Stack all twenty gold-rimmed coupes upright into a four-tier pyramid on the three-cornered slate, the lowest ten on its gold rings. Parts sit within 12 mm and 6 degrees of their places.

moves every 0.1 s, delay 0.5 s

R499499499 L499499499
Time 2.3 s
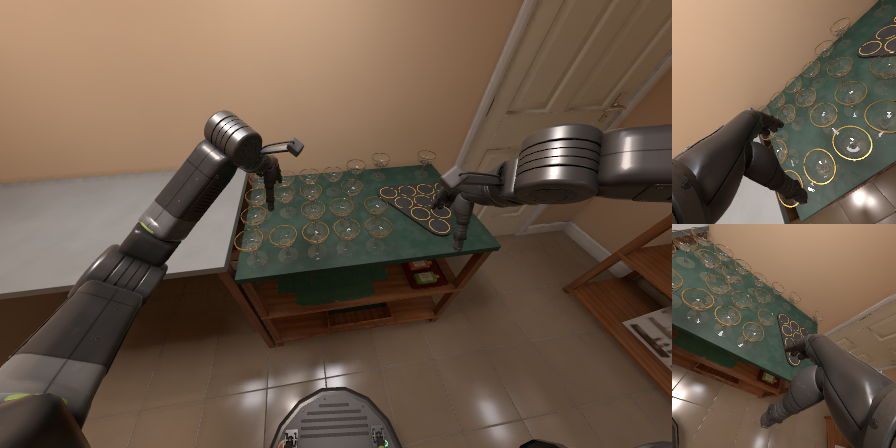C545 R555582331500600500497500600096t515488623i521606624m504606625r487607622l472604602e617508261 L457591371500600500503500400096t515512623i521394624m504394625r487393622l472396602e408583300 E498544

hold
Li501500500r500511501l500502501
Li502500500m501500500r500542494l502524507
Li502500500m502500500r502563467l506554496
Lr503550448l507560468
Ll505538455
Ll501511465
Ll500500486
Lr500500498l500498495
Lr500499496l501499497
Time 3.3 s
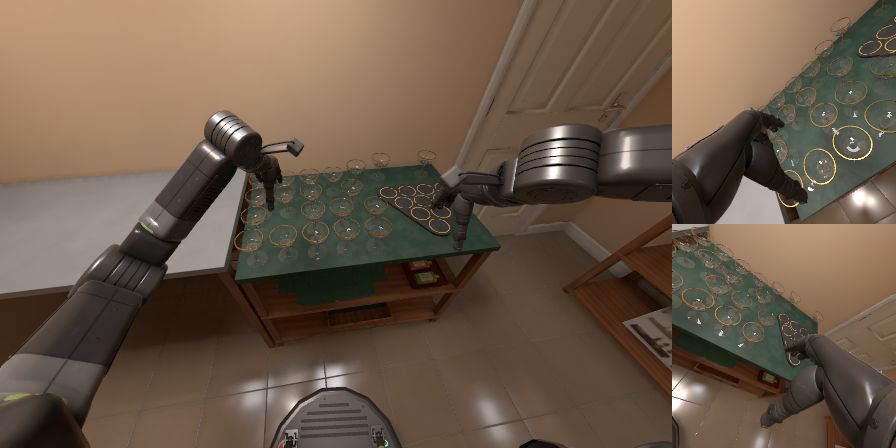C545 R555582331500600500497500600096t515488623i521606624m504606625r487607622l472604602e617508261 L457591371500600500503500400096t515512623i523395624m505394625r488438613l474424609e408583300 E498544

L497498498502501501500r500499496
L494497497503503502500r500500498l500500499e488495496
L489497496505505504500r500500499e479490493
L485497494506507505500e471485489
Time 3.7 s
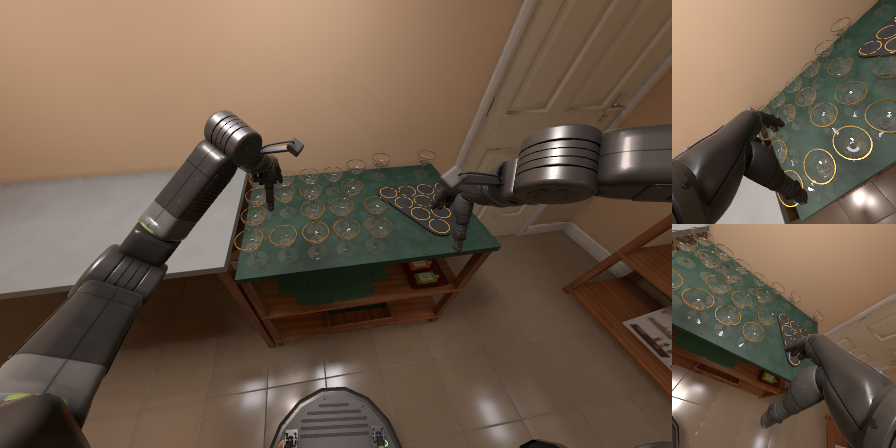C545 R555582331500600500497500600096t515488623i521606624m504606625r487607622l472604602e617508261 L457591371500600500503500400096t515512623i523394624m506394625r490461570l478462563e408583300 E498544

L482500490506508505500e465484484
L479502484506510505500e460481479
L477508478504511505500e457479473
L476512473502511505500e457477468
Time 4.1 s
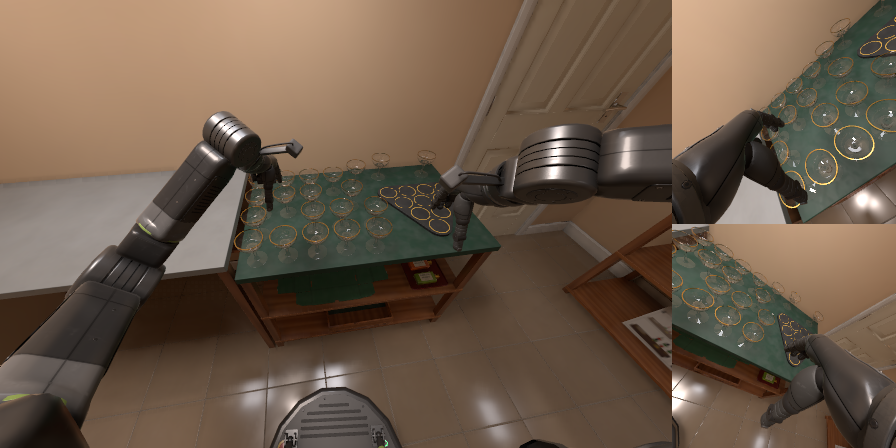C545 R555582331500600500497500600096t515488623i521606624m504606625r487607622l472604602e616508261 L456591370498600502501502400096t515512623i523394624m506394625r490460567l479461560e404581298 E498544

L475518467500511504500e458475463
L475521461498510502500e459476458
L476523456495509499500e464478456
L479524453494507497500e468480454
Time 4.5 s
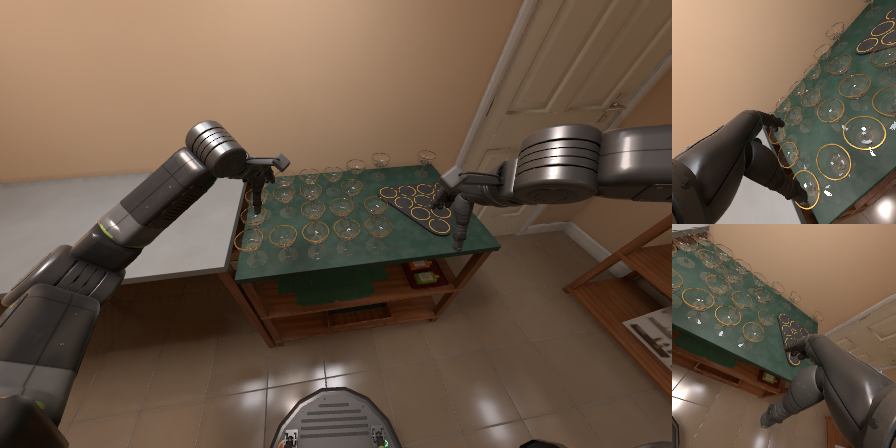C545 R555582331500600500497500600096t515488623i521606624m504606625r487607622l472604602e617508261 L448591367491599511488510401096t515512623i523394624m506394625r490460566l479461560e389574291 E498544

L483522453493505495500e474482456
L486520455493504495500e479484459
L490515461494503494500e485489464
L494511467495502494500e489490470
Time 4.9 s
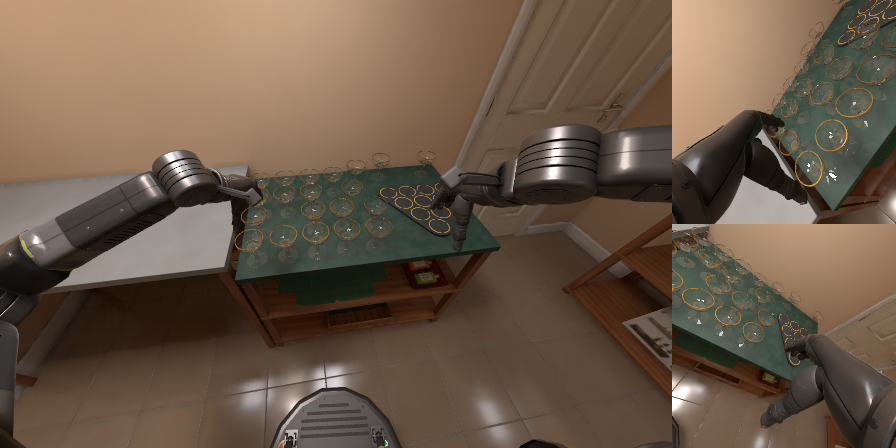C545 R555582331500600500497500600096t515488623i521606624m504606625r487607622l472604602e617508262 L439599354488598513474509404096t515512623i523394624m506394625r490460566l479461560e373565275 E498544

L497507476496501496500
L498504487497500498500
hold
L500500500
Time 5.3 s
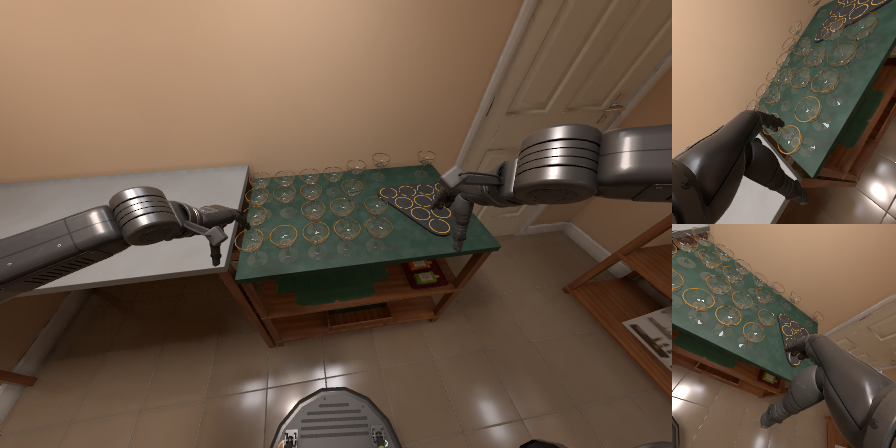C545 R555582332500600500497500600096t515488623i521606624m504606625r487607622l472604602e617508262 L433607338494600506468503405096t515512623i523394624m506394625r490460566l479461560e366560263 E498544

hold
hold
hold
hold
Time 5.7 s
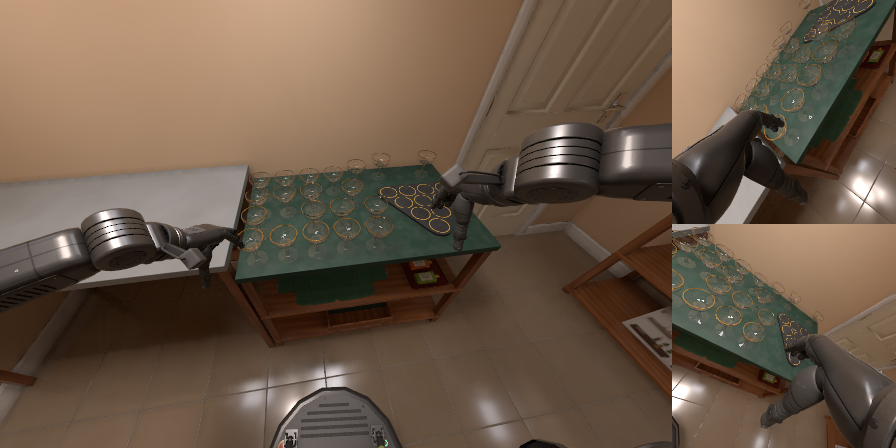C545 R555581331500600500497500600096t515488623i521606624m504606625r487607622l472604602e617508262 L431610327500600500467500406096t515512623i523394624m506394625r490460566l479461560e363557253 E498544

hold
L501499500
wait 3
B502498498
B508493494
B515486488
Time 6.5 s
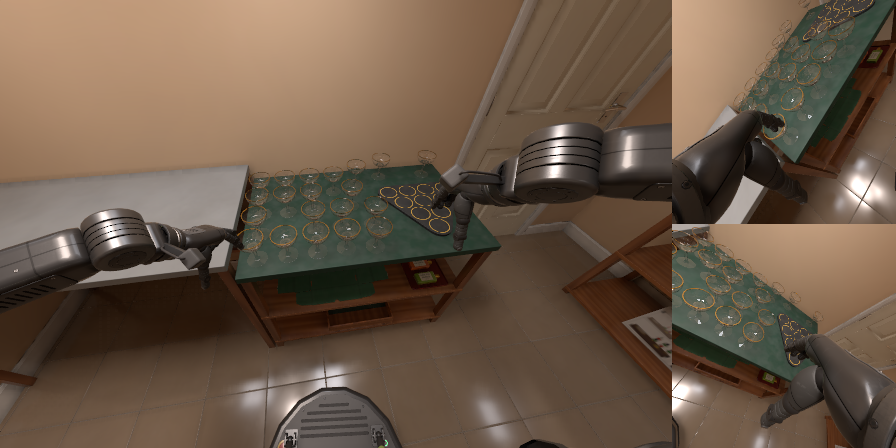C545 R555582331500600500497500600096t515488623i521606624m504606625r487607622l472604602e617508262 L431610327500600500467500406096t515512623i523394624m506394625r490460566l479461560e363557253 E498544

R503501503 B523479481
B530471475
B538464469
B543459465
L502499501500500500500 B546456462
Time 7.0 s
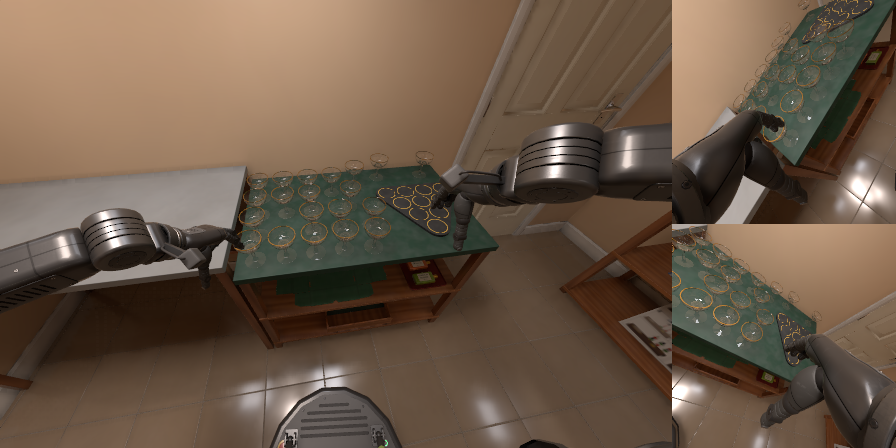C544 R556581332500600500497500600096t515488623i521606624m504606625r487607622l472604602e618508263 L431610328500600500467500406096t515512623i523394624m506394625r490460566l479461560e364557255 E498544

B549453459
B551450457
B551450457
B551450457
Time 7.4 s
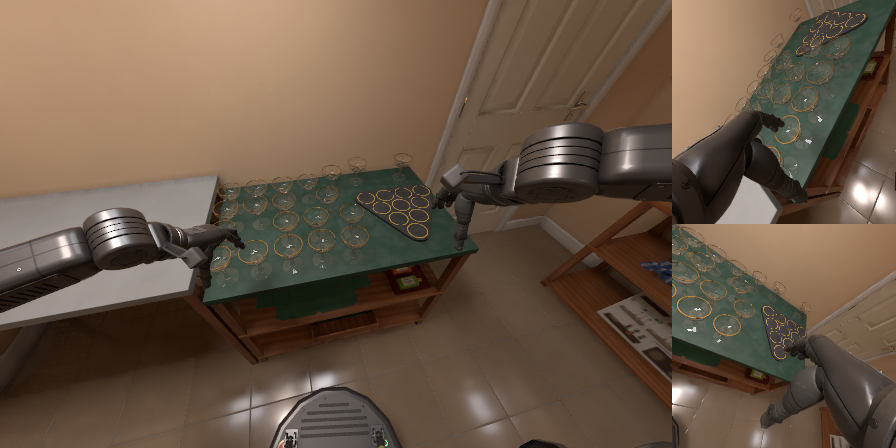C544 R556581332500600500497500600096t515488623i521606624m504606625r487607622l472604602e616509261 L432610328500600500467500406096t515512623i523394624m506394625r490460566l479461560e361557251 E498544

L501499500 B550452459
B547455461
B543459464
B538463468
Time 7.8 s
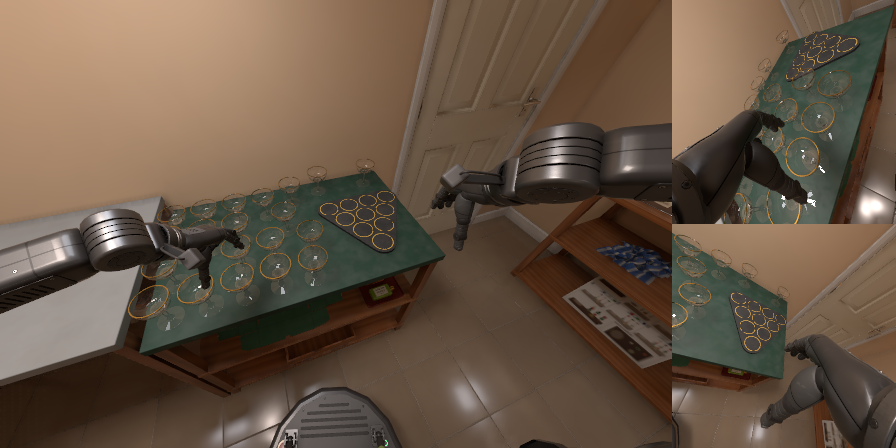C545 R556581331500600500497500600096t515488623i521606624m504606625r487607622l472604602e617508261 L431610327500600500467500406096t515512623i523394624m506394625r490460566l479461560e363557253 E498544

B532470474
B526476479
B518484485
B510491492
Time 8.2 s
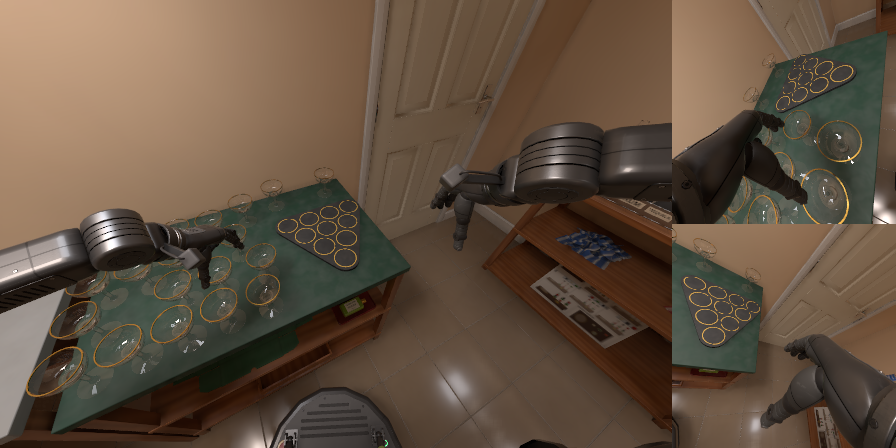C545 R555582331500600500497500600096t515488623i521606624m504606625r487607622l472604602e614508260 L431610327500600500467500406096t515512623i523394624m506394625r490460566l479461560e360557248 E498544

hold
hold
hold
hold
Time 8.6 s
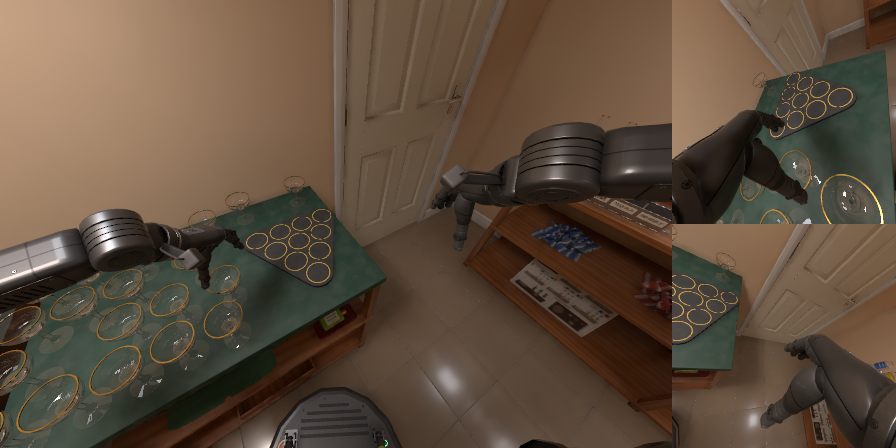C545 R555582331499600500497500600096t515488623i521606624m504606625r487607622l472604602e616508260 L431610327500600500467500406096t515512623i523394624m506394625r490460566l479461560e361557252 E498544

hold
E502500
E519496
E548489
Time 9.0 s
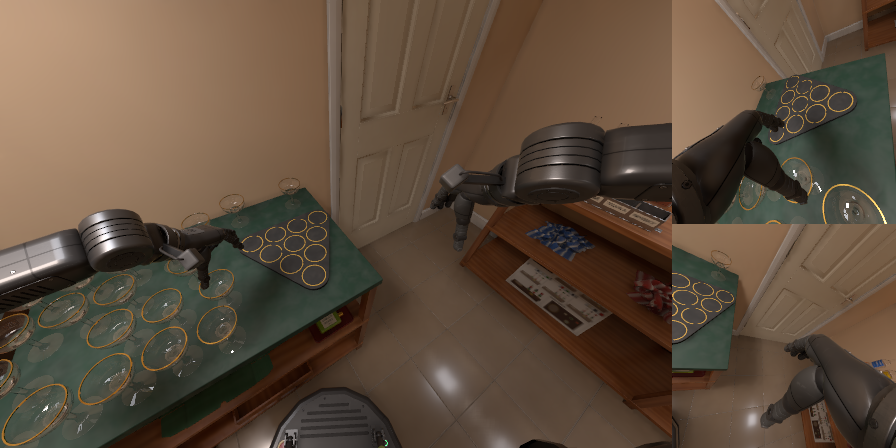C545 R555581331500600500497500600096t515488623i521606624m504606625r487607622l472604602e617508262 L431610327500600500467500406096t515512623i523394624m506394625r490460566l479461560e363557253 E498544

E582481
E604476
E607476
E589480
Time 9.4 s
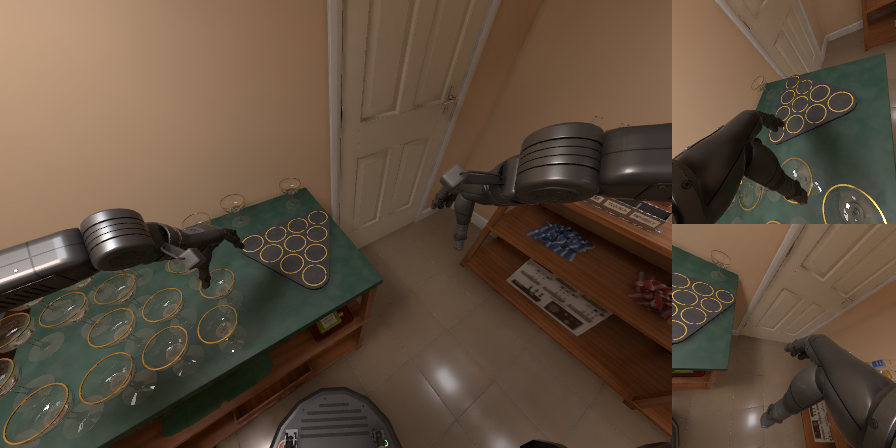C545 R557582331500600500498500600096t515488623i521606624m504606625r487607622l472604602e617508260 L432610328500600500465500406096t515512623i523394624m506394625r490460566l479461560e363557255 E499544

hold
hold
hold
hold
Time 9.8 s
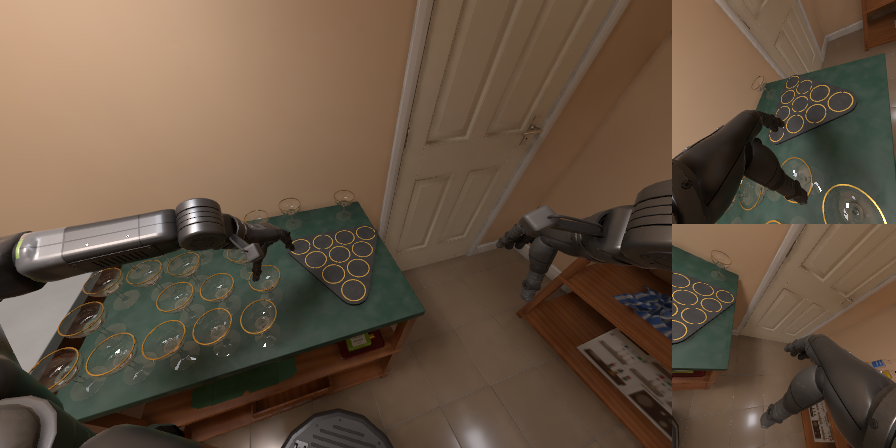C540 R589583302500600500534500594096t515488623i521606624m504606625r487607622l472604602e620510214 L472612344500600500434500425096t515512623i523394624m506394625r490460566l479461560e381559300 E519539

hold
hold
hold
L499496500t500499500i500502501
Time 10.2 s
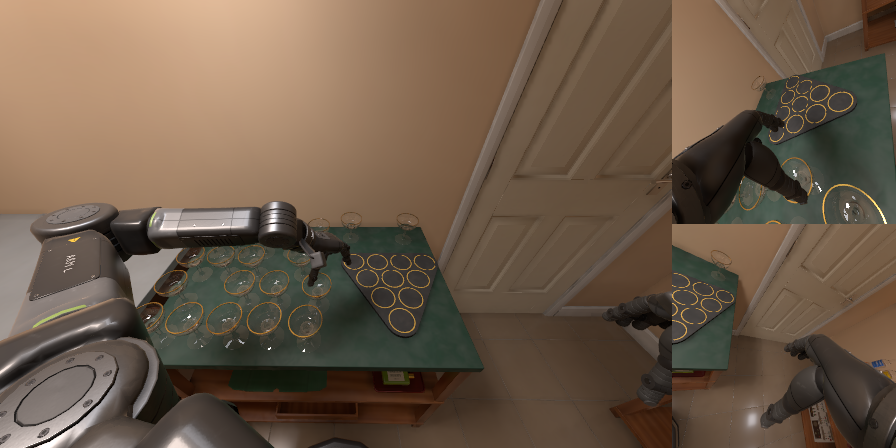C537 R601584283500600500551500586096t515488623i521606624m504606625r487607622l472604602e615511191 L494613346500600500421500438096t515512623i523394624m506394625r490460566l479461560e397560321 E530537

L498495502t500495501i500504501m500503500r500500499l500500499
L493504506t500498501i500501501m500502500r499500500l501500500
L488519510500501500500r499500500
L480535515t500502500r500500501
L477542518500502500500
L480538515
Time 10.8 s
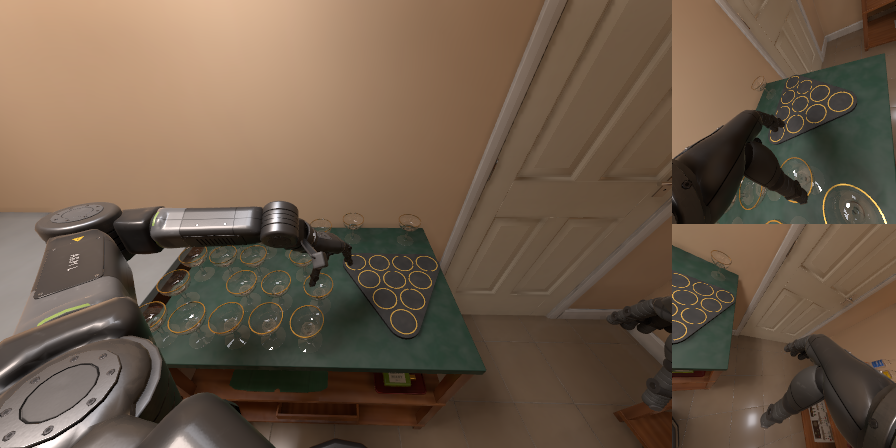C537 R601584282500600500551500586096t515488623i521606624m504606625r487607622l472604602e615511190 L494612346500600500421500439096t515512623i523395625m506394625r490460566l479461560e397559321 E530537

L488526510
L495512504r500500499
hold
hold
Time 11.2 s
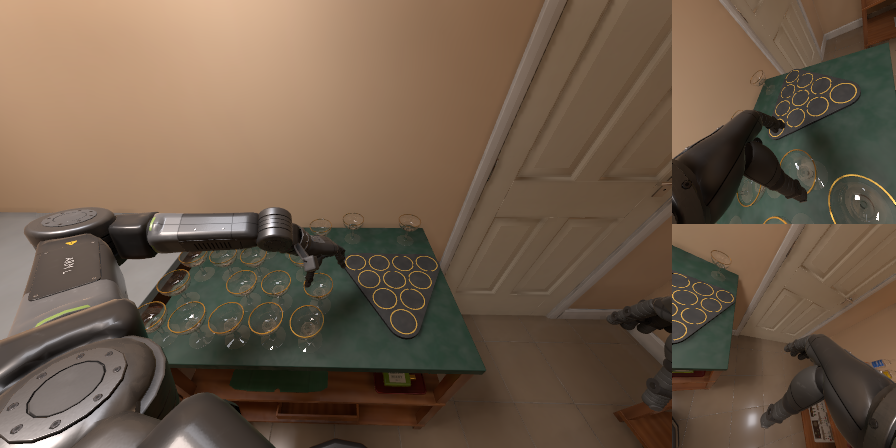C537 R601584282500600500551500586096t515488623i521606624m504606625r487607622l472604602e615511190 L487624352500600500420500440096t515511623i523398625m506396625r490460567l479461560e393561317 E530537

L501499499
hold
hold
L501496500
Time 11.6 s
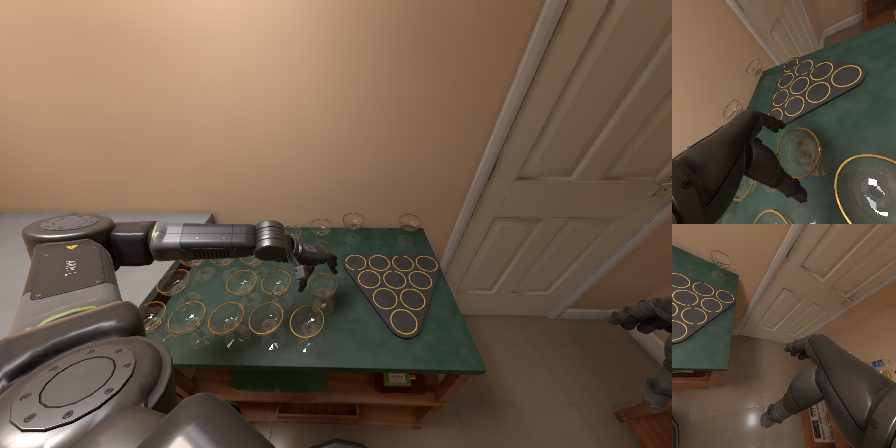C537 R601584282500600500551500586096t515488623i521606624m504606625r487607622l472604602e615511190 L484631354500600500420500440096t515511624i523398625m506396625r490460566l479461560e393562316 E530537

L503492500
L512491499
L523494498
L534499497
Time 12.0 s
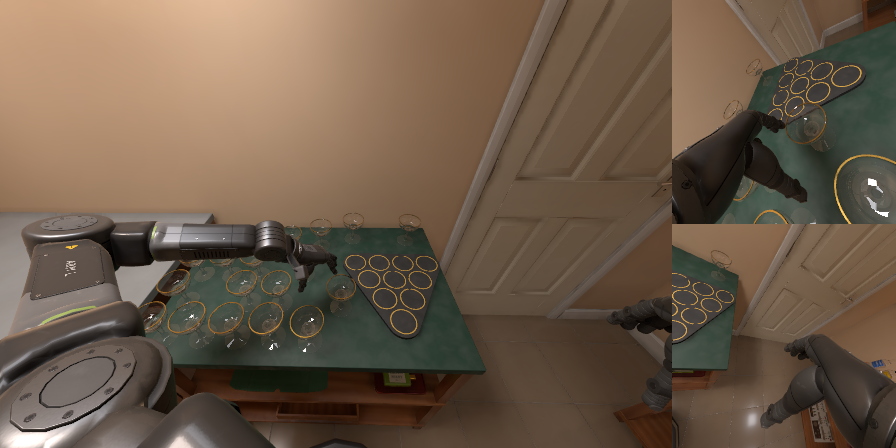C537 R601584282500600500551500586096t515488623i521606624m504606625r487607622l472604602e615511190 L484631354500600500420500440096t515511623i523398625m506396625r490460566l479461560e392562316 E530537

L537503497
L530506497
L517506498e515503511
L506504499500500500500e507500505
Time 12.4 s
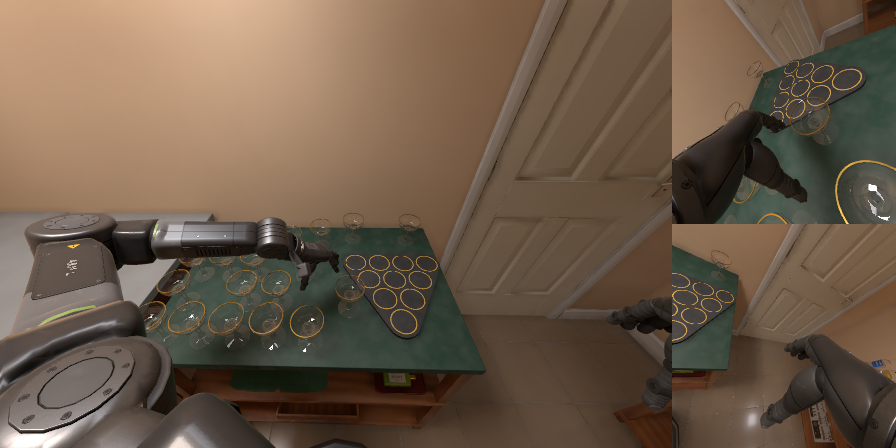C537 R601584282500600500551500586096t515488623i521606624m504606625r487607622l472604602e616511190 L487628354500600500420500440096t515511623i523398625m506396625r490460566l479461560e393562317 E530537

hold
hold
hold
hold
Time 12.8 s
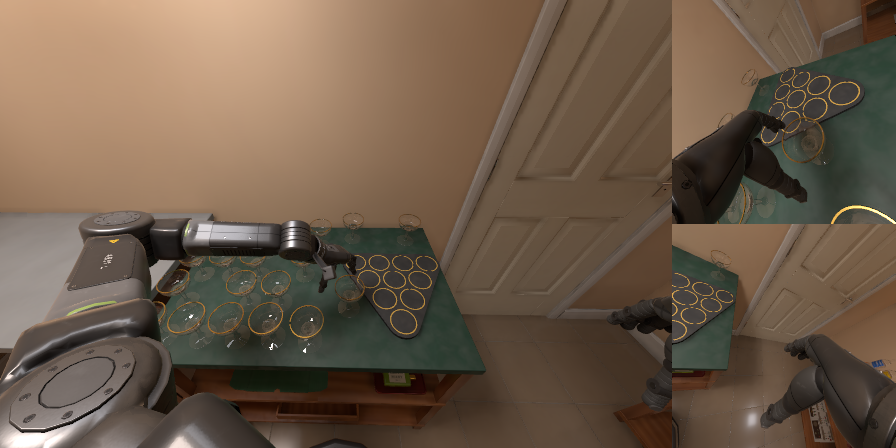C537 R601584282500600500551500586096t515488623i521606624m504606625r487607622l472604602e615511190 L499630353500600500420500440096t515511623i523398625m506396625r490460566l479461560e402566325 E530537

L501495499
L503491499
L512492499
L519498498
L519504498
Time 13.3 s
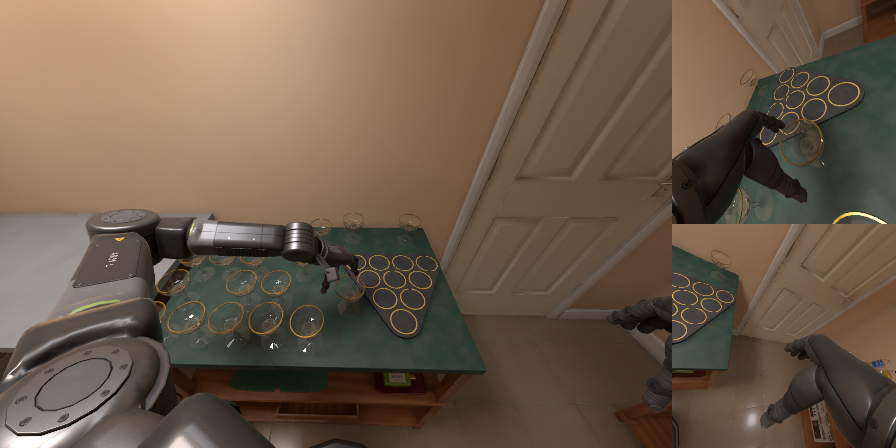C537 R601584282500600500551500586096t515488623i521606624m504606625r487607622l472604602e615511190 L500631353500600500420500440096t515511623i523398625m506396625r490460566l479461560e404566326 E530537

L513507499
L506505499
hold
hold
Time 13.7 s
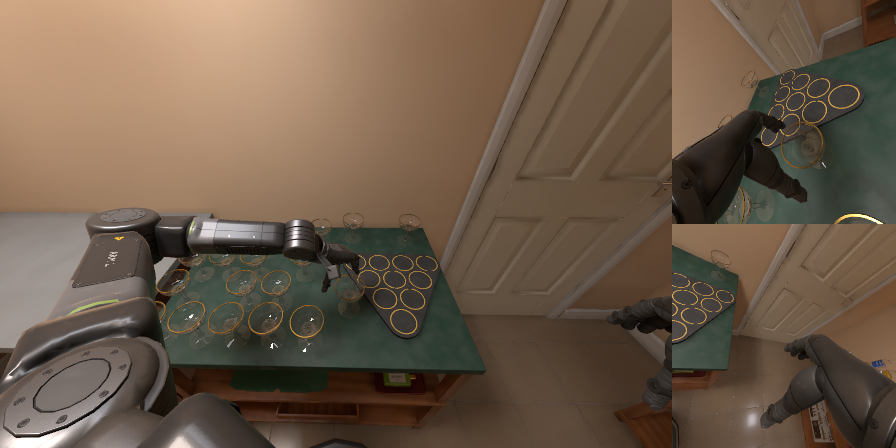C537 R601584282500600500551500586096t515488623i521606624m504606625r487607622l472604602e615511190 L502628352500600500420500440096t515511623i523398625m506396625r490460566l479461560e405566327 E530537

hold
hold
L499509500
L498518500
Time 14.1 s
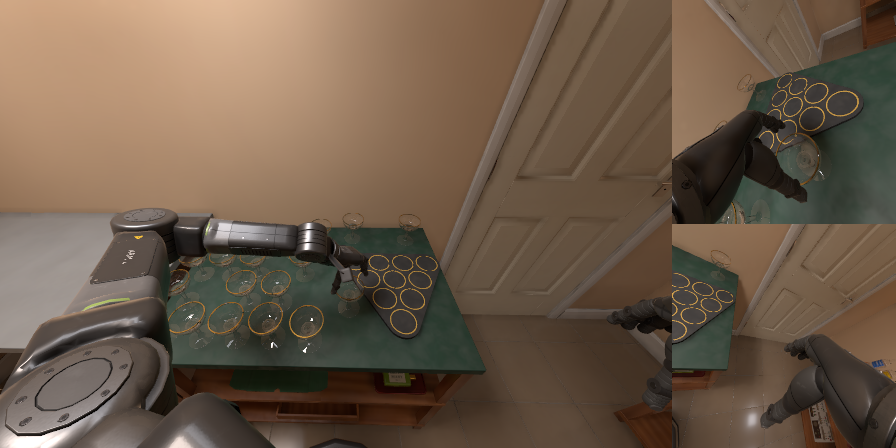C537 R601584282500600500551500586096t515488623i521606624m504606625r487607622l472604602e615511190 L507631352500600500420500440096t515511623i523398625m506396625r490460566l479461560e410568329 E530537

L498523499
L499519500t500496501i501501500m500503500
L500515500t500490501i501506500m500508500
L500510500t500487501i500509500m500512500
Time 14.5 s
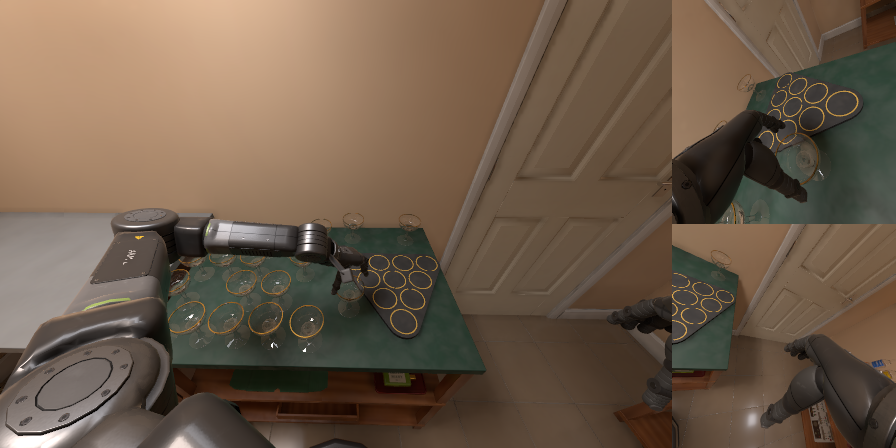C537 R601584282500600500551500586096t515488623i521606624m504606625r487607622l472604602e615511190 L507631352500600500420500441096t515511623i523398625m506396625r490460566l479461560e410568330 E530537

Lt500489500i500496499m500512500
Lt500504500m500512500
Lt500495501i500505501m500502500l500500499
Lt500484501i499513501m500504500r500500497l500500498
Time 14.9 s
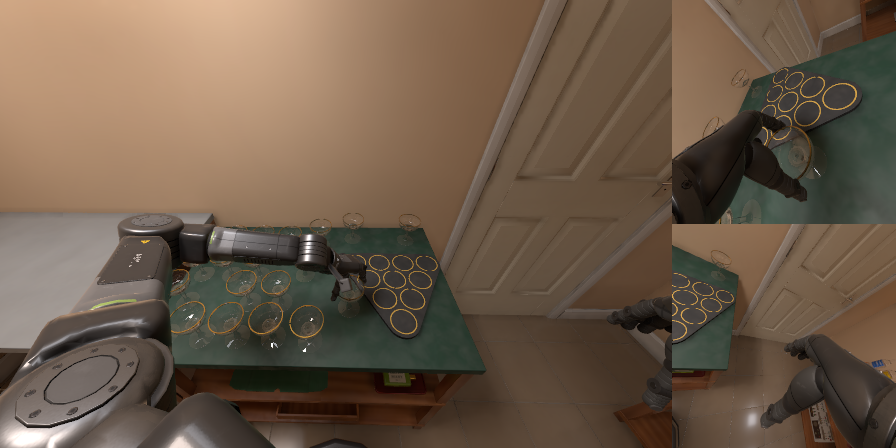C537 R601584282500600500551500586096t515488623i521606624m504606625r487607622l472604602e615511190 L507639352500600500420500441095t515508624i524400626m506398625r490460566l479461560e411571329 E530537

Lt501474500i499514501m500505499l500500497
L500497500t501478500i500507500m500508499r500500497
L500491500i500508501m500510499r500500497l501499497
L503483502r500500497
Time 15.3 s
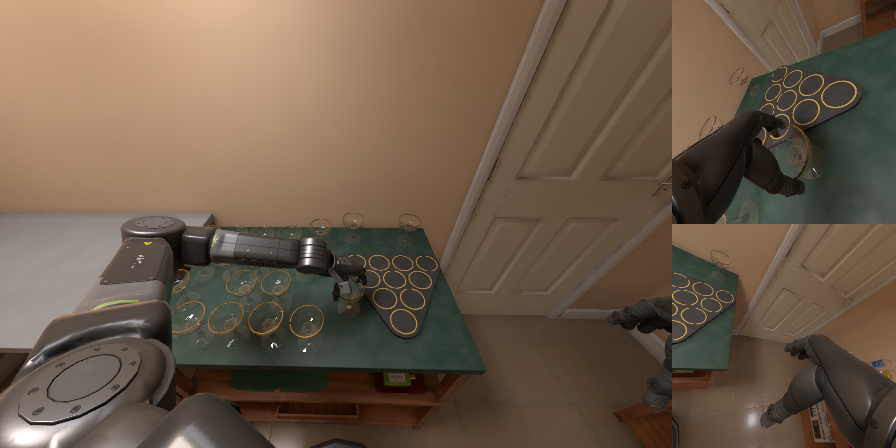C537 R601584282500600500551500586096t515488623i521606624m504606625r487607622l472604602e615511190 L507641352500600500420500441086t515504625i524399626m506409625r490460566l479461560e411572329 E530537

L507476506500499499500i499509501r500500497l501499498
L517474514500497500500r500500497l500500498e515491510
L529477524500495500500e529494516
L540478532500494500500r500499498l500500498e542496520
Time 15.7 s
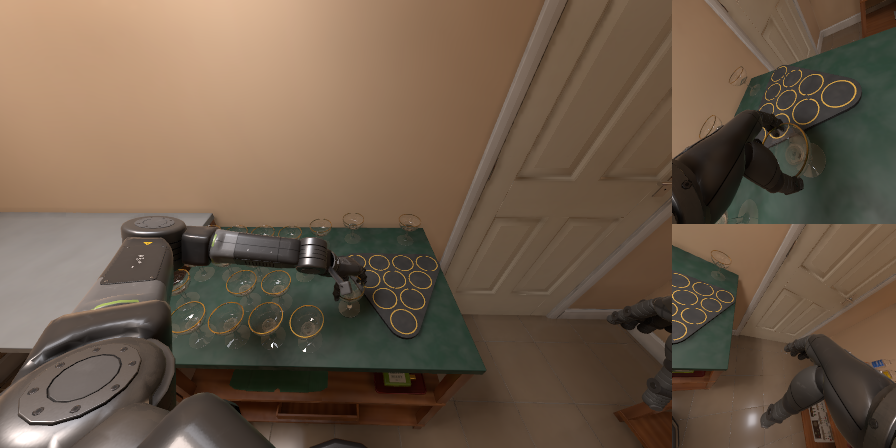C537 R601584282500600500551500586096t515488623i521606624m504606625r487607622l472604602e615511190 L506640352500600500420499441077t515498625i524404625m506407625r490460562l479461556e411572329 E530537

L547479538500493500500e549498520
L549480540501492500500e554498518
L550485541501492500500r499499499l500499499e557500514
L551493542501492500500e561501510
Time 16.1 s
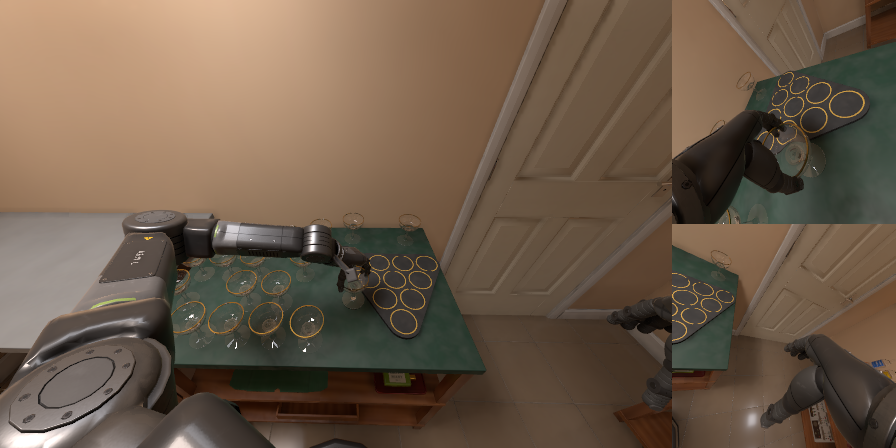C537 R601584282500600500551500586096t515488623i521606624m504606625r487607622l472604602e615511190 L513631357500600500422500438077t515498625i524405625m506407625r490460559l479460553e416569333 E530537

L550501542501492500500e565503505
L550508541501492499500r500499499l500499499e569505500
L548512540501492499500e570506493
L541513535501493499500
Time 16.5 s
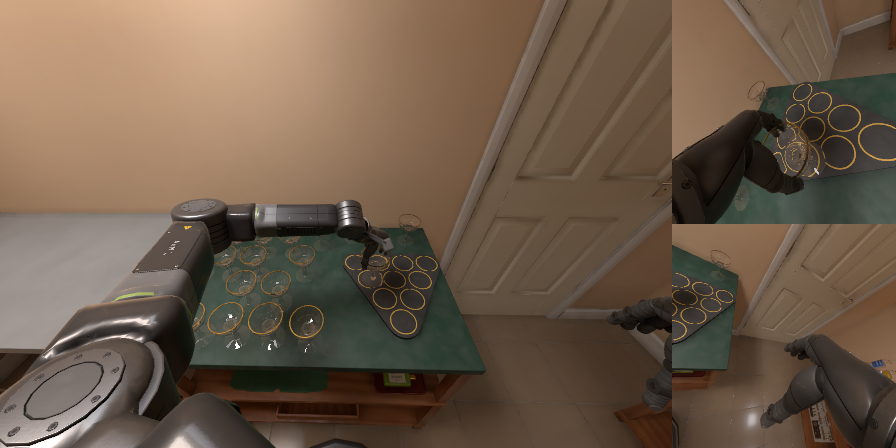C537 R601584282500600500551500586096t515488623i521606624m504606625r487607622l472604602e615511190 L529625370500600499428499431077t515498625i524405625m506407625r490459558l479460552e431568338 E530537

L533511528502494500500
L520509518502496500500
L509510509
L501508504
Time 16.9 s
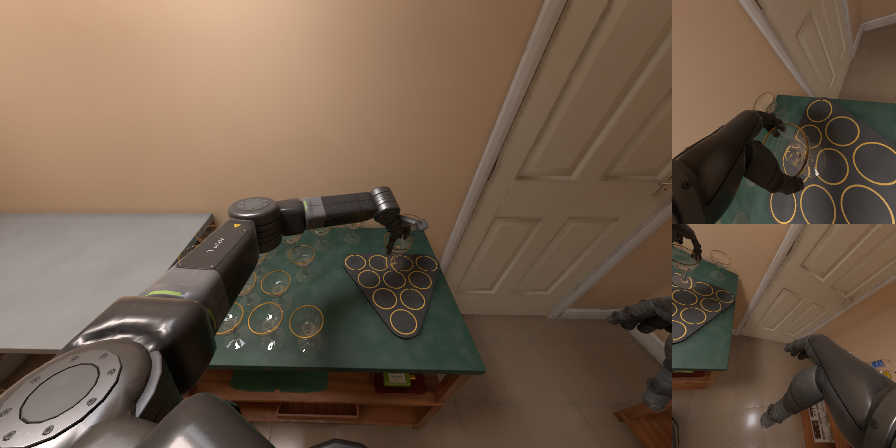C537 R601584282500600500551500586096t515488623i521606624m504606625r487607622l472604602e615511190 L549626386500600499435499424077t515498625i524405625m506407625r490458556l478458551e456569340 E530537

L498504501
hold
hold
hold
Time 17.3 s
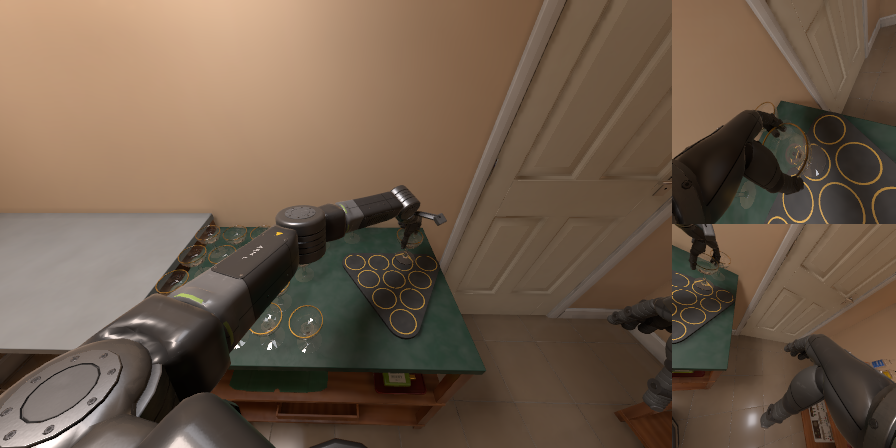C537 R601584282500600500551500586096t515488623i521606624m504606625r487607622l472604602e614511190 L561631396499600499441499419077t515498625i524405625m506407625r490458556l478458551e480571335 E530537

hold
hold
Lt499482500r500499500
L497498499
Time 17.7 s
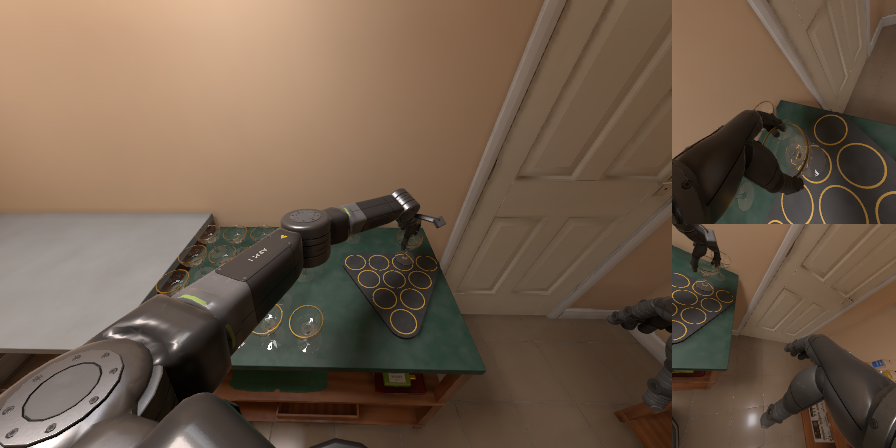C537 R601584282500600500551500586096t515488623i521606624m504606625r487607622l472604602e615511190 L561633397500600500441500419077t515498625i524405625m506407625r490458556l478458551e482572333 E530537

hold
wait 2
L498504500
L498509500
L498511500t501481500
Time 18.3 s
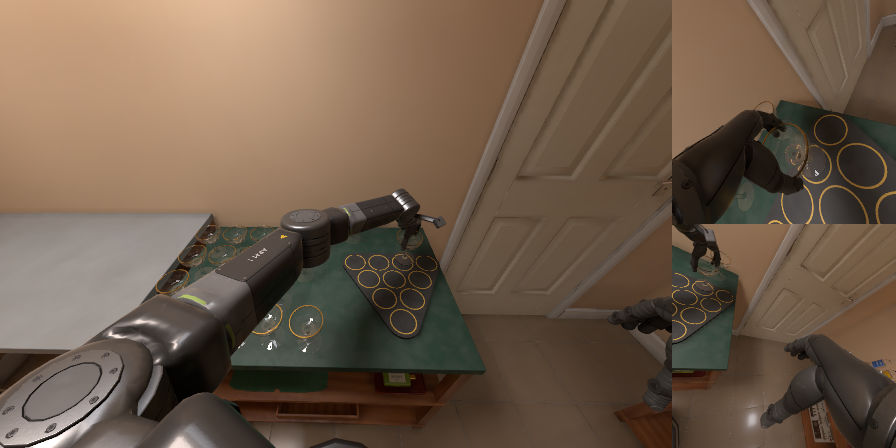C537 R601584282500600500551500586096t515488623i521606624m504606625r487607622l472604602e615511190 L561633397500600500441500419077t514498625i524405625m506407625r490457556l478458551e482572333 E530537

L499509500t501486500i500506501m500508500
L499506499t500495500i500502500m500503500
L499503499500500500500t500501500i500499500m500499500
Lt500501500
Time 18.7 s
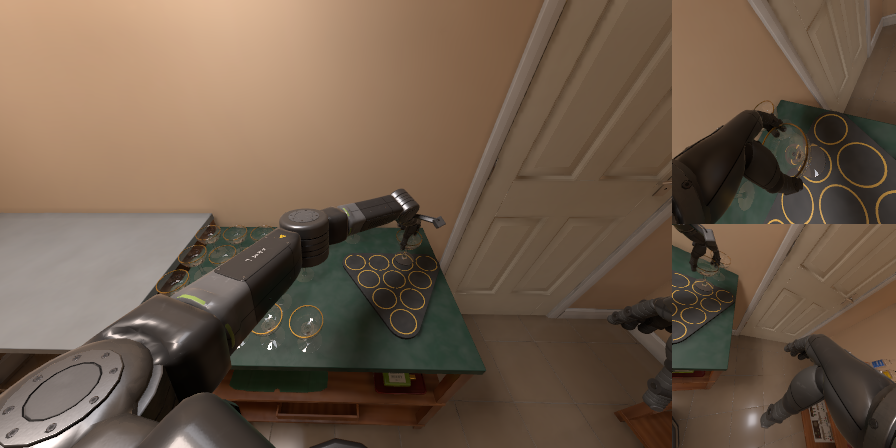C537 R601584282500600500551500586096t515488623i521606624m504606625r487607622l472604602e615511190 L561633397500600500441500419077t514498625i524405625m506407625r490457556l478458551e482573334 E530537

Lt500501500i500498500m500498500
Lt500501500i500498500m500497500
Lt500506500i500494500m500493500r500501501l500501501
Lt501509499i499495500m500491500r500502504
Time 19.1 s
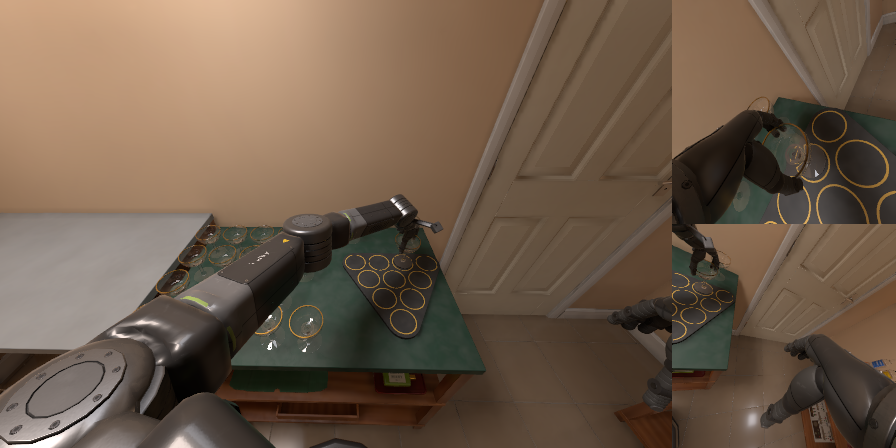C537 R601584282500600500551500586096t515488623i521606624m504606625r487607622l472604602e615511190 L561638397500600500441500419078t514499624i524405625m506407625r490457556l478458551e483575332 E530537

L499496499t501508499i499497500r500501503l501502505
L499488499i499496498r500501507l501501503
L498479500l501501506
L498468500
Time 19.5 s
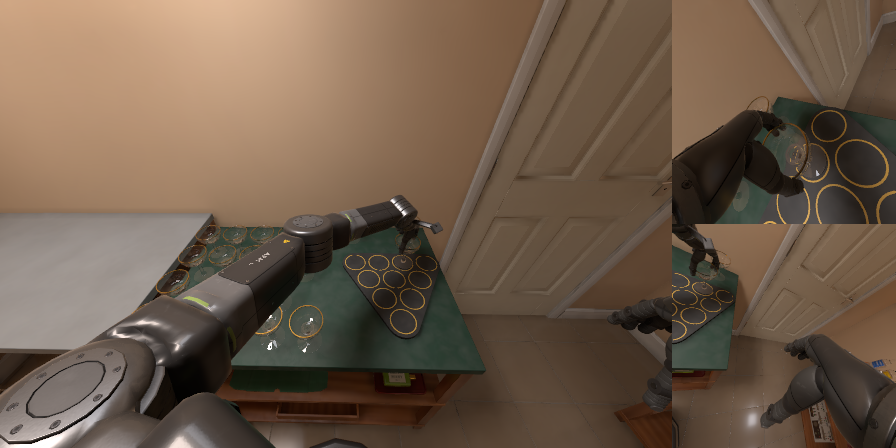C537 R601584282500600500551500586096t515488623i521606624m504606625r487607622l472604602e615511190 L561638397499600500441500419084t514501624i524401625m506403625r490457556l478458551e483575332 E530537

L492468498i501499500r500500502l500501504
L479475497i501499500r500500502l500500502e469487513
L461487495e450492515
L444495493499501499500e434497514
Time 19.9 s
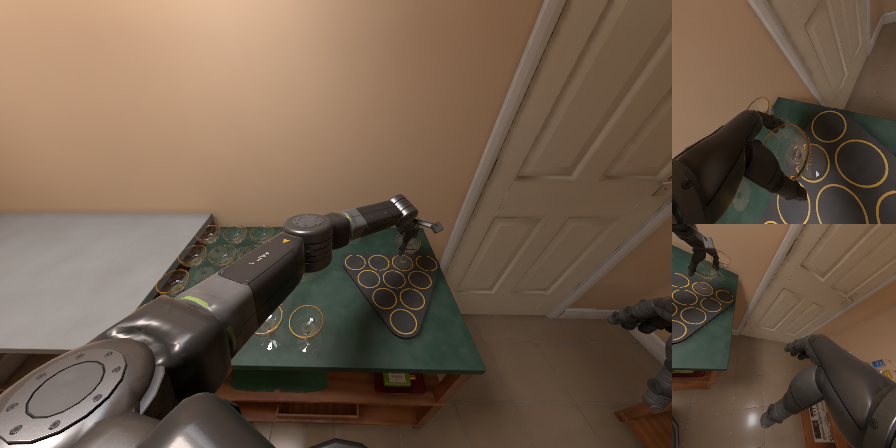C537 R601584282500600500551500586096t515488623i521606624m504606625r487607622l472604602e615511190 L561635397499600500441500419096t515510623i523395625m506396625r490459562l479460555e482573333 E530537

L432498492499502499500e425500509
L427500491499502500500e423499502
L426500490500502500500e426498496
L427501489499502500500e429497489
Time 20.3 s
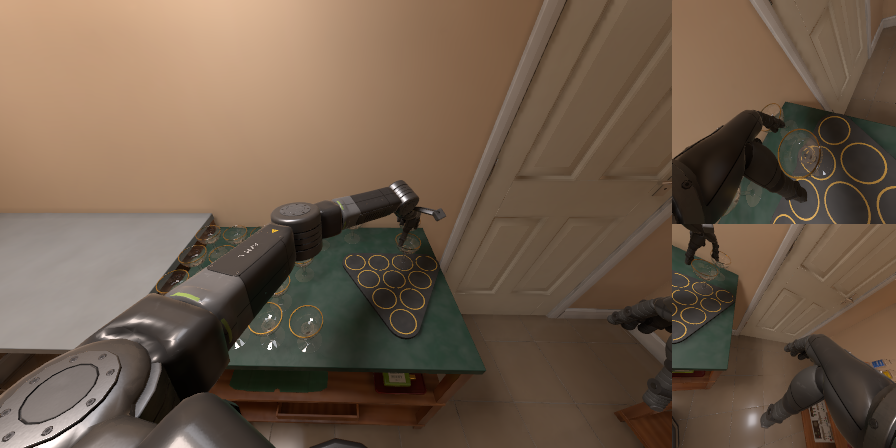C537 R601584282500600500551500586096t515488623i521606624m504606625r487607622l472604602e614511190 L556625397499600501441500419096t515511623i524395625m506395625r490460566l479461559e470569338 E530537

L426502490499503500500e432496484
L426503490e436495479
L426507490499502500500e440495475
L427506490499502500500e443492471
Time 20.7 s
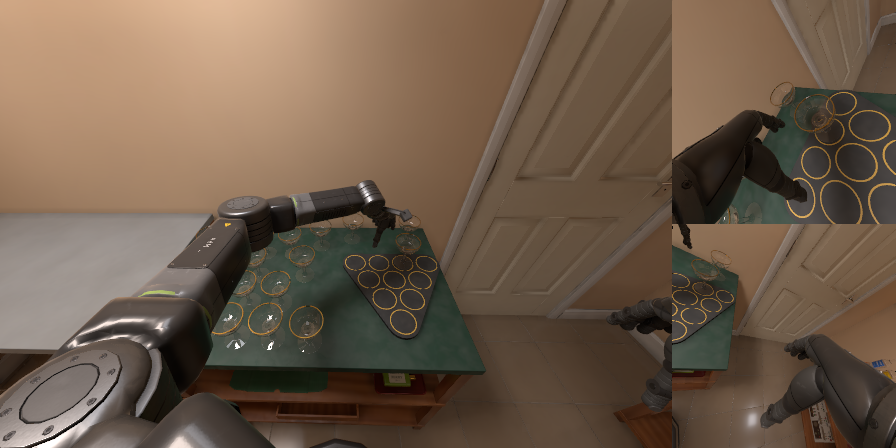C537 R601584282500600500551500586096t515488623i521606624m504606625r487607622l472604602e615511190 L531624394500600501439501421096t515511623i524396625m506395625r490459566l479461560e441568340 E530537

L429507490e449491469
L434506491500502500500
L445505493500502500500
L464507494
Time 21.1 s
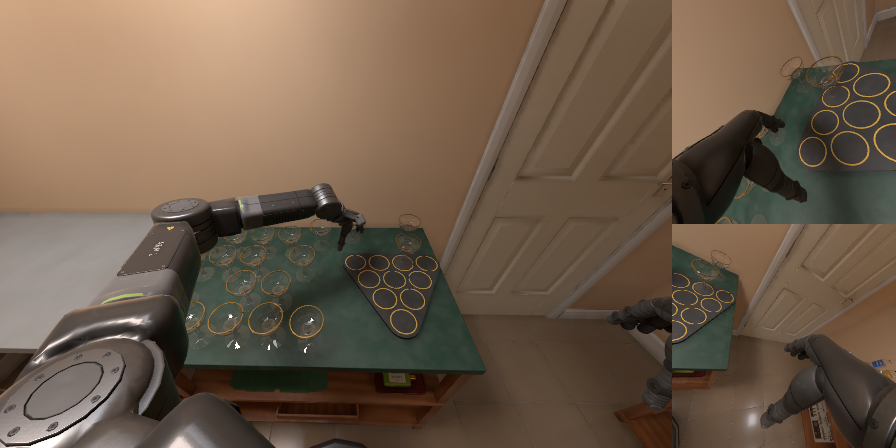C537 R601584282500600500551500586096t515488623i521606624m504606625r487607622l472604602e615511190 L506625391500600500437500422096t515511623i524396625m506395625r490459566l479461560e421567335 E530537

L482505497
L494503499
hold
hold
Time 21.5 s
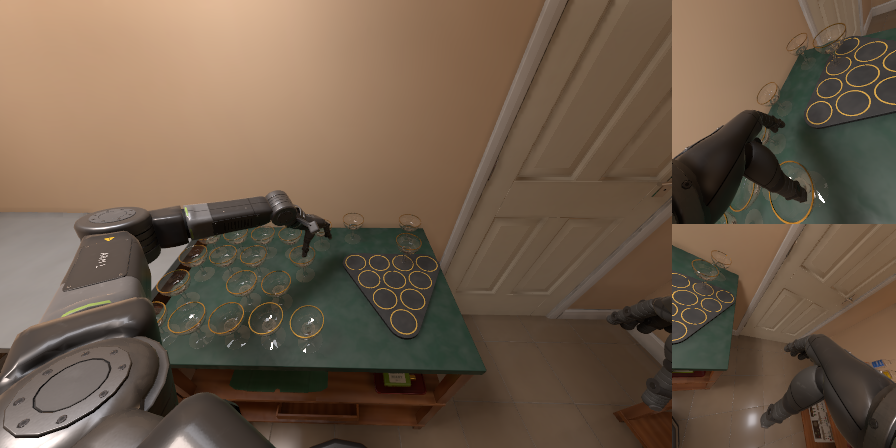C537 R601584282500600500551500586096t515488623i521606624m504606625r487607622l472604602e615511190 L478628387500600500435500424096t515511623i524396625m506395625r490459566l479461560e401564323 E530537

hold
hold
hold
hold
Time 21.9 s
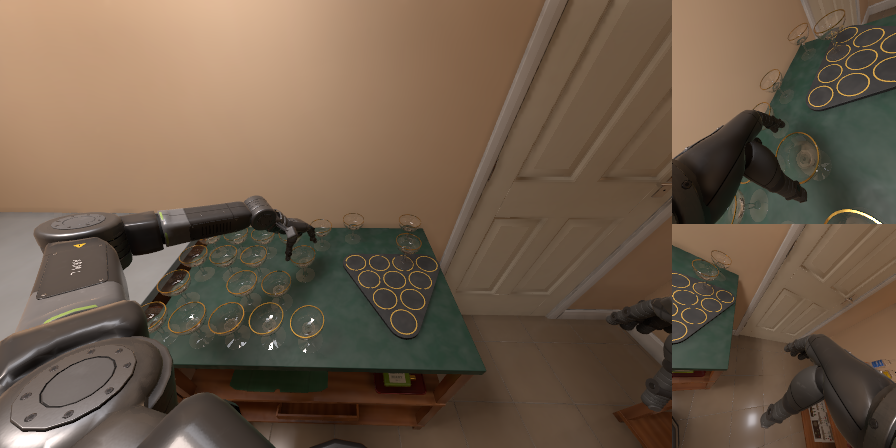C537 R601584282500600500551500586096t515488623i521606624m504606625r487607622l472604602e615511190 L468631386500600500434500424096t515511623i524396625m506395625r490459566l479461560e395562318 E530537

L502499500
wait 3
L500508499
L499517498
L499523498
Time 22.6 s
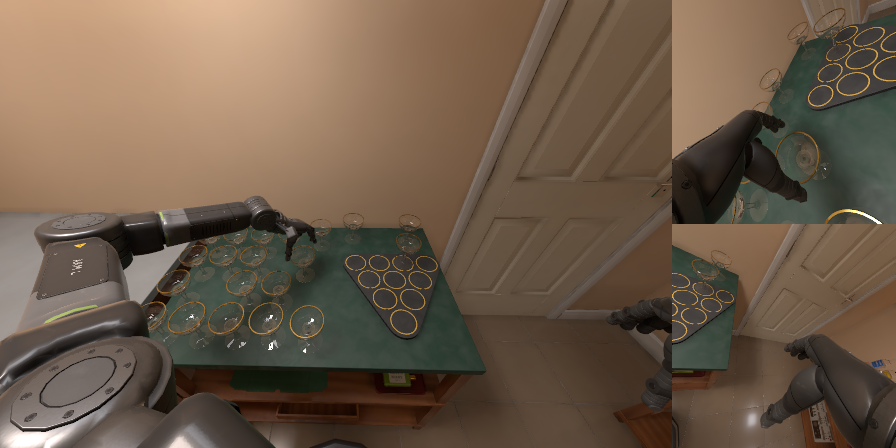C537 R601584282500600500551500586096t515488623i521606624m504606625r487607622l472604602e615511190 L468631386500600500434500424096t515511623i524396625m506395625r490459566l479461560e395563319 E530537

L500520499t500494501i500503500m501503500
L501515500t500488501i500508500m501509500
L501509500t500486500i500511500m500513500
Lt500488500i500497499m500513500
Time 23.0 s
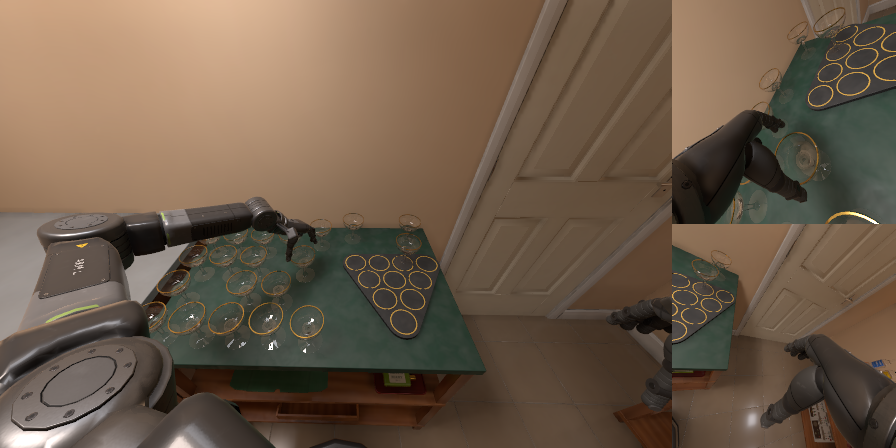C537 R601584282500600500551500586096t515488623i521606624m504606625r487607622l472604602e615511190 L468633386500600500434500424096t515511623i524396625m506395625r490459566l479461560e395563319 E530537

L500501499t500499500i500493499m500503500
Lt500493501i500505501m500503500r500500499l500500499
Lt501484501i500513501m500507500r500500497l500500497
Lt501477500i500513501m500511500l501500497
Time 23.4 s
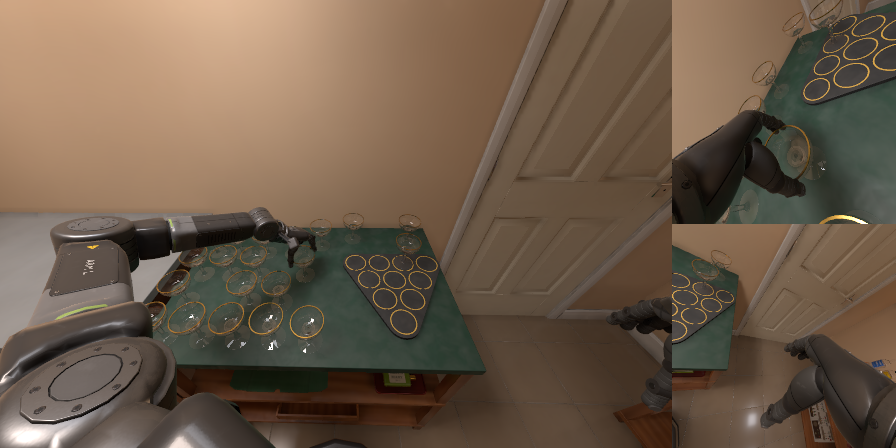C537 R601584282500600500551500586096t515488623i521606624m504606625r487607622l472604602e615511190 L468641386500600500434500424082t515501624i523404626m506404625r490459566l479461560e397565320 E530537

L500496499i499508501r500500497
L501490500t501477500i499508501m500512500r500500497l501499498
L506483500501502500500t501477499l501500498
L514480498501504500500i499509501r500500497l500500498
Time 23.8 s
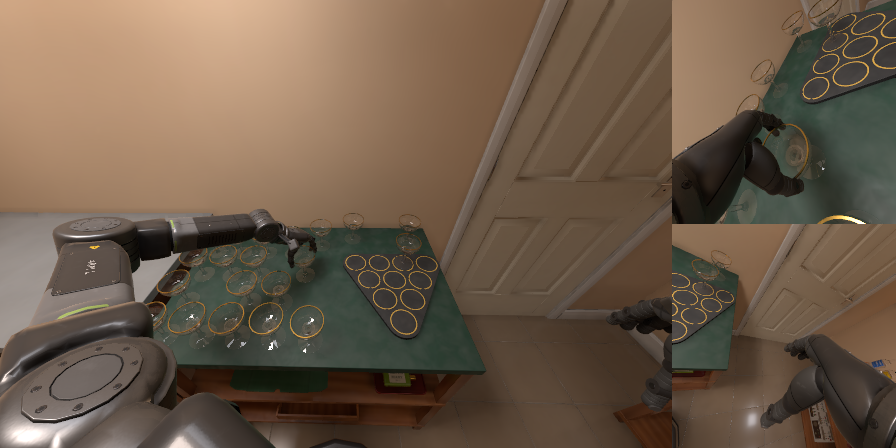C537 R601584282500600500551500586096t515488623i521606624m504606625r487607622l472604602e615511190 L468641386500600500434500424079t515499624i524404626m506405625r490459565l478461559e397566320 E530537

L529481496500507500500t501478499r500500497l500500498
L547485495500512500500
L562489493500516500500r500499497l500499498e532505525
L569492492500518500500
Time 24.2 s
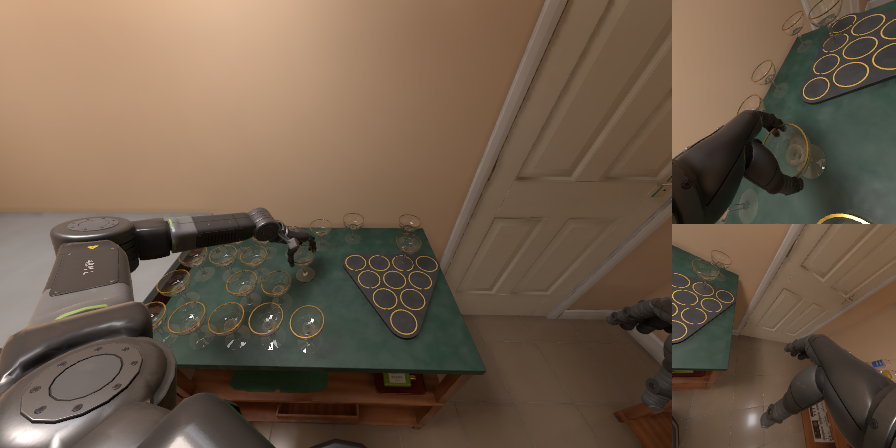C537 R601584282500600500551500586096t515488623i521606624m504606625r487607622l472604602e615511190 L468639386500600500434500425077t515498625i524405626m506406625r490459562l479460556e396565319 E530537

L571492493500518500500
L573493492500519500500r499499499l500499499
L572495491500519500500
L572496491501519500500e559507520
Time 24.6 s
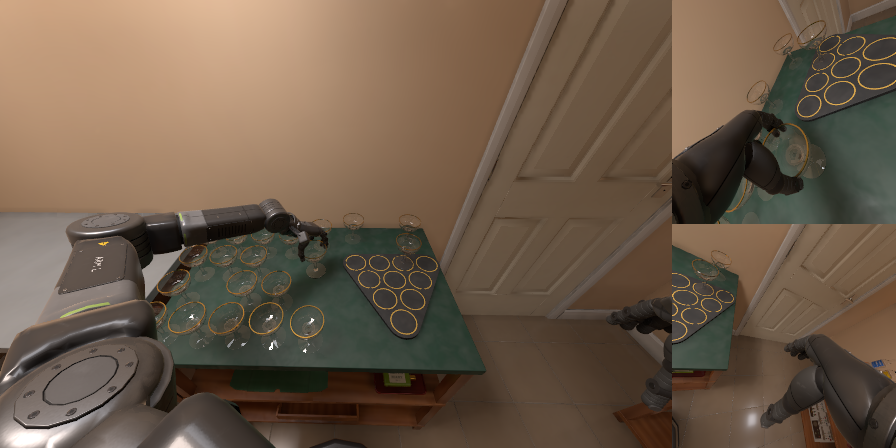C537 R601584282500600500551500586096t515488623i521606624m504606625r487607622l472604602e616511190 L485633384500600500424500436077t515497624i524405625m506406625r490459558l479460553e404566325 E530537

L571498491501519500500r500499499e562506516
L570498492501518499500e563506511
L561499492500516499500e559507506
L550499493500513499500
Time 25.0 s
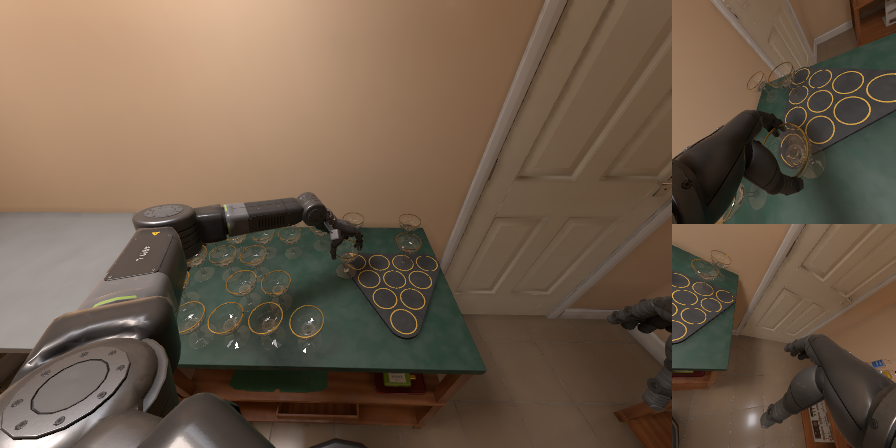C537 R601584282500600500551500586096t515488623i521606624m504606625r487607622l472604602e615511190 L509630381500600500411500454077t515497624i524405625m506406625r490458557l478459552e417568333 E530537

L533501495500509500500
L517505497
L505506499
L499503500501500499500
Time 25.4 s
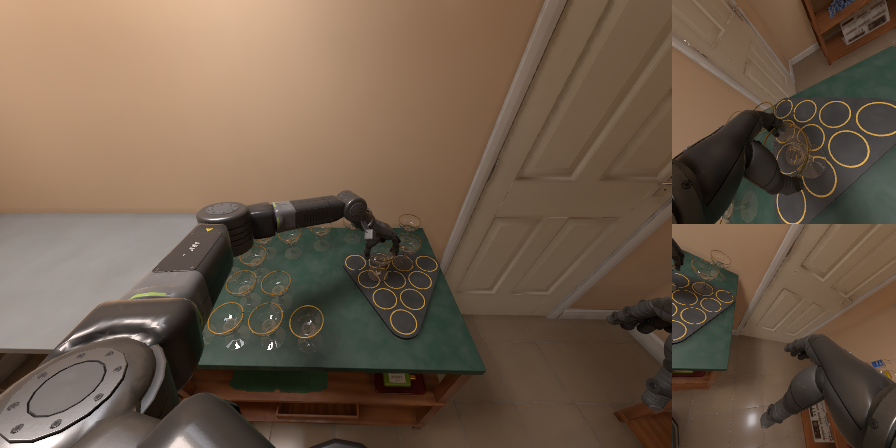C537 R601584282500600500551500586096t515488623i521606624m504606625r487607622l472604602e615511190 L537631378500600500403500478077t515497624i524405625m506406625r490457556l478458551e441571339 E530537

hold
hold
hold
hold
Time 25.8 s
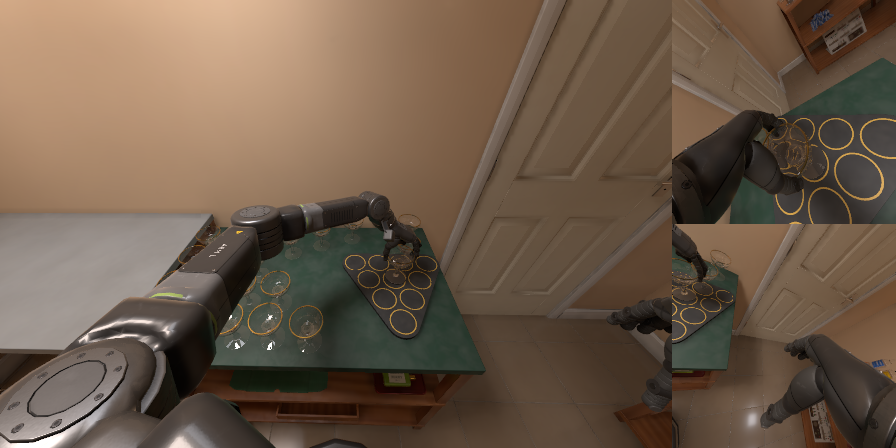C537 R601585282500600500551500586096t515488623i521606624m504606625r487607622l472604602e615511190 L549633376499600500401499488077t515497624i524405625m506406625r490457556l478458551e457574339 E530537

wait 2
L498498499
hold
L498499500
hold
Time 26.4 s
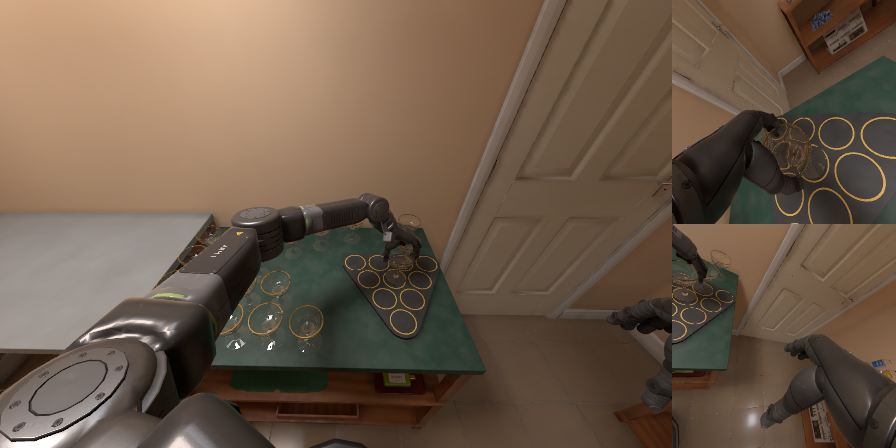C537 R601585282500600500551500586096t515488623i521606624m504606625r487607622l472604602e615511190 L549633376500600500401500489077t515497624i524405625m506406625r490457556l478458551e457574339 E530537

Lt499478499m501511499
hold
L500503501
L501508503
L501511503t502478500
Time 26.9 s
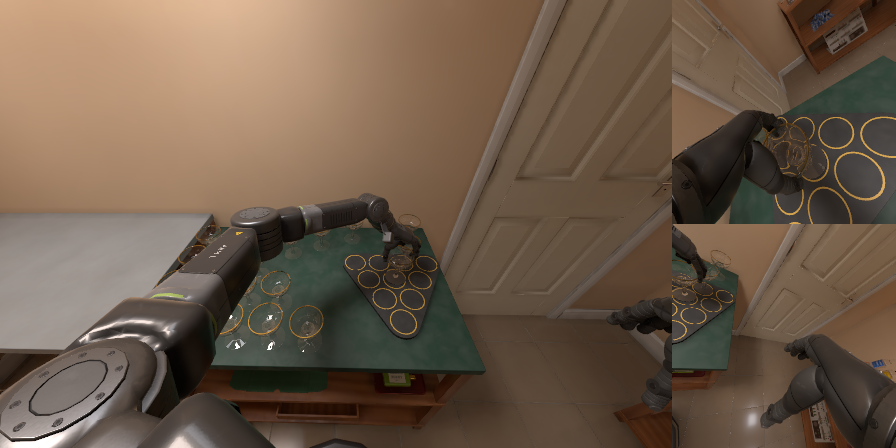C537 R601585282500600500551500586096t515488623i521606624m504606625r487607622l472604602e615511190 L548633376500600500401500489077t515497624i524405625m506406625r490457556l478458551e456574339 E530537

L501509502501500500500t501483500i499507501m500509499
L499506500t500494500i500502500m500503500
L499503500t499500500i500499500m500499500
Lt500501500i500499500m500499500
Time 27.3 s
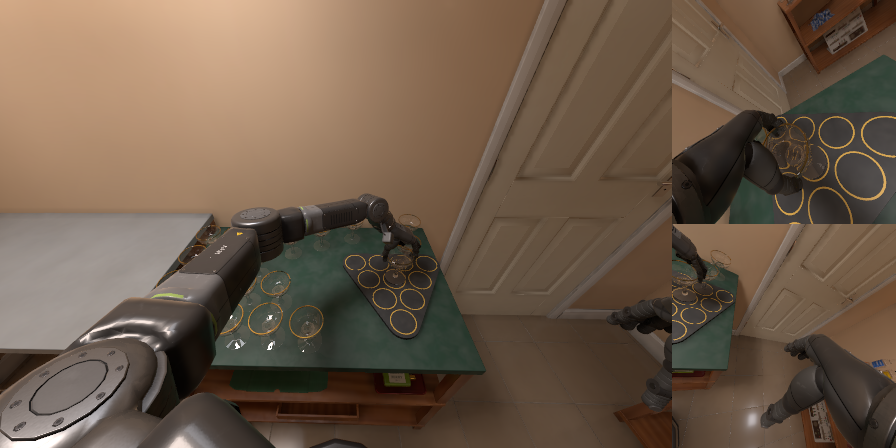C537 R601584282500600500551500586096t515488623i521606624m504606625r487607622l472604602e615511190 L548634377500600500401500489077t514497624i524405625m506406625r490457556l478458551e457575339 E530537

Lt500501500i500498500m500498500
Lt500502500i500498500m500498500
Lt500507500i499498501m500494500r500501501l500501501
Lt501511499i499493499m500491500r500503503l500501504
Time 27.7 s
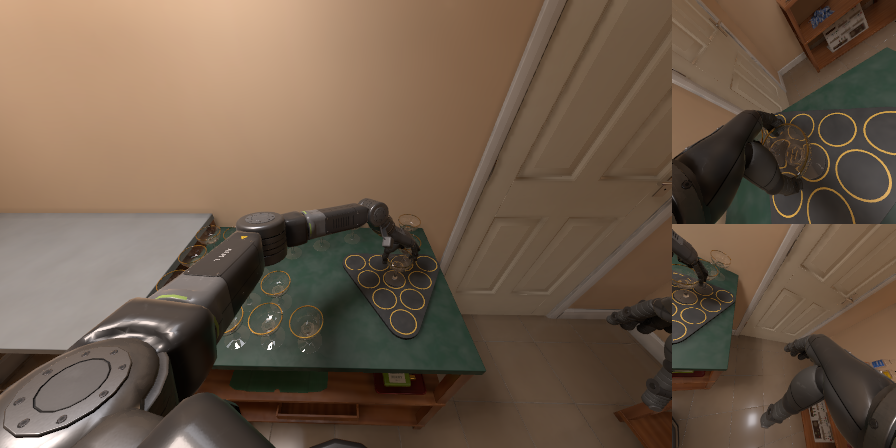C537 R601585282500600500551500586096t515488623i521606624m504606625r487607622l472604602e615511190 L549638378500600501401500489079t514498624i524404625m506405625r490457556l478458551e458577338 E530537

L499497499i499494499m500493500r500502506l500501503
L498491499499500500500t501504500i500494498m500498500l501502503
L499482500i500498499r500500503l501502503
L499472500i500502501r500500502l501501503
L497468501500499500500i500502501r500500502
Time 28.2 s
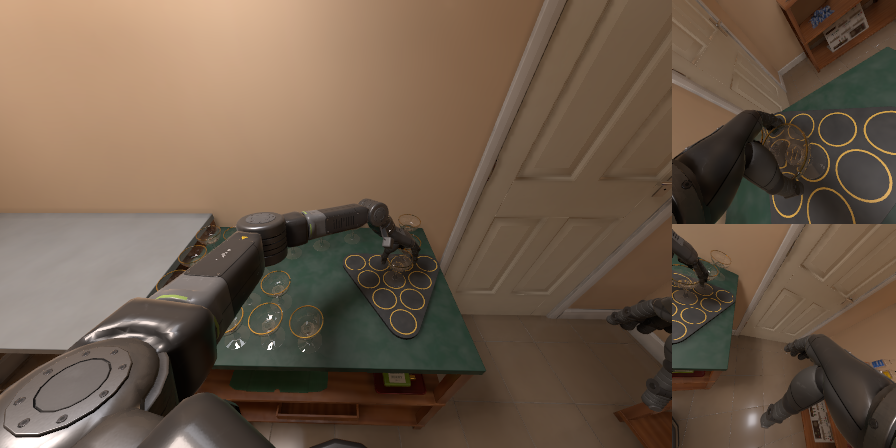C537 R601585282500600500551500586096t515488623i521606624m504606625r487607622l472604602e615511190 L549638378500600501401500489094t514507624i524398625m506398625r490459557l478459553e459577338 E530537

L489474506500496500500r500500502l500500502e488484504
L479485513500491500500r500500502
L464495524499485500500r500500502
L454500531499480500500l500500501
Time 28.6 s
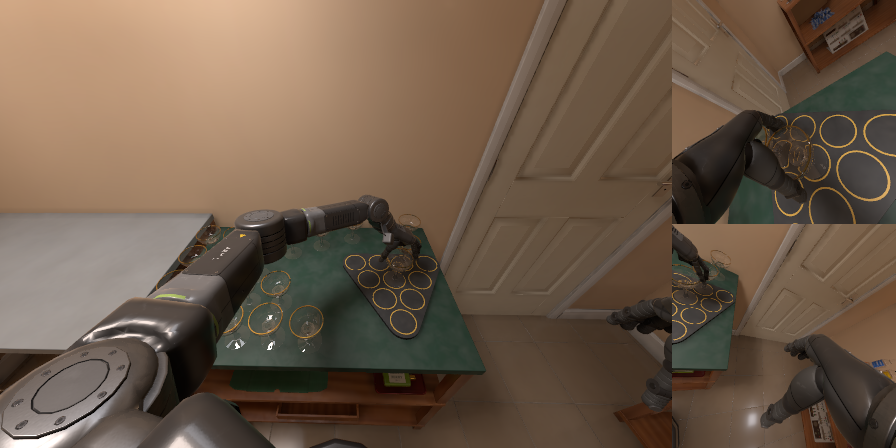C537 R601585282500600500551500586096t515488623i521606624m504606625r487607622l472604602e615511190 L549632378500600500401500489096t515511623i523396625m506396625r490460563l479461557e458575339 E530537

L446502537500477500500
L446503536500476500500e467495497
L445503537500476500500e471494497
L445503537500476500500e474494496
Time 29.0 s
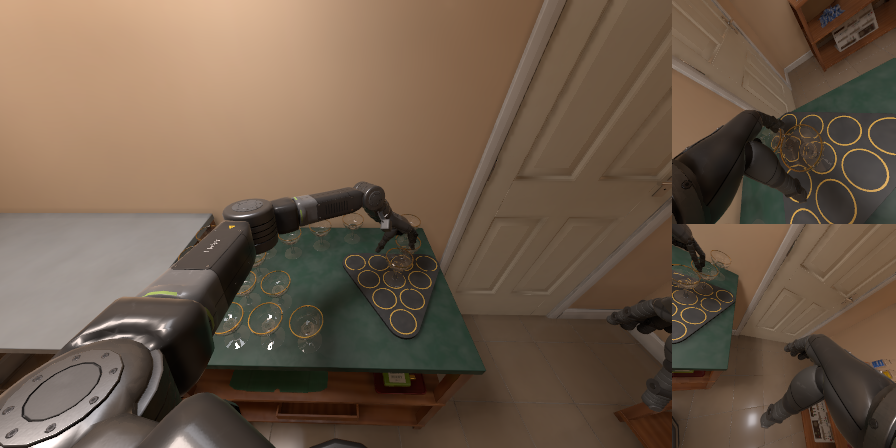C537 R601584282500600500551500586096t515488623i521606624m504606625r487607622l472604602e615511190 L544625381500600500402500481096t515511623i523397625m506396625r490460565l478461559e454570340 E530537

L444502538501476500500
L444502538501475500500
L444502538500475500500
L447503536500476500500
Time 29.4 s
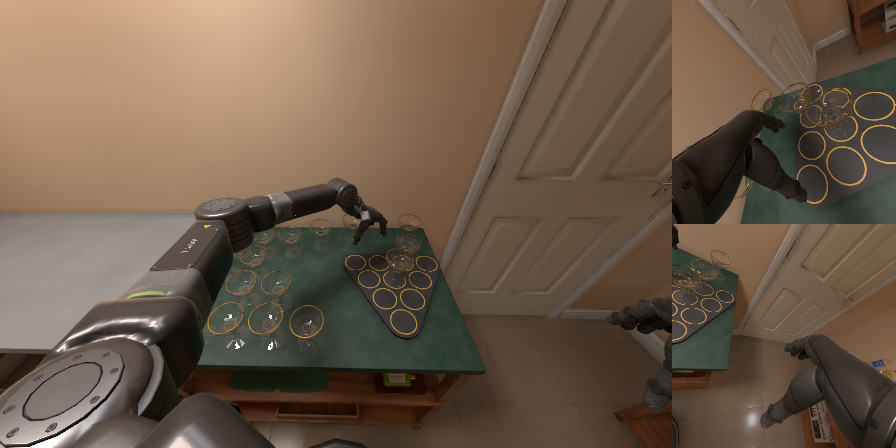C537 R601584282500600500551500586096t515488623i521606624m504606625r487607622l472604602e615511190 L521627397500600499415500448096t515511623i523397625m506396625r490460566l478461559e439568339 E530537

L450503534500478501500
L459503527501482501500e500499500
L473503518501488501500e502498501
L486503509501494500500
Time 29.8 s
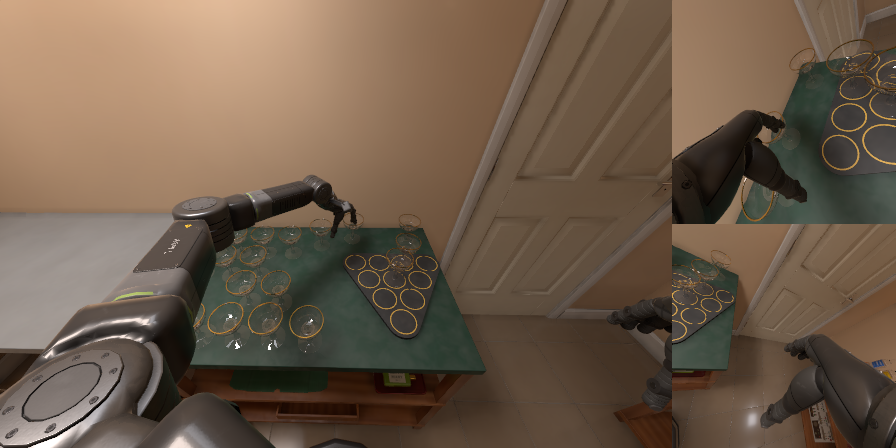C537 R601584282500600500551500586096t515488623i521606624m504606625r487607622l472604602e615511190 L502628411500600500434500425096t515511623i523397625m506396625r490460566l478461559e432568338 E530537

hold
hold
hold
L500499499
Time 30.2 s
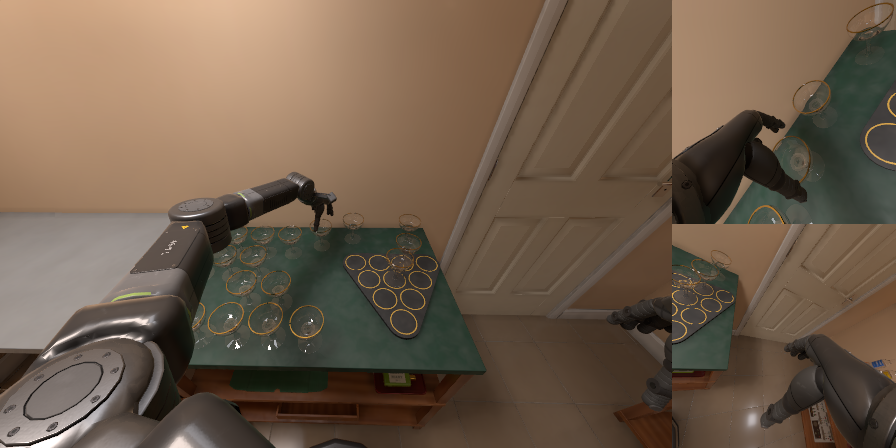C537 R601584282500600500551500586096t515488623i521606624m504606625r487607622l472604602e615511190 L484630424500600500457500410096t515511623i523397625m506396625r490460566l478461559e431568338 E530537

hold
L500506499
L501514498
L501520497
L500520498t500496501m500501500
L500516499t500491501i500506500m500506500
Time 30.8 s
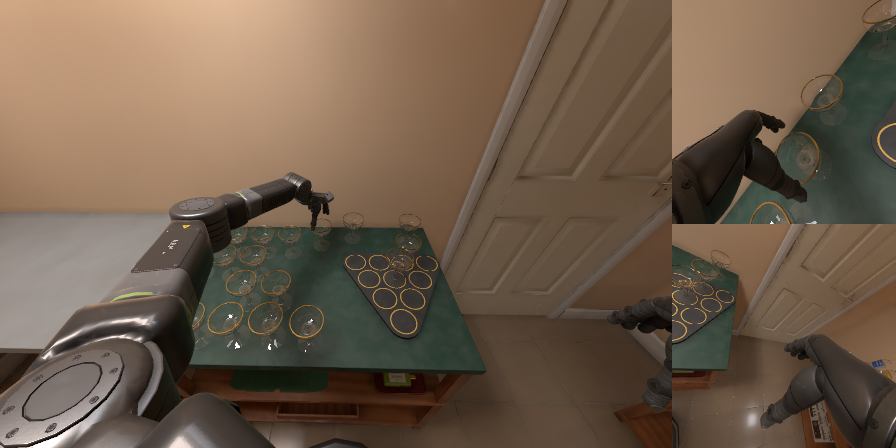C537 R601584282500600500551500586096t515488623i521606624m504606625r487607622l472604602e615511190 L482630425500600500460500408096t515511623i523397625m506396625r490460566l478461559e431568338 E530537

L500511499t500486501i500511500m500512500
L500505499t500488500i501511500m500512500
Lt500493500i501495500m500512500
Lt500496501i500501501m500501500
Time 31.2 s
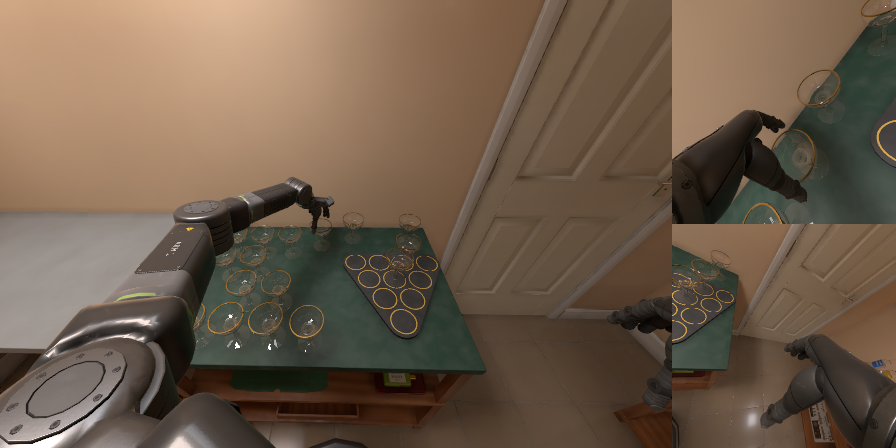C537 R601584282500600500551500586096t515488623i521606624m504606625r487607622l472604602e615511190 L482636425500600500460500408096t515511623i523397625m506396625r490460566l478461559e432571338 E530537

Lt501488501i499508501m500504500r500499498l501499498
Lt501480501i499516501m500507500r500500497
L500497499t501479501i499512501m500509500r500500497l501499497
L500491499t501478500i499511500m500510499r500500497
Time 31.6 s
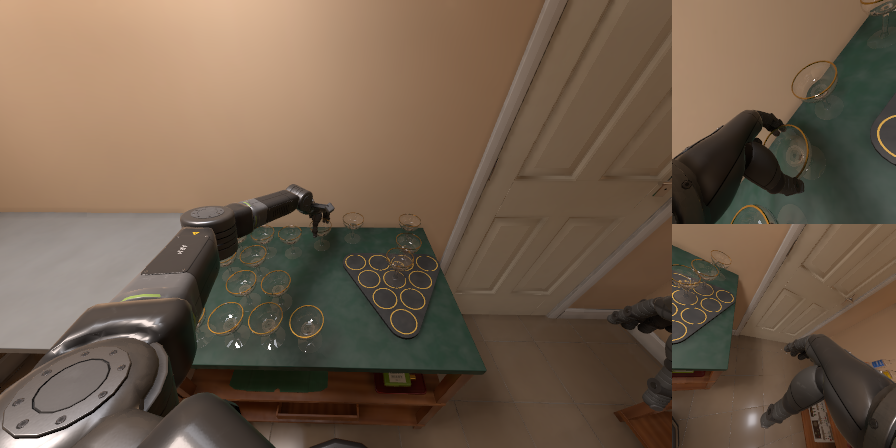C537 R601584282500600500551500586096t515488623i521606624m504606625r487607622l472604602e615511190 L482640425500600500460500409080t515500624i523405625m506405625r490460566l478461559e433573338 E530537

L502483499r500500497l500500498
L508473495r500500497l500500498
L518466489500502500500t501479500m500509500r500500497l500500498
L533461482500504500500e498480502
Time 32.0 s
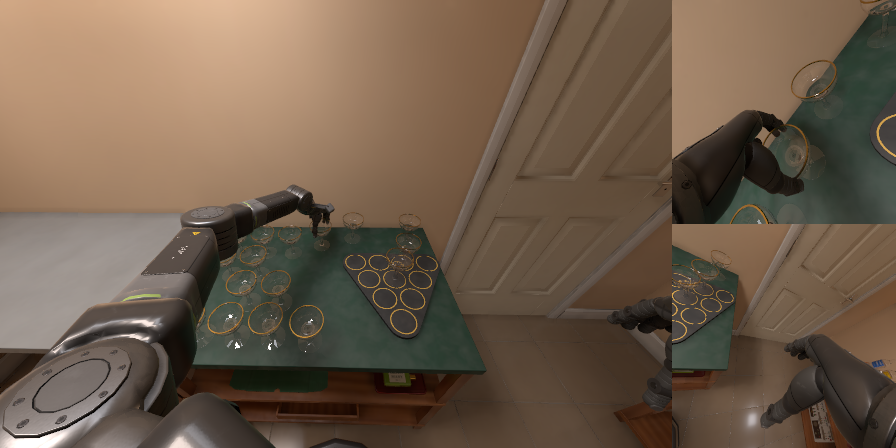C537 R601584282500600500551500586096t515488623i521606624m504606625r487607622l472604602e615511190 L482641425500600500460500409078t515499625i524406626m506406625r490460564l479461558e433573338 E530537

L544459476500505500500r500499497l500499498e504480504
L550459473500505500500e508481504
L551459472500505500500e511483504
L551458472500506500500r500499499l500499498e516483505
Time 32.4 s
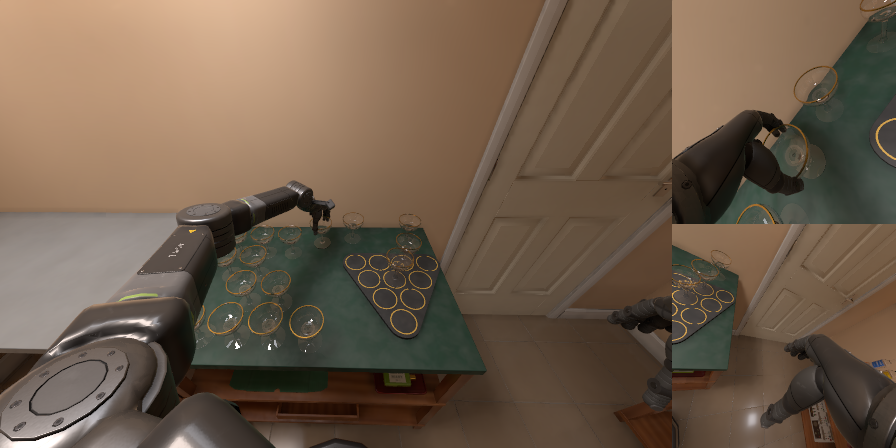C537 R601584282500600500551500586096t515488623i521606624m504606625r487607622l472604602e615511190 L483636424500600500460500408077t515499625i523406625m506406625r490460561l479460555e432570337 E530537

L551459471500506500500e522483506
L553460470500506500500e526483505
L555465470500506500500r499499499e530485504
L557473469500506500500e534488503
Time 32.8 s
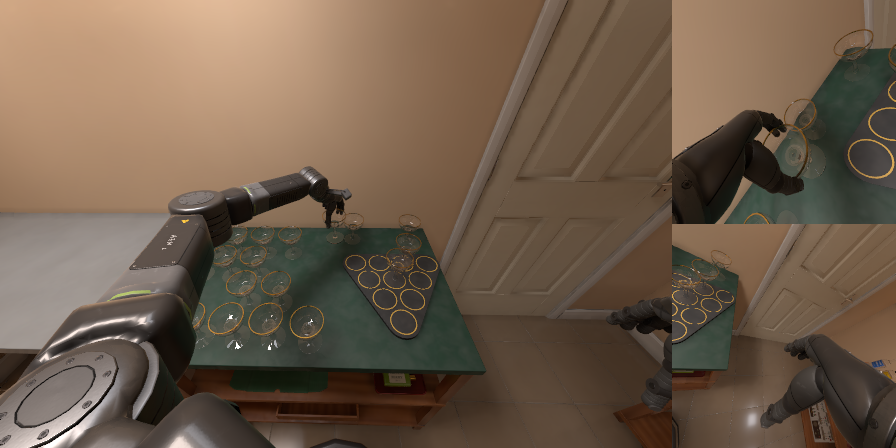C537 R601585282500600500551500586096t515488623i521606624m504606625r487607622l472604602e615511190 L501619415500600500454500411077t515498625i523406625m506406625r490459557l478459552e434562339 E530537

L559481468499507500500e539491502
L560489467499507500500e543495500
L560496467500507500500e545498498
L561498466500507500500e548499495
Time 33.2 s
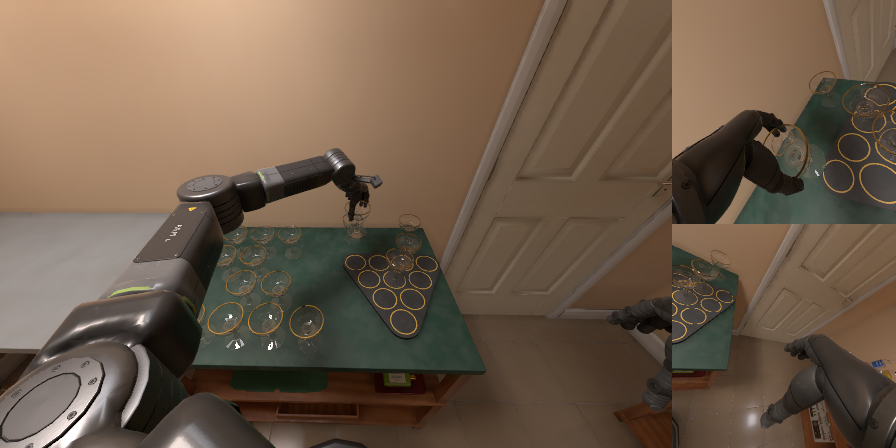C537 R601584282500600500551500586096t515488623i521606624m504606625r487607622l472604602e615511190 L521604404500600500447500415077t515498625i523406625m506406625r490458557l478458551e443555341 E530537

L560501467501507500500e548500492
L555504470500506499500e546502490
L545512475500505499500
L528522483
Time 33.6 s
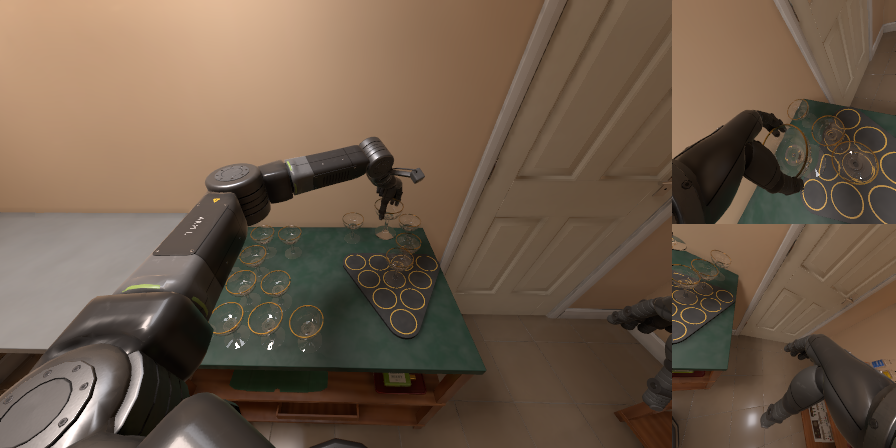C537 R601584282500600500551500586096t515488623i521606624m504606625r487607622l472604602e615511190 L541598393500600500440499420077t515498625i523406625m506406625r490457556l478458551e454553341 E530537

L513532492
L502546498
L499555499
L498553500e504526496
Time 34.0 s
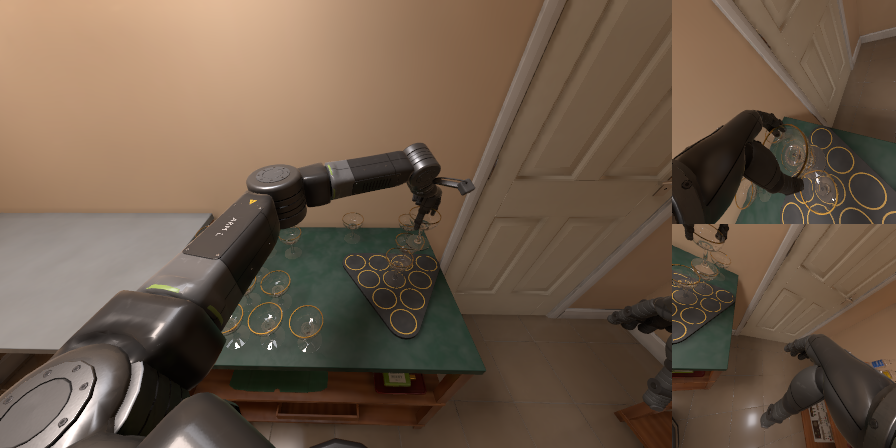C537 R601584282500600500551500586096t515488623i521606624m504606625r487607622l472604602e614511190 L565598380500600500433500426077t515498625i523406625m506406625r490457556l478458551e473552339 E530537

L499545499501501500500e505520495
L499532499
L499521499
L498509500
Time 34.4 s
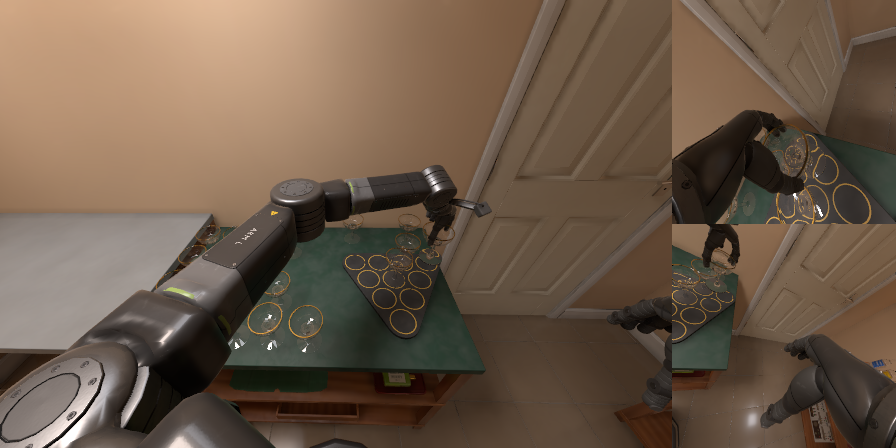C537 R601584282500600500551500586096t515488623i521606624m504606625r487607622l472604602e614511190 L573614376500600499431499427077t515498625i523406625m506406625r490457556l478458551e480563336 E530537

hold
hold
hold
L497503501
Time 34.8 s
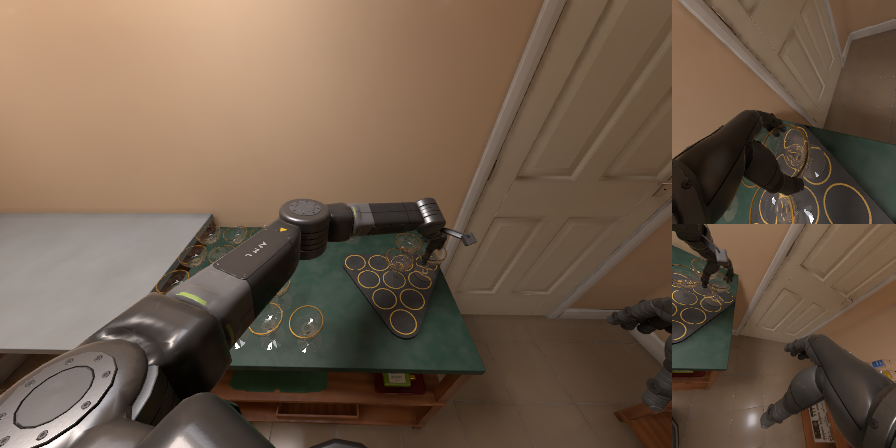C537 R601585282500600500551500586096t515488623i521606624m504606625r487607622l472604602e614511190 L573630376499600500431500428077t515498625i523406625m507406625r490457556l478458551e481569334 E530537

L496508502
L496511502
L497509501t500485500i500508501m500507500
L498507500t500495500i500503500m500502500
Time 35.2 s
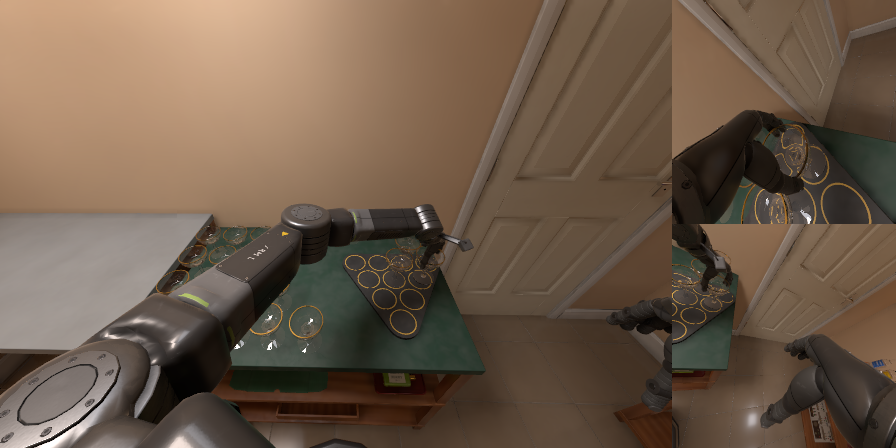C537 R601585282500600500551500586096t515488623i521606624m504606625r487607622l472604602e615511190 L573633376500600500431500428077t515498625i523406625m506406625r490457556l478458551e482570334 E530537

Lt500501500i500499500m500499500
L499500499t500501500i500498500
Lt500501500i500498500m500498500
Lt500501500i500498500m500497500
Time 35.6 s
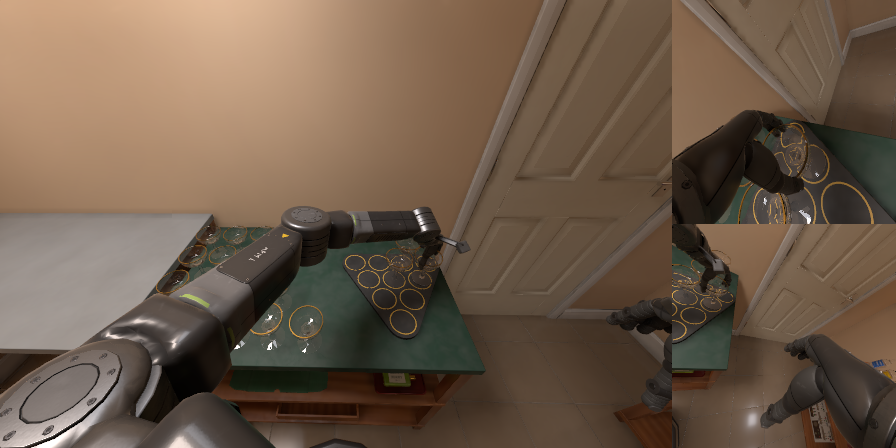C537 R601585282500600500551500586096t515488623i521606624m504606625r487607622l472604602e615511190 L572636377500600500431500428077t515499625i523406625m506406625r490457556l478458551e482572334 E530537

Lt500505500i500494500m500494500r500501501l500501501
Lt500509500i500492500m500492500r501503503
L499496500r500502506l501502505
L499488500l501501504
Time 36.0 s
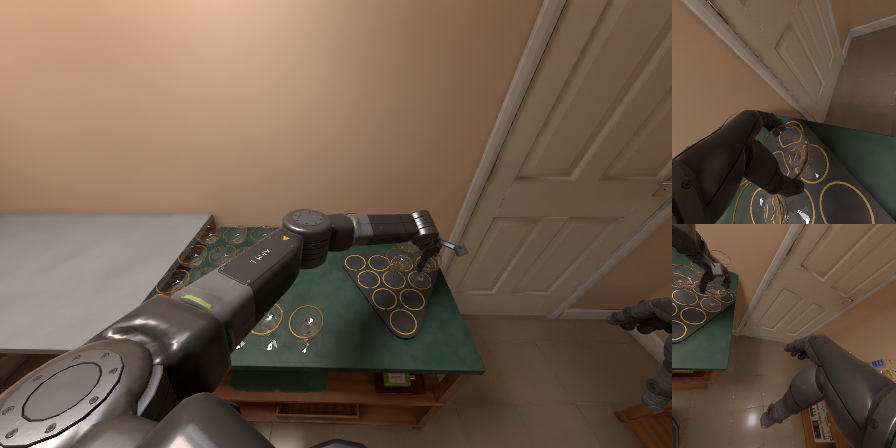C537 R601585282500600500551500586096t515488623i521606624m504606625r487607622l472604602e615511190 L572638377500600500431500428082t515501624i524404625m507405625r490457556l478458551e482573333 E530537

L498478500r500500503
L497470500i500501500r500500502l500500502
L491470502500499500500r500500502
L478478506500498500500r500500502l500500502e478486510
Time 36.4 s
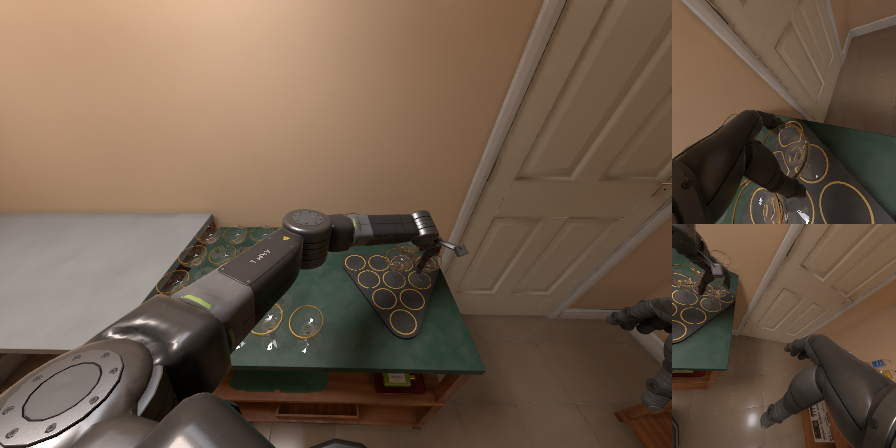C537 R601585282500600500551500586096t515488623i521606624m504606625r487607622l472604602e615511190 L572638376500600500431500428096t515508624i524396625m507397625r490460558l478459552e482573333 E530537

L461490511499496500500r500500502e464492512
L444498517499495500500r500500502l500500502e451494513
L434500520500494500500r500500502
L429502522500493500500l501500501
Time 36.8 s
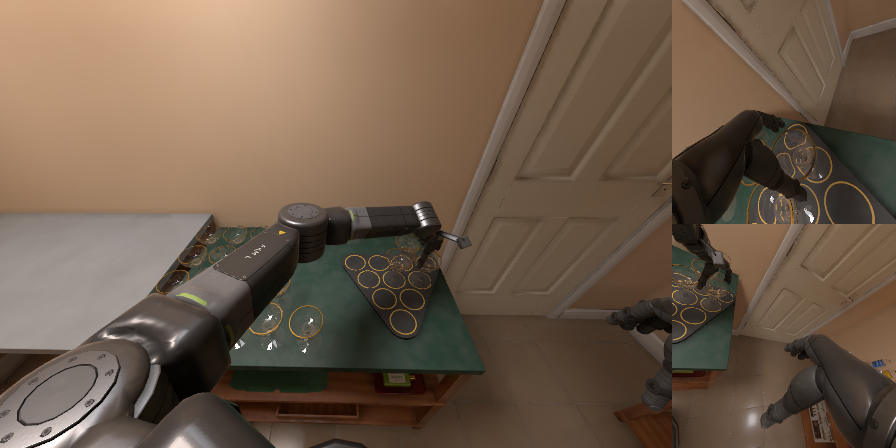C537 R601585282500600500551500586096t515488623i521606624m504606625r487607622l472604602e615511190 L571628377500600500431500427096t515510624i524396625m507396625r490460563l478460556e479568335 E530537

L428502521500493500500l501500501
L429502521499493500500e444497498
L430501521500494500500e447495495
L430500521500494500500e450496492
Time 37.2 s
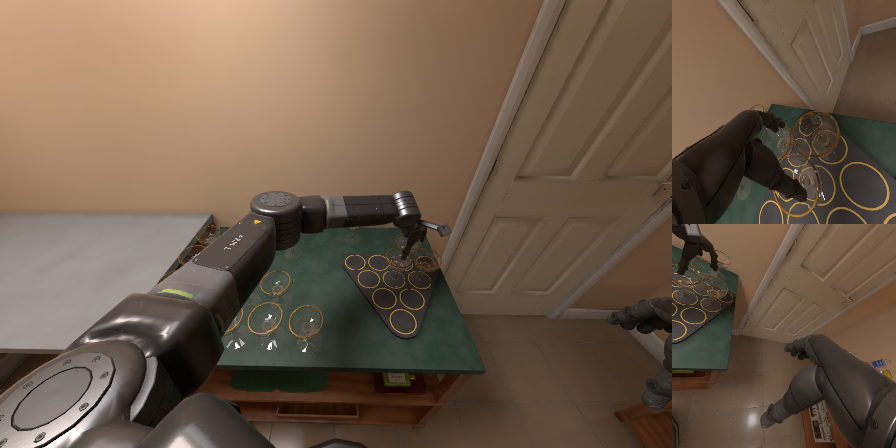C537 R601584282500600500551500586096t515488623i521606624m504606625r487607622l472604602e615511190 L552626383500600500436500423096t515510624i524396625m507396625r490460566l478461559e461565340 E530537

L429501521500494500500e452497489
L429501521499493500500e456497487
L429501521499493500500e460497486
L429502521500493500500e463498485
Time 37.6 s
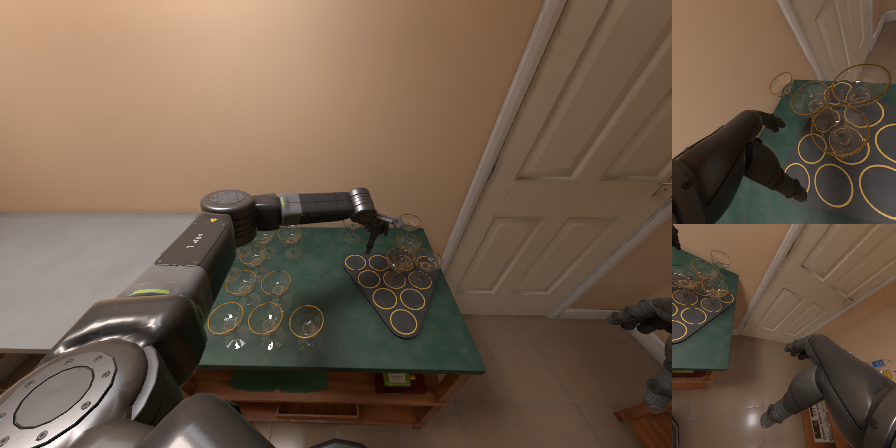C537 R601584282500600500551500586096t515488623i521606624m504606625r487607622l472604602e615511190 L528627391500600500443500418096t515510624i524396625m507396625r490460566l479461559e444565341 E530537

L430502520500493500500e466497484
L429501521500493500500e470497485
L431500521500494500500e475497486
L434501520500494500500
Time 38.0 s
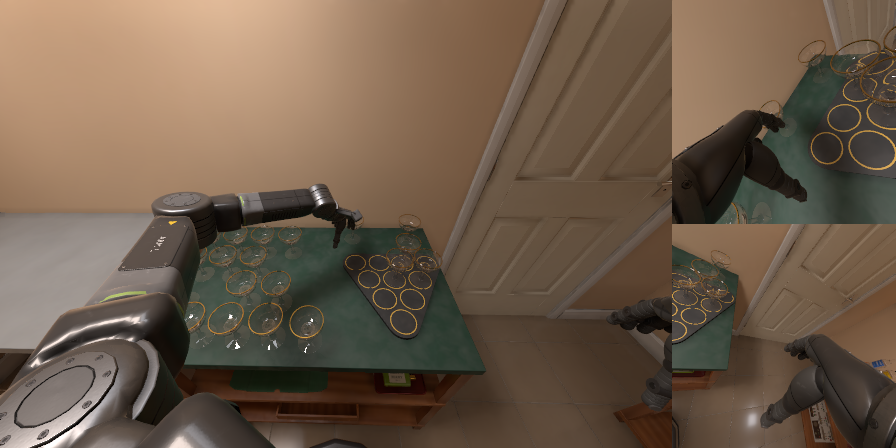C537 R601585282500600500551500586096t515488623i521606624m504606625r487607622l472604602e615511190 L497628401500600500451500413096t515510624i524396625m507396625r490460566l479461559e421564335 E530537

L445502516500495501500
L465504510500496501500
L483504504
L495501501
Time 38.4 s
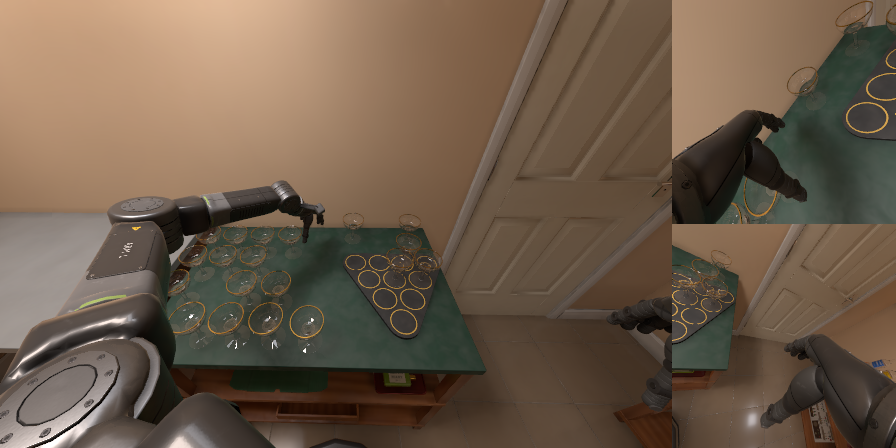C537 R601584282500600500551500586096t515488623i521606624m504606625r487607622l472604602e615511190 L470629409501600500459500409096t515510624i524396625m507396625r490460566l479461559e409562329 E530537

L499499500
hold
hold
hold
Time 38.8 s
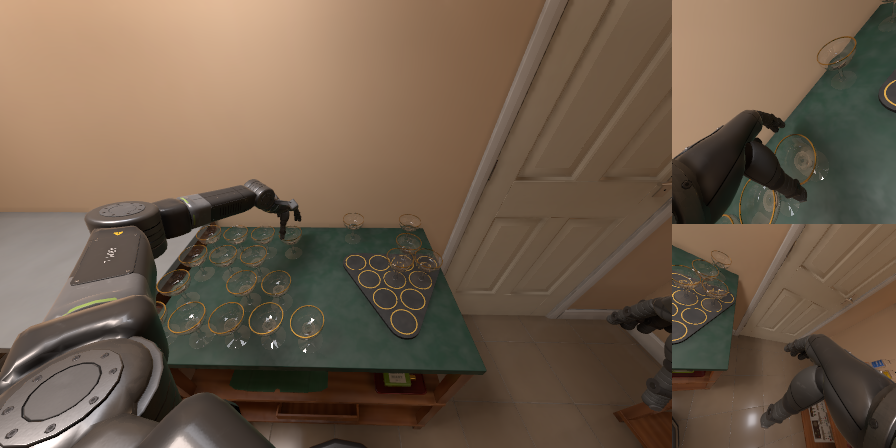C537 R601584282500600500551500586096t515488623i521606624m504606625r487607622l472604602e616511190 L454630414500600499464500407096t515510624i524396625m507396625r490460566l479461559e406563327 E530537

hold
L502499499
L503499499
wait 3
L499507499
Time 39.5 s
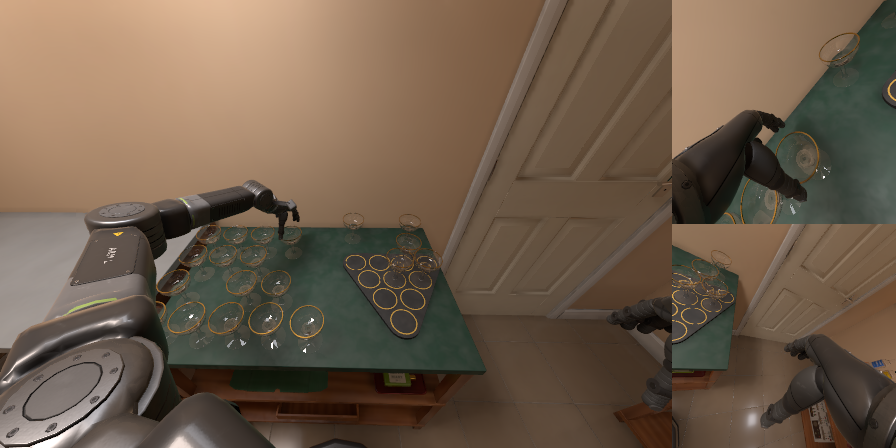C537 R601584282500600500551500586096t515488623i521606624m504606625r487607622l472604602e615511190 L453631414500600500464500407096t515510624i524396625m507396625r490460566l479461559e405563327 E530537

L498516498
L498522498
L499519499t500496501i500505501m500503500
L500514499t500490501i500511501m500508500
L501508499t500487501i500514501m500512500
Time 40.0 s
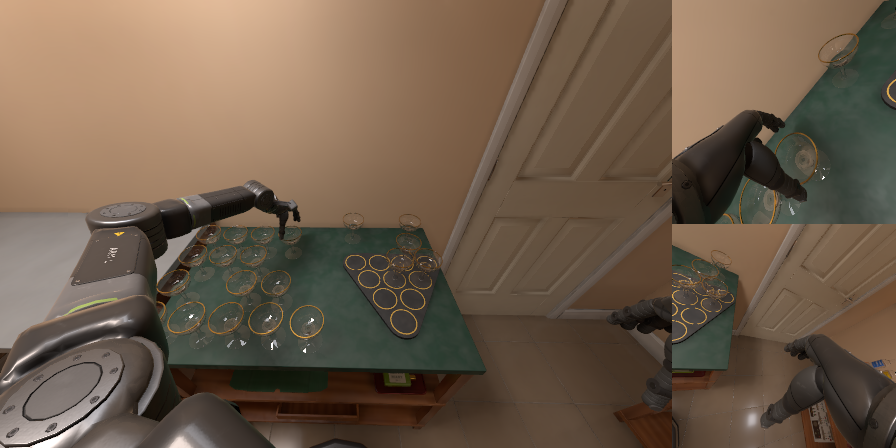C537 R601584282500600500551500586096t515488623i521606624m504606625r487607622l472604602e615511190 L454631414500600500464500407096t515510624i524396625m507396625r490460566l479461559e406563327 E530537

L501504499t500490500i500508500m500512500
Lt500503500i500496500m500512500
Lt500495501i500503501m500502500r500500499
Lt501484502i499507501m500503500r500500497l500500497
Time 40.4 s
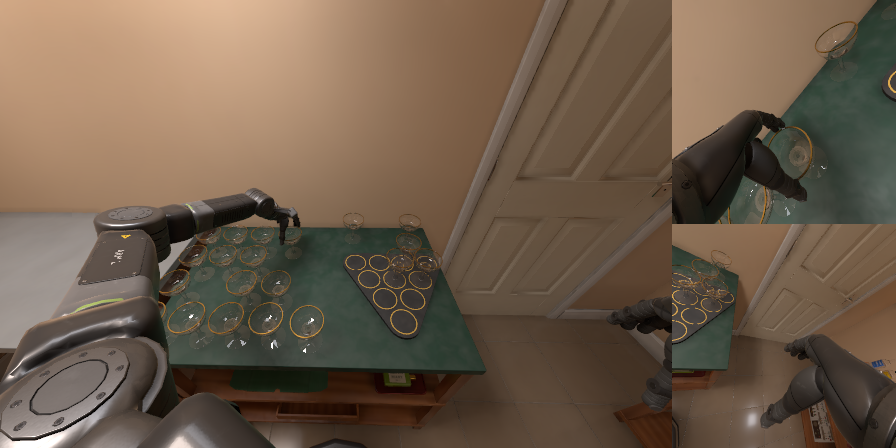C537 R601584282500600500551500586096t515488623i521606624m504606625r487607622l472604602e615511190 L453639414500600499464499407094t515508624i524399625m507397625r490460566l479461559e407566328 E530537

Lt501474501i499512501m500504500
L501496500t501478500m500507499r500500497
L501490500t501480500m500508499r500500497l501499498
L504484499501500499500r500500497l501499498
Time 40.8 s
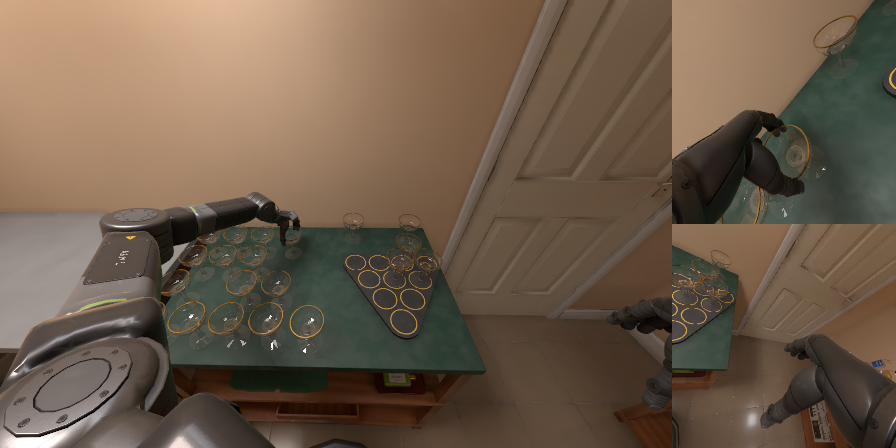C537 R601584282500600500551500586096t515488623i521606624m504606625r487607622l472604602e615511190 L453641414500600500464500407083t515504624i524404626m506408626r490460566l479461559e407567328 E530537

L510480497501501499500i499511501r500500497l501499498
L523481495501502500500m500508500r500500497l500500498
L539484493500503500500e511494508
L553489490500504500500r500499497l500500498e518496512
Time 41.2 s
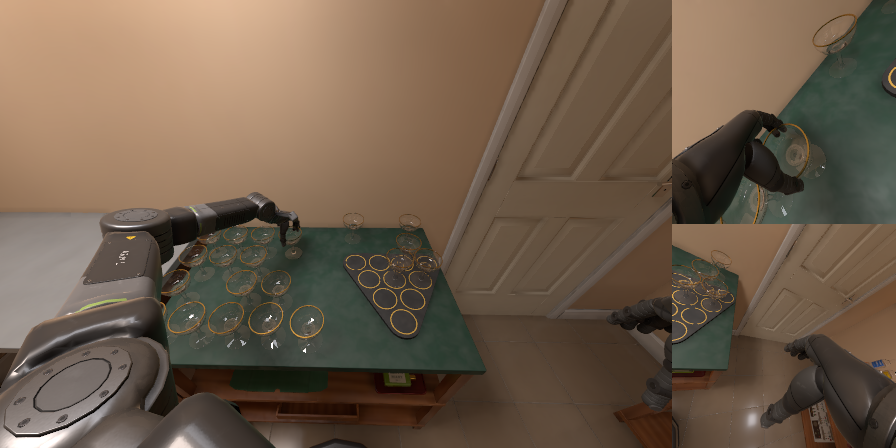C537 R601584282500600500551500586096t515488623i521606624m504606625r487607622l472604602e615511190 L453641414500600499464499407078t515499625i524406626m506407625r490460563l479460557e407567328 E530537

L562492488500505500500e524498514
L566493487500505500500e528502515
L567493487500505500500r500499499l500499499e533502516
L568494487500505500500e537503516
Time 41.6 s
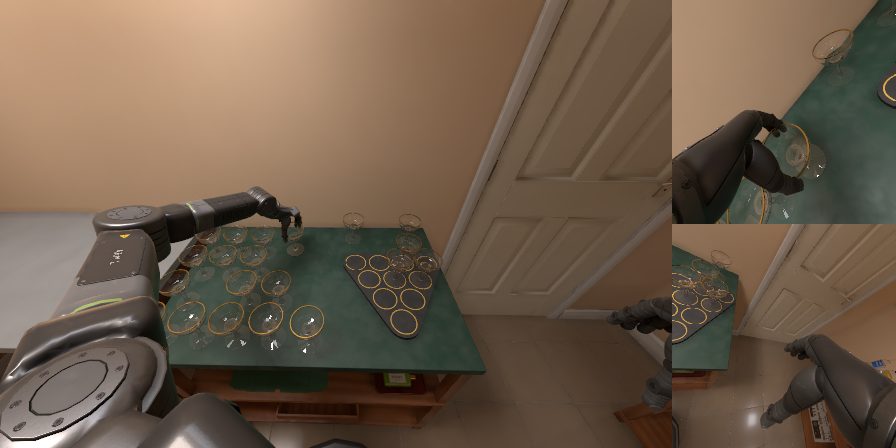C537 R601584282500600500551500586096t515488623i521606624m504606625r487607622l472604602e615511190 L457635413500600500463500407077t515499625i524406626m506407625r490460560l479459554e407565328 E530537

L568494488501505500500e541502515
L566496488501505500500r499498499e544503514
L566498487500505500500e546503511
L565499487500504500500e548504509
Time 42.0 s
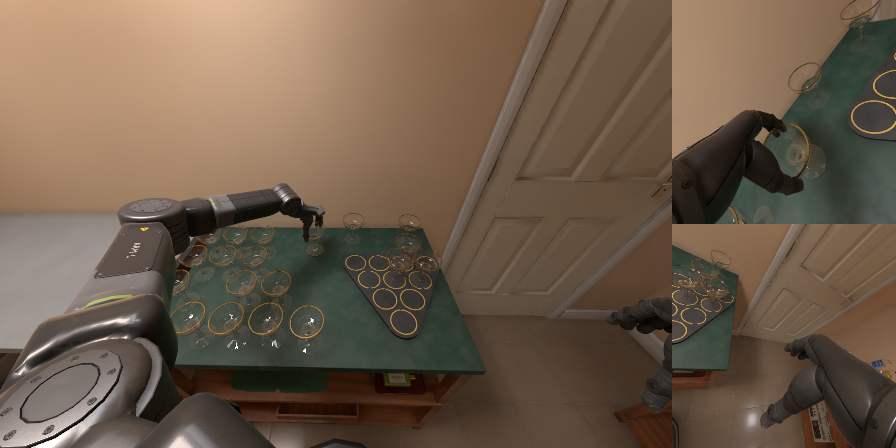C537 R601584282500600500551500586096t515488623i521606624m504606625r487607622l472604602e615511190 L479632409500600500458500409077t515499625i524406626m506407625r490459557l479459552e415564333 E530537

L563498487500504500500e549504506
L554499489501504500500e543503503
L542499491501504499500
L528502494
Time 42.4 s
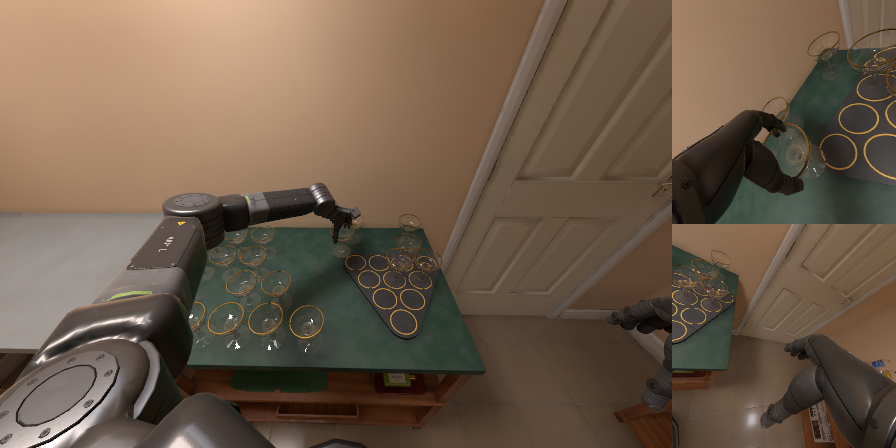C537 R601584282500600500551500586096t515488623i521606624m504606625r487607622l472604602e615511190 L509630404500600500451500413077t515499625i524406626m506407625r490458556l478458551e435566339 E530537

L513504497500501500500
L504505499
L499503499
hold
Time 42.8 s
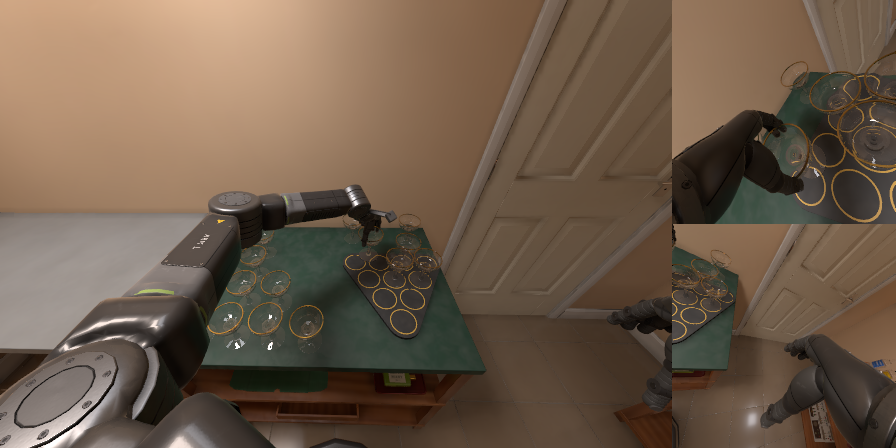C537 R601584282500600500551500586096t515488623i521606624m504606625r487607622l472604602e615511190 L532630399500600500446500416077t515499625i524406626m506407625r490457556l478458551e452567341 E530537

hold
hold
hold
hold
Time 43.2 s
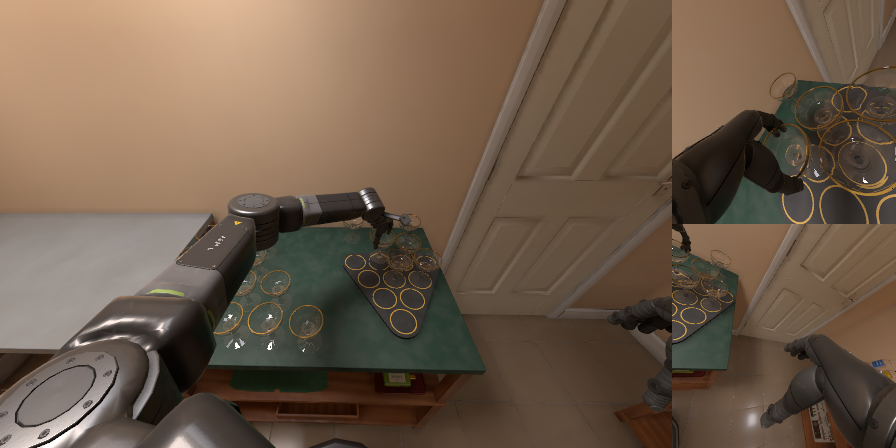C537 R601584282500600500551500586096t515488623i521606624m504606625r487607622l472604602e615511190 L538632398500600500445500417077t515499625i524406626m506407625r490457556l478458551e456568340 E530537

L498499500
hold
hold
L499498499
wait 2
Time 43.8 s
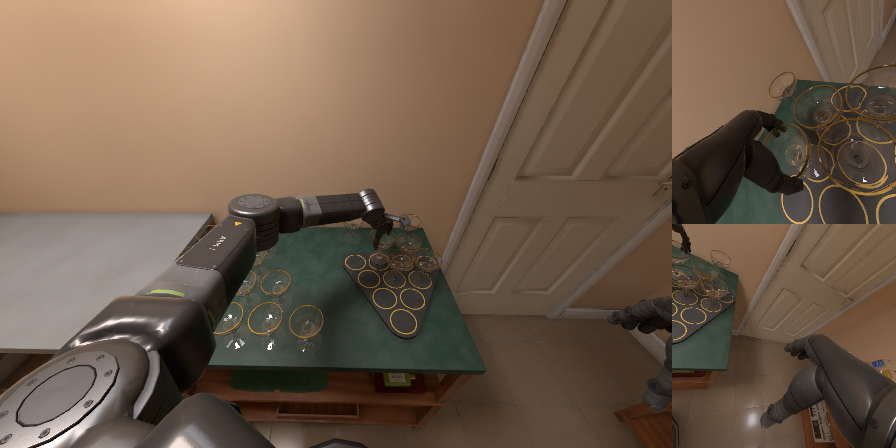C537 R601584282500600500551500586096t515488623i521606624m504606625r487607622l472604602e615511190 L538633398500600500445500417077t515499625i524406626m506407625r490457556l478458551e456568340 E530537

L500503499
L501508499
L501511499
L501509499t501486501i499508501m500506500
L500506499t500495500i500503500m500502500
L499503499t500501500i500499500m500499500
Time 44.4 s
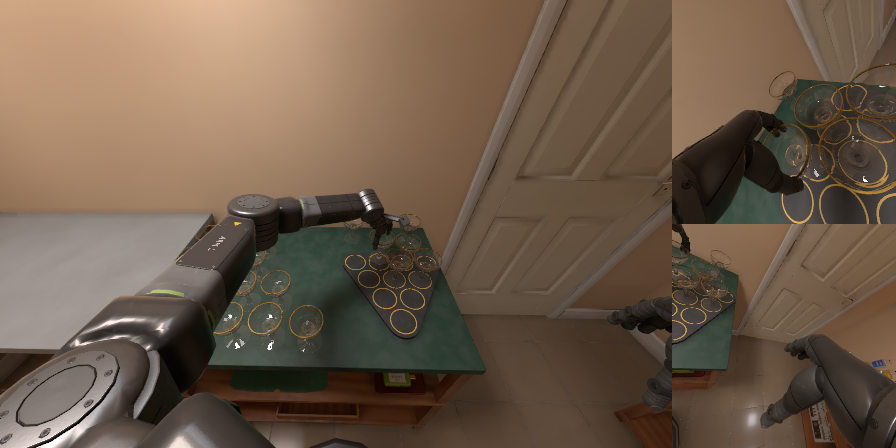C537 R601584282500600500551500586096t515488623i521606624m504606625r487607622l472604602e615511190 L537633398500600500445500417077t515499625i524406626m506407625r490457556l478458551e456568340 E530537

Lt500501500i500499500m500499500
Lt500501500i500498500m500498500
Lt500501500i500498500m500497500
Lt500505500i500498501m500493500r500501501l500501501
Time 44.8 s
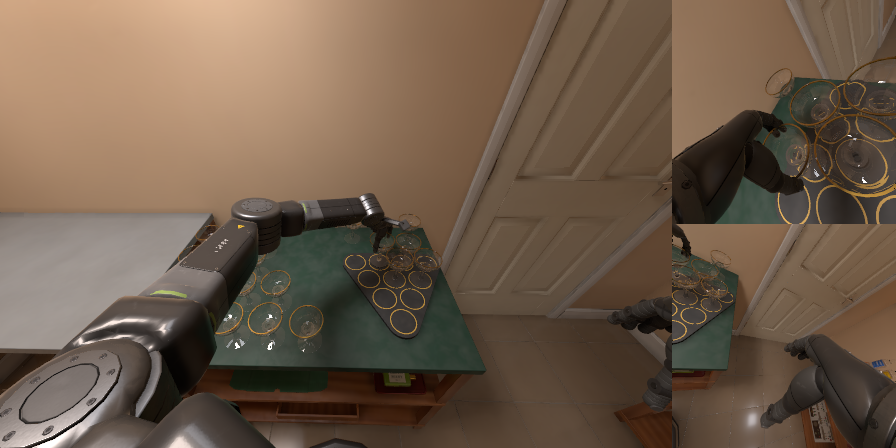C537 R601584282500600500551500586096t515488623i521606624m504606625r487607622l472604602e615511190 L538637398500600500445500417077t515499625i524406626m506407625r490457556l478458551e457570340 E530537

Lt500509499i499494500m500491500r500501502l500502504
L499497499i499495499r500502506l500501503
L499490499i499494498r500501504l501502503
L499480499l501501504
L499470500i500498500r500502503l501501504
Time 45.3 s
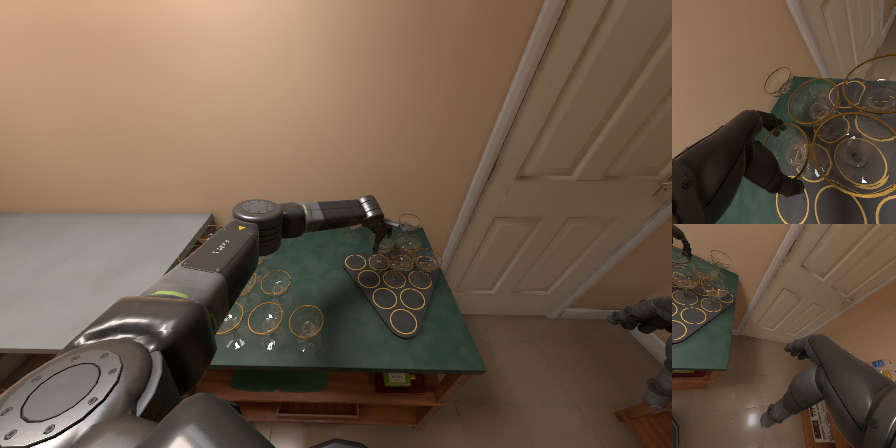C537 R601584282500600500551500586096t515488623i521606624m504606625r487607622l472604602e615511190 L538638398500600500445500417083t515501625i524403625m506404625r490457556l478458551e457571340 E530537

L494470500500498500500i501502501r500502503l500499503
L482477502500495500500r500501503l500500502e484486502
L466488504500491500500e473489501
L449496507500487500500r500499501e462493499
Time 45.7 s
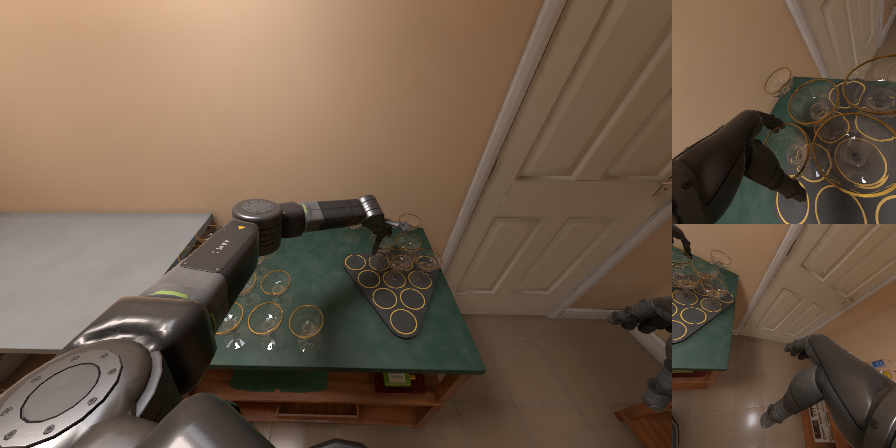C537 R601584282500600500551500586096t515488623i521606624m504606625r487607622l472604602e615511190 L538637398500600500445500417096t514510624i523396625m506396625r490459561l478460555e457570340 E530537

L437501509499483500500r500499501e455497496
L432502510500482500500r500499501e455498494
L431501509500482500500e455498491
L431501508500481500500e457498489
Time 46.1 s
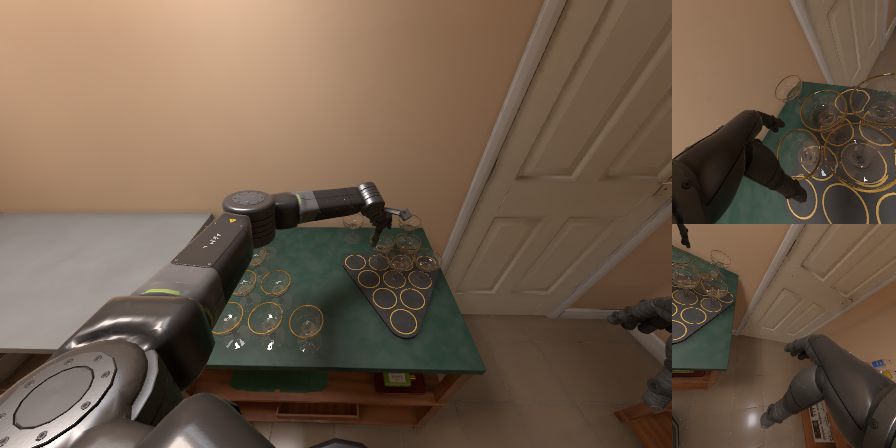C537 R601584282500600500551500586096t515488623i521606624m504606625r487607622l472604602e615511190 L534626399500600500448500414096t514511624i524395625m506395625r490461564l478461559e450564341 E530537

L431501506499481500500e459497487
L430502502500481500500e458497484
L431502496500482500500e459497482
L432502488500481500500e458496479
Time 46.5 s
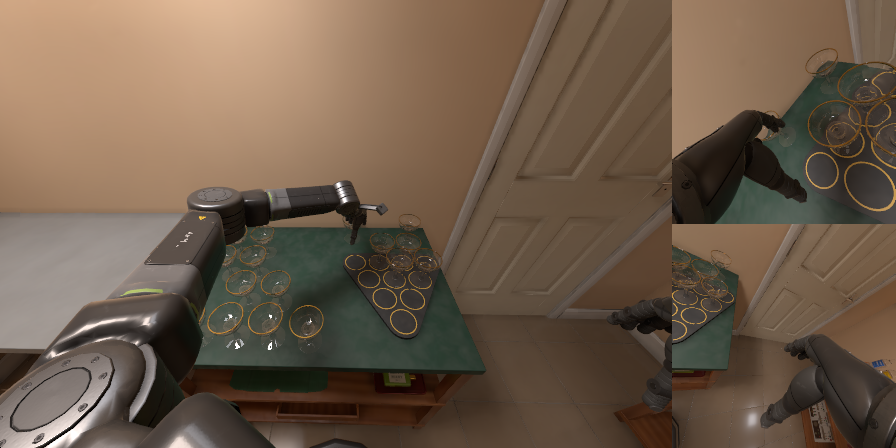C537 R601584282500600500551500586096t515488623i521606624m504606625r487607622l472604602e615511190 L513626402500600500466500406096t514511624i524396625m506395625r490460565l478461560e437563340 E530537

L434501481500481500500
L435501476500481501500
L435501475499481501500
L436501475499482500500
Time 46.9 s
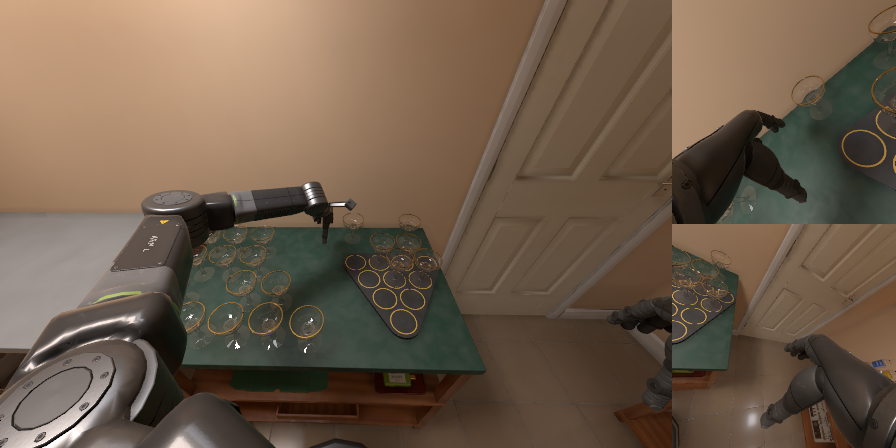C537 R601584282500600500551500586096t515488623i521606624m504606625r487607622l472604602e615511190 L483627405501600501494501400096t514511624i524396625m506395625r490460566l478461560e415562333 E530537

L437502475499482500500
L442502477500483500500
L452502481500486501500
L469503488500491501500
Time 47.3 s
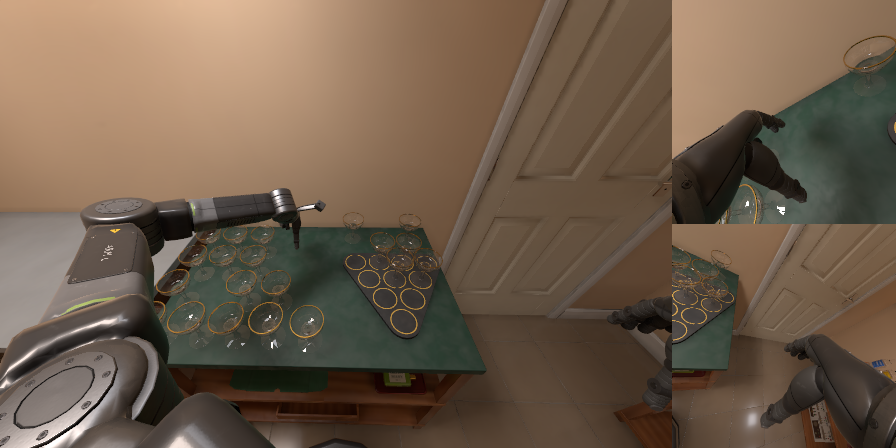C537 R601584282500600500551500586096t515488623i521606624m504606625r487607622l472604602e615511190 L459628399501600501517501401096t514511624i524396625m506395625r490460566l478461560e403561325 E530537

L485503494
L496502498499498500500
hold
hold
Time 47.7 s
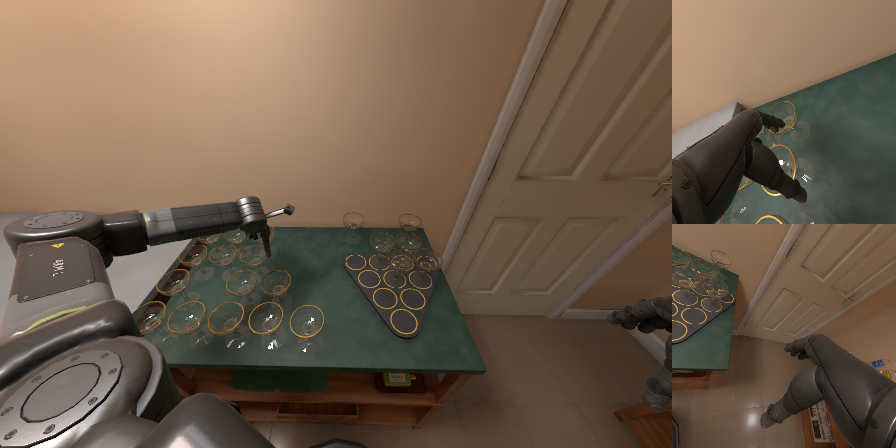C537 R601584282500600500551500586096t515488623i521606624m504606625r487607622l472604602e615511190 L432629389501600501543500410096t514511624i524396625m506395625r490460566l478461560e388558311 E530537

L501499500
hold
hold
hold
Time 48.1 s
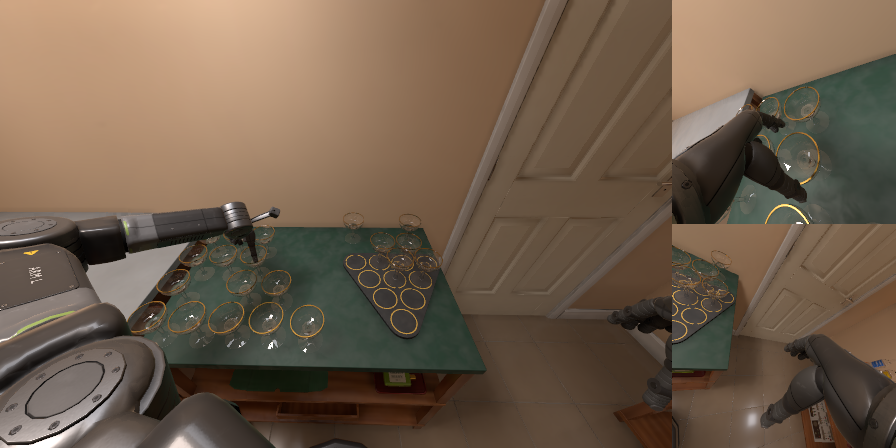C537 R601584282500600500551500586096t515488623i521606624m504606625r487607622l472604602e615511190 L426630387500600501548500412096t514511624i524396625m506395625r490460566l478461560e386558309 E530537

L502499500
hold
L502499500
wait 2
L501508499
L501517498
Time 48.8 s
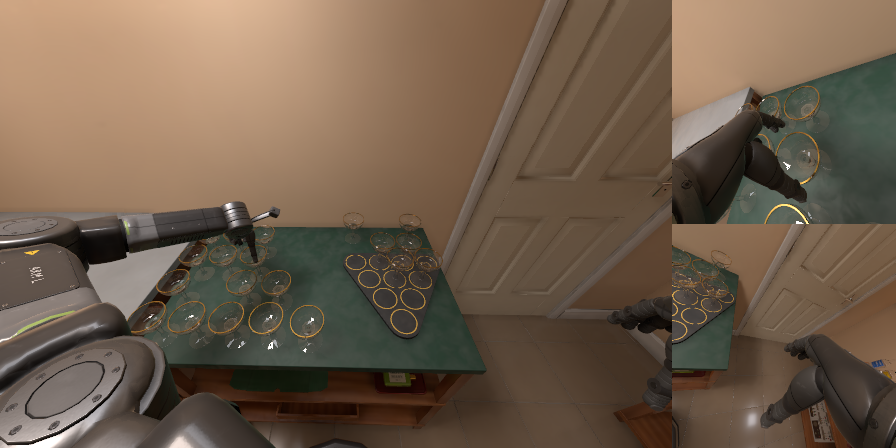C537 R601584282500600500551500586096t515488623i521606624m504606625r487607622l472604602e615511190 L426631387500600500549500413096t514511624i524396625m506395625r490460566l478461560e386558309 E530537

L501522498
L501520499t501498501i500503501m500502500
L501514500t501493501i500508501m500508500
L500509500t500488501i500512501m500512500
L501504500t500488501i500499500m500512500
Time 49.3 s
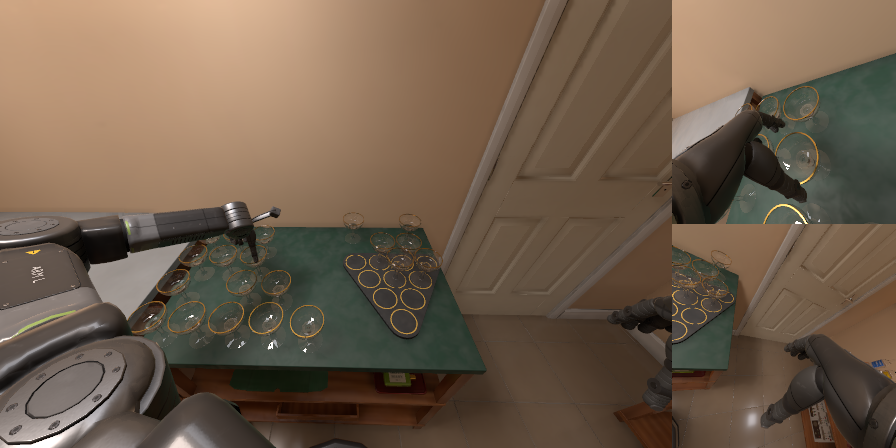C537 R601584282500600500551500586096t515488623i521606624m504606625r487607622l472604602e615511190 L426631387500600500549500413096t514511624i524396625m506395625r490460566l478461560e387558310 E530537

Lt500500501i500494499m500512500
Lt500498501i499504500m500502500
Lt500497501i499513502r500500498l501499498
Lt500492502i499511501r500500497
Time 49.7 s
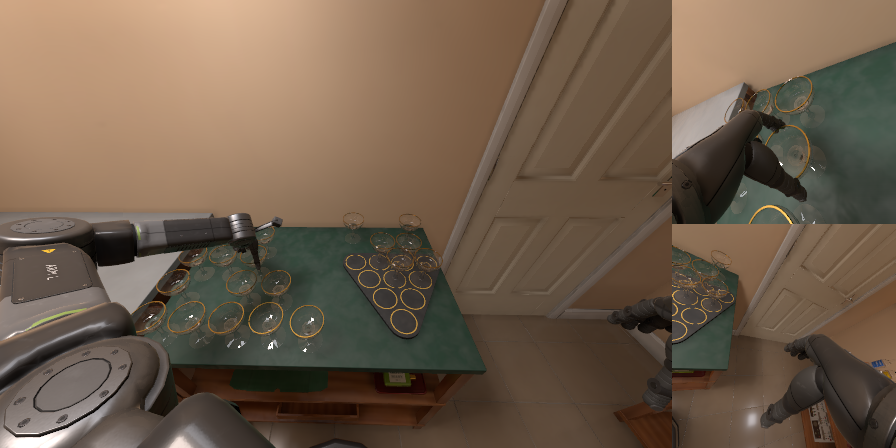C537 R601584282500600500551500586096t515488623i521606624m504606625r487607622l472604602e615511190 L426639386500600500549500413095t515509624i524399626m506398625r490460566l478461560e388559311 E530537

L500497499t500490502i500503500m500502500r500500497l501500497
L500491499m500503500r500500497l500500498
L504486500t500492502l500500498
L511482500501501500500t500493501i500506501m500505500r500499498l500499498
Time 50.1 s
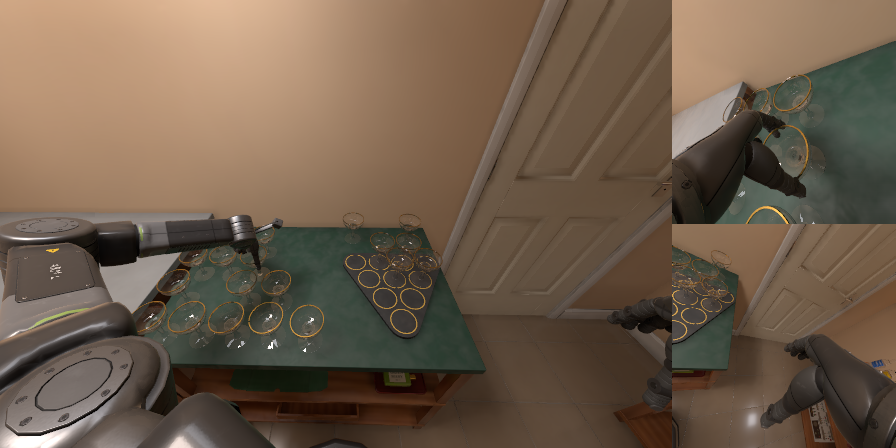C537 R601584282500600500551500586096t515488623i521606624m504606625r487607622l472604602e615511190 L426640387500600500549500413089t515507624i524399626m506408626r490460566l478461560e388560312 E530537

L524482498500502500500t500491502m500506500r500499498
L540485496500503500500
L554489495500504501500t500489502i499507501m500506500r500499498l500499498e520501523
L563492495500504501500t500486502m500507500e527504528
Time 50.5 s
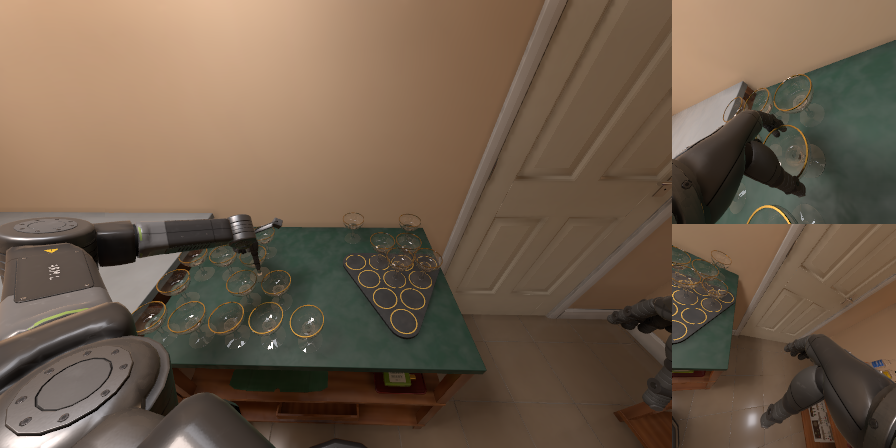C537 R601584282500600500551500586096t515488623i521606624m504606625r487607622l472604602e615511190 L426640386500600500549500413084t515504625i524404626m506406625r490460562l479461556e388559312 E530537

L567493496500504500500e535505532
L568495494500504500500t500485502i499509501m500508500r500499499l500500499
L568495494500504500500t500485502m500509500r500499498
L568495494500504500500t500484502i499510501m500510499l500500499
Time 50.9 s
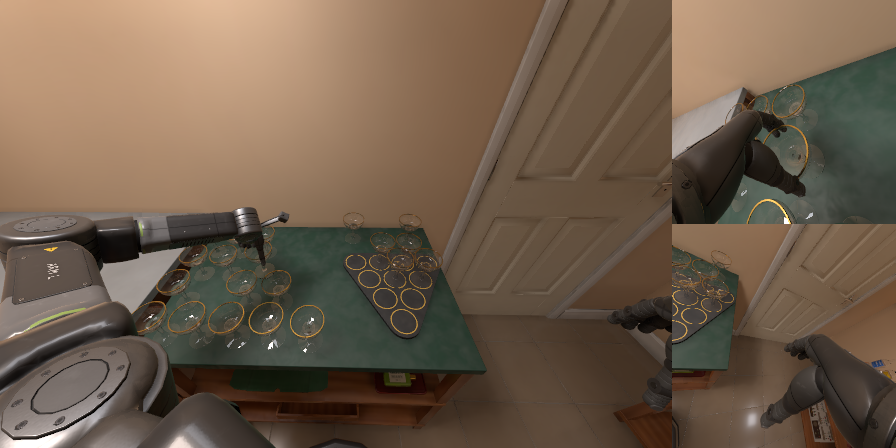C537 R601584282500600500551500586096t515488623i521606624m504606625r487607622l472604602e616511190 L434634386500600500547500412084t515505625i524405626m506407626r490459560l478460555e390560313 E530537

L569496494500505500500
L568497494500505500500e552505524
L567498494500504500500e553505520
L567498495500504500500e557504517
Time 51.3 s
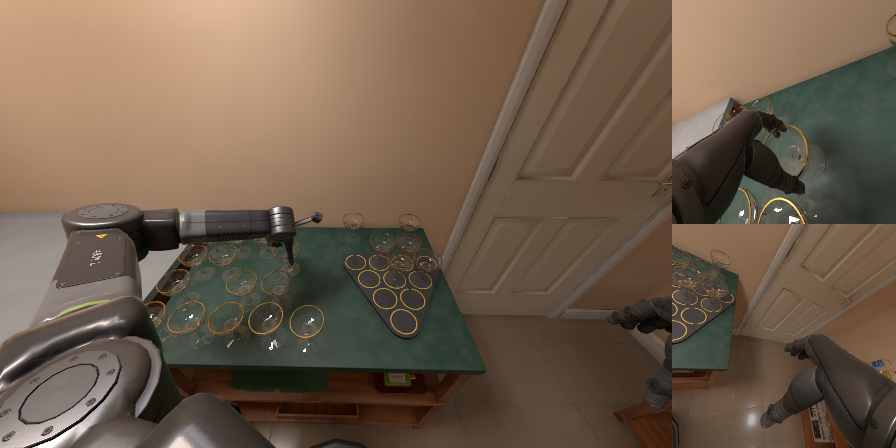C537 R601584282500600500551500586096t515488623i521606624m504606625r487607622l472604602e615511190 L463631383500600500541501409081t515502626i524406626m506407626r490458558l478459553e406562328 E530537

L566499494500504499500e558505513
L563499494500504499500
L556499494500504499500
L543500496501503500500
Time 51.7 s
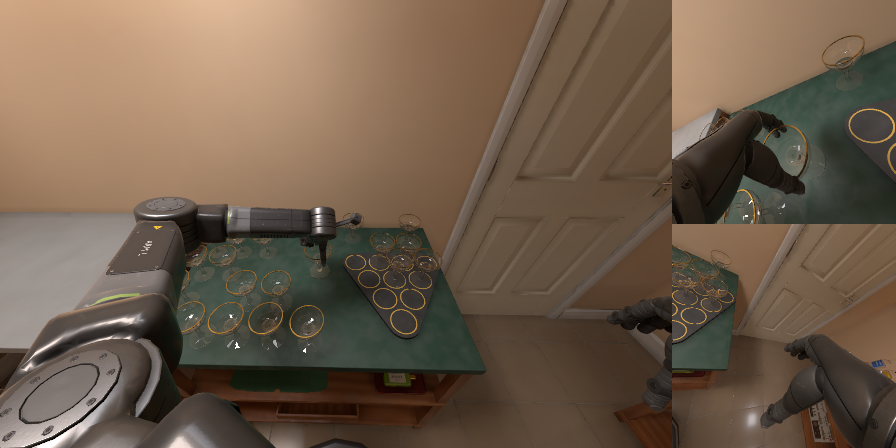C537 R601584282500600500551500586096t515488623i521606624m504606625r487607622l472604602e615511190 L489630381500600500536500407081t515503626i524406626m506408626r490457557l478459552e426565337 E530537

L529502497501502500500
L514505498
L504505499t499485502i500509501r499499499l500499499
hold
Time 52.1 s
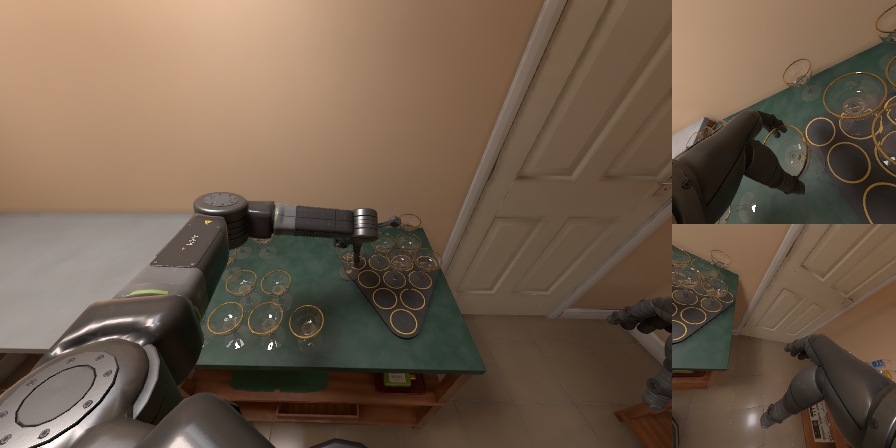C537 R601584282500600500551500586096t515488623i521606624m504606625r487607622l472604602e615511190 L515630378500600499531500405081t515503626i524406626m506408626r490457557l478459552e448567341 E530537

hold
hold
hold
hold
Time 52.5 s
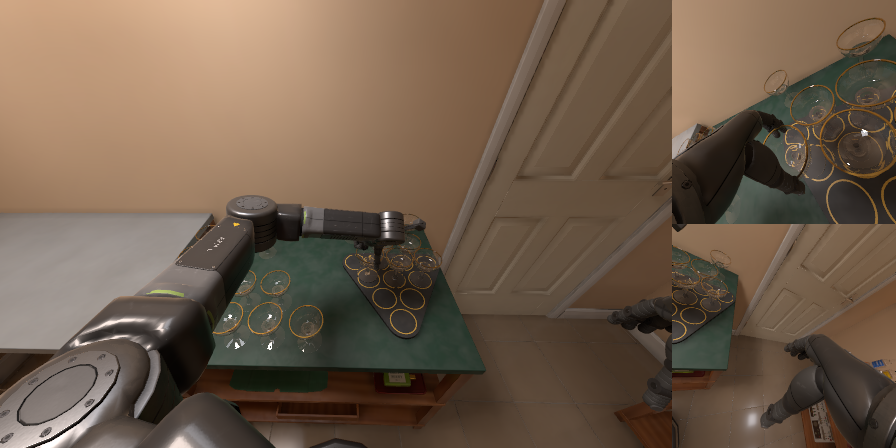C537 R601584282500600500551500586096t515488623i521606624m504606625r487607622l472604602e614511190 L525632378500600500528500404081t515503625i524406626m506408626r490457557l478459552e455569340 E530537

hold
L498498499
L497498499
Lt501485502m500508500
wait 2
L501504502
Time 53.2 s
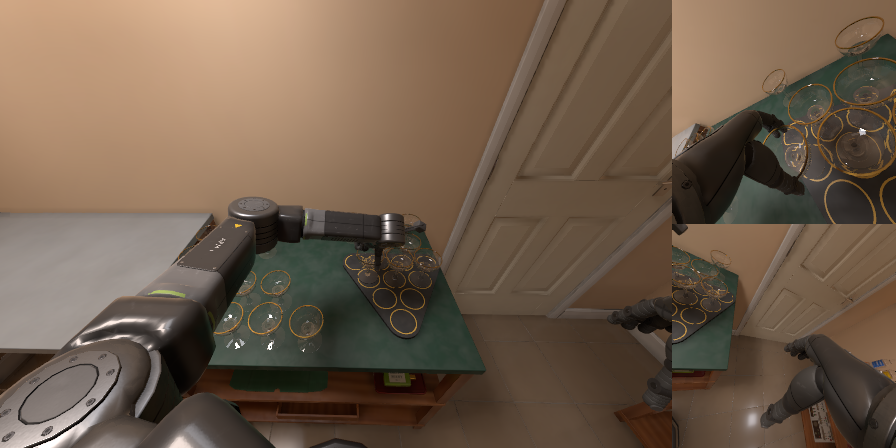C537 R601584282500600500551500586096t515488623i521606624m504606625r487607622l472604602e615511190 L525633378500600500528500404081t514503625i524407626m506408626r489457556l478458551e455569340 E530537

L503508503
L503510503
L502509501t501489502i499507501m499507500
L500506501t500496501i500502500m500502500
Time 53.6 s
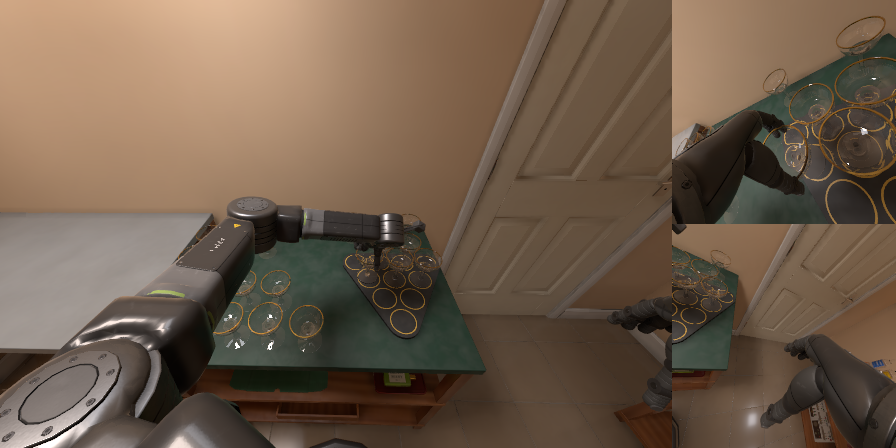C537 R601584282500600500551500586096t515488623i521606624m504606625r487607622l472604602e615511190 L525633377500600500528500404081t514503625i524407626m506408626r489457556l478458551e455569340 E530537

L500503500t500501500i500499500m500499500e502498500
Li500499500m500498500
Lt500499500i500498500m500498500
Lt501500500i500498501m500498500
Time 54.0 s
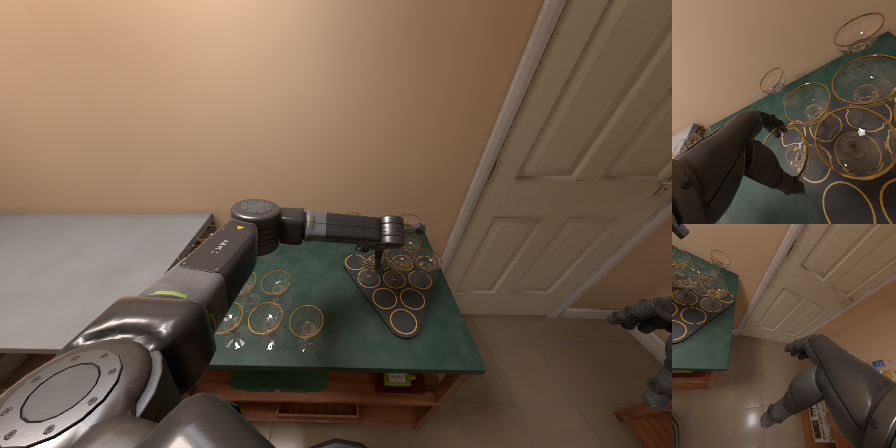C537 R601584282500600500551500586096t515488623i521606624m504606625r487607622l472604602e615511190 L526636379500600500528500404081t514503625i524407626m506408626r489457556l478458551e457571340 E530537

Lt500501500i500498501m500498500
hold
L499496498
L499488498i499504501
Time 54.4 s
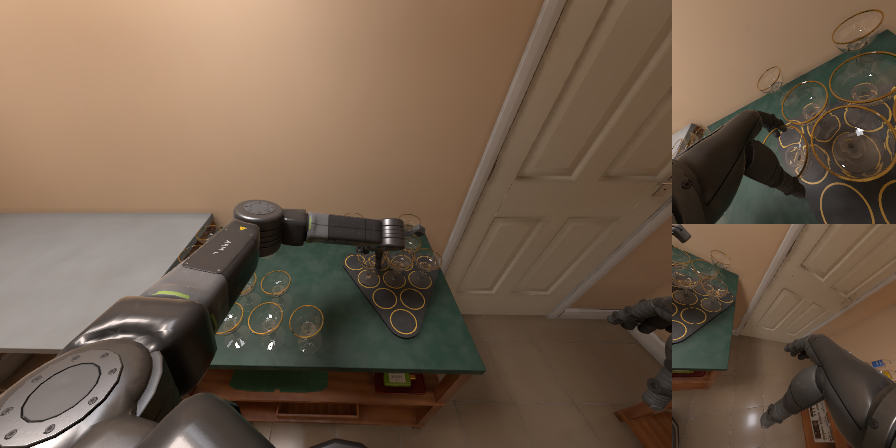C537 R601584282500600500551500586096t515488623i521606624m504606625r487607622l472604602e615511190 L526637379500600500528500404086t514506625i524405626m506406626r489457556l478458551e457571340 E530537

L499478499i499504501
L499468500i500503500
L492469502500501500500t501502500i500497499m500494500r500502502l501501502
L480477507500502500500i500494498m500492499r500501503l500501502
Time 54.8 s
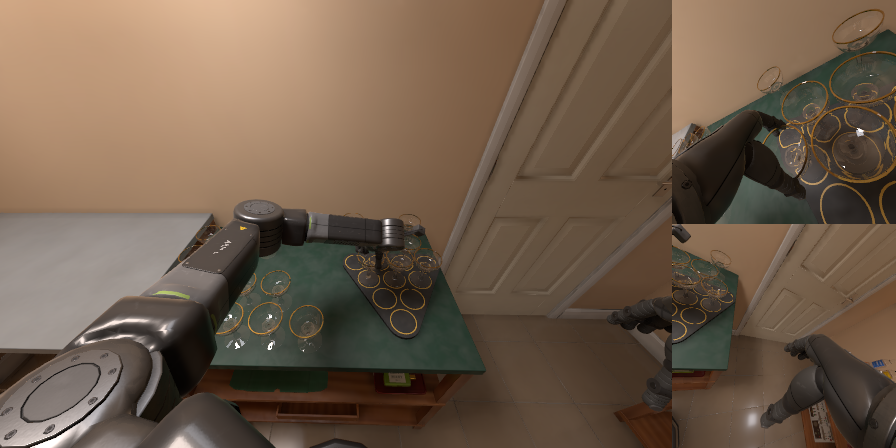C537 R601584282500600500551500586096t515488623i521606624m504606625r487607622l472604602e615511190 L526637379500600500528500404092t514508624i525399626m506404626r489457556l478458551e457571340 E530537

L462488513500503500500i500494498r500502507l501502505e464489501
L447494519500505500500t500502499i500496499r500500505l501503504
L436498522500506500500t500501500m500499500r500500503l501501505
L431499523500507500500t500501500r500500502l501500504
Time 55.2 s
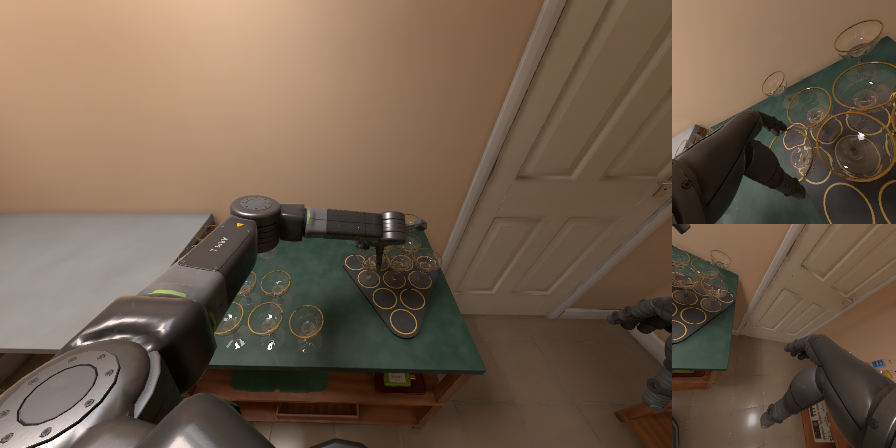C537 R601584282500600500551500586096t515488623i521606624m504606625r487607622l472604602e615511190 L526629379500600500528500404089t514507624i524404627m506403626r489457556l478458551e455567341 E530537

L430499523500507500500r500500502l500500502e440493484
L430499523500507500500l500500501
L431500523500507500500r500500501
L432501523500507500500r500501501
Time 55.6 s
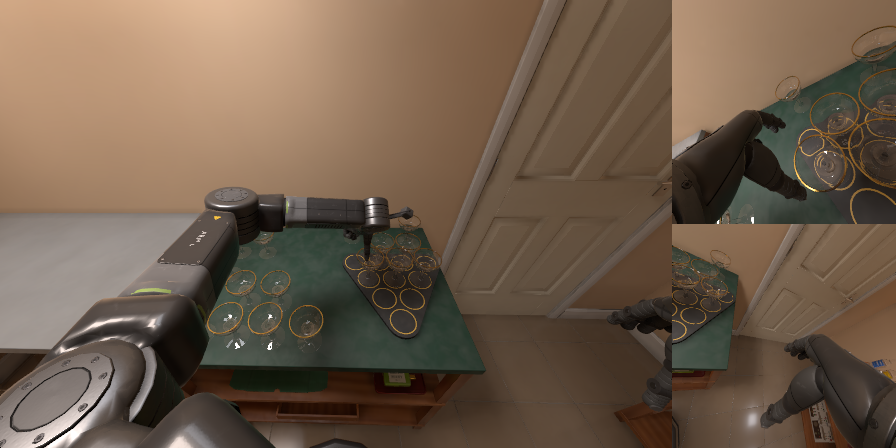C537 R601584282500600500551500586096t515488623i521606624m504606625r487607622l472604602e615511190 L514624384500600501524501403096t515509624i524397625m506396625r490459562l478460556e443564341 E530537

L432503523500507500500
L431505523500507500500r500501501
L433506523500506500500e472496479
L433506523500506500500e479495484
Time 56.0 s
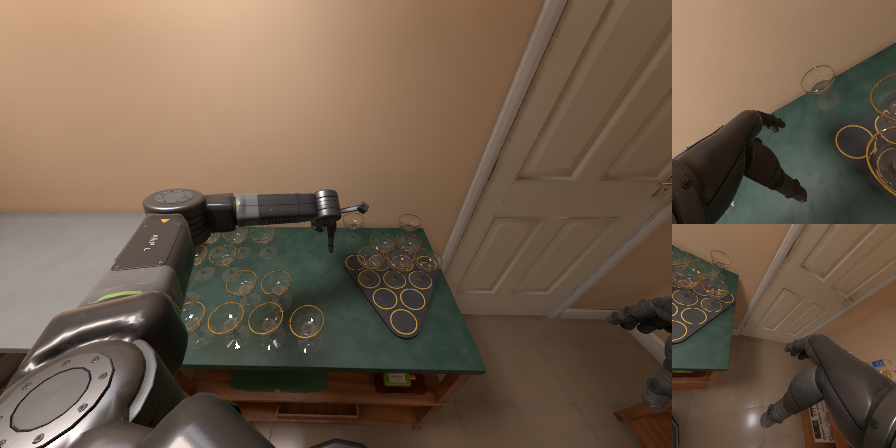C537 R601584282500600500551500586096t515488623i521606624m504606625r487607622l472604602e615511190 L487625393500600500515500401096t515510624i524396625m506395625r490459564l478461559e420562335 E530537

L434505523500506500500
L439505521501506500500
L452504517501505500500
L469505510
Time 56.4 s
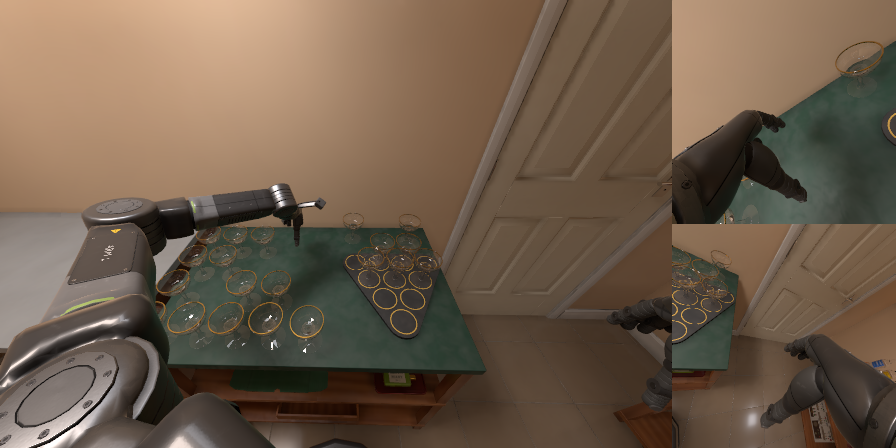C537 R601584282500600500551500586096t515488623i521606624m504606625r487607622l472604602e615511190 L461626403500600500505500400096t515510624i524396625m506395625r490460565l478461559e404561326 E530537

L487504505501502500500
hold
hold
hold
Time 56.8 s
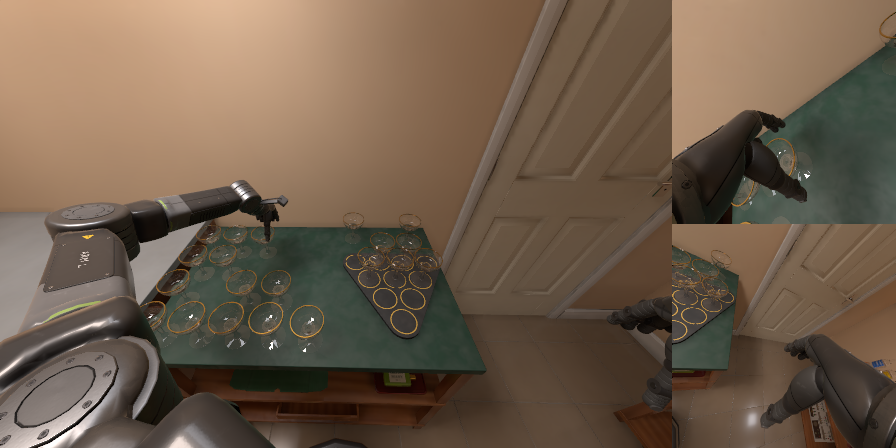C537 R601584282500600500551500586096t515488623i521606624m504606625r487607622l472604602e615511190 L435629412500600500497500400096t515510624i524396625m506395625r490460566l478461559e397560321 E530537

hold
hold
hold
L502499499
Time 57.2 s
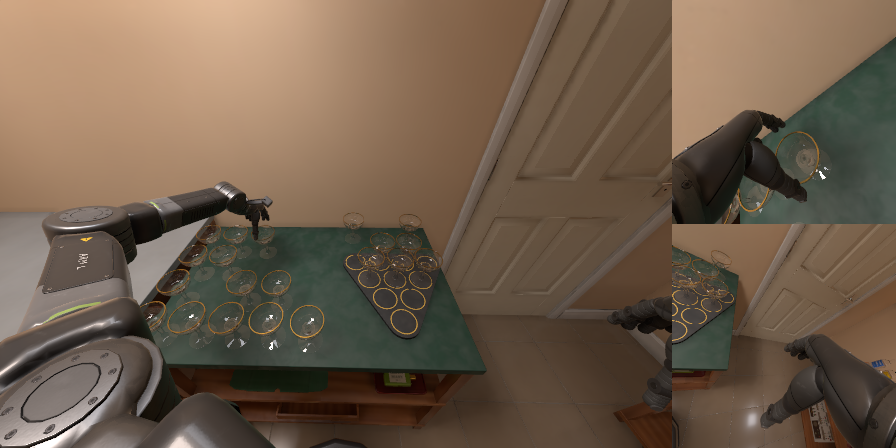C537 R601584282500600500551500586096t515488623i521606624m504606625r487607622l472604602e615511190 L427631415500600501494501400096t515510624i524396625m506395625r490460566l478461559e397561320 E530537

L503499499
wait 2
L501498499
hold
L501500499
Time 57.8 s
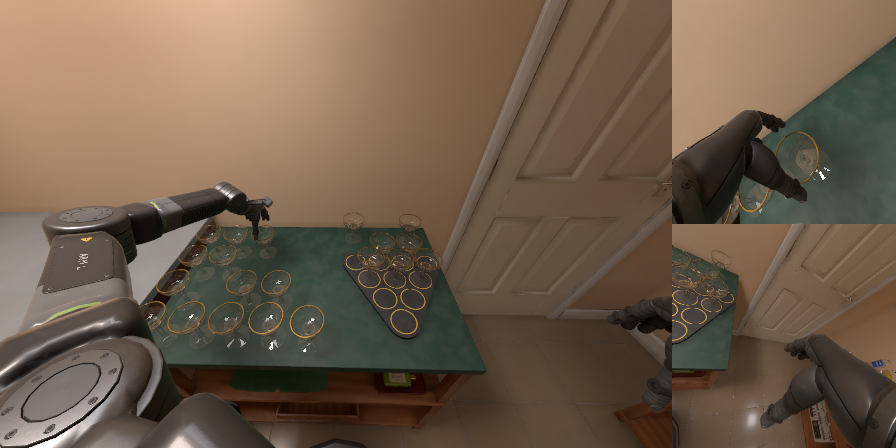C537 R601584282500600500551500586096t515488623i521606624m504606625r487607622l472604602e615511190 L427631415500600501494501400096t515510624i524396625m506395625r490460566l478461559e397561320 E530537

L500507499499500500500
L500516499
L500520499
L500519499t500498501i499504501m500503500
L500513499t500492501i499510501m500508500
L501509499t500488501i500513500m500512500
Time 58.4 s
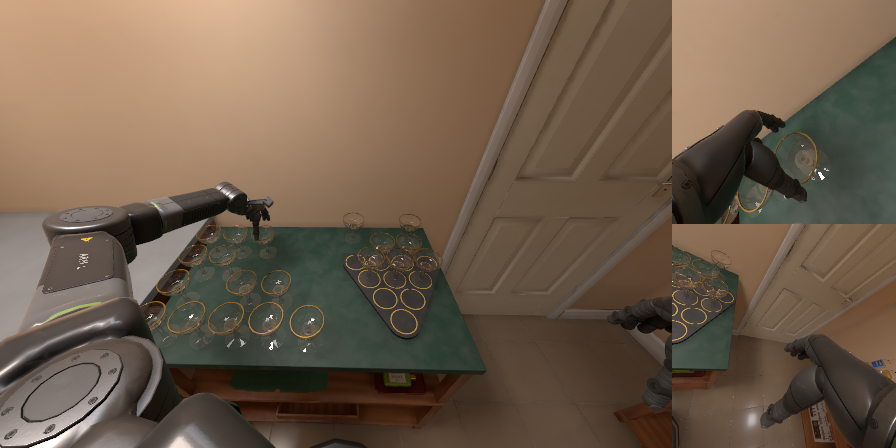C537 R601584282500600500551500586096t515488623i521606624m504606625r487607622l472604602e615511190 L427631415500600501494501400096t515510624i524396625m506395625r490460566l478461559e397561321 E530537

Lt500489500i500503500m500512500
Lt500500501i500497500m500502500
Lt501494502i499504501m500503500r500500499
Lt500490502i499509501m500508500r500500497l501500497
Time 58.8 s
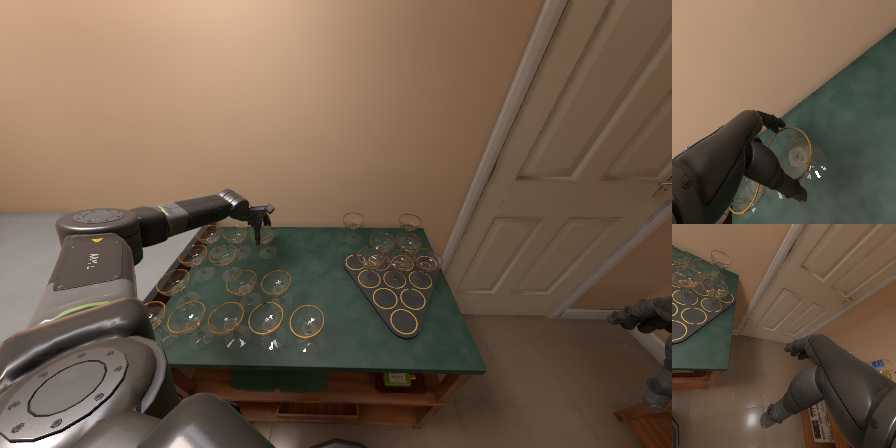C537 R601584282500600500551500586096t515488623i521606624m504606625r487607622l472604602e615511190 L427639415500600499494500400096t515509624i524399626m506397625r490460566l478461559e399563322 E530537

Lt500480503i500511501m500510500
L500496499i500508501r500500497
L500491500t500481502i500509501m500510500r500500497l501499498
L503482497501501500500l501499498
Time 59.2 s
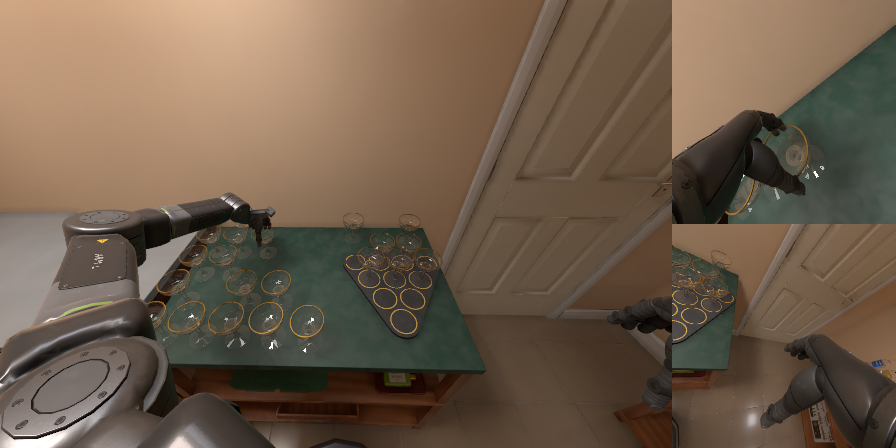C537 R601584282500600500551500586096t515488623i521606624m504606625r487607622l472604602e615511190 L427640415500600500494500400085t515503625i524403625m506404625r490460566l478461559e399564323 E530537

L510473492501504500500i499510501r500500497l500500498
L521467482501508500500l500500498
L532465471500513500500r500499497l500500498
L540465463500516500500
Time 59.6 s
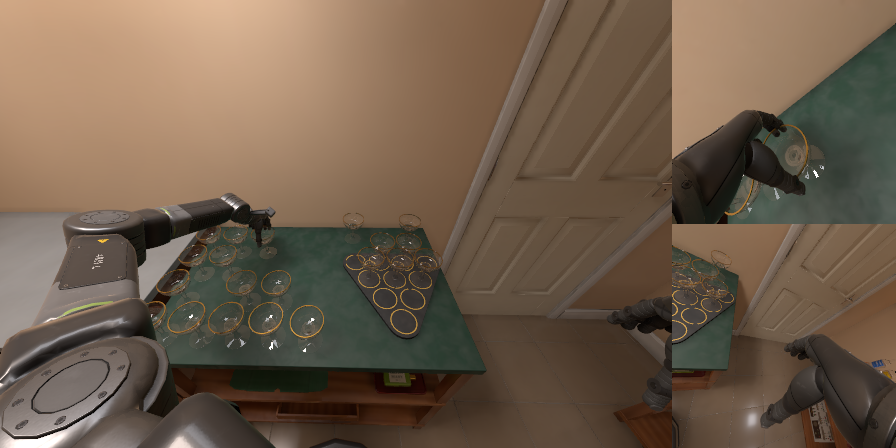C537 R601584282500600500551500586096t515488623i521606624m504606625r487607622l472604602e615511190 L427640415500600499494499400083t515503626i524406626m506406625r490460563l479461556e399564322 E530537

L544464460500518500500t500485502r500499498l500499498
L546464459499519500500
L547464458499520500500
L547465459499520500500r500499499l500499499
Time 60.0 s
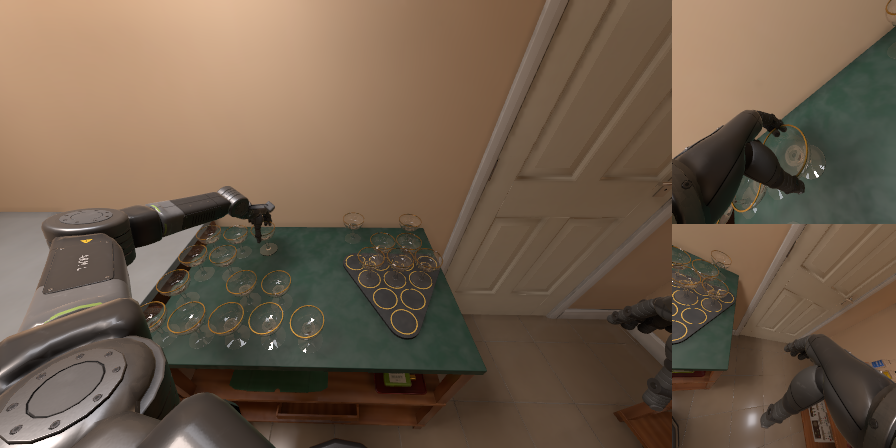C537 R601584282500600500551500586096t515488623i521606624m504606625r487607622l472604602e615511190 L431632412500600500489500401081t515501626i524406626m506406626r490460559l479460554e396561319 E530537

L549465458500520500500
L551467459499520499500e504495506
L554469461499521499500r499498499e508494511
L557474465499521500500e516494518
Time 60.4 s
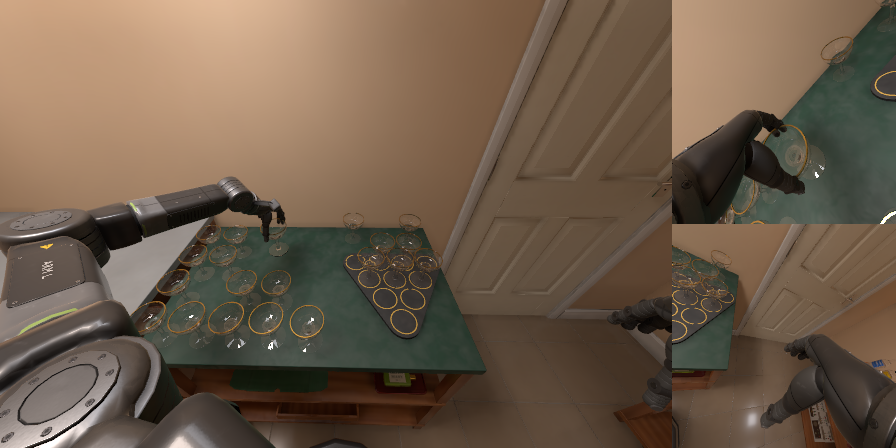C537 R601584282500600500551500586096t515488623i521606624m504606625r487607622l472604602e615511190 L447618397500600501466501406081t515502626i524406626m506406626r490459557l478459552e390558313 E530537

L561481470500521500500e524496525
L565488475499522500500e531497530
L568494480499522500500e538498533
L569497483500522500500e545499534
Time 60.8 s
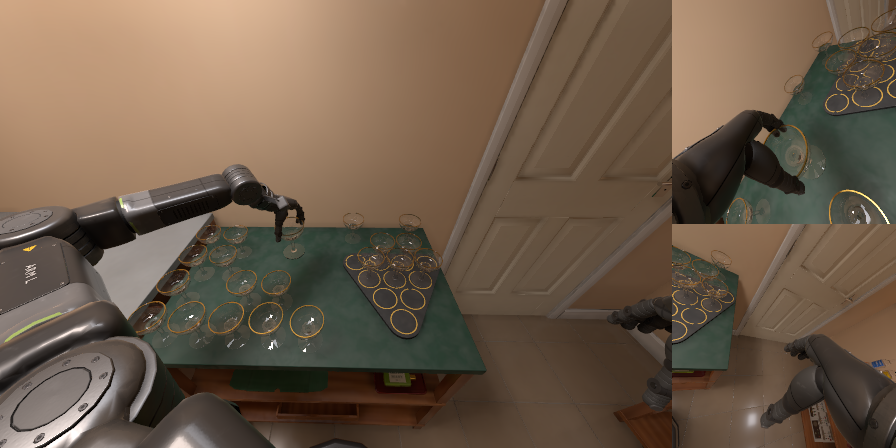C537 R601584282500600500551500586096t515488623i521606624m504606625r487607622l472604602e615511190 L465606381500600501443501418082t514502626i524406626m506406626r490458556l478458551e389556313 E530537

L569499484500522500500e549501532
L568501484500522499500e554501529
L568502484500522499500e555502525
L561512485500520499500e554506520
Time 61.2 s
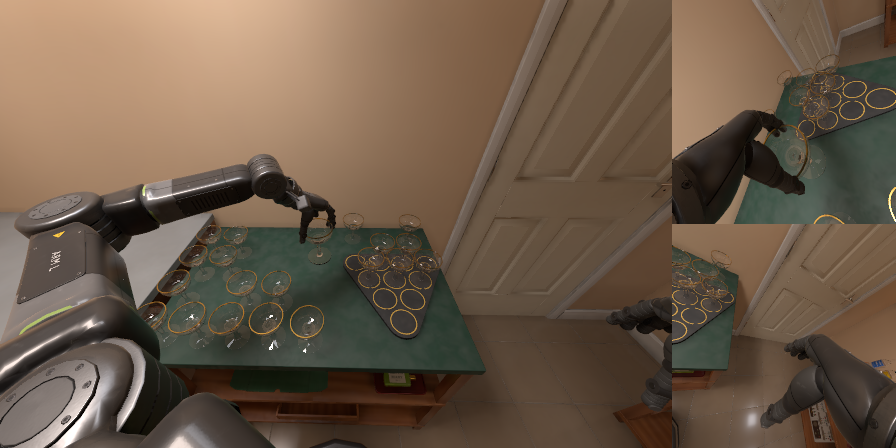C537 R601584282500600500551500586096t515488623i521606624m504606625r487607622l472604602e615511191 L488598369500600501422500438082t514502626i524406626m506406626r489457555l478458551e397554322 E530537

L552525487500516500500e545513514
L535540491500511499500e533519508
L518553495501506499500e519524503
L506558498e507527499
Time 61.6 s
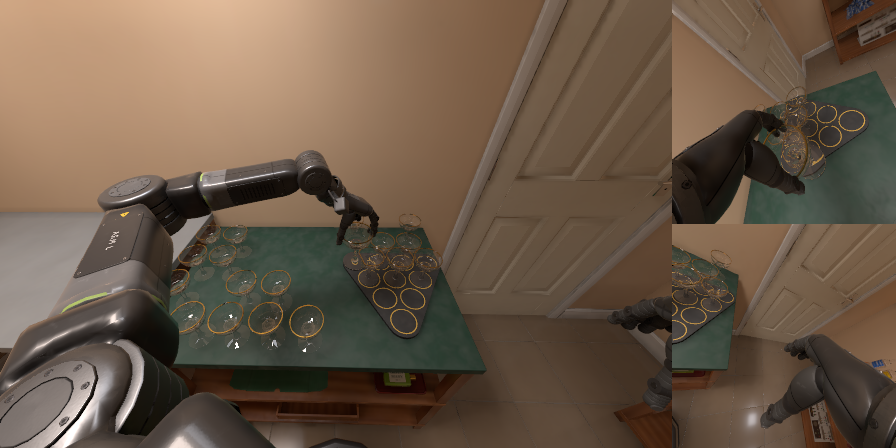C537 R601584282500600500551500586096t515488623i521606624m504606625r487607622l472604602e615511190 L518598361500600500405500468082t514502626i524406626m506406626r489457555l478458551e422554336 E530537

L500555499e504525498
L498543500500500499500e503519498
L498529500
L499515500
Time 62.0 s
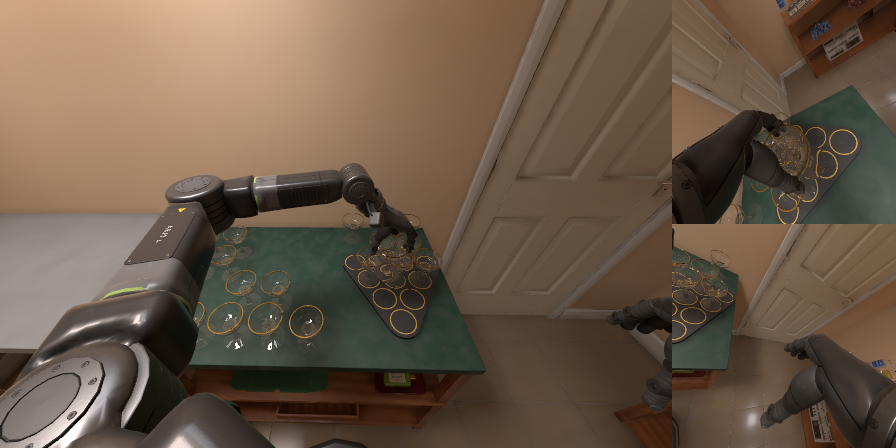C537 R601584282500600500551500586096t515488623i521606624m504606625r487607622l472604602e614511190 L536610357500600500401499488082t514502626i524406626m506406626r489457555l478458551e436561340 E530537

L499506499
hold
hold
Lt501485502i499510501
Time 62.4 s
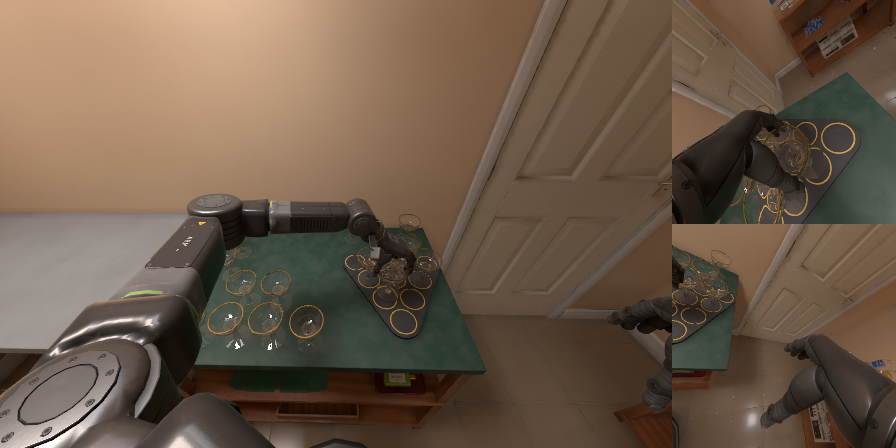C537 R601584282500600500551500586096t515488623i521606624m504606625r487607622l472604602e615511190 L537630356500600500401500489082t514502626i524406626m506406626r489457555l478458551e438569339 E530537

hold
hold
L498498500
L497498500
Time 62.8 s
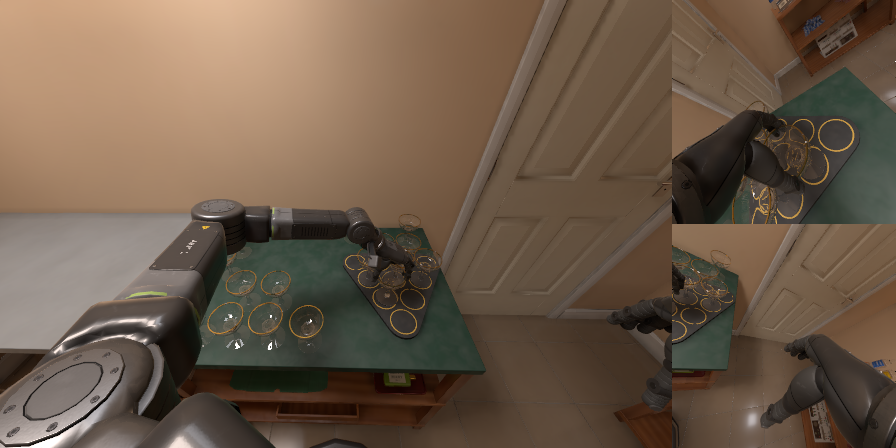C537 R601584282500600500551500586096t515488623i521606624m504606625r487607622l472604602e615511190 L537633356500600500401500489082t514502626i524406626m506406626r489457555l478458551e438570339 E530537

hold
hold
hold
L500504501501500500500
L500508502
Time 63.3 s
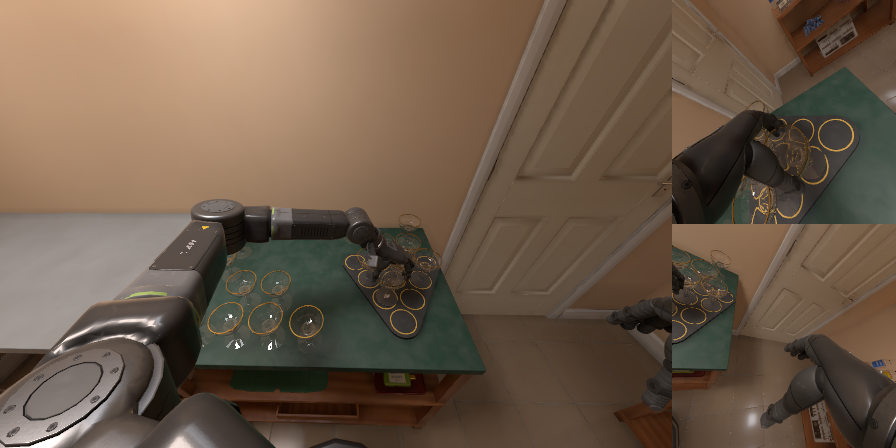C537 R601584282500600500551500586096t515488623i521606624m504606625r487607622l472604602e615511190 L537633357500600500401500489082t515503626i524406626m506406626r489457555l478458551e438570339 E530537

L500511502501500500500
L500508501501500500500t500489502i499508501m500507500
L500506501t500496500i500503500m500503500
L499503500t500499500i500499500m500499500
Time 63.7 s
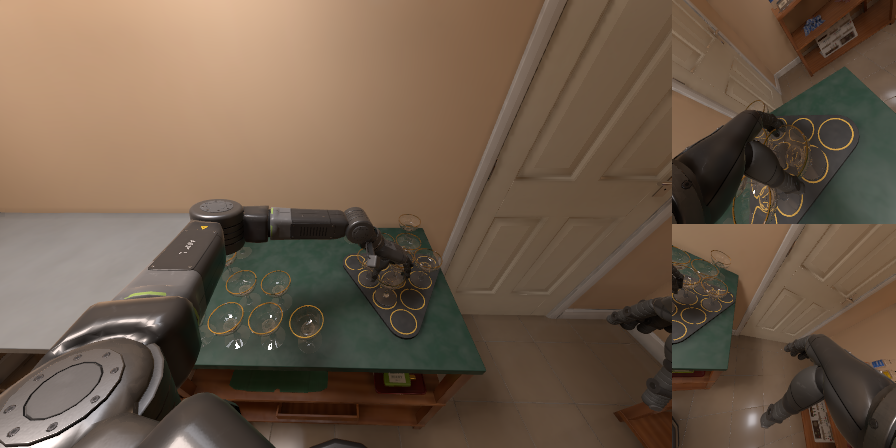C537 R601584282500600500551500586096t515488623i521606624m504606625r487607622l472604602e615511190 L537633357500600500401500489082t515503626i524406626m506406626r489457555l478458551e438570339 E530537

Lt501500500i500498500m500498500
Lt500502500i500498500m500498500
Lt500502500i500498500m500498500
Lt500503499i500498501m500494500r500501501l500501501
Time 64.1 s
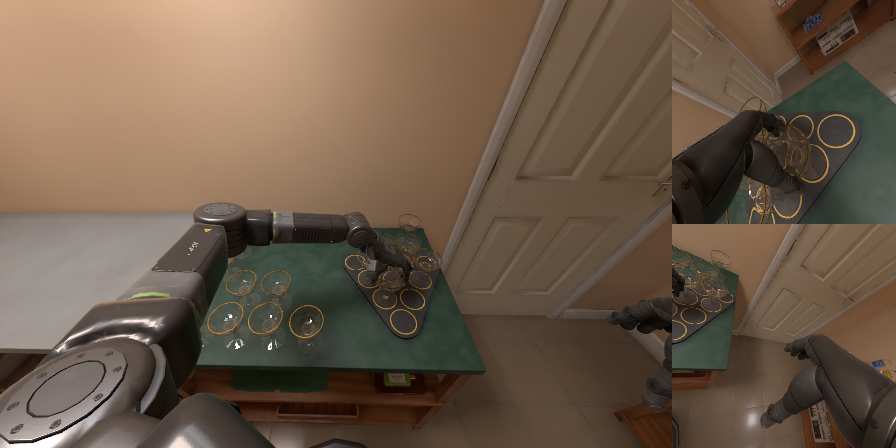C537 R601584282500600500551500586096t515488623i521606624m504606625r487607622l472604602e615511190 L537637358500600501401500489083t515504625i524406626m506406626r489457555l478458551e439572339 E530537

Lt500504499i500493500m500492500
Lt500506499i500495499r500502506l501502505
L499499499t500504499i499497499r500501504l501501504
L499492500t500501500i499498499r500501507l501501506
L499484500499500500500t500499500
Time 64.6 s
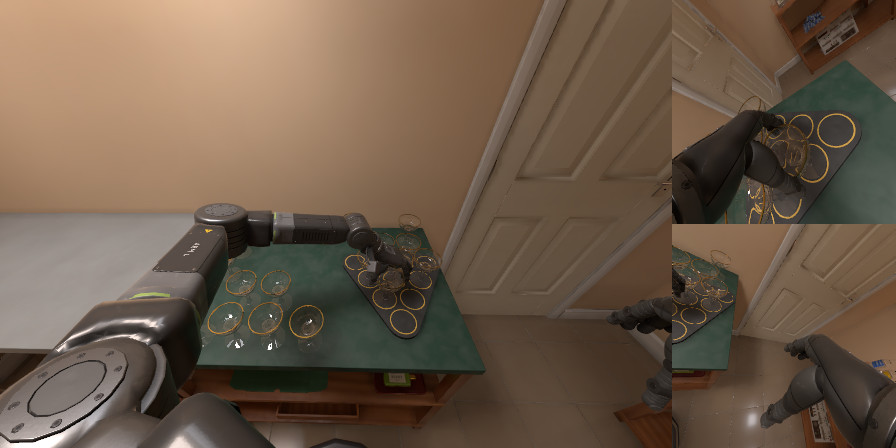C537 R601584282500600500551500586096t515488623i521606624m504606625r487607622l472604602e615511190 L537638358500600502401500489090t515507625i524402626m506403626r489457555l478458551e439572339 E530537

L499473500r500501504l501501504
L498469500499499500500i501498499r500500502l500500502
L488474505499496500500i501498499l500500501
L474485510500492500500r500500501
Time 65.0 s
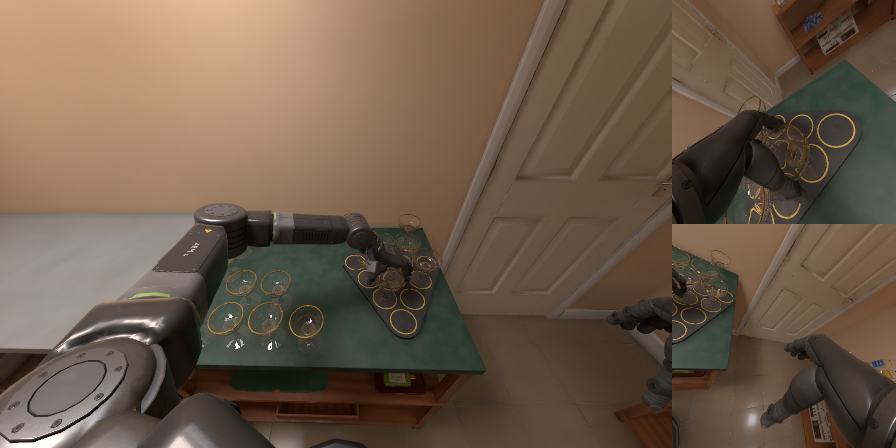C537 R601584282500600500551500586096t515488623i521606624m504606625r487607622l472604602e615511190 L537638358500600502401500489096t515512623i524396625m506396626r490459560l478460555e439572339 E530537

L456494518500486500500e463490492
L445498523500481500500
L437500527500478500500
L434501527500477500500
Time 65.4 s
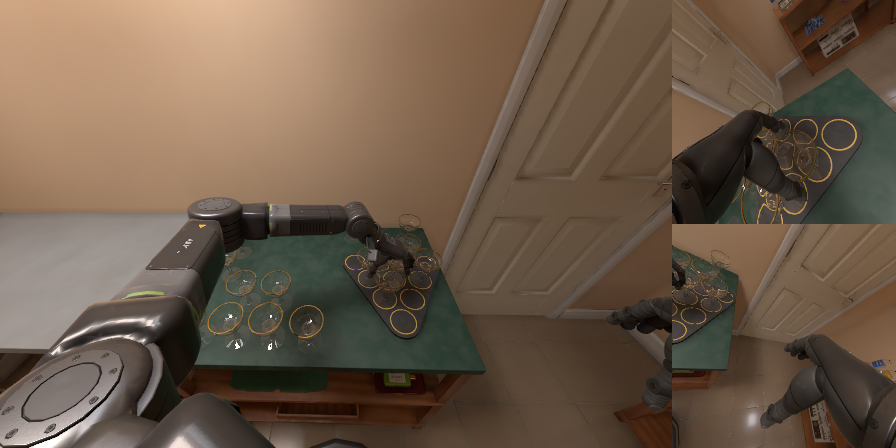C537 R601584282500600500551500586096t515488623i521606624m504606625r487607622l472604602e615511190 L536628358500600500401500488096t515511623i523399626m506396626r490459565l478461560e437569339 E530537

L434501527500478500500
L434502527500478500500
L435501527500478500500e467492479
L435501528500477501500
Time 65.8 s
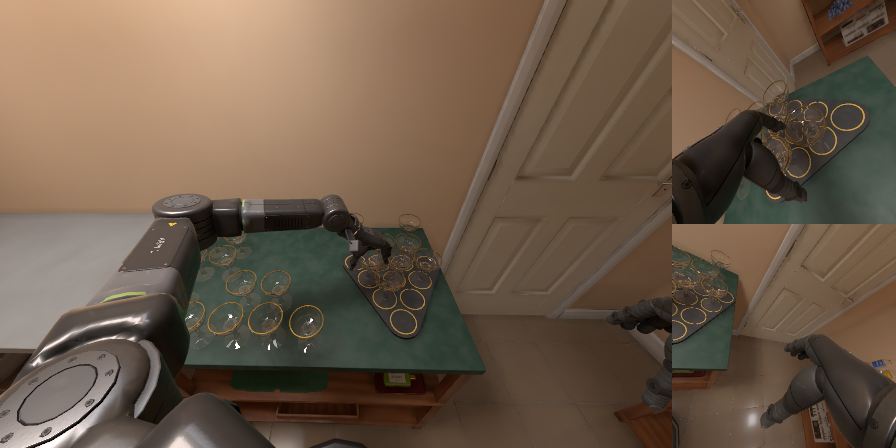C537 R601584282500600500551500586096t515488623i521606624m504606625r487607622l472604602e615511190 L516626367500600500407500464096t515511623i523400626m506396626r490460566l478461560e420565335 E530537

L436501528500478501500
L435501527500478500500
L435501527500478500500
L435501527500477500500
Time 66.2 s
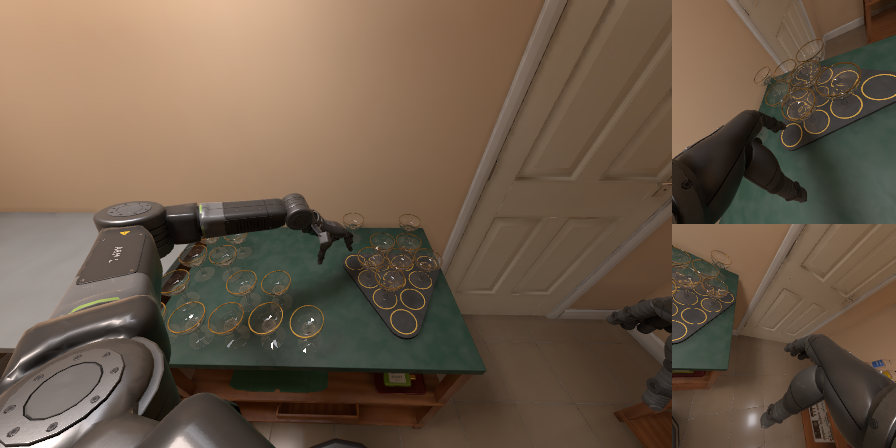C537 R601584282500600500551500586096t515488623i521606624m504606625r487607622l472604602e615511190 L494627377501600500419501441096t515510623i523400626m506396626r490460566l478461560e407564328 E530537

L435501528500477501500
L435501528500477501500
L435501528500477501500
L436501527500478500500
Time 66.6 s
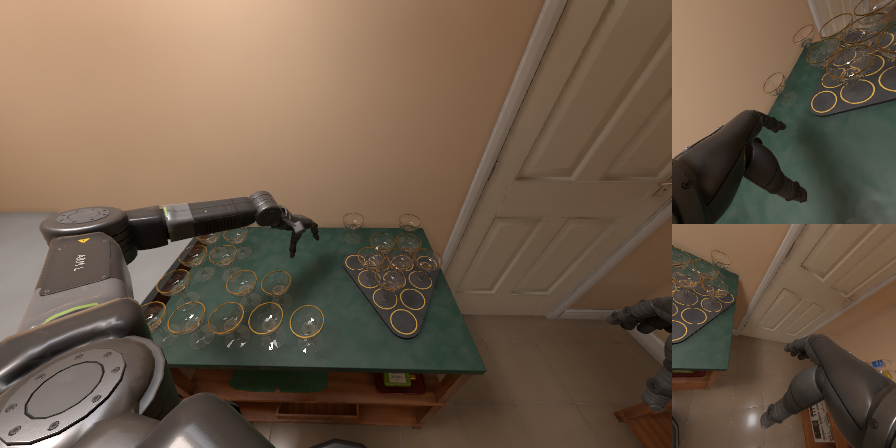C537 R601584282500600500551500586096t515488623i521606624m504606625r487607622l472604602e615511190 L468627388501600500441500419096t515510623i523400626m506396626r490460566l478461560e396561320 E530537

L435501527501478500500
L436501527501478501500
L440501526500479501500e507500508
L448501523500481501500
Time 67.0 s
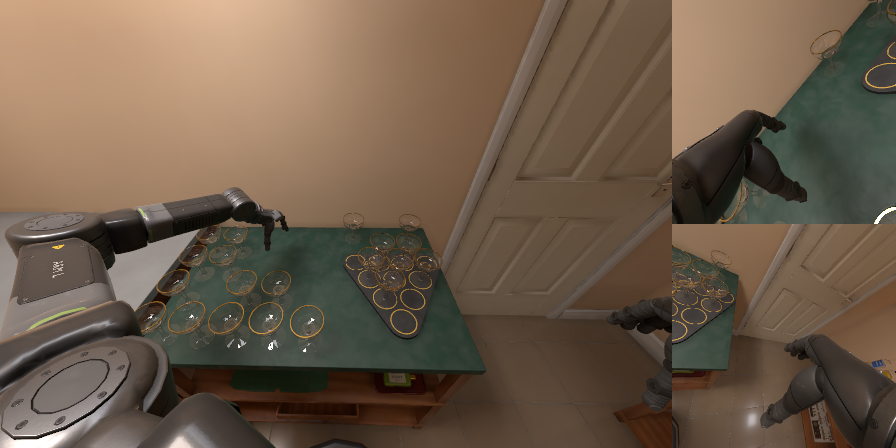C537 R601584282500600500551500586096t515488623i521606624m504606625r487607622l472604602e615511190 L443628399500600500469500405096t515510623i523400626m506396626r490460566l478461560e391560315 E530537

L463501517501486501500
L479504509500492501500
L493503503
hold
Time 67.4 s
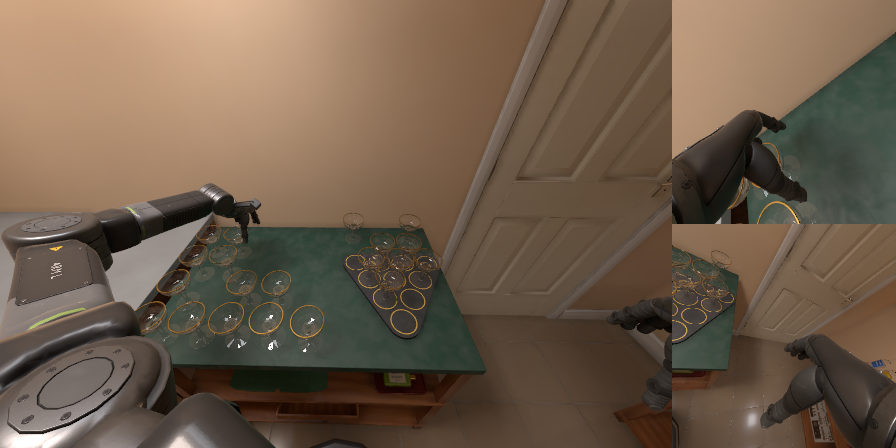C537 R601584282500600500551500586096t515488623i521606624m504606625r487607622l472604602e616511190 L414629412500600499502499400096t515510623i523400626m506396626r490460566l478461560e392560315 E530537

L501499499501500500500
hold
hold
L501508500
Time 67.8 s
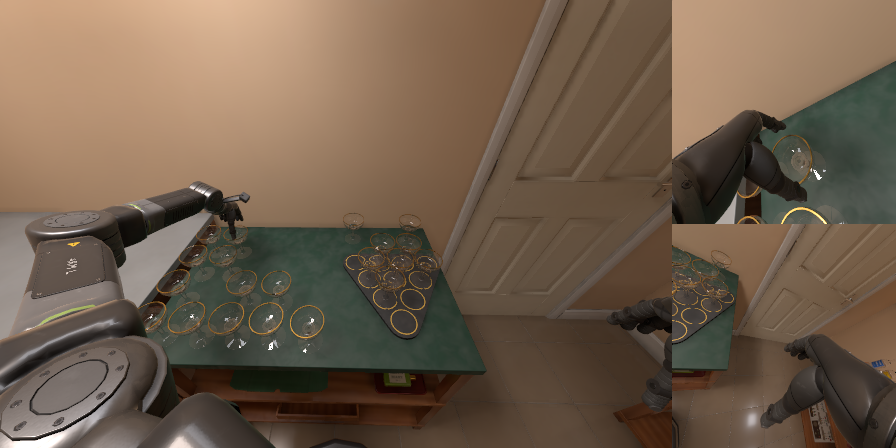C537 R601584282500600500551500586096t515488623i521606624m504606625r487607622l472604602e616511190 L403631416500600499515499401096t515510623i523400626m506396626r490460566l478461560e394561317 E530537

L501517500
L501522499
L501519499t500493501i500498499m500502499
L501514499t500487501i500504499m500507499
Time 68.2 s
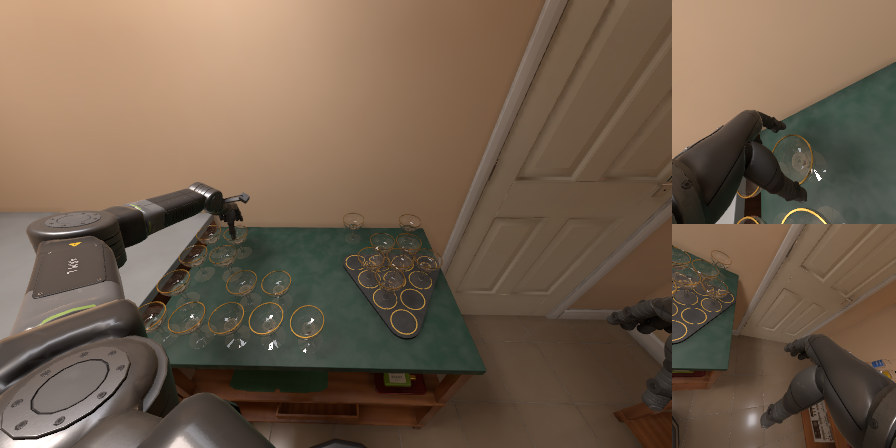C537 R601584282500600500551500586096t515488623i521606624m504606625r487607622l472604602e616511190 L403631416500600500515500401096t515510623i523400626m506396626r490460566l478461560e394561318 E530537

L501508500t500485501i500507499m500511500
L501503500t500487500i500495498m500513500
Lt499500500m500508501
L501499499t500492500i500502500m500503500r500500499l501500499
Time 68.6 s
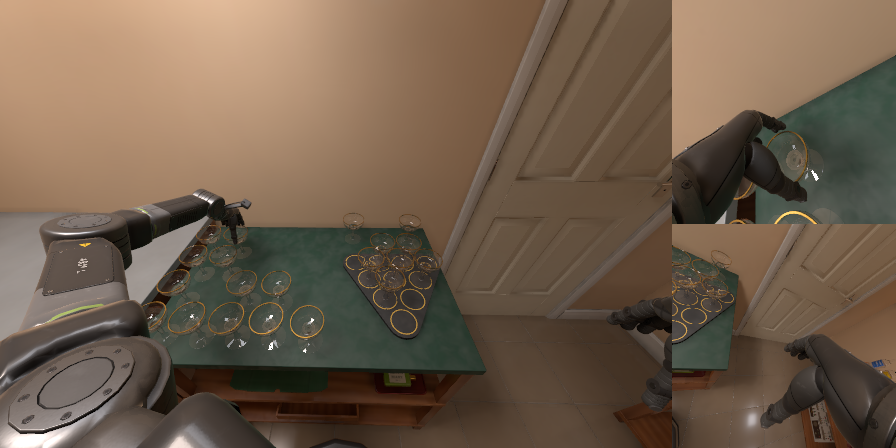C537 R601584282500600500551500586096t515488623i521606624m504606625r487607622l472604602e615511190 L403638416500600500515500401096t515509624i523400626m506396625r490460566l478461560e396563319 E530537

Lt501483500i500512501m500506500r500500497l501500497
Lt502475500i500515502m500509500
Lt501479500m500512500r500500497l501500497
Lt501478499i499509501m500514500r500500497l501500498
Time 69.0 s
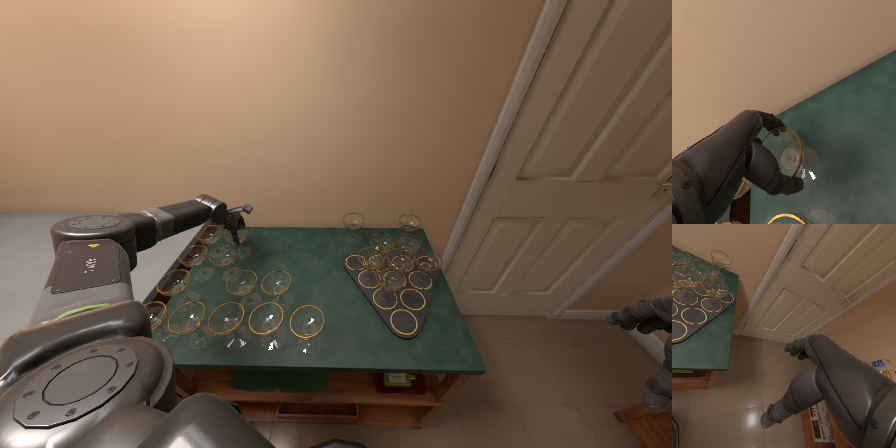C537 R601584282500600500551500586096t515488623i521606624m504606625r487607622l472604602e615511190 L403641417500600500515500401082t515498624i523398625m506405625r490460566l478461560e397564320 E530537

L502499500m500514499l501500498
Lr500500497l500500498
Ll500500498
hold
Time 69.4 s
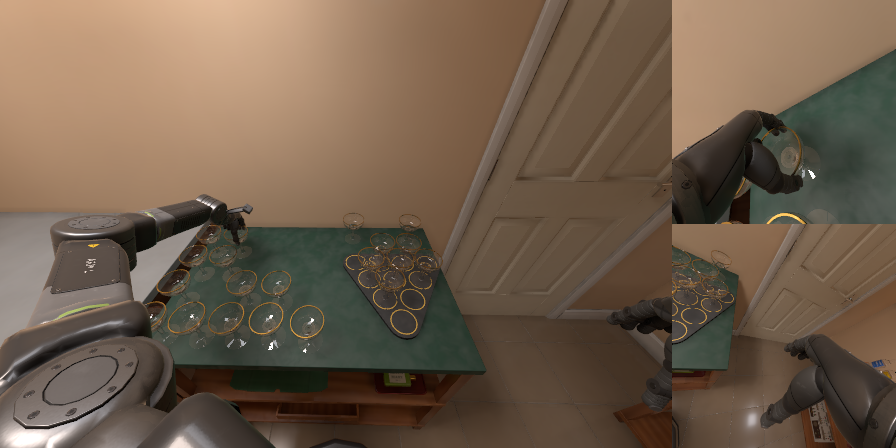C537 R601584282500600500551500586096t515488623i521606624m504606625r487607622l472604602e615511190 L403641416500600500515500401075t516495625i524407626m506403625r490460563l479461557e396564320 E530537

Lt500478498r500499497l500499498
hold
L501495500
L501489500
L505480498r500499499l500499499
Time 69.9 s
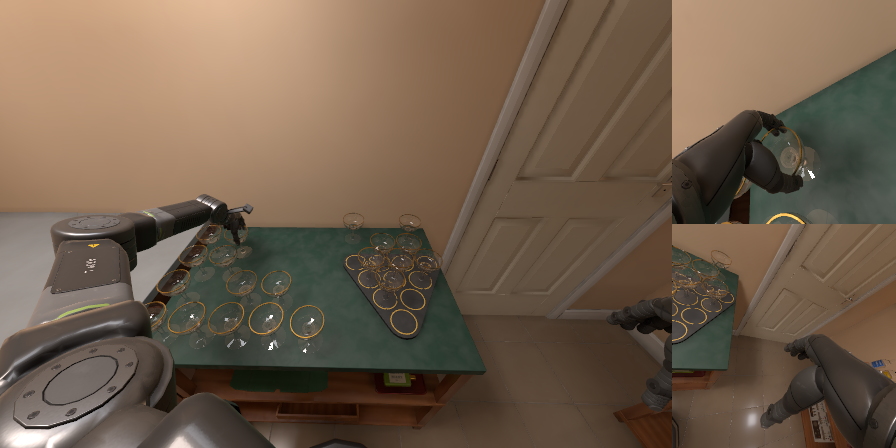C537 R601584282500600500551500586096t515488623i521606624m504606625r487607622l472604602e615511190 L404641416500600500515500401074t515495625i523408626m506404625r490460559l479461554e397564320 E530537

L513474494500502501500
L528471488500506501500
L544470483500511500500r500498499l500499500
L556470478500514500500
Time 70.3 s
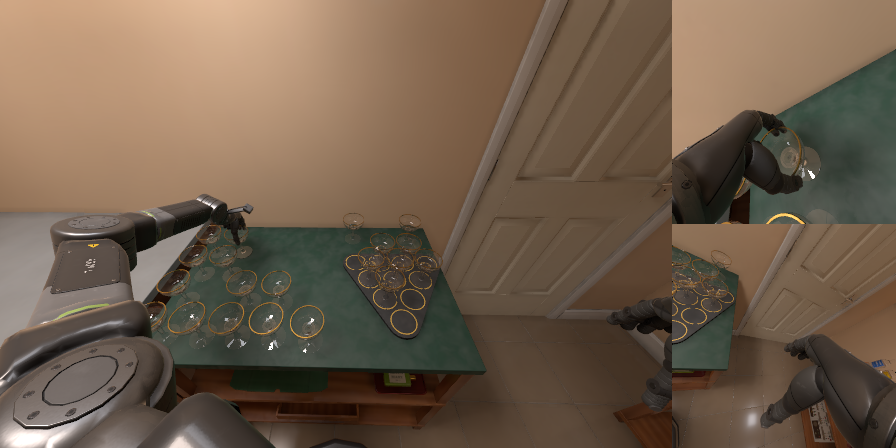C537 R601584282500600500551500586096t515488623i521606624m504606625r487607622l472604602e616511190 L404640416500600500515500401074t515495624i523408626m506404625r490459557l479460552e397564319 E530537

L562470476500515500500
L563470475500515500500
L564470475499515499500
L564470475499515500500
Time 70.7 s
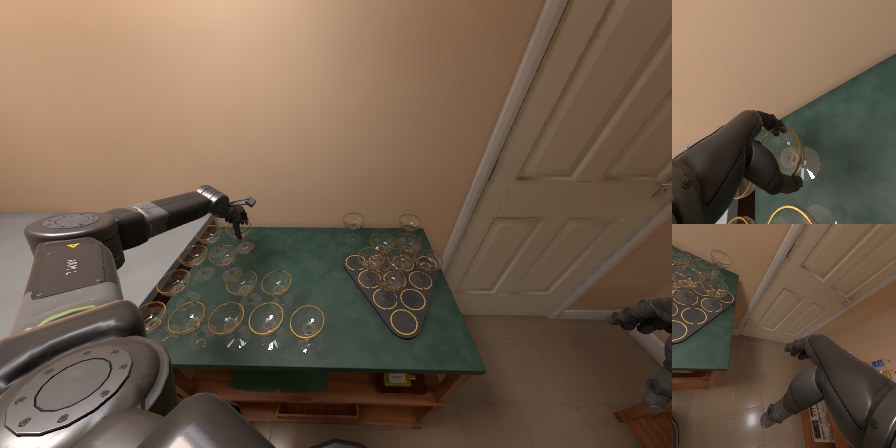C537 R602584282500600500551500586096t515488623i521606624m504606625r487607622l472604602e616511190 L411631414499600500510500401074t515495624i523408626m506404625r490458556l478459551e394561317 E530537

L565470475499515500500e508495510
L564471475500515500500e511495512
L565472475500515499500e514494515
L566476474499515500500
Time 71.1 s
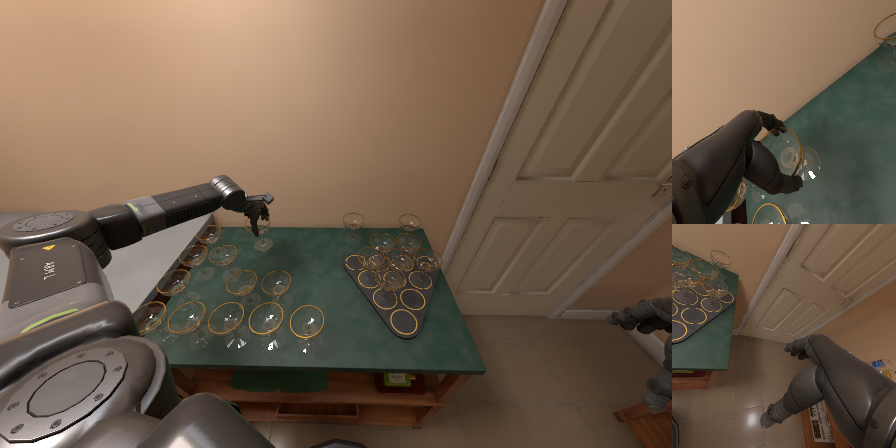C537 R601584282500600500551500586096t515488623i521606624m504606625r487607622l472604602e615511190 L437619403499600501488501401074t515495624i523408626m506404625r490457556l478458551e390558314 E530537

L566478475499515500500
L566481474500516500500
L566484474500516500500
L568487473500516500500
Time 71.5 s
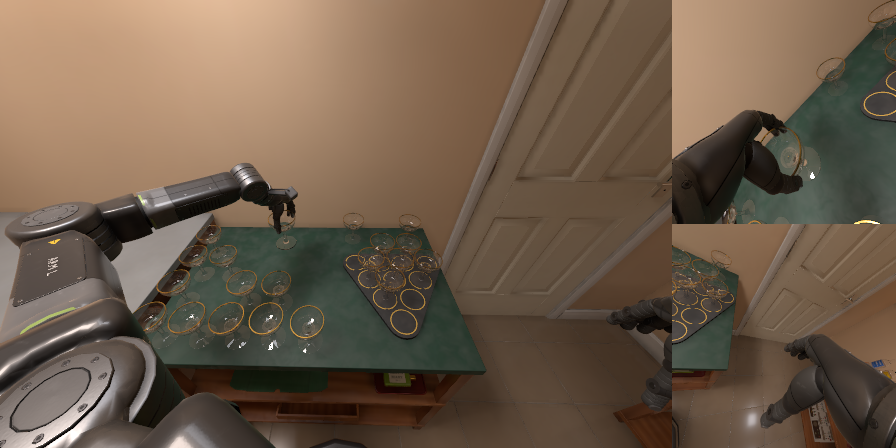C537 R601584282500600500551500586096t515488623i521606624m504606625r487607622l472604602e615511190 L462608393500600501468501405074t515495624i523408626m506404625r490457556l478458551e394557318 E530537

L568490473500516500500e539497524
L568493473500516499500e541497522
L567495474500516499500e546498521
L568498473500516499500e550500519
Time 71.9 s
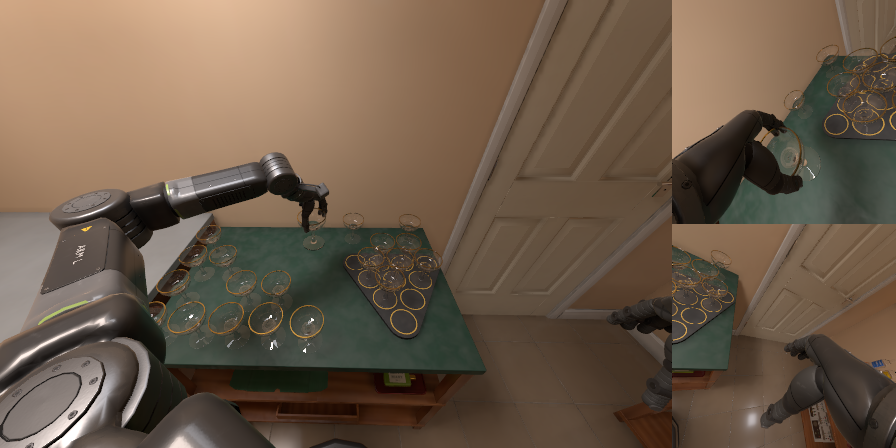C537 R601584282500600500551500586096t515488623i521606624m504606625r487607622l472604602e615511190 L488600383499600500449500414074t515495624i523408626m506404625r490457556l478458551e405556327 E530537

L567499473500516500500e551500516
L567498473500516500500e554499513
L567499473500516500500e557501510
L565500474500516499500e557501506
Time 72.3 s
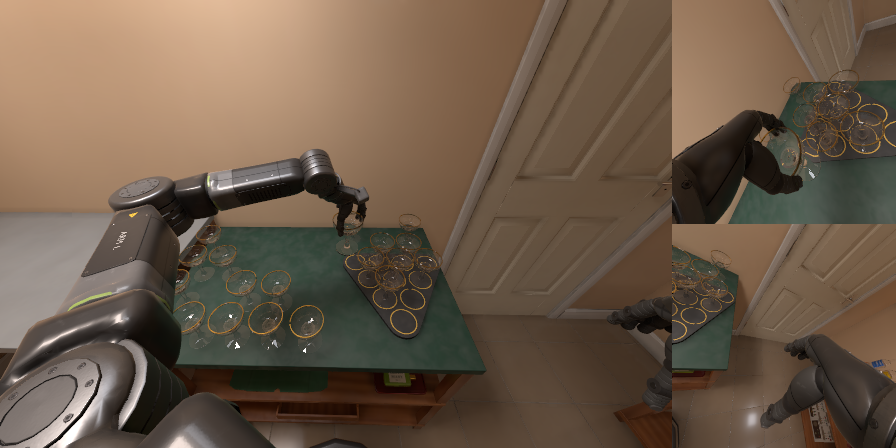C537 R601584282500600500551500586096t515488623i521606624m504606625r487607622l472604602e615511190 L511598374500600500433500425074t515495624i523408626m506404625r490457556l478458551e416555334 E530537

L559502476500514499500e553502502
L547510480501511499500e542505499
L531522486501507499500
L514536494500504499500
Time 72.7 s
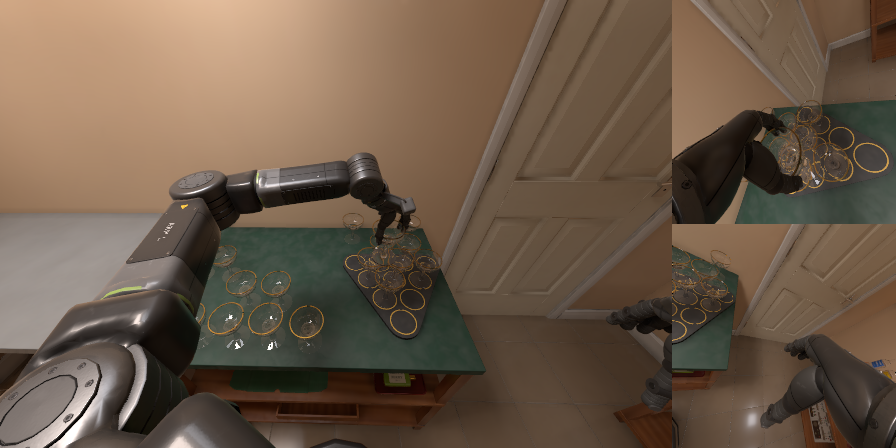C537 R601585282500600500551500586096t515488623i521606624m504606625r487607622l472604602e615511190 L538598363499600500419499442074t515495624i523408626m506404625r490457556l478458551e437555340 E530537

L503551498
L498558500
L498555500e501526496
L499544500
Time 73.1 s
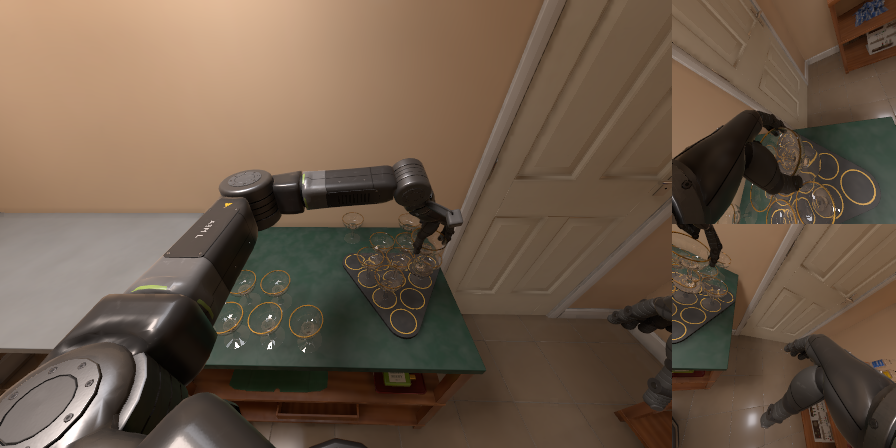C537 R601584282500600500551500586096t515488623i521606624m504606625r487607622l472604602e614511190 L559601354499600500410499457074t515495624i523408626m506404625r490457556l478458551e457556341 E530537

L499530498
L499518499
hold
L499501500
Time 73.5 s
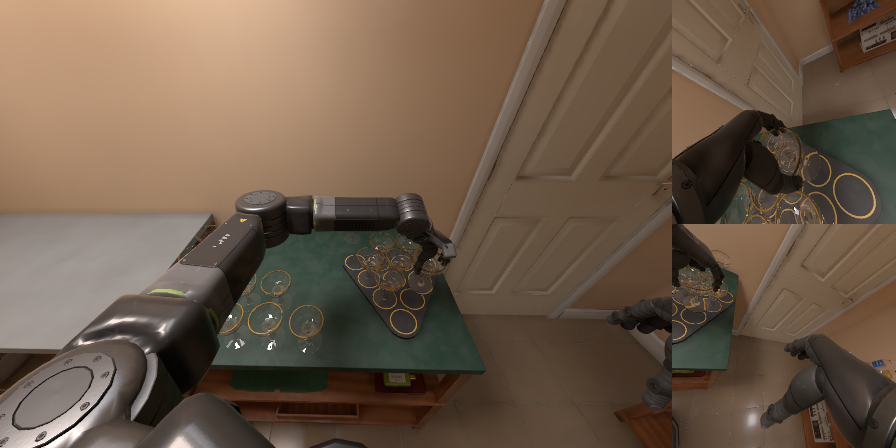C537 R601584282500600500551500586096t515488623i521606624m504606625r487607622l472604602e615511190 L562621353500600500409500460074t515495624i523408626m506404625r490457556l478458551e461566340 E530537

hold
hold
hold
hold
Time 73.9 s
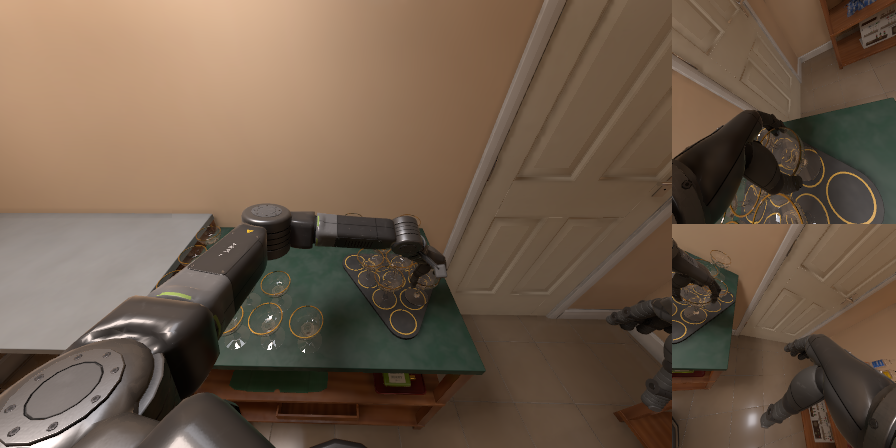C537 R601585282500600500551500586096t515488623i521606624m504606625r487607622l472604602e615511190 L562633353500600500409500460074t515495624i523408626m506404625r490457556l478458551e461573339 E530537

L497498500
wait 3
L497504501501500500500
L495509502502500501500
L495512503
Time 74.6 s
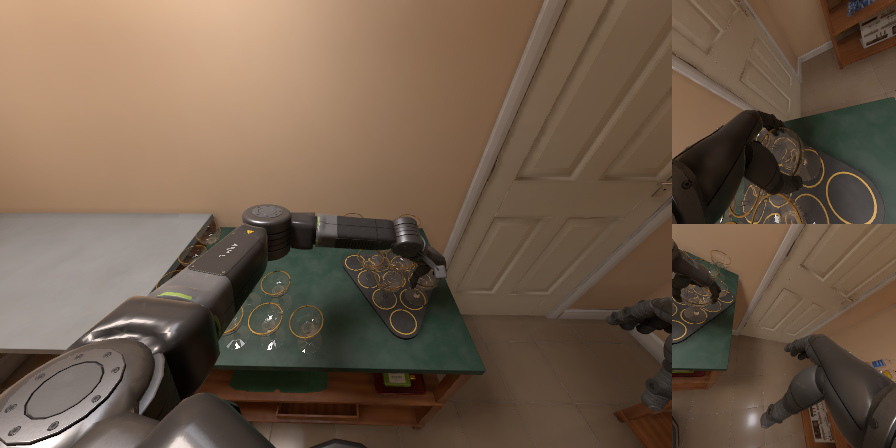C537 R601585282500600500551500586096t515488623i521606624m504606625r487607622l472604602e615511190 L562633353500600500409500459074t515495624i523408626m506404625r490457556l478458551e461573339 E530537

L497509502t501483500i499505501m501510500
L498506501t500494500i500502500m500503500
L498503500t500501500i500499500m500499500
L499500499t500501500i500499500m500499500
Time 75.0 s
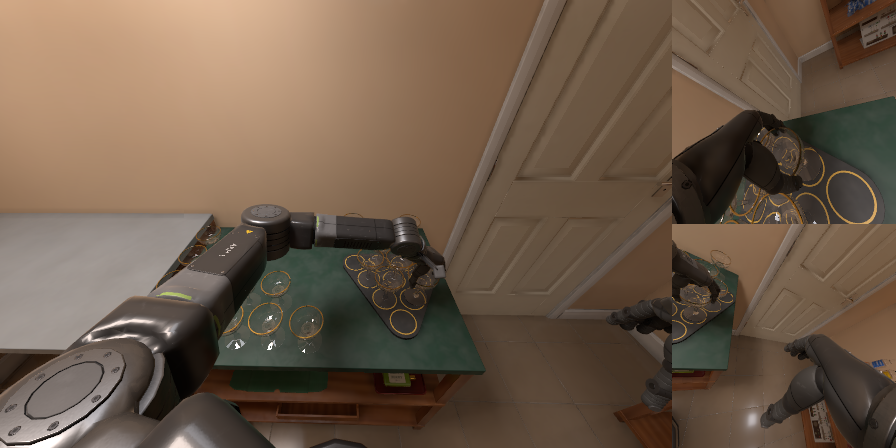C537 R601585282500600500551500586096t515488623i521606624m504606625r487607622l472604602e615511190 L561634354500600500409500460074t515495624i523408626m506404625r490457556l478458551e461574339 E530537

Lt500501500i500498500m500498500
Lt500502500i500498500m500498500
Lt500507500i500494500m500495500r500501501l500501501
Lt500511500i500493500m500492500r500501502l500500503
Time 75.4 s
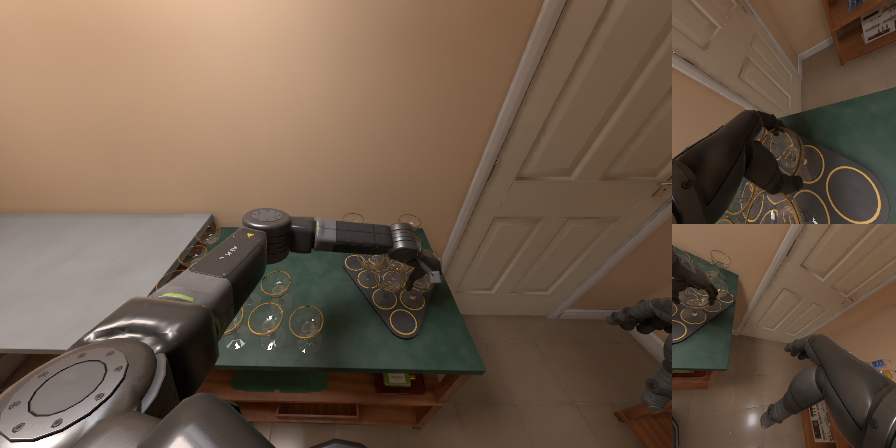C537 R601585282500600500551500586096t515488623i521606624m504606625r487607622l472604602e615511190 L560638355499600501409500459075t515496624i523407626m506404625r490457556l478458551e461575339 E530537

L499496500i500495499m500495500r500502506l500501504
L499488500499500499500m500499500r500501504l501502506
L498478500i500498499m500503500r500501507
L498466500i500495499r500501505l500500502e496482505
L494462500500499500500t500501500i500494498m500499500r500501503l500500502e493479505
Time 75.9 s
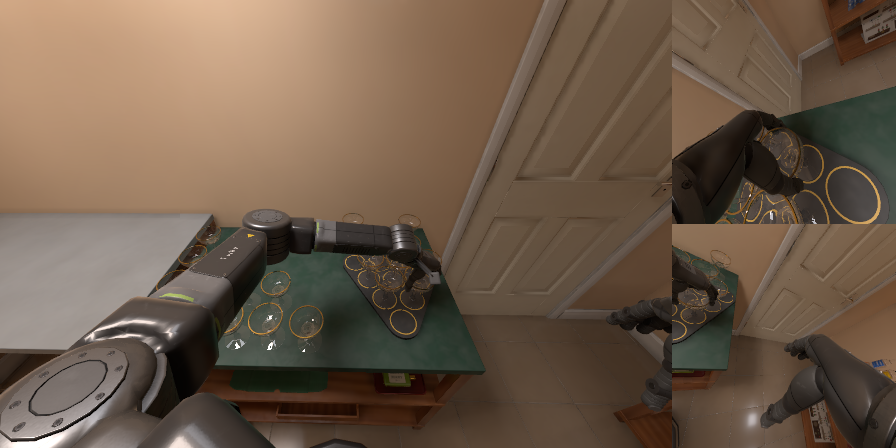C537 R601585282500600500551500586096t515488623i521606624m504606625r487607622l472604602e615511190 L560638355499600501409500459084t515500624i524403626m506400625r490457556l478458551e461575339 E530537

L485469502500496500500i500496499m500498500r500500502e484484504
L470483505499492500500t500501500e473490503
L452494508499488500500l501501501
L437499511500485500500
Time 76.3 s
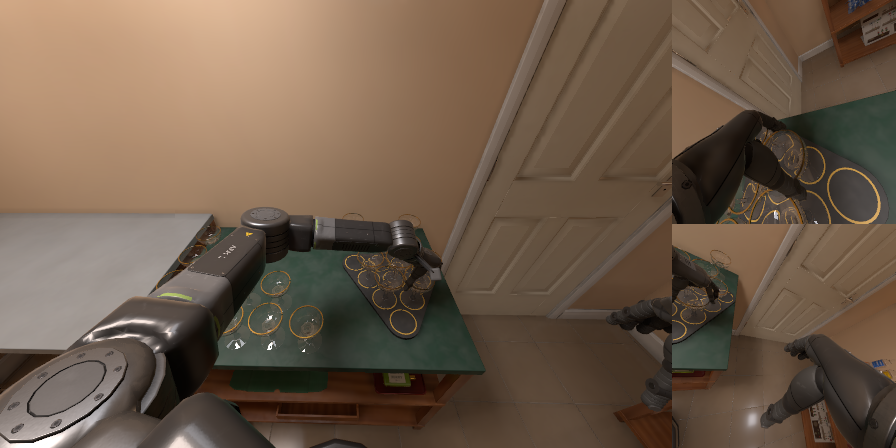C537 R601585282500600500551500586096t515488623i521606624m504606625r487607622l472604602e615511190 L560634355500600501409500459096t515509624i523401626m506396625r490459562l478460557e460574339 E530537

L428502511500483500500
L427502511500482500500
L428502511500482500500e440495484
L428503512500482501500e444493481
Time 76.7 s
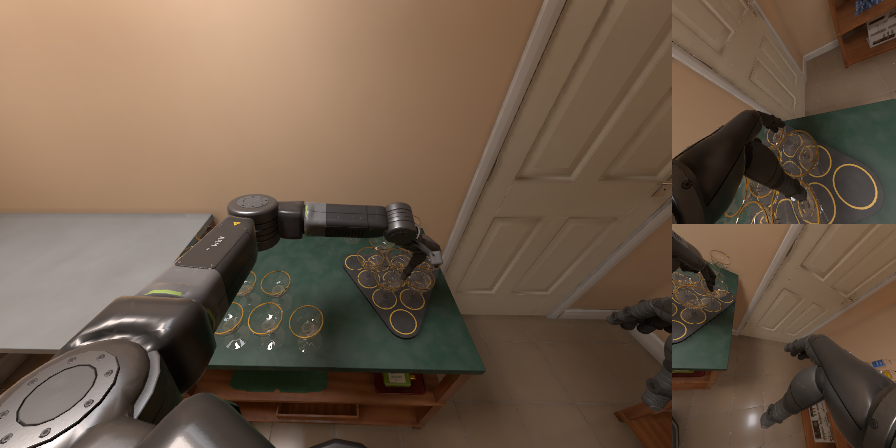C537 R601585282500600500551500586096t515488623i521606624m504606625r487607622l472604602e614511190 L555623356500600500411500455096t515510624i524395625m506396625r490460566l478460559e454567341 E530537

L429502512499482501500e446492477
L429502512499482500500e448493473
L428501512500482500500e451492470
L429503511500482500500e455492468
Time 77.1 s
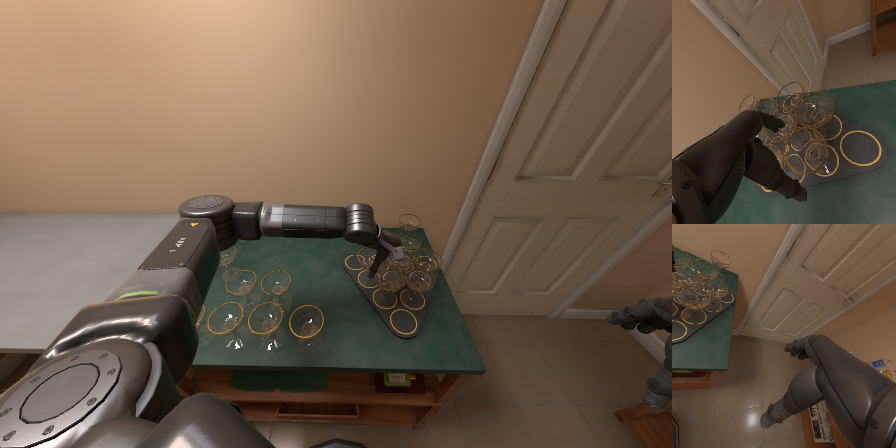C537 R601584282500600500551500586096t515488623i521606624m504606625r487607622l472604602e615511190 L526623361500600501425501434096t515510624i523396625m506395625r490459566l479461560e426567337 E530537

L430502511500482501500e459490467
L429502511500482501500e463488466
L430502512500482501500
L429502512499482500500
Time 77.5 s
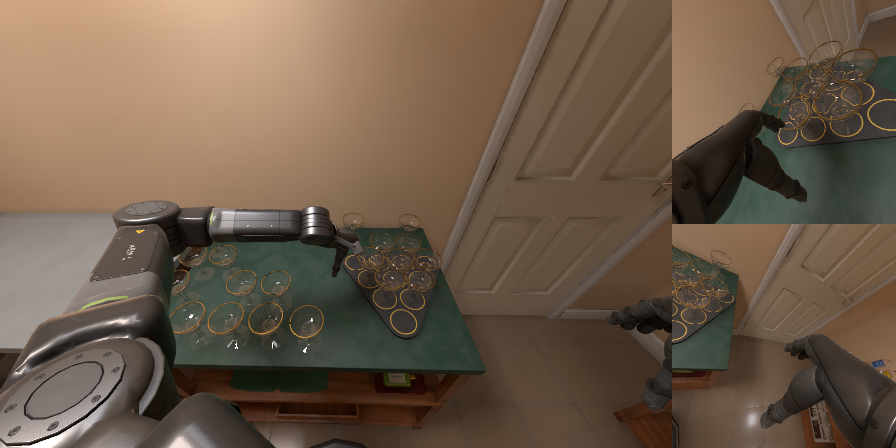C537 R601584282500600500551500586096t515488623i521606624m504606625r487607622l472604602e615511190 L501624365500600500441500419096t515510624i523396625m506395625r490459566l479461560e409565330 E530537

L430502512500482500500
L428502512500482500500
L430502512500482501500
L430502512500482501500
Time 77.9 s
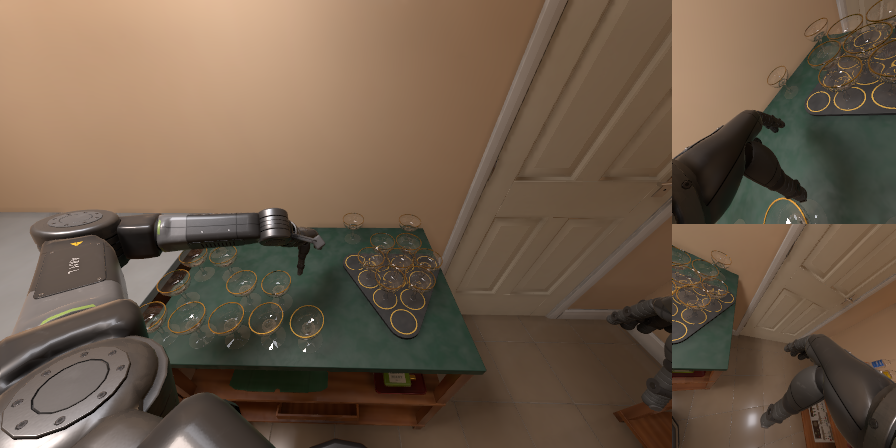C537 R601584282500600500551500586096t515488623i521606624m504606625r487607622l472604602e615511190 L473625370500600501463501407096t515510624i523396625m506395625r490459566l479461560e393560317 E530537

L430502512500482500500
L429502512500482500500
L429502513500482500500e493496485
L430502512500482501500e496499491
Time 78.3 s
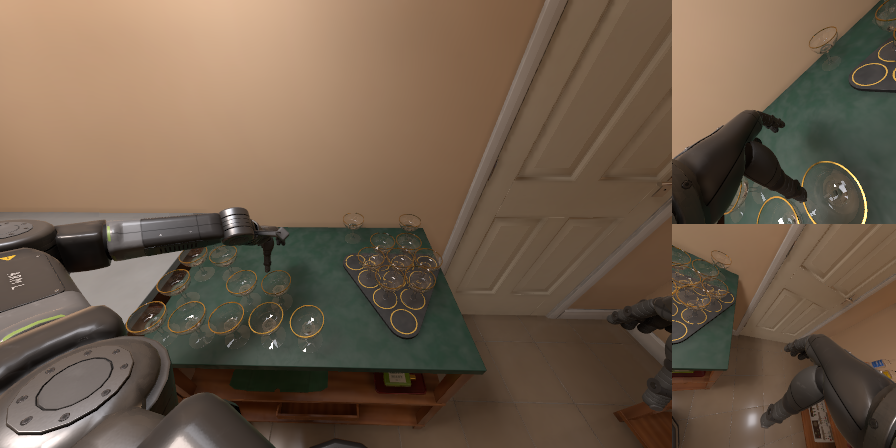C537 R601584282500600500551500586096t515488623i521606624m504606625r487607622l472604602e615511190 L445626375500600500487500401096t515510624i523396625m506395625r490459566l479461560e382556304 E530537

L430502512500481501500e497500493
L431502512500482501500
L436502511500483501500
L446502510500486501500
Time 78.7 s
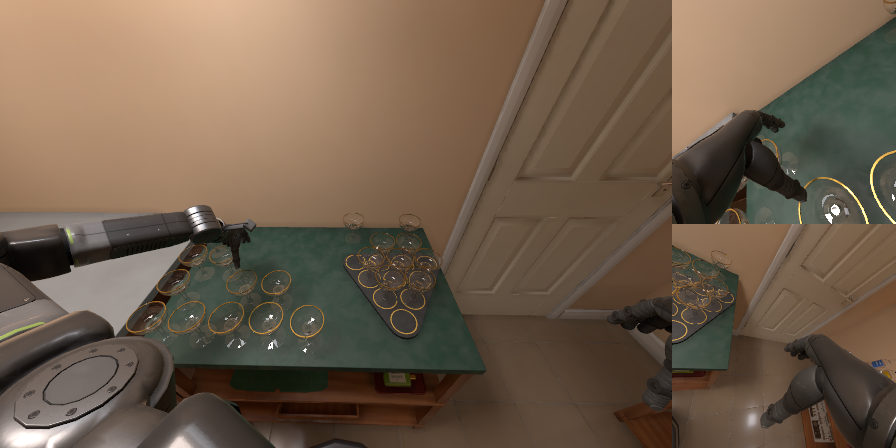C537 R601584282500600500551500586096t515488623i521606624m504606625r487607622l472604602e615511190 L417628380500600500511500401096t515510624i523396625m506395625r490459566l479461560e378552295 E530537

L465503506500491501500
L483503503501496500500
L495501501
L499499500500499501500
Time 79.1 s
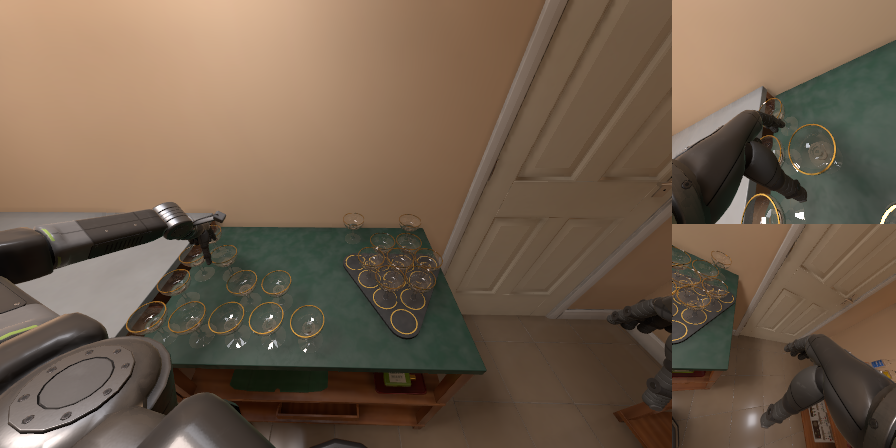C537 R601584282500600500551500586096t515488623i521606624m504606625r487607622l472604602e616511190 L386629386500600500538500407096t515510624i523396625m506395625r490459566l479461560e377551293 E530537

hold
hold
hold
hold
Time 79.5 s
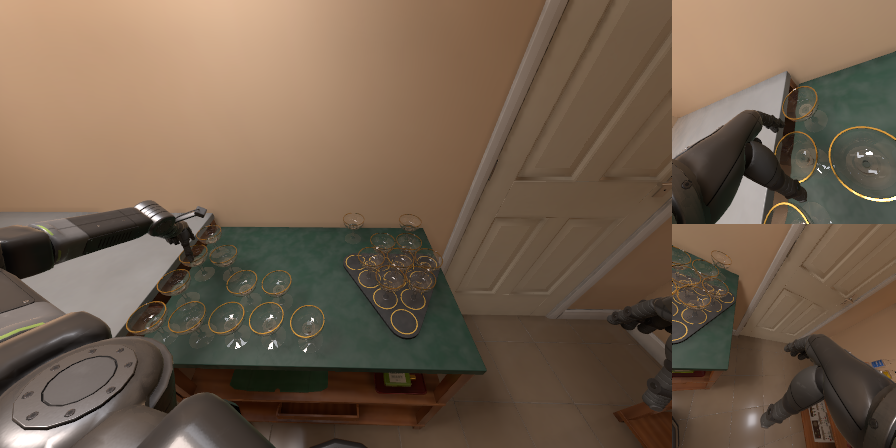C537 R602584282500600500551500586096t515488623i521606624m504606625r487607622l472604602e616511190 L373631388500600500548500412096t515510624i523396625m506395625r490459566l479461560e377552294 E530537

L502499500
L504500501
hold
hold
hold
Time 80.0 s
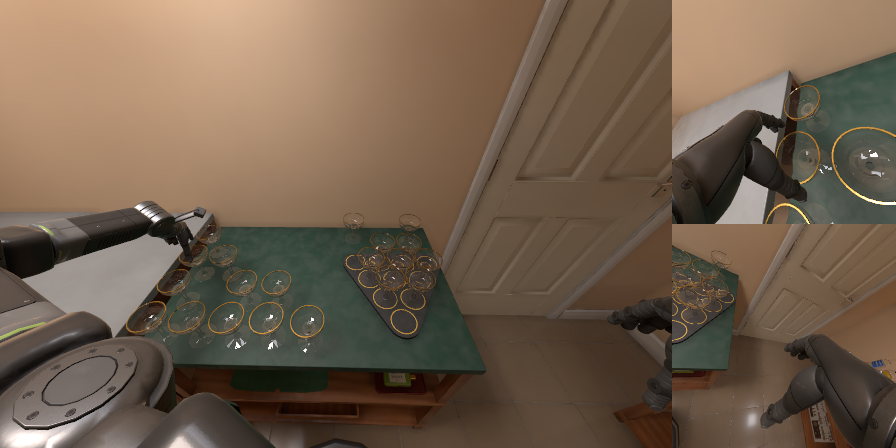C537 R601584282500600500551500586096t515488623i521606624m504606625r487607622l472604602e616511190 L373631388500600500549500413096t515510624i523396625m506395625r490459566l479461560e377552294 E530537

L501507499
L501516499
L501521499
L501519500t500495501i500504501m500503500
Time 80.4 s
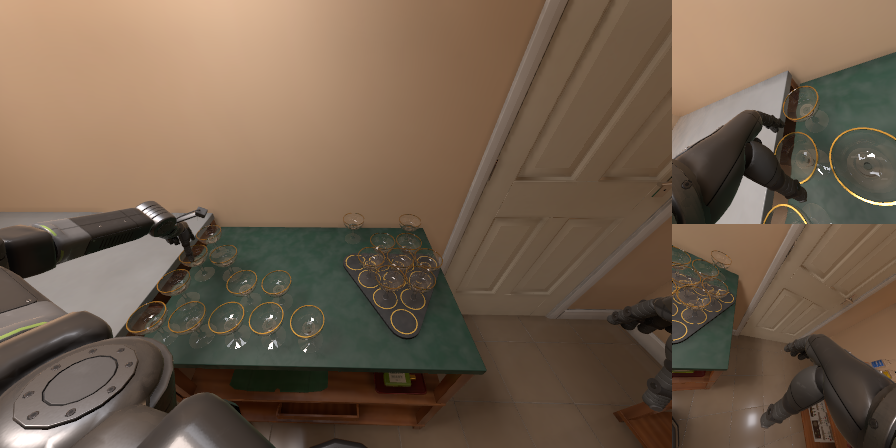C537 R601584282500600500551500586096t515488623i521606624m504606625r487607622l472604602e616511190 L374631388499600500549500413096t515510624i523396625m506395625r490459566l479461560e378552294 E530537

L501514500t500489501i500509501m500508500
L501508500t500487500i500512500m500512500
L501503500t500489500i500505500m500512500
Lt500503500i500495500m500507500
Lt500493501i500502501m500502500r500500499l500500499
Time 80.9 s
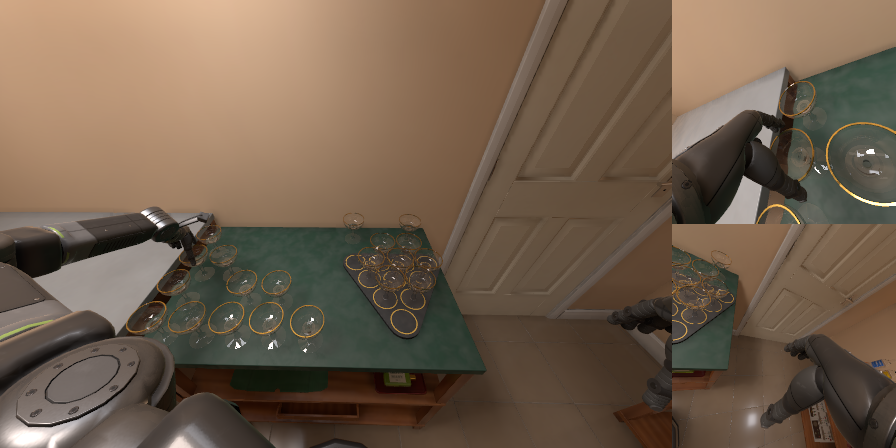C537 R601584282500600500551500586096t515488623i521606624m504606625r487607622l472604602e616511190 L374637388500600500548500413096t515510624i523396625m506396625r490459566l479461560e379553297 E530537

Lt500483501i500508501m500505500r500500497l500500497
Lt501476500i500512501m500507500l501500497
L501495500m500509500r500500497
L501489500t501478500i499510501m500510500r500500497l501499497
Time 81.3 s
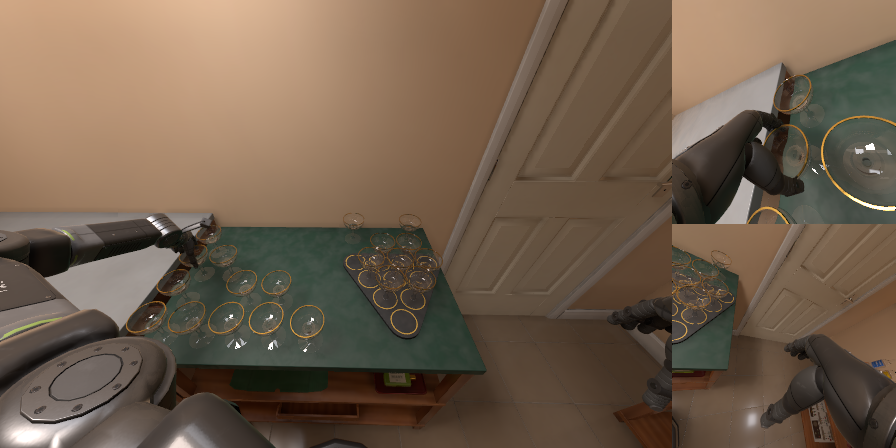C537 R601584282500600500551500586096t515488623i521606624m504606625r487607622l472604602e616511190 L374640388500600500549500413081t515500624i524405625m506405625r490459566l479461560e379554298 E530537

L501476500501500500500
L502462500r499500497l500500498
L502446500t501479500r499500497l500500498
L504435499500501500500e492494481
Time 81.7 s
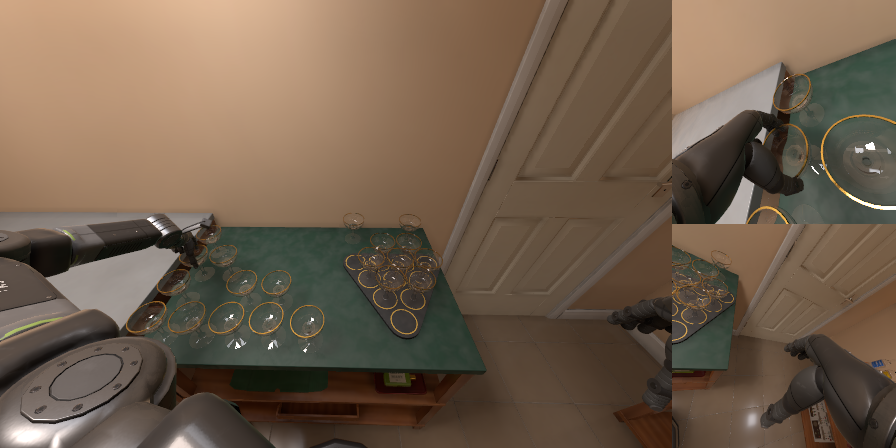C537 R601584282500600500551500586096t515488623i521606624m504606625r487607622l472604602e616511190 L374641388500600499549500413078t515498625i524405626m506406625r491460564l479461557e379554298 E530537

L510435497500503500500r500499497l500499498e493496482
L521443494500507499500e494498484
L535460490499511500500e496497488
L549477487500516500500r500499499l500499499e497497490
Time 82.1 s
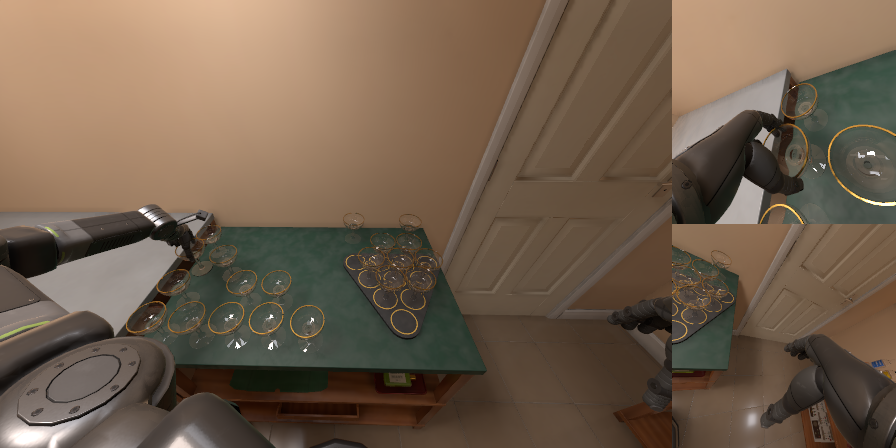C537 R602584282500600500551500586096t515488623i521606624m504606625r487607622l472604602e616511190 L374631388499600500549501413078t515498625i524405626m506406626r490460560l479461554e378552295 E530537

L561490484500519500500e498499493
L568495482500521500500e498501494
L570496481499522500500r500499499
L571497480499523499500
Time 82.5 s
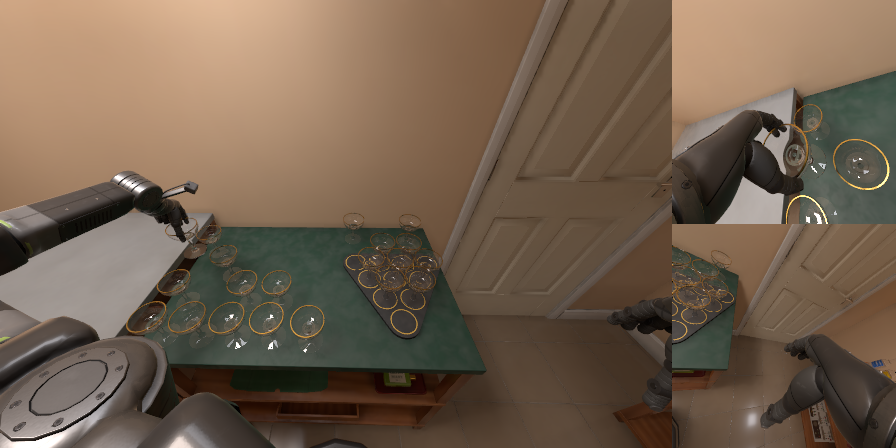C537 R602584282500600500551500586096t515488623i521606624m504606625r487607622l472604602e616511190 L379607387500600501543501410078t515498625i524405626m506406626r490459557l479460552e375550288 E530537

L571497480499523499500
L571497480500522499500
L572496481500522500500
L572496481500523500500
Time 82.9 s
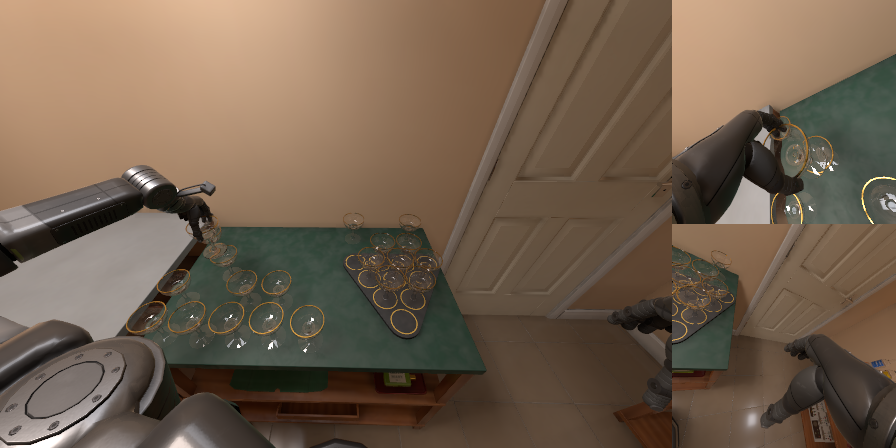C537 R601584282500600500551500586096t515488623i521606624m504606625r487607622l472604602e616511190 L402603380499600501519501402078t515498625i524405626m506406626r490458557l478459551e374549284 E530537

L570496481500523500500
L570497480499522499500
L571496480499522499500
L570496481500522500500
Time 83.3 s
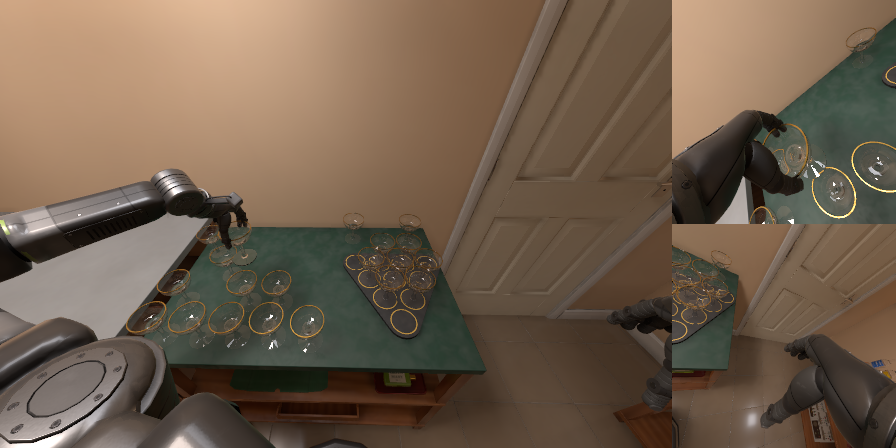C537 R601584282500600500551500586096t515488623i521606624m504606625r487607622l472604602e616511190 L429602372500600501488500401078t515498625i524405626m506406626r490458556l478459551e374549287 E530537

L571496480500523500500
L570497480500522500500e533509544
L570496480500522499500e539508543
L570495480500522499500
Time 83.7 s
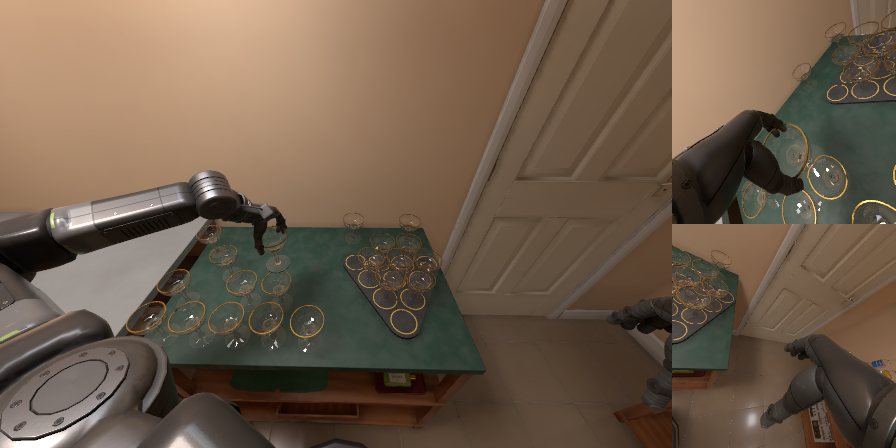C537 R601584282500600500551500586096t515488623i521606624m504606625r487607622l472604602e615511190 L456601364500600500459500409078t515498625i524405626m506406626r490458556l478459551e379552297 E530537

L570497480500522499500
L570497480500523500500
L569496480500522500500
L569496480500522499500
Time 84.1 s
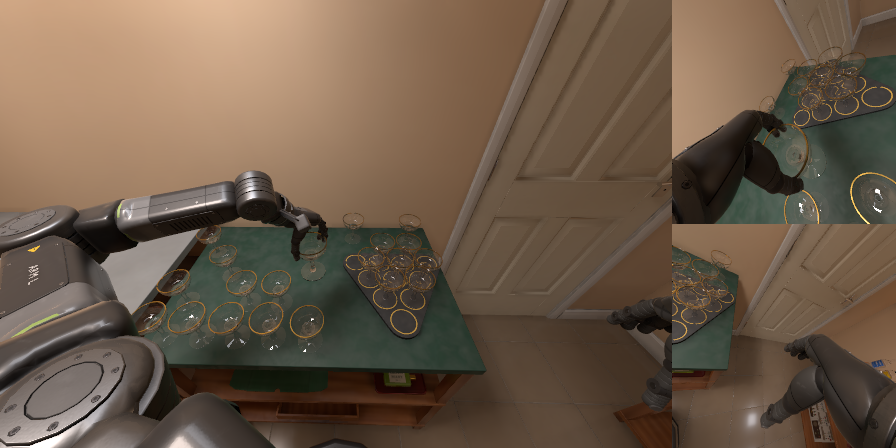C537 R601584282500600500551500586096t515488623i521606624m504606625r487607622l472604602e615511190 L484600355499600500433500425078t515498625i524405626m506406626r490458556l478459551e390557314 E530537

L568496480500522499500e561503523
L566497480500521499500e561501518
L556505483500518499500e553502512
L544520486500514499500e542512506
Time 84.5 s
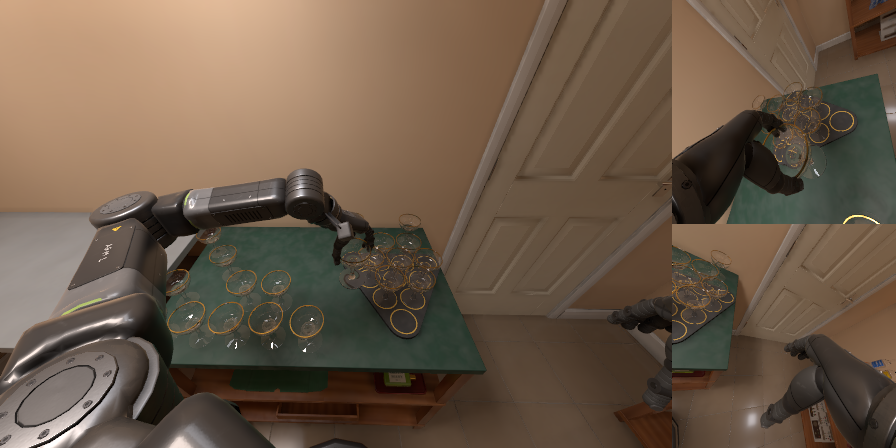C537 R601584282500600500551500586096t515488623i521606624m504606625r487607622l472604602e615511190 L511599348499600500414500449078t515498625i524405626m506406626r490458556l478459551e409560330 E530537

L529537491500510499500e527520501
L515554495e514528497
L504561499501502500500e503530495
L499559500e500529494
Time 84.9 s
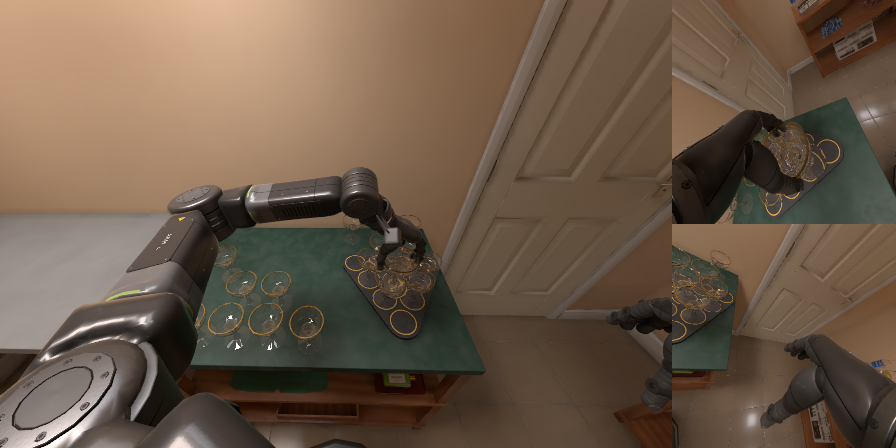C537 R601585282500600500551500586096t515488623i521606624m504606625r487607622l472604602e615511190 L537599340500600500403500476078t515498625i524405626m506406626r490458556l478459551e433562339 E530537

L498546500e499522494
L498532499500500499500e498515496
L499516499
hold
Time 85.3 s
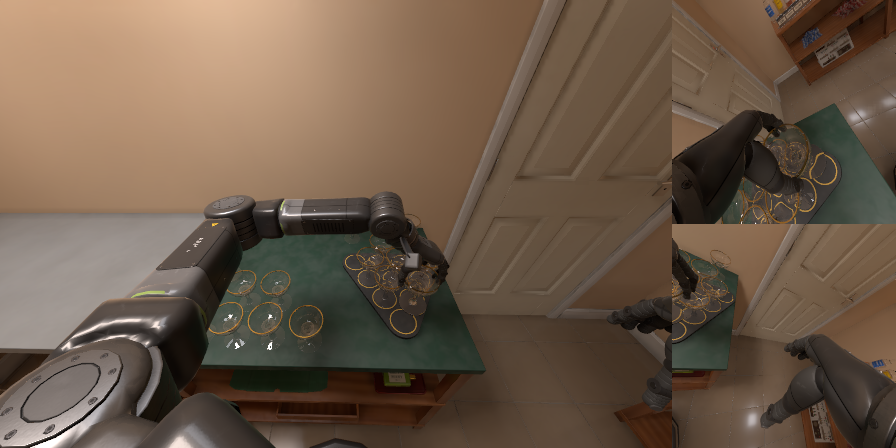C537 R601584282500600500551500586096t515488623i521606624m504606625r487607622l472604602e614511190 L548615336500600499401500488078t515498625i524405626m506406626r490458556l478459551e446568341 E530537

hold
hold
hold
hold
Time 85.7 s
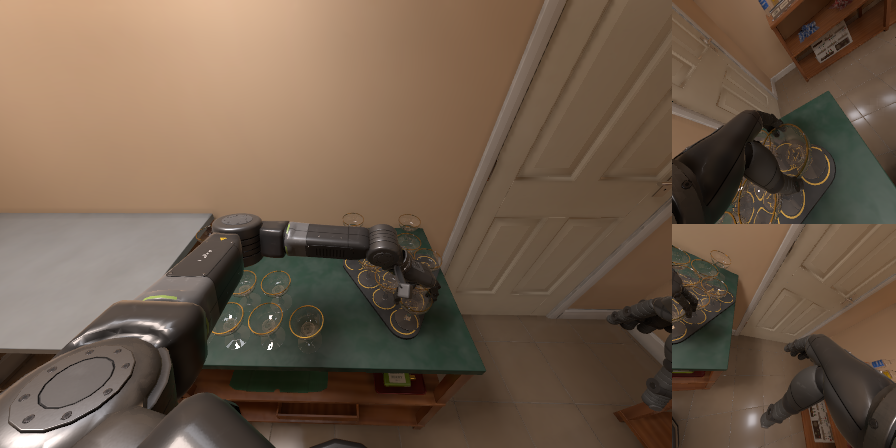C537 R601584282500600500551500586096t515488623i521606624m504606625r487607622l472604602e615511190 L548632336500600500401500489078t515498625i524405626m506406626r490458556l478459551e446578338 E530537

hold
L497498499
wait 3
L498504502
L498509504501500500500
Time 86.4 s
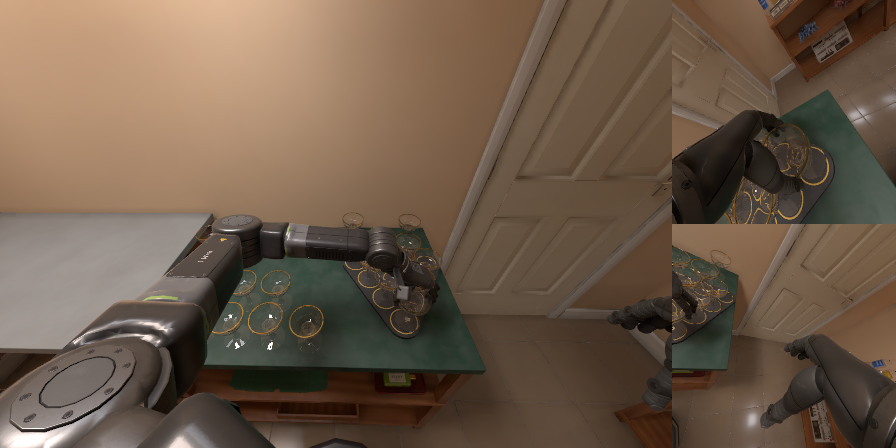C537 R601584282500600500551500586096t515488623i521606624m504606625r487607622l472604602e615511190 L548633336500600500401500489078t515498625i524405626m506406626r490458556l478459551e446578338 E530537

L497511504
L498509502t501484500i499507500m501507499
L499506501t500495500i500503500m500502500
L500503500t500501500i500499500m500499500
Lt500501500m500499500
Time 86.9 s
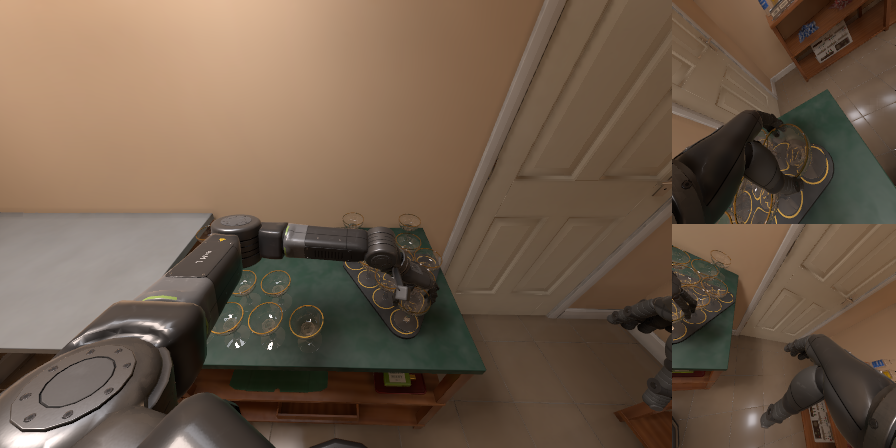C537 R601584282500600500551500586096t515488623i521606624m504606625r487607622l472604602e615511190 L548634337500600500401500489078t515498625i524405626m506406626r490458556l478459551e445579338 E530537

Lt500501500i500498500m500498500
Lt500502500i500498500m500498500
Lt500507500i500495500m500494500r500501501l500501501
Lt500509499i499494500m500492500r500503503l501502503
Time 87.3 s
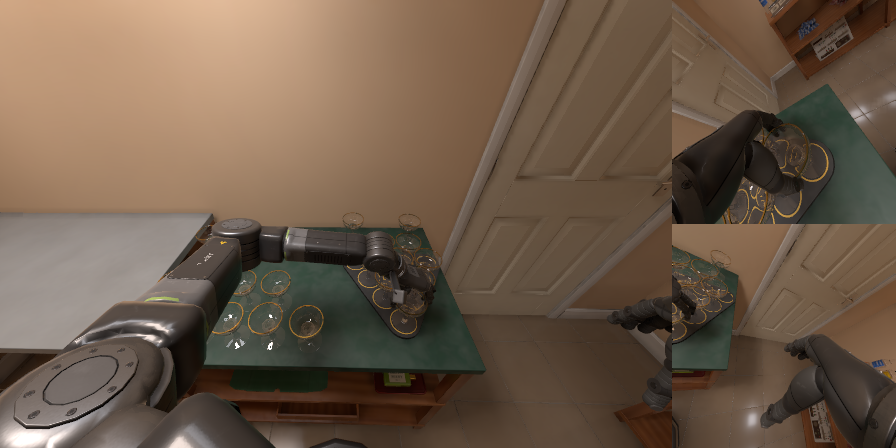C537 R601584282500600500551500586096t515488623i521606624m504606625r487607622l472604602e615511190 L547637338500600501401500489079t515499624i524405625m506406625r490458556l478459551e445580337 E530537

L499496500i499495499r500502506l500502505
L499489500i500496499
L499480500499500500500r500500503l500500502
L498471500i501500500r500500502l501500502
L494469502500498500500i500502501r500500502
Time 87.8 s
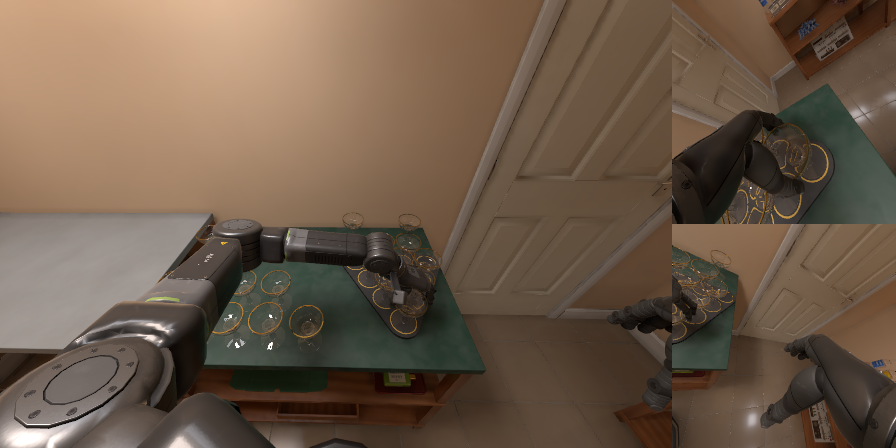C537 R601584282500600500551500586096t515488623i521606624m504606625r487607622l472604602e615511190 L547638338500600501401500489088t515504624i524400625m506402626r490458556l478459551e445580338 E530537

L483477507500494500500r500500502
L469488513500490500500r500500502l500500502
L451495521500485500500r500500502e455491493
L440498526500481500500
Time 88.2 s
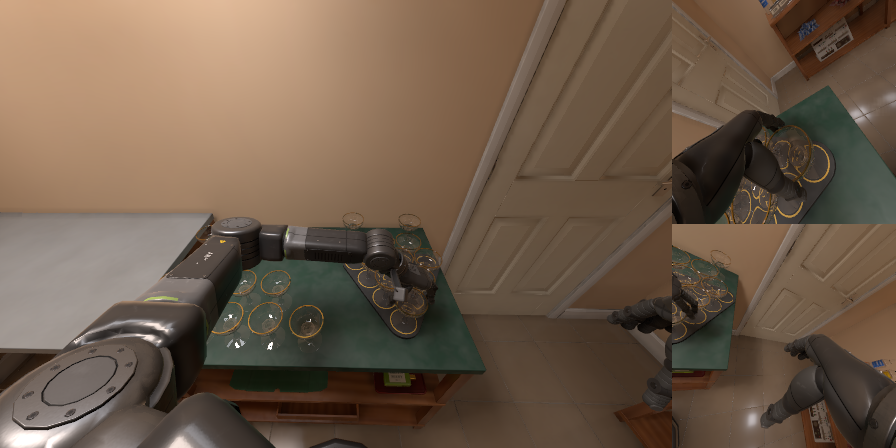C537 R601584282500600500551500586096t515488623i521606624m504606625r487607622l472604602e615511190 L547634338500600500401500489096t515510623i524394624m506396626r490460562l478461556e445579338 E530537

L434499528500479500500
L433501528499479500500
L434501528500479500500
L434501529500479500500
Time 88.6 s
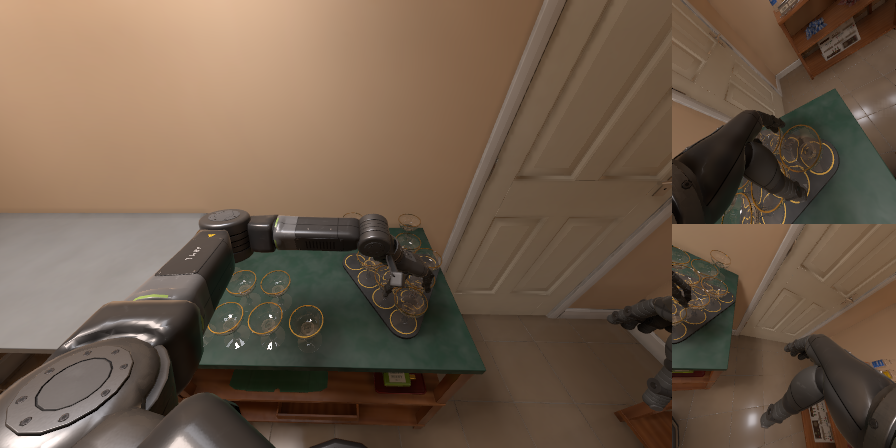C537 R601584282500600500551500586096t515488623i521606624m504606625r487607622l472604602e614511190 L542625341500600500402500482096t515510623i524396625m506396625r490460564l479461558e439575338 E530537

L434501529500479501500
L434501529500479501500
L435502529500479501500
L435501529500479500500
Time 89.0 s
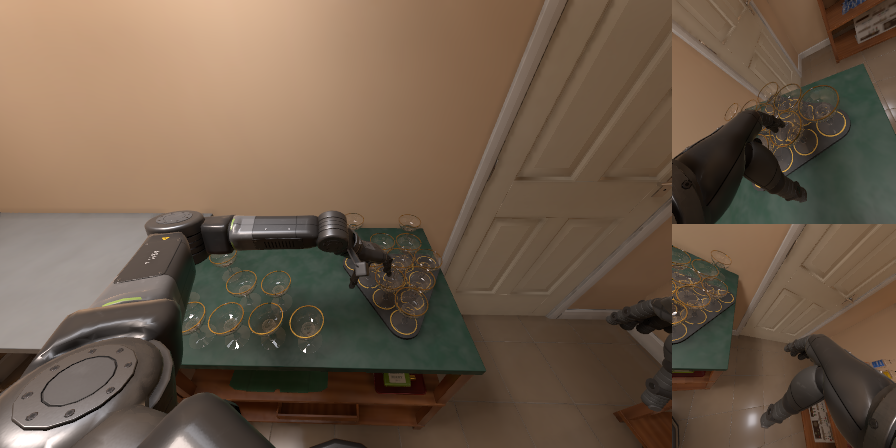C537 R601585282500600500551500586096t515488623i521606624m504606625r487607622l472604602e615511190 L518625351501600500410501457096t515510623i524396625m506396625r490460566l479461559e418572333 E530537

L435501529500478500500
L434501529500478500500
L434501529500479500500
L435501529500479500500
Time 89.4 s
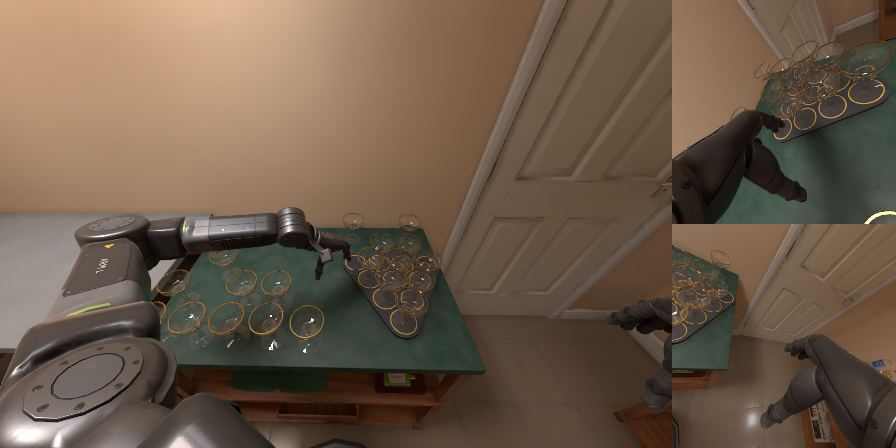C537 R601584282500600500551500586096t515488623i521606624m504606625r487607622l472604602e615511190 L489626365500600500429500430096t515510623i524396625m506396625r490460566l479461559e396565320 E530537

L435501529500479501500
L435501529500479501500
L436501529500479501500
L435501529500478500500
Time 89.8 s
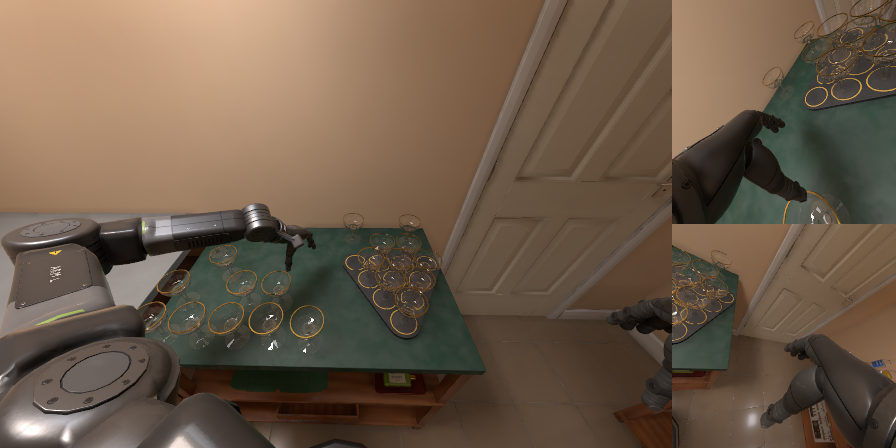C537 R601584282500600500551500586096t515488623i521606624m504606625r487607622l472604602e615511190 L466627375500600500449500414096t515510623i524396625m506396625r490460566l479461559e389561312 E530537

L436501528500479500500
L435501529501478501500
L436501529501479501500
L435501529500478501500
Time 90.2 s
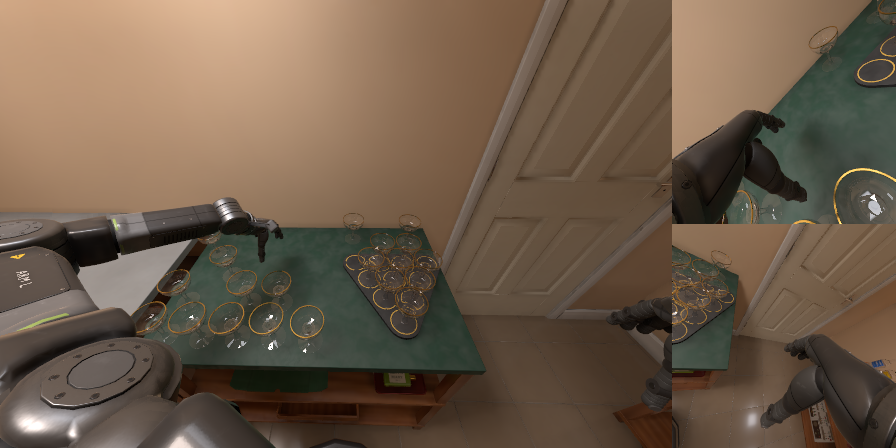C537 R601584282500600500551500586096t515488623i521606624m504606625r487607622l472604602e615511190 L440628387500600500475500403096t515510623i524396625m506396625r490460566l479461559e384557306 E530537

L436501529500479501500
L438501528500479501500e516512520
L442500527501481501500e521511525
L451500523501484501500e524512527
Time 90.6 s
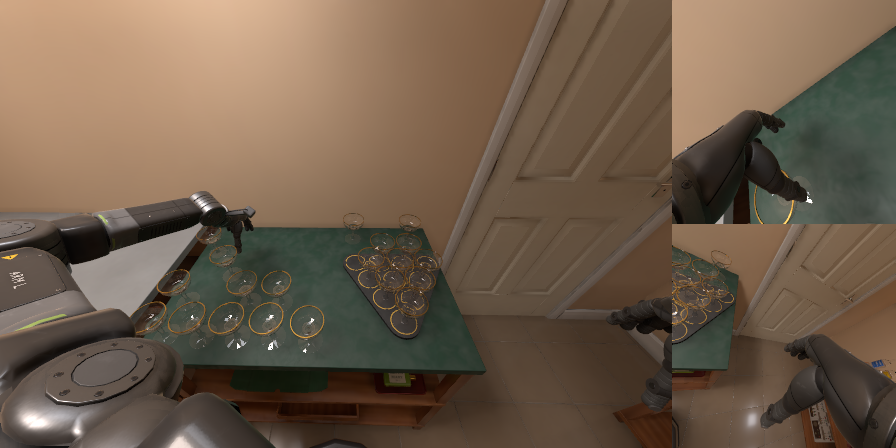C537 R601584282500600500551500586096t515488623i521606624m504606625r487607622l472604602e616511190 L411629400500600500509500400096t515510623i524396625m506396625r490460566l479461559e384557307 E530537

L468503515501489501500e520511521
L485504507500494501500e513510511
Le506505505
hold
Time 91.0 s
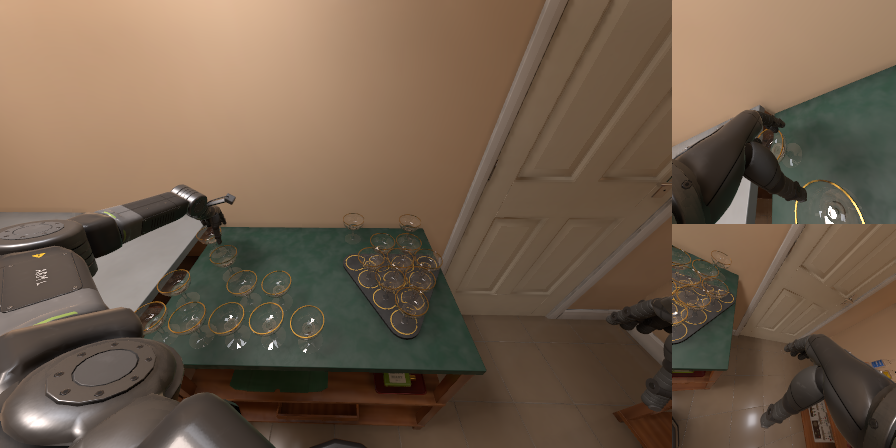C537 R601584282500600500551500586096t515488623i521606624m504606625r487607622l472604602e616511190 L389630410501600499533499406096t515510623i524396625m506396625r490460566l479461559e388561311 E530537

L501498500
hold
hold
hold
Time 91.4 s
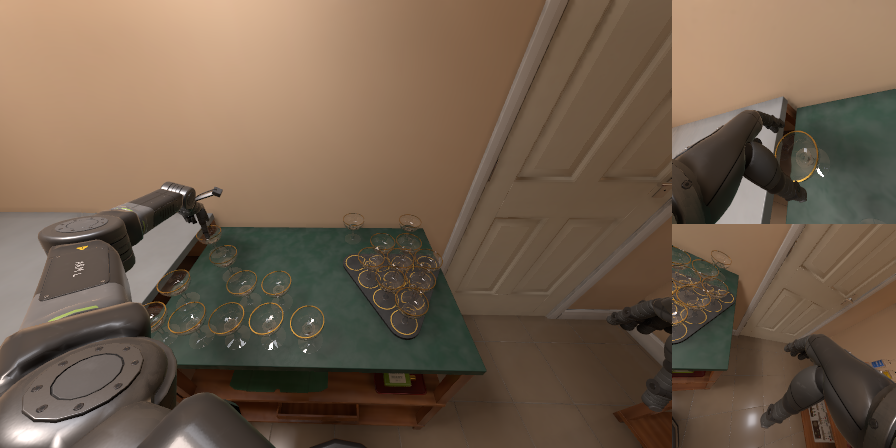C537 R602584282500600500551500586096t515488623i521606624m504606625r487607622l472604602e616511190 L374631416501600500548500413096t515510623i524396625m506396625r490460566l479461559e396564319 E530537

hold
L502499499
L503499499
hold
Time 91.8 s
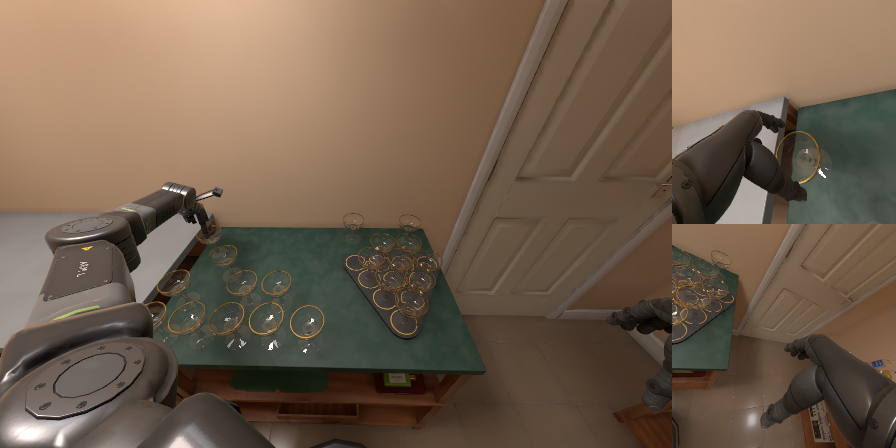C537 R602584282500600500551500586096t515488623i521606624m504606625r487607622l472604602e616511190 L374631417500600500549500413096t515510623i524396625m506396625r490460566l479461559e396565319 E530537

hold
hold
L501507500
L501516500
L501521500
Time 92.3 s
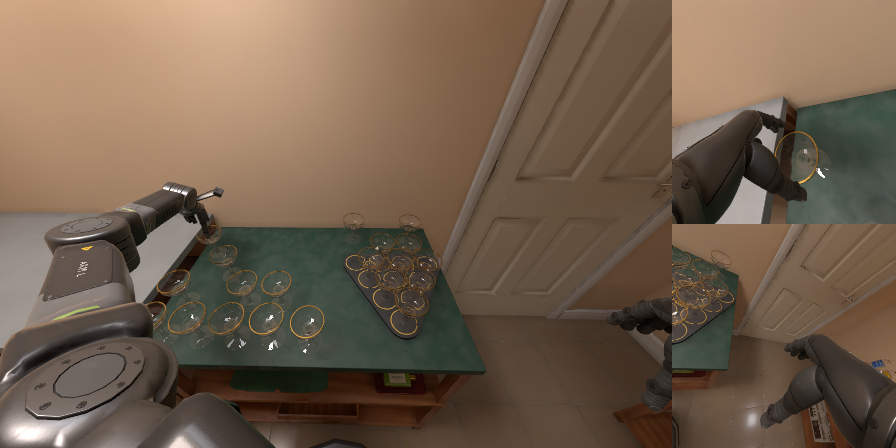C537 R602584282500600500551500586096t515488623i521606624m504606625r487607622l472604602e616511190 L375631417500600500549500413096t515510623i524396625m506396625r490460566l479461559e396565319 E530537

L500519499t500493501i500504501m500502500
L501513499t500488501i500509501m500508500
L501508499t500485501i500512500m500512500
L501503499t500488500i500503500m500512500
L501501499t500499500i500496500m500502500
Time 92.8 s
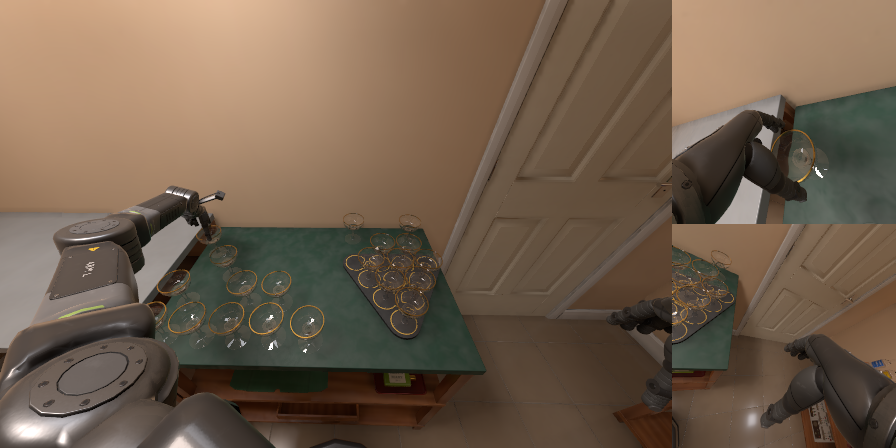C537 R602584282500600500551500586096t515488623i521606624m504606625r487607622l472604602e616511190 L375635417500600500549500413096t515510623i524396625m506396625r490460566l479461559e397566320 E530537

Lt500491501i500503501m500503500r500500499
Lt500484501i499511501m500507500r500500497l500500498
Lt501477500i499514501m500510500l501500497
L501496500i499510501m500510500r500500497
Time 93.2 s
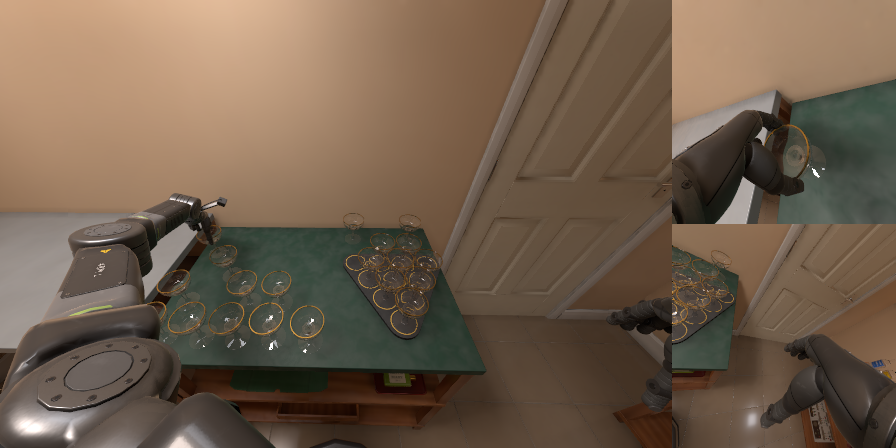C537 R602584282500600500551500586096t515488623i521606624m504606625r487607622l472604602e616511190 L374641417500600500549500413081t515500624i524404625m506404625r490460566l479461559e399570321 E530537

L501489500i499510501m500510500r500500497l501499497
L506482499501502500500t501477499r500500497
L515477497501504500500r500500497l500500498
L532477495500507500500i500510501r500500497l500500498
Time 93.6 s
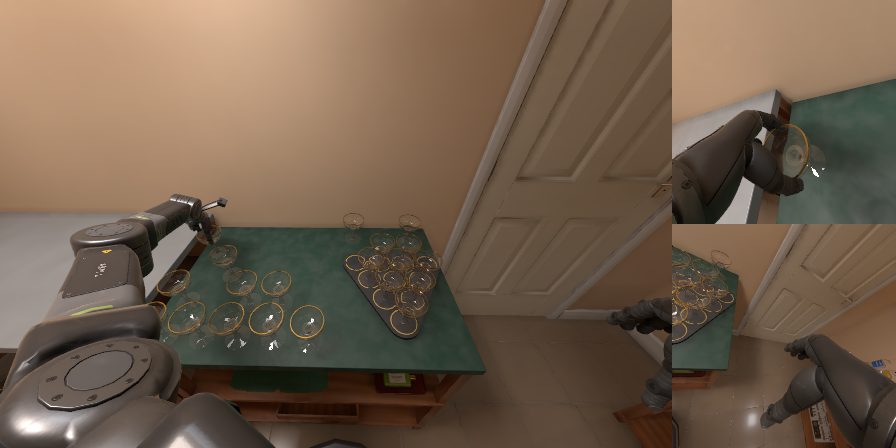C537 R601584282500600500551500586096t515488623i521606624m504606625r487607622l472604602e615511190 L374641417500600500549500413079t515498624i524405626m506405625r490460563l479461557e400570321 E530537

L550480494500510500500
L564484492500514500500
L571486492500516500500r499499499l500499498
L572486491500516500500
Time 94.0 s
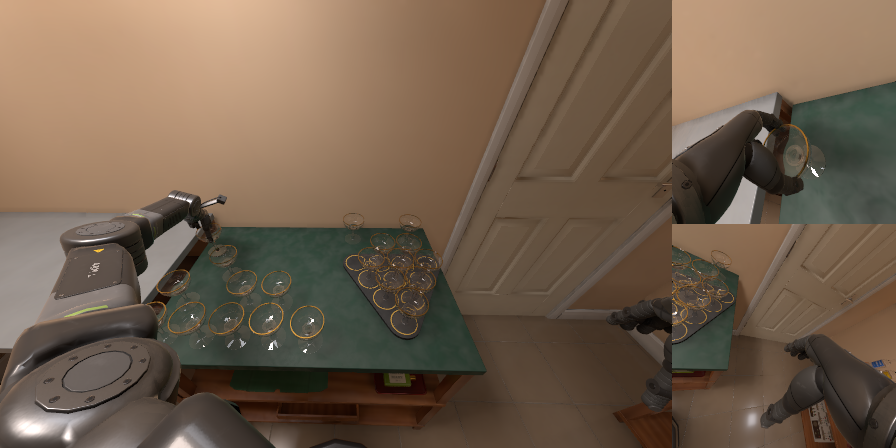C537 R602584282500600500551500586096t515488623i521606624m504606625r487607622l472604602e616511190 L376637416500600500547500412078t515498624i523405626m506405625r491460560l479460555e398568320 E530537

L574486491500516499500
L574487491500516499500r500499499l500499499
L574489491499517500500e510500511
L574491491499517500500
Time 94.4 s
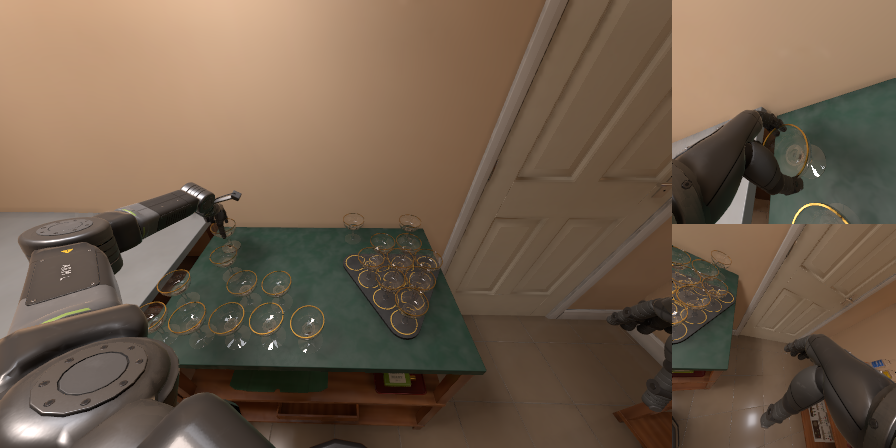C537 R602584282500600500551500586096t515488623i521606624m504606625r487607622l472604602e616511190 L399630414499600500531501405078t515498624i524405626m506405625r490460558l479460552e392562315 E530537

L574493491500516500500r500498499
L574496491500516499500
L575499491500516500500
L575502491500517500500
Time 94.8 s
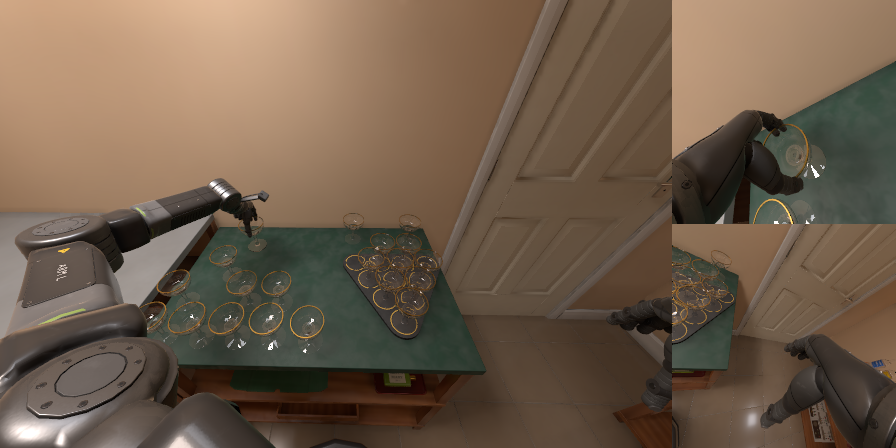C537 R601584282500600500551500586096t515488623i521606624m504606625r487607622l472604602e616511190 L424626411500600501513501401078t515498624i524405625m506405625r490459557l478459551e392562316 E530537

L575505491500517500500e532509521
L573507491500516499500e535508521
L572507491500516499500
L572507490500516499500
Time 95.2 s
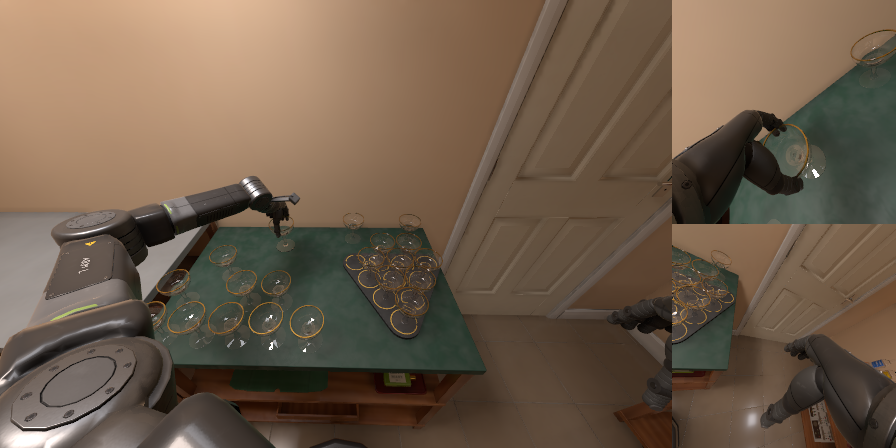C537 R601584282500600500551500586096t515488623i521606624m504606625r487607622l472604602e615511190 L452623407500600500490500400078t515498624i524405625m506405625r490457556l478458551e398564321 E530537

L571507491500516500500
L565507491500514500500
L552506493501511500500
L534506495501508499500
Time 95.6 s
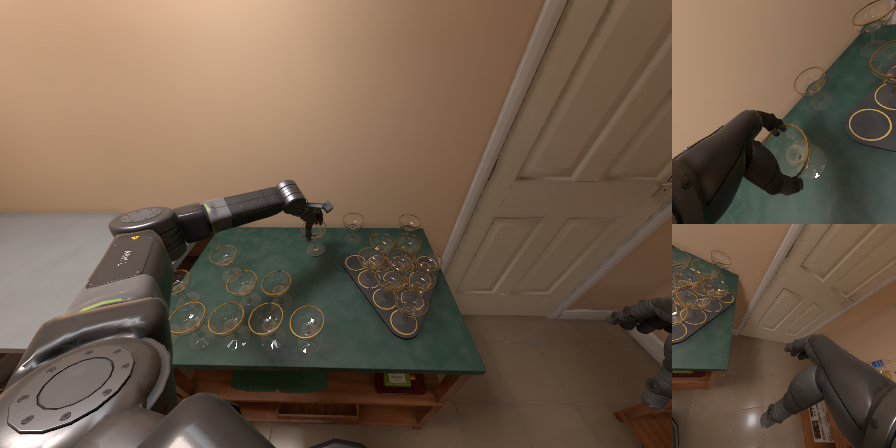C537 R601584282500600500551500586096t515488623i521606624m504606625r487607622l472604602e615511190 L481626404500600500468500405078t515498624i524405625m506405625r490457556l478458551e411568330 E530537

L517507497e514501504
L506506498e506500502
L501502499500500500500
hold
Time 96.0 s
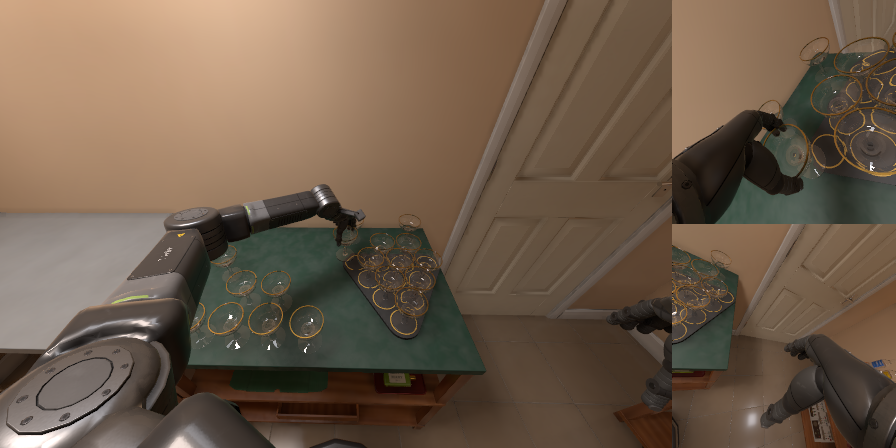C537 R601585282500600500551500586096t515488623i521606624m504606625r487607622l472604602e615511190 L510630400500600500448500414078t515498624i524405625m506405625r490457556l478458551e431573337 E530537

hold
hold
hold
L498498499
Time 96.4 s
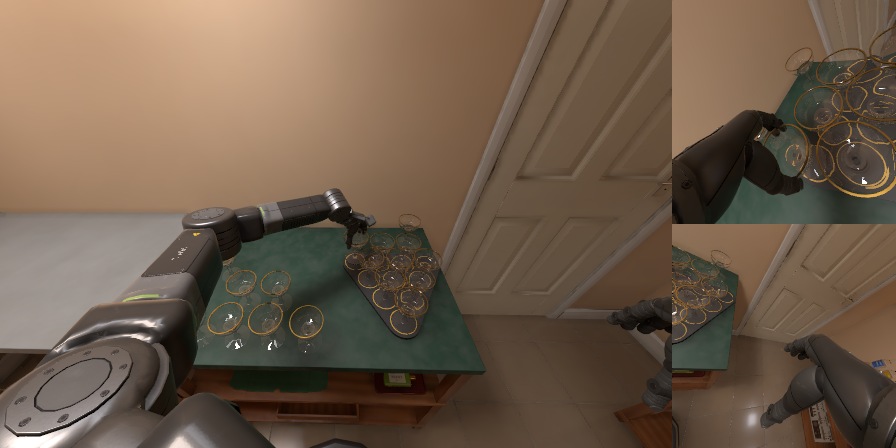C537 R601584282500600500551500586096t515488623i521606624m504606625r487607622l472604602e615511190 L515633399500600500445500417078t515498624i524405625m506405625r490457556l478458551e435573338 E530537

hold
hold
L499499499
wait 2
L500503498
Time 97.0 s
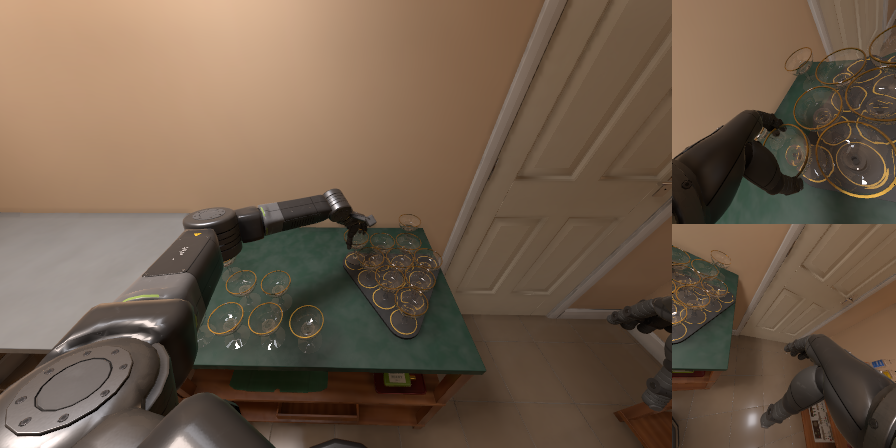C537 R601584282500600500551500586096t515488623i521606624m504606625r487607622l472604602e615511190 L515633399500600500445500417078t515498624i524405625m506405625r490457556l478458551e434573338 E530537

L501507497501500501500
L502510497
L501508498t501484500i499508501m500508500
L500506498t500495500i500503500m500503500
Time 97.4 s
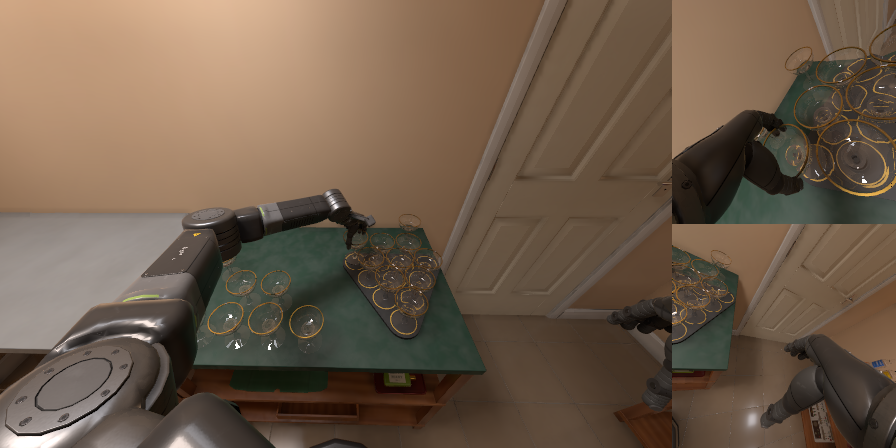C537 R601584282500600500551500586096t515488623i521606624m504606625r487607622l472604602e615511190 L515633399500600500445500417078t515498624i524405625m506405625r490457556l478458551e434574338 E530537

Lt500501500i500499500m500499500
L500500499t500501500i500498500m500498500
Lt500501500i500498500m500498500
Lt500501500i500498500m500498500
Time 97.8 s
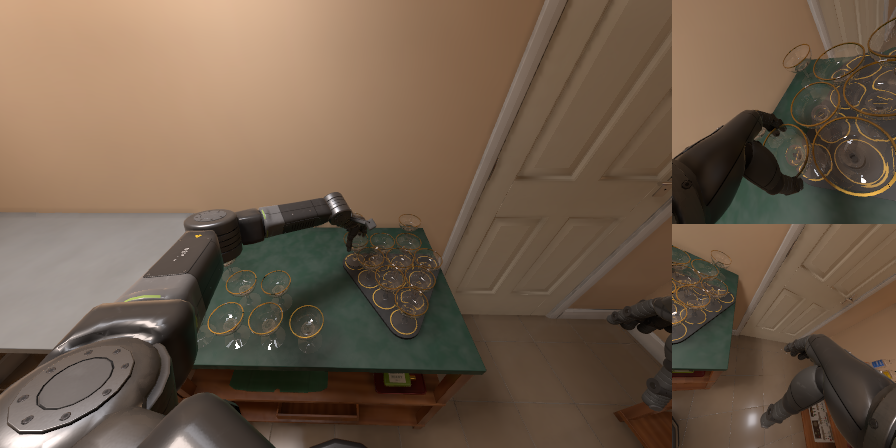C537 R601584282500600500551500586096t515488623i521606624m504606625r487607622l472604602e615511190 L515636399499600501445500417078t515498624i524405625m506405625r490457556l478458551e435575337 E530537

Lt500506500i500498501m500495500r500501501l500501501
L499499499t500510500i500493499m500492500r500501502
Li500494499m500494500r500502506l500501504
Li500495499m500498500r500501504
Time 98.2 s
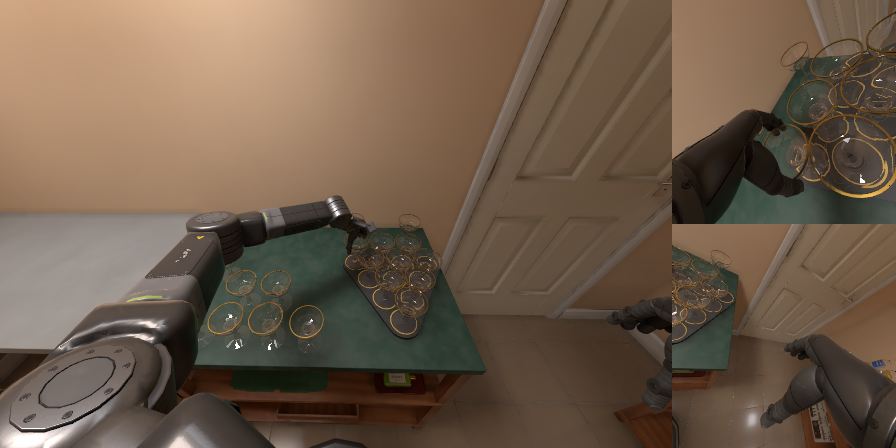C537 R601584282500600500551500586096t515488623i521606624m504606625r487607622l472604602e615511190 L515637399499600501445500417083t515500624i524402625m506403625r490457556l478458551e435576337 E530537

L499499499i500498500l501501506
Li500502501r500502503l500500503
L499499499r500502503l500500503
Lr500501503
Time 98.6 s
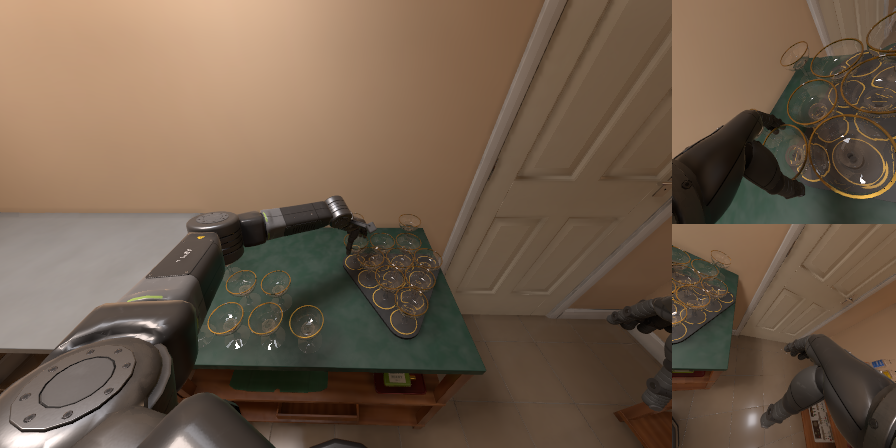C537 R601584282500600500551500586096t515488623i521606624m504606625r487607622l472604602e615511190 L515638398499600501445500417094t515506624i524398625m506398626r490458557l478459551e435576337 E530537

hold
Lr500499501l501500501
L499493499r500499502l501501501
L499483499500500499500i499501500
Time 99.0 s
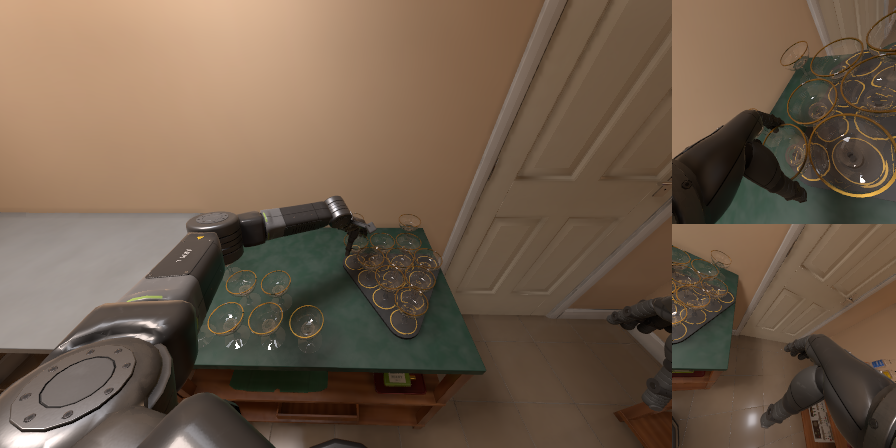C537 R601584282500600500551500586096t515488623i521606624m504606625r487607622l472604602e615511190 L515638398499600501445500417096t515510623i524394624m506395626r490460562l478460557e435576337 E530537

L499468500
L500454500
L500451499i500499500
L500459499499500500500
L499474499
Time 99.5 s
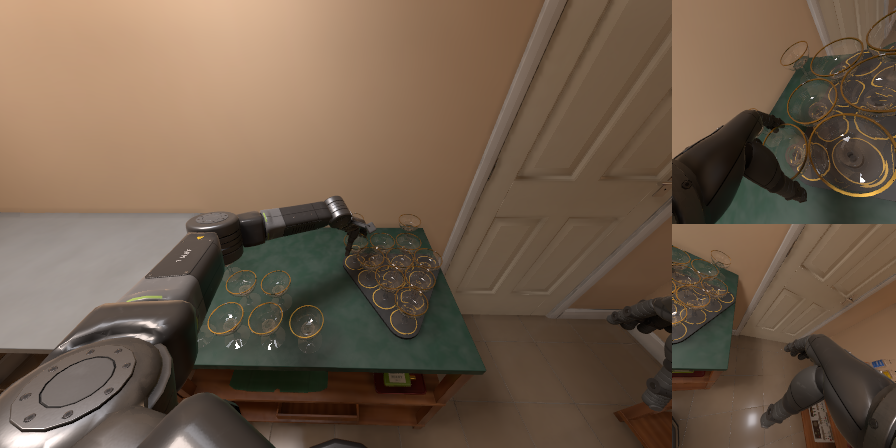C537 R601584282500600500551500586096t515488623i521606624m504606625r487607622l472604602e615511190 L515637398499600501445500417096t515510623i524395625m506395626r490460566l479461559e434575337 E530537

L500487499
L499496499
hold
hold
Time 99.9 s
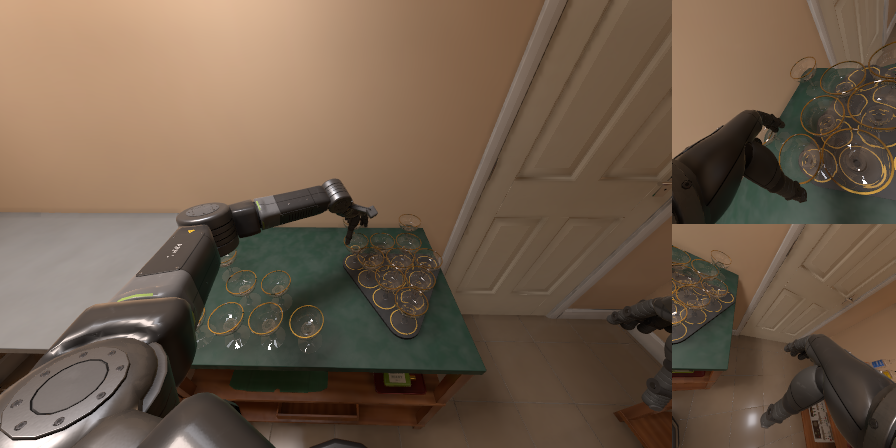C537 R601584282500600500551500586096t515488623i521606624m504606625r487607622l472604602e615511190 L515622399500600501445501417096t515510623i523396625m506395626r490460566l479461559e433570338 E530537

B500500497
B501499487
L500499499 B503497472
B505495457
B506494445
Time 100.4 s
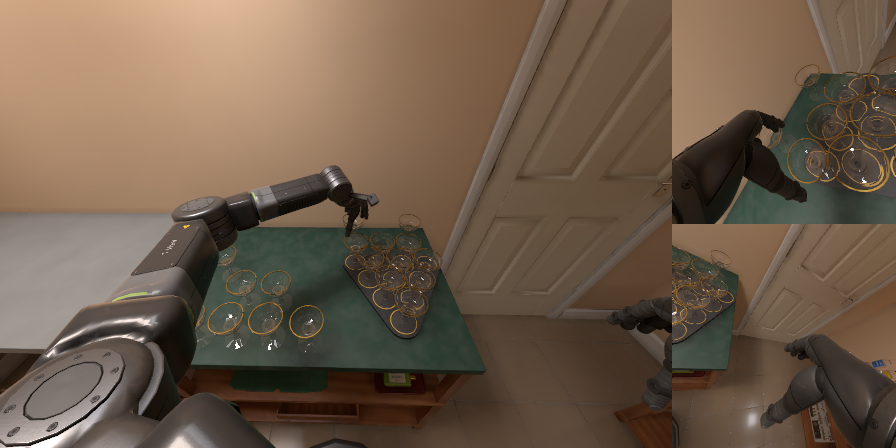C537 R601584282500600500551500586096t515488623i521606624m504606625r487607622l472604602e615511190 L515616398500600500445500417096t515510623i523395625m506395626r490460566l479461559e433568338 E530537

B506493435
B507492428
B507492422
B508492421
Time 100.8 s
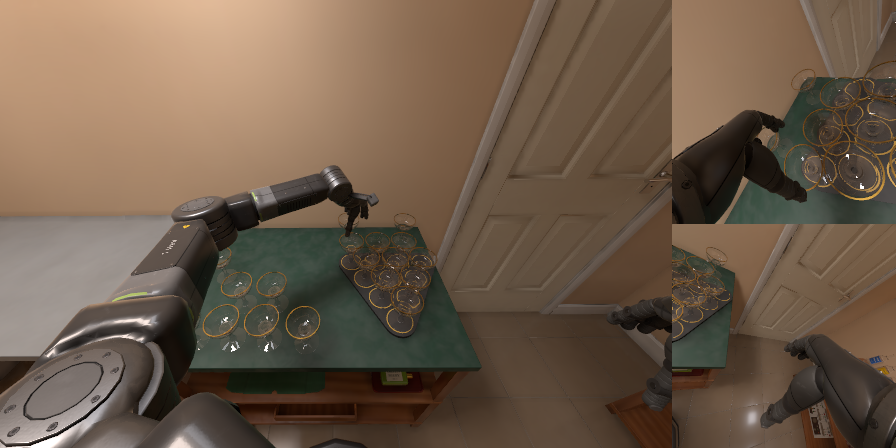C537 R601584282500600500551500586096t515488623i521606624m504606625r487607622l472604602e615511188 L515616398501600500445500417096t515510623i523395625m506395626r490460566l479461559e436568340 E530537

B507492424
B507492430
B506493438
B505495450
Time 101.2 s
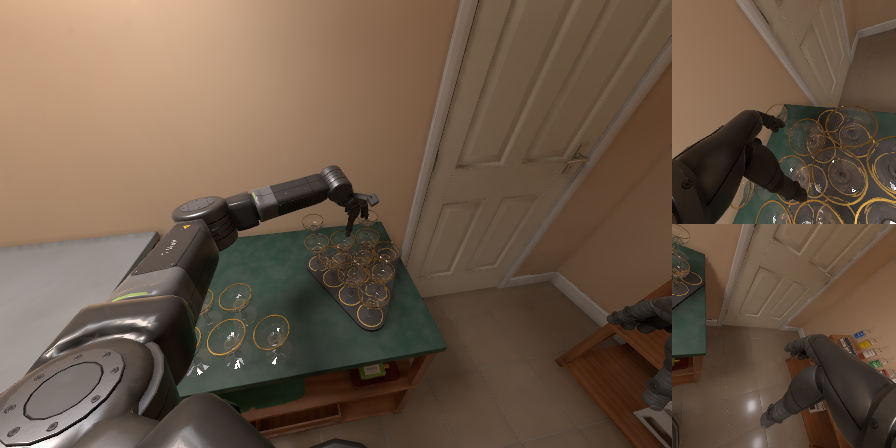C537 R601584282500600500551500586096t515488623i521606624m504606625r487607622l472604602e615511190 L515616398500600500445500417096t515510623i523395625m506395626r490460566l479461559e433568338 E530537

B504496464
B502498478
hold
hold
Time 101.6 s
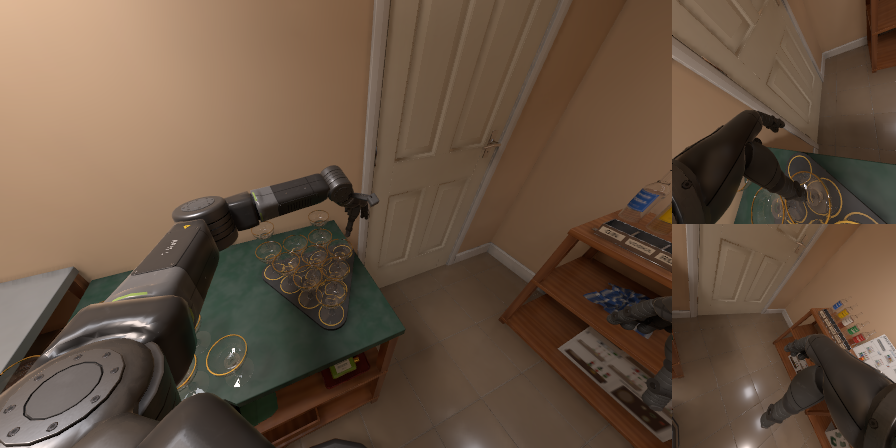C537 R601584282500600500551500586096t515488623i521606624m504606625r487607622l472604602e615511190 L515616398500600500445500417096t515510623i523395625m506395626r490460566l479461559e433568338 E530537

hold
hold
hold
hold
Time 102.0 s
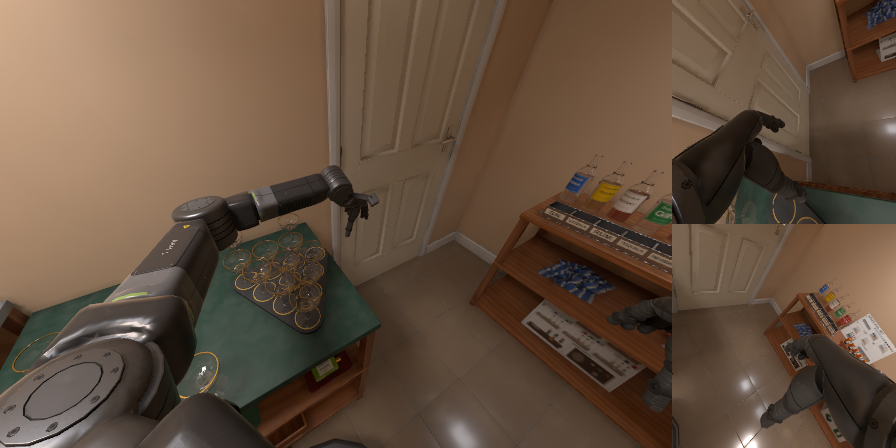C537 R601584282500600500551500586096t515488623i521606624m504606625r487607622l472604602e614511190 L515616398500600500445500417096t515510623i523395625m506395626r490460566l479461559e432568339 E530537

hold
hold
L498495500
L494492502500498500500
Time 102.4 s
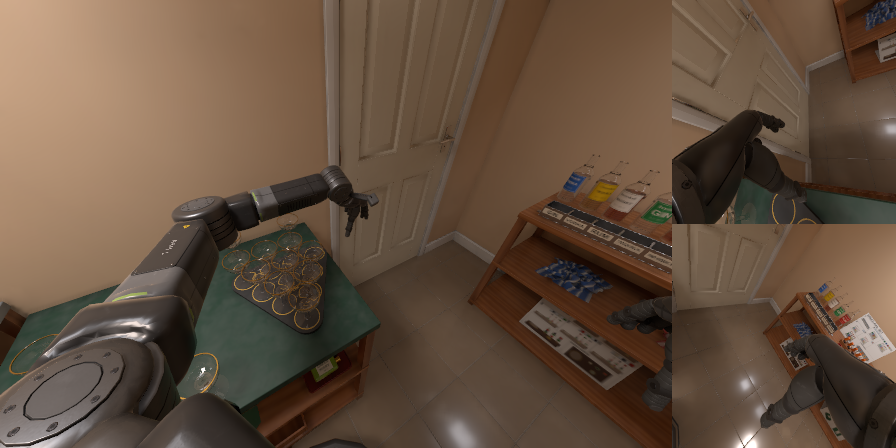C537 R601584282500600500551500586096t515488623i521606624m504606625r487607622l472604602e615511190 L515616398500600500445500417096t515510623i523395625m506395626r490460566l479461559e433568339 E530537

L483494508500495500500
L470501515500491500500
L455508523500487500500
L445512529500484500500
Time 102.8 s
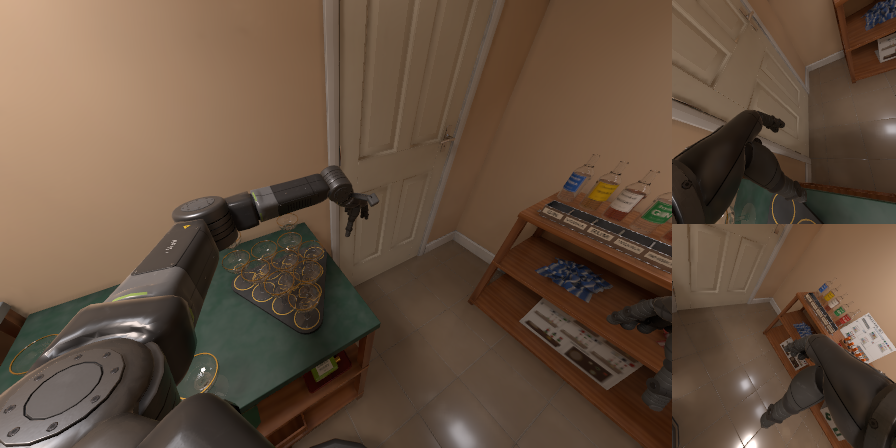C537 R601584282500600500551500586096t515488623i521606624m504606625r487607622l472604602e615511190 L515616398500600500445500417096t515510623i523395625m506395626r490460566l479461559e433568339 E530537

L439513532500482500500
L438513533501481500500e484500494
L439513532501482500500e488499496
L439513532501482500500e492500497
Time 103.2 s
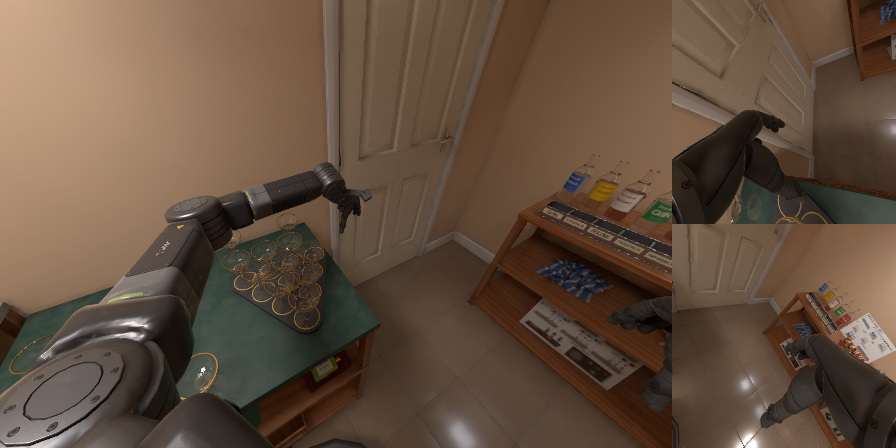C537 R601584282500600500551500586096t515488623i521606624m504606625r487607622l472604602e615511190 L504616404500600500454500411096t515510623i523395625m506395626r490460566l479461559e428567337 E530537

L439514532500482500500
L439513532500481500500
L443513530500482501500
L450512526501485501500
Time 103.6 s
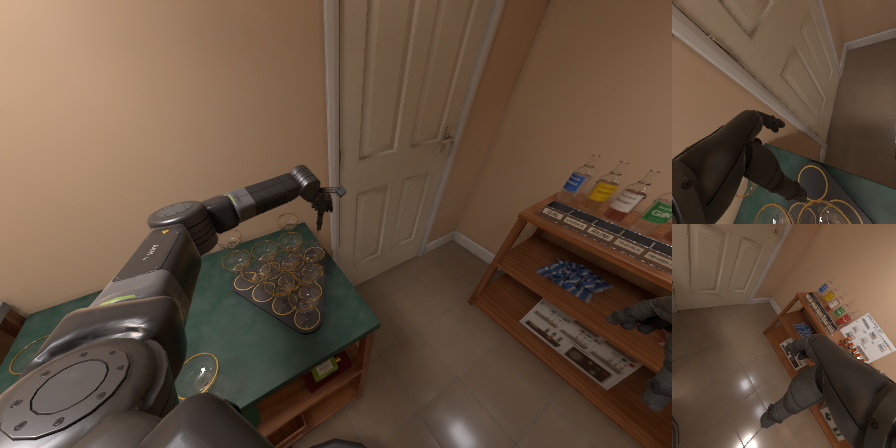C537 R601584282500600500551500586096t515488623i521606624m504606625r487607622l472604602e615511190 L484621416500600500475500403096t515510623i523395625m506395626r490460566l479461559e423568335 E530537

L466509518501490501500
L481507509501494501500
L495503503
hold
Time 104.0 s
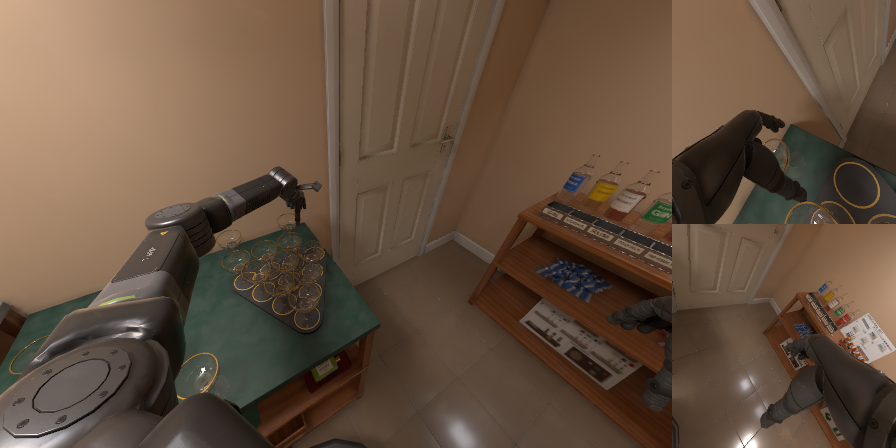C537 R601584282500600500551500586096t515488623i521606624m504606625r487607622l472604602e615511190 L457627430501600499502499400096t515510623i523395625m506395626r490460566l479461559e423570335 E530537

hold
hold
L500498499
hold
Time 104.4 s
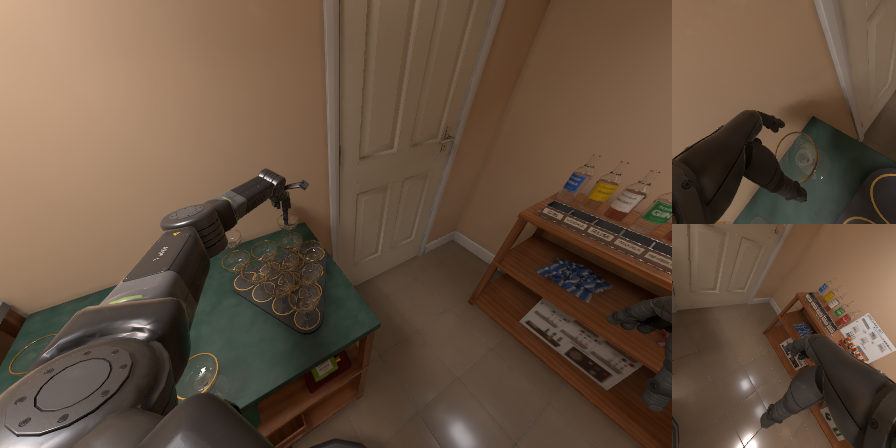C537 R601584282500600500551500586096t515488623i521606624m504606625r487607622l472604602e615511190 L447631435500600500512500401096t515510623i523395625m506395626r490460566l479461559e427571336 E530537

hold
L501498499
L502497500
hold
L501498499
hold
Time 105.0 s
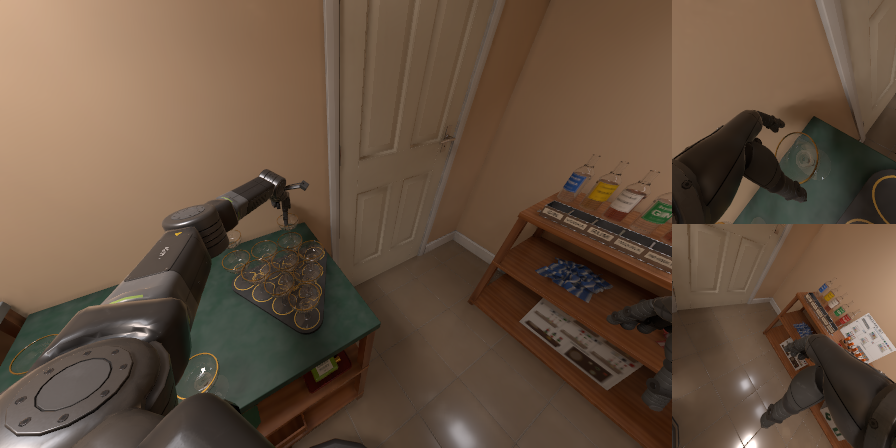C537 R601584282500600500551500586096t515488623i521606624m504606625r487607622l472604602e615511190 L448631436500600500512500401096t515510623i523395625m506395626r490460566l479461559e428571336 E530537

hold
L498508498
L498517497
L498523497
L500519499t500494501i500503501m500502500
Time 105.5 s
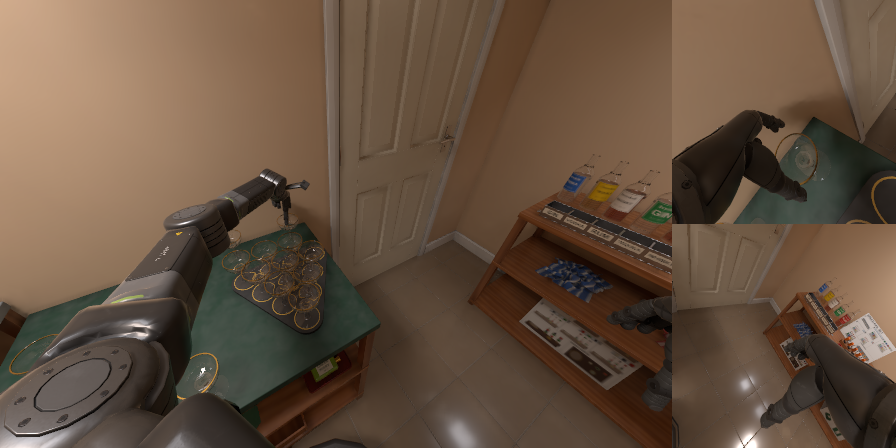C537 R601584282500600500551500586096t515488623i521606624m504606625r487607622l472604602e615511190 L448630436500600500512500401096t515510623i523395625m506395626r490460566l479461559e428571337 E530537

L500514499t500488501i500508501m500508500
L501509499t500486501i500512501m500511500
Lt500488500i501501500m500511500
Lt500502500i500494499m500511500
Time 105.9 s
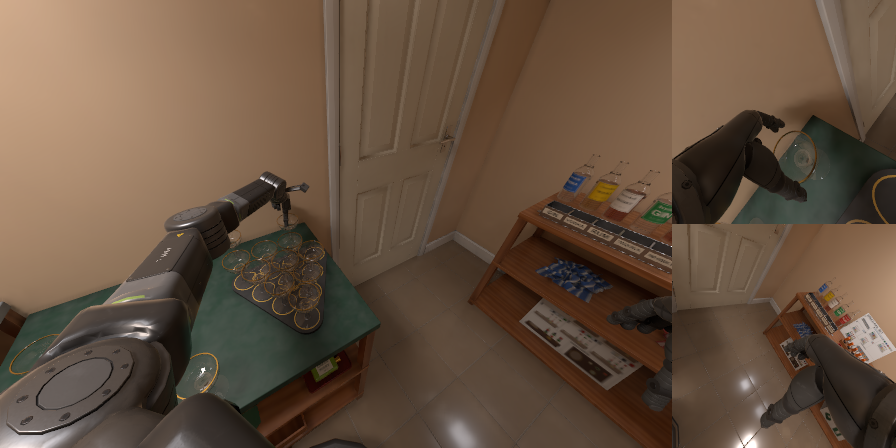C537 R601584282500600500551500586096t515488623i521606624m504606625r487607622l472604602e615511190 L447634435500600500512500401096t515510623i523395625m506395626r490460566l479461559e429573336 E530537

Lt500496501i500503501m500501500
Lt500486501i499509501m500504500r500500498l500500498
Lt501476500i500513501m500506499r500500497
L500499499t501476500m500509500l501500497
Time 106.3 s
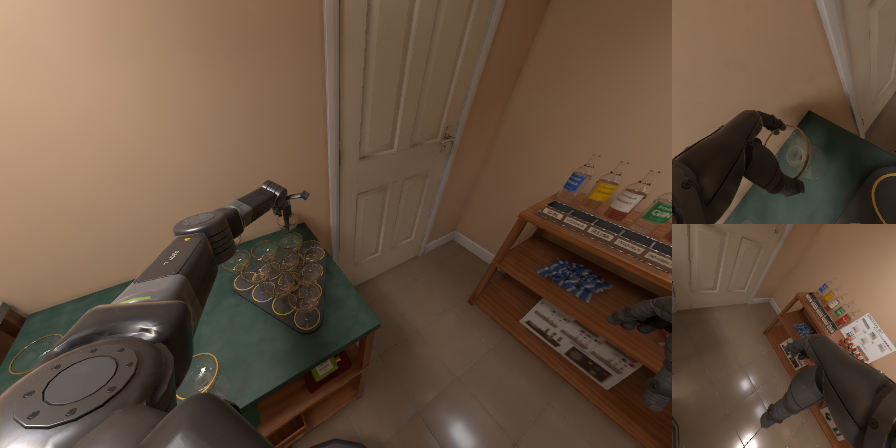C537 R601584282500600500551500586096t515488623i521606624m504606625r487607622l472604602e615511190 L447640435500600500512500401083t515501624i523403626m506403626r490460566l479461559e431576336 E530537

L500498499m500510499r500500497
L500492500i499509501r500500497l501499498
L500483500t500478499r500500497l500500498
L502467498500499499500r500500497l500500498e486483500
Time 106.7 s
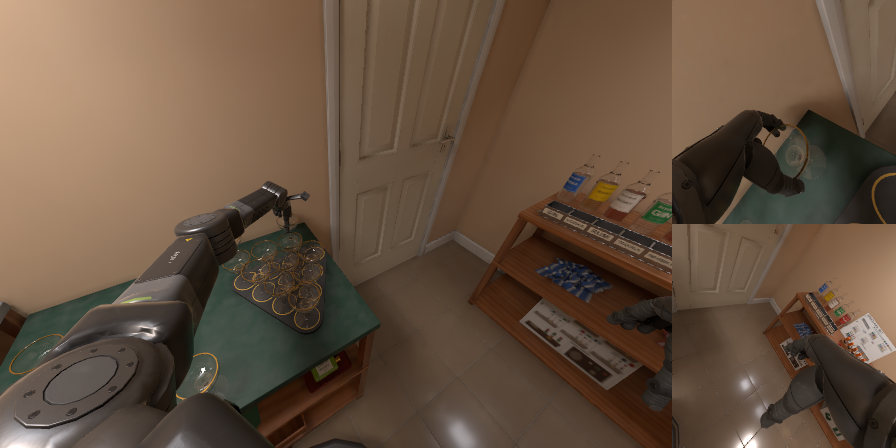C537 R601584282500600500551500586096t515488623i521606624m504606625r487607622l472604602e615511190 L447641435500600500512500401080t515499625i524403626m506406626r490460565l479461558e431576336 E530537

L506452494500497499500
L516443486500491500500r500499497l500499498
L527440478500485500500
L535443472500481500500
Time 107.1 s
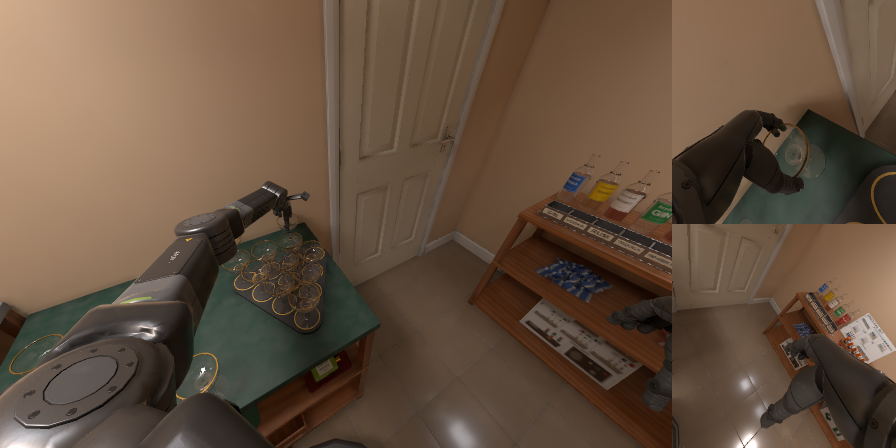C537 R601584282500600500551500586096t515488623i521606624m504606625r487607622l472604602e615511190 L447640435500600500512500401078t515498625i524404625m506406625r490460561l479460555e430575336 E530537

L537450471500480500500t501479500r499499499l500499498
L540466470500479500500
L540483470499479500500e522494508
L536498472499481500500m500510500r500499499l500499500e522497507
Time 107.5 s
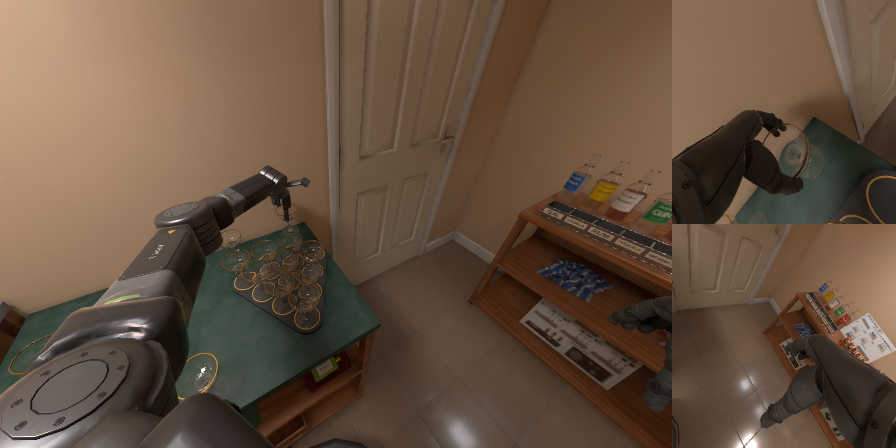C537 R601584282500600500551500586096t515488623i521606624m504606625r487607622l472604602e615511190 L451622432500600500520500402077t515497624i524404625m506406625r491460558l479460553e423566336 E530537

L531508476499484500500
L522528483499489500500
L513544489499493500500
L504554495
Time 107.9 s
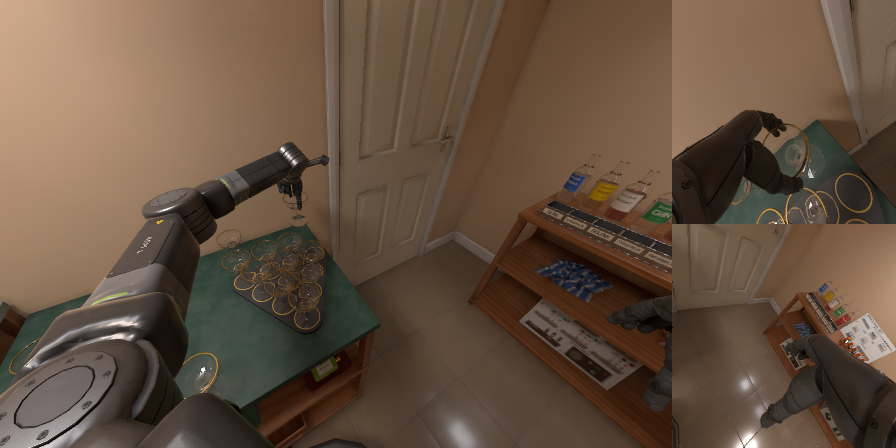C537 R601584282500600500551500586096t515488623i521606624m504606625r487607622l472604602e615511190 L465606421501600501546501411078t515498625i524404625m506406625r490459557l478459551e427562338 E530537

L501550498500499500500
L499538499
L500524498
L500509498
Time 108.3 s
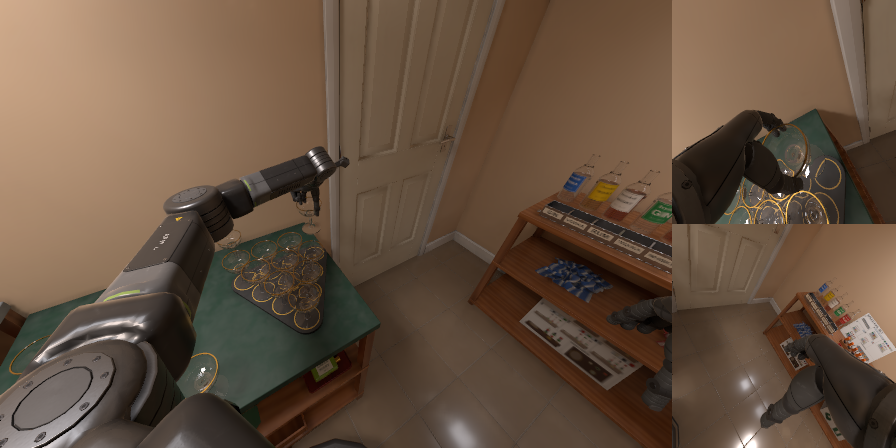C537 R601584282500600500551500586096t515488623i521606624m504606625r487607622l472604602e615511190 L476610413501600501562500421078t515498625i524404625m506406625r490458556l478458551e432563339 E530537

L500502499
hold
hold
hold
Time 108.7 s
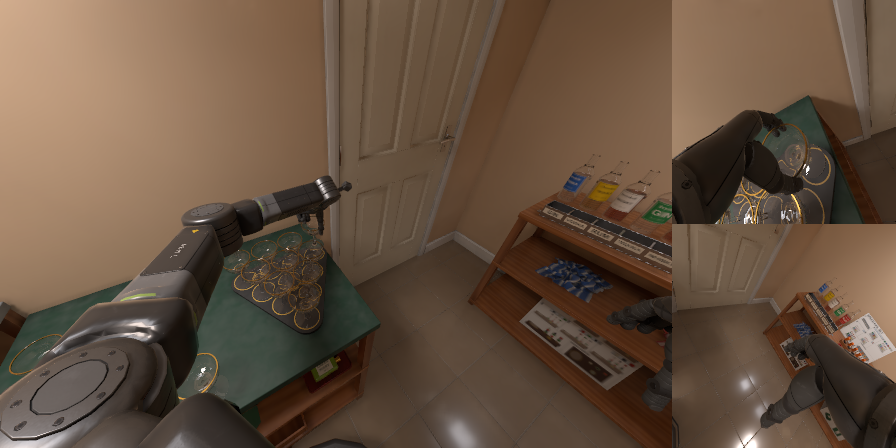C537 R601584282500600500551500586096t515488623i521606624m504606625r487607622l472604602e615511190 L477631412500600500564500423078t515498625i524404625m506406625r490458556l478458551e436573338 E530537

L499503497
L498508495e497501499
L497511494e497502499
L497509496t501484500i499507501m500508500
L499506498t500495500i500502500m500503500
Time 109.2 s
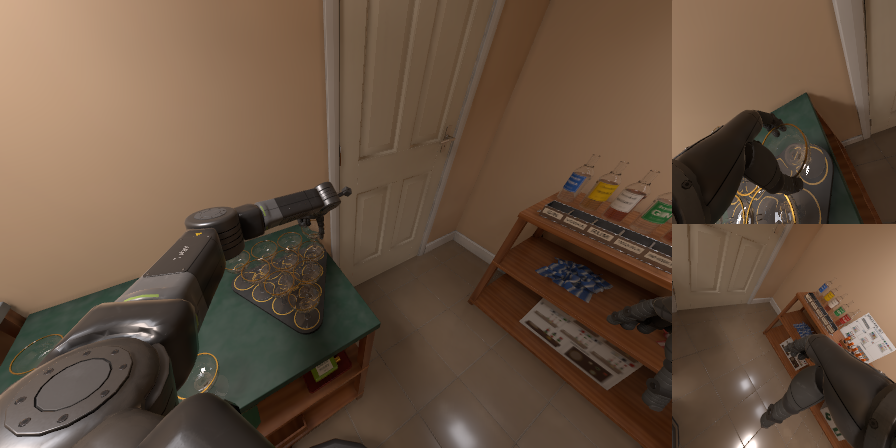C537 R601584282500600500551500586096t515488623i521606624m504606625r487607622l472604602e615511190 L477633412500600500564500423078t515498625i524404625m506406625r490458556l478458551e436573338 E530537

L500503499t500501500i500499500m500499500
Lt500501500i500499500m500499500
L500499499t500501500i500498500m500498500
Lt500502500i500498500m500498500
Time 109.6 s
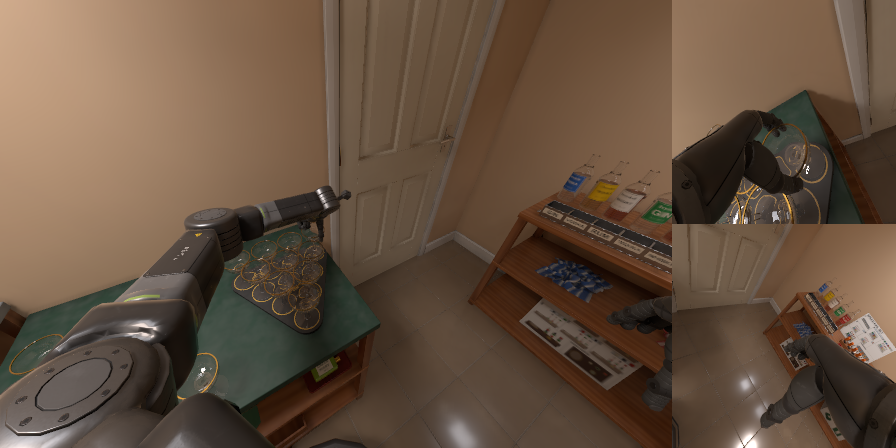C537 R601584282500600500551500586096t515488623i521606624m504606625r487607622l472604602e615511190 L476636411500600500564500423078t515498625i524404625m506406625r490458556l478458551e435574338 E530537

Lt500507500i500498501m500494500r500501501l500501501
Lt500508500i499496500m500494500r500503503l500500503
Lr500501506l500501504
L499498499i499497499r500501505l501503504
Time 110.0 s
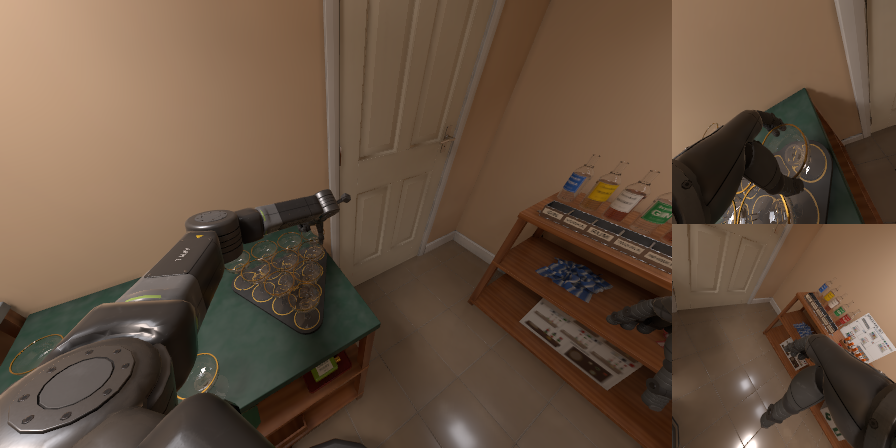C537 R601584282500600500551500586096t515488623i521606624m504606625r487607622l472604602e615511190 L476638411500600500564500423082t515500624i524402625m506405625r490458556l478458551e435575337 E530537

L499491499l501502504
L499482499i500498499r500500502l501501503
L499472499i500501501r500500502
L497469498500501500500t500502500i500501501m500498500r500500502l500500502
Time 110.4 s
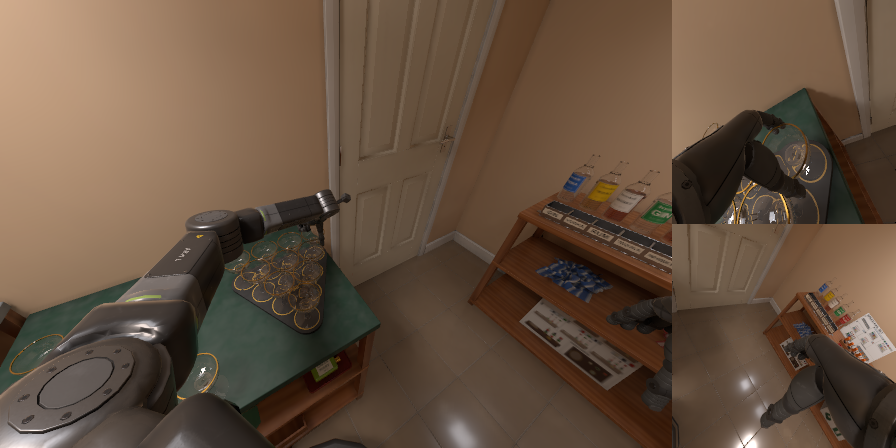C537 R601584282500600500551500586096t515488623i521606624m504606625r487607622l472604602e615511190 L476638411500600500564500423096t515508624i524397625m506398625r490460560l478459554e435575338 E530537

L484475498500503500500r500500502
L467485498500506500500r500500502
L448494498500510500500e452491485
L434497498500512500500e443488478
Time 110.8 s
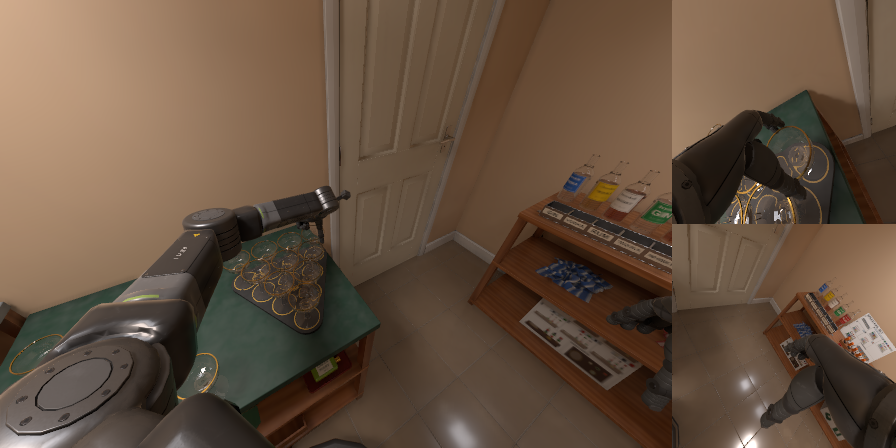C537 R601584282500600500551500586096t515488623i521606624m504606625r487607622l472604602e615511190 L476634411500600500564500423096t515509624i523395624m506398625r490460563l479461558e434574338 E530537

L427498497500513500500
L427499497500514500500
L428500497500514500500
L428502497500514500500
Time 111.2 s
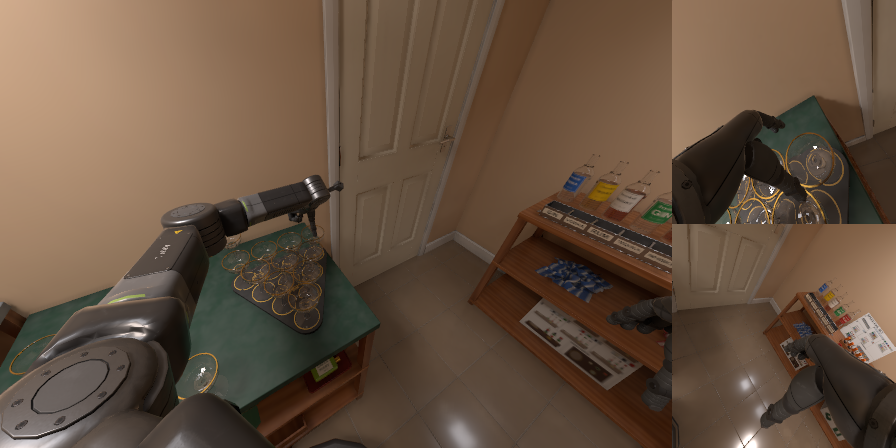C537 R601585282500600500551500586096t515488623i521606624m504606625r487607622l472604602e615511190 L465626411500600500558500418096t515511623i523397625m506396625r490460566l479461559e422569335 E530537

L427504497500513500500
L430505498500513500500
L432506498500513500500
L441505498501511500500
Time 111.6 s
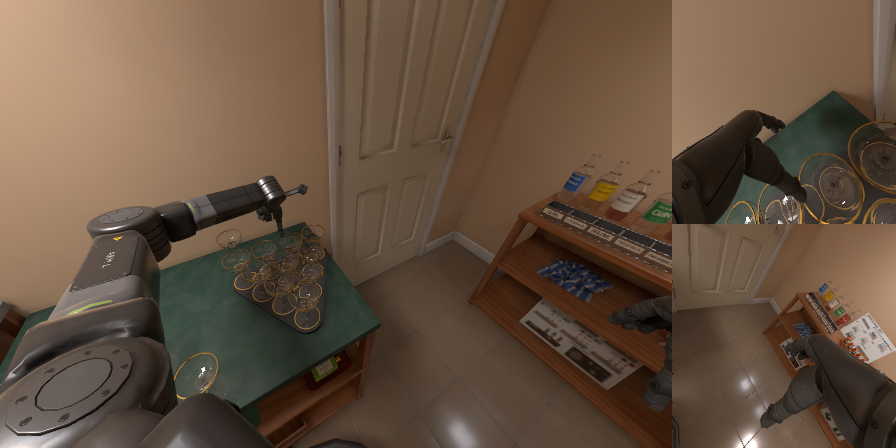C537 R601584282500600500551500586096t515488623i521606624m504606625r487607622l472604602e615511190 L437626410500600500542500409096t515510623i523397625m506396625r490460566l479461559e401564324 E530537

L458505498501508500500
L478504499
L492503499500502500500
hold
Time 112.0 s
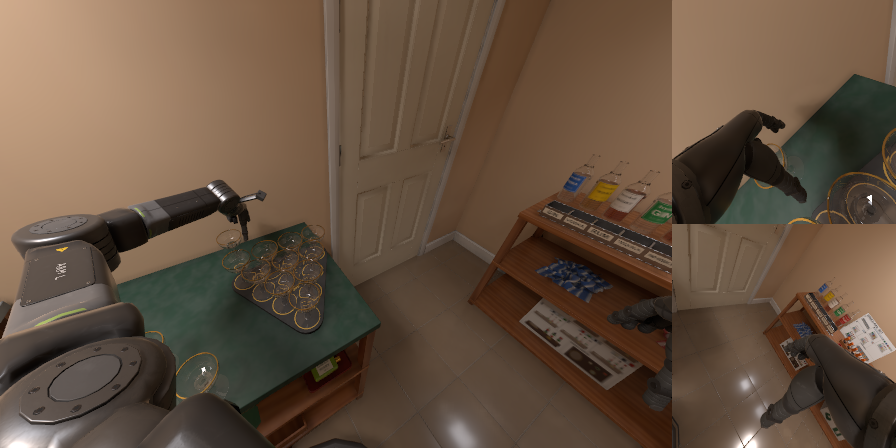C537 R601584282500600500551500586096t515488623i521606624m504606625r487607622l472604602e615511190 L412628410500600500527500404096t515510623i523397625m506396625r490460566l479461559e392561315 E530537

hold
hold
hold
hold
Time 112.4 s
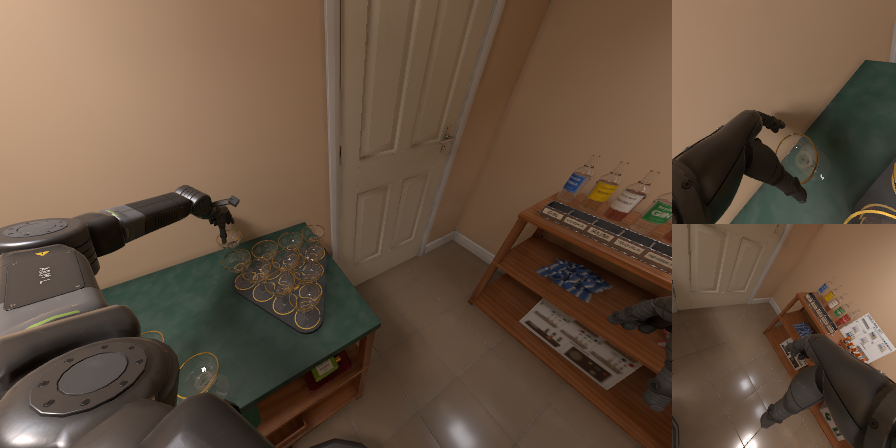C537 R601584282500600500551500586096t515488623i521606624m504606625r487607622l472604602e616511190 L397630410500600500517500401096t515510623i523397625m506396625r490460566l479461559e388560311 E530537

L502500500
L503500500
hold
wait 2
L500508499
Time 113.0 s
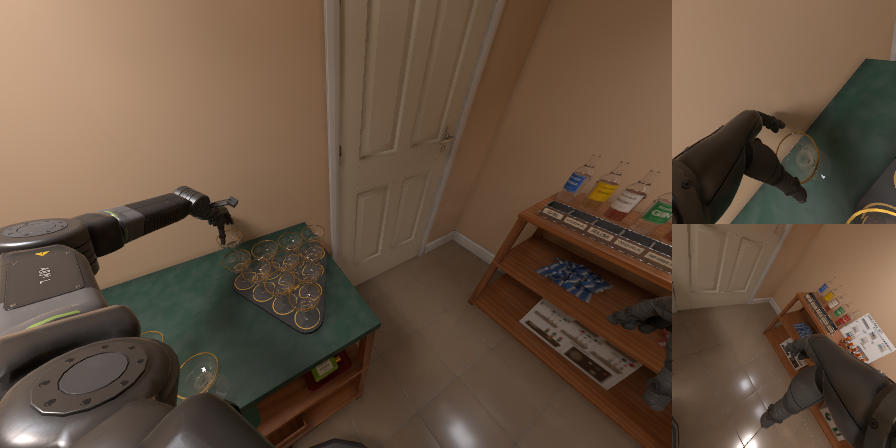C537 R601584282500600500551500586096t515488623i521606624m504606625r487607622l472604602e615511190 L397630409500600500517500401096t515510623i523397625m506396625r490460566l479461559e388560311 E530537

L500517499
L500522499
L500519500t500495501i501501500m500502500
L500514500t500490501i501507500m500508500
L501509499t500487501i500510500m500512500
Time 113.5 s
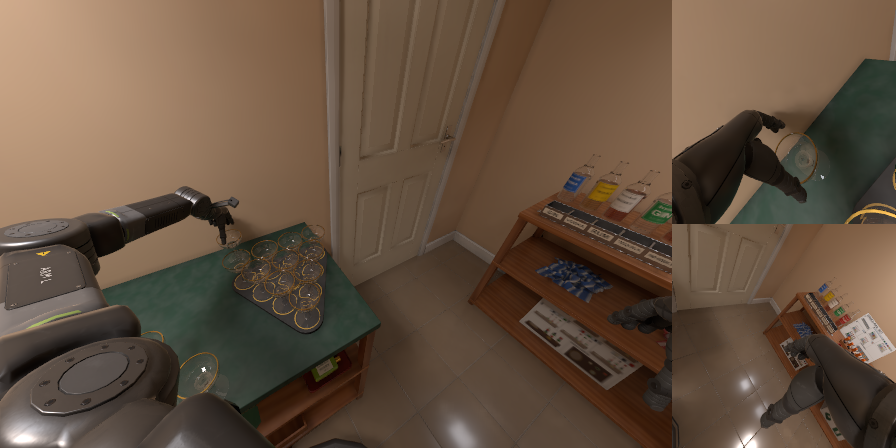C537 R601584282500600500551500586096t515488623i521606624m504606625r487607622l472604602e615511190 L397631410500600500517500401096t515510623i523397625m506396625r490460566l479461559e388560311 E530537

L501504499t500500501i500496499m500512500
Li500495500m500501500
Lt500497501i500503501m500504501r500500499l500500499
Lt501484503i499512501m500504500r500500497l501500497
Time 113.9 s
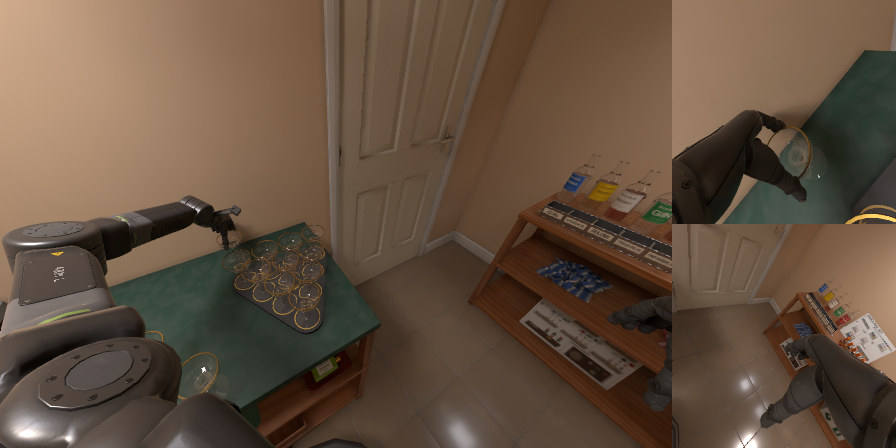C537 R601584282500600500551500586096t515488623i521606624m504606625r487607622l472604602e615511190 L397639409500600500517500401094t515508623i524400626m506399625r490460566l479461559e390563313 E530537

L501499499t501477503i499511501m500508499
L501496500i500507501m500508499r500500497l501499497
L501490500i500507501m500510499r500500497
L506479501500501500500i500509501m500511499r500500497l500500498
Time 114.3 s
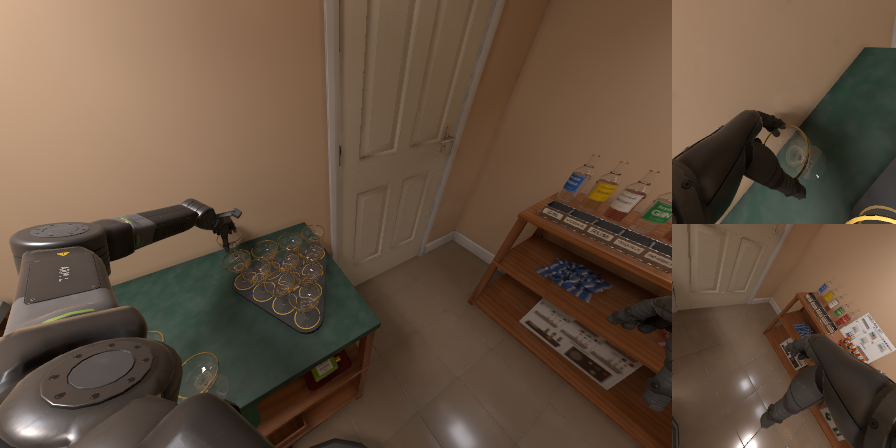C537 R601584282500600500551500586096t515488623i521606624m504606625r487607622l472604602e615511190 L397640410500600500517500401092t514508624i524398625m506405625r490460566l479461559e390563313 E530537

L515467502500503500500t499486501r500500497l500500498
L529458504500505500500i499508501r500500497l500500498
L543454505500508501500
L553452506500510501500t500485502r500499498l500499498
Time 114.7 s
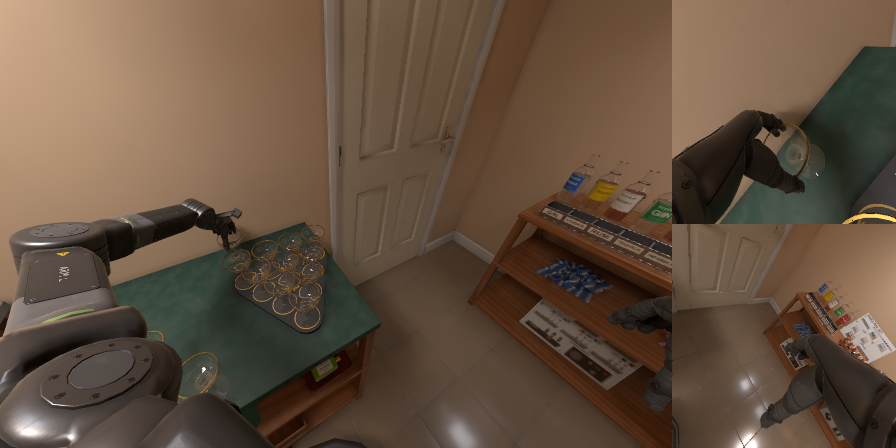C537 R601584282500600500551500586096t515488623i521606624m504606625r487607622l472604602e615511190 L397640409500600500517500401081t515500626i524403626m506406625r490460562l479460556e390563313 E530537

L556453507500510500500e510495513
L559455505500510500500
L561458502500511500500m500510500r499499499l500499499
L564467494500512500500
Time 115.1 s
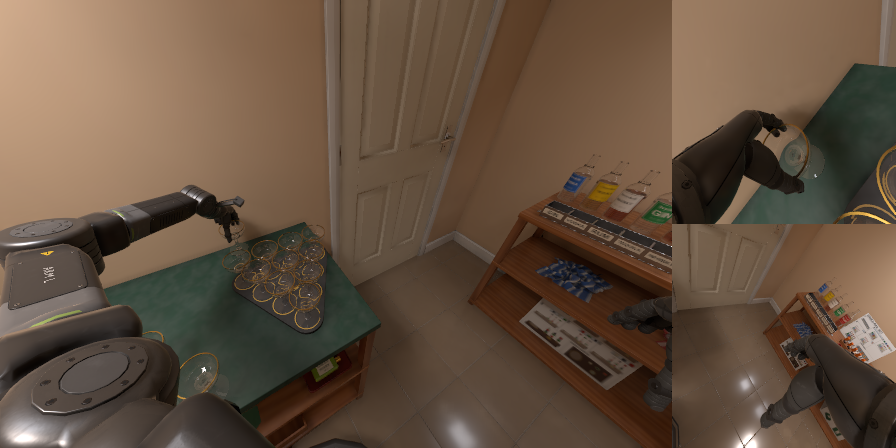C537 R602584282500600500551500586096t515488623i521606624m504606625r487607622l472604602e616511190 L404628410500600500512500401080t514500626i524405626m506406625r490460559l479460553e389561312 E530537

L567476487500513499500
L568487480500513500500r500498499
L567494477500513500500
L559498477500511500500
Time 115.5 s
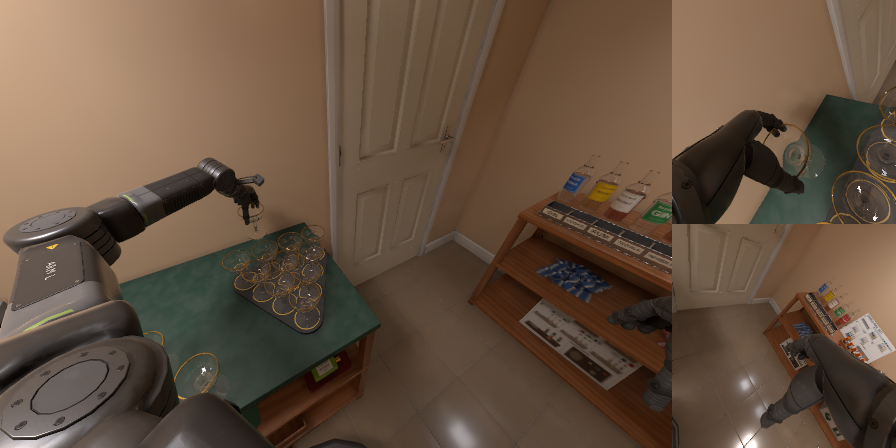C537 R601584282500600500551500586096t515488623i521606624m504606625r487607622l472604602e615511190 L426610412500600500498500400081t514501626i524405626m506406625r490459557l479459552e392559316 E530537

L549500480500510500500e511500509
L533502486500507500500
L518505492
L506506496
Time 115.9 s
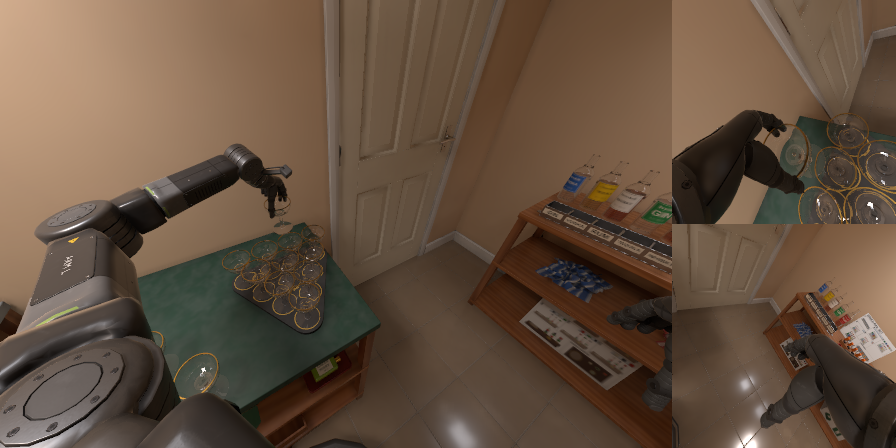C537 R601584282500600500551500586096t515488623i521606624m504606625r487607622l472604602e615511190 L455602406500600500479500402081t514501626i524405626m506406625r490457556l478458551e399560322 E530537

L501503499499500499500
hold
hold
hold
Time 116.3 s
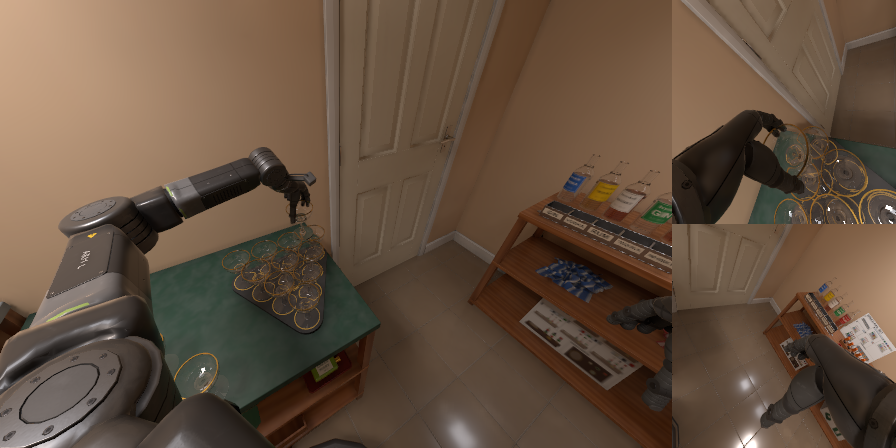C537 R601584282500600500551500586096t515488623i521606624m504606625r487607622l472604602e615511190 L469604400499600500469500405081t514501626i524405626m506406625r490457556l478458551e402560325 E530537

hold
L500498499t500485502
L499498499
hold
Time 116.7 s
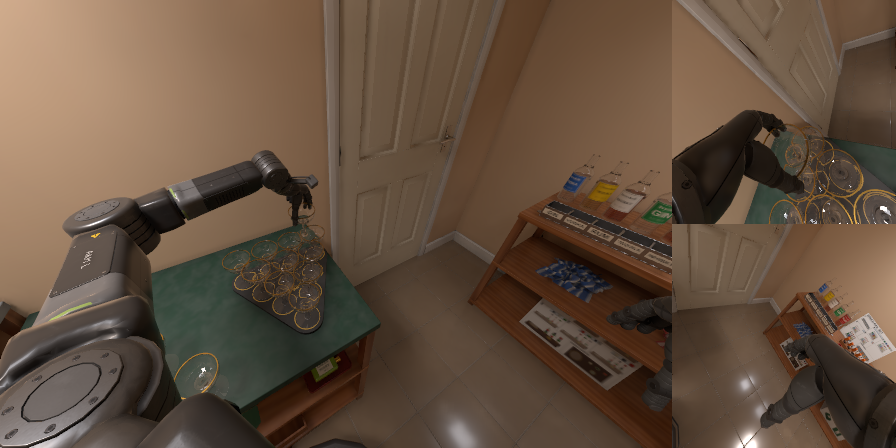C537 R601584282500600500551500586096t515488623i521606624m504606625r487607622l472604602e615511190 L470605400500600499469500405081t514501626i524405626m506406625r490457556l478458551e402560325 E530537

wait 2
L499503499
L499509498
L499511498
L499509499t500489501i500505501m500508500
L499506499t500496500i500502500m500503500
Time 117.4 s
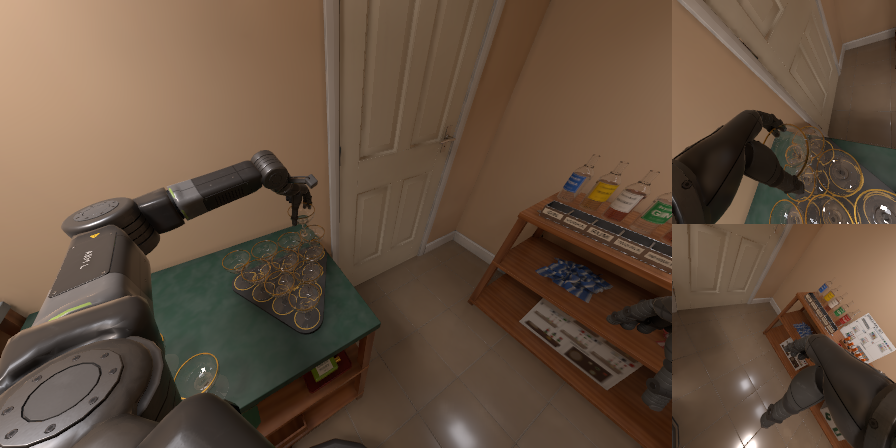C537 R601584282500600500551500586096t515488623i521606624m504606625r487607622l472604602e615511190 L469605400500600500469500405082t514502626i524405626m506406625r490457556l478458551e402560325 E530537

L500503499t500501500i500499500m500499500
Lt500502500m500498500
L501500499t500502500i500498500m500498500
Li500498500m500498500
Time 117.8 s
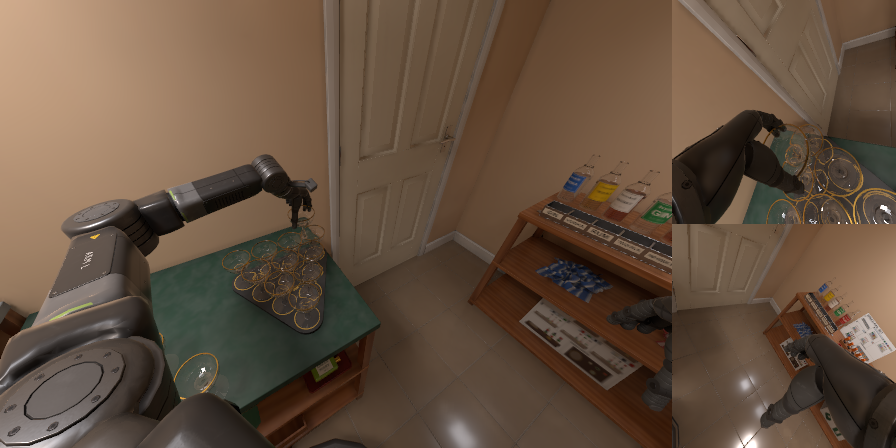C537 R601584282500600500551500586096t515488623i521606624m504606625r487607622l472604602e615511190 L469608400500600499469500405082t514502626i524405626m506406625r490457556l478458551e402561324 E530537

Lt500501500i499499501m500496500
hold
L500497499t501500500i500498500
L500492499
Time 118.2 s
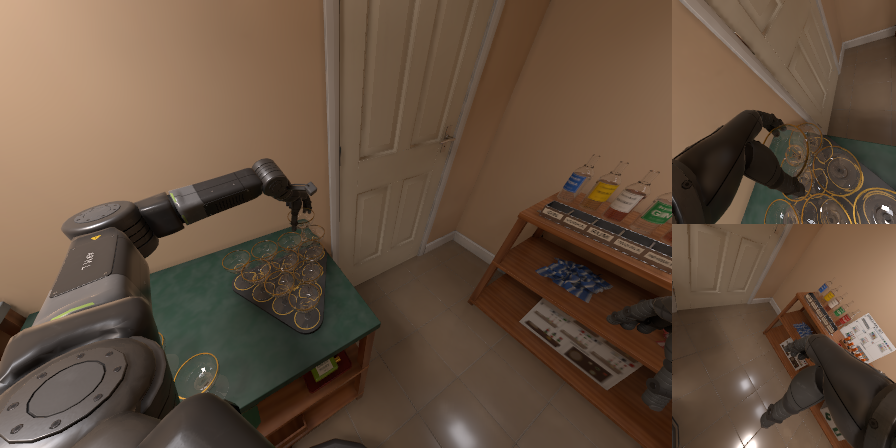C537 R601584282500600500551500586096t515488623i521606624m504606625r487607622l472604602e615511190 L469610400500600500469500405087t514505625i524403626m506405625r490457556l478458551e402562324 E530537

L500483499501500500500
L501474500i500501500
L500470499t500502500i500499500m500495500r500500503l500500502
L501474499r500501504l500501504
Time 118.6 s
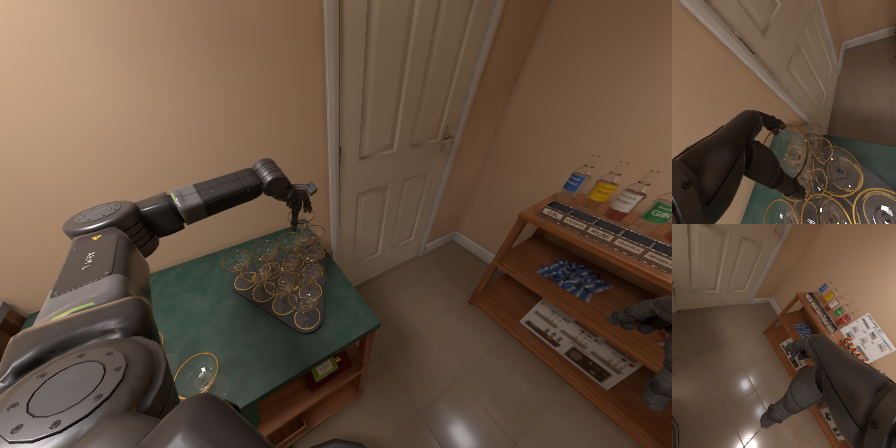C537 R601584282500600500551500586096t515488623i521606624m504606625r487607622l472604602e615511190 L469610400500600499469500405093t514507624i523398626m506400625r490457556l478458551e402562325 E530537

L501481499t501502500r500502507
L501491500t501502500i500499500l501502505
L500496500r500500503
Lr500500502l500500502
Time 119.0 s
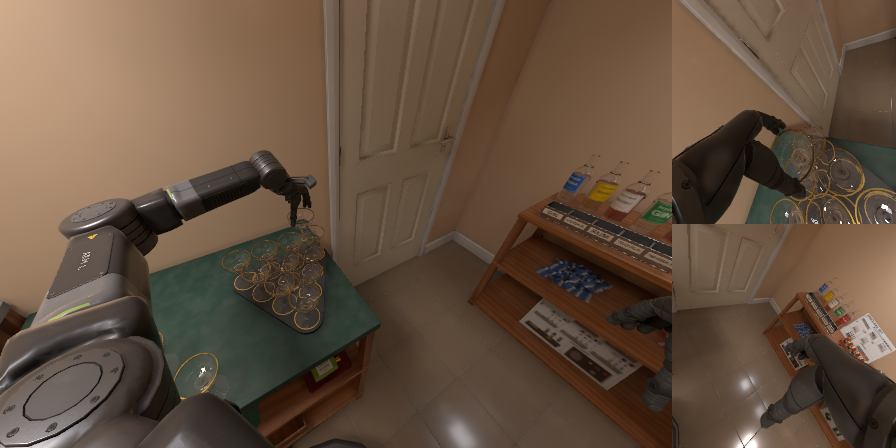C537 R601584282500600500551500586096t515488623i521606624m504606625r487607622l472604602e615511190 L469602400500600500469500405094t514507624i524398626m506399626r490457557l478458551e402560325 E530537

Lt500501500r500500502l500500502
hold
Lr500501501 B500499504
Lr500501501 B501498511
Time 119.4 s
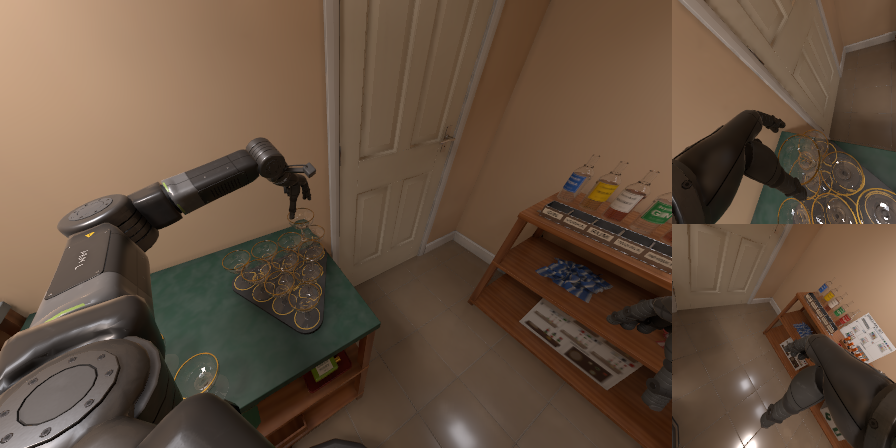C537 R601584282500600500551500586096t515488623i521606624m504606625r487607622l472604602e615511190 L469597400500600500469500405096t515509624i524396625m506396625r490459563l479460557e402559325 E530537

B503496521
B504495531
B505493541
B506491550
B507489558
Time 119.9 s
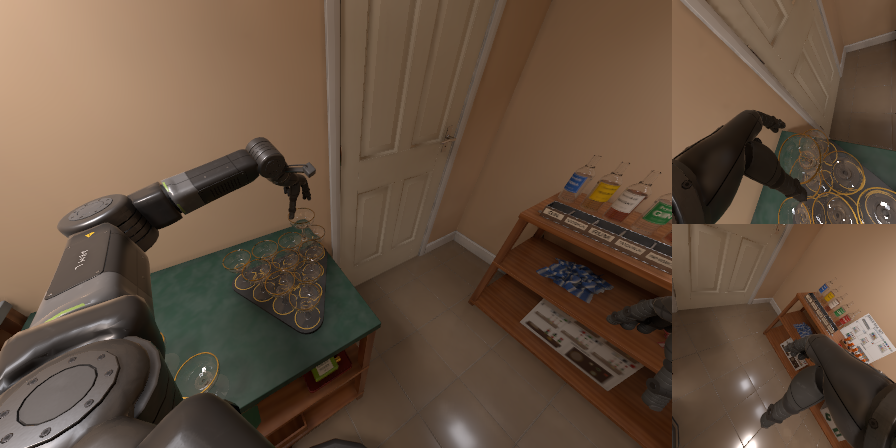C537 R601584282500600500551500586096t515488623i521606624m504606625r487607622l472604602e615511190 L469597400500600500469500405096t515510624i524397625m506396625r490460566l478460559e402559325 E530537

B508489565
B508488571
B509487578
B510486580
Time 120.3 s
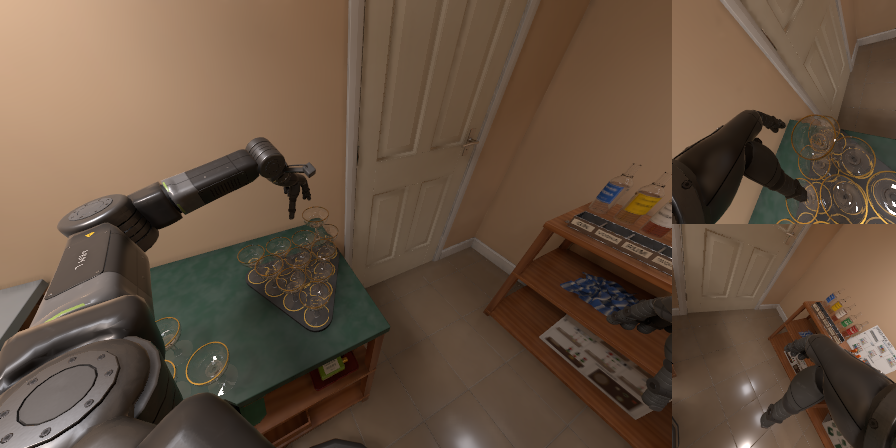C537 R601584282500600500551500586096t515488623i521606624m504606625r487607622l472604602e614511188 L469597400500600500469500405096t515510624i524397625m506396625r490460566l478460559e403559327 E530537

B511485584
B511485585
B511485587
B510485586
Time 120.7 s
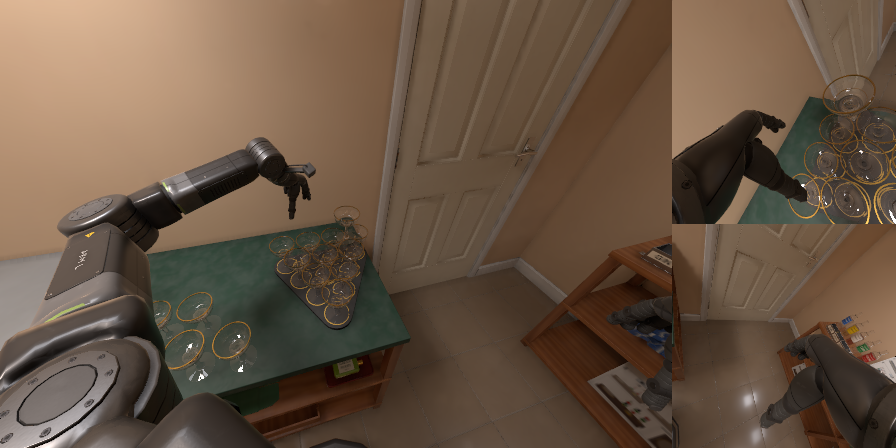C537 R601584282500600500551500586096t515488623i521606624m504606625r487607622l472604602e615511190 L469597400500600500469500405096t515510624i524397625m506396625r490460566l478460559e402559325 E530537

B510485585
B510486582
B510487578
B509488572
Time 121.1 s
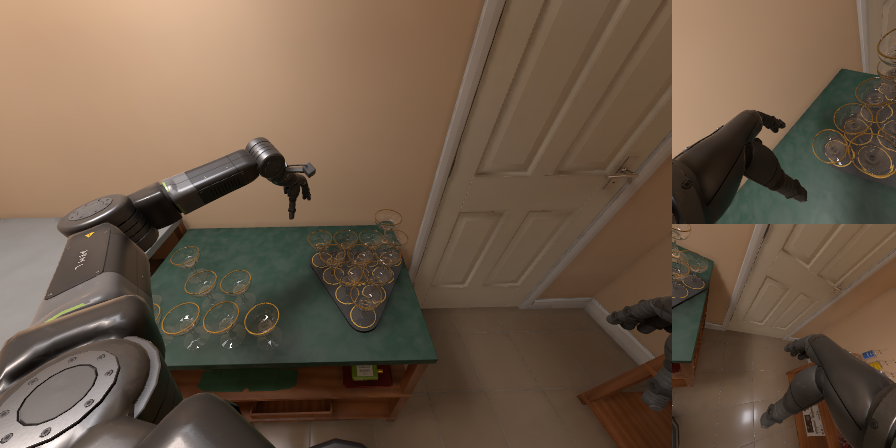C537 R601584282500600500551500586096t515488623i521606624m504606625r487607622l472604602e615511190 L469597400500600500469500405096t515510624i524397625m506396625r490460566l478460559e402559325 E530537

B508488567
B507489558
B506491551
B505493542
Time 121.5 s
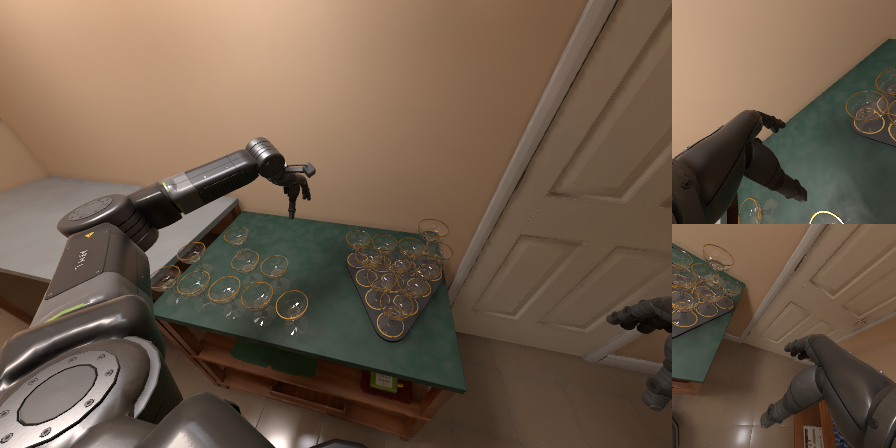C537 R601584282500600500551500586096t515488623i521606624m504606625r487607622l472604602e613511187 L469597400500600500469500405096t515510624i524397625m506396625r490460566l478460559e404559328 E530537

B504494533
B503496523
B501498513
hold
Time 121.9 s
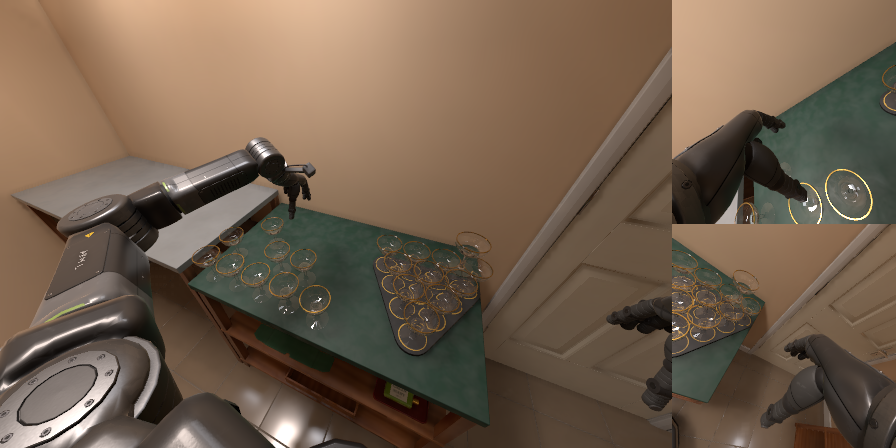C537 R601584282500600500551500586096t515488623i521606624m504606625r487607622l472604602e615511190 L469597400500600500469500405096t515510624i524397625m506396625r490460566l478460559e402559325 E530537

hold
hold
hold
hold
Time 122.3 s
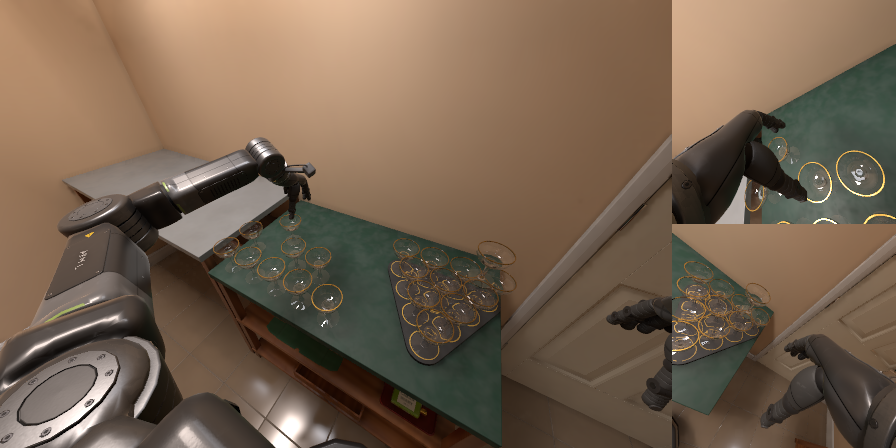C537 R601584282500600500551500586096t515488623i521606624m504606625r487607622l472604602e615511190 L469597400500600500469500405096t515510624i524397625m506396625r490460566l478460559e402559325 E530537

L501496499
L502494496500501500500
L505499487500505500500
L509508477500510500500
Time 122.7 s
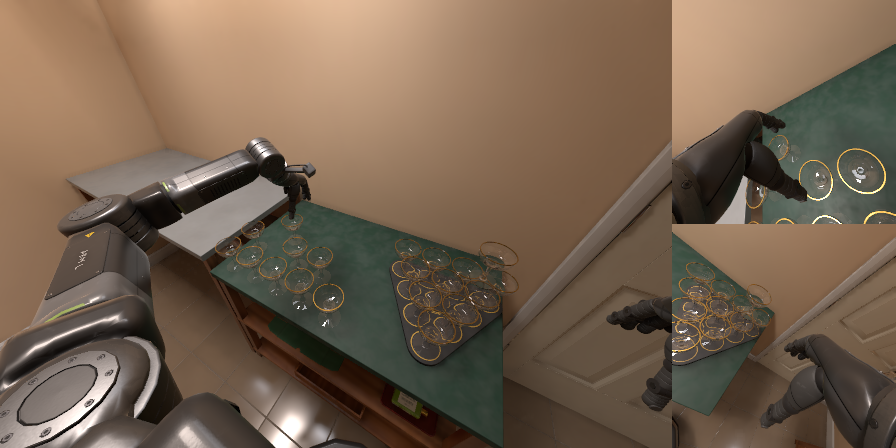C537 R601584282500600500551500586096t515488623i521606624m504606625r487607622l472604602e615511190 L469597400500600500469500405096t515510624i524397625m506396625r490460566l478460559e402559325 E530537

L514518465500515500500
L518524456500519500500
L521530449500522500500
L522532447499523500500
L522533446499523500500
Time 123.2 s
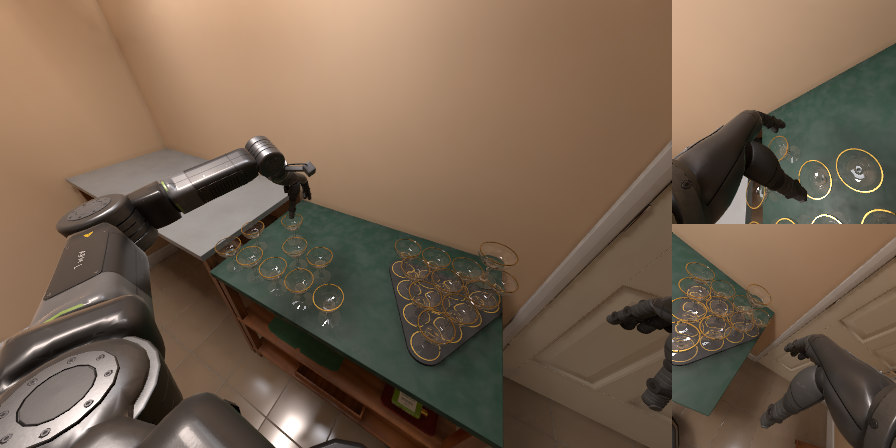C537 R601584282500600500551500586096t515488623i521606624m504606625r487607622l472604602e615511190 L470596398500600500467500406096t515510624i524397625m506396625r490460566l478460559e401559324 E530537

L522532447499523500500
L522532447500523500500
L522531448500523500500
L521529452500521500500
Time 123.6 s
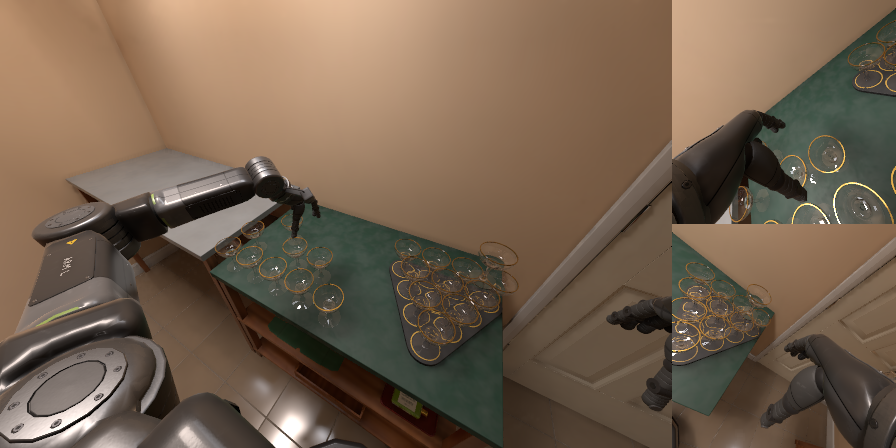C537 R601584282500600500551500586096t515488623i521606624m504606625r487607622l472604602e615511190 L477607380500600501442501418096t515510624i524397625m506396625r490460566l478460559e395560319 E530537

L519527457499519500500
L513520471499513499500
L507514484499507499500
L502506494
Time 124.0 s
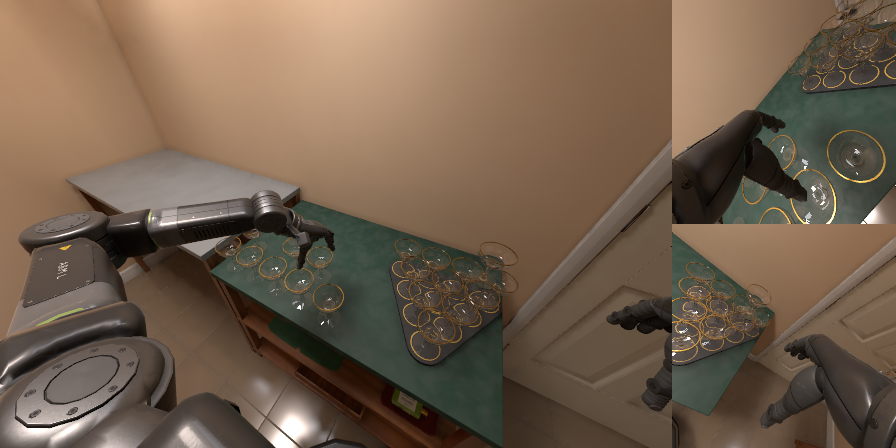C537 R601584282500600500551500586096t515488623i521606624m504606625r487607622l472604602e615511190 L484618361500600500422500437096t515510624i524397625m506396625r490460566l478460559e393562317 E530537

L501502498500501500500
hold
hold
hold
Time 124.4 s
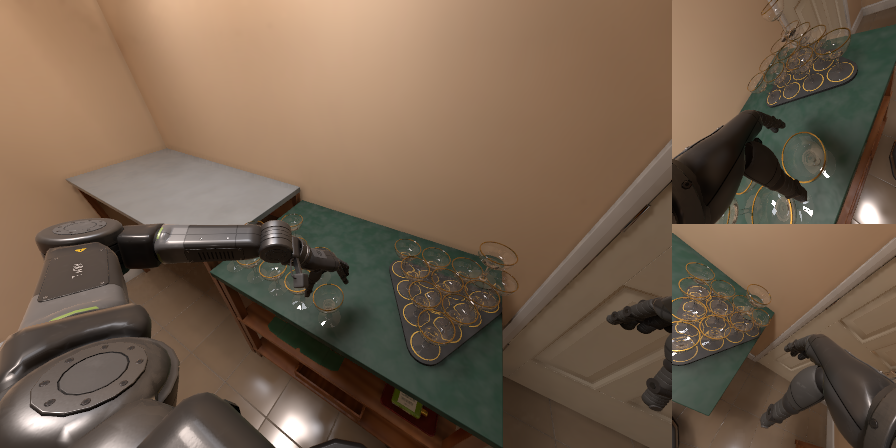C537 R601584282500600500551500586096t515488623i521606624m504606625r487607622l472604602e615511190 L491629345500600500409500459096t515510624i524397625m506396625r490460566l478460559e394565318 E530537

hold
hold
L500500500
hold
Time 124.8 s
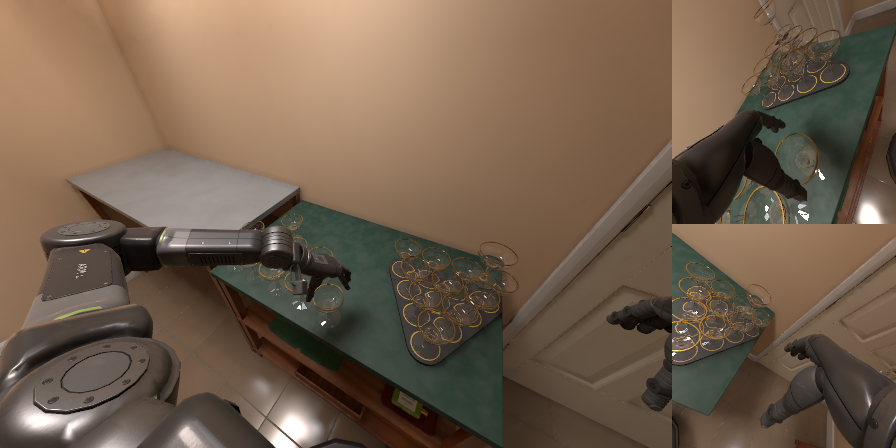C537 R601584282500600500551500586096t515488623i521606624m504606625r487607622l472604602e615511190 L492631343500600500408500461096t515510624i524397625m506396625r490460566l478460559e394566318 E530537

hold
L499509501
L498518501
L498523500e503504502
L499521500t500495501i500501500m500502500e504503503
L500514500t500490501i500507500m500508500
L500510500t500487501i500510500m500512500
Lt500489500i500497499m500512500
Lt500504500m500512500
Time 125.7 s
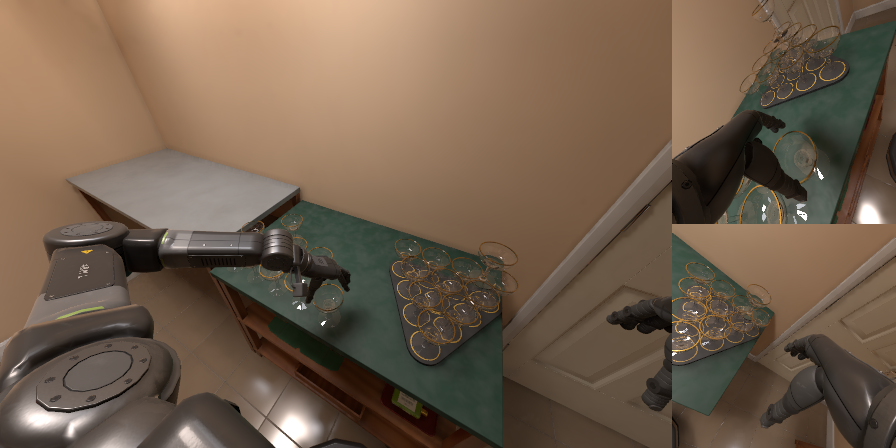C537 R601584282500600500551500586096t515488623i521606624m504606625r487607622l472604602e615511191 L491634344500600500408500461096t515510624i524397625m506396625r490460566l478460559e395567318 E530537

Lt500497501i500505501m500501500
Lt500487501i499512501m500503500r500499498l501500498
Lt501475501i499514501m500504500r500500497
L501496500t501477500m500508499r500500497l501500497
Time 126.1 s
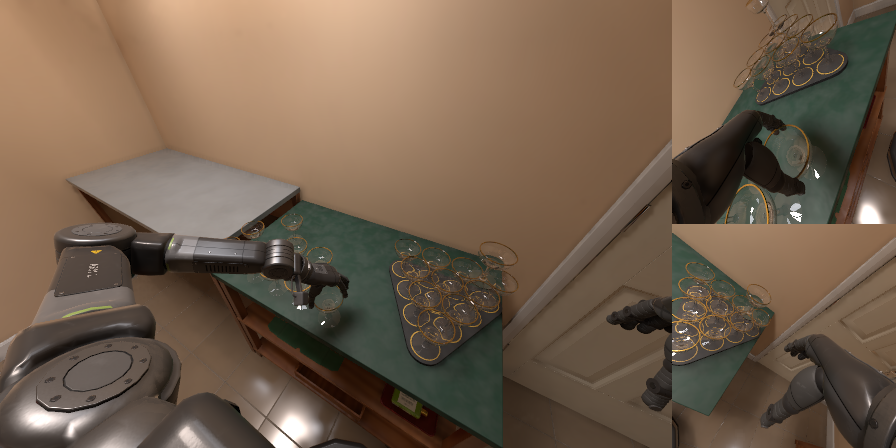C537 R601584282500600500551500586096t515488623i521606624m504606625r487607622l472604602e615511190 L491640344500600500408500461083t515502625i524403626m506403625r490460566l478460559e396568319 E530537

L501490500500500500500m500509499r500500497
L506480500500501500500r500500497l500500498
L516470500500503500500t501481500r500500497l500500498
L532463500500507500500r500500497l500500498
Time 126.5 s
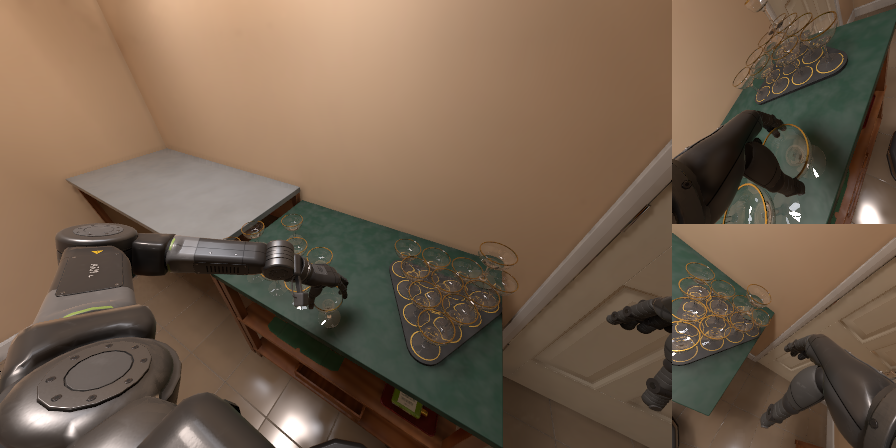C537 R601584282500600500551500586096t515488623i521606624m504606625r487607622l472604602e615511190 L491641344500600500408500461080t515500625i524405626m506407626r490460565l479460558e396568319 E530537

L547459500500511500500
L557458500500513500500r500499497l500499498
L562457500500514500500
L564457499500514500500e558495532
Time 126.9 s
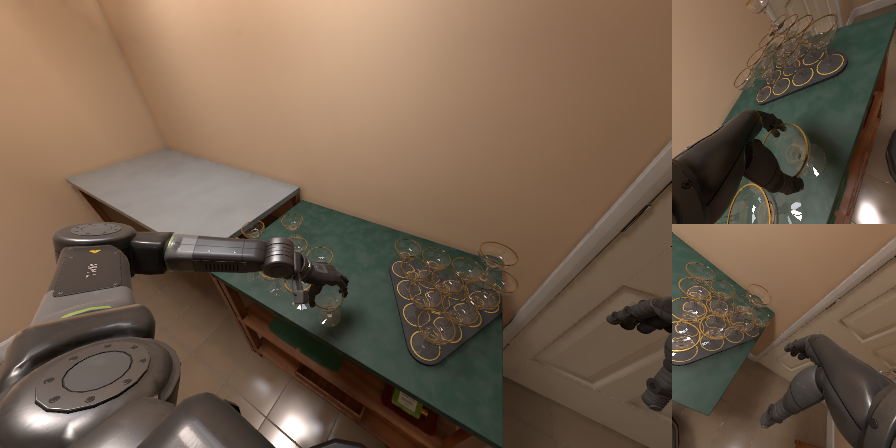C537 R601584282500600500551500586096t515488623i521606624m504606625r487607622l472604602e615511190 L491638344500600500408500461078t515498625i524404625m506407625r490460562l479460556e396567319 E530537

L564458499500514499500r499499499l500499498e561491528
L565463498500515499500e565491523
L568470499500516499500e570493518
L570480499501516500500r500498499
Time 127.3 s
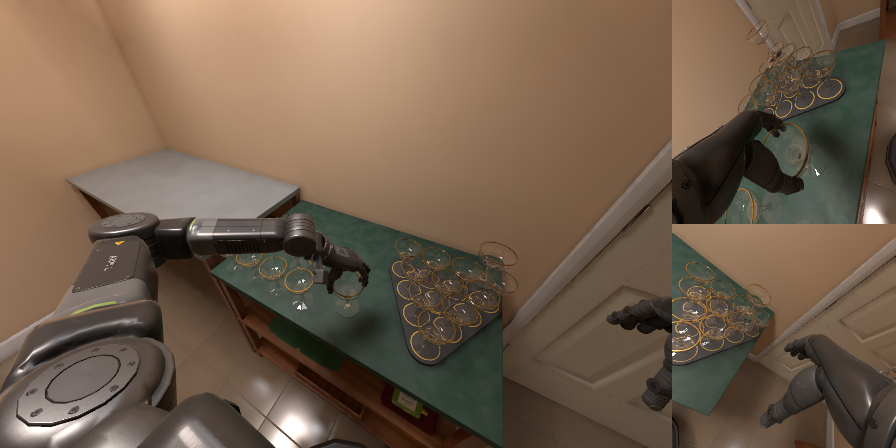C537 R601584282500600500551500586096t515488623i521606624m504606625r487607622l472604602e615511190 L507623344500600500404500473078t515498625i524404625m506407625r490460559l479460553e407568327 E530537

L572490499501516500500
L573496498501516499500
L571498499500516499500
L564499499500515499500
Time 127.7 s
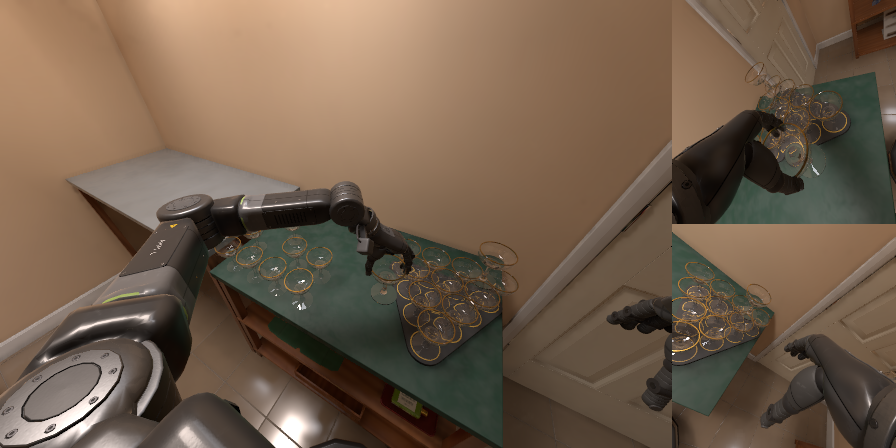C537 R601584282500600500551500586096t515488623i521606624m504606625r487607622l472604602e615511190 L536606343500600499400500496078t515498625i524404625m506407625r490458557l478458551e438565340 E530537

L551501499501512499500
L534503500501508499500
L517505501
L504506501
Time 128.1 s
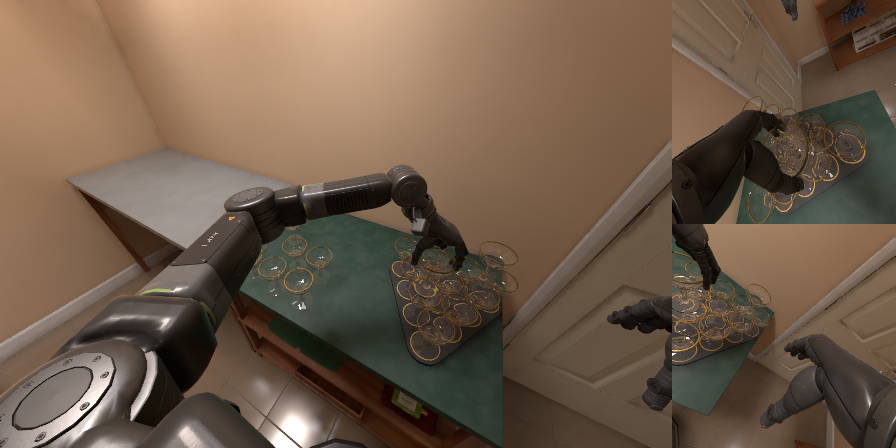C537 R601584282500600500551500586096t515488623i521606624m504606625r487607622l472604602e614510190 L564602342499600500402499518078t515498625i524404625m506407625r490457556l478458551e469564339 E530537

hold
hold
hold
hold
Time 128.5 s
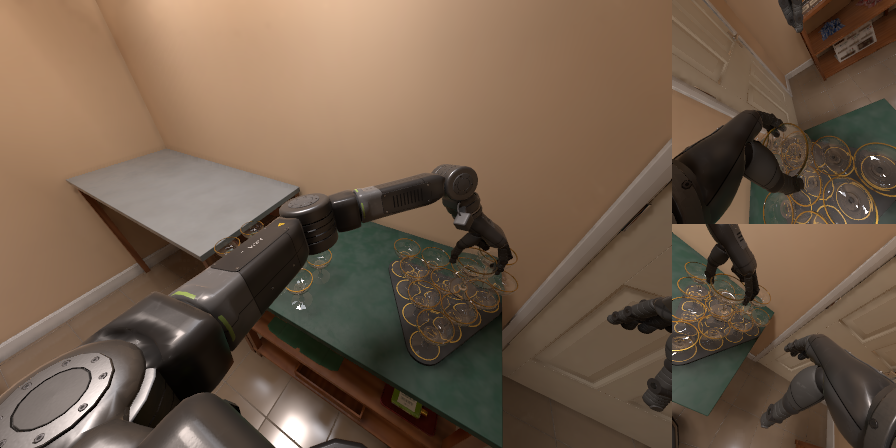C537 R601584282500600500551500586096t515488623i521606624m504606625r487607622l472604602e614511190 L582603342499600500405500532078t515498625i524404625m506407625r490457556l478458551e486564333 E530537

hold
hold
L497498500
hold
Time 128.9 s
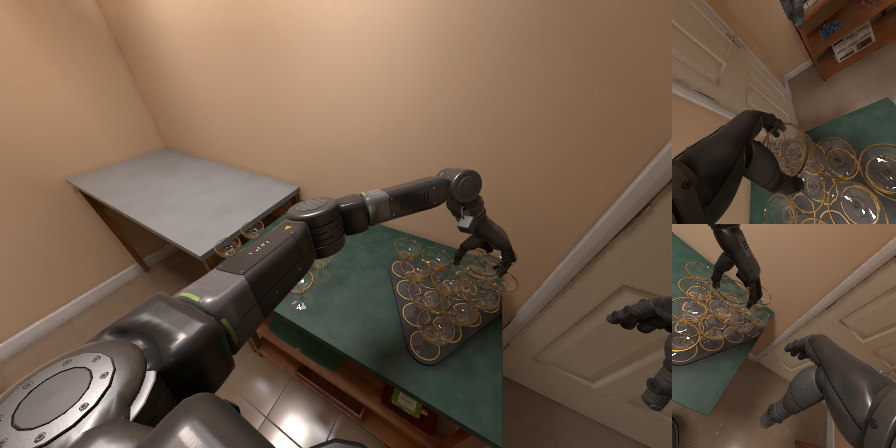C537 R601584282500600500551500586096t515488623i521606624m504606625r487607622l472604602e614510190 L584605342500600500406500533078t515498625i524404625m506407625r490457556l478458551e488565332 E530537

L498498499
hold
Lt500481500i500510501
hold
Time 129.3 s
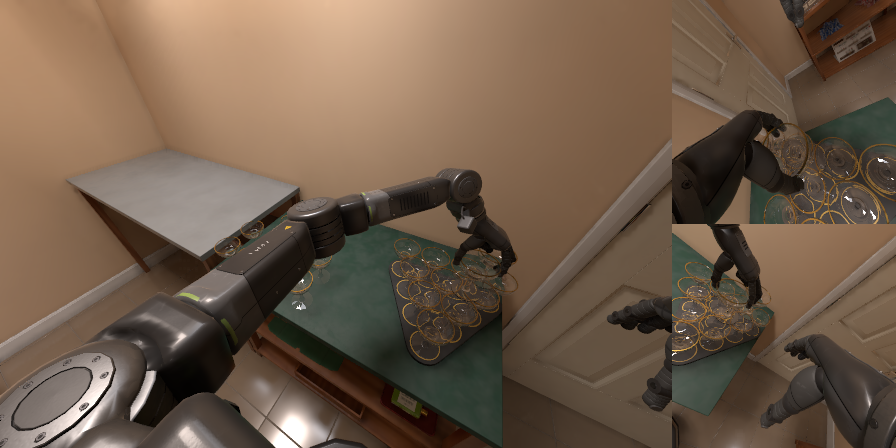C537 R601584282500600500551500586096t515488623i521606624m504606625r487607622l472604602e614511190 L584605342500600500406500533078t515498625i524404625m506407625r490457556l478458551e488565332 E530537

L499501501
L500506502
L501510503501501500500e504501497
L501510502
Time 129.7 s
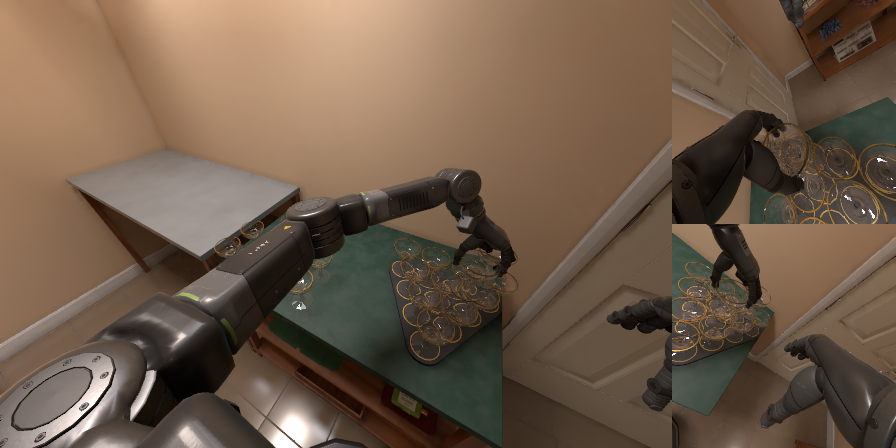C537 R601584282500600500551500586096t515488623i521606624m504606625r487607622l472604602e614511190 L584605342500600500406500533078t515498625i524404625m506407625r490457556l478458551e488565332 E530537

L500507502501500500500t500491501i500504501m500505500
L499505500t501500500i500500501m500501500
Lt500501500i500499500m500499500
Lt500501500i500499500m500498500
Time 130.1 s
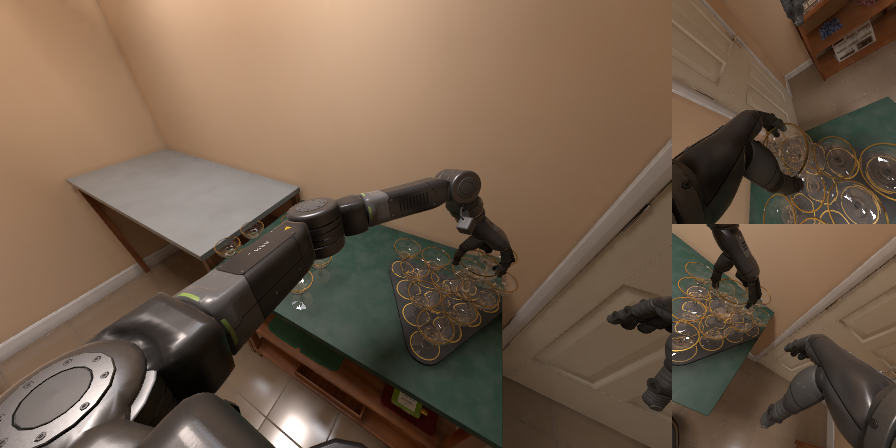C537 R601584282500600500551500586096t515488623i521606624m504606625r487607622l472604602e614511190 L584606342500600500406500533077t515498625i524405625m506407625r490457556l478458551e488565332 E530537

L498500500t500501500i500499500m500497500
Lt500502500i500498500m500497500
Lt500506500i499494500m500493500r500502503l500501503
L499498500t501507499r500503504
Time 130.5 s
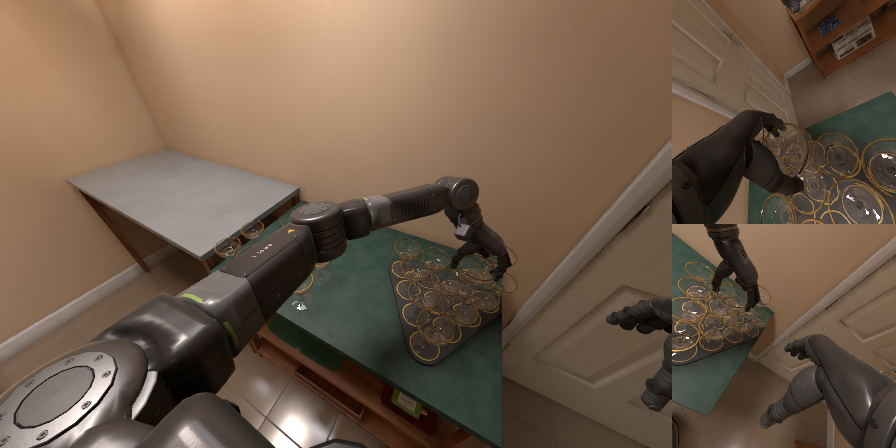C537 R601585282500600500551500586096t515488623i521606624m504606625r487607622l472604602e614511190 L585610343500600501406499533081t515500625i524403626m506406625r490457556l478458551e489567331 E530537

L498492500t501504500r500502507l501502506
L499484499499500499500l500501503
L498474500i500501501r500501503
L497469501t500501500m500499500r500500502l500500502
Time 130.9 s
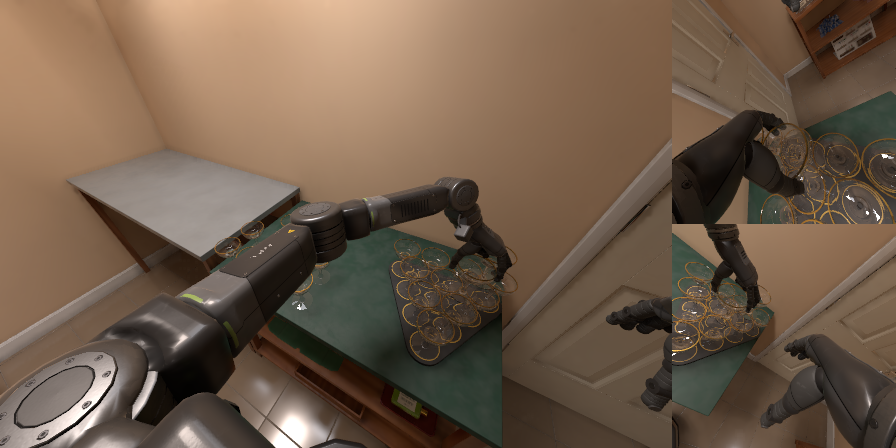C537 R601585282500600500551500586096t515488623i521606624m504606625r487607622l472604602e614511190 L585610343500600501406499533089t514504625i524399625m506402625r490457557l478459551e489567331 E530537

L488473507500497500500t500502499i500501500m500498500r500500502
L477483515500493500500i500499500r500500502
L461492527500488500500l501500502e460498517
L450496535500485500500r500500501e450498518
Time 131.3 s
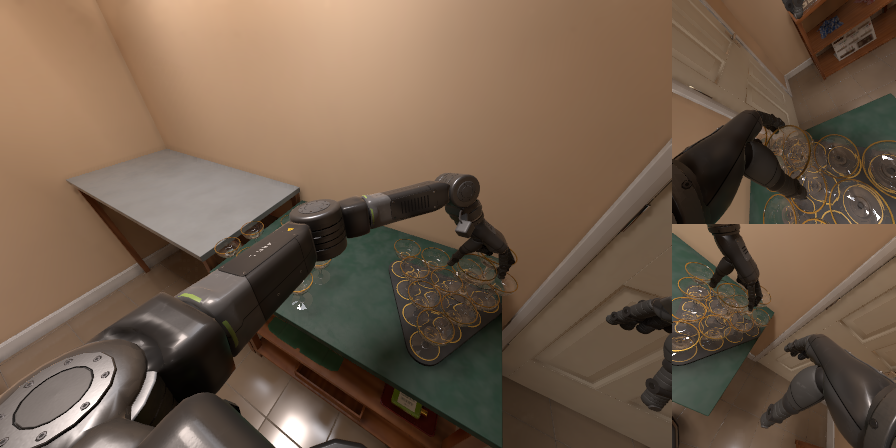C537 R601585282500600500551500586096t515488623i521606624m504606625r487607622l472604602e614511190 L585607343500600500406500533096t515508624i524396625m506398625r490460563l478460556e489566332 E530537

L442498540500483500500e443500516
L441499541499482500500e446499512
L440501539499482500500
L440502538500482500500
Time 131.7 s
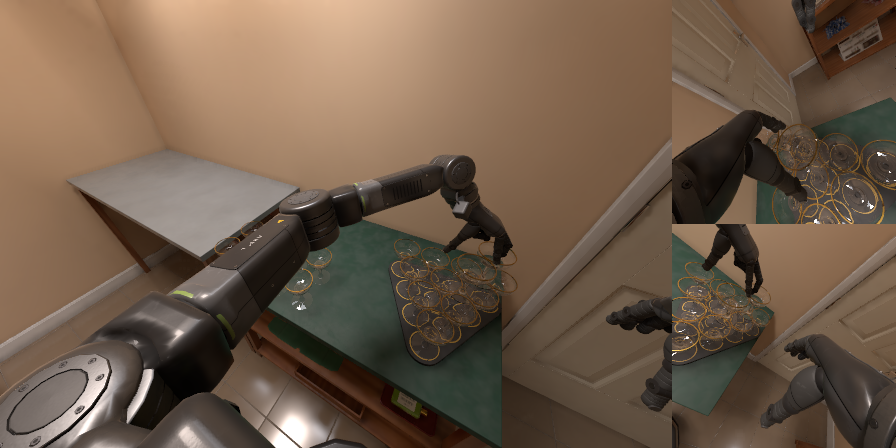C537 R601585282500600500551500586096t515488623i521606624m504606625r487607622l472604602e614511191 L579598347500600500404500527096t515511623i523399626m506396625r490460565l478461558e485562334 E530537

L438507534500482500500
L437513529500482501500
L436521521500483501500e444506492
L436527513500483500500e443506488
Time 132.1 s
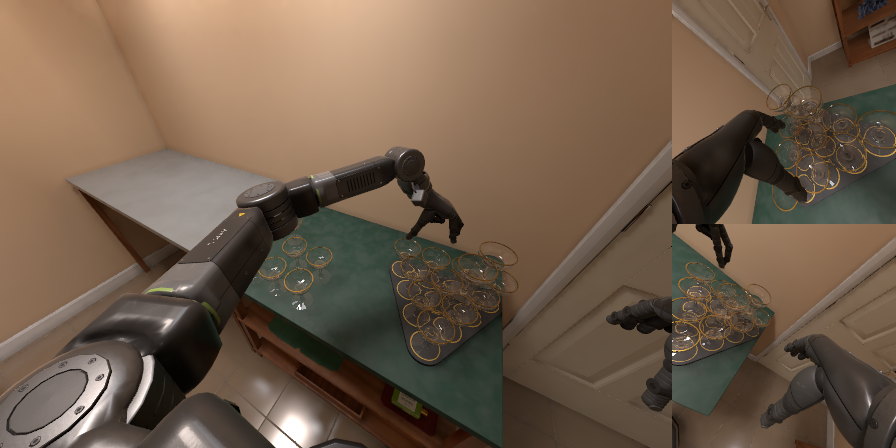C537 R601584282500600500551500586096t515488623i521606624m504606625r487607622l472604602e615511190 L558598363500600500400500504096t515511623i523398625m506396625r490460566l479461559e464561340 E530537

L437532508500484500500
L437534506500484500500
L438535506500484500500
L439534506500484500500
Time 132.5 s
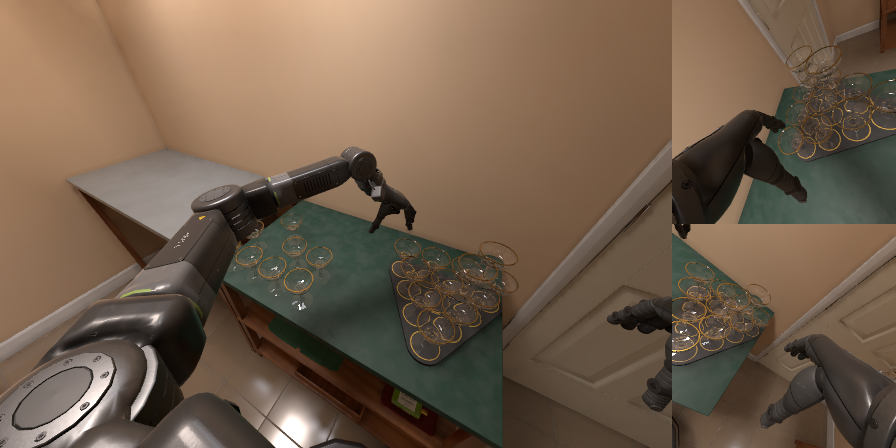C537 R601584282500600500551500586096t515488623i521606624m504606625r487607622l472604602e615511190 L531603377500600500403500477096t515510623i523398625m506396625r490460566l479461559e437564340 E530537

L441533506499485501500
L446530505499487501500
L460524504500490500500
L476517502500494500500
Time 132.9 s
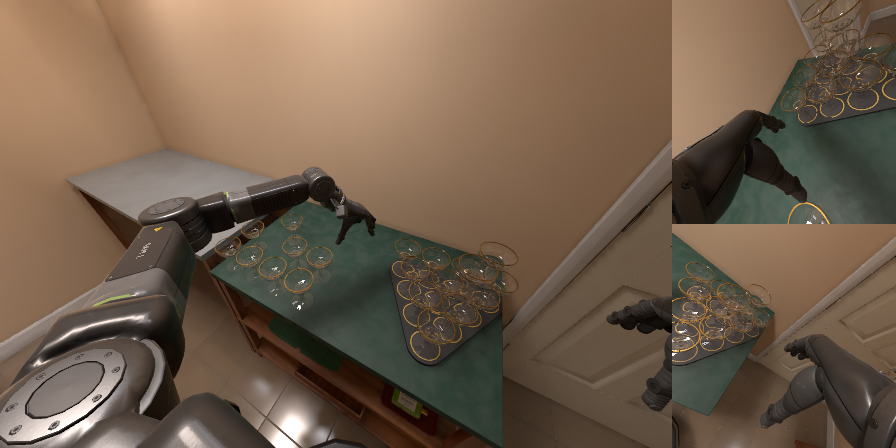C537 R601584282500600500551500586096t515488623i521606624m504606625r487607622l472604602e615511190 L506616380501600500410501456096t515510623i523398625m506396625r490460566l479461559e416567333 E530537

L491508501
hold
hold
hold
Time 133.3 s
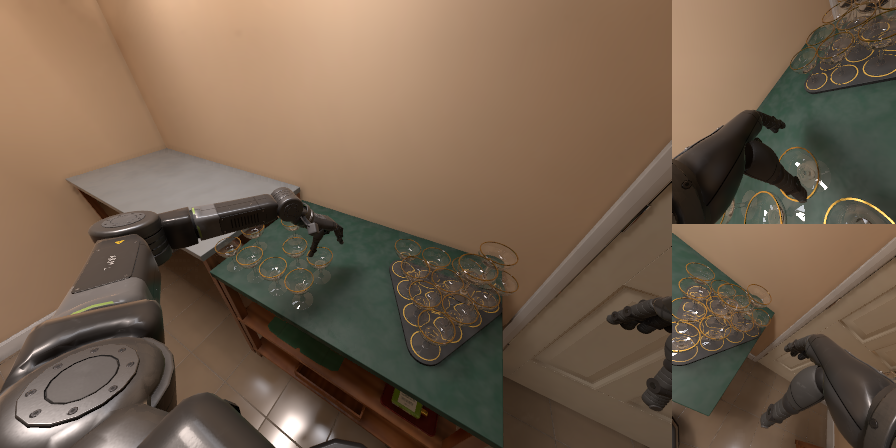C537 R601584282500600500551500586096t515488623i521606624m504606625r487607622l472604602e615511190 L485628383500600500420500440096t515510623i523398625m506396625r490460566l479461559e403568325 E530537

hold
hold
hold
L502499499
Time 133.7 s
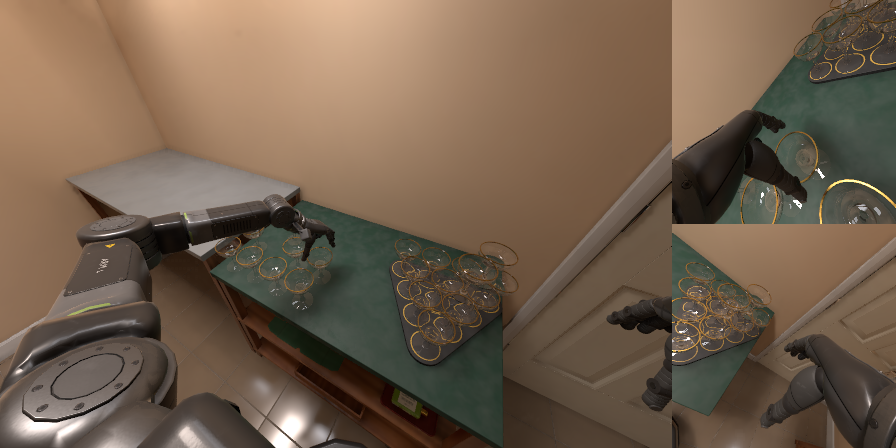C537 R601584282500600500551500586096t515488623i521606624m504606625r487607622l472604602e615511190 L483631383500600500421500439096t515510623i523398625m506396625r490460566l479461559e402568324 E530537

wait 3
L500508500501499500500
L499517500
L499523499e504505502
L499520500t500496501i500501500m500503500e503502502
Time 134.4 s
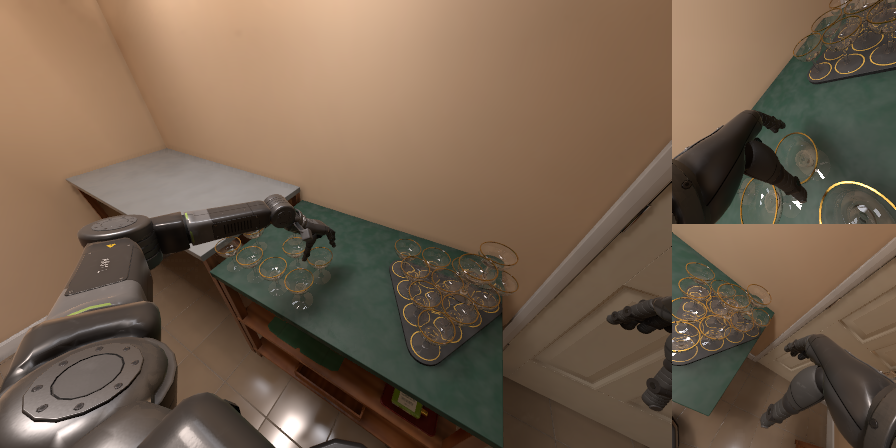C537 R601584282500600500551500586096t515488623i521606624m504606625r487607622l472604602e615511190 L483631383500600500421500439096t515510623i523398625m506396625r490460566l479461559e402568324 E530537

L500514500t500490501i500507500m500508500e503502502
L500509499t500487501i500509500m500512500
Lt500498501i500496499m500512500
L500504499t500502500m500507500
Lt500498500i500503500m500503500r500500499
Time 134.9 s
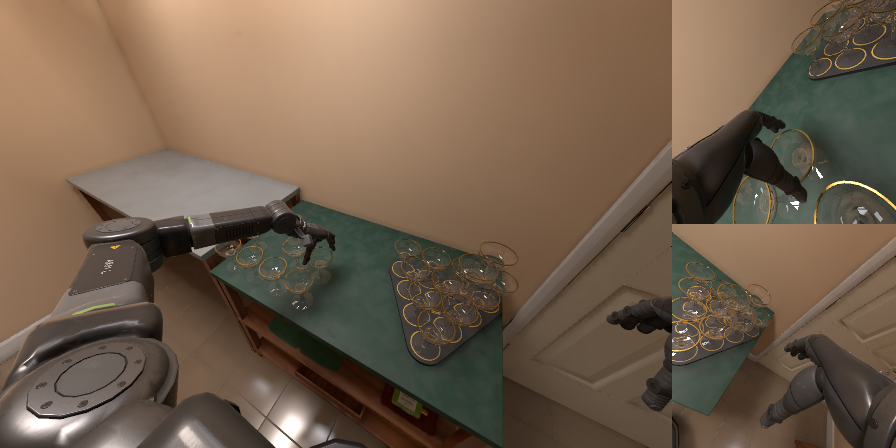C537 R601584282500600500551500586096t515488623i521606624m504606625r487607622l472604602e615511190 L483637383500600500421500438096t515510623i523398625m506396625r490460566l479461559e403569324 E530537

Lt500485503i500512501m500504500r500500497l500500497
Lt500477503i500514501m500506500
L501496499i500507501m500508500r500500497
L501490500t501481502i499508501m500511500r500500497l501499498
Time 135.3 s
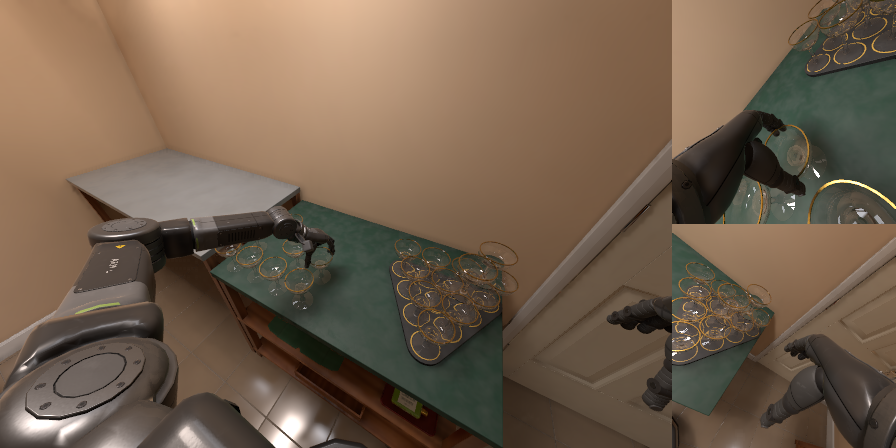C537 R601584282500600500551500586096t515488623i521606624m504606625r487607622l472604602e615511191 L483640384500600501421500438085t515503625i524402626m506405625r490460566l479461559e403570325 E530537

L506480500i499509501m500511499l501499498
L514471498i499510501r500500497l501499498
L528465495r500500497l500500498
L544462492
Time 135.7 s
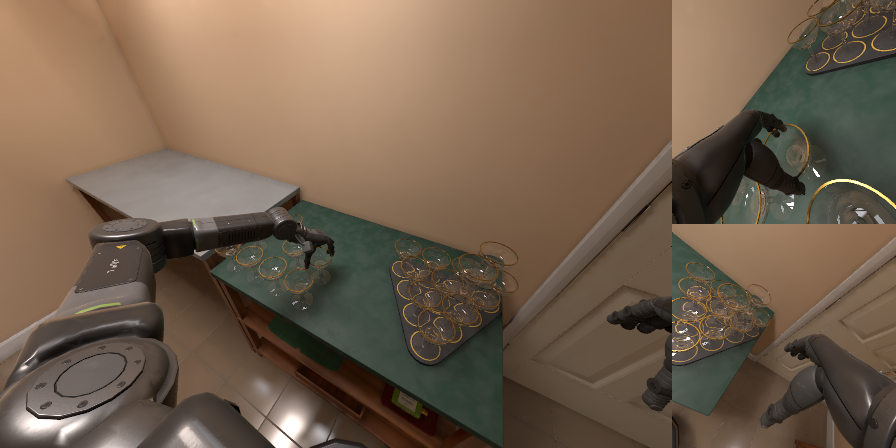C537 R601584282500600500551500586096t515488623i521606624m504606625r487607622l472604602e615511190 L483641383500600500421500438082t515503625i524405626m506407625r490460564l479461557e403570325 E530537

L556462491t500483501r500499497l500500498
L561462490
L562462490e544494523
L562462490r500499499l500499499e548490522
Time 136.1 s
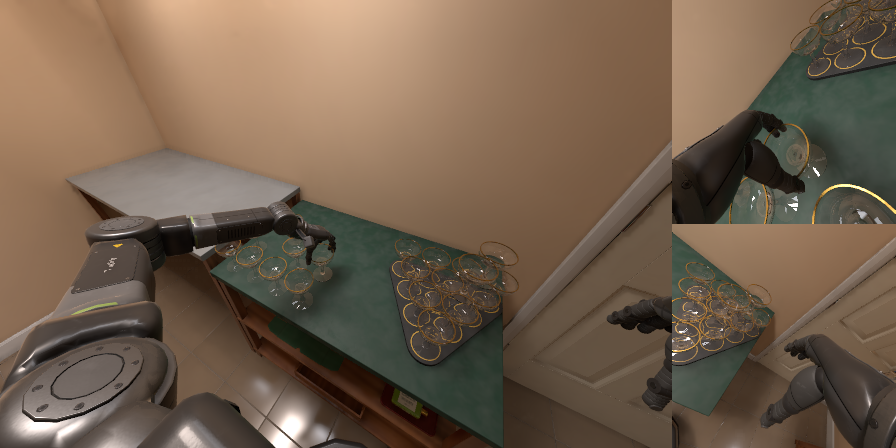C537 R601584282500600500551500586096t515488623i521606624m504606625r487607622l472604602e615511190 L486633383500600500421500438080t515501626i524405626m506407625r490460560l479459554e405568326 E530537

L562465490
L564469489
L567475489r499498499
L569481488
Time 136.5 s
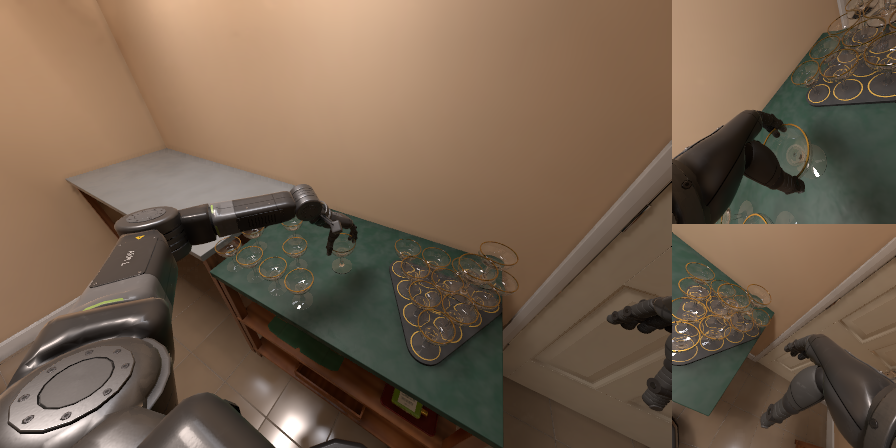C537 R601584282500600500551500586096t515488623i521606624m504606625r487607622l472604602e615511190 L507619379500600500421500438079t515501625i524406626m506407625r490459557l479459552e419568334 E530537

L570488488e566493503
L570493488e568492498
L570496488e569493492
L567498488e568496486
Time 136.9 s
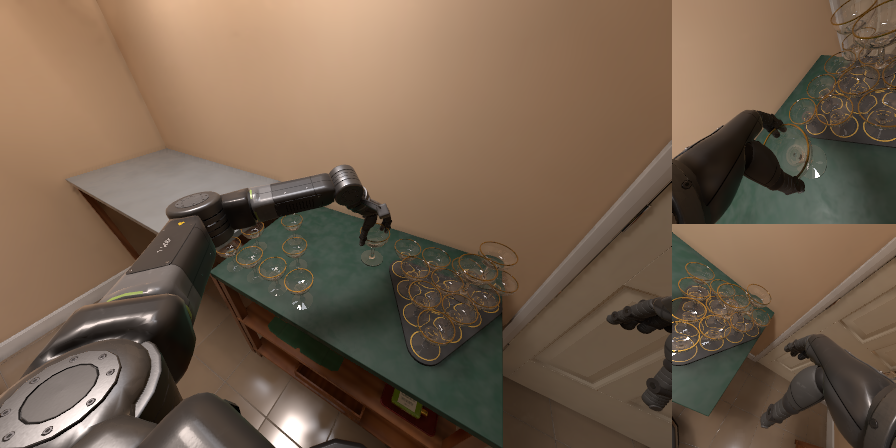C537 R601584282500600500551500586096t515488623i521606624m504606625r487607622l472604602e615511190 L532606375500600500421500438079t515501625i524406626m506407625r490458556l478459551e441564340 E530537

L559498490e560496482
L548500492e551497481
L531503495
L515506498
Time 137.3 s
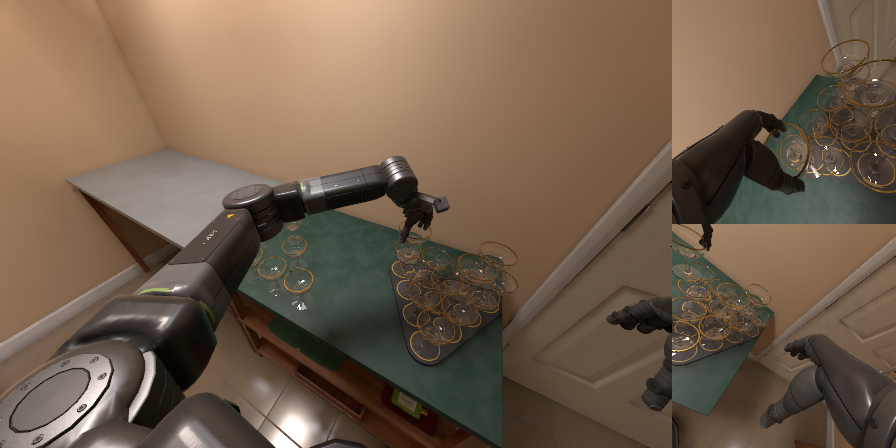C537 R601584282500600500551500586096t515488623i521606624m504606625r487607622l472604602e614510190 L556602371499600500421499438079t515501625i524406626m506407625r490457556l478458551e460562341 E530537

L504507500
hold
L498500500500500499500
hold
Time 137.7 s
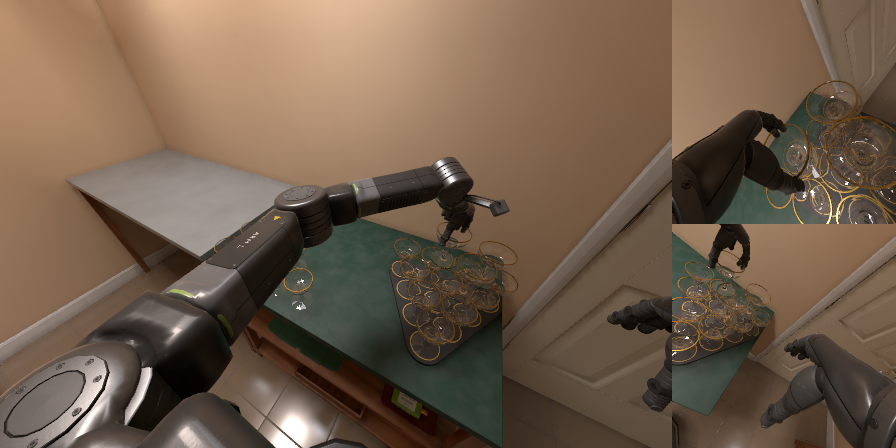C537 R601584282500600500551500586096t515488623i521606624m504606625r487607622l472604602e614510190 L582602367499600500421499438079t515501625i524406626m506407625r490457556l478458551e487560333 E530537

hold
hold
L498498500
L496498500
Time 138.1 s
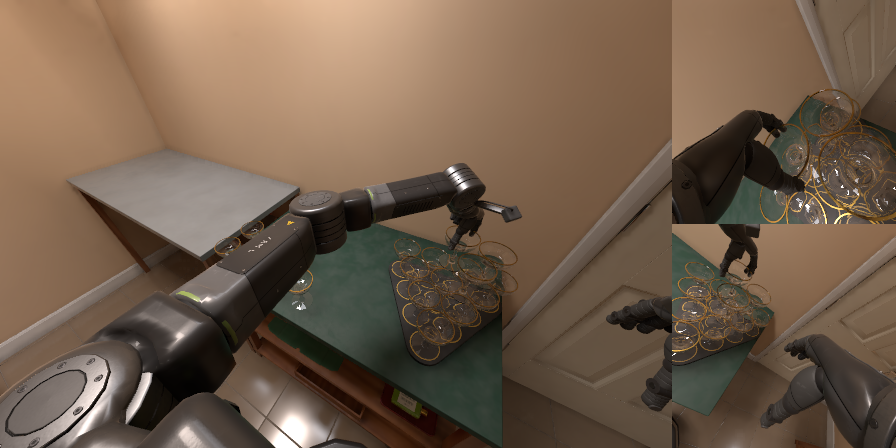C537 R601584282500600500551500586096t515488623i521606624m504606625r487607622l472604602e614510190 L585605366500600500421500438079t515501625i524406626m506407625r490457556l478458551e489561332 E530537

Lt499485501m501510499
hold
hold
L500503498
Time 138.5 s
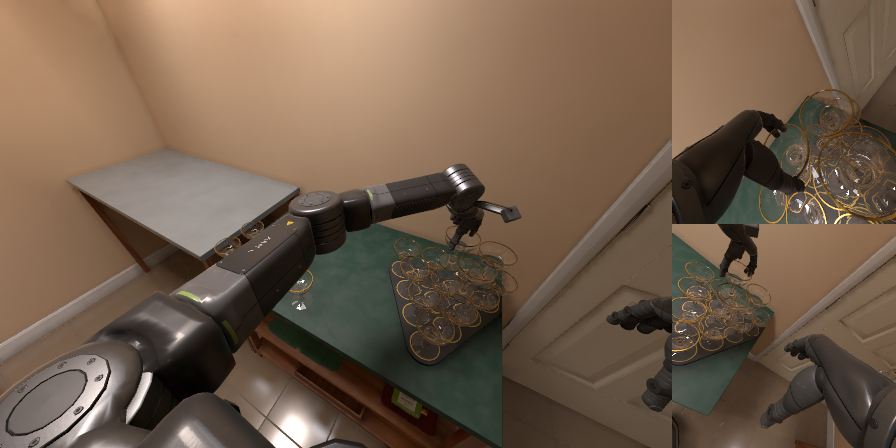C537 R601584282500600500551500586096t515488623i521606624m504606625r487607622l472604602e614511190 L585605367500600500421500438079t515501625i524406626m506407625r490457556l478458551e489562332 E530537

L500508498501500501500
L500511498
L499509499t501488502i499507501m500508500
L499506499t500496501i500502500m500503500
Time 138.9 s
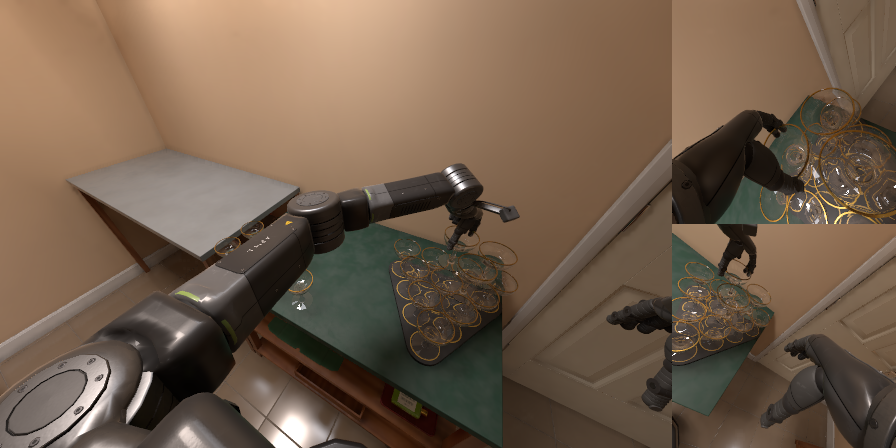C537 R601584282500600500551500586096t515488623i521606624m504606625r487607622l472604602e614511190 L584605367500600500421500438079t515501625i524406626m506408625r490457556l478458551e488562332 E530537

L498503499t500501500i500499500m500499500
Li500499500m500499500
Lt500501500i500498500m500498500
L499500500t500501500i500498500m500498500
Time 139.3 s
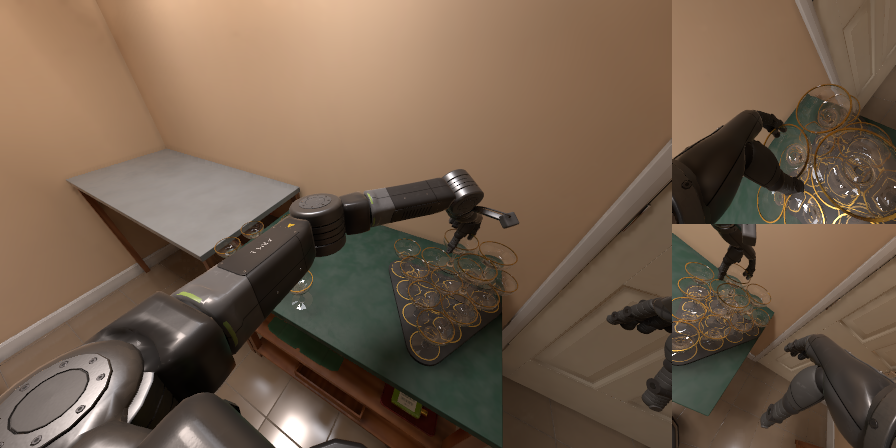C537 R601584282500600500551500586096t515488623i521606624m504606625r487607622l472604602e614511190 L585608366499600501421500438079t514501625i524406626m506408625r490457556l478458551e489563332 E530537

Lt500505499i500496500m500493500r500501501l500501501
Lt501507498i499497500m500491500r500501502l500501504
L498496500t501508498i499496500r500502506l500501503
L498489500t501504499i500496500r500501504l501501505
L498480500499500499500t500500501r500501507l501501504
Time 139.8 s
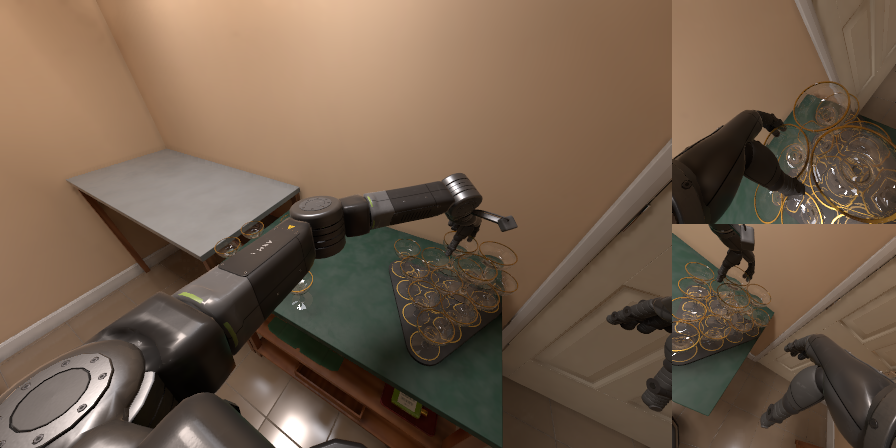C537 R601584282500600500551500586096t515488623i521606624m504606625r487607622l472604602e614511190 L585610366499600501421500438085t514504625i524404626m506405625r490457556l478458551e489564332 E530537

L499471499t500497501l501501504
L494470499r500501503
L483476498r500500501e484487509
L467487498r500500501
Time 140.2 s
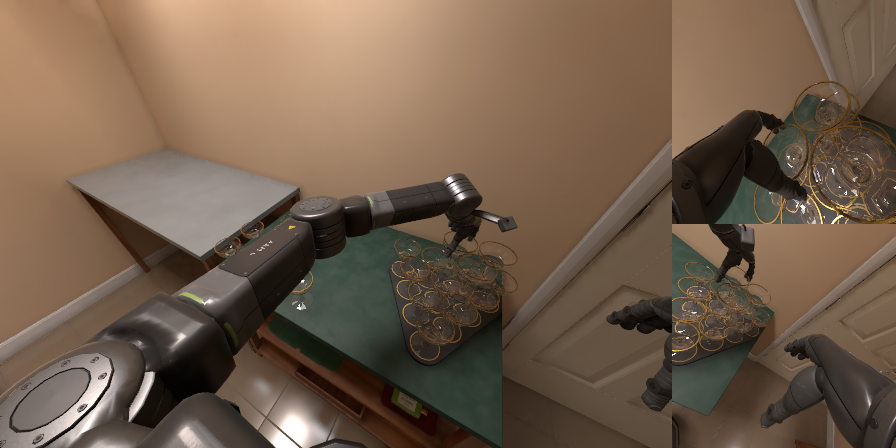C537 R601584282500600500551500586096t515488623i521606624m504606625r487607622l472604602e614510190 L585609366499600501421500438096t515512623i523397625m506396625r490459560l478460554e489564332 E530537

L450494497500499500500
L438497496
L431499495499498500500
L431499495
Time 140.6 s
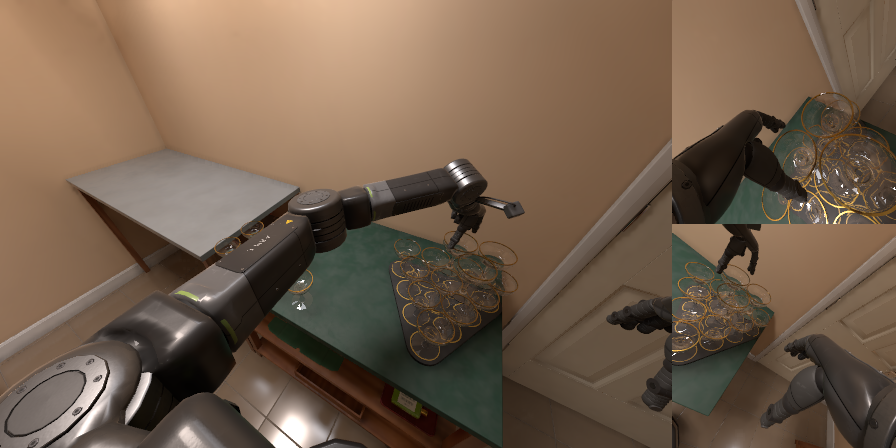C537 R601584282500600500551500586096t515488623i521606624m504606625r487607622l472604602e614510190 L585600366500600500421500438096t515511623i524397625m506396625r490460565l479461559e489560332 E530537

L430500495e432501503
L431502494500499501500
L431506494
L432511494499498501500
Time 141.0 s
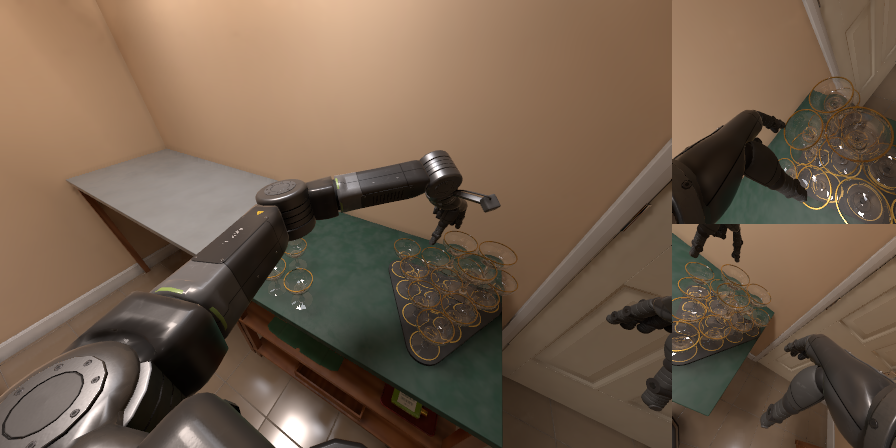C537 R601584282500600500551500586096t515488623i521606624m504606625r487607622l472604602e614510190 L564597365500600501422501437096t515510624i524397625m506396625r490460566l479461559e464560340 E530537

L433517495
L436523495499499500500
L437529495499499500500
L438532495
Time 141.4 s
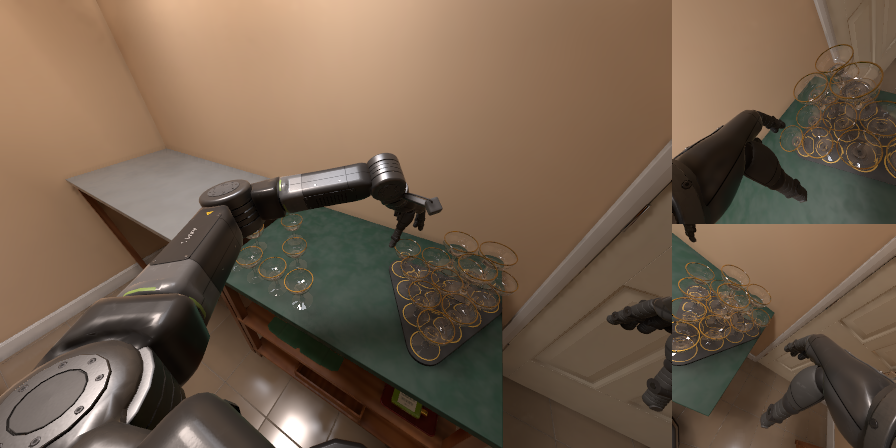C537 R601584282500600500551500586096t515488623i521606624m504606625r487607622l472604602e615511190 L541597364501600501423501436096t515510624i524397625m506396625r490460566l479461559e444561341 E530537

L439532495500499500500
L439533495500498501500
L440532495
L444531496
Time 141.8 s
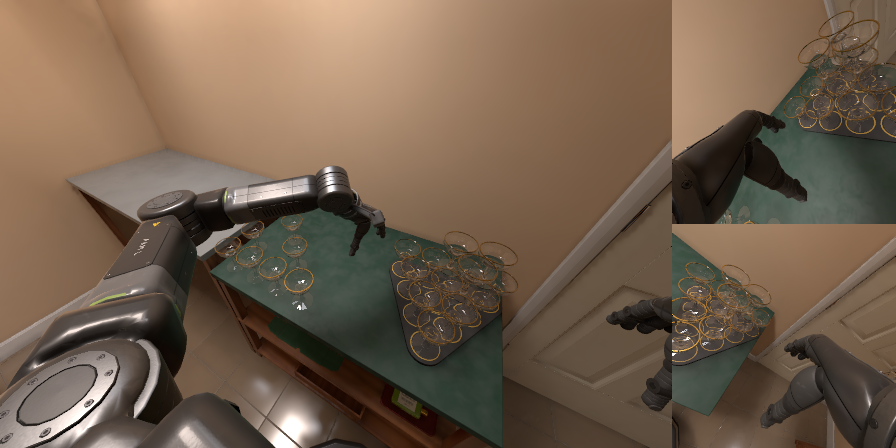C537 R601584282500600500551500586096t515488623i521606624m504606625r487607622l472604602e615511190 L516604362500600500424500435096t515510624i524397625m506396625r490460566l479461559e419563335 E530537

L449528497500499500500
L460523497
L476515498
L489510499
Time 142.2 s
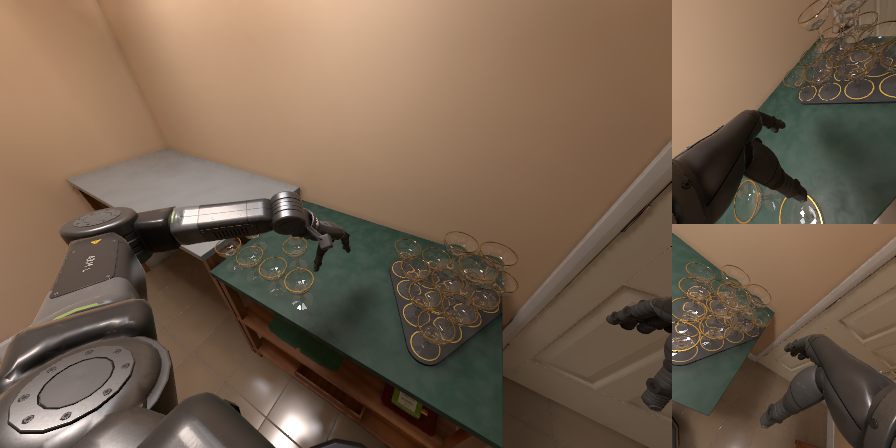C537 R601584282500600500551500586096t515488623i521606624m504606625r487607622l472604602e615511190 L489618360500600500426500433096t515510624i524397625m506396625r490460566l479461559e394562318 E530537

hold
hold
hold
hold
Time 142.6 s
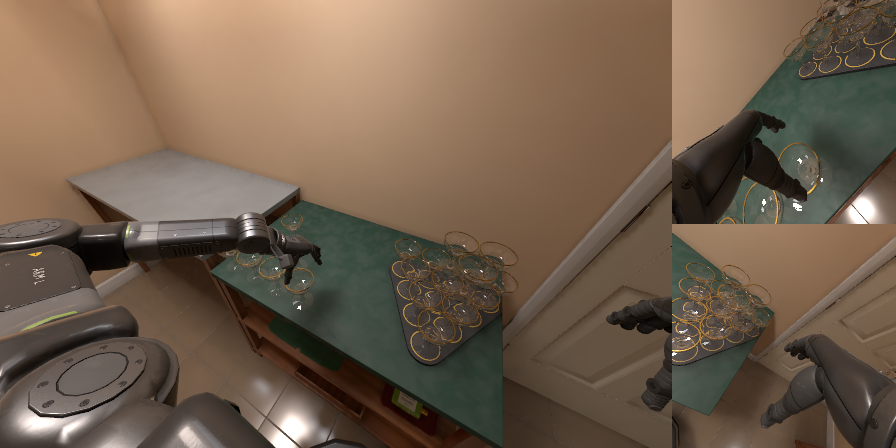C537 R601584282500600500551500586096t515488623i521606624m504606625r487607622l472604602e615511191 L471628359500600501427500432096t515510624i524397625m506396625r490460566l479461559e386558309 E530537

hold
hold
L502500500
L503500500
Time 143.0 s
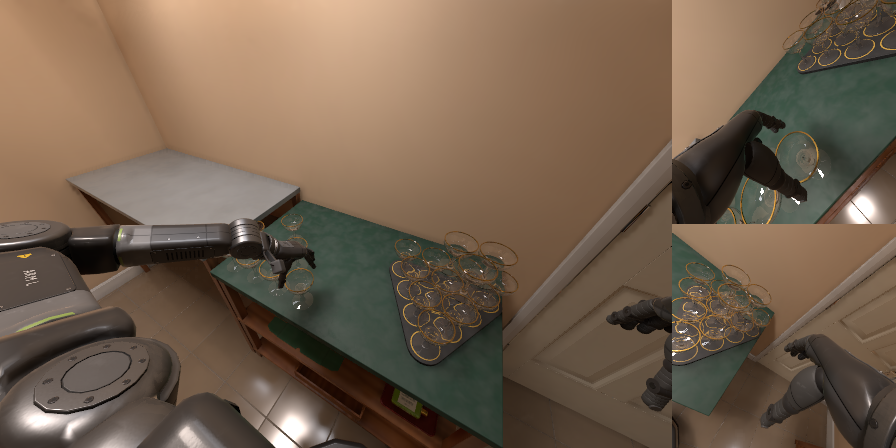C537 R601584282500600500551500586096t515488623i521606624m504606625r487607622l472604602e615511190 L468631359500600500427500432096t515510624i524397625m506396625r490460566l479461559e385558307 E530537

L503500500
hold
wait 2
L499508499
L498517499
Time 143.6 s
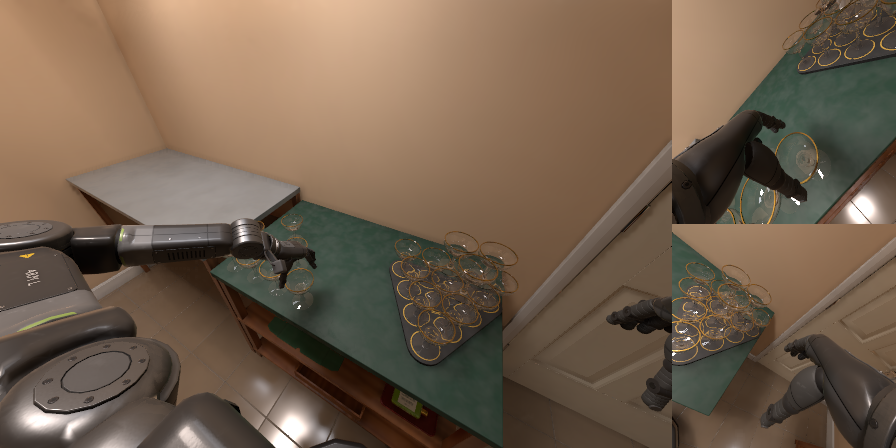C537 R601584282500600500551500586096t515488623i521606624m504606625r487607622l472604602e615511190 L469631359500600500427500432096t515510624i524397625m506396625r490460566l479461559e385558308 E530537

L499522499
L500520500t500496501i500501500m500502500
L500515501t500490501i500507500m500508500
L500510500t500487500i500508500m500512500
L500505499t500489500i500497499m500512500
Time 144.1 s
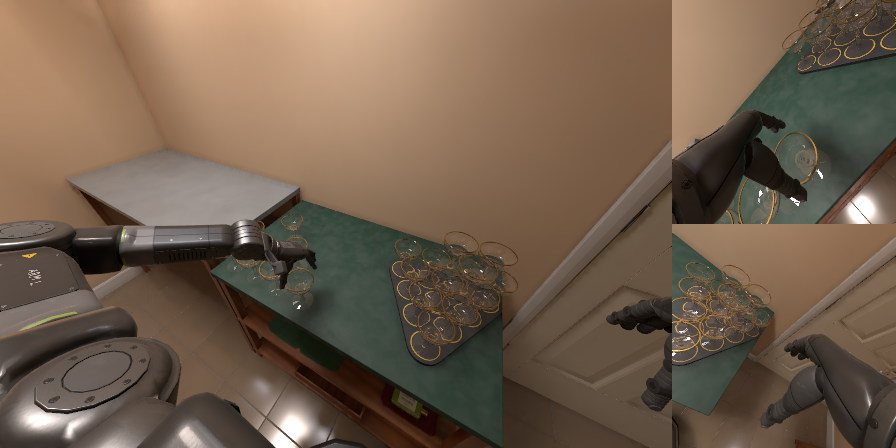C537 R601584282500600500551500586096t515488623i521606624m504606625r487607622l472604602e615511191 L469634359500600500427500432096t515510624i524397625m506396625r490460566l479461559e385559308 E530537

Lt500504500m500512500
Lt500495501i500506501m500502500r500500499
Lt500484501i500513502m500504500r500500497l500500498
Lt501473500i499514501m500505499l501500497
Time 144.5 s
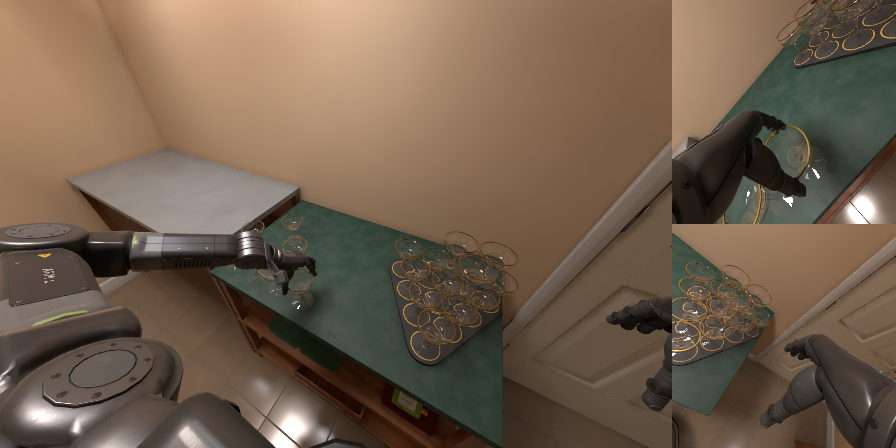C537 R601584282500600500551500586096t515488623i521606624m504606625r487607622l472604602e615511190 L469640359500600500427500432087t515503625i524402626m506401625r490460566l479461559e386560309 E530537

L501496500t501477500i499508501m500508500r500500497
L501490501i499508501m500509500r500500497l501499497
L505481501500499500500t501480500i500509501r500500497
L511473500500497500500r500500497l500500498
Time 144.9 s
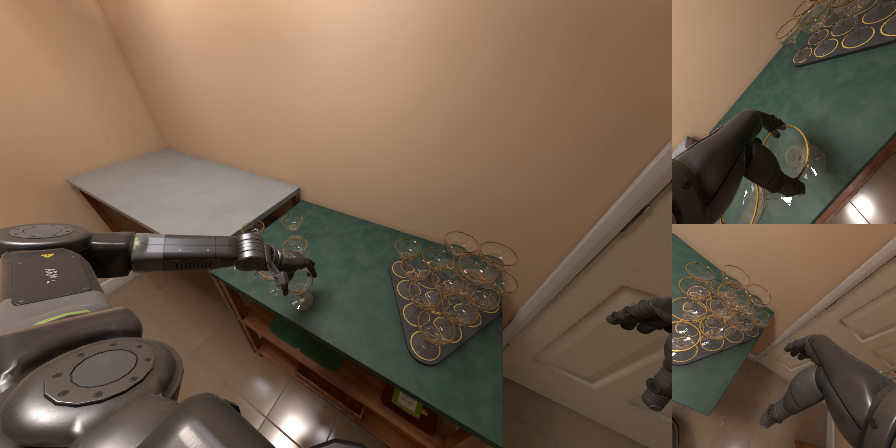C537 R601584282500600500551500586096t515488623i521606624m504606625r487607622l472604602e615511191 L469641359500600500427500432082t515502625i524403626m506407625r490460566l479461559e387561310 E530537

L525467499500495499500r500499497l500500498
L540464498500493500500e517505521
L552462498500491500500r500499498l500499498
L558461498500490500500
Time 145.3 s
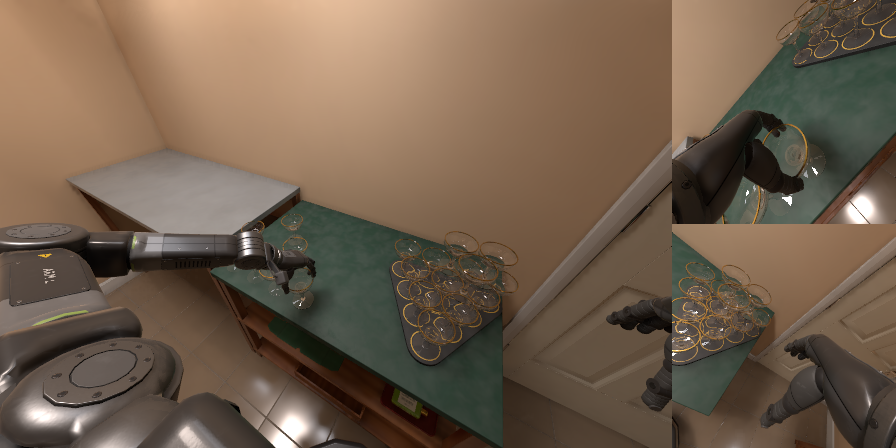C537 R601584282500600500551500586096t515488623i521606624m504606625r487607622l472604602e615511190 L469639359500600500427500432078t515498625i523404626m506407625r490460562l479460555e387560309 E530537

L559462498500490500500r500499498
L560462498500490500500
L561464498500489500500l500499499
L562469497500489500500r499499499
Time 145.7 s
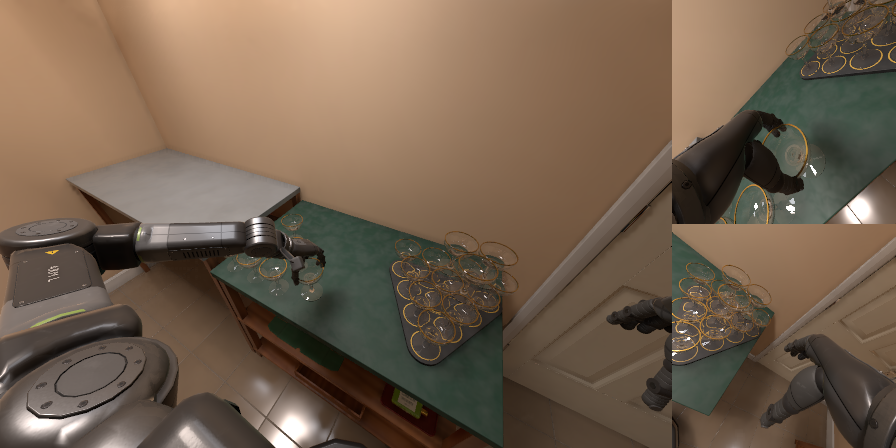C537 R601584282500600500551500586096t515488623i521606624m504606625r487607622l472604602e615510190 L482624358500600500433500425078t515498625i524404626m507407626r490459558l479460553e392561316 E530537

L564475497500488500500
L566481497500488500500e577497523
L568487497501488500500e580495516
L568493497501488500500e580496508
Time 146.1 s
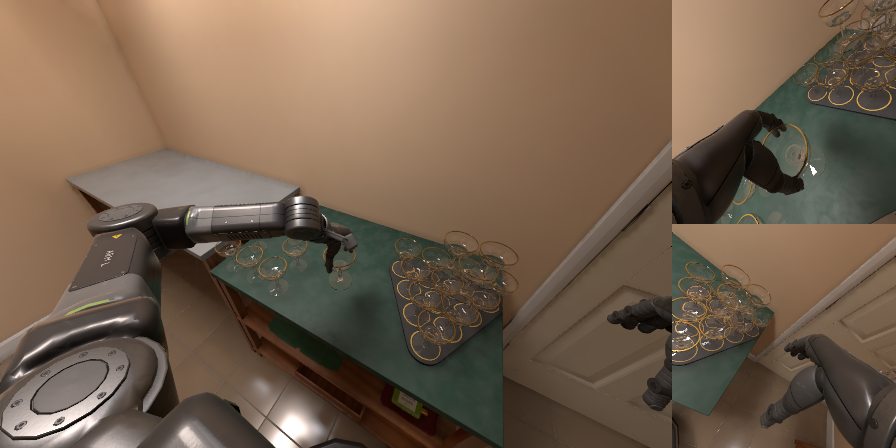C537 R601584282500600500551500586096t515488623i521606624m504606625r487607622l472604602e615510190 L502612357500600500443500418078t515498625i524404626m506407626r490458557l478459552e406564327 E530537

L567498496501488500500e577497501
L564498497500488500500
L556499497500490500500
L544500497501492500500
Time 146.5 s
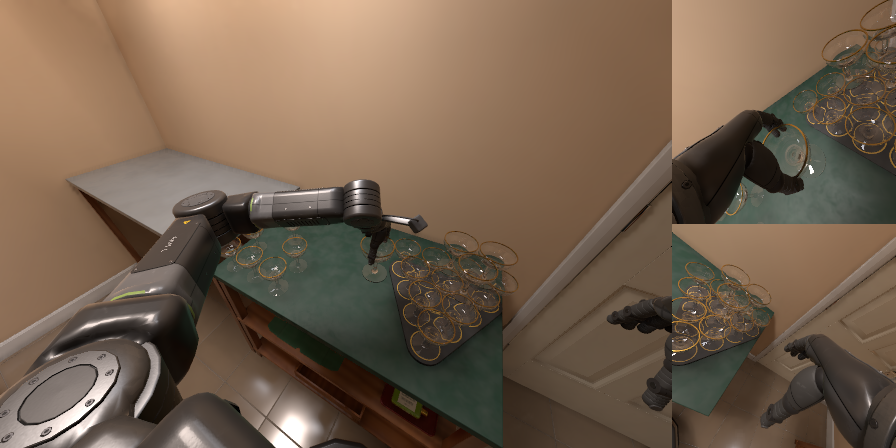C537 R601584282500600500551500586096t515488623i521606624m504606625r487607622l472604602e615510190 L531603356500600499459500409078t515498625i524404626m506407626r490457556l478458551e442564341 E530537

L528503498501494499500
L513506499
L503506501t502480500r500499500
hold
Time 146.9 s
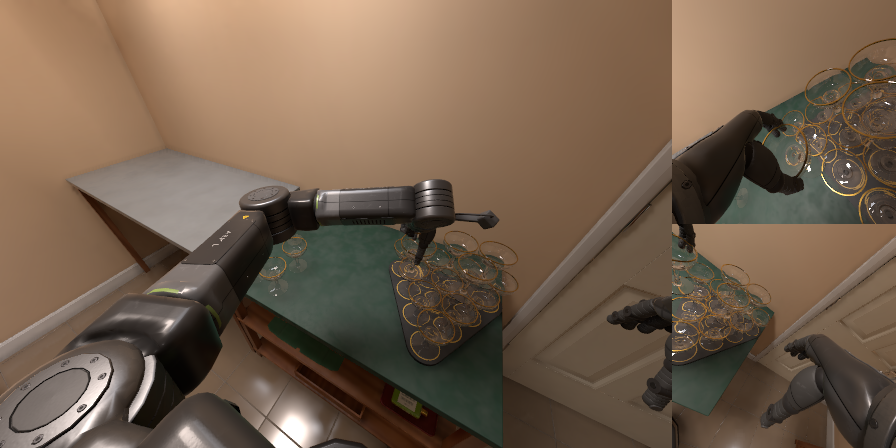C537 R601584282500600500551500586096t515488623i521606624m504606625r487607622l472604602e614510190 L554602355500600499473499404078t515498625i524404626m506407626r490457556l478458551e464563340 E530537

hold
hold
hold
hold
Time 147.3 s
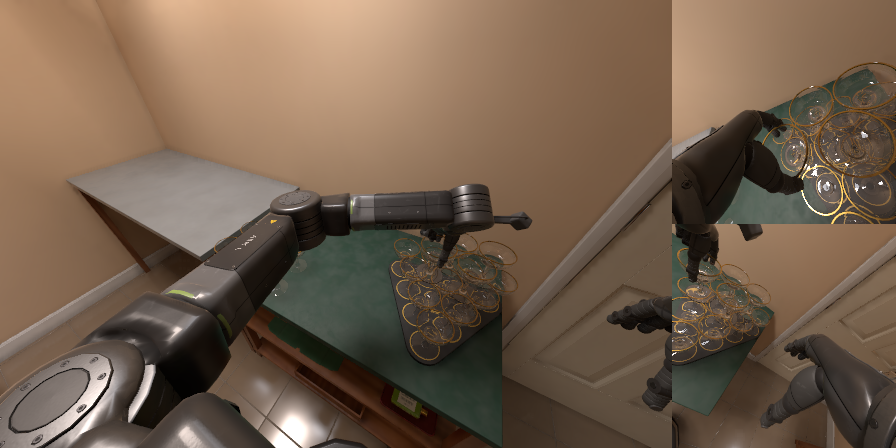C537 R601584282500600500551500586096t515488623i521606624m504606625r487607622l472604602e614510190 L564604354500600499479500402078t515498625i524404626m507407626r490457556l478458551e479564336 E530537

hold
L496498500
hold
hold
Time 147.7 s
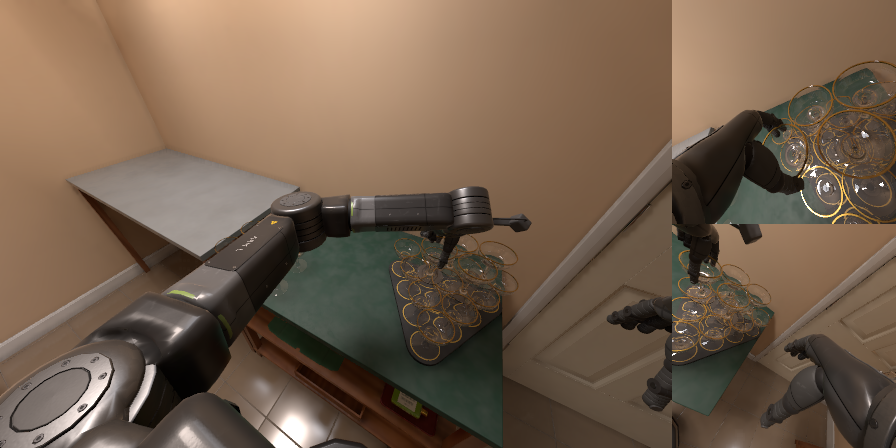C537 R601584282500600500551500586096t515488623i521606624m504606625r487607622l472604602e614510190 L564605354500600500479500402078t516498625i524404626m507407626r490457556l478458551e480564336 E530537

hold
L500504499
L502509499
L502511499
L501509499t501485500i499506501m499507499
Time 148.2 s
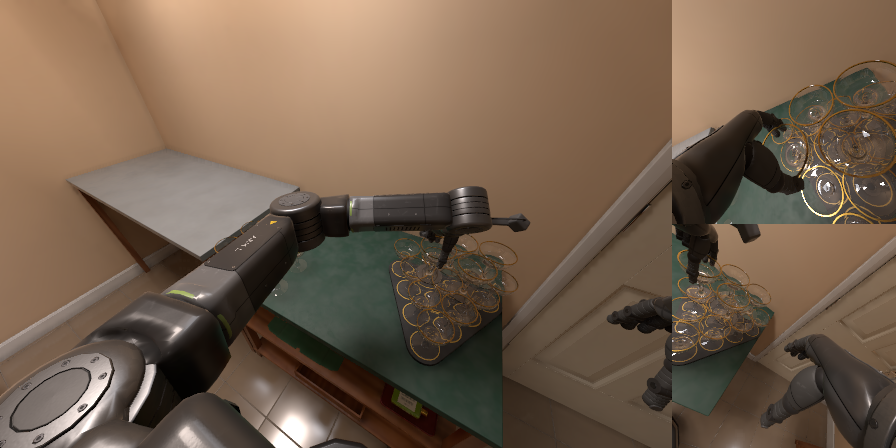C537 R601584282500600500551500586096t515488623i521606624m504606625r487607622l472604602e614510190 L564604355500600500479500402078t516498625i524404626m507407626r490457556l478458551e479564336 E530537

L499506499t500495500i500502500m500502500
L499503499t500501500i500499500m500499500
L499500500t500501500
Lt500501500i500498500m500498500
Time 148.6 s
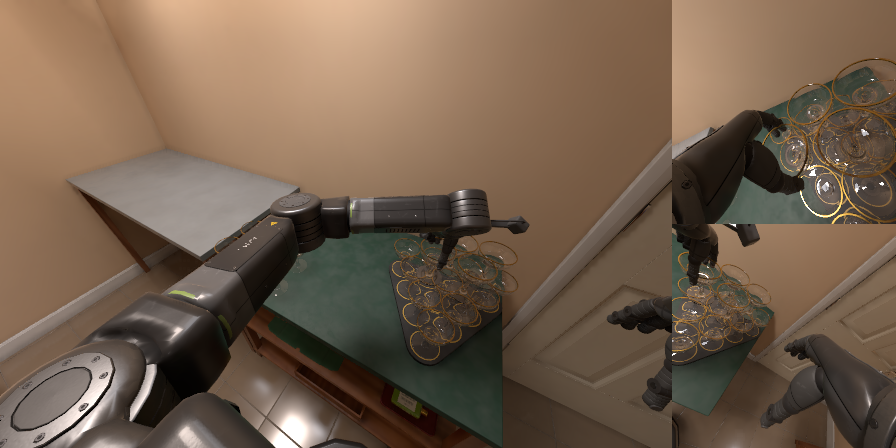C537 R601584282500600500551500586096t515488623i521606624m504606625r487607622l472604602e614510190 L565607354500600500479500402078t516498625i524404626m507407626r490457556l478458551e480566336 E530537

Lt500501500i500498500m500497500
Lt500505500i500497500m500493500r500501501l500501501
Lt499507500i500498501r500500503
L498496499i500498501m500496500r500501504l501502505
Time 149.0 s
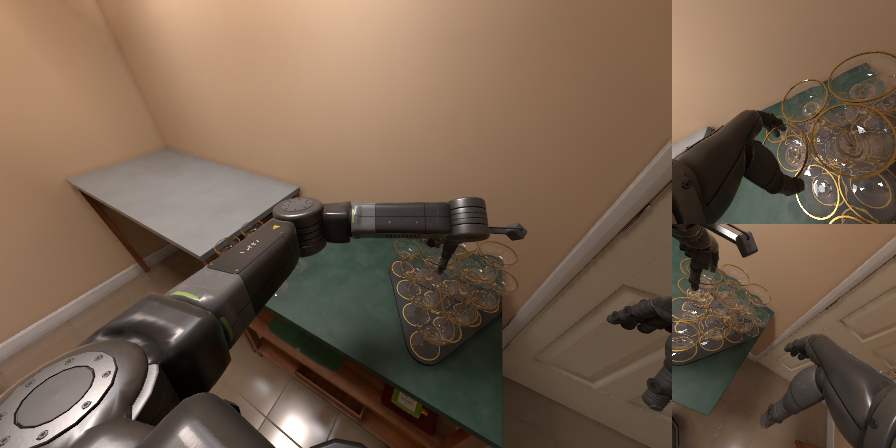C537 R601584282500600500551500586096t515488623i521606624m504606625r487607622l472604602e614510190 L565610354500600500479500402081t516500624i524403625m506406625r490457556l478458551e480567335 E530537

L498489499i500498500r500503505l501501504
L498480499t500501500i500498499r500502506
L498470500l501501503e503483501
L492469502t500502499i500498499m500497499r500500502e498482503
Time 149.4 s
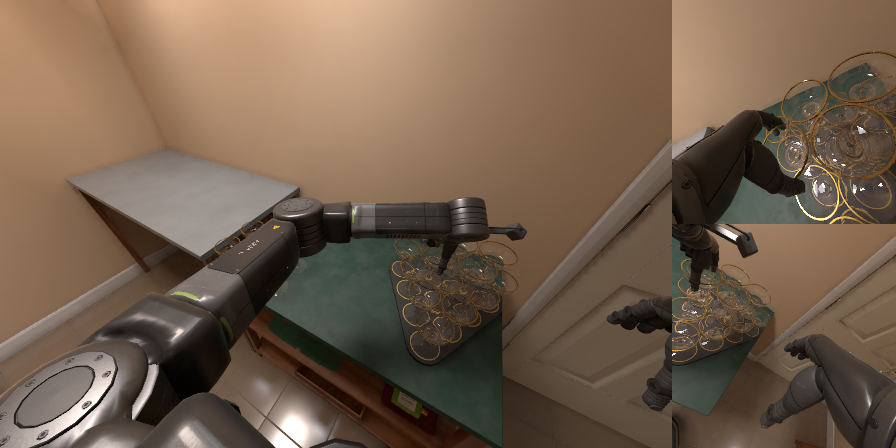C537 R601584282500600500551500586096t515488623i521606624m504606625r487607622l472604602e614510190 L565610354500600500479500402087t516503625i524400625m506402626r490457556l478459551e480567335 E530537

L480477508i499500500r500500502l501501502e484487507
L463489514m500498500l500500502e467496511
L446495521500500500500t500501500i500501501e449500513
L436498524e439502511
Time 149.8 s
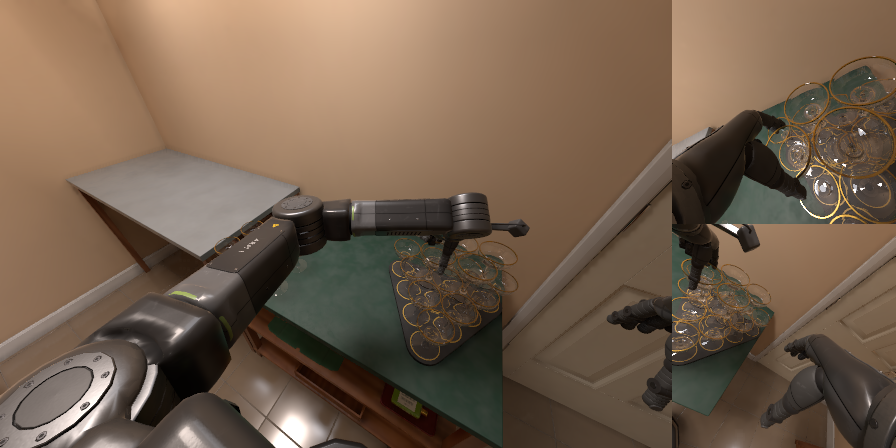C537 R601584282500600500551500586096t515488623i521606624m504606625r487607622l472604602e614510190 L565606354500600500479500402096t515508624i524397625m506398626r490460562l478460556e480565336 E530537

L431499526e434502507
L431500526e433503501
L432503526e435502496
L432507526
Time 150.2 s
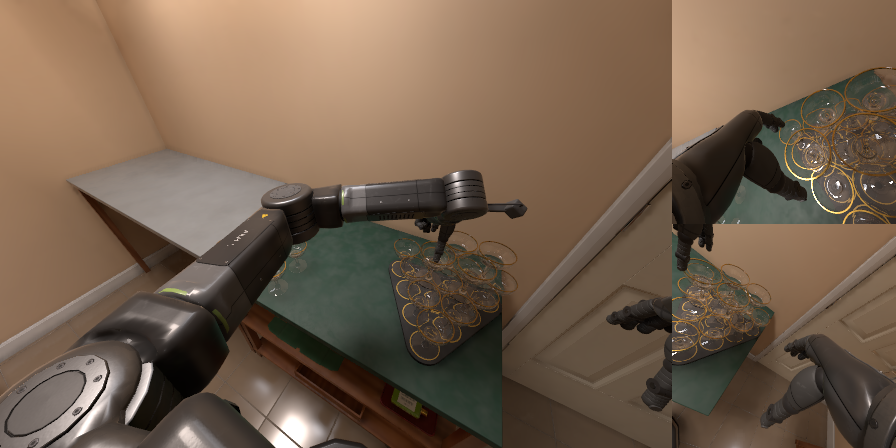C537 R601584282499600500551500586096t515488623i521606624m504606625r487607622l472604602e614510191 L558597357500600500479500402096t515510623i523396625m507395625r490460566l479462558e473560339 E530537

L433512525
L434517525
L436522524
L437527524
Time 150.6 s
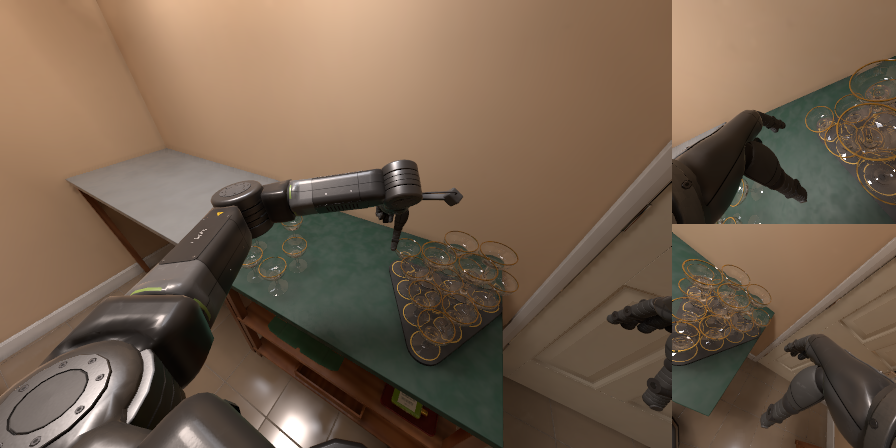C537 R601584282500600500551500586096t515488623i521606624m504606625r487607622l472604602e615510190 L530598369500600500479500402096t515510624i524398625m507395625r490460566l479461559e442562341 E530537

L438530523e456499477
L439532523
L441532523
L442532522
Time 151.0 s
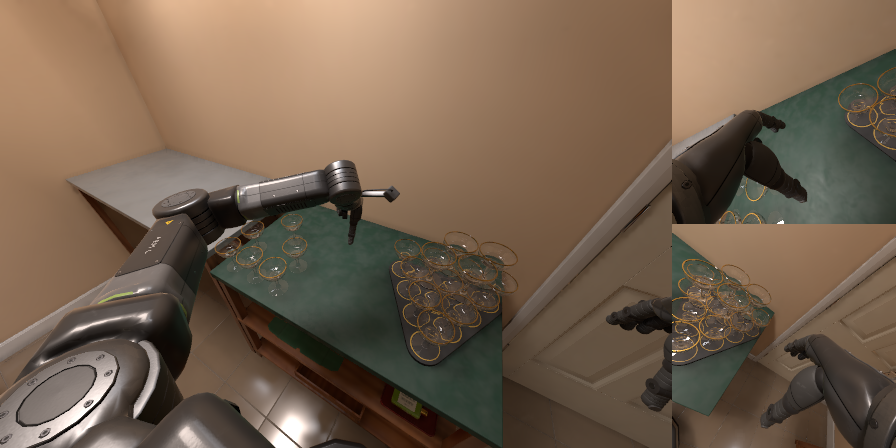C537 R601585282500600500551500586096t515488623i521606624m504606625r487607622l472604602e615511190 L504603379500600500479500402096t515510624i524398626m507395625r490460566l479461559e419564335 E530537

L447530520
L458527516
L476523509
L491517503
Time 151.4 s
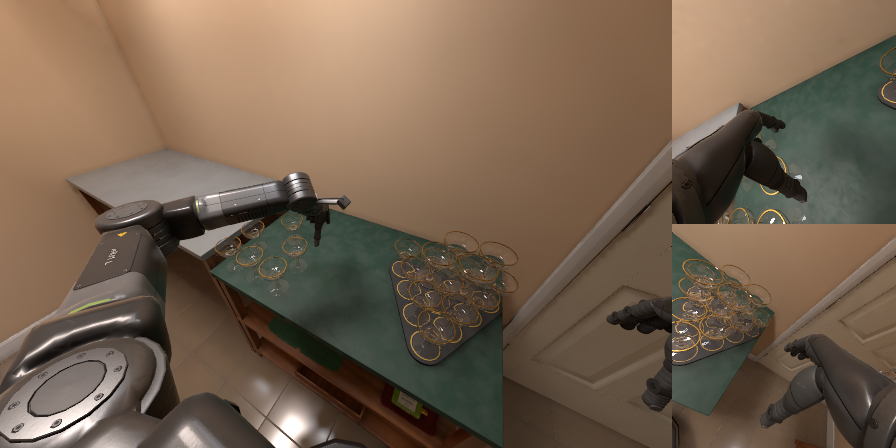C537 R601584282500600500551500586096t515488623i521606624m504606625r487607622l472604602e615511190 L483613387500600500479500402096t515510624i524398626m507395625r490460566l479461559e407564328 E530537

hold
hold
hold
hold
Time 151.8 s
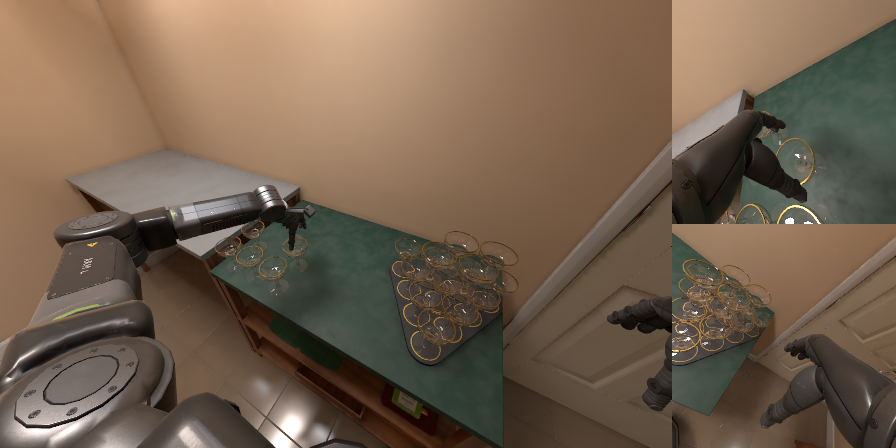C537 R601584282500600500551500586096t515488623i521606624m504606625r487607622l472604602e615510190 L463626396500600500479500402096t515510624i524398626m506395625r490460566l479461559e398564321 E530537

hold
hold
L501499500
L503499500
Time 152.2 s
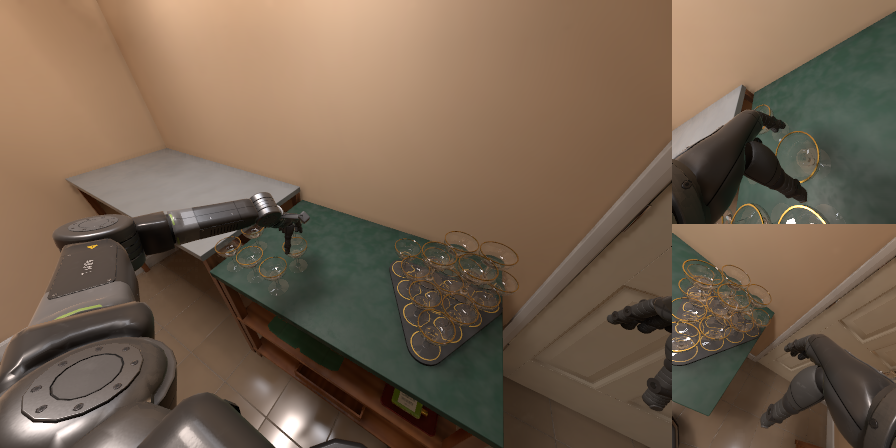C537 R601584282500600500551500586096t515488623i521606624m504606625r487607622l472604602e615510190 L460631397500600500479500402096t515510624i524398626m507395625r490460566l479461559e397565320 E530537

hold
L502499499
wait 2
L499508499
L499517499
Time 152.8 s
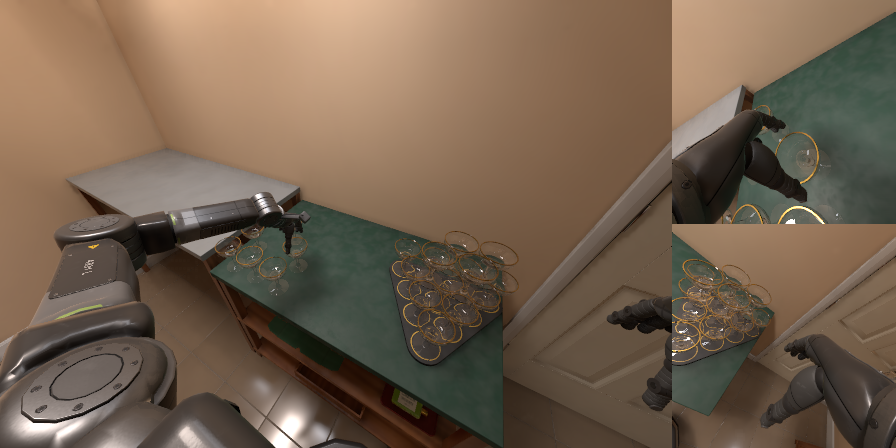C537 R601584282500600500551500586096t515488623i521606624m504606625r487607622l472604602e615510190 L461630397500600500479500402096t515510624i524398626m507395625r490460566l479461559e398565321 E530537

L499523499
L500520499t500497501i500501500m500503500
L500515499t500492501i500506500m500508500
L500509499t500488501i500509500m500512500
L500505499t500489500i500496499m500512500
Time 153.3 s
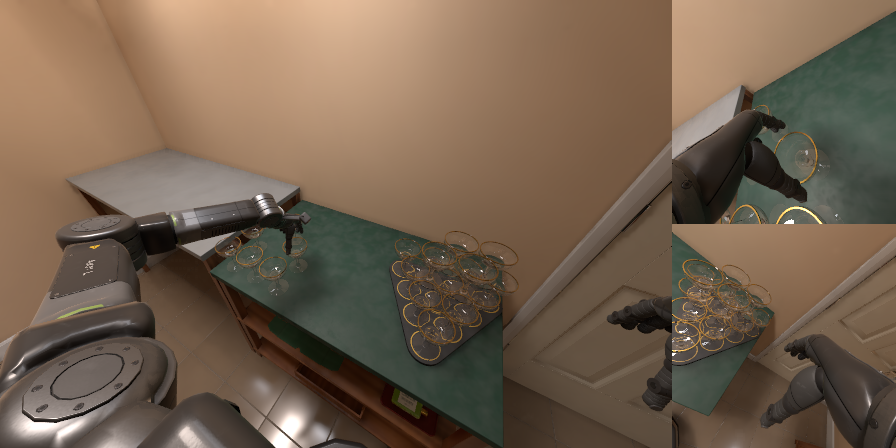C537 R601584282500600500551500586096t515488623i521606624m504606625r487607622l472604602e615510190 L460632397500600500479500402096t515510624i524398626m506395625r490460566l479461559e398566321 E530537

Lt500504500m500512500
Lt500498501i500504500m500501500
Lt500487501i499512501m500503500r500500498l500499498
Lt501474501i499514501m500505500r500500497l501500497
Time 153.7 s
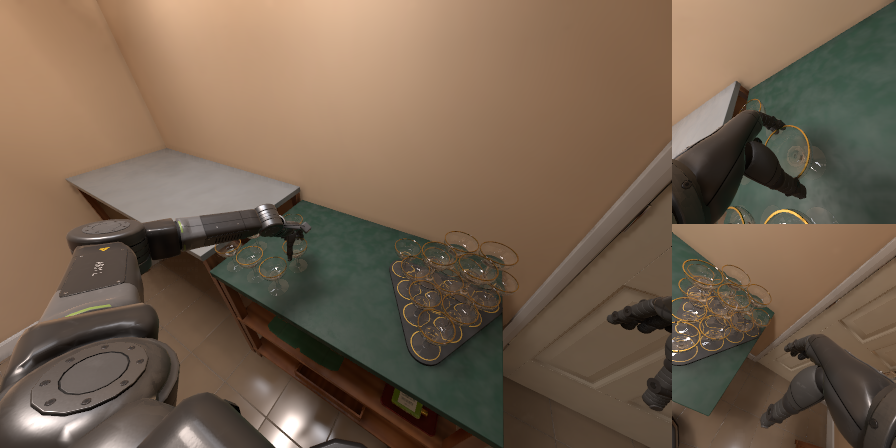C537 R601584282500600500551500586096t515488623i521606624m504606625r487607622l472604602e615510190 L460640397500600500479500402085t515503625i524403626m506403625r490460566l479461559e399568321 E530537

L500497500i500508501m500509500l501499497
L500490500i500509501m500511499r500500497l501499497
L503483496501501500500t500481500i499510501r500500497
L507477490501504500500l500500498
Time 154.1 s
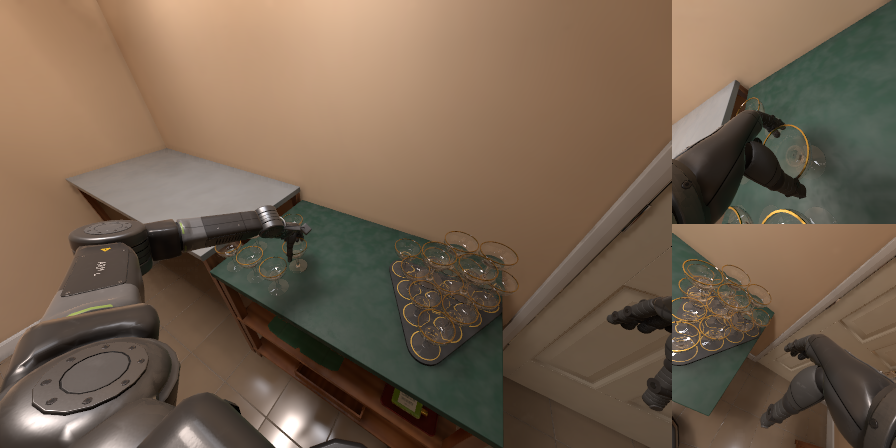C537 R601584282500600500551500586096t515488623i521606624m504606625r487607622l472604602e615510190 L460641397500600500479500402085t515505625i524402626m506407625r490460566l479461559e399569321 E530537

L512473478500509500500r500500497l500500498
L519470465500514500500
L525470454500519500500r500499497l500499498
L529470447500522500500
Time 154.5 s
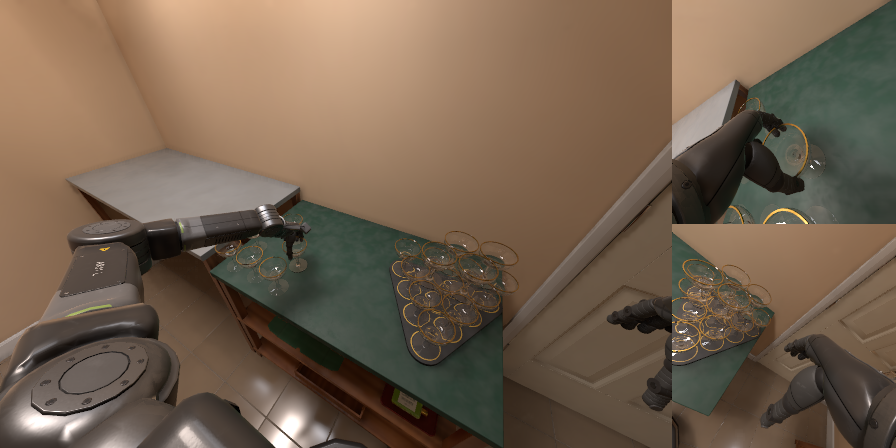C537 R601584282500600500551500586096t515488623i521606624m504606625r487607622l472604602e615510190 L460639396500600500479500402079t516499625i524405626m506406625r490460562l479460555e399568321 E530537

L531470445500523500500
L532470444500523500500r500499498l500499499
L532470444499523500500
L532470444499523500500
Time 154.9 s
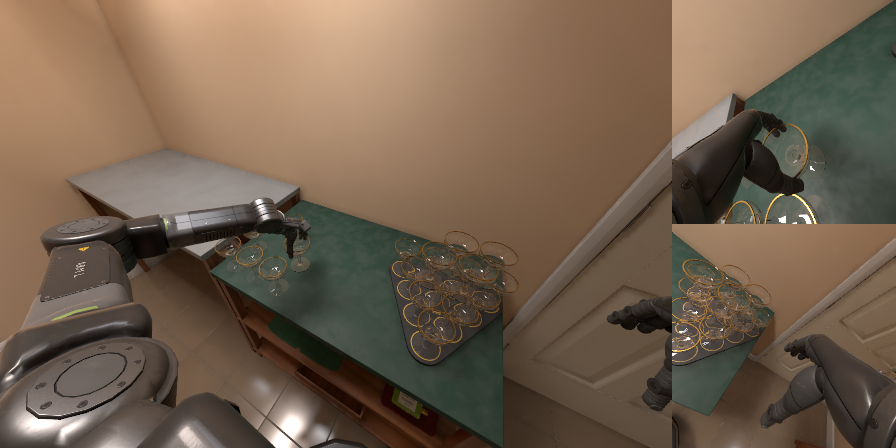C537 R601584282500600500551500586096t515488623i521606624m504606625r487607622l472604602e615510190 L466629386500600500466500406079t515499625i524405626m506407625r490460559l479460553e395565318 E530537

L533471445499523500500r500498499e502494504
L535473447499524500500
L543475453499524500500
L553481461499525500500
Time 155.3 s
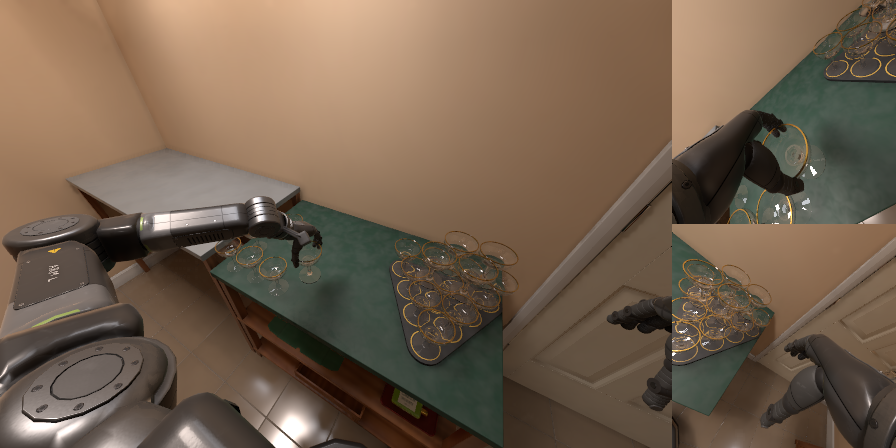C537 R601584282500600500551500586096t515488623i521606624m504606625r487607622l472604602e615510190 L479616362500600501436501423079t515499625i524405626m506407625r490458556l478458551e390560314 E530537

L563486472500525500500
L568491482500525500500e560510542
L570495489500525500500e566507538
L570497494500525500500e569506531
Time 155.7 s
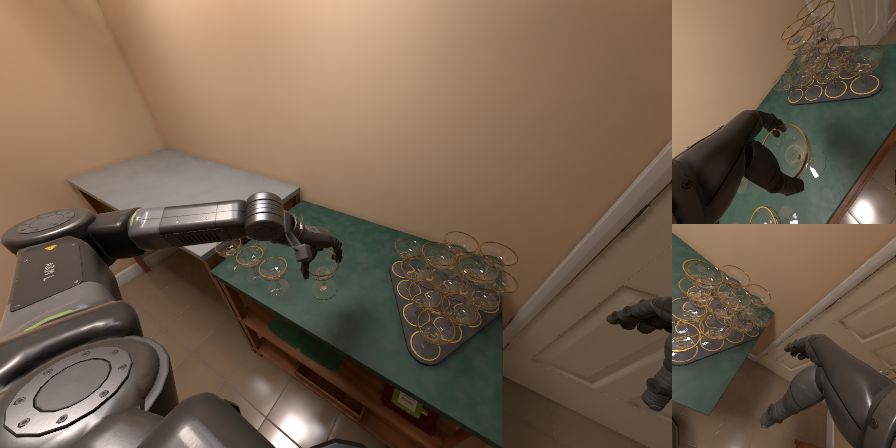C537 R601584282500600500551500586096t515488623i521606624m504606625r487607622l472604602e615510191 L492606342500600501415500447079t515499625i524405626m506407625r490457556l478458551e394560318 E530537

L570498496500525499500e570507524
L569498496500525499500e571504518
L567499496500525499500
L565498497500524499500
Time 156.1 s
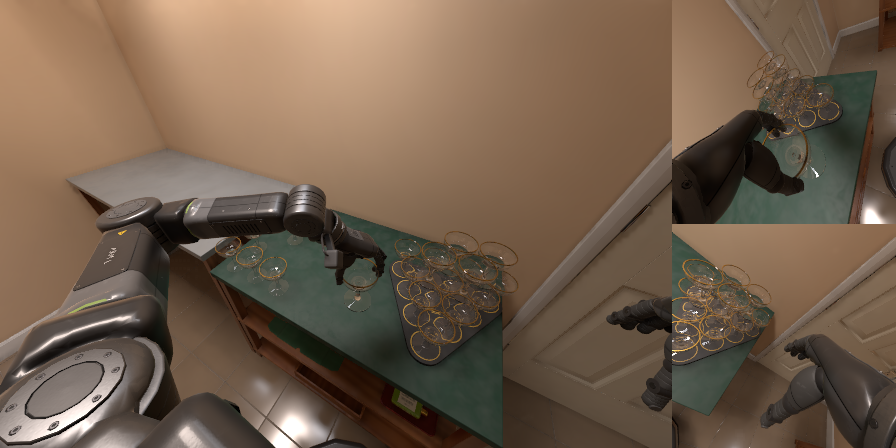C537 R601584282500600500551500586096t515488623i521606624m504606625r487607622l472604602e615510190 L517602333499600500402500478079t515499625i524405626m506407625r490456556l478458551e416563333 E530537

L557499497500520499500
L544501498500516499500
L528503498500511499500
L513505499
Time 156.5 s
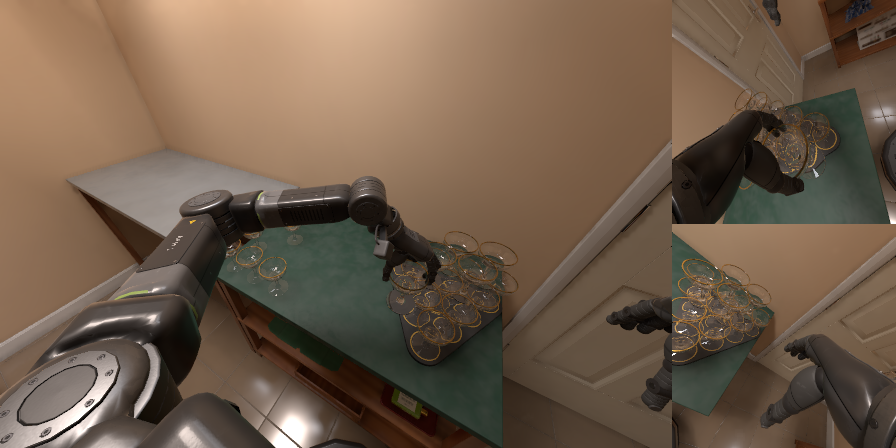C537 R601584282500600500551500586096t515488623i521606624m504606625r487607622l472604602e614510190 L544602331499600500401499513079t515499625i524405626m506407625r490456556l478458551e444565341 E530537

L503505500
L499503500501500500500
hold
hold
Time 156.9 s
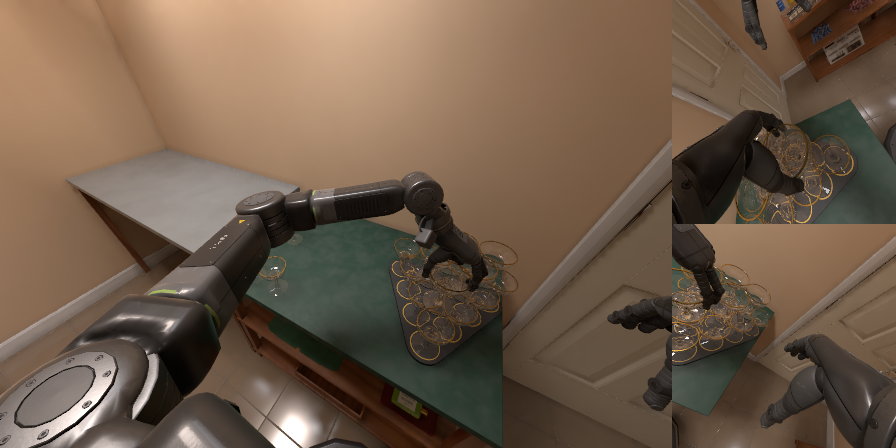C537 R601584282500600500551500586096t515488623i521606624m504606625r487607622l472604602e614510190 L562602330499600500406500535079t515499625i524405626m506407625r490456556l478458551e462566340 E530537

L499498500500500499500
hold
hold
hold
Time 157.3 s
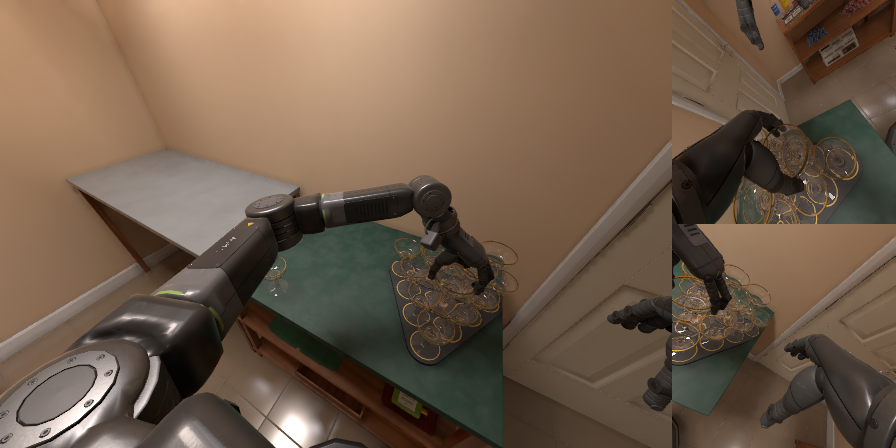C537 R601584282500600500551500586096t515488623i521606624m504606625r487607622l472604602e614510190 L565604330500600500407499537079t515499625i524405626m506407625r490456556l478458551e467567339 E530537

hold
L497498500
hold
L497499500
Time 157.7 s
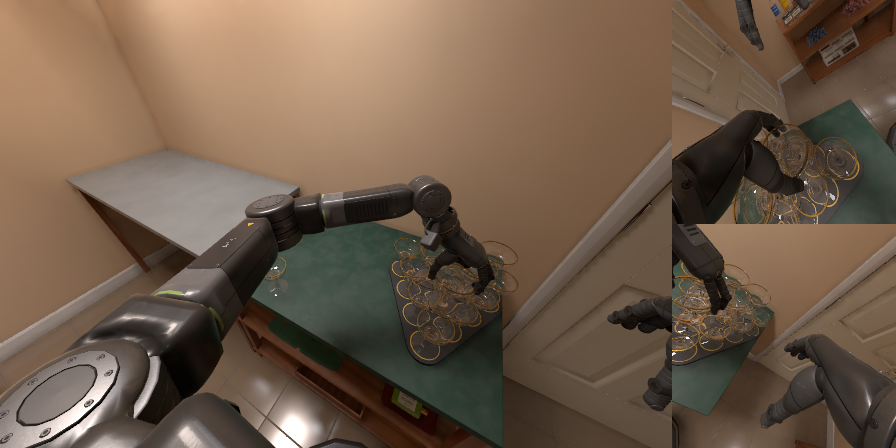C537 R601584282500600500551500586096t515488623i521606624m504606625r487607622l472604602e614510190 L565604330500600500407500537079t515499625i524405626m506407625r490456556l478458551e466567339 E530537

hold
Lt502481501
hold
hold
L499503501
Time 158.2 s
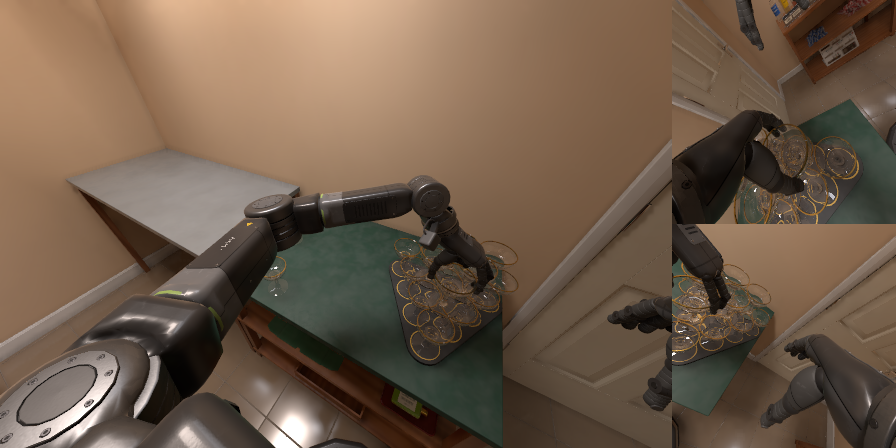C537 R601584282500600500551500586096t515488623i521606624m504606625r487607622l472604602e614510190 L564604330500600500407500537079t515499625i524405626m506407625r490456556l478458551e466568339 E530537

L500508503499500500500
L500510504
L500509503t500484501i500507501m500508500
L499506501500500500500t500494501i500503501m500503500
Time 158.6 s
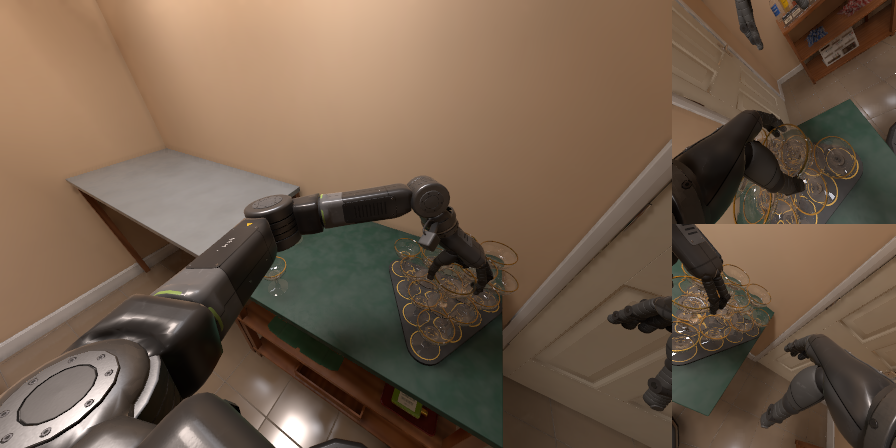C537 R601584282500600500551500586096t515488623i521606624m504606625r487607622l472604602e614510190 L564605330500600500407500537079t516500625i524405626m506407625r490456556l478458551e466568339 E530537

L499504499t500501500i500499500m500499500
Lt500501500m500499500
L498500500t500501500i500498500m500498500
Lt500501500i500498500m500498500
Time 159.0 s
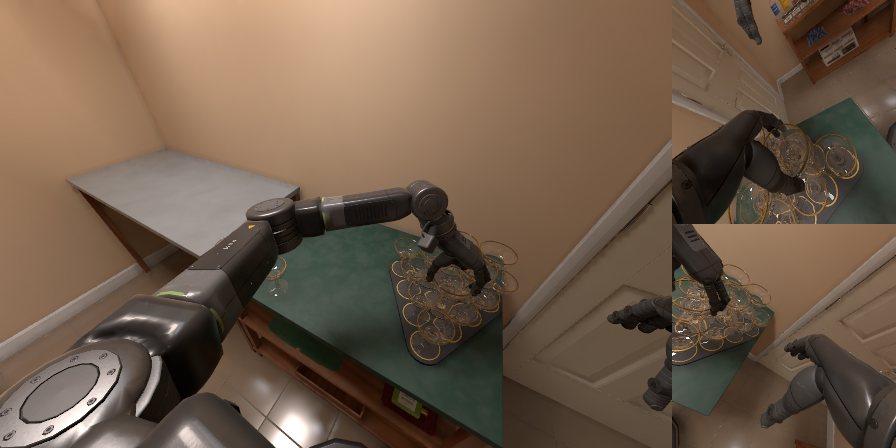C537 R601584282500600500551500586096t515488623i521606624m504606625r487607622l472604602e614510190 L564608332500600499407500537079t516500625i524405626m506407625r490456556l478458551e466570339 E530537

Lt500504500i500495500m500494500r500501501l500500501
Lt500508499i499493499m500491500r500502504l501502503
L498497500i499494499r500501503l500501503
L498489499r500502506l501502505
L499480499501500500500r500501504l500501503e501486502
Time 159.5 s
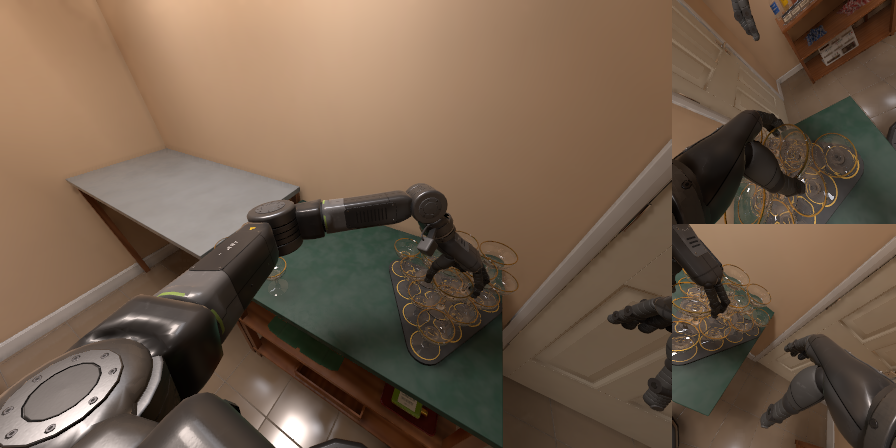C537 R601584282500600500551500586096t515488623i521606624m504606625r487607622l472604602e614510190 L565609332500600499407500537084t516503625i524402625m506405625r490456556l478458551e467570339 E530537

L499472500t499500500r500500504l500500503
L494471501501499500500i501501500r500500502l500500502
L483478504500495500500r500500502
L468486510500490500500r500500502l500500501
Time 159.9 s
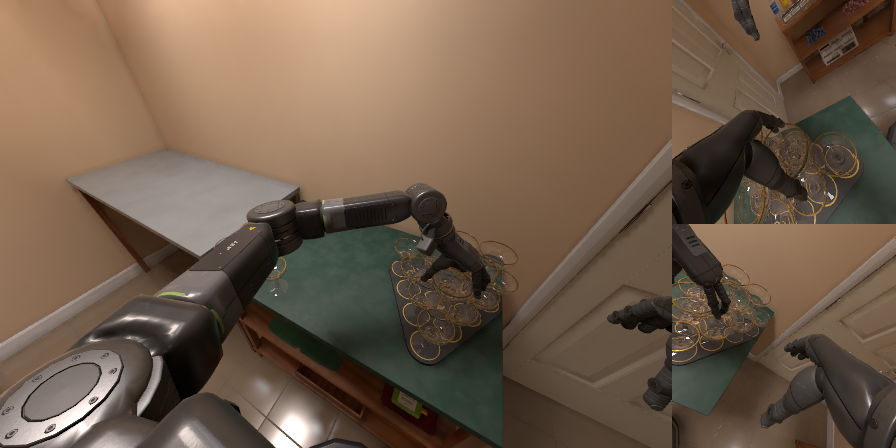C537 R601584282500600500551500586096t515488623i521606624m504606625r487607622l472604602e614510190 L564609332500600499407500537096t516510624i523394624m506396625r490458559l478460554e466570339 E530537

L451494516499485500500r500500502l500500501
L439496519499482500500r500501501
L433498521500480500500i500496499e431495496
L432498521500479500500
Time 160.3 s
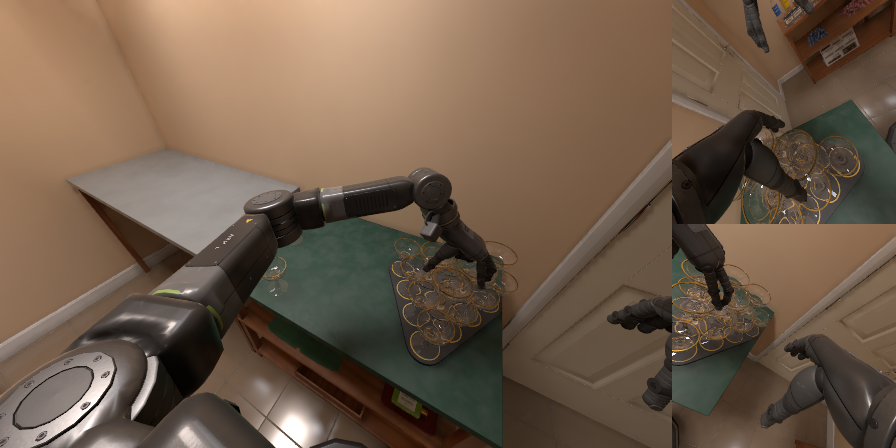C537 R601584282500600500551500586096t515488623i521606624m504606625r487607622l472604602e614510190 L563600332500600500407500537096t515511623i523397625m506396625r490459564l478460558e466565340 E530537

L431499522500478500500
L432501521500479500500
L433504521500479501500
L434509521500479501500
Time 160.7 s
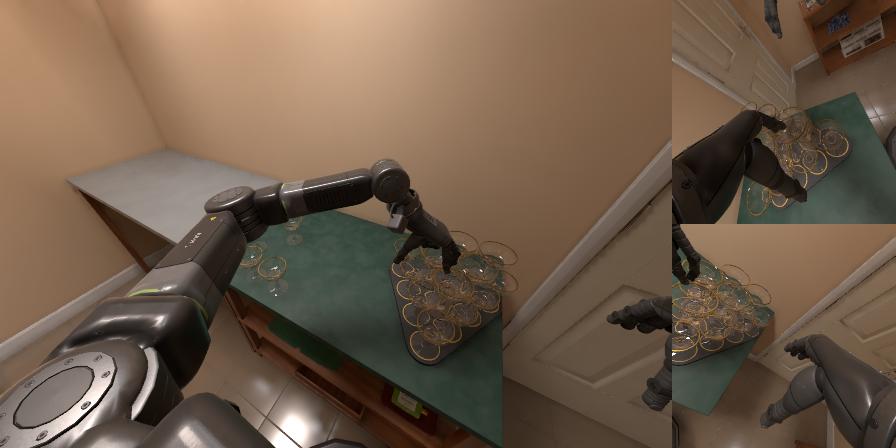C537 R601584282500600500551500586096t515488623i521606624m504606625r487607622l472604602e614510190 L544597338500600500401500516096t515511624i524400626m506396625r490460566l478461559e448564341 E530537

L435515521499480500500
L436521520500481500500
L437526520500481501500
L438529520500480501500
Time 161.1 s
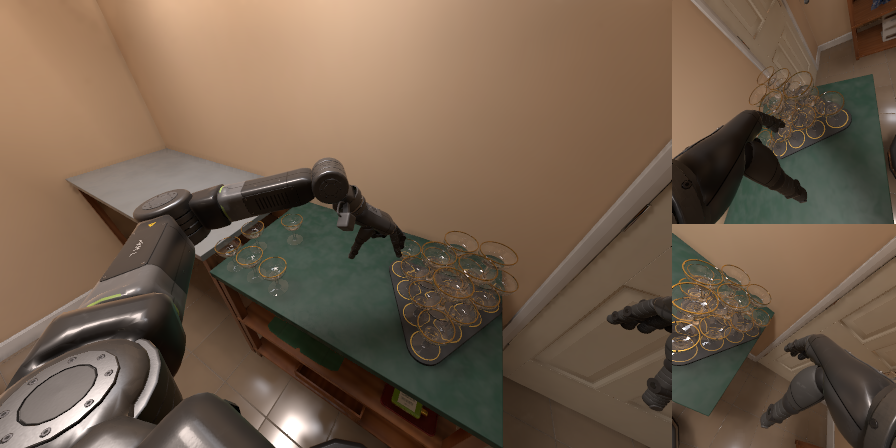C537 R601584282500600500551500586096t515488623i521606624m504606625r487607622l472604602e615510190 L518598348501600500401501487096t515511624i524396625m506396625r490460566l478461559e421562336 E530537

L440531520500481500500
L441531519500481500500
L440532519500481501500
L442531519500481501500
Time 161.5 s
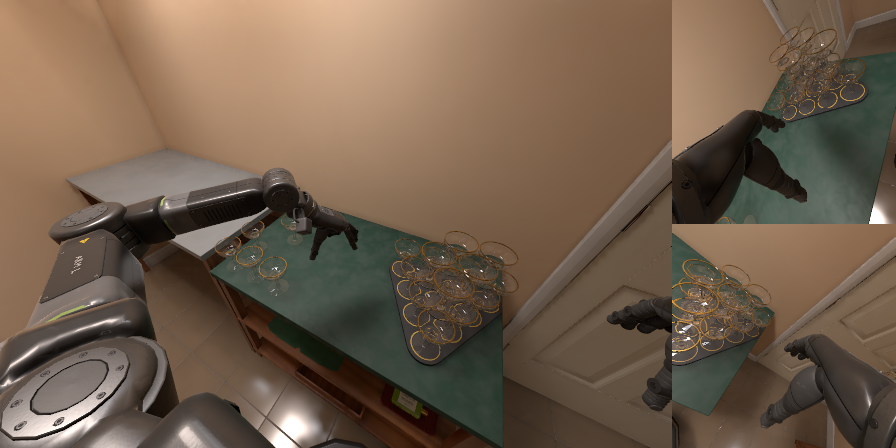C537 R601584282500600500551500586096t515488623i521606624m504606625r487607622l472604602e615510190 L490606357500600500409500457096t515511624i524396625m506396625r490460566l478461559e395560319 E530537

L445530518500483500500
L453526516500485500500
L468519511500490500500
L483513506500494501500
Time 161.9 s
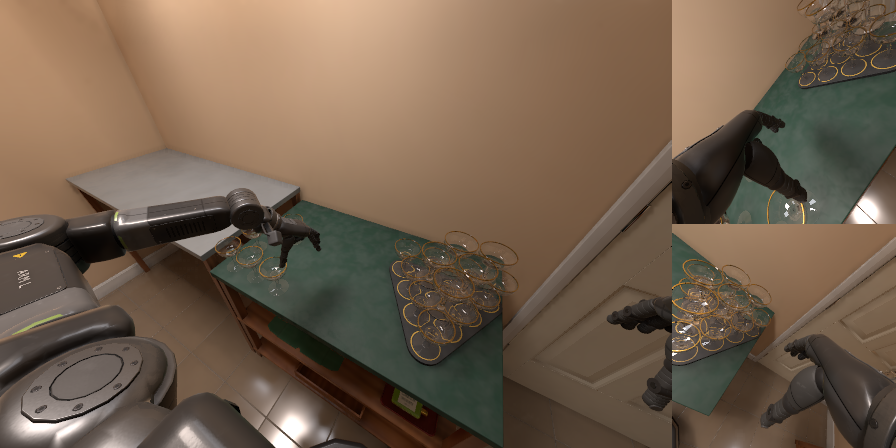C537 R601584282500600500551500586096t515488623i521606624m504606625r487607622l472604602e615510190 L469617364500600500422500438096t515511624i524396625m506396625r490460566l478461559e386557309 E530537

hold
hold
hold
hold
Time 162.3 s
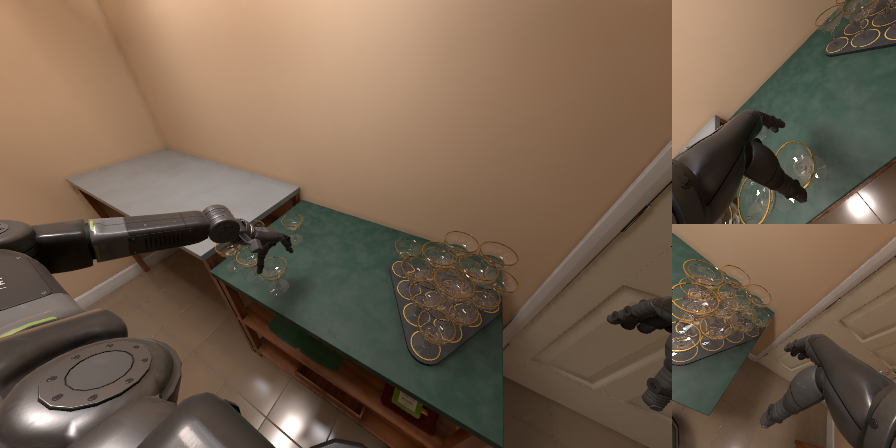C537 R601584282500600500551500586096t515488623i521606624m504606625r487607622l472604602e615510190 L448628371500600500438500422096t515511624i524396625m506396625r490460566l478461559e381553301 E530537

L501499500
hold
hold
L503500500
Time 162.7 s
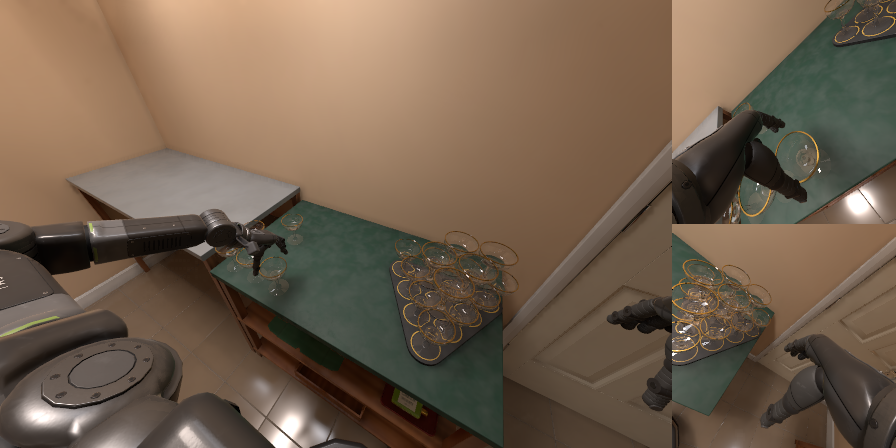C537 R601584282500600500551500586096t515488623i521606624m504606625r487607622l472604602e615510190 L446630372500600500440500420096t515511624i524396625m506396625r490460566l478461559e381553301 E530537

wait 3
L500508500
L500517500
L500522499
L500519500t500498501i500503501m500503500
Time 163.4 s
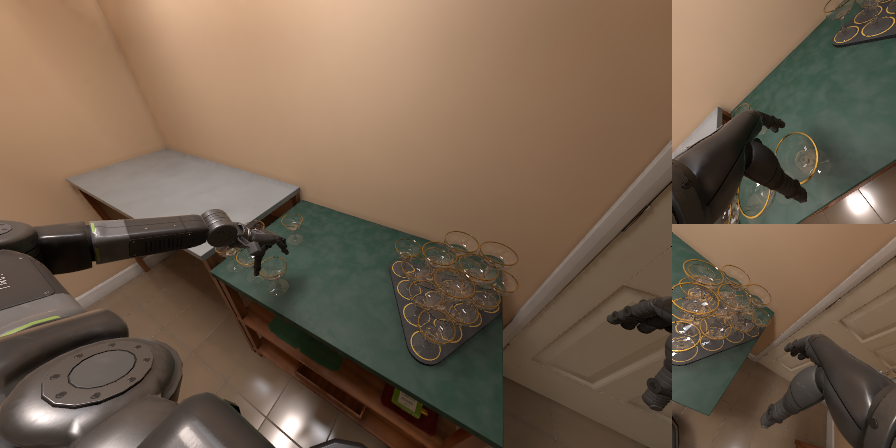C537 R601584282500600500551500586096t515488623i521606624m504606625r487607622l472604602e615510190 L446631372500600500440500420096t515511624i524396625m506396625r490460566l478461559e381553301 E530537

L500515500t500493501i500508501m500508500
L501509500t500488501i500511500m500512500
L501504499t500488501i500499500m500512500
Lt500500501i500493499m500512500
Lt501498501i500505501m500502500l501500500
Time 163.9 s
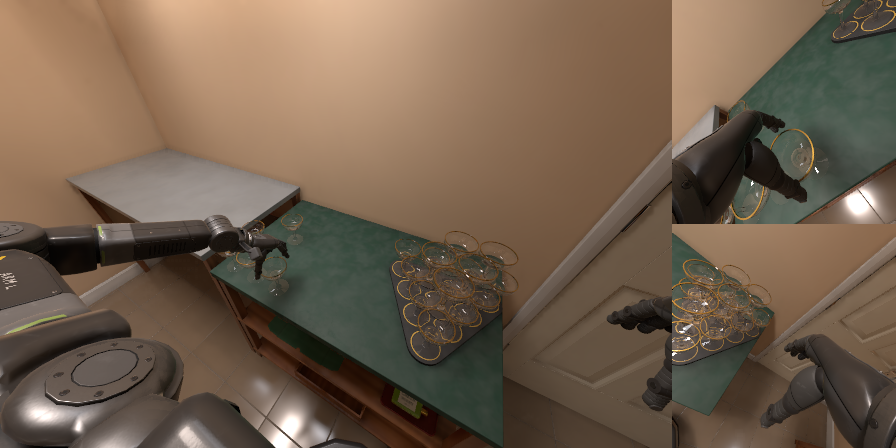C537 R601584282500600500551500586096t515488623i521606624m504606625r487607622l472604602e615510190 L446637372500600500440500420096t515511624i524396625m506396625r490460566l478461559e382555303 E530537

Lt500492501i499512501m500506500r500499498l501500498
Lt500479503i499512501m500506500r500500497
L500497500t500478503m500507500l501500497
L500490500t500479502i500506500m500510499r500500497
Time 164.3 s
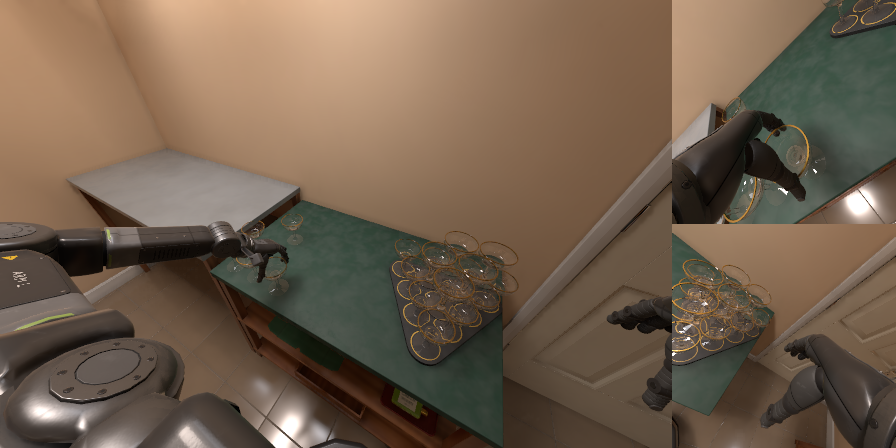C537 R601584282500600500551500586096t515488623i521606624m504606625r487607622l472604602e615510191 L446640372500600500440500420087t514504625i524399626m506405625r490460566l478461559e382556304 E530537

L506481501t500482502i500507500m500511499r500500497l500500498
L515473501m500512499l500500498
L531468502501501500500i499508501r499500497l500500498
L547466503500502500500
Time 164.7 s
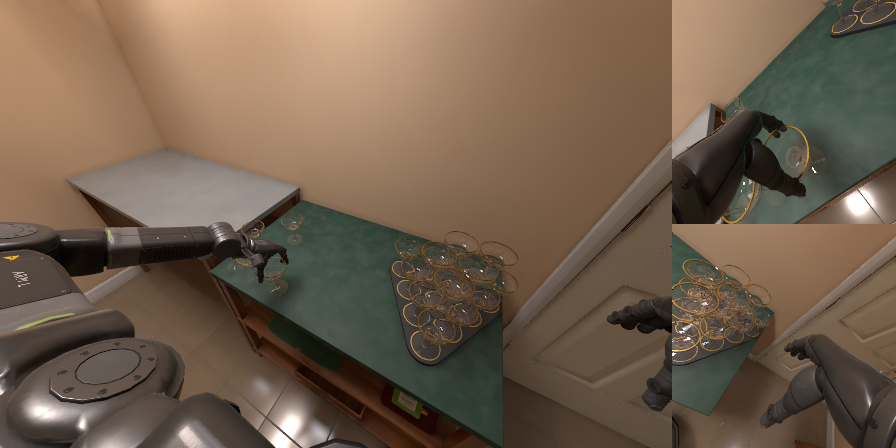C537 R601584282500600500551500586096t515488623i521606624m504606625r487607622l472604602e615510190 L446640372500600499440499420081t515503625i524406626m506408626r491460563l479460557e382556304 E530537

L559465504500503500500i499507501r500499497l500499498
L564464504e525513533
L565465504500502500500e531509536
L566464504t499484501r499499499l500499499
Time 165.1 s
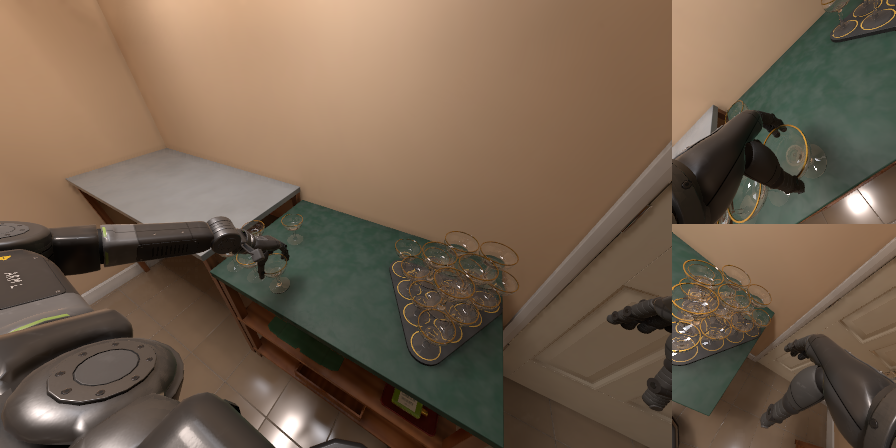C537 R601584282500600500551500586096t515488623i521606624m504606625r487607622l472604602e615510190 L448635372500600500440500420080t515501626i524405625m506407626r491460561l479460555e382555303 E530537

L567467504500502500500
L567470504501502500500
L569474503501503499500r500498499
L570478503
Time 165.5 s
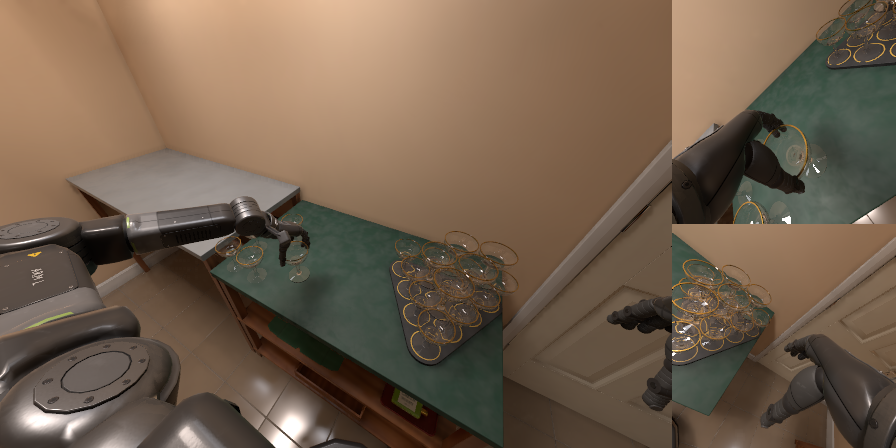C537 R601584282500600500551500586096t515488623i521606624m504606625r487607622l472604602e615510190 L471620373500600500438500422080t515501626i524405626m506407626r490459557l479459552e392560316 E530537

L571483504500502500500
L573489504500502500500e566499524
L572494504501503500500e567497518
L573496504e568497512
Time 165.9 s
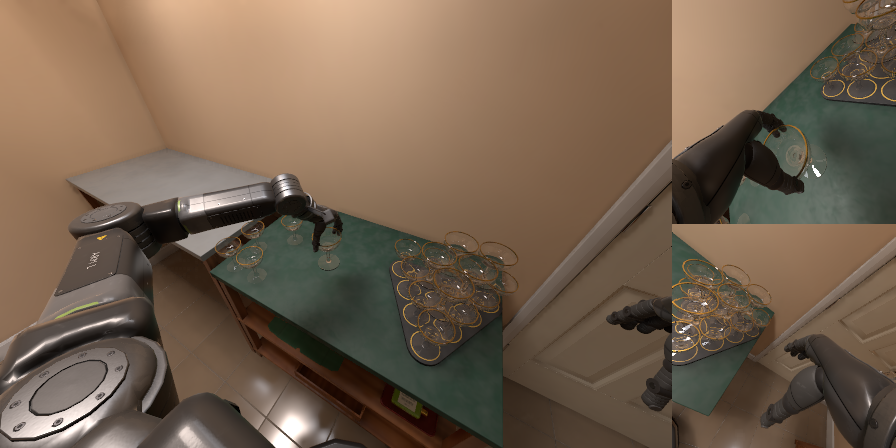C537 R601584282500600500551500586096t515488623i521606624m504606625r487607622l472604602e615510190 L497608375500600500436500424079t514501625i524405626m506407626r490459557l478459552e411563330 E530537

L571498503501502500500
L569498503500502499500
L560499503501502499500
L549500503501502499500
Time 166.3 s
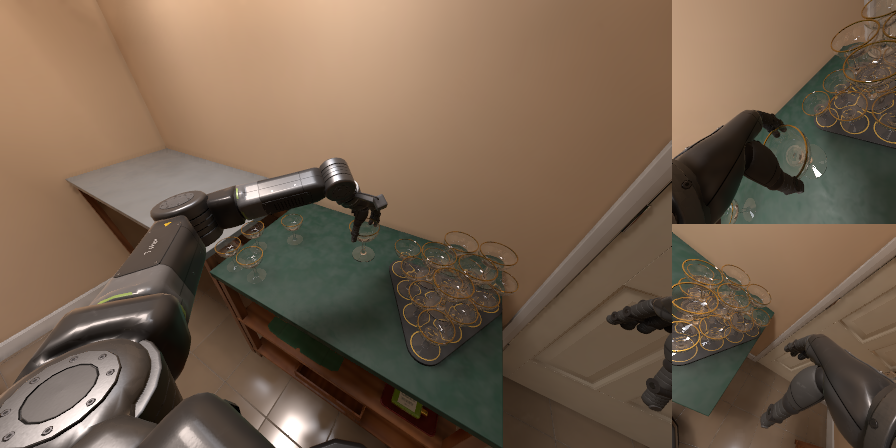C537 R601584282500600500551500586096t515488623i521606624m504606625r487607622l472604602e615510190 L525603376500600499433499426079t514501625i524405626m506407626r490457556l478459551e436563340 E530537

L532503502
L516506501
L504506501
hold
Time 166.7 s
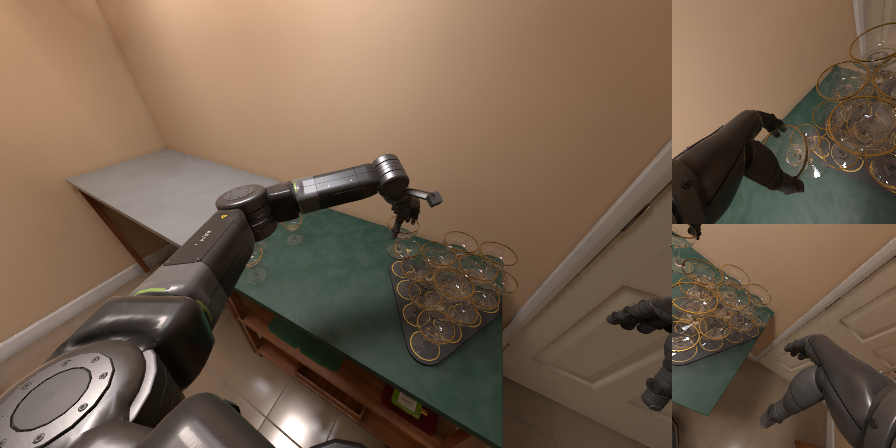C537 R601585282500600500551500586096t515488623i521606624m504606625r487607622l472604602e614510190 L553602378499600499431499428079t514501625i524405626m506407626r490457556l478459551e463563340 E530537

hold
hold
hold
hold
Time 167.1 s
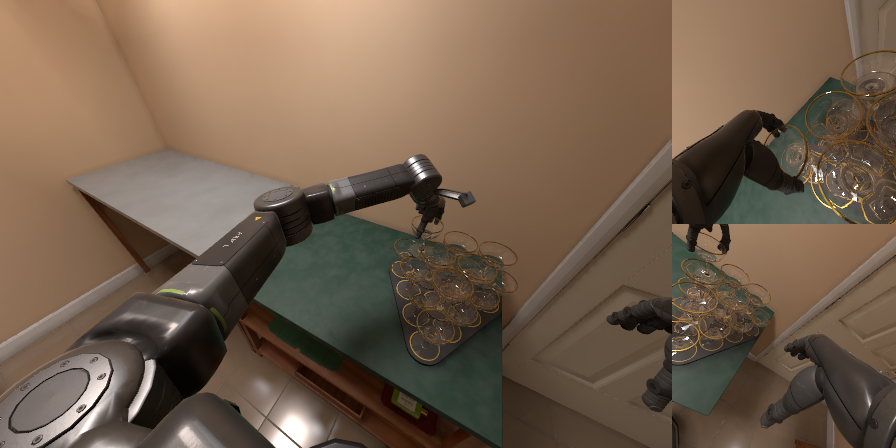C537 R601585282500600500551500586096t515488623i521606624m504606625r487607622l472604602e614510190 L565604378499600500430499429079t514501625i524405626m506407626r490457556l478459551e472564338 E530537

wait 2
L497498499
Lt499486502i500508501
L497498500
hold
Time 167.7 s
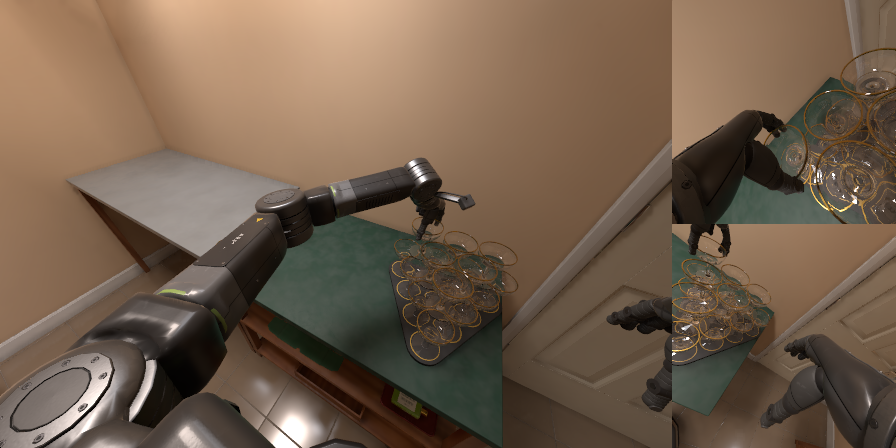C537 R601584282500600500551500586096t515488623i521606624m504606625r487607622l472604602e614510190 L565605378500600500430500429079t514501625i524405626m506407626r490457556l478459551e472564338 E530537

hold
L500503498501500501500
L502508496501500502500
L502510496502500502500
L501509498501500502500t501488502i499505501m500509500
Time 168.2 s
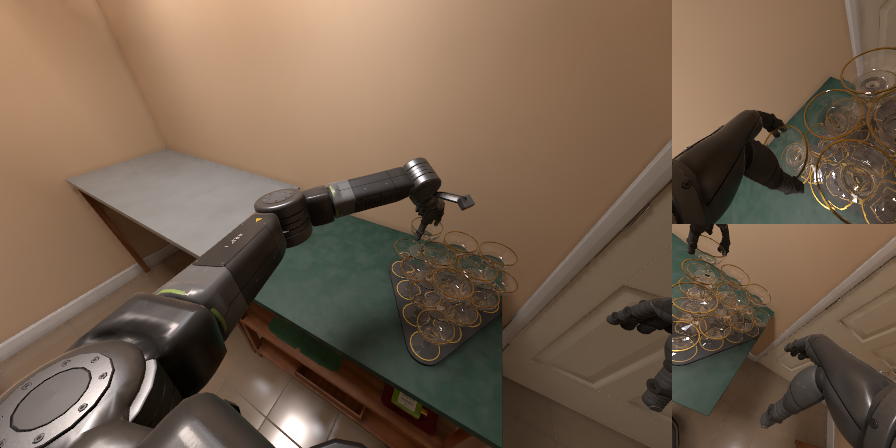C537 R601584282500600500551500586096t515488623i521606624m504606625r487607622l472604602e614510190 L565605378500600500430500429080t514502625i524406626m506407626r490457556l478459551e472564338 E530537

L500506499t500496501i500502500m500503500
L499503499t500501500i500499500m500499500
Li500499500m500499500
Lt500499500i500498500m500498500
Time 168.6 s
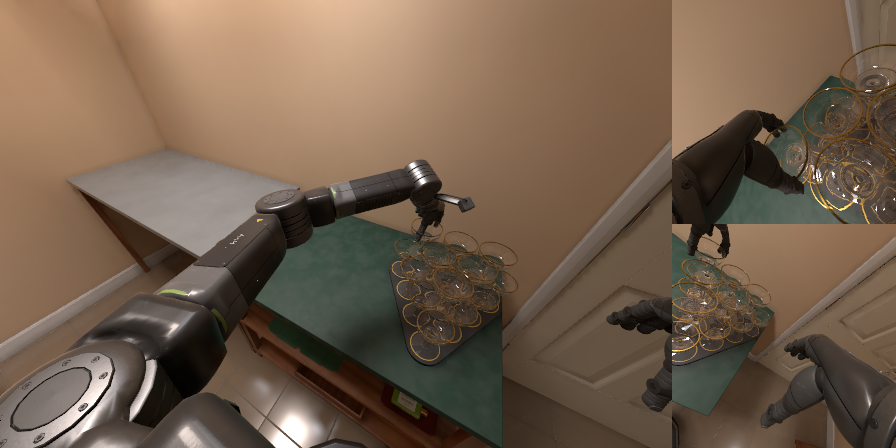C537 R601584282500600500551500586096t515488623i521606624m504606625r487607622l472604602e614510190 L565607378499600501430500429081t513502625i524406626m506407626r490457556l478459551e473564338 E530537

Lt500501500i500498500m500498500
Lt500503499i500494500m500493500r500501501l500501501
Lt501506498i499493499m500491499r500500503l500501504
L498497500500500499500t502506499i499495499m500493500r500501504l500501503
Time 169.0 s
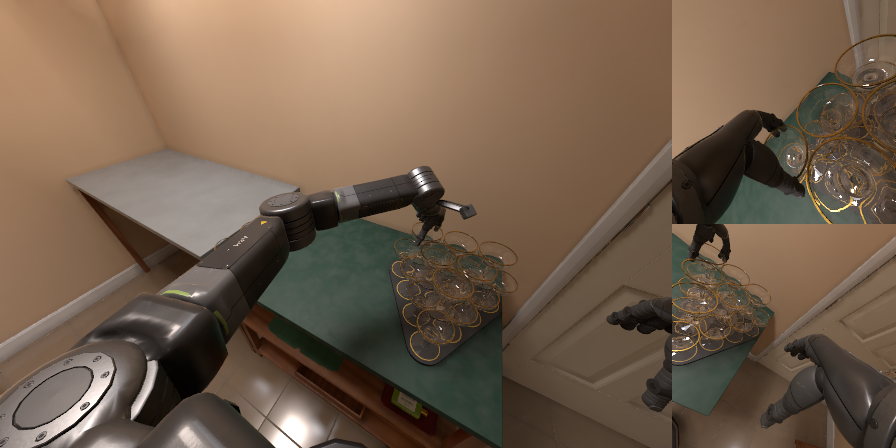C537 R601584282500600500551500586096t515488623i521606624m504606625r487607622l472604602e614510190 L566609377497600502430499429086t513506625i525405626m506406626r490457556l478459551e474565338 E530537

L498489500499500497500t501504499m500497500r500503504l501502504e496494502
L498480500498500496500t501500500i499498499r500503504l501502503
L498471500i500499500r500502504l501501503
L493472502499499499500i501500500r500500502
L483481507500497500500i500499500r500500502l500500502
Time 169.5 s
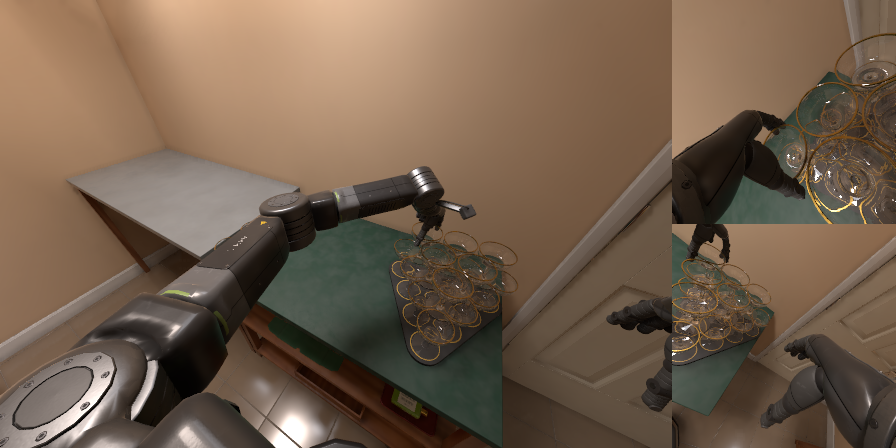C537 R601585282500600500551500586096t515488623i521606624m504606625r487607622l472604602e614510190 L566610378497600502430499429096t514508624i525396625m506399626r490458557l478459553e474566338 E530537

L469496514500494500500
L453505523500490500500r500500502
L442511528500488500500r500499501l500499501e457504506
L437514530500487500500r500499501e453504503
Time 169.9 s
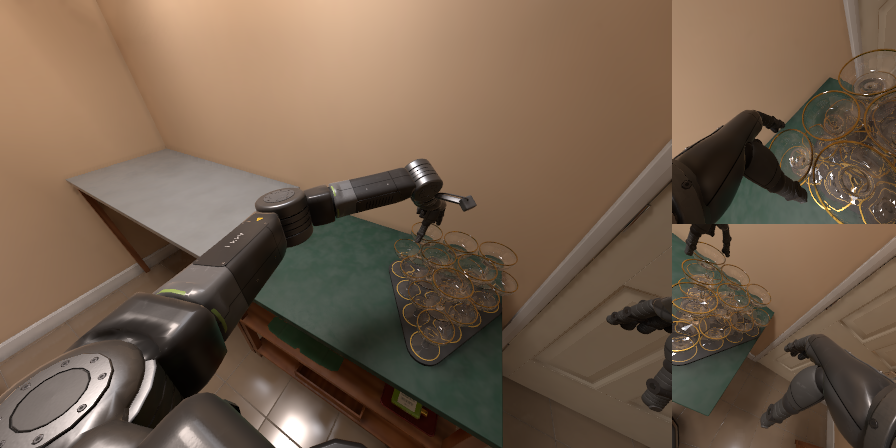C537 R601584282500600500551500586096t515488623i521606624m504606625r487607622l472604602e614510190 L566604378500600500430500429096t515511623i523397625m506396626r490461563l479462557e472563338 E530537

L435516530500487500500
L435516530500487500500
L436516530500487500500
L437515531500487500500
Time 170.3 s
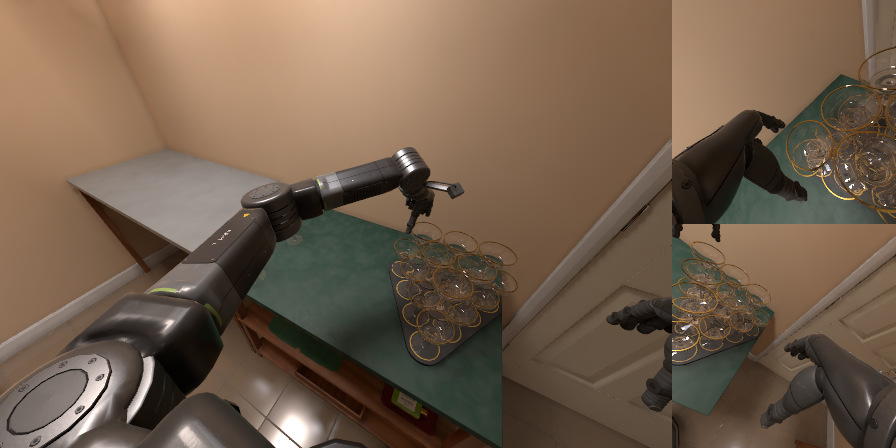C537 R601585282500600500551500586096t515488623i521606624m504606625r487607622l472604602e614510190 L552601384500600500437500422096t515510623i523397625m506396626r490461565l478462559e459562341 E530537

L437515530500487501500e467502494
L436515530500487501500e469501493
L436515530500487500500e473502493
L435515531500487500500e477503493
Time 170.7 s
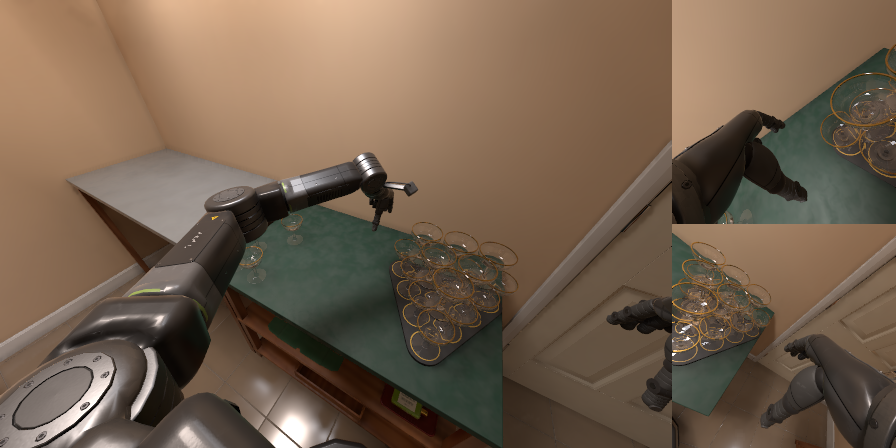C537 R601584282500600500551500586096t515488623i521606624m504606625r487607622l472604602e615510190 L531606395500600500450501413096t515510623i523397625m506396626r490460566l478461560e446564341 E530537

L436515531500487500500
L437515530500487500500
L437515530500486500500
L436515530501486500500
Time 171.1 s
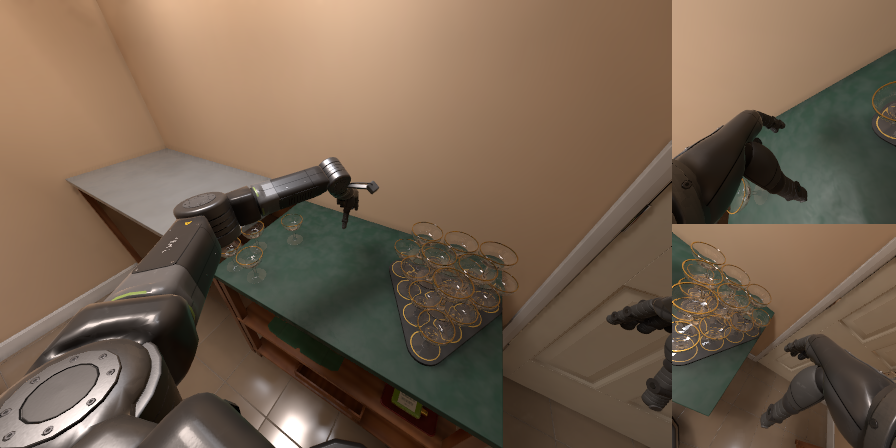C537 R601584282500600500551500586096t515488623i521606624m504606625r487607622l472604602e615510190 L506613407500600500466500406096t515510623i523397625m506396626r490460566l478461560e433566339 E530537

L440515528501487500500
L447515525501489501500
L460515519500492501500
L477514511500495501500
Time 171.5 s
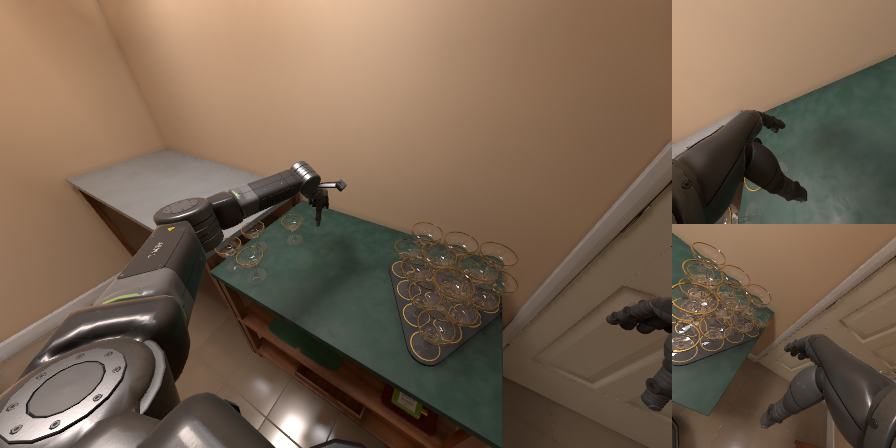C537 R601585282500600500551500586096t515488623i521606624m504606625r487607622l472604602e615510190 L482619420500600500483500401096t515510623i523397625m506396626r490460566l478461560e425568336 E530537

L491511504
L500506500
L501501499501500500500
hold
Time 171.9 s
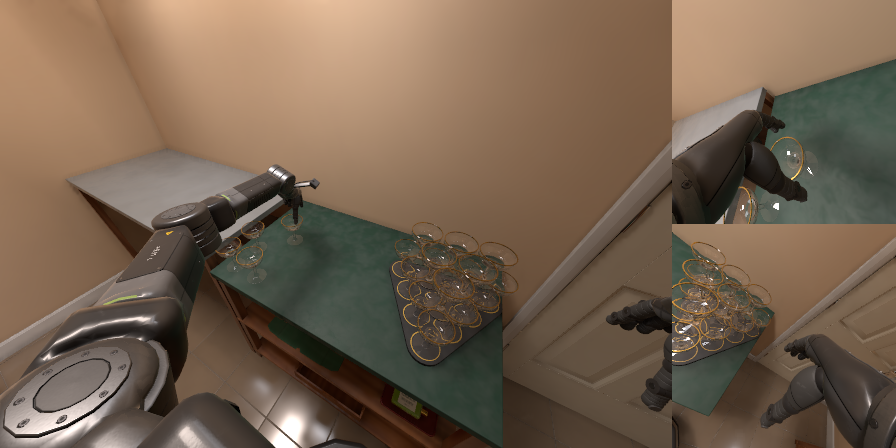C537 R601584282500600500551500586096t515488623i521606624m504606625r487607622l472604602e615510190 L458626432500600500501500400096t515510623i523397625m506396626r490460566l478461560e425570336 E530537

hold
hold
hold
hold
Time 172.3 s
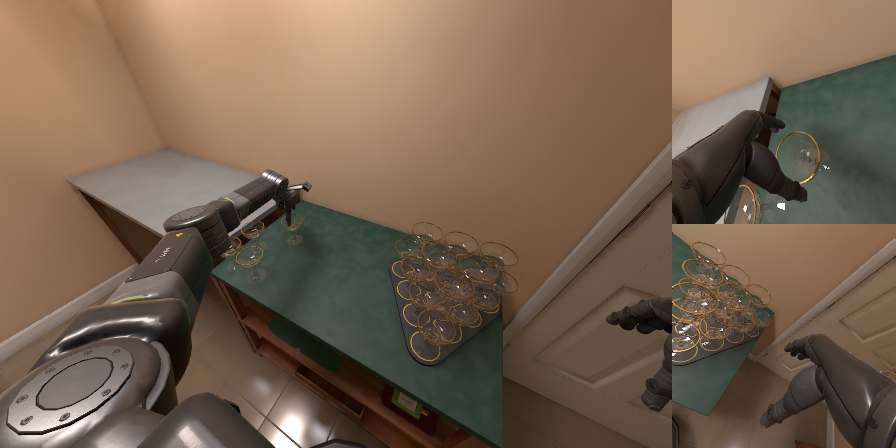C537 R601585282500600500551500586096t515488623i521606624m504606625r487607622l472604602e615510190 L452631435500600499505499400096t515510623i523397625m506396626r490460566l478461560e429572336 E530537

L502498498
hold
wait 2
L499507499e501500501
L499516499
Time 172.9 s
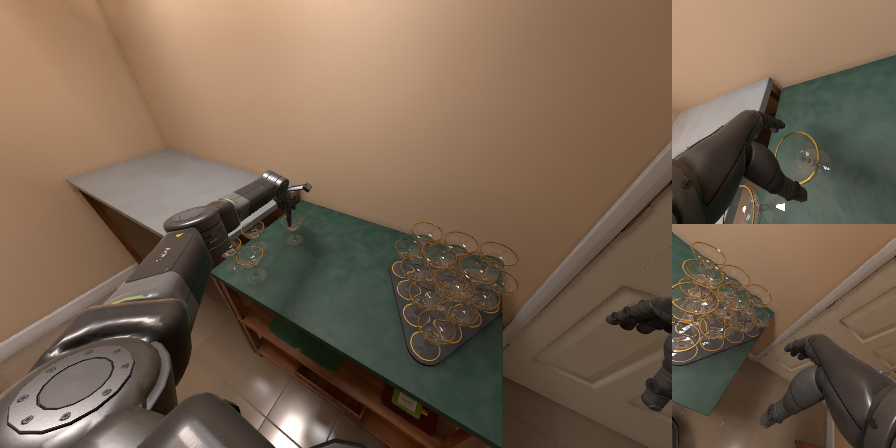C537 R601585282500600500551500586096t515488623i521606624m504606625r487607622l472604602e615510190 L452631435500600500505500400096t515510623i523397625m506396626r490460566l478461560e428572336 E530537

L499521499
L500519499t500493501i501501500m500502500
L500513499t500488501i501507500m500508500
L501508499t499485501i500509500m500511500
L500504498t499488500i500496499m500511500
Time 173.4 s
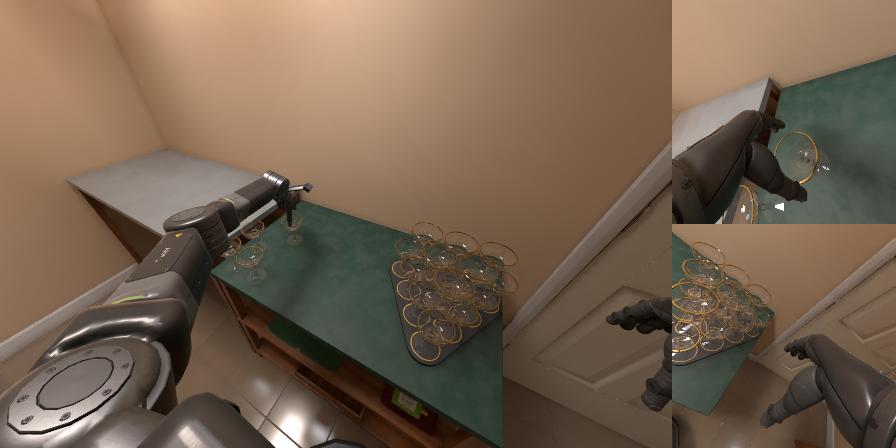C537 R601584282500600500551500586096t515488623i521606624m504606625r487607622l472604602e615511190 L452633435500600500505500400096t515510623i523397625m506396626r490460566l478461560e429572337 E530537

Lt499501500i500493499m500512500
Lt500495501i500505501m500501500
Lt500485501i499513502m500505500r500500498l501500498
Lt501474500i499514501m500506499r500500497
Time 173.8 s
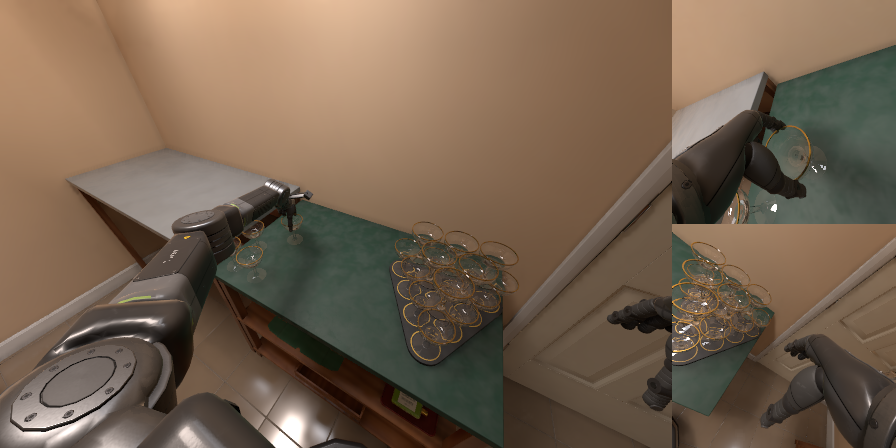C537 R601584282500600500551500586096t515488623i521606624m504606625r487607622l472604602e615510190 L452639435500600500505500400090t516504624i524400626m506399626r490460566l478461560e431575336 E530537

L500495499i499509501m500509500r500500497l501500497
L500489500r500500497
L504480498501501500500m500509500r500500497l501500497
L511471493501502500500i499509501r500500497
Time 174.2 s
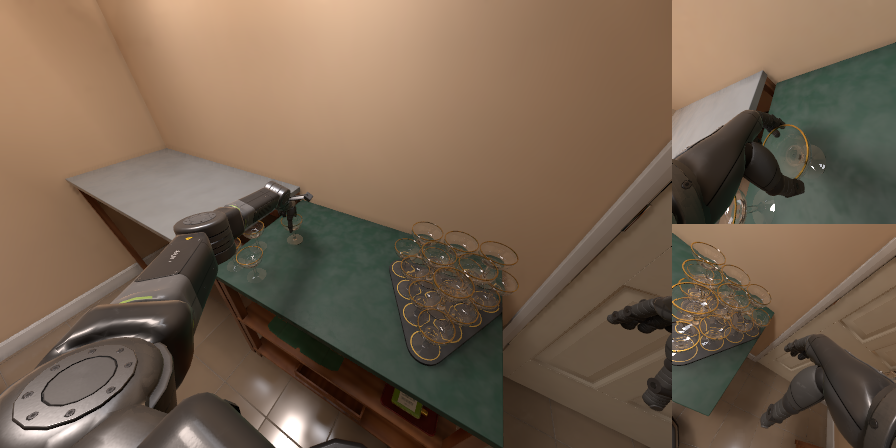C537 R601584282500600500551500586096t515488623i521606624m504606625r487607622l472604602e615510190 L452640435500600500505500400084t515502624i524399626m506407626r490460566l478461560e431575336 E530537

L522464486500504500500r500500497l500500498
L535459479500507500500r500499497l500500498
L545457474500509500500
L549456471500510500500r500499498l500499498e492483500
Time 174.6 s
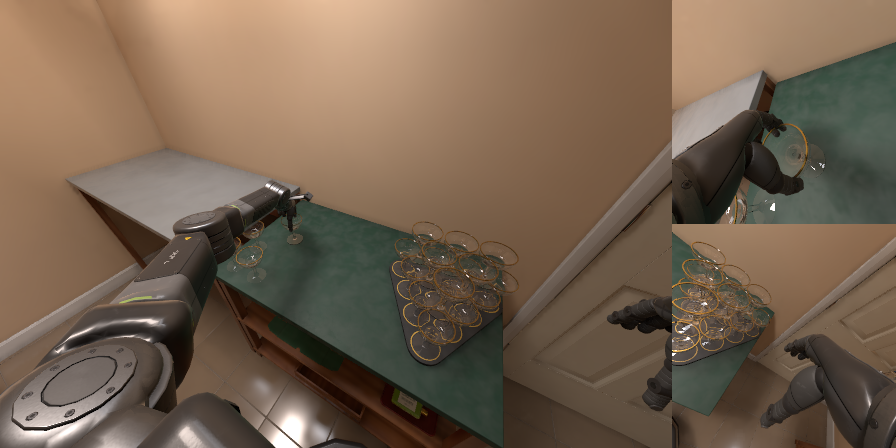C537 R601584282500600500551500586096t515488623i521606624m504606625r487607622l472604602e615510190 L452639434500600500505500400078t515498625i524403626m506406626r490460563l479461557e431575336 E530537

L550455471499510500500e498482501
L551455470499510499500
L552456470499510499500r499499499l500499499
L551456470500510500500
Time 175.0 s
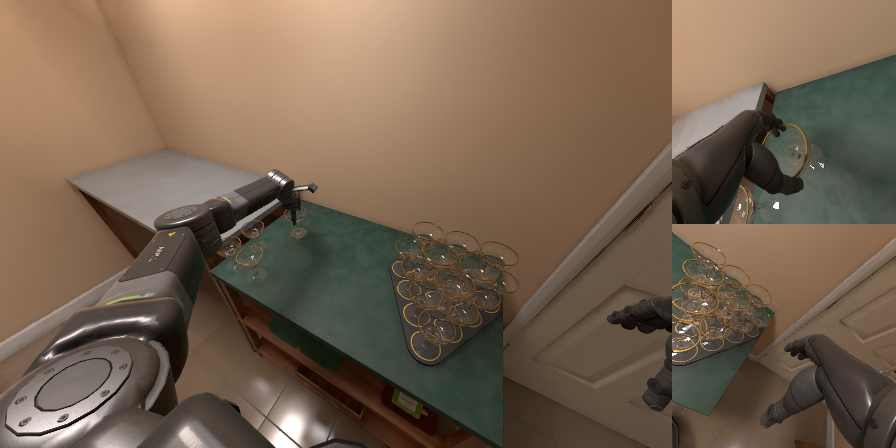C537 R601584282500600500551500586096t515488623i521606624m504606625r487607622l472604602e615510190 L460627430500600500500500400078t515498625i524404625m506406626r490460559l479460554e424570335 E530537

L552455470500510500500
L551457471500510500500e520484507
L552460470499510500500e525483508
L553461469500511500500e529484508
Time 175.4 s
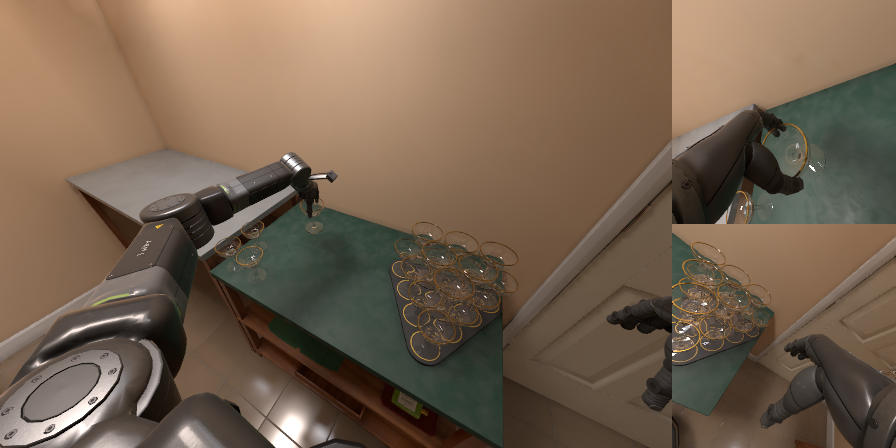C537 R601584282500600500551500586096t515488623i521606624m504606625r487607622l472604602e615510190 L481609418500600500485500401078t515498625i524404625m506406626r490459557l479459552e423563336 E530537

L555466467500511500500e532487507
L556468467500511500500e533486505
L558474466500511500500e539486505
L559478466500512500500e541488503
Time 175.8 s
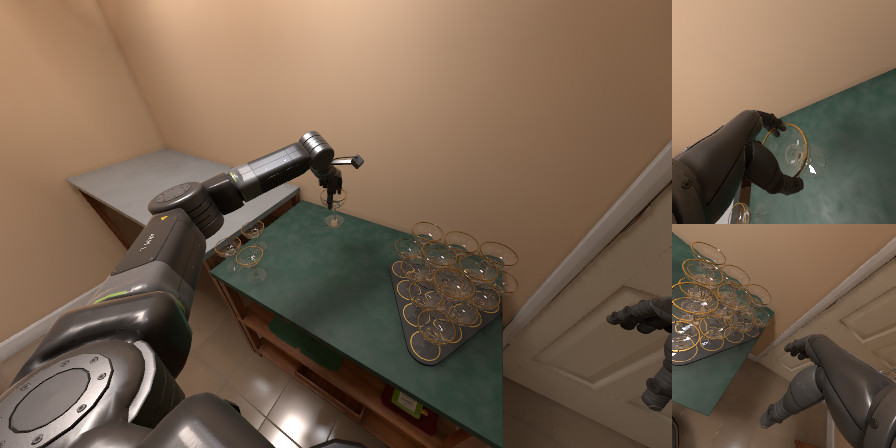C537 R601584282500600500551500586096t515488623i521606624m504606625r487607622l472604602e615510190 L501592406500600501472501404078t515498625i524404625m506406626r490458556l478459551e431557339 E530537

L559484465500512500500e543491501
L560488465500512499500e545492499
L561494464500512499500e545495496
L562497464500512499500e547497493
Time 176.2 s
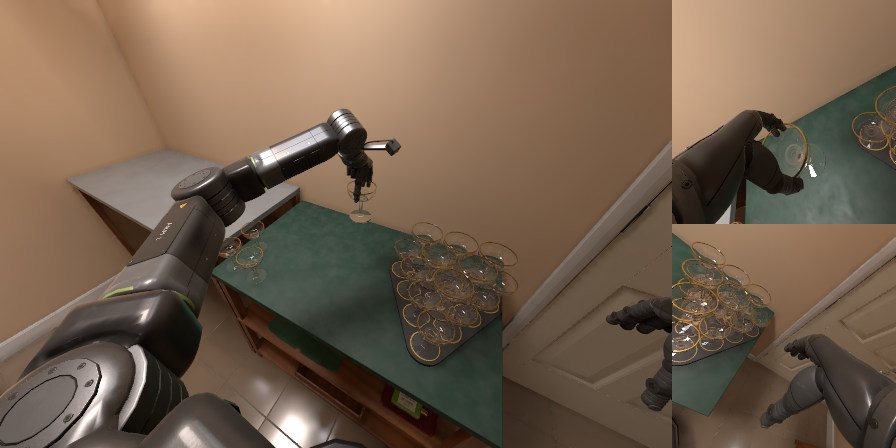C537 R601585282500600500551500586096t515488623i521606624m504606625r487607622l472604602e615510190 L523580394500600500458500409078t515498625i524404625m506406626r490458556l478459551e444552341 E530537

Re501501500 L561498464500512499500e549496490
L560499464500512500500e551495487
L559499465500512500500
L558497466500512499500
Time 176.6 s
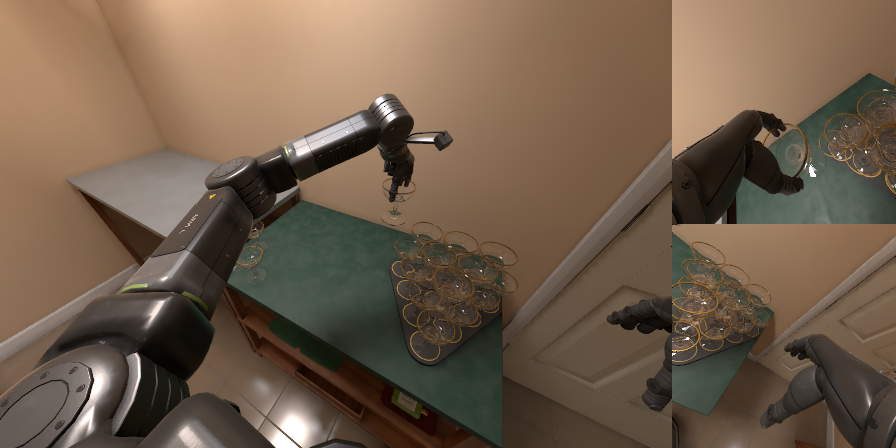C537 R601584282500600500551500586096t515488623i521606624m504606625r487607622l472604602e614510190 L546574380500600500444500417078t515498625i524404625m506406626r490458556l478459551e461549341 E530537

L550498470500510499500
L539500476500508499500
L525503484501505499500
L512505492501503499500
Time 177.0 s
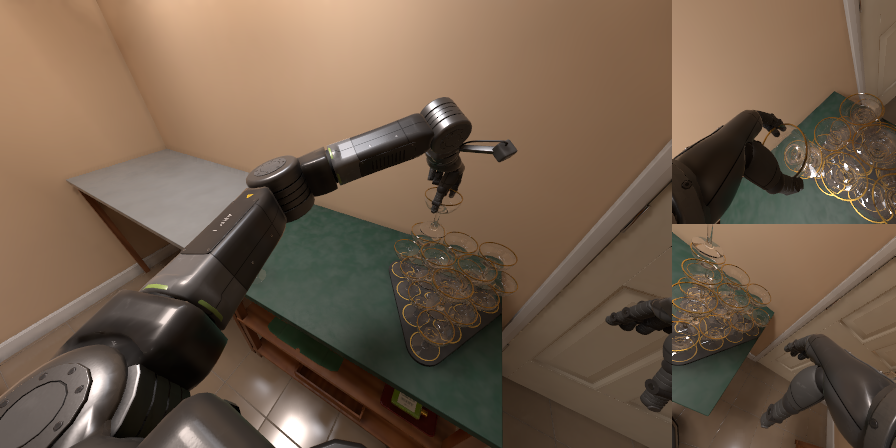C537 R601584282500600500551500586096t515488623i521606624m504606625r487607622l472604602e614511190 L571574366499600500431500428078t515498625i524404625m506406626r490458556l478459551e481547335 E530537

L503505497
hold
hold
hold
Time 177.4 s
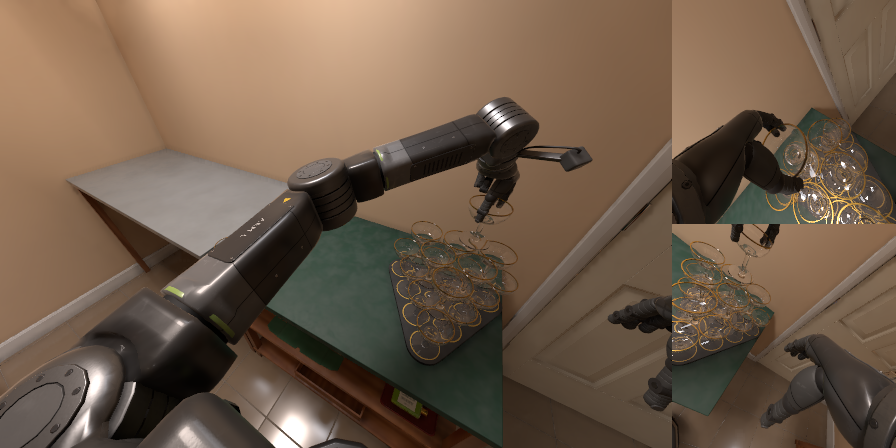C537 R601584282500600500551500586096t515488623i521606624m504606625r487607622l472604602e614510190 L589574355500600499422499437078t515498625i524404625m506406626r490458556l478459551e495546328 E530537

hold
hold
L497499500
L496499500
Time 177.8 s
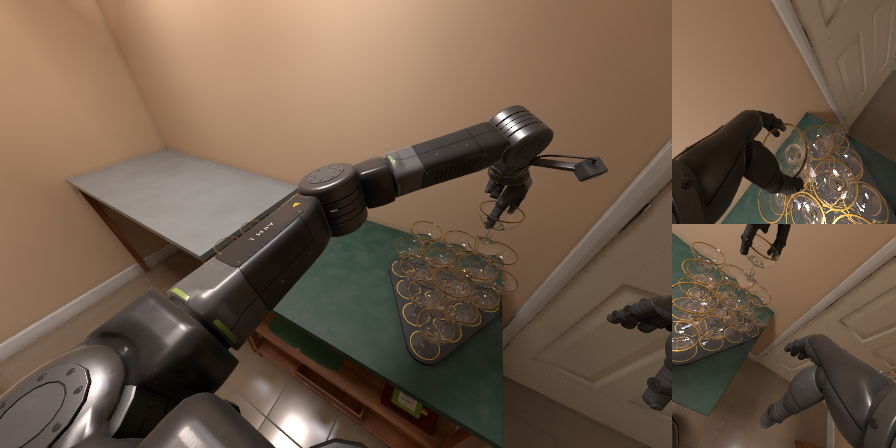C537 R601584282500600500551500586096t515488623i521606624m504606625r487607622l472604602e614510190 L592576354500600500421500438078t515498625i524404625m506406626r490458556l478459551e496547327 E530537

hold
hold
hold
L498503500500500501500
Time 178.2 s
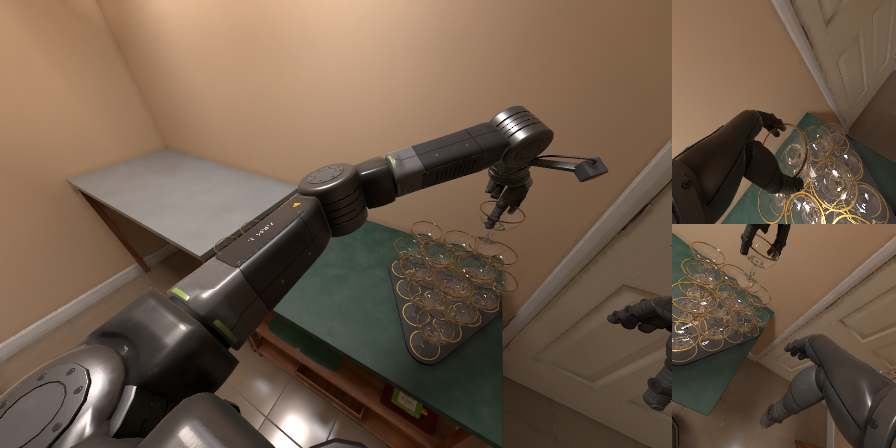C537 R601584282500600500551500586096t515488623i521606624m504606625r487607622l472604602e614511190 L592576354500600500421500438078t515498625i524404625m506406626r490458556l478459551e496547328 E530537

L498508500
L498511500
L498509500501500500500t501484500i500507501m500507500r500499499
L498505500t500495500i500502500m500503500r500499500
L498503499t500501500i500499500m500499500r500501500
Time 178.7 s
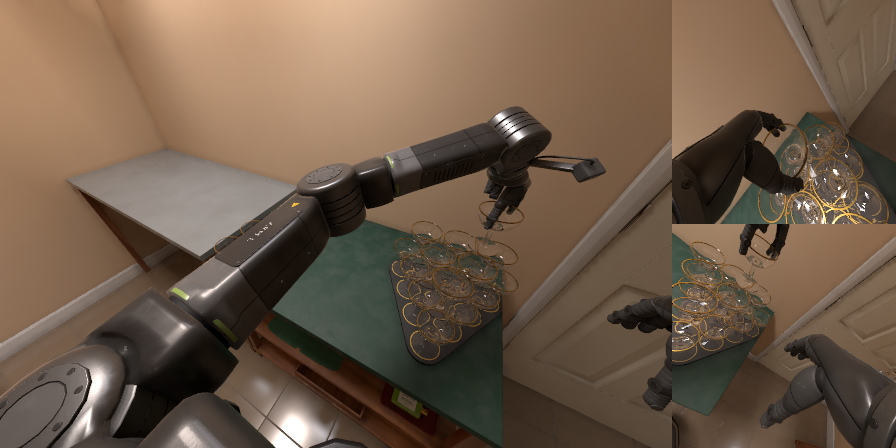C537 R601584282500600500551500586096t515488623i521606624m504606625r487607622l472604602e614510190 L591576354500600500421500438078t515498625i524404625m506406626r490458556l478459551e496548328 E530537

Lt500501500r500501500
Lt500501500i500498500m500498500
Lt500502500i500498500m500497500
Lt500507500i500495500m500494500r500500502l500501501
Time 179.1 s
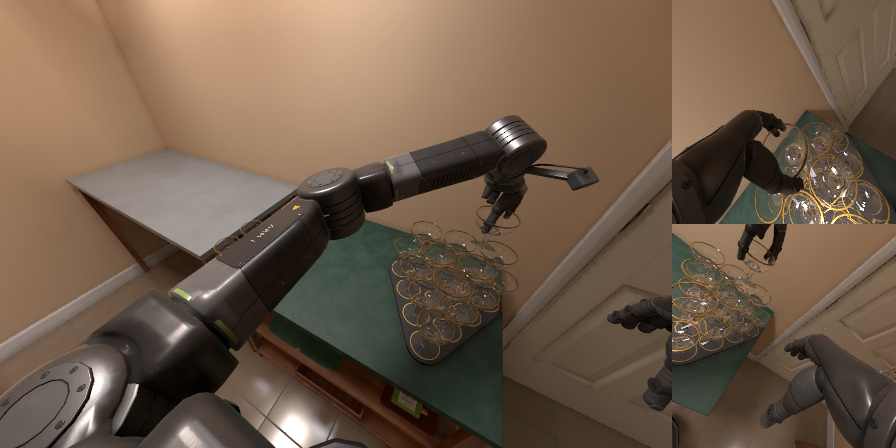C537 R601584282500600500551500586096t515488623i521606624m504606625r487607622l472604602e614510190 L591581354499600501421500438078t515498624i524404625m506406626r490458556l478459551e495550328 E530537

Lt500510499i499496500m500492500r500501504l501502503
L498496500i499496499r500499505l501502505
L498489500499500499500i499497499r500501505e502492499
L498478500t500501500r500501504e502487497
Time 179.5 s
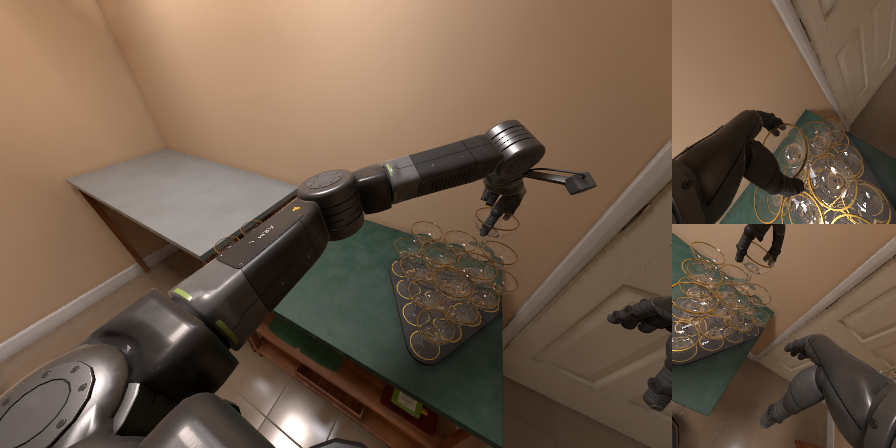C537 R601584282500600500551500586096t515488623i521606624m504606625r487607622l472604602e614510190 L591581354499600501421500438084t515501624i524400625m506403626r490459556l478459551e495550328 E530537

L498465500i500498499r500502503l500500502e505478495
L493461500i501501500r500500502
L482469502500499500500i501502501r500500502l500500502
L468480505500497500500
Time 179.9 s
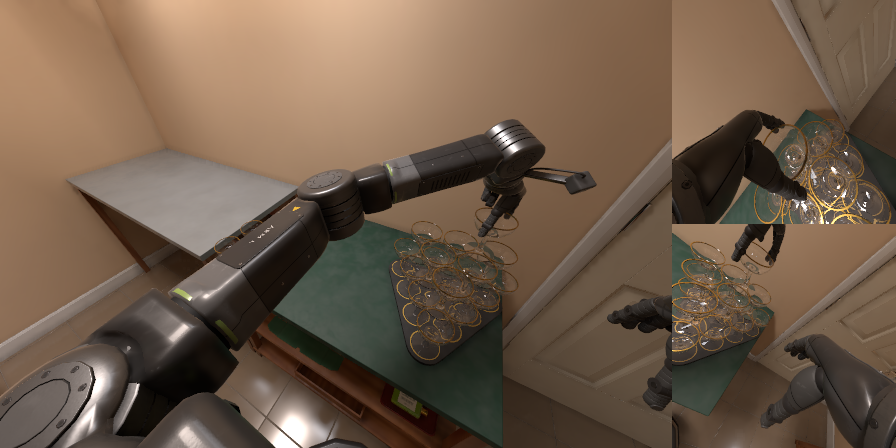C537 R601584282500600500551500586096t515488623i521606624m504606625r487607622l472604602e614511190 L591580354499600501421500438096t515510623i523395625m506396626r490459562l479461556e495549328 E530537

L451497509500495500500l500500502
L440510511499495500500
L434519511499495500500i500501500e438518525
L434523511499494500500e439518519
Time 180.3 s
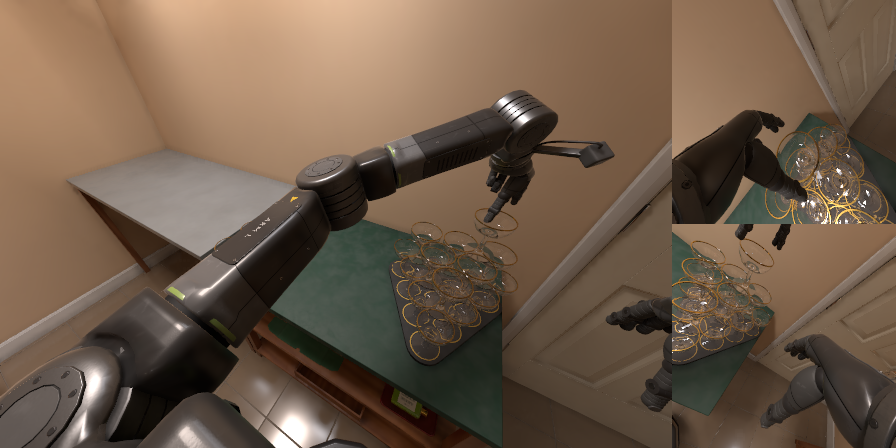C537 R601584282500600500551500586096t515488623i521606624m504606625r487607622l472604602e614511190 L589568354500600500421500438096t515510624i524394624m506395626r490460565l479461558e494542328 E530537

L435525510500494500500e438518513
L436525510500494500500e438518507
L435526511500495501500e437517502
L435527511499495501500e440516498
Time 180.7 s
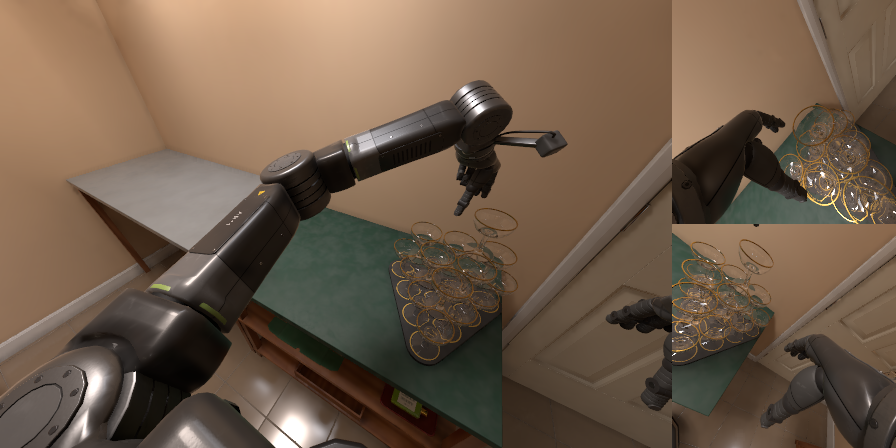C537 R601584282500600500551500586096t515488623i521606624m504606625r487607622l472604602e614510190 L568570358500600500426500433096t515510624i524396625m506395626r490460566l478461560e474546338 E530537

L435526511499494501500e439515493
L435525510499494500500e440514488
L436523511500494500500e440510483
L436525510500495501500
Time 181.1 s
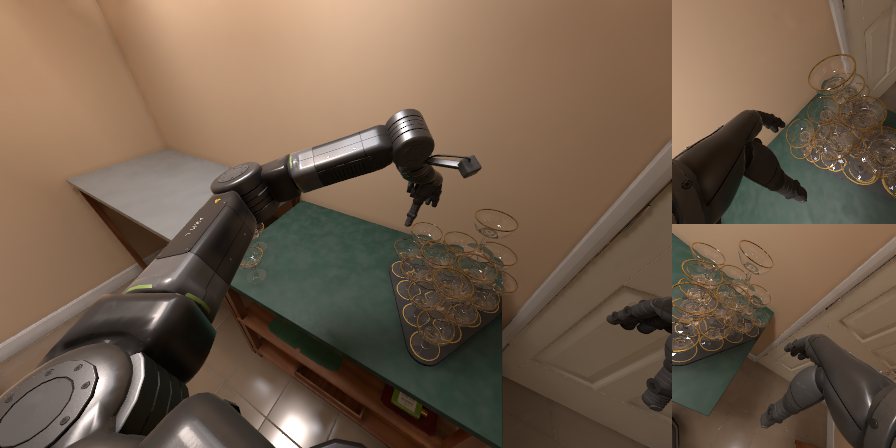C537 R601585282500600500551500586096t515488623i521606624m504606625r487607622l472604602e615511190 L546579363501600501431501428096t515510624i524396625m506395626r490460566l478461560e456553342 E530537

L436525511500495501500
L436524511499495500500
L436525511499494500500
L436525510500494500500
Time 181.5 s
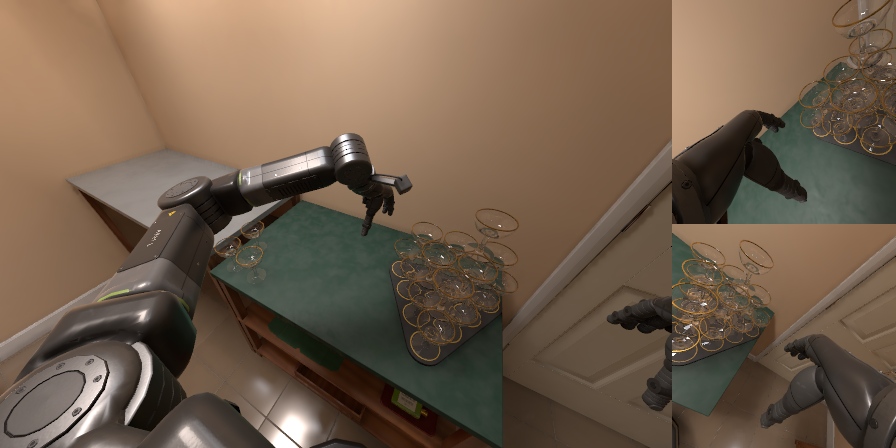C537 R601584282500600500551500586096t515488623i521606624m504606625r487607622l472604602e615511190 L521589367501600500437501423096t515510624i524396625m506395626r490460566l478461560e432558339 E530537

L437525510500494500500
L437525511500494500500
L437525511500494500500
L437525511500495501500
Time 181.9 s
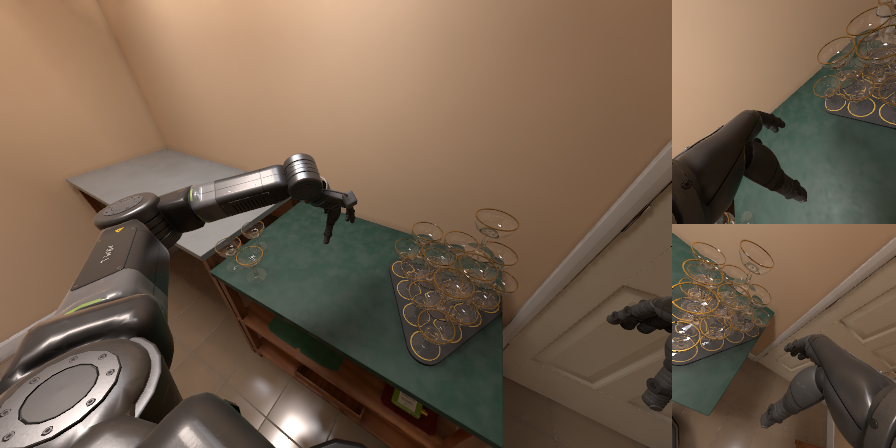C537 R601584282500600500551500586096t515488623i521606624m504606625r487607622l472604602e615511190 L496599372500600500442500418096t515510624i524396625m506395626r490460566l478461560e410561330 E530537

L436525511500495501500
L437524511500494500500
L436525511500494500500
L439525511500494500500
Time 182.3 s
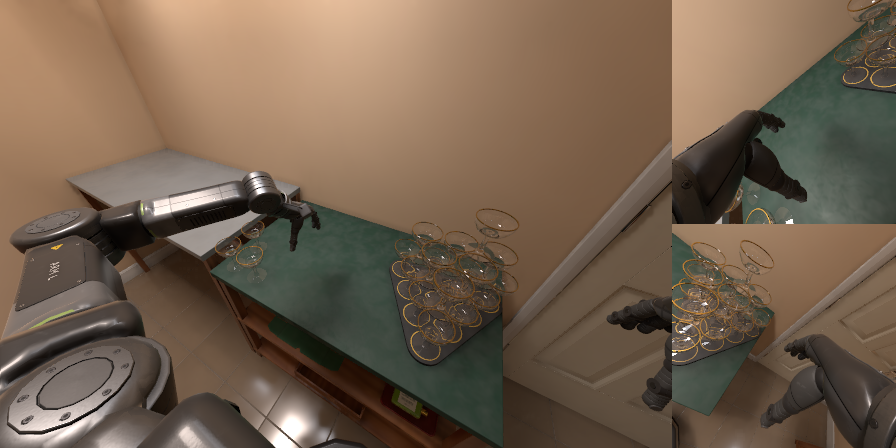C537 R601584282500600500551500586096t515488623i521606624m504606625r487607622l472604602e615511190 L471609377500600500449500414096t515510624i524396625m506395626r490460566l478461560e393560317 E530537

L444523510500495500500
L452520508500495500500
L469514505
L485510503
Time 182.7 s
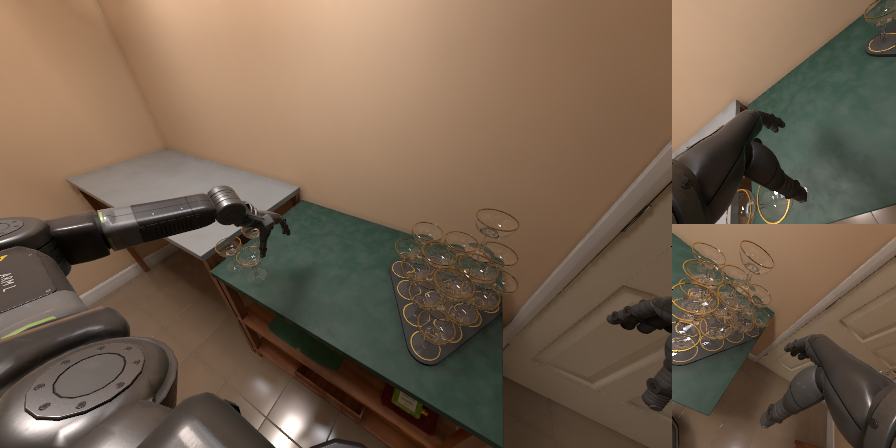C537 R601584282500600500551500586096t515488623i521606624m504606625r487607622l472604602e615511190 L446620381500600500456500410096t515510624i524396625m506395626r490460566l478461560e383555305 E530537

L496504501
hold
hold
hold
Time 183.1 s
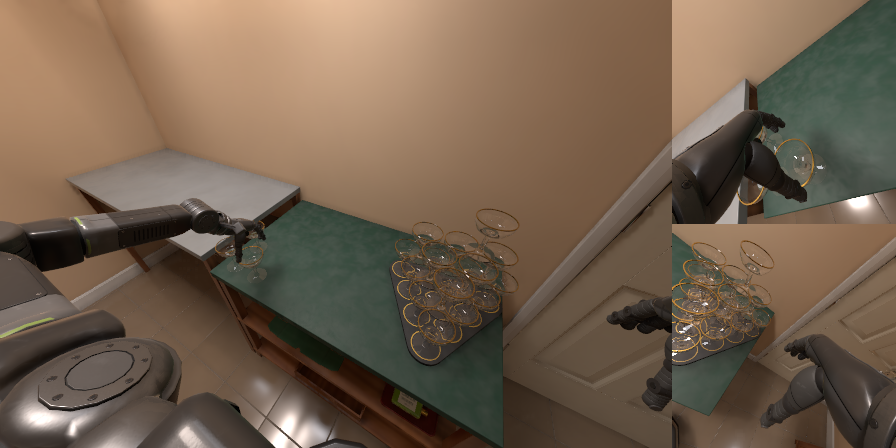C537 R601584282500600500551500586096t515488623i521606624m504606625r487607622l472604602e616511190 L424629385501600500462500407096t515510624i524396625m506395626r490460566l478461560e380552299 E530537

hold
L503499500
L504499500
hold
L502499500
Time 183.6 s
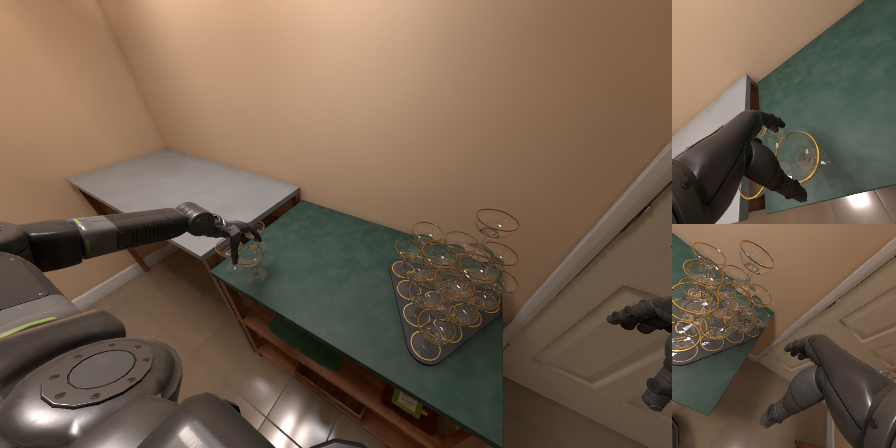C537 R601584282500600500551500586096t515488623i521606624m504606625r487607622l472604602e615511190 L423631385500600500462500407096t515510624i524396625m506395626r490460566l478461560e380552299 E530537

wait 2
L501508500
L500517499
L500523499
L501520500t500495501i500505501m500502500
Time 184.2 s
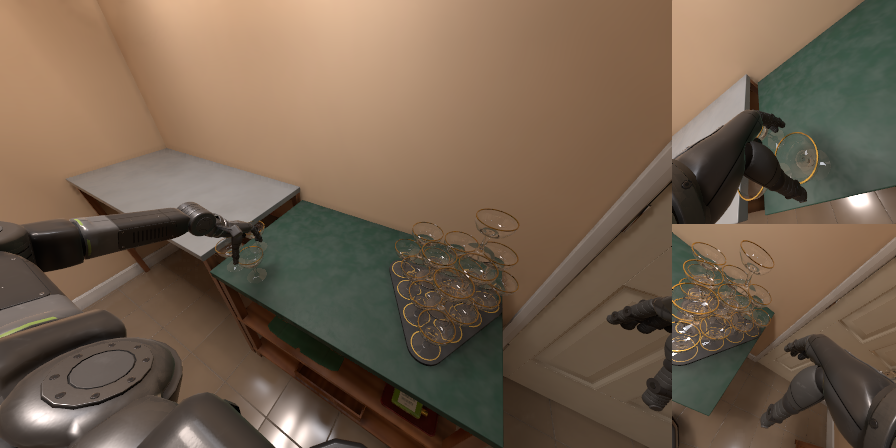C537 R601584282500600500551500586096t515488623i521606624m504606625r487607622l472604602e615511190 L423631386500600500462500407096t515510624i524396625m506395626r490460566l478461560e380552300 E530537

L501514500t500489501i500511501m500508500
L501509500t500486501i500514501m500511500
Lt500489500i500511500m500511500
Lt500503500i500496500m500511500
Lt500496501i499501501m500501500
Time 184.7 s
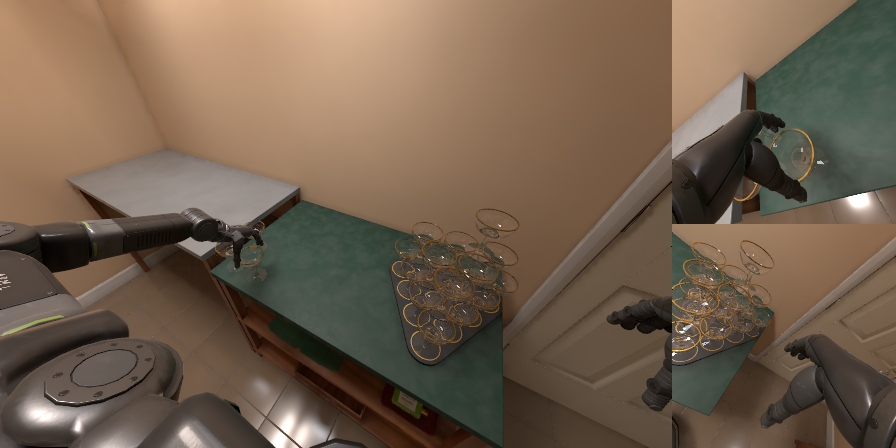C537 R601584282500600500551500586096t515488623i521606624m504606625r487607622l472604602e615511190 L423637385500600500462500407096t515510624i524396625m506395626r490460566l478461560e381554302 E530537

Lt500487501i499506501m500502500r500499498l501500498
Lt501476500i499512500m500505499r500500497
Lt501477500m500509499r500500497l501500497
L501498500i500511500r500500497
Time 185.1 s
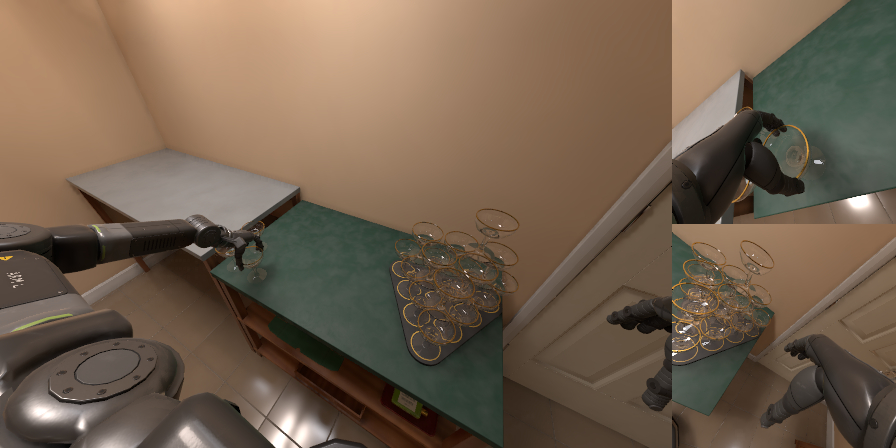C537 R601584282500600500551500586096t515488623i521606624m504606625r487607622l472604602e615511190 L423641386501600500462500407080t515501624i524407625m506406626r490460566l478461560e382555303 E530537

L501492500m500509500r500500497l501500497
L503485500r500500497
L510474499501500500500i499511501r500500497l500500498
L520466497501501500500r500499497l500500498
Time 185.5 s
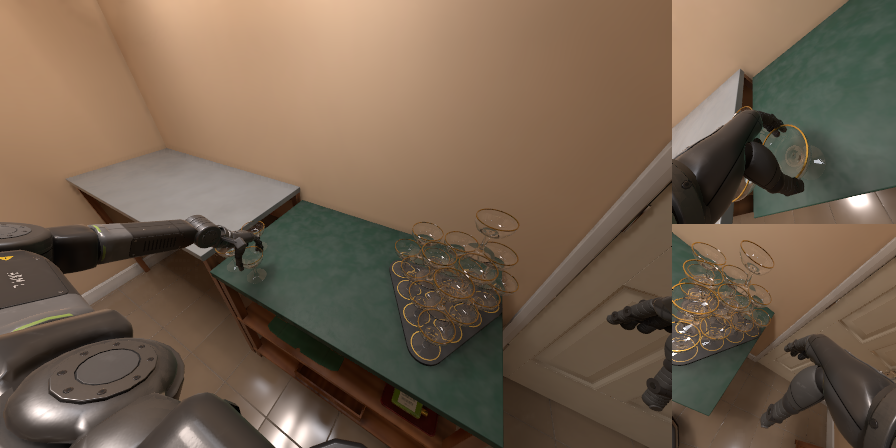C537 R601584282500600500551500586096t515488623i521606624m504606625r487607622l472604602e615511190 L423641385500600500462500407078t515499625i524406626m506406625r490460564l479461558e382555303 E530537

L535459496501502500500
L547456495500503501500t501480500l500499498
L555454494500504500500r499499498
L556455494500504500500
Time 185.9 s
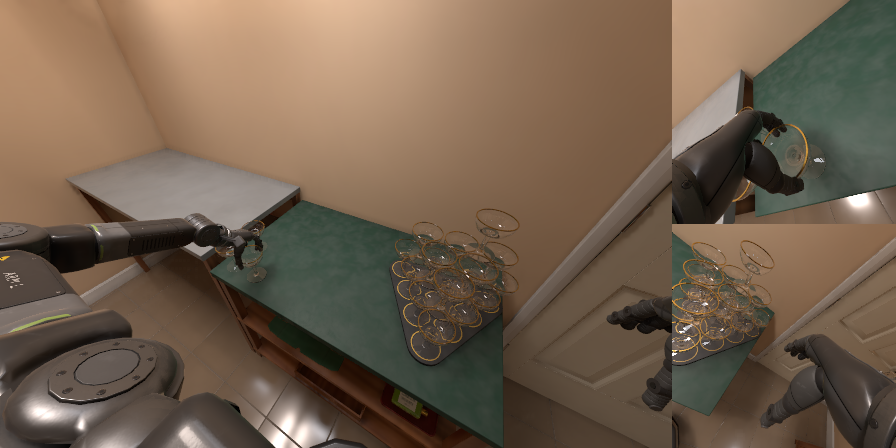C537 R601584282500600500551500586096t515488623i521606624m504606625r487607622l472604602e615511190 L423638385500600500462500407077t515499625i524406625m506406625r490460560l479461555e381554301 E530537

L557454493500504500500
L557454493500504500500r500498499l500499499
L558453493500504500500e522507531
L558455493499504500500e528504534
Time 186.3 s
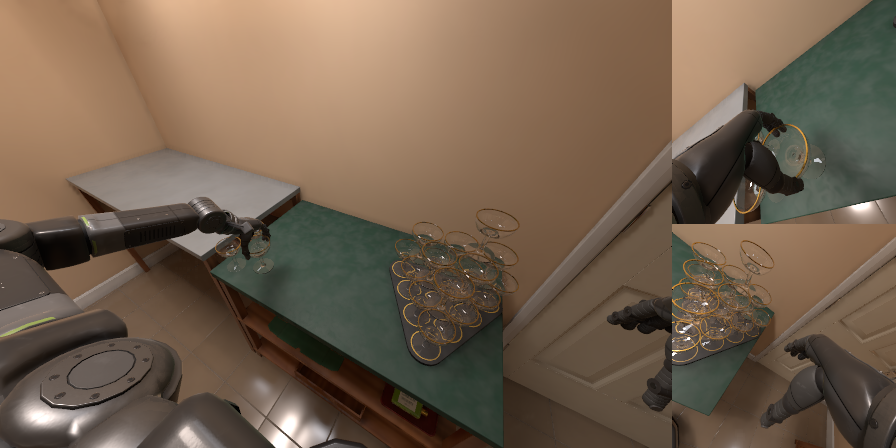C537 R601584282500600500551500586096t515488623i521606624m504606625r487607622l472604602e616511190 L435624384500600501460500408077t515499625i524406625m506406625r491459558l479461553e381553301 E530537

L559455493500504500500e533500536
L560458492500504500500
L562460492500504500500
L563464492500504500500
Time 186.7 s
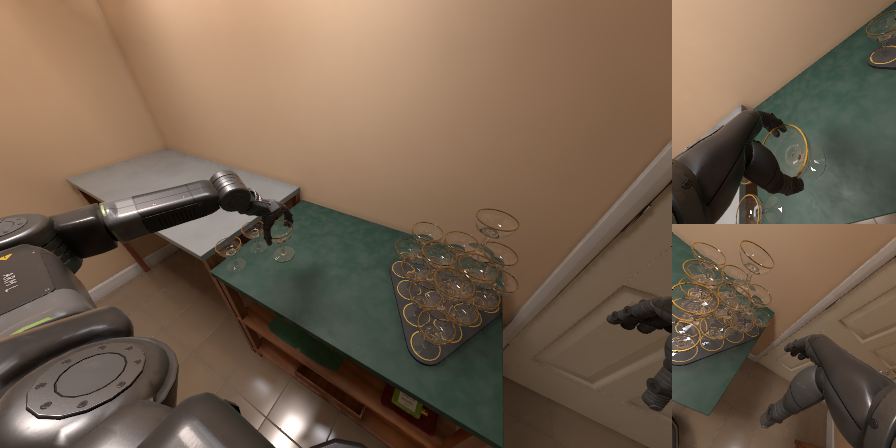C537 R601584282500600500551500586096t515488623i521606624m504606625r487607622l472604602e615511190 L459605381500600501455501411077t515499625i524406625m506406625r490458556l478459551e388557311 E530537

L565470492500504500500
L568474492500505500500
L569481491500505500500
L570486491500505500500e562491520
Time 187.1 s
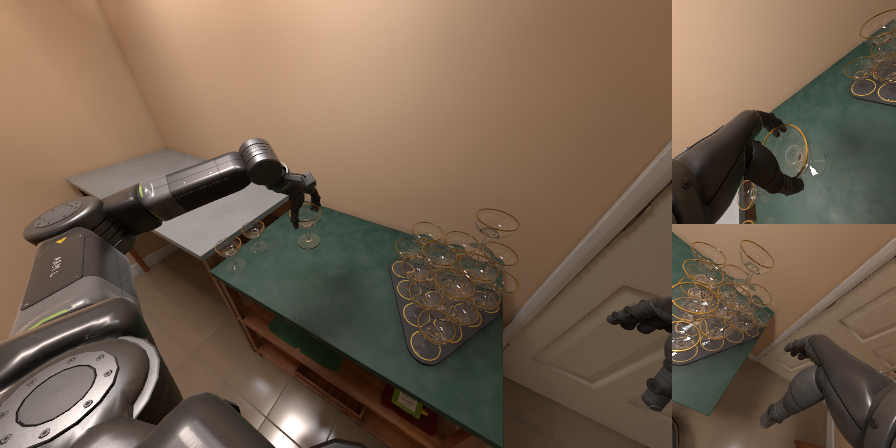C537 R601584282500600500551500586096t515488623i521606624m504606625r487607622l472604602e615511190 L479590378500600500451500413077t515499625i524406625m506406625r490457556l478459551e398557322 E530537

L571492491500505500500e560489514
L572495490501505499500
L572497490501505499500
L570500490501504499500
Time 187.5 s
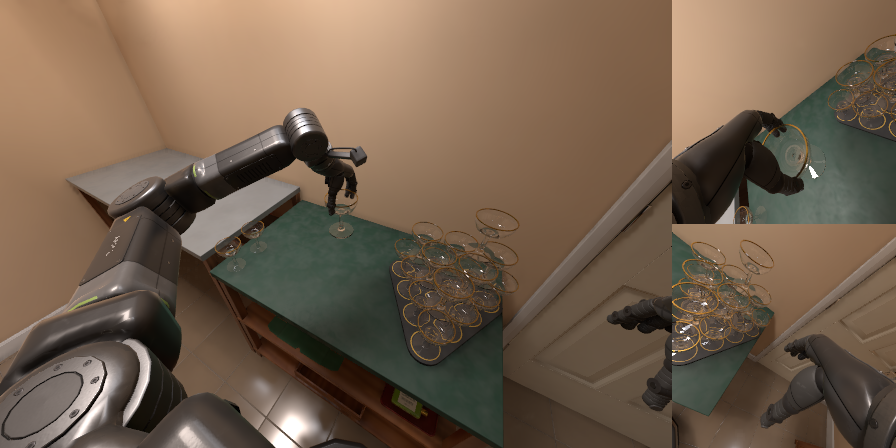C537 R601584282500600500551500586096t515488623i521606624m504606625r487607622l472604602e615511190 L504578375500600500446500416077t515499625i524406625m506406625r490457556l478459551e419555335 E530537

L569499491500505499500
L564499491501504500500
L553499493501504500500
L540501494501503499500
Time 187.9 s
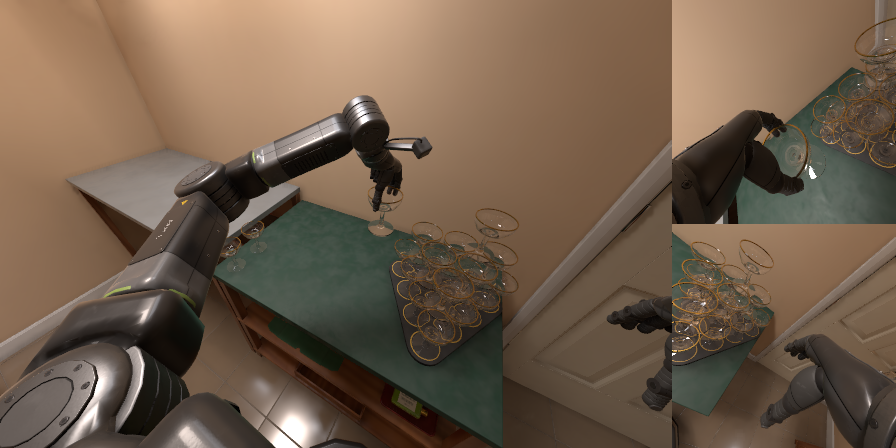C537 R601584282500600500551500586096t515488623i521606624m504606625r487607622l472604602e615511190 L533574372499600500440499420077t515499625i524406625m506406625r490457556l478459551e444552341 E530537

L522504498e521497494
L509506499
L500504501
hold
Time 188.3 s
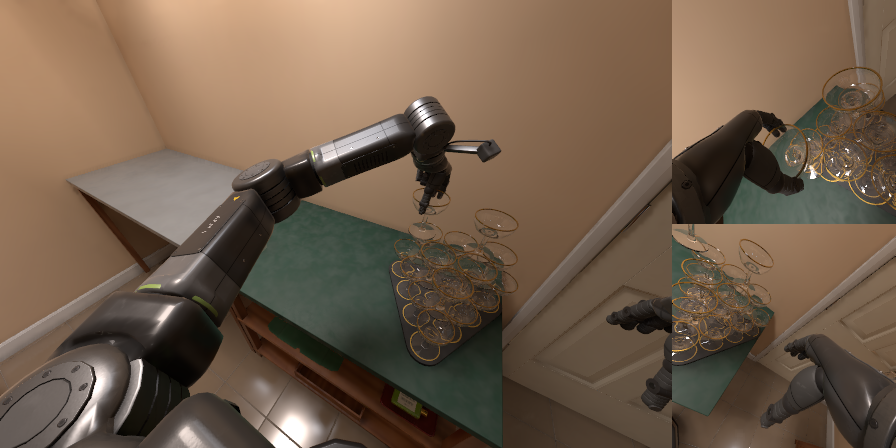C537 R601585282500600500551500586096t515488623i521606624m504606625r487607622l472604602e614511190 L562575367499600500435499424077t515499625i524406625m506406625r490457556l478459551e474549338 E530537

L498499500
hold
hold
hold
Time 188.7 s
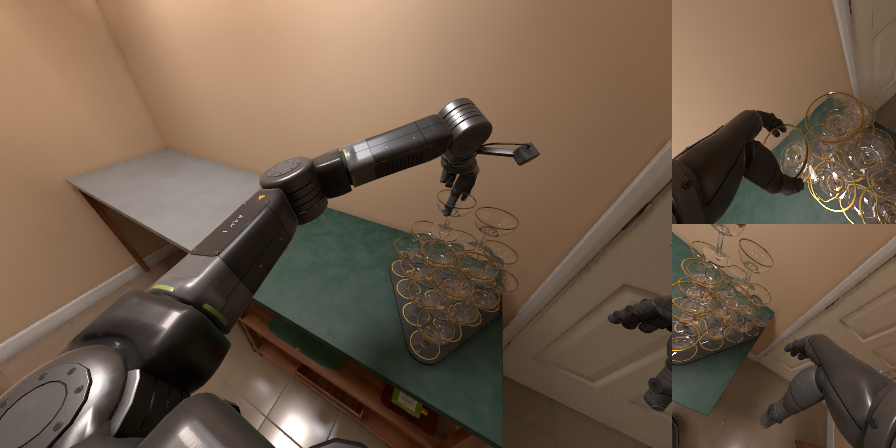C537 R601583282500600500551500586096t515488623i521606624m504606625r487607622l472604602e614510190 L571575366499600500433500425077t515499625i524406625m506406625r490457556l478459551e479548336 E530537

hold
L496498500
L495498500
hold
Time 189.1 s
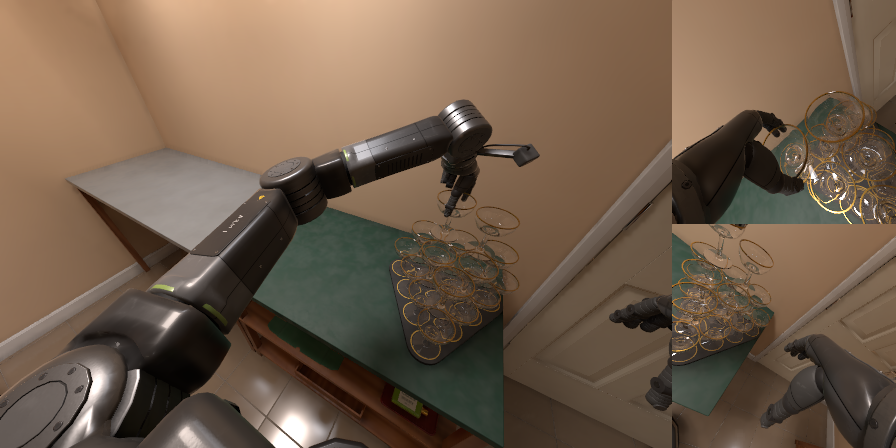C537 R601583282500600500551500586096t515488623i521606624m504606625r487607622l472604602e614510189 L571576366500600500433500425077t515499625i524406625m506406625r490457556l478459551e479548336 E530537

hold
hold
L501504498
L502509497
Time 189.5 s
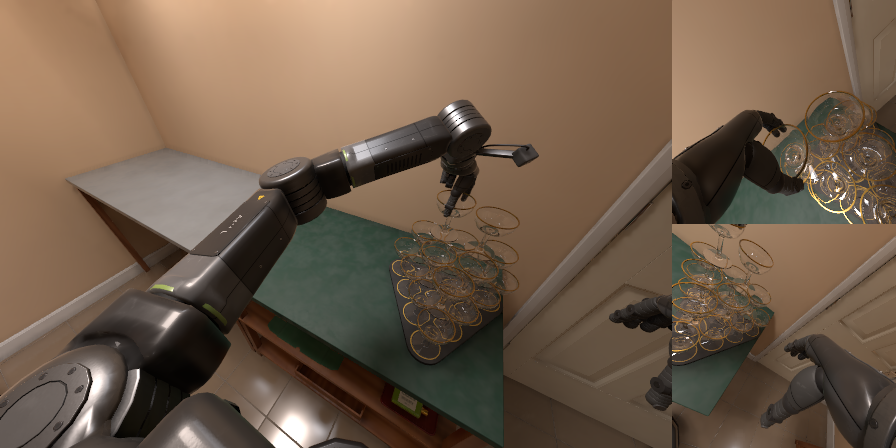C537 R601583282500600500551500586096t515488623i521606624m504606625r487607622l472604602e614510190 L571576366500600500433500425077t515499625i524406625m506406625r490457556l478459551e479548336 E530537

L502511497
L501509499t500485501i500509501m499507500l500499500
L500506499t500495500i500503500m500502500l500499500
L499503499t500501500i500499500m500499500l500501500
L498500499t500501500l500501500
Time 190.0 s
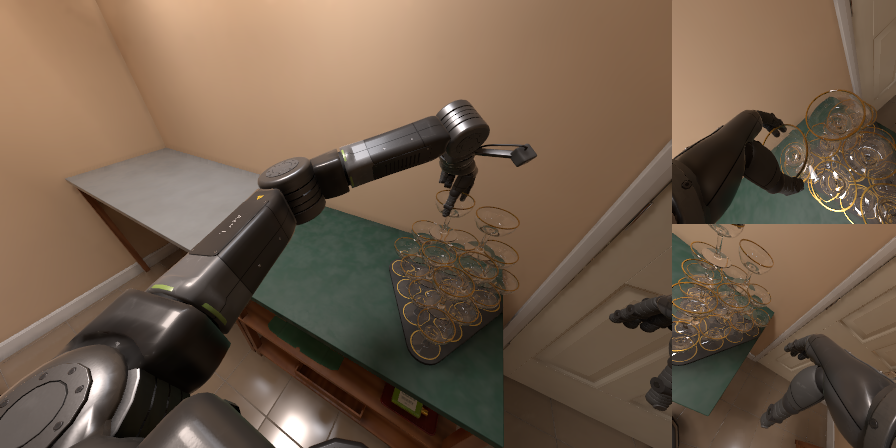C537 R601583282500600500551500586096t515488623i521606624m504606625r487607622l472604602e614510190 L571576366500600500433500425077t515499625i524406625m506406625r490457556l478459551e478548337 E530537

Lt500501500i500498500m500498500
L498499500t500502500i500498500m500497500
Lt500505500i500495500m500494500r500501501l501500501
Lt500509499i499494500m500492500r500501502l501502503
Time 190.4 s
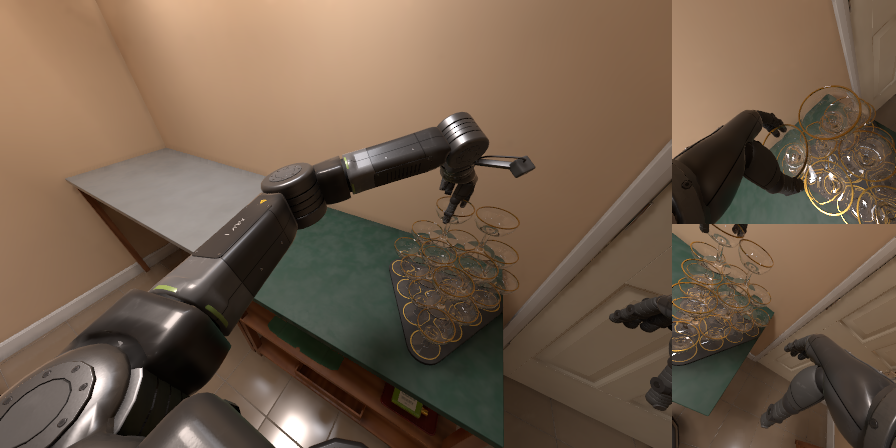C537 R601583282500600500551500586096t515488623i521606624m504606625r487607622l472604602e614510190 L572581366500600500433500425078t515499625i524406625m506406625r490457556l478458551e479551336 E530537

L499496499r500502506l501501505
L499489499r500501504
L498479500i500498500r500503504l501500502
L497466500r500502503l500500502
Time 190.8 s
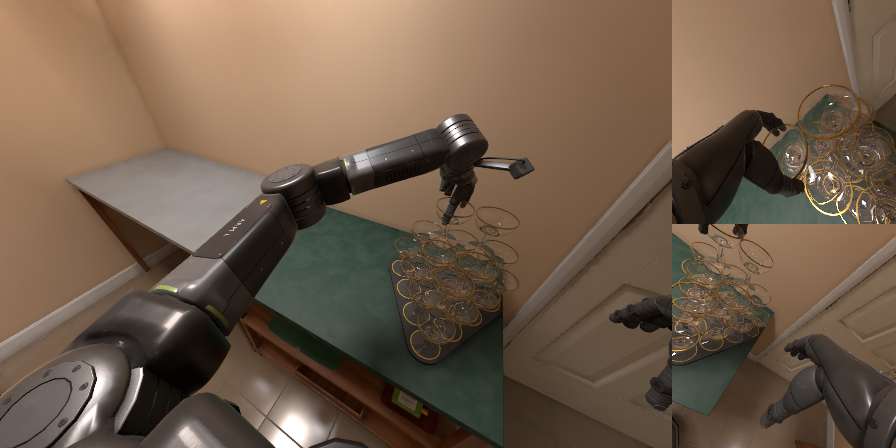C537 R601583282500600500551500586096t515488623i521606624m504606625r487607622l472604602e614510190 L572581366500600500433500425083t515502624i524403625m506404625r490457556l478459551e479551337 E530537

L493460501r500501503
L481466505500498500500l500500502
L466483512500496500500r500500502e475491508
L449501518500493500500r500499502l501500502
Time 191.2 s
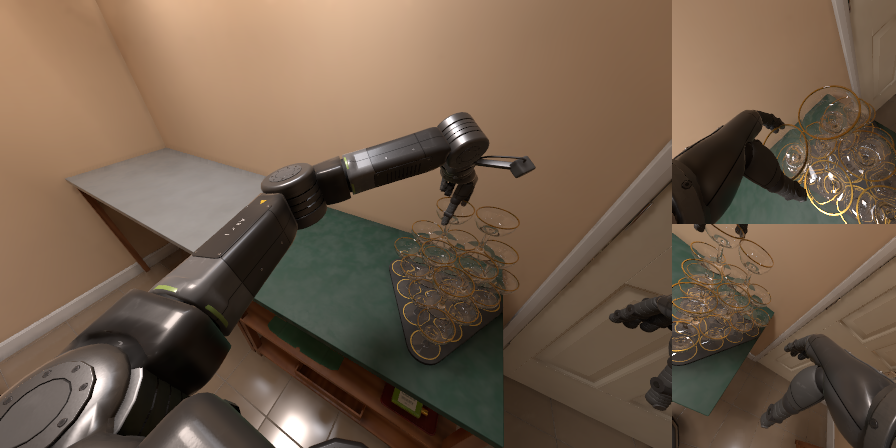C537 R601583282500600500551500586096t515488623i521606624m504606625r487607622l472604602e614510190 L572580365500600500433500425096t515510623i523397625m506396625r490459561l478460556e479550336 E530537

L439513522500492500500
L435521522499491500500
L435525522499492500500
L436526522500492500500e445516502
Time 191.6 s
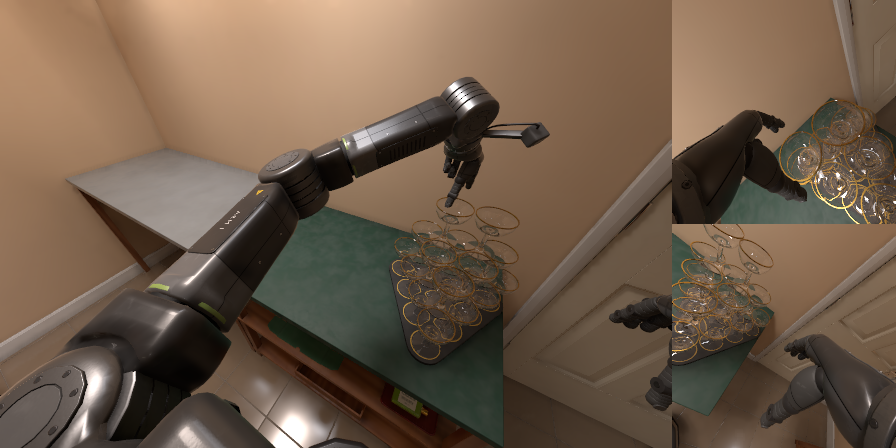C537 R601583282500600500551500586096t515488623i521606624m504606625r487607622l472604602e614510190 L569566366500600500434500425096t515510623i523395625m506396625r490461564l478461558e479544336 E530537

L435527522500491500500e445515498
L435527522500491500500e447512494
L436527522500492501500
L436526522500492501500
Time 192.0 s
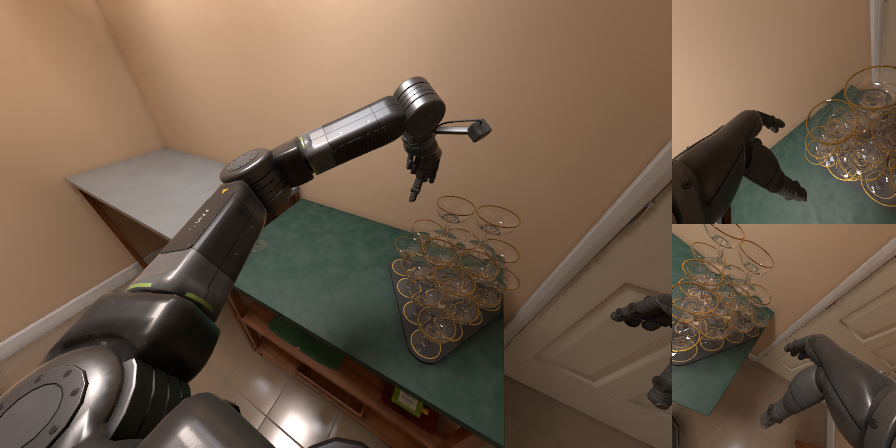C537 R601582282500600500551500586096t515488623i521606624m504606625r487607622l472604602e614510189 L548569374500600500442500418096t515510623i523395625m506396625r490460566l479461559e460547341 E530537

L436527522500491500500
L435527522500491500500
L436526522500492500500
L437526521500492500500
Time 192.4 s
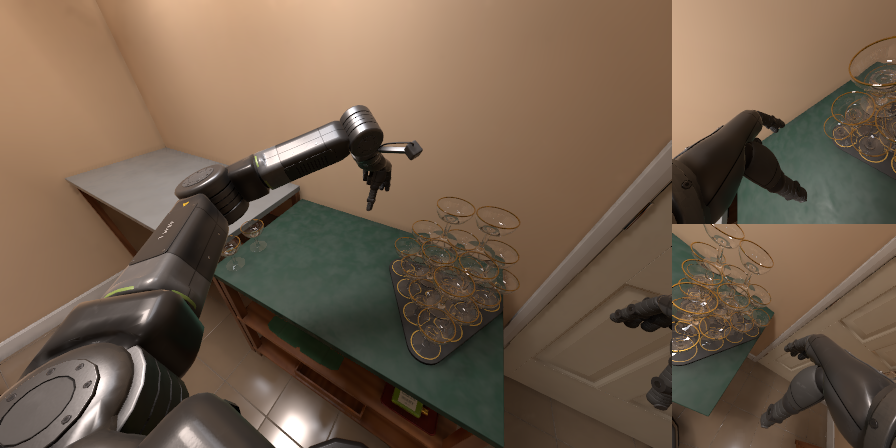C537 R601583282500600500551500586096t515488623i521606624m504606625r487607622l472604602e614510190 L520582385500600500453500412096t515510623i523395625m506396625r490460566l479461560e433555339 E530537

L436526522500491500500e467502481
L437526522500491500500
L436526522500491500500
L437527521500492500500
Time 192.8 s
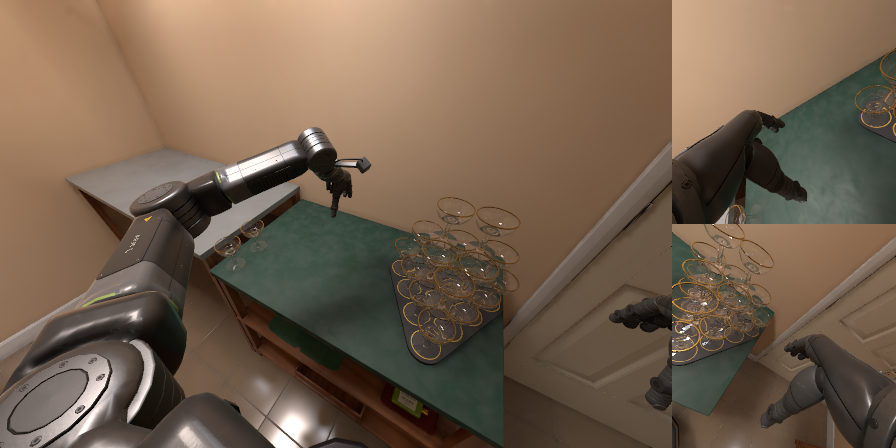C537 R601583282500600500551500586096t515488623i521606624m504606625r487607622l472604602e615510190 L498592393500600500463500407096t515510623i523395625m506396625r490460566l479461560e419559335 E530537

L438526522500492500500
L437527522500491501500
L436527522500491501500
L437526522501491500500
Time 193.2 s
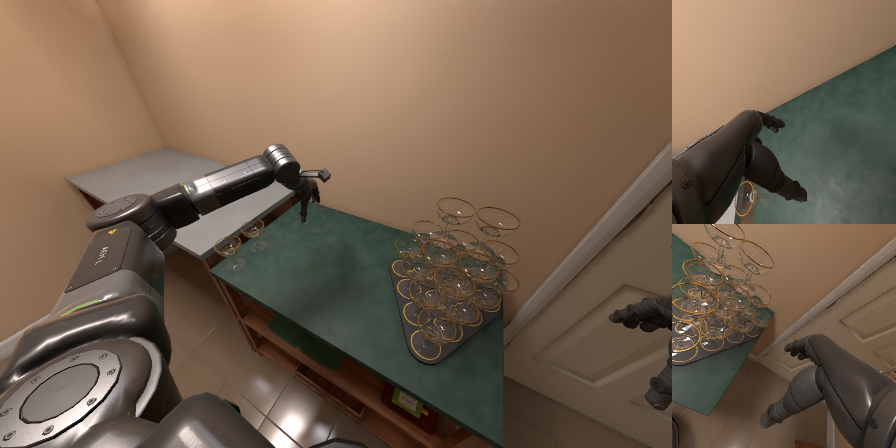C537 R601583282500600500551500586096t515488623i521606624m504606625r487607622l472604602e615510190 L473603402500600500474500404096t515510623i523395625m506396625r490460566l479461560e406561328 E530537

L439525521501492500500
L442524520501492500500
L451521517500493501500e508505506
L467517512500495501500
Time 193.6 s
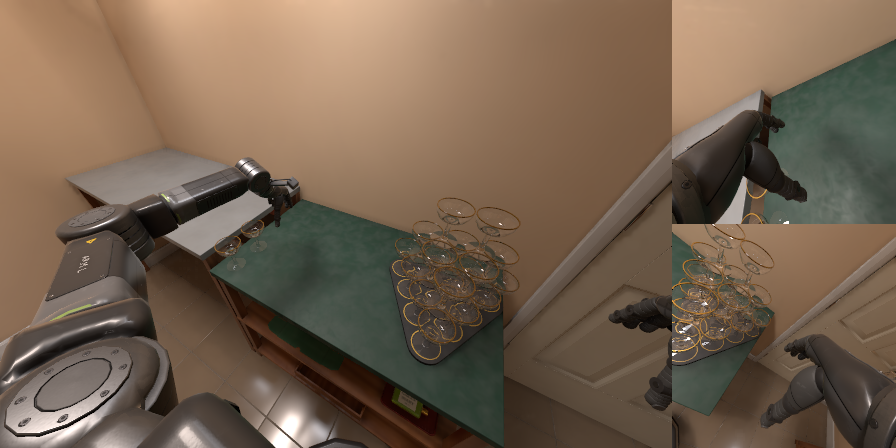C537 R601583282500600500551500586096t515488623i521606624m504606625r487607622l472604602e615510190 L449614411500600499485499401096t515510623i523395625m506396625r490460566l479461560e400563323 E530537

L483510507
L495504502501499500500
hold
L500499499
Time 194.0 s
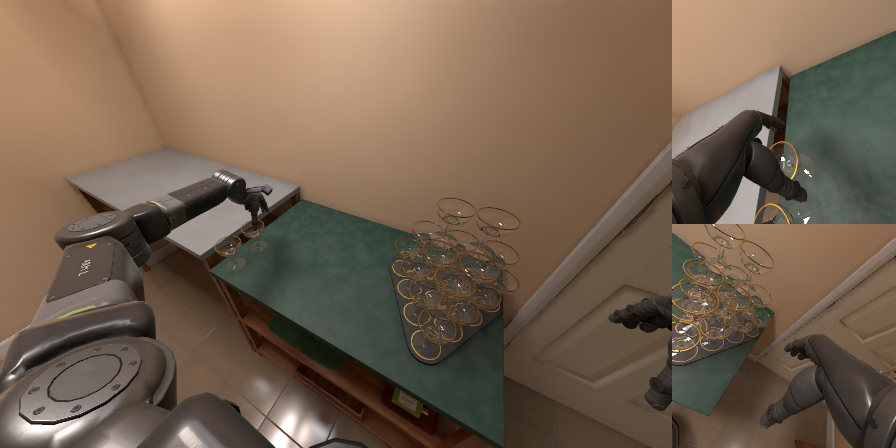C537 R601583282500600500551500586096t515488623i521606624m504606625r487607622l472604602e615510190 L424624420500600500496500400096t515510623i523396625m506396625r490460566l479461560e399565322 E530537

hold
hold
L502505499
L502514498
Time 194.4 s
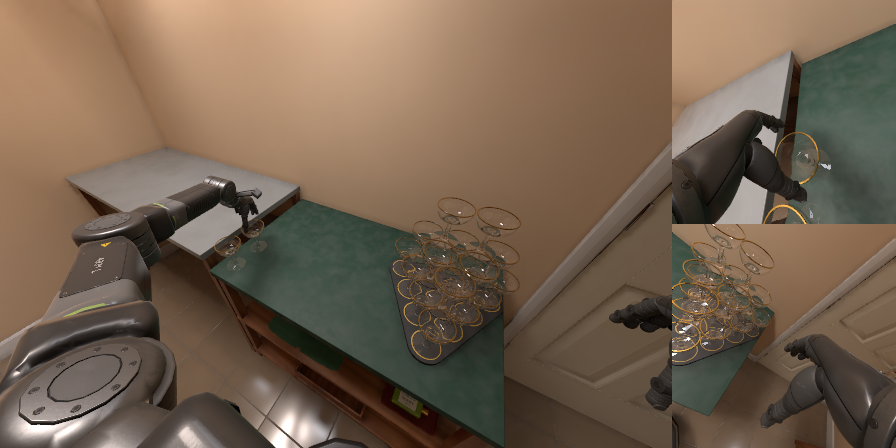C537 R601583282500600500551500586096t515488623i521606624m504606625r487607622l472604602e615510189 L415630423500600500501500400096t515510623i523396625m506396625r490460566l479461560e401567323 E530537

L502520498
L501520498t500497501i500501500m500501500
L501516499t500490501i500507501m500507500
L501510499t500485501i501512501m500512500
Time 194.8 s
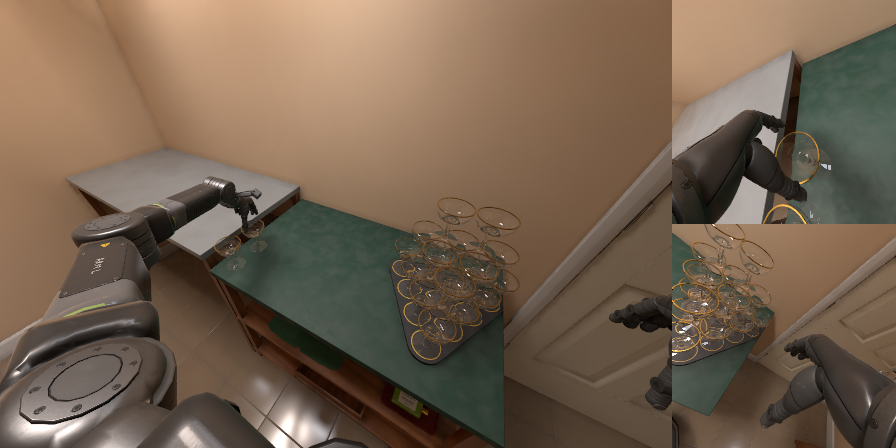C537 R601583282500600500551500586096t515488623i521606624m504606625r487607622l472604602e615510190 L414630424500600500501500400096t515510623i523396625m506396625r490460566l479461560e402567323 E530537

L501504499i501512500m500512500
L501501499t500503500i500497500m500512500
Lt500495501i499500501m500501500
Lt501485501i499505501m500503500r500500497l500500498
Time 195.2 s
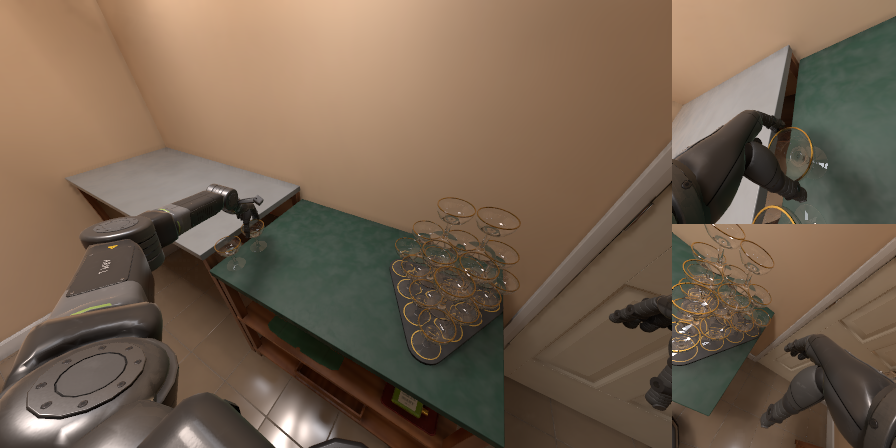C537 R601583282500600500551500586096t515488623i521606624m504606625r487607622l472604602e615510190 L415638423500600500501500400096t515509624i523397625m506397625r490460566l479461560e403570324 E530537

Lt501475500i499511501m500504500
L501497500t501477500i500510501m500508500r500500497l501500497
L501491500t501479500r500500497
L503482498501501500500m500509499r500500497l501500498
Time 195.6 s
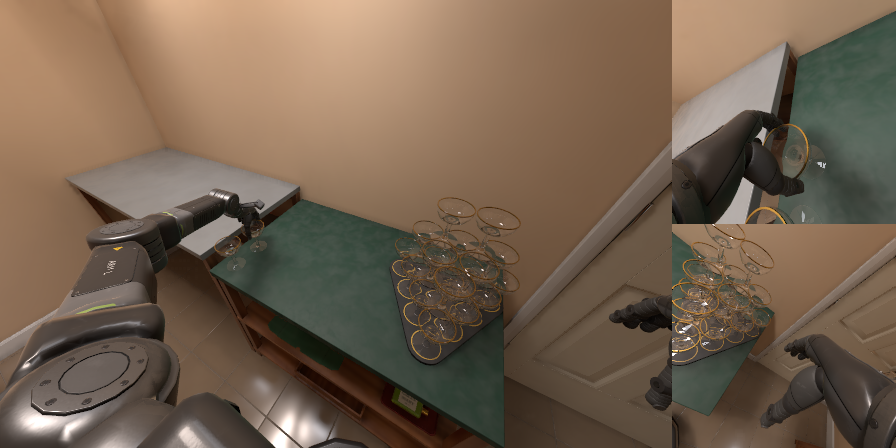C537 R601583282500600500551500586096t515488623i521606624m504606625r487607622l472604602e615510190 L415640423500600500501500400083t515503624i524402626m506408625r490460566l479461560e404571324 E530537

L508472492501503500500i499510501r500500497l500500498
L516464485500506500500r500500497l500500498
L526458476500511500500
L535454469500515500500r500499497l500499498
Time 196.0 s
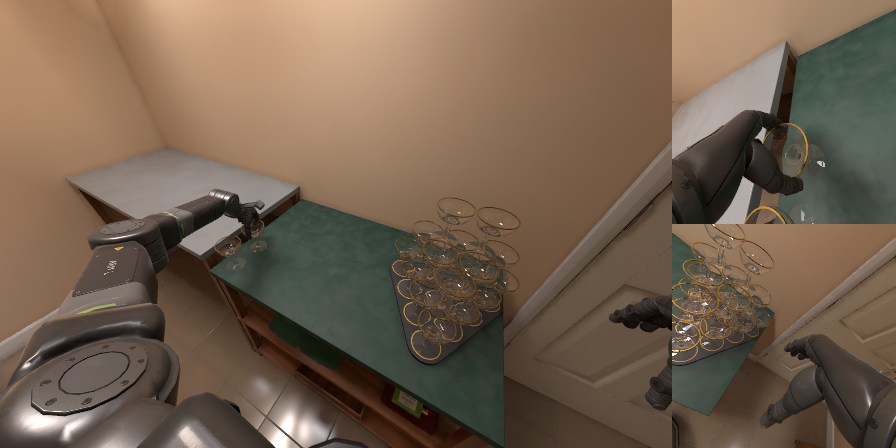C537 R601583282500600500551500586096t515488623i521606624m504606625r487607622l472604602e615510190 L415640423500600499501499400078t515498625i524404626m506406626r490460563l479460557e404570324 E530537

L540453463500517500500
L542452462500517500500
L543453462499517500500r499499499l500499498
L543452462499518500500
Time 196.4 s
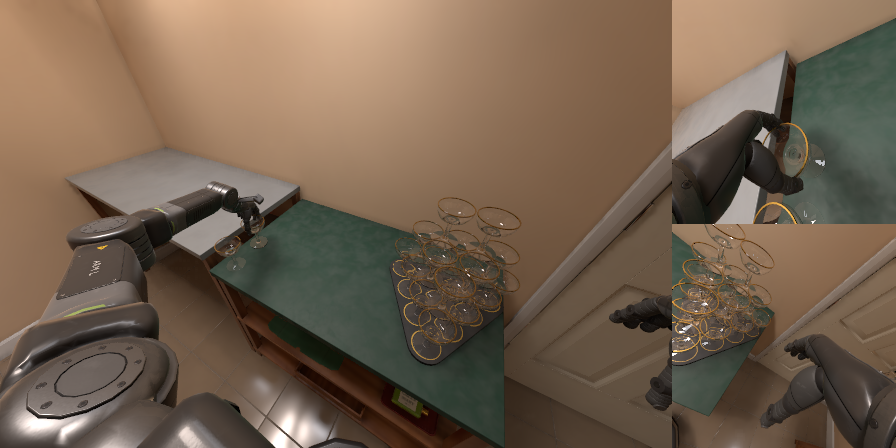C537 R601583282500600500551500586096t515488623i521606624m504606625r487607622l472604602e615510189 L419629419500600500495500400078t515498625i524404625m506407625r490460559l479460554e397565320 E530537

L543453463499518499500
L543452463500518499500r500498499
L544453462499518500500
L544452462499518500500
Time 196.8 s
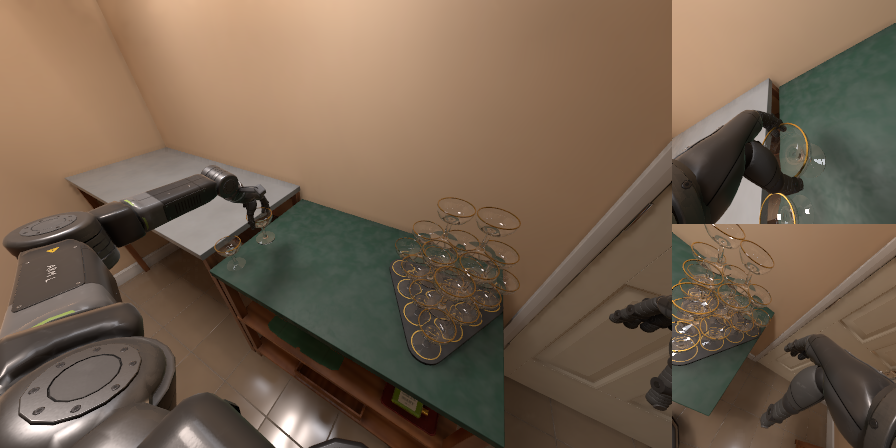C537 R601583282500600500551500586096t515488623i521606624m504606625r487607622l472604602e615510190 L432614407499600501476501403078t515498625i524404625m506407625r491459557l479459553e390560314 E530537

L546454463499519500500
L548455463499519499500e513495516
L550459464499519500500e518494521
L554461464500520500500
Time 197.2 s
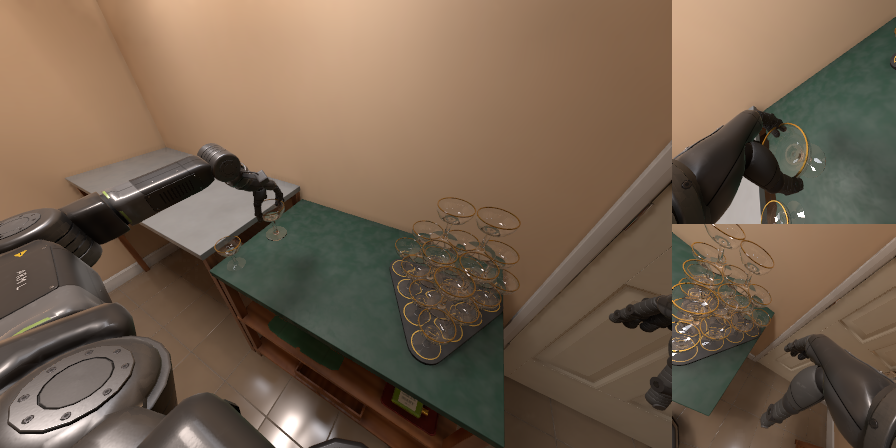C537 R601583282500600500551500586096t515488623i521606624m504606625r487607622l472604602e615510190 L450594391500600501452501413078t515498625i524404625m506407625r490458556l478458551e388556311 E530537

L557468466500521500500
L560471469499521499500
L562478471499521500500
L566483473500522500500
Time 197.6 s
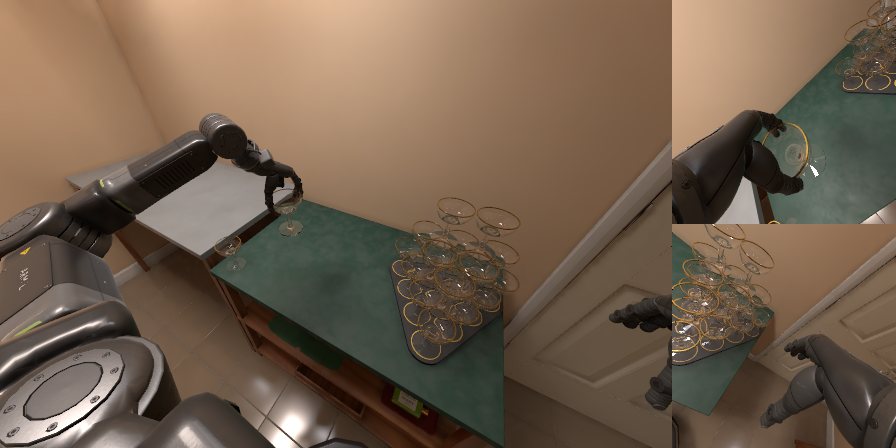C537 R601583282500600500551500586096t515488623i521606624m504606625r487607622l472604602e615510190 L467577377500600500432500427078t515498625i524404625m506407625r490457556l478459551e393555317 E530537

L567490476500522500500e551493527
L568496480500522499500e555495524
L569502482500522499500e557497520
L570505483500522499500
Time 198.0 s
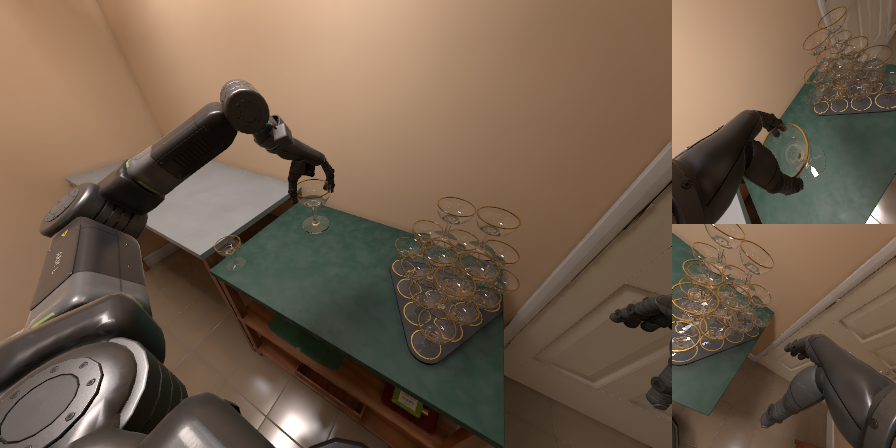C537 R601583282500600500551500586096t515488623i521606624m504606625r487607622l472604602e615510190 L486565365500600501416500446078t515498625i524404625m506407625r490457556l478459551e402553325 E530537

L570505484500522500500
L569507484500522500500
L569506484500522499500
L568506483500522499500
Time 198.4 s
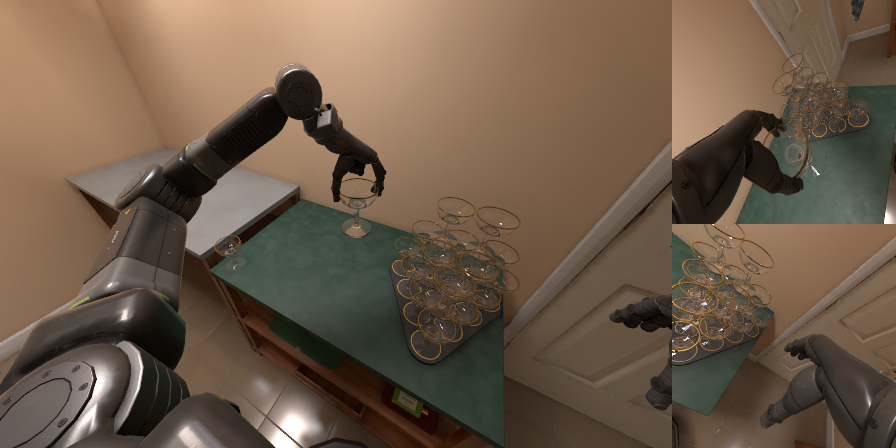C537 R601583282500600500551500586096t515488623i521606624m504606625r487607622l472604602e614510189 L516561354500600500403500477078t515498625i524404625m506407625r490457556l478459551e429550338 E530537

L563506484500520499500e564496490
L554509486501518499500e556496487
L537515492501512499500
L521520495501507499500
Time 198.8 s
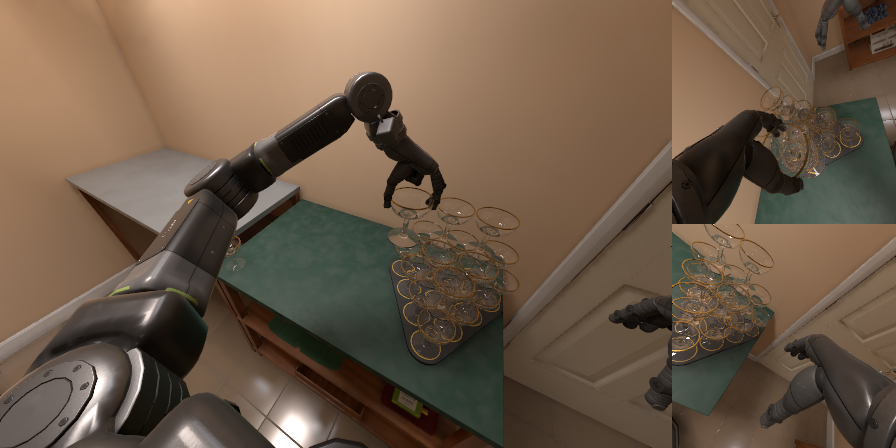C537 R601583282500600500551500586096t515488623i521606624m504606625r487607622l472604602e614510190 L540564349499600500400499503078t515498625i524404625m506407625r490457556l478459551e448551341 E530537

L506519499500503499500
L500515500500501499500
hold
L498502500
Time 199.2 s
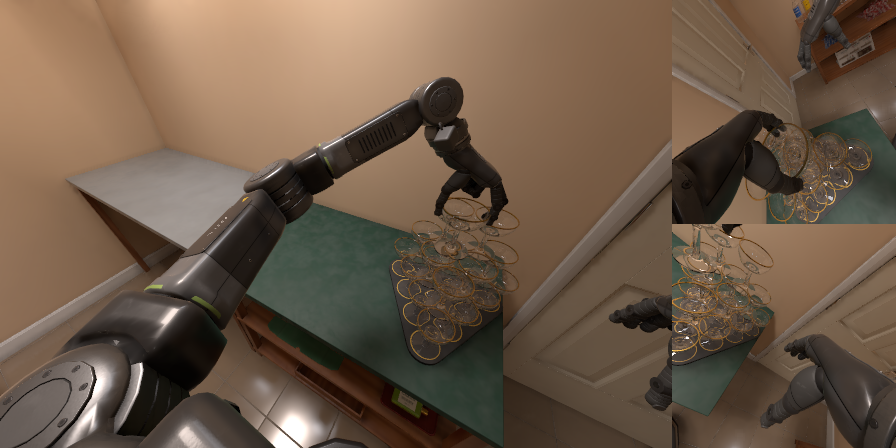C537 R601583282500600500551500586096t515488623i521606624m504606625r487607622l472604602e614510190 L565567342499600500405500531078t515498625i524404625m506407625r490457556l478459551e474550338 E530537

hold
hold
L499504502
L499509505
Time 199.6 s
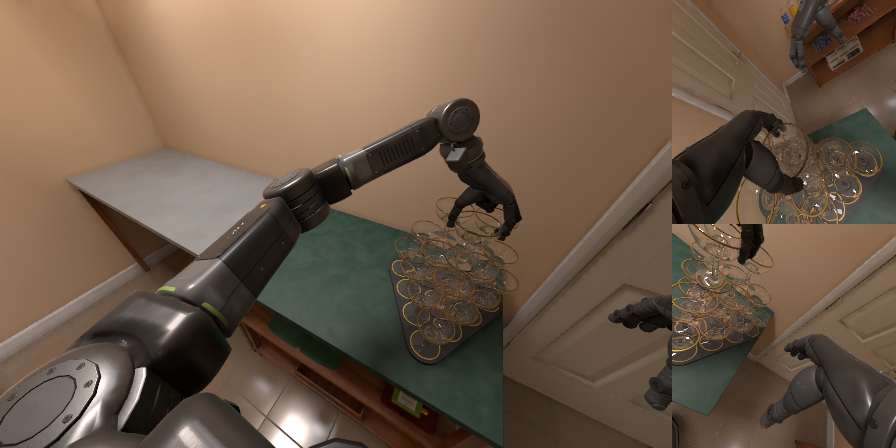C537 R601583282500600500551500586096t515488623i521606624m504606625r487607622l472604602e614510190 L571575341500600500407500538078t515498625i524404625m506407625r490457556l478459551e479554336 E530537

L499511505
L499509503t501485500i499507501m500506500
L499506501t500495500i500502500m500502500
L499503500t500501500i500499500m500499500
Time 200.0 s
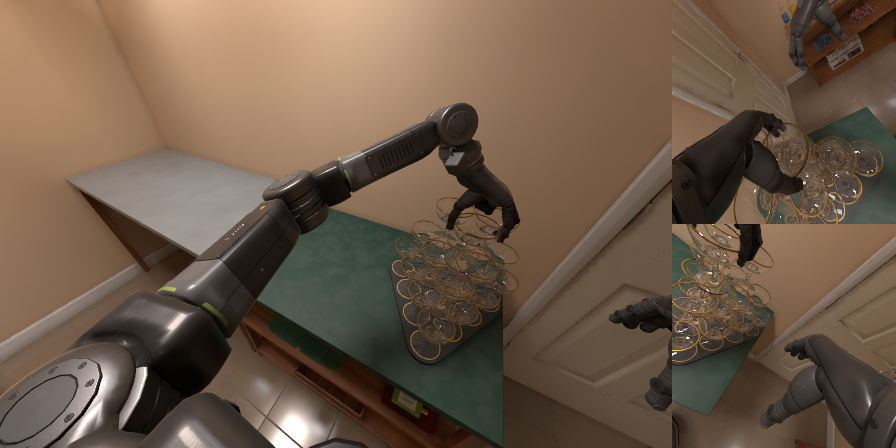C537 R601583282500600500551500586096t515488623i521606624m504606625r487607622l472604602e614510190 L571576341500600500407500538078t515498625i524404625m506407625r490457556l478459551e479554337 E530537

Lt500501500i500499500m500499500
L498499499t500501500i500498500m500498500
Lt500501500i500498500m500498500
Lt500506501i500497501m500494500r500501501l500501501
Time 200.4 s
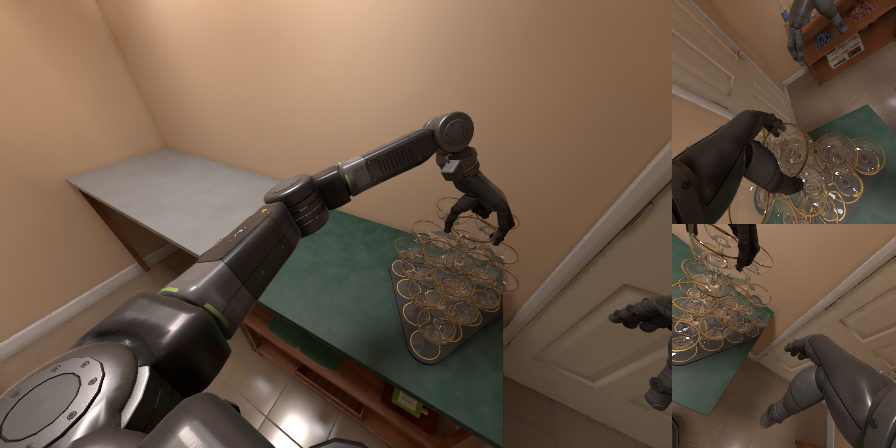C537 R601583282500600500551500586096t515488623i521606624m504606625r487607622l472604602e614510190 L571580343500600500407500538078t515498625i524404625m506407625r490457556l478459551e479556336 E530537

Lt500510499i500492499m500491500r500501502
L498496500m500493500r500502506l500501504
L498489500t501504499i499496498r500501504
L499478500i499499499l501501506
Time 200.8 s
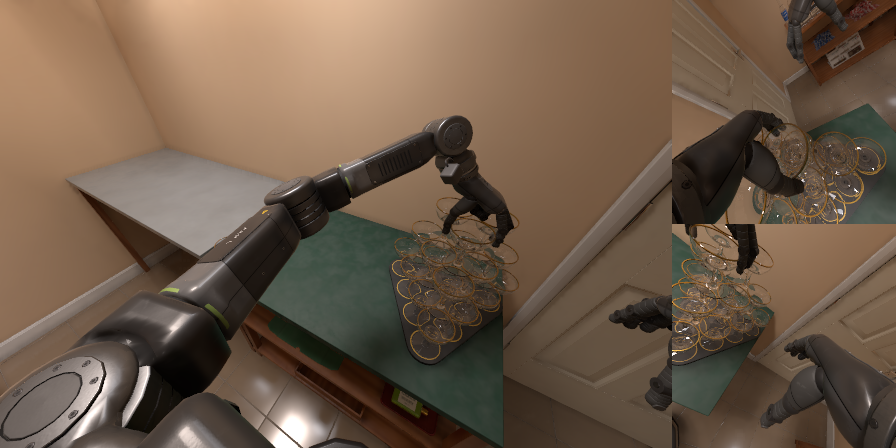C537 R601583282500600500551500586096t515488623i521606624m504606625r487607622l472604602e614510190 L571581343500600500407500538083t515501624i524402625m506405625r490457556l478459551e479557337 E530537

L498465500i499500500r500502503
L492460501500498500500i501500500r500502503l501501504
L480467505500494500500i501500500r500501503l500500502e484483504
L464483510500489500500r500500502e463494511
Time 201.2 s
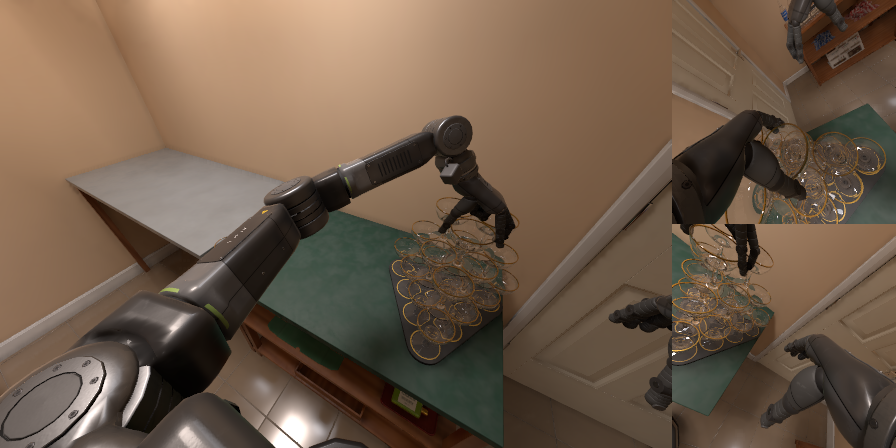C537 R601583282500600500551500586096t515488623i521606624m504606625r487607622l472604602e614510190 L571581343500600500407500538096t514509624i524394624m506396625r490459558l478460552e479557337 E530537

L447499516500484500500e444505515
L437513520500481500500r500499501e433515513
L433519521500480500500r500499501e427518507
L433523520500480500500e429517501
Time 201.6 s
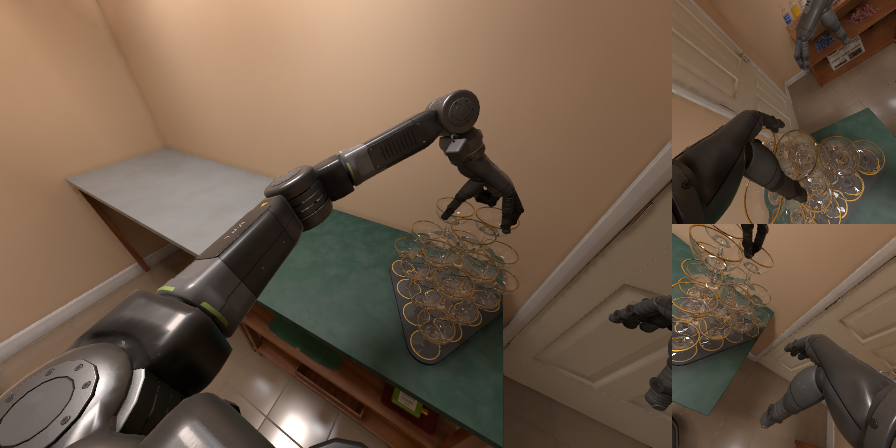C537 R601583282500600500551500586096t515488623i521606624m504606625r487607622l472604602e614510190 L570568344500600500407500536096t515511623i523396625m506396625r490461564l479461559e478549337 E530537

L435525519499480500500e432515495
L436525519499480500500
L435524519499480500500
L435524518500480501500
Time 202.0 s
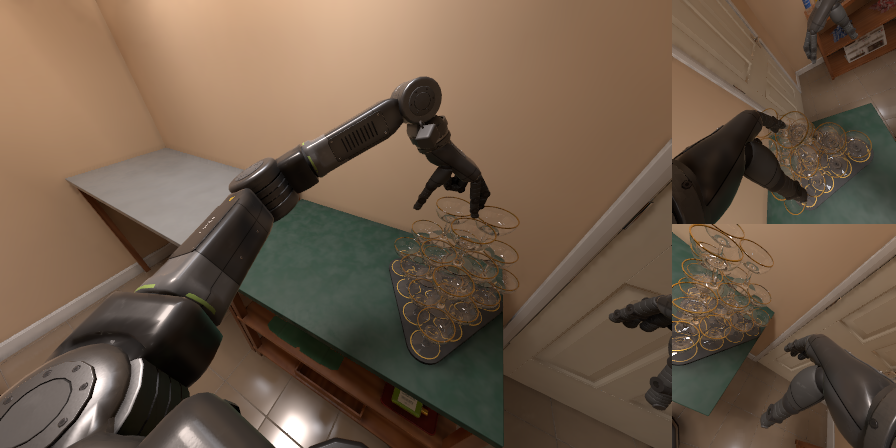C537 R601583282500600500551500586096t515488623i521606624m504606625r487607622l472604602e614510190 L550568350500600501401500515096t515511623i524398625m506396625r490460565l478461560e454553341 E530537

L435524519500480501500
L436524519500481500500
L436524519500481500500
L436525519500480501500
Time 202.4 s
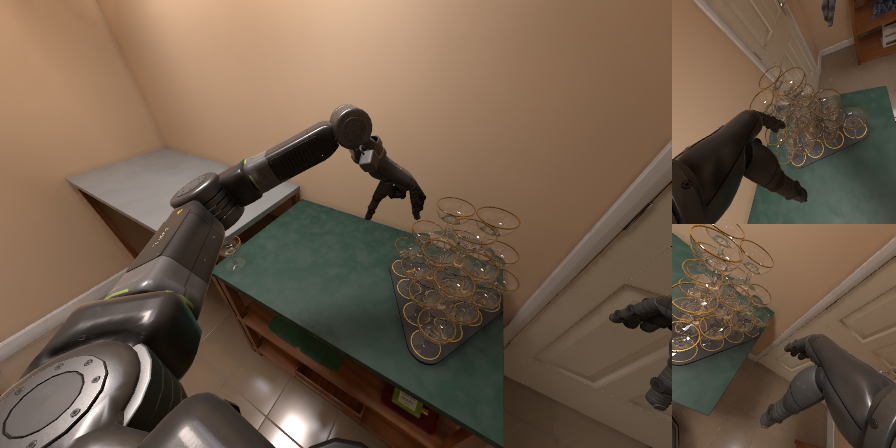C537 R601583282500600500551500586096t515488623i521606624m504606625r487607622l472604602e614510190 L525578358501600500401501487096t515511623i524398625m506396625r490460566l478461560e427559338 E530537

L435525520500480501500
L437524519500480500500
L436524520500480500500
L435525520500480500500
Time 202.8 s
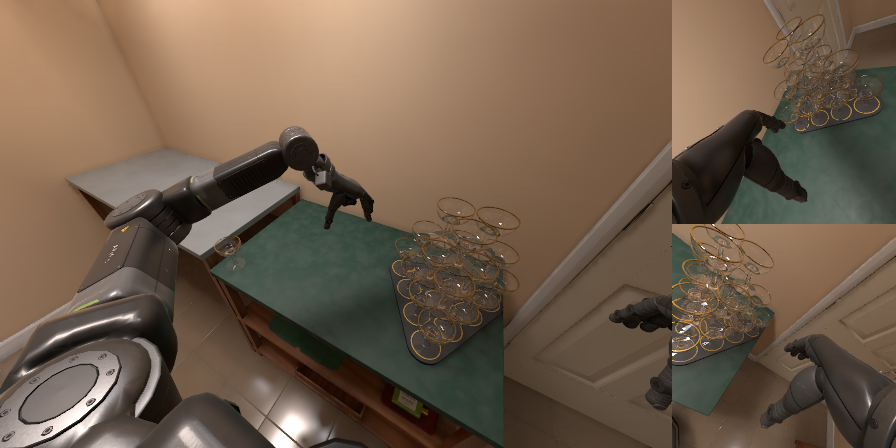C537 R601583282500600500551500586096t515488623i521606624m504606625r487607622l472604602e615510190 L502587365501600500407501464096t515511623i524398625m506396625r490460566l478461560e410561330 E530537

L436525520500480500500
L437525519500480501500
L437524519500480501500
L436524520500480501500
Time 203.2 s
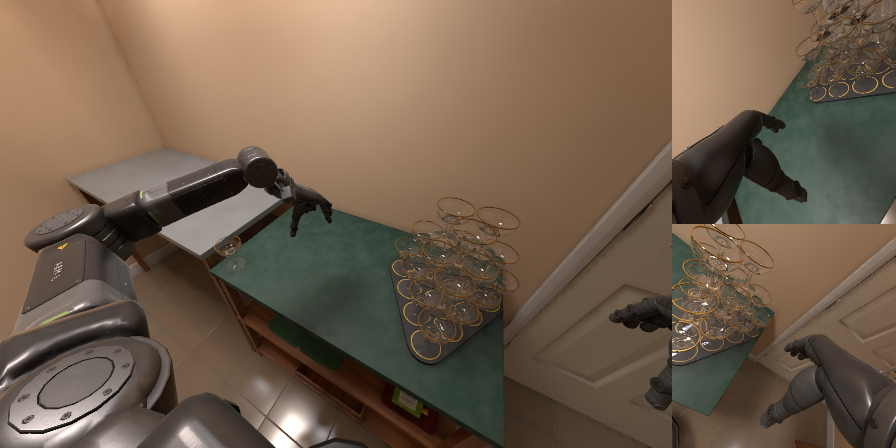C537 R601583282500600500551500586096t515488623i521606624m504606625r487607622l472604602e615510190 L477597373500600500420500440096t515511623i524398625m506396625r490460566l478461560e393560317 E530537

L436525520500480500500
L437525520500480500500
L436525520500480501500
L438524520501480501500
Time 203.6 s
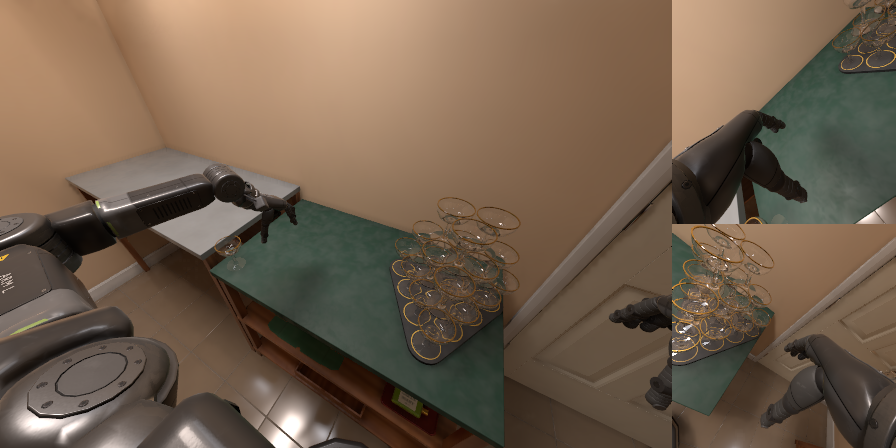C537 R601583282500600500551500586096t515488623i521606624m504606625r487607622l472604602e615510190 L449609383500600500442500419096t515511623i524398625m506396625r490460566l478461560e383554304 E530537

L443523518501482501500
L452520516501484500500
L469514510500490500500
L485509505500494501500
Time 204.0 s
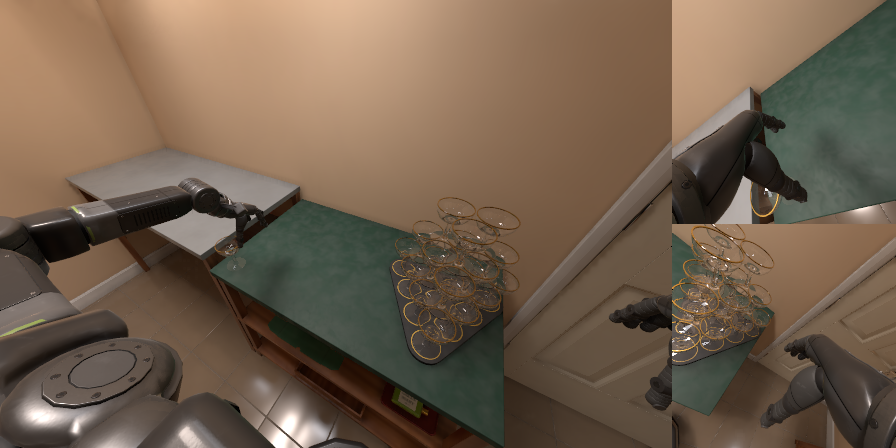C537 R601583282500600500551500586096t515488623i521606624m504606625r487607622l472604602e615510190 L427617390501600499463500407096t515511623i524398625m506396625r490460566l478461560e381552301 E530537

L496504502
L500501501
L501499500
hold
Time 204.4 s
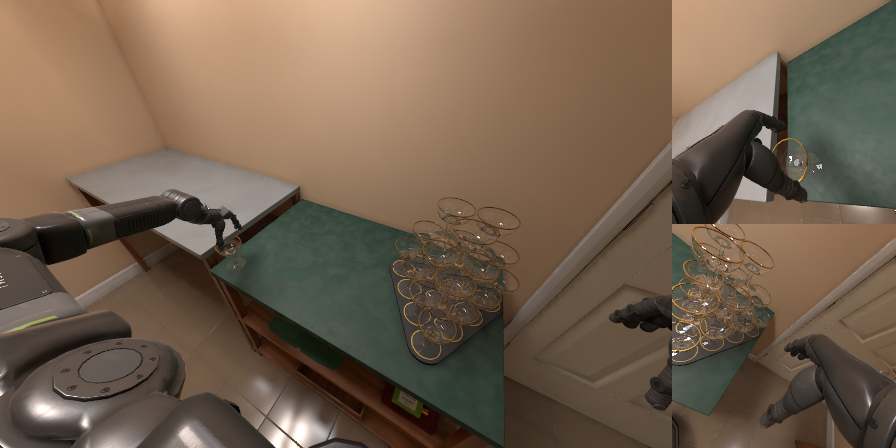C537 R601583282500600500551500586096t515488623i521606624m504606625r487607622l472604602e615510190 L404627397500600500487500401096t515511623i524398625m506396625r490460566l478461560e381553302 E530537

hold
L501506499
L502515499
L503521499
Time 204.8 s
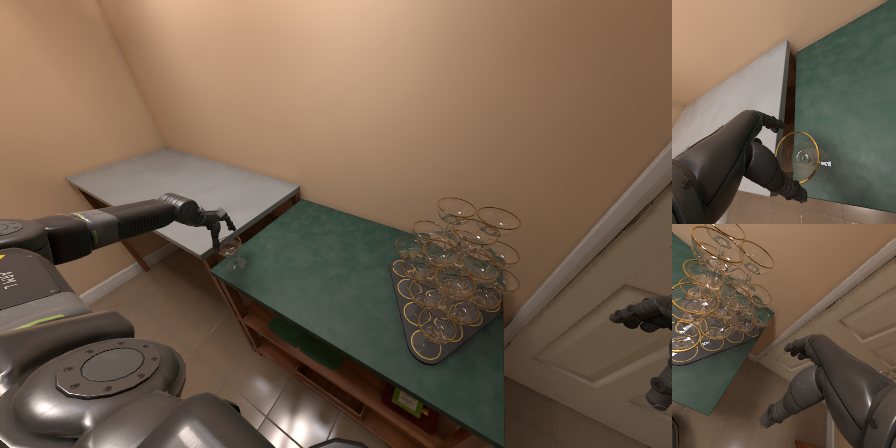C537 R601583282500600500551500586096t515488623i521606624m504606625r487607622l472604602e615510190 L399630399500600500492500400096t515511623i524398625m506396625r490460566l478461560e382554303 E530537

L502520500t500495501i500499500m500502500
L502515500t500489501i500505500m500507500
L501510500t500485501i500510500m500512500
L501505500t500488500i500511500m500512500
Lt500502500i500497500m500507500
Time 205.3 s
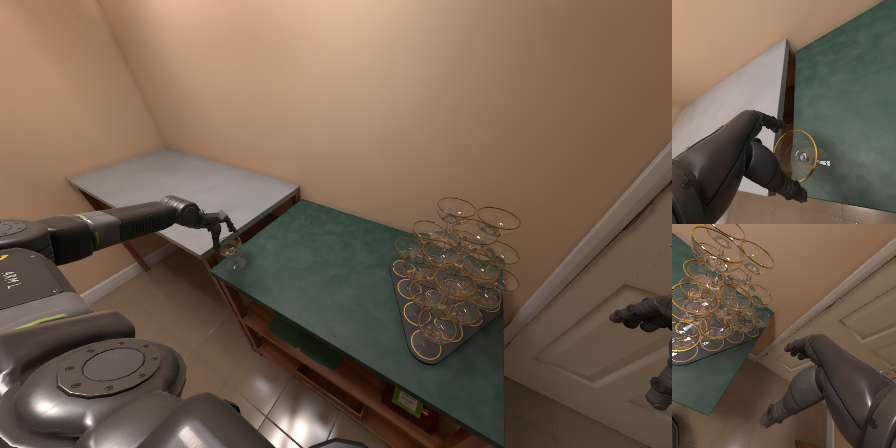C537 R601583282500600500551500586096t515488623i521606624m504606625r487607622l472604602e615510190 L399632399500600500492500400096t515511623i524398625m506396625r490460566l478461560e382555304 E530537

Lt500493501i500500501m500502500
L501500499t500484501i499505501m500504500r500500497l501500497
Lt501476500i499511501m500507500
L501496499m500509500r500500497
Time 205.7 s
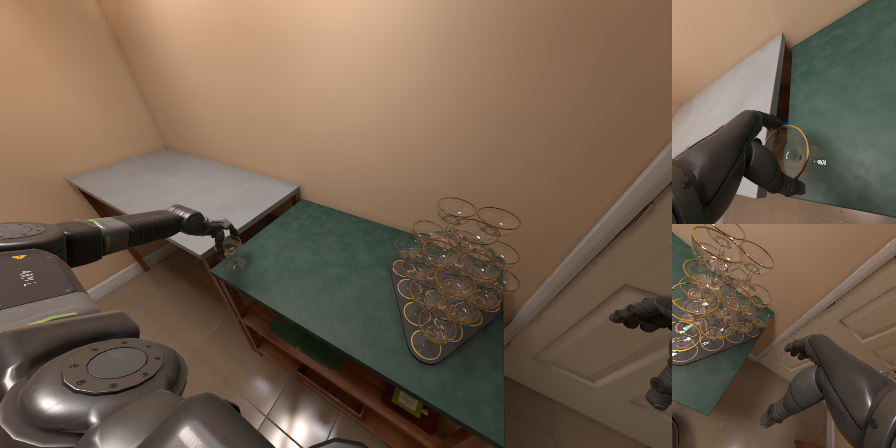C537 R601583282500600500551500586096t515488623i521606624m504606625r487607622l472604602e615510190 L400639399500600500492500400081t515500624i524404625m506404625r490460566l478461560e384557305 E530537

L501490500t501478500i500510501m500510500r500500497l501500498
L504480500t501479500l500500498
L512470498501501500500r500500497l500500498
L523461494500503500500r500500497l500500498
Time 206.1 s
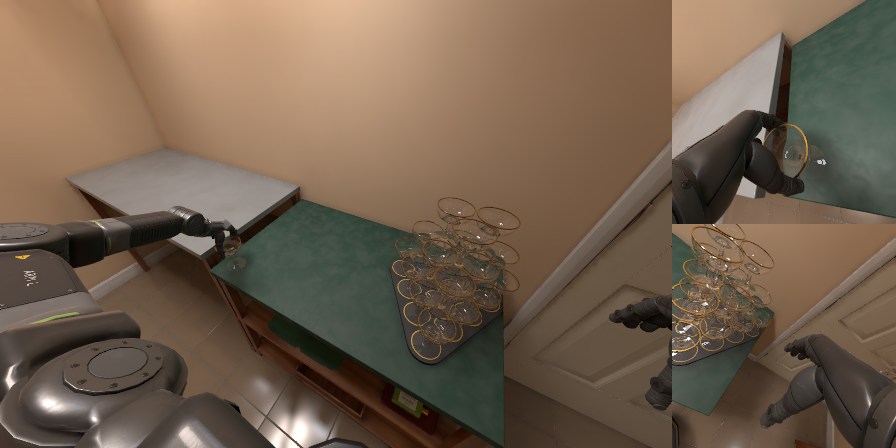C537 R601583282500600500551500586096t515488623i521606624m504606625r487607622l472604602e615510190 L400640398500600500492500400079t515499625i524404626m506405625r490460564l479461558e384557305 E530537

L537454491500504499500
L546449489500505500500r500499498l500499498
L552448488500505500500
L553448488500506500500
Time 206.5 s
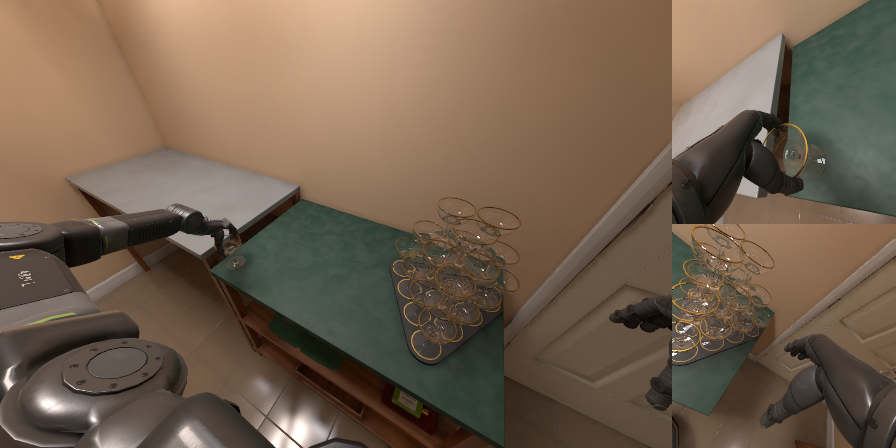C537 R601583282500600500551500586096t515488623i521606624m504606625r487607622l472604602e615510189 L400637398500600500492500400078t515498625i524405626m506406625r490460561l479461555e383556304 E530537

L554448487500506499500i499510501r499499499l500499499
L553449487499506500500
L553449487499505500500
L553449488499505500500t502479500i499509501r500499499l500499499
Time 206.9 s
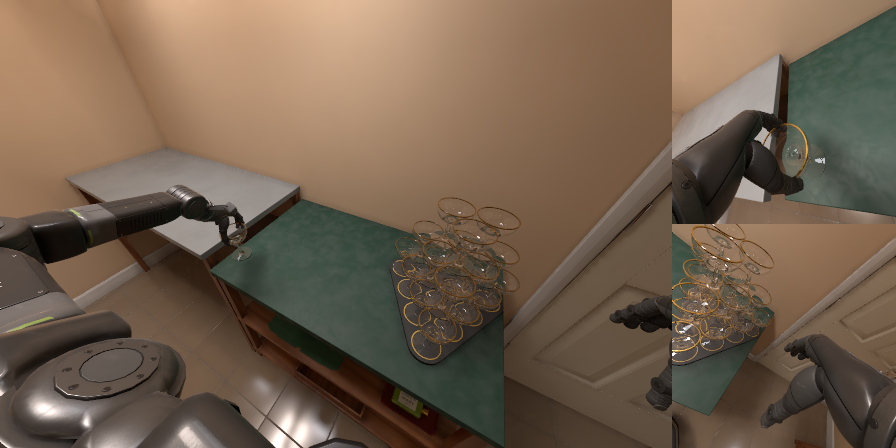C537 R601583282500600500551500586096t515488623i521606624m504606625r487607622l472604602e615510190 L412620395500600500488500401078t515498625i524405626m506406625r491460558l479460553e381552301 E530537

L553448488500506500500
L553448488500506500500
L554449487500506500500e535507539
L556450486500506500500e540502540
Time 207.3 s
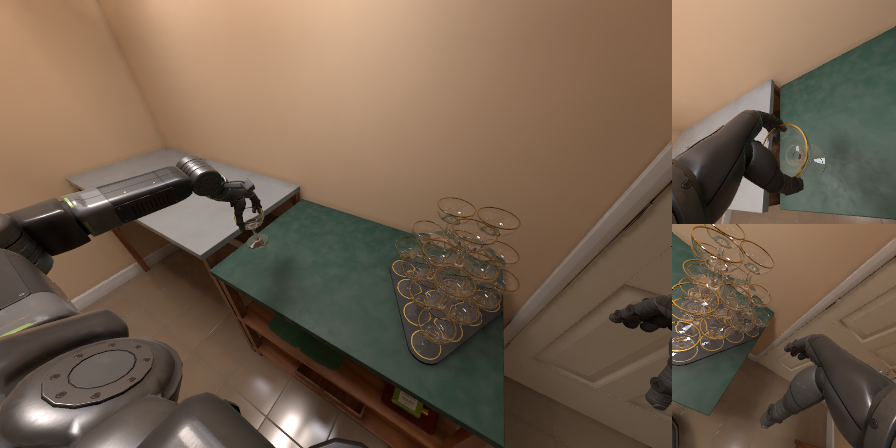C537 R601583282500600500551500586096t515488623i521606624m504606625r487607622l472604602e615510190 L433600390500600501480501402078t515498625i524405626m506406625r490459557l478459552e382552302 E530537

L557453486500506500500e545495539
L559456486500506500500
L561458485500506500500
L562464484500506500500
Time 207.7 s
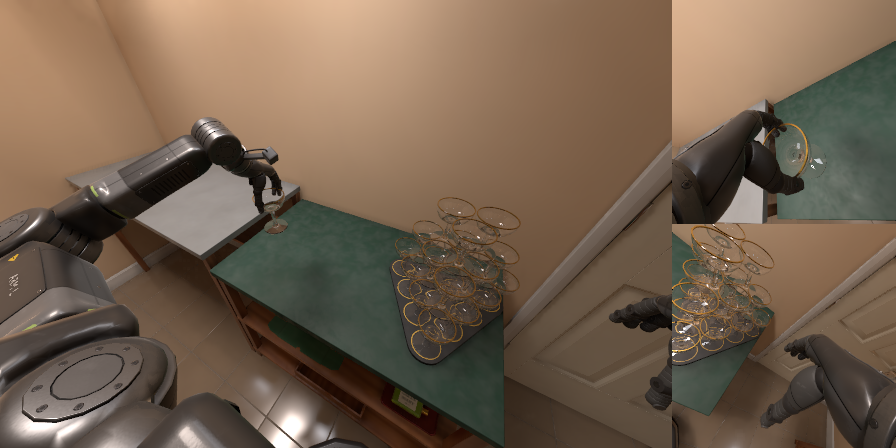C537 R601583282500600500551500586096t515488623i521606624m504606625r487607622l472604602e615510190 L453581385500600500473500404078t516498625i524405626m506406625r490458556l478458551e389557313 E530537

L564468484500507500500
L567472483500507500500e552475518
L569477483500507500500e552473513
L568484483500507500500t500479499r500499500e553477508
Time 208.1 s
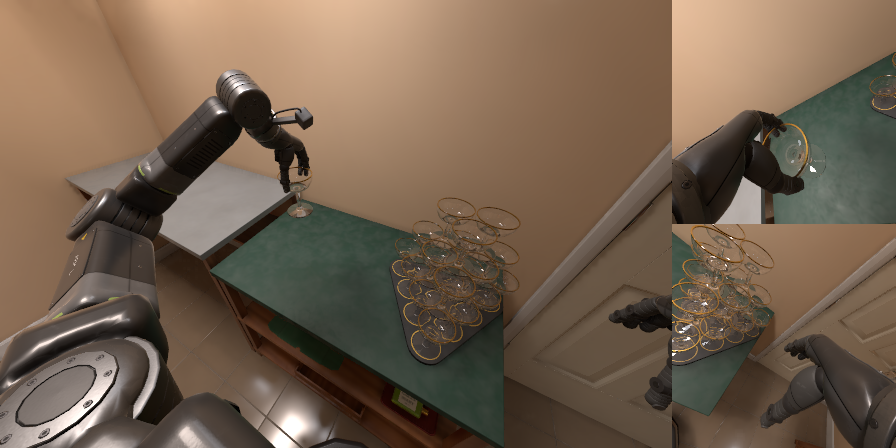C537 R601583282500600500551500586096t515488623i521606624m504606625r487607622l472604602e615510190 L478560379500600500464500407078t516498625i524405626m506406625r490458556l478458551e412556332 E530537

L570490482500508499500e557485506
L571496482500508499500e555488502
L571498482501508499500
L570498482501507500500
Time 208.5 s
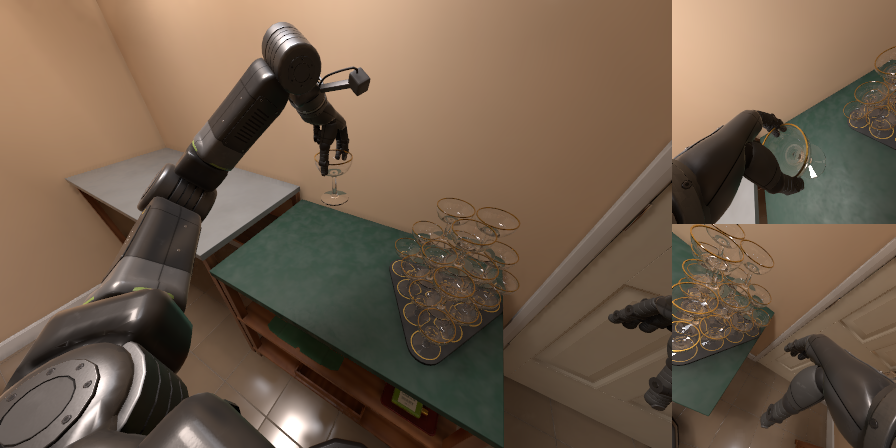C537 R601583282500600500551500586096t515488623i521606624m504606625r487607622l472604602e615510190 L500550373500600500457500410078t516498625i524405626m506406625r490458556l478458551e429550338 E530537

L571498481500507499500
L569498482500507499500
L567499483500508499500
L562499484501507499500
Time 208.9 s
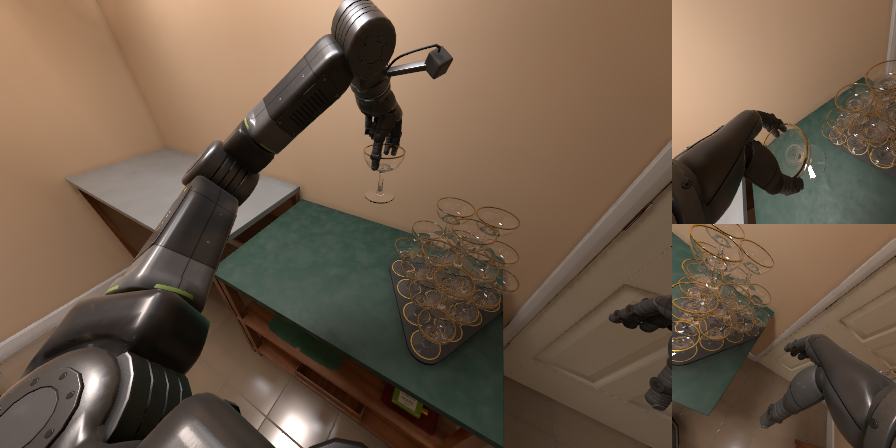C537 R601583282500600500551500586096t515488623i521606624m504606625r487607622l472604602e614510190 L527545367500600499448499415077t515498624i524405626m506406625r490457556l478458551e450542341 E530537

L550500487501505499500
L535502491501504499500
L518505496
L505506499
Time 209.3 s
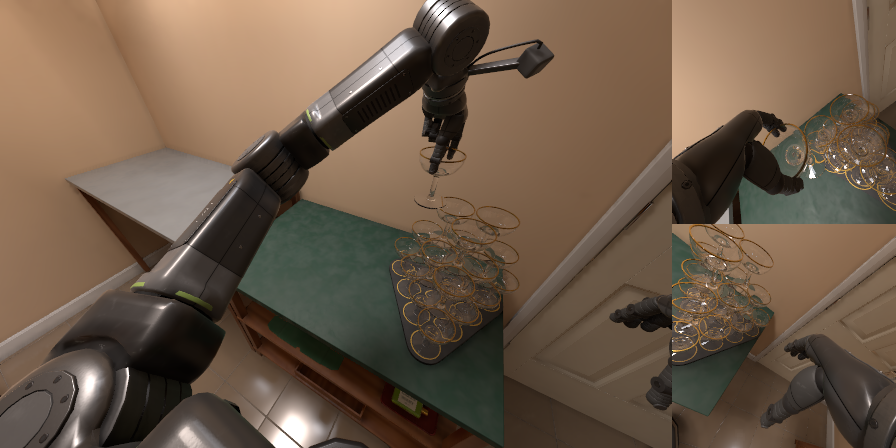C537 R601583282500600500551500586096t515488623i521606624m504606625r487607622l472604602e614510190 L555545360499600499440499420077t515498624i524405626m506406625r490457556l478458551e473538337 E530537

hold
hold
hold
hold
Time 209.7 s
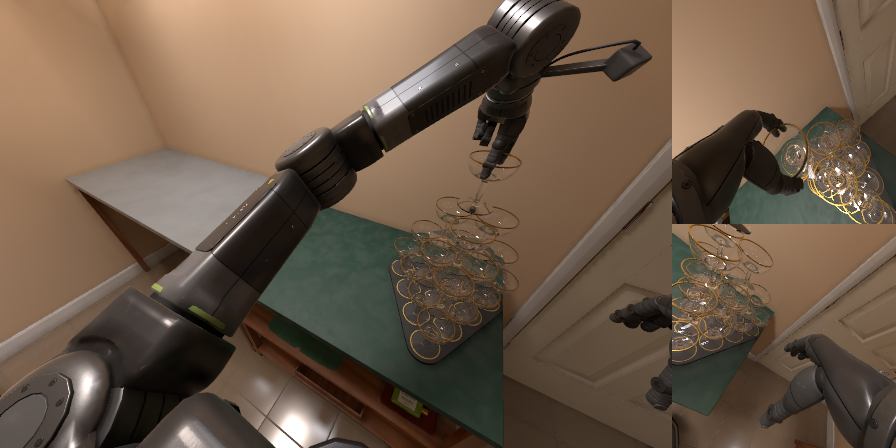C537 R601583282500600500551500586096t515488623i521606624m504606625r487607622l472604602e613510190 L577546354499600500433500426077t515498624i524405626m506406625r490457556l478458551e492535328 E530537

hold
Re501495502 L498504500
L497509500
L496511501
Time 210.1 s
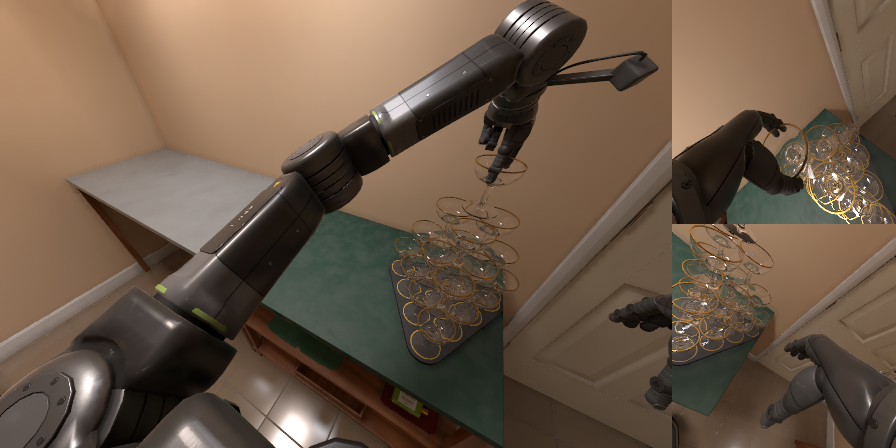C537 R601583282500600500551500586096t515488623i521606624m504606625r487607622l472604602e614510190 L578547354500600500433500426077t515498624i524405626m506406625r490457556l478458551e492536328 E530537

L497511500t500484501i499508501m501507500
L498505500t500495500i500503500m500502500
L499502499t500501500i500499500m500499500
Li500498500
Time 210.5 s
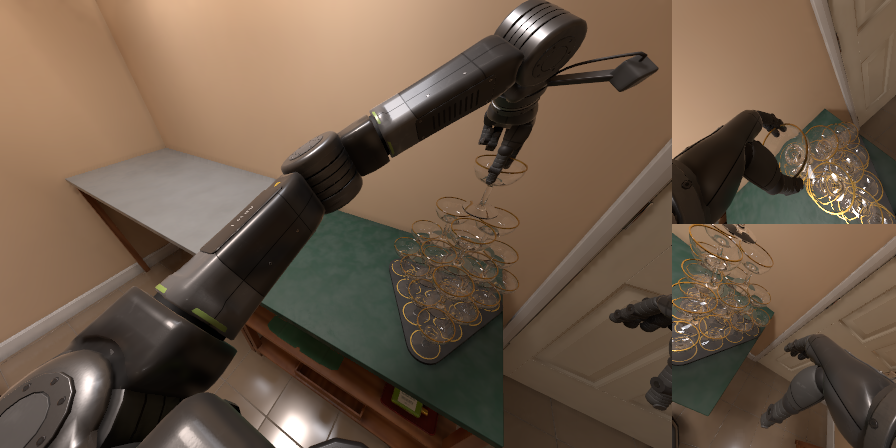C537 R601584282500600500551500586096t515488623i521606624m504606625r487607622l472604602e614510191 L578550354500600500433500426077t515498624i524405626m506406625r490457556l478458551e491538329 E530537

Lt500501500i500498500m500498500
Lt500502500i500498500m500498500
Lt500507500i499498501m500494500r500501501l500501501
Lt500510499i499493499m500491500r500500503l500500503
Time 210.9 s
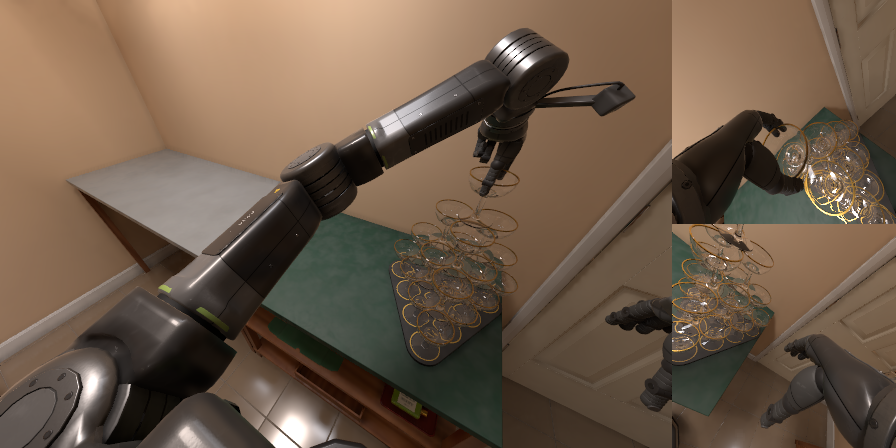C537 R601585282500600500551500586096t515488623i521606624m504606625r487607622l472604602e614511190 L578554354500600500433500426079t515499624i524405625m506406625r490457556l478458551e491541330 E530537

L498497499i499494499m500494500r500501504l500501504
L498491499i500494498r500503505l501502506
L498481499t500501500i500498499r500502506
L498467500r500501505l500500502
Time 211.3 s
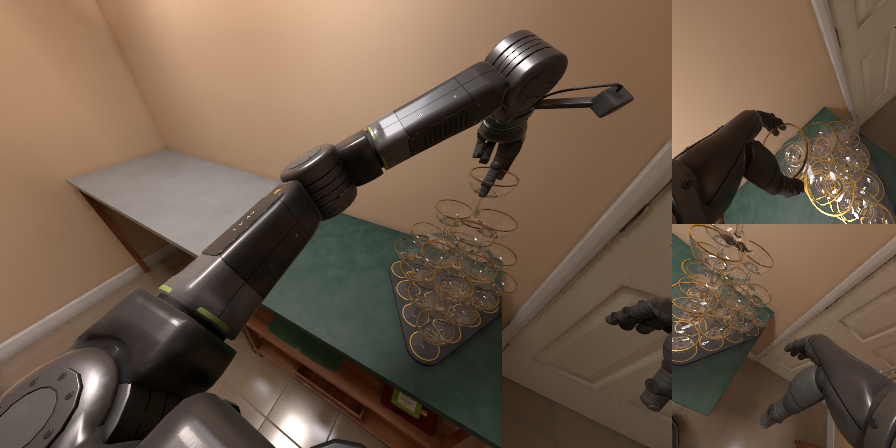C537 R601585282500600500551500586096t515488623i521606624m504606625r487607622l472604602e614511191 L578554354500600500433500426085t515502624i524401625m506403625r490457556l478458551e491541330 E530537

L498454499i500503501l500500502
L498444499500500500500e514458476
L499442498r500500501e514450469
L498448499l501501501e514451465
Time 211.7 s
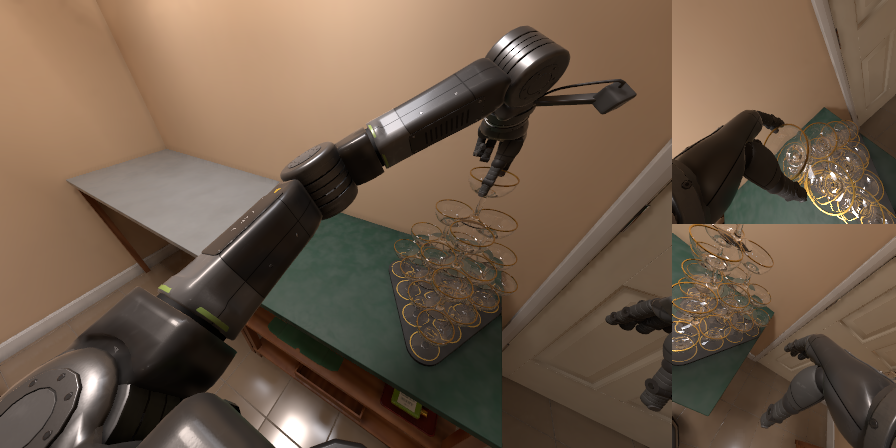C537 R601585282500600500551500586096t515488623i521606624m504606625r487607622l472604602e614511191 L578551354500600500433500426096t515511623i523393624m506396626r490460563l478460557e491539329 E530537

L498460500e513463467
L498479501e508481479
hold
L498499501
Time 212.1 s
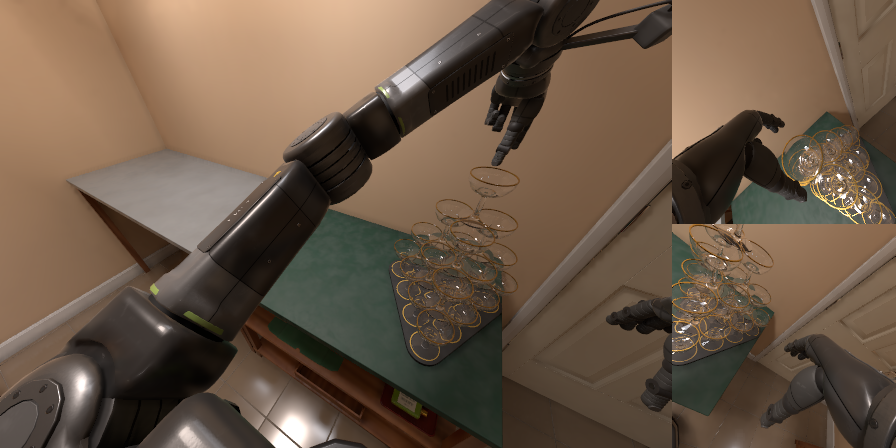C537 R601585282500600500551500586096t515488623i521606624m504606625r487607622l472604602e614510190 L578532354500600499433499426096t515510623i523396625m506396626r490460566l478460559e496524321 E530537

hold
hold
hold
hold
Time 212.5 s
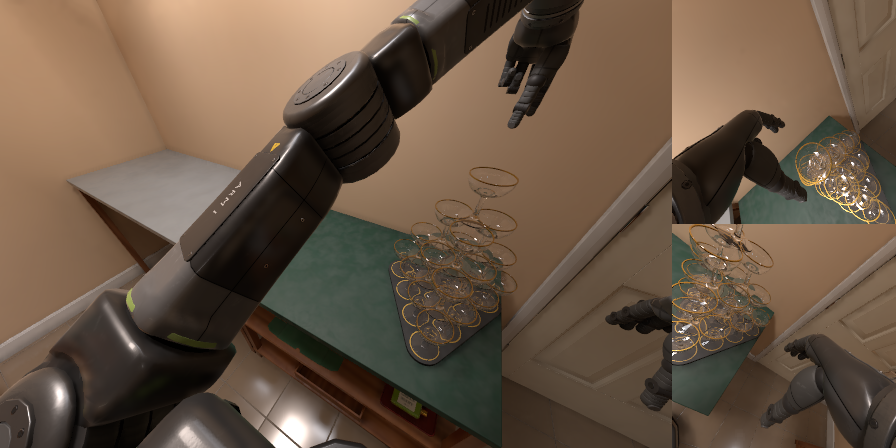C537 R601585283500600500551500586096t515488623i521606624m504606625r487607622l472604602e614510191 L578522355500600500433500426096t515510623i523396625m506396626r490460566l479461560e499514312 E530537

hold
hold
hold
hold
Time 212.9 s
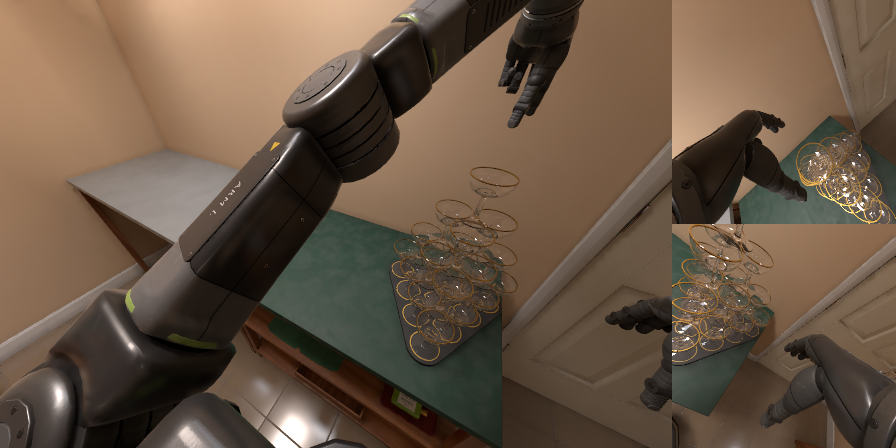C537 R601585282500600500551500586096t515488623i521606624m504606625r487607622l472604602e614510191 L578522354500600500433500426096t515510623i523396625m506396626r490460566l479461560e499514312 E530537

hold
hold
hold
hold
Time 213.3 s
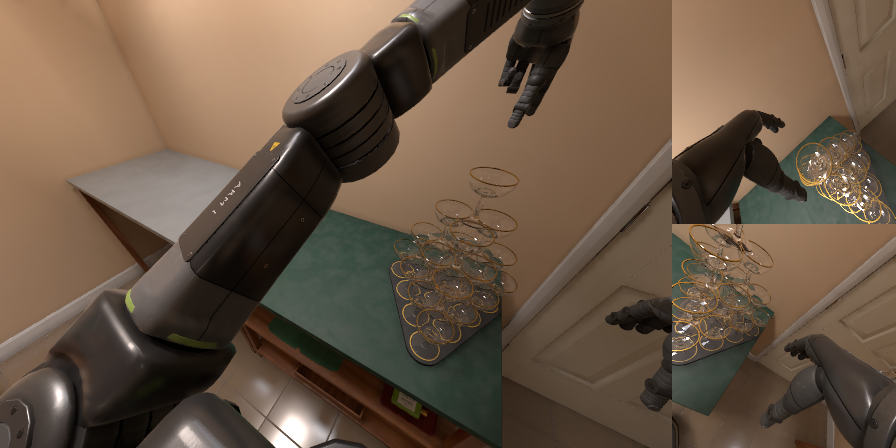C537 R601585283500600500551500586096t515488623i521606624m504606625r487607622l472604602e614510191 L578522355500600500433500426096t515510623i523396625m506396626r490460566l479461560e499514312 E530537

hold
hold
hold
hold
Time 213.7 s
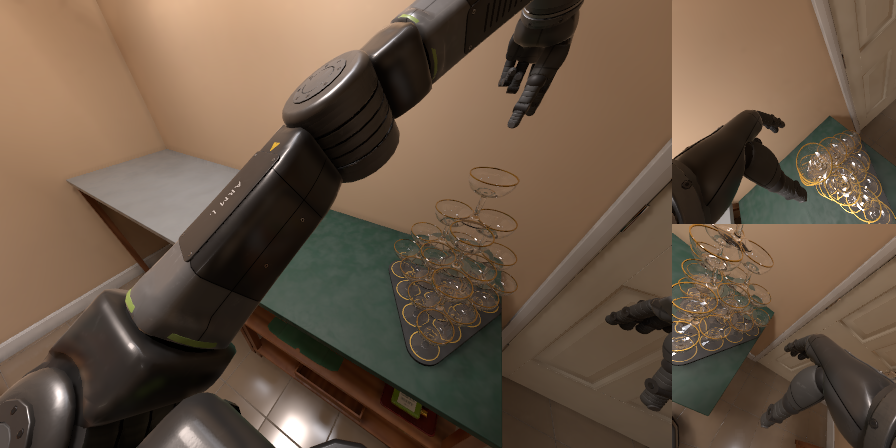C537 R601585283500600500551500586096t515488623i521606624m504606625r487607622l472604602e614510191 L578522355500600500433500426096t515510623i523396625m506396626r490460566l479461560e499514312 E530537

done
